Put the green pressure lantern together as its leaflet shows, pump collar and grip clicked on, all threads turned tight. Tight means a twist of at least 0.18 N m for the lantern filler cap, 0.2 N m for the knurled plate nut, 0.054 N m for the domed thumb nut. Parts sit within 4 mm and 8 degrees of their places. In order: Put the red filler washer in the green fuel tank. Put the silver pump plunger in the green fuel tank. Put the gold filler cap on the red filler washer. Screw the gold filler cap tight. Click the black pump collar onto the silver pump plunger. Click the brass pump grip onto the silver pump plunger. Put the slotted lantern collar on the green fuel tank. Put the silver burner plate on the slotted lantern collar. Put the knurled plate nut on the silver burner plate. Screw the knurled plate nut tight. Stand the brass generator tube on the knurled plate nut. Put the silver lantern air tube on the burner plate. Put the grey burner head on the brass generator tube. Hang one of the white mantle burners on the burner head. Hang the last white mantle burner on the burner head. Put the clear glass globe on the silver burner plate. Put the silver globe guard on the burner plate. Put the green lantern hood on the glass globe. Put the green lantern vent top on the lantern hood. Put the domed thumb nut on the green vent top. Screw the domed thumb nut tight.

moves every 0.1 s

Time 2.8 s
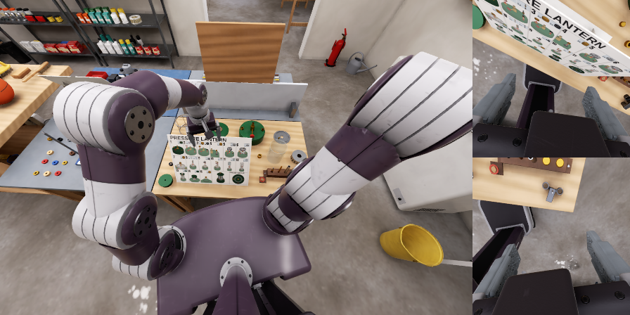C560 R588635321500600500596500527094e549530288 L470633351500600500596500527094e456540294

R499499499 L499499499
R499496499 L499497499
R499490499e500491500 L499490499e500491500
R499482499e501482500 L499482499e500482500
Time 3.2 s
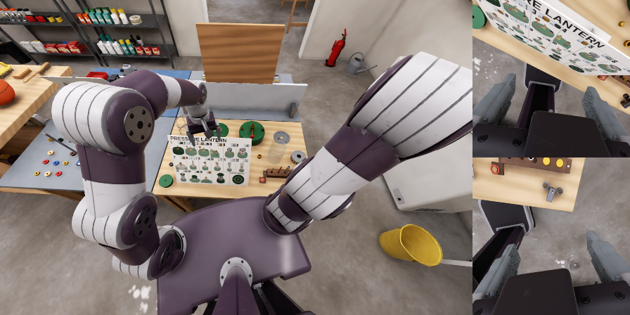C560 R588635321500600500596500527094e549531288 L470632351500600500596500527094e456541293

R499476498e499478499 L499476499e500478499
R499474498e497479498 L499475498e500478498
R499476499e499479499 L499476499e500479499
R499479499e500480500 L499479499e500480500
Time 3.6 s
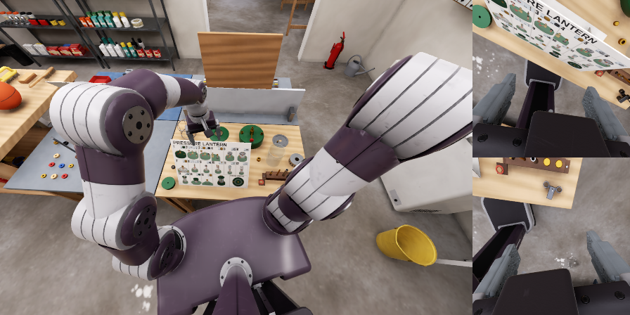C560 R588633321500600500596500526094e548531288 L470631351500600500596500527094e456541293

R499481499e501481501 L500481499e500480500
R499482499e502480502 L500482499e500481501
R499488499e504483503 L499488499e500484502
L499495499
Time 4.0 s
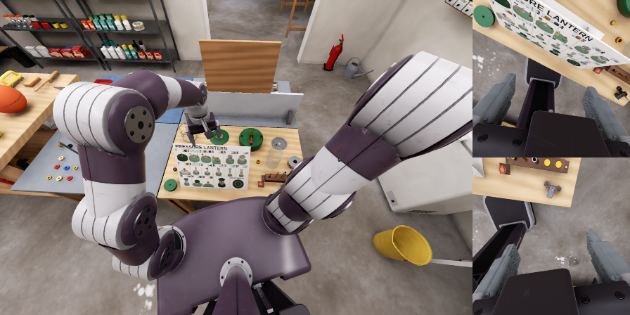C560 R588635321500600500596500526094e549531288 L470633351500600500596500527094e456541294

hold
hold
hold
R499498499
R497502500500501500500 L495500498500502500500
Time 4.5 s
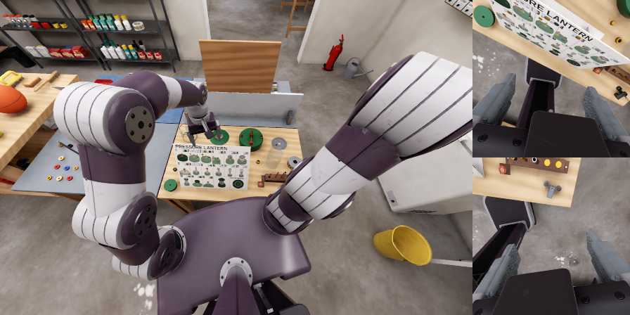C560 R588635321500600500596500526094e549530288 L470633351500600500596500527094e456540294

R491513503500504500500 L485504495500506500500
R485526506500507500500 L475508492500511500500
R480535509501510500500 L465510490500515500500
R476540510501512500460 L460512488500517500500
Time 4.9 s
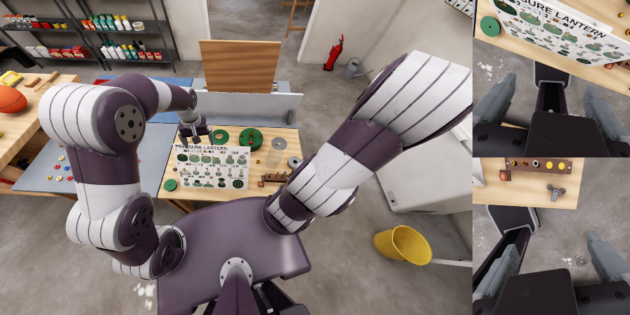C560 R582646324500600499599500517094e553533294 L460636349500600500599500511094e452540293

R474543510500512499460 L458512487500517500500
R474543510501512500463 L458512487500518500500
R475543511501513500500 L458513488501518501500
R475544511501513500500 L458513487501518501500
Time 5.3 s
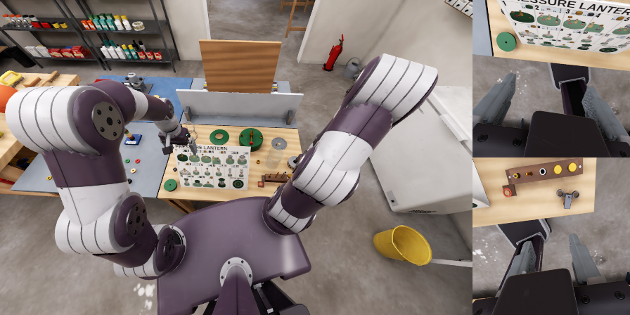C560 R572665328500600499600500497048e560542311 L442642344501600500599499484094e444539291

R474544511501512500500 L458513487500518501500
R475543510501512500500 L458512488500518501500
R475543510501513500500 L458513487500519501500
R475543510501513499500 L458513487500519501500
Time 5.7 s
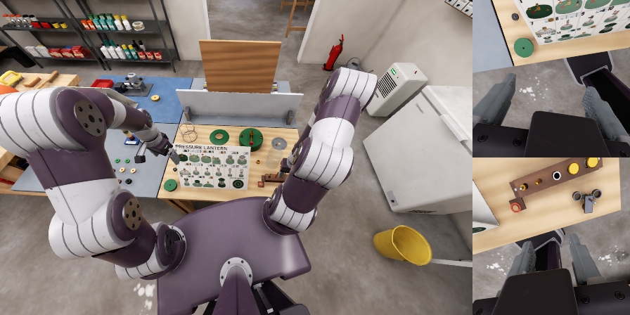C560 R561685333500600499598500478048e559558329 L424648339501600501590499457094e436541292

R475543511502512500500 L458513486500518501500
R475543510502512500500 L459513486500518501500
R476543510501512500500 L459513487500518501500
R476543510501512500500 L458513488500518501500
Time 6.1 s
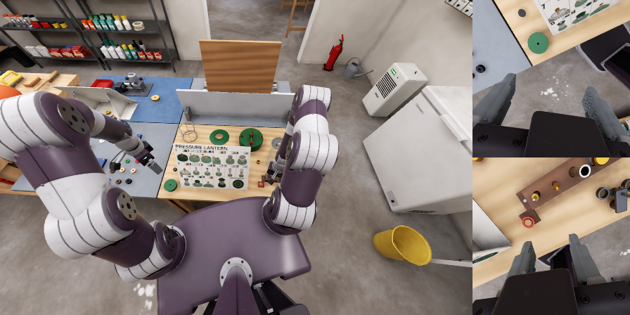C560 R550705338501600499592499461048e551578343 L406654333501600500575499434094e426545293

R477541510501512501500 L458513488500518501500
R480537509501511501500 L459513487500518501500
R485528507501508500500 L461512487500517502500
R490518504501505500500 L465511488500515502500
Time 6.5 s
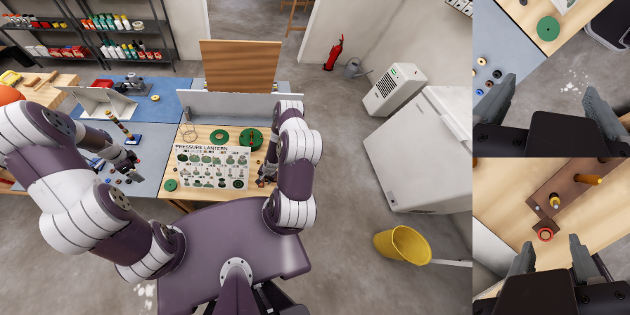C560 R542721342501600499585499447048e542594349 L388660328501600500554500416094e415550293

R496508501 L473508491500512501500
L482505494500508501500
L492501497
L499499499500501501500
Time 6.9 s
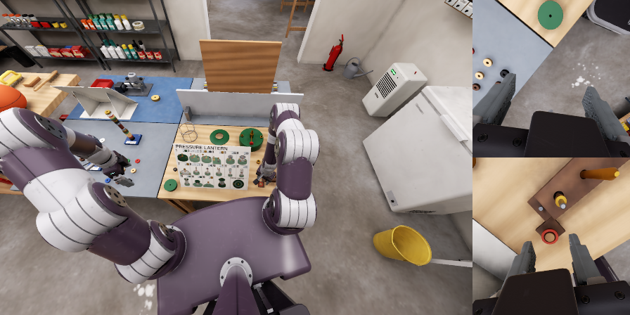C560 R541723342501600500584499445048e541597349 L380663326501600500543500410094e410553293

hold
hold
hold
hold
R500498499
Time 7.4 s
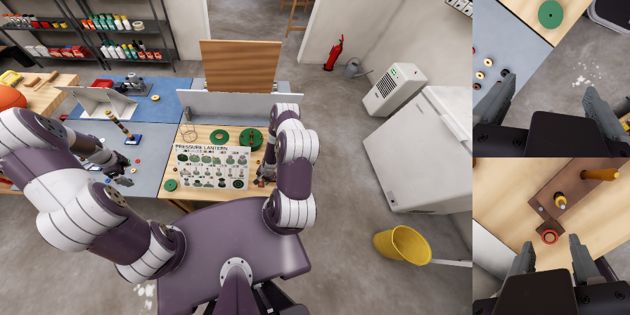C560 R541723342501600500584499445048e541597349 L380663326500600500543500410094e410553293

hold
R501499499
hold
hold
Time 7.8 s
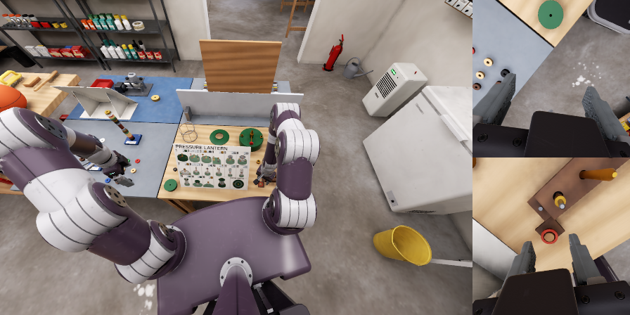C560 R541723342501600500584499445048e541596349 L380663326500600500543500410094e410553293

R497508498
R494517496
R495520496 L500499499
R497520497501501501500
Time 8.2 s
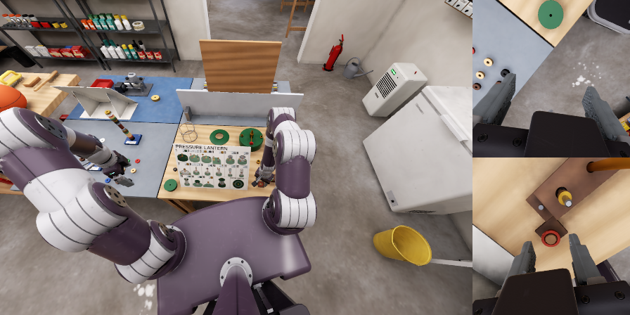C560 R539729341501600500584499445048e539603350 L380663326500600500543500410094e410553293

R499518498
R500514499
R500507499
hold
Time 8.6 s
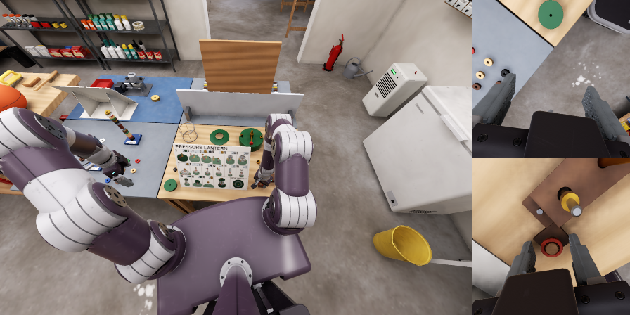C560 R538736341500600500583500444048e539609350 L380663326500600500543500410094e410552293

hold
R501499499500500500473
hold
hold
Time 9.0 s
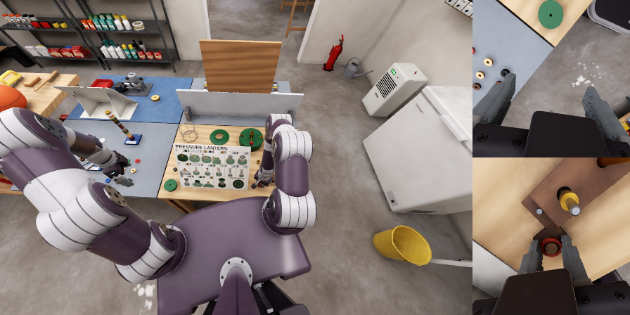C560 R539735341500600500583500444029e540609350 L380663326500600500543500410094e410552293

hold
hold
hold
R500500500500500500490
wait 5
R500486500
R497470500
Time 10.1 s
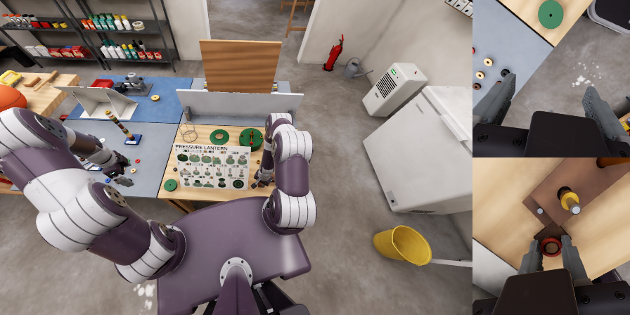C560 R538733341500600500583500444029e539607350 L380663326500600500543500410094e410553293

R491459502500501500500
R486453504500503500500
R481450505499503500500
R478450507499502500500
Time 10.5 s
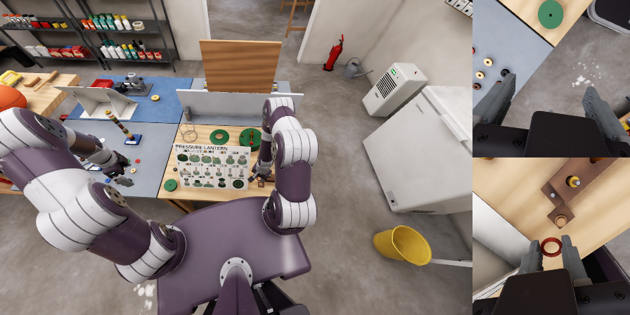C560 R533713343500600501581500442029e533587347 L380663326500600500543500410094e410553293

R477451509499502501500e480452486 Le500501500
R475453510499503501500
R474456514499503500500e482459484 Le500501500
R473458518500503500500
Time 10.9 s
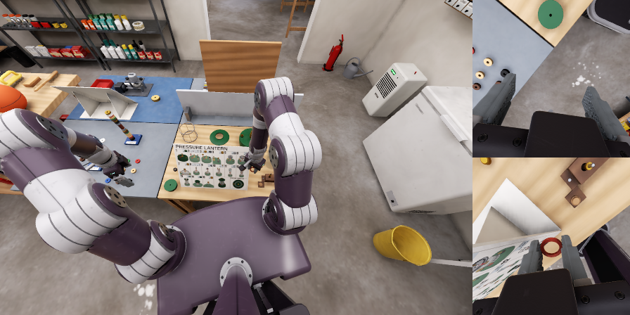C560 R522693348500600500579500439029e524567339 L380663326500600500543500410094e411553293

R471460520500503500500
R469461521
R467461523499502501500
R467464524499503501500
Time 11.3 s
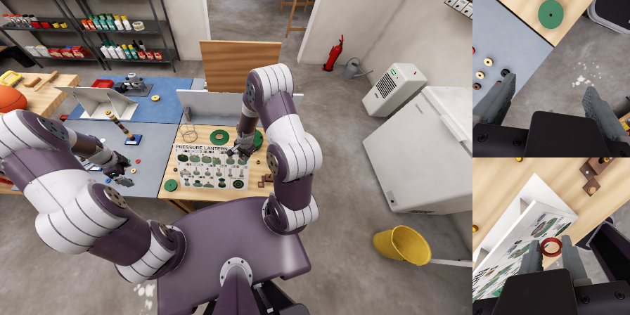C560 R508677358500600500577500436029e519555331 L380663326500600500543500410094e411553293

R465470527500503500500
R463477531500503500500
R462484534500503501500
R462490535500503501500
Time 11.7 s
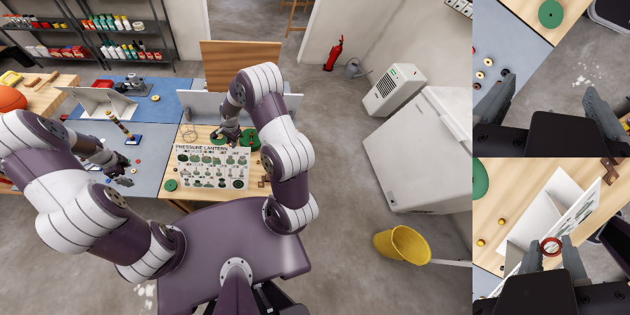C560 R492666371501600500574499432029e512556331 L380663326500600500543500410094e411553293

R462493535501503501500
R464494533501503501500
R472496525
R481497517501501501500
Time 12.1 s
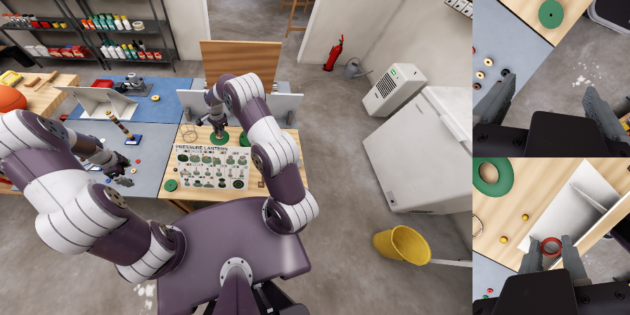C560 R477664385501600499571499430029e505566337 L380664326500600500543500410094e411553292

R491498508
hold
hold
hold
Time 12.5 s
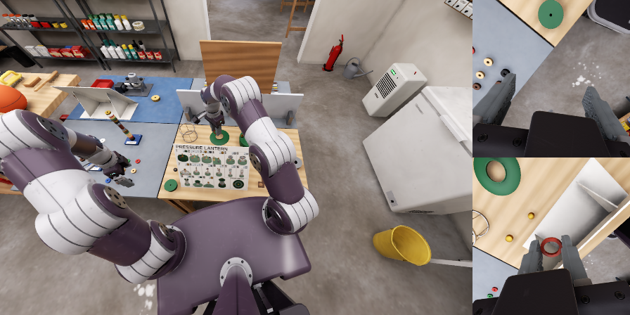C560 R474664387500600500571500429029e504568338 L380663326500600500543500410094e411553292

hold
hold
R501499500
R502499500
hold
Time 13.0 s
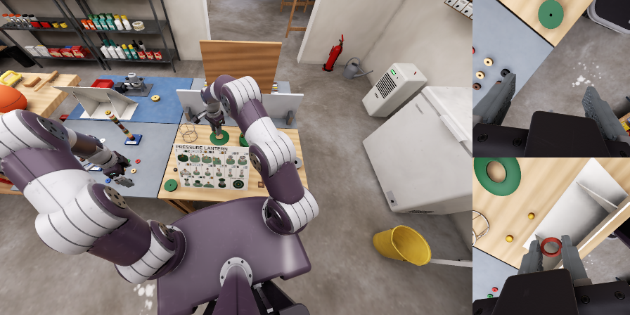C560 R474664387500600500571500429029e504568338 L380664326500600500543500410094e411553292

hold
hold
B503500496
B513501484
B526502468
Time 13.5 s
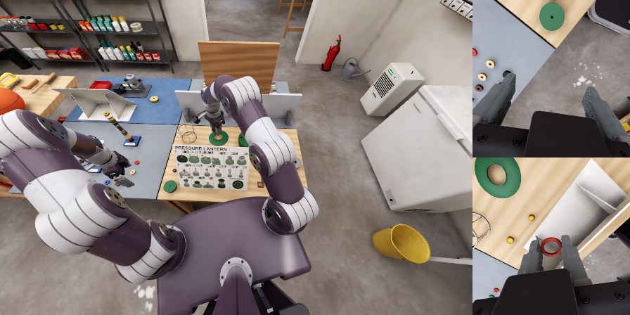C560 R474663388500600501571500429029e504568340 L380663327500600501543500410094e410553295

B538502454
B546502444
B549502439
B549502439
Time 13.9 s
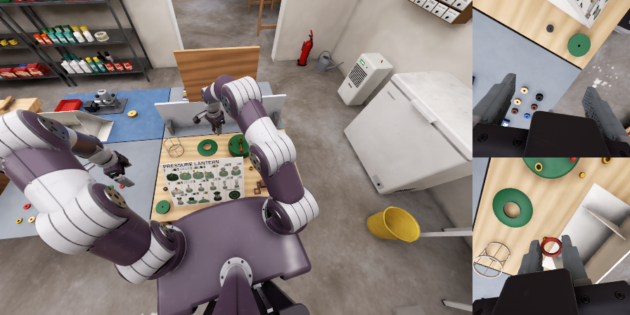C560 R474664387500600500571500429029e505568337 L381664326500600500543500410094e412554292

B545501444
B536501455
R502498496 B524501470
B511501486
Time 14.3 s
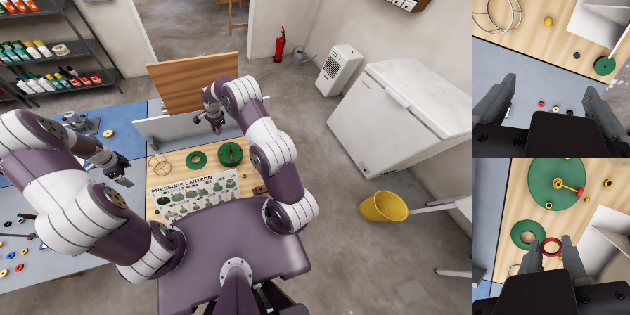C561 R474664386500600500571500429029e505567335 L381664324500600499543499410094e411553290

hold
hold
hold
hold
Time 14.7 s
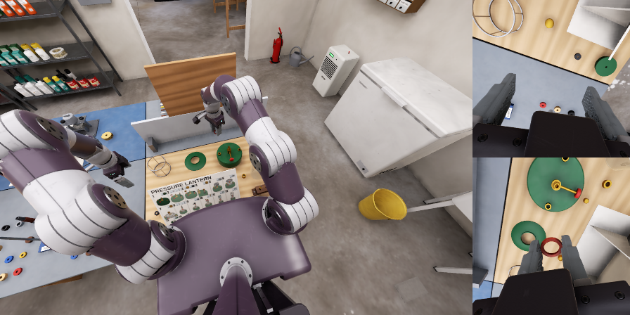C560 R474663388500600500571500429029e504568339 L380663326500600500543500410094e411553293

hold
hold
hold
hold
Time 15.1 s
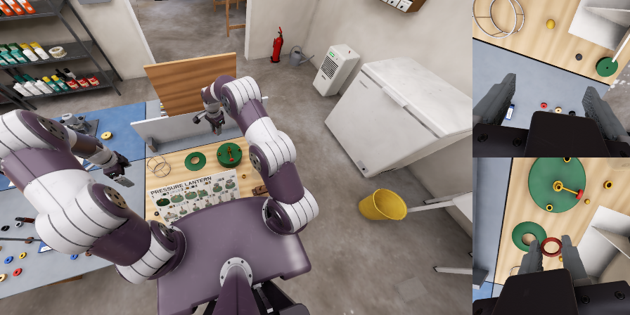C560 R474664387500600500571500429029e504568337 L380664326500600500543500410094e411553292

R501511498
R501525500 L501499500
R500537501
R500544499
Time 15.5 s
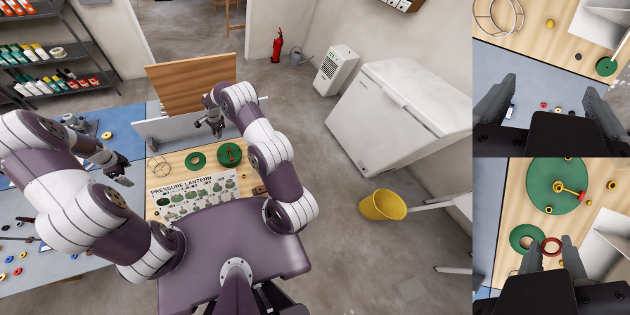C560 R474674388500600499571499429029e502574341 L380663326500600500543500410094e411553293

R500546499
R500547498
R500548498
R500548499
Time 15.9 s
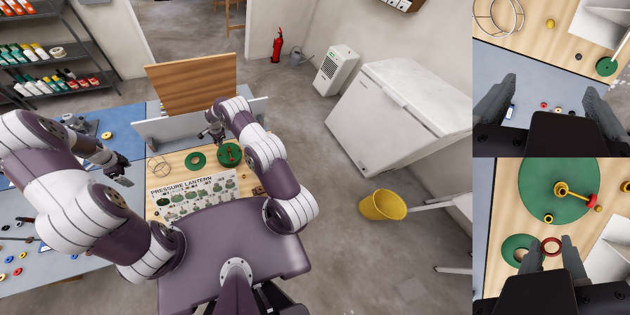C560 R473695387501600499571499429029e500590345 L380663326500600500543500410094e411553292

R500545500
R500542499501499501500
R500533499
R500522499
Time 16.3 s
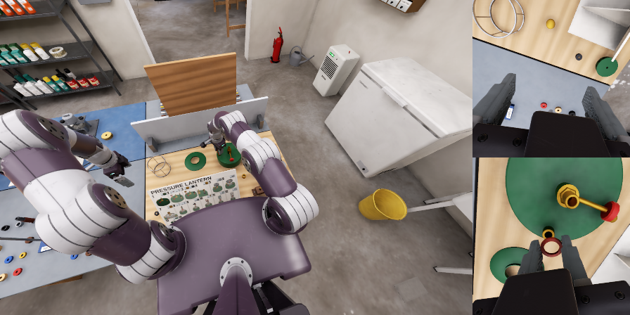C560 R473713387500600499571499430029e498606346 L380663326500600500543500410094e411553292

R500510499
hold
hold
hold
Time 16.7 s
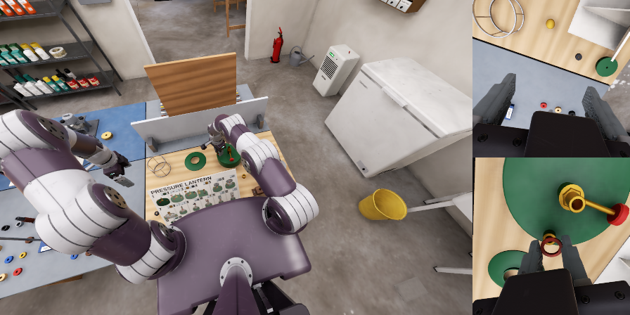C560 R473716387500600500571500430029e498608346 L380663326500600500543500410094e411553292

R502500500
R501501501
R500502502
R500504501
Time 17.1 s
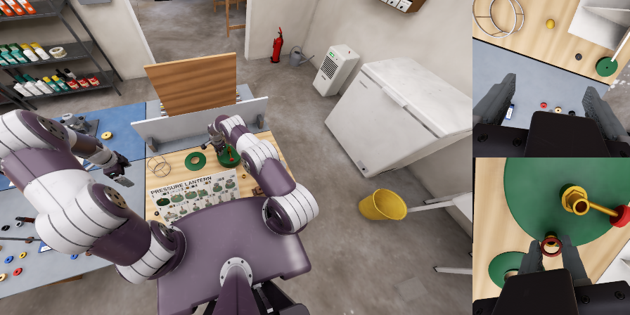C560 R472717388500600500571500430029e498610346 L380663326500600500543500410094e411553292

R501505500
R501504499
R501503499
R501504499
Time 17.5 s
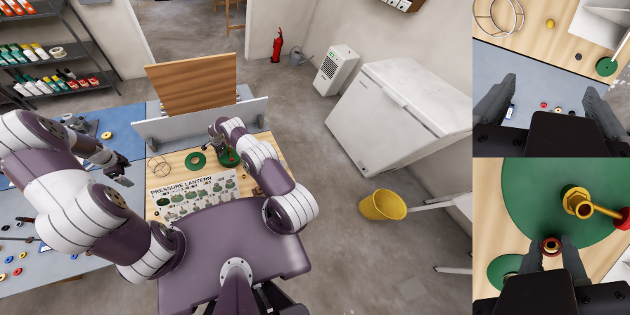C560 R472720388500600500571500430029e498612346 L380663326500600500543500410094e411553292

R501504499
R501503499
R501499499
hold
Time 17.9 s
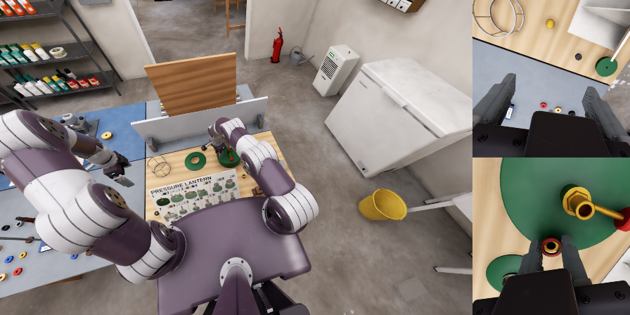C560 R472720388500600500571500430029e498613346 L380664326500600500543500410094e411553293

R501499500
hold
hold
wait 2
R501496499
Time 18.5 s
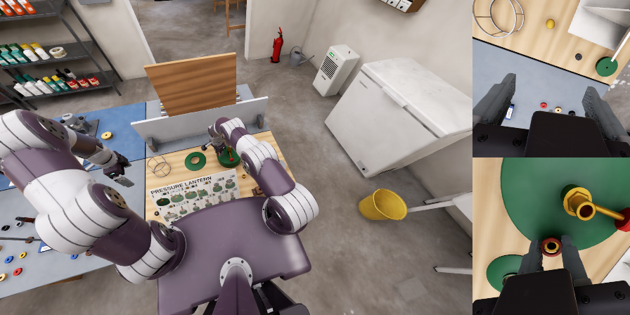C560 R472720388500600500571500430029e498613346 L380663326500600500543500410094e411553292

R501494498
R500494497
R500497498
R501500499
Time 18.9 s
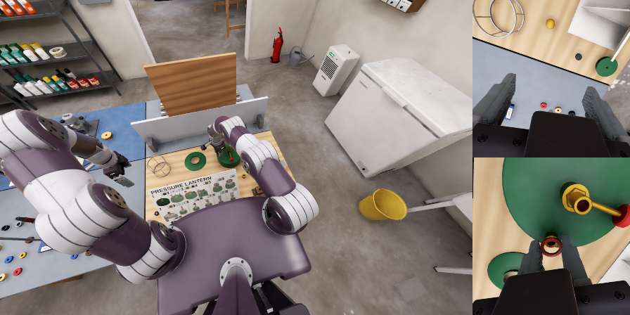C560 R472718387500600500571500430029e498611346 L380663326500600500543500410094e411553292

R501503499
R501503499
R502501500
R503500501
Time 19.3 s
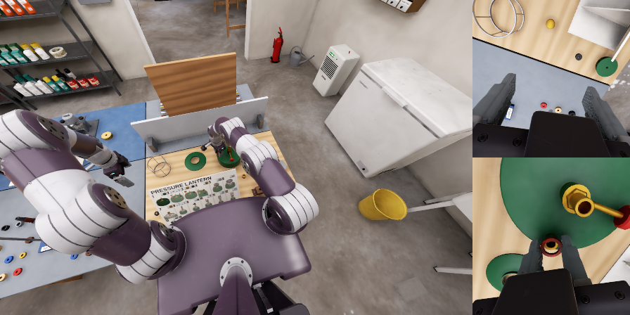C560 R472720387500600500571500430029e498612346 L380663326500600500543500410094e411553292

R503500501
R503500501
R502499500
R500499498
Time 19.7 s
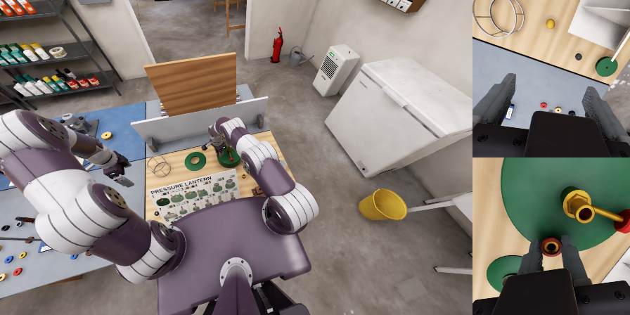C560 R473720388500600500571500430029e499613346 L380663326500600500543500410094e411553292

R500501498
R501503499
R501503499
R501503499
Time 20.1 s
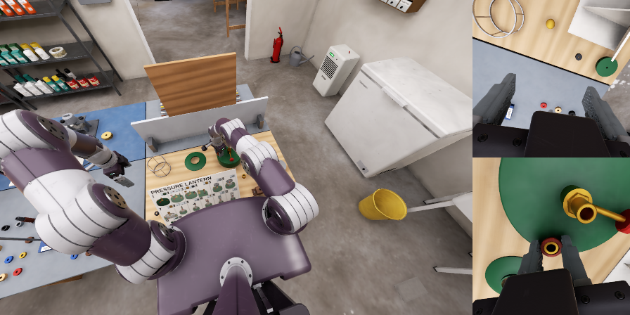C560 R472721388500600500571500430029e499614346 L380663326500600500543500410094e411553292

R501503499
R501503499
R501503499
R501502499
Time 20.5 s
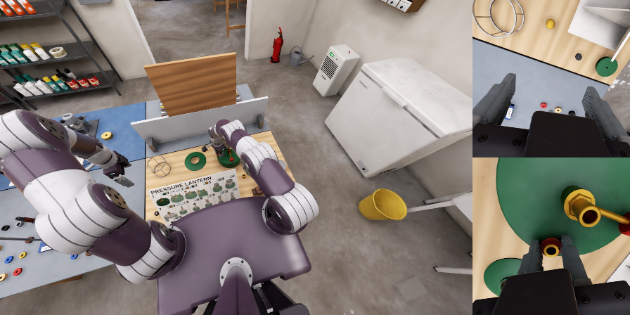C560 R472723388500600500571500430029e499616346 L380663326500600500543500410094e411553292

R501501499
hold
hold
R501500499500500500510
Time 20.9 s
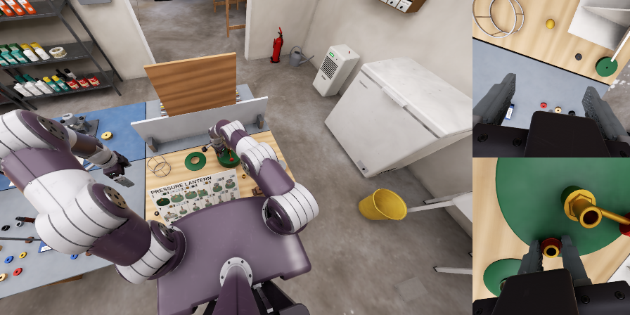C560 R472723388500600500571500430034e499616346 L380663326500600500543500410094e411553292

R502499499500500500509
hold
R502497499
R503486498
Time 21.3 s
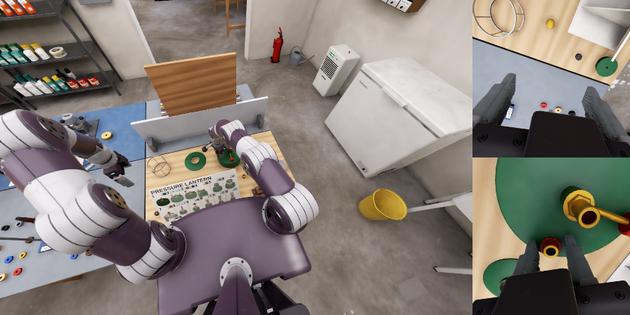C560 R473722387500600500571500430038e499616346 L380663326500600500543500410094e411553292

R505475495500501500500
R514470484500502500500
R524469473500503500488
R529471466500503500500
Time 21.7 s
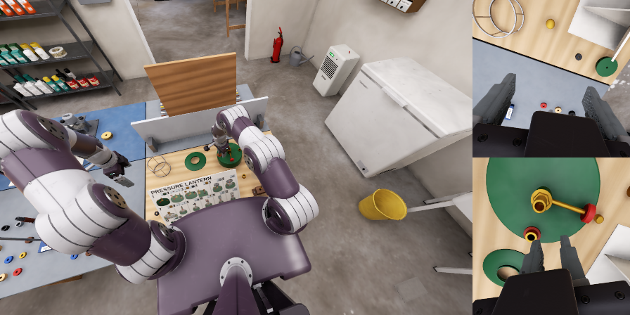C560 R480710379500600501569501428026e500598345 L380664326500600500543500410094e411553292

R531474464499503500500
R532477463499503499500
R533478463499503499500
R532478462499503499500
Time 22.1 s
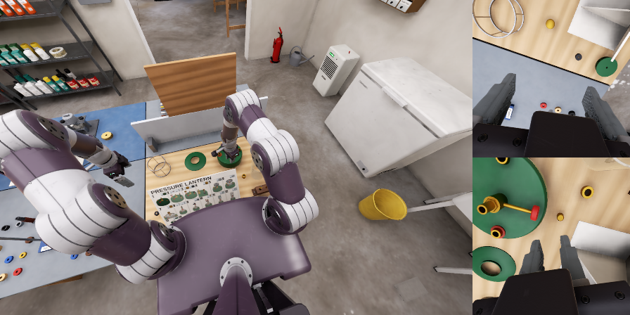C560 R493700364500600501566501425026e506579341 L380663326500600500543500410094e411553292

R531478462499503499500
R531478461499503500500
R530478460499503500500
R527478459499503499500
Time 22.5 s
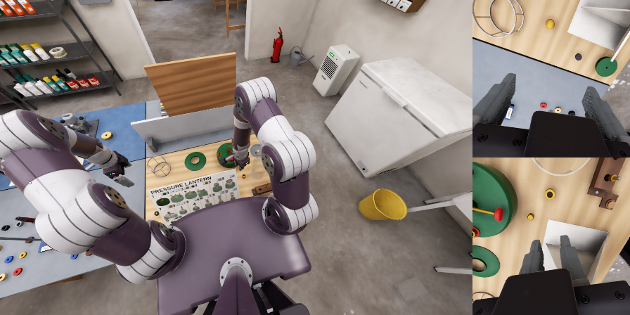C560 R506690347499600501562501422026e513566334 L380663326500600500543500410094e411553293

R523478457499503499500e509474485 Le500501501
R517479456499503499500
R511481458499503499500
R506485466499502499500
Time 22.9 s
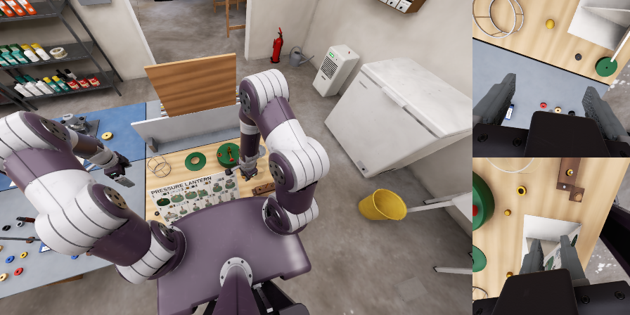C560 R512682330500600501558501419026e515556326 L380664326500600500543500410094e410554293

R503489475
R502494486499501500500
hold
hold
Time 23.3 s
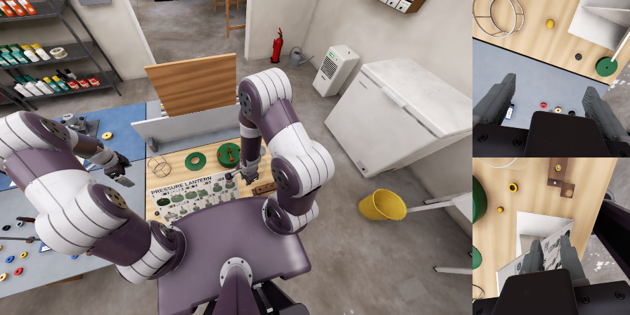C560 R513680325500600501557500418026e515553321 L380664326500600500543500410094e411554293

hold
B500500499
B503500491
B508499475
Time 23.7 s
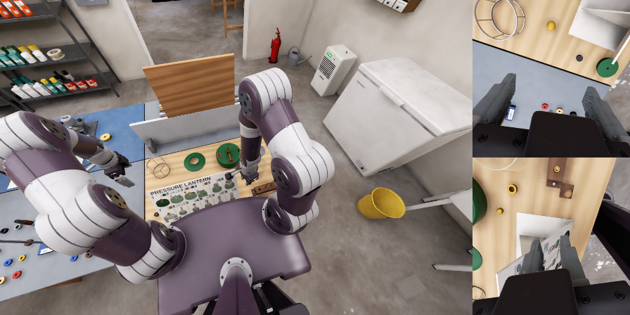C560 R513680325500600501558500418026e515553322 L380664327500600500543500410094e410554293

B514497459
B518496446
B521496438
B521496435
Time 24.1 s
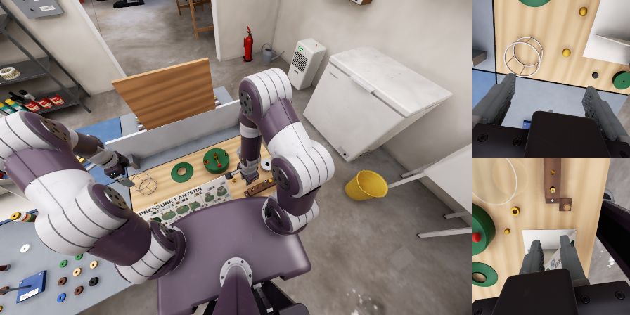C560 R513680325500600500557500418026e514553321 L380664326500600500543500410094e410554289

B520496439
B517497448
B513498461
B507499478
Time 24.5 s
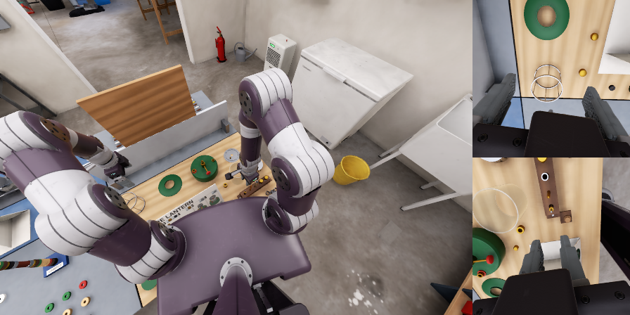C560 R513680324500600500558500418026e515553320 L380664325500600500543500410094e410554291

hold
hold
hold
hold
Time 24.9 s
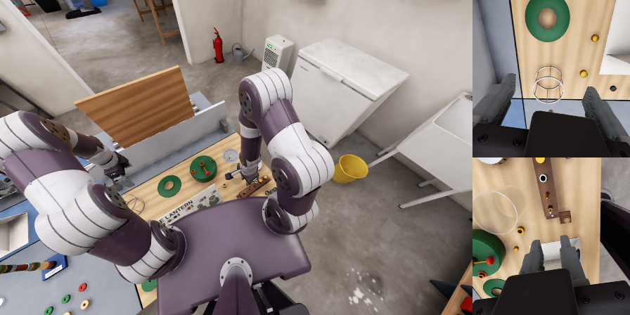C560 R513680325500600500558500418026e515553322 L380664326500600500543500410094e411554293

hold
hold
hold
hold
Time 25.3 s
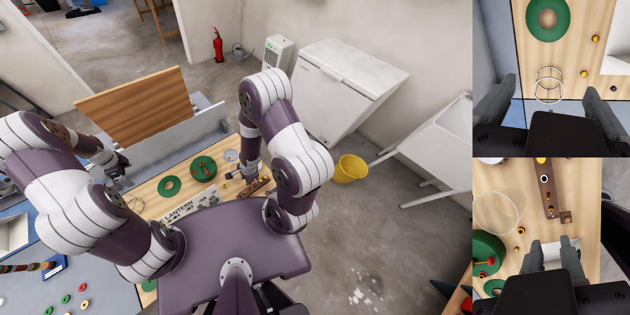C560 R513680325500600500558500418026e515553321 L380664326500600500543500410094e411554293

R501513499
R501528499
R500539500
R500546500
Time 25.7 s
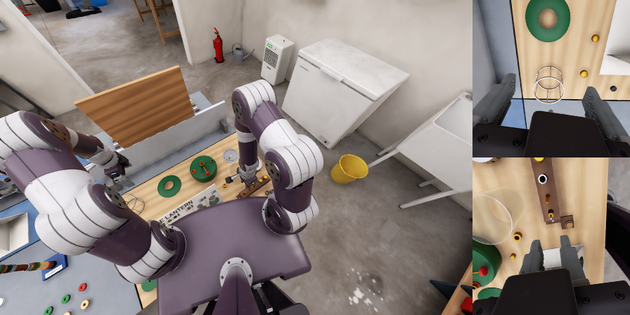C560 R513694325500600500557500418026e511564329 L380664326500600500543500410094e411554293

R501548499
R501545499
R501535498
R501524498
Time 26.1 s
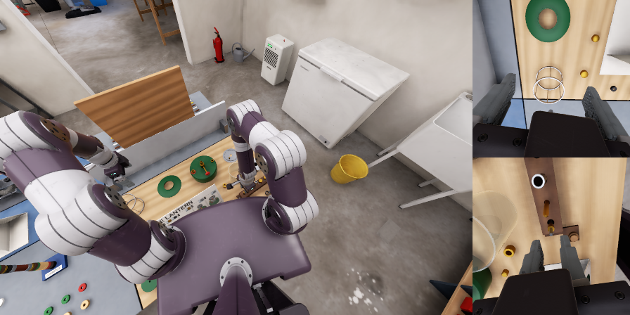C560 R513711325500600500557500418026e507584336 L380664326500600500543500410094e411554293

R501512500
hold
R501500499
hold
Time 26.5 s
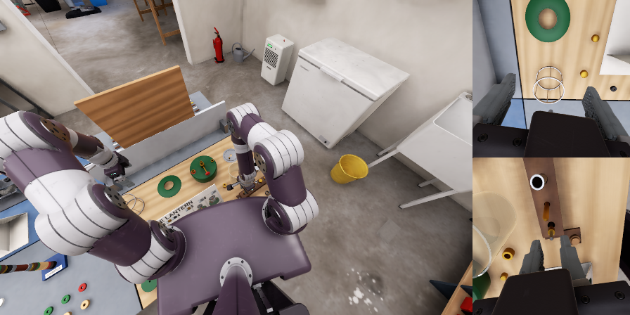C560 R513714325500600500558500418026e507588337 L380664326500600500543500410094e411554293

hold
hold
R501509499
R501519499
R500520499
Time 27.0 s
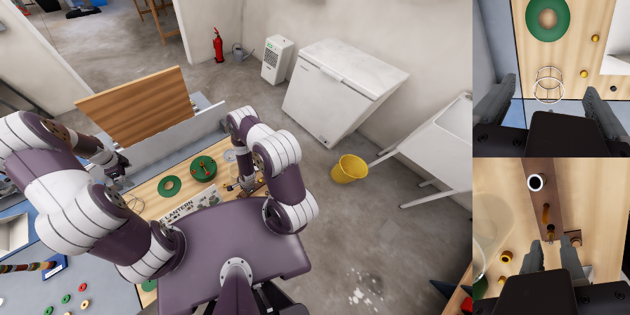C560 R513718325500600500558500418026e506593338 L380664326500600500543500410094e411554293

R500516500
R501509500
hold
hold
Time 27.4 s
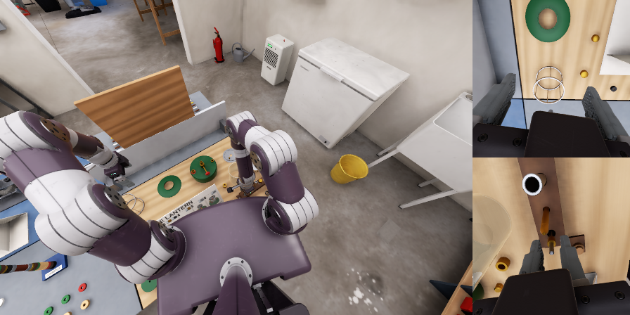C560 R513723325500600500558500418026e506597339 L380664326500600500543500410094e411554293

R501499499500500500474
hold
hold
hold
hold
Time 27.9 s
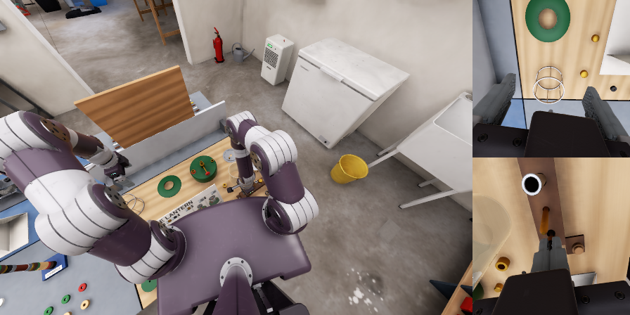C560 R513722325500600500558500418004e506597339 L380664326500600500543500410094e411554293

hold
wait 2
R501487500
R500474500
R495467503
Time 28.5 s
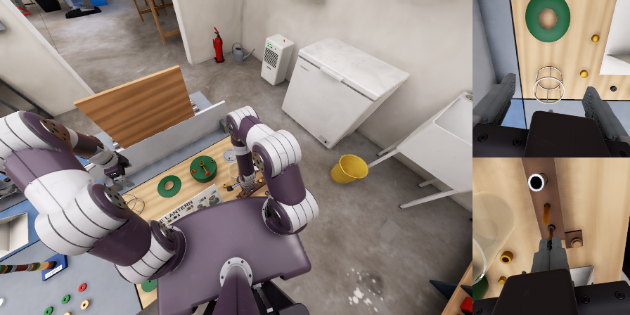C560 R512715325500600500558500418004e506592338 L380664326500600500543500410094e411554293

R489465508
R478468515
R468472521
R461479524
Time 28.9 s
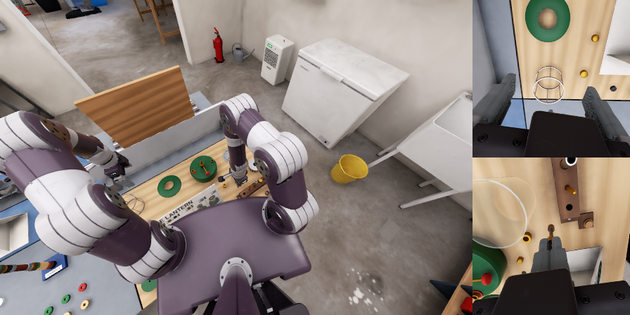C560 R501702333500600500557500418004e503576332 L380664326500600500543500410094e411554293

R459486526
R461491530500501501500
R464495534
R466497537
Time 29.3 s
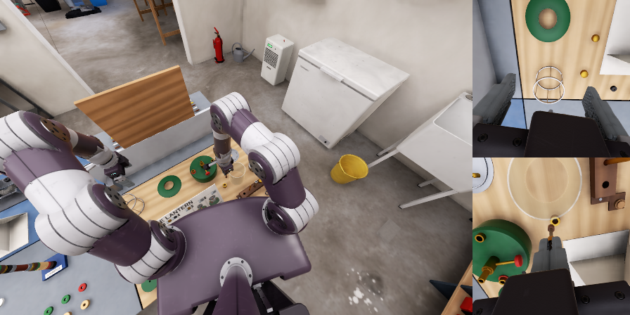C560 R484699346500600500557499418004e497575331 L380664326500600500543500410094e411554293

R468498539
R470499540
R471500541
R472501539
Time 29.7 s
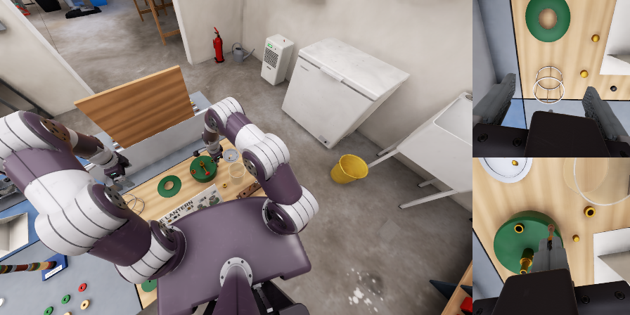C560 R470699364500600499557499418004e494582335 L380664326500600500543500410094e411554293

R474503536501501501500
R481504528
R488504519
R494502509
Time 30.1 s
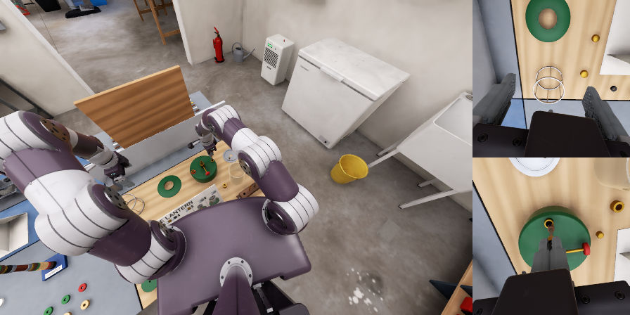C560 R462701375500600500556500417004e492592339 L380664326500600500543500410094e411554292

R499500502
hold
hold
R502500499
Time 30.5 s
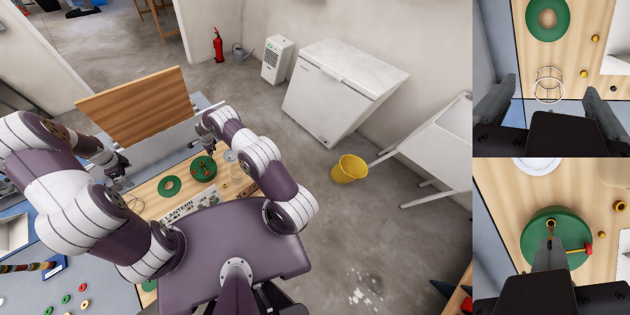C560 R461701376500600500556500417004e492593339 L380664326500600500543500410094e411554292

R501501499
R501503499
R501504500
R501504500
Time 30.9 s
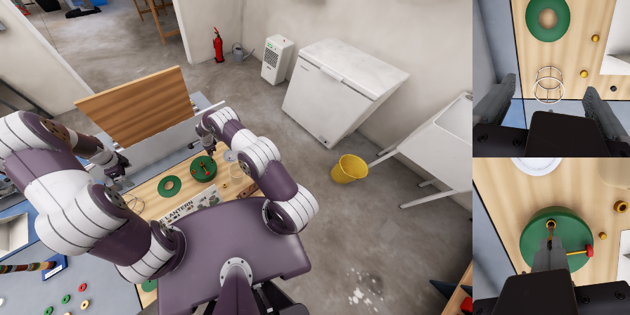C560 R461703376500600500556500417004e491594339 L380664326500600500543500410094e411554292

R501503499
R501503499
R502502499
R502502499
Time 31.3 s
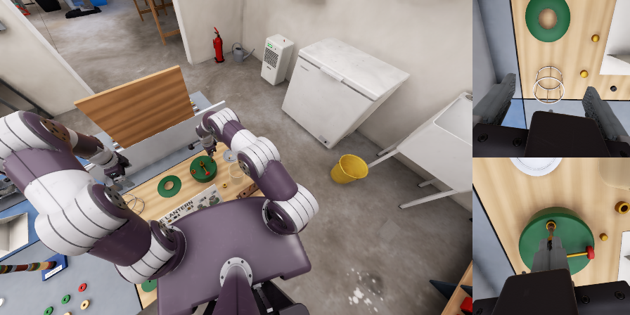C560 R462705375500600500556500417004e491595339 L380664326500600500543500410094e411554292

R501503499
R501504499
R501504500
R501504500
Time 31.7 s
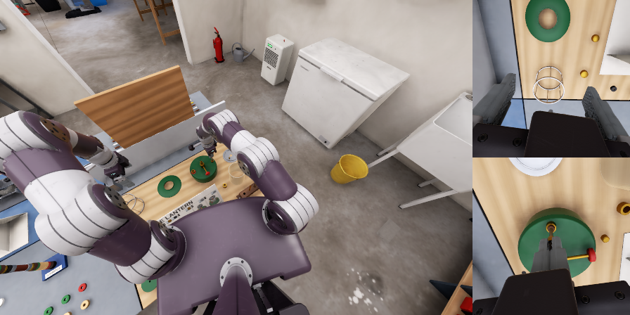C560 R461707376500600500556500417004e491597339 L380664326500600500543500410094e411554292

R501504499
R501504499
R501504499
R501504499
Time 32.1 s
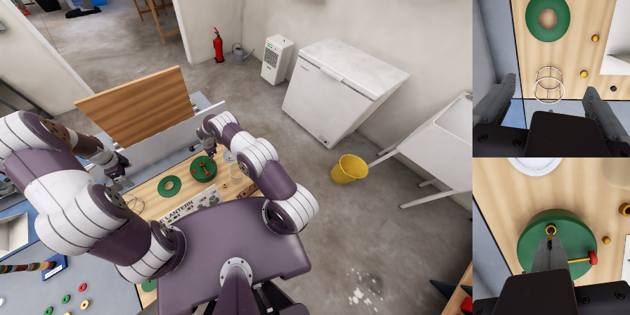C560 R461709375500600500556500417004e491599340 L380664326500600500543500410094e411554292

R501504499
R501504500
R501504500
R502504499
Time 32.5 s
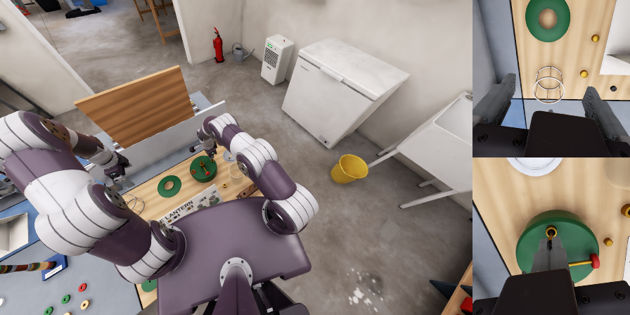C560 R461711376500600500556500417004e491601340 L380664326500600500543500410094e411554292

R502504499
R501504499
R501504499
R501504499
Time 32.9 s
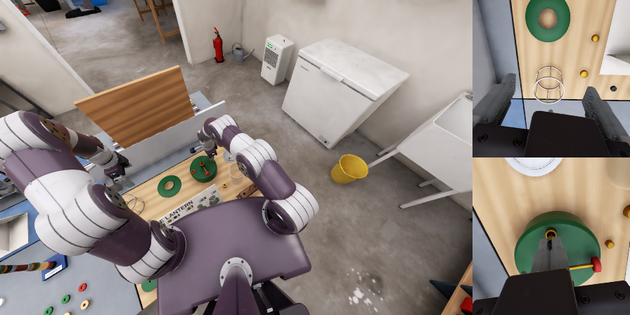C560 R462714375500600500556500417004e491603340 L380664326500600500543500410094e411554292

R501504499
R501504499
R501504499
R501504500
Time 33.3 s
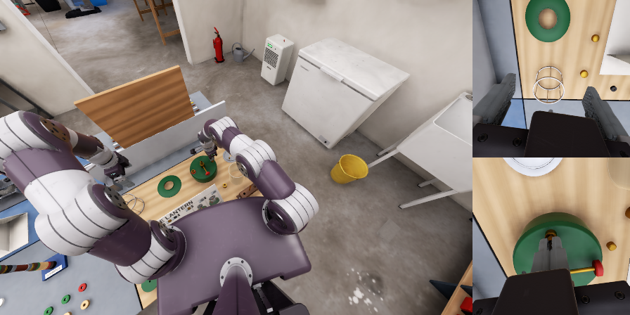C560 R461716375500600500556500417004e491606340 L380664326500600500543500410094e411554292

R501504500
R502504499
R502504499
R501504499
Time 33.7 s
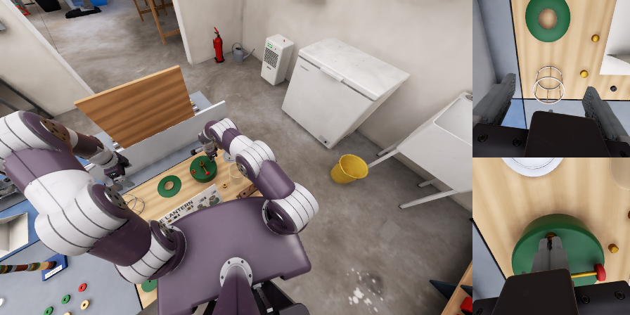C560 R462718375500600500556500417004e491608340 L380664326500600500543500410094e411554292

R501504499
R501504499
R501504499
R501503500
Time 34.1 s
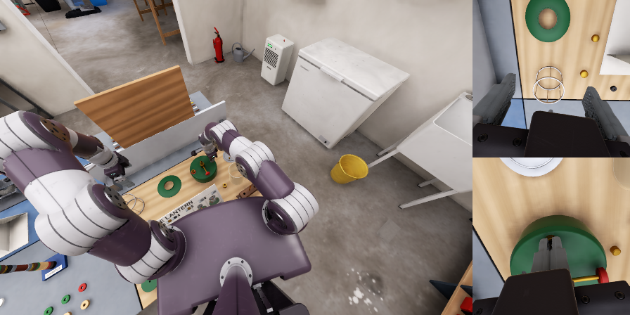C560 R461721375500600500556500417004e491610340 L380664326500600500543500410094e411554292

hold
hold
R501499499500500500515 L501510491500495500500
L500522482500490500460
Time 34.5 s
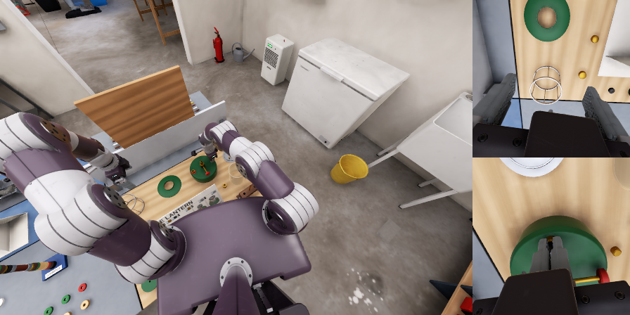C560 R461721375500600500556500417019e490611340 L380668323500600500547500412093e410555292

L499531475500487500460
R501497500 L499537470500484500471
R503486499500499500500 L499540468500482501500
R508473497500497500500 L499541467500482501500
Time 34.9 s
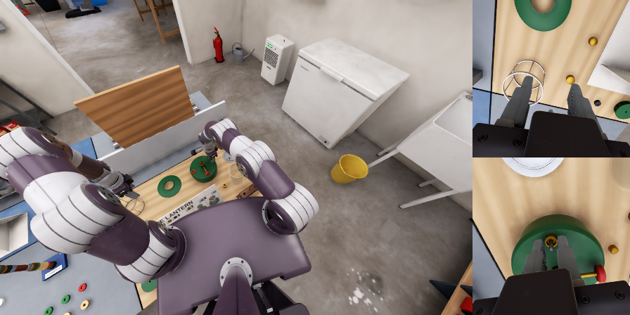C560 R462717375500600500557500418019e491608340 L379685311501600500568500426050e403563291

R522468492500493500500 L499541467500482501500
R536468488500489500500 L499541467500482501500
R544471485500487500500 L499541467500482501500
R547474484499487499500 L498541467500482501500
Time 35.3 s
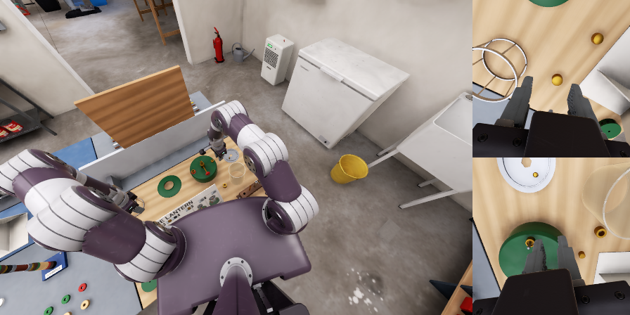C560 R477704371499600501570501428019e497589340 L378704297501600500585499448050e393577288

R548476483499488499500 L497541468500482501500
R548477483499488499500e514482498 L496541469500482501500e476538486
R549477483499488499500e529469495 L495541471500483501500e478539484
R549476483499488499500e531469494 L495539474500484501500e482539483
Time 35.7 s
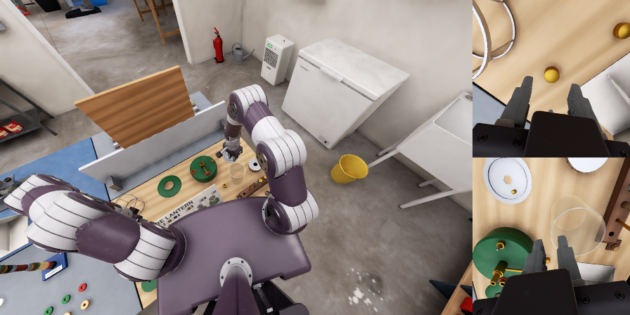C560 R498694364499600501582501442019e510574339 L375722284501600500596499472050e383594282

R549476483499488499500e530472493 L497531480501487501500e488531486
R549476483499488499500e531473491 L498521486501491501500e490522491
R549476483500488499500e532474489 L499510493500495501500
R548476483500488499500
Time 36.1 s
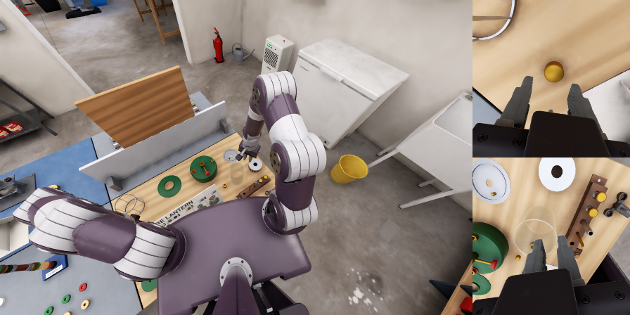C560 R518684357499600501591501458019e524562335 L374731279500600500599500483050e379604277

R549476483499488499500
R549475483499488499500 L501499500
R548475483499488499500
R547475483499488499500
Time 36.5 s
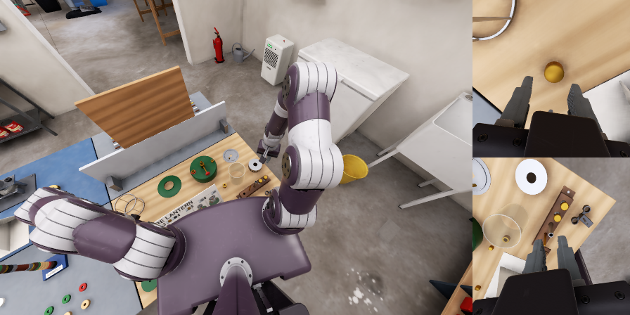C560 R539673350499600500597501475019e538551327 L374731279500600500599500483050e378605277

R547475484500488499500
R544477484500489499500
R536482487499491499500
R525487491499494498500
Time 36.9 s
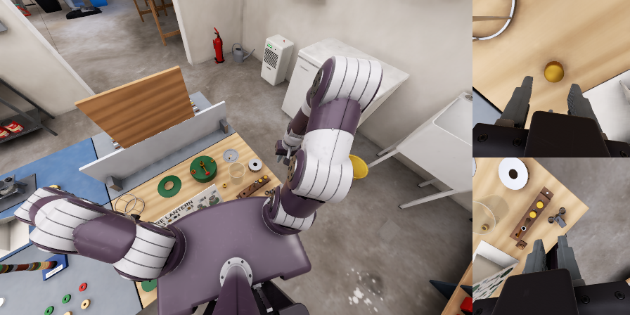C560 R555664345499600501599501490019e548544317 L373731280500600500599500483050e378605278

R513493495499497498500
R505498498
hold
hold
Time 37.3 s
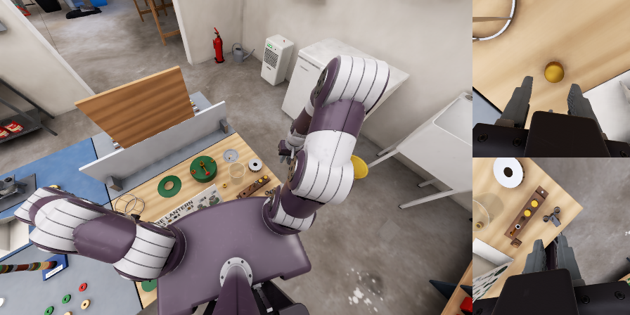C560 R557663344500600500600500492019e549543315 L374731280500600500599500483050e379604278

L501501501500504500500
L502502502500507500500
L502502503500509500500
L502503503500510500500
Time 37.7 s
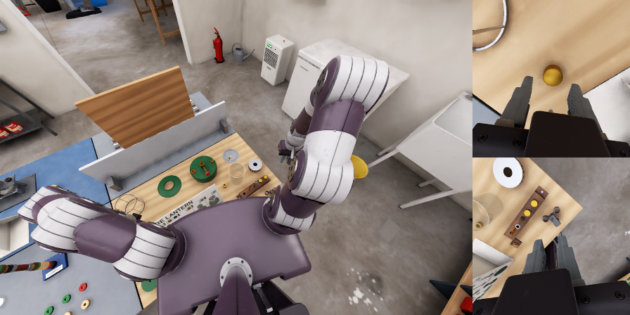C560 R557663344500600500600500492019e549543315 L374732281500600500596500472050e379605279

L502503503500510500500
L502503503501509500500
L502507503501508500500
L502511502500506500500
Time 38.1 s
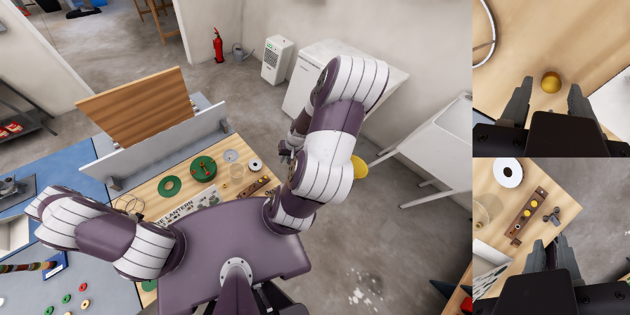C560 R557663344500600500600500492019e549543315 L375735282500600500592500460050e379608280

L501514500
L500514500500501500500
L501508499
hold
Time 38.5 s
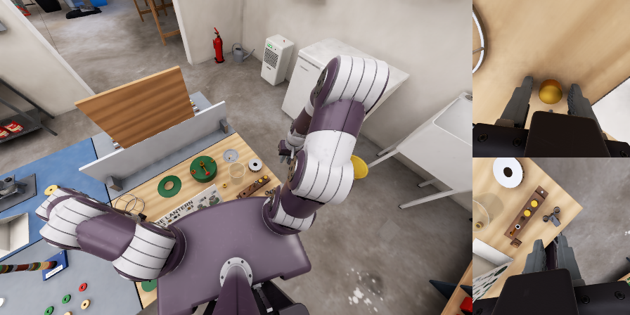C560 R557663344500600500600500492019e549543315 L375740282501600500591499458050e379614280

hold
L501499500500500501471
hold
hold
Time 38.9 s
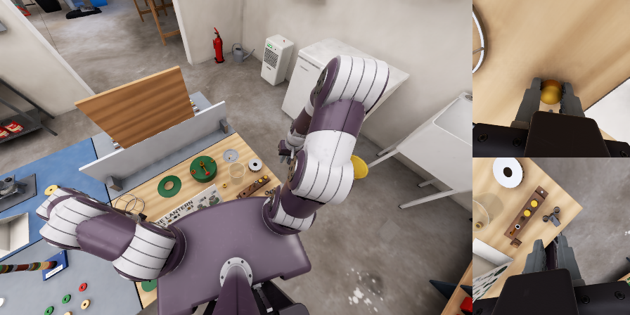C560 R557663344500600500600500492019e549543315 L375740282500600500591500458029e379614280

hold
hold
hold
L500499499500500500490
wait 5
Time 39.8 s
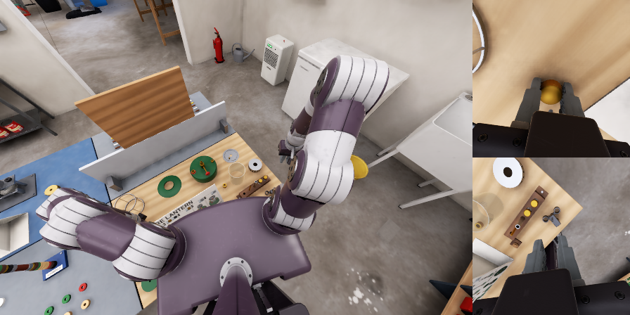C560 R557663344500600500600500492019e549543315 L375740282500600500591500458029e379614280

Re498504493 L504487504
L508476510
L518475520
L526478531
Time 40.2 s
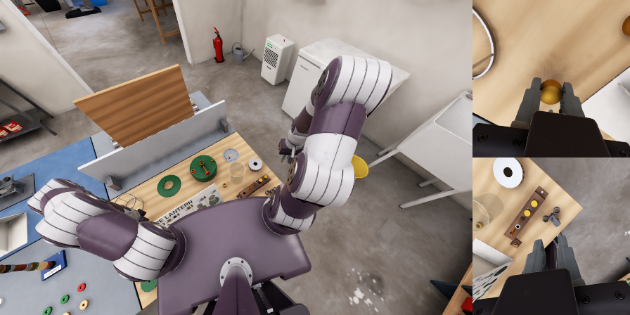C560 R557661344501600500600499492019e549542313 L379731288500600500591500458029e382604286

L530482538
L532485540
L532487539501501499500
L532488539
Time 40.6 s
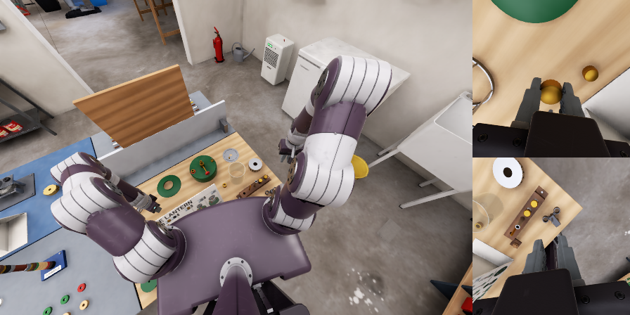C560 R557661344501600500600499492019e548542313 L392724304500600500591500458029e394598301

L532488539
L533488540
Re500500499 L532489540e531491533
Re500501498 L531490540e529491535
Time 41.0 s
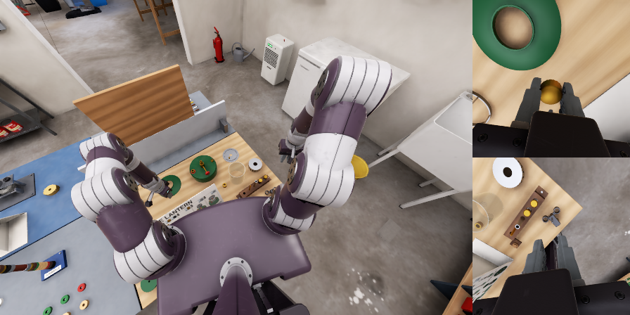C560 R557662344501600500600499492019e548542313 L405719323500600500591500458029e409593316

L531491539500501500500
L532490539
L533490540
L533491540
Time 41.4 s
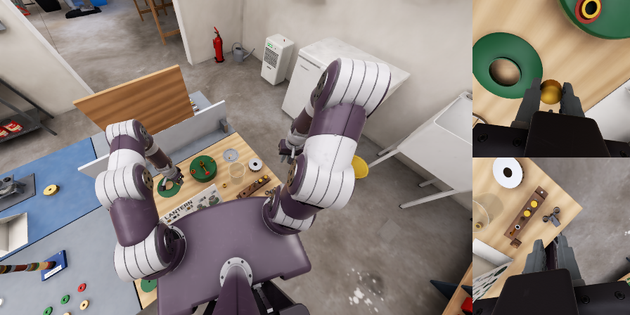C560 R557662344501600500600499492019e548543312 L419716340499600500590501457029e424591325

L531494539
L529497537
L523501529
L516503520501501499500
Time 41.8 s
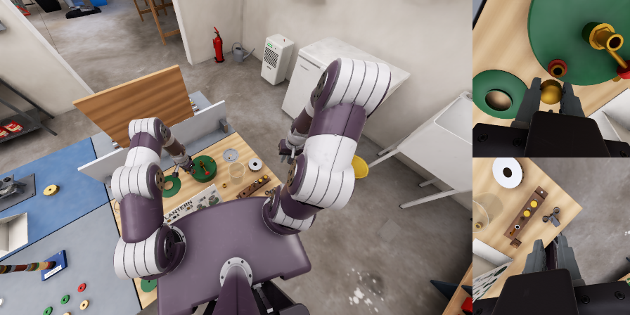C560 R557662344500600500600500492019e548543312 L431715355499600499590500457029e435593329

L508502510
L503500502
hold
hold
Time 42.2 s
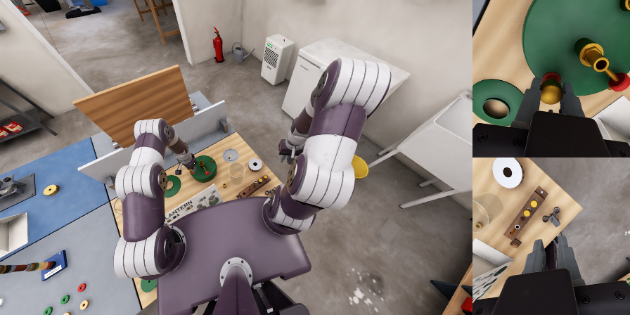C560 R557662344500600500600500492019e548543312 L433715358500600500590500456029e437595330

hold
L500501499
L501502498
L501503498
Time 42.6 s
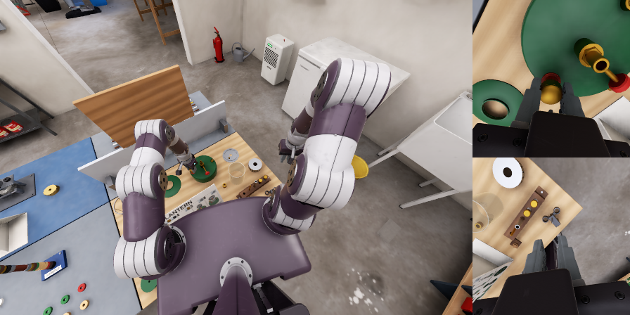C560 R557662344500600500600500492019e548543312 L434716358500600500590500456029e437595330

L500505498
L500505499
L500504499
L500502499
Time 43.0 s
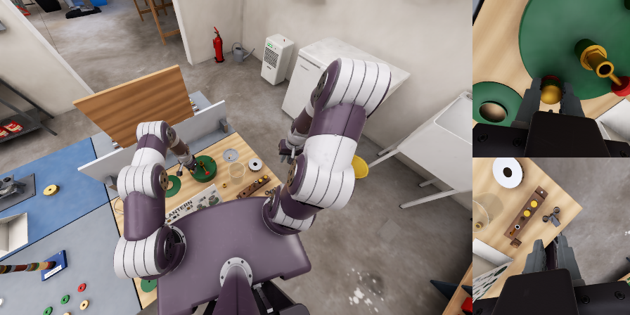C560 R557662344500600500600500492019e548543312 L434719358500600500590500456029e437597330

L500502499
L500502499
L500503499
L500499499
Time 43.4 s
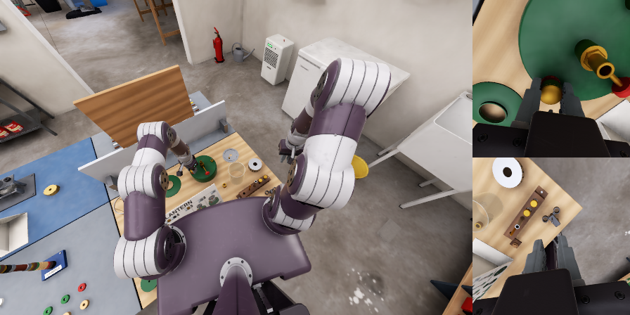C560 R557662344500600500600500492019e548543313 L434719358500600500590500456029e437598331

hold
hold
hold
hold
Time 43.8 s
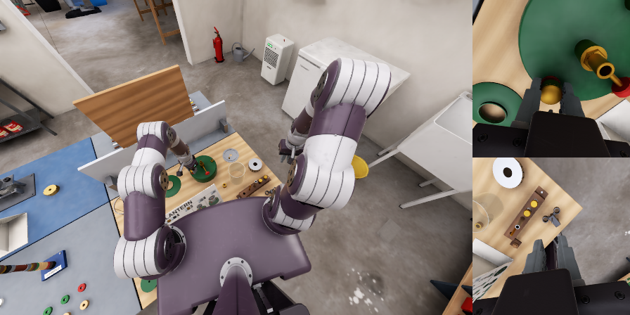C560 R557662344500600500600500492019e548543312 L434719358500600500590500456029e437598330

hold
L499498499
L499496499
hold
L500499498
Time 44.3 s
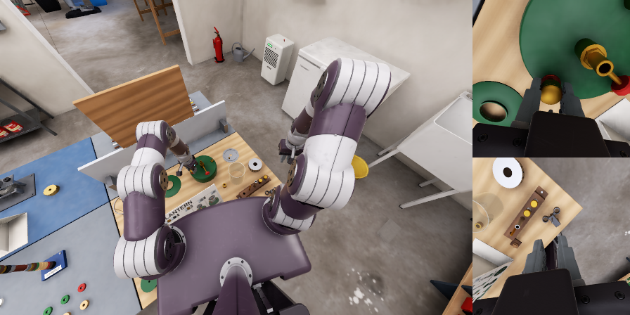C560 R557662344500600500600500492019e548543312 L434718358500600500590500456029e437597330

L500500499
L500501499
L500502499
L499502499
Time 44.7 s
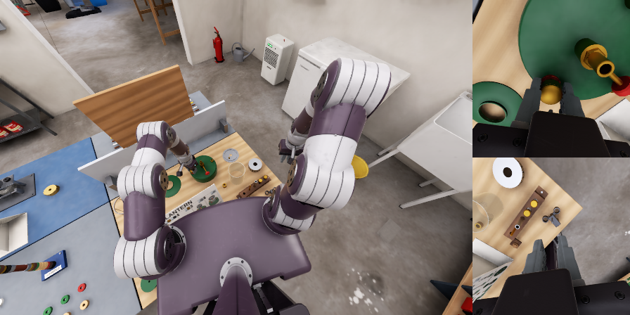C560 R557662344500600500600500492019e548543312 L434719358500600500590500456029e437598330

L500499499
hold
hold
hold
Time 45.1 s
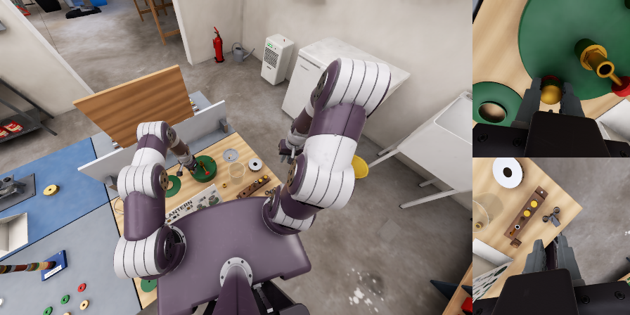C560 R557662344500600500600500492019e548543312 L434719358500600500590500456029e437598330

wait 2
L499499499
L499498499
L499496499
hold
L499499500
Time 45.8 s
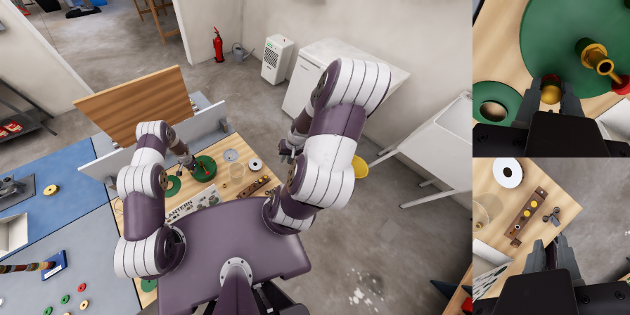C560 R557662344500600500600500492019e548543312 L434718358500600500590500456029e437597330

L499501500
L500501499
L500502499
L500502499
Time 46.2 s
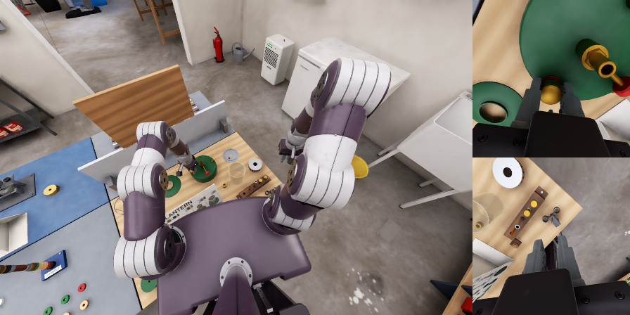C560 R557662344500600500600500492019e548543312 L434719358500600500590500456029e437598330

L500499499
hold
hold
hold
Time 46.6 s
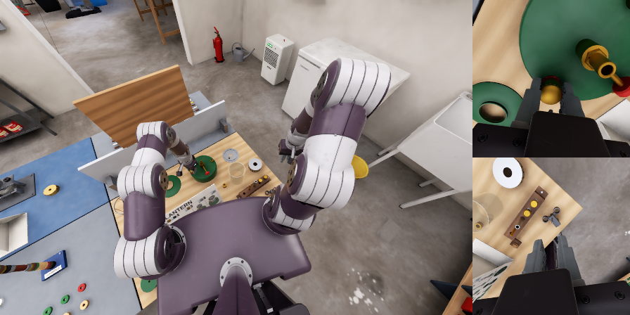C560 R557662344500600500600500492019e548543312 L434719358500600500590500456029e437598330

hold
hold
hold
L499498498
L500496498
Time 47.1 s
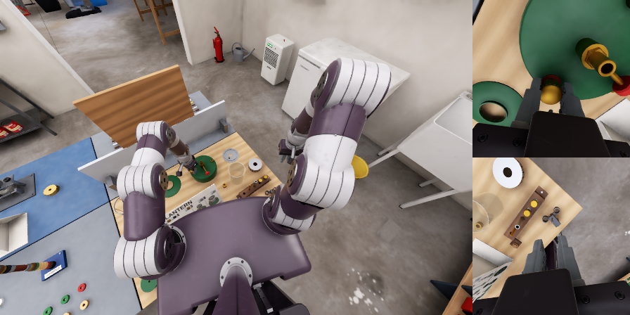C560 R557662344500600500600500492019e548543312 L433718358500600500590500456029e437598330

hold
L500499499
L499501499
L499502499
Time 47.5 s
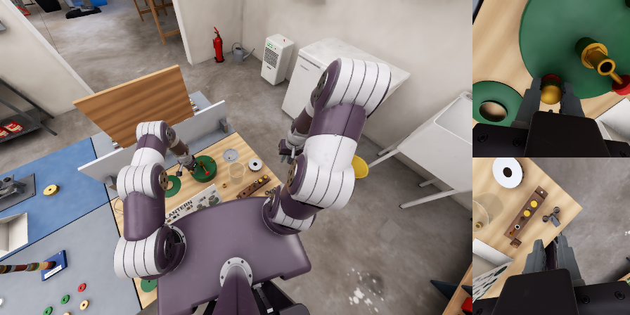C560 R557662344500600500600500492019e548543312 L433719358500600500590500456029e437597330

L500502499
L500502499
L500499499
hold
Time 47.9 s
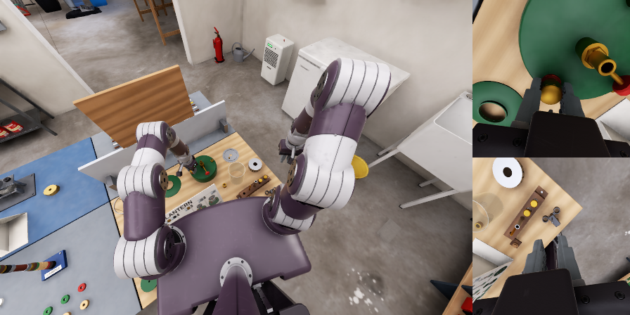C560 R557662344500600500600500492019e548543312 L433719358500600500590500456029e437598330

hold
hold
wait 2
L500498499
L501496501
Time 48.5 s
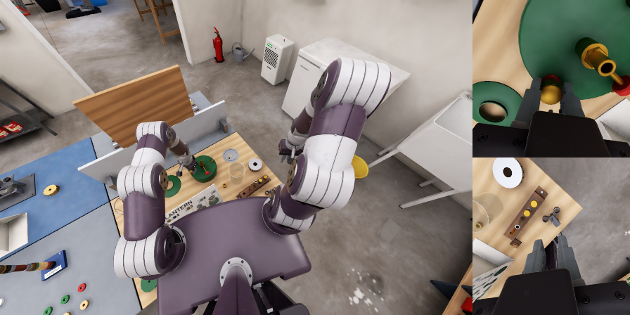C560 R557662344500600500600500492019e548543312 L434719358500600500590500456029e437598330

hold
hold
L500500499
L500501499
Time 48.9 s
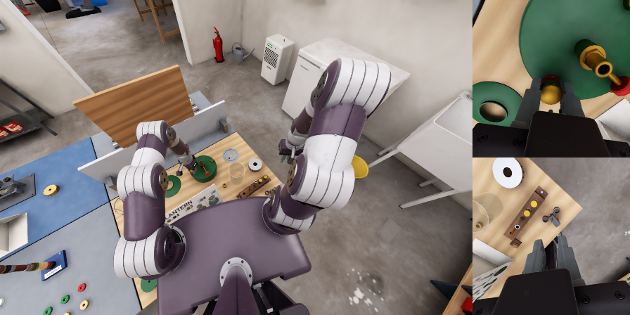C560 R557662344500600500600500492019e548543312 L434718358500600500590500456029e437597330

L500502499
L500502499
L499502499
L499503499
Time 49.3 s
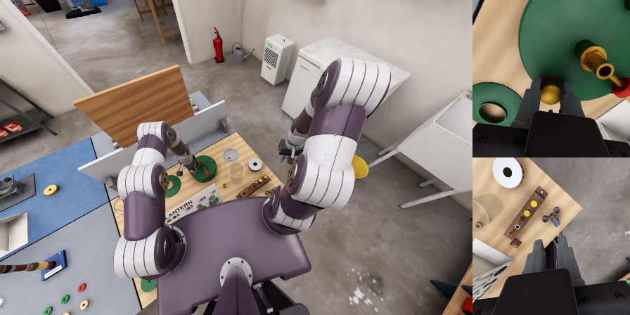C560 R557662344500600500600500492019e548543312 L434719358500600500590500456029e437598330

L500499499
hold
hold
hold
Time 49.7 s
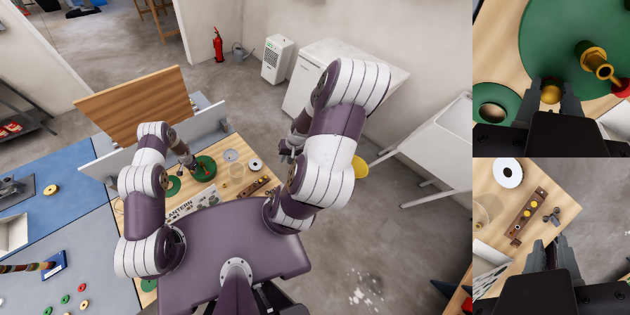C560 R557662344500600500600500492019e548543312 L434719358500600500590500456029e437598330

hold
hold
L499499499
L498498498
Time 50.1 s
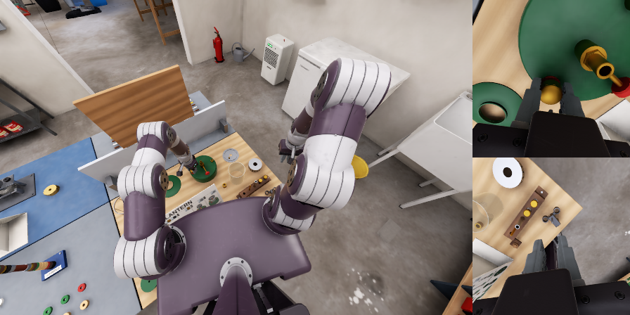C560 R557662344500600500600500492019e548543312 L434719358500600500590500456029e437598330

L498496496
hold
L499500499
L499502500
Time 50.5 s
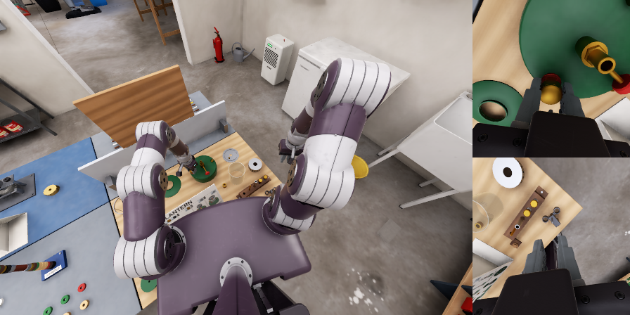C560 R557662344500600500600500492019e548543312 L433719357500600500590500456029e437597330

L500502499
L500501500
L501501501
L501501502
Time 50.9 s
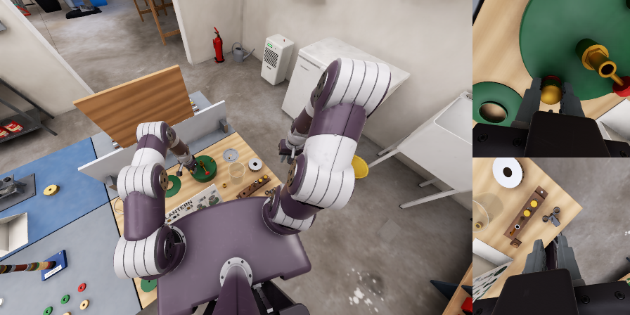C560 R557662344500600500600500492019e548543312 L434719358500600500590500456029e437598330

L501501501
L500500499
L499500498
L499501498
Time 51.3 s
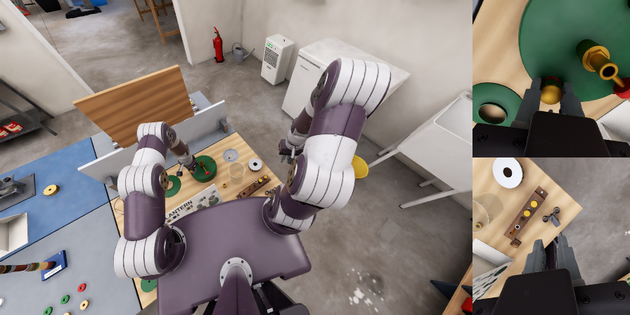C560 R557662344500600500600500492019e548543312 L434720358500600500590500456029e437599330

L500502498
L500502499
L500502499
hold
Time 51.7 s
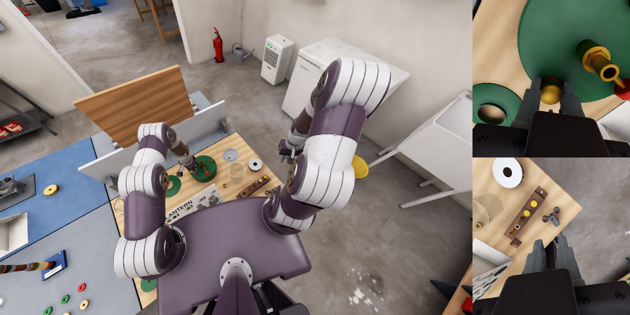C560 R557662344500600500600500492019e548543312 L434720358500600500590500456029e437599330

hold
L500502499500521500500
L500502499500542500500
L500502499500549500500
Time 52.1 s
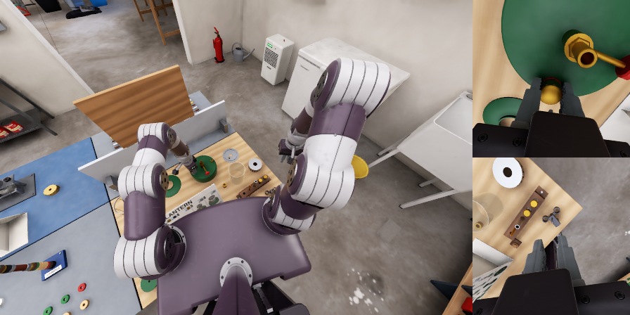C560 R557662344500600500600500492019e548543313 L434720358500600500565500424029e437599330

L500502499500548501500
L500502499500536501500
L500502499500523500500
L500502499501519500500
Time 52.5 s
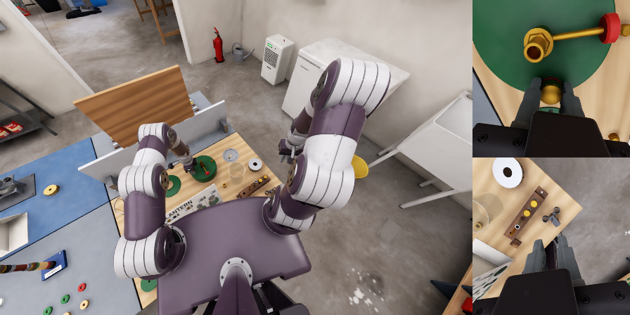C560 R557662344500600500600500492019e548543313 L434720358500600500522500403029e437600330

L500502499501518500500
L500502499500517500500
L500502499500519500500
L500502499500531500500
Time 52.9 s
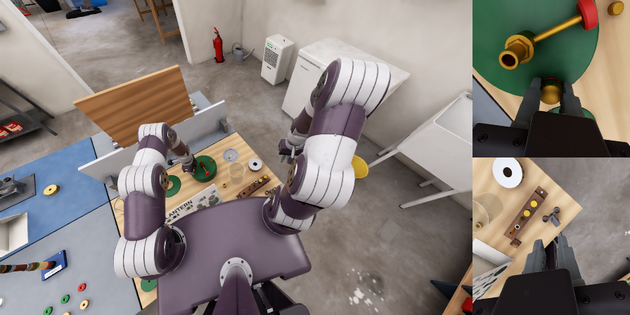C560 R557662344500600500600500492019e548543313 L434720358500600500492500400029e437599330

L499502499500541500500
L499502499500535500500
L499502499500524500500
L500502500500518500500
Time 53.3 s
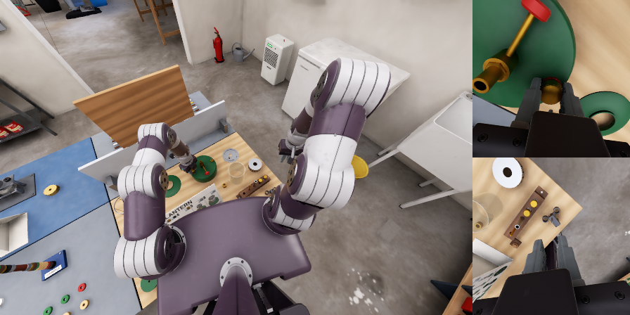C560 R557662344500600500600500492019e548543313 L433720358500600500448500414029e437600330

L500502500500517500500
L500502500500517500500
L499502499500519500500
L499502499500531500500
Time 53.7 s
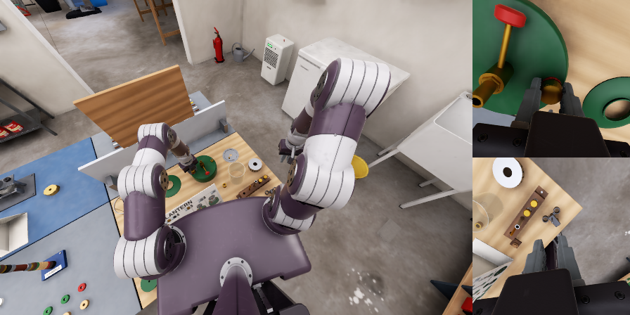C560 R557662344500600500600500492019e548543313 L433720358500600500425500434029e437600330

L499502499500540500510
L500502500500528500500
L500501499
L500498499
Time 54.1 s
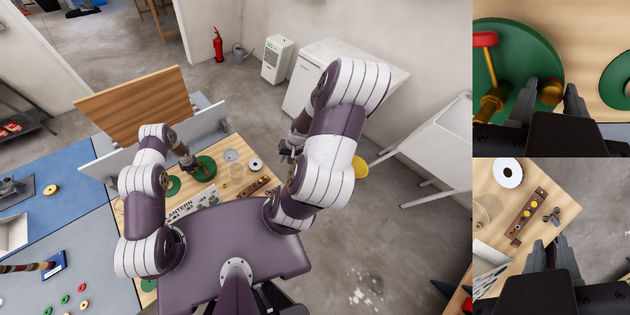C560 R557662344500600500600500492019e548543312 L434721358500600500408500461039e437600330

L500497499501500500500
hold
hold
L499499499
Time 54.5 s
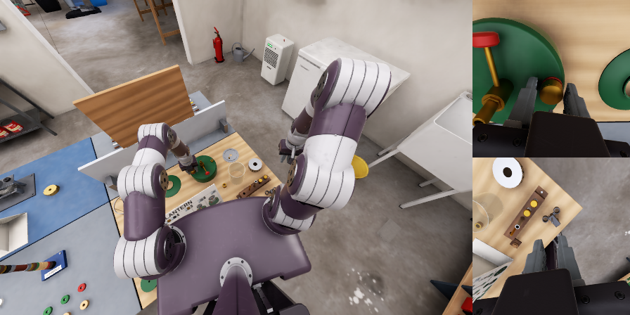C560 R557662344500600500600500492019e548543312 L434721358500600501408500461039e437600330

L499499499500496500500
L500499499500477500500
L500499499500457500500
L500499499500448500500
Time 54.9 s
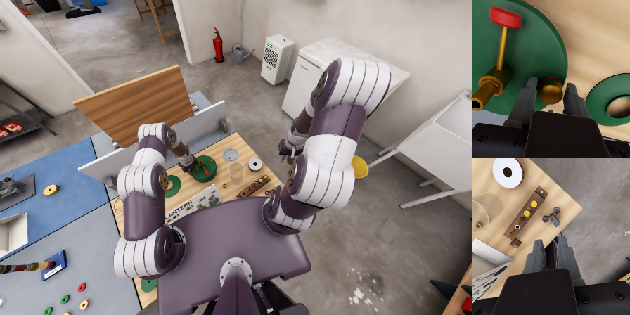C560 R557662344500600500600500492019e548543312 L434720358500600500433500425039e437599330

L500499499500446499500
L500499500500446499500
L500499500500445500500
L500499499500446500500
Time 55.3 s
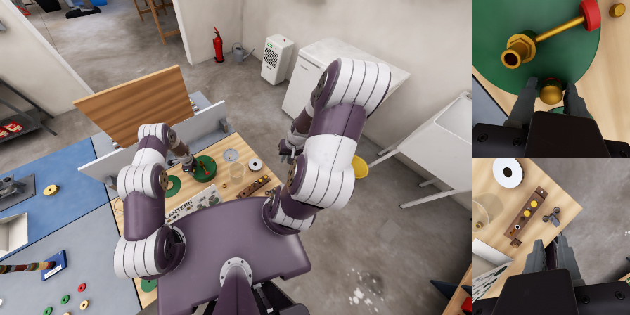C560 R557662344500600500600500492019e548543312 L434720358500600500510500401039e437600330

L500499499500446500500
L499499499500445500500
L499499499500446500500
L499500500500446500500
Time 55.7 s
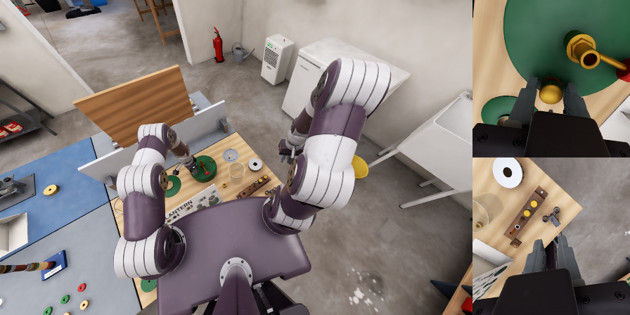C560 R557662344500600500600500492019e548543312 L434720358500600500581501441039e437599330

L500500499500446499500
L500499499500446499500
L499499499500446500500
L499499499500446500500
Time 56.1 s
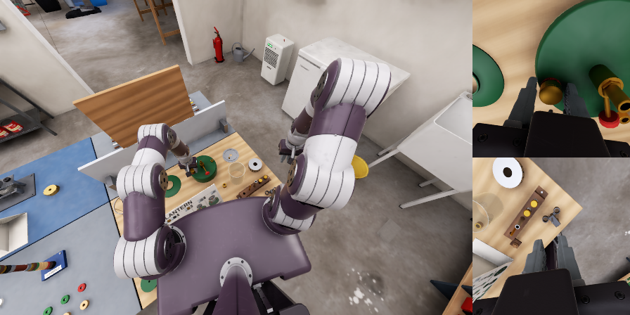C560 R557662344500600500600500492019e548543312 L433720358500600500598500520039e437600329

L500499499500446500500
L500499499500446500500
L500500499501446500500
L499499499501446500500
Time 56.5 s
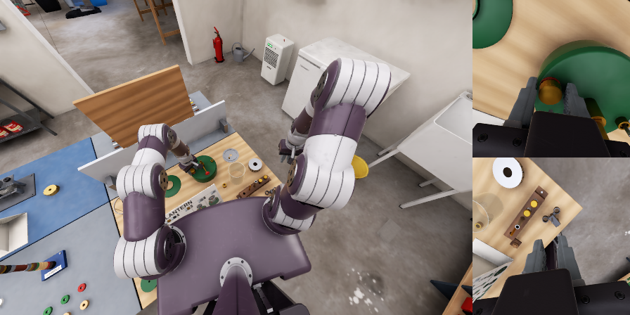C560 R557662344500600500600500492019e548543312 L433721358499600500551500586039e437600329

L499499499500446499500
Re500500500 L500499499500446499500e499499503
L500500499500450500500
L500500498500469500500
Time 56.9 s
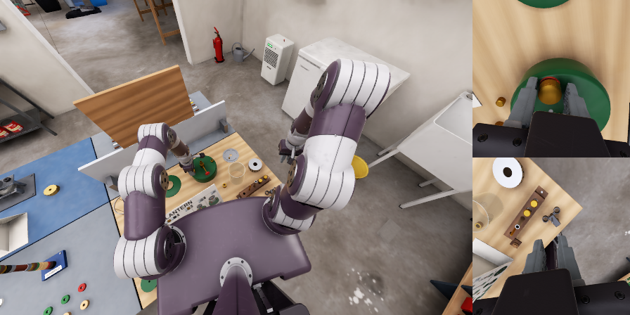C560 R557662344500600500600500492019e548543312 L433721358500600500478500598039e437600330

L500499498
L500498499501499500500
hold
hold
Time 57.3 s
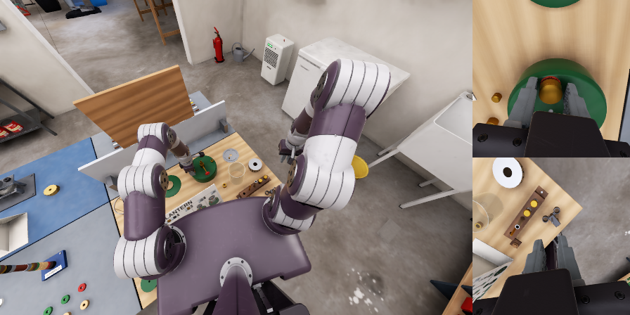C560 R557662344500600500600500492019e548543312 L433720358500600501474500597039e437599330

L499500499500500500486
hold
hold
L500499499500500500492
L500499499500504500500
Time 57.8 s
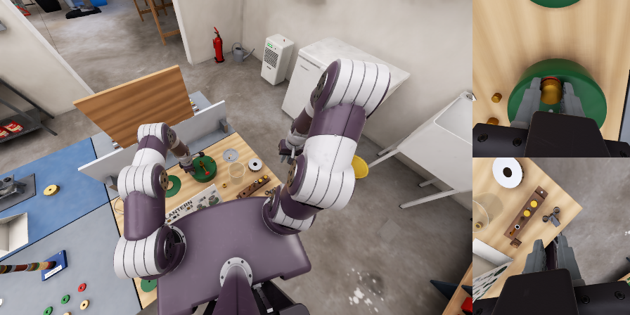C560 R557662344500600500600500492019e548543312 L433721358500600500474500597029e437600330

L500499499500523500500
L500499500500544500500
L500500500500553500500
L500500499500554500500
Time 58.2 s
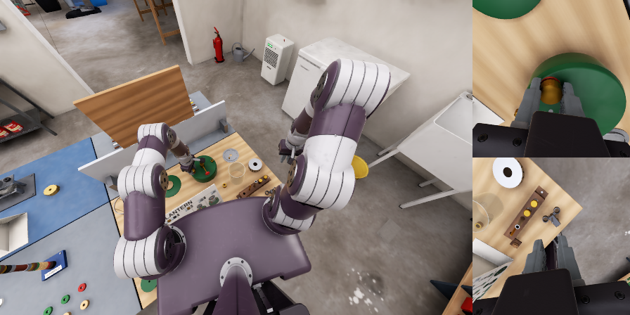C560 R557662344500600500600500492019e548543312 L433721358500600500529500596029e437600330

L500499499500554501500
L500500499500554501500
L500500499500554500500
L500500499500554500500
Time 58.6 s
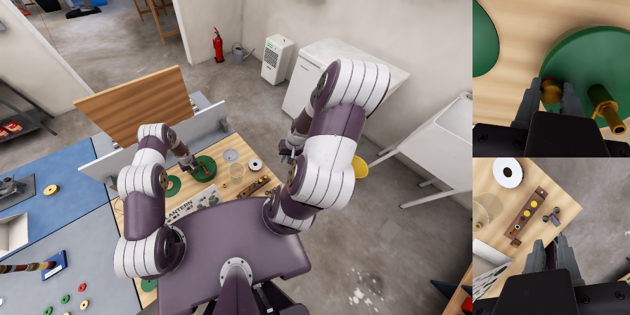C560 R557662344500600500600500492019e548543312 L433721358500600500590500543029e437600330

L500500499500554501500
L500500499500555501500
L500499499500554500500
L500499499500554500500
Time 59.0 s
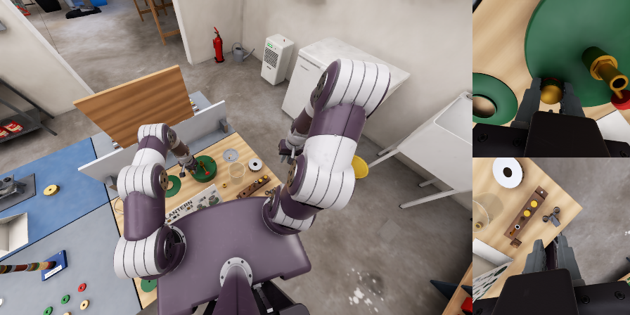C560 R557662344500600500600500492019e548543312 L434721358500600500593500462029e437600330

L500499499500554501500
L500499499500554501500
L500499499500555500500
L500499499501554500500
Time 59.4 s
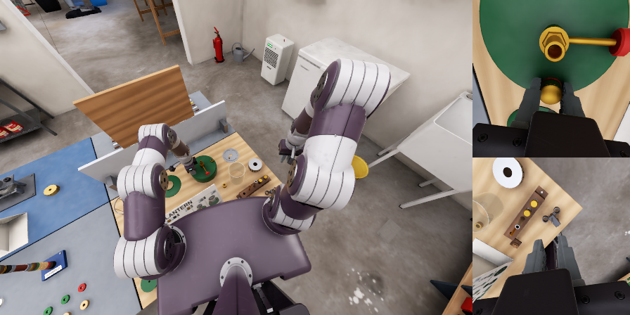C560 R557662344500600500600500492019e548543312 L434721358500600500534500406029e437600330

L500499499501554500500
L500499499500554500500
L500499499501554500500
L500499499501554500500
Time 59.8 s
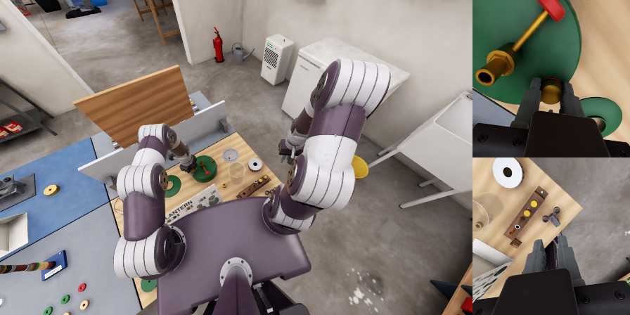C560 R557662344500600500600500492019e548543312 L434721358500600500454500411029e437600329

L500500499500554500500
L500499499500550500510
L500499499501531500500
L500499499501511500500
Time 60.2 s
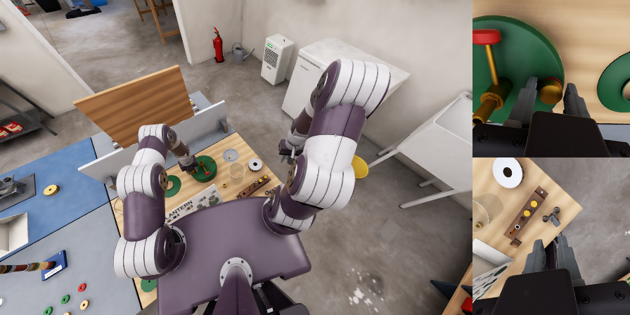C560 R557662344500600500600500492019e548543312 L434721358500600500408500460039e437600329

hold
L499500499500496500500
L499500499500476500500
L500499499500456500500
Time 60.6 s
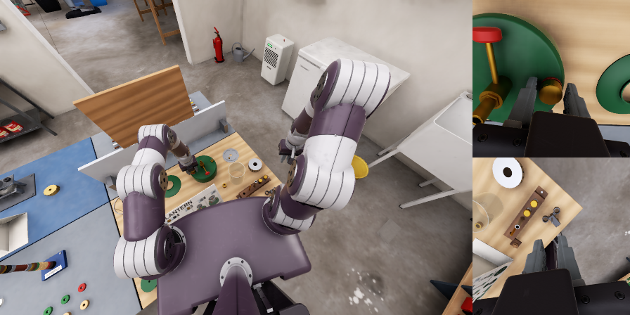C560 R557662344500600500600500492019e548543312 L434721358500600500415500448039e437600329

L500499499500447500500
Re500500500 L500499499500446500500e500499504
L500499499500446500500
L500499499500445499500
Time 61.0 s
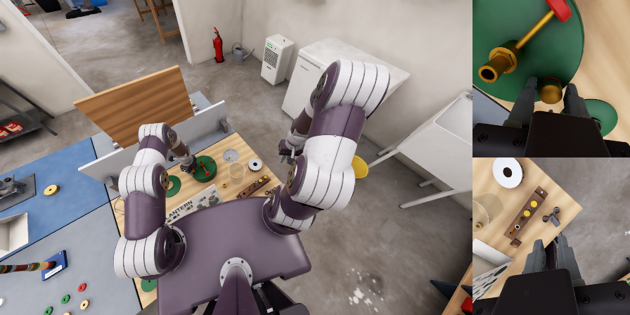C560 R557662344500600500600500492019e548543312 L434721358500600500480500402039e437600330

L500499500500446499500
L500499500500447500500
L500500499500446500500
L499500499500446500500
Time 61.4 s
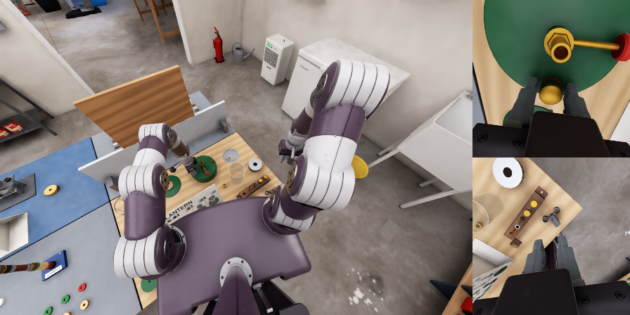C560 R557662344500600500600500492019e548543312 L434721358500600500558500419039e437600330

L499499499500446500500
L500499499500446500500
L500499499500445500500
L499499499500446499500
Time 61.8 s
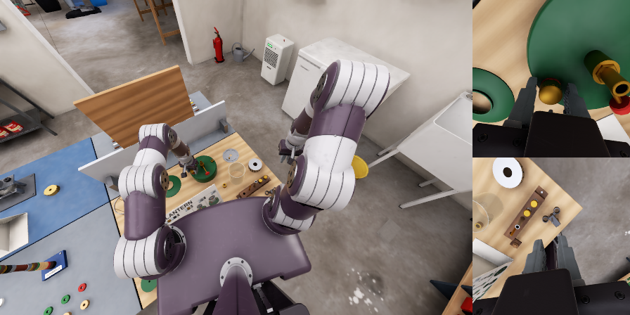C560 R557662344500600500600500492019e548543312 L434721358499600500599501489039e437600330

L499499499501447499500
L499499499500446500500
L500499499500446500500
L500499499500446500500
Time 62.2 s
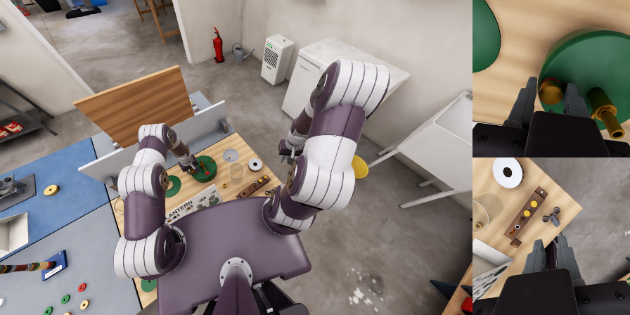C560 R557662344500600500600500492019e548543312 L433721358500600500575500566039e437600330

L500499499500446500500
L500500498501446500500
L500500498501446499500
L500499499500449499500
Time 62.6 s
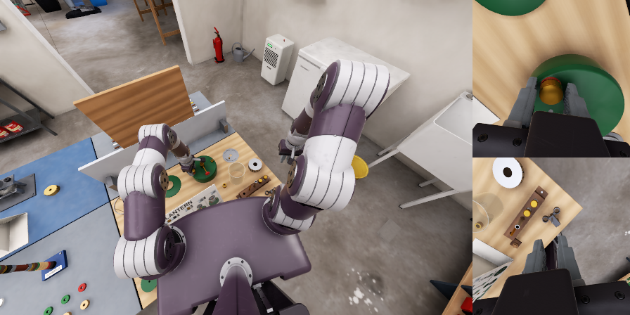C560 R557662344500600500600500492019e548543312 L433721358500600500503500600039e437600330

L499499499500468500500
hold
L500499499
hold
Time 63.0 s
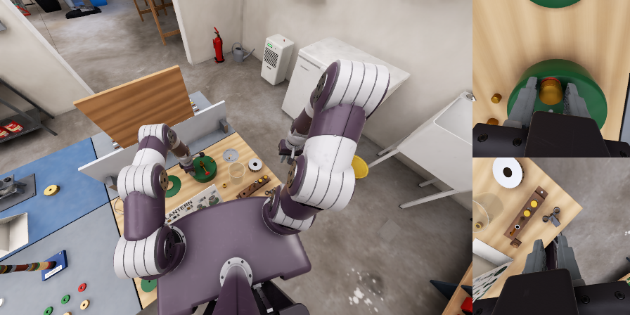C560 R557662344500600500600500492019e548543312 L433721358500600500475500597039e437600330

L500499499500500500485
hold
hold
hold
L500499499500504500493
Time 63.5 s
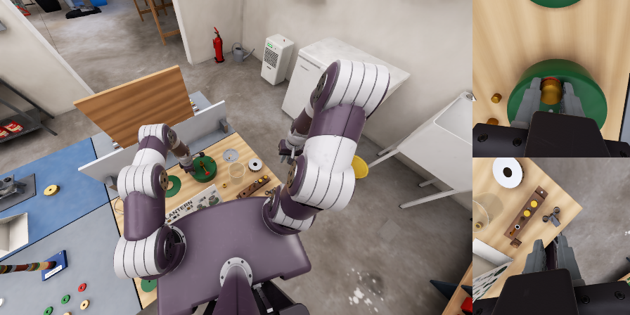C560 R557662344500600500600500492019e548543312 L433721358500600500474500597029e437600330

L500499499500523500500
L500499499500544500504
L500499500500553500500
L500499500500554500500
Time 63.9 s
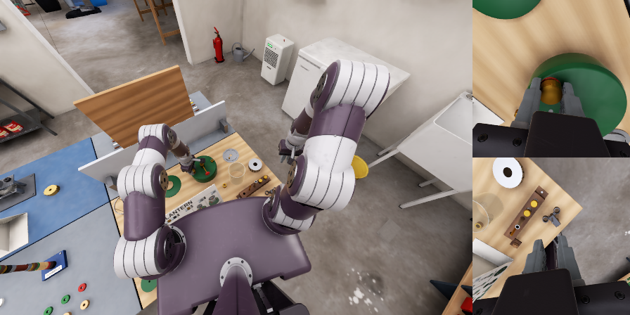C560 R557662344500600500600500492019e548543312 L434721358500600500530500595029e437600330

L500499499500553500500
L500499499500554500500
L500499499500554500500
L500499499500555500500
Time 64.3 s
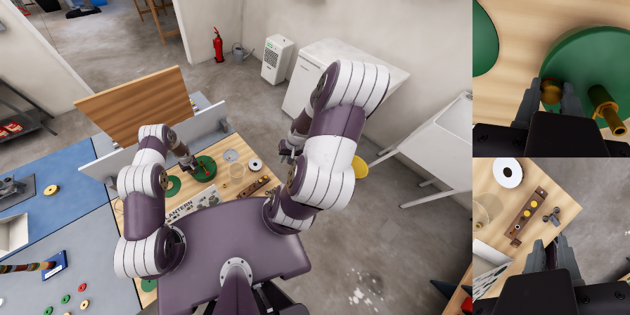C560 R557662344500600500600500492019e548543312 L434721358500600500590500543029e437600329

L500499499500555501500
L500499499500554501500
L500499499500554500500
L500499499500555500500
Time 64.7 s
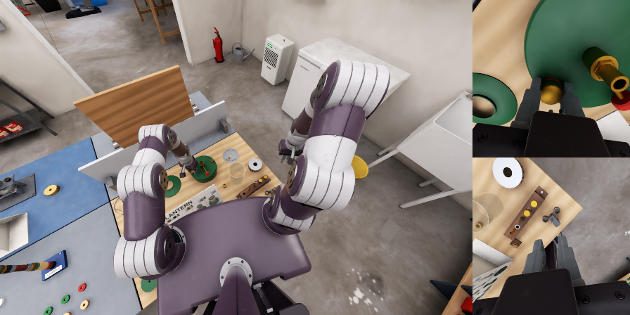C560 R557662344500600500600500492019e548543312 L434721358500600500592500462029e437601329

L500499499500554501500
L500499499500553501500
L500499499501554500500
L500499499501554500500
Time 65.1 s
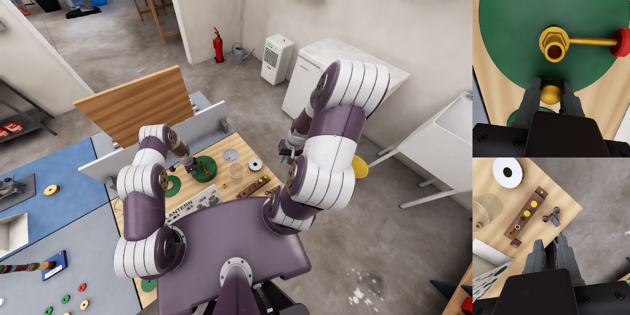C560 R557662344500600500600500492019e548543312 L434721358500600500535500406029e437601329

Re500500500 L500499499500554500500e500499503
L499499499500555501500
L499499499501554501500
L500499499500554500500
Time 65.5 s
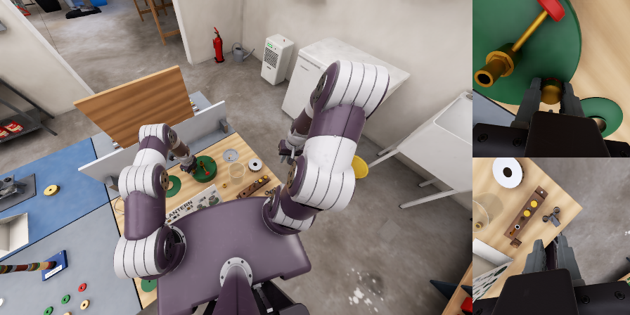C560 R557663344500600500600500492019e548544312 L434722358500600500454500411029e437601330

L500499499500554500500
L499499499500550500510
L499499499500531500500
L500499499500511500500
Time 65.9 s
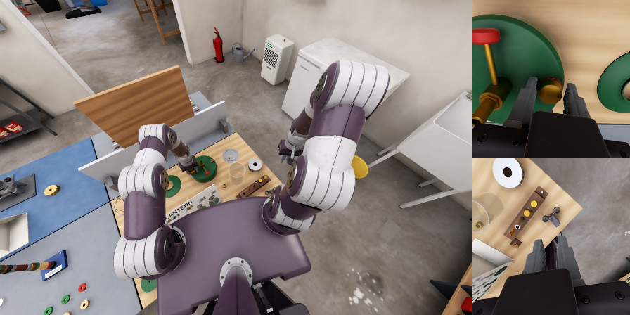C560 R557663344500600500600500492019e548544312 L434722358500600500408500460039e437601330

hold
L500499498500496500500
L500499498500477500500
L500500499501456500500
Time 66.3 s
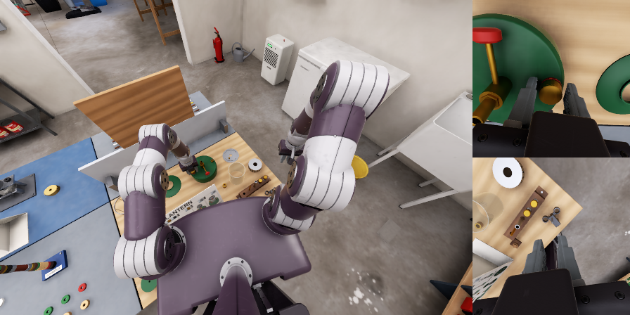C560 R557663344500600500600500492019e548544312 L434721358500600500414500448039e437600330

L500500500501447500500
L500499500500446500500
L500499499500446499500
L499499499500446499500
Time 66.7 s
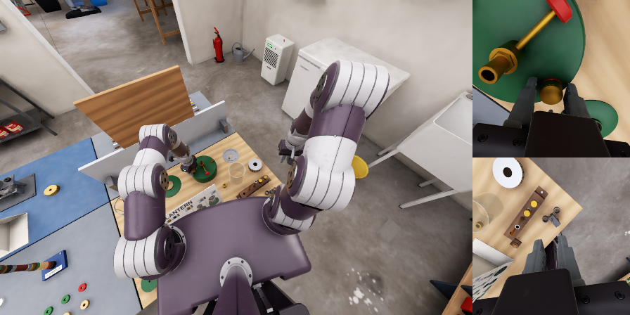C560 R557663344500600500600500492019e548544312 L434722358500600501480501402039e437601330

L499499499500446500500
L500499499500445500500
L500499499500445500500
L500499499500446500500
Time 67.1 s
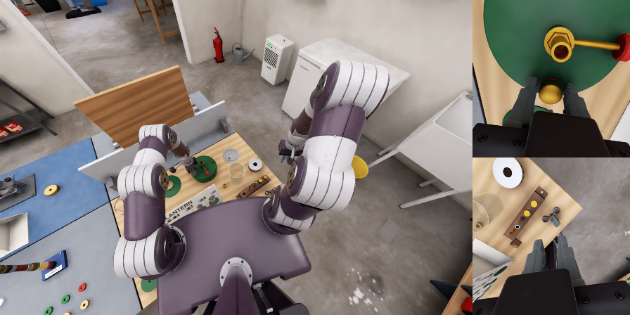C560 R557663344500600500600500492019e548544312 L434722358500600501559501419039e437601330

L500500499500446499500
L499500499500446499500
L499499499500446500500
L499499499500446500500
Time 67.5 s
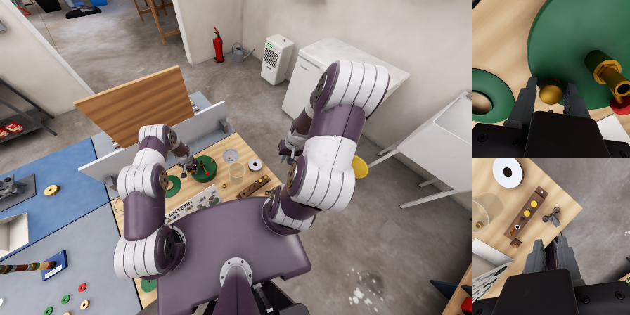C560 R557663344500600500600500492019e548544312 L434722358500600500599500489039e437601330

L500499499500446499500
L500499499500446499500
L499499499500446500500
L499499499500446500500
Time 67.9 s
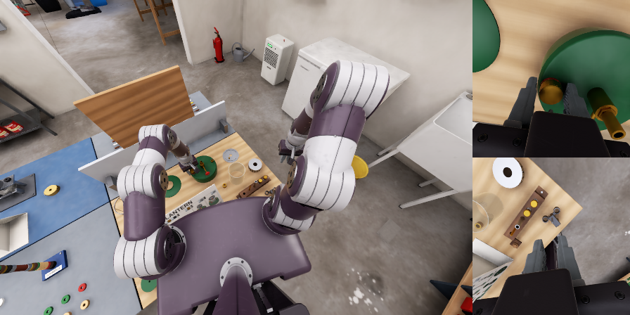C560 R557663344500600500600500492019e548544312 L433722358500600500575500566039e437601329

L500499499501446500500
L500499499501446500500
L500499499500446499500
L500499499500449499500
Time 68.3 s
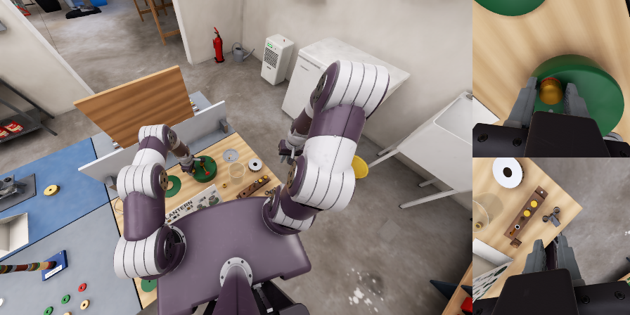C560 R557663344500600500600500492019e548544312 L433722358500600500503500600039e437601329

L500499499500468500500
hold
hold
hold
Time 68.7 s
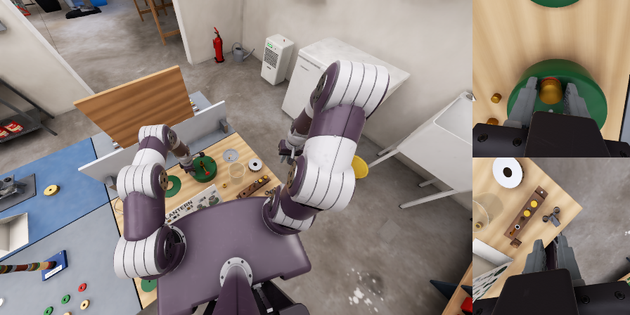C560 R557663344500600500600500492019e548544312 L433722358500600500475500597039e437601329

L499500499500500500485
hold
hold
hold
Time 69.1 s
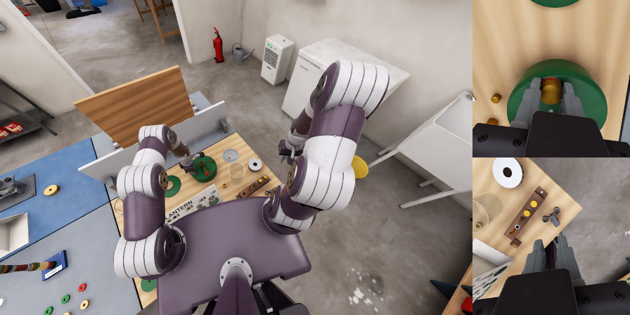C560 R557663344500600500600500492019e548544312 L433722358500600500474500597029e437601329

L499499499500512500492
L499500499500535500500
L500500499500550500500
Re500500499 L500500499500553500500e500499504
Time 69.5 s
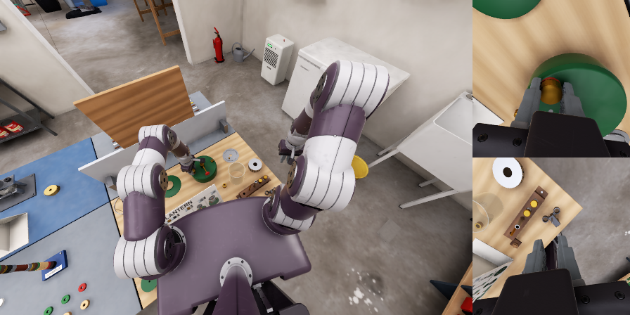C560 R557663344500600500600500492019e548544312 L433722358500600500529500596029e437601329

L500500499500554500500
L500500499500554500500
L500500499500546500500
L500500499500531500500
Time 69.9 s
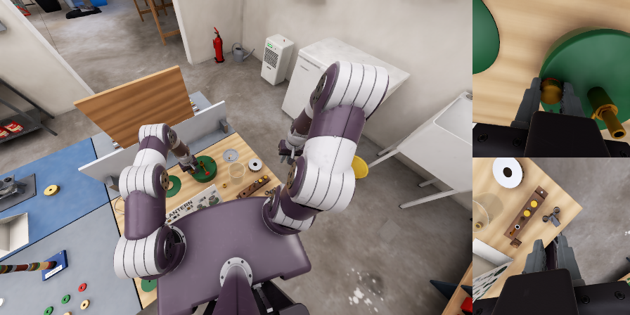C560 R557663344500600500600500492019e548544312 L433722358500600500586500552029e437601330

L500500499500521500500
L500500499500518500500
L500500499500518500500
L500500499500518500500
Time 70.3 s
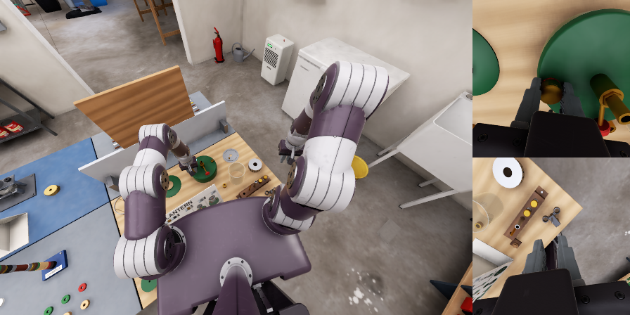C560 R557663344500600500600500492019e548544312 L434722358500600500597500525029e437601330

L500500499500526500500
L500500499501541500500
L500500499501550500500
L500500499500553501500
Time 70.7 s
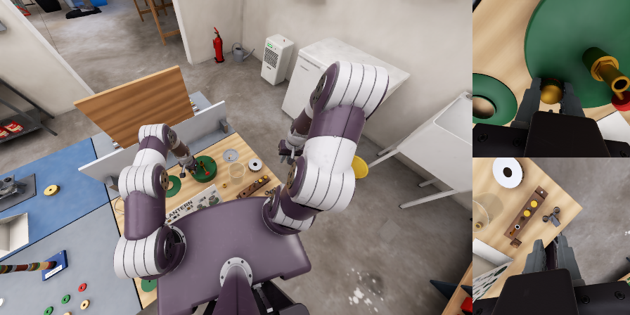C560 R557663344500600500600500492019e548544312 L434722358500600500593500462029e437601330

L500500499500554501500
L500500499500555500500
L500500499500555500500
L500500499500554500500
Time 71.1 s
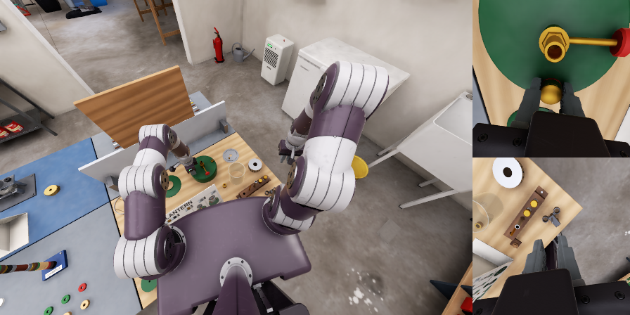C560 R557663344500600500600500492019e548544312 L434722358500600500534500406029e437601330

L500500499500554500500
L500500499500554501500
L500500499500554501500
L500500499500554500500
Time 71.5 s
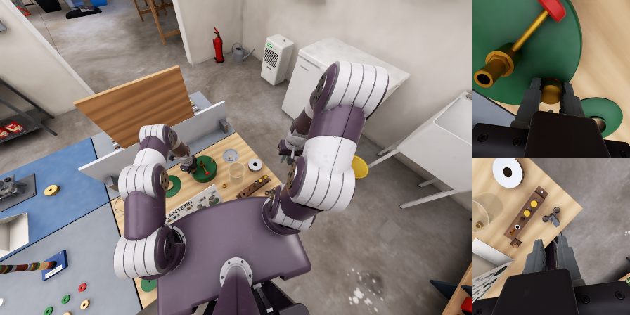C560 R557663344500600500600500492019e548544312 L434722358500600500454500411029e437601330

L500500499500554500500
L500500499500554500500
L500500499500542500510
L500499499500520500500
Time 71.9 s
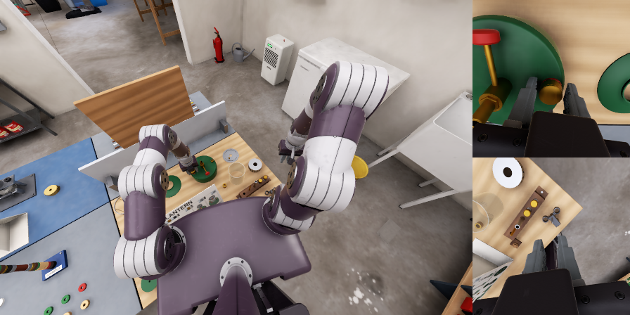C560 R557663344500600500600500492019e548544312 L434722358500600500408500460039e437601330

L500499499
hold
L499499499500487500500
L499499499500465500500
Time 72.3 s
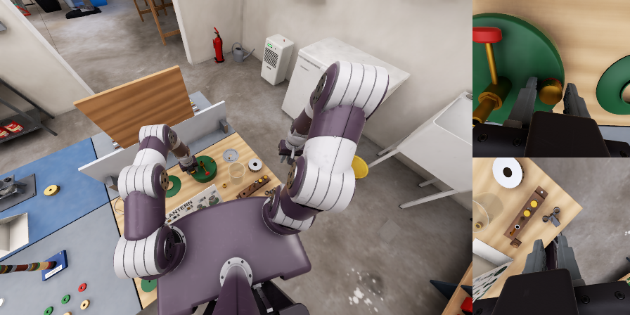C560 R557663344500600500600500492019e548544312 L434722358500600500415500448039e437601330

L500499499500450500500
L500499499501446500500
L500499500501446500500
L500500499500446499500
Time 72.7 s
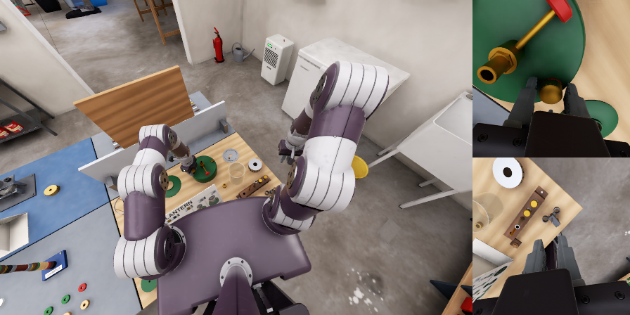C560 R557663344500600500600500492019e548544312 L434722358500600501480501402039e437601330

L500500499500446499500
L500499499500446500500
L500499500500446500500
L500499499500446500500
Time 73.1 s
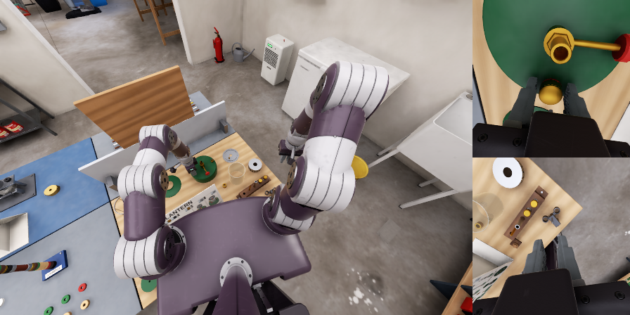C560 R557663344500600500600500492019e548544312 L434722358500600501559501419039e437601330

L499499499500446499500
L499499499500446499500
L499499499500445500500
L500499499500446500500
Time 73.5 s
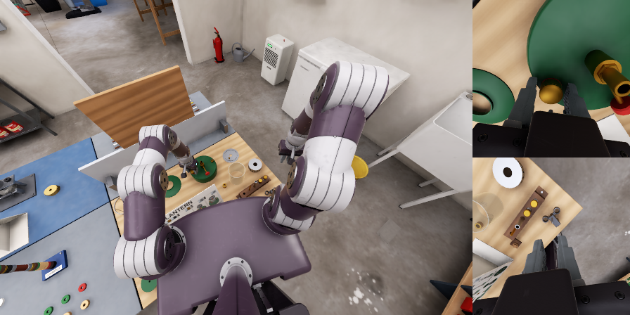C560 R557663344500600500600500492019e548544312 L434722358500600500599500489039e437601329

L500499499500446500500
L499499499500446499500
L499499499500446499500
L500500499500446500500
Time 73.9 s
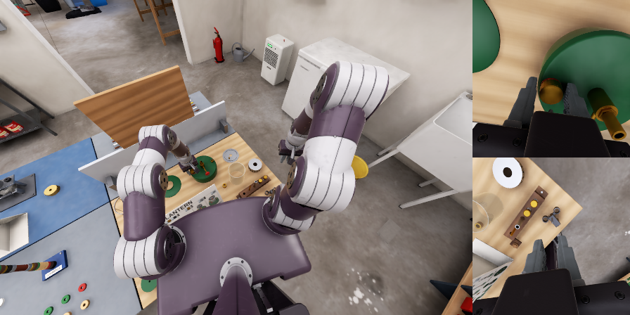C560 R557663344500600500600500492019e548544312 L433722358500600500575500566039e437601329

Re500500500 L500500499500446500500e500499504
L500499499501446500500
L499499499501446500500
L500499499500446500500
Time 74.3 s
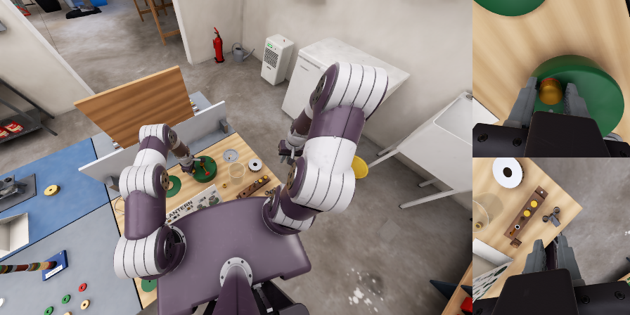C560 R557663344500600500600500492019e548544312 L433722358500600500502500600039e437601330

L500499499500458499500
L500499498500480500500
hold
L500500499
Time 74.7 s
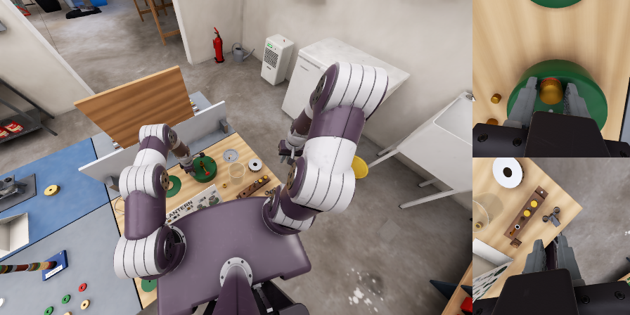C560 R557663344500600500600500492019e548544312 L433722358500600500474500597039e437601330

hold
L499499499501500500485
hold
L500499499
hold
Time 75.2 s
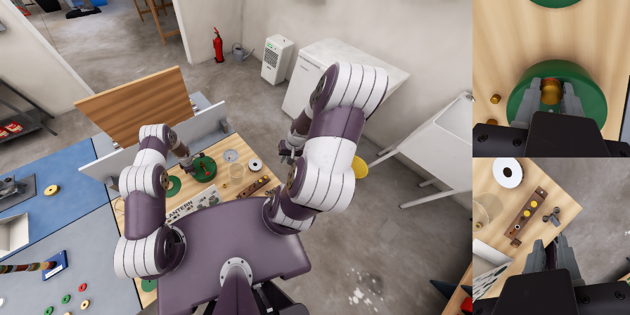C560 R557663344500600500600500492019e548544312 L433722358500600500474499597029e437601330

L500499499500513500493
L500499499500534500500
L500499499500547500504
L500499499500551500500
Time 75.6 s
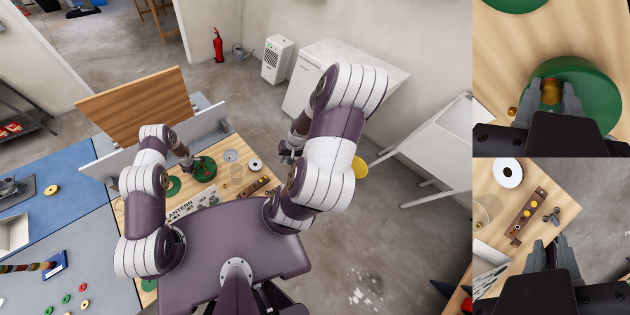C560 R557663344500600500600500492019e548544312 L433722358500600501518499598029e437601330

L500499499500552500500
L500499499500552500500
L500499499500552501500
L500499499500553501500
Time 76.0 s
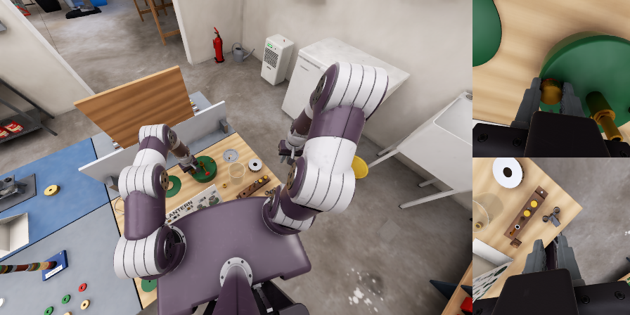C560 R557663344500600500600500492019e548544312 L433722358500600501583500557029e437601330

L500499499500553500500
L500499499500552500500
L500499499500540501500
L500499499500519501500
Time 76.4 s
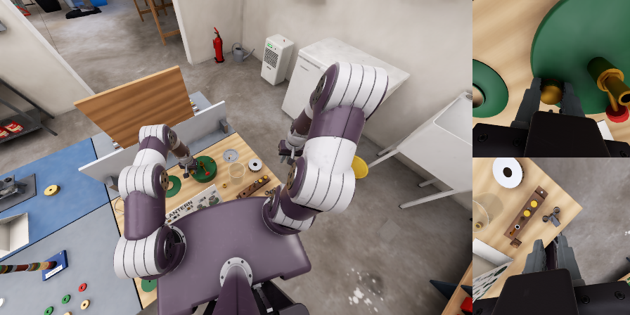C560 R557663344500600500600500492019e548544312 L434722358500600501599500487029e437601330

L500499499500505500500
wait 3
L500499499500500500490
hold
L500500499500504500500
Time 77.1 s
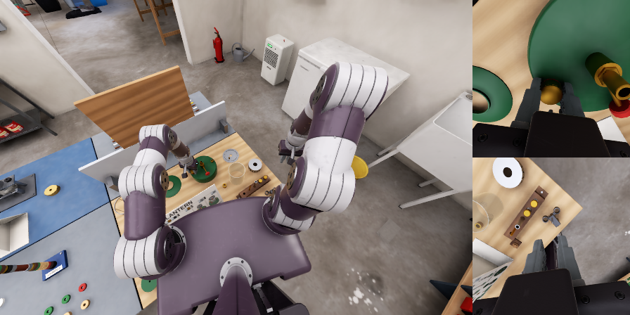C560 R557663344500600500600500492019e548544312 L434722358500600501598500482029e437601330

L500501499500511500500
L500502499500516500500
L500503499500518500500
L500503499500519500500
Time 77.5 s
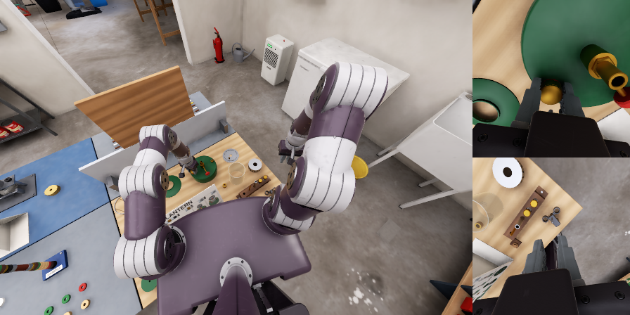C560 R557663344500600500600500492019e548544312 L434722358500600501592500462029e437602330

L500503499500519500500
L500503499500518500500
L500503499500518500500
L500503499500518500500
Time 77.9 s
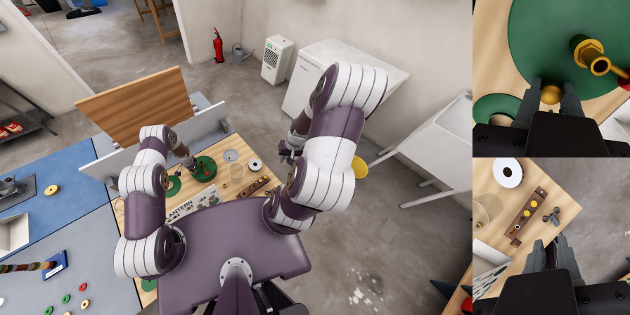C560 R557663344500600500600500492019e548544312 L434722358500600500579500438029e437602330

L500503499500519500500
L500503499500519501500
L500503499500518501500
L500503499500518500500
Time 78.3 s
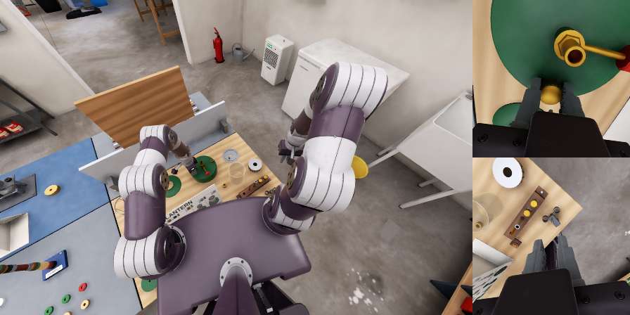C560 R557663344500600500600500492019e548544312 L434722358500600500559500419029e437602330

L500503499500519500500
L500503499500519500500
L500503499500519500500
L500503499500519500500
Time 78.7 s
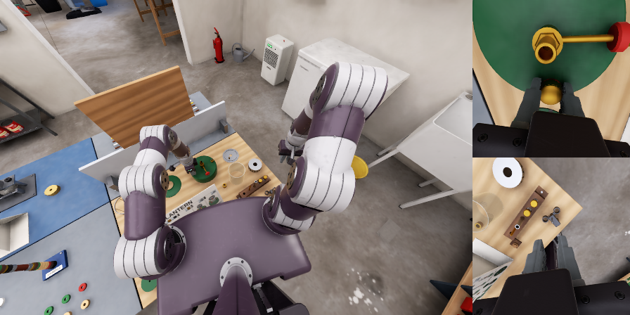C560 R557663344500600500600500492019e548544312 L434722358500600500534500406029e437602330

L500503499500519500500
L499503499500518500500
L499503499501519500500
L499503499501519500500
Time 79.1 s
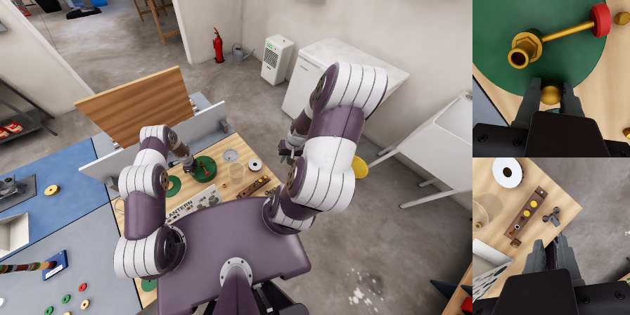C560 R557663344500600500600500492019e547544312 L433723358500600500507500400029e436602330

L499503499501519500500
L499503499501515500500
L499503499501508500500
hold
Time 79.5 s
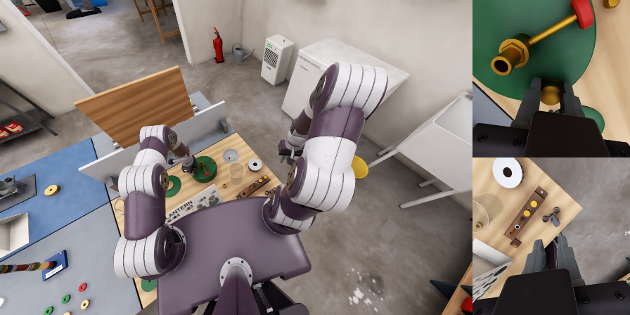C560 R557663344500600500600500492019e548544312 L434723358500600500487500401029e437602330

hold
L500501499500501500510
L500500499
L499499499
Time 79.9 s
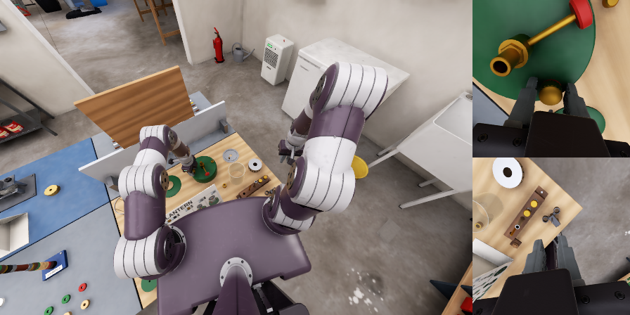C560 R557663344500600500600500492019e548544312 L434723358500600500487500401039e437602330

L499496499501500500500
L498485496501499500500
L495474492500498500500
L486469481500495500500
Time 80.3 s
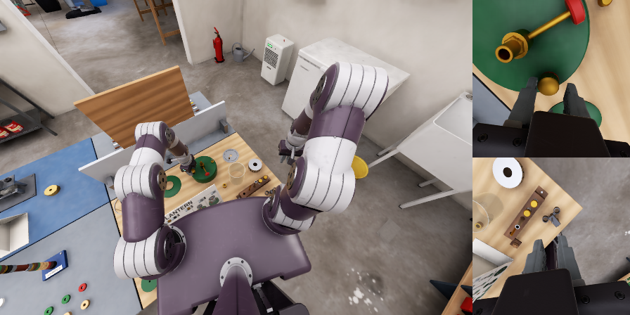C560 R557663344500600500600500492019e548544311 L433717356500600501488500401039e436595329

L477470469500493500500
L472474462499492500500
L470477459499492500506
L469480457499493500500
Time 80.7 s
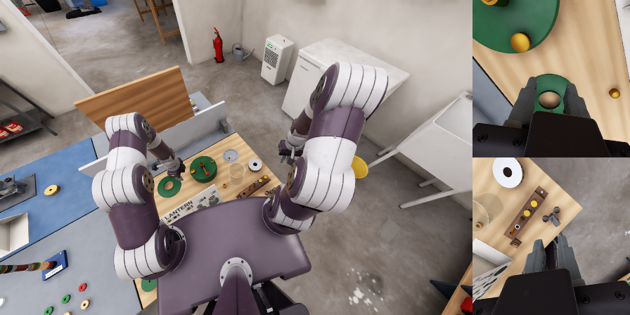C560 R557663344500600500600500492019e548544312 L421705342500600501499501400044e427581322

L470482457499493500500
L470484455499493500500
L470486455499493500500
L470488454499493500500
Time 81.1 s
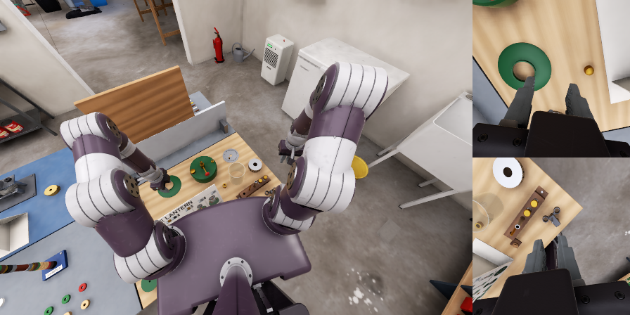C560 R557663344500600500600500492019e548544312 L408698323500600501510501401045e414572311

L470489454500493500500
L471490453500493500500
L471491454500493499500
L470491454500493499500
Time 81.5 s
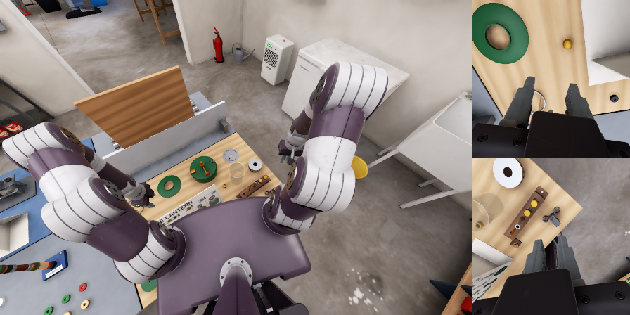C560 R557663344500600500600500492019e548544312 L395694303500600501520501402045e400567297

L470492454499493500500
L470493453499493500500
L470493453499493500500
L471495452499493500500
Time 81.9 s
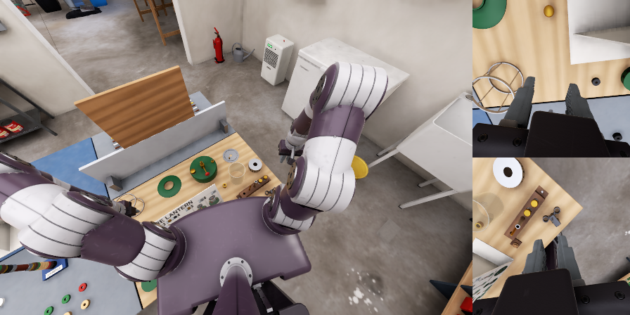C560 R557663344500600500600500492019e548544312 L384692282500600501531501405045e389565279

L471498452499493500500
L474505452499493500500
L478513455500493501500
L486522463500493501500
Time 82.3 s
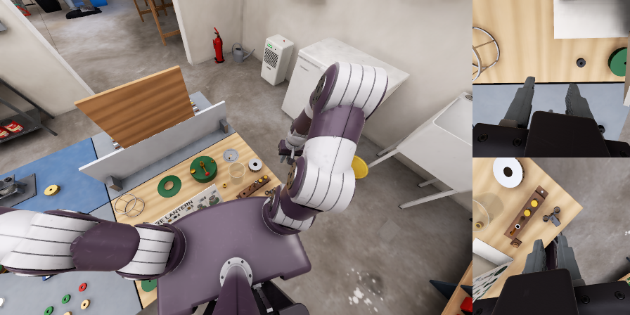C560 R557663344500600500600500492019e548544312 L374695262500600501540501409045e380568260

L496530472499494500500
L502537476499494501500
L507542478499493501500
Re500500501 L511545480499493501500e518547484
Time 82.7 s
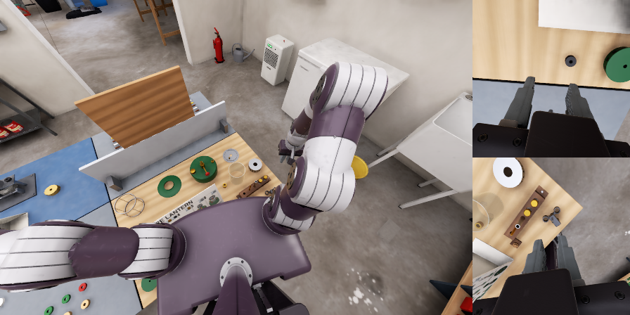C560 R557663344500600500600500492019e548544312 L374712251500600501549501413045e380585250

Re500500502 L511546481499494501500e520547485
Re500500502 L510539484499495500500e516541487
Re500499502 L507529488500495500500e512530491
L504518493
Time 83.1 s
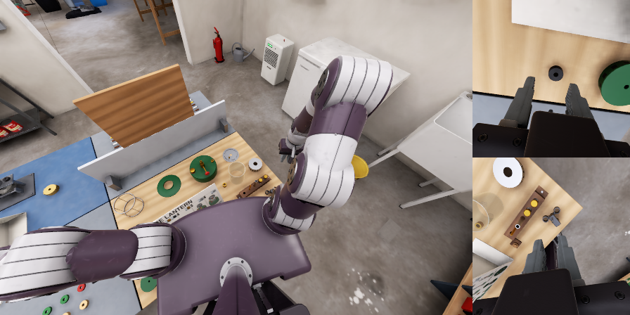C560 R557661344500600500600500492019e548542313 L379727244501600501556500417045e385601244

hold
L500501500
hold
hold
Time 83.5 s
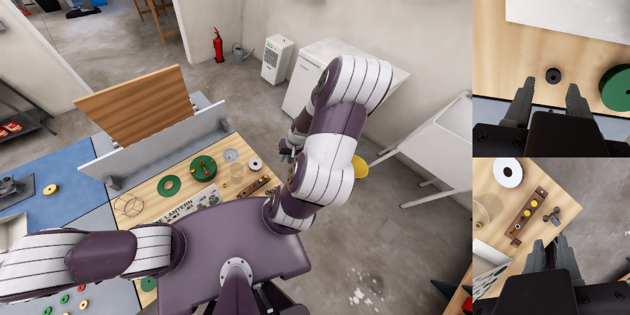C560 R557661344500600500600500492019e548542313 L379729244500600501557501418045e385603244

hold
L503508499499500500500
L505517499
L504519500
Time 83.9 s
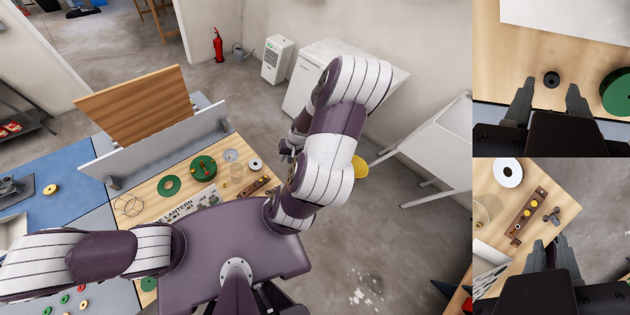C560 R557661344500600500600500492019e548542313 L380733243500600500557500418045e388607245

L501516500
L500509500
hold
hold
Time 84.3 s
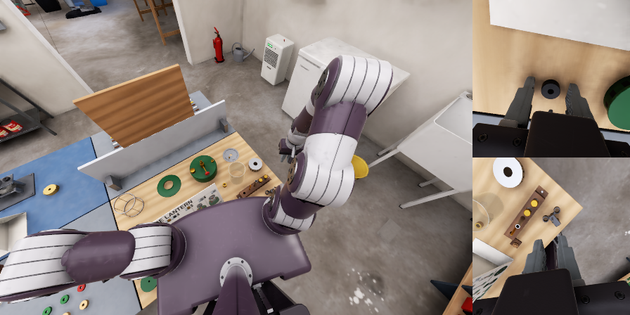C560 R557661344500600500600500492019e549542313 L380738243500600500557500418045e389612245

L501499500500500501472
hold
hold
hold
hold
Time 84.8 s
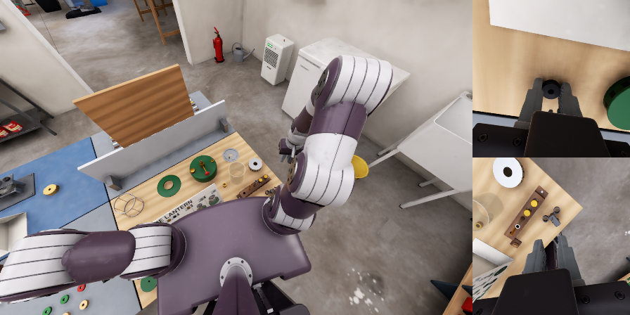C560 R557661344500600500600500492019e548542313 L380738243500600500557500418024e389612245

hold
L500499500500500500490
hold
hold
L501500500
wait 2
L499485501
L497470503
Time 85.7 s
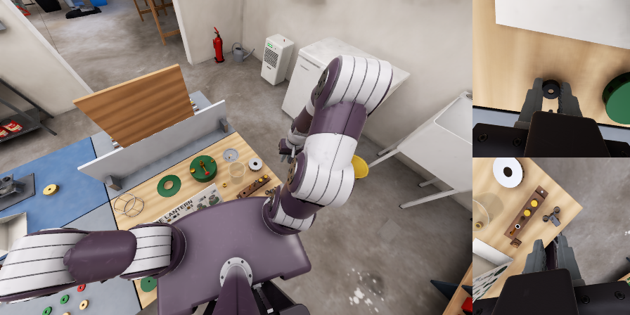C560 R557661344501600500600499492019e549542313 L380733244499600500557500418024e390609245

L494458507
L490452512
L489450517
L489451520
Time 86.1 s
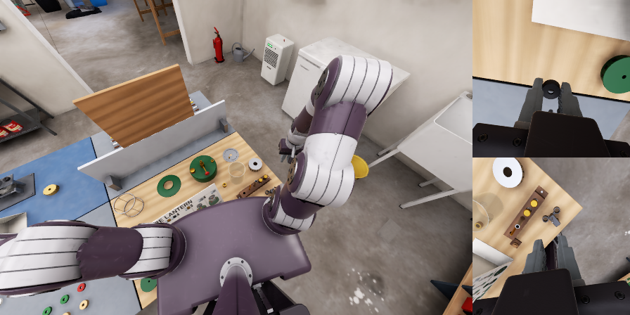C560 R557661344500600500600500492019e548542313 L375713250499600500557500418024e387589249

Re500500499 L488451521500500499500e486452518
Re500500498 L490453524e493455520
L497458531
L504465537
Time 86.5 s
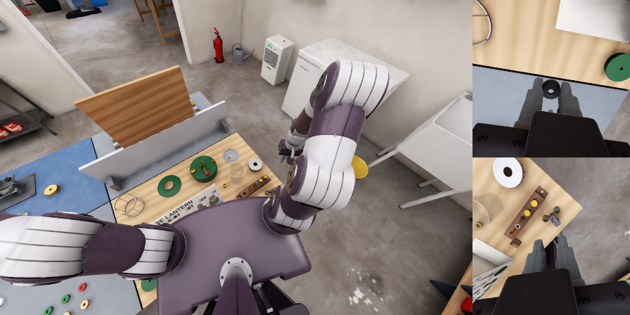C560 R557662344501600500600499492019e549543313 L372694262499600499557500418024e386571259

L513477544
L520489549
L524497550
L525500550
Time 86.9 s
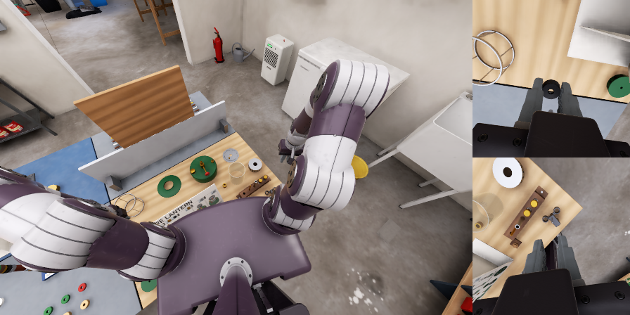C560 R557662344501600500600499492019e548543313 L380690282499600499557499418024e393565274

L527502550
L528502549501501499500
L530503548
L531503547
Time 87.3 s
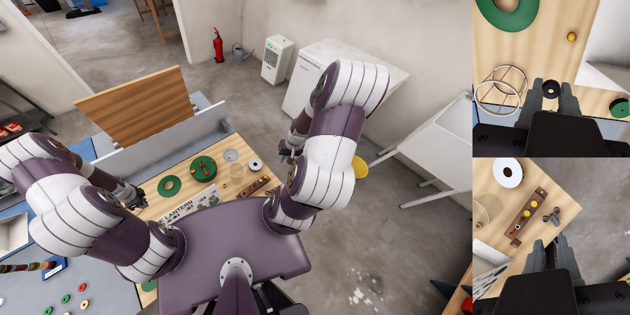C560 R557662344501600500600499492019e548543312 L392691304500600499556499417024e402566291

L531502546
L532503545
L534503544
L536503543
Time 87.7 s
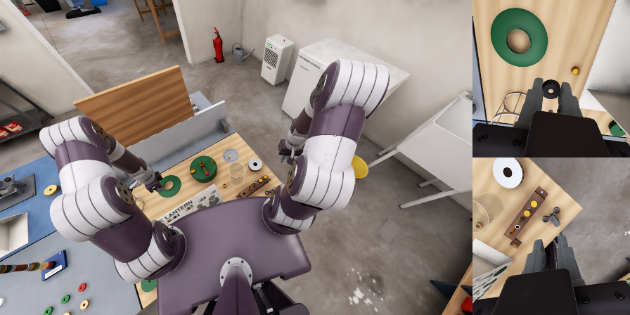C560 R557662344501600500600499492019e548543312 L405693323499600499556499417024e414569305

L537503542
L538504541
L539505540
L539506539
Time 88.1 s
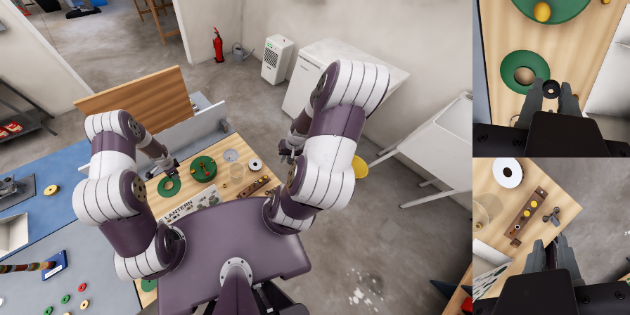C560 R557662344500600500600500492019e548543312 L422695341499600499556499417024e428573315

L540506537
L542506536
L543507536
L543508535
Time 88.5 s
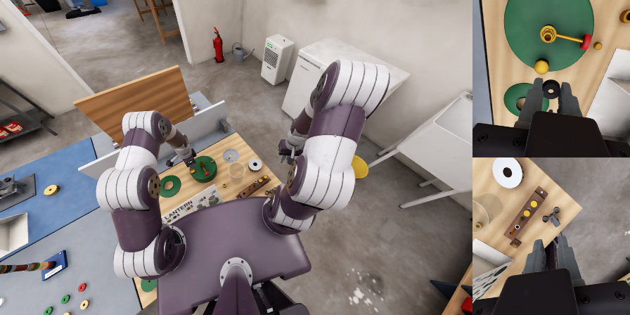C560 R557662344500600500600500492019e548543312 L440698357499600499556499417024e441580322

L542511534
L541514533501501499500
L536520531
L530525528
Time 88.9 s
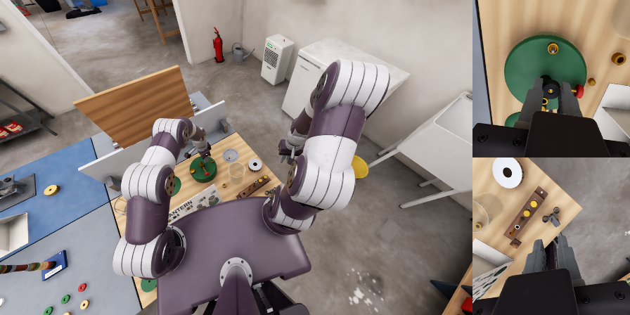C560 R557662344500600500600500492019e548543312 L456706371499600498556499417024e452592328

L522525522
L514520514
L506510506
L501502501
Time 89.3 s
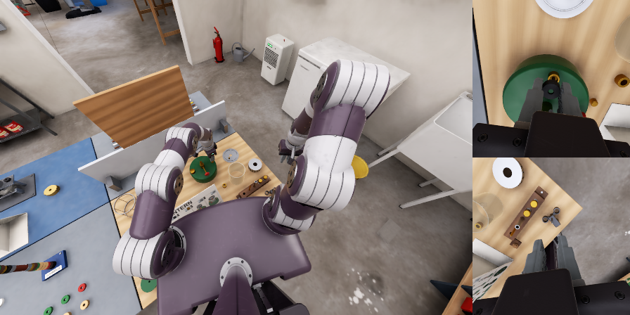C560 R557662344500600500600500492019e548543312 L462713377500600499556499417024e456605330

L500499500
hold
L500500499
L500501497
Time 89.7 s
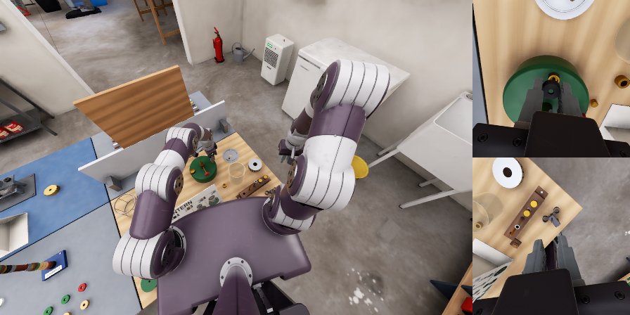C560 R557662344500600500600500492019e548543312 L462713377500600499556500417024e456605330

L500503496
L500504496
L500504497
L500504498
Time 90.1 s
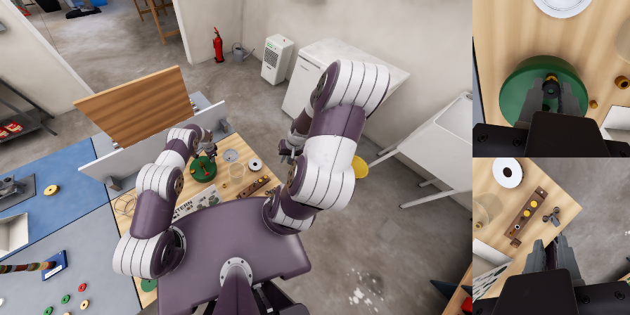C560 R557662344500600500600500492019e548543312 L462715376500600499556499417024e456606330

L500505499
L500505499
L499504499
L499503499
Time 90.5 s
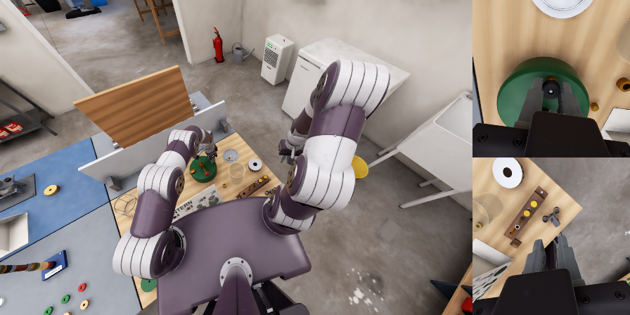C560 R557662344500600500600500492019e548543312 L462717376500600499556499417024e456608330

L499503499
L499504499
L499502499
L499502498
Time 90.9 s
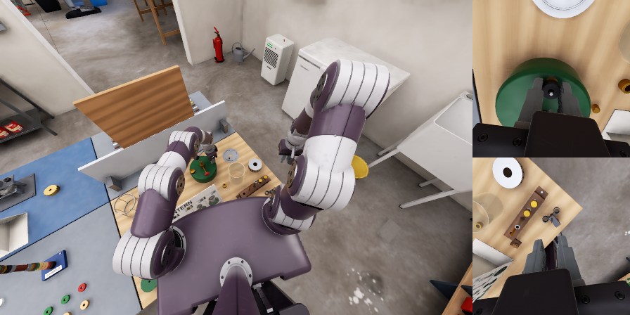C560 R557662344500600500600500492019e548543312 L462719376500600499556499417024e456610330

L499503498
L499503499
L500502500
hold
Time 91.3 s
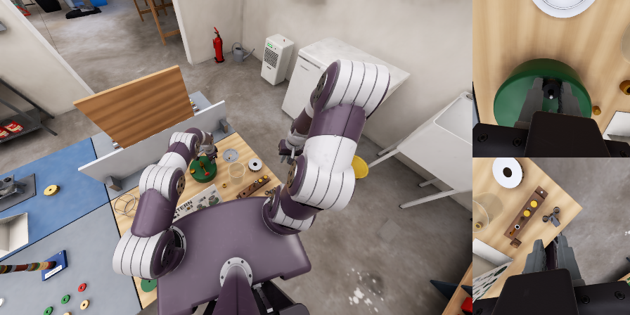C560 R557662344500600500600500492019e548543312 L462720376500600499556499417024e456611330

L501499500
L501499500
L500500500
L499500499
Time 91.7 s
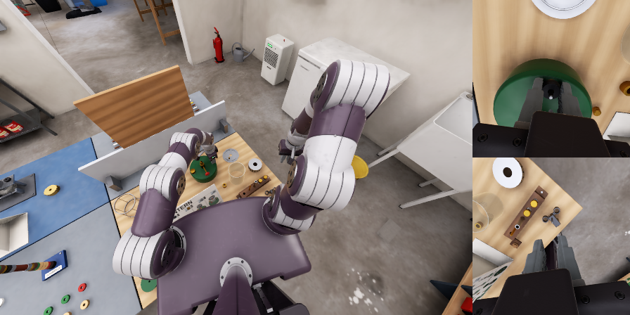C560 R557662344500600500600500492019e548543312 L462720376500600499556499417024e456612330

L499500499
L499501499
L499502499
L499502499
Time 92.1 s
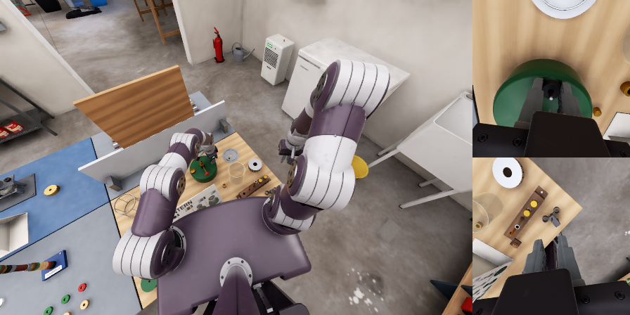C560 R557662344500600500600500492019e548543312 L462721376500600499556499417024e456612330

hold
hold
L499505498
L499507498
L499510498
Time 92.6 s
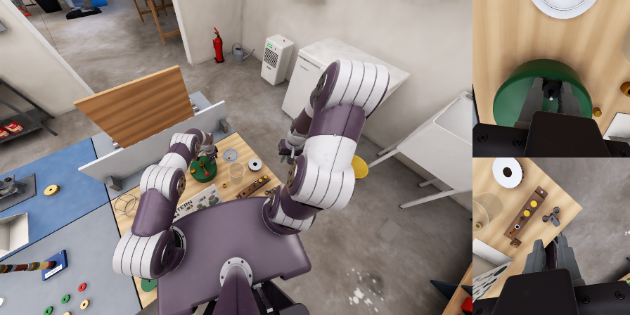C560 R557662344500600500600500492019e548544313 L462721377500600500556500417024e456613331

L499511498
L499511499
L499509499
L499504499
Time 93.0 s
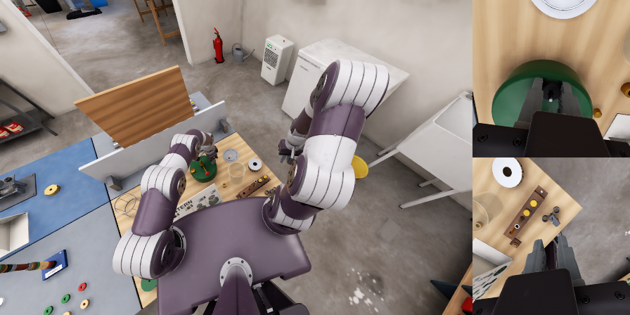C560 R557662344500600500600500492019e548544313 L462722377500600500556500417024e456614331

L499500499
L499499499
hold
hold
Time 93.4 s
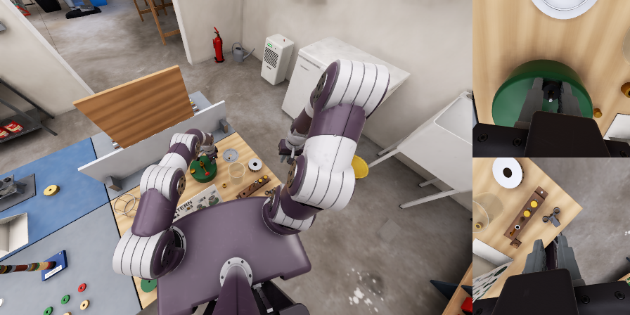C560 R557662344500600500600500492019e548543312 L462722376500600499556499417024e456613330

L499499498500500500510
hold
hold
hold
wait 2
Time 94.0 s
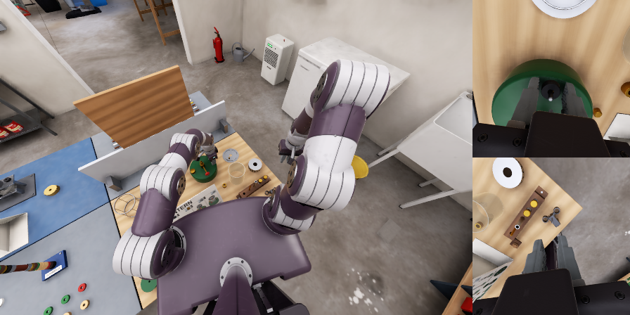C560 R557662344500600500600500492019e548543312 L462722376500600499556499417034e456613330

L500497499
L500487499
L500478498500502500500
L500479496500507500500
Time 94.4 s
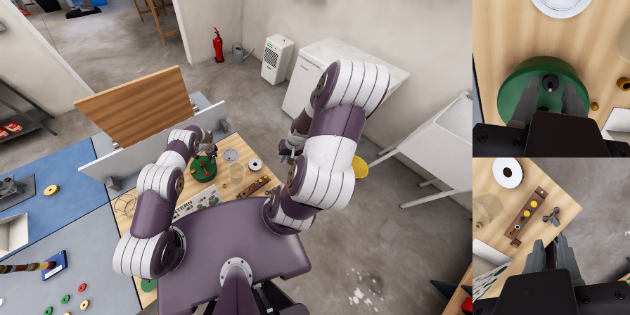C560 R557662344500600500600500492019e548543312 L462716376500600500553500415034e456608330

L500486493500512500500
L501489490500515500500
L501491488500516500504
L502492485500517500500
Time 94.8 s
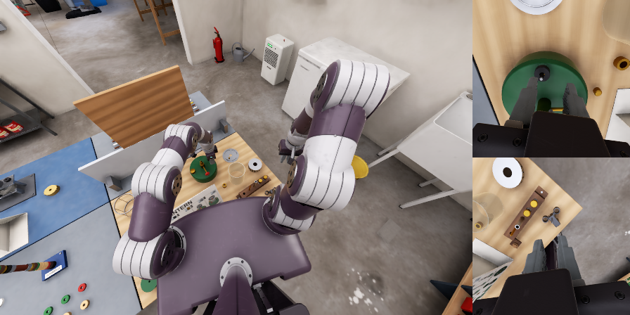C560 R557662344500600500600500492019e548543312 L463711371500600500533500406038e457600329

L503494482499518500500
L503495480499518500500
L503496480500518500500
L503497480500518500500
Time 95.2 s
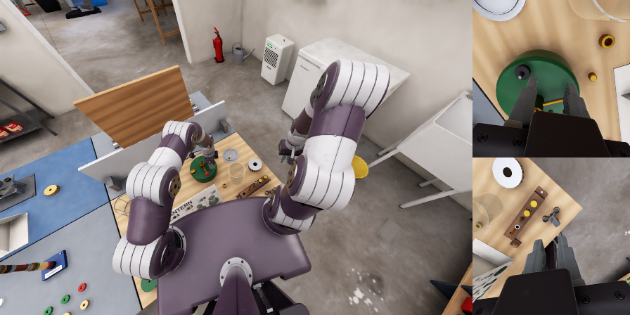C560 R557662344500600500600500492019e548543312 L465709363500600500505500400038e458594327

L502498479500518500500
L502499479500518500500
L503500480500517500500
L503501480500517500500
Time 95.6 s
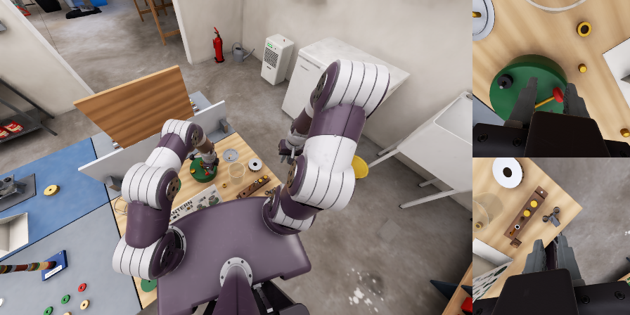C560 R557662344500600500600500492019e548543312 L466710355500600500478500402038e460590324

L502502480499518500500
L501504481499518500500
L500506483500517500500
L499507485500517500500
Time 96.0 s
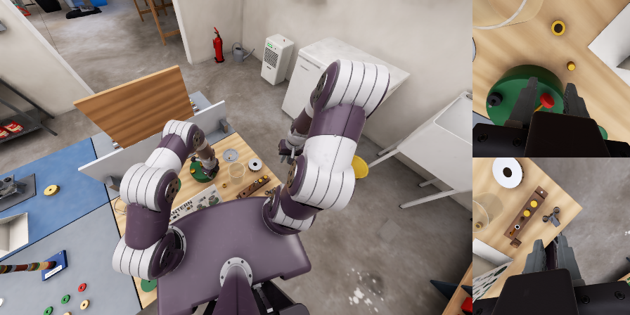C560 R557662344500600500600500492019e548543312 L467712347500600500452500412038e461590323

L498509486500517500500
L496511488500517500500
L495513489500517500500
L494514490500517500500
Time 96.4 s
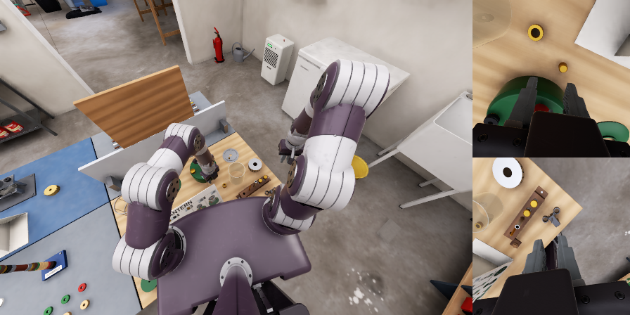C560 R557662344500600500600500492019e548543312 L465718343499600500431499428038e461593323

L494515491500518500500
L494515492500518500500
L493516493501517500500
L493516494501517500500
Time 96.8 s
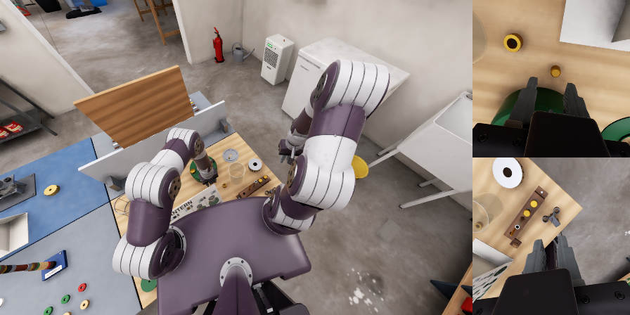C560 R557662344500600500600500492019e548543312 L462725340499600500414499449038e460599324

L493515494500516499500
L494512495500513499500
L496508497501509500500
L498503498
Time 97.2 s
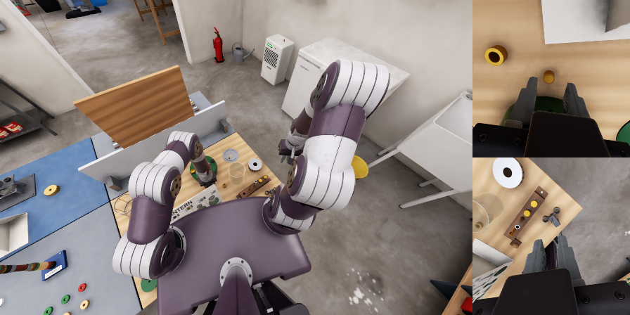C560 R557662344500600500600500492019e548543312 L460730338500600500406500465038e458604325

L499500499500501500500
L500499499
hold
hold
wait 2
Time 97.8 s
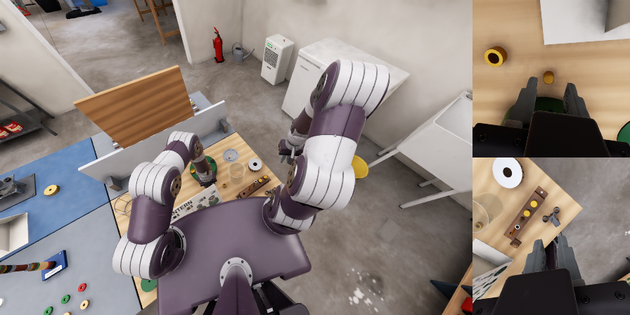C560 R557662344500600500600500492019e548543312 L460730338500600500406500465038e458604325

hold
L499500499
hold
L499499499
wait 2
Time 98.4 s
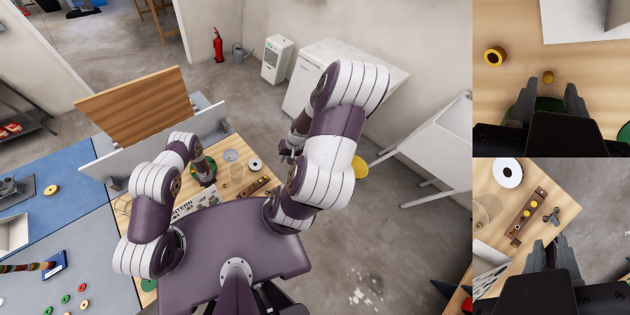C560 R557662344500600500600500492019e548543312 L460730338500600500406500465038e458604325

L501509500
L503518500
L502520499
L500517499
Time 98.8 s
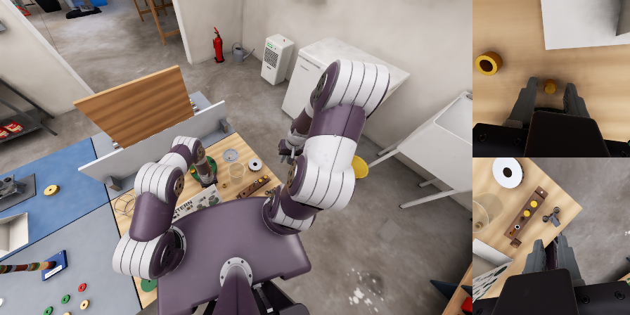C560 R557662344500600500600500492019e548543312 L461737338500600499406499465038e459611325

L499509499
hold
L500499499
L500499499501500500472
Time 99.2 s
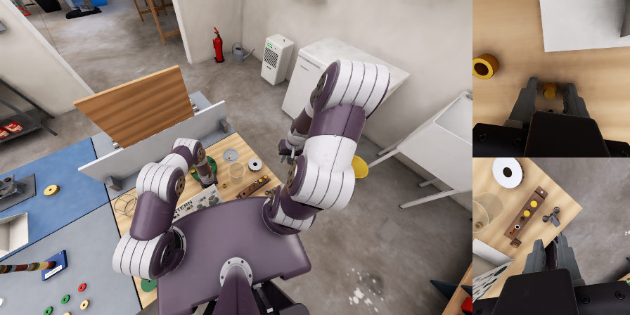C560 R557662344500600500600500492019e548543312 L461739338500600500406500465038e459613325

hold
hold
hold
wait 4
L500487500
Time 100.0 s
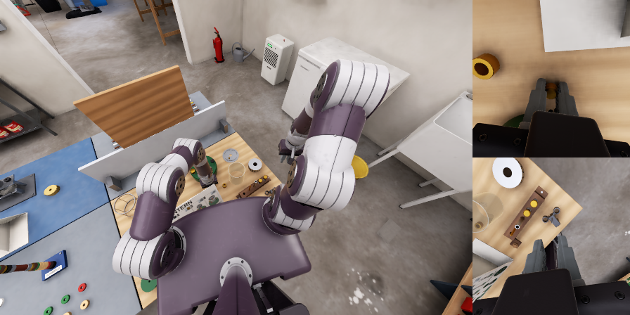C560 R557662344500600500600500492019e548543312 L461739338500600500406500465017e459613325

L502474500500499500500
L505464500499497500500
L507458501499496500500
L509455505499496500500
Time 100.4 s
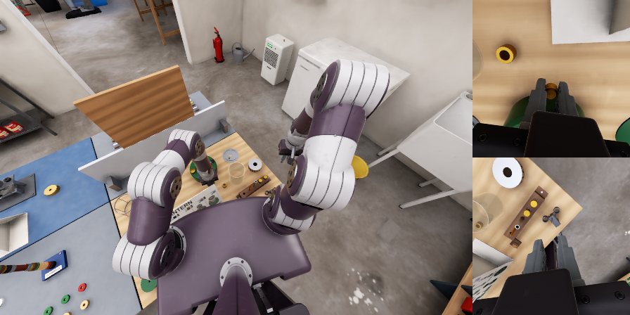C560 R557662344500600500600500492019e548543312 L463724339500600501408500462017e460599324

L508458511500495500500
L505467524500495500500
L500479535499495500500
L497489543499495500500
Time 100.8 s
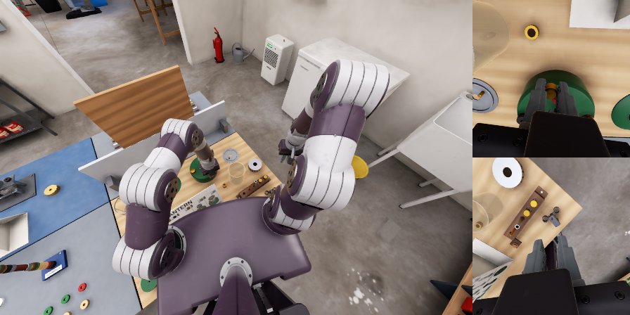C560 R557662344500600500600500492019e548543313 L465710349500600500411500455017e460588324

L495496546500496500500
L494501544501496500500
L495503541501496500500
L496504531501497500500
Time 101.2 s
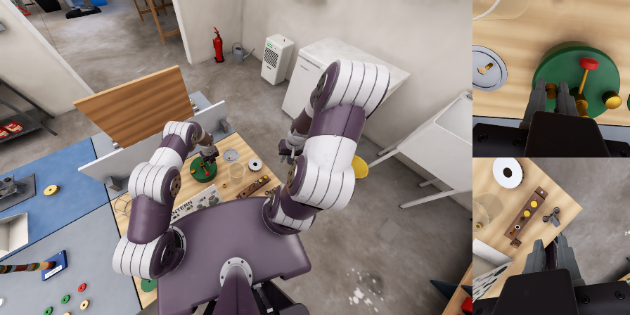C560 R557662344500600500600500492019e548543312 L464710369500600499414499450017e458597328

L497504521501498500500
L498502510
hold
hold
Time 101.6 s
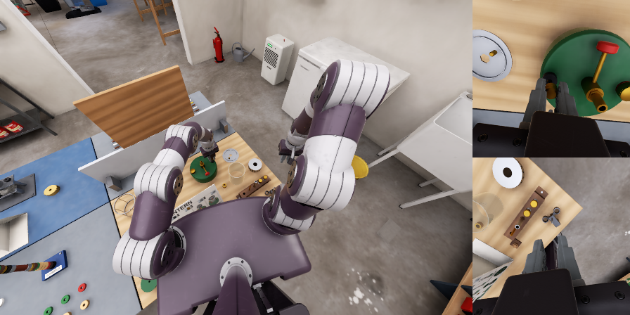C560 R557662344500600500600500492019e548543312 L463711374500600500415499448017e457602329

hold
L499500500
L498501502
L498502503
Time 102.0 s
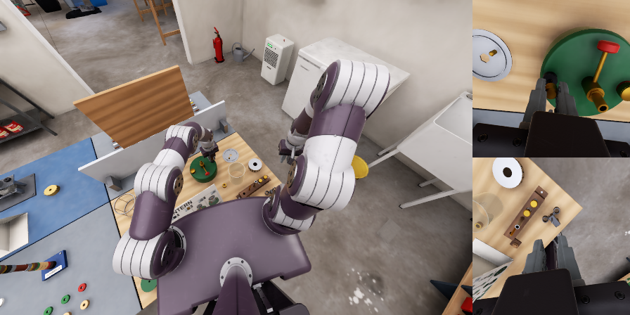C560 R557662344500600500600500492019e548543312 L463712375500600500414499448017e457603330

L498503502
L499504500
L499504499
L499503499
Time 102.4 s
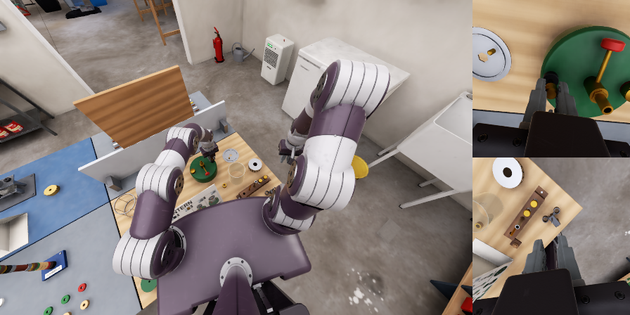C560 R557662344500600500600500492019e548543312 L462714376500600499414499448017e456605330

L499503499
L500503499
L500502499
L499501499
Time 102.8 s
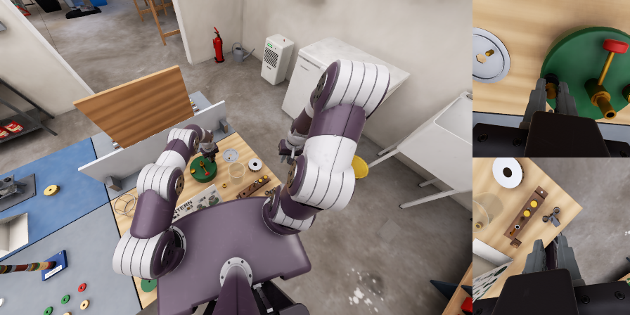C560 R557662344500600500600500492019e548543312 L462716376500600500414499448017e456607330

L499501499
L500501499
L500502499
hold
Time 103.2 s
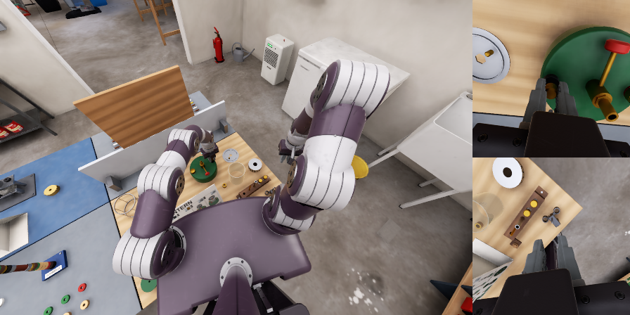C560 R557662344500600500600500492019e548543312 L462717376500600500414499448017e456608330

L499500498
L499500498
hold
L499500499500500500510
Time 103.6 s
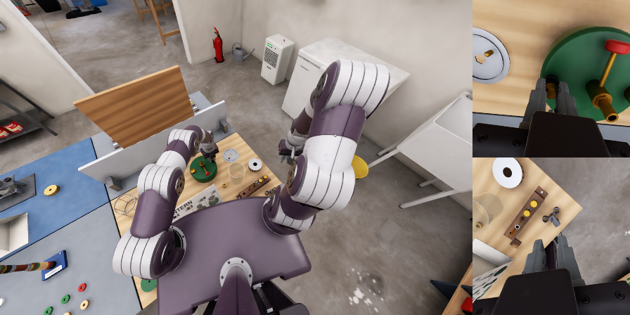C560 R557662344500600500600500492019e548543312 L462717376500600500414500448017e456608330

hold
L500498499
hold
L500498499
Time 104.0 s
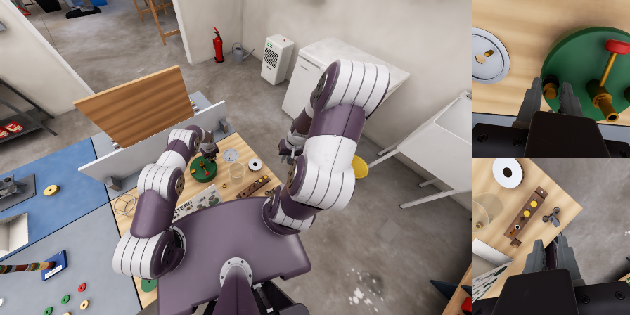C560 R557662344500600500600500492019e548543312 L462716376500600500414499448027e456607330

L499491499
L499484499501500499480
L499487499
L499494498500500500500
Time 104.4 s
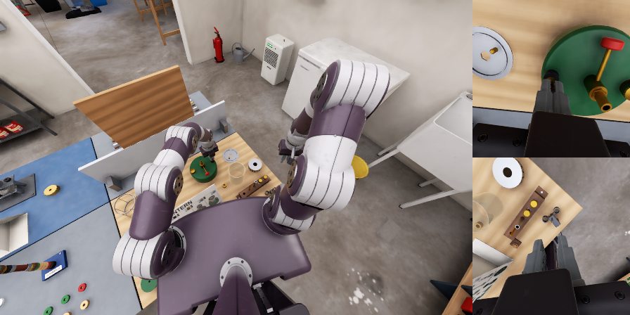C560 R557662344500600500600500492019e548543312 L462712376500600501414501448004e456603330

hold
hold
L500500499
hold
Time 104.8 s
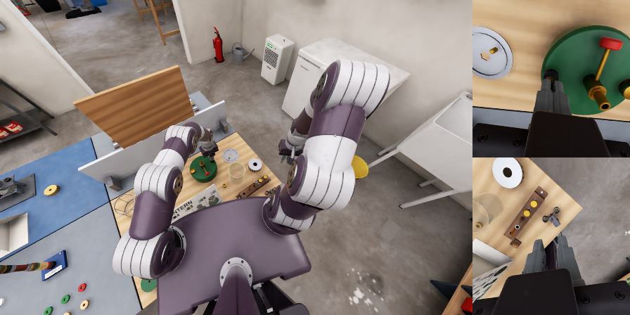C560 R557662344500600500600500492019e548543312 L462712376500600500414500448004e456603330

L500501499
L499503499
L499505499
L499505499
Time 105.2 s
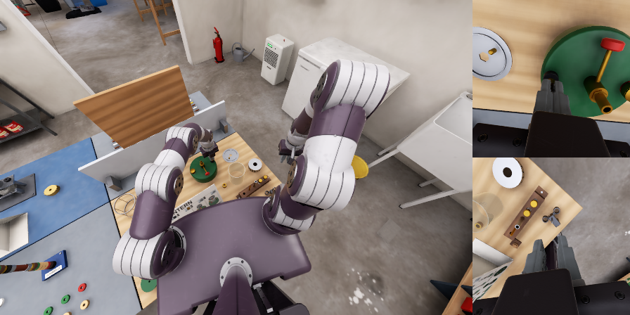C560 R557662344500600500600500492019e548543312 L462713376500600500414500448004e456604330

L500507498
L499509498
L499509498
hold
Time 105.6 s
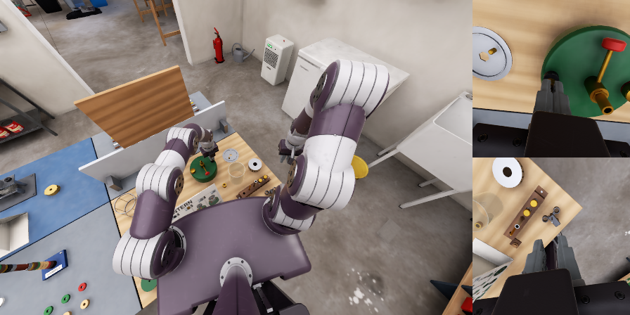C560 R557662344500600500600500492019e548544313 L462714377500600501414500448004e456605331

L499504498
L499500498
L500498499
hold
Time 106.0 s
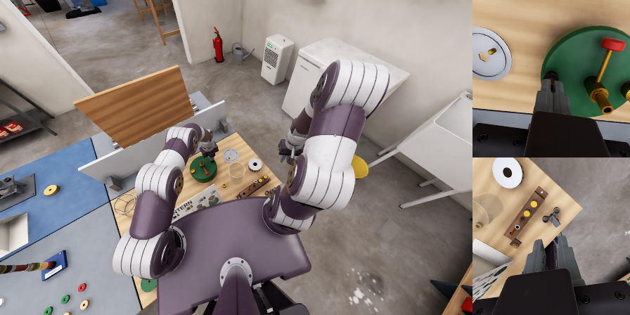C560 R557662344500600500600500492019e548543312 L462713376500600500414500448004e456604330

hold
L499499498
hold
hold
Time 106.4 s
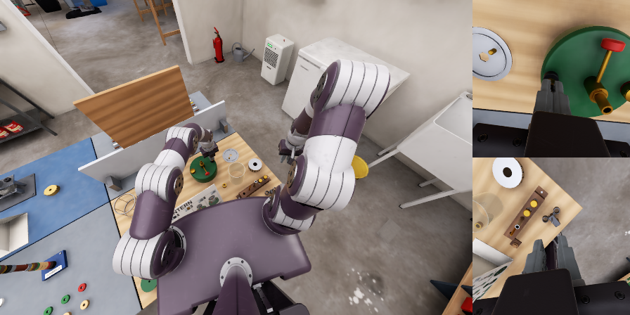C560 R557662344500600500600500492019e548543312 L462713376500600500414500448004e456604330

L500496499
L500493499
L499490498500497500500
L497488497500493500500
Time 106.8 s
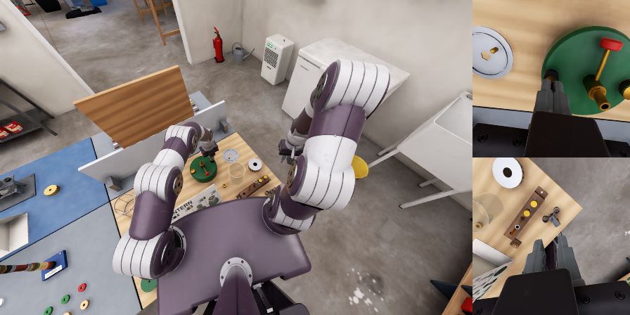C560 R557662344500600500600500492019e548543312 L462711376500600500415500447004e456602330

L496488496500489500500
L495490495500486500540
L494491494500484500540
L493491494500483500540
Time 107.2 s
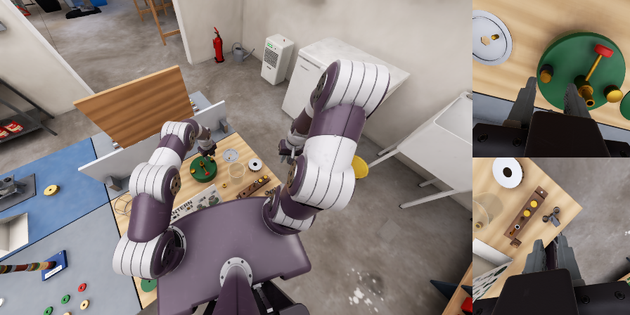C560 R557662344500600500600500492019e548543312 L461707374500600501428501431044e455596329

L492492493500483500540
L492492492499483500529
L492491492499483500500
L491491492500483500500
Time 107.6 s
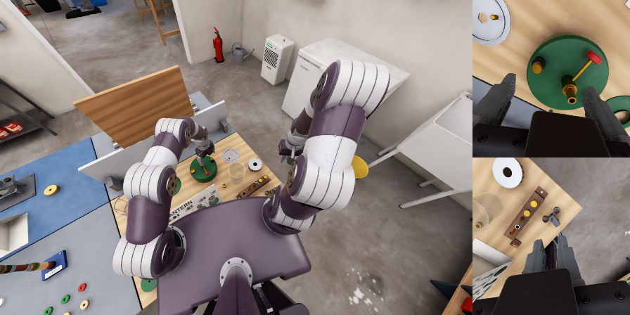C560 R557662344500600500600500492019e548543312 L457703371500600500449500414094e453592328

L491491492500483500500
L492491492500483500500
L492492492500484500500
L492493493499485500500
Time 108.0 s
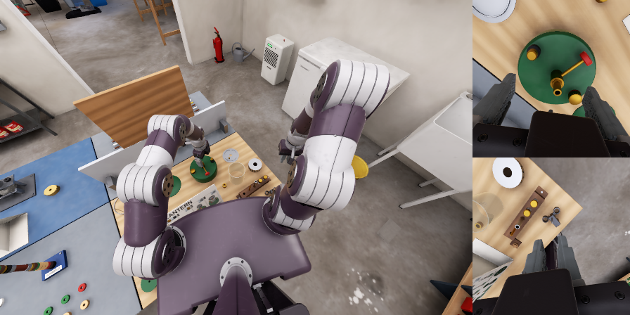C560 R557662344500600500600500492019e548543312 L454700368500600501473501404094e451587326

L494494495499488500500
L496496496500492500500
L498497497500496500500
L499498498
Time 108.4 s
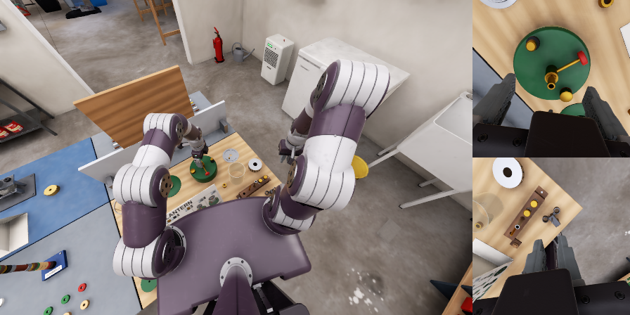C560 R557662344500600500600500492019e548543312 L452698367500600500486500401094e450585326

hold
hold
B498496496
B491486486
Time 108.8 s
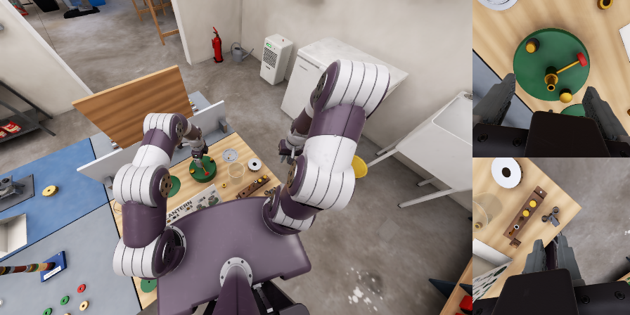C560 R558662344501600500600499492019e548543312 L453698367500600500486500401094e450585325

B482474473
B475464462
B472460457
B473461459
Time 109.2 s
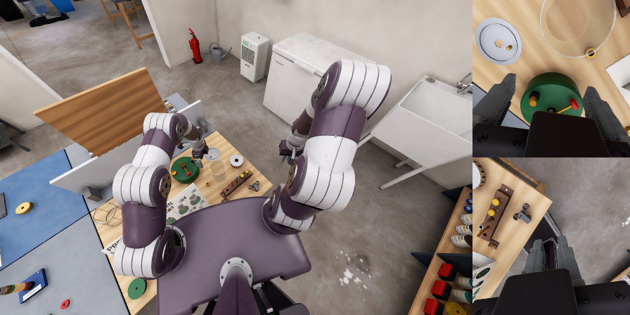C560 R557662343500600500600500491019e543543313 L452698367499600500486500401094e445584325

B479469467
B487481480
B497492489
B508492482
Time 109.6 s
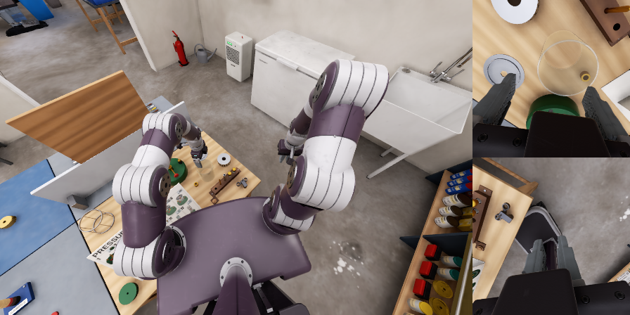C560 R556662344500600500600500492019e546543313 L451698367500600500486500401094e448585326

B516485465
L504501504500500500500 B520478453
L508500503 B520477451
B517480458
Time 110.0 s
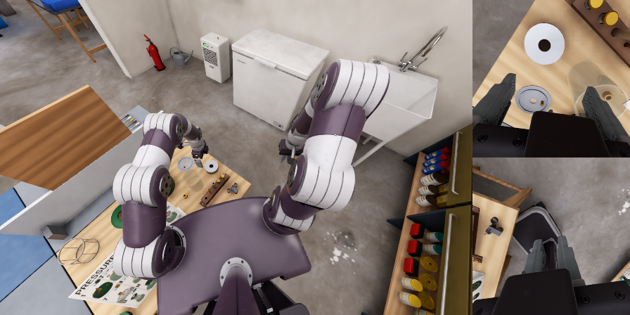C560 R557663343500600500600500492019e545543310 L452699366500600500486500401094e447585322

B511488475
hold
hold
hold
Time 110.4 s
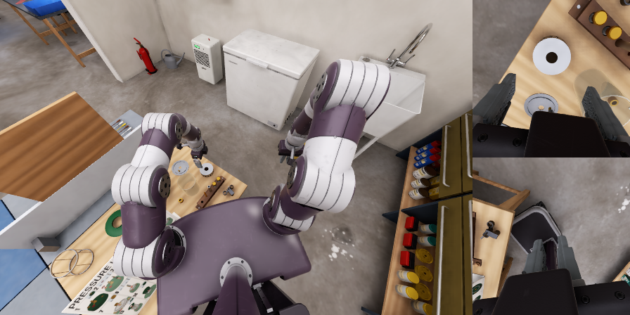C560 R557662343501600500600499492019e548543312 L452698367500600501486501401094e450584326

hold
hold
hold
hold
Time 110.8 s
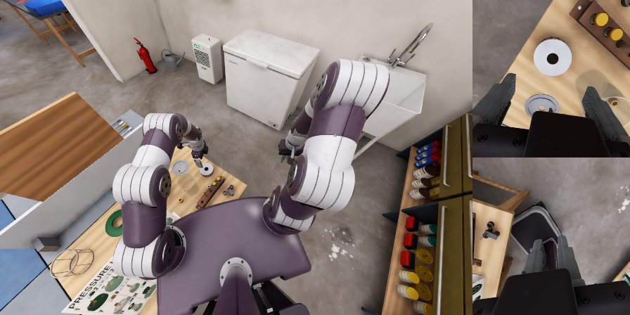C560 R557663344500600500600500492019e547543311 L452698367500600500486500401094e449585325

hold
hold
L499499499
L500505500
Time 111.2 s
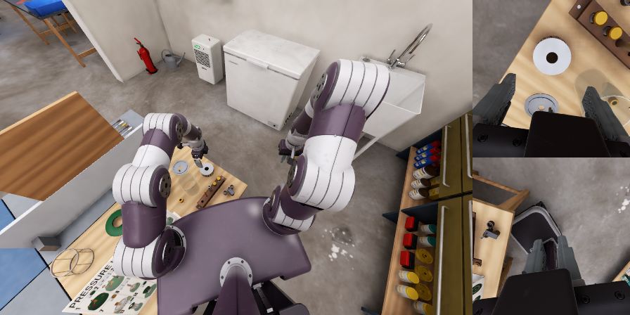C560 R557662344500600500600500492019e548543312 L452698367500600500486500401094e450585326

L500515499
L499525499
L499534499
L499538499
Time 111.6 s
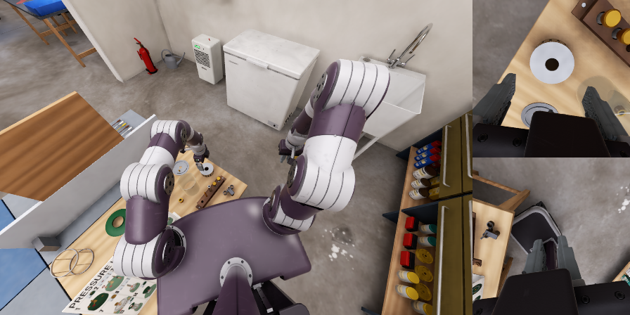C560 R557662344500600500600500492019e548543312 L452711367500600500486500401094e450594328

L499537499
L499531499
L499523499
L499513500
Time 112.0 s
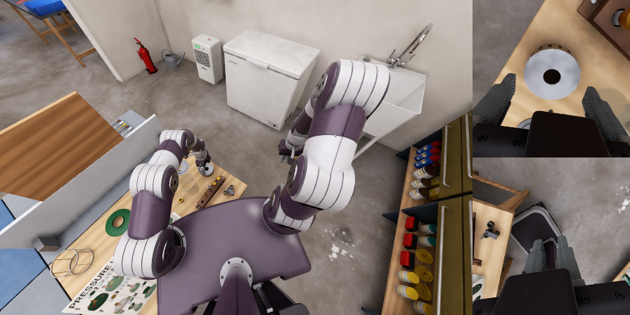C560 R557662344500600500600500492019e548543312 L452724367500600500486500401094e450607329

L499505499
hold
hold
hold
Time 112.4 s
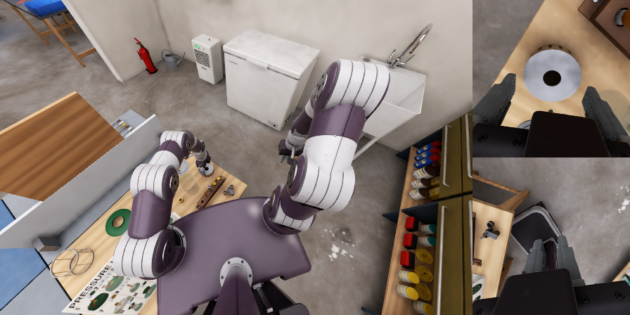C560 R557662344500600500600500492019e548543312 L451724367500600500486500401094e450608329

L501508498
L502517498500501500500
L501519498
L500516499
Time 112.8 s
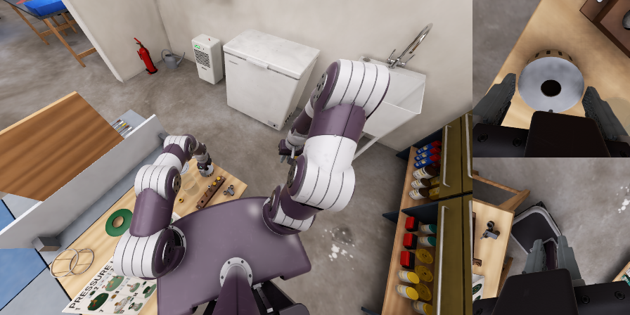C560 R557662344500600500600500492019e548543312 L452731367500600500485500401094e450615329

L500509499
hold
hold
hold
L499499499
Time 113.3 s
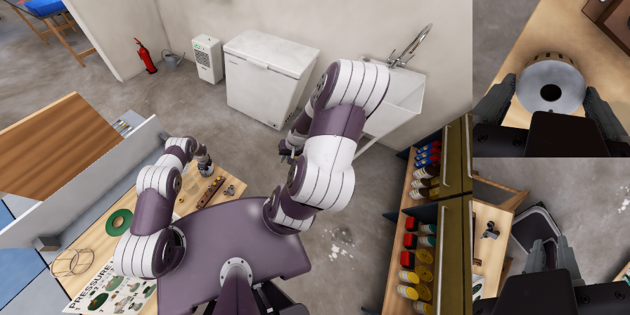C560 R557662344500600500600500492019e548543312 L452733367500600500485500401094e450617329

L499499499500500500485
hold
hold
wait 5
L498489499500495500500
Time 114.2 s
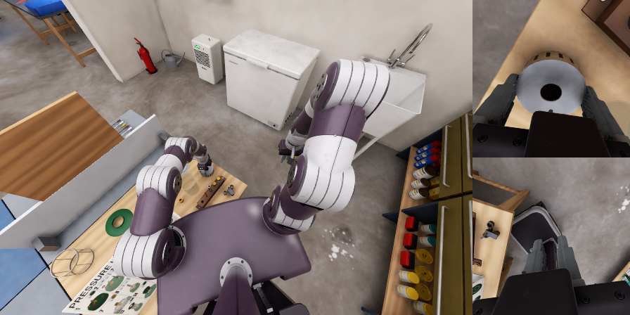C560 R557662344500600500600500492019e548543312 L452733367500600500485500401087e450617329

L496478499500489500500
L492473499500481500500
L488472499500475500500
L484472498500472500500
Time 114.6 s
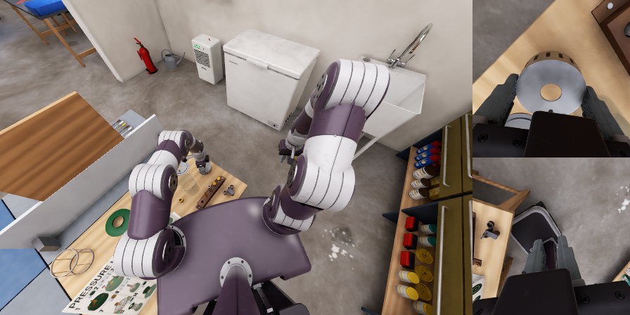C560 R557662344500600500600500492019e548543312 L449723367500600501512501401087e448606329

L482472498499471500500
L481473499499471500500
L479475498500471500500
L478475497500471500500
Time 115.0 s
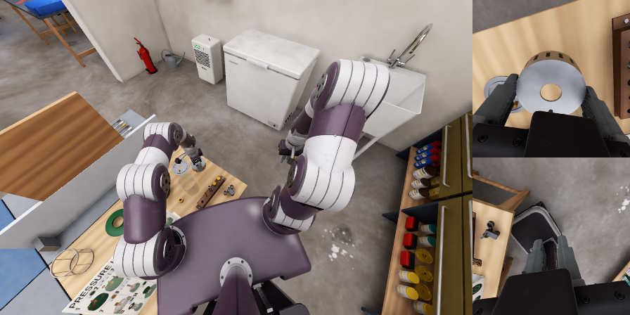C560 R557662344500600500600500492019e548543312 L441711366500600501554501416087e443595328

L478476497499472500500
L477478496499472500500
L477480494500472500500
L476482491500472500500
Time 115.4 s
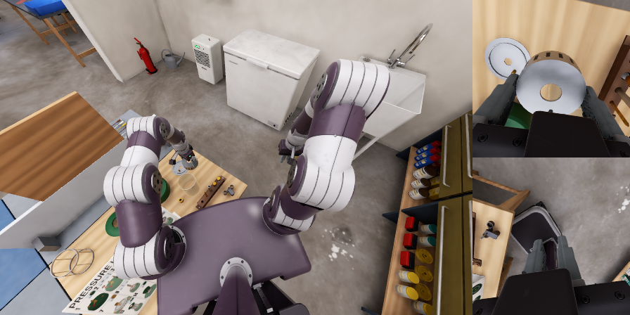C560 R557662344500600500600500492019e548543312 L431701365500600501585500447087e436587325

L476485487500472500500
L475489483500471500500
L474492481499471500500
L474494481499472500500
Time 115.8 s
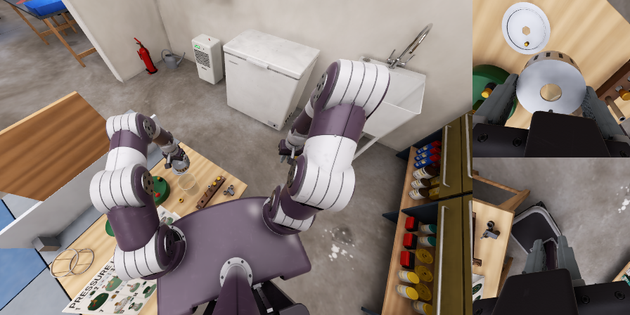C560 R557662344500600500600500492019e548543312 L420697358500600500599500488087e429581321

L474495480500472500500
L473496479500472500500
L472496480500472501500
L472496480499472501500
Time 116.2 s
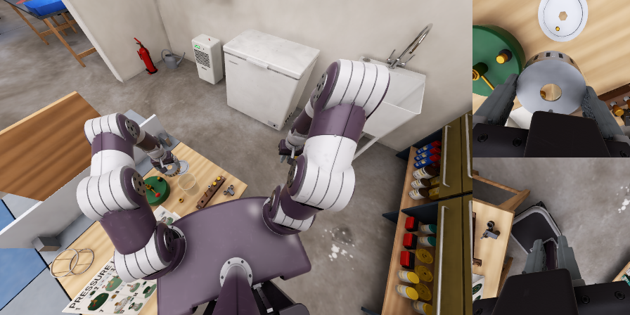C560 R557662344500600500600500492019e548543312 L408695350500600501595500532087e421578317

L471496480499472500500
L471497479500472500500
L471497480500472500500
L471497481500472500500
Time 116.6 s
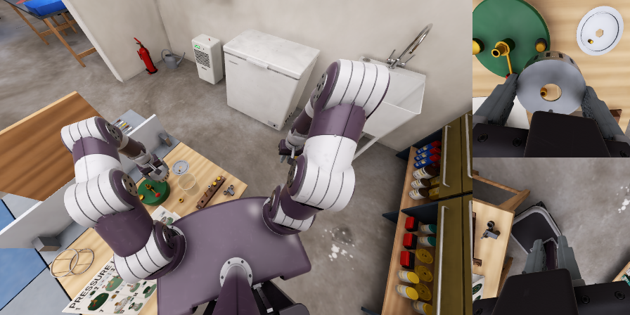C560 R557662344500600500600500492019e548543312 L395694341501600500572499569087e412576311

L471498481500472501500
L471500482500472501500
L473501483500472500500
L477503485500474500500
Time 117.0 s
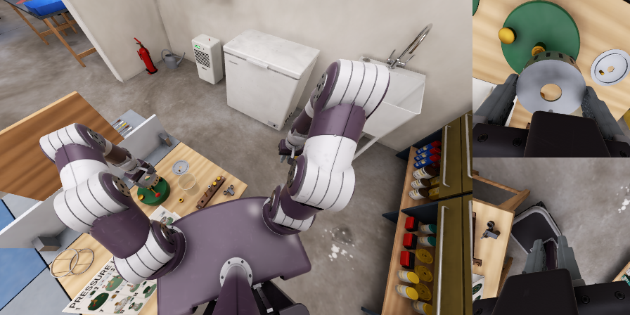C560 R557662344500600500600500492019e548543312 L382694334501600501536499593087e404577306

L481507488500476501500
L488514492499481501500
L493520495500486500500
L498523497500492500500
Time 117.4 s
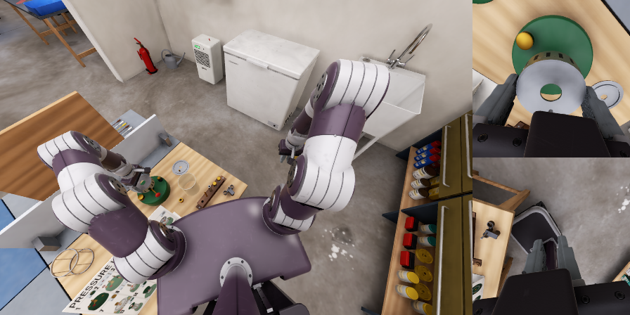C560 R557662344500600500600500492019e548543312 L376700330501600500506500600087e399583305

L500522499
L501513499
hold
hold
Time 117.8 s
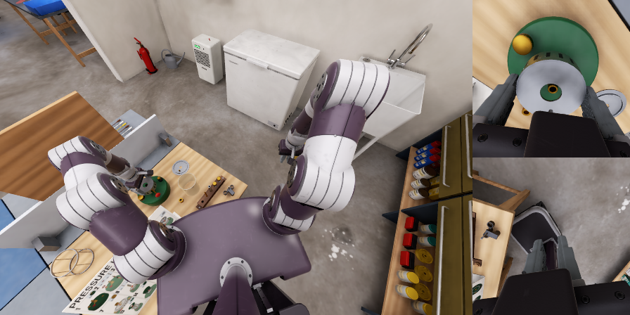C560 R557662344500600500600500492019e548543312 L376707330500600500504500600087e398588306

hold
hold
L500499500
L500500501
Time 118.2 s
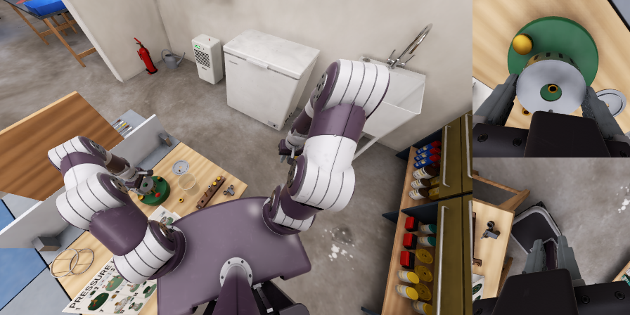C560 R557662344500600500600500492019e548543312 L376707330500600500504500600087e398588306

L502502501
L502503501
L501504500
L501504500
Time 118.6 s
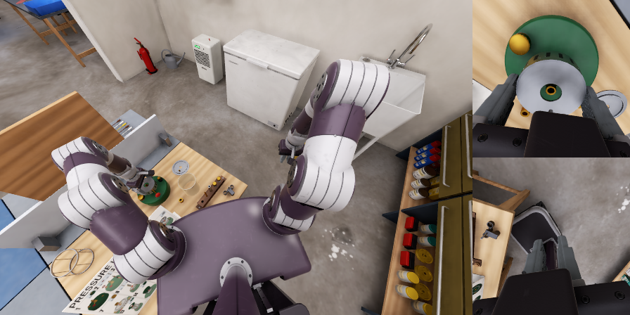C560 R557662344500600500600500492019e548543312 L376709330500600500504500600087e398590307

L501504499
L500504499
L500505499
L500505499
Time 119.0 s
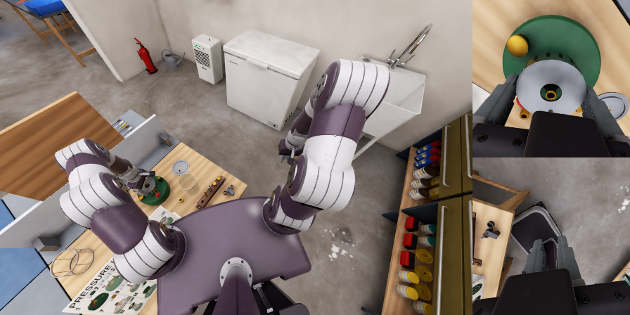C560 R557662344500600500600500492019e548543312 L376711330500600500504500600087e398592307

L501504499
L501504499
L501504499
L500504499
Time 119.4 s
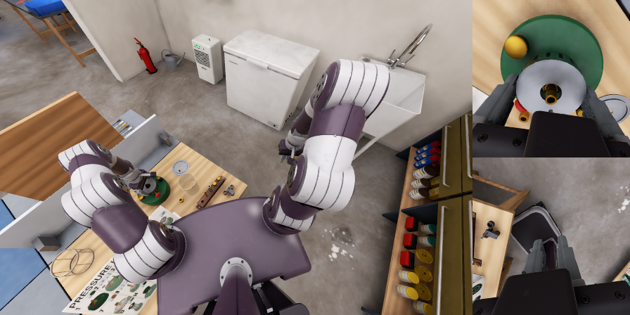C560 R557662344500600500600500492019e548543312 L377714330500600500504500600087e397594307

L500504500
L500504500
L501504499
L501504499
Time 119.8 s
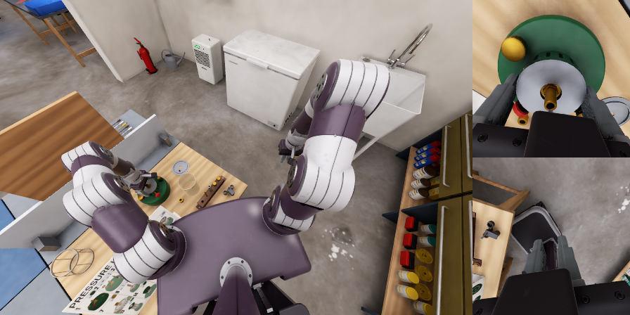C560 R557662344500600500600500492019e548543312 L376716331500600500504500600087e397596308

L500503499
L499503499
L498503499
L497503499
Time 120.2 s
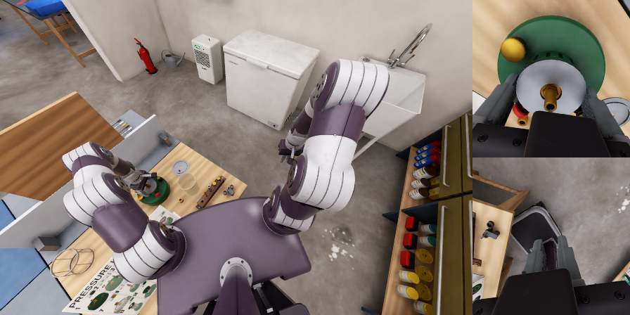C560 R557662344500600500600500492019e548543313 L376716331500600500504500600087e396597308

L498503499
L501501499
hold
L501502499
hold
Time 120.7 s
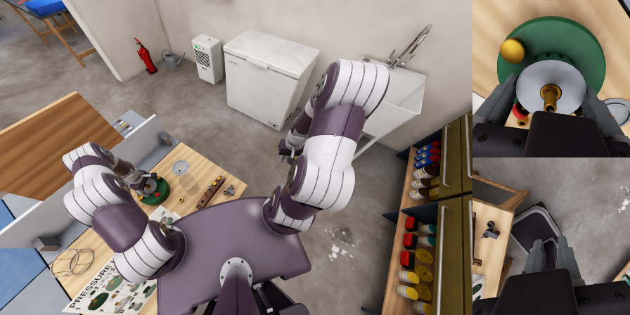C560 R557662344500600500600500492019e548543313 L376716331500600500504500600087e397597308

hold
L500501500500500500510
L500500500
L500499500
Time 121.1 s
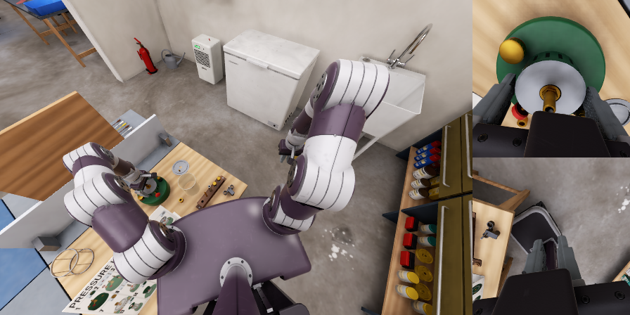C560 R557662344500600500600500492019e548543312 L376717331500600499504501600094e397598308

L501496500
L504486501
L508477505500499500460
L519479518500497500460
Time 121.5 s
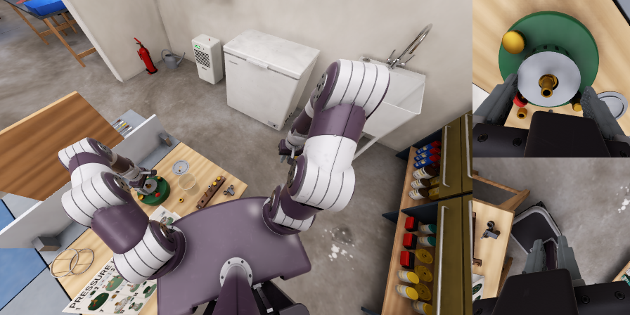C560 R557662344500600500600500492019e548543312 L378710333500600500503500600073e399593308

L531488530500496500460
L535499536500497500466
L534509538501497500500
L531518538501497500500
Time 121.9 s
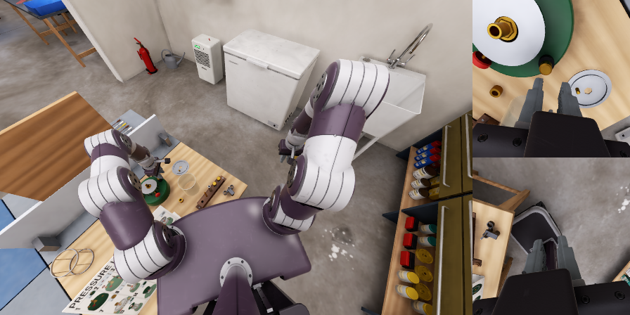C560 R557662344500600500600500492019e548543312 L393712349499600500498500600024e409593317

L528525536501497500500
L525529533501497500500
L522530531501497499500
L517525524501497499500
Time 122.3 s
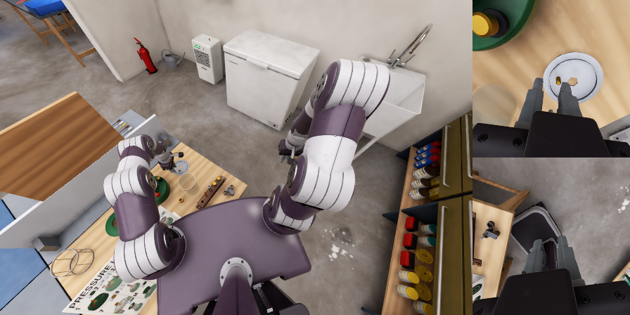C560 R557662344500600500600500492019e548543312 L403724363500600499493501600024e418610324

L512518516
L506509508
hold
hold
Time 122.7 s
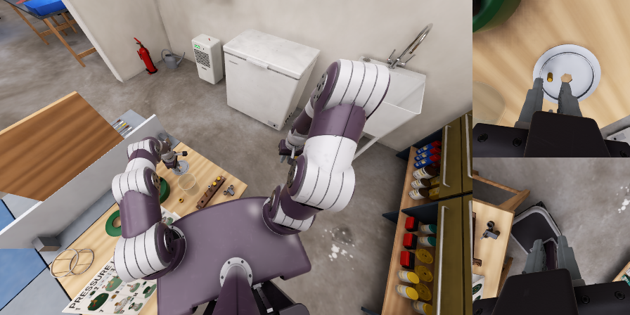C560 R557662344500600500600500492019e548543312 L406728367500600500492500600024e421617325

hold
L500503499501502500500
L501508499501505500500
L501512498500505500500
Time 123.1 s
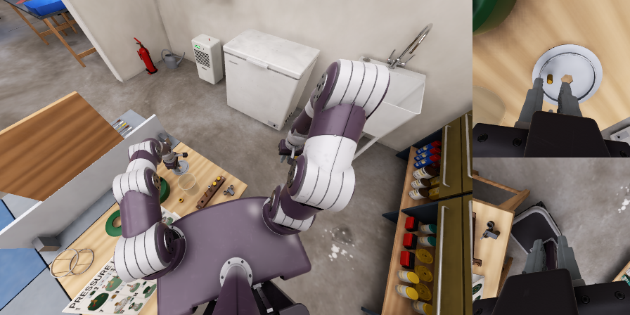C560 R557662344500600500600500492019e548543312 L406730367500600500497500600024e421618325

L501515498500503500500
L500515499
L500513499
L500507499
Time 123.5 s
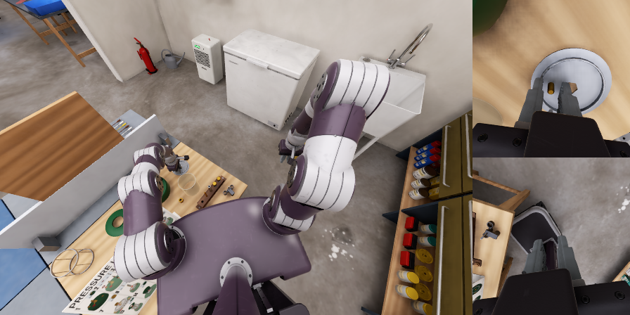C560 R557662344500600500600500492019e548543312 L406737366500600500498500600024e421626324

hold
hold
L500499499501501501476
hold
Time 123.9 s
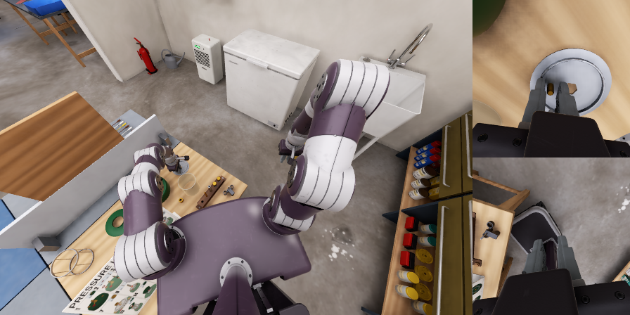C560 R557662344500600500600500492019e548543312 L406737367499600501499499600009e421626324

L500499499500500500500
hold
hold
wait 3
L500491498500503500500
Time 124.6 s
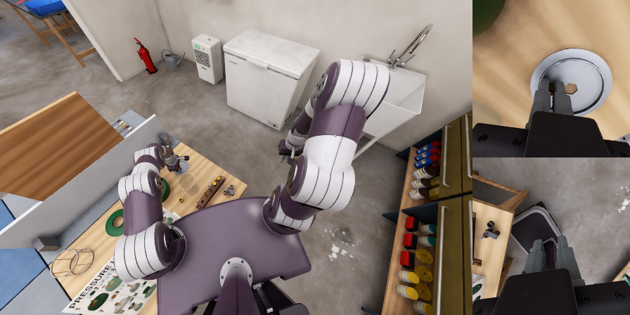C560 R557662344500600500600500492019e548543312 L406737367500600501499499600008e421626324

L499483498500507500500
L497480498500512500500
L495481496500516500500
L493481494500518500500
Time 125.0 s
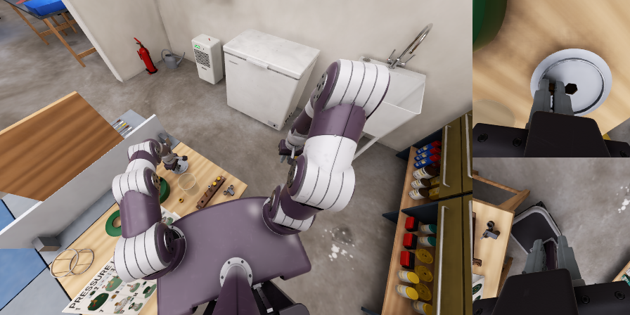C560 R557662344500600500600500492019e548543312 L405730366500600501516499599008e420617325

L492482493500518500500
L492482493499518500500
L492482493499518500500
L491482492500518500500
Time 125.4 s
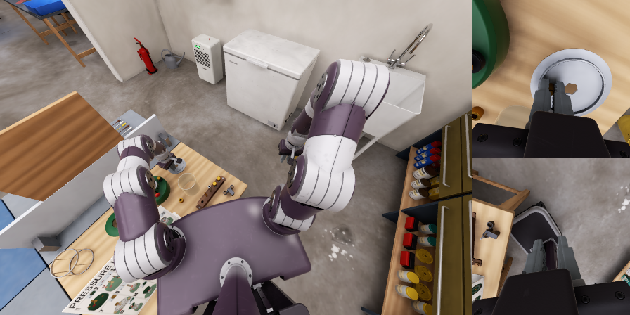C560 R557662344500600500600500492019e548543312 L401722363500600501543499590008e417609324

L491483492500518500500
L490483492500518500500
L490483491500518500500
L490484491499518500500
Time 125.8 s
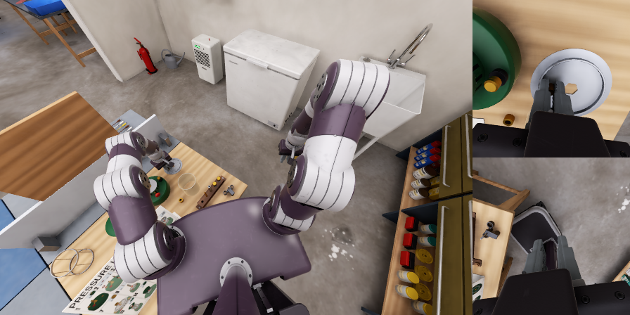C560 R557662344500600500600500492019e548543312 L397715360500600501567499575008e414601322

L490484491499518500500
L490484491500518500500
L489485490500518500500
L489487489500518501500
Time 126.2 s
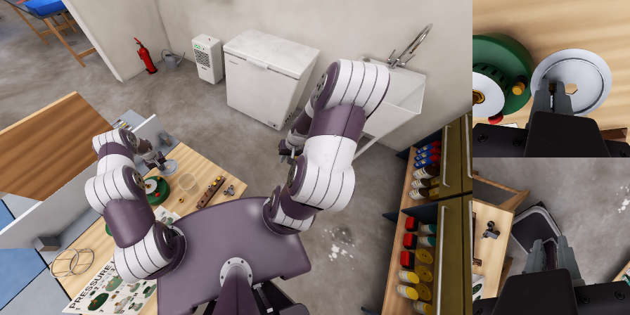C560 R557662344500600500600500492019e548543312 L392708356500600501585499553008e411595319

L489488489500518501500
L489489489500519500500
L489490489500518500500
L488490488499518500500
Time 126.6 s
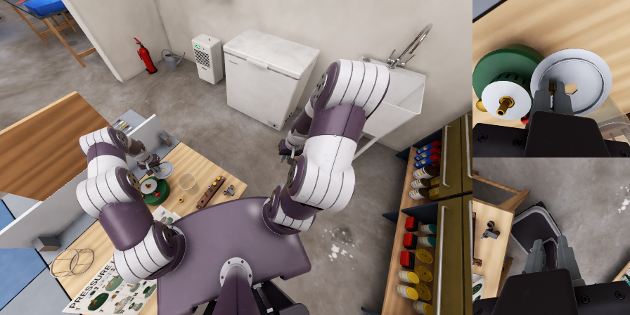C560 R557662344500600500600500492019e548543312 L387704351500600501596500527008e408590316

L488491488499518500500
L488492488500518500500
L489493488500518500500
L489494487500518500500
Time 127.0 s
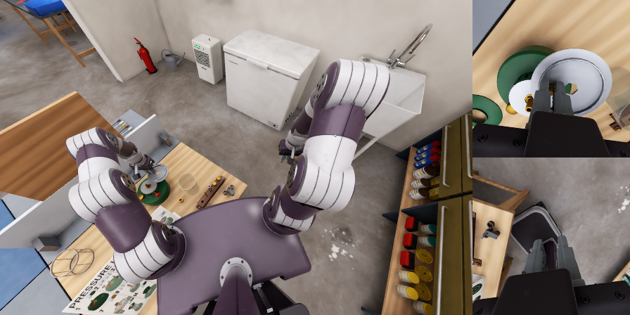C560 R557662344500600500600500492019e548543312 L382701346501600500600499499008e405587312

L488495487500518501500
L488497487500518501500
L489499487500518500500
L489500488500518500500
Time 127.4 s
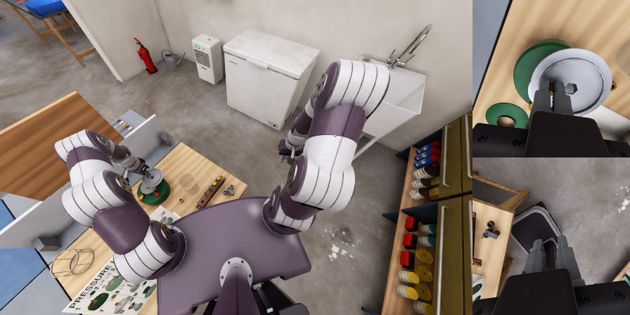C560 R557662344500600500600500492019e548543312 L376700341500600501596500471008e401586309

L489501488500518500500
L489502488500517500500
L491503490500516501500
L493503492500513501500
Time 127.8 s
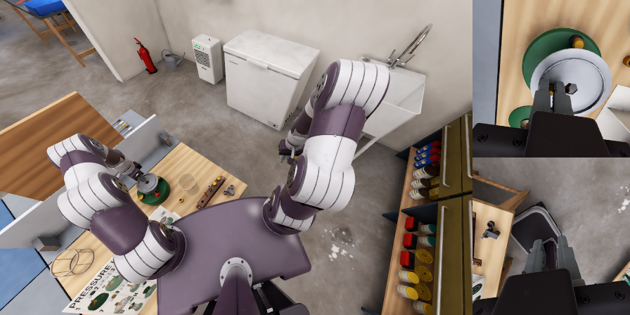C560 R557662344500600500600500492019e548543312 L372701336500600501585500447008e398587307

L496502494500509500500
L498500497500505500500
hold
hold
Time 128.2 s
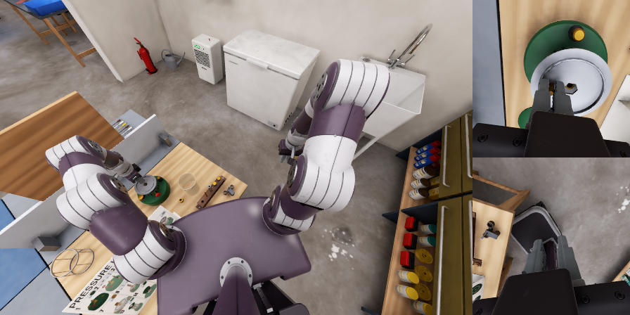C560 R557662344500600500600500492019e548543312 L370702335500600500579500439008e397588306

L501499499
hold
L500501499
L500503499
L500504499
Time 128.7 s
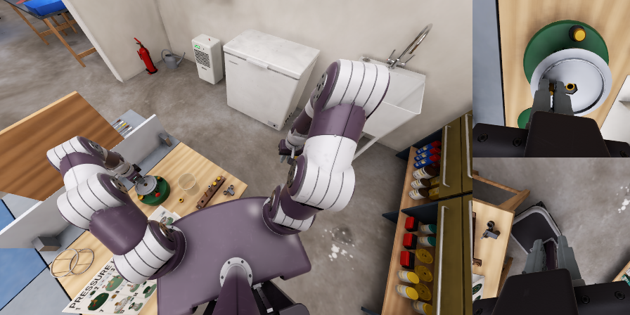C560 R557662344500600500600500492019e548543312 L370703335500600500579500439008e397588306

L501504499
L501504499
L501504499
L501504499
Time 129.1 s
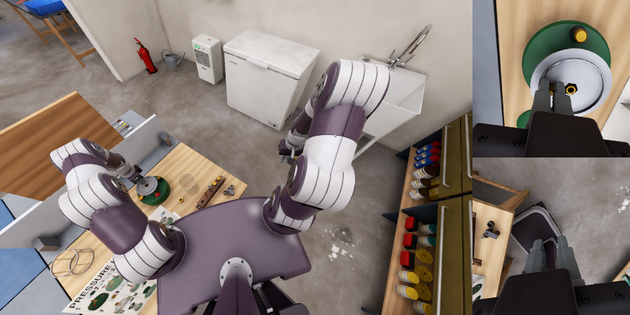C560 R557662344500600500600500492019e548543312 L370706335500600500579500439008e397590306

L500504499
L500504499
L501504500
L501504500
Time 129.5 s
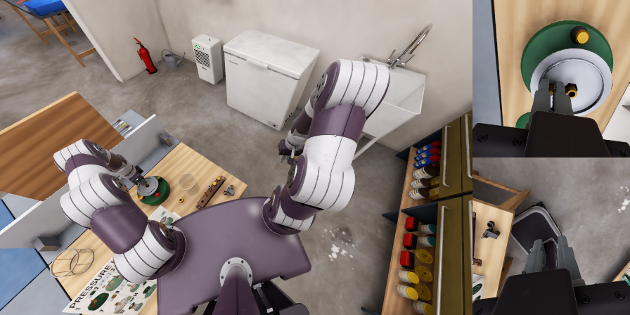C560 R557662344500600500600500492019e548543312 L370708335500600500579500439008e396593307

L500504499
L500504499
L501504499
L501504499
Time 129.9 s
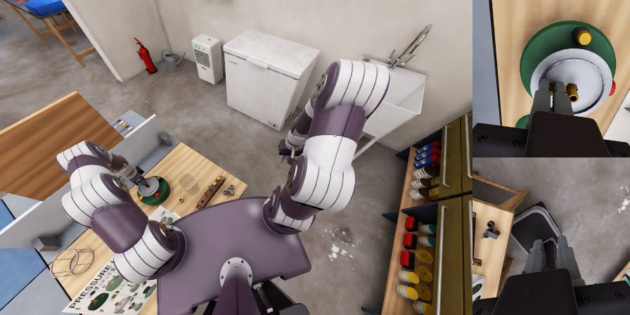C560 R557662344500600500600500492019e548543312 L370710335500600500579500439008e396595307

L501503499
L501499499
hold
hold
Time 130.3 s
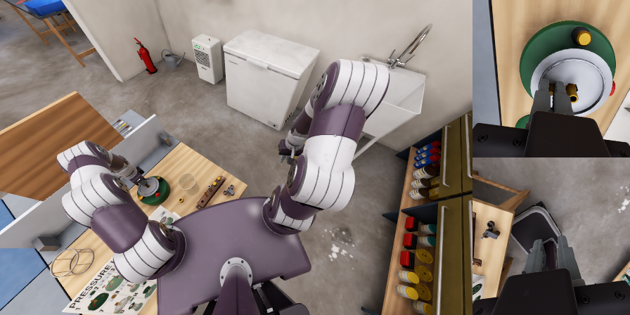C560 R557662344500600500600500492019e548543312 L370710335500600500579500439008e396595307

hold
hold
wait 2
L500497499
L499494498
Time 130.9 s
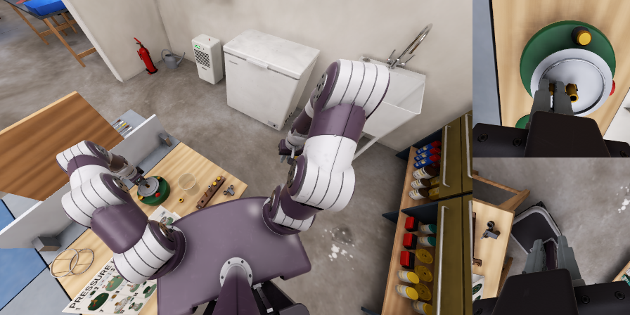C560 R557662344500600500600500492019e548543312 L370710335500600500579500439008e396594307

hold
L500498498
L501501499
L501503499
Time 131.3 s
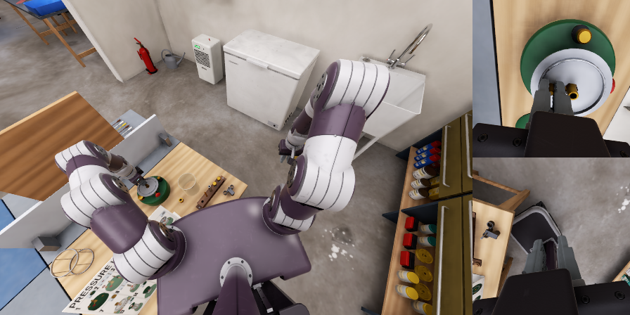C560 R557662344500600500600500492019e548543312 L370710335500600500579500439008e396594307

L501503500500501500500
hold
L502500501
L502501502
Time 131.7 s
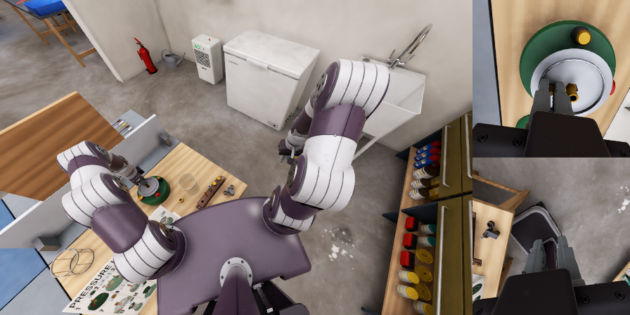C560 R557662344500600500600500492019e548543312 L370710335500600500579500439008e396595307

hold
hold
L500501498
L500502498
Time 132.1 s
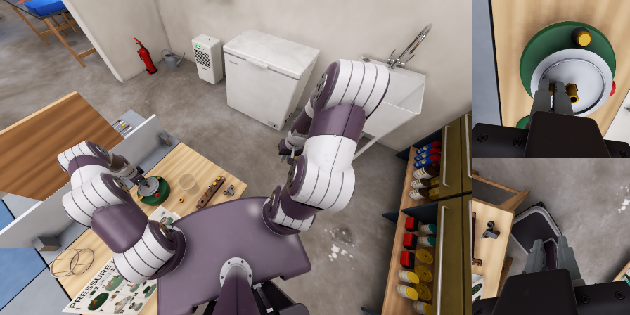C560 R557662344500600500600500492019e548543312 L370710335500600500579500439008e396595307

L500503498
hold
hold
L500502498
L500500498
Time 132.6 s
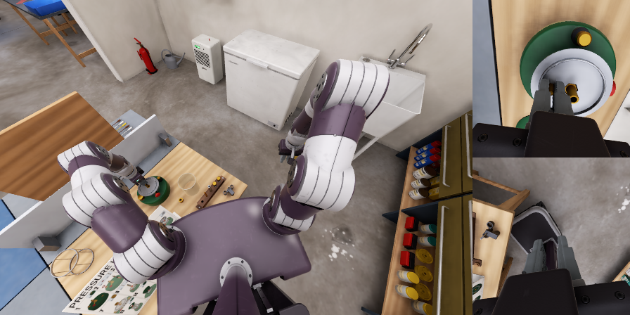C560 R557662344500600500600500492019e548543312 L370710335500600500579500439008e396595307

L500497498
L499495497
L499494498
L500497499
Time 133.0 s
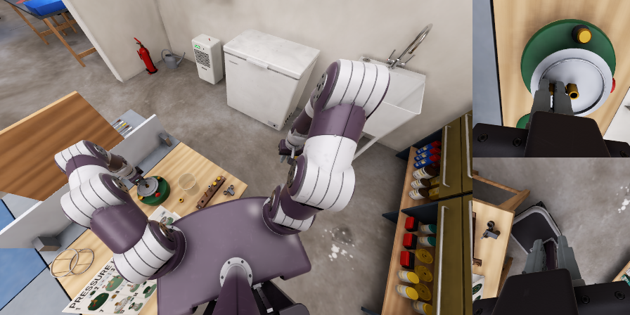C560 R557662344500600500600500492019e548543312 L370709335500600501579500439008e396594307

L501501499
L501503499
L501502500
hold
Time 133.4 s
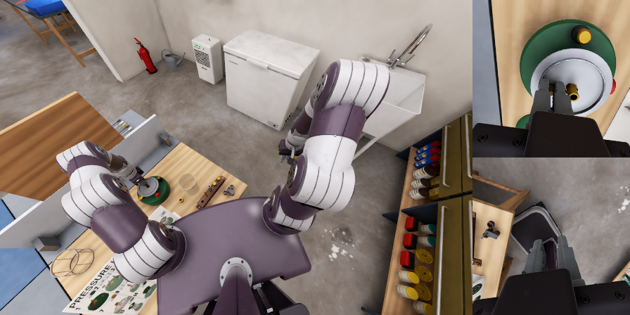C560 R557662344500600500600500492019e548543312 L370710335500600500579500439008e396595307

L502501501
L502501502
L502500502
L501500500
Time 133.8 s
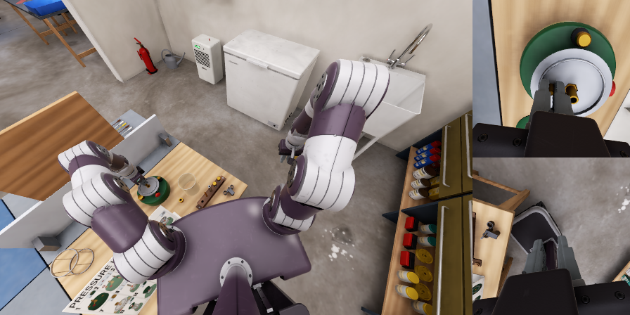C560 R557662344500600500600500492019e548543312 L370710335500600500579500439008e396595307

L500501498
L500502498
L500503498
hold
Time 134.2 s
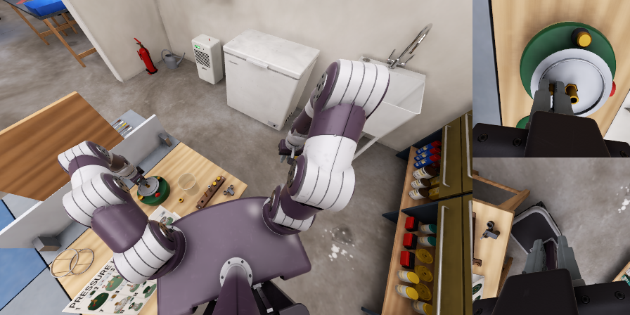C560 R557662344500600500600500492019e548543312 L370711335500600500579500439008e396595307

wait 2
L500500498
L499498498
L499496497
L499494498
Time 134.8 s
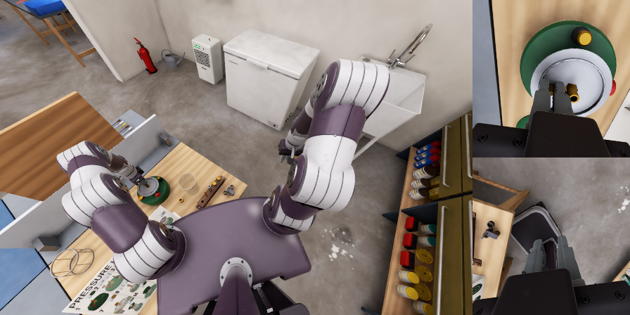C560 R557662344500600500600500492019e548543312 L370710335500600500579500439008e396594307

hold
L500499499
L500502499
L500503499
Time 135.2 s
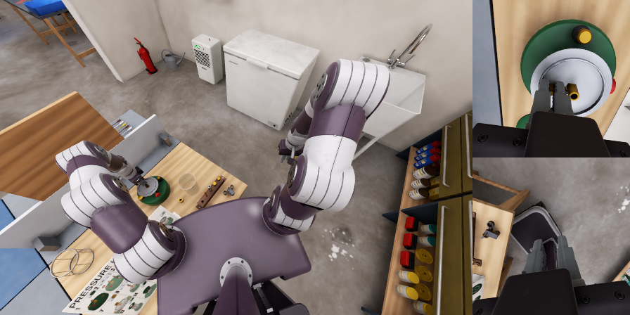C560 R557662344500600500600500492019e548543312 L370710335500600500579500439008e396595307

L501501500
L502501501
L502501502
L502501502
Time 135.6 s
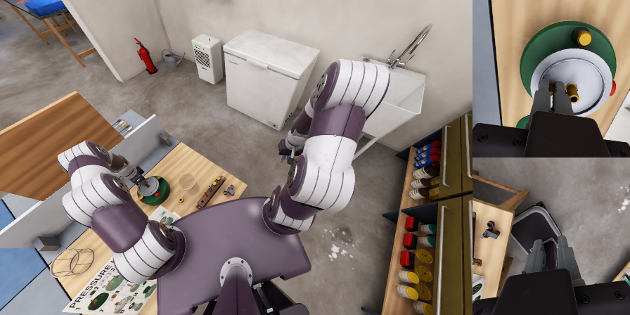C560 R557662344500600500600500492019e548543312 L370710335500600500579500439008e396595307

L501500500
L500500498
L500501498
L501502498
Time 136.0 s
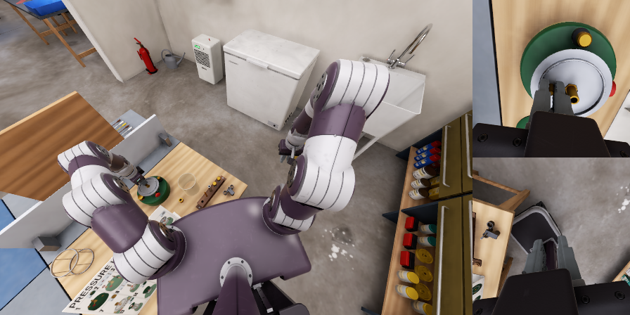C560 R557662344500600500600500492019e548543312 L370711335500600500579500439008e396595307

L501503498
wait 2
L501502498
L501500497500499500500
L501498497
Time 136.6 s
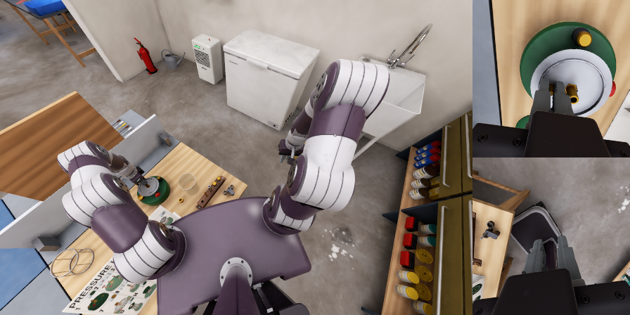C560 R557662344500600500600500492019e548543312 L370710335500600500580500439008e396595307

L500496497
L500494497
hold
L501500499
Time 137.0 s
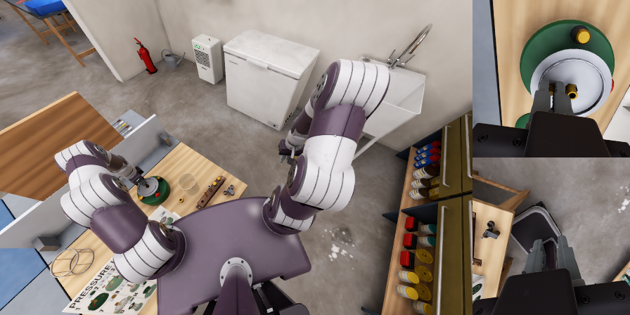C560 R557662344500600500600500492019e548543312 L370709335500600500580500439008e396594307

L500502499
L500502499
L501501500
L502501501
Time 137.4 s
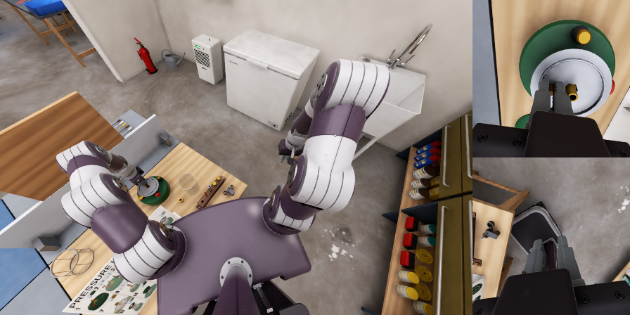C560 R557662344500600500600500492019e548543312 L370710335500600500580500439008e396595307

L502501502
L502502502
hold
L501500498
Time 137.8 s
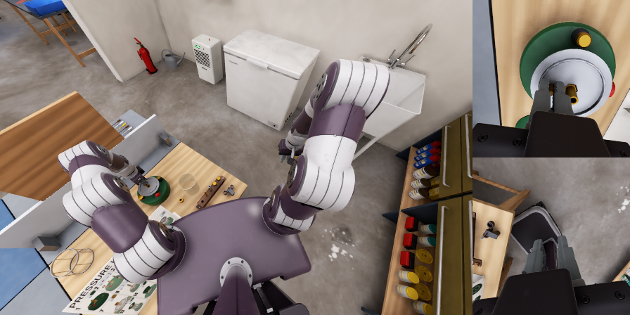C560 R557662344500600500600500492019e548543312 L371711335500600500580500439008e396595307

L500501498
L500503499
L500503499
hold
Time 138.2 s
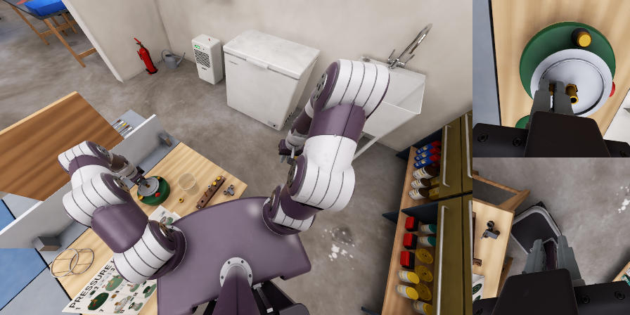C560 R557662344500600500600500492019e548543313 L370711336500600500580500439008e396595308

hold
L500502499
L500500498
L500497498
L499495498
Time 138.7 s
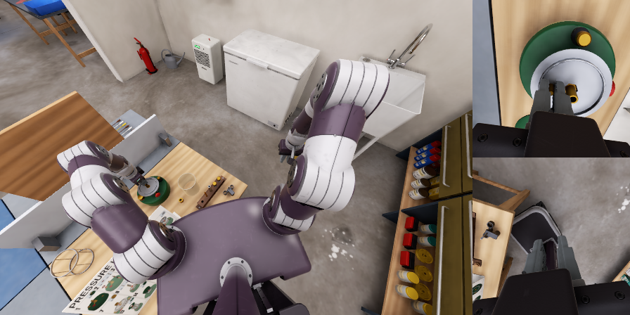C560 R557662344500600500600500492019e548543312 L370710335500600500580500439008e396595307

L499494498
L500497498
L501500499
L501502499
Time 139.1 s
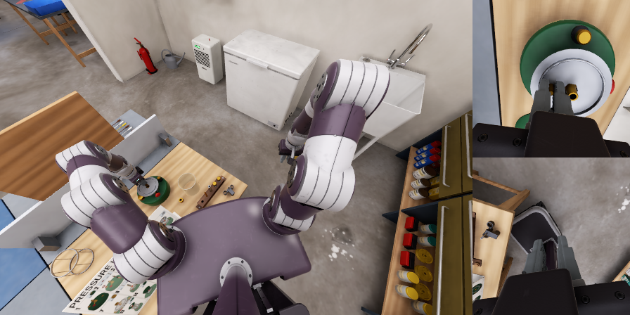C560 R557662344500600500600500492019e548543312 L370710335500600500580500439008e396594307

L500502500
L501501501
L502501501
L502501501
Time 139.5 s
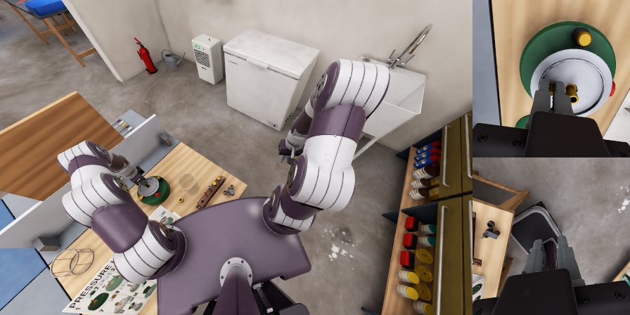C560 R557662344500600500600500492019e548543312 L370710335500600500580500439008e396595307

L502500501
L501500500
L500501499
L500502498
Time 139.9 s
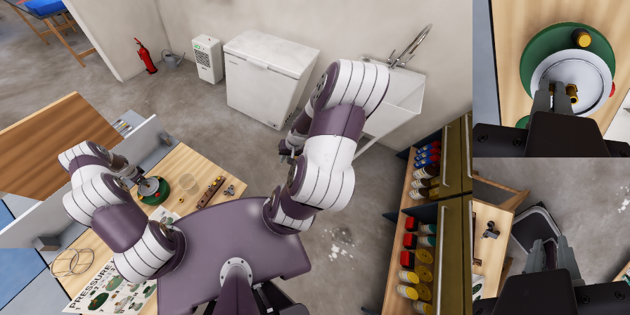C560 R557662344500600500600500492019e548543312 L370711335500600500580500439008e396595307

L500503499
hold
hold
L500500499
L501498499
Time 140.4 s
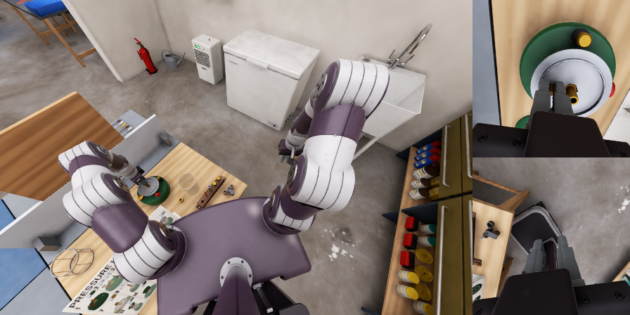C560 R557662344500600500600500492019e548543313 L370711336500600500580500439008e396595308

L500497499502500499500
L500497498504500498500
L500497498
hold
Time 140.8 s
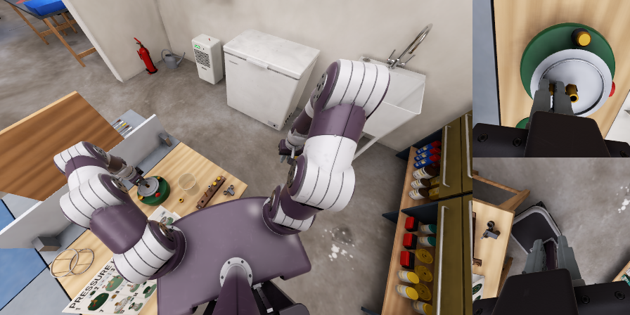C560 R557662344500600500600500492019e548543312 L370710335502600504580501439008e395594306

hold
hold
hold
hold
hold
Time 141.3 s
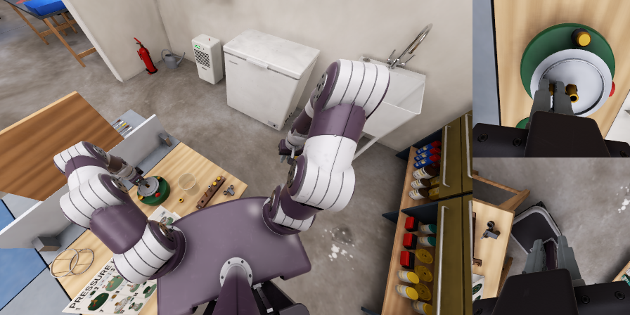C560 R557662344500600500600500492019e548543312 L370710335502600504580501439008e395594306

L502499499
hold
hold
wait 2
L500499500
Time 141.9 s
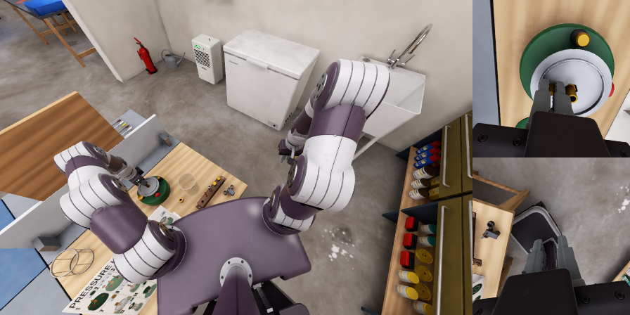C560 R557662344500600500600500492019e548543312 L371710335502600504580501439008e395594306

hold
L500500499
L500500499
L500500499
hold
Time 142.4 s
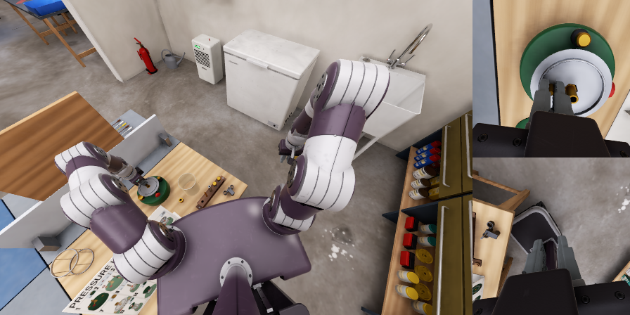C560 R557662344500600500600500492019e548543312 L370710335502600504580501439008e395595306

L501500500
hold
L500500500
hold
L500500499
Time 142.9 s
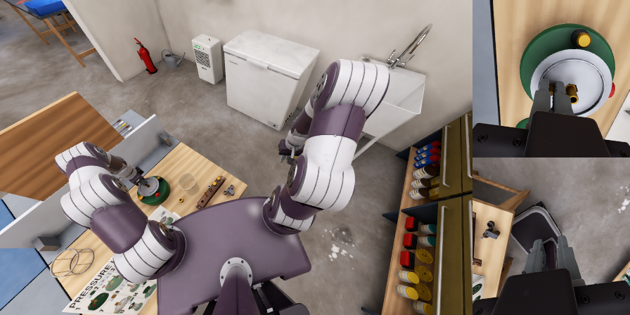C560 R557662344500600500600500492019e548543312 L370710335502600503580500439008e395595306

hold
hold
hold
L501500499
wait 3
L500501499
hold
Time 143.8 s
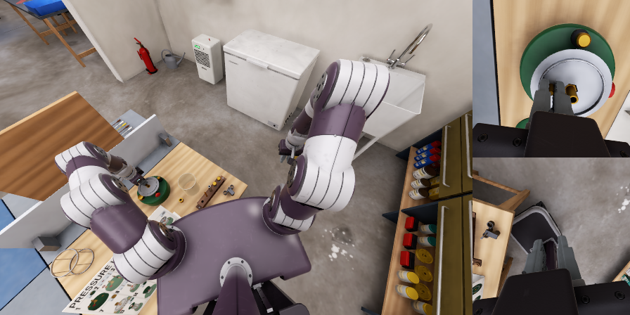C560 R557662344500600500600500492019e548543312 L370710335502600503580500439008e395595306

L500502499
hold
hold
L500503499
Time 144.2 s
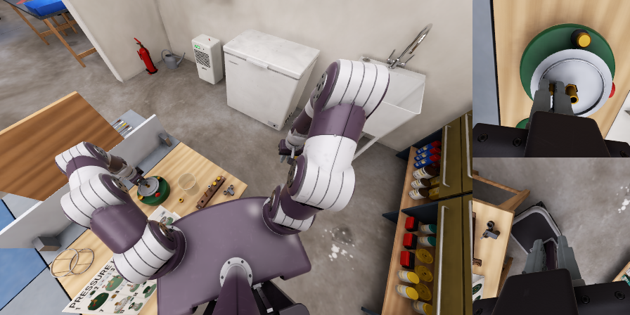C560 R557662344500600500600500492019e548543312 L370711336502600503580500439008e395595306

hold
hold
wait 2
L501502498
hold
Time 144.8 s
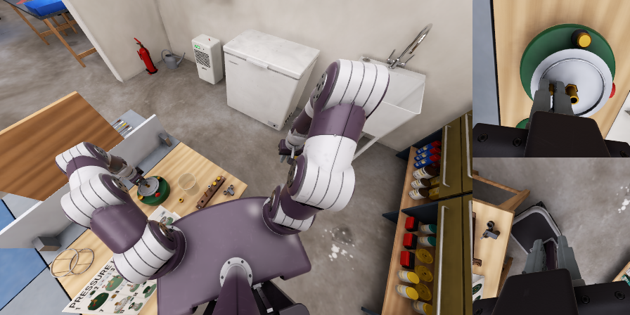C560 R557662344500600500600500492019e548543312 L370711336502600504580501439008e395595306

hold
L501502497
hold
hold
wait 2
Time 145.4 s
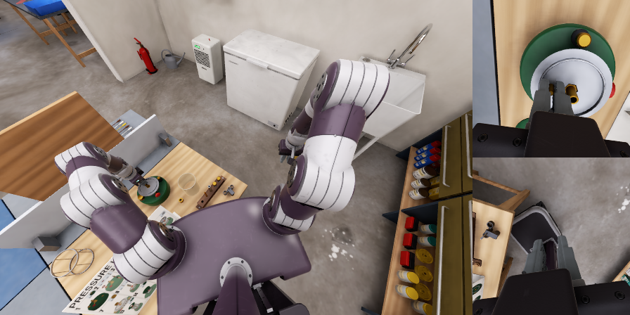C560 R557662344500600500600500492019e548543312 L370711335502600504580501440008e395595306

L500499498502500499500
L500495499503500498500
L500488500502500498500
L500483499501500499500
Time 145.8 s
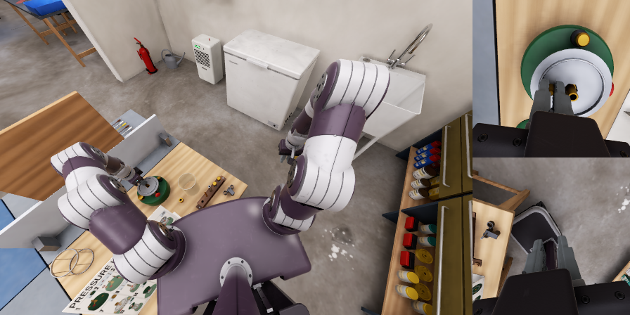C560 R557662344500600500600500492019e549543312 L370708335504600507580501440008e395593305

L500478499
L503475501
L513479511
L523485523
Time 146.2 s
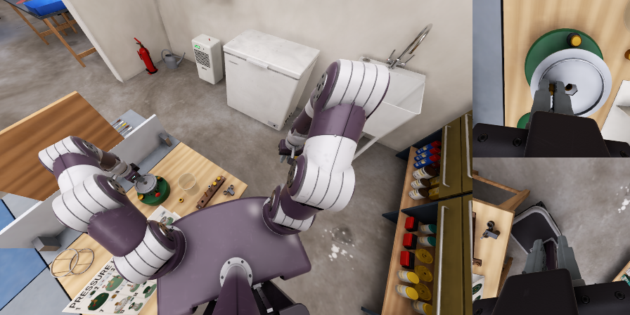C560 R557662344500600500600500492019e548543312 L372699337504600507580501440008e397585305

L532492531
L536497536
L537498537
L537498537501500499500
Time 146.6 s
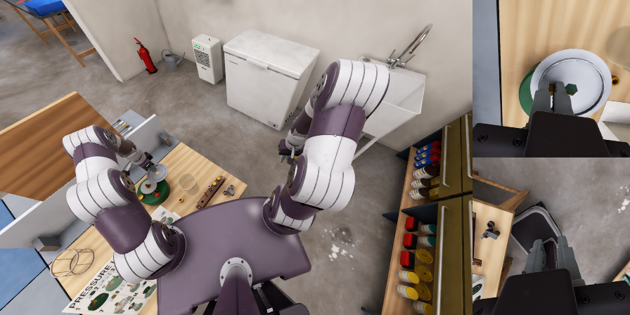C560 R557662344500600500600499492019e548543312 L387697352504600506580501440008e408585313

L538499537
L537501536
L532510532
L526521526
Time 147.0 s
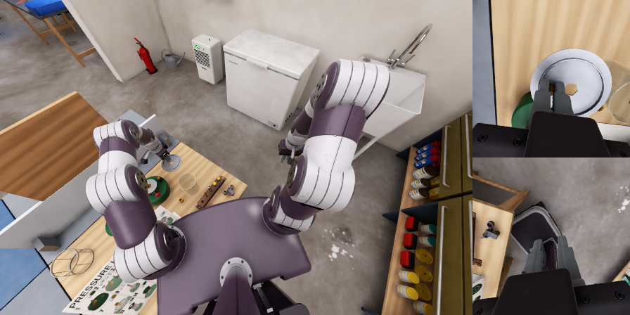C560 R557662344500600500600500492019e548543312 L403699368504600506580501440008e418590322

L516530515
L506536505
L501538500
L499538499
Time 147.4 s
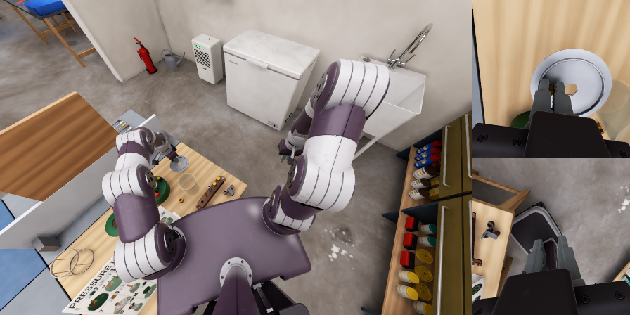C560 R557662344500600500600500492019e548543312 L407714372505600506580500440008e420605325

L499538498
L500538498
L499532499
L499524499
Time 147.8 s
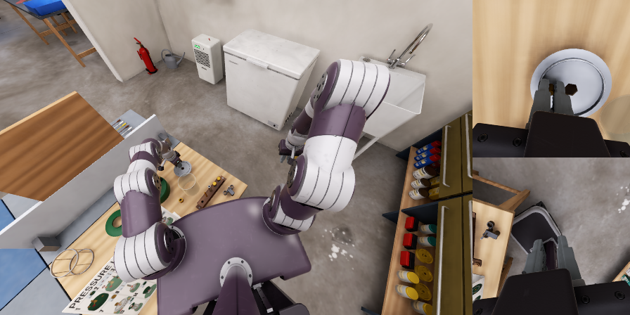C560 R557662344500600500600500492019e548543312 L407730372505600507580500440008e420622325

L499512498
L500503498
hold
L500499499
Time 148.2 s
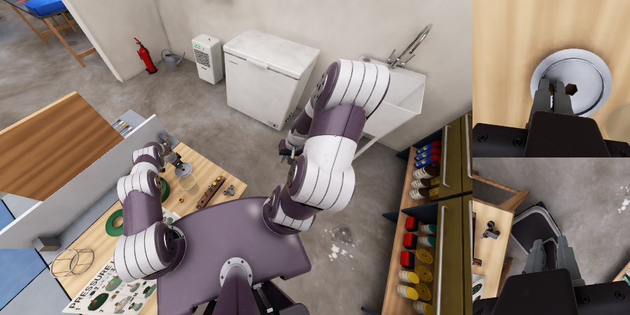C560 R557662344500600500600500492019e548543312 L407734372504600507580501440008e420625324

hold
L499501499
L499504499
L500504499
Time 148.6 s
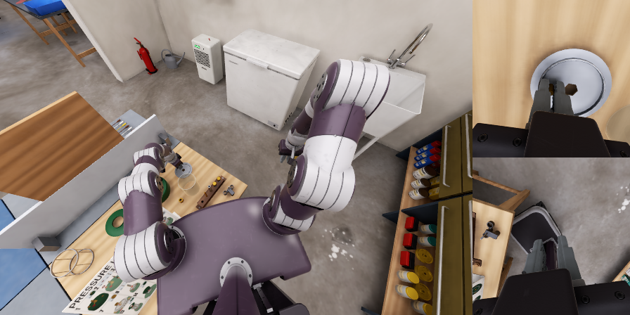C560 R557662344500600500600500492019e548543312 L407735372505600507580501440008e420627324

L500503499
L500502498
L500502499
L500501499
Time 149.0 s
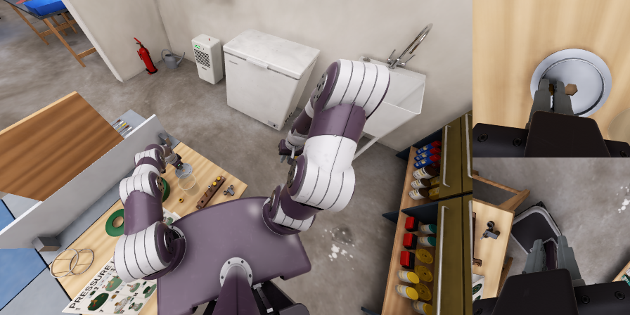C560 R557662344500600500600500492019e548543312 L407737372505600507580501440008e420629323

L500501499
L500501499
L500502499
hold
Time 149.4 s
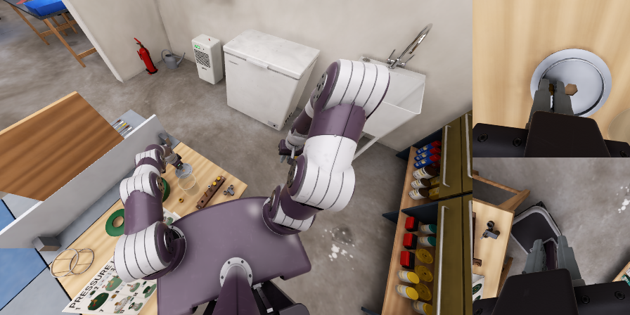C560 R557662344500600500600500492019e548543312 L407737373505600507580501440008e420629324

L500499499
hold
hold
hold
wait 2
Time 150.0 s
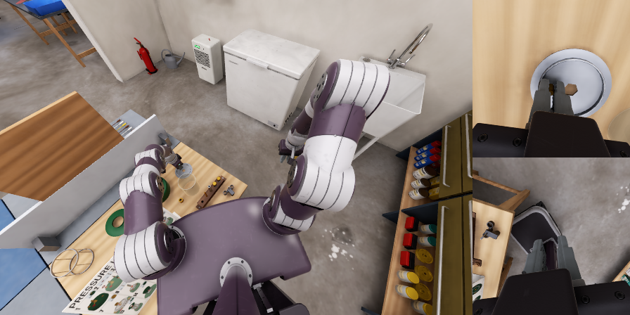C560 R557662344500600500600500492019e548543312 L407737372505600507580501440008e420629323

L500499500500500500510
L500499500500500500508
hold
hold
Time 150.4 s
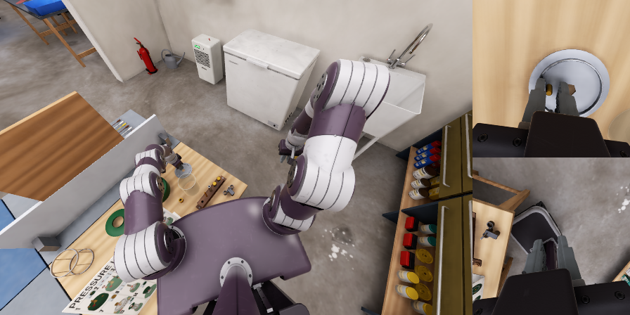C560 R557662344500600500600500492019e548543312 L407737372505600507580501440018e421629323

hold
hold
L499494498
L498482496500499500500
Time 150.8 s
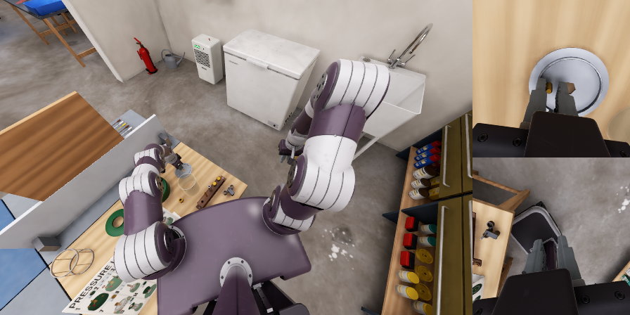C560 R557662344500600500600500492019e548543312 L406735372504600507580501440016e420628323

L494471491499495501540
L487466481497491502540
L480464473496488502540
L476466468496487501540
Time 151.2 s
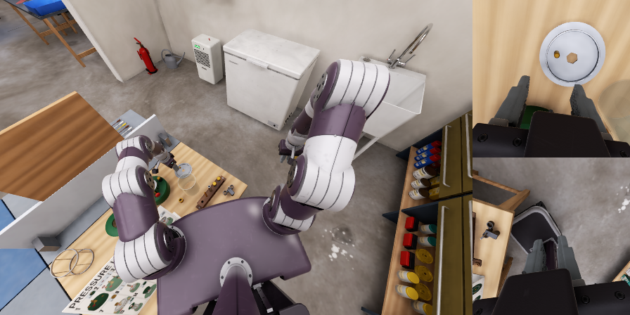C560 R557662344500600500600500492019e548543312 L400721363501600504588501452073e416610323

L474469465496487501536
L473470464496487501500
L473472464497487500500
L473474463498487500500
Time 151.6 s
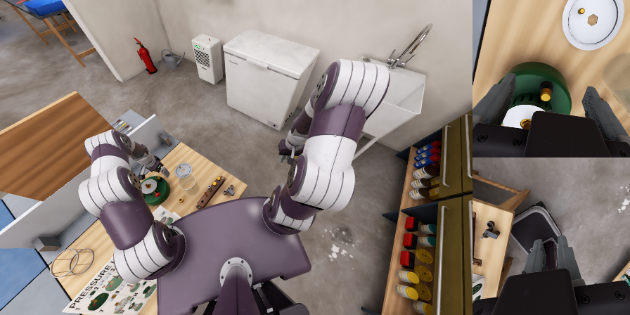C560 R557662344500600500600500492019e548543312 L388708348500600501595500470094e409594317

L473478462498487500500
L474483462499487500500
L477490466499488500500
L483499473499490500500
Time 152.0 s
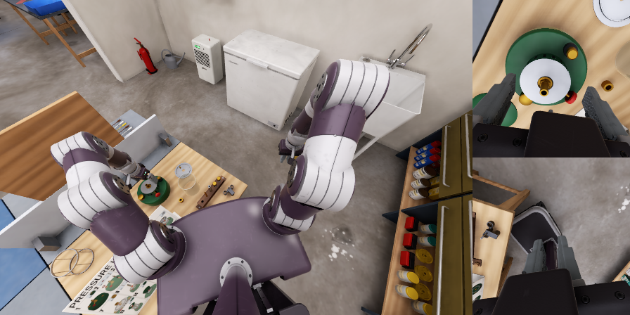C560 R557662344500600500600500492019e548543312 L377703334500600501599500488094e401586308

L490503482499494500500
hold
hold
L500499499
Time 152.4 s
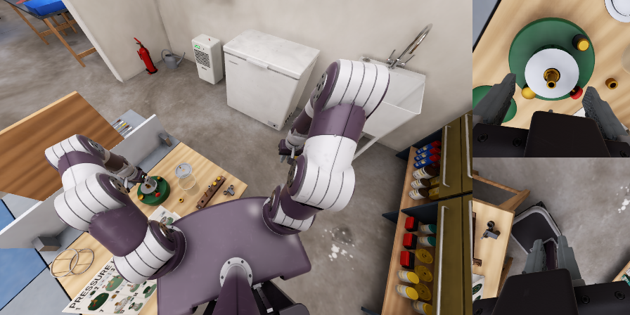C560 R557662344500600500600500492019e548543312 L376704331500600500600500492094e399586305

hold
L501503499
L502512500
L502519500
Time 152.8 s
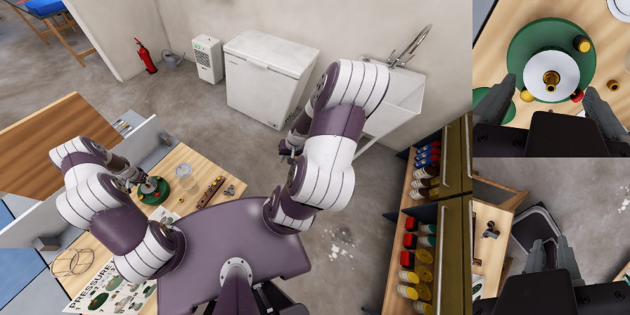C560 R557662344500600500600500492019e548543312 L376707331500600500600500492094e398588306

L501520499
L501518499
L501516499
L501511499
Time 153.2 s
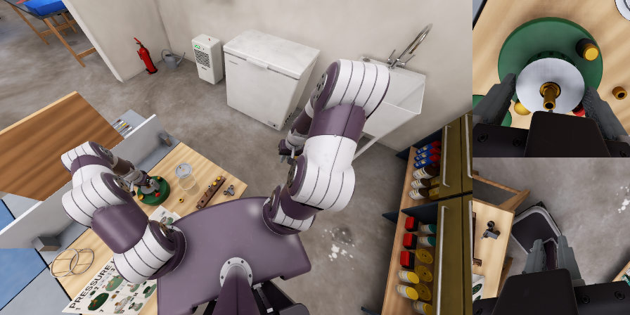C560 R557662344500600500600500492019e548543312 L376716331500600500600500492094e398596307

L500504499
hold
hold
L501499500500499500485
hold
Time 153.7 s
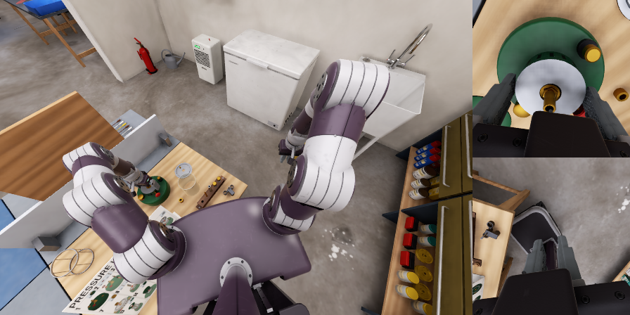C560 R557662344500600500600500492019e548543312 L376716331500600500600500492088e397597307

L501499499500500500500
L500499499
hold
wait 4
L500500499
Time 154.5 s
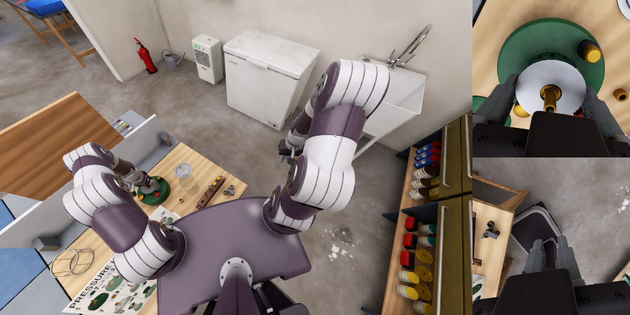C560 R557662344500600500600500492019e548543312 L376716331500600500600500492088e397597307

hold
hold
L500501498
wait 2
L500501497
hold
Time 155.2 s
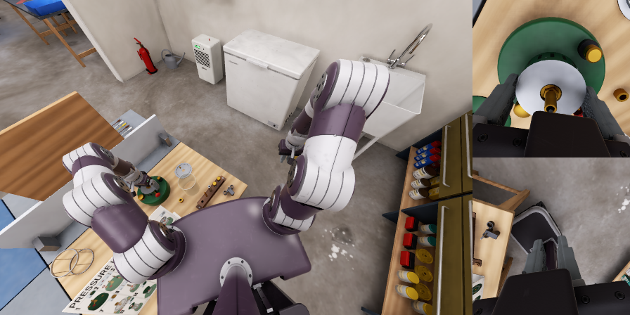C560 R557662344500600500600500492019e548543312 L376716331500600500600500492088e397597307

L500501498
L501501498
hold
hold
hold
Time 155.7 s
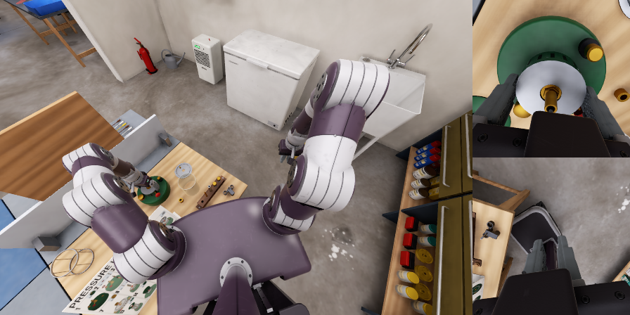C560 R557662344500600500600500492019e548543312 L376717330500600500600500492088e397597307

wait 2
L500500499500500500510
L500499499
hold
L500496500
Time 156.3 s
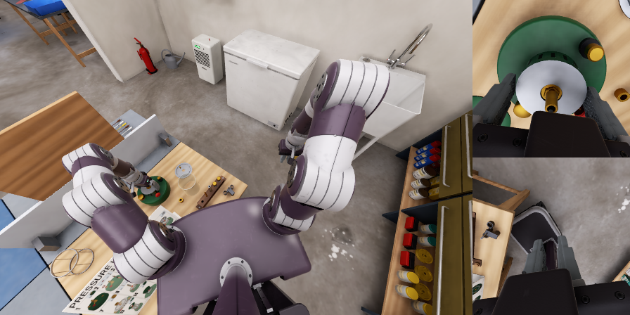C560 R557662344500600500600500492019e548543312 L376717330500600500600500492094e397597307

L501487500
L502478502500501500460
L509479512500507500460
L517487523500512500460
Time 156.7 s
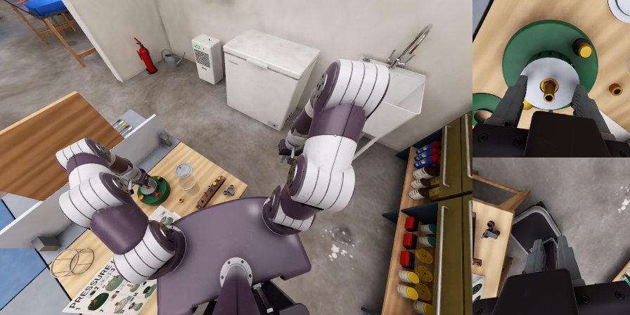C560 R557662344500600500600500492019e548543312 L378710333500600500599500488054e399591308

L523500532500514500470
L527510537500515500500
L528516538500514500500
L528518537500513500500
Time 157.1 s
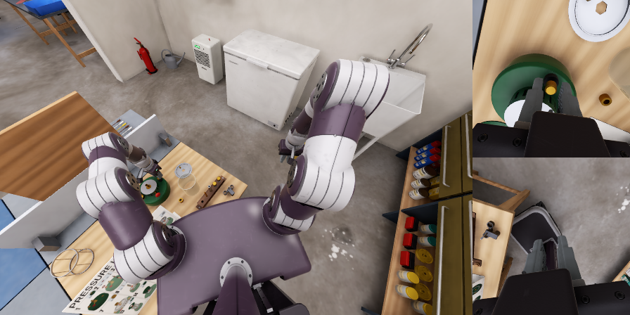C560 R557662344500600500600500492019e548543312 L388713348500600500594500467024e408597316

L529520535501513500500
L528521535501513500500
L527521534501513500500
L524520530501512500500
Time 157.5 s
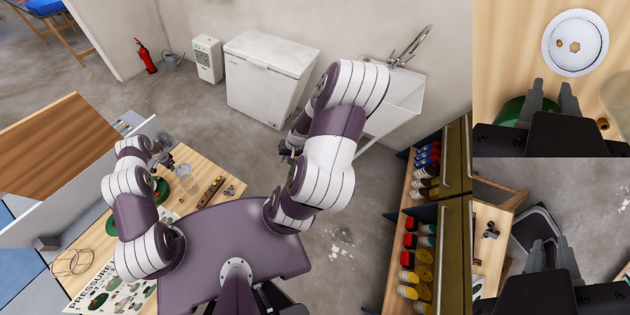C560 R557662344500600500600500492019e548543312 L400722364499600499586500449024e417611324

L519517523501509499500
L513512516501507499500
L506506508
hold
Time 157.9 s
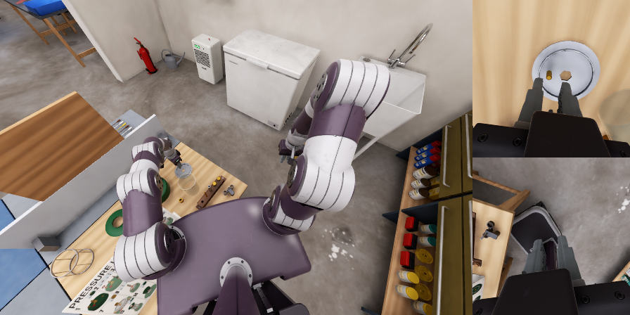C560 R557662344500600500600500492019e548543312 L407727372500600499580499440024e422621326

L500500499501500500500
hold
hold
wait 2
L499499499
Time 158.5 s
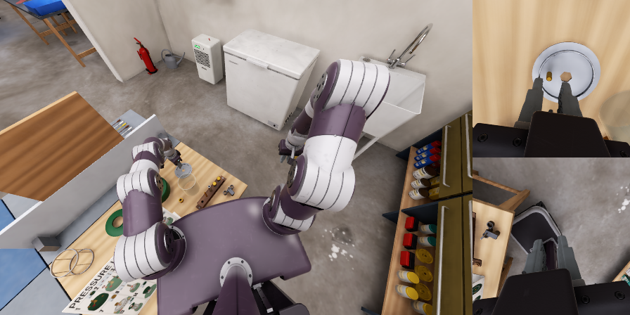C560 R557662344500600500600500492019e548543312 L407728372500600500580500440024e422621326

hold
hold
hold
L499509500
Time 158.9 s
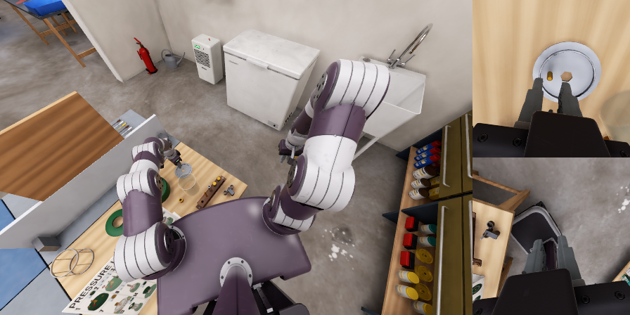C560 R557662344500600500600500492019e548543312 L406728372500600500580500440024e422621326

L498518500500501500500
L499520500
L500516500
L500509499
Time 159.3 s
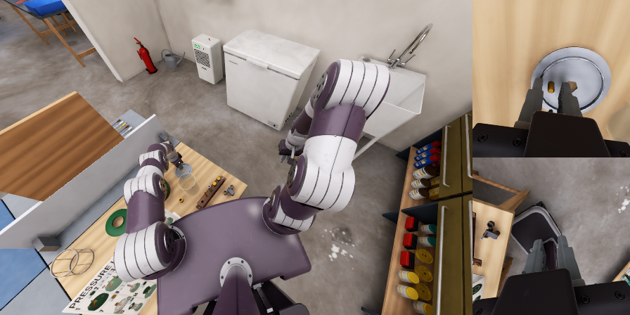C560 R557662344500600500600500492019e548543312 L406736372500600499579499439024e422632324

hold
hold
L500499499501500500476
hold
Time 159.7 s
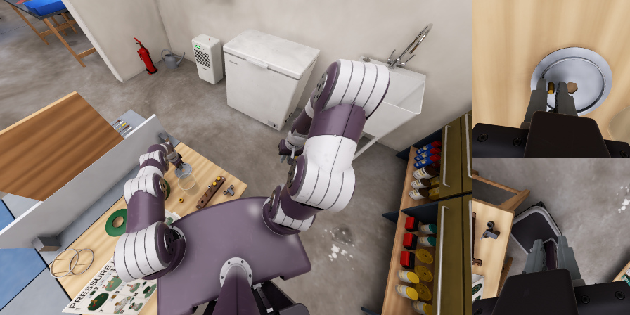C560 R557662344500600500600500492019e548543312 L406737372500600500579500439009e422632324

hold
hold
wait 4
L499485498
L496470495
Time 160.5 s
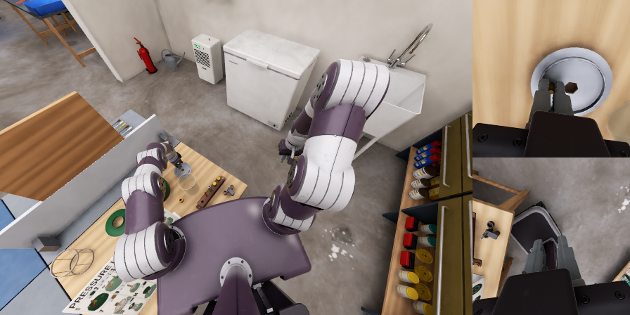C560 R557662344500600500600500492019e548543312 L405733372500600501579501439008e422629324

L490459489
L484453483499500500500
L479452478
L477455475
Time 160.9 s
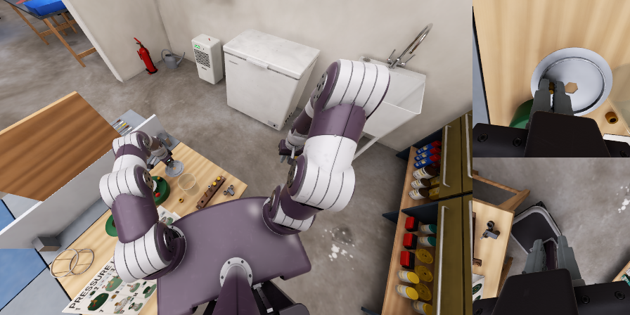C560 R557662344500600500600500492019e548543312 L398713364500600501579501439008e417606323

L473462471
L469468467
L467474464
L466481461
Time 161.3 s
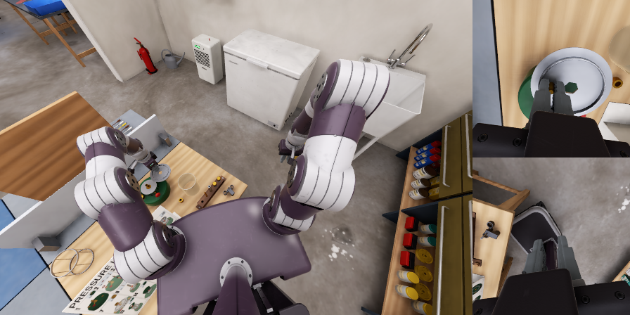C560 R557662344500600500600500492019e548543312 L384701350500600501579501439008e408590315

L465490460
L466498462
L473504469
L482506479
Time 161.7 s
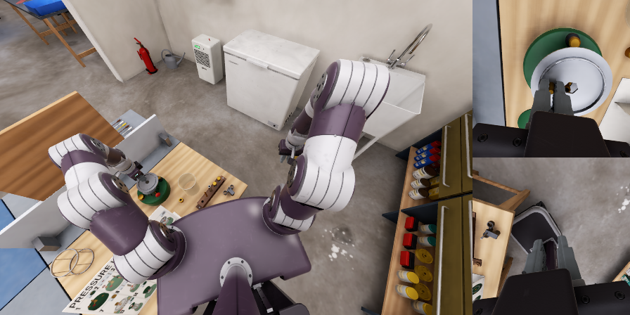C560 R557662344500600500600500492019e549543312 L372701336500600500579500439008e399587307

L491503489
L498500496
hold
hold
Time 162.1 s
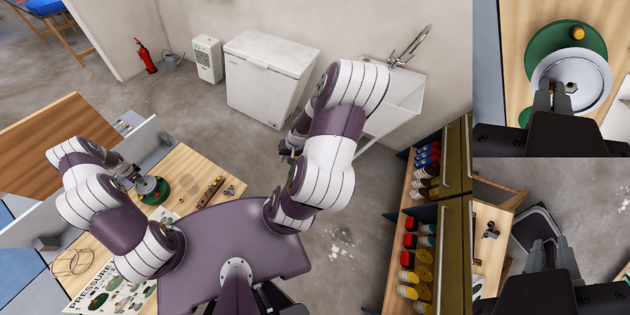C560 R557662344500600500600500492019e548543312 L370702335500600500579500439008e397588305

hold
hold
L500500499
L500502499
L500503499
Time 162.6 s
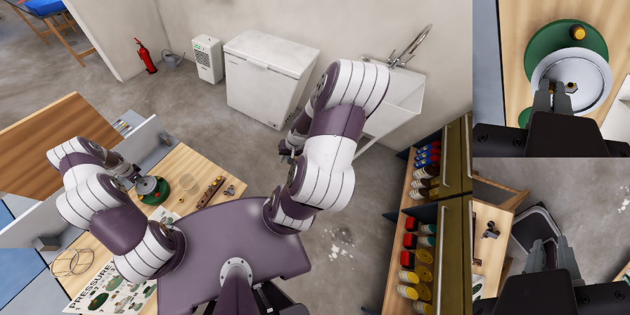C560 R557662344500600500600500492019e548543312 L370703335500600500579500439008e397588306

L500503499
L501504499
L501504499
L501504499
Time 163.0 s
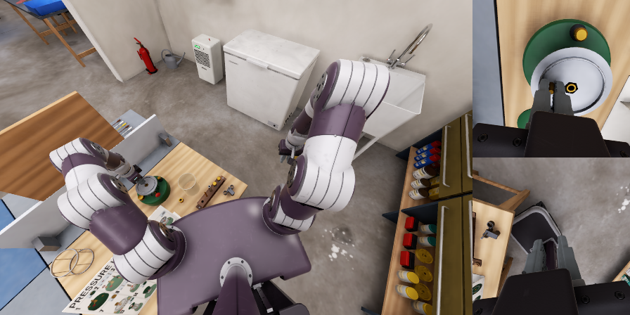C560 R557662344500600500600500492019e548543312 L370705335500600500579500439008e397590306

L500504499
L500504499
L501504500
L501505499
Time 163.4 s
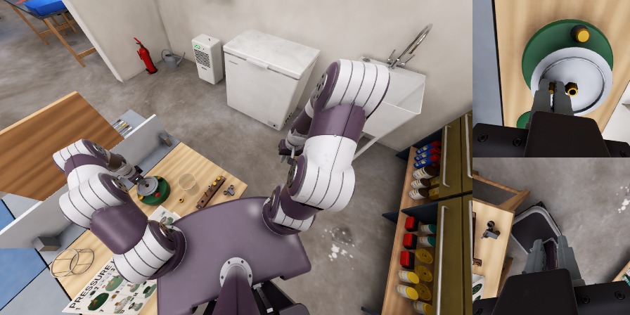C560 R557662344500600500600500492019e548543312 L370708335500600500579500439008e397592306

L501504499
L500504499
L500504500
L501504499
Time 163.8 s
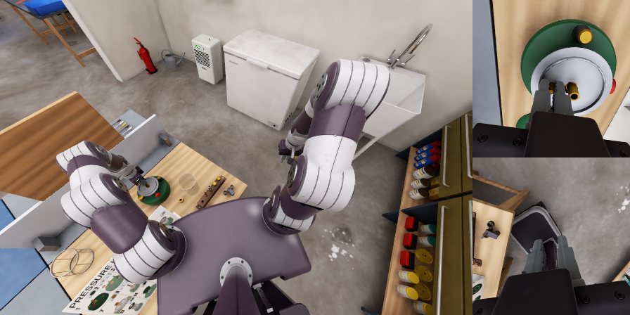C560 R557662344500600500600500492019e548543312 L370710335500600500579500439008e396594307

L501503499
L500502499
hold
hold
hold
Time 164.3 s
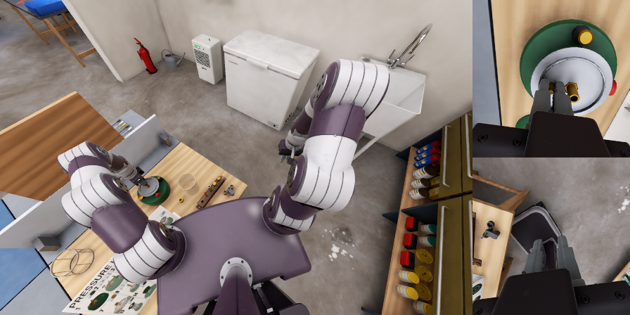C560 R557662344500600500600500492019e548543312 L370711335500600500579500439008e396596307

L500500499500500500510
L500499499500500500508
hold
L500497499
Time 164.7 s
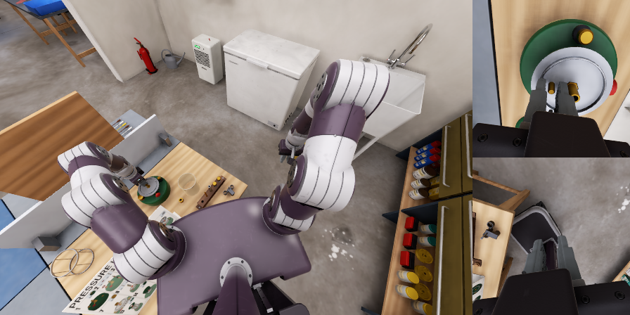C560 R557662344500600500600500492019e548543312 L370711335500600500579500439016e396595307

L501489499500497500500
L502481499500494500500
L504483499500487500500
L506488498500478500500
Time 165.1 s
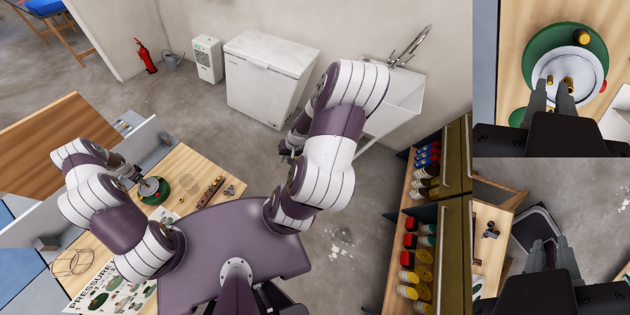C560 R557662344500600500600500492019e548543312 L371704335500600500588500452016e397590306

L508491497500473500500
L511493496500471500500
L513495496500470500500
L515496495500469499530
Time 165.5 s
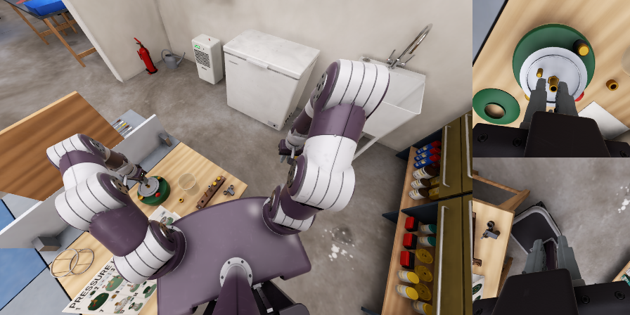C560 R557662344500600500600500492019e548543312 L376702333499600500600501496016e400586306

L516497495500468499500
L517499494500468500500
L517500495500469500500
L517502494500469499500
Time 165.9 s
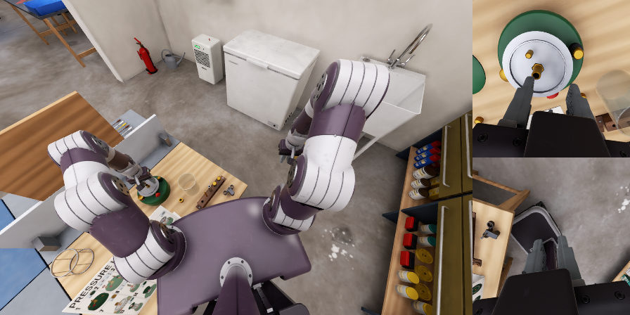C560 R557662344500600500600500492019e548543312 L383702331500600500590500543046e403583306

L517504494500469500500
L517505494500469500500
L517505494500469499500
L516506494501468500500
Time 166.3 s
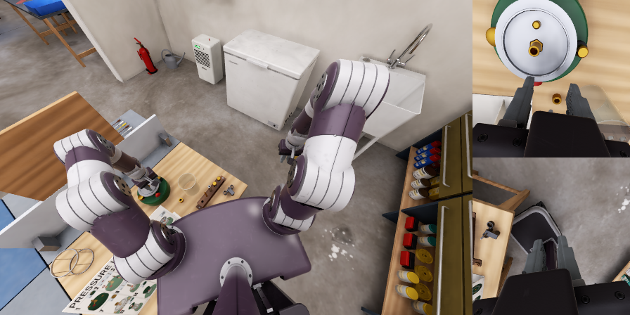C560 R557662344500600500600500492019e548543312 L390705329500600500560500580046e406583307

L517508493500468500500
L517508494500468499500
L516509494500469499500
L516510494500469500500
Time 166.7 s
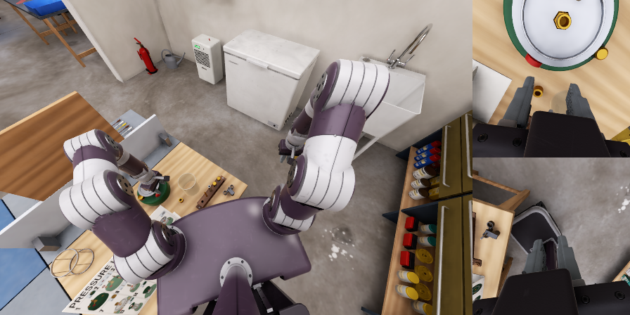C560 R557662344500600500600500492019e548543312 L397709326500600500515500599046e408585309

L515510493500469500500
L515510493501468500500
L514511494501468500500
L514512494500469500500
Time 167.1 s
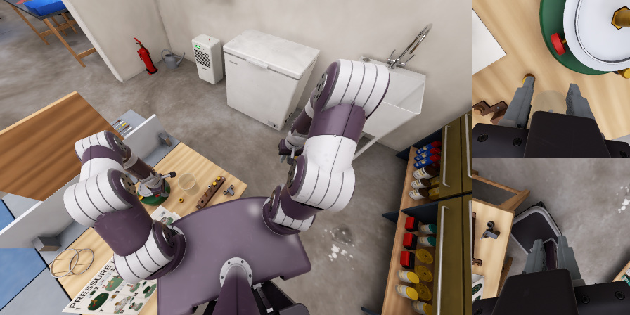C560 R557662344500600500600500492019e548543312 L403714324500600500467500594046e411588311

L514513494500469500500
L514513494500468500500
L513512493500468500500
L513512493500469501500
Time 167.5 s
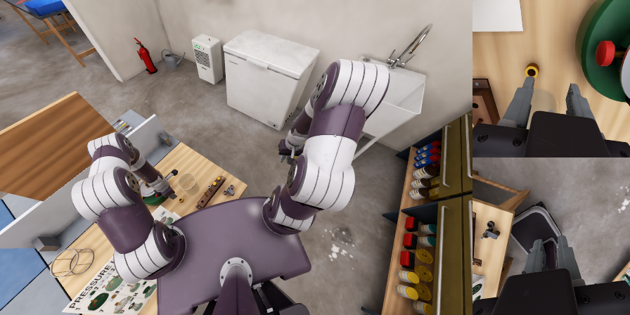C560 R557662344500600500600500492019e548543312 L410720321500600500426500568046e413593314

L513513493500469501500
L512513494501469500500
L511512494501470500500
L510511494501472500500
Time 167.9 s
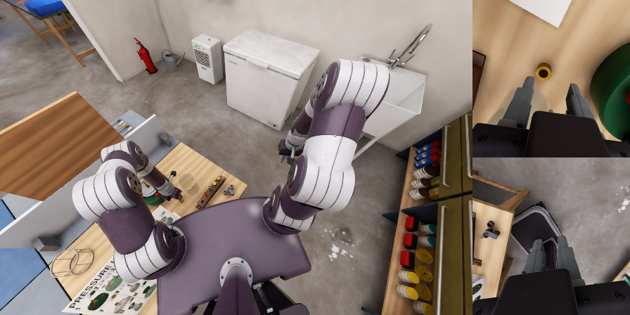C560 R557662344500600500600500492019e548543312 L415726319500600500404500527046e418599311

L508509495500478500500
L505506496500485500500
L503503498500493500500
hold
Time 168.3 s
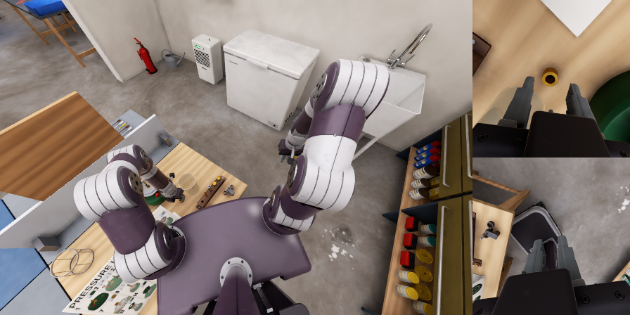C560 R557662344500600500600500492019e548543312 L417729318500600500400500508046e420603310

L500499499
L500499499501500500500
hold
hold
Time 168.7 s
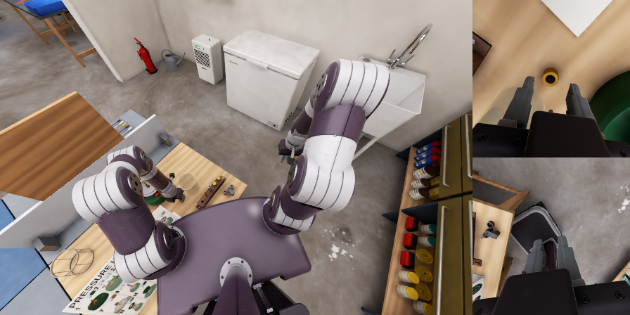C560 R557662344500600500600500492019e548543312 L417729318500600500400500507046e421603309

L500510499
L500520499
L501520499
L500516500
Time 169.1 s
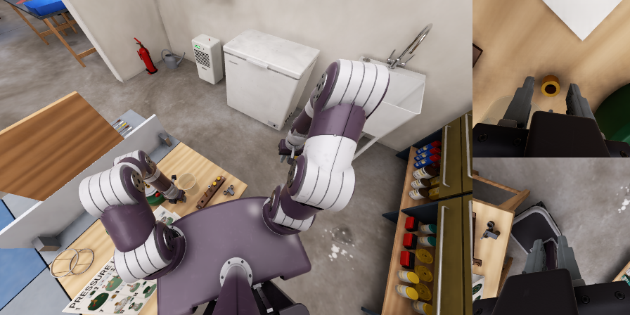C560 R557662344500600500600500492019e548543312 L417737318500600500400500508046e421609309

L500509499
hold
hold
L500499500500500500471
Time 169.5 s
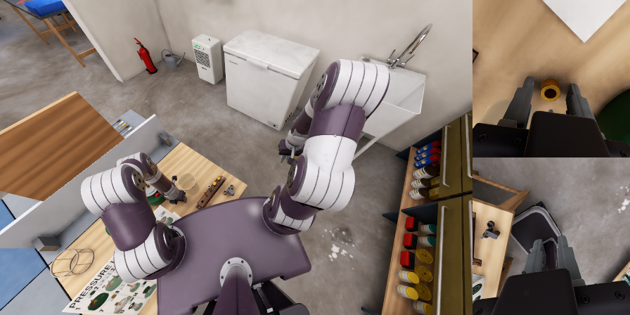C560 R557662344500600500600500492019e548543312 L417738318500600500400500508046e421612309

hold
hold
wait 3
L500499499500500500490
hold
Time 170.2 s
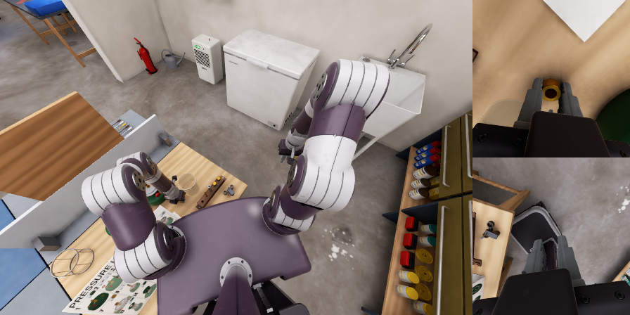C560 R557662344500600500600500492019e548543312 L417738318500600500400500508025e421612309

hold
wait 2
L499490500500503500500
L497480500500507500500
L494476501500513500500
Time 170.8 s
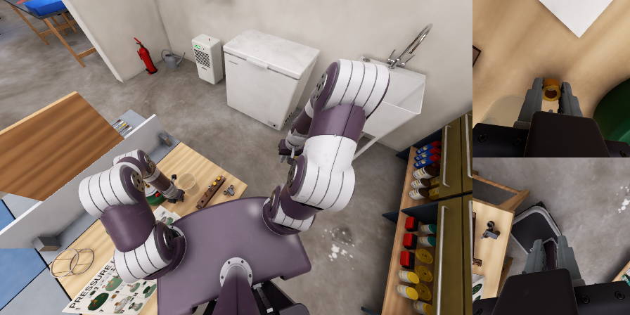C560 R557662344500600500600500492019e548543312 L416734318500600500401500513025e420608309

L492476502500517500500
L489476504500518500500
L486477504499519500500
L485477505499519500500
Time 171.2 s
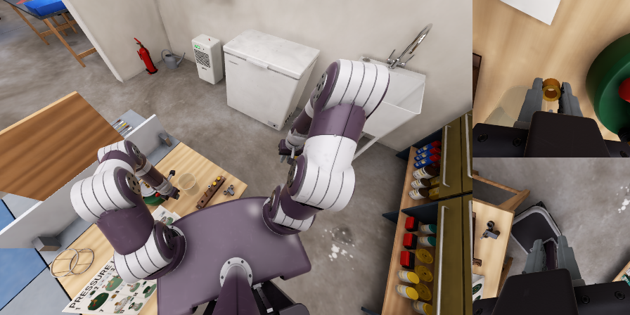C560 R557662344500600500600500492019e548543312 L411723320500600500408499539025e416597312

L484478505500518499500
L483478505500518499500
L483478504500519500500
L482480504500519501500e490483497
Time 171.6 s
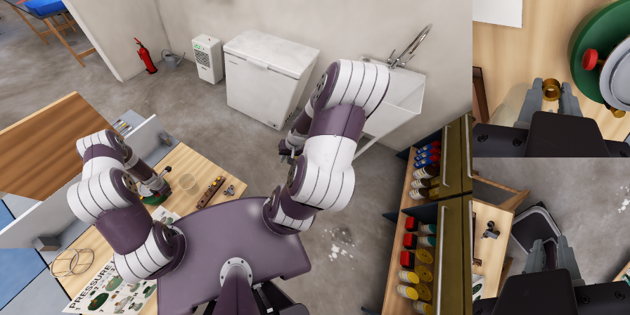C560 R557662344500600500600500492019e548543312 L404714323500600501423500564025e410588312

L481481505500519500500e493485494
L479482505499519500500e492487493
L478484506500518500500e491489492
L477486506500518500500e491493493
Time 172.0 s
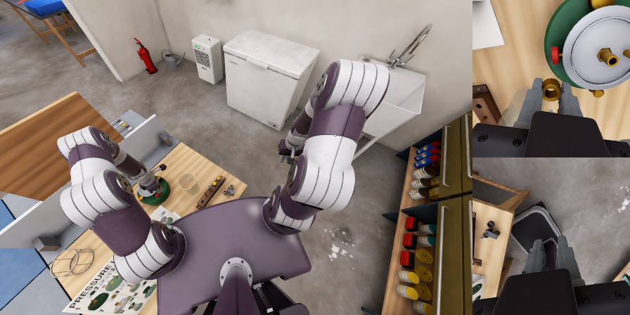C560 R557662344500600500600500492019e548543312 L395706325500600500445500583025e406582309

L476487506500519501500e492494494
L475489505500519501500e490497494
L475491505500518500500e489500495
L477495505500517500500e490504497
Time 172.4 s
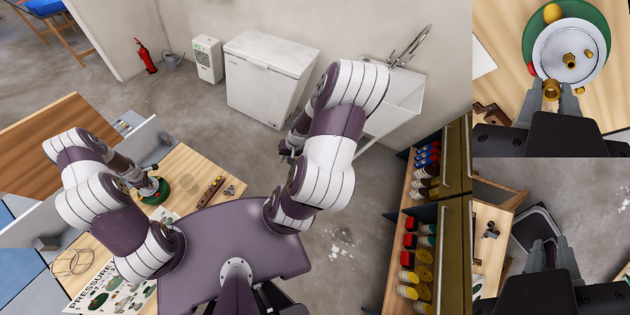C560 R557662344500600500600500492019e548543312 L384701328500600500471500596025e402580307

L479499505500517500500e491507499
L484501504500514501500e493507499
Re500501500 L489501502500509501500e496506499
L495500501500505500500
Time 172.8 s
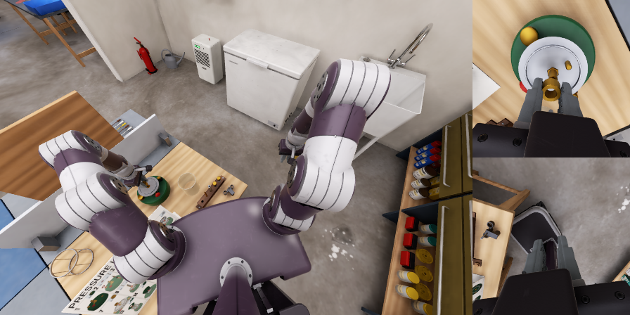C560 R557662344500600500600500492019e548543312 L376701330500600500491500600025e399583306

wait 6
L501499499
hold
hold
L501499500
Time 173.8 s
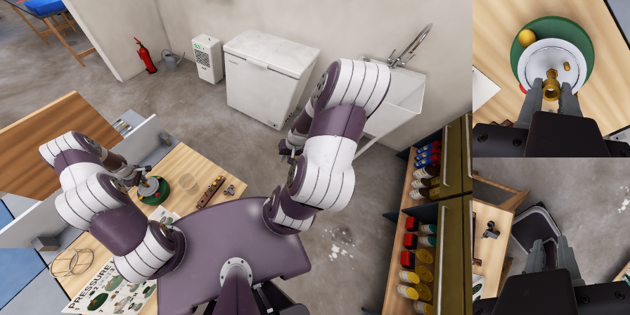C560 R557662344500600500600500492019e548543312 L376701330500600500493500600025e398583306

L501501500
L502503501
L501504500
L500504499
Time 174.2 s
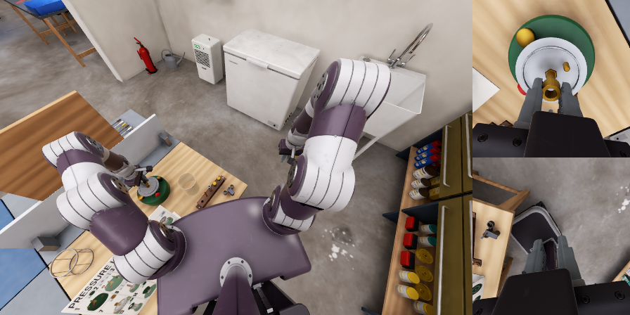C560 R557662344500600500600500492019e548543312 L377703331500600500493500600025e398584306

L500504499
L501503499
L500502499
hold
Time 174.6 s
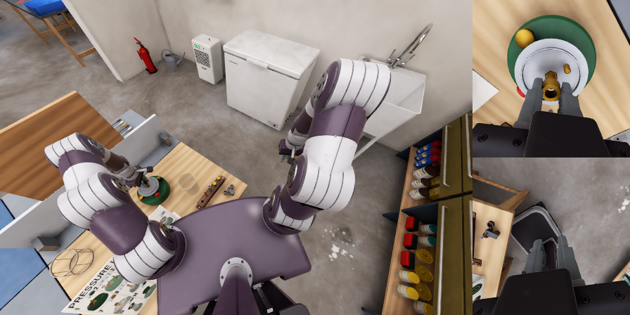C560 R557662344500600500600500492019e548543312 L376704331500600500493500600025e398586307

L499501499
hold
hold
L500502500
L500503500
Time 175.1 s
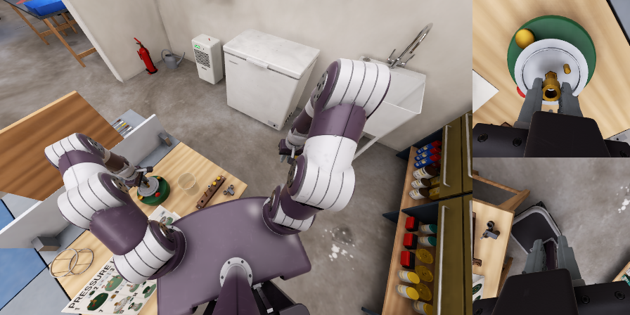C560 R557662344500600500600500492019e548543312 L376704331500600500492500600025e398586307

L500505499
L500507499
L500500500
hold
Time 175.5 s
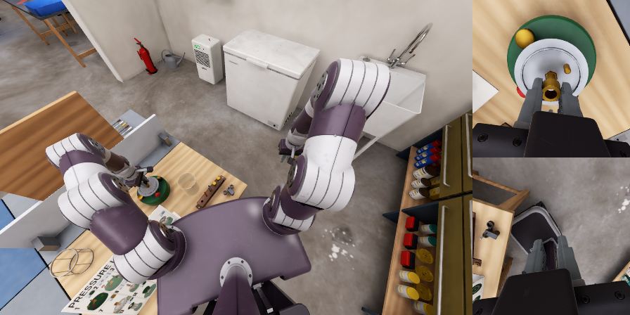C560 R557662344500600500600500492019e548543312 L376705331500600500493500600025e397586307

L499499500
hold
hold
hold
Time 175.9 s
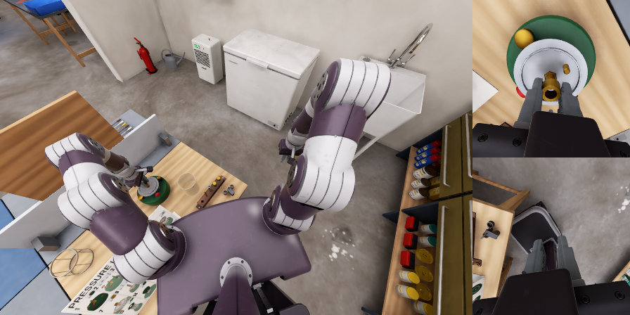C560 R557662344500600500600500492019e548543312 L376705331500600500492500600025e398586307

L500500499
L500501498
L499503498
L499505498
L500499499
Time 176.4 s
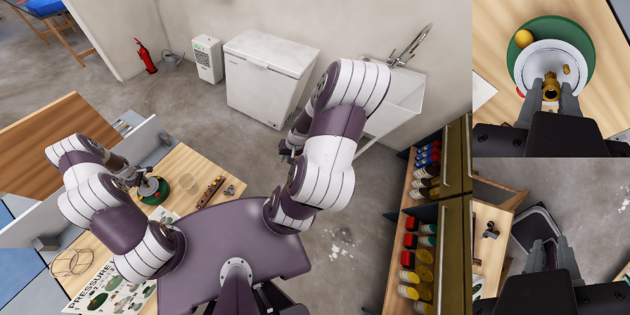C560 R557662344500600500600500492019e547543312 L376705331500600500492500600025e397586307

hold
L499499499
hold
hold
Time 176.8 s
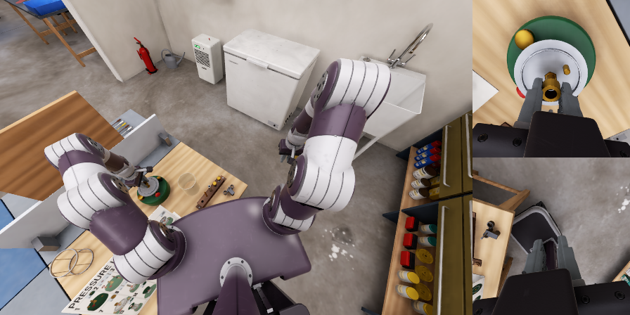C560 R557662344500600500600500492019e548543312 L376705331501600500492500600025e398586306

hold
hold
L501497499
L501494499
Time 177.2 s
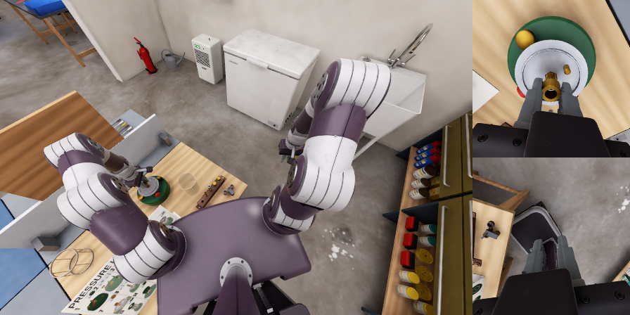C560 R557662344500600500600500492019e548543312 L376704331500600500493500600025e398586306

L502495499
L502500498
L501502499
L500503499
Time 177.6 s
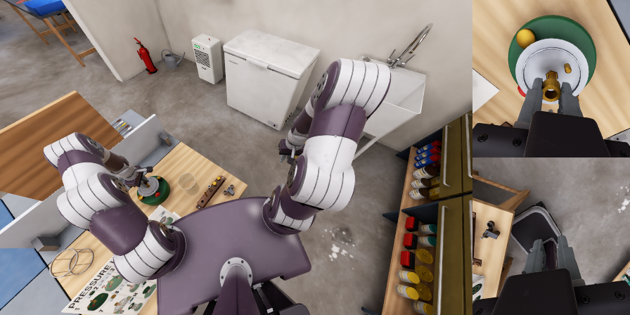C560 R557662344500600500600500492019e548543312 L377704330500600500493500600025e398585306

L500502499
L499501499
L497500499
L497500499
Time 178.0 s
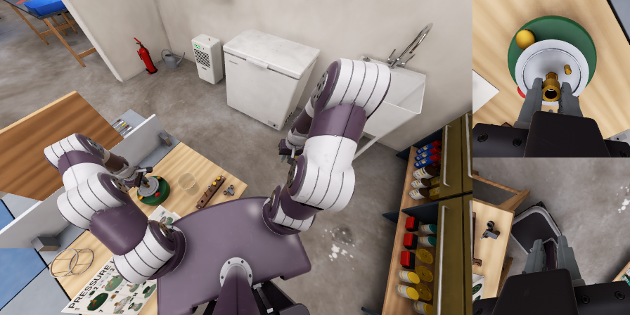C560 R557662344500600500600500492019e548543312 L376705330501600500493500600025e397586306

hold
L499501499
L500502499
L500504499500500501500
L500506499
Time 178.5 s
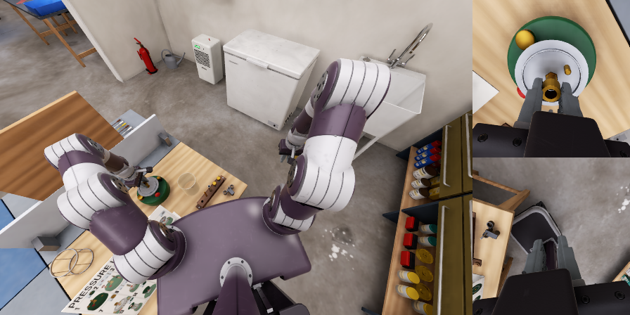C560 R557662344500600500600500492019e548543312 L376705331500600500493500600025e397586307

L500500499
hold
hold
L500498499
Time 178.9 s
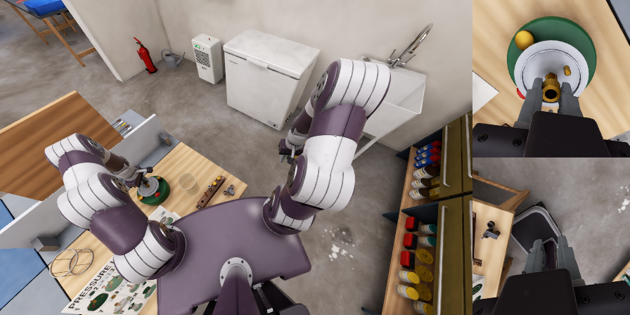C560 R557662344500600500600499492019e548543312 L376705330500600500493500600025e398586306

hold
hold
hold
L500497499
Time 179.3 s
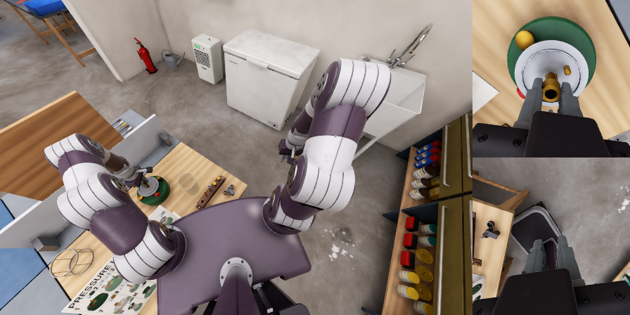C560 R557662344500600500600500492019e548543312 L376705330500600500493500600025e398586306

L501495499
L502495498
L502498498
L501501499
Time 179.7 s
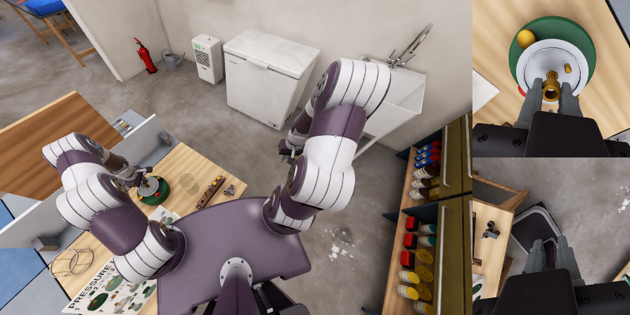C560 R557662344500600500600500492019e548543312 L376704330500600500493500600025e398585306

L500503500
L500503499
L499501499
L498500499
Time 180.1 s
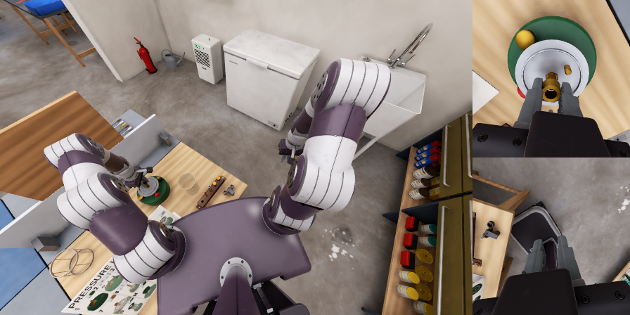C560 R557662344500600500600500492019e548543312 L376705330500600500493500600025e398586306

L497501499
hold
hold
L500501499
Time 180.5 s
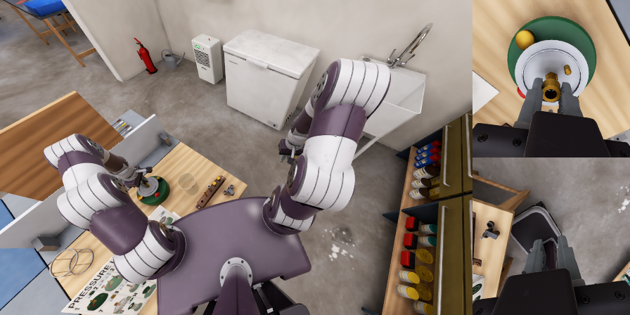C560 R557662344500600500600500492019e548543312 L375705330500600500493500600025e397586306

L500503499
L500505499
L499507499
L500499499
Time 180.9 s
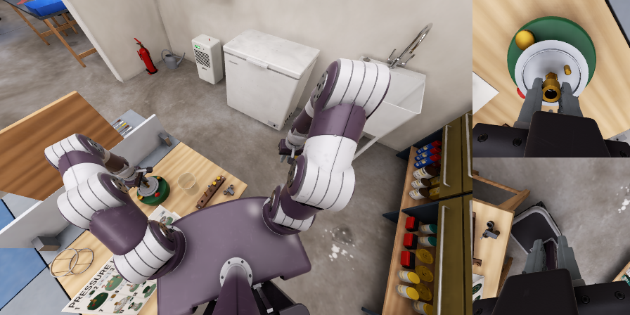C560 R557662344500600500600500492019e547543313 L375705331500600500493500600025e397587307

L500499499
hold
hold
hold
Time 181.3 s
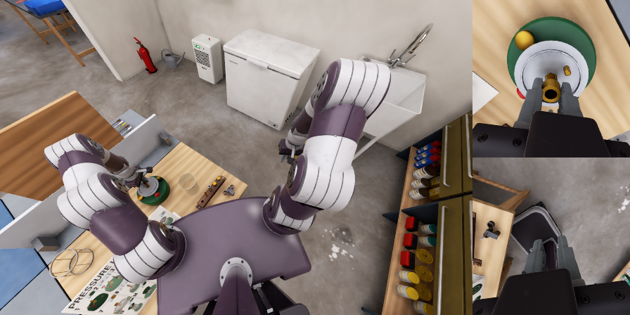C560 R557662344500600500600500492019e548543312 L376705330500600500493500600025e398586306

hold
L500498500
L501496500
L502494500500500499500
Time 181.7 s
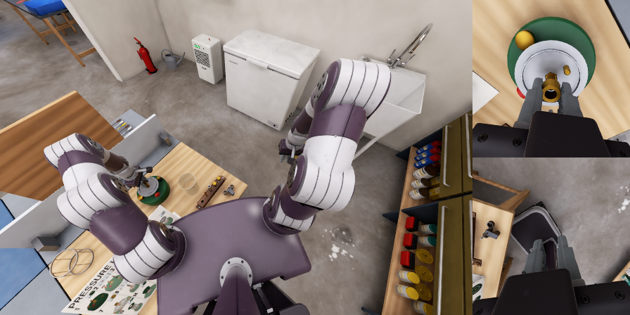C560 R557662344500600500600500492019e548543312 L376704330500600500493500600025e398586306

L502496500
L501500500
L500503499
L500503499
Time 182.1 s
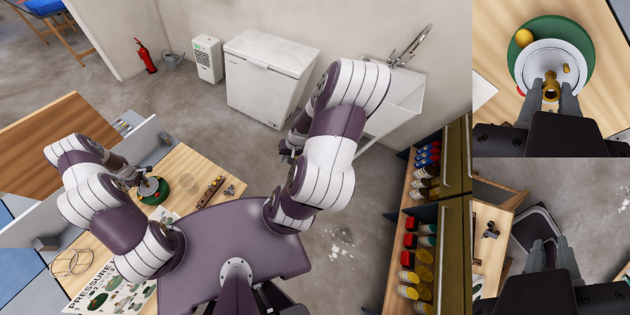C560 R557662344500600500600500492019e548543312 L376704331501600500493500600025e398586306

L500502499
L499500499
L498500499
L497500499
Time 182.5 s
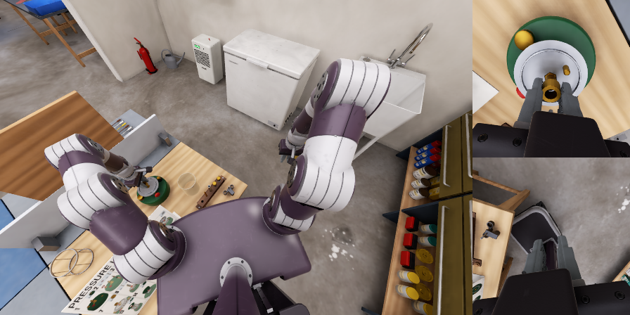C560 R557662344500600500600500492019e548543312 L375705331501600500493500600025e397586306

hold
L501500499
L502502499
L502504498
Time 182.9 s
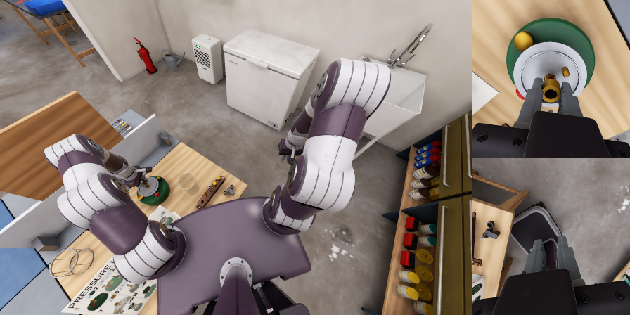C560 R557662344500600500600500492019e548543312 L375705331501600500493500600025e397587307

L502506498
L502508498
L501499499500500500500
hold
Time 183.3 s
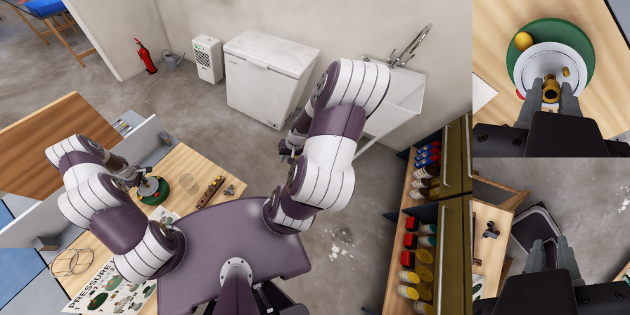C560 R557662344500600500600500492019e548543312 L375705331500600500493500600025e397587307

hold
hold
hold
hold
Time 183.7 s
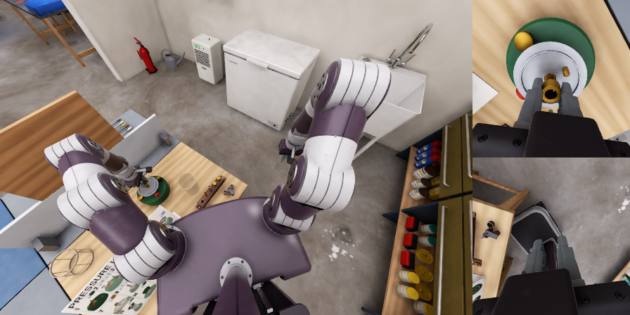C560 R557662344500600500600500492019e548543312 L375705331500600500493500600025e397586306

L502498498
L503497498
L503495499
L503495499
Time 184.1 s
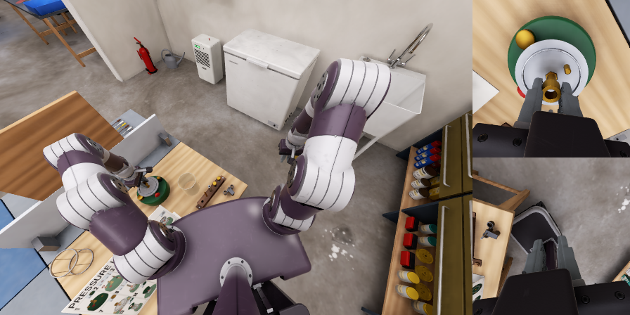C560 R557662344500600500600500492019e548543312 L376704330500600500492500600025e398585306

L503499499
L501502499
L500503499
L500502499
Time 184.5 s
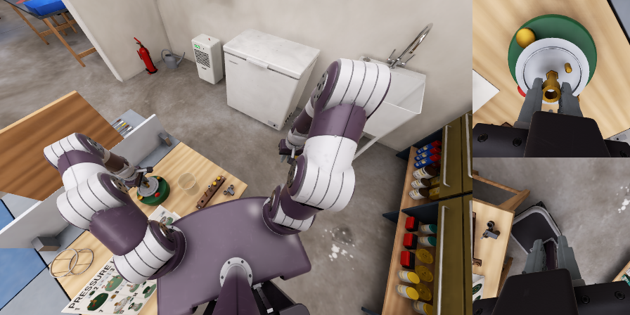C560 R557662344500600500600500492019e548543312 L377705330500600500493500600025e398586306

L499501499
L498500499
L498500499
L498500499
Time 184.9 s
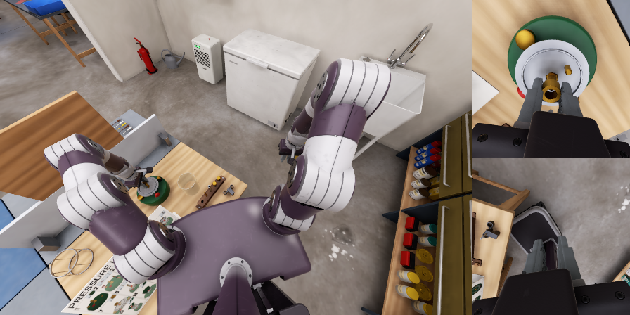C560 R557662344500600500600500492019e548543312 L376705330500600500493500600025e397586306

L500500499
L502501499
L502503499
L502505499
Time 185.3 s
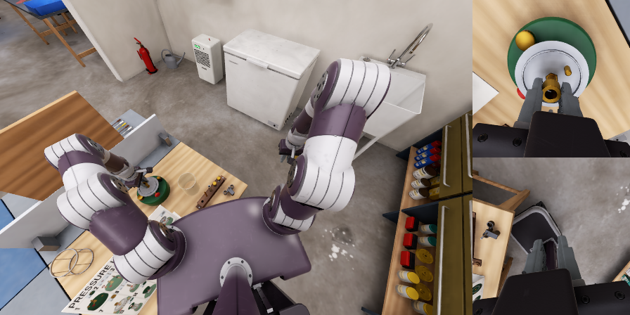C560 R557662344500600500600500492019e548543312 L376705330500600500492500600025e398586307

L501507499
L500499500500500500500
L501499500
hold
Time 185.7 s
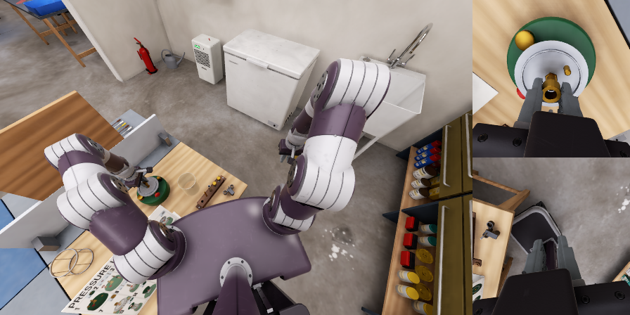C560 R557662344500600500600500492019e548543312 L376705330500600500492500600025e398586306

hold
hold
hold
L501499499500500499500
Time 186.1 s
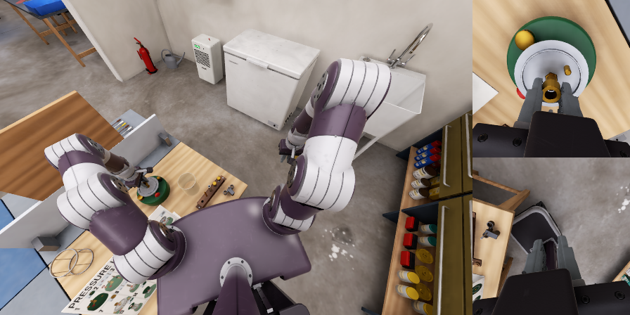C560 R557662344500600500600500492019e548543312 L376705330500600500492500600025e398586306

L501501499
L500502499
L500503499
hold
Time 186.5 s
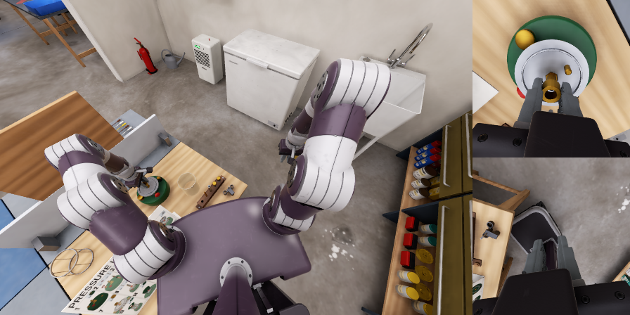C560 R557662344500600500600500492019e548543312 L376705331500600500492500600025e397587307

L500502499
hold
hold
L501502499
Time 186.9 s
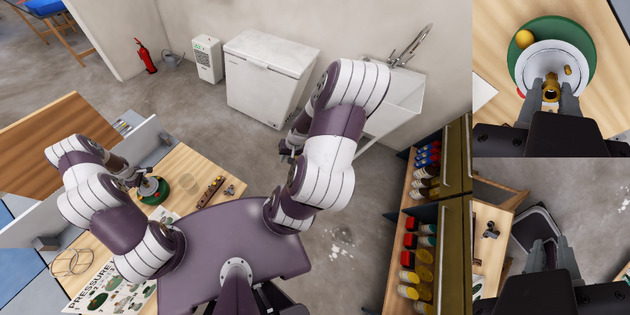C560 R557662344500600500600500492019e548543312 L376705330501600500492500600025e397586306

L500502498
hold
L499502498
L499502499
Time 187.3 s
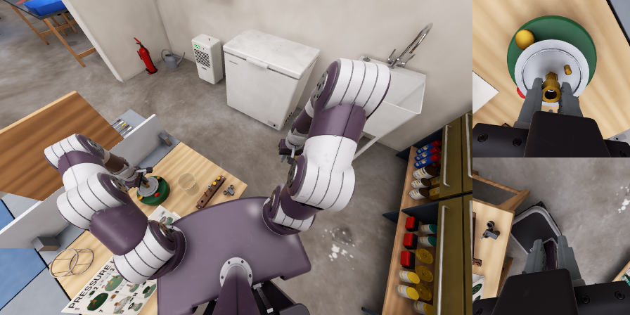C560 R557662344500600500600500492019e548543312 L376705330501600500492500600025e397586306

hold
L499502500
hold
L500502501
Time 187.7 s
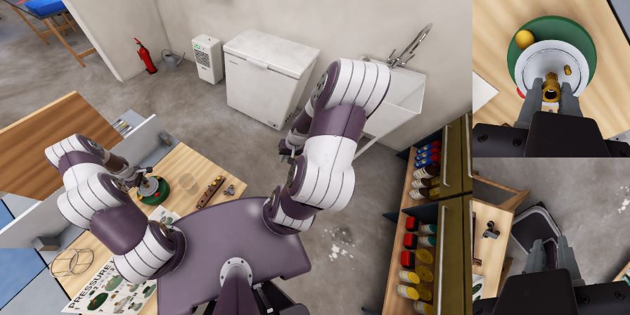C560 R557662344500600500600500492019e548543312 L376705331501600500492500600025e397587307

L501502501
L501502500
L502502499
L503502499
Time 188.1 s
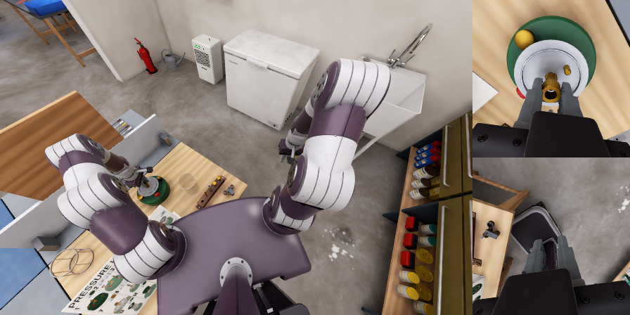C560 R557662344500600500600500492019e548543312 L376705331500600500492500600025e398586307

L503502498
L503502497
L503502496
L502502495
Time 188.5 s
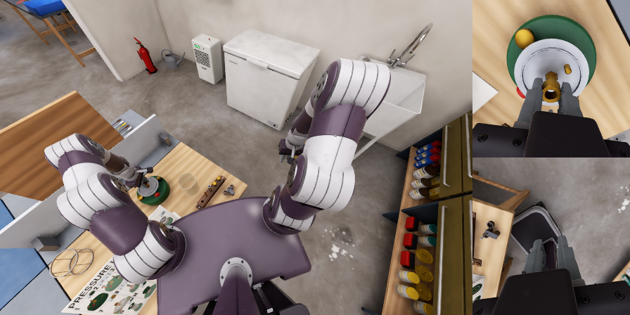C560 R557662344500600500600500492019e548543312 L376705330500600501492499600025e398586306

L501502495
L500502495
L499503497
L498503498
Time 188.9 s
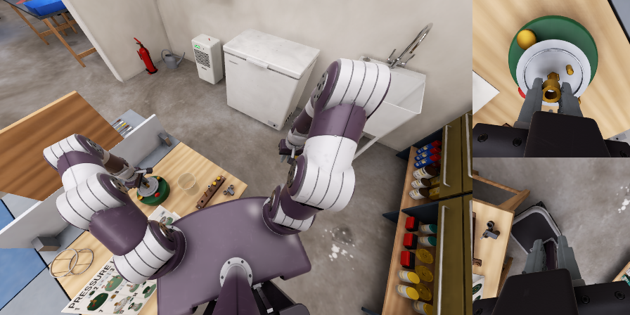C560 R557662344500600500600500492019e548543312 L376705330501600500492500600025e397586306

L498503499
L497502500
L497502501
L497502502
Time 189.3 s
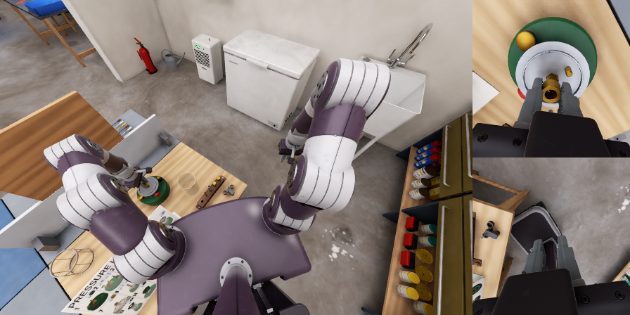C560 R557662344500600500600500492019e548543312 L375705330501600500492500600025e397587306

L499502502
L501502501
L502502502
hold
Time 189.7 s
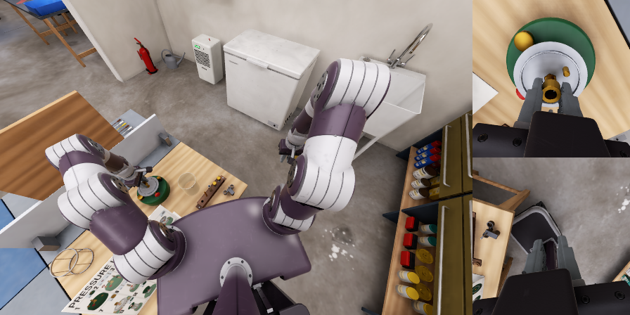C560 R557662344500600500600500492019e548543312 L375705331500600500492500600025e397587307

L503502501
L504502500
L505502500
L505502499
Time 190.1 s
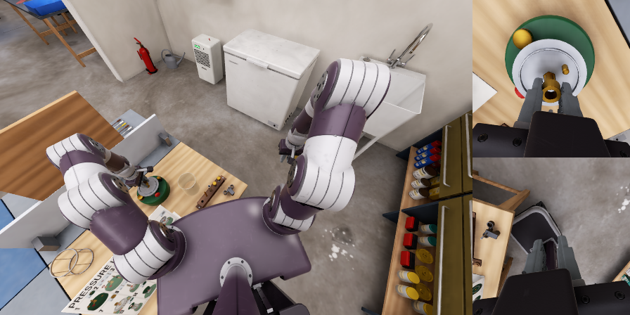C560 R557662344500600500600500492019e548543312 L376705331500600500492500600025e398587307

L504502498
L503502496
hold
L502502495
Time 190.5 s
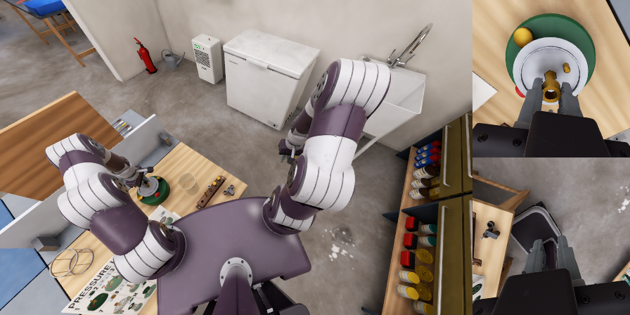C560 R557662344500600500600500492019e548543312 L377705331500600501492499600025e398586307

L502502495
L502502496
L501503496
L501503495
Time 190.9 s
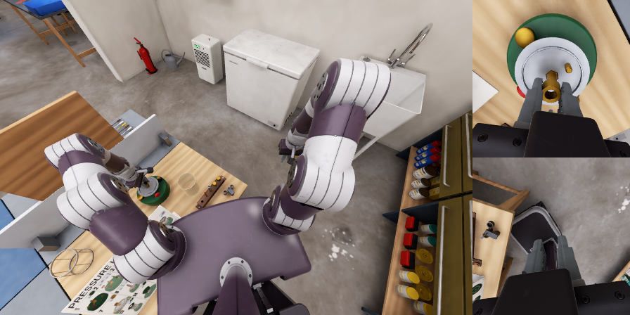C560 R557662344500600500600500492019e548543312 L376705330500600501493499600025e398586306

hold
L500502496
L500502496
L500503496
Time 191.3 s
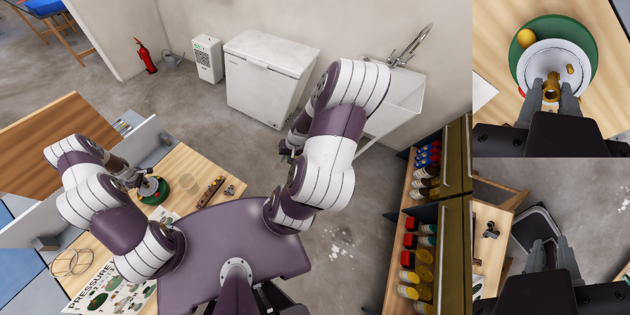C560 R557662344500600500600500492019e548543312 L376705330500600501493499600025e397586306

L499503497
L498503497
hold
L498502498
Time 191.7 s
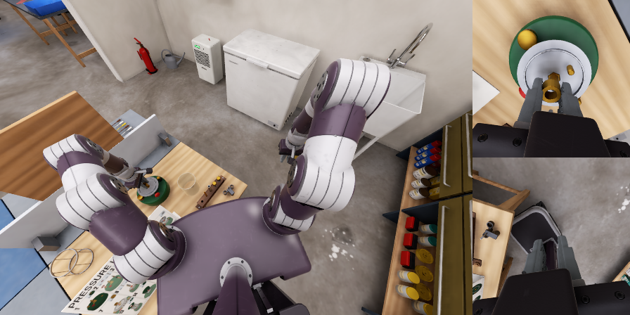C560 R557662344500600500600500492019e548543312 L376705330501600501492499600025e397586306

L497502498
L497503499
L498503500
L499502501
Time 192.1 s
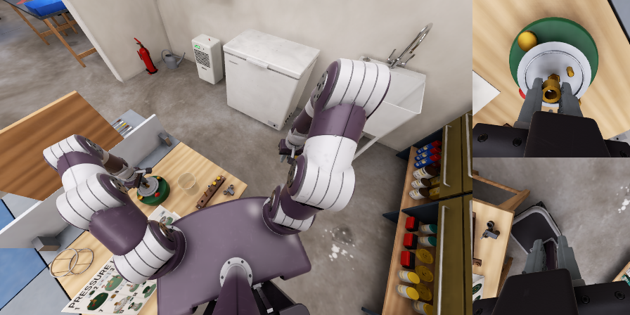C560 R557662344500600500600500492019e548543312 L375705330501600500492500600025e396587306

L498502502
L497502502
L499502502
hold
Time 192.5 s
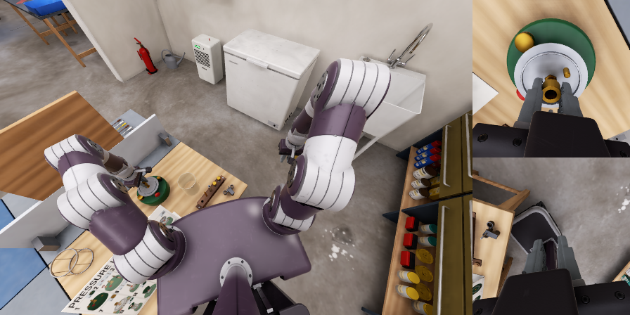C560 R557662344500600500600500492019e548543312 L375705331501600500492500600025e397587306

L501502500
L502502500
L503502501
hold
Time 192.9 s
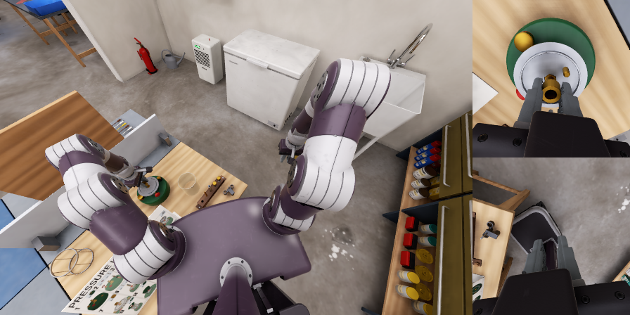C560 R557662344500600500600500492019e548543312 L375705331500600500492500600025e397587307

L504502501
L504502501
hold
L503502499
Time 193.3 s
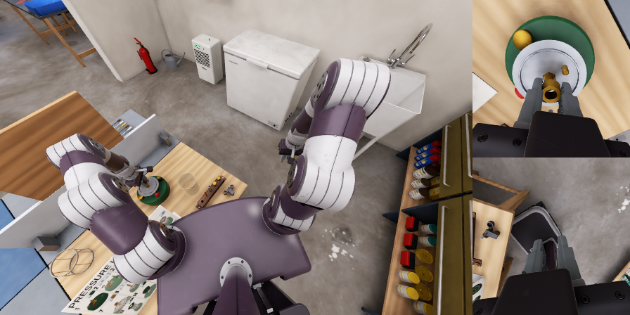C560 R557662344500600500600500492019e548543312 L376705332500600500492500600025e398587307

L503502498
L504502498
L504502497
hold
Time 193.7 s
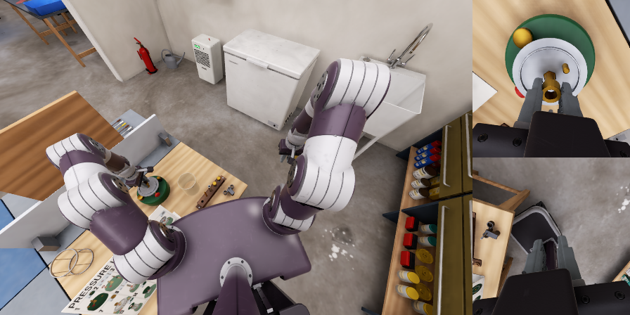C560 R557662344500600500600500492019e548543312 L376705331500600500492500600025e398586307

L503502496
L503502495
hold
L502503496
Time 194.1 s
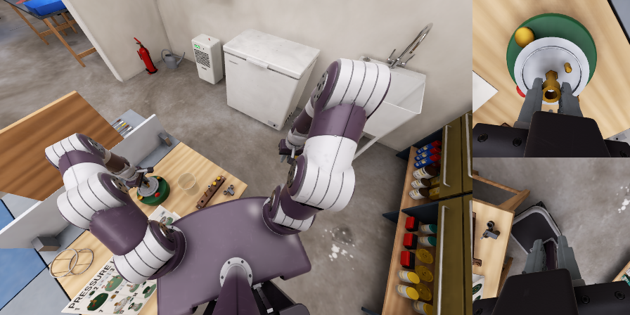C560 R557662344500600500600500492019e548543312 L377705331500600501492499600025e398586306

L501503496
hold
L501502495
L500502495
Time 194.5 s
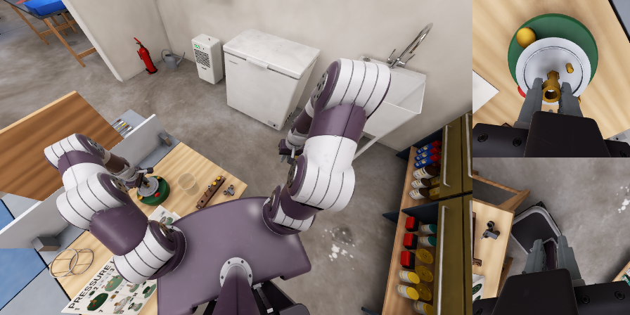C560 R557662344500600500600500492019e548543312 L377705330500600501493499600025e398586306

L499503496
hold
L499503498
L498502498
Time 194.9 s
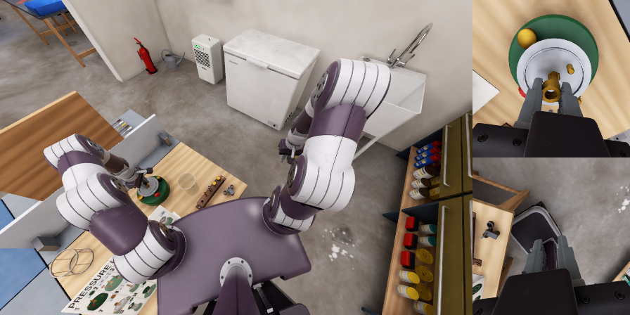C560 R557662344500600500600500492019e548543312 L376705330501600500492500600025e397586306

L497502498
L497503499
L497503500
L498502501
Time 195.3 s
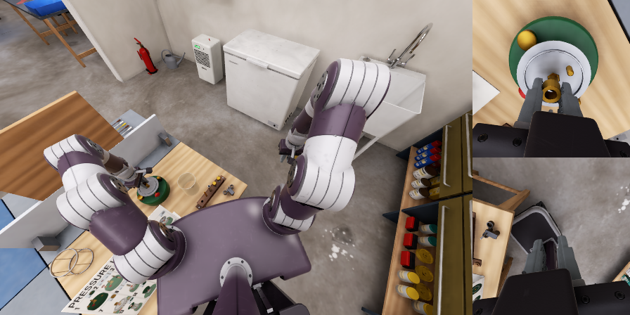C560 R557662344500600500600500492019e548543312 L375705330501600500492500600025e396587306

L498502502
L499502503
L501502501
L502502500500502500500
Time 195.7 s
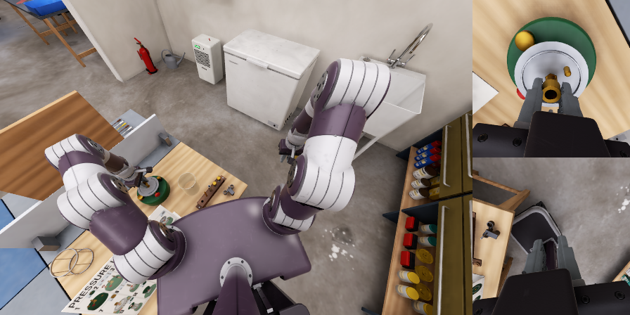C560 R557662344500600500600500492019e548543312 L375705331500600500493500600025e397587307

hold
L503502499500499500500
L504502499500496500500
hold
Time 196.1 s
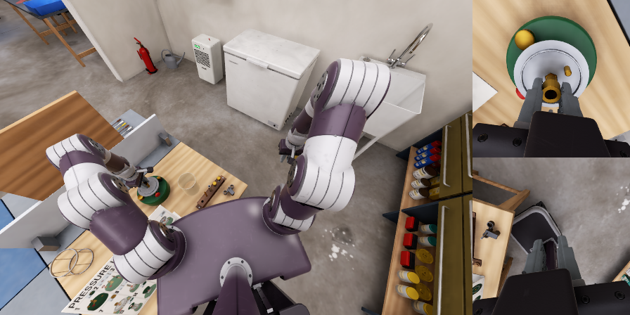C560 R557662344500600500600500492019e548543312 L376706331500600500491500600025e398587307

L500500498
L500499498500501500500
L500500499
L500501499
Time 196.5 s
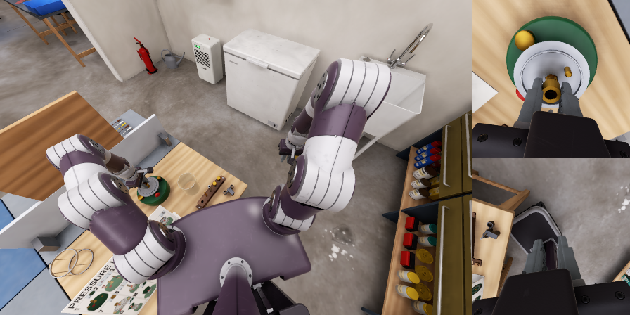C560 R557662344500600500600500492019e548543312 L376706330500600500492500600025e397587307

L500502499
L500503499
L500502499
L501502499
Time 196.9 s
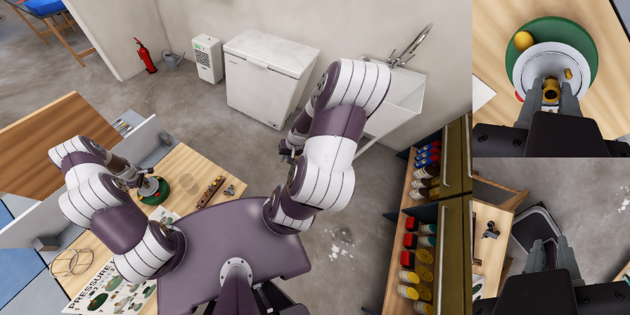C560 R557662344500600500600500492019e548543312 L376708330500600500491500600025e397588307

L501502499
L500502499
L500502499
L500502499
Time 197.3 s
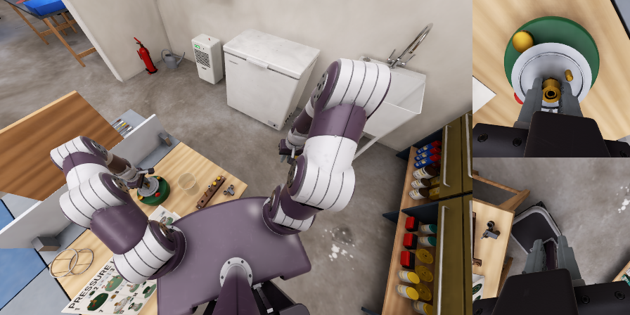C560 R557662344500600500600500492019e548543312 L376709330500600500491500600025e397590307

L501502499
L501502499
L500502499
L500502499
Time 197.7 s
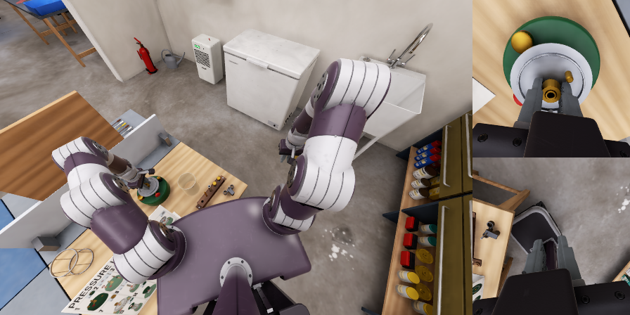C560 R557662344500600500600500492019e548543312 L376710330500600500492500600025e397591307

hold
L501503499
hold
hold
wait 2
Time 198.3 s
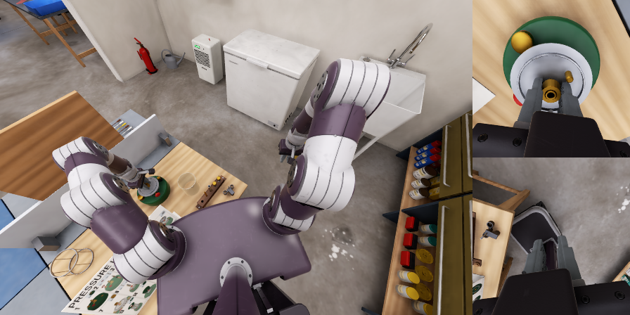C560 R557662344500600500600500492019e548543312 L376710331500600500492500600025e397591308

L501502499500500499500
L500499499500500500500
hold
hold
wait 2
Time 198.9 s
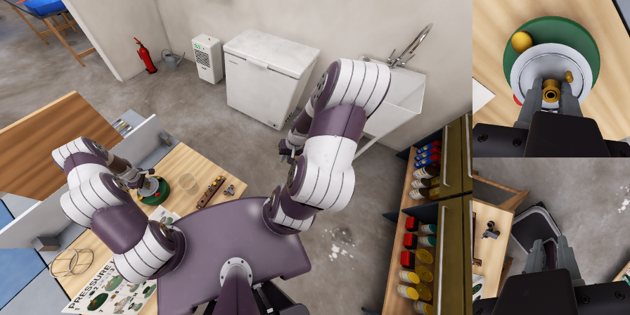C560 R557662344500600500600500492019e548543312 L376710330500600500492500600025e397591307

L500500500
L500501500500503500500
L500501500500521500500
L500501499500540500500
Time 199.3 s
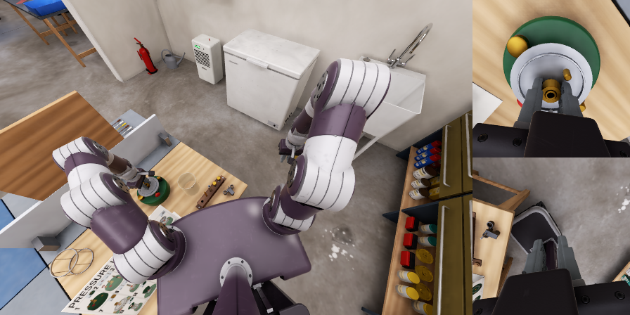C560 R557662344500600500600500492019e548543312 L376710331500600500513500599025e397591308

L500501499500547500500
L500501499500549500500
L500501499500549500500
L500502499500549500500
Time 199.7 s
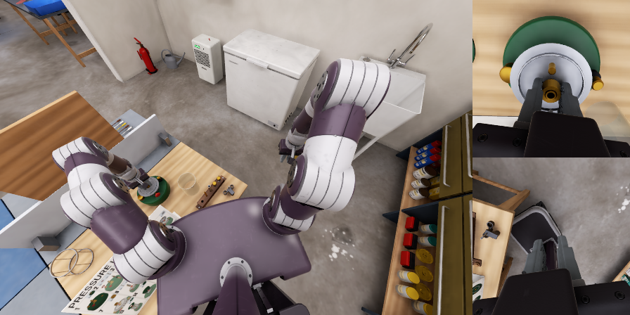C560 R557662344500600500600500492019e548543312 L376710330500600500576500565025e397591307

L500502499500549500500
L500501500500547500510
L500501500500529500507
L500500500
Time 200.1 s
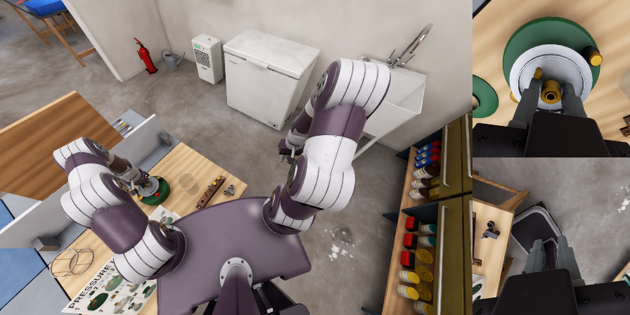C560 R557662344500600500600500492019e548543312 L376710330500600499599500516032e397591307

L500497499
L501496498501496500500
L501498498500478500500
L501499499500459500500
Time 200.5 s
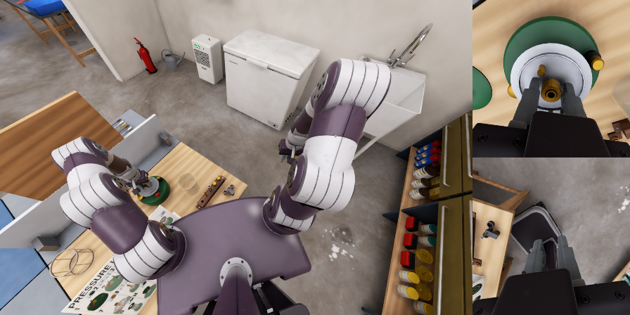C560 R557662344500600500600500492019e548543312 L376710330500600500592500538032e397590307

L501499500500450500500
L501499500500448500500
L500499499500449500500
L500499499500449500500
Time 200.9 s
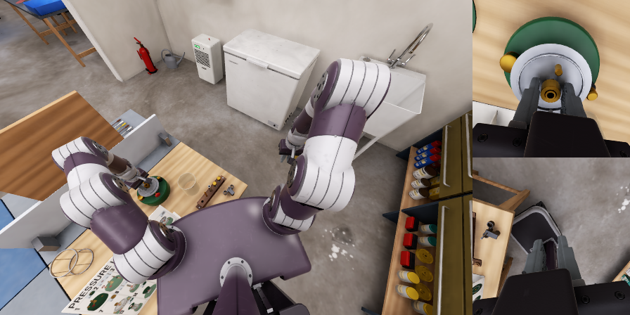C560 R557662344500600500600500492019e548543312 L376710330500600500538500592032e397590307

L501499499500449500500
L501500500500456500491
L500500500500493500500
L500499499501533500500
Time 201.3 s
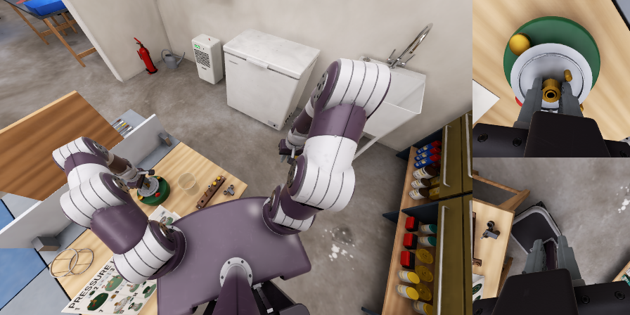C560 R557662344500600500600500492019e548543312 L376710330500600499507500600025e397591307

L500499499501551500500
L500499499500555500500
L500499499500555500500
L500499499500554500500
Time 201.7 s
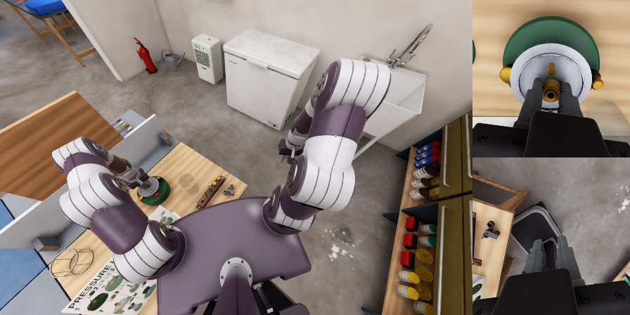C560 R557662344500600500600500492019e548543312 L376710330501600500578500562025e397591307

L500499499500554501500
L500499499500547500507
L500499499500509500500
L500499499500469500500
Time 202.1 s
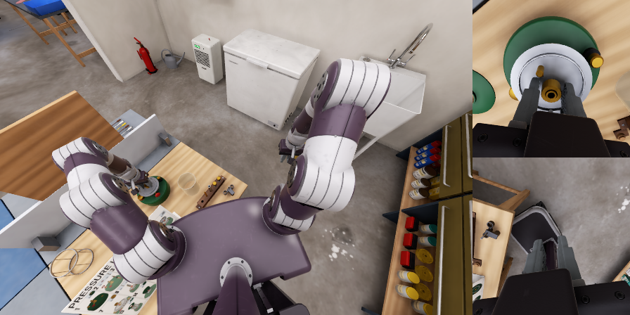C560 R557662344500600500600500492019e548543312 L376710330500600500595500531032e397591307

L501499500500452500500
L501499500500449500500
L501499499500448500500
L500499499500448500500
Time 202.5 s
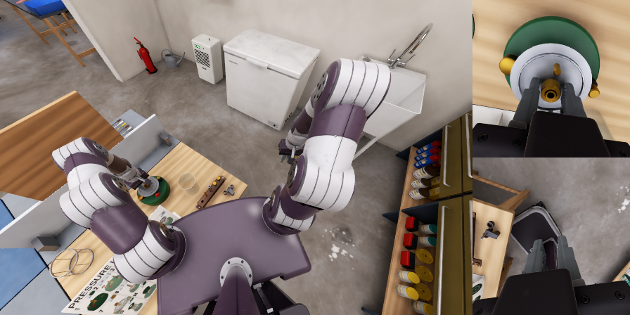C560 R557662344500600500600500492019e548543312 L376710330501600500545500589032e397591307

L500499499500449500500
L501499500500453501500
L501499500500470501500
hold
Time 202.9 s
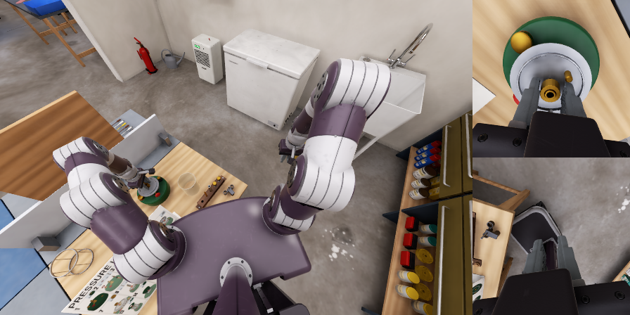C560 R557662344500600500600500492019e548543312 L376710331500600500491500600032e398591307

hold
hold
L500500499500522500491
L500500499500544500500
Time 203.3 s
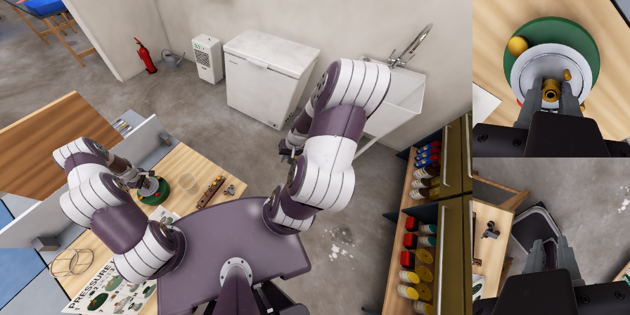C560 R557662344500600500600500492019e548543312 L376710330500600500514501599025e397591307

L500499499500551500500
L500499499500551500500
L500499499500552500497
L500499499500551500500
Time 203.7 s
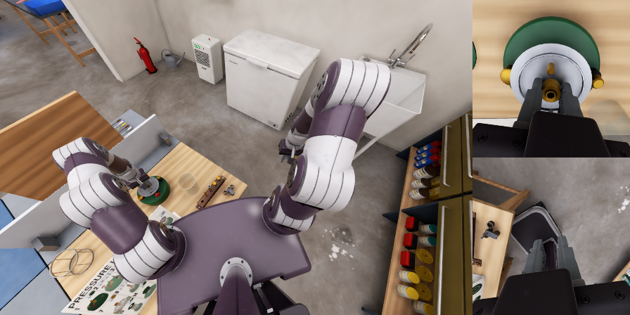C560 R557662344500600500600500492019e548543312 L376710330500600500580500560025e397591307

L500499499500551500500
L500499499500544500507
L500499499500507500500
L500499499500467500500
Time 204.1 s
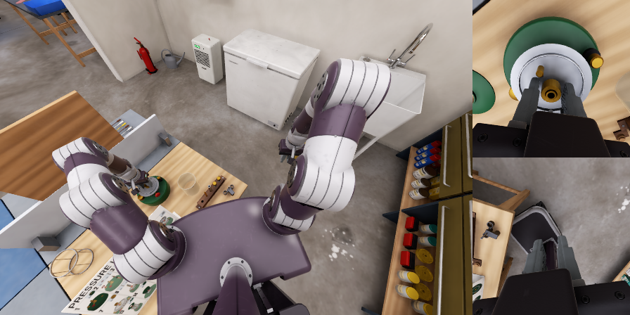C560 R557662344500600500600500492019e548543312 L376710330500600500595500532032e397591307

L501500499500449500500
L501500499500446500500
L501499499500445500500
L501499499500445500500
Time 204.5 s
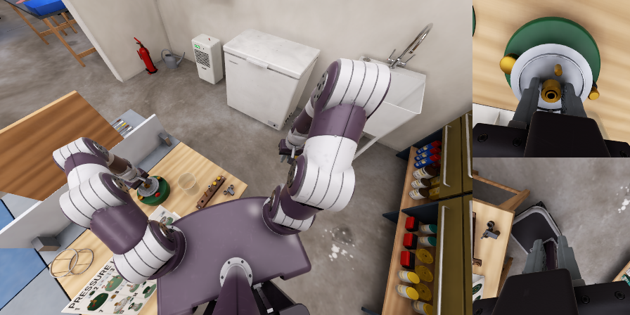C560 R557662344500600500600500492019e548543312 L376710330500600500540500591032e397591307

L501499500500446500500
L501499500500454500491
L500499499501492500500
L500499499501533500497
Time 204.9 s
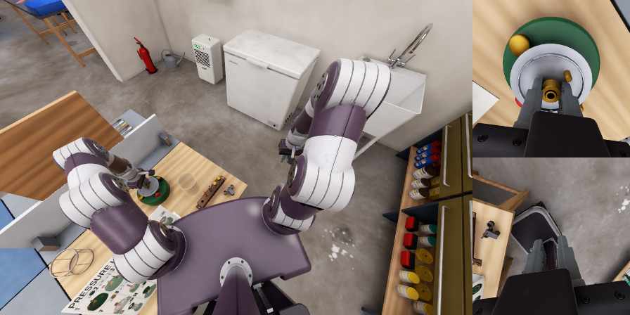C560 R557662344500600500600500492019e548543312 L376710330500600500507500600025e397591307

L501499499500551500500
L501499499500555500500
L501499499500555500500
L500499499500554500500
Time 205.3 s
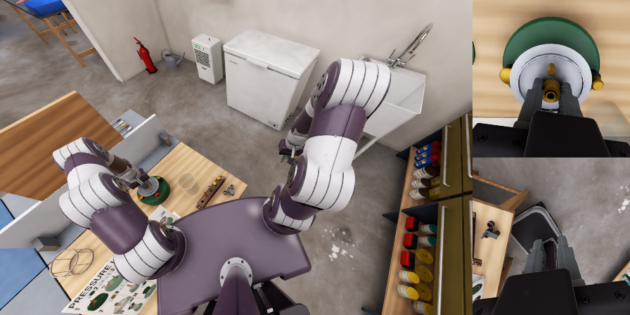C560 R557662344500600500600500492019e548543312 L376710330500600500578500562025e398591307

L500499498500554500500
L500499498500547500507
L500499499500508500500
L500499499500467500500
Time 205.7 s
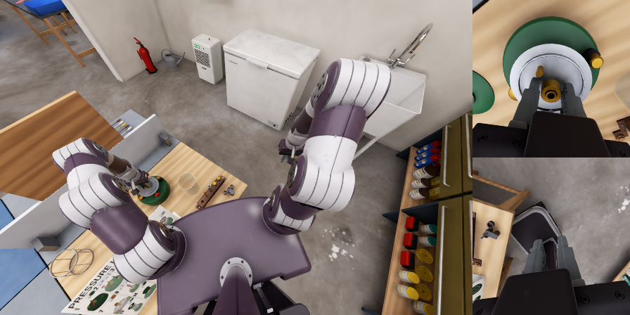C560 R557662344500600500600500492019e548543312 L376710330500600500595500532032e397591307

L501499499500449500500
L501499499500446500500
L501499500500446500500
L500499500500446500500
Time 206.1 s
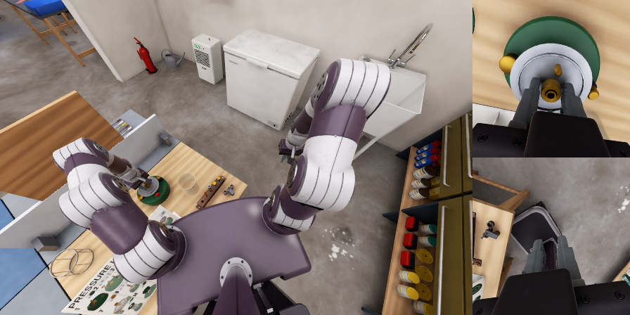C560 R557662344500600500600500492019e548543312 L376710330500600500541500591032e397591307

L500499499500446500500
L501499499500453500491
L501499499500491500500
L500499499500533500500
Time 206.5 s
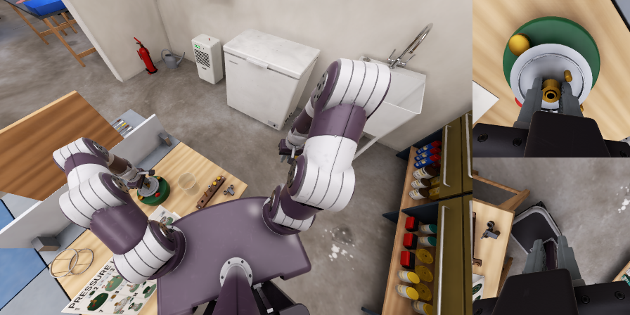C560 R557662344500600500600500492019e548543312 L376710330500600500507500600025e398591307

L500499499500552500500
L500499499500554500497
L500499499500554500500
L500499499500554500500
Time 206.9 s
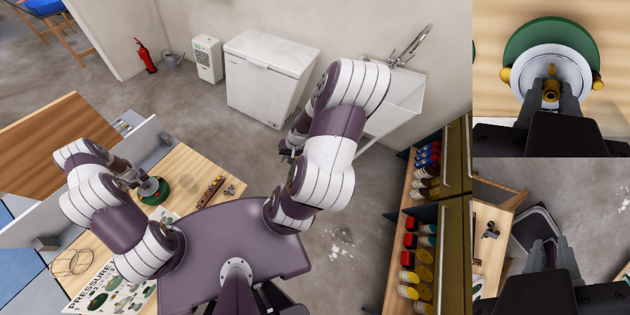C560 R557662344500600500600500492019e548543312 L376710330500600500578500562025e397591307

L500499499500555500500
L500499499500547500507
L500499499500509500500
L500499499500469500500
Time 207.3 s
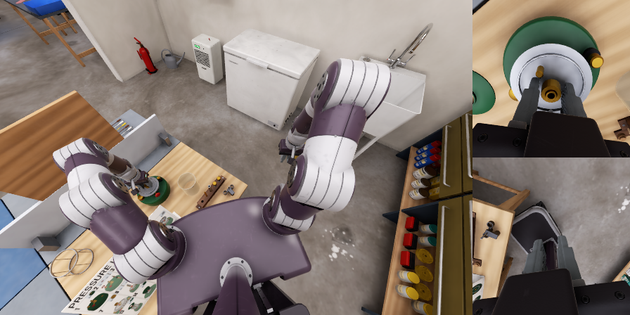C560 R557662344500600500600500492019e548543312 L376710330500600500595500531032e397591307

L501499499500451500500
L501499500500448500500
L501499500500449500500
L501500499500449500500
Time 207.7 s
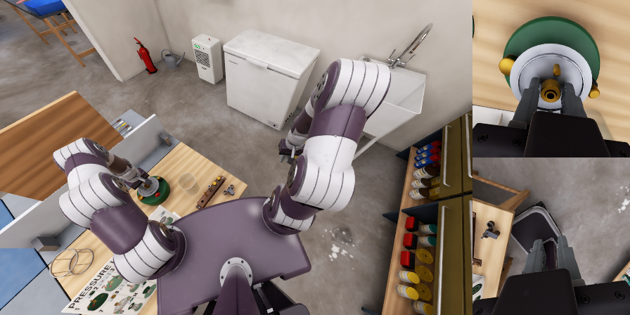C560 R557662344500600500600500492019e548543312 L376710330500600500546500589032e397591307

L500499499500449500500
L500499500500452500500
L500499500500470501500
hold
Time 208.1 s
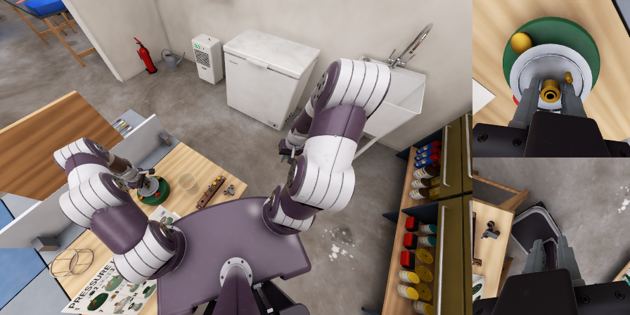C560 R557662344500600500600500492019e548543312 L376710330500600499491501600032e398591307

L501499499501499500500
hold
hold
L500499499500522500491
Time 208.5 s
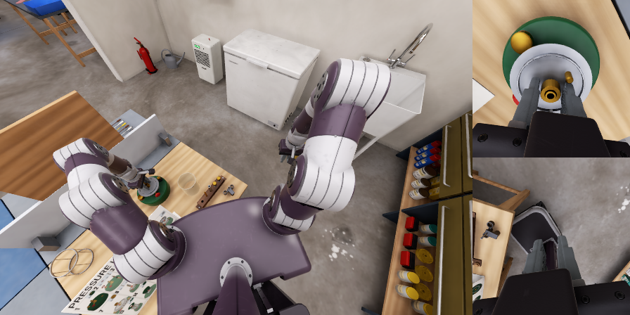C560 R557662344500600500600500492019e548543312 L376710330500600500496500600032e398591307

L500499499500544500500
L501499499500551500500
L501499499500551500500
L501499499500552500500
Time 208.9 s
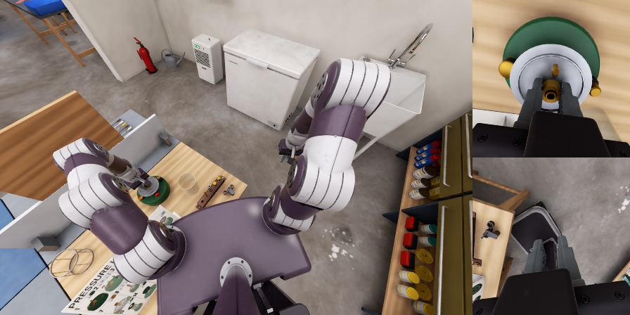C560 R557662344500600500600500492019e548543312 L376710330500600500567500575025e398591307

L500499499500552500500
L500499499500551500500
L500499499500544501507
L500499499500506501500
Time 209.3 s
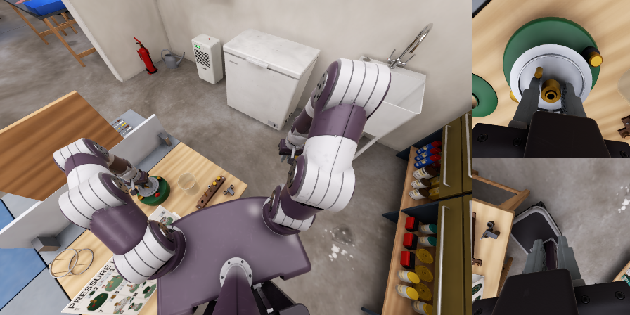C560 R557662344500600500600500492019e548543312 L376710330500600500598500519032e397591307

Re500500499 L501499499500467500500e498499503
L501500499500449500500
L501500499500445500500
L501499499500446500500
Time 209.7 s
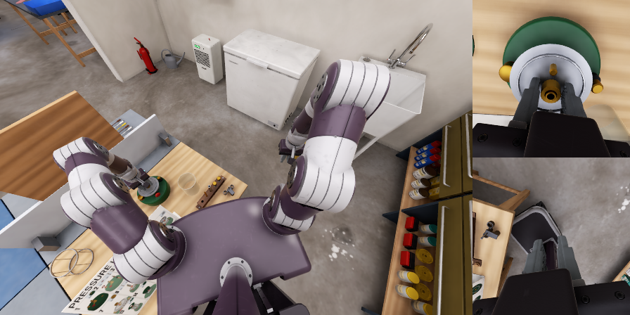C560 R557662344500600500600500492019e548543312 L376710330500600500558500581032e397591307

L501499499500446500500
L501499499500446500500
L500499499500454500491
L500499500501492500500
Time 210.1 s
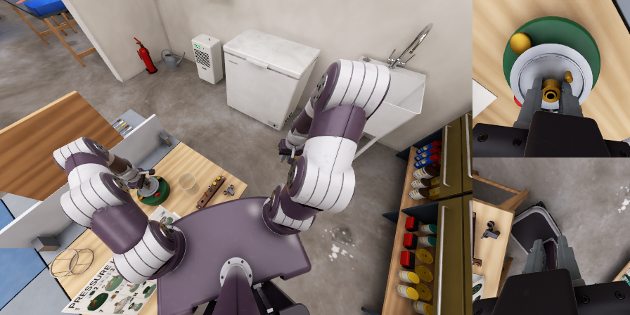C560 R557662344500600500600500492019e548543312 L376710330500600499494501600025e397591307

L500499499501533500500
L500499499500551500500
L500499499500554500497
L500499499500554500500
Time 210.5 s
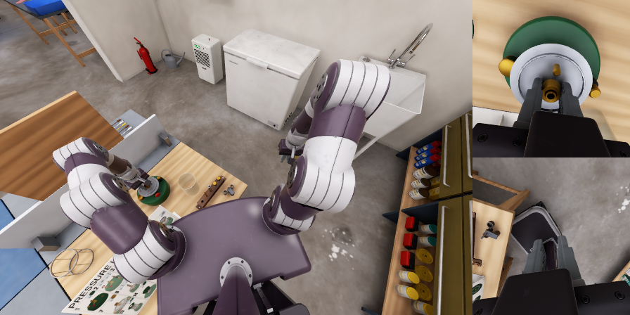C560 R557662344500600500600500492019e548543312 L376710330500600500564500577025e397591307

L500499499500554500500
L500499499500554500500
L500499499500546500507
L500499499500508500500
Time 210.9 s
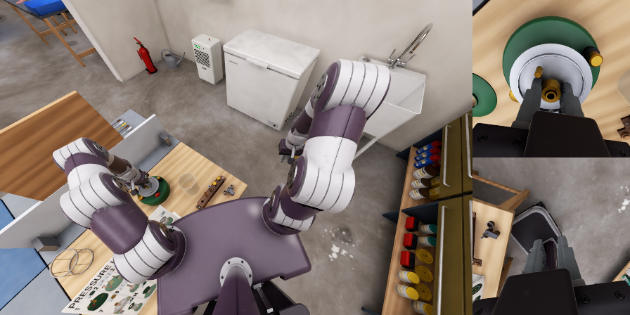C560 R557662344500600500600500492019e548543312 L376710330500600500598500519032e397591307

L500499500500467500500
L501499500500449500500
L501499499500446500500
L501499499500446500500
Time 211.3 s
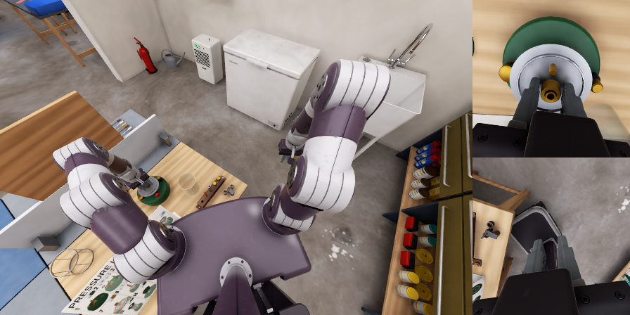C560 R557662344500600500600500492019e548543312 L376710330500600500559500581032e397591307

L501499499500446500500
L501499499500446500500
L500499500500453500491
L500499500500492500500
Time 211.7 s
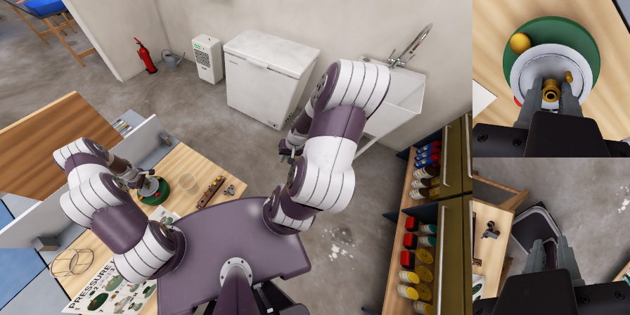C560 R557662344500600500600500492019e548543312 L376710330501600500494500600025e397591307

L500500499500533500500
L500500499500551500497
L500500499500554500500
L501499499500554500500
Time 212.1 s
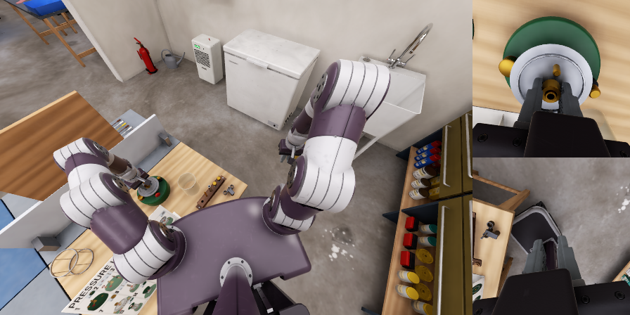C560 R557662344500600500600500492019e548543312 L376710330500600500563500577025e397591307

L500499499500554500500
L500499499500555500500
L500499499501547500507
L500499499500509500500
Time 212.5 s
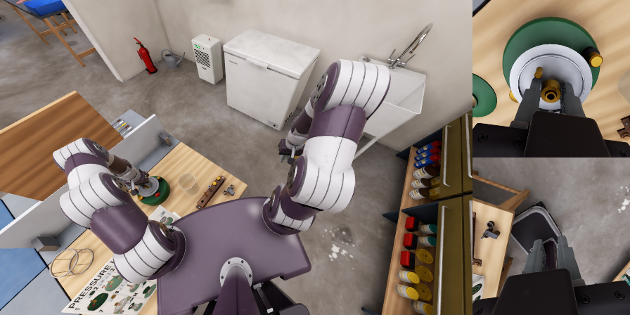C560 R557662344500600500600500492019e548543312 L376710330500600500598500519032e397591307

L501499499500470500500
L501500499500452500500
L501500499500448500500
L501499499500448500500
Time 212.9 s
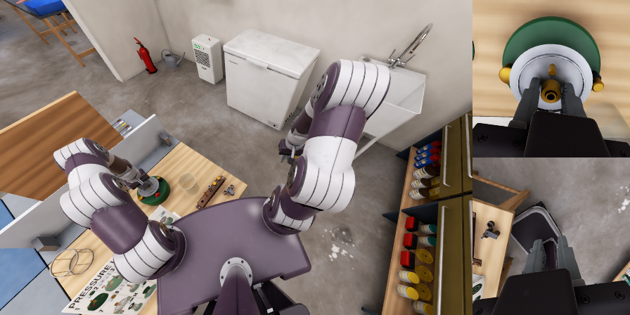C560 R557662344500600500600500492019e548543312 L376711330500600500562500578032e397591307

L501499499500448500500
L500499500500448500500
L500499500500452500500
L501499499500470500500
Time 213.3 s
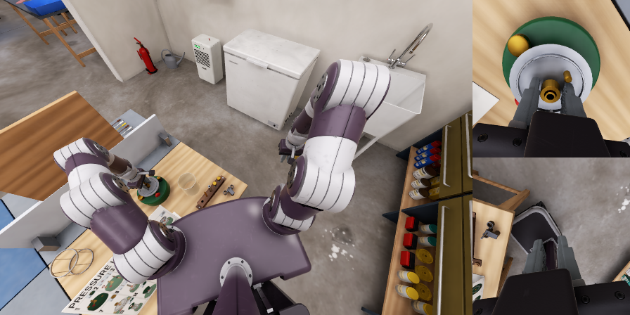C560 R557662344500600500600500492019e548543312 L376711330500600500494500600032e397591307

L501499499
hold
hold
L500499499500522500491
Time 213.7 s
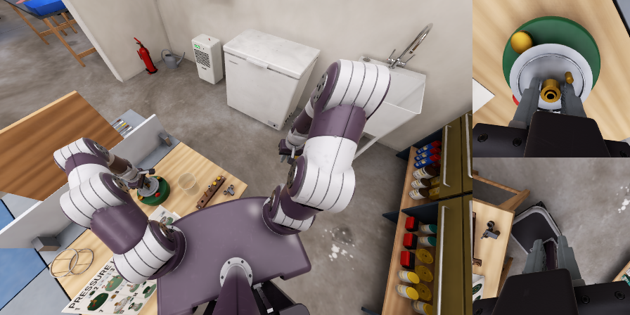C560 R557662344500600500600500492019e548543312 L376711330500600500496500600031e397591307

L500499499500544500500
L500499499500551500500
L500499499500551500500
L500499499500552500497
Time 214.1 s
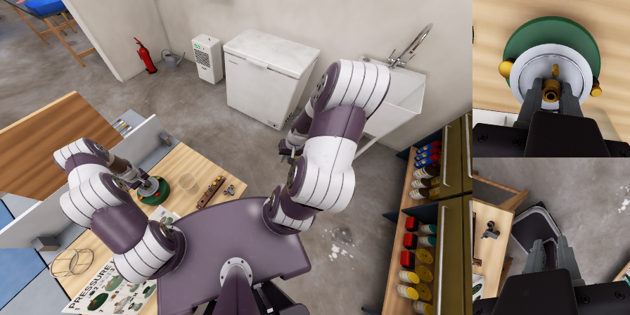C560 R557662344500600500600500492019e548543312 L376711330500600500567500575025e397591307

L500499499500552500500
L500499499500551500500
L500499499500544500507
L500499499500507500500
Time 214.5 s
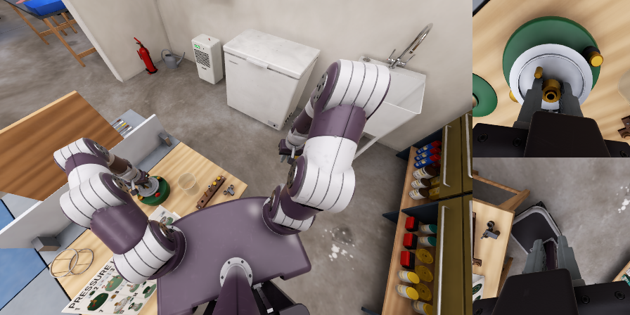C560 R557662344500600500600500492019e548543312 L376711330500600500598500519032e397591307

L500499499500467500500
L501499499500449500500
L501499500500445500500
L501499500500445500500
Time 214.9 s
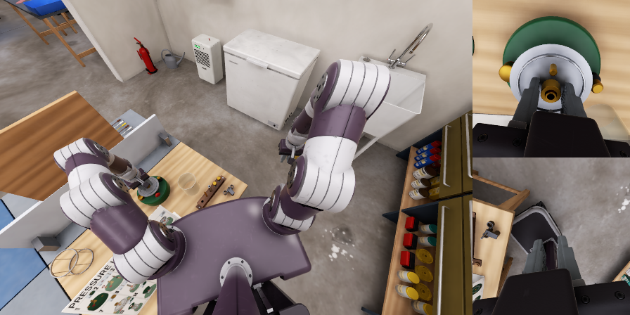C560 R557662344500600500600500492019e548543312 L376711330500600499559500581032e397592307

L501499499500446500500
L500499499500446500500
L500499500500454501491
L500500500501492501500
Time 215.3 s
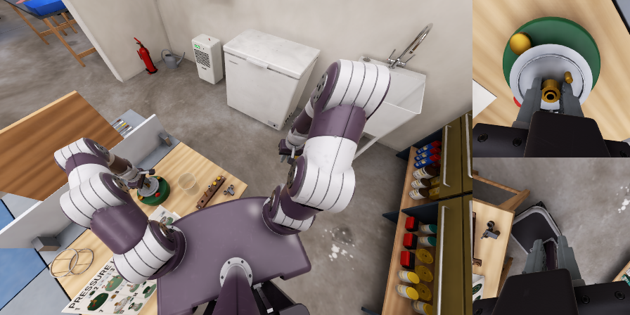C560 R557662344500600500600500492019e548543312 L376711330500600499494501600025e397592307

L501500499501533500500
L501499499500551500497
L501499499500555500500
L500499499500555500500
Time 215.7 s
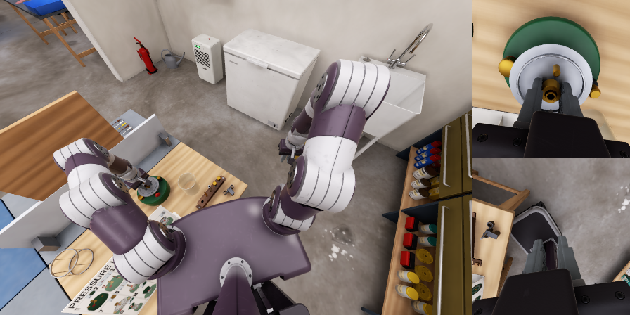C560 R557662344500600500600500492019e548543312 L376711330500600500564500577025e398591307

L500499499500554500500
L500499499500554500500
L500499499500547500507
L500499499500508500500
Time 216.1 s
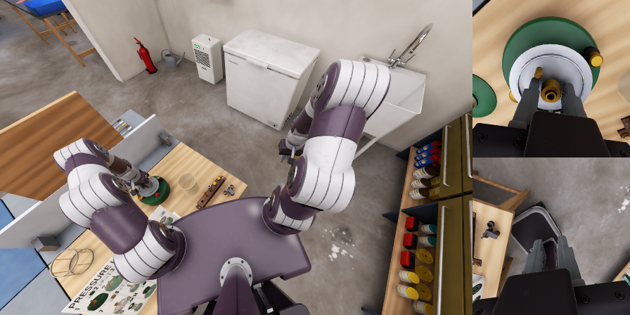C560 R557662344500600500600500492019e548543312 L376711330500600500598500519032e397592307

L500499499500467500500
L501499499500449500500
L501499499500446500500
L501499500500446500500
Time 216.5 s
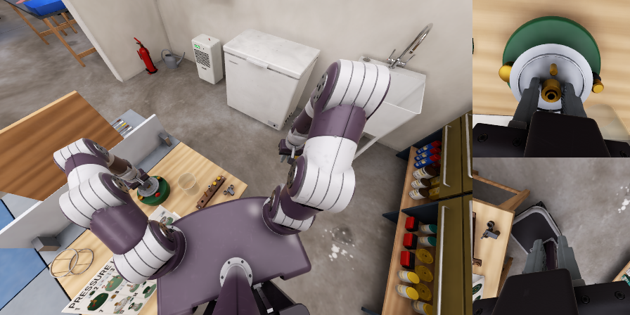C560 R557662344500600500600500492019e548543312 L376711330500600500559500581032e397592307

L500499500500446500500
L500499499500446500500
L501499499500453500491
L501499499500492500500
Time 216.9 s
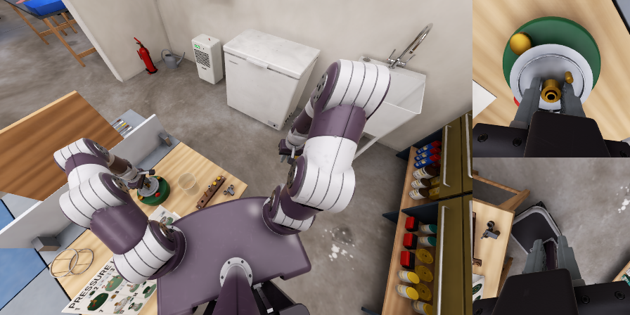C560 R557662344500600500600500492019e548543312 L376711330500600500494500600025e397592307

L500500499500533500500
L500500499500551500497
L500500499500554500500
L500500499500554500500
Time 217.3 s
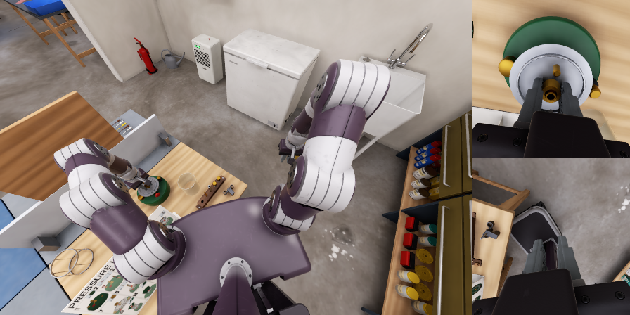C560 R557662344500600500600500492019e548543312 L376711330500600500564500577025e397592307

L500500499500554500500
L500500499500554500500
L500500499500547500507
L500500499500510500500
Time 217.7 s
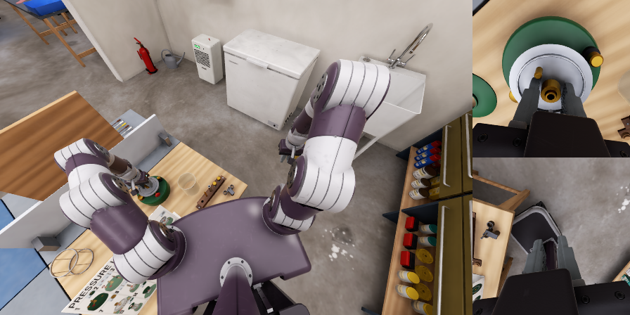C560 R557662344500600500600500492019e548543312 L376711330500600500598500519032e397592307

L500499499500469500500
L501499499500451500500
L501499499500448500500
L501499500500449500500
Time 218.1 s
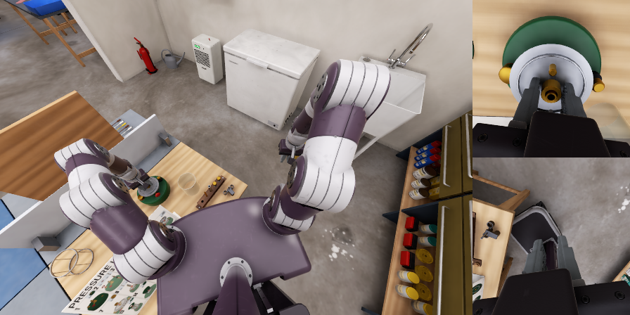C560 R557662344500600500600500492019e548543312 L376711330500600500562500578032e397592307

L500499500500449500500
L500499499500448500500
L501499499500451500500
L501499500500471500500
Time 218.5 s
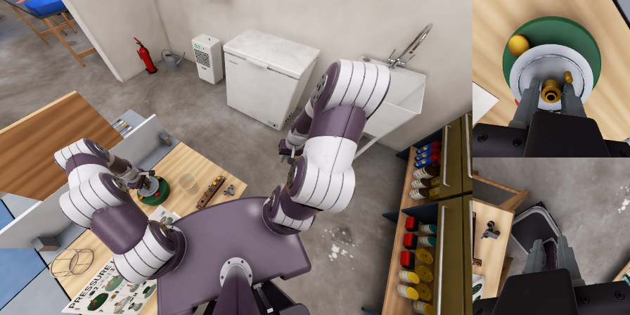C560 R557662344500600500600500492019e548543312 L376711330501600500494500600032e397592307

L500499500500490500500
L500499499
hold
L501499499500504501491
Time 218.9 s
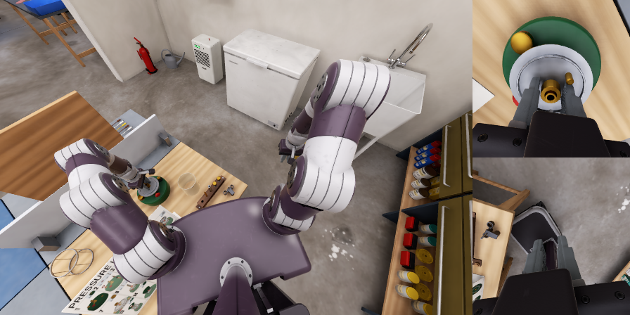C560 R557662344500600500600500492019e548543312 L376711330500600500491500600032e397592307

L501499499500522501500
L501499499500542500500
L501499499500551499500
L501499499500552500497
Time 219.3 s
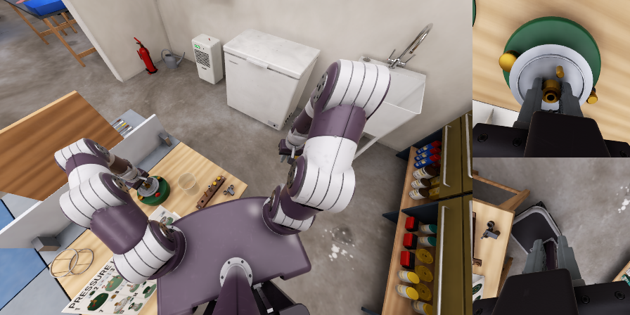C560 R557662344500600500600500492019e548543312 L376711330500600500551500586025e398592307

L500499499500551500500
L500499499500551500500
L500499499500552500500
L500499499500545500507
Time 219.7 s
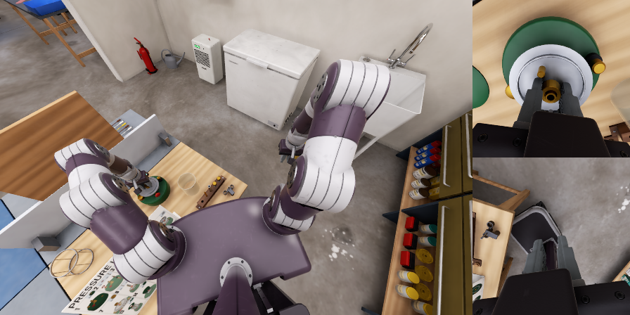C560 R557662344500600500600500492019e548543312 L376711330500600500597500526028e397592307

L500499499500507500500
L501499499500466500500
L501499499500448500500
L501499499500446500500
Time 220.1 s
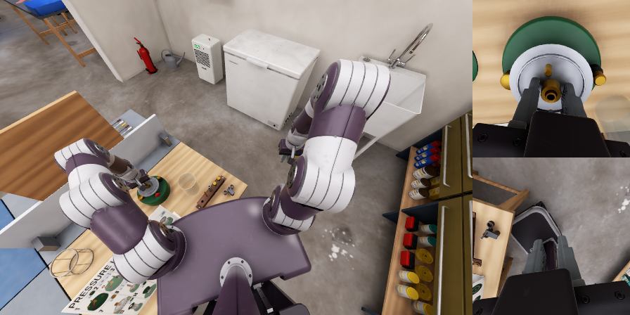C560 R557662344500600500600500492019e548543312 L376711330500600500574500567032e397592307

L500499500500446500500
L500499500500446500500
L501499499500445500500
L501499499500454500491
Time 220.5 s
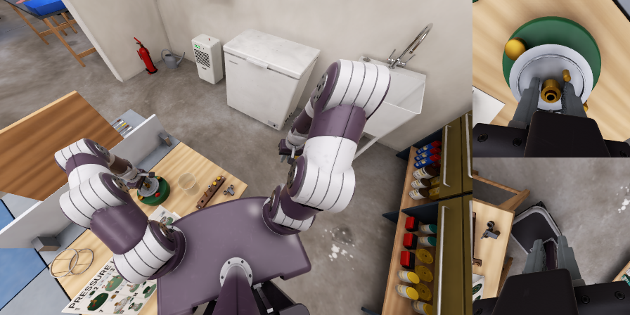C560 R557662344500600500600500492019e548543312 L376711330500600499502500600032e398592307

L501499499500492500500
L500499499501533500500
L500499499501551500497
Re500500499 L500499499500555500500e498499503
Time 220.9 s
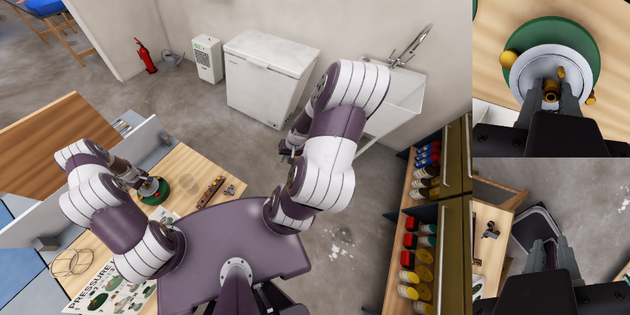C560 R557662344500600500600500492019e548543312 L376711330500600500546500589025e397592307

L500499499500555500500
L500499499500554500500
L500499499500554501500
L500499499500547501507
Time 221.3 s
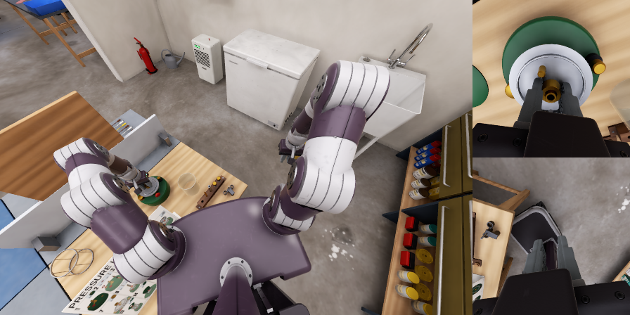C560 R557662344500600500600500492019e548543311 L376711330500600500596500527026e397592307

L500499499500508500500
L500499499500467500500
L501500499500449500500
L501499500500446500500
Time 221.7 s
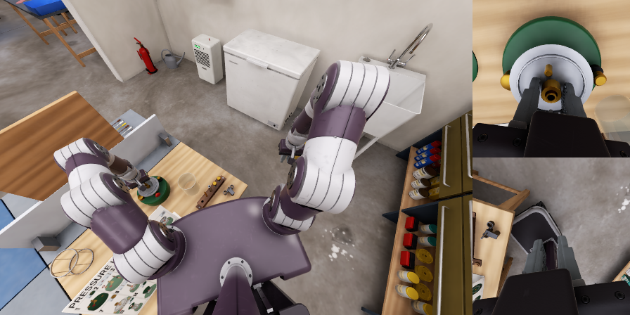C560 R557662344500600500600500492019e548543311 L376711330500600500574500567032e397592307

L501499500500446500500
L501499499500445500500
L501499499500446500500
L500499499500454500491
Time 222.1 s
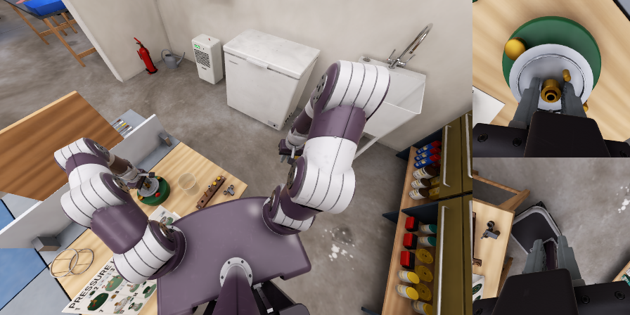C560 R557662344500600500600500492019e548543311 L376711330500600500502500600032e397592307

L500499499500492500500
L500499499500533500500
L501499499501551500500
L501499499501554500500
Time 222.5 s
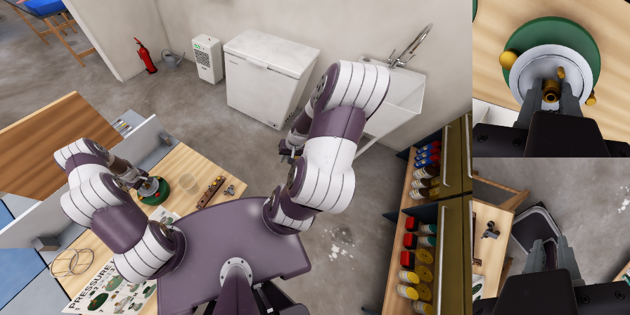C560 R557662344500600500600500492019e548543311 L376711330500600500547500589025e397592307

L500499499500554500497
L500499499500554500500
L500499499500554500500
L500499499500547501507
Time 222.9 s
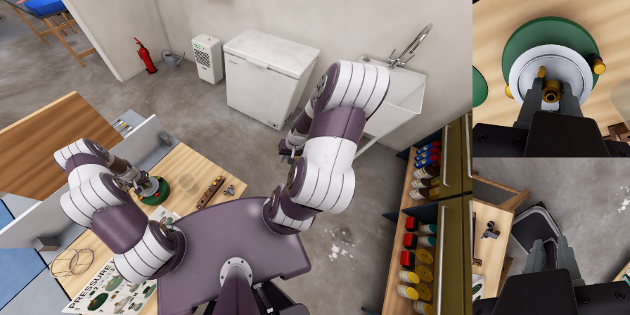C560 R557662344500600500600500492019e548543311 L376711330500600500596500527025e397592307

L500499499500509501500
L500499499500469500500
L501500499500452500500
L501500499500448500500
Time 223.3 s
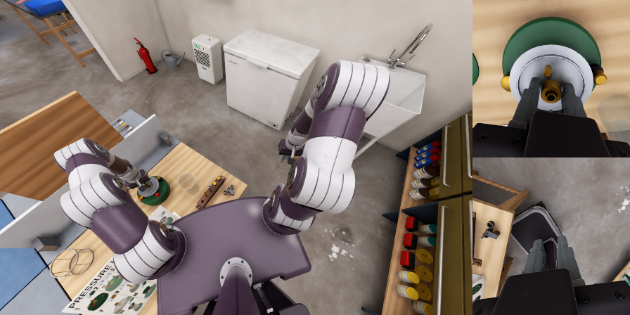C560 R557662344500600500600500492019e548543311 L376711330500600500576500565032e397592307

L501499499500448500500
L501499499500449500500
L501499500500449500500
L501499500500452500500
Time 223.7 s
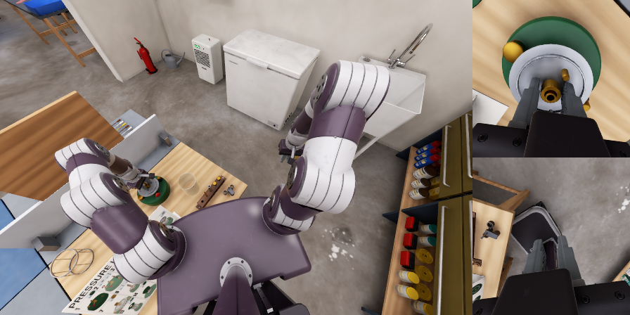C560 R557662344500600500600500492019e548543311 L376711330500600499508501600032e397592307

L500499499500471500500
L500499499501490500500
hold
L501499499500500500500
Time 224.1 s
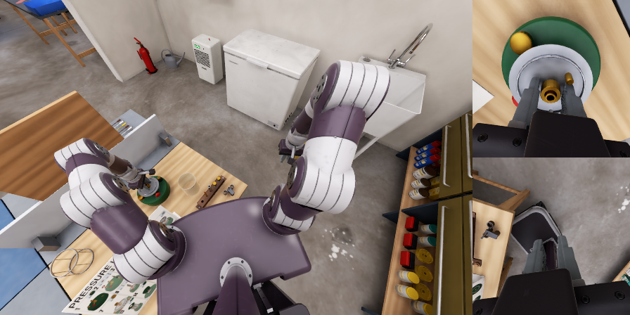C560 R557662344500600500600500492019e548543311 L376711330500600500491500600032e397592307

hold
hold
L500499499500522500491
L500499499500544500500
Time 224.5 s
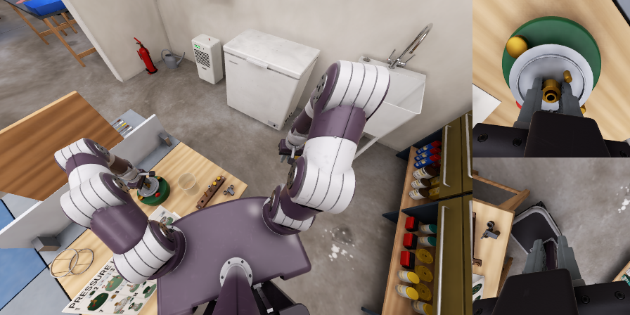C560 R557662344500600500600500492019e548543311 L376711330500600500513500599025e397592307

L500499499500552500500
L500499499500552500497
L500499499500551500500
L500499499500551500500
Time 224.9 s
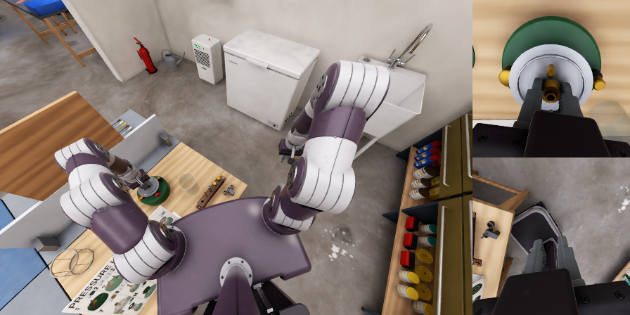C560 R557662344500600500600500492019e548543311 L376711330500600500580500560025e397592307

L500499499500551500500
L500499499500544500507
L500499499500507500500
L500499499500467500500
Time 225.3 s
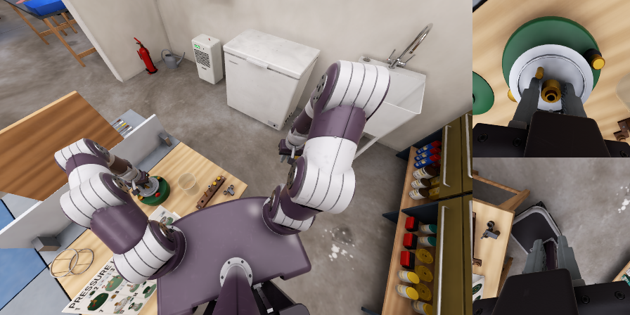C560 R557662344500600500600500492019e548543311 L376711330500600500595500532032e397592307

L501499499500449500500
L501499500500446500500
L501499500500446500500
L501499499500446500500
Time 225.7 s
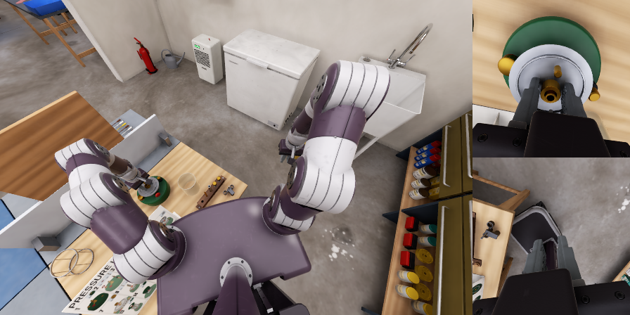C560 R557662344500600500600500492019e548543311 L376711330500600500541500591032e397592307

L501499499500445500500
L500499500500453500491
L500499500500492500500
L500499499500533501500
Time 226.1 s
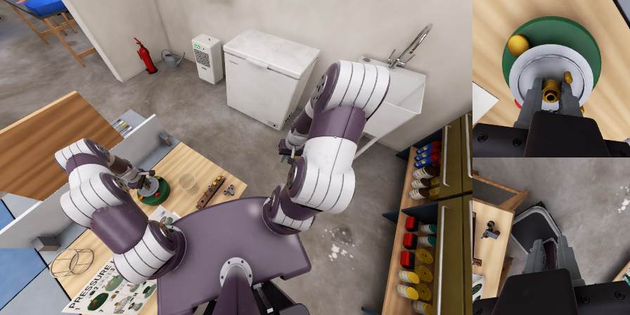C560 R557662344500600500600500492019e548543312 L376711330500600499507500600025e397592307

L500500499501551500500
L500500499500555500500
L500499499500554500500
L500499499500552500500
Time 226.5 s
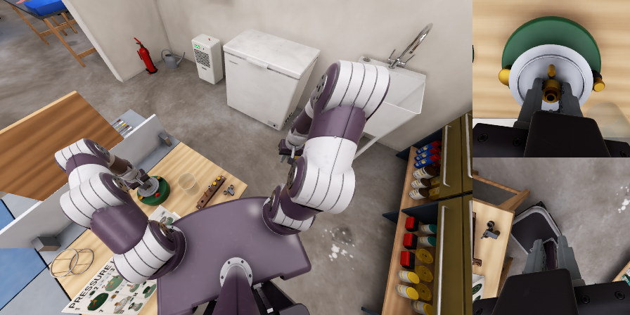C560 R557662344500600500600500492019e548543311 L376711330500600500578500563025e397592307

L500499499500539500500
L500499499500525500500
L500499499500519500500
L500499499500518500500
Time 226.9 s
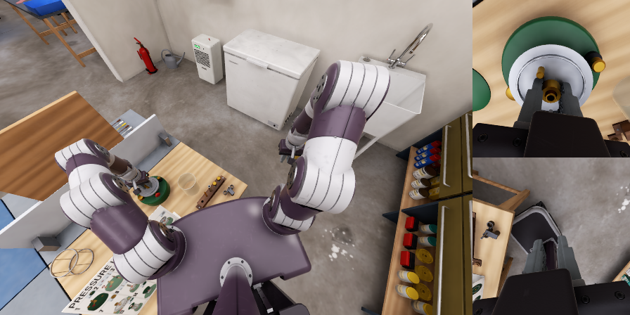C560 R557662344500600500600500492019e548543311 L376711330500600500596500527025e397592307

L500499499500517500500
L500499499500512500507
L500499499500487500500
L500499499500460500500
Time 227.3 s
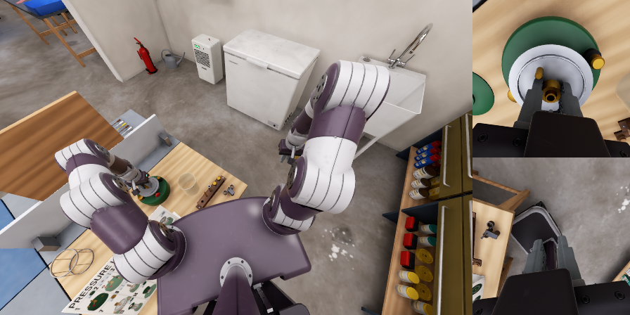C560 R557662344500600500600500492019e548543311 L376711330500600500595500532025e397592307

L500499499500448500500
L500499499500446500500
L501500499500446500500
L501499500500445500500
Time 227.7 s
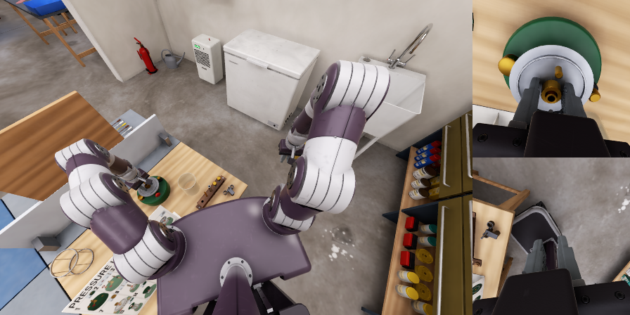C560 R557662344500600500600500492019e548543311 L376712330500600500540500592032e397592307

L501499500500446500500
L501499499500454500491
L501499499500492500500
L500499499500533500500
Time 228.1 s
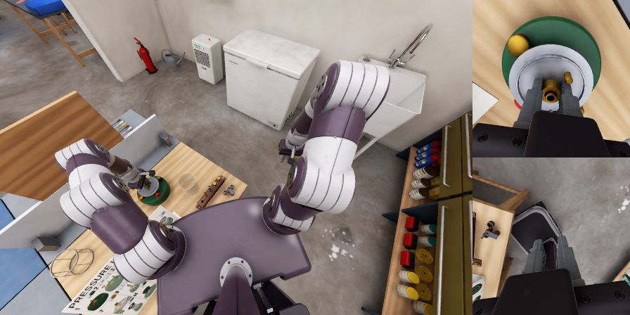C560 R557662344500600500600500492019e548543311 L376711330500600500507500600025e397592307

L500499499500552500500
L501499499500555500500
L500499499500554500500
L500499499500554500500
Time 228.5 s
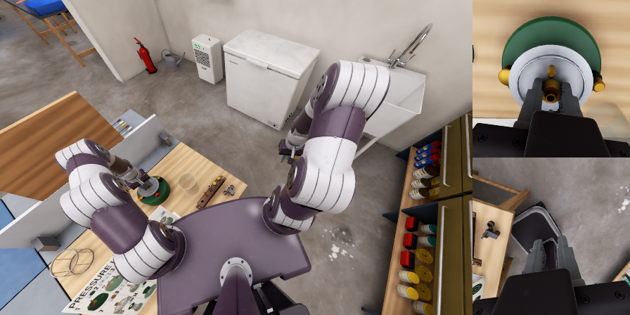C560 R557662344500600500600500492019e548543311 L376711330500600500578500562025e397592307

L500499499501554500500
L500499499501547500507
L500499499500509500500
L500499499499471500500
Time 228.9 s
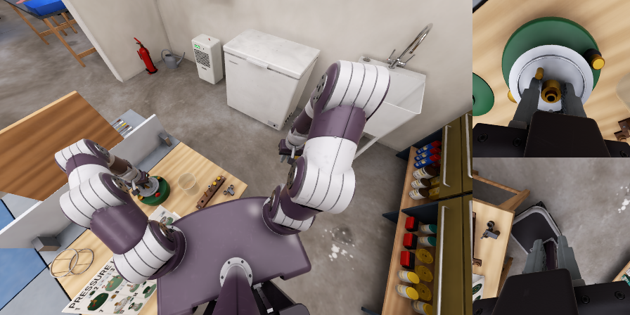C560 R557662344500600500600500492019e548543311 L376711330501600500595500531032e397592307

L501499499500466500500
L501499499500476500500
L501499499500482500500
L501499499500483500500
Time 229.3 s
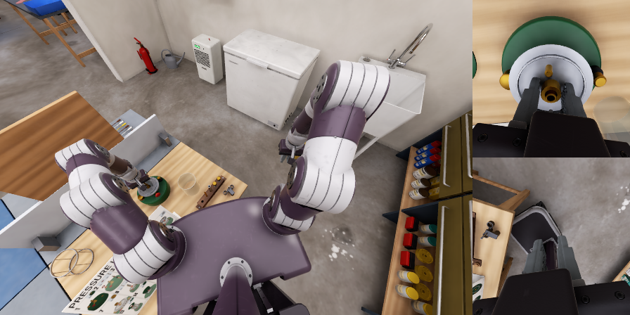C560 R557662344500600500600500492019e548543311 L376711330500600500577500563032e397592307

L500499499500483500500
L500499499500481500500
L501500500500469501500
L501499500500456501500
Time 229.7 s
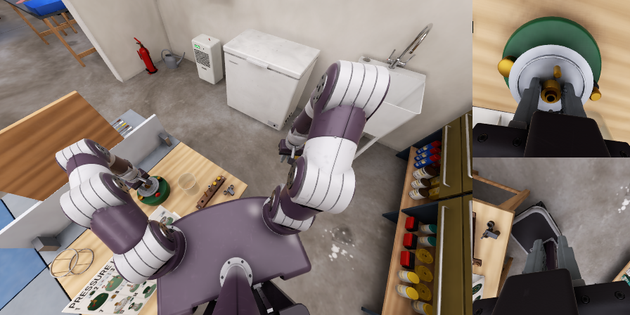C560 R557662344500600500600500492019e548543311 L376712330500600500545500589032e397592307

L501499499500449500500
L500499499500452500500
L500499499500471500500
L501499499501490500500
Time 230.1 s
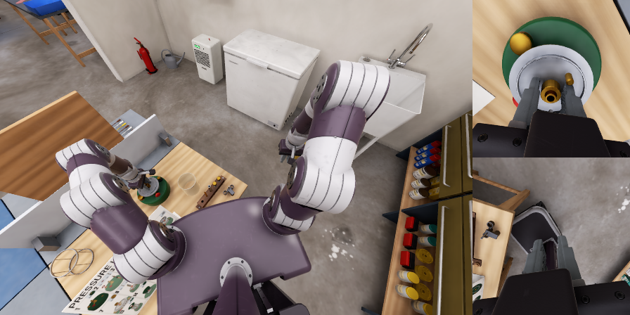C560 R557662344500600500600500492019e548543311 L376711330500600500491500600032e397593307

hold
hold
L500499500500523500491
L500499500500544500500
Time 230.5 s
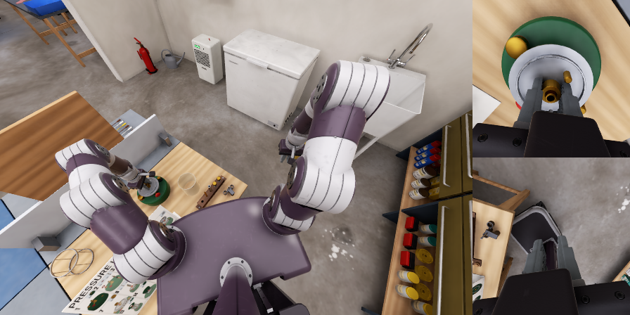C560 R557662344500600500600500492019e548543311 L376712330500600500514500599025e397592307

L500499499500551500500
L500499499500549500500
L500499499500537500497
L500499499500525500500
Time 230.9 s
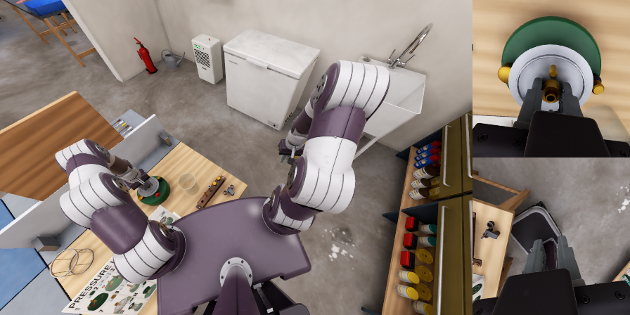C560 R557662344500600500600500492019e548543311 L376712330500600500570500572025e397593307

L500499499500518500500
L500499499500517500500
L500499499500517500500
L500499499500519500500
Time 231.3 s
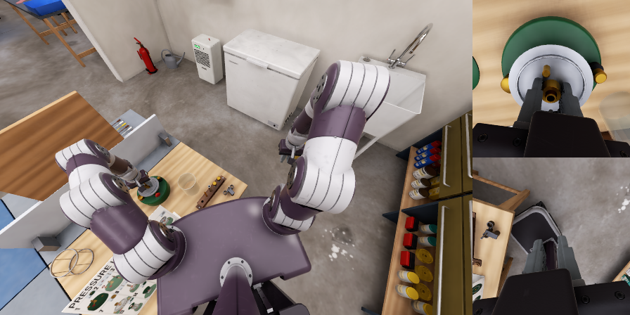C560 R557662344500600500600500492019e548543311 L376712330500600500587500550025e397593307

L500499499500531500500
Re500500499 L500499499500537500507e498499503
L500499499500505500500
L500499499500466500500
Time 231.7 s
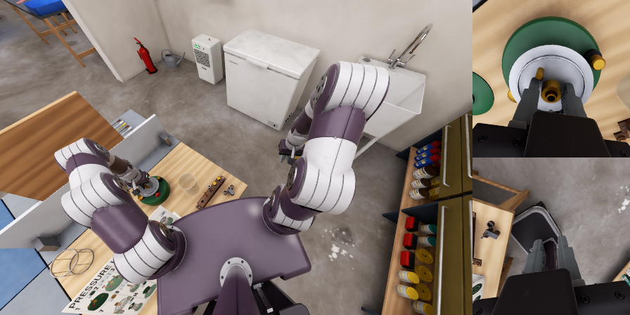C560 R557662344500600500600500492019e548544311 L376712330500600500595500533032e397592307

L501499499500449500500
L501499499500446500500
L501499499500446500500
L501499500500446500500
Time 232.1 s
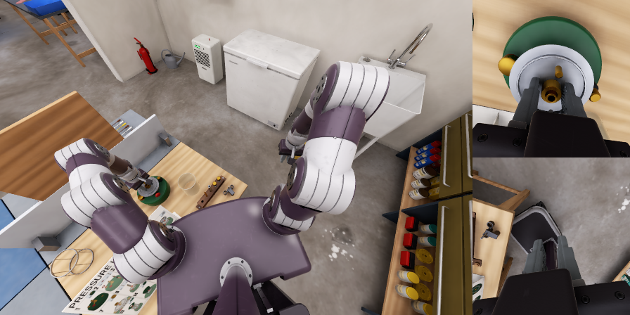C560 R557662344500600500600500492019e548544311 L376712330500600500540500592032e397592307

L501499500500446500500
L500499499500454500491
L500499499500492500500
L501500499500533500500
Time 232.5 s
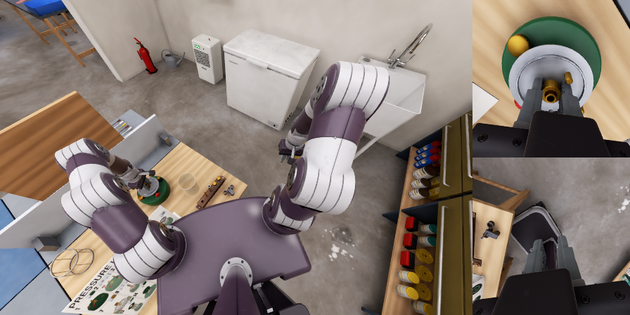C560 R557662344500600500600500492019e548544311 L376712330500600500507500600025e397592307

L501500499500551500497
L501500499500555500500
L500500499500555500500
L500500499500554500500
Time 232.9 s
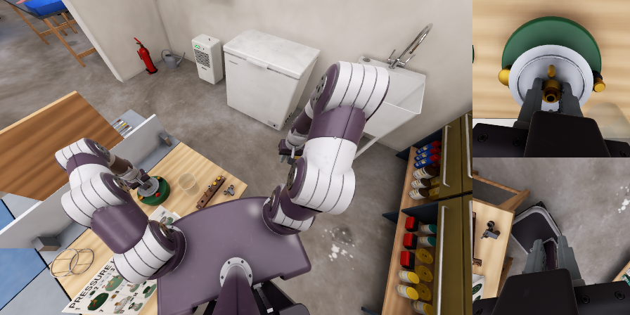C560 R557662344500600500600500492019e548544311 L376712330500600500578500562025e397592307

L500500499500554500500
L500500499500547500507
L500499499500508500500
L500499499500491500500
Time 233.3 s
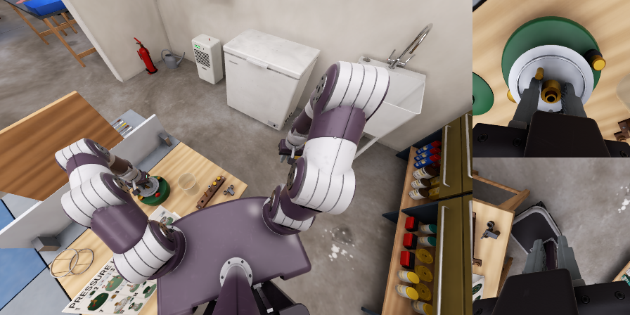C560 R557662344500600500600500492019e548544311 L376712330500600500596500527032e397593307

hold
hold
hold
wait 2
L501499500500497500500
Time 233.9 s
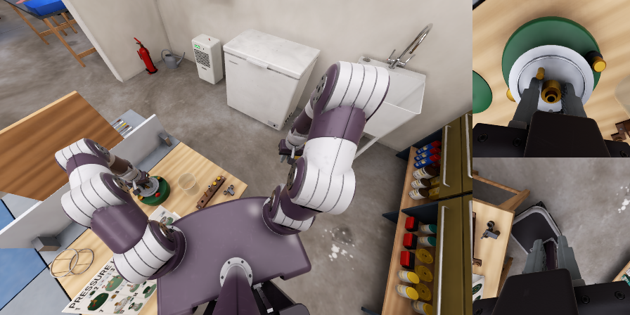C560 R557662344500600500600500492019e548544311 L376712330500600500596500528032e397593307

L501499500500480500500
L501499499500461500500
L501499499500453500500
L500499499500452500500
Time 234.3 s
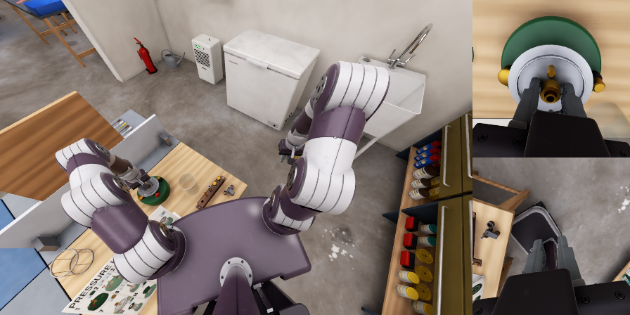C560 R557662344500600500600500492019e548544311 L376712330500600500565500576032e397593307

L500499499500452500500
L500499500500455500500
L501499500500472501500
L501499499500491501500
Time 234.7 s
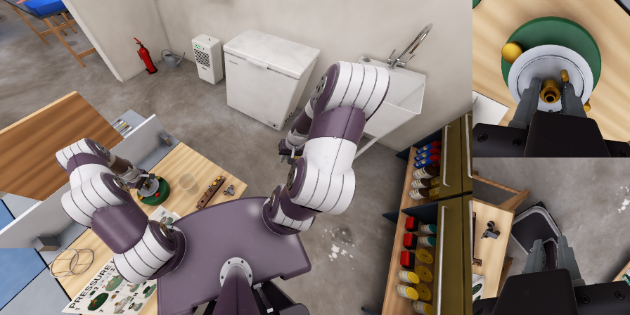C560 R557662344500600500600500492019e548544311 L376712331500600499518501598032e397593307

hold
hold
hold
L500499499501500500484
hold
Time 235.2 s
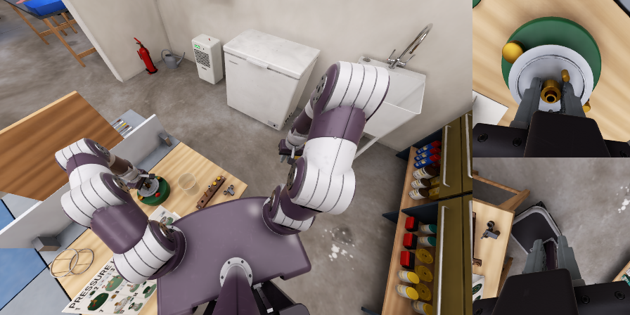C560 R557662344500600500600500492019e548544311 L376712330500600500518500598025e397592307

L501499500500500500500
hold
hold
L500500499
L500501499
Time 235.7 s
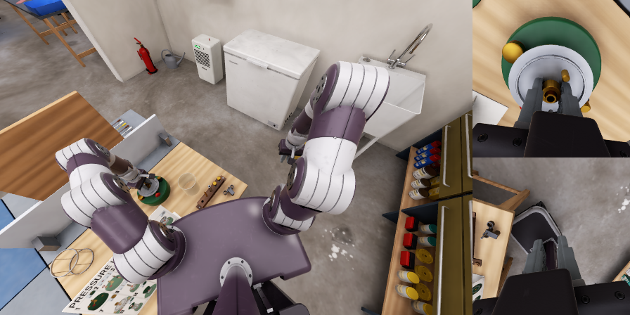C560 R557662344500600500600500492019e548544311 L376712331500600500518500598024e397592307

L501503499
L501503499500501500500
L501504499500508500500
L501504499500516500500
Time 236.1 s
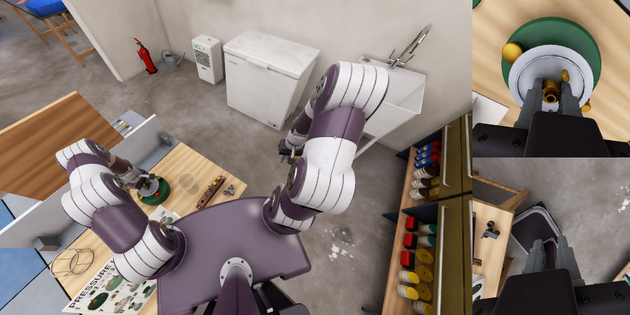C560 R557662344500600500600500492019e548544312 L376712331500600500522500598025e397593308

L500503499500519499500
L500503499500519499500
L500502499500519500500
L501502499500518501500
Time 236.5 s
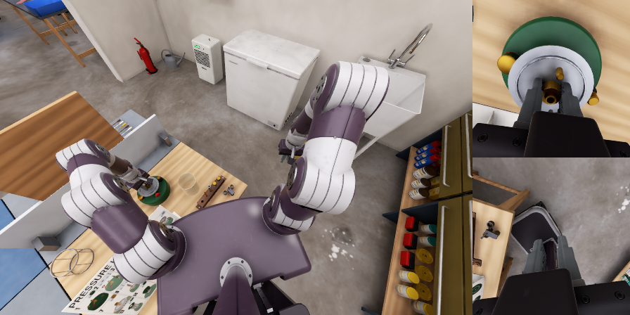C560 R557662344500600500600500492019e548544312 L376712331500600500547500588025e397593307

L501502499500512500500
hold
hold
hold
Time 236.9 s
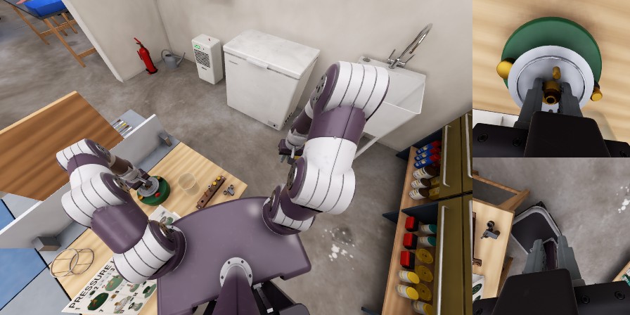C560 R557662344500600500600500492019e548544312 L376712331500600500556500583024e397593308

L501501499500505500500
L501501499500510500500
L501501499500512500500
L500501499500512500500
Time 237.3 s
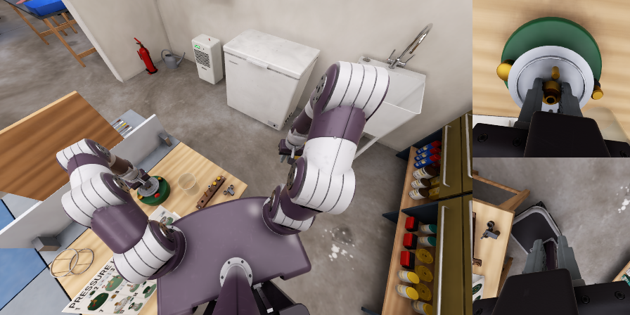C560 R557662344500600500600500492019e548544311 L376712331500600500566500575024e397593307

L500501498500508500500
hold
L501501499
hold
L501501499500501500510
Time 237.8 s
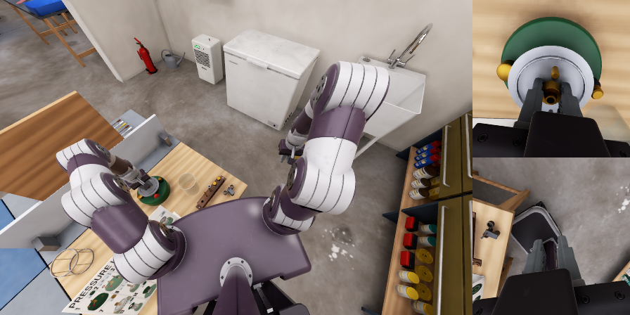C560 R557662344500600500600500492019e548544311 L376712331500600500569500572024e397593308

L501501499500501500508
L501500499
hold
L500498499
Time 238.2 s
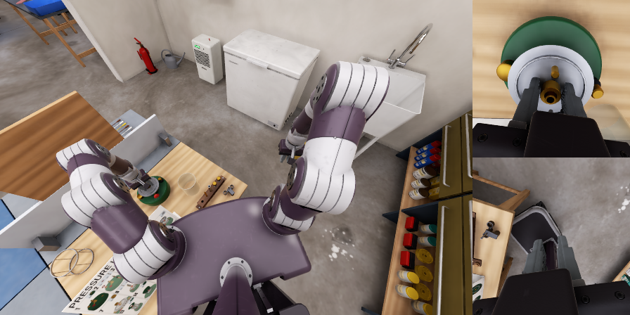C560 R557662344500600500600500492019e548544311 L376712330500600500570500572032e397593307

L501488499500501500500
L504477498500503500500
L513475496500508500500
L524478494500514500496
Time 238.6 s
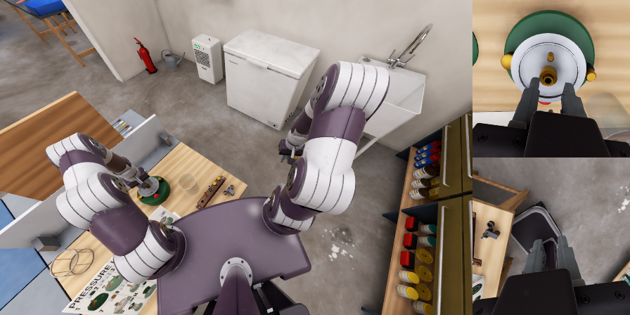C560 R557662344501600500600499492019e548544311 L380704329500600500576500565030e399585306

L534485494500517500500
L541492493499517499500
L545497494499517499500
L547499494500518500500
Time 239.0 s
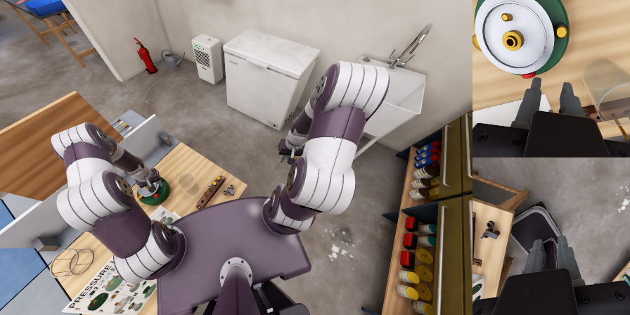C560 R557662344500600500600499492019e548544311 L398701327500600500590500543028e408578308

L548501493500518500500
L548501493500518499500
L548501493500518499500
L548501493500518499500
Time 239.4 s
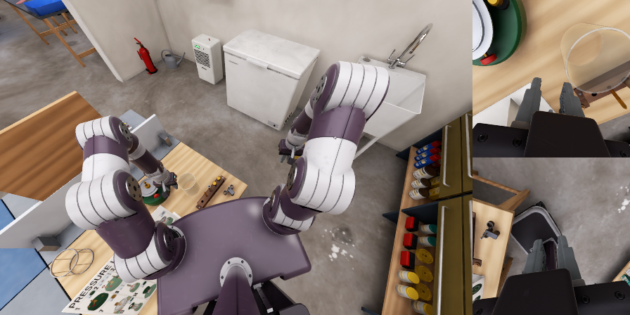C560 R557662344500600500600500492019e548544311 L419701324500600500599500516028e421576312

Re500500499 L547502493500518499500e533500515
Re500501498 L547502494500518500500e535500516
L547503494500518500500e539503512
L546505494500517499500e540505507
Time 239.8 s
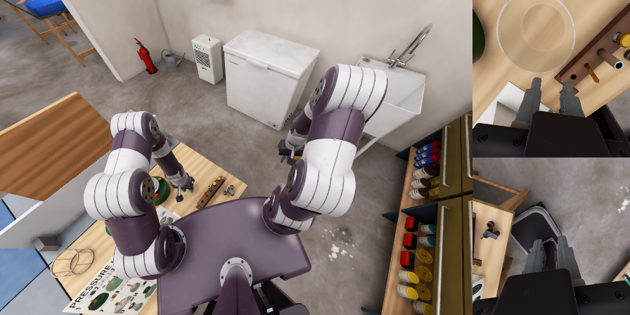C560 R557663344501600500600499492019e548545311 L440703322499600500599501489028e438576318

L543507494500517499500e539507505
L539508495500516499500e537509504
L530508496500513499500e529509502
Re501500502 L519506498501509499500e518507501
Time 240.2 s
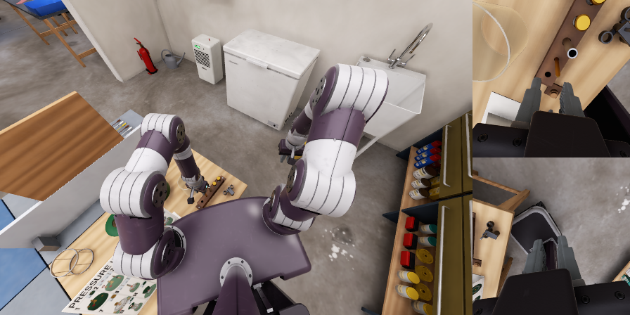C560 R557662344500600500600500492019e547544311 L454706320499600500595500468028e453579319

L509504498e509504501
L503501499500501499500e502502501
Le499500500
hold
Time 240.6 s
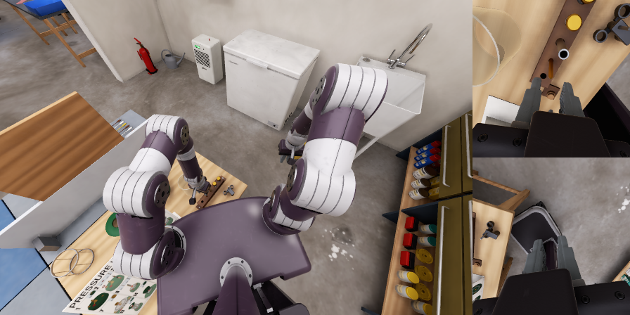C560 R557663344500600500600500492019e548544311 L456707320500600500594500466028e456580320

L499501499
L500508502
L500516505
L500519503
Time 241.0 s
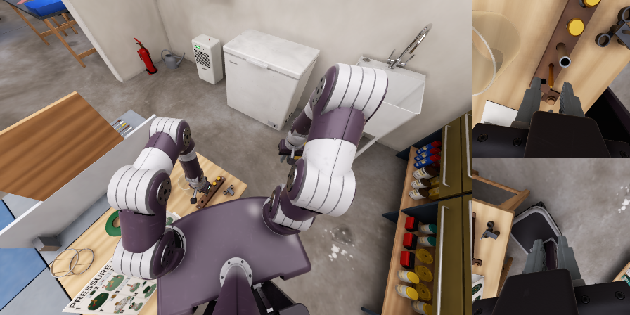C560 R557662344500600500600500492019e547544311 L456712322500600500594500466028e456584321

L500520500
L500520498
L499519498
L499517499
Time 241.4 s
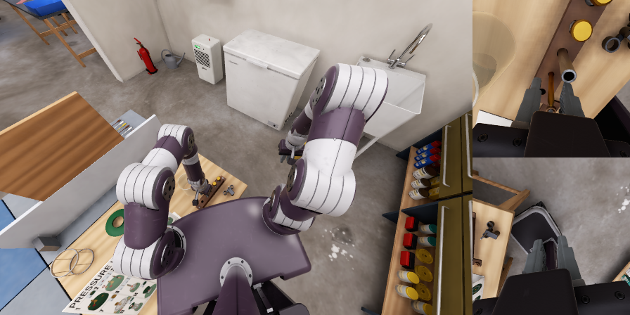C560 R557662344500600500600500492019e547544311 L456721322500600500594500466028e456593323

L499515499
L500508499
L500502499
hold
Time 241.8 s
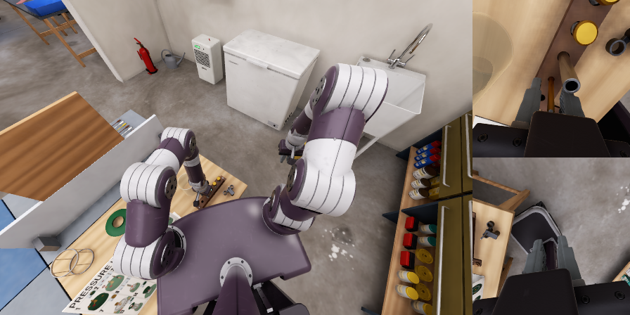C560 R557663344500600500600500492019e547544311 L456725322500600500594500466028e456598324

L499499498501500500472
hold
L500499499500500500500
hold
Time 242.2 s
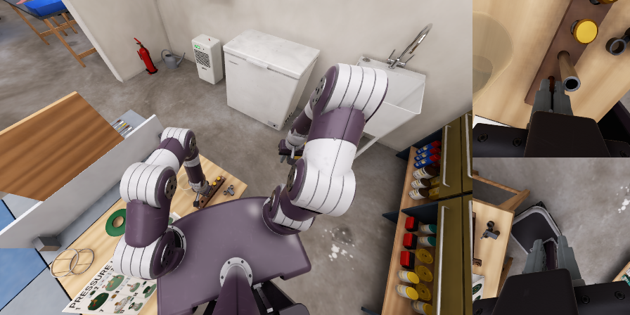C560 R557663344500600500600500492019e547544311 L457724322500600500594500466007e456598324

hold
hold
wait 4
L498500499
hold
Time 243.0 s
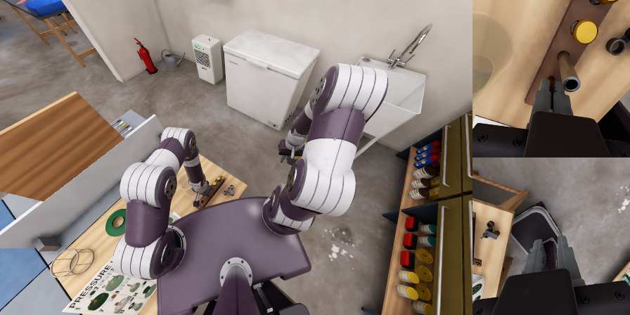C560 R557663344500600500600500492019e547544311 L456724322500600500594500466007e456598324

hold
hold
L500487499
L498474499
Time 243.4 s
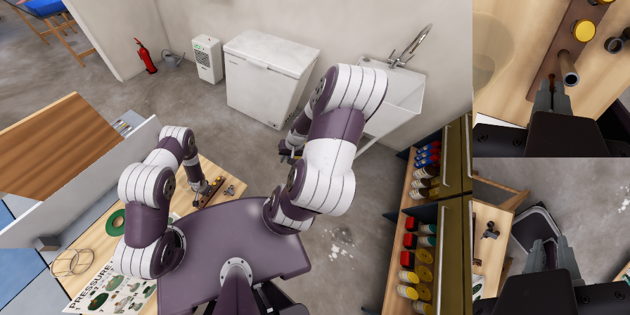C560 R557663344500600500600500492019e547544311 L456721322500600500594500466007e456596323

L493467498
L485465497500499500500
L472467495
L461471494500499501500
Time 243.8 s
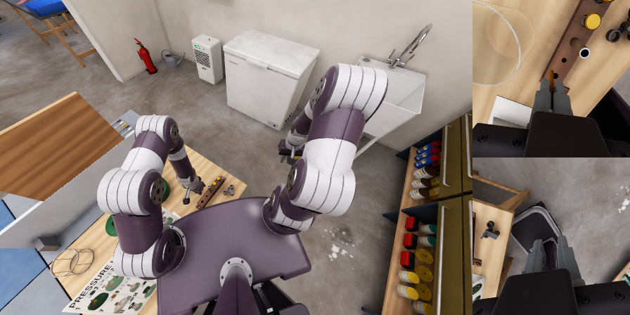C560 R557663344500600500600500492019e547544311 L447706321501600501594499467007e448581320

L455475494500498501500
L453478495
L453480499499498501500
L452482503
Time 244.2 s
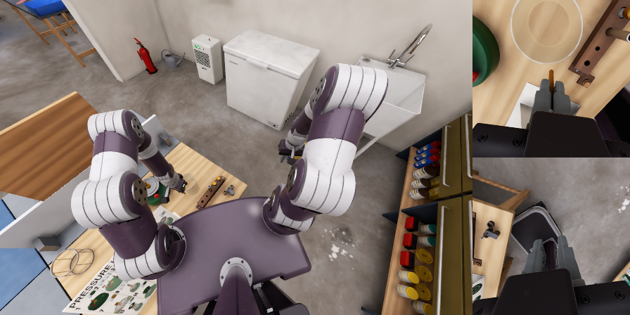C560 R557662344500600500600500492019e548544311 L427697320500600500595500470007e431572314

L451484508500499501500
L451486510500498500500
L451487513
L450489513500499500500
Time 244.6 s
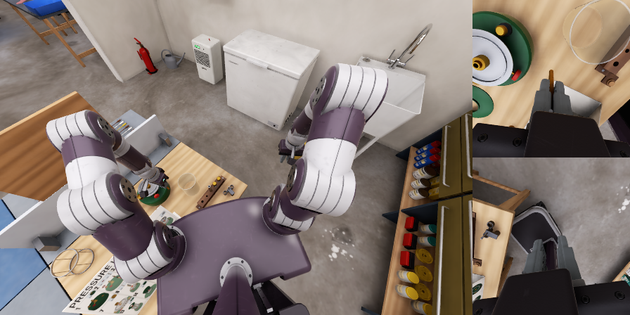C560 R557662344500600500600500492019e548544311 L406692325501600500596499471007e417568308

L449491512500498501500
L450493511
L451496511500499501500
L454498511500499501500
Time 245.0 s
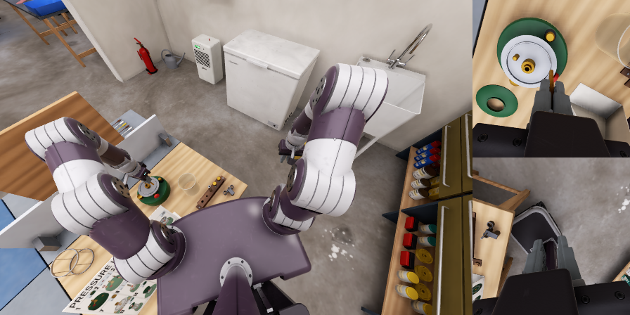C560 R557662344500600500600500492019e548544311 L385689330501600500596499473007e406570305

L464500508500499501500
L475502505500499501500
L487501502
hold
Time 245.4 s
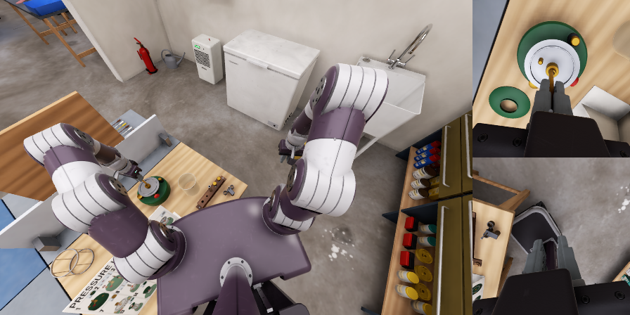C560 R557662344500600500600500492019e548544311 L376690332500600500597500474007e401574304

hold
hold
hold
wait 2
L501499500
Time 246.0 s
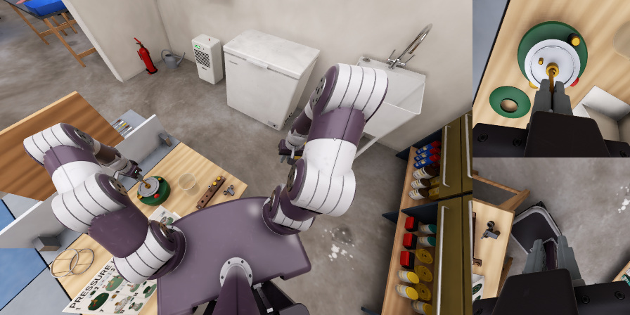C560 R557662344500600500600500492019e548544311 L376690333500600500597500474007e401574304

hold
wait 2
L500500498
L500501496
L501501494
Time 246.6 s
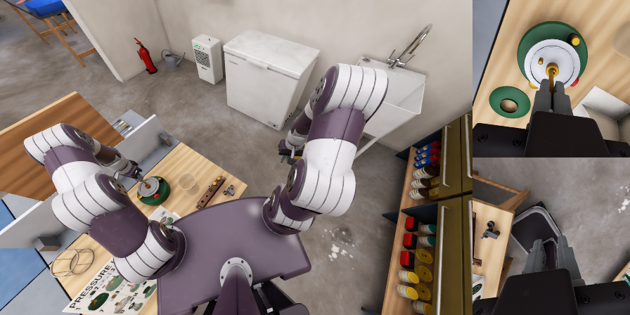C560 R557662344500600500600500492019e548544311 L376690332500600500597500474007e401575304

L501501493
L501501494
L500502497
L500503499
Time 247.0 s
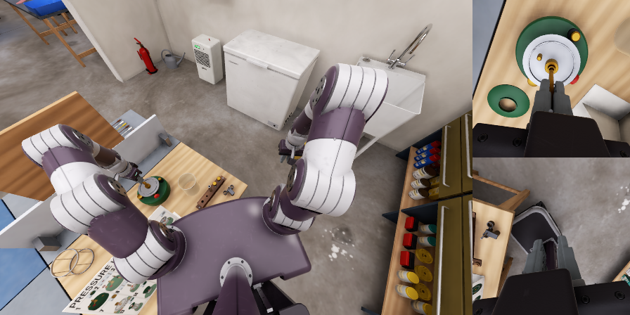C560 R557662344500600500600500492019e548544311 L376692330500600500597500474007e400575304

L500503499
L501502499
L501502499
L501502499
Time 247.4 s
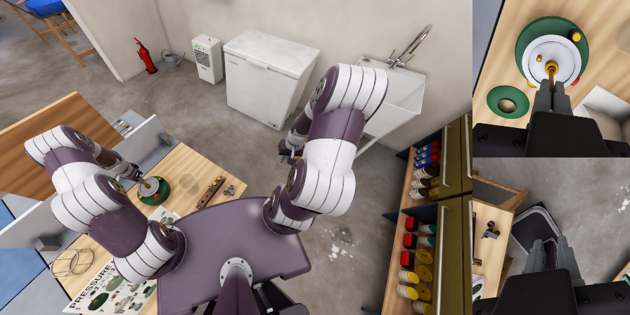C560 R557662344500600500600500492019e548544311 L376693330500600500597500474007e400576304

L500503499
L500504499
L500504499
L500504499
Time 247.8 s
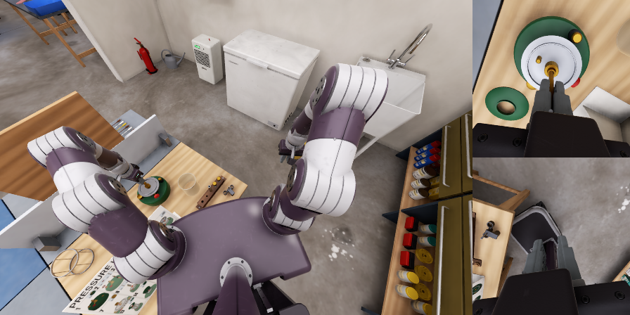C560 R557662344500600500600500492019e548544311 L376695330500600500597500474007e399578305

L501503499
L501503499
L500504499
L500504499
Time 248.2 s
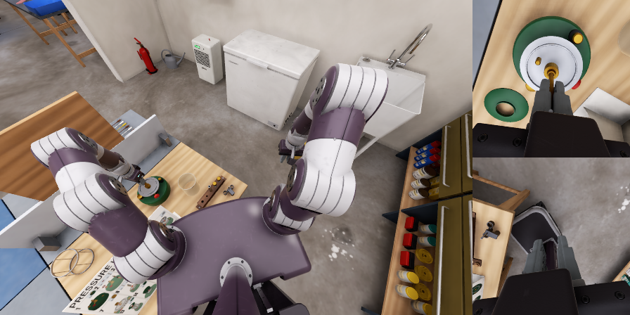C560 R557662344500600500600500492019e548544311 L376697330500600500597500474007e399579305

L500504499
L500504499
L501503499
L501502499
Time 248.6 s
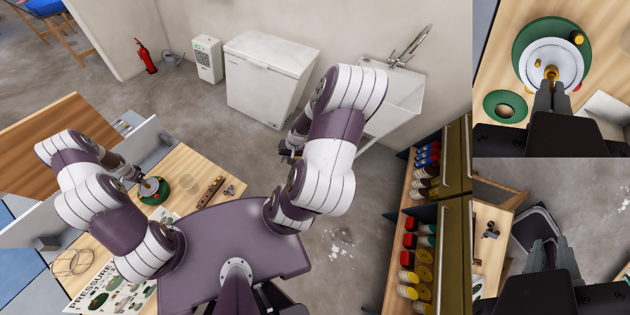C560 R557662344500600500600500492019e548544311 L376699330500600500597500474007e398581305

hold
hold
L500500499500500500513
hold
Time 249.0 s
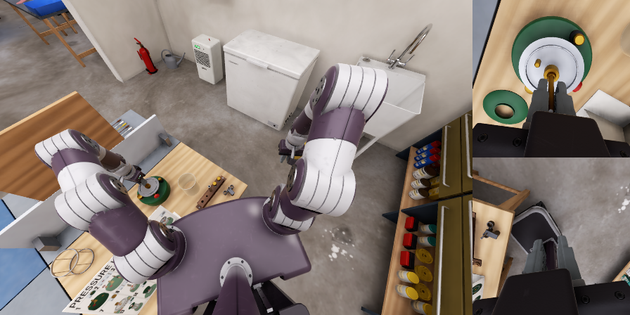C560 R557662344500600500600500492019e548544311 L376699330500600500597500474020e398581306

L500499499
L501496499
L501487499
L501476499
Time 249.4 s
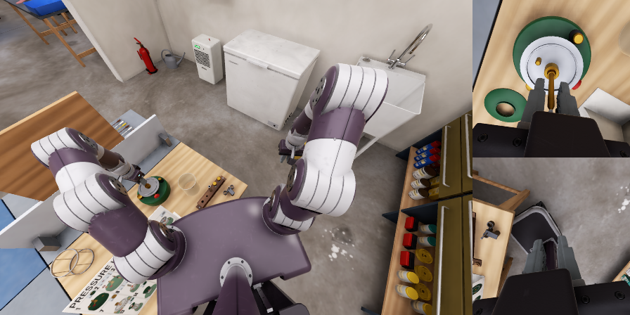C560 R557662344500600500600500492019e548544311 L376695330500600500597500474020e399579305

L501468500
L504467499500501500500
L518474499500503500500
L534484500500505500514
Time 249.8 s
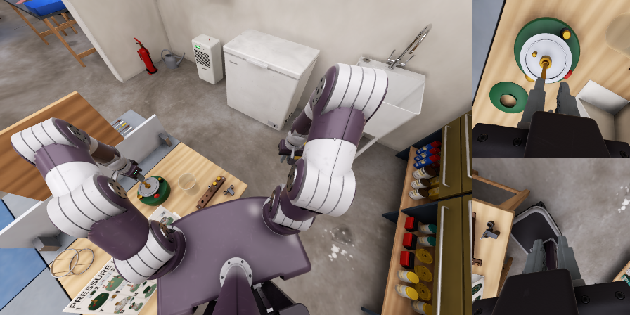C560 R557662344501600500600499492019e548544311 L382684330499600500596501472020e404568302

L545495500500506500500
L549503499500506499500
L550509499500506499500
L550511499500505499500
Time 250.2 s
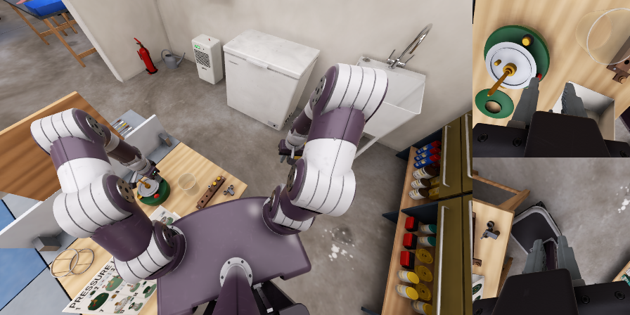C560 R557662344500600500600500492019e548544311 L402686330499600500593501463034e415564306

L549512499500505499500
L549513499500505499500
L549514499500506499500
L550514499500506499500
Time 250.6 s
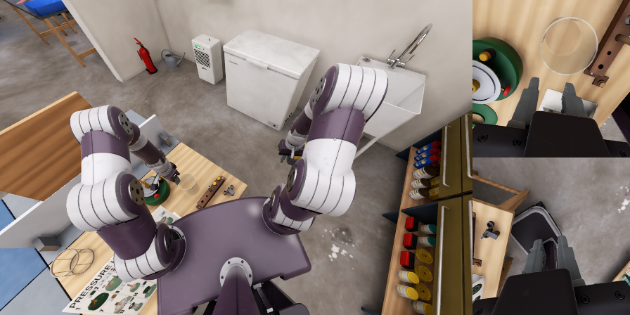C560 R557662344501600500600499492019e548544311 L424692330500600500590500456034e427567312

L549515498500505500500
L548516499500505500500
L548518499501506499500
L548519499501506499500
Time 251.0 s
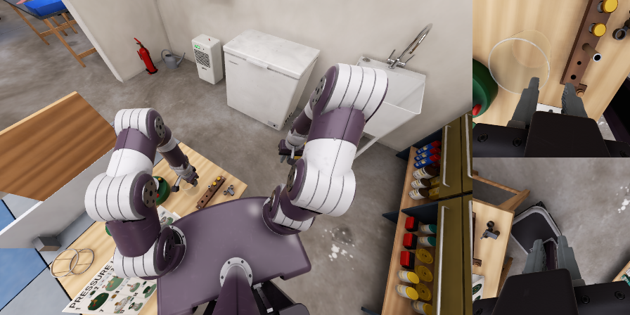C560 R557662344500600500600500492019e547544311 L445699330499600500586500448034e443572317

L545519498500505499500
L541518499500505500500
L532515499500505500500
Re500499500 L522511499501503500500e519512497
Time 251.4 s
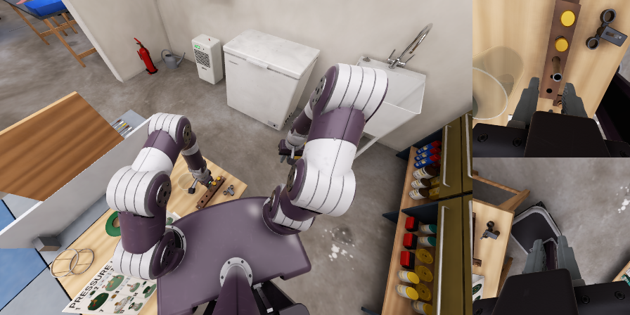C560 R557662344500600500600500492019e547544311 L460706330500600499582500443034e457580320

L511505500
L503501500
hold
hold
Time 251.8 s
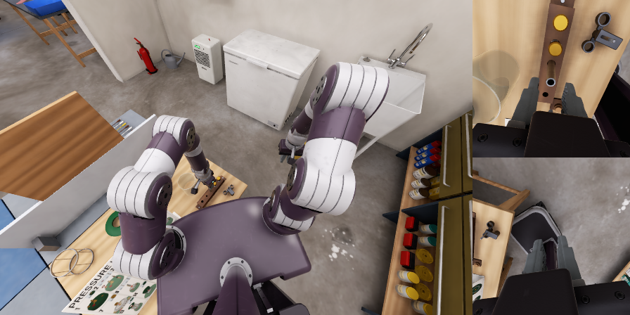C560 R557662344500600500600500492019e547544311 L462707330500600500582500442034e460581319

hold
hold
L499509498
L499520498
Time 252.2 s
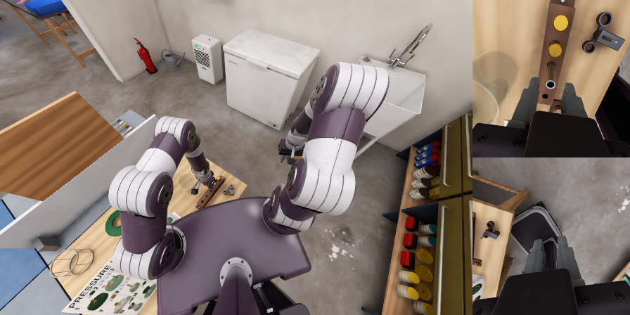C560 R557662344500600500600500492019e547544311 L462710330500600500582500442034e460583320

L499524499
Re500500501 L499523499e500523501
Re500500502 L500519498500500500500e500520498
Re500500502 L500515498e500516499
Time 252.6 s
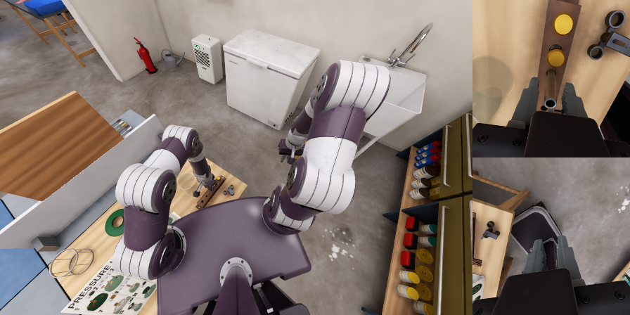C560 R557662344500600500600500492019e548543311 L462719330500600500582500442034e460592321

L499508499
L499502499
hold
L500499499500500500474
hold
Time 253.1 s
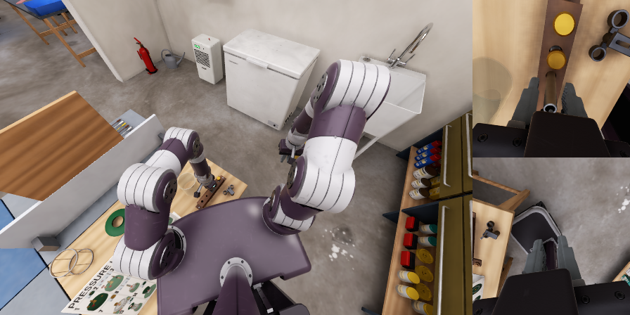C560 R557662344500600500600500492019e548543311 L462721330500600500582500442028e460595321

hold
hold
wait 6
L498499498
hold
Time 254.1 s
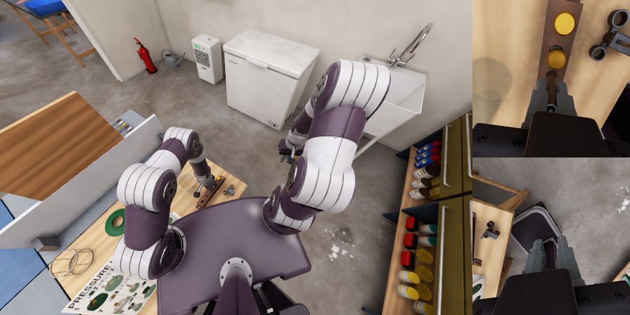C560 R557662344500600500600500492019e548543311 L462721330500600500582500442014e460595321

L499500499
hold
hold
L500486499
Re500500501 L499471499500501500500e497474486
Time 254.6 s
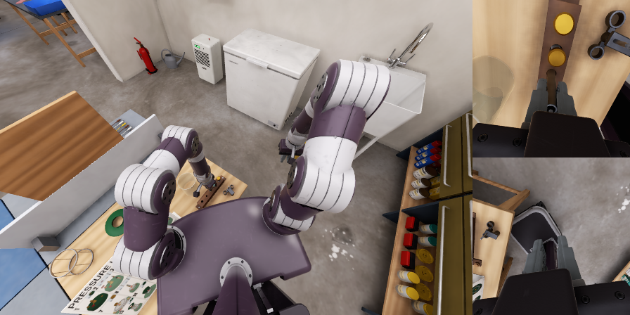C560 R557662344500600500600500492019e548543311 L462717330500600500582500442014e460592320

L494463499500505500500e492468480
L488458500500510500500
L480454500500514500500
L473454502500516500500
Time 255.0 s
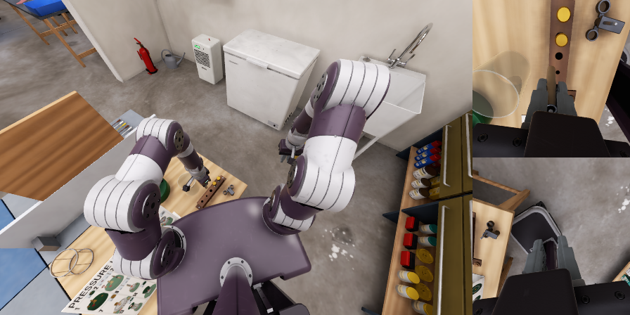C560 R557662344500600500600500492019e548543312 L456698330501600501571500429014e454576313

L465458503499517501500
L459465503499518501500
L452475505500518501500
L448485506500518501500
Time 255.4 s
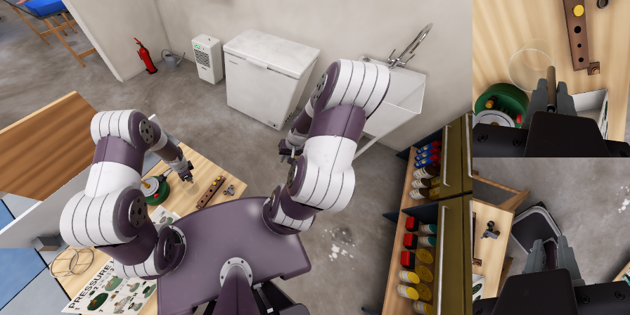C560 R557662344500600500600500492019e548543312 L437685333501600501549500413014e442564307

L445491508500518501500
L444494508500518501500
L444496507500518501500
L444496507500518502500
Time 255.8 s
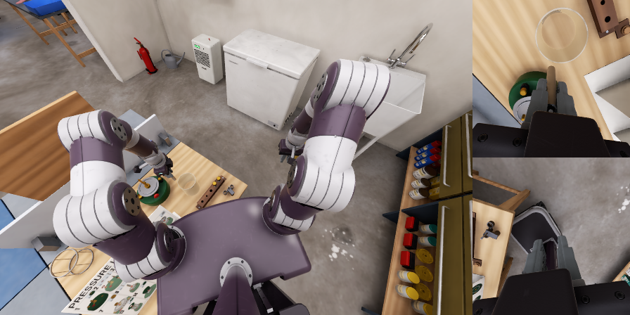C560 R557662344500600500600500492019e548543312 L414683336501600500524500403014e427564305

L444497506500518502500
L444498506500518501500
L444498506501518501500
L445500505501518501500
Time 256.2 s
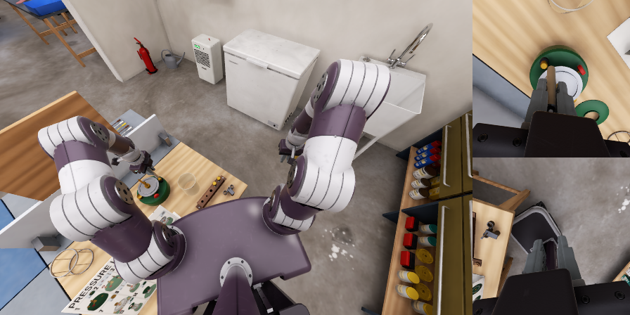C560 R557662344500600500600500492019e548543312 L390682339501600500497500400014e414569305

L447504500500518501500
L452508495500517502500
L465510490501514502500
L479511487501509501500
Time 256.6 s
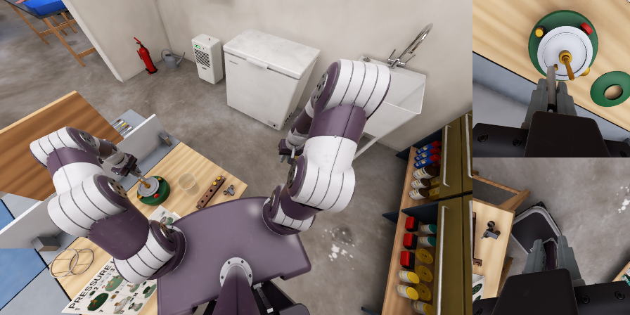C560 R557662344500600500600500492019e548543312 L372686337501600500474500403014e403576303

L491506491500505501500
L498501497
hold
hold
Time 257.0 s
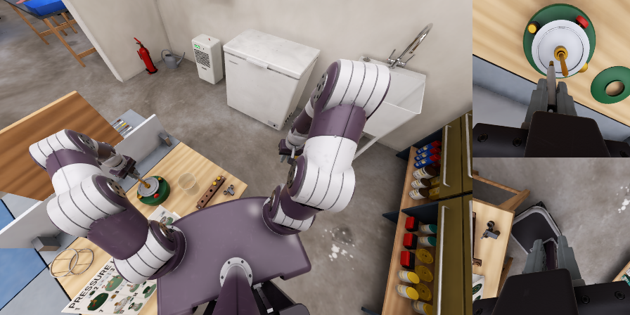C560 R557662344500600500600500492019e548543312 L371688336500600500471500404014e401578303

hold
hold
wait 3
L501500499
L501502499
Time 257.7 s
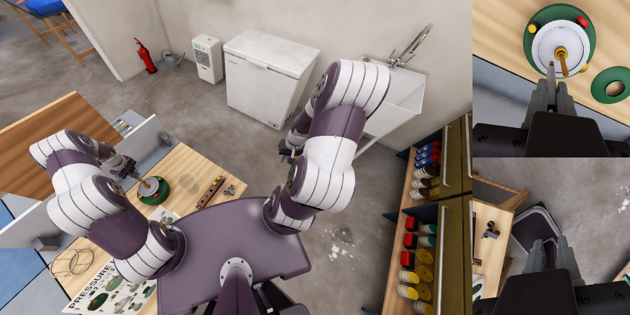C560 R557662344500600500600500492019e548543312 L371688336500600500471500404014e401578303

L501503499
L500504499
L500505499
L500504499501500500500
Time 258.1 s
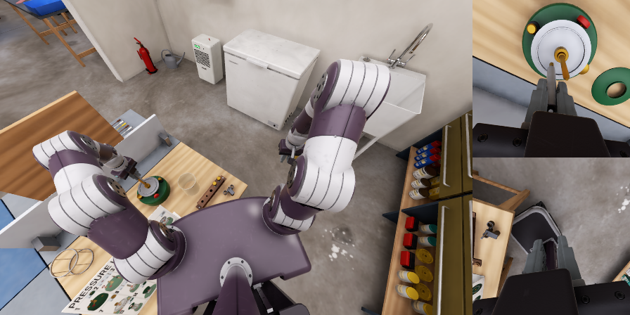C560 R557662344500600500600500492019e548543312 L371690336500600500471500404014e401579303

L501503499
L501502498
L501502499
L501503499
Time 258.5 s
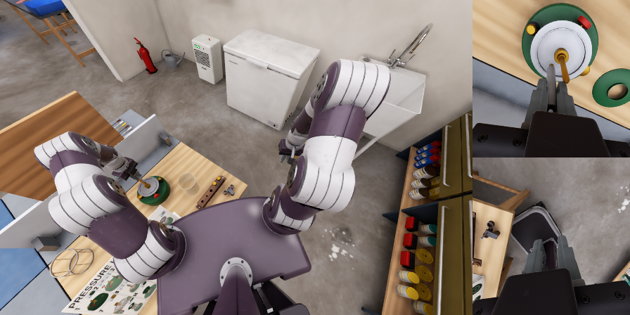C560 R557662344500600500600500492019e548543312 L371692335500600500471500404014e400580303

L500504499
L500504499
L500504500
L500504500
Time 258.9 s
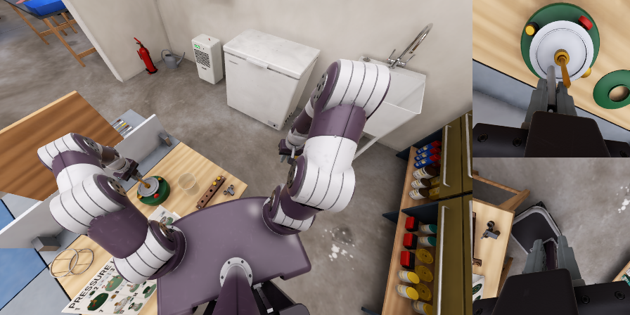C560 R557662344500600500600500492019e548543312 L371694335500600500471500404014e400582304

L500504499
L500503499
L500502499
L501501500
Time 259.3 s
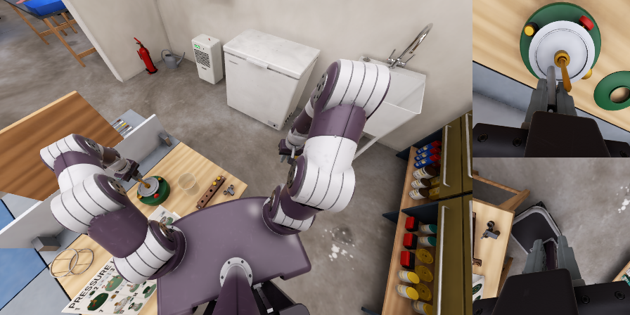C560 R557662344500600500600500492019e548543312 L371696335500600500471500404014e399584304

hold
L500500499
L500500499
L500500499500500500510
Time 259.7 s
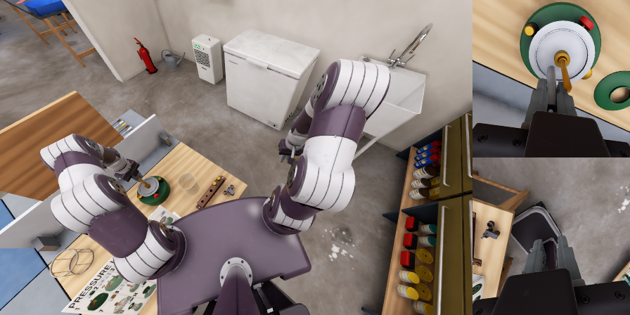C560 R557662344500600500600500492019e548543312 L371696336500600500471500404014e399584304

hold
L500499500
hold
L501497499
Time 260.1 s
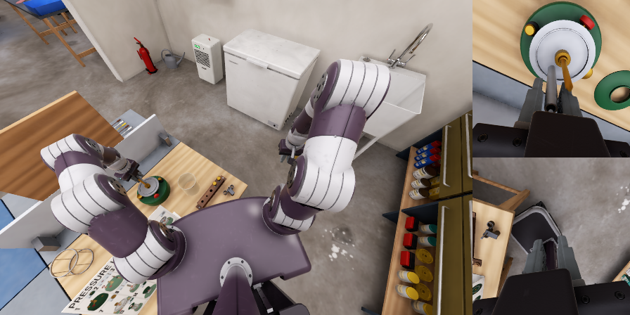C560 R557662344500600500600500492019e548543312 L371696336500600500471500404024e400584304

L501488498
L501476499
L506468499500501500500
L514467499500503500500
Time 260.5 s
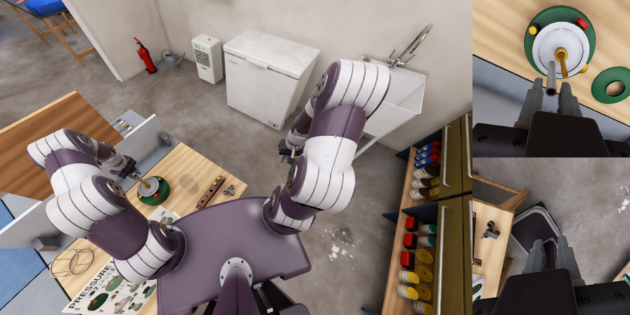C560 R557662344501600500600499492019e548543312 L373685335500600501470500405024e402576302

L529476499500504500500
L545488499500505500518
L554496499500506499500
L556501499499506499500
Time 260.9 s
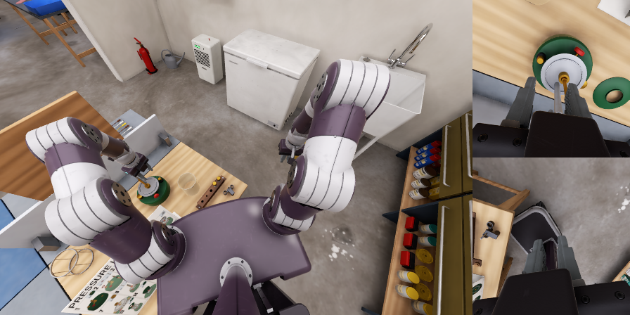C560 R557662344500600500600500492019e548543312 L392681335499600501462500407042e412567302

L555504498499506499500
L555505498500506499500
L555506498500506499500
L555508498500506499500
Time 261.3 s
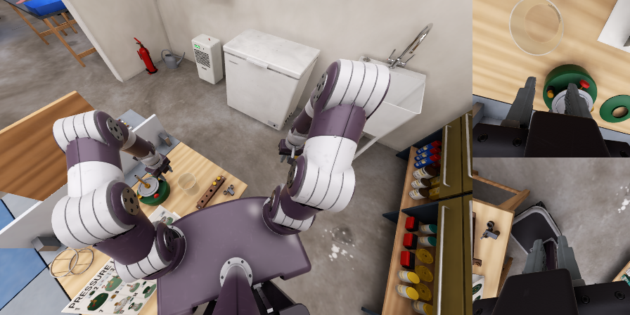C560 R557662344500600500600499492019e548543312 L416683335499600500454500411042e426564305

L554509499500506499500
L554510499500506499500
L554512498500506499500
L554514498501506499500
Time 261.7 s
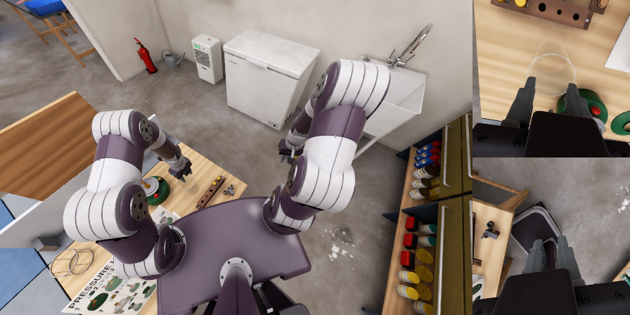C560 R557662344500600500600500492019e548543312 L439688335499600500446499416042e440566309

L553516498501507499500
L552518498500507499500
L551520498500506499500
L551521499500506498500
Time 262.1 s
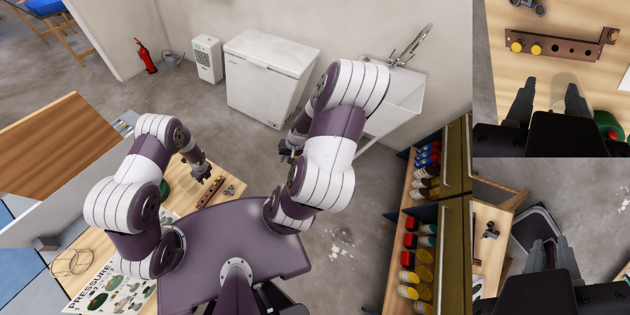C560 R557662344500600500600500492019e548543312 L462697334499600500438499421042e456572312

L551523498500506498500
L549525498501506499500
L547526499501507499500
L544526499500507499500
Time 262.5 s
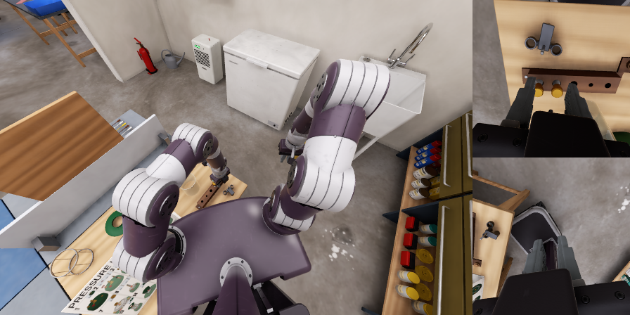C560 R557662344500600500600500492019e547543312 L483708334499600500431499428042e472583313

L536522498500505499500
L525517498501503498500
L514510499501502498500
hold
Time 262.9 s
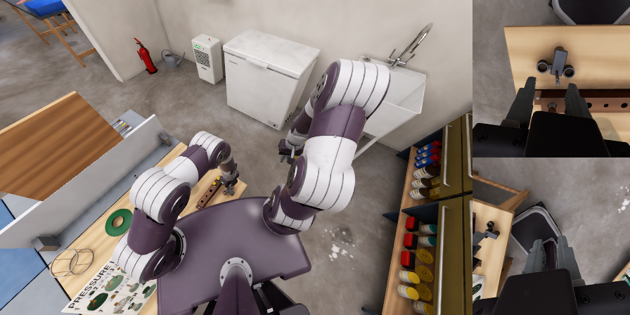C560 R557662344500600500600500492019e547543312 L492714334500600500428500431042e480592313

hold
hold
L500507491500501500500
L499516484
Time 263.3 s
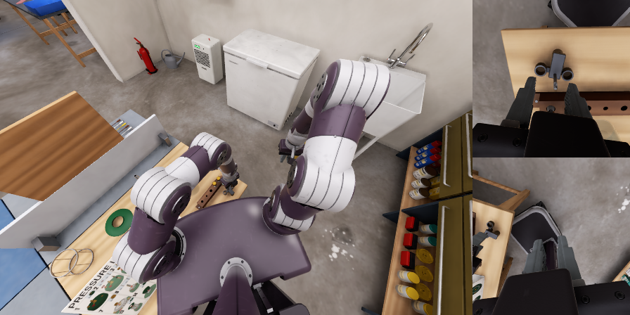C560 R557662344500600500600500492019e547543312 L492717331500600500427500432042e481593313

L499521488
L500523496
L500524499
L499524499
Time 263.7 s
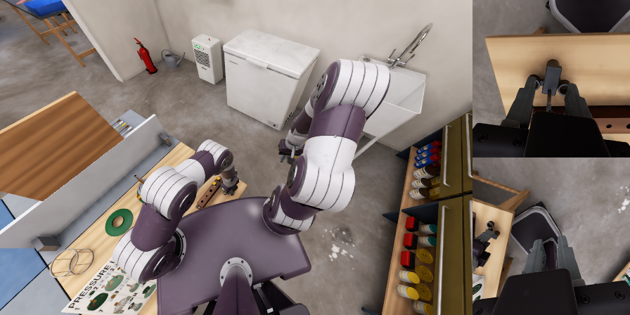C560 R557662344500600500600500492019e547543312 L492727330500600500427500432042e482602313

L499521499
L499518499
L499510499
L500502499
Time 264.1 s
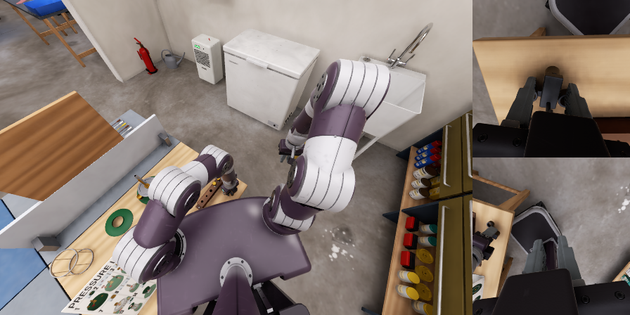C560 R557662344500600500600500492019e547543312 L492734330500600500427500432042e482610314

hold
L500499499501500500471
hold
hold
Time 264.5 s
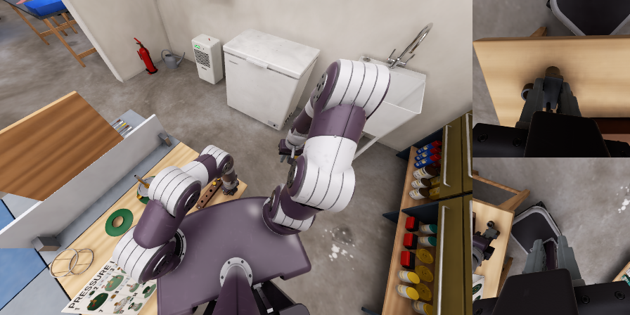C560 R557662344500600500600500492019e547543312 L492734330500600501427500432022e483610314

hold
hold
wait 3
L498487498500496500500
L497474498500490499500
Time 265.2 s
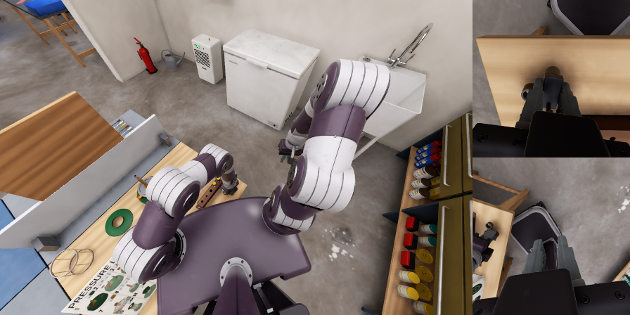C560 R557662344500600500600500492019e547543312 L492730329500600501430501428022e482607313

L495466497499482500500
L491462496499475500500
L485463497500472500500
L480466498499471500500
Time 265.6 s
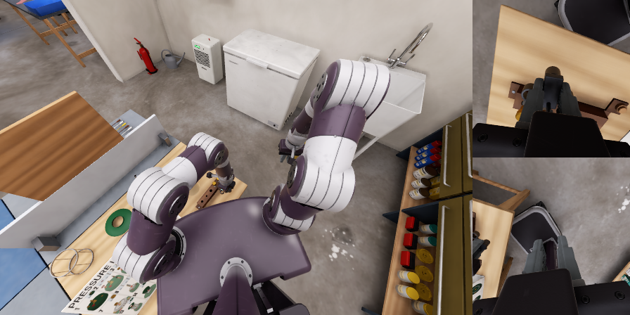C560 R557662344500600500600500492019e547543312 L487715329500600501461501408022e479592313

L476468500499471500500
L472471502499472501500
L469474502500472501500
L468475502500472500500
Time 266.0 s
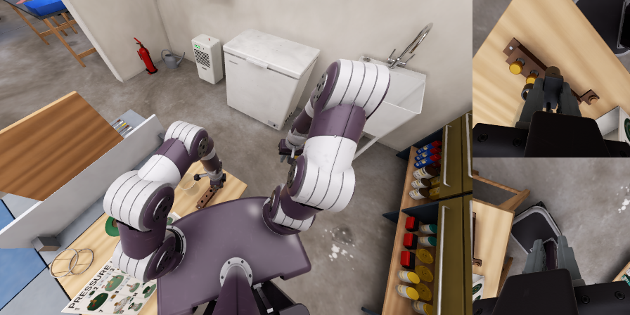C560 R557662344500600500600500492019e548543312 L475703329500600501503501400022e469580312

L467476502499472500500
L466477502499471501500
L464479502500471501500
L462480502500471500500
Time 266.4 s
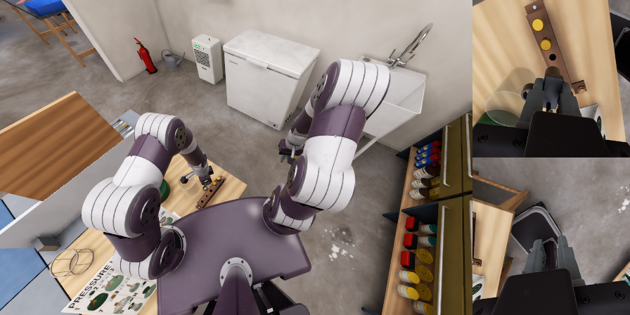C560 R557662344500600500600500492019e548543312 L460693331501600500545500411022e458571311

L460481502500472500500
L459482502500472501500
L458484502500472501500
L456485502499471501500
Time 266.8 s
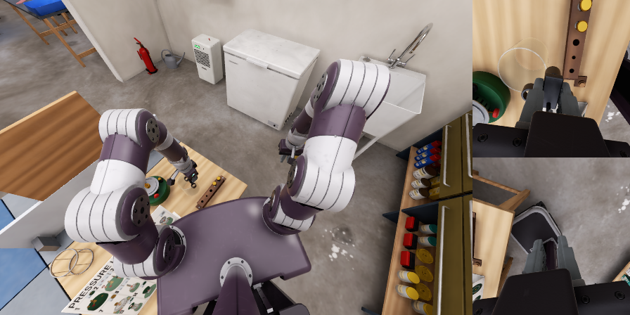C560 R557662344500600500600500492019e548543312 L442686332501600500578499437022e445564308

L454486502499471501500
L453488503500472501500
L452489503500472501500
L451490502500471501500
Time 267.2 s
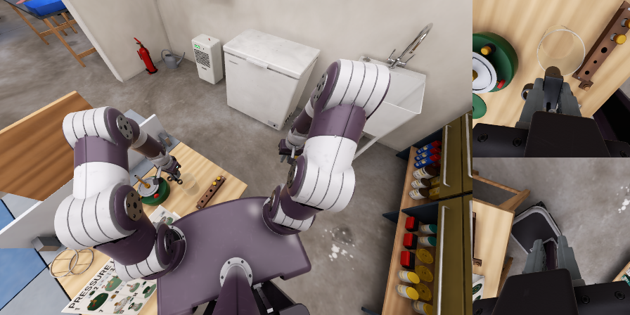C560 R557662344500600500600500492019e548543312 L422681334501600500597499476022e432562305

L449491502500471501500
L449491502500472501500
L448492502500472501500
L447492503500471501500
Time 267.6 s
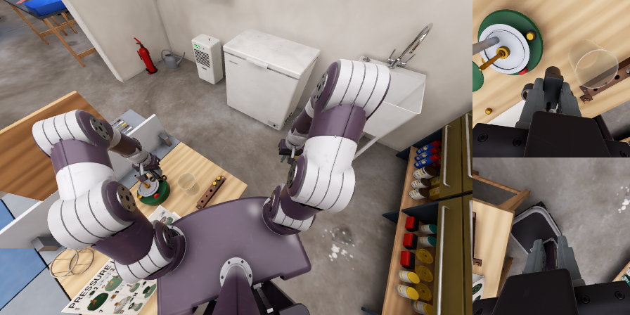C560 R557662344500600500600500492019e548543312 L400678335501600500598499518022e420562302

L447493503500471501500
L448495502500472501500
L449497502500472501500
L452499502500474501500
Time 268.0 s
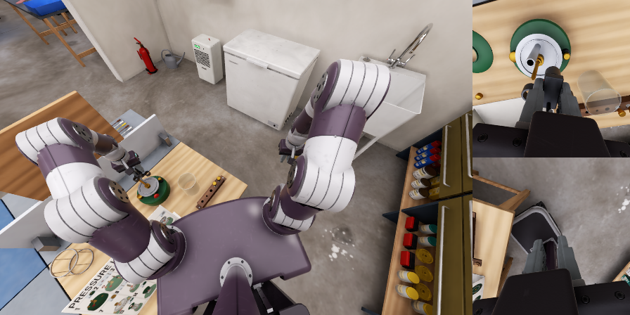C560 R557662344500600500600500492019e548543312 L378676337501600500582499557022e408567301

L463501501500479501500
L475502500500485501500
L488501500
L497500500501498501500
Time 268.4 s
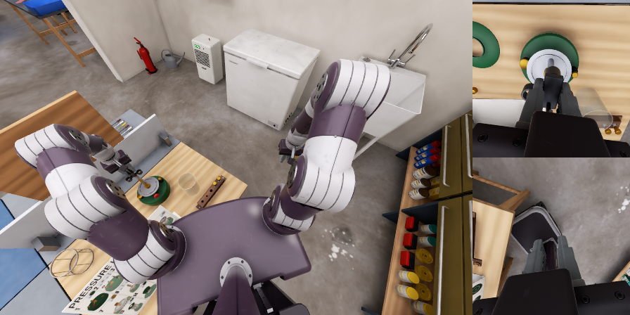C560 R557662344500600500600500492019e548543312 L369678337500600500571500571022e402571301

hold
hold
hold
L502499497
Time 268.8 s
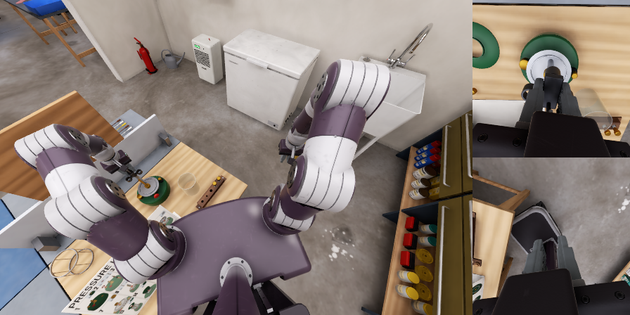C560 R557662344500600500600500492019e548543312 L369678337500600500570500571022e402571301

L504499496
L505499496
L505500496
L505500495
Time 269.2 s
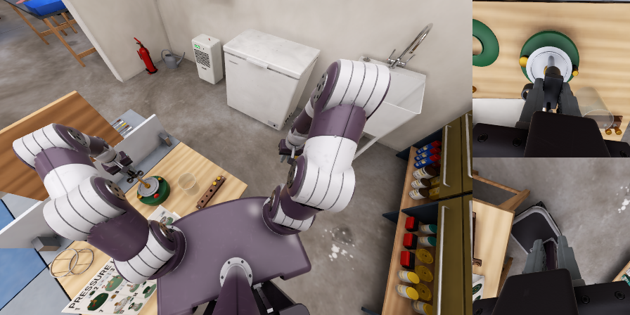C560 R557662344500600500600500492019e548543312 L371678336500600501570500571022e403570300

L505500495
L504500495
L504500496
L505500495
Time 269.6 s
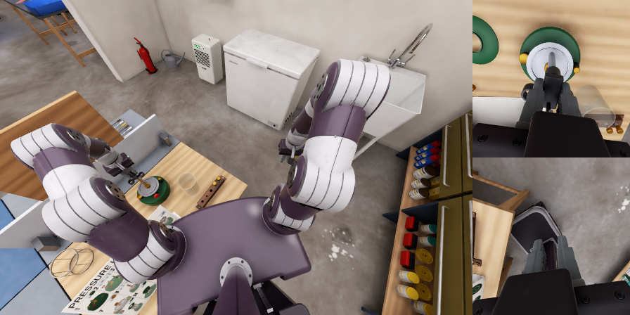C560 R557662344500600500600500492019e548543312 L372679334500600501570500571022e404570300

L505499495
L503500497
L501503499
L501504499
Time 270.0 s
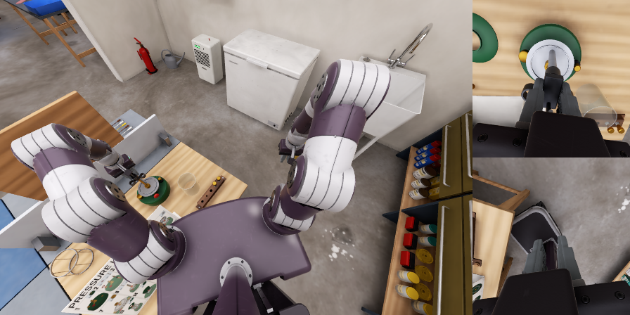C560 R557662344500600500600500492019e548543312 L373680333500600500570500571022e404570300

L500503499
L501502499
L501501499
L501502499
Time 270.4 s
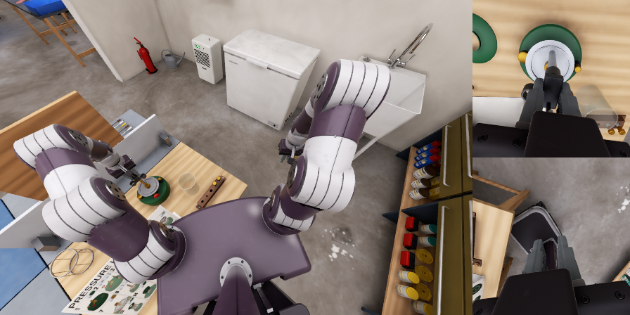C560 R557662344500600500600500492019e548543312 L373681333500600500570500571022e403570300

L500503499
L500503499
L501503499
L501503499
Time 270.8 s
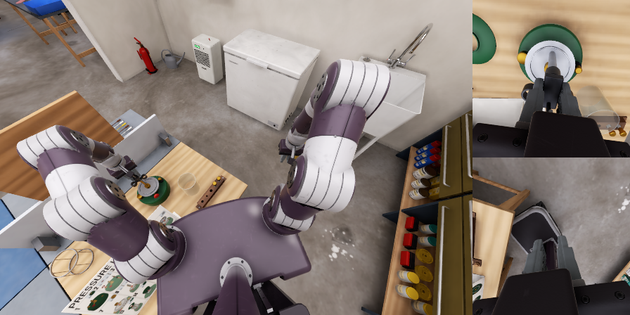C560 R557662344500600500600500492019e548543312 L374683333500600500570500571022e403572301

L500503499
L500503499
L501503499
L501503499
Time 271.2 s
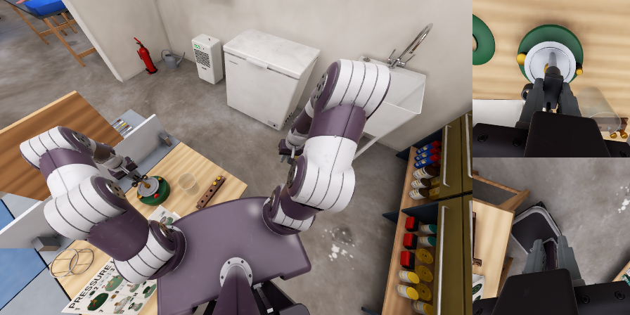C560 R557662344500600500600500492019e548543312 L373685333500600500570500571022e403573301

L501503499
L501503499
L500502499
hold
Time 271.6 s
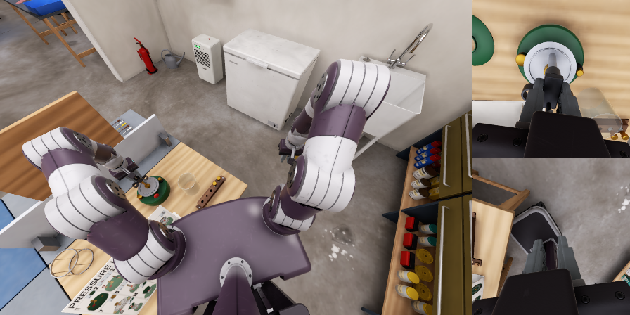C560 R557662344500600500600500492019e548543312 L373687333500600500570500571022e402574302

hold
L500500500500500500510
L500499500
hold
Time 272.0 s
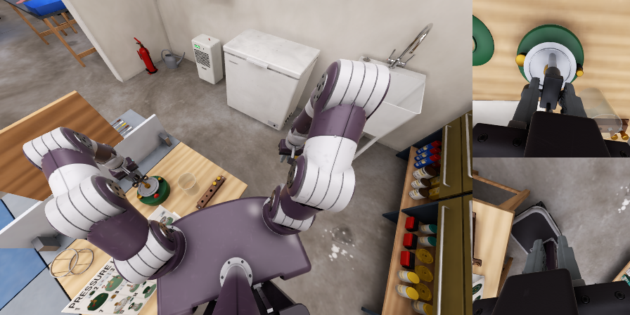C560 R557662344500600500600500492019e548543312 L373687333500600500570500571032e402575302

L501496499
L501486499
L501474499
L501467499
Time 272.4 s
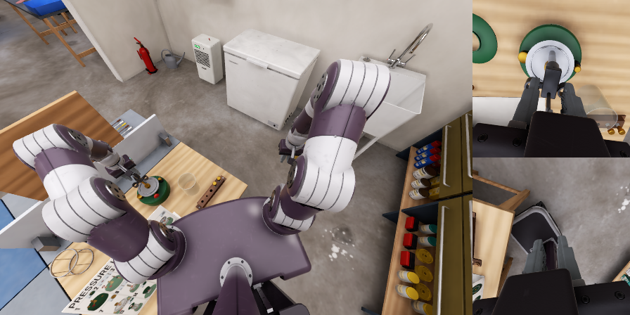C560 R557662344500600500600500492019e548543312 L373679333500600501570500571032e404570300

L502465499500501500500
L508469499500505499500
L517476500499511499500
L530488501499515500500
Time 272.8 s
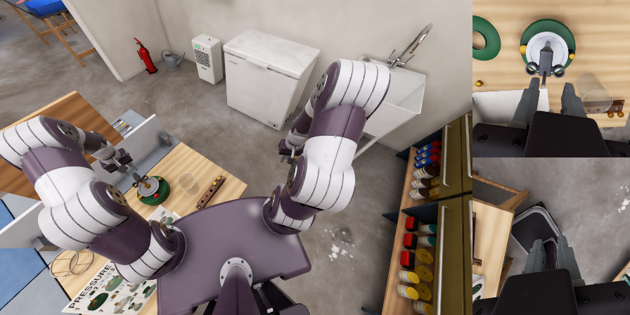C560 R557662344501600500600499492019e548543312 L379667333500600500578500562032e409561297

L541498501500517500510
L548505501500518499500
L551510502500518499500
L550514502500518500500
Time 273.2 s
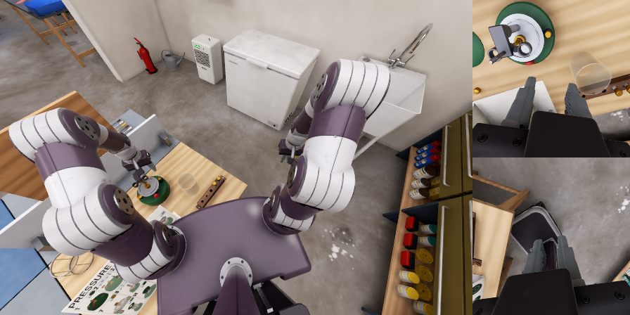C560 R557662344500600500600500492019e548543312 L399671334500600500592500539042e419557298

L550515502500518500500
L550517502500518499500
L548519501500518499500
L547521501500519499500
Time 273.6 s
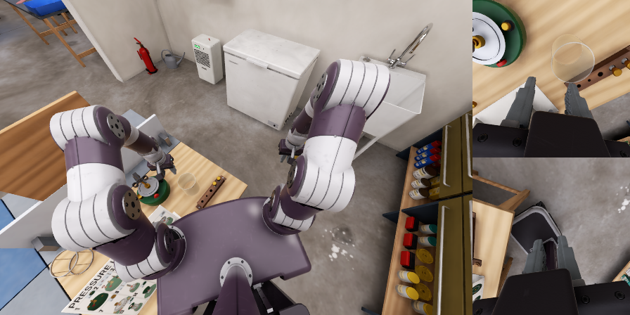C560 R557662344500600500600500492019e548543312 L421679336499600500599501512042e429560304

L547522501501519499500
L546524501501518499500
L544526501500518499500
L542528501500518499500
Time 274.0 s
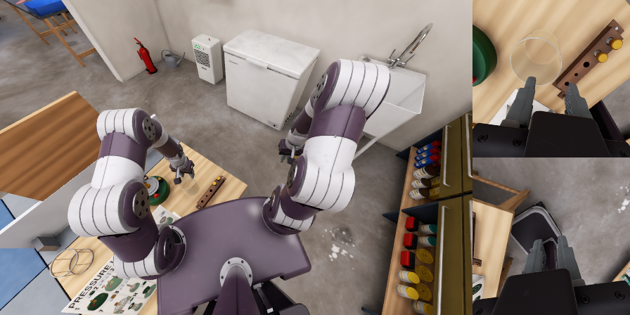C560 R557662344500600500600500492019e548543312 L440690337499600499599501484042e441567310

L541529502501518499500
L541530501501518499500
L540532501500518499500
L537532501500518499500
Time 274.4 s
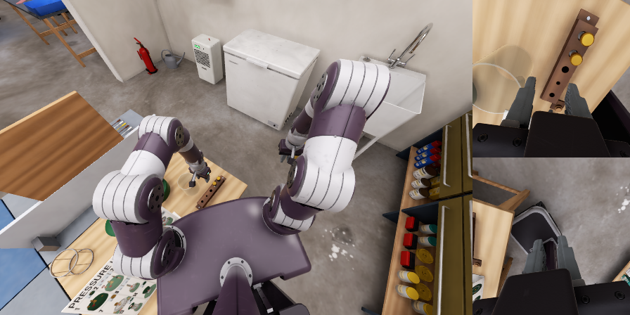C560 R557662344500600500600500492019e548543312 L458703338499600499591500458042e454578317

L534530501501517499500
L526524500501513499500
L517517500501509499500
L509510499
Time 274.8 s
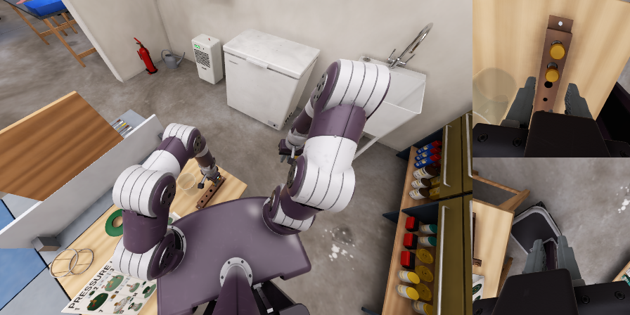C560 R557662344500600500600500492019e547543312 L468713338499600500582500443042e463589319

L502503499
hold
hold
hold
hold
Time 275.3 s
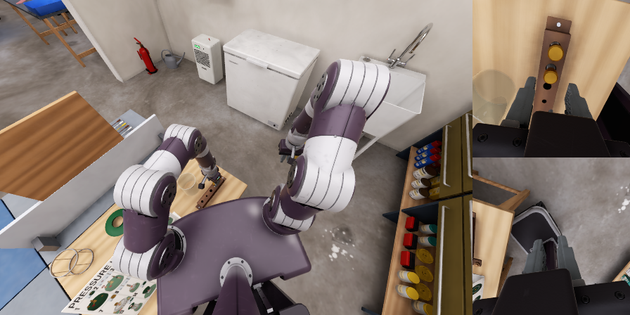C560 R557662344500600500600500492019e548543312 L468713338500600500582500443042e463589319

L500510499
L499520499
L499521499
L499517499
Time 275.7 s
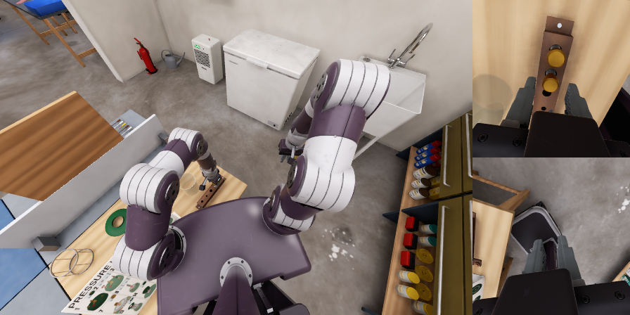C560 R557662344500600500600500492019e548543312 L468720338500600500582500443042e463596320

L500509499
hold
hold
L499499499500501500473
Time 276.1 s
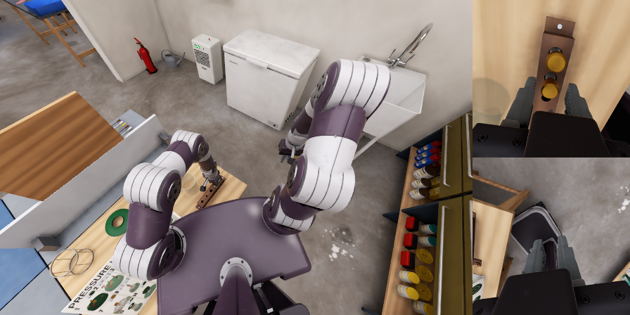C560 R557662344500600500600500492019e548543312 L468723338500600500582500443042e464598321

hold
L499500499
hold
hold
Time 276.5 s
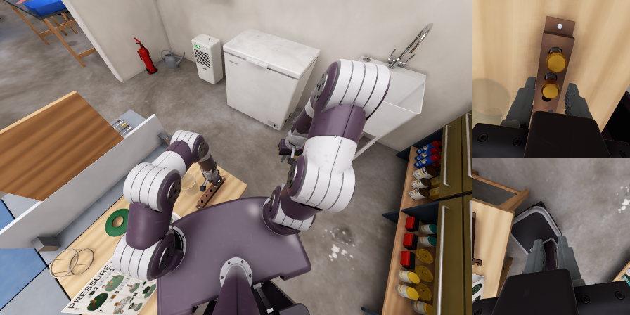C560 R557662344500600500600500492019e548543312 L468723338500600500582500442042e463598321

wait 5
L500499499500500500490
hold
hold
hold
hold
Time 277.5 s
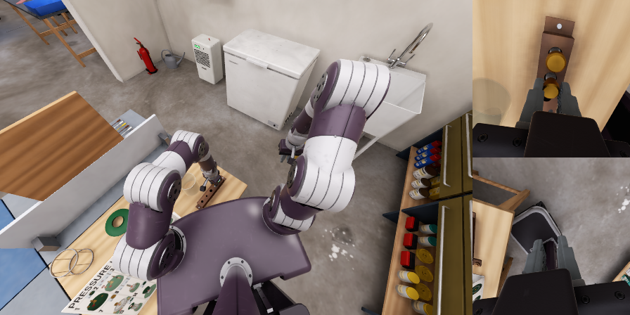C560 R557662344500600500600500492019e548543312 L468723338500600500582500442022e464598321

L499486499
L498473499
L494465498
L489460497500499500500
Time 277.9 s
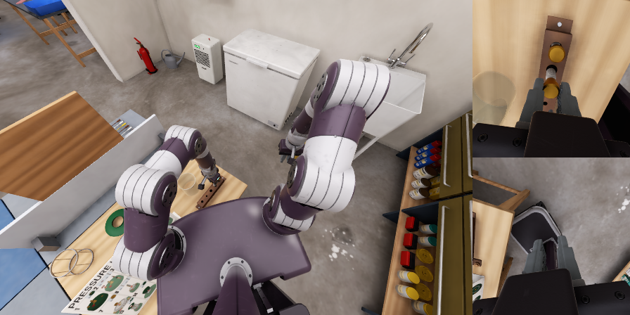C560 R557662344500600500600500492019e548543312 L467713338500600500581500442022e462589319

L479458496
L470459494
L465461493
L462463492499499500500
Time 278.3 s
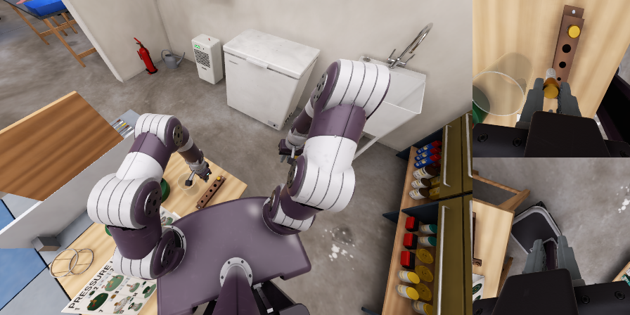C560 R557662344500600500600500492019e548543312 L456695336501600501582500443022e453572313

L459467492
L456470492
L454474491
L452476490500499501500
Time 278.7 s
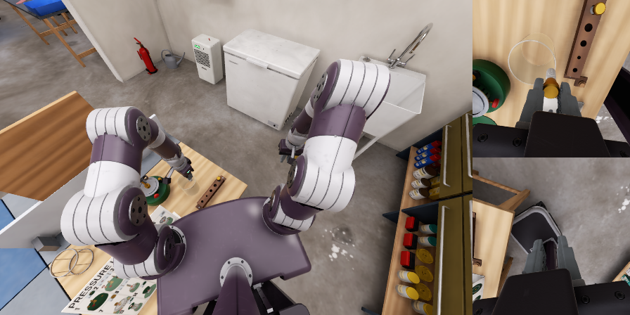C560 R557662344500600500600500492019e548543312 L437682333501600500582499443022e440561306

L452477490
L451478490
L451479489
L451480488499499501500
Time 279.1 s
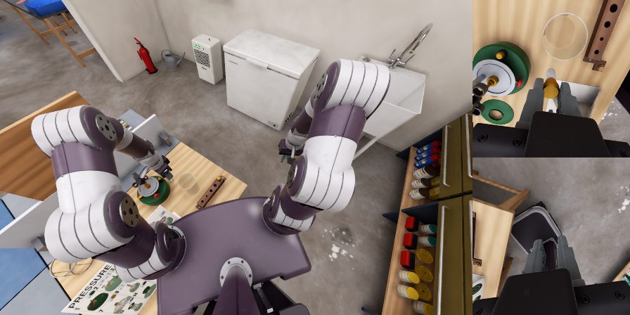C560 R557662344500600500600500492019e548543312 L416673329501600501583499444022e428555298

L450481488
L450483489
L449487489
L448492490
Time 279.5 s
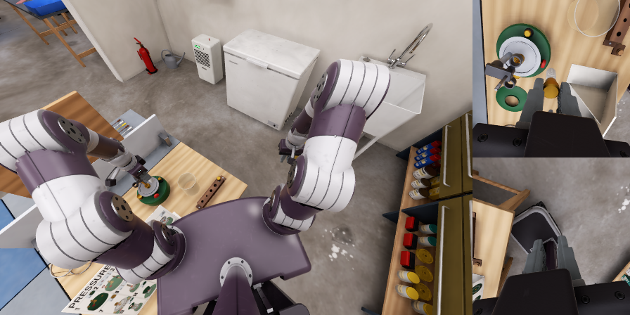C560 R557662344500600500600500492019e548543312 L395666325502600500583499445022e418553292

L449501493500499501500
L453508497
L464510501
L476509503
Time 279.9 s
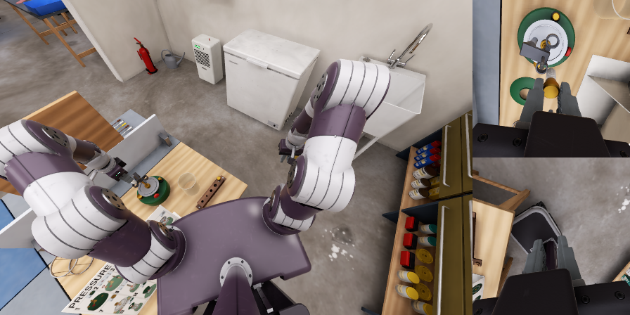C560 R557662344500600500600500492019e548543312 L376669324502600500584499446022e407559292

L488505502
hold
hold
hold
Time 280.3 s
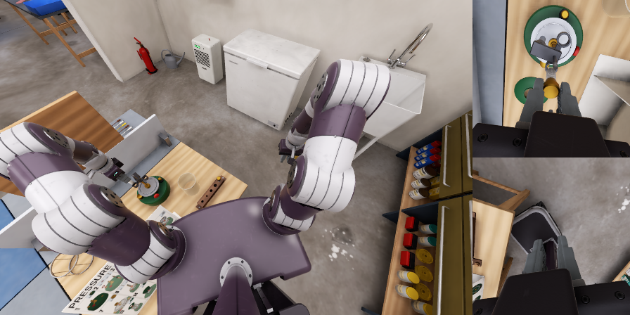C560 R557662344500600500600500492019e548543312 L372670324501600500584500446022e405561293

hold
L500502499
L500504499
L500504498
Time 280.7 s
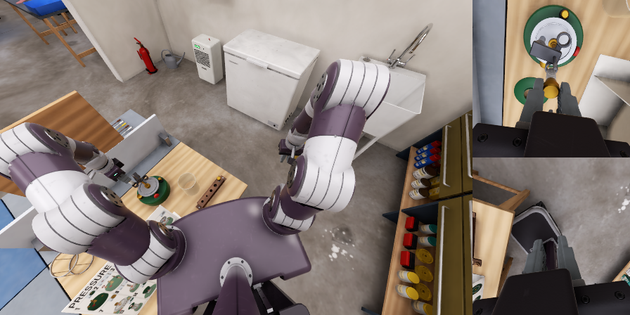C560 R557662344500600500600500492019e548543312 L372671324501600500584499446022e405562293

L501503498
L501502499
L501502499
L500502499
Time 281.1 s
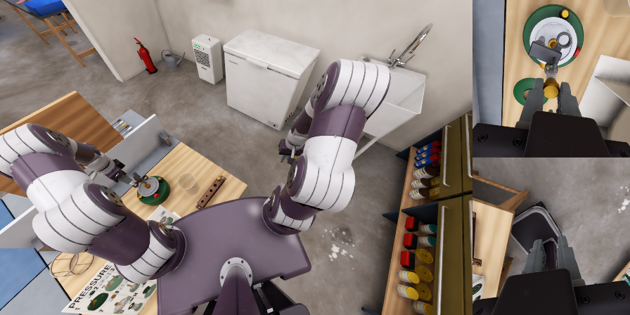C560 R557662344500600500600500492019e548543312 L372673324501600500584499446022e404563293

L500502499
L500503499
L501504499
L501504499
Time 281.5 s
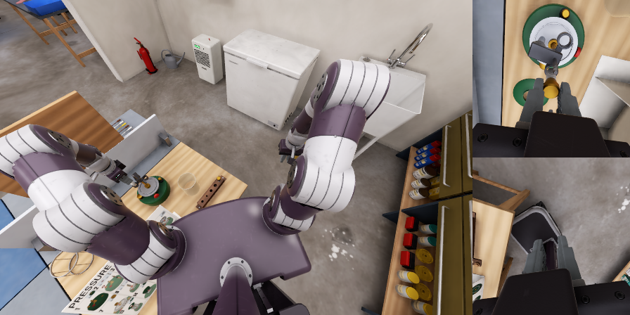C560 R557662344500600500600500492019e548543312 L372675324501600500584500446022e404564294

L501504499
L501505499
L501505499
L500504499
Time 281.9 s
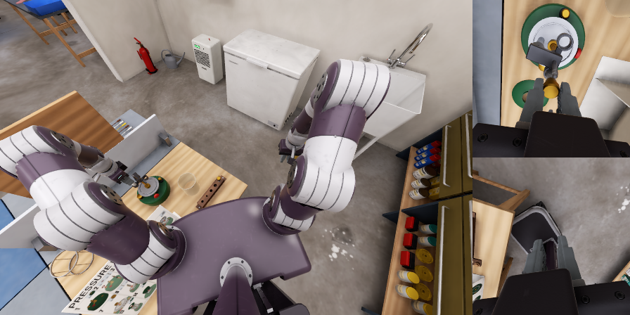C560 R557662344500600500600500492019e548543312 L372677324501600500584499446022e403565294

L500504499
L501504499
L501504499
L501505499
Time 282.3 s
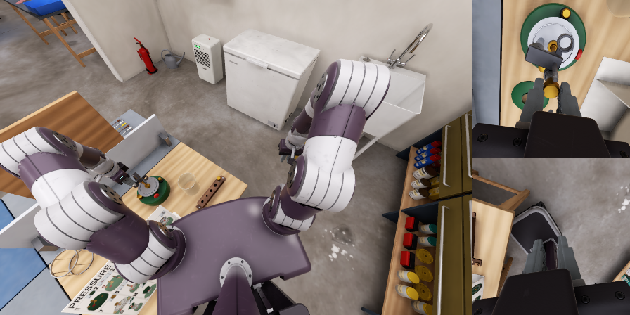C560 R557662344500600500600500492019e548543312 L372679324501600500584499446022e402567295

L500505499
L500504500
L501504499
L501504499
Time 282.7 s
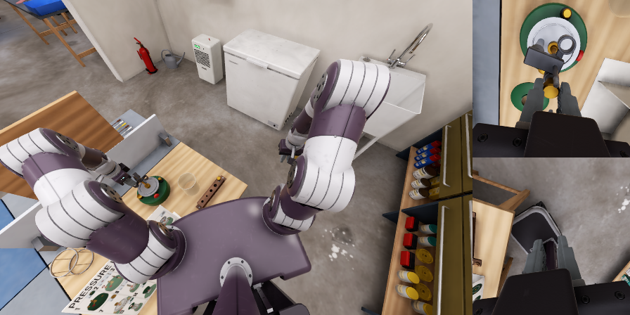C560 R557662344500600500600500492019e548543312 L372682324501600500584499446022e402569296

L501504499
L500504499
L500504499
L501504499
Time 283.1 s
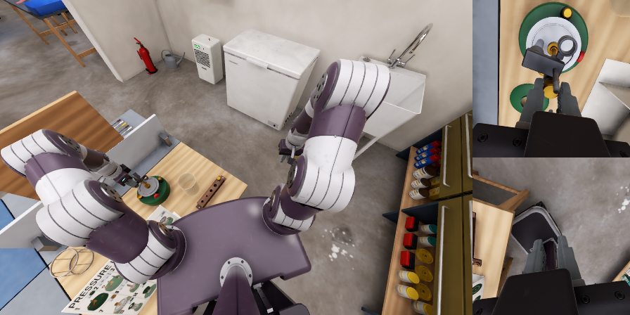C560 R557662344500600500600500492019e548543312 L372684324501600500584499446022e401570296

L501505499
L500505499
L500504499
L500503500
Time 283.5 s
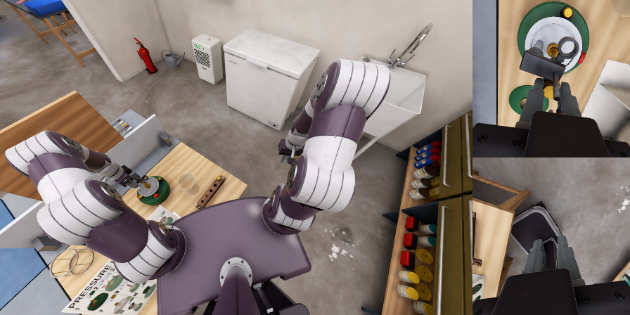C560 R557662344500600500600500492019e548543312 L372687324501600500584499446022e400572297

L501502499
L501501499
hold
hold
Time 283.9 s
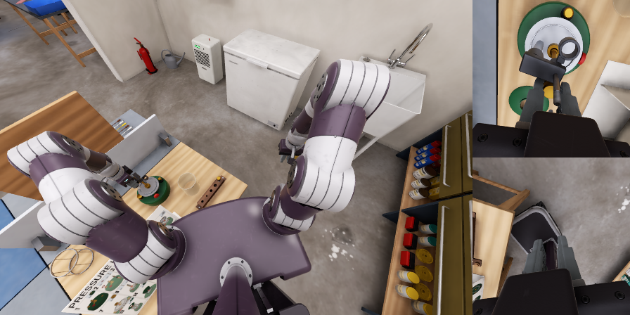C560 R557662344500600500600500492019e548543312 L372687324501600500584500446022e400573297

L500500499500500500511
hold
hold
L500497499
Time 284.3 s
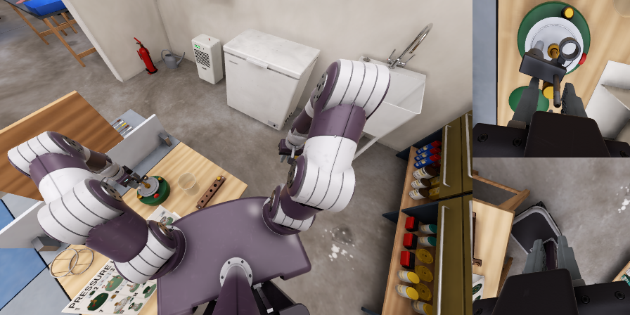C560 R557662344500600500600500492019e548543312 L372688324501600500584500446033e400573297

L501486498
L505475495
L517473489
L532477484500500500509
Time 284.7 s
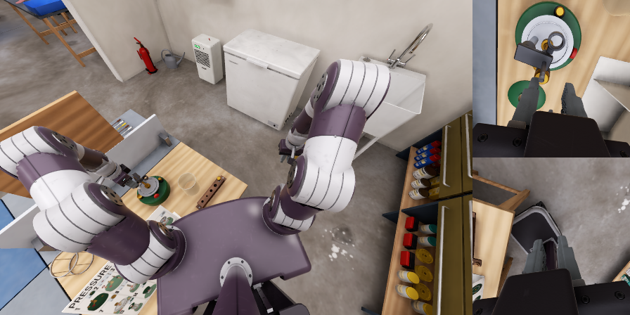C560 R557662344501600500600499492019e548543312 L377678321500600501584500446033e404565294

L544485491
L551491503
L553496511499501499500
L552499514
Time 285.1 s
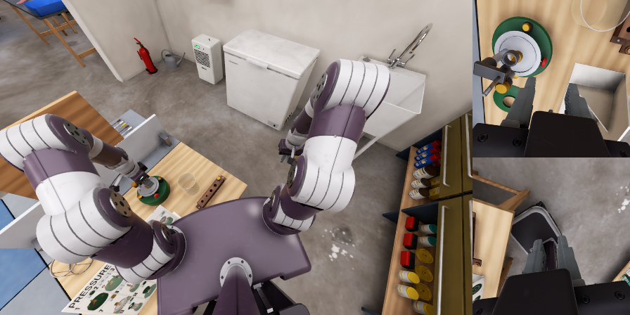C560 R557662344500600500600500492019e548543312 L398675323500600500584500445042e416557294

L552501515500501499500
L552502514
L553505514
L552508514
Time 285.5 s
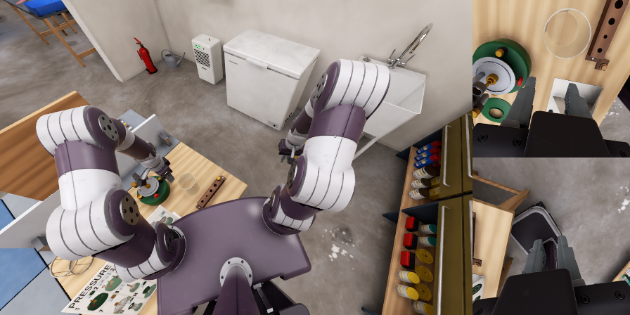C560 R557662344501600500600499492019e548543312 L421677330499600500583500445042e429557300

L551512515
L550515515500501499500
L549519515
L547522514
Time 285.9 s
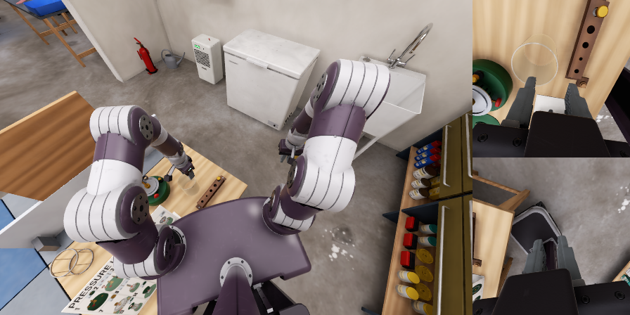C560 R557662344500600500600500492019e548543312 L442684336499600499583500444042e442562308

L545526513
L544529513501501499500
L541533512
L538536511
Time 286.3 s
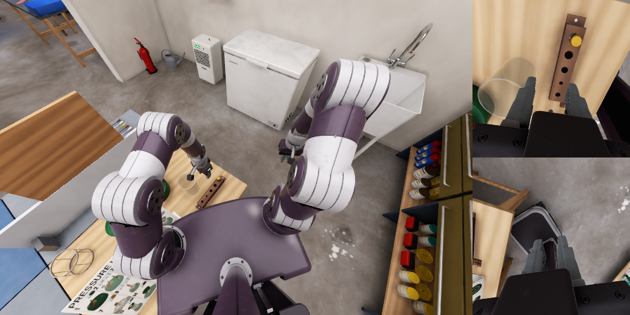C560 R557662344500600500600500492019e548543312 L460698342499600499582500443042e455574316

L535537510
L531536510501501499500
L524530507
L516521504
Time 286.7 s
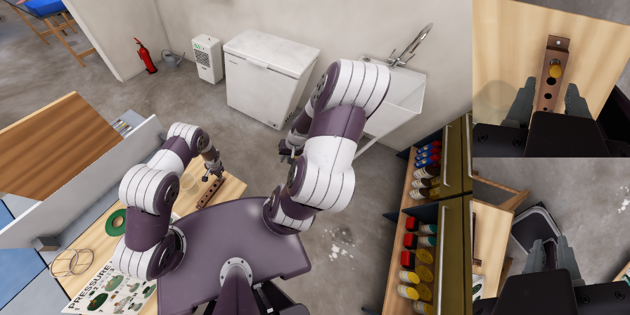C560 R557662344500600500600500492019e547543311 L472712346499600499582500443042e465589320

L508511501
hold
hold
hold
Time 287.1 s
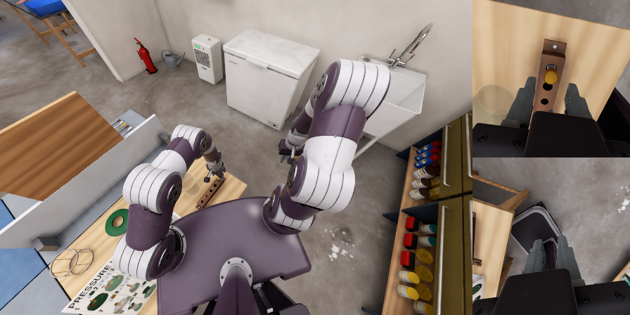C560 R557662344500600500600500492019e548543312 L474714346500600500582500443042e466592321

L500510500
L500519500500500499500
L499520499
L499517498
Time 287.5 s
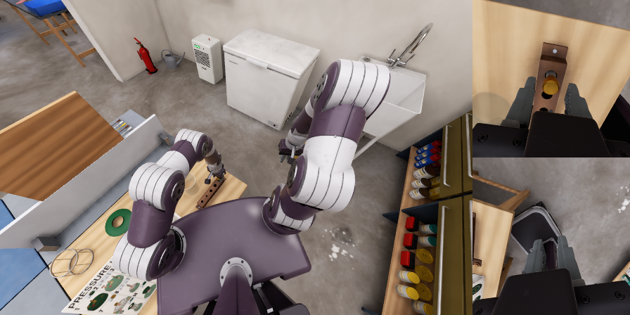C560 R557662344500600500600500492019e548543312 L474721346500600499582499443042e466599322

L499509498501500500500
hold
L500499499
L500499499500500500473
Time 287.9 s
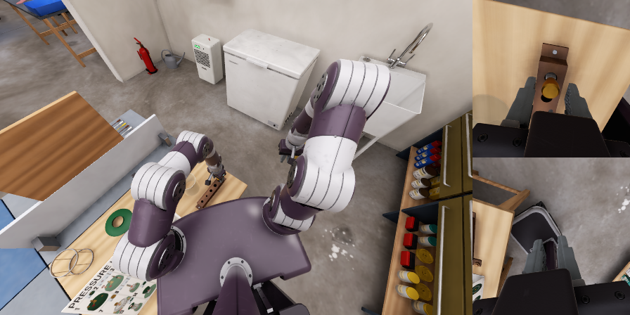C560 R557662344500600500600500492019e548543312 L474723346500600500582500443042e466601322

hold
hold
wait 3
L499500499501500500490
hold
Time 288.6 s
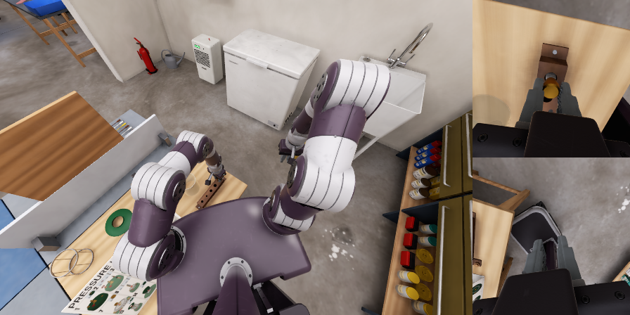C560 R557662344500600500600500492019e548543312 L474723346500600500582500443023e466601322

L499500499500500500500
hold
hold
hold
hold
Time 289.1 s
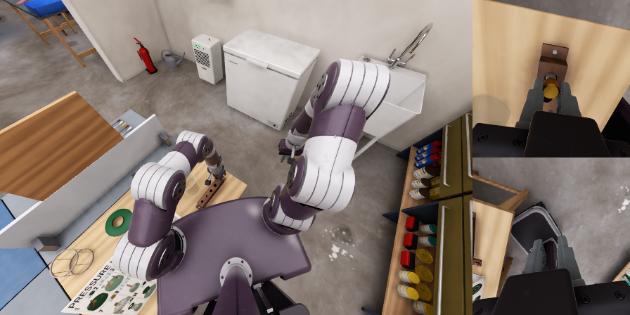C560 R557662344500600500600500492019e548543312 L474723346500600500582500443022e466601322

L499486499
L498472499
L493465499500502500500
L485461498500503500500
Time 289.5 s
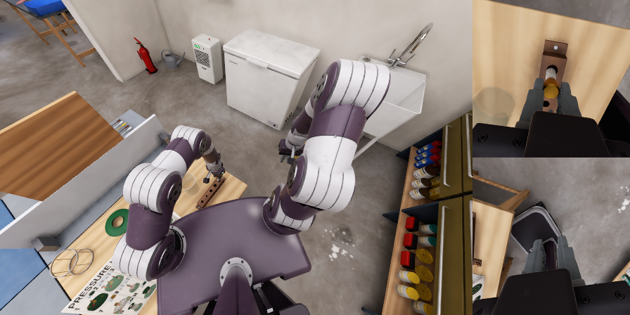C560 R557662344500600500600500492019e548543312 L472713346500600501581500442022e465592321

L473460496499504500500
L464462494499505500500
L458465494499506500500
L456467494499506501500
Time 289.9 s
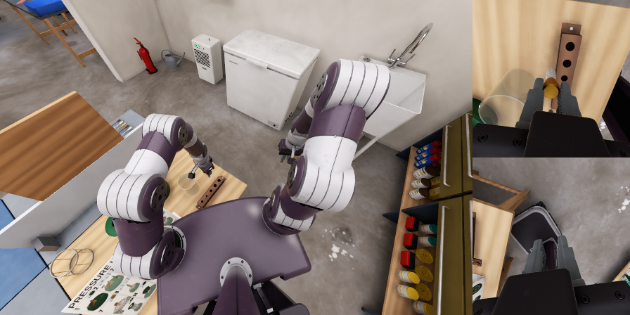C560 R557662344500600500600500492019e548543312 L458697345501600500577499436022e454576317

L455469493500506501500
L454472493500505501500
L451475492500505501500
L450477492499506501500
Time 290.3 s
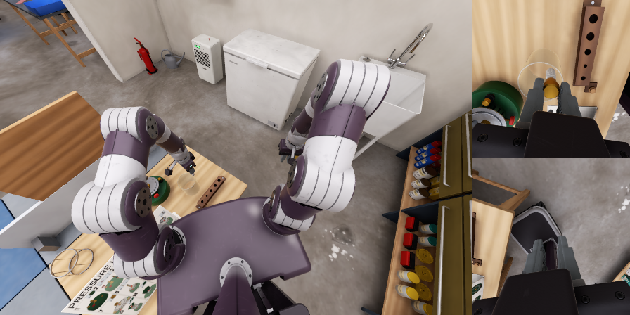C560 R557662344500600500600500492019e548543312 L438685342501600501571500430022e440565311

L450478492499506501500
L449479492500506501500
L449480493500505501500
L449480492499505501500
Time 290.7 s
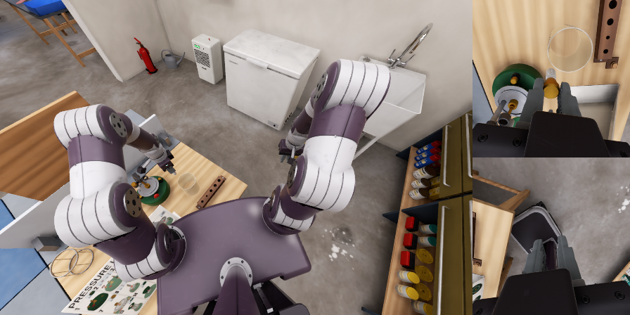C560 R557662344500600500600500492019e548543312 L417676339501600501565500424022e428560304

L448481492500506501500
L448484492500506501500
L449489492500505501500
L452494492500504501500
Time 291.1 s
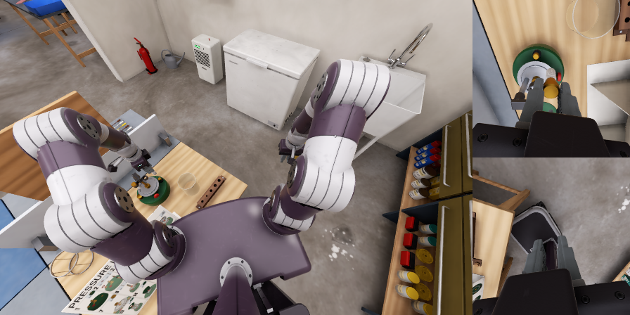C560 R557662344500600500600500492019e548543312 L394669336501600501558500419022e417558299

L461499493500503501500
L473503494500503501500
L487502496
hold
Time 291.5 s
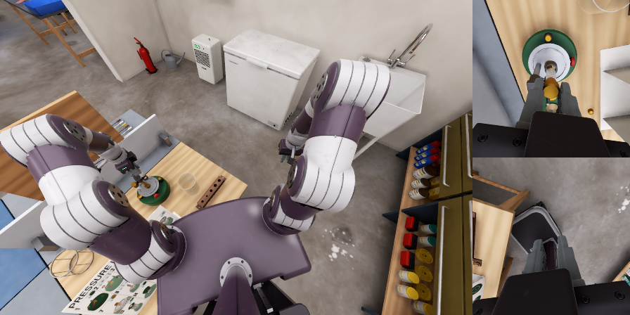C560 R557662344500600500600500492019e548543312 L382670334501600501555500416022e411561298

L500499499
hold
hold
L500501499
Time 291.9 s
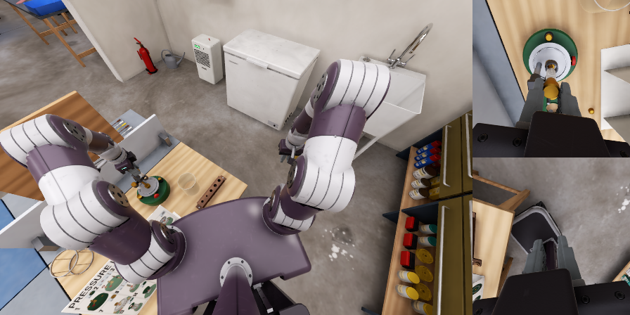C560 R557662344500600500600500492019e548543312 L382670334501600501555500416022e410561298

L500503498499500500500
L500504498
L501504499
L501503499
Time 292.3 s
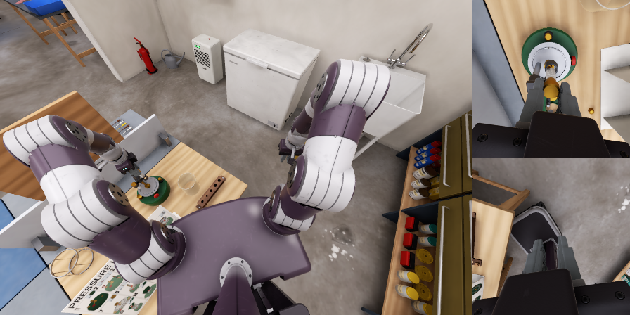C560 R557662344500600500600500492019e548543312 L382672334501600499555499416022e410562299

L501503498
L500502498
L500502499
L500503500
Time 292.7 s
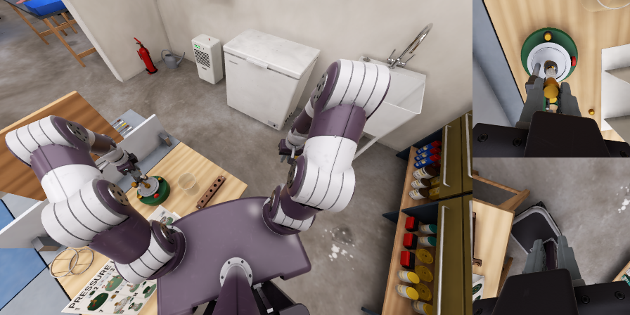C560 R557662344500600500600500492019e548543312 L382674334501600500555499416022e410563299

L501504499
L501504499
L500504499
L500504499
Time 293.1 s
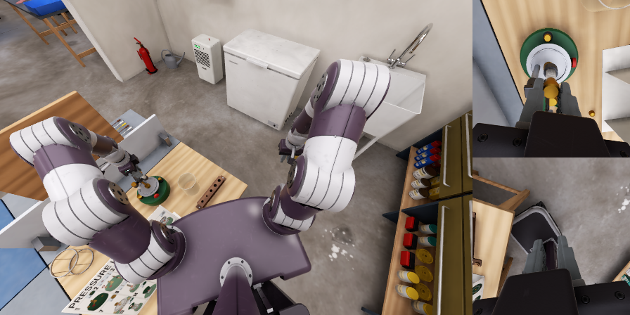C560 R557662344500600500600500492019e548543312 L382676334501600499555499416022e409565300

L500504499
L501505499
L501505499
L500504499
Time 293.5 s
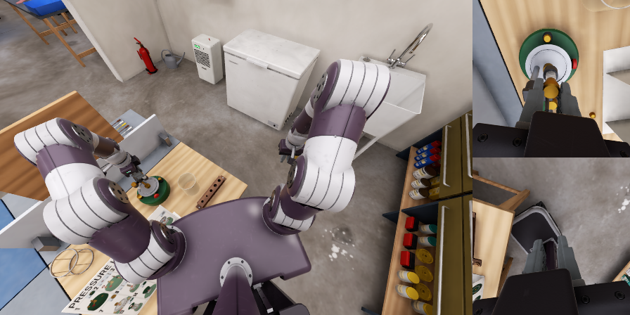C560 R557662344500600500600500492019e548543312 L382678334501600499555499416022e408566301

L500504499
L501504499
L501505499
L501505499
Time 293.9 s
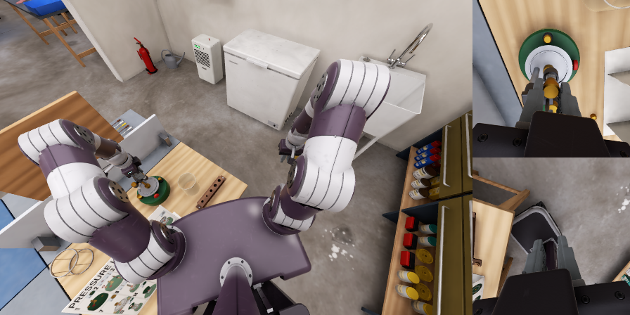C560 R557662344500600500600500492019e548543312 L382681334501600500555499416022e408568301

L500504499
L500504499
L500504499
L501504499
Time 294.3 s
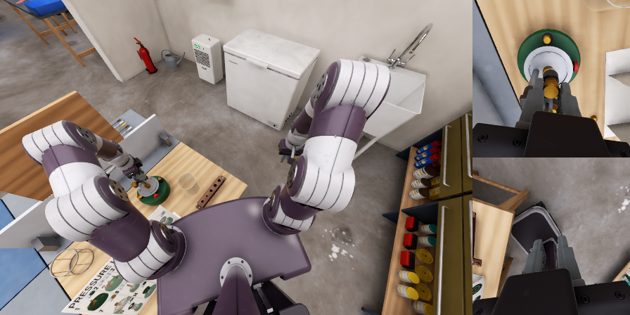C560 R557662344500600500600500492019e548543312 L382683334501600499555499416022e407570302

L501505499
L500505499
L500504499
L500504499
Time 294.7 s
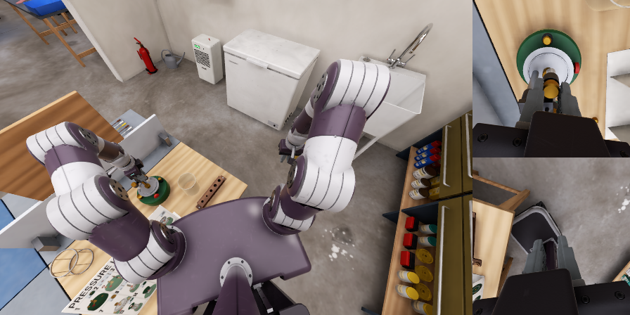C560 R557662344500600500600500492019e548543312 L382686334501600499555499416022e407572303

L501504499
L501504499
hold
L500501499
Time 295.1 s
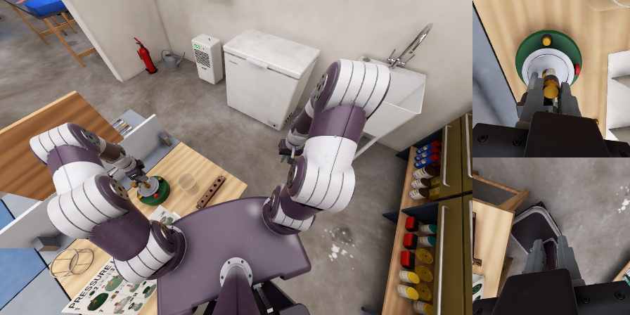C560 R557662344500600500600500492019e548543312 L382687334501600500555499416022e406573303

hold
hold
L500500499500500500511
hold
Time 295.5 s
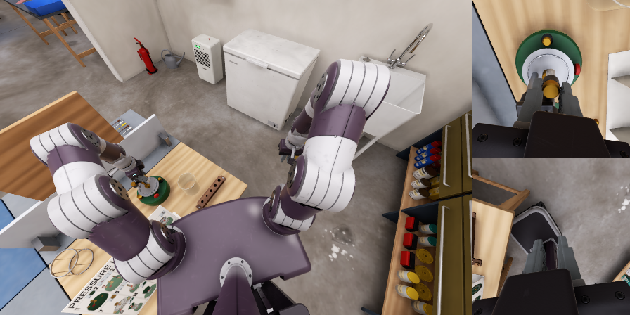C560 R557662344500600500600500492019e548543312 L382688334501600499555499416033e406573303

hold
L501497500
L502486499
L507476499500499500497
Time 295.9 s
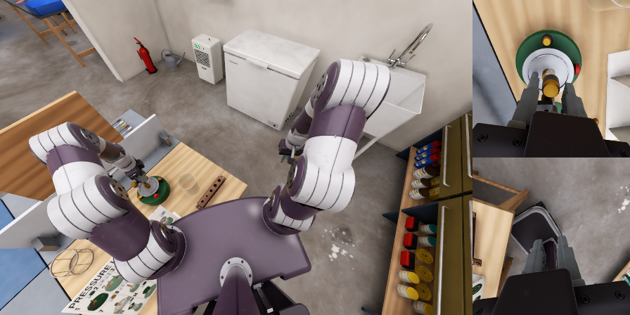C560 R557662344500600500600500492019e548543312 L382685334500600500555499416033e407571303

L524481497500498500500
L542492496500497500500
L549505495500497500500
L551515493500497499500
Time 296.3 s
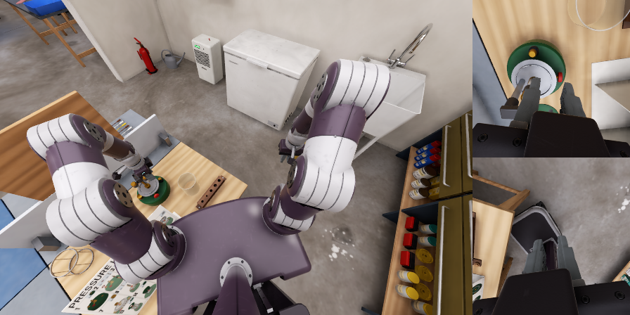C560 R557662344500600500600500492019e548543312 L397682333499600500558500418030e416565303

L550520492500497499500
L549522492500497499500
L549524491500497499500
Re500500501 L548525491500497500500e528517511
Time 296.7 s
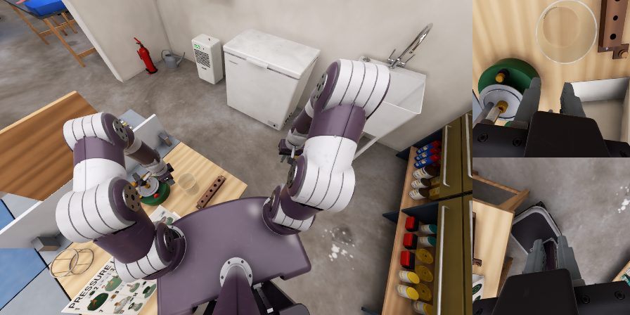C560 R557662344500600500600499492019e548543312 L419691330500600500562500421030e427569308

L546524492500498500500
L543523493501498499500
L535520493501498499500
L523514495
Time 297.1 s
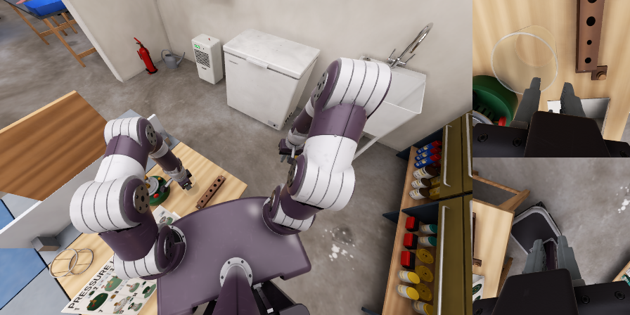C560 R557661344500600500600500492019e548543312 L436701327499600500564500423030e438576313

L512507497500499499500
L504502498
hold
hold
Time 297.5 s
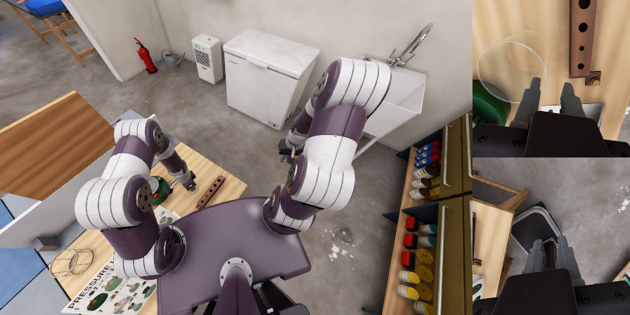C560 R557661344500600500600500492019e548543312 L440703326500600500565500424030e441578313

L497509503
L494519505
L495523503
Re500500501 L498523500e499523502
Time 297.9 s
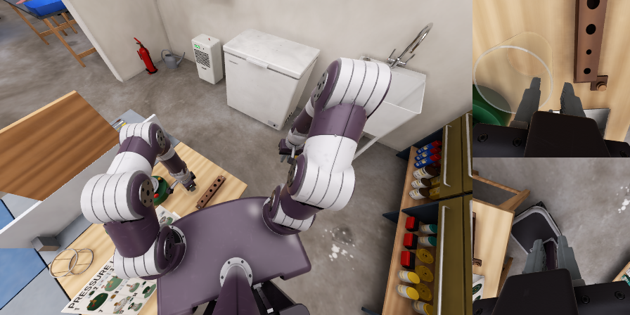C560 R557661344500600500600500492019e548543312 L438710328500600499565499424030e439584316

Re500500502 L500521499e501522497
Re500500502 L500518498e501519497
Re500500502 L500510498e501511498
hold
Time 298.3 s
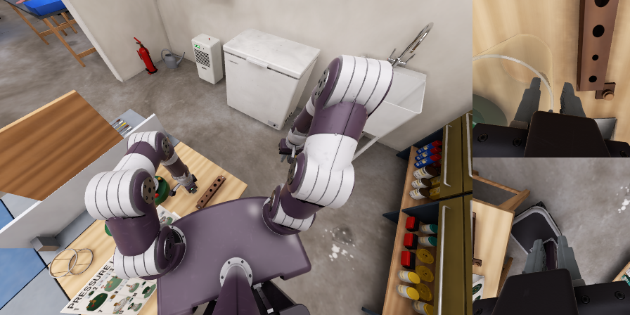C560 R557661344500600500600500492019e548542312 L438718328500600499565499424030e439592315

hold
L500499499501500500470
hold
L500499499500500500500
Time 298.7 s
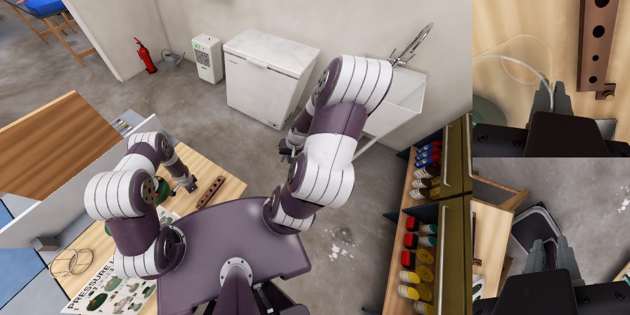C560 R557661344500600500600500492019e548542313 L438717328500600500565500424007e439592315

hold
hold
hold
hold
hold
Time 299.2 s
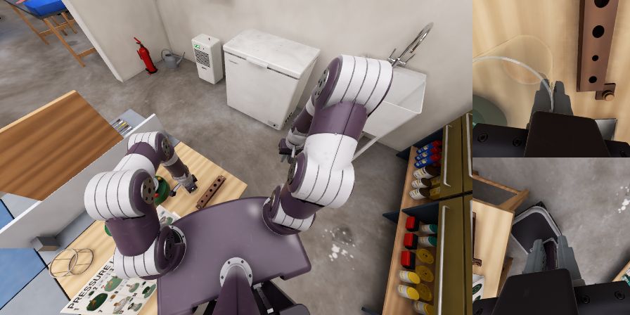C560 R557661344500600500600500492019e548542313 L438717328500600500565500424007e439592315

L498487499
L496473499
L490462498500499500500
L485456497
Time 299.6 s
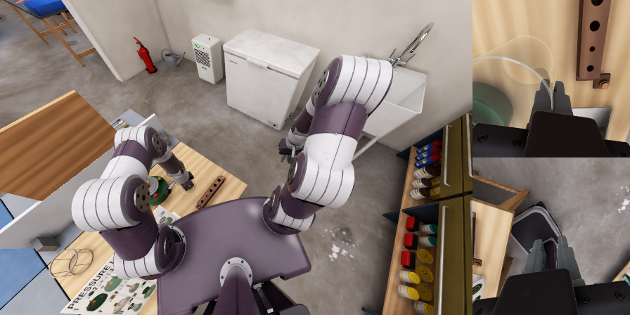C560 R557661344500600500600500492019e548542312 L435705327500600500566500425007e438583312

L481452497500499500500
L478453497500499501500
L477455497500499501500
L476455497
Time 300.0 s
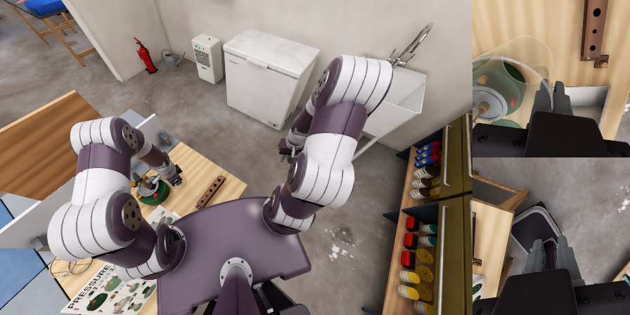C560 R557661344500600500600500492019e548542313 L426685327500600501567500426007e434565302

L476454497499499500500
L475454497499498500500
L474455497
L473456497500499501500
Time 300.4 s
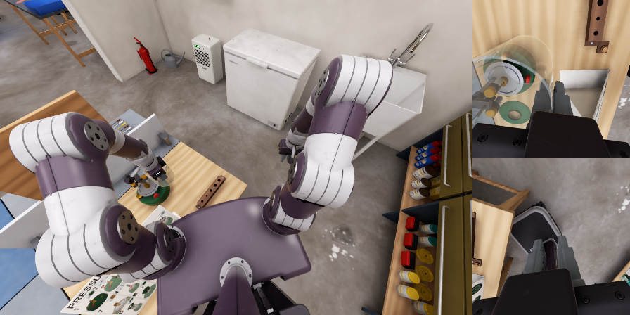C560 R557661344500600500600500492019e548542313 L415665326501600500568499427007e431552291

L472457496500499501500
L471457496500499501500
L468460497500499501500
L464466496500498501500
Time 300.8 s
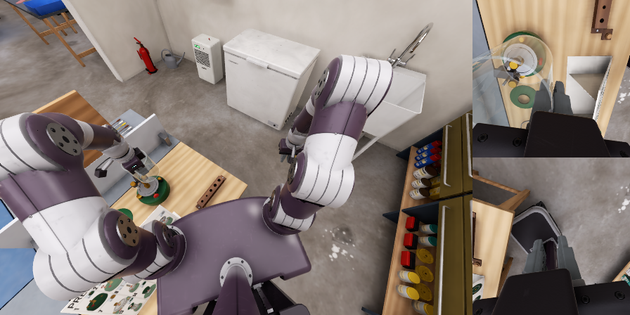C560 R557661344500600500600500492019e548542313 L402648324500600500570499428007e430544282

L459479495
L457493494
L464501495500499501500
L475504496
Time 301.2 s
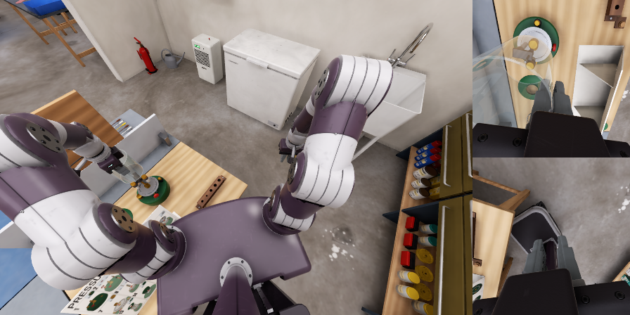C560 R557661344500600500600500492019e549542313 L387646322501600499571499429007e423545282

L488503498
hold
L501498499501500501500
hold
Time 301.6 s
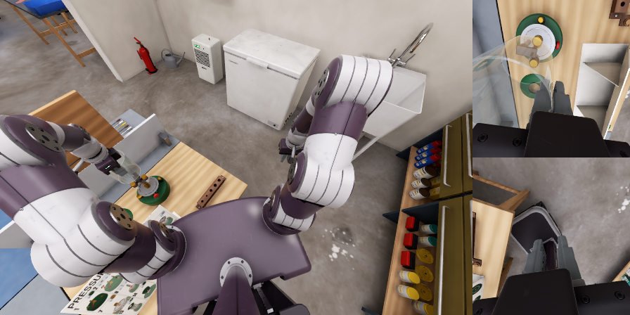C560 R557661344500600500600500492019e548542313 L384647322500600500571500429007e421546282

L500500499
L501509499
L501520499501500501500
L501527499
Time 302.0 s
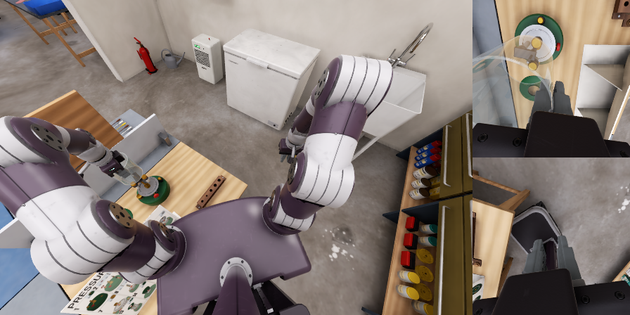C560 R557661344500600500600500492019e548542313 L385653322500600500571500429007e419548284

L501530499
L501531499
L501531499
L501531499
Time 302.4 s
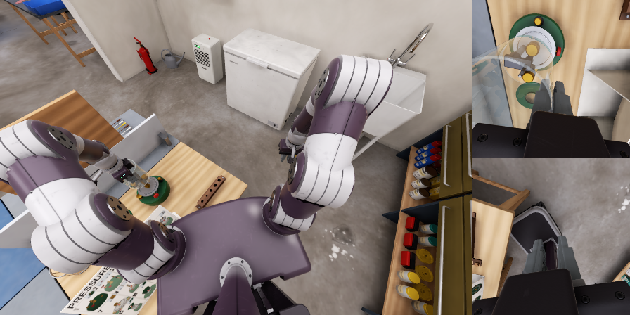C560 R557661344500600500600500492019e548542313 L385668322500600500571500429007e415555289

L500531499
L500531498
L500530499
L501527499
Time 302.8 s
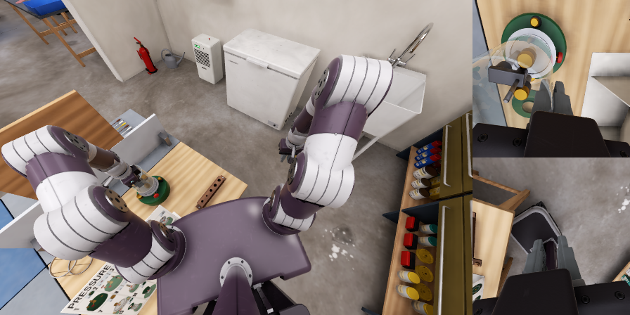C560 R557661344500600500600500492019e548542313 L385682322500600500571500429007e410565294

L500520499
L501510499
hold
hold
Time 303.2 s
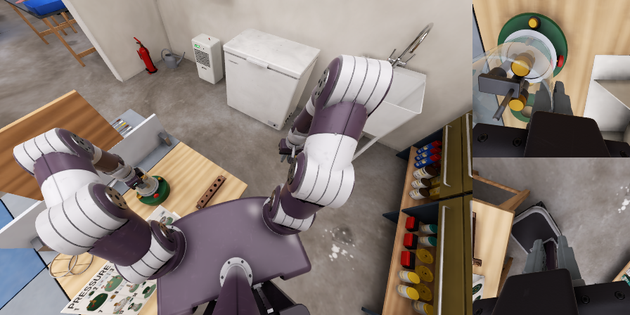C560 R557661344500600500600500492019e548542312 L385686322499600500571501429007e408569296

L500498499
hold
L500500500
L500502500
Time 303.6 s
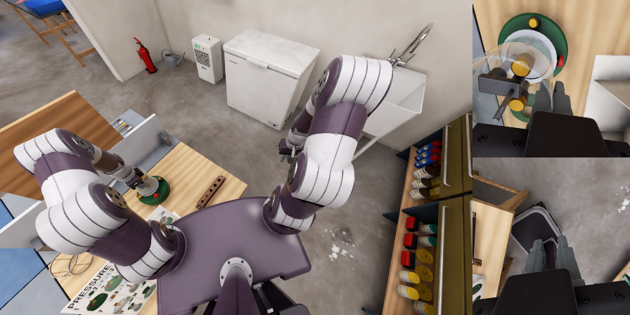C560 R557661344500600500600500492019e548542313 L385687322499600500571501429007e408569296

L501503500
L501503499
L500503499
L500502499
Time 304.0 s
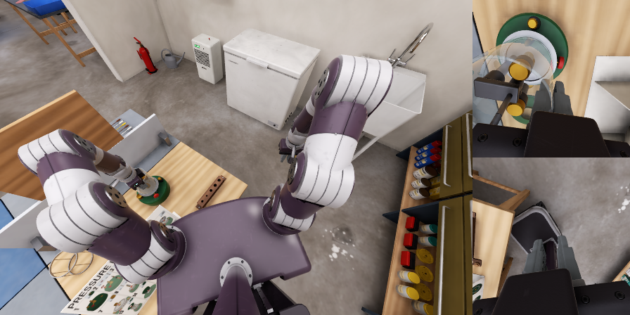C560 R557661344500600500600500492019e548542313 L385689322499600500571500429007e408571297

L500502499
L501502499
L501502499
L500502500
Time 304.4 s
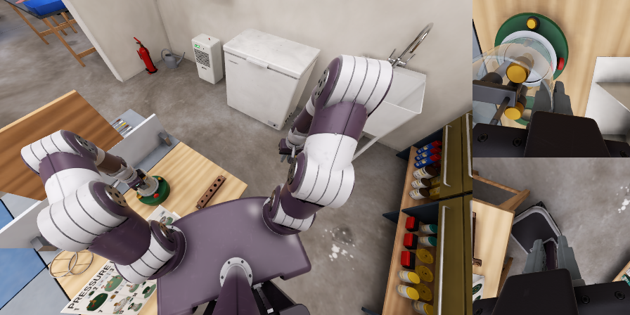C560 R557661344500600500600500492019e548542313 L385691322499600500571500429007e407572297

hold
hold
L500499499500500500510
L500499500500500500509
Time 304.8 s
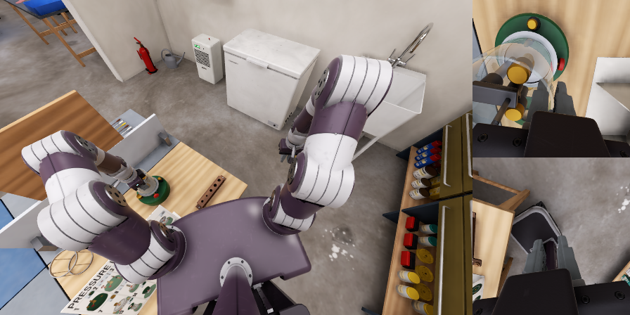C560 R557661344500600500600500492019e548542313 L385691323500600500571500429017e407572297

hold
L500497499
L500487499
L500475499
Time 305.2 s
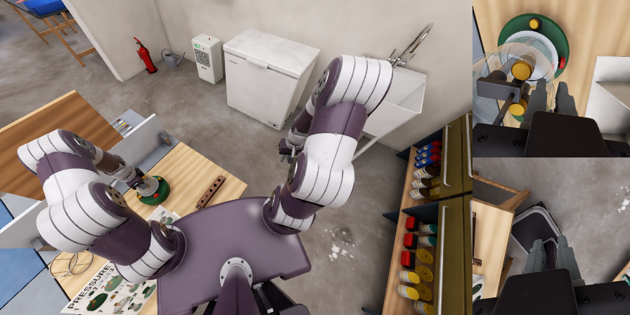C560 R557661344500600500600500492019e548542313 L385687323499600501571501429016e408571297

L498468497
L493466495500501500540
L479468493500503500540
L465472490500504499540
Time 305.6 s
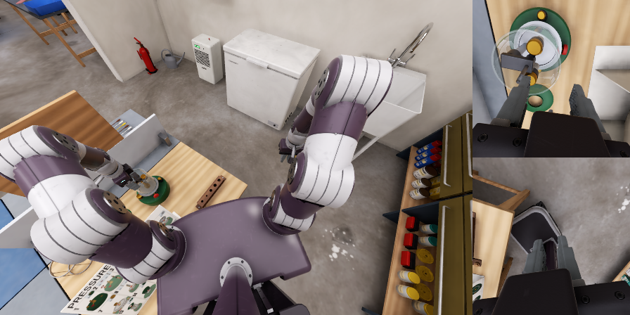C560 R557661344500600500600500492019e548542313 L378673321499600501569501427056e409561291

L456476490501504498526
L454480490502503497500
L456482492503503496500
L459483494504503495500
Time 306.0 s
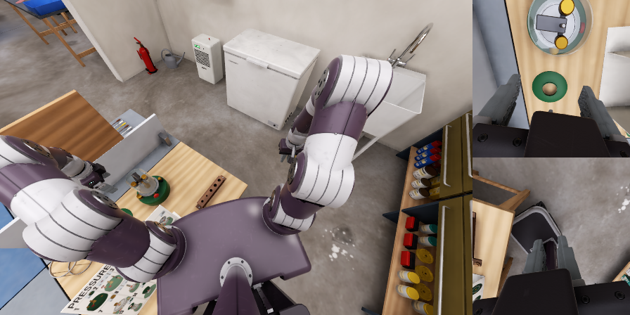C560 R557661344500600500600500492019e549542313 L359664317506600505565500424082e401561286

L468487495504503496500
L478491496503502497500
L490495498
L498497498
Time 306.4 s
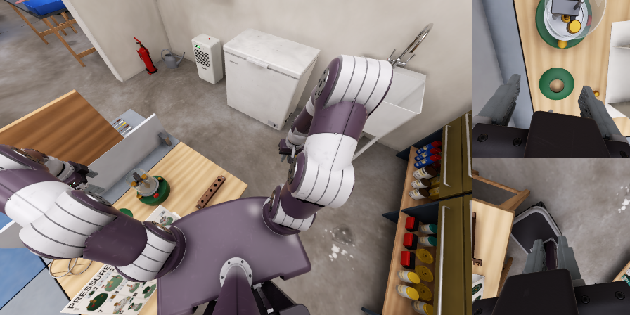C560 R557661344500600500600500492019e549542313 L350661316510599508563500422082e394565283

L501498499
hold
hold
hold
B499500503
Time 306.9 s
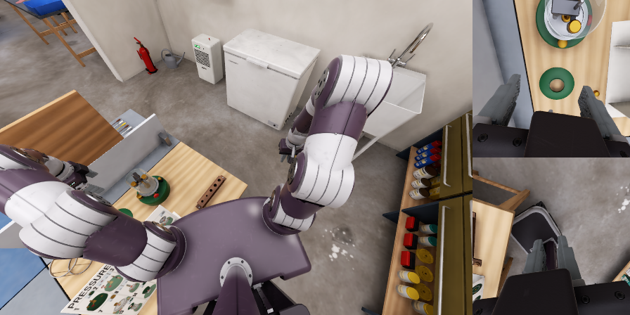C560 R557661344500600500600500492019e548542313 L350661316510599508563500422082e394565283

B497499511
B494498523
B491497535
B488497546
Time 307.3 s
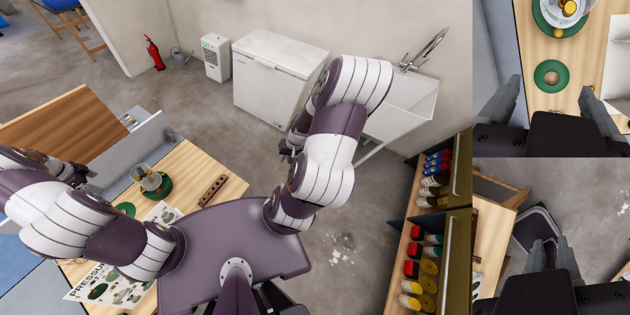C560 R557661343500600500600500492019e549542312 L350661316510599508563500422082e394564282

B486496555
B484495563
B482494569
B481494574
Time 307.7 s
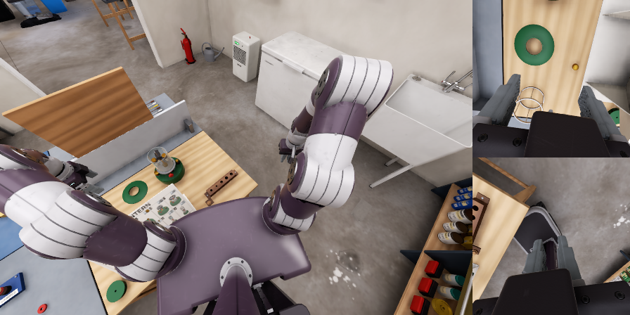C560 R557661344501600500600499492019e549542312 L350661316510599508563500422082e394565283

B481494576
B481494575
B481494573
B482494569
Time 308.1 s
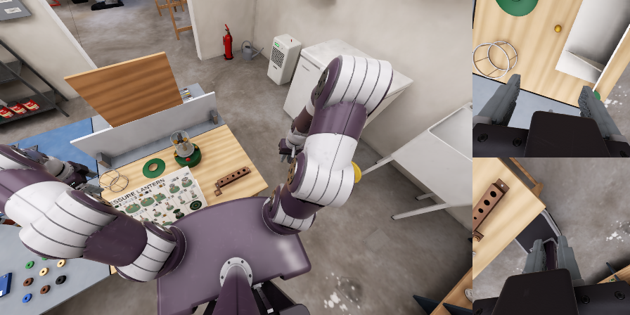C560 R557661344501600500600499492019e549542313 L350661316510599508563500422082e394565283

B484494563
B486495554
B488497544
B491498534
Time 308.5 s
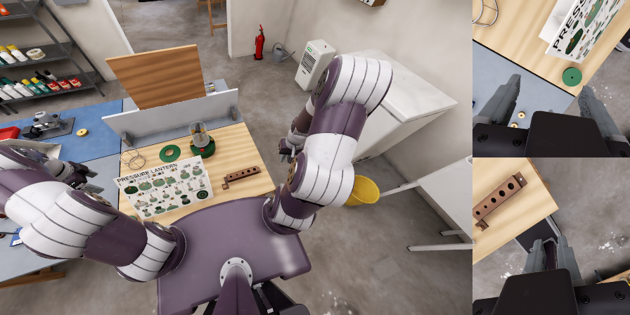C560 R557661344500600500600500492019e548542313 L350661316510599508563500422082e394565284

B494498523
B498499511
B505500502
B515501499
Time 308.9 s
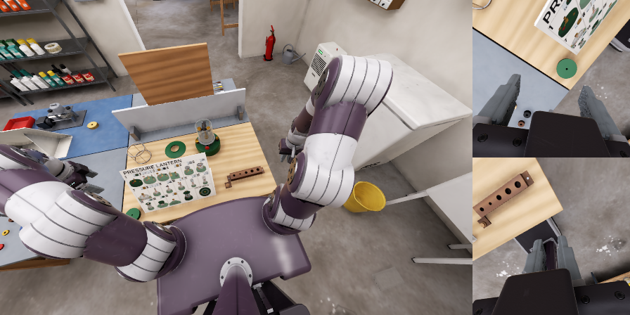C560 R557661344500600500600500492019e548542314 L350661317510599509563501422082e394565284

B527501499
B538502500
B547502500
B553502500
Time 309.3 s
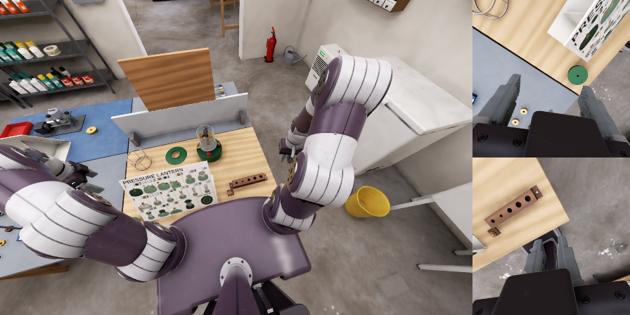C560 R557661345500600500600500492019e548542314 L350661317510599508563500422082e394565284

B558502500
B559503500
L501499499 B559503500
B555502500
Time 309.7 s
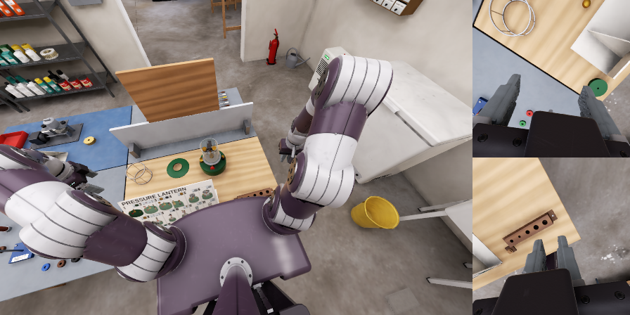C560 R557661344500600500600500492019e548542312 L350661316510599508563500422082e394565283

B549502500
B540502500
B530501500
B518500500
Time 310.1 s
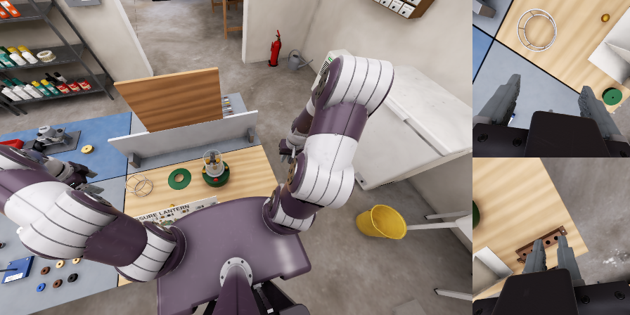C560 R557661343501600500600499492019e549542310 L351661315510599508563500422082e395564281

hold
hold
hold
hold
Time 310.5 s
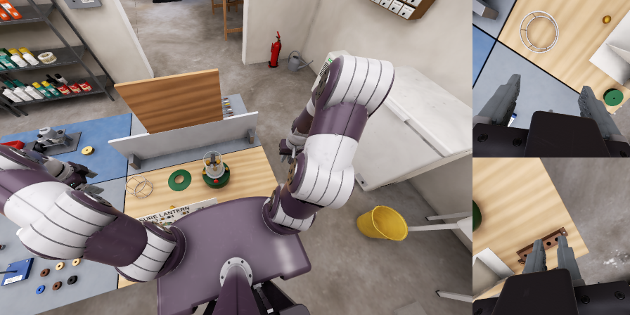C560 R557661344500600500600500492019e548542313 L350660316510599508563500422082e394564284

hold
hold
hold
hold
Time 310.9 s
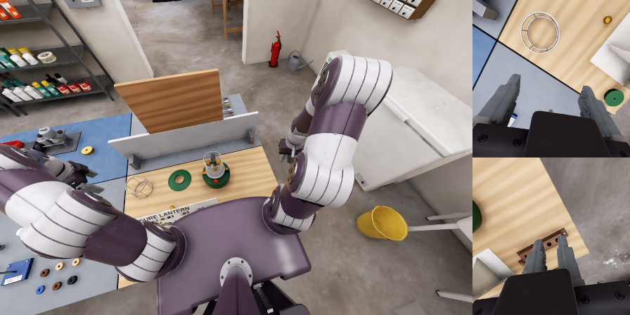C560 R557661344501600500600499492019e549542312 L350661316510599508563500422082e394565283

R501499498 L500510500
L497522503
L495533505
L494540506
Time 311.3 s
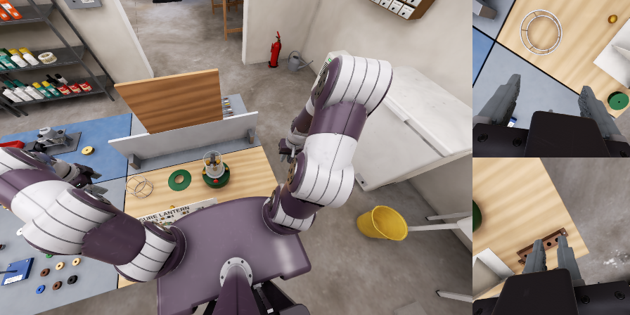C560 R557661344500600500600500492019e548542313 L349670318510599508563500422082e390571286

L494544507
L495544507
L495544506500501501500
L494544506
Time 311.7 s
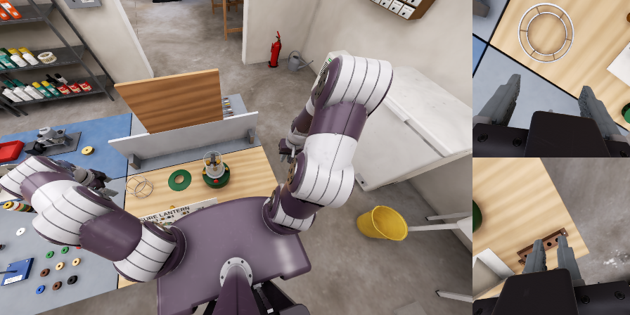C560 R557661344500600500600500492019e549542313 L346690321511599507562499422082e385588290

L494542506
L495539505
L497530504
L498519503
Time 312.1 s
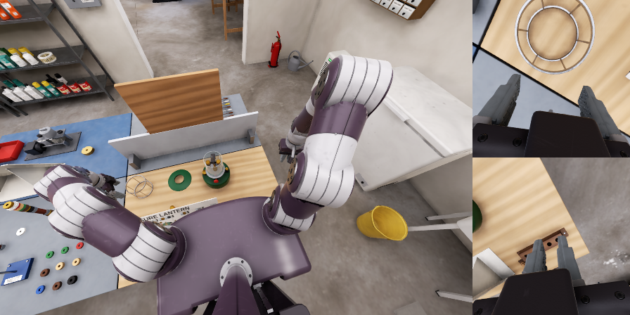C560 R557661344500600500600500492019e549542313 L344707323511599507562499422082e382604292

L499509501
L500502500501500501500
L501499499
hold
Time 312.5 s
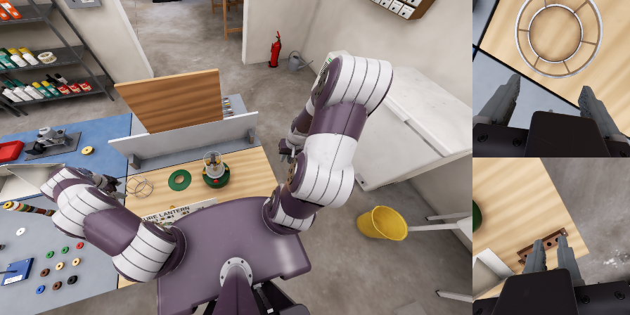C560 R557661344500600500600500492019e549542313 L343710324510599508562500422082e382607292

L501500500
L502509501
L503518502
L503523502
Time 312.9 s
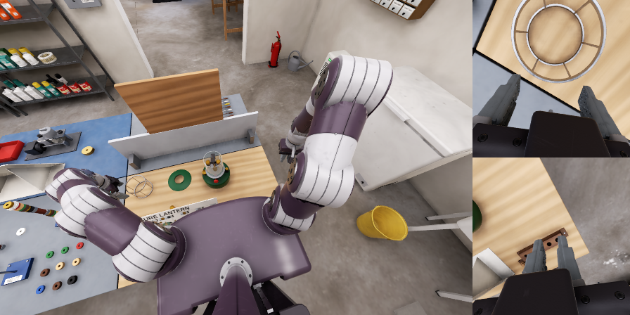C560 R557661344500600500600500492019e548542313 L344714324510599508562500422082e382611293

L503523502
L503520501500499501500
L503516500
L502509500
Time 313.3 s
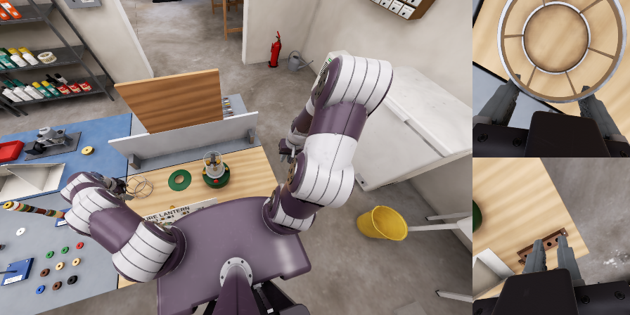C560 R557661344500600500600500492019e549542313 L345723325509599507563500422082e383620293

hold
hold
L501498499500500500468
hold
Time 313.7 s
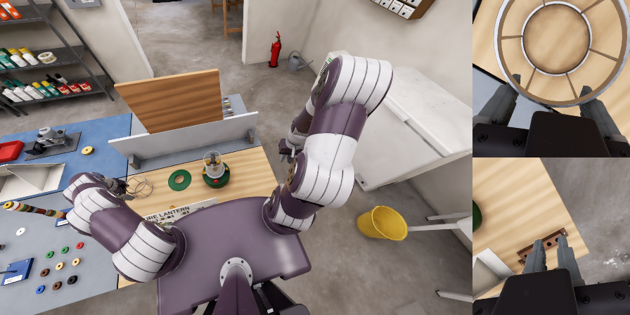C560 R557661344500600500600500492019e549542313 L345724325509599507563500422073e383621293

hold
hold
hold
hold
L501499499500500500490
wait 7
L501499500
hold
hold
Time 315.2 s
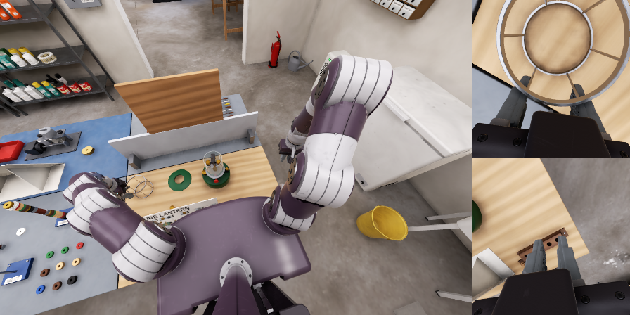C560 R557661344500600500600500492019e549542313 L345724326510599507563500422056e383621293

hold
L503486500500502500500
L507472501500505500500
L515461504500508500500
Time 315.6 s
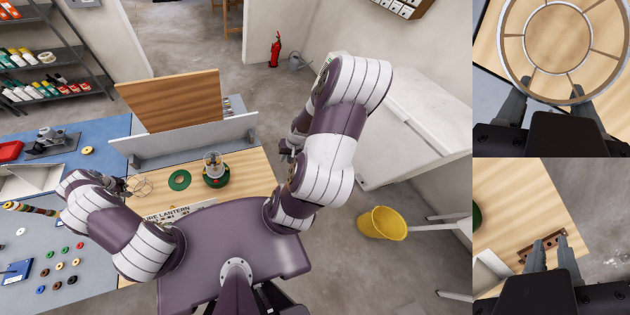C560 R557661344501600500600499492019e549542313 L347717326509599507559500419056e384614294

L524456507500510500500
L530454509500511499500
L533456510500512499500
L534458511500512499500
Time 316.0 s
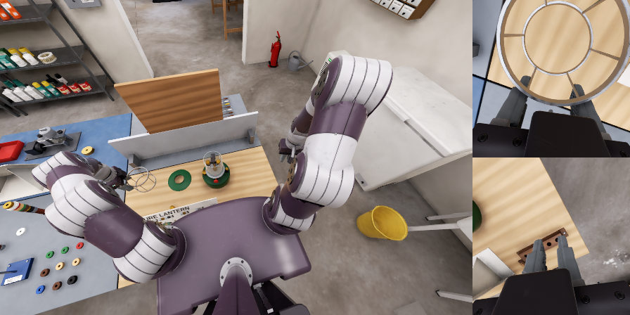C560 R557661344501600500600499492019e548542313 L360698330510599506544501410056e390593297

L535460511499512499500
L536461512499512499500
L537462512500512499500
L539463512500512499500
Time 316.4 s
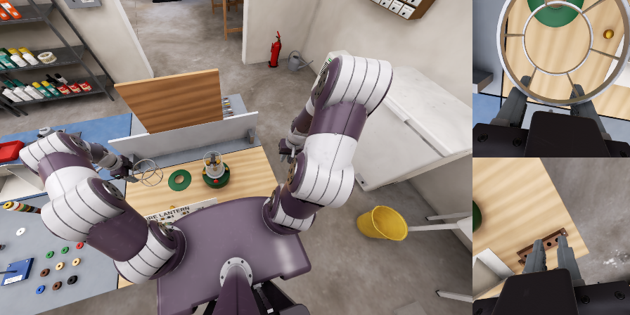C560 R557661344501600500600499492019e548542313 L375682335510599504527501404056e400576299

L540465513500512499500
L542467514500513498500
L543470514500513498500
L544472514500512499500
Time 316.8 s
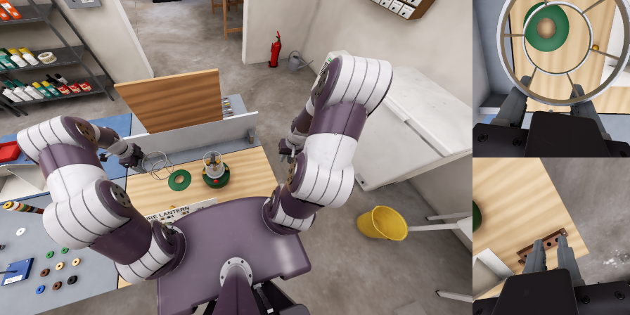C560 R557661344501600500600499492019e548542313 L393669342511599501509501400056e413564300

L545475514500512499500
L546477515500512499500
L547479516500512499500
L548481516500512499500
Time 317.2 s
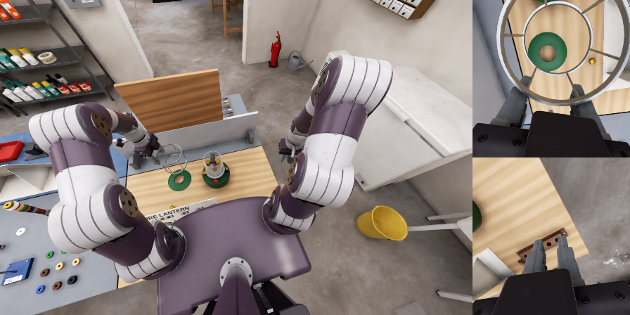C560 R557661344500600500600500492019e548542313 L413659349511599499490500400056e425557301

L548483516500512499500
L549485516500511499500
L549486516500511499500
L549487516500511499500
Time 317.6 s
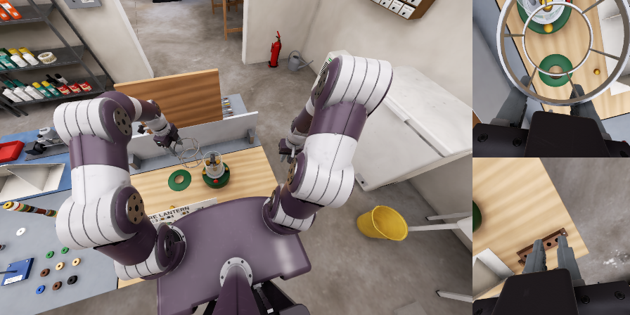C560 R557661344500600500600500492019e548542313 L434653356510599497474499404056e436555303

L550490516500511499500
L550493516500512499500
L547498515500512498500
L534510511501510498500
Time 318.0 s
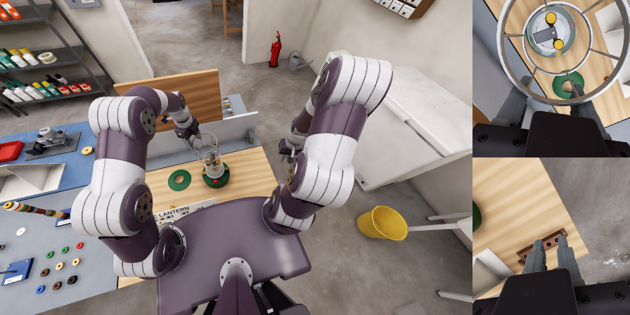C560 R557661344500600500600500492019e548542312 L454652363510599494457499410056e446557308

L521522506501507499500
L510525502501504499500
L502521500
L499512499
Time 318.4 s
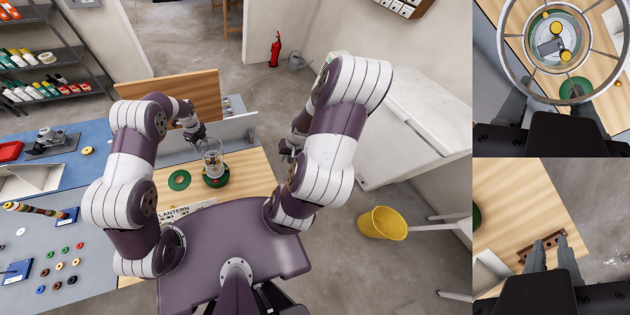C560 R557661344500600500600500492019e548542312 L458662364511599494453500412056e449563312

hold
L500499498
hold
hold
hold
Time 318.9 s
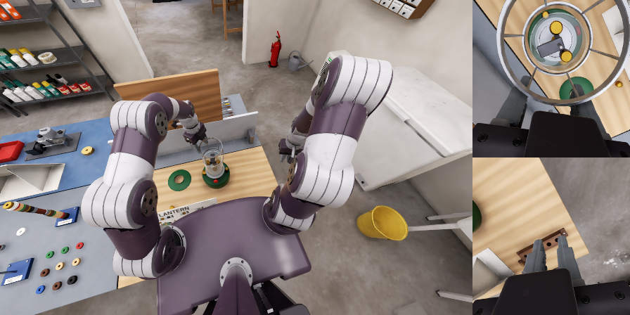C560 R557661344500600500600500492019e548542312 L458663364511599495453500412056e449563312

L499499499
L498499499
hold
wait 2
L499500498
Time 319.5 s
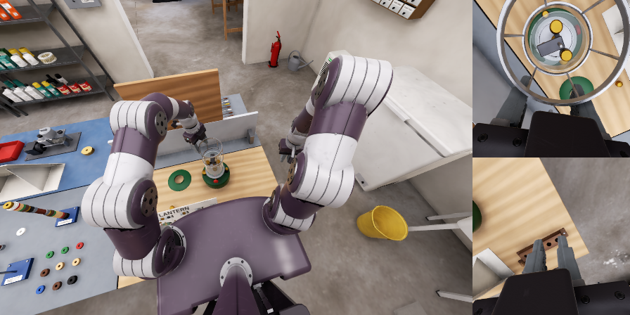C560 R557661344500600500600500492019e548542312 L458663364511599495453500412056e449563312

L497502498499500499500
L496502497
L496502498500500499500
L497503498500500499500
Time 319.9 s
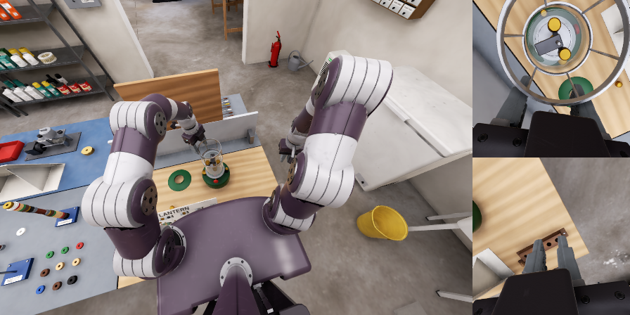C560 R557661344500600500600500492019e548542312 L456664363512599494453500412056e448564313

L499504498
L500503499
L500502499
L499502499
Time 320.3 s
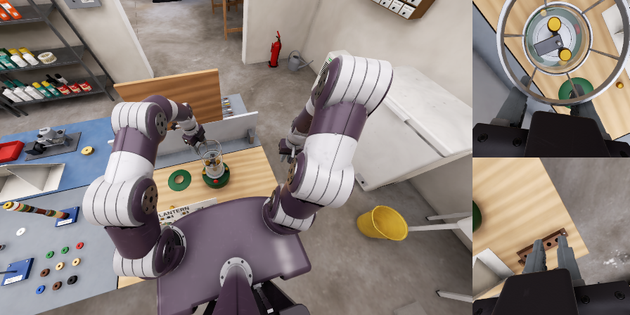C560 R557661344500600500600500492019e548542312 L456666363512599494453500412056e448565314

L499502498
L500502498
L500502499
L500502499
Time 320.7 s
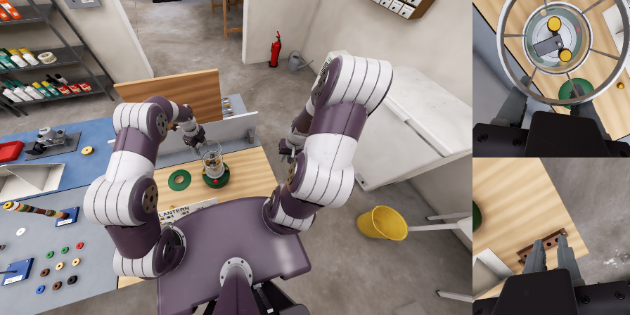C560 R557661344500600500600500492019e548542312 L456667363512599494453500412056e448566314

L499502499
hold
hold
L500509498
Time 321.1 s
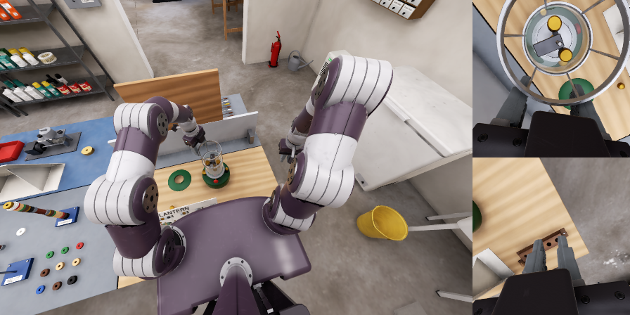C560 R557661344500600500600500492019e548542312 L456669364512599494453500412056e448566314

L500520498
L499526499
L499527499
L499523499
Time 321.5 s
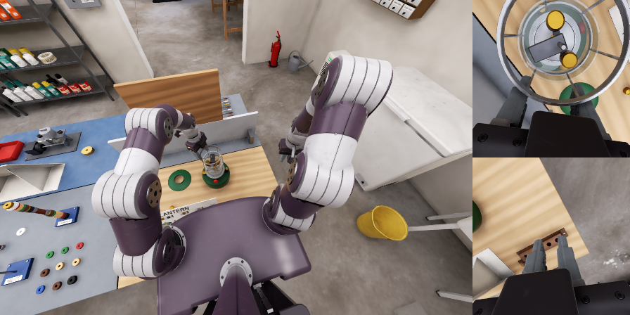C560 R557661344500600500600500492019e548542312 L456680363512599493453500412056e448573318

L499517499
L499509498
L500502498
hold
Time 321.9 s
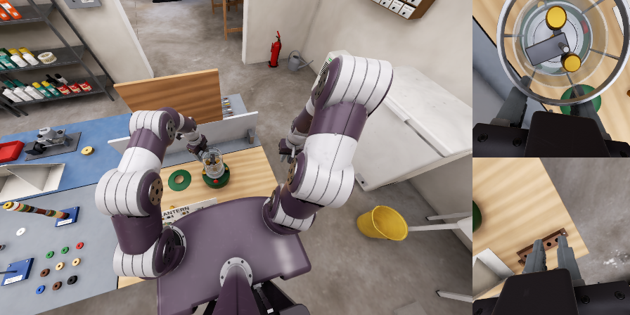C560 R557661344500600500600500492019e548542312 L456684363512599494453500412056e448577320

hold
L500506499
L500513500
L499514500
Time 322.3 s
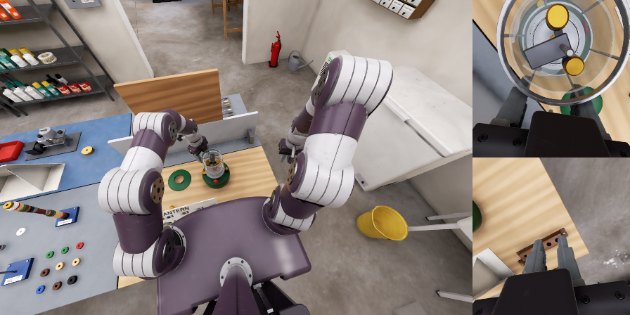C560 R557661344500600500600500492019e548542312 L456688364512599493452500412056e448579321

L499512499
L500514498
L500517498
L499515499
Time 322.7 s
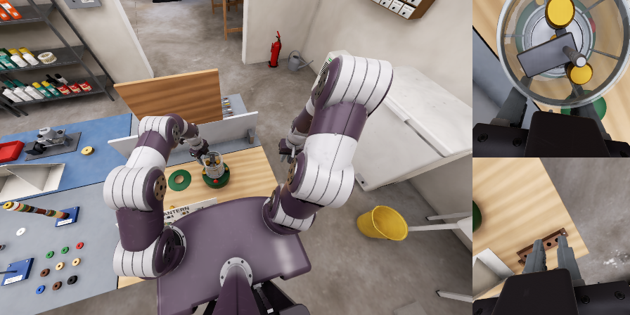C560 R557661344500600500600500492019e548542312 L456695363512599493453500412056e448584323

L499512499
hold
hold
L500499498
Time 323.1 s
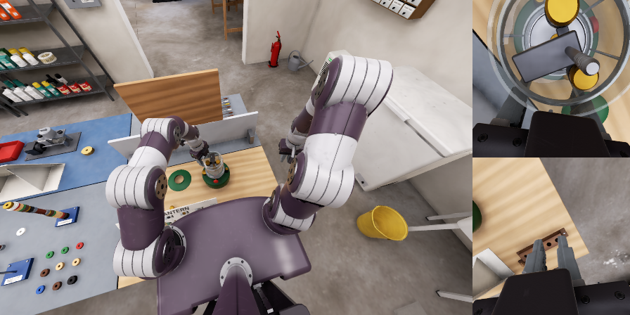C560 R557661344500600500600500492019e548542312 L456697364512599494453500412056e448587323

hold
hold
L499499499
L499499499500500500520
hold
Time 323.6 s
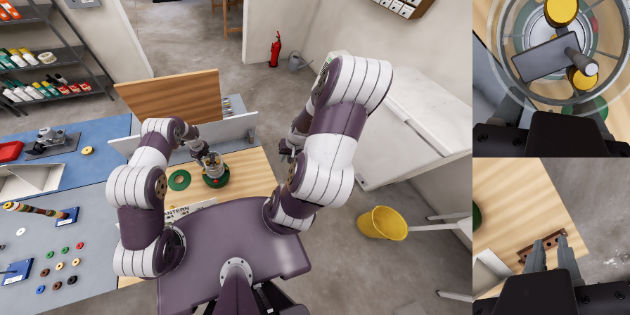C560 R557661344500600500600500492019e548542312 L456698364512599493453500412075e448587323

hold
hold
L499493499
L498481500
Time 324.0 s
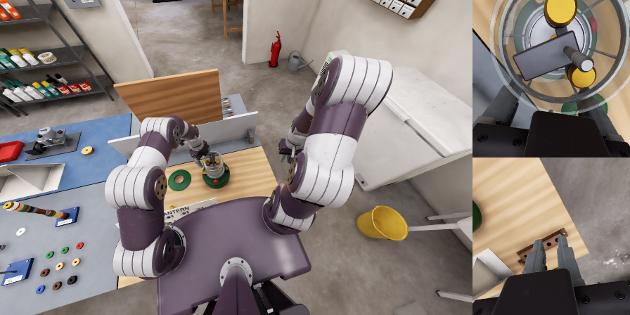C560 R557661344500600500600500492019e548542312 L456695364512599493453500412076e448586323

L496471501
L495466501
L491470500500500501500
L484480497501500503500
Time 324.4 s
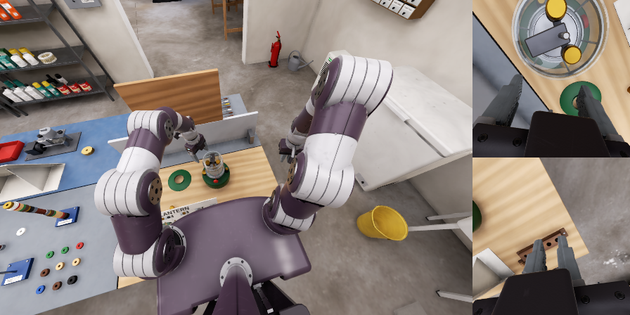C560 R557661344500600500600500492019e548542312 L453683364511599494453500412076e447577320

L475498493502501504507
L467518489503501505500
L464531486503501506500
L464536486503501506500
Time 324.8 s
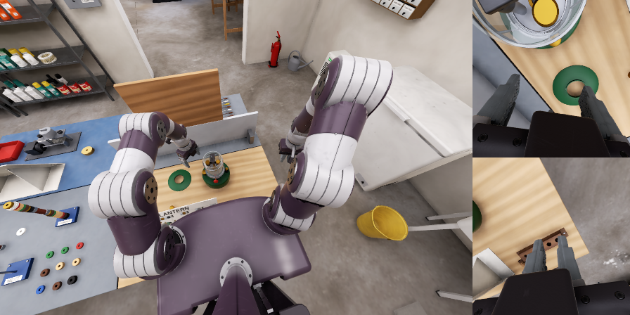C560 R557661344500600500600500492019e548542312 L439691360503600498451500413083e441578319

L465537486502500504500
L465537485501500503500
L465537485501501502500
L466537485
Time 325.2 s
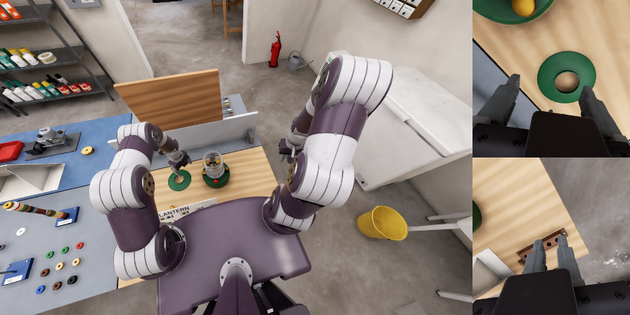C560 R557661344500600500600500492019e548542312 L424708354500600499451500413083e432589320

L468537486
L469536487501501501500
L473530488
L480523491
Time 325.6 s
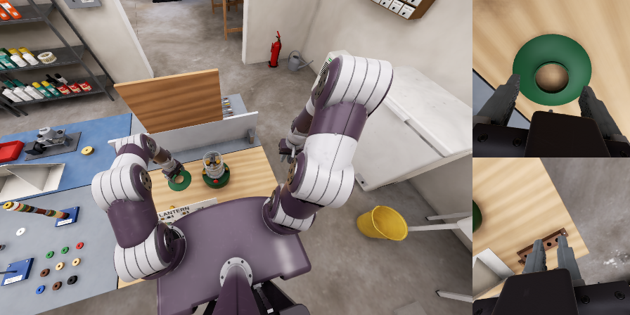C560 R557661344500600500600500492019e548542312 L411722349500600500450500414083e423602320

L489515494
L496506497
hold
L500499499
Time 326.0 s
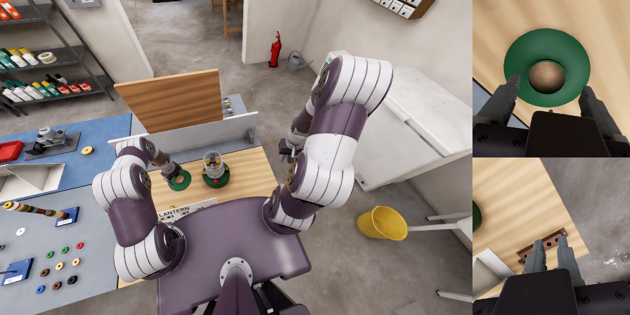C560 R557661344500600500600500492019e548542312 L409725348500600500450500414083e420606320

hold
L499504501
L498513505
L498519506
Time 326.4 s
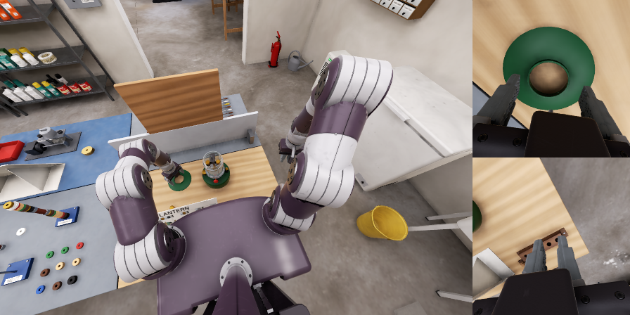C560 R557661344500600500600500492019e548542313 L409729350500600500450500414083e420609320

L500519503
L500514500
L500506499
hold
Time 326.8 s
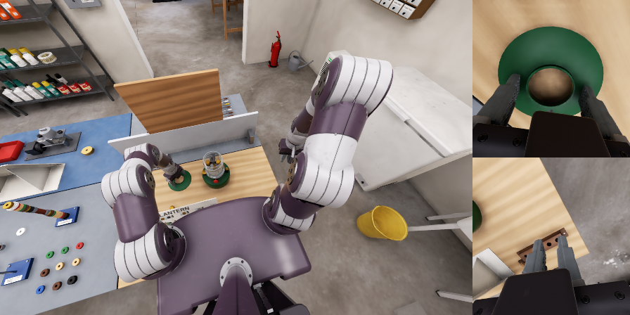C560 R557661344500600500600500492019e548542312 L409734350500600500450500414083e420615320

hold
L500499499500500500473
hold
hold
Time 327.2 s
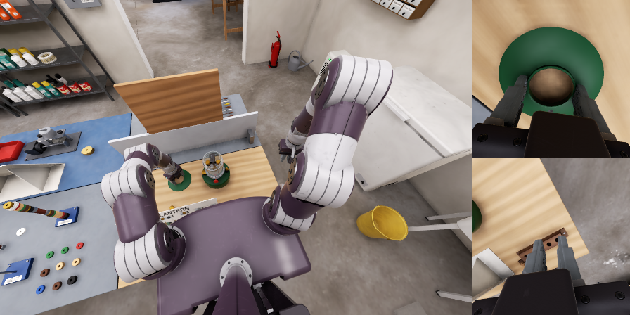C560 R557661344500600500600500492019e548542312 L409734350500600500450500414065e420615320

hold
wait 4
L502485499
L505470500
L510459500
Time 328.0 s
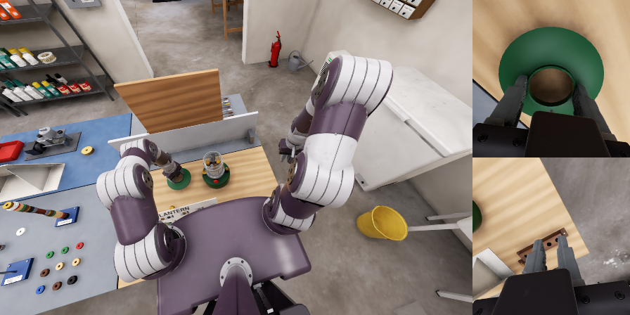C560 R557661344500600500600500492019e548542312 L410726350499600500450500414065e421609320

L516452500
L520449501500499499500
L522449501
L523449500
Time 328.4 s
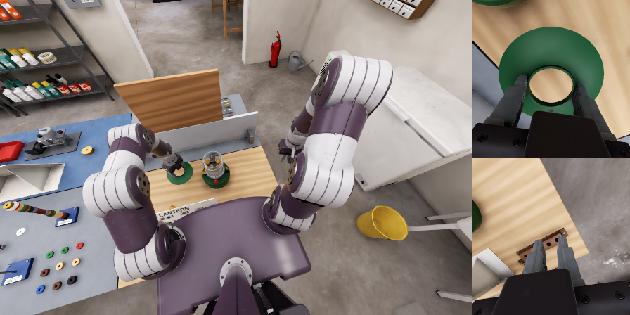C560 R557661344500600500600500492019e548542312 L419704351500600501451501413065e427588318

L523450500
L524450501
L525450501
L527452501499499500500
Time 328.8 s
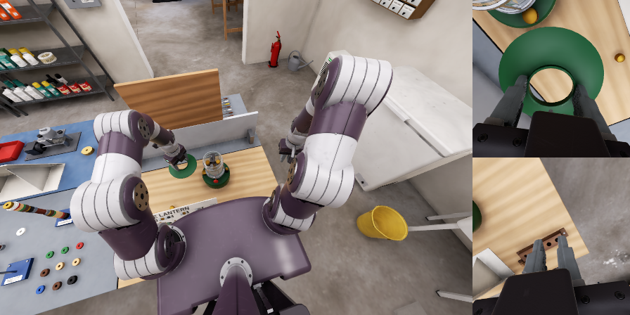C560 R557661344500600500600500492019e548542312 L430683352499600501451501413065e435570313

L529454502
L535458503
L540463503
L545471505
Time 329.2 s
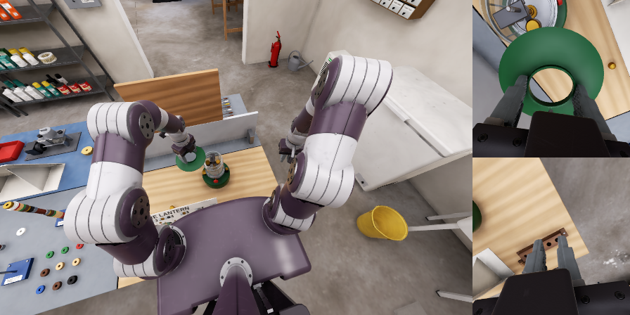C560 R557661344500600500600500492019e548542313 L445666353499600501451500413065e445558306

L549479506499499499500
L551488506
L548499505
L534514504
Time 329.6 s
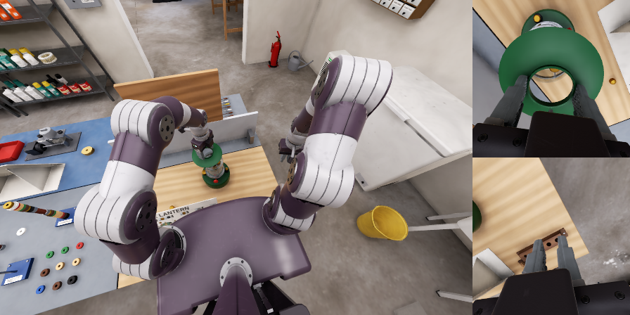C560 R557661344500600500600500492019e548542313 L466663356499600500452499412065e456558306

L518525502
L506527500
L501523499501499499500
L499513498
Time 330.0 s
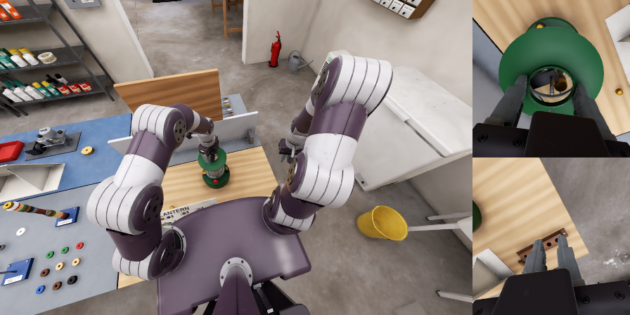C560 R557661344500600500600500492019e548542312 L469674356500600499453499412065e459565311

hold
hold
hold
hold
hold
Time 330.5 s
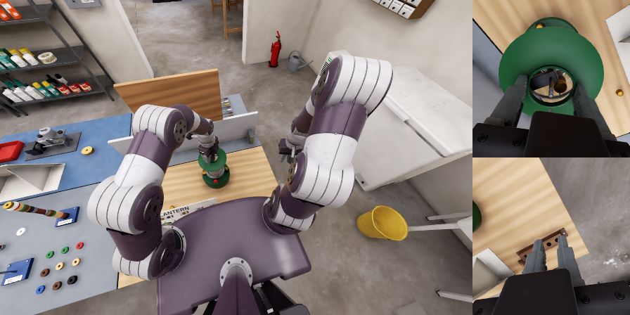C560 R557661344500600500600500492019e548542312 L469675356500600500453500412065e459566311

L498500499
L498501498
L499502498
L500503499
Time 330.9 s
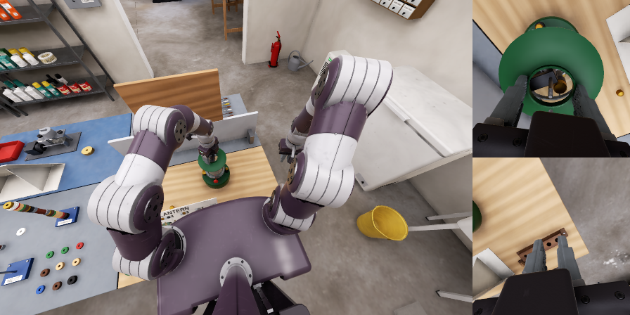C560 R557661344500600500600500492019e548542312 L469676356500600500453500412065e459566312

L500503499
L499503499
L499503498
L499503498
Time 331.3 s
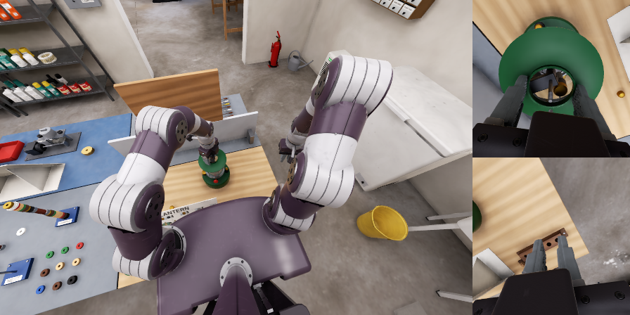C560 R557661344500600500600500492019e548542312 L469678356500600500453500412065e459567312

L499503499
L500503500
L500502499
hold
hold
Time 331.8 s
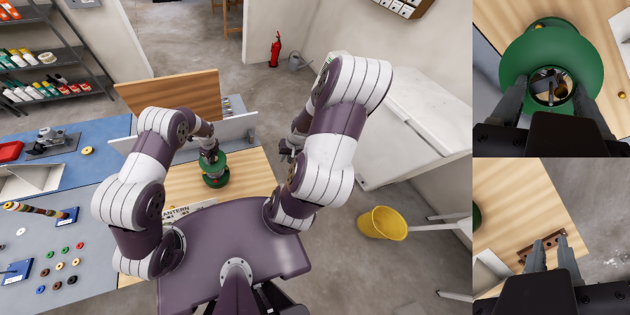C560 R557661344500600500600500492019e548542313 L469679356500600500453500412065e459568313

L499500498500500500511
L500499499
L500499499
L499497499
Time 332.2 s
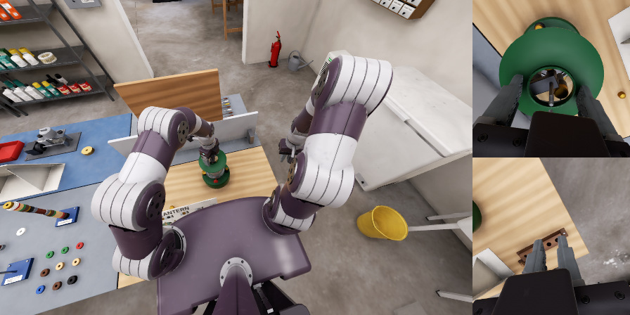C560 R557661344500600500600500492019e548542312 L469679356500600500453500412076e459568313

L497486497500499500500
L492475494500497500500
L480472486500494500500
L468476477500491500500
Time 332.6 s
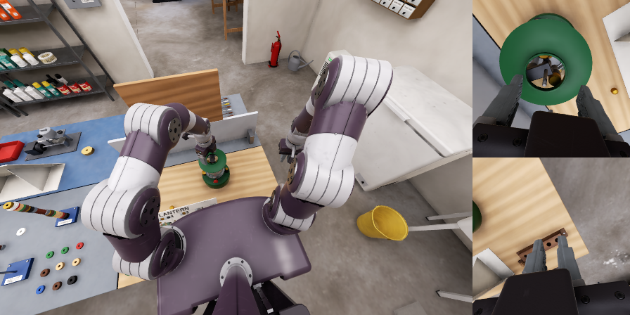C560 R557661344500600500600500492019e548542312 L465670354500600500457500410076e456561308

L463484469500490500500
L462491463500490500500
L462496460499491500500
L463499459499491500518
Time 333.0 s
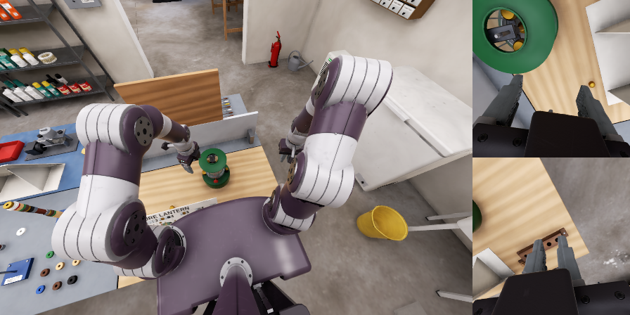C560 R557661344500600500600500492019e548542313 L449666339501600501471501404076e447552298

L464500459499491501500
L464500459499491501500
L463500459499492501500
L463501459499492501500
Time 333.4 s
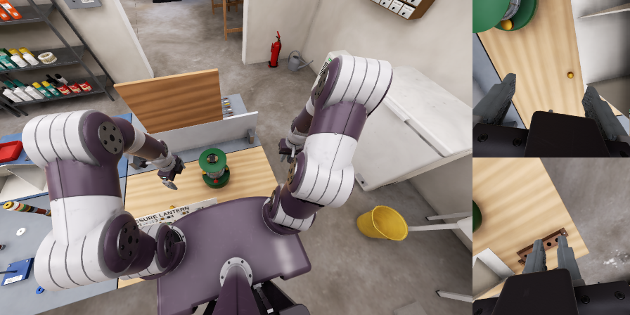C560 R557661344500600500600500492019e548542313 L433666322501600501484501401094e439548288

L464501459499491501500
L464500459499491501500
L464501459499491501500
Re500500499 L464501459499491501500e478495487
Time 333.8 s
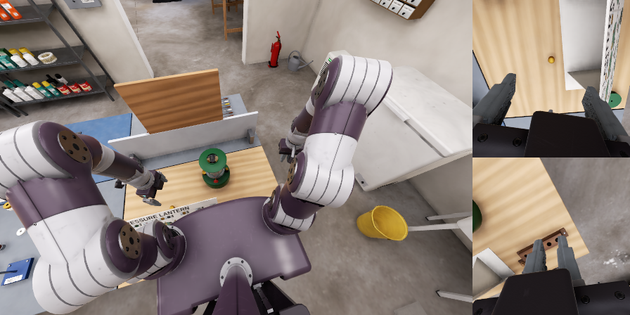C560 R557661344500600500600500492019e548542313 L417667305501600501497501400094e431546280

L464500459499491501500e478495486
L465501458499491501500e480498482
L467501457499491501500e482500479
L470500454499491501500e484501478
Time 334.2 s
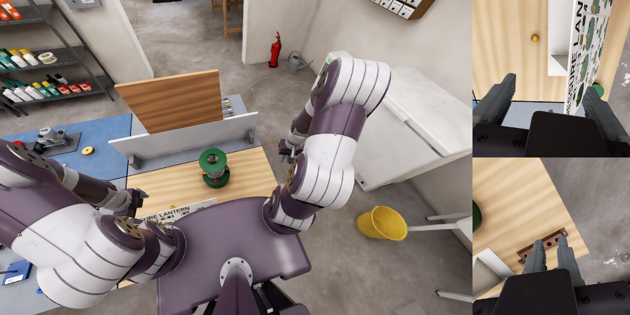C560 R557662344500600500600500492019e548543313 L402668287501600502511501401094e422546271

L474500452498490501500e486501477
L477502451498490501500e486502477
L478510454498490501500e480509479
L478520457498489501500
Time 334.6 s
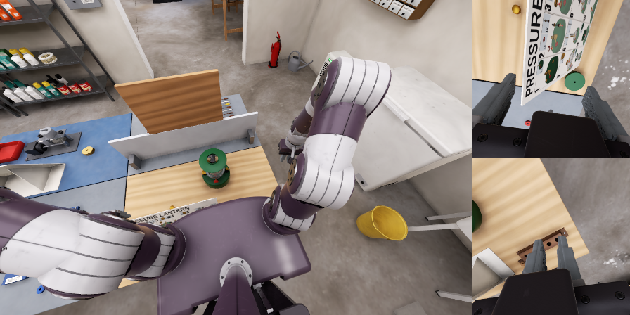C560 R557661344500600500600500492019e548543313 L391669267501600502526501403094e414547261

L478530463498489501500
L479537468499488501500
L480541472499488501500
L481543475499489501500
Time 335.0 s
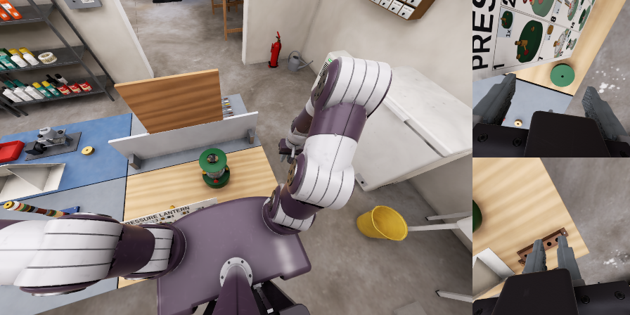C560 R557661344500600500600500492019e548542313 L382685253501600501543501410094e399560253

L484544477499489501500
L486545478499489501500
Re500500501 L487547480499489501500e481546485
Re500500502 L488548481499489501500e487548486
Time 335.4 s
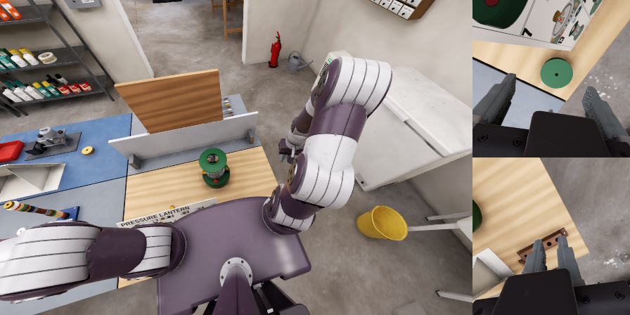C560 R557661344500600500600500492019e548542313 L375705244501600501557500418094e388579245

R501500500e500500502 L490547484499489501500e491547488
L492544486499490501500
L494535489499492502500
L496525492500495502500
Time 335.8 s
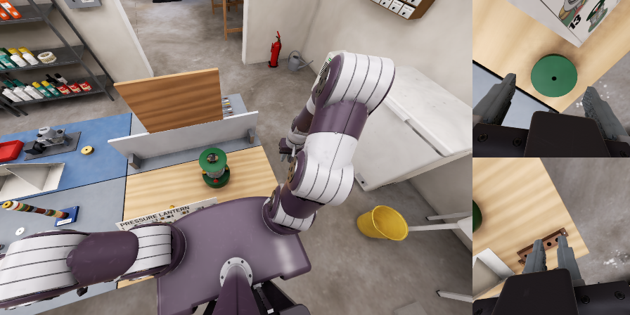C560 R557660344500600500600500492019e549541313 L371723238501600500569500427094e384597240

L498513496500497501500
hold
hold
hold
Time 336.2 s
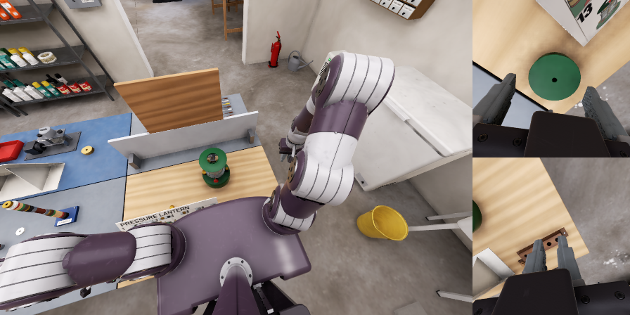C560 R557660344500600500600500492019e548541313 L370726237500600501570500429094e384601239

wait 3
L501499501
hold
hold
L501500500
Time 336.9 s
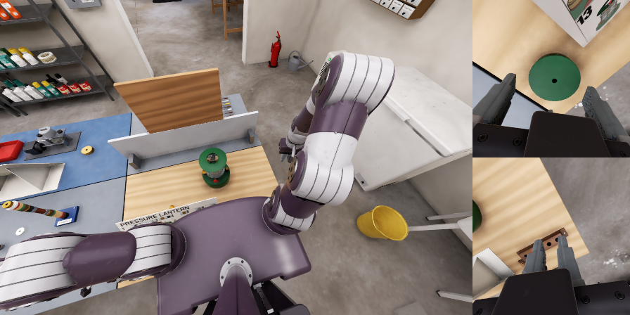C560 R557660344500600500600500492019e548541313 L370726237500600501570500429094e384601240

hold
L502504499
L503513498
Re500500501 L503519498e503520499
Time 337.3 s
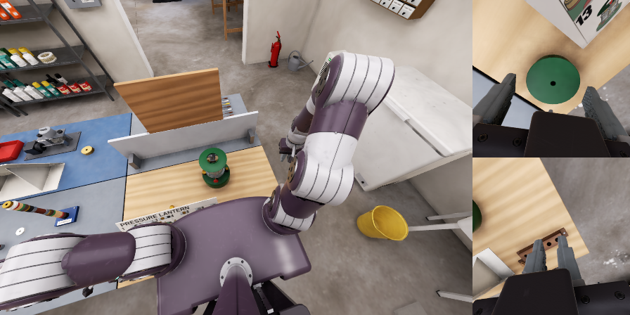C560 R557660344500600500600500492019e548541313 L371729237500600501570500429094e384603239

Re500500502 L502519499e504520501
Re500500502 L501513500e502514501
L501505500
hold
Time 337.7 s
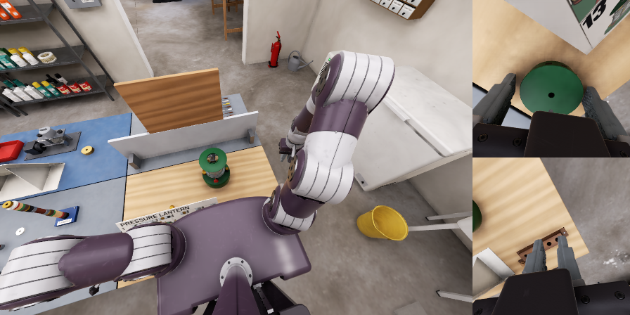C560 R557660344500600500600500492019e549541314 L371735237500600501570500429094e385610239

hold
hold
L500500500499500500478
hold
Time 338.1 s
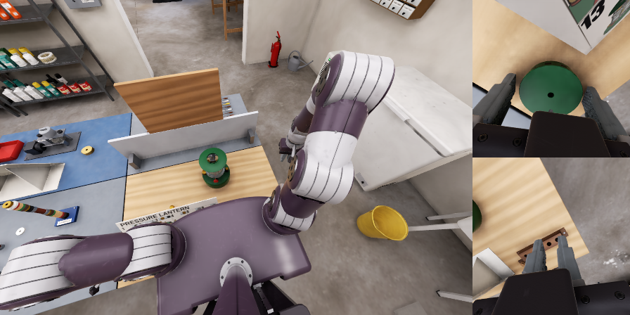C560 R557660344500600500600500492019e549541314 L371735237500600500570500429085e385610239

hold
hold
hold
hold
L501499500500500500490
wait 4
L501485501
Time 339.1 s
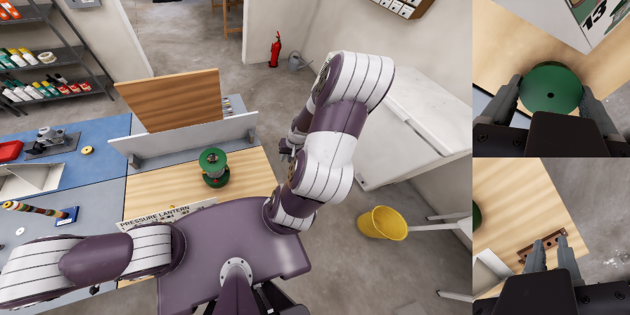C560 R557660344500600500600500492019e549541314 L372735237501600500570499429079e385610240

L502471502
L504460506
L506452510
L508449512
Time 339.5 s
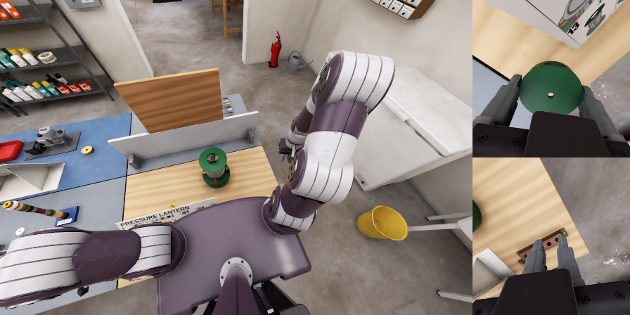C560 R557660344501600500600499492019e549541314 L373716240499600499570500429079e387594242

L509449514
L510450516
L512451518
L513453520501499499500
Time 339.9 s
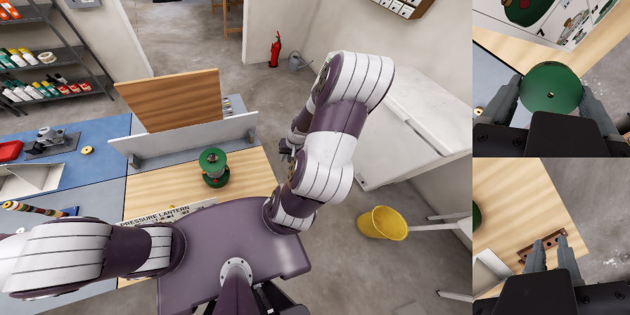C560 R557660344501600500600499492019e549541314 L378694247499600499571500429079e395572248

L514454522
L516455524
L518456526
L520460529
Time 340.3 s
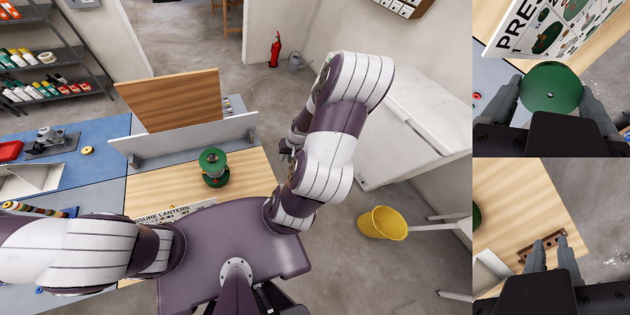C560 R557660344501600500600499492019e548541314 L385675257499600499571500430079e409555255

Re500500499 L521463532e526468516
Re500500498 L521471537e516472519
Re500500498 L520481543e512481521
L522491546
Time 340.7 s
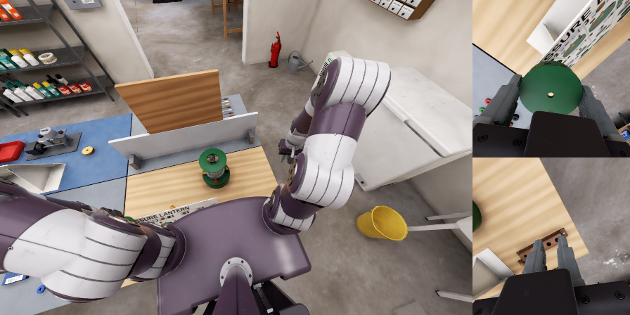C560 R557662344500600500600500492019e548543313 L393666275499600499571500430079e419545264

L525497547
L529499546502499499500
L532499543
L536498540
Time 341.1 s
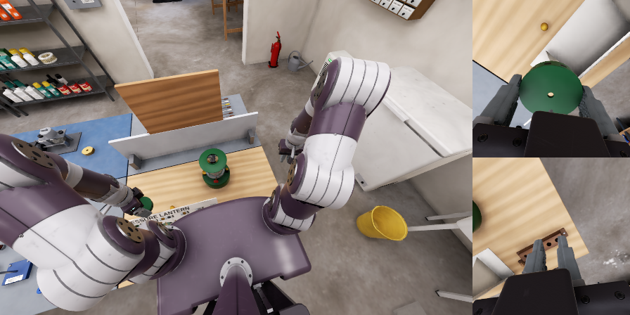C560 R557662344501600500600499492019e548543313 L406665294499600499572500430079e425544273

L538498539
L538497538
L539497538
L539497537
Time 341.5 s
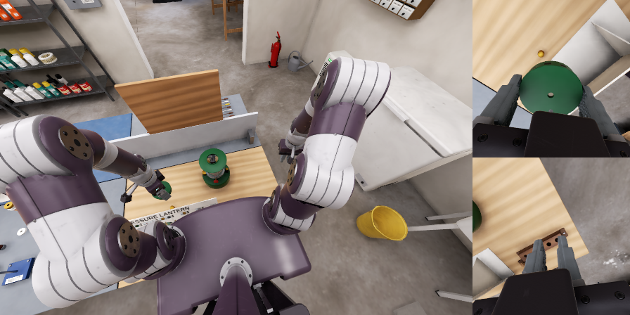C560 R557662344501600500600499492019e548543313 L423664310499600499572501430079e434544282

L539497537
L539497538
L539497537
L538497537
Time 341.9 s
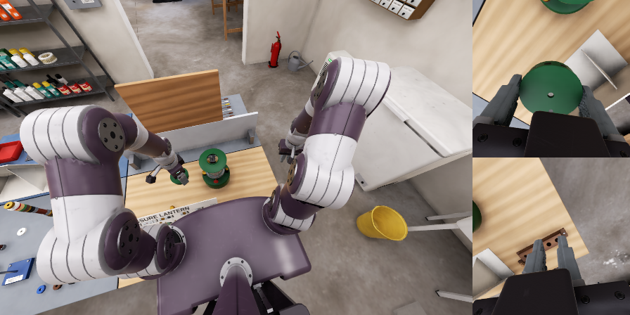C560 R557662344500600500600500492019e548543313 L439663327499600500572501430079e442546290

L538498537500499499500
L539498537
L539498537
L538498537
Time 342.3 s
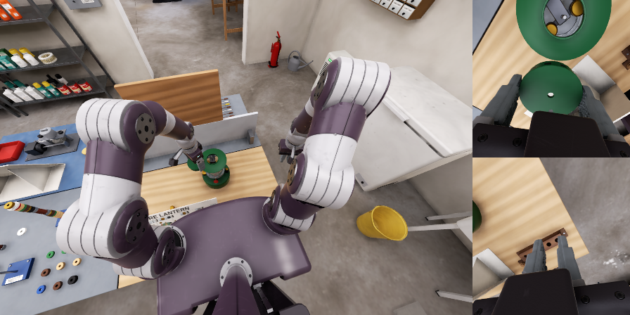C560 R557662344500600500600500492019e548543313 L456663343499600499572500431079e451551299

L537501536
L533508532
L528515526
L516519515
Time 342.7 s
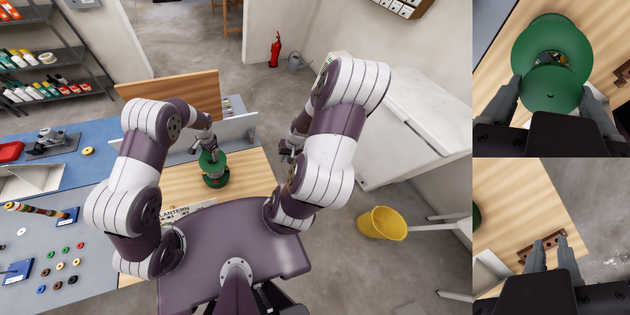C560 R557662344500600500600500492019e548543312 L469667356499600499572500431079e458559309

L505519504
L500512499
hold
hold
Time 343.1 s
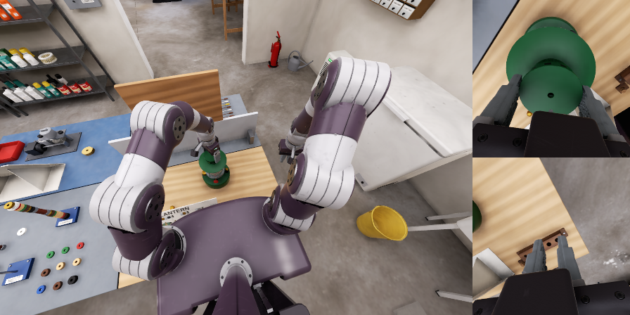C560 R557662344500600500600500492019e548543312 L470672356500600500572500431079e460563311

hold
hold
hold
L498499498
hold
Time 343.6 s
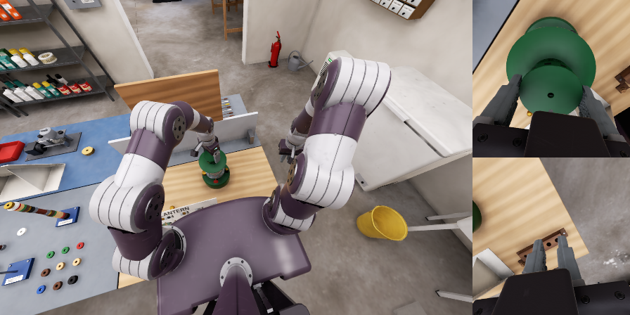C560 R557662344500600500600500492019e548543312 L469672356500600500572500431079e459563311

hold
hold
hold
L499501498
L499503498
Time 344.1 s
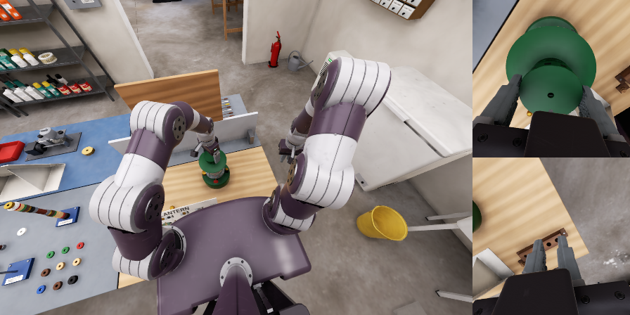C560 R557662344500600500600500492019e548543313 L469672356499600500572500431079e459563311

L499503498
L499502499
L499503499
L499504499
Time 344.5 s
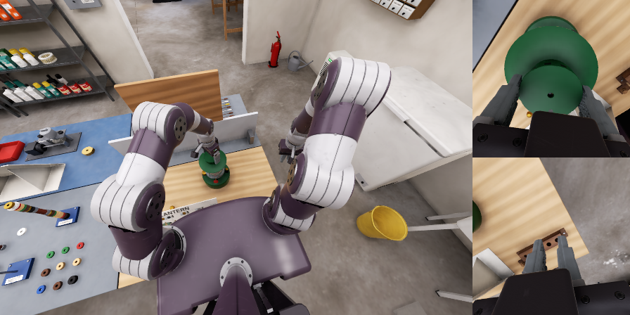C560 R557662344500600500600500492019e548543313 L469674356500600500572500431079e459564312

L500504498
L500503498
L500503499
L499503499
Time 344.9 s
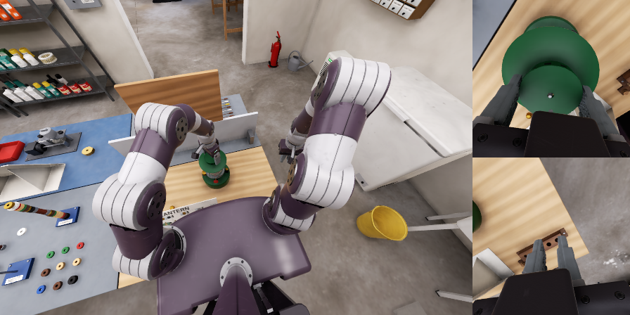C560 R557662344500600500600500492019e548543313 L469676356499600499572500431079e460566313

L499503499
L499503499
L499499499
hold
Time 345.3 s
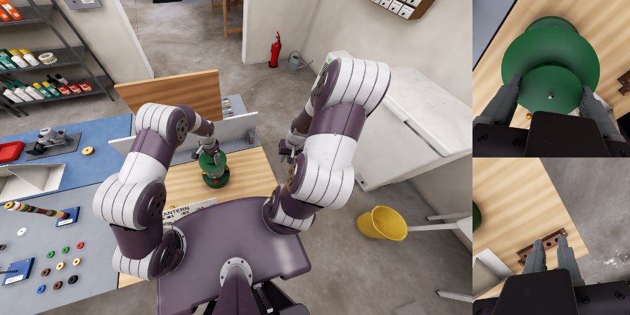C560 R557662344500600500600500492019e548543313 L469676356499600500572500431079e460566313

hold
hold
hold
hold
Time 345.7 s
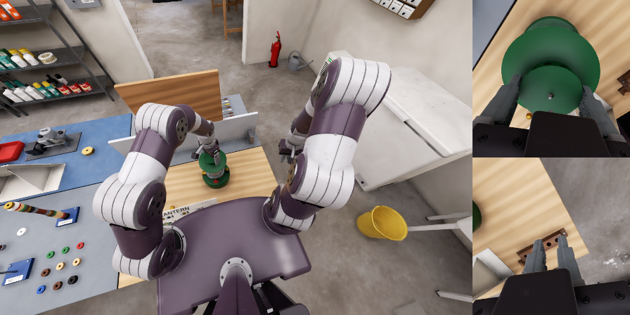C560 R557662344500600500600500492019e548543312 L469677356500600500572500431079e460566313

hold
L500498499
L500497500
hold
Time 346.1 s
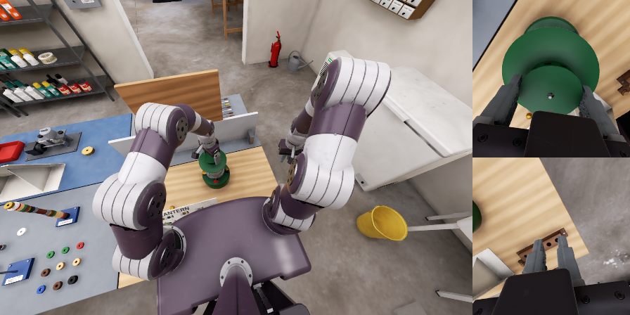C560 R557662344500600500600500492019e548543312 L469676356500600500572500431079e460566313

L499500499
L499503499
L499504499
L500503499
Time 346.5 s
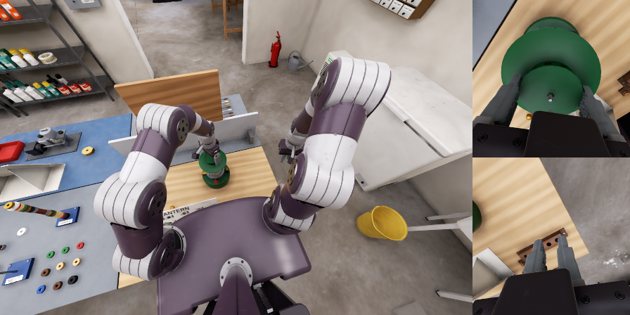C560 R557662344500600500600500492019e548543312 L469678356500600500572500431079e460567313

L500502499
L499501498
hold
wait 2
L500500499500500500513
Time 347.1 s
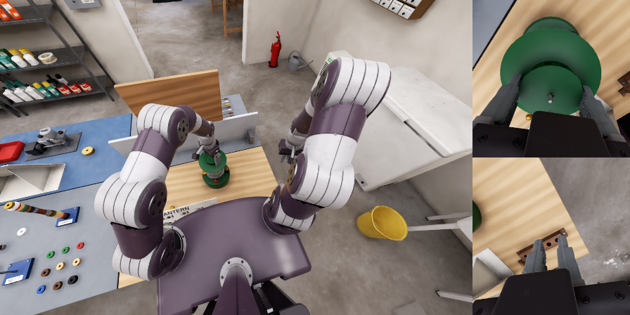C560 R557662344500600500600500492019e548543313 L469678356500600499572500431079e460567314

L500499498
L500499498501500500500
L500497499
L499488499500497500500
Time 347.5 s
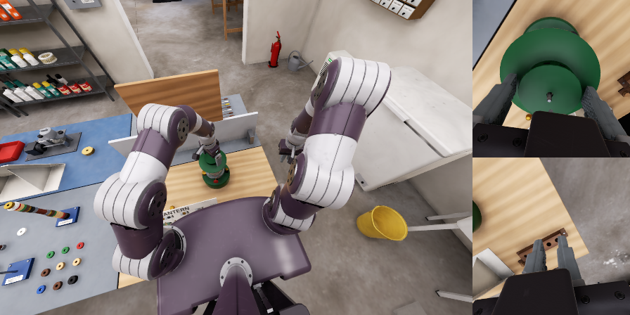C560 R557662344500600500600500492019e548543312 L470677356499600500573500431092e460567313

L497480498500492500500
L492480495500484500500
L487485491500475500500
L482490488500470500500
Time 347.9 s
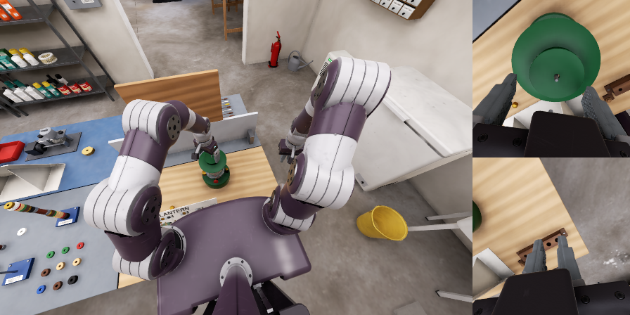C560 R557662344500600500600500492019e548543313 L466670354500600500590500456092e458561310

L478494485500468500460
L476497484500468499460
L475498483500468499462
L475500483499467500500
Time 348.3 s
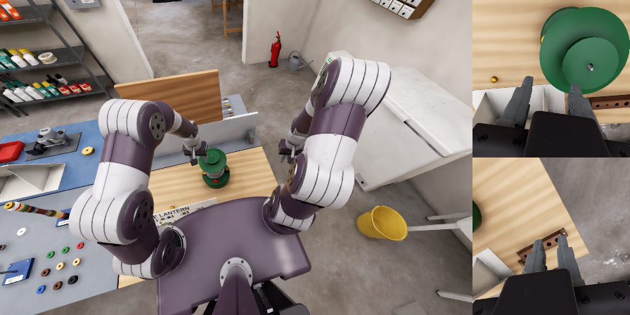C560 R557662344500600500600500492019e548543313 L455669347501600500600499505045e452557306

L475503483499467501500
L476506483500468501500
L477509483500468500500
L478512484500468500500
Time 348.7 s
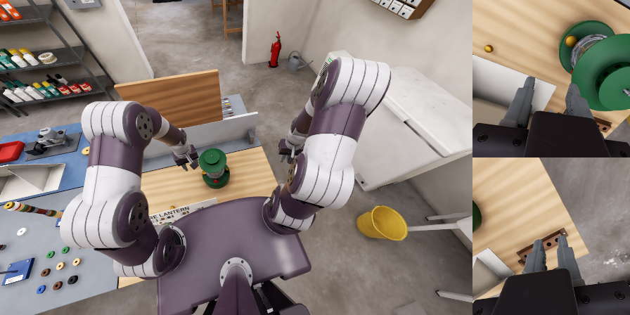C560 R557662344500600500600500492019e548543313 L445672341501600500585499553045e446556304

L478514485500467500500
L480516484500468500500
L481517485500468500500
L481518485500467501500
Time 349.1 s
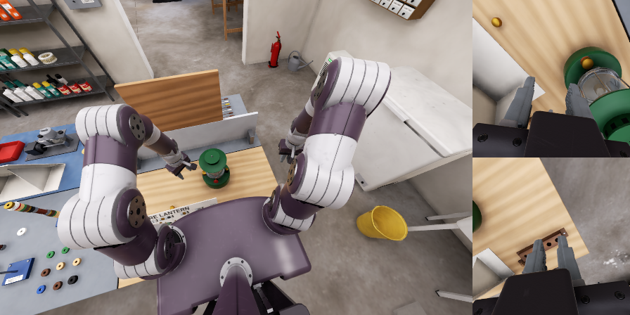C560 R557662344500600500600500492019e548543313 L436680335501600500549499587045e440559305

L481519485500467501500
L482519484500468500500
L483519485500468500500
L483520485500468501500
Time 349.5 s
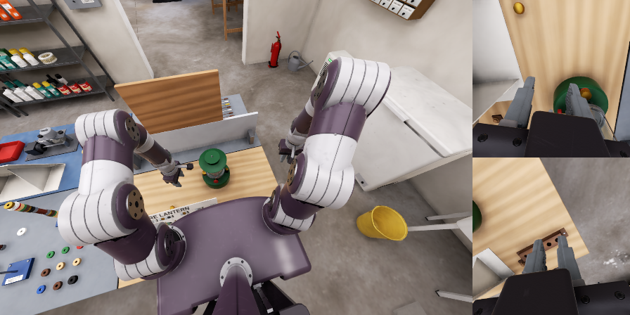C560 R557662344500600500600500492019e548543313 L428689328501600500500500600045e434565307

L483521485500468501500
L484521485501468500500
L484521485501468500500
L484522485500467501500
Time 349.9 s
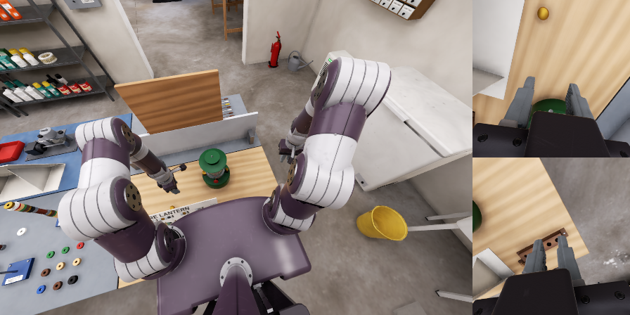C560 R557662344500600500600500492019e548543313 L421699322501600500452500588045e426572308

L484523485500467501500
L484523485500468501500
L485523485500468500500
L486524485500468500500
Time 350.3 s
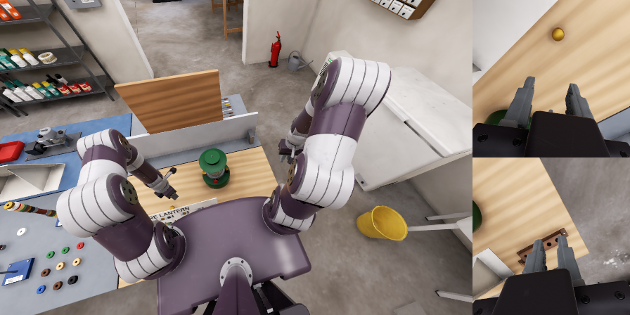C560 R557662344500600500600500492019e548543312 L414710316501600500416501554045e419582307

L487524485500468501500
L487524485500468501500
L487525485501468501500
L488525484501468501500
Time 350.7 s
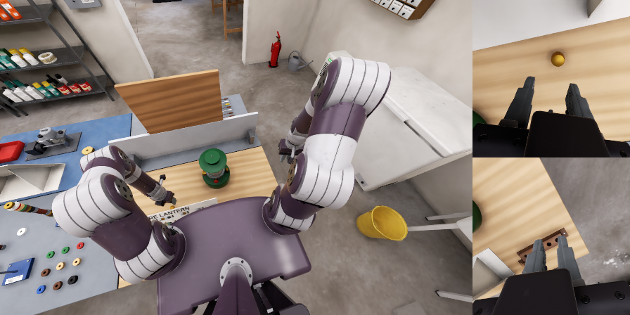C560 R557662344500600500600500492019e548543313 L408721310501600500400501507045e414594302

L490523483500470501500
L492519486500477500500
L495513490500485500500
L498506494500492501500
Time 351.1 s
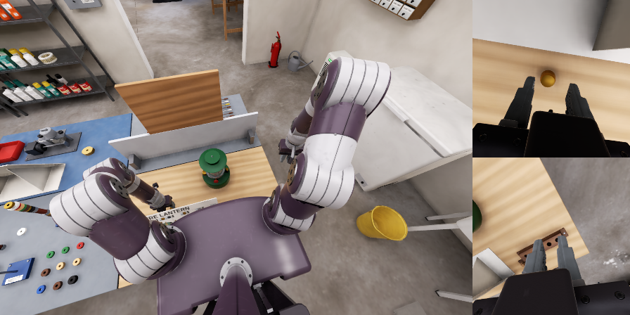C560 R557662344500600500600500492019e548543313 L405729305501600500403501475045e411602298

hold
L501499499
L501499499500500500500
L501501500
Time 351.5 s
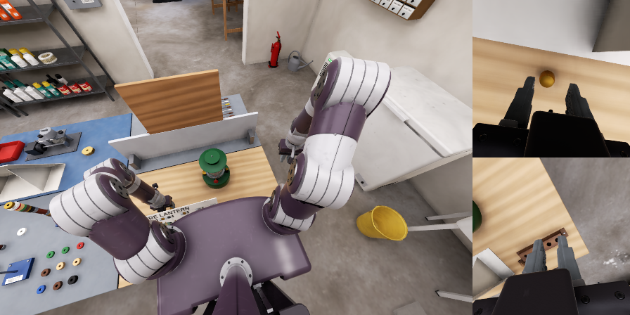C560 R557662344500600500600500492019e548543313 L405729305500600500403500474045e411603298

L503509502
L504517504
L502520504
L500517501
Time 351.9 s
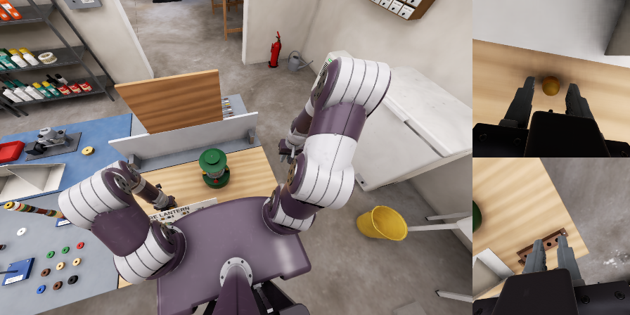C560 R557662344500600500600500492019e548543313 L406737307500600500403500474045e411609299

L500509499
L500502499
hold
L500499500500500500471
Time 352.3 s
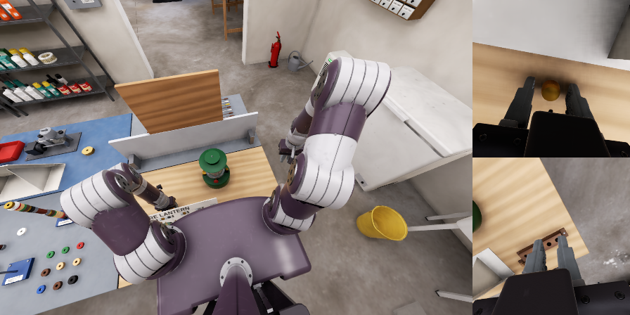C560 R557662344500600500600500492019e548543313 L406738307500600500403500474044e411612299

hold
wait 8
L501499499
hold
L501499500
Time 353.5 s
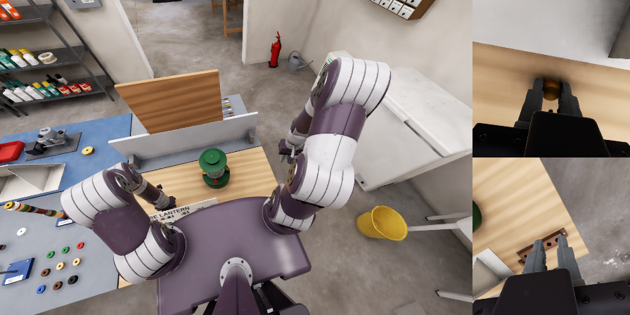C560 R557662344500600500600500492019e548543313 L406738307500600500403500474024e411612299

hold
hold
L502487501501502500500
L505473504501505500500
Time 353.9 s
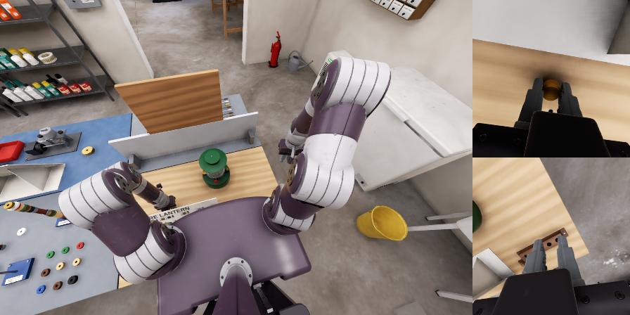C560 R557662344500600500600500492019e549543313 L407734307500600501403500476024e413610299

L513464510500509500500
L521461515499513500500
L525461519499514500500
L527462521500513499500
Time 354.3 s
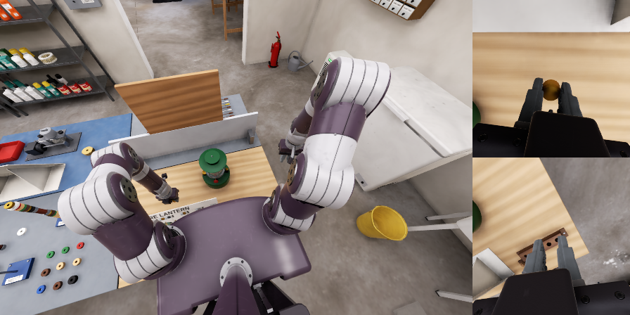C560 R557662344500600500600500492019e548543313 L416718315499600500400499495024e419593305

L528462521500513499500
L529462521500514499500
L529463521500514499500
L528465521499513499500
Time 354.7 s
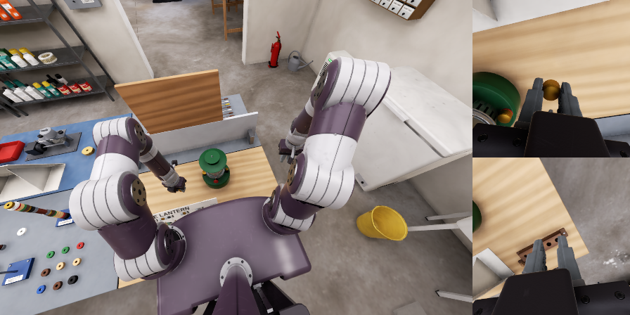C560 R557662344500600500600500492019e548543313 L428701324499600501401499515024e430577313

L520475516499509499500
L513485510500506499500
L509489507500505500500
L508489505500504500500
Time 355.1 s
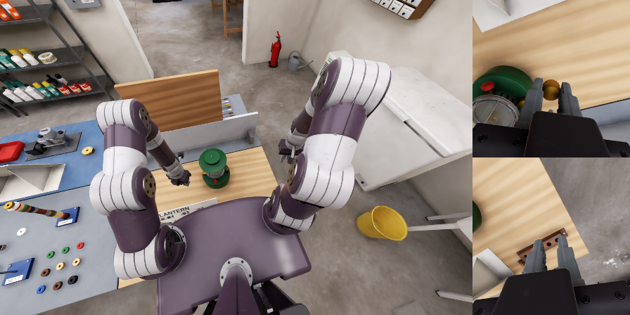C560 R557662344500600500600500492019e548543313 L434694329500600500403500524024e435568319

L509489505500504500500
L509489506501504499500
L512486508500505499500
Re500500500 L519476514500509500500e518482492
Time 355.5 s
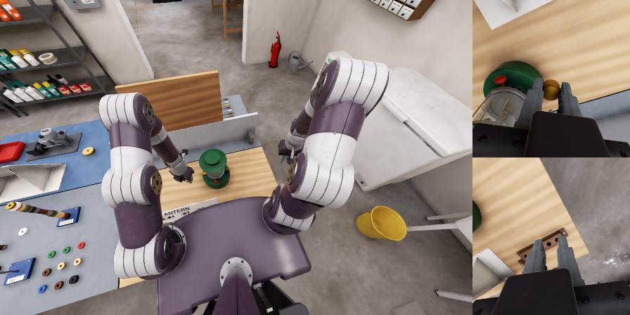C560 R557663344500600500600500492019e548544314 L440691332501600501405501531024e439566321

L527468521500512500500
L531459524499515501500
L532461525499514501500
L533470526500513500500
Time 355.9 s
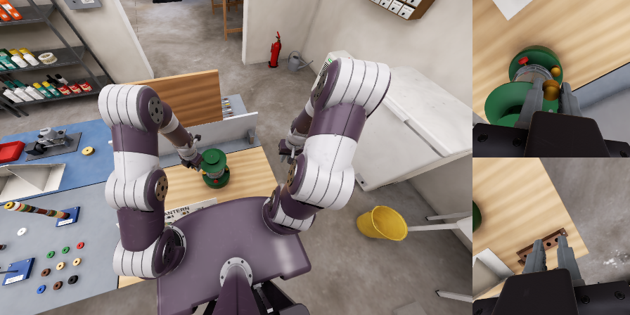C560 R557662344500600500600500492019e548543313 L453674343499600500413499550024e449555314

L533472527500513499500
L533475527500513499500
L531479524500512499500
L525485518501510499500
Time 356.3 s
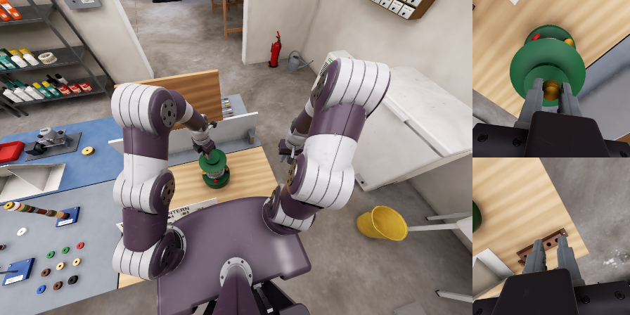C560 R557662344500600500600500492019e548543312 L467664354499600500424500565024e457553311

L517490511501507499500
L508495505
hold
hold
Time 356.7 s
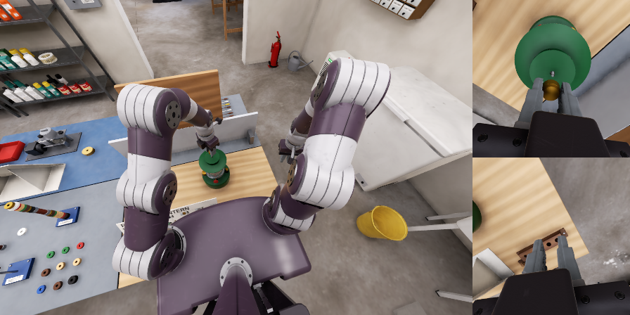C560 R557662344500600500600500492019e548543312 L470663356500600500427500569024e459553311

hold
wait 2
L499499498
L498499498
hold
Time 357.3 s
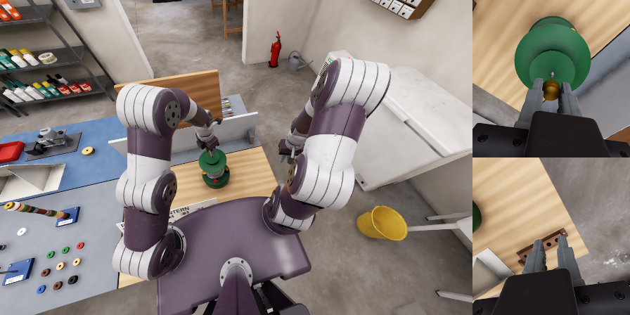C560 R557662344500600500600500492019e548543312 L470663356500600500427500569024e459553311

hold
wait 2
L499501499
L498503499
L498504499
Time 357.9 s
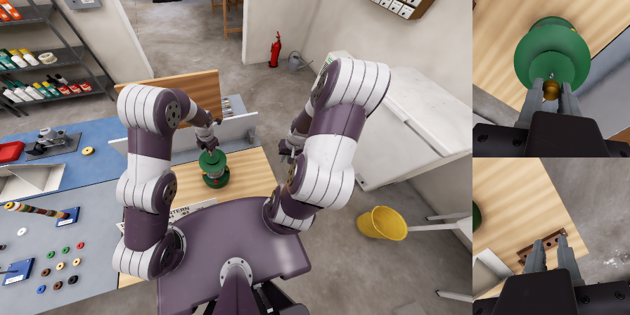C560 R557662344500600500600500492019e548543312 L469663356500600500427500569024e459554312

L499504498
L499504498
L500505499
L500505499
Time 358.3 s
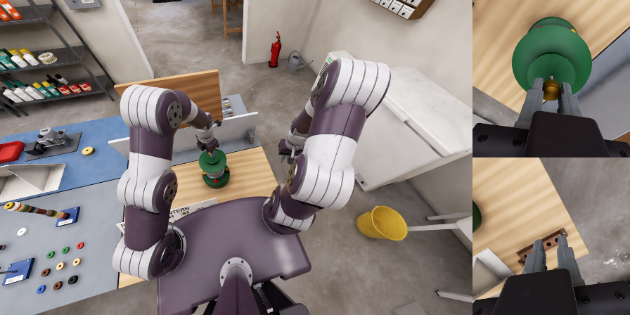C560 R557662344500600500600500492019e548543312 L469666356500600500427500569024e460555313

L499505499
L499505499
L499504499
L499504498
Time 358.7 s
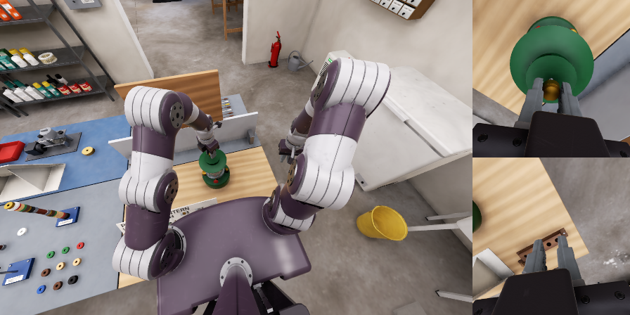C560 R557662344500600500600500492019e548543312 L469669356500600500427500569024e460557314

L499504498
L499503498
L500503499
L500502499
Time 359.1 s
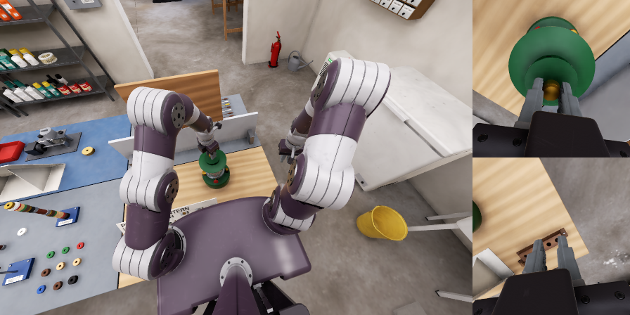C560 R557662344500600500600500492019e548543312 L469670356500600500427500569024e460558315

L499502499
L499502498
L499503498
L499503499
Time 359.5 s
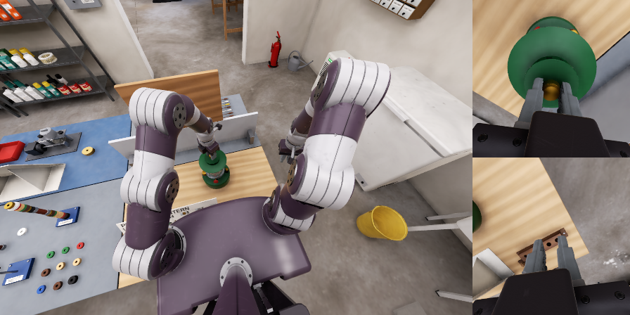C560 R557662344500600500600500492019e548543312 L469672356500600500427500569024e460559316

hold
L500500498
hold
hold
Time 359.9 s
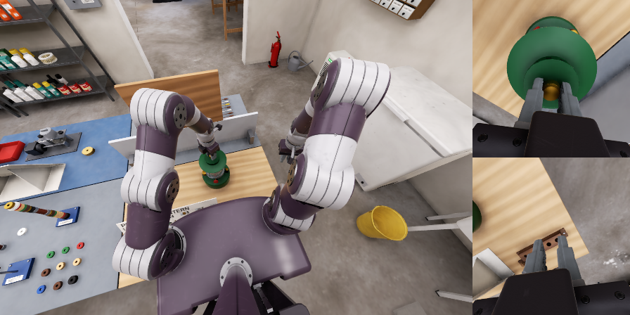C560 R557662344500600500600500492019e548543312 L469672356500600501427499569024e460559316

L499500499500523500500
L499500499500546500500
L499501499500554500500
L499501499500555500500
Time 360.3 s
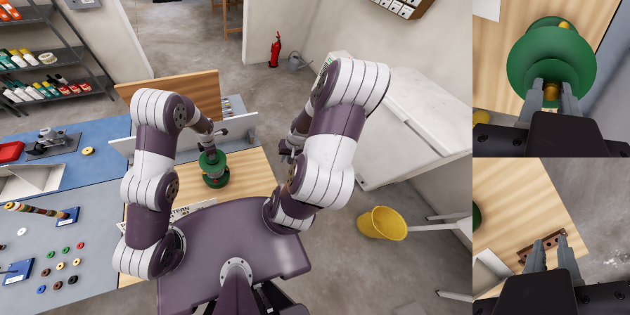C560 R557662344500600500600500492019e548543313 L469672356500600501474499596024e460559316

L499500498500555500500
L499501499500554500500
L500501499500554500500
L500501499499555501500
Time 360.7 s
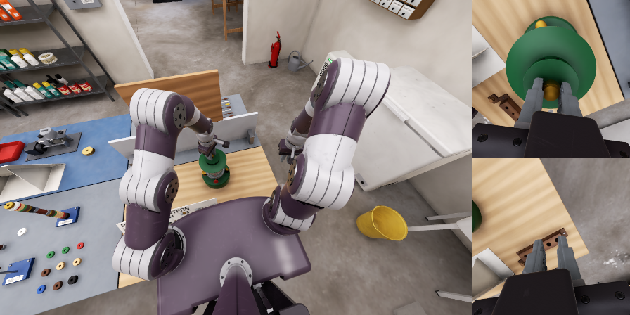C560 R557662344500600500600500492019e548543313 L469672356500600501554499584024e460559316

L499501499500555501500
L499501498500554500500
L499501498500554500500
L499501499500554500500
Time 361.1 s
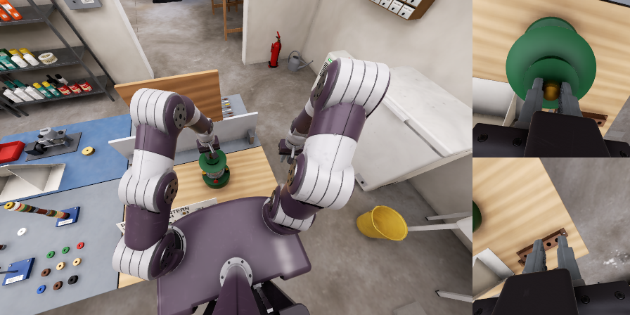C560 R557662344500600500600500492019e548543313 L469672356500600501599500517024e460559316

L500501499500555501500
L500501498500554501500
L500501498500554500500
L499501498500554500500
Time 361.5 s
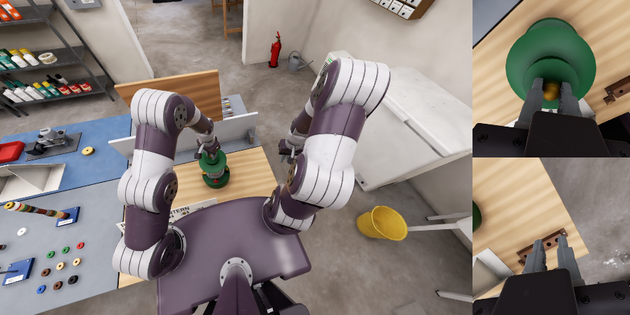C560 R557662344500600500600500492019e548543313 L469672356500600501579500439024e460559316

L499501498500554500500
L499501498500555500500
L500501498500555500500
L500501498500554501500
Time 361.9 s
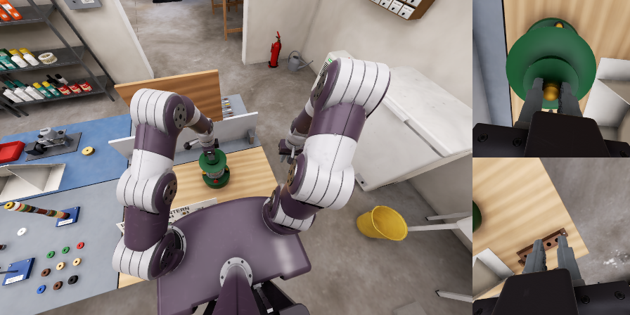C560 R557662344500600500600500492019e548543313 L469673356500600501507501400024e460559316

L499501499500554501500
L499501499500551500510
L499500498500531500500
L499500498500511500500
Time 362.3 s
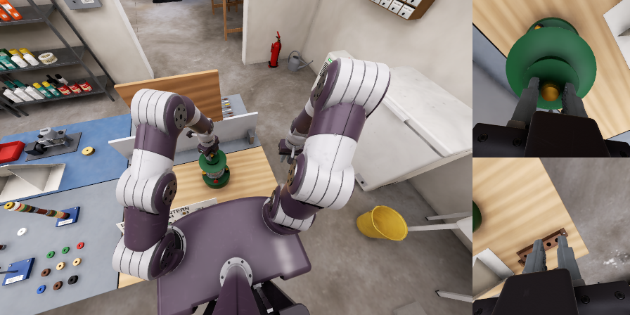C560 R557662344500600500600500492019e548543313 L469673356500600501443500418034e460559316

hold
hold
hold
L500499499500496500500
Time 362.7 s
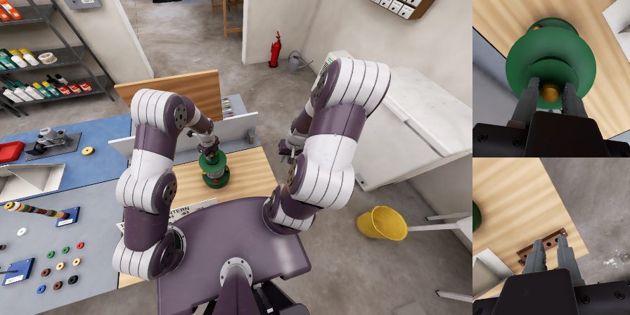C560 R557662344500600500600500492019e548543312 L469673356500600501443500418034e460559316

L500499499500477500500
L499499499500456499500
L499499499500447499500
L499499499500446500500
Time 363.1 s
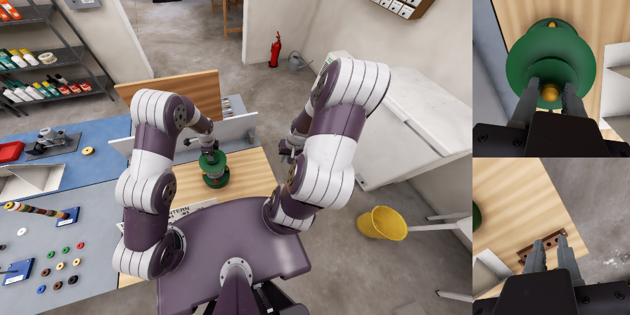C560 R557662344500600500600500492019e548543312 L469673356500600500504500400034e460559316

L499499499500446500500
L500499498500445500500
L500500498500446499500
L499500499500446499500
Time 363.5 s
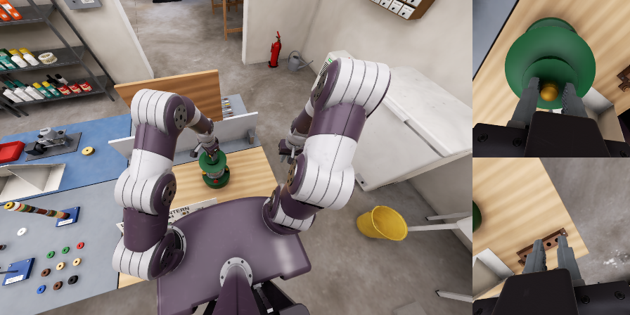C560 R557662344500600500600500492019e548543312 L469673356500600501577500436034e460559316

L499499499500446500500
L499498499500446500500
L499499499500446499500
L499499499500446499500
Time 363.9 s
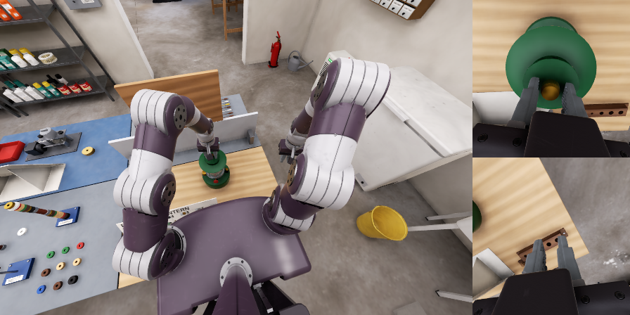C560 R557662344500600500600500492019e548543312 L469673356500600500599500513034e460560316

L499499499500445500500
L499500498500446500500
L500500498500446499500
L500499499500446499500
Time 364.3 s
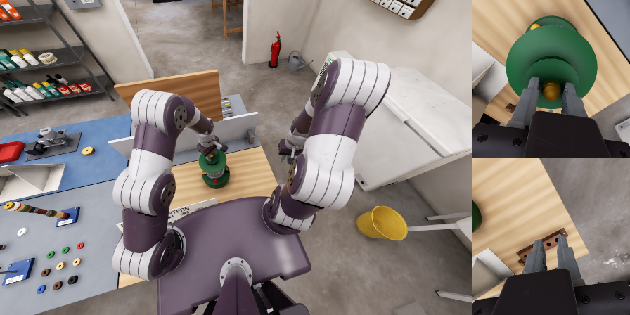C560 R557662344500600500600500492019e548543312 L469673356500600500557500582034e460560316

L499499499500446500500
L499499499500446500500
L499499499501446500500
L499499499501446500500
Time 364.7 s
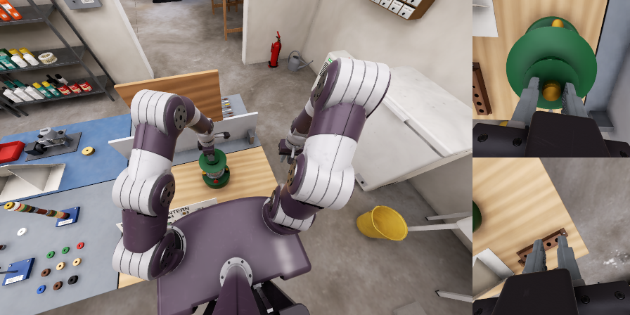C560 R557662344500600500600500492019e548543312 L469673356500600500477499597034e460560315

L500499498500446499500
L500499499500450499500
L499499499500469500500
hold
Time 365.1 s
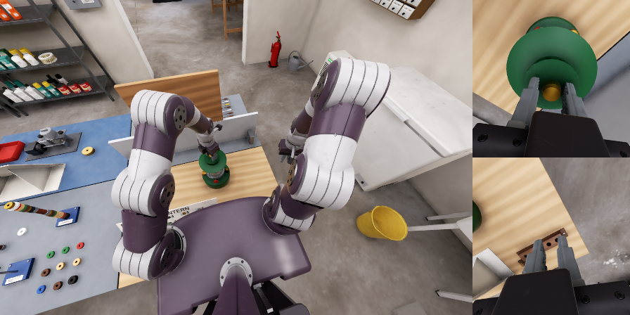C560 R557662344500600500600500492019e548543312 L469673356500600500427500569034e460560315

hold
hold
L499499499500500500485
hold
hold
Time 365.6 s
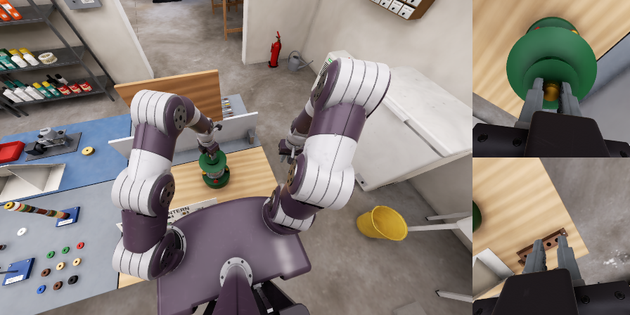C560 R557662344500600500600500492019e548543312 L469673356500600500427500569024e460560315

hold
L500500498501512500500
L500500498501534500493
L499500499500550500500
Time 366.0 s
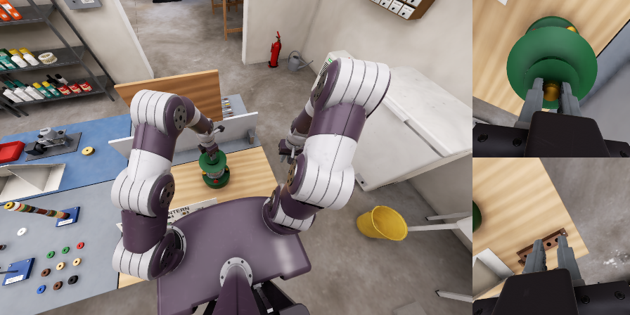C560 R557662344500600500600500492019e548543312 L469673356500600501446499584024e460560315

L499500499500554500500
L499500499500553500500
L499500499500554500500
L499500499500554500500
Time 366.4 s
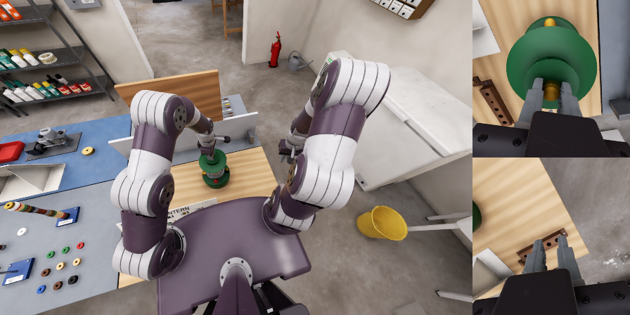C560 R557662344500600500600500492019e548543313 L469673356500600500526500597024e460560315

L500500499500554500500
L500500499500554500500
L500500499500554500500
L499500499500554500500
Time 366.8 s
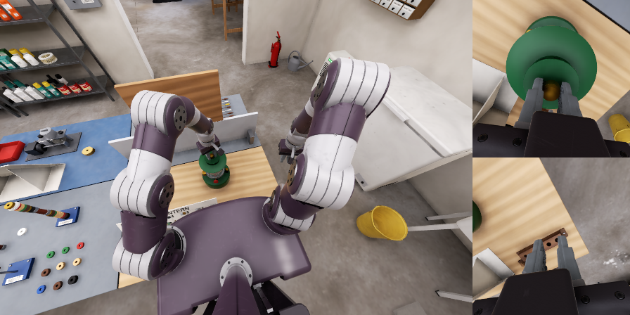C560 R557662344500600500600500492019e548543313 L469673356500600500589500546024e460560315

L499500499501554500500
L500500499501554500500
L500500499500554500500
L500500499500554500500
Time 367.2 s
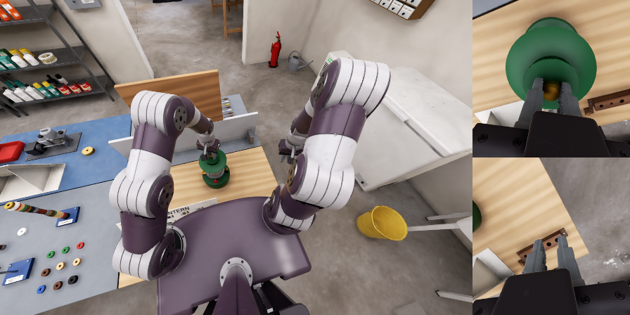C560 R557662344500600500600500492019e548543313 L469673356500600501594500465024e460560315

L500500499500554500500
L500500498500554500500
L499500498500554500500
L499500498500554500500
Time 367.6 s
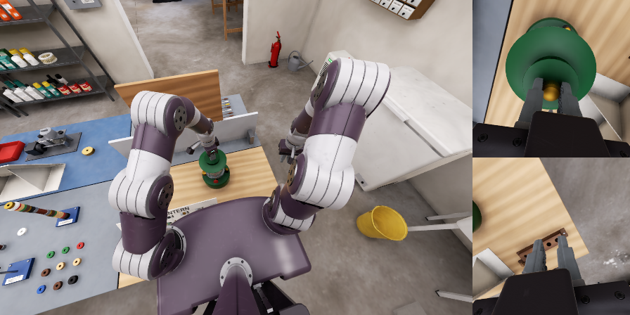C560 R557662344500600500600500492019e548543312 L469673356500600501538501407024e460560315

L500500499500554500500
L500500499500554500500
L499500499500554500500
L499500499500542500510
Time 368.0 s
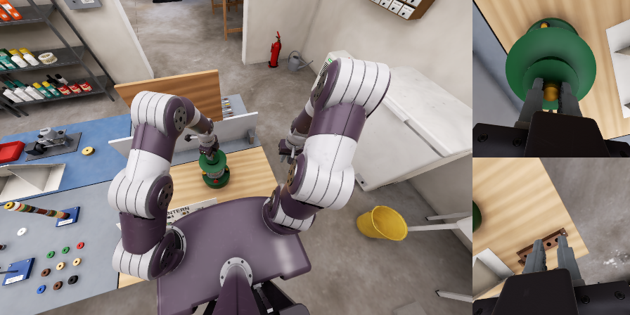C560 R557662344500600500600500492019e548543313 L469673356500600500457500410024e460560315

L499500499500520500500
hold
hold
L500499498500487500500
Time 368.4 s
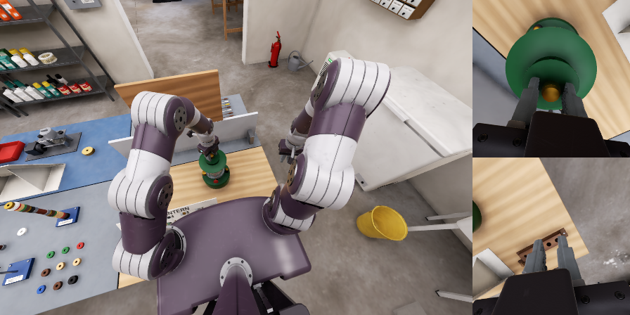C560 R557662344500600500600500492019e548543312 L469673356500600500442500419034e460560315

L500499498500465500500
L499499499500451500500
L499499499500446500500
L499499499500445500500
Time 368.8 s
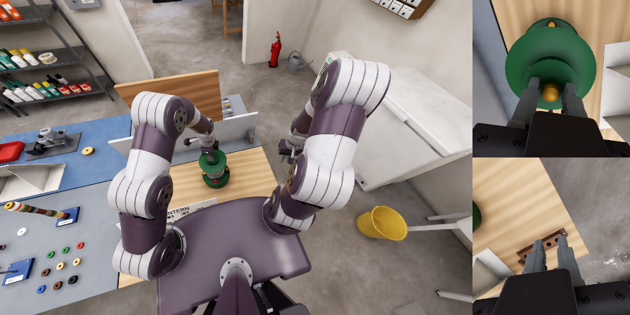C560 R557662344500600500600500492019e548543312 L469673356500600500504500400034e460560315

L499499499500446499500
L499499499500446499500
L500499499500446500500
L500499499500445500500
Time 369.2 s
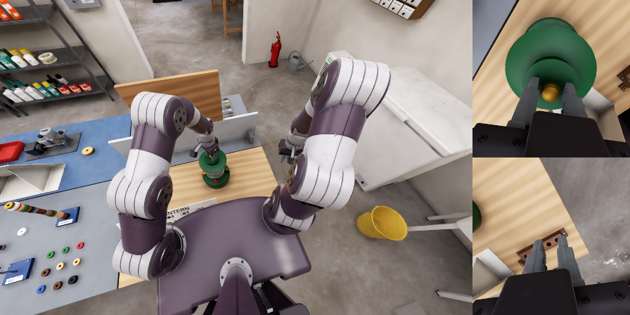C560 R557662344500600500600500492019e548543312 L469673356500600500577500436034e460561315

L499499499500446500500
L499499499500446500500
L499499498500446499500
L499499498500446499500
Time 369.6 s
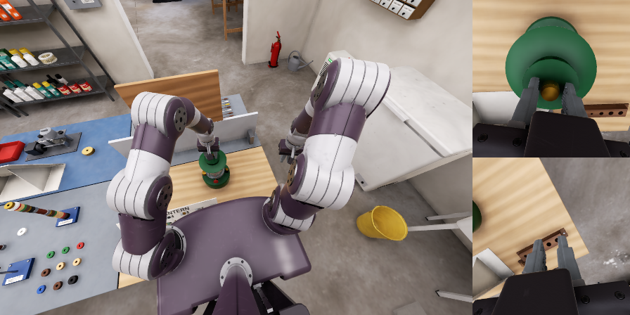C560 R557662344500600500600500492019e548543312 L469673356500600500599500513034e460560315

L499499499500446500500
Re500500499 L500499499500446500500e501498503
L500500499500446500500
L499500499501446499500
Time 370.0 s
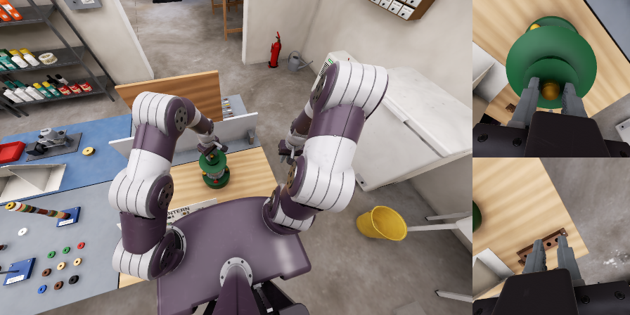C560 R557663344500600500600500492019e548544312 L469674356500600500557500582034e460561316

L499500498501446499500
L499499498500445500500
L499499498500446500500
L500499499500446499500
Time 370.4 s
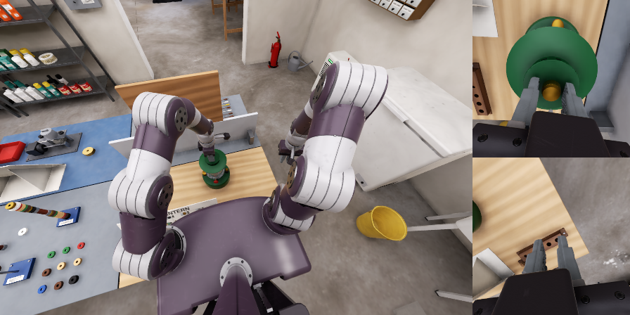C560 R557663344500600500600500492019e548544312 L469674356500600501478499597034e460561315

L500499499500446499500
L499499499500458500500
L499499499500481500500
L499499499500496500500
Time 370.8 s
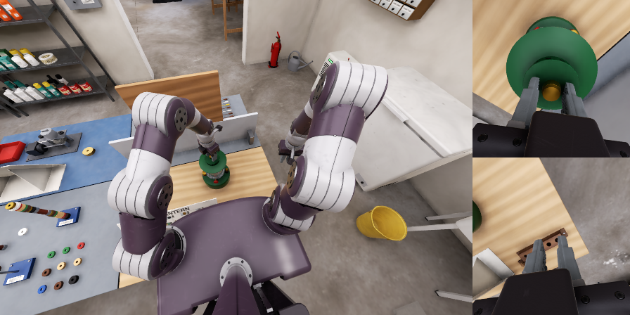C560 R557663344500600500600500492019e548544312 L469674356500600500427500569034e460561315

hold
hold
L500499498501500500485
hold
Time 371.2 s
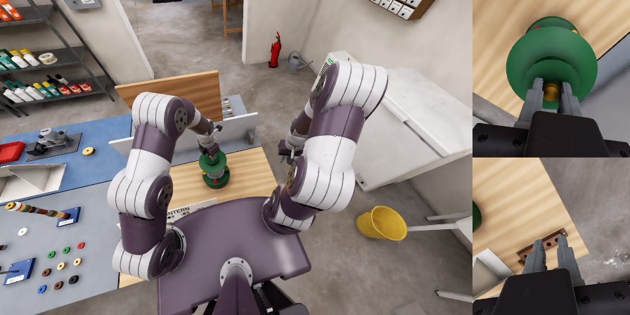C560 R557663344500600500600500492019e548544312 L469674356500600501427499568024e460561315

L499499499500500500500
L499499499
L499499499500513500492
L499499499500535500500
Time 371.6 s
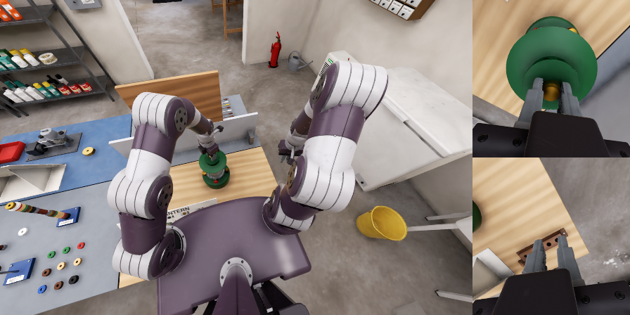C560 R557663344500600500600500492019e548544312 L469674356500600500439500579024e460561315

L499499499500549500500
L500499499500553500500
L500499499500554500500
L499499499500554500500
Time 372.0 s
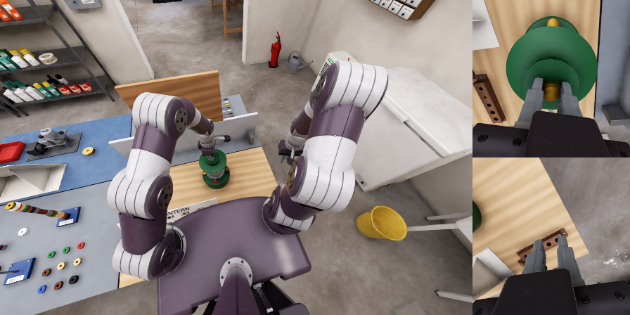C560 R557663344500600500600500492019e548544312 L469674356500600500516500599024e460561315

L499499499500554500500
L500499499500554500500
L500499499500554500500
L500499499500554500500
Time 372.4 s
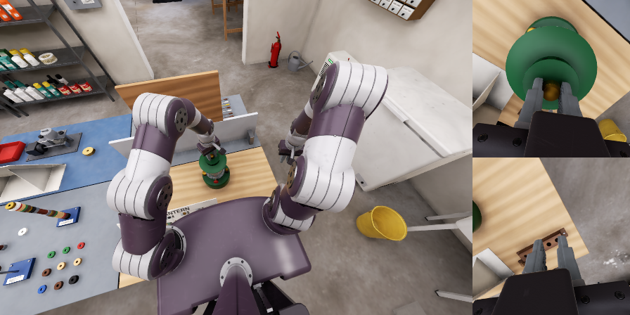C560 R557663344500600500600500492019e548544312 L469674356500600500583500555024e460561315

L499499498500554500500
L499500498500554500500
L500500499500554500500
L500499499500554500500
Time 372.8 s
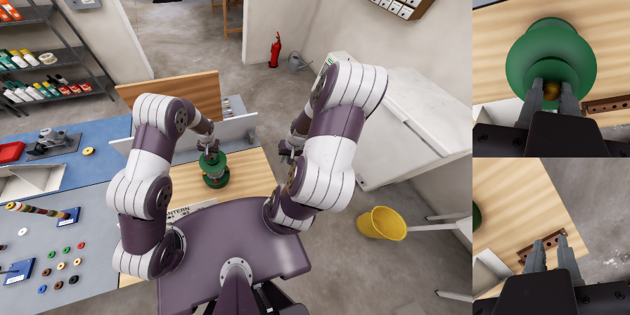C560 R557663344500600500600500492019e548544312 L469674356500600501597501476024e460561315

L500500498500554500500
L500500498500554500500
L500500498500554500500
L499500499500554500500
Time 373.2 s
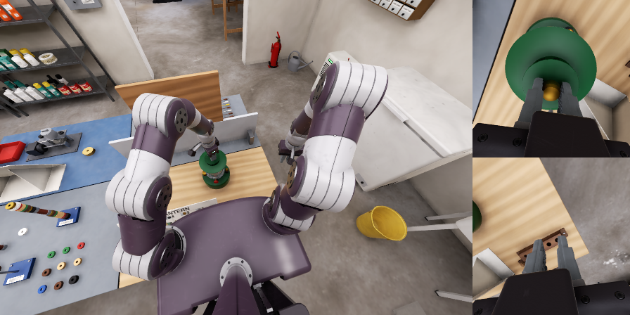C560 R557663344500600500600500492019e548544312 L469674356500600501547501412024e460561315

L499499499500554500500
L500500499500554500500
L500500499500554500500
L499499498500554500500
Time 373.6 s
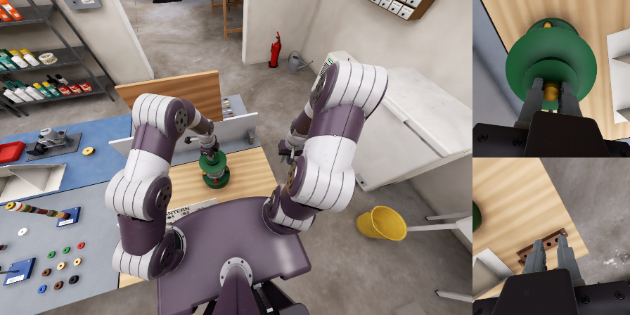C560 R557663344500600500600500492019e548544312 L469674356500600501467501406024e460562315

L499499498500542500510
L500499499500519500500
hold
L499499499500500500500
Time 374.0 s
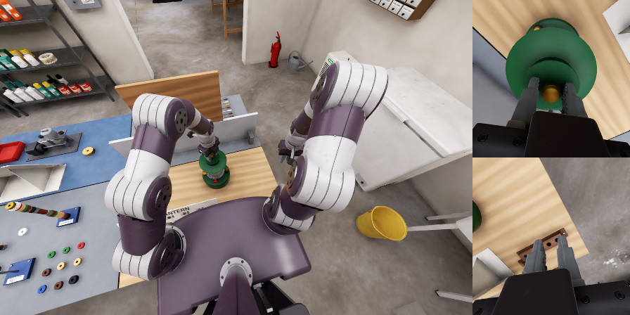C560 R557663344500600500600500492019e548544312 L469674356500600500442500418034e460562315

L499500499500488500500
L499500499500466500500
L499499499500450500500
L499499498500445500500
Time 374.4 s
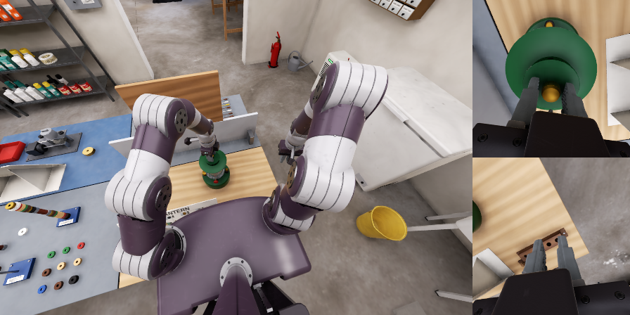C560 R557663344500600500600500492019e548544312 L469674356500600500494500400034e460562315

L499499498500446499500
L500499499500446499500
L500499499500446500500
L499499499500447500500
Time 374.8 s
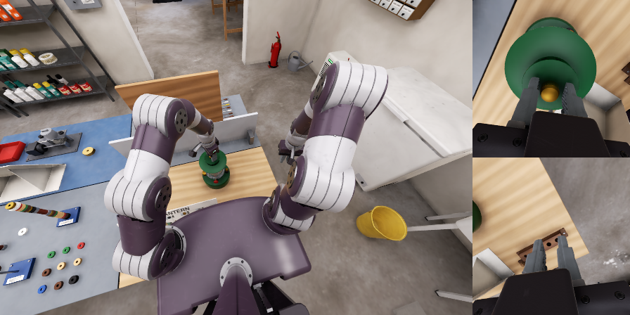C560 R557663344500600500600500492019e548544312 L469674356500600500570500428034e460562315

L499499499500446500500
L499499499500446500500
L499499499500446499500
L499499499500446499500
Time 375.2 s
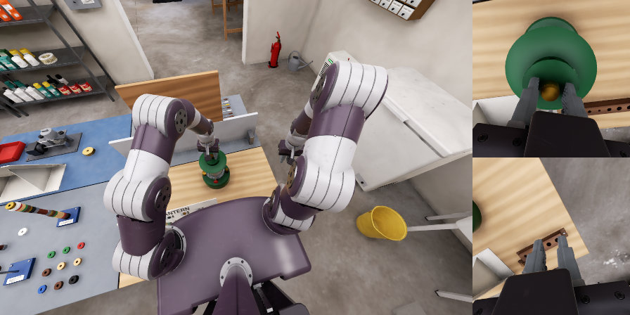C560 R557663344500600500600500492019e548544312 L469674356500600500600500503034e460562315

L499499498500446500500
L500499498500446500500
L500499499500446499500
L499500499500445499500
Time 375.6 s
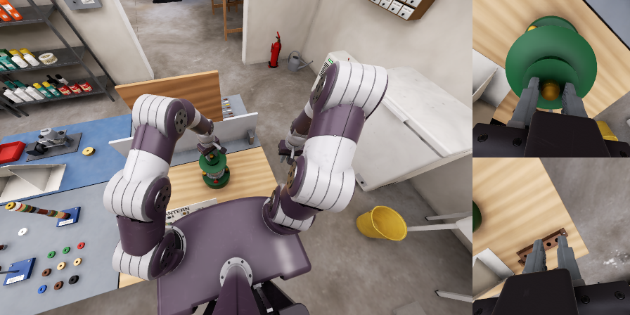C560 R557663344500600500600500492019e548544312 L469674356500600500565500576034e460562315

Re500500499 L499500498500446500500e500498503
L499499498500446500500
L499499499501446500500
L499500499501446500500
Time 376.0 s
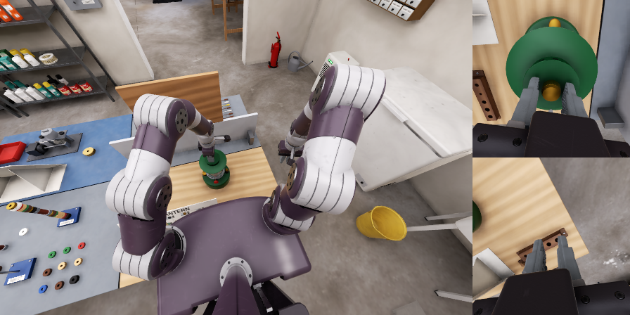C560 R557664344500600500600500492019e548545312 L469675356500600501488499599034e460562315

L500499499500446499500
L500499499500446499500
L499499498500458500500
L499499498500480500500
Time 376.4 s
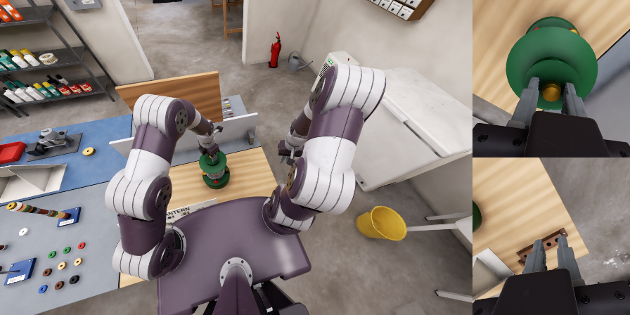C560 R557664344500600500600500492019e548545312 L469675356500600500428500569034e460562315

hold
hold
L499499499500500500485
hold
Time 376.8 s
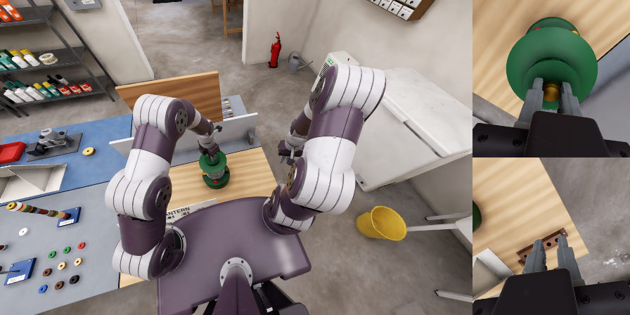C560 R557664344500600500600500492019e548545312 L469675356500600500427500568024e460562315

hold
hold
L500499499501504500492
L500499499501524500500
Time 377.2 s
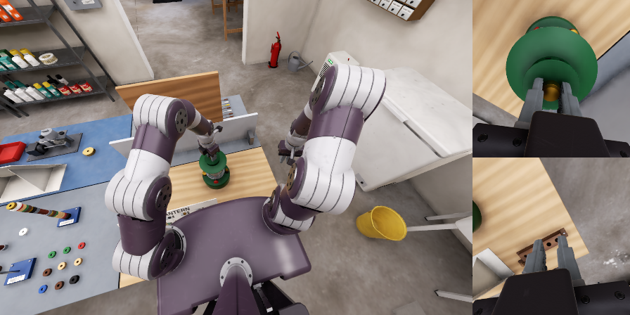C560 R557664344500600500600500492019e548545312 L469675356500600501432499574024e460562315

L499499499500544500500
L499500499500552500500
L499500499500553500500
L500499499500554500500
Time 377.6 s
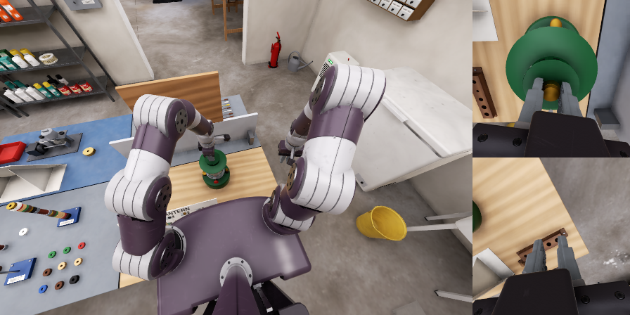C560 R557664344500600500600500492019e548545312 L469675356500600500504500600024e460562315

L500500499500555500500
L499500499500555500500
L499499499500554500500
L500500499501554500500
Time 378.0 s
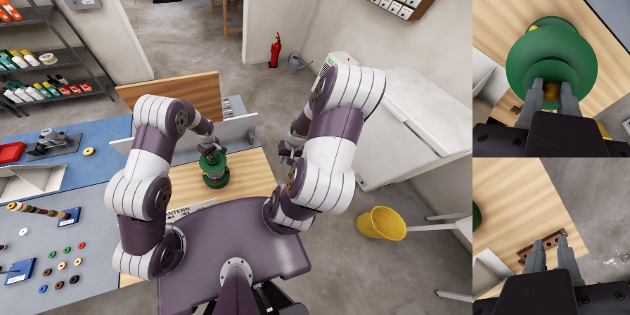C560 R557664344500600500600500492019e548545312 L469675356500600500577500564024e460562315

L500500499501554500500
L499499499500554500500
L499499499500554500500
L500500499500554500500
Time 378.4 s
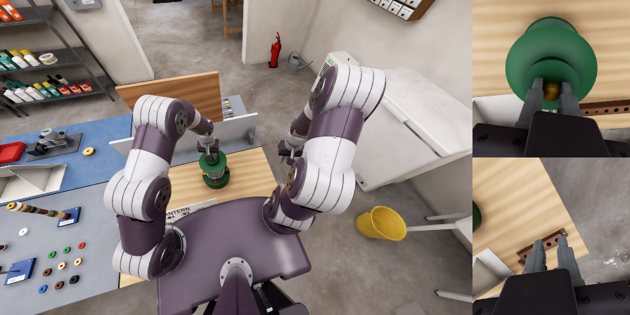C560 R557664344500600500600500492019e548545312 L469675356500600500599500486024e460563315

L500500499501554500500
L500500498501554500500
L500500498500554500500
L500500499500555500500
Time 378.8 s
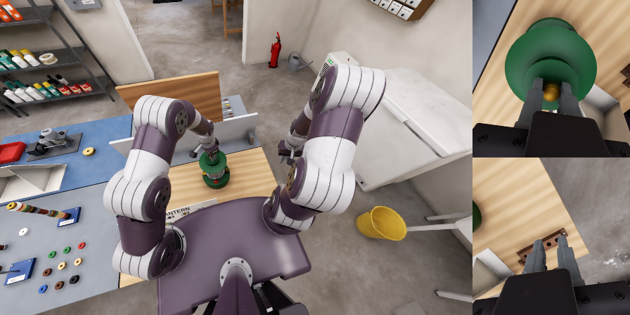C560 R557664344500600500600500492019e548545312 L469675356500600500556500417024e460563315

L500500499500554500500
L499500499500554500500
L499500498500554500500
L500500498500554500500
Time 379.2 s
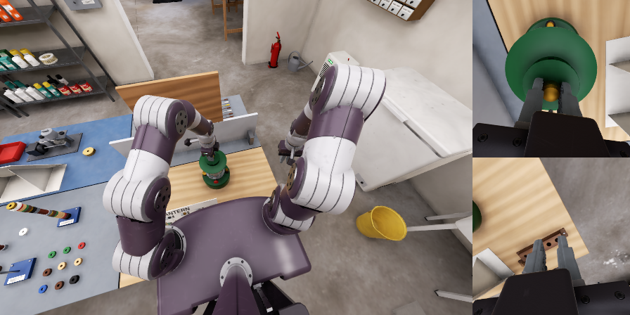C560 R557664344500600500600500492019e548545312 L469675356500600500476501403024e460563315

L500500498500550500510
L499500499500531500500
L499499499
hold
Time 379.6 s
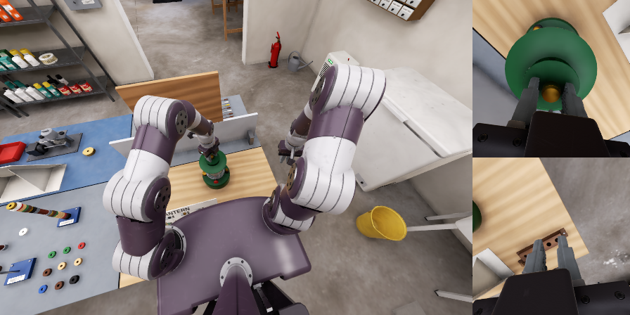C560 R557664344500600500600500492019e548545312 L469675356500600500442500418034e460563315

L499499499500496500500
L499499499500477500500
L500499499500456500500
L500499499500447500500
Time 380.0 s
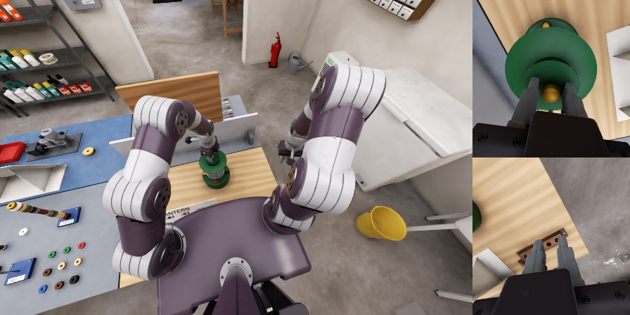C560 R557664344500600500600500492019e548545312 L469675356500600500484500401034e460563315

L499499498500446500500
L499499499501446499500
L499499499501446499500
L499499499500446500500
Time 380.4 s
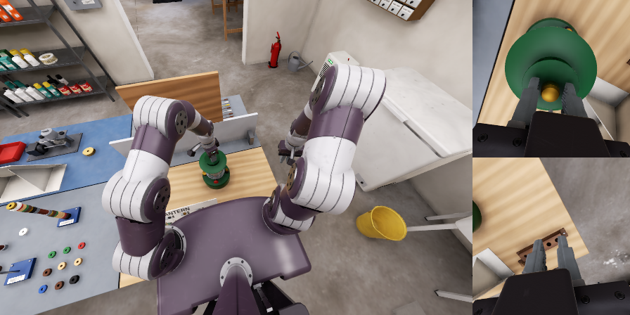C560 R557664344500600500600500492019e548545312 L469675356500600501561501421034e460563315

L499499499499446500500
L500499499500446499500
L500500499500445499500
L499500499500445500500
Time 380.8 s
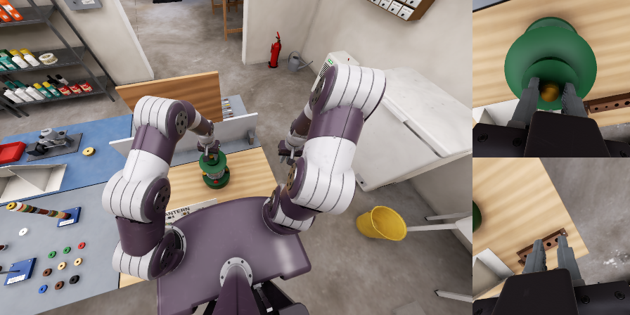C560 R557664344500600500600500492019e548545312 L469675356500600500600500493034e460563315

L499499499500446500500
L499499498500446499500
L499499498500446499500
L499499499500446500500
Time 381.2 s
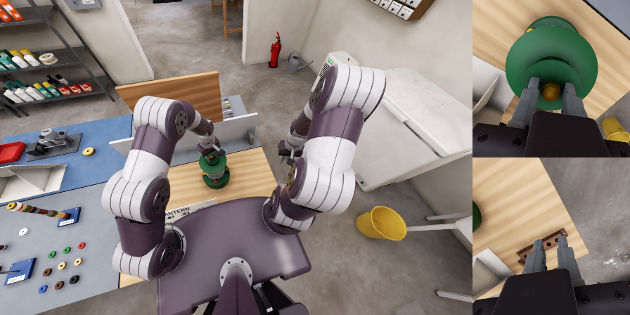C560 R557664344500600500600500492019e548545312 L469675356500600500572500569034e460563315

L500499499500446500500
L500499498500446499500
L499499498500446499500
L499499499500446500500
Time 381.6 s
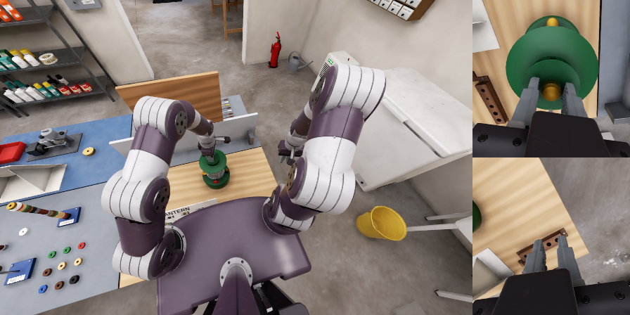C560 R557664344500600500600500492019e548545312 L469675356500600500498500600034e460563315

L499499499500446500500
L499499498500446500500
L499499498500450500500
L500499499501469500500
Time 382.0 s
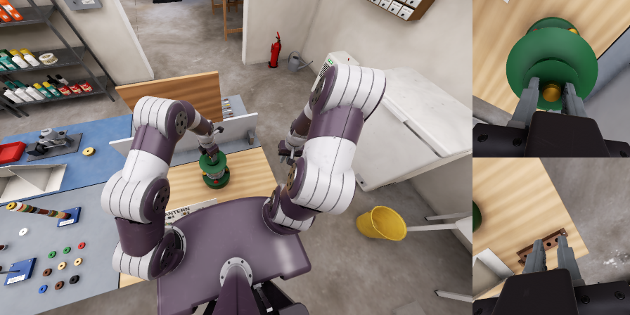C560 R557664344500600500600500492019e548545312 L469675356500600500430500571034e460563315

hold
L499500499500499500500
hold
L499499499500500500485
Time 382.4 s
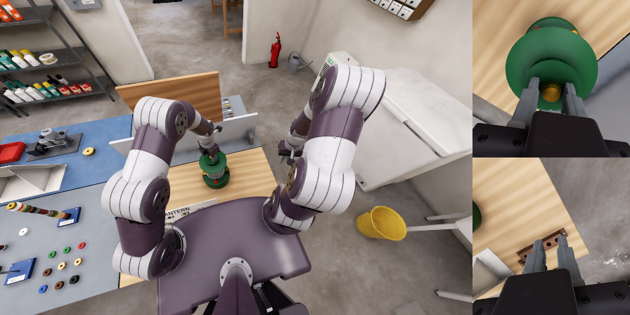C560 R557664344500600500600500492019e548545312 L469675356500600500427500568034e460563315

hold
hold
hold
L500499499500504500500
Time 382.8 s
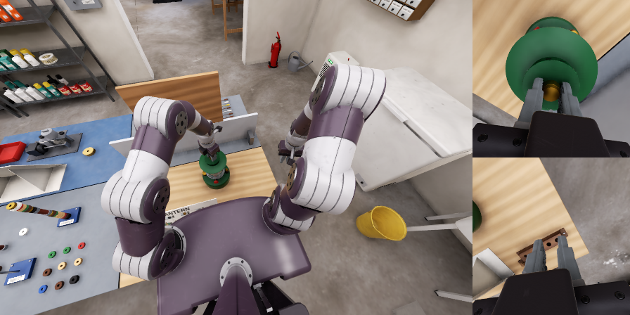C560 R557664344500600500600500492019e548545312 L469675356500600500428500569024e460563315

L500499499500523500492
L499499498500544500500
L499499498500553500500
L499499499500553500500
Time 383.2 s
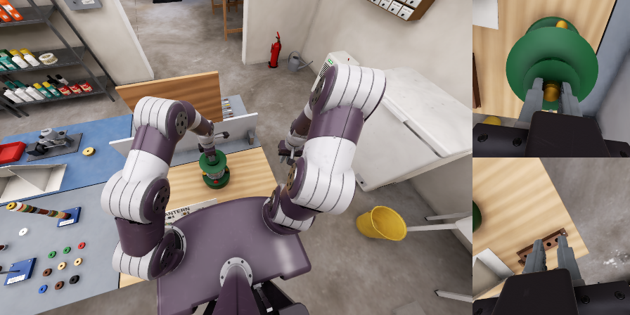C560 R557664344500600500600500492019e548545312 L469675356500600500484500599024e460563314

L499499499500554500500
L499499499500554500500
L500499499500555500500
L500499499500554500500
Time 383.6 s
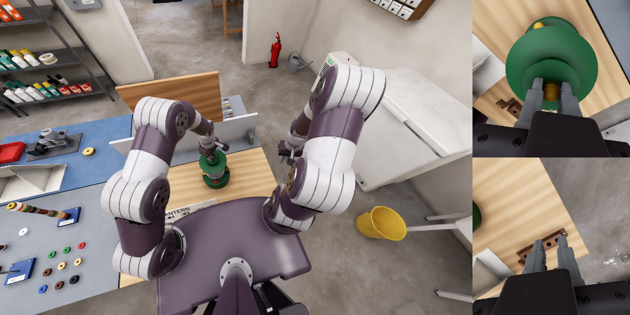C560 R557664344500600500600500492019e548545312 L469675356500600500563500578024e460563315

L500499499500554500500
L499499499500554500500
L499499499500554500500
L500499499500554500500
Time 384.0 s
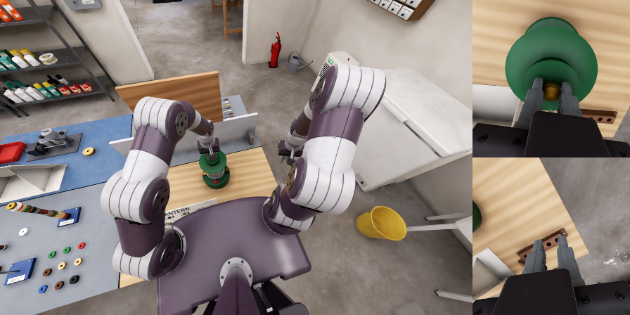C560 R557664344500600500600500492019e548545312 L469675356500600500600500506024e460563314

L500499498500554500500
L500500498500554500500
L500500499500554500500
L500500499500554500500
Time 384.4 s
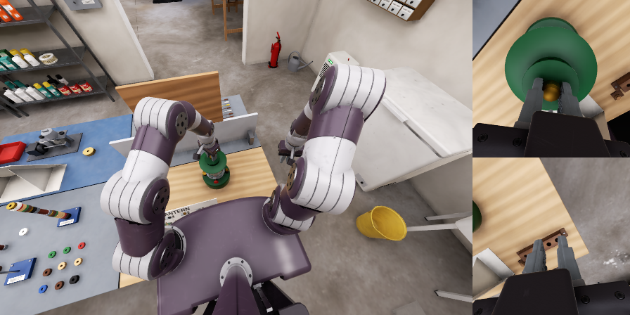C560 R557664344500600500600500492019e548545312 L469675356500600501572501431024e460563315

L499500498500554500500
L499500498500554500500
L500500499500555500500
L500500499500555500500
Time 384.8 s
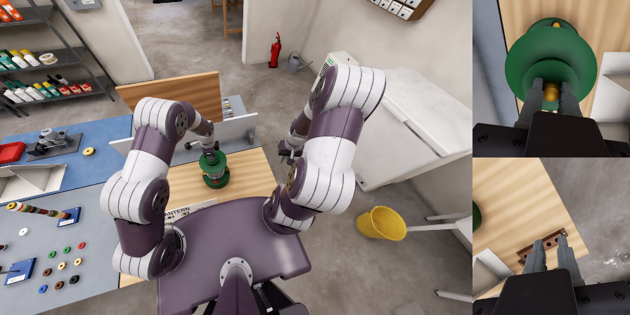C560 R557664344500600500600500492019e548545312 L469676356500600501497501400024e460563314

L500500498500554500500
L499499498500550500510
L499499499500531500500
hold
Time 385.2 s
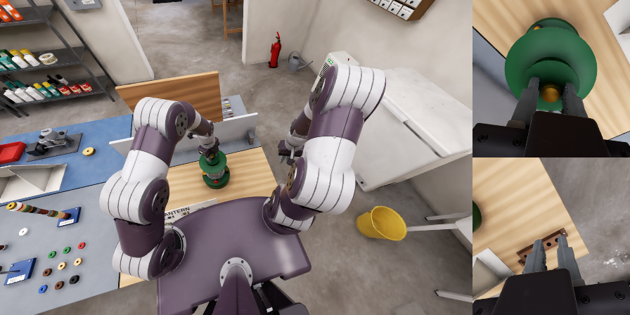C560 R557664344500600500600500492019e548545312 L469676356500600501442500419034e460563314

hold
L500499499500496500500
L499499499500477500500
L499499499500457500500
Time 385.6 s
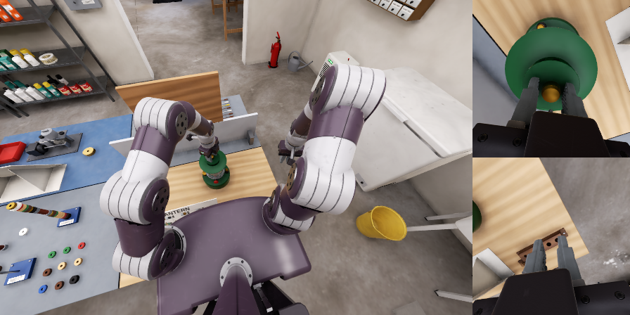C560 R557664344500600500600500492019e548545312 L469676356500600501463500407034e460563314

L499499498500448499500
L500500498500447499500
L499500499500446500500
L499499499500446500500
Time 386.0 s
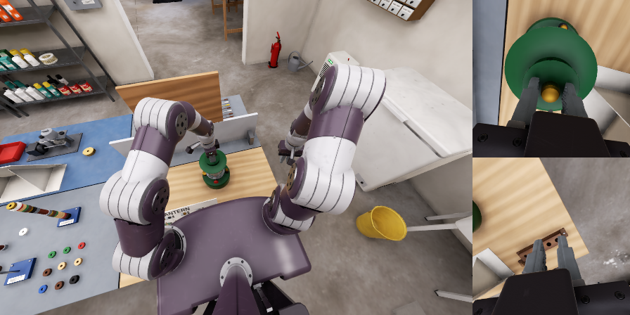C560 R557664344500600500600500492019e548545312 L469676356500600501543501410034e460564314

L500499499500447499500
L500499499500446499500
L499499499500446500500
L499499498500450500500
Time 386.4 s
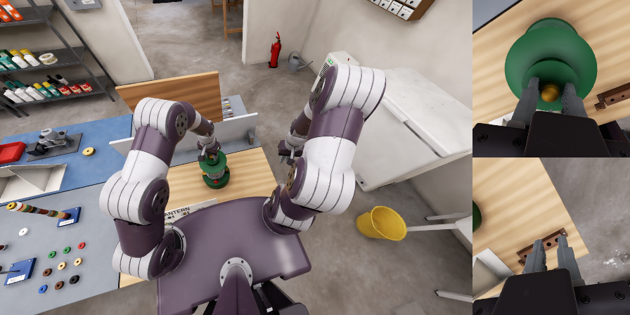C560 R557664344500600500600500492019e548545312 L469676356500600501595501469034e460564314

L499499498500469499500
hold
L499499499500499500500
L499500499500500500485
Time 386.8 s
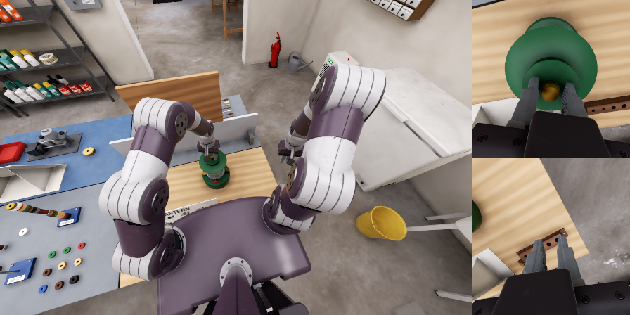C560 R557664344500600500600500492019e548545312 L469676356500600501599500487034e460563314

hold
hold
hold
L500499499500504500500
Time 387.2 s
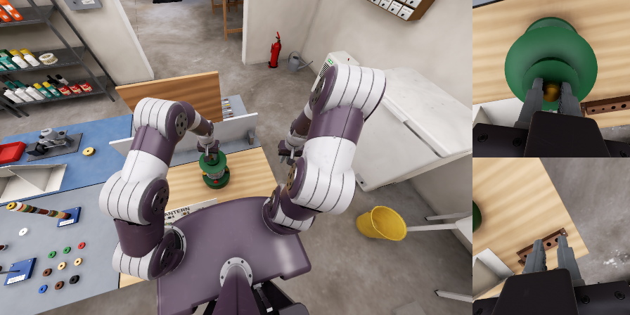C560 R557664344500600500600500492019e548545312 L469676356500600501599500486024e460564314

L500499499500523500492
L499499499500543500500
L499499498500552500500
L499499498501553501500
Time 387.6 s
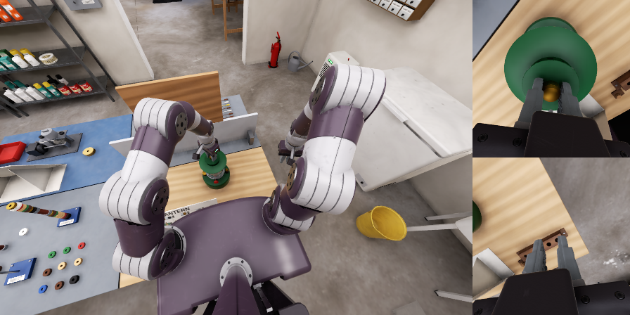C560 R557664344500600500600500492019e548545312 L469676356500600500571500430024e460564314

L500499499501552501500
L500499499500549500500
L499499499500531500500
L499499499500510500500
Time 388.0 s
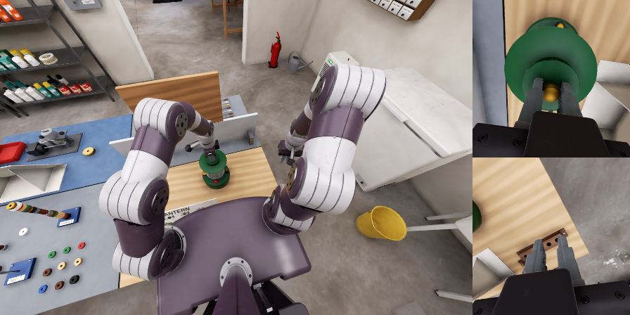C560 R557664344500600500600500492019e548545312 L469676356500600500522500402024e460564314

hold
hold
L500499499501507500500
L500499499501515500500
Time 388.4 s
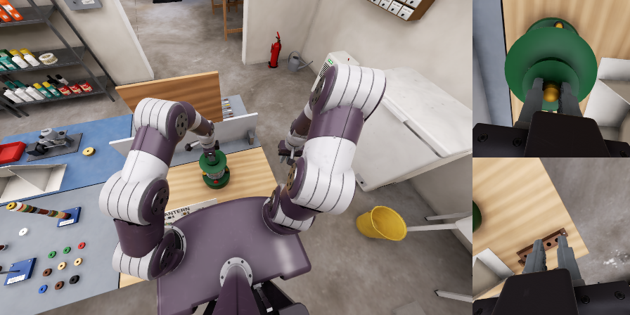C560 R557664344500600500600500492019e548545312 L469676356500600501514501401024e460564314

L499499498500518500500
L499499499500516500500
L499499499500512500500
L500499499500508500500
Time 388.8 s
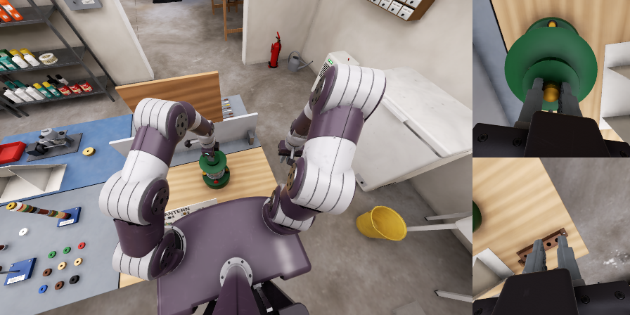C560 R557664344500600500600500492019e548545312 L469676356500600500492500400024e460564314

L500499499500506500500
L499499499500506499500
L499499498500506499500
L499499498500506500500
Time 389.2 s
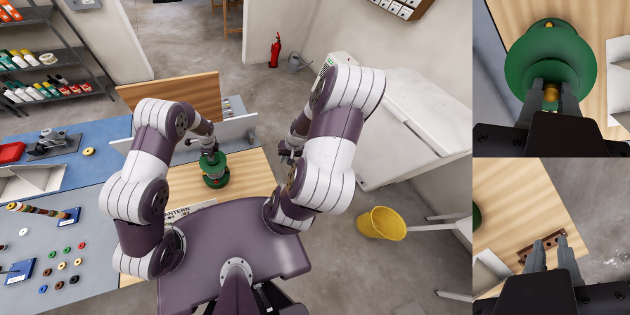C560 R557664344500600500600500492019e548545312 L469676356500600500483500401024e460564314

L500499499500510500500
L500499499500515500500
L500499499501517500500
L499499499501517500500
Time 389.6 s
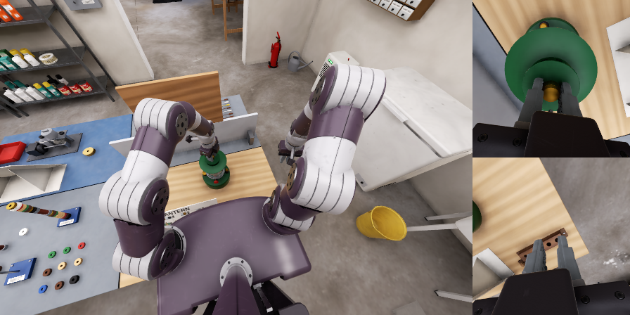C560 R557664344500600500600500492019e548545312 L469676356500600501462500408024e460564314

L499499499500517500500
L499499499500517500500
L500499499500517500500
L500499498500517500500
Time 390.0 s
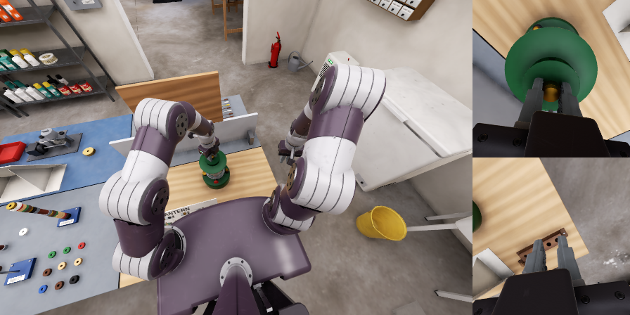C560 R557664344500600500600500492019e548545312 L469676356500600500439500421024e460564314

L499499498500517499500
L499499499500517499500
L499499499500517500500
L500499499501517500500
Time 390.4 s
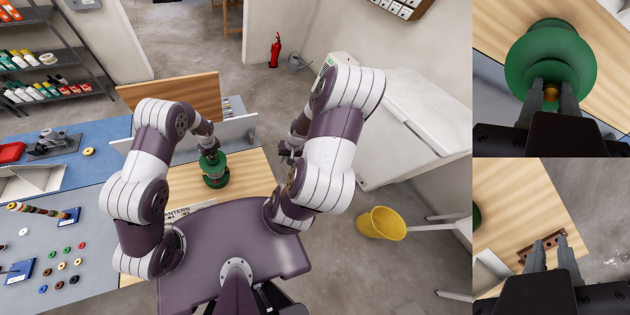C560 R557664344500600500600500492019e548545312 L469676356500600500420500440024e460564314

L500499499501517500500
L500499499500517500500
L499499499500517500500
L499499499500516500500
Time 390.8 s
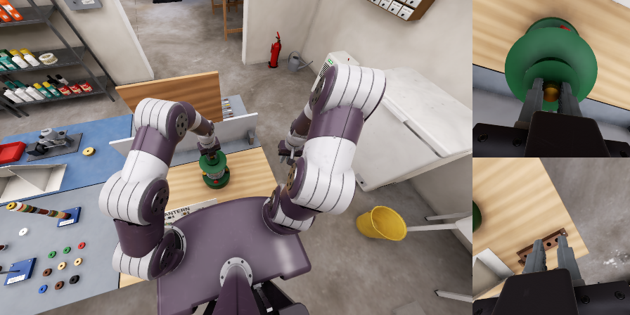C560 R557664344500600500600500492019e548545312 L469676356499600500407500463024e460564314

L500499499500512499500
L500499499501508499500
L499499499500497500500
hold
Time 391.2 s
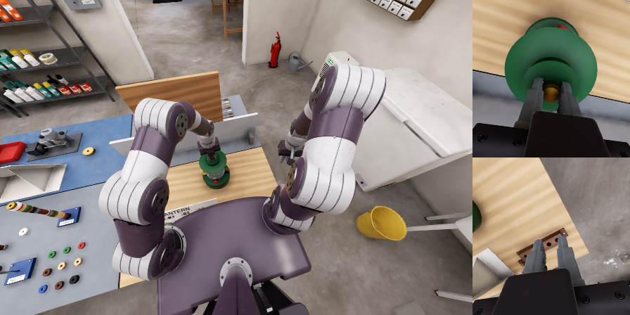C560 R557664344500600500600500492019e548545312 L469676356500600500406499467024e460564314

hold
hold
hold
L499499499501500500490
hold
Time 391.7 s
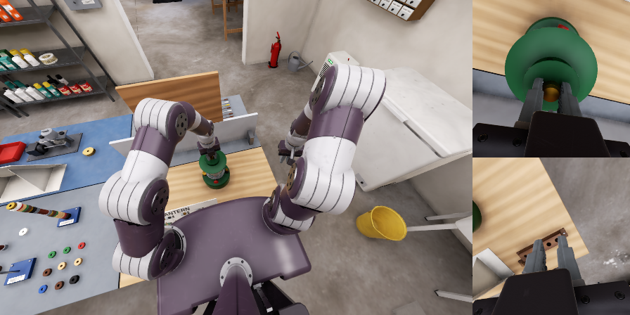C560 R557664344500600500600500492019e548545312 L469676356500600500406500467024e460564314

L499499498500502500500
L499499498500506500500
L500499499500509500500
L500499499500510500500
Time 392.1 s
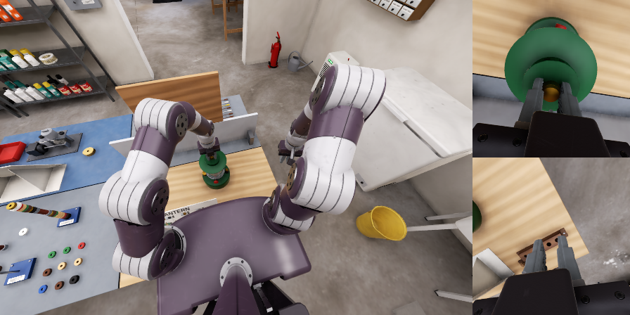C560 R557664344500600500600500492019e548545312 L469676356499600500403499476024e460564314

L500499499500508500500
hold
hold
L500499499500506499500
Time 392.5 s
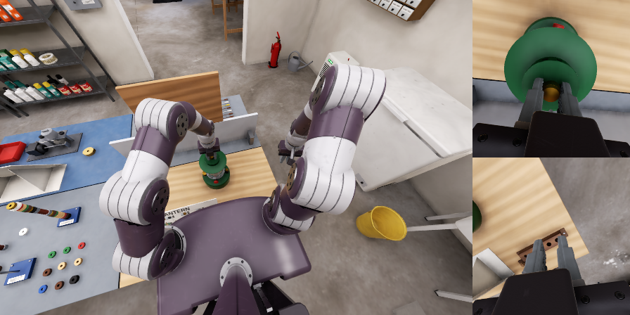C560 R557664344500600500600500492019e548545312 L469676356499600500402499482024e460564314

L500499499500510499500
hold
L500499499501502499500
hold
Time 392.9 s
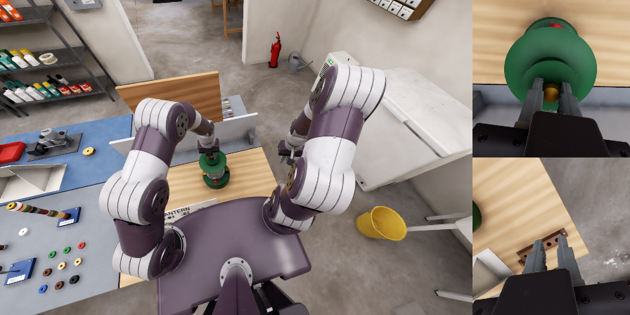C560 R557664344500600500600500492019e548545312 L469676356499600500401499490024e460564314

hold
L500499499500493500500
L500499499500485500500
L500499499500482499500
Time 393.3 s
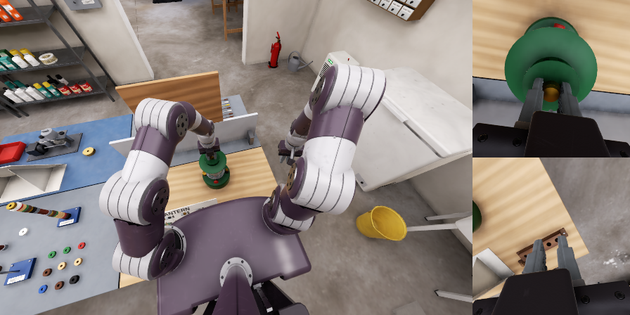C560 R557664344500600500600500492019e548545312 L469676356499600500403499475024e460564314

L500499498500482500500
L499499498501489500500
hold
L499499499500500500500
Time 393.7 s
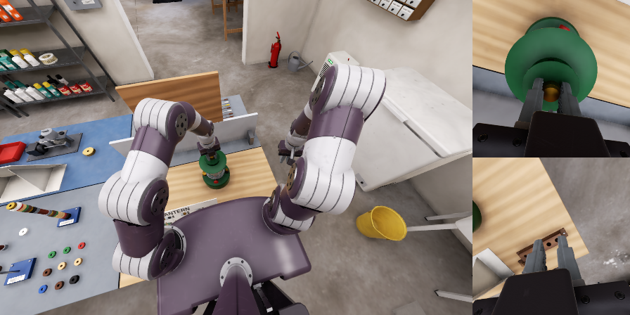C560 R557664344500600500600500492019e548545312 L469676356500600500407500463024e460564314

hold
hold
L499499499500500500510
hold
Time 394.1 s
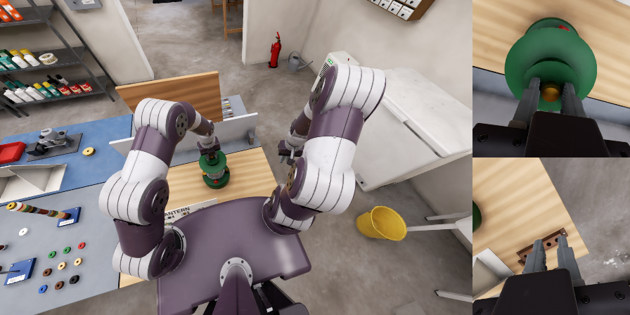C560 R557664344500600500600500492019e548545312 L469676356499600500407499463034e460564314

hold
hold
hold
hold
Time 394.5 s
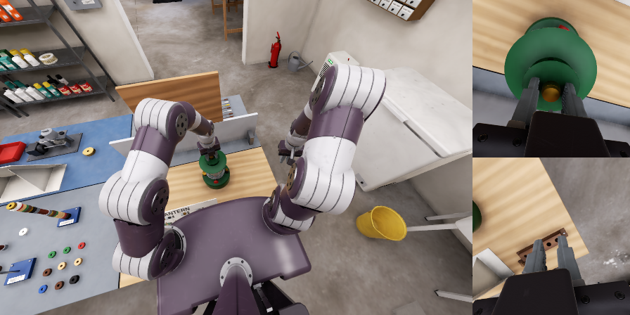C560 R557664344500600500600500492019e548545312 L469676356499600500407499463034e460564314

L500497499
L499488499500499500500
L497480498500496500500
L493481498500491500500
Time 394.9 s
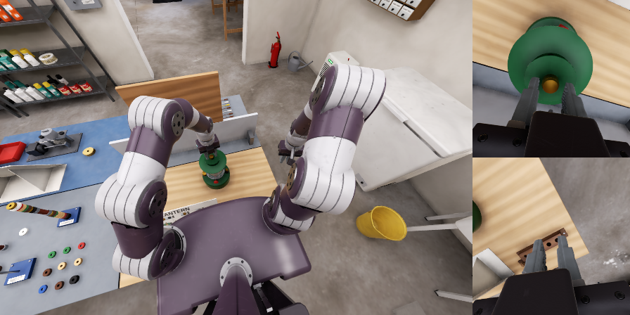C560 R557664344500600500600500492019e548545312 L468670356499600500409499458034e459561312

L489486498500486500536
L484492498500483500500
L480495499500482500500
L476497499500482500500
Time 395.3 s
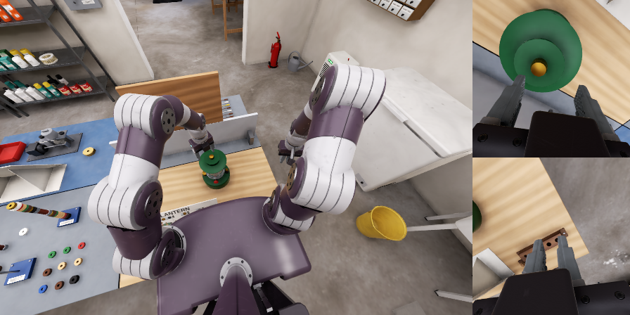C560 R557664344500600500600500492019e548545312 L461667356500600500423500437070e455558311

L475499498500481500500
L474501497500481500500
L474502498500482500500
L473503498500481500500
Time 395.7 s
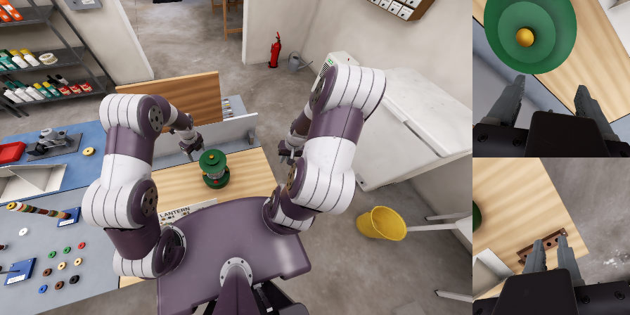C560 R557664344500600500600500492019e548545312 L450668356500600500444500417070e449558311

L473504498500481500500
L473504498500482501500
L473504498500482501500
L473504498501481500500
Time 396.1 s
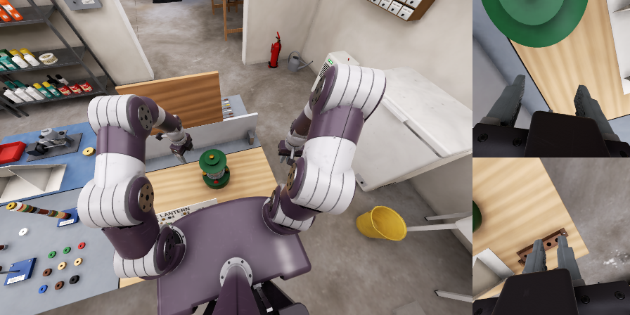C560 R557664344500600500600500492019e548545312 L438670355500600500470500405070e442559311

L473504498501481500500
L473505498500482501500
L475505498500483501500
L480503498500486500500
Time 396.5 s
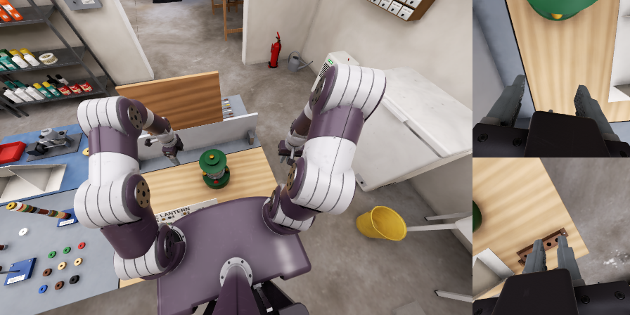C560 R557664344500600500600500492019e548545312 L427672355500600500497500400070e436561312

L486501499500491500500
L493500499500496501500
hold
L500500498500500500500
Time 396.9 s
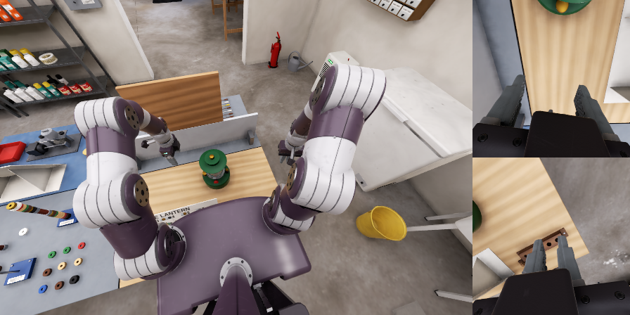C560 R557664344500600500600500492019e548545312 L424673355500600500503500400070e434561312

hold
L500499499
hold
hold
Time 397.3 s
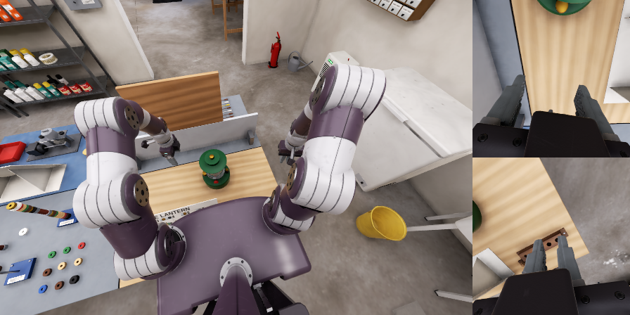C560 R557664344500600500600500492019e548545312 L424673355500600500503500400070e434561312

hold
hold
L500499499
hold
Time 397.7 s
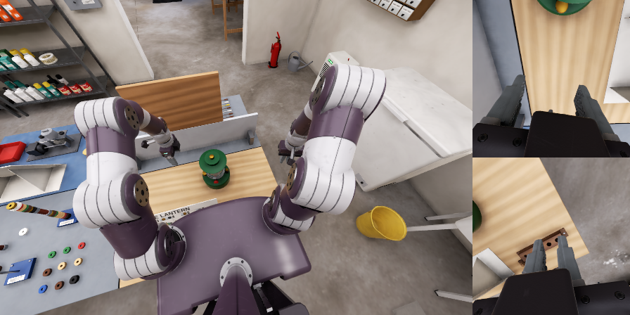C560 R557664344500600500600500492019e548545312 L424673355500600500503500400070e434561312

hold
hold
hold
hold
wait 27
done
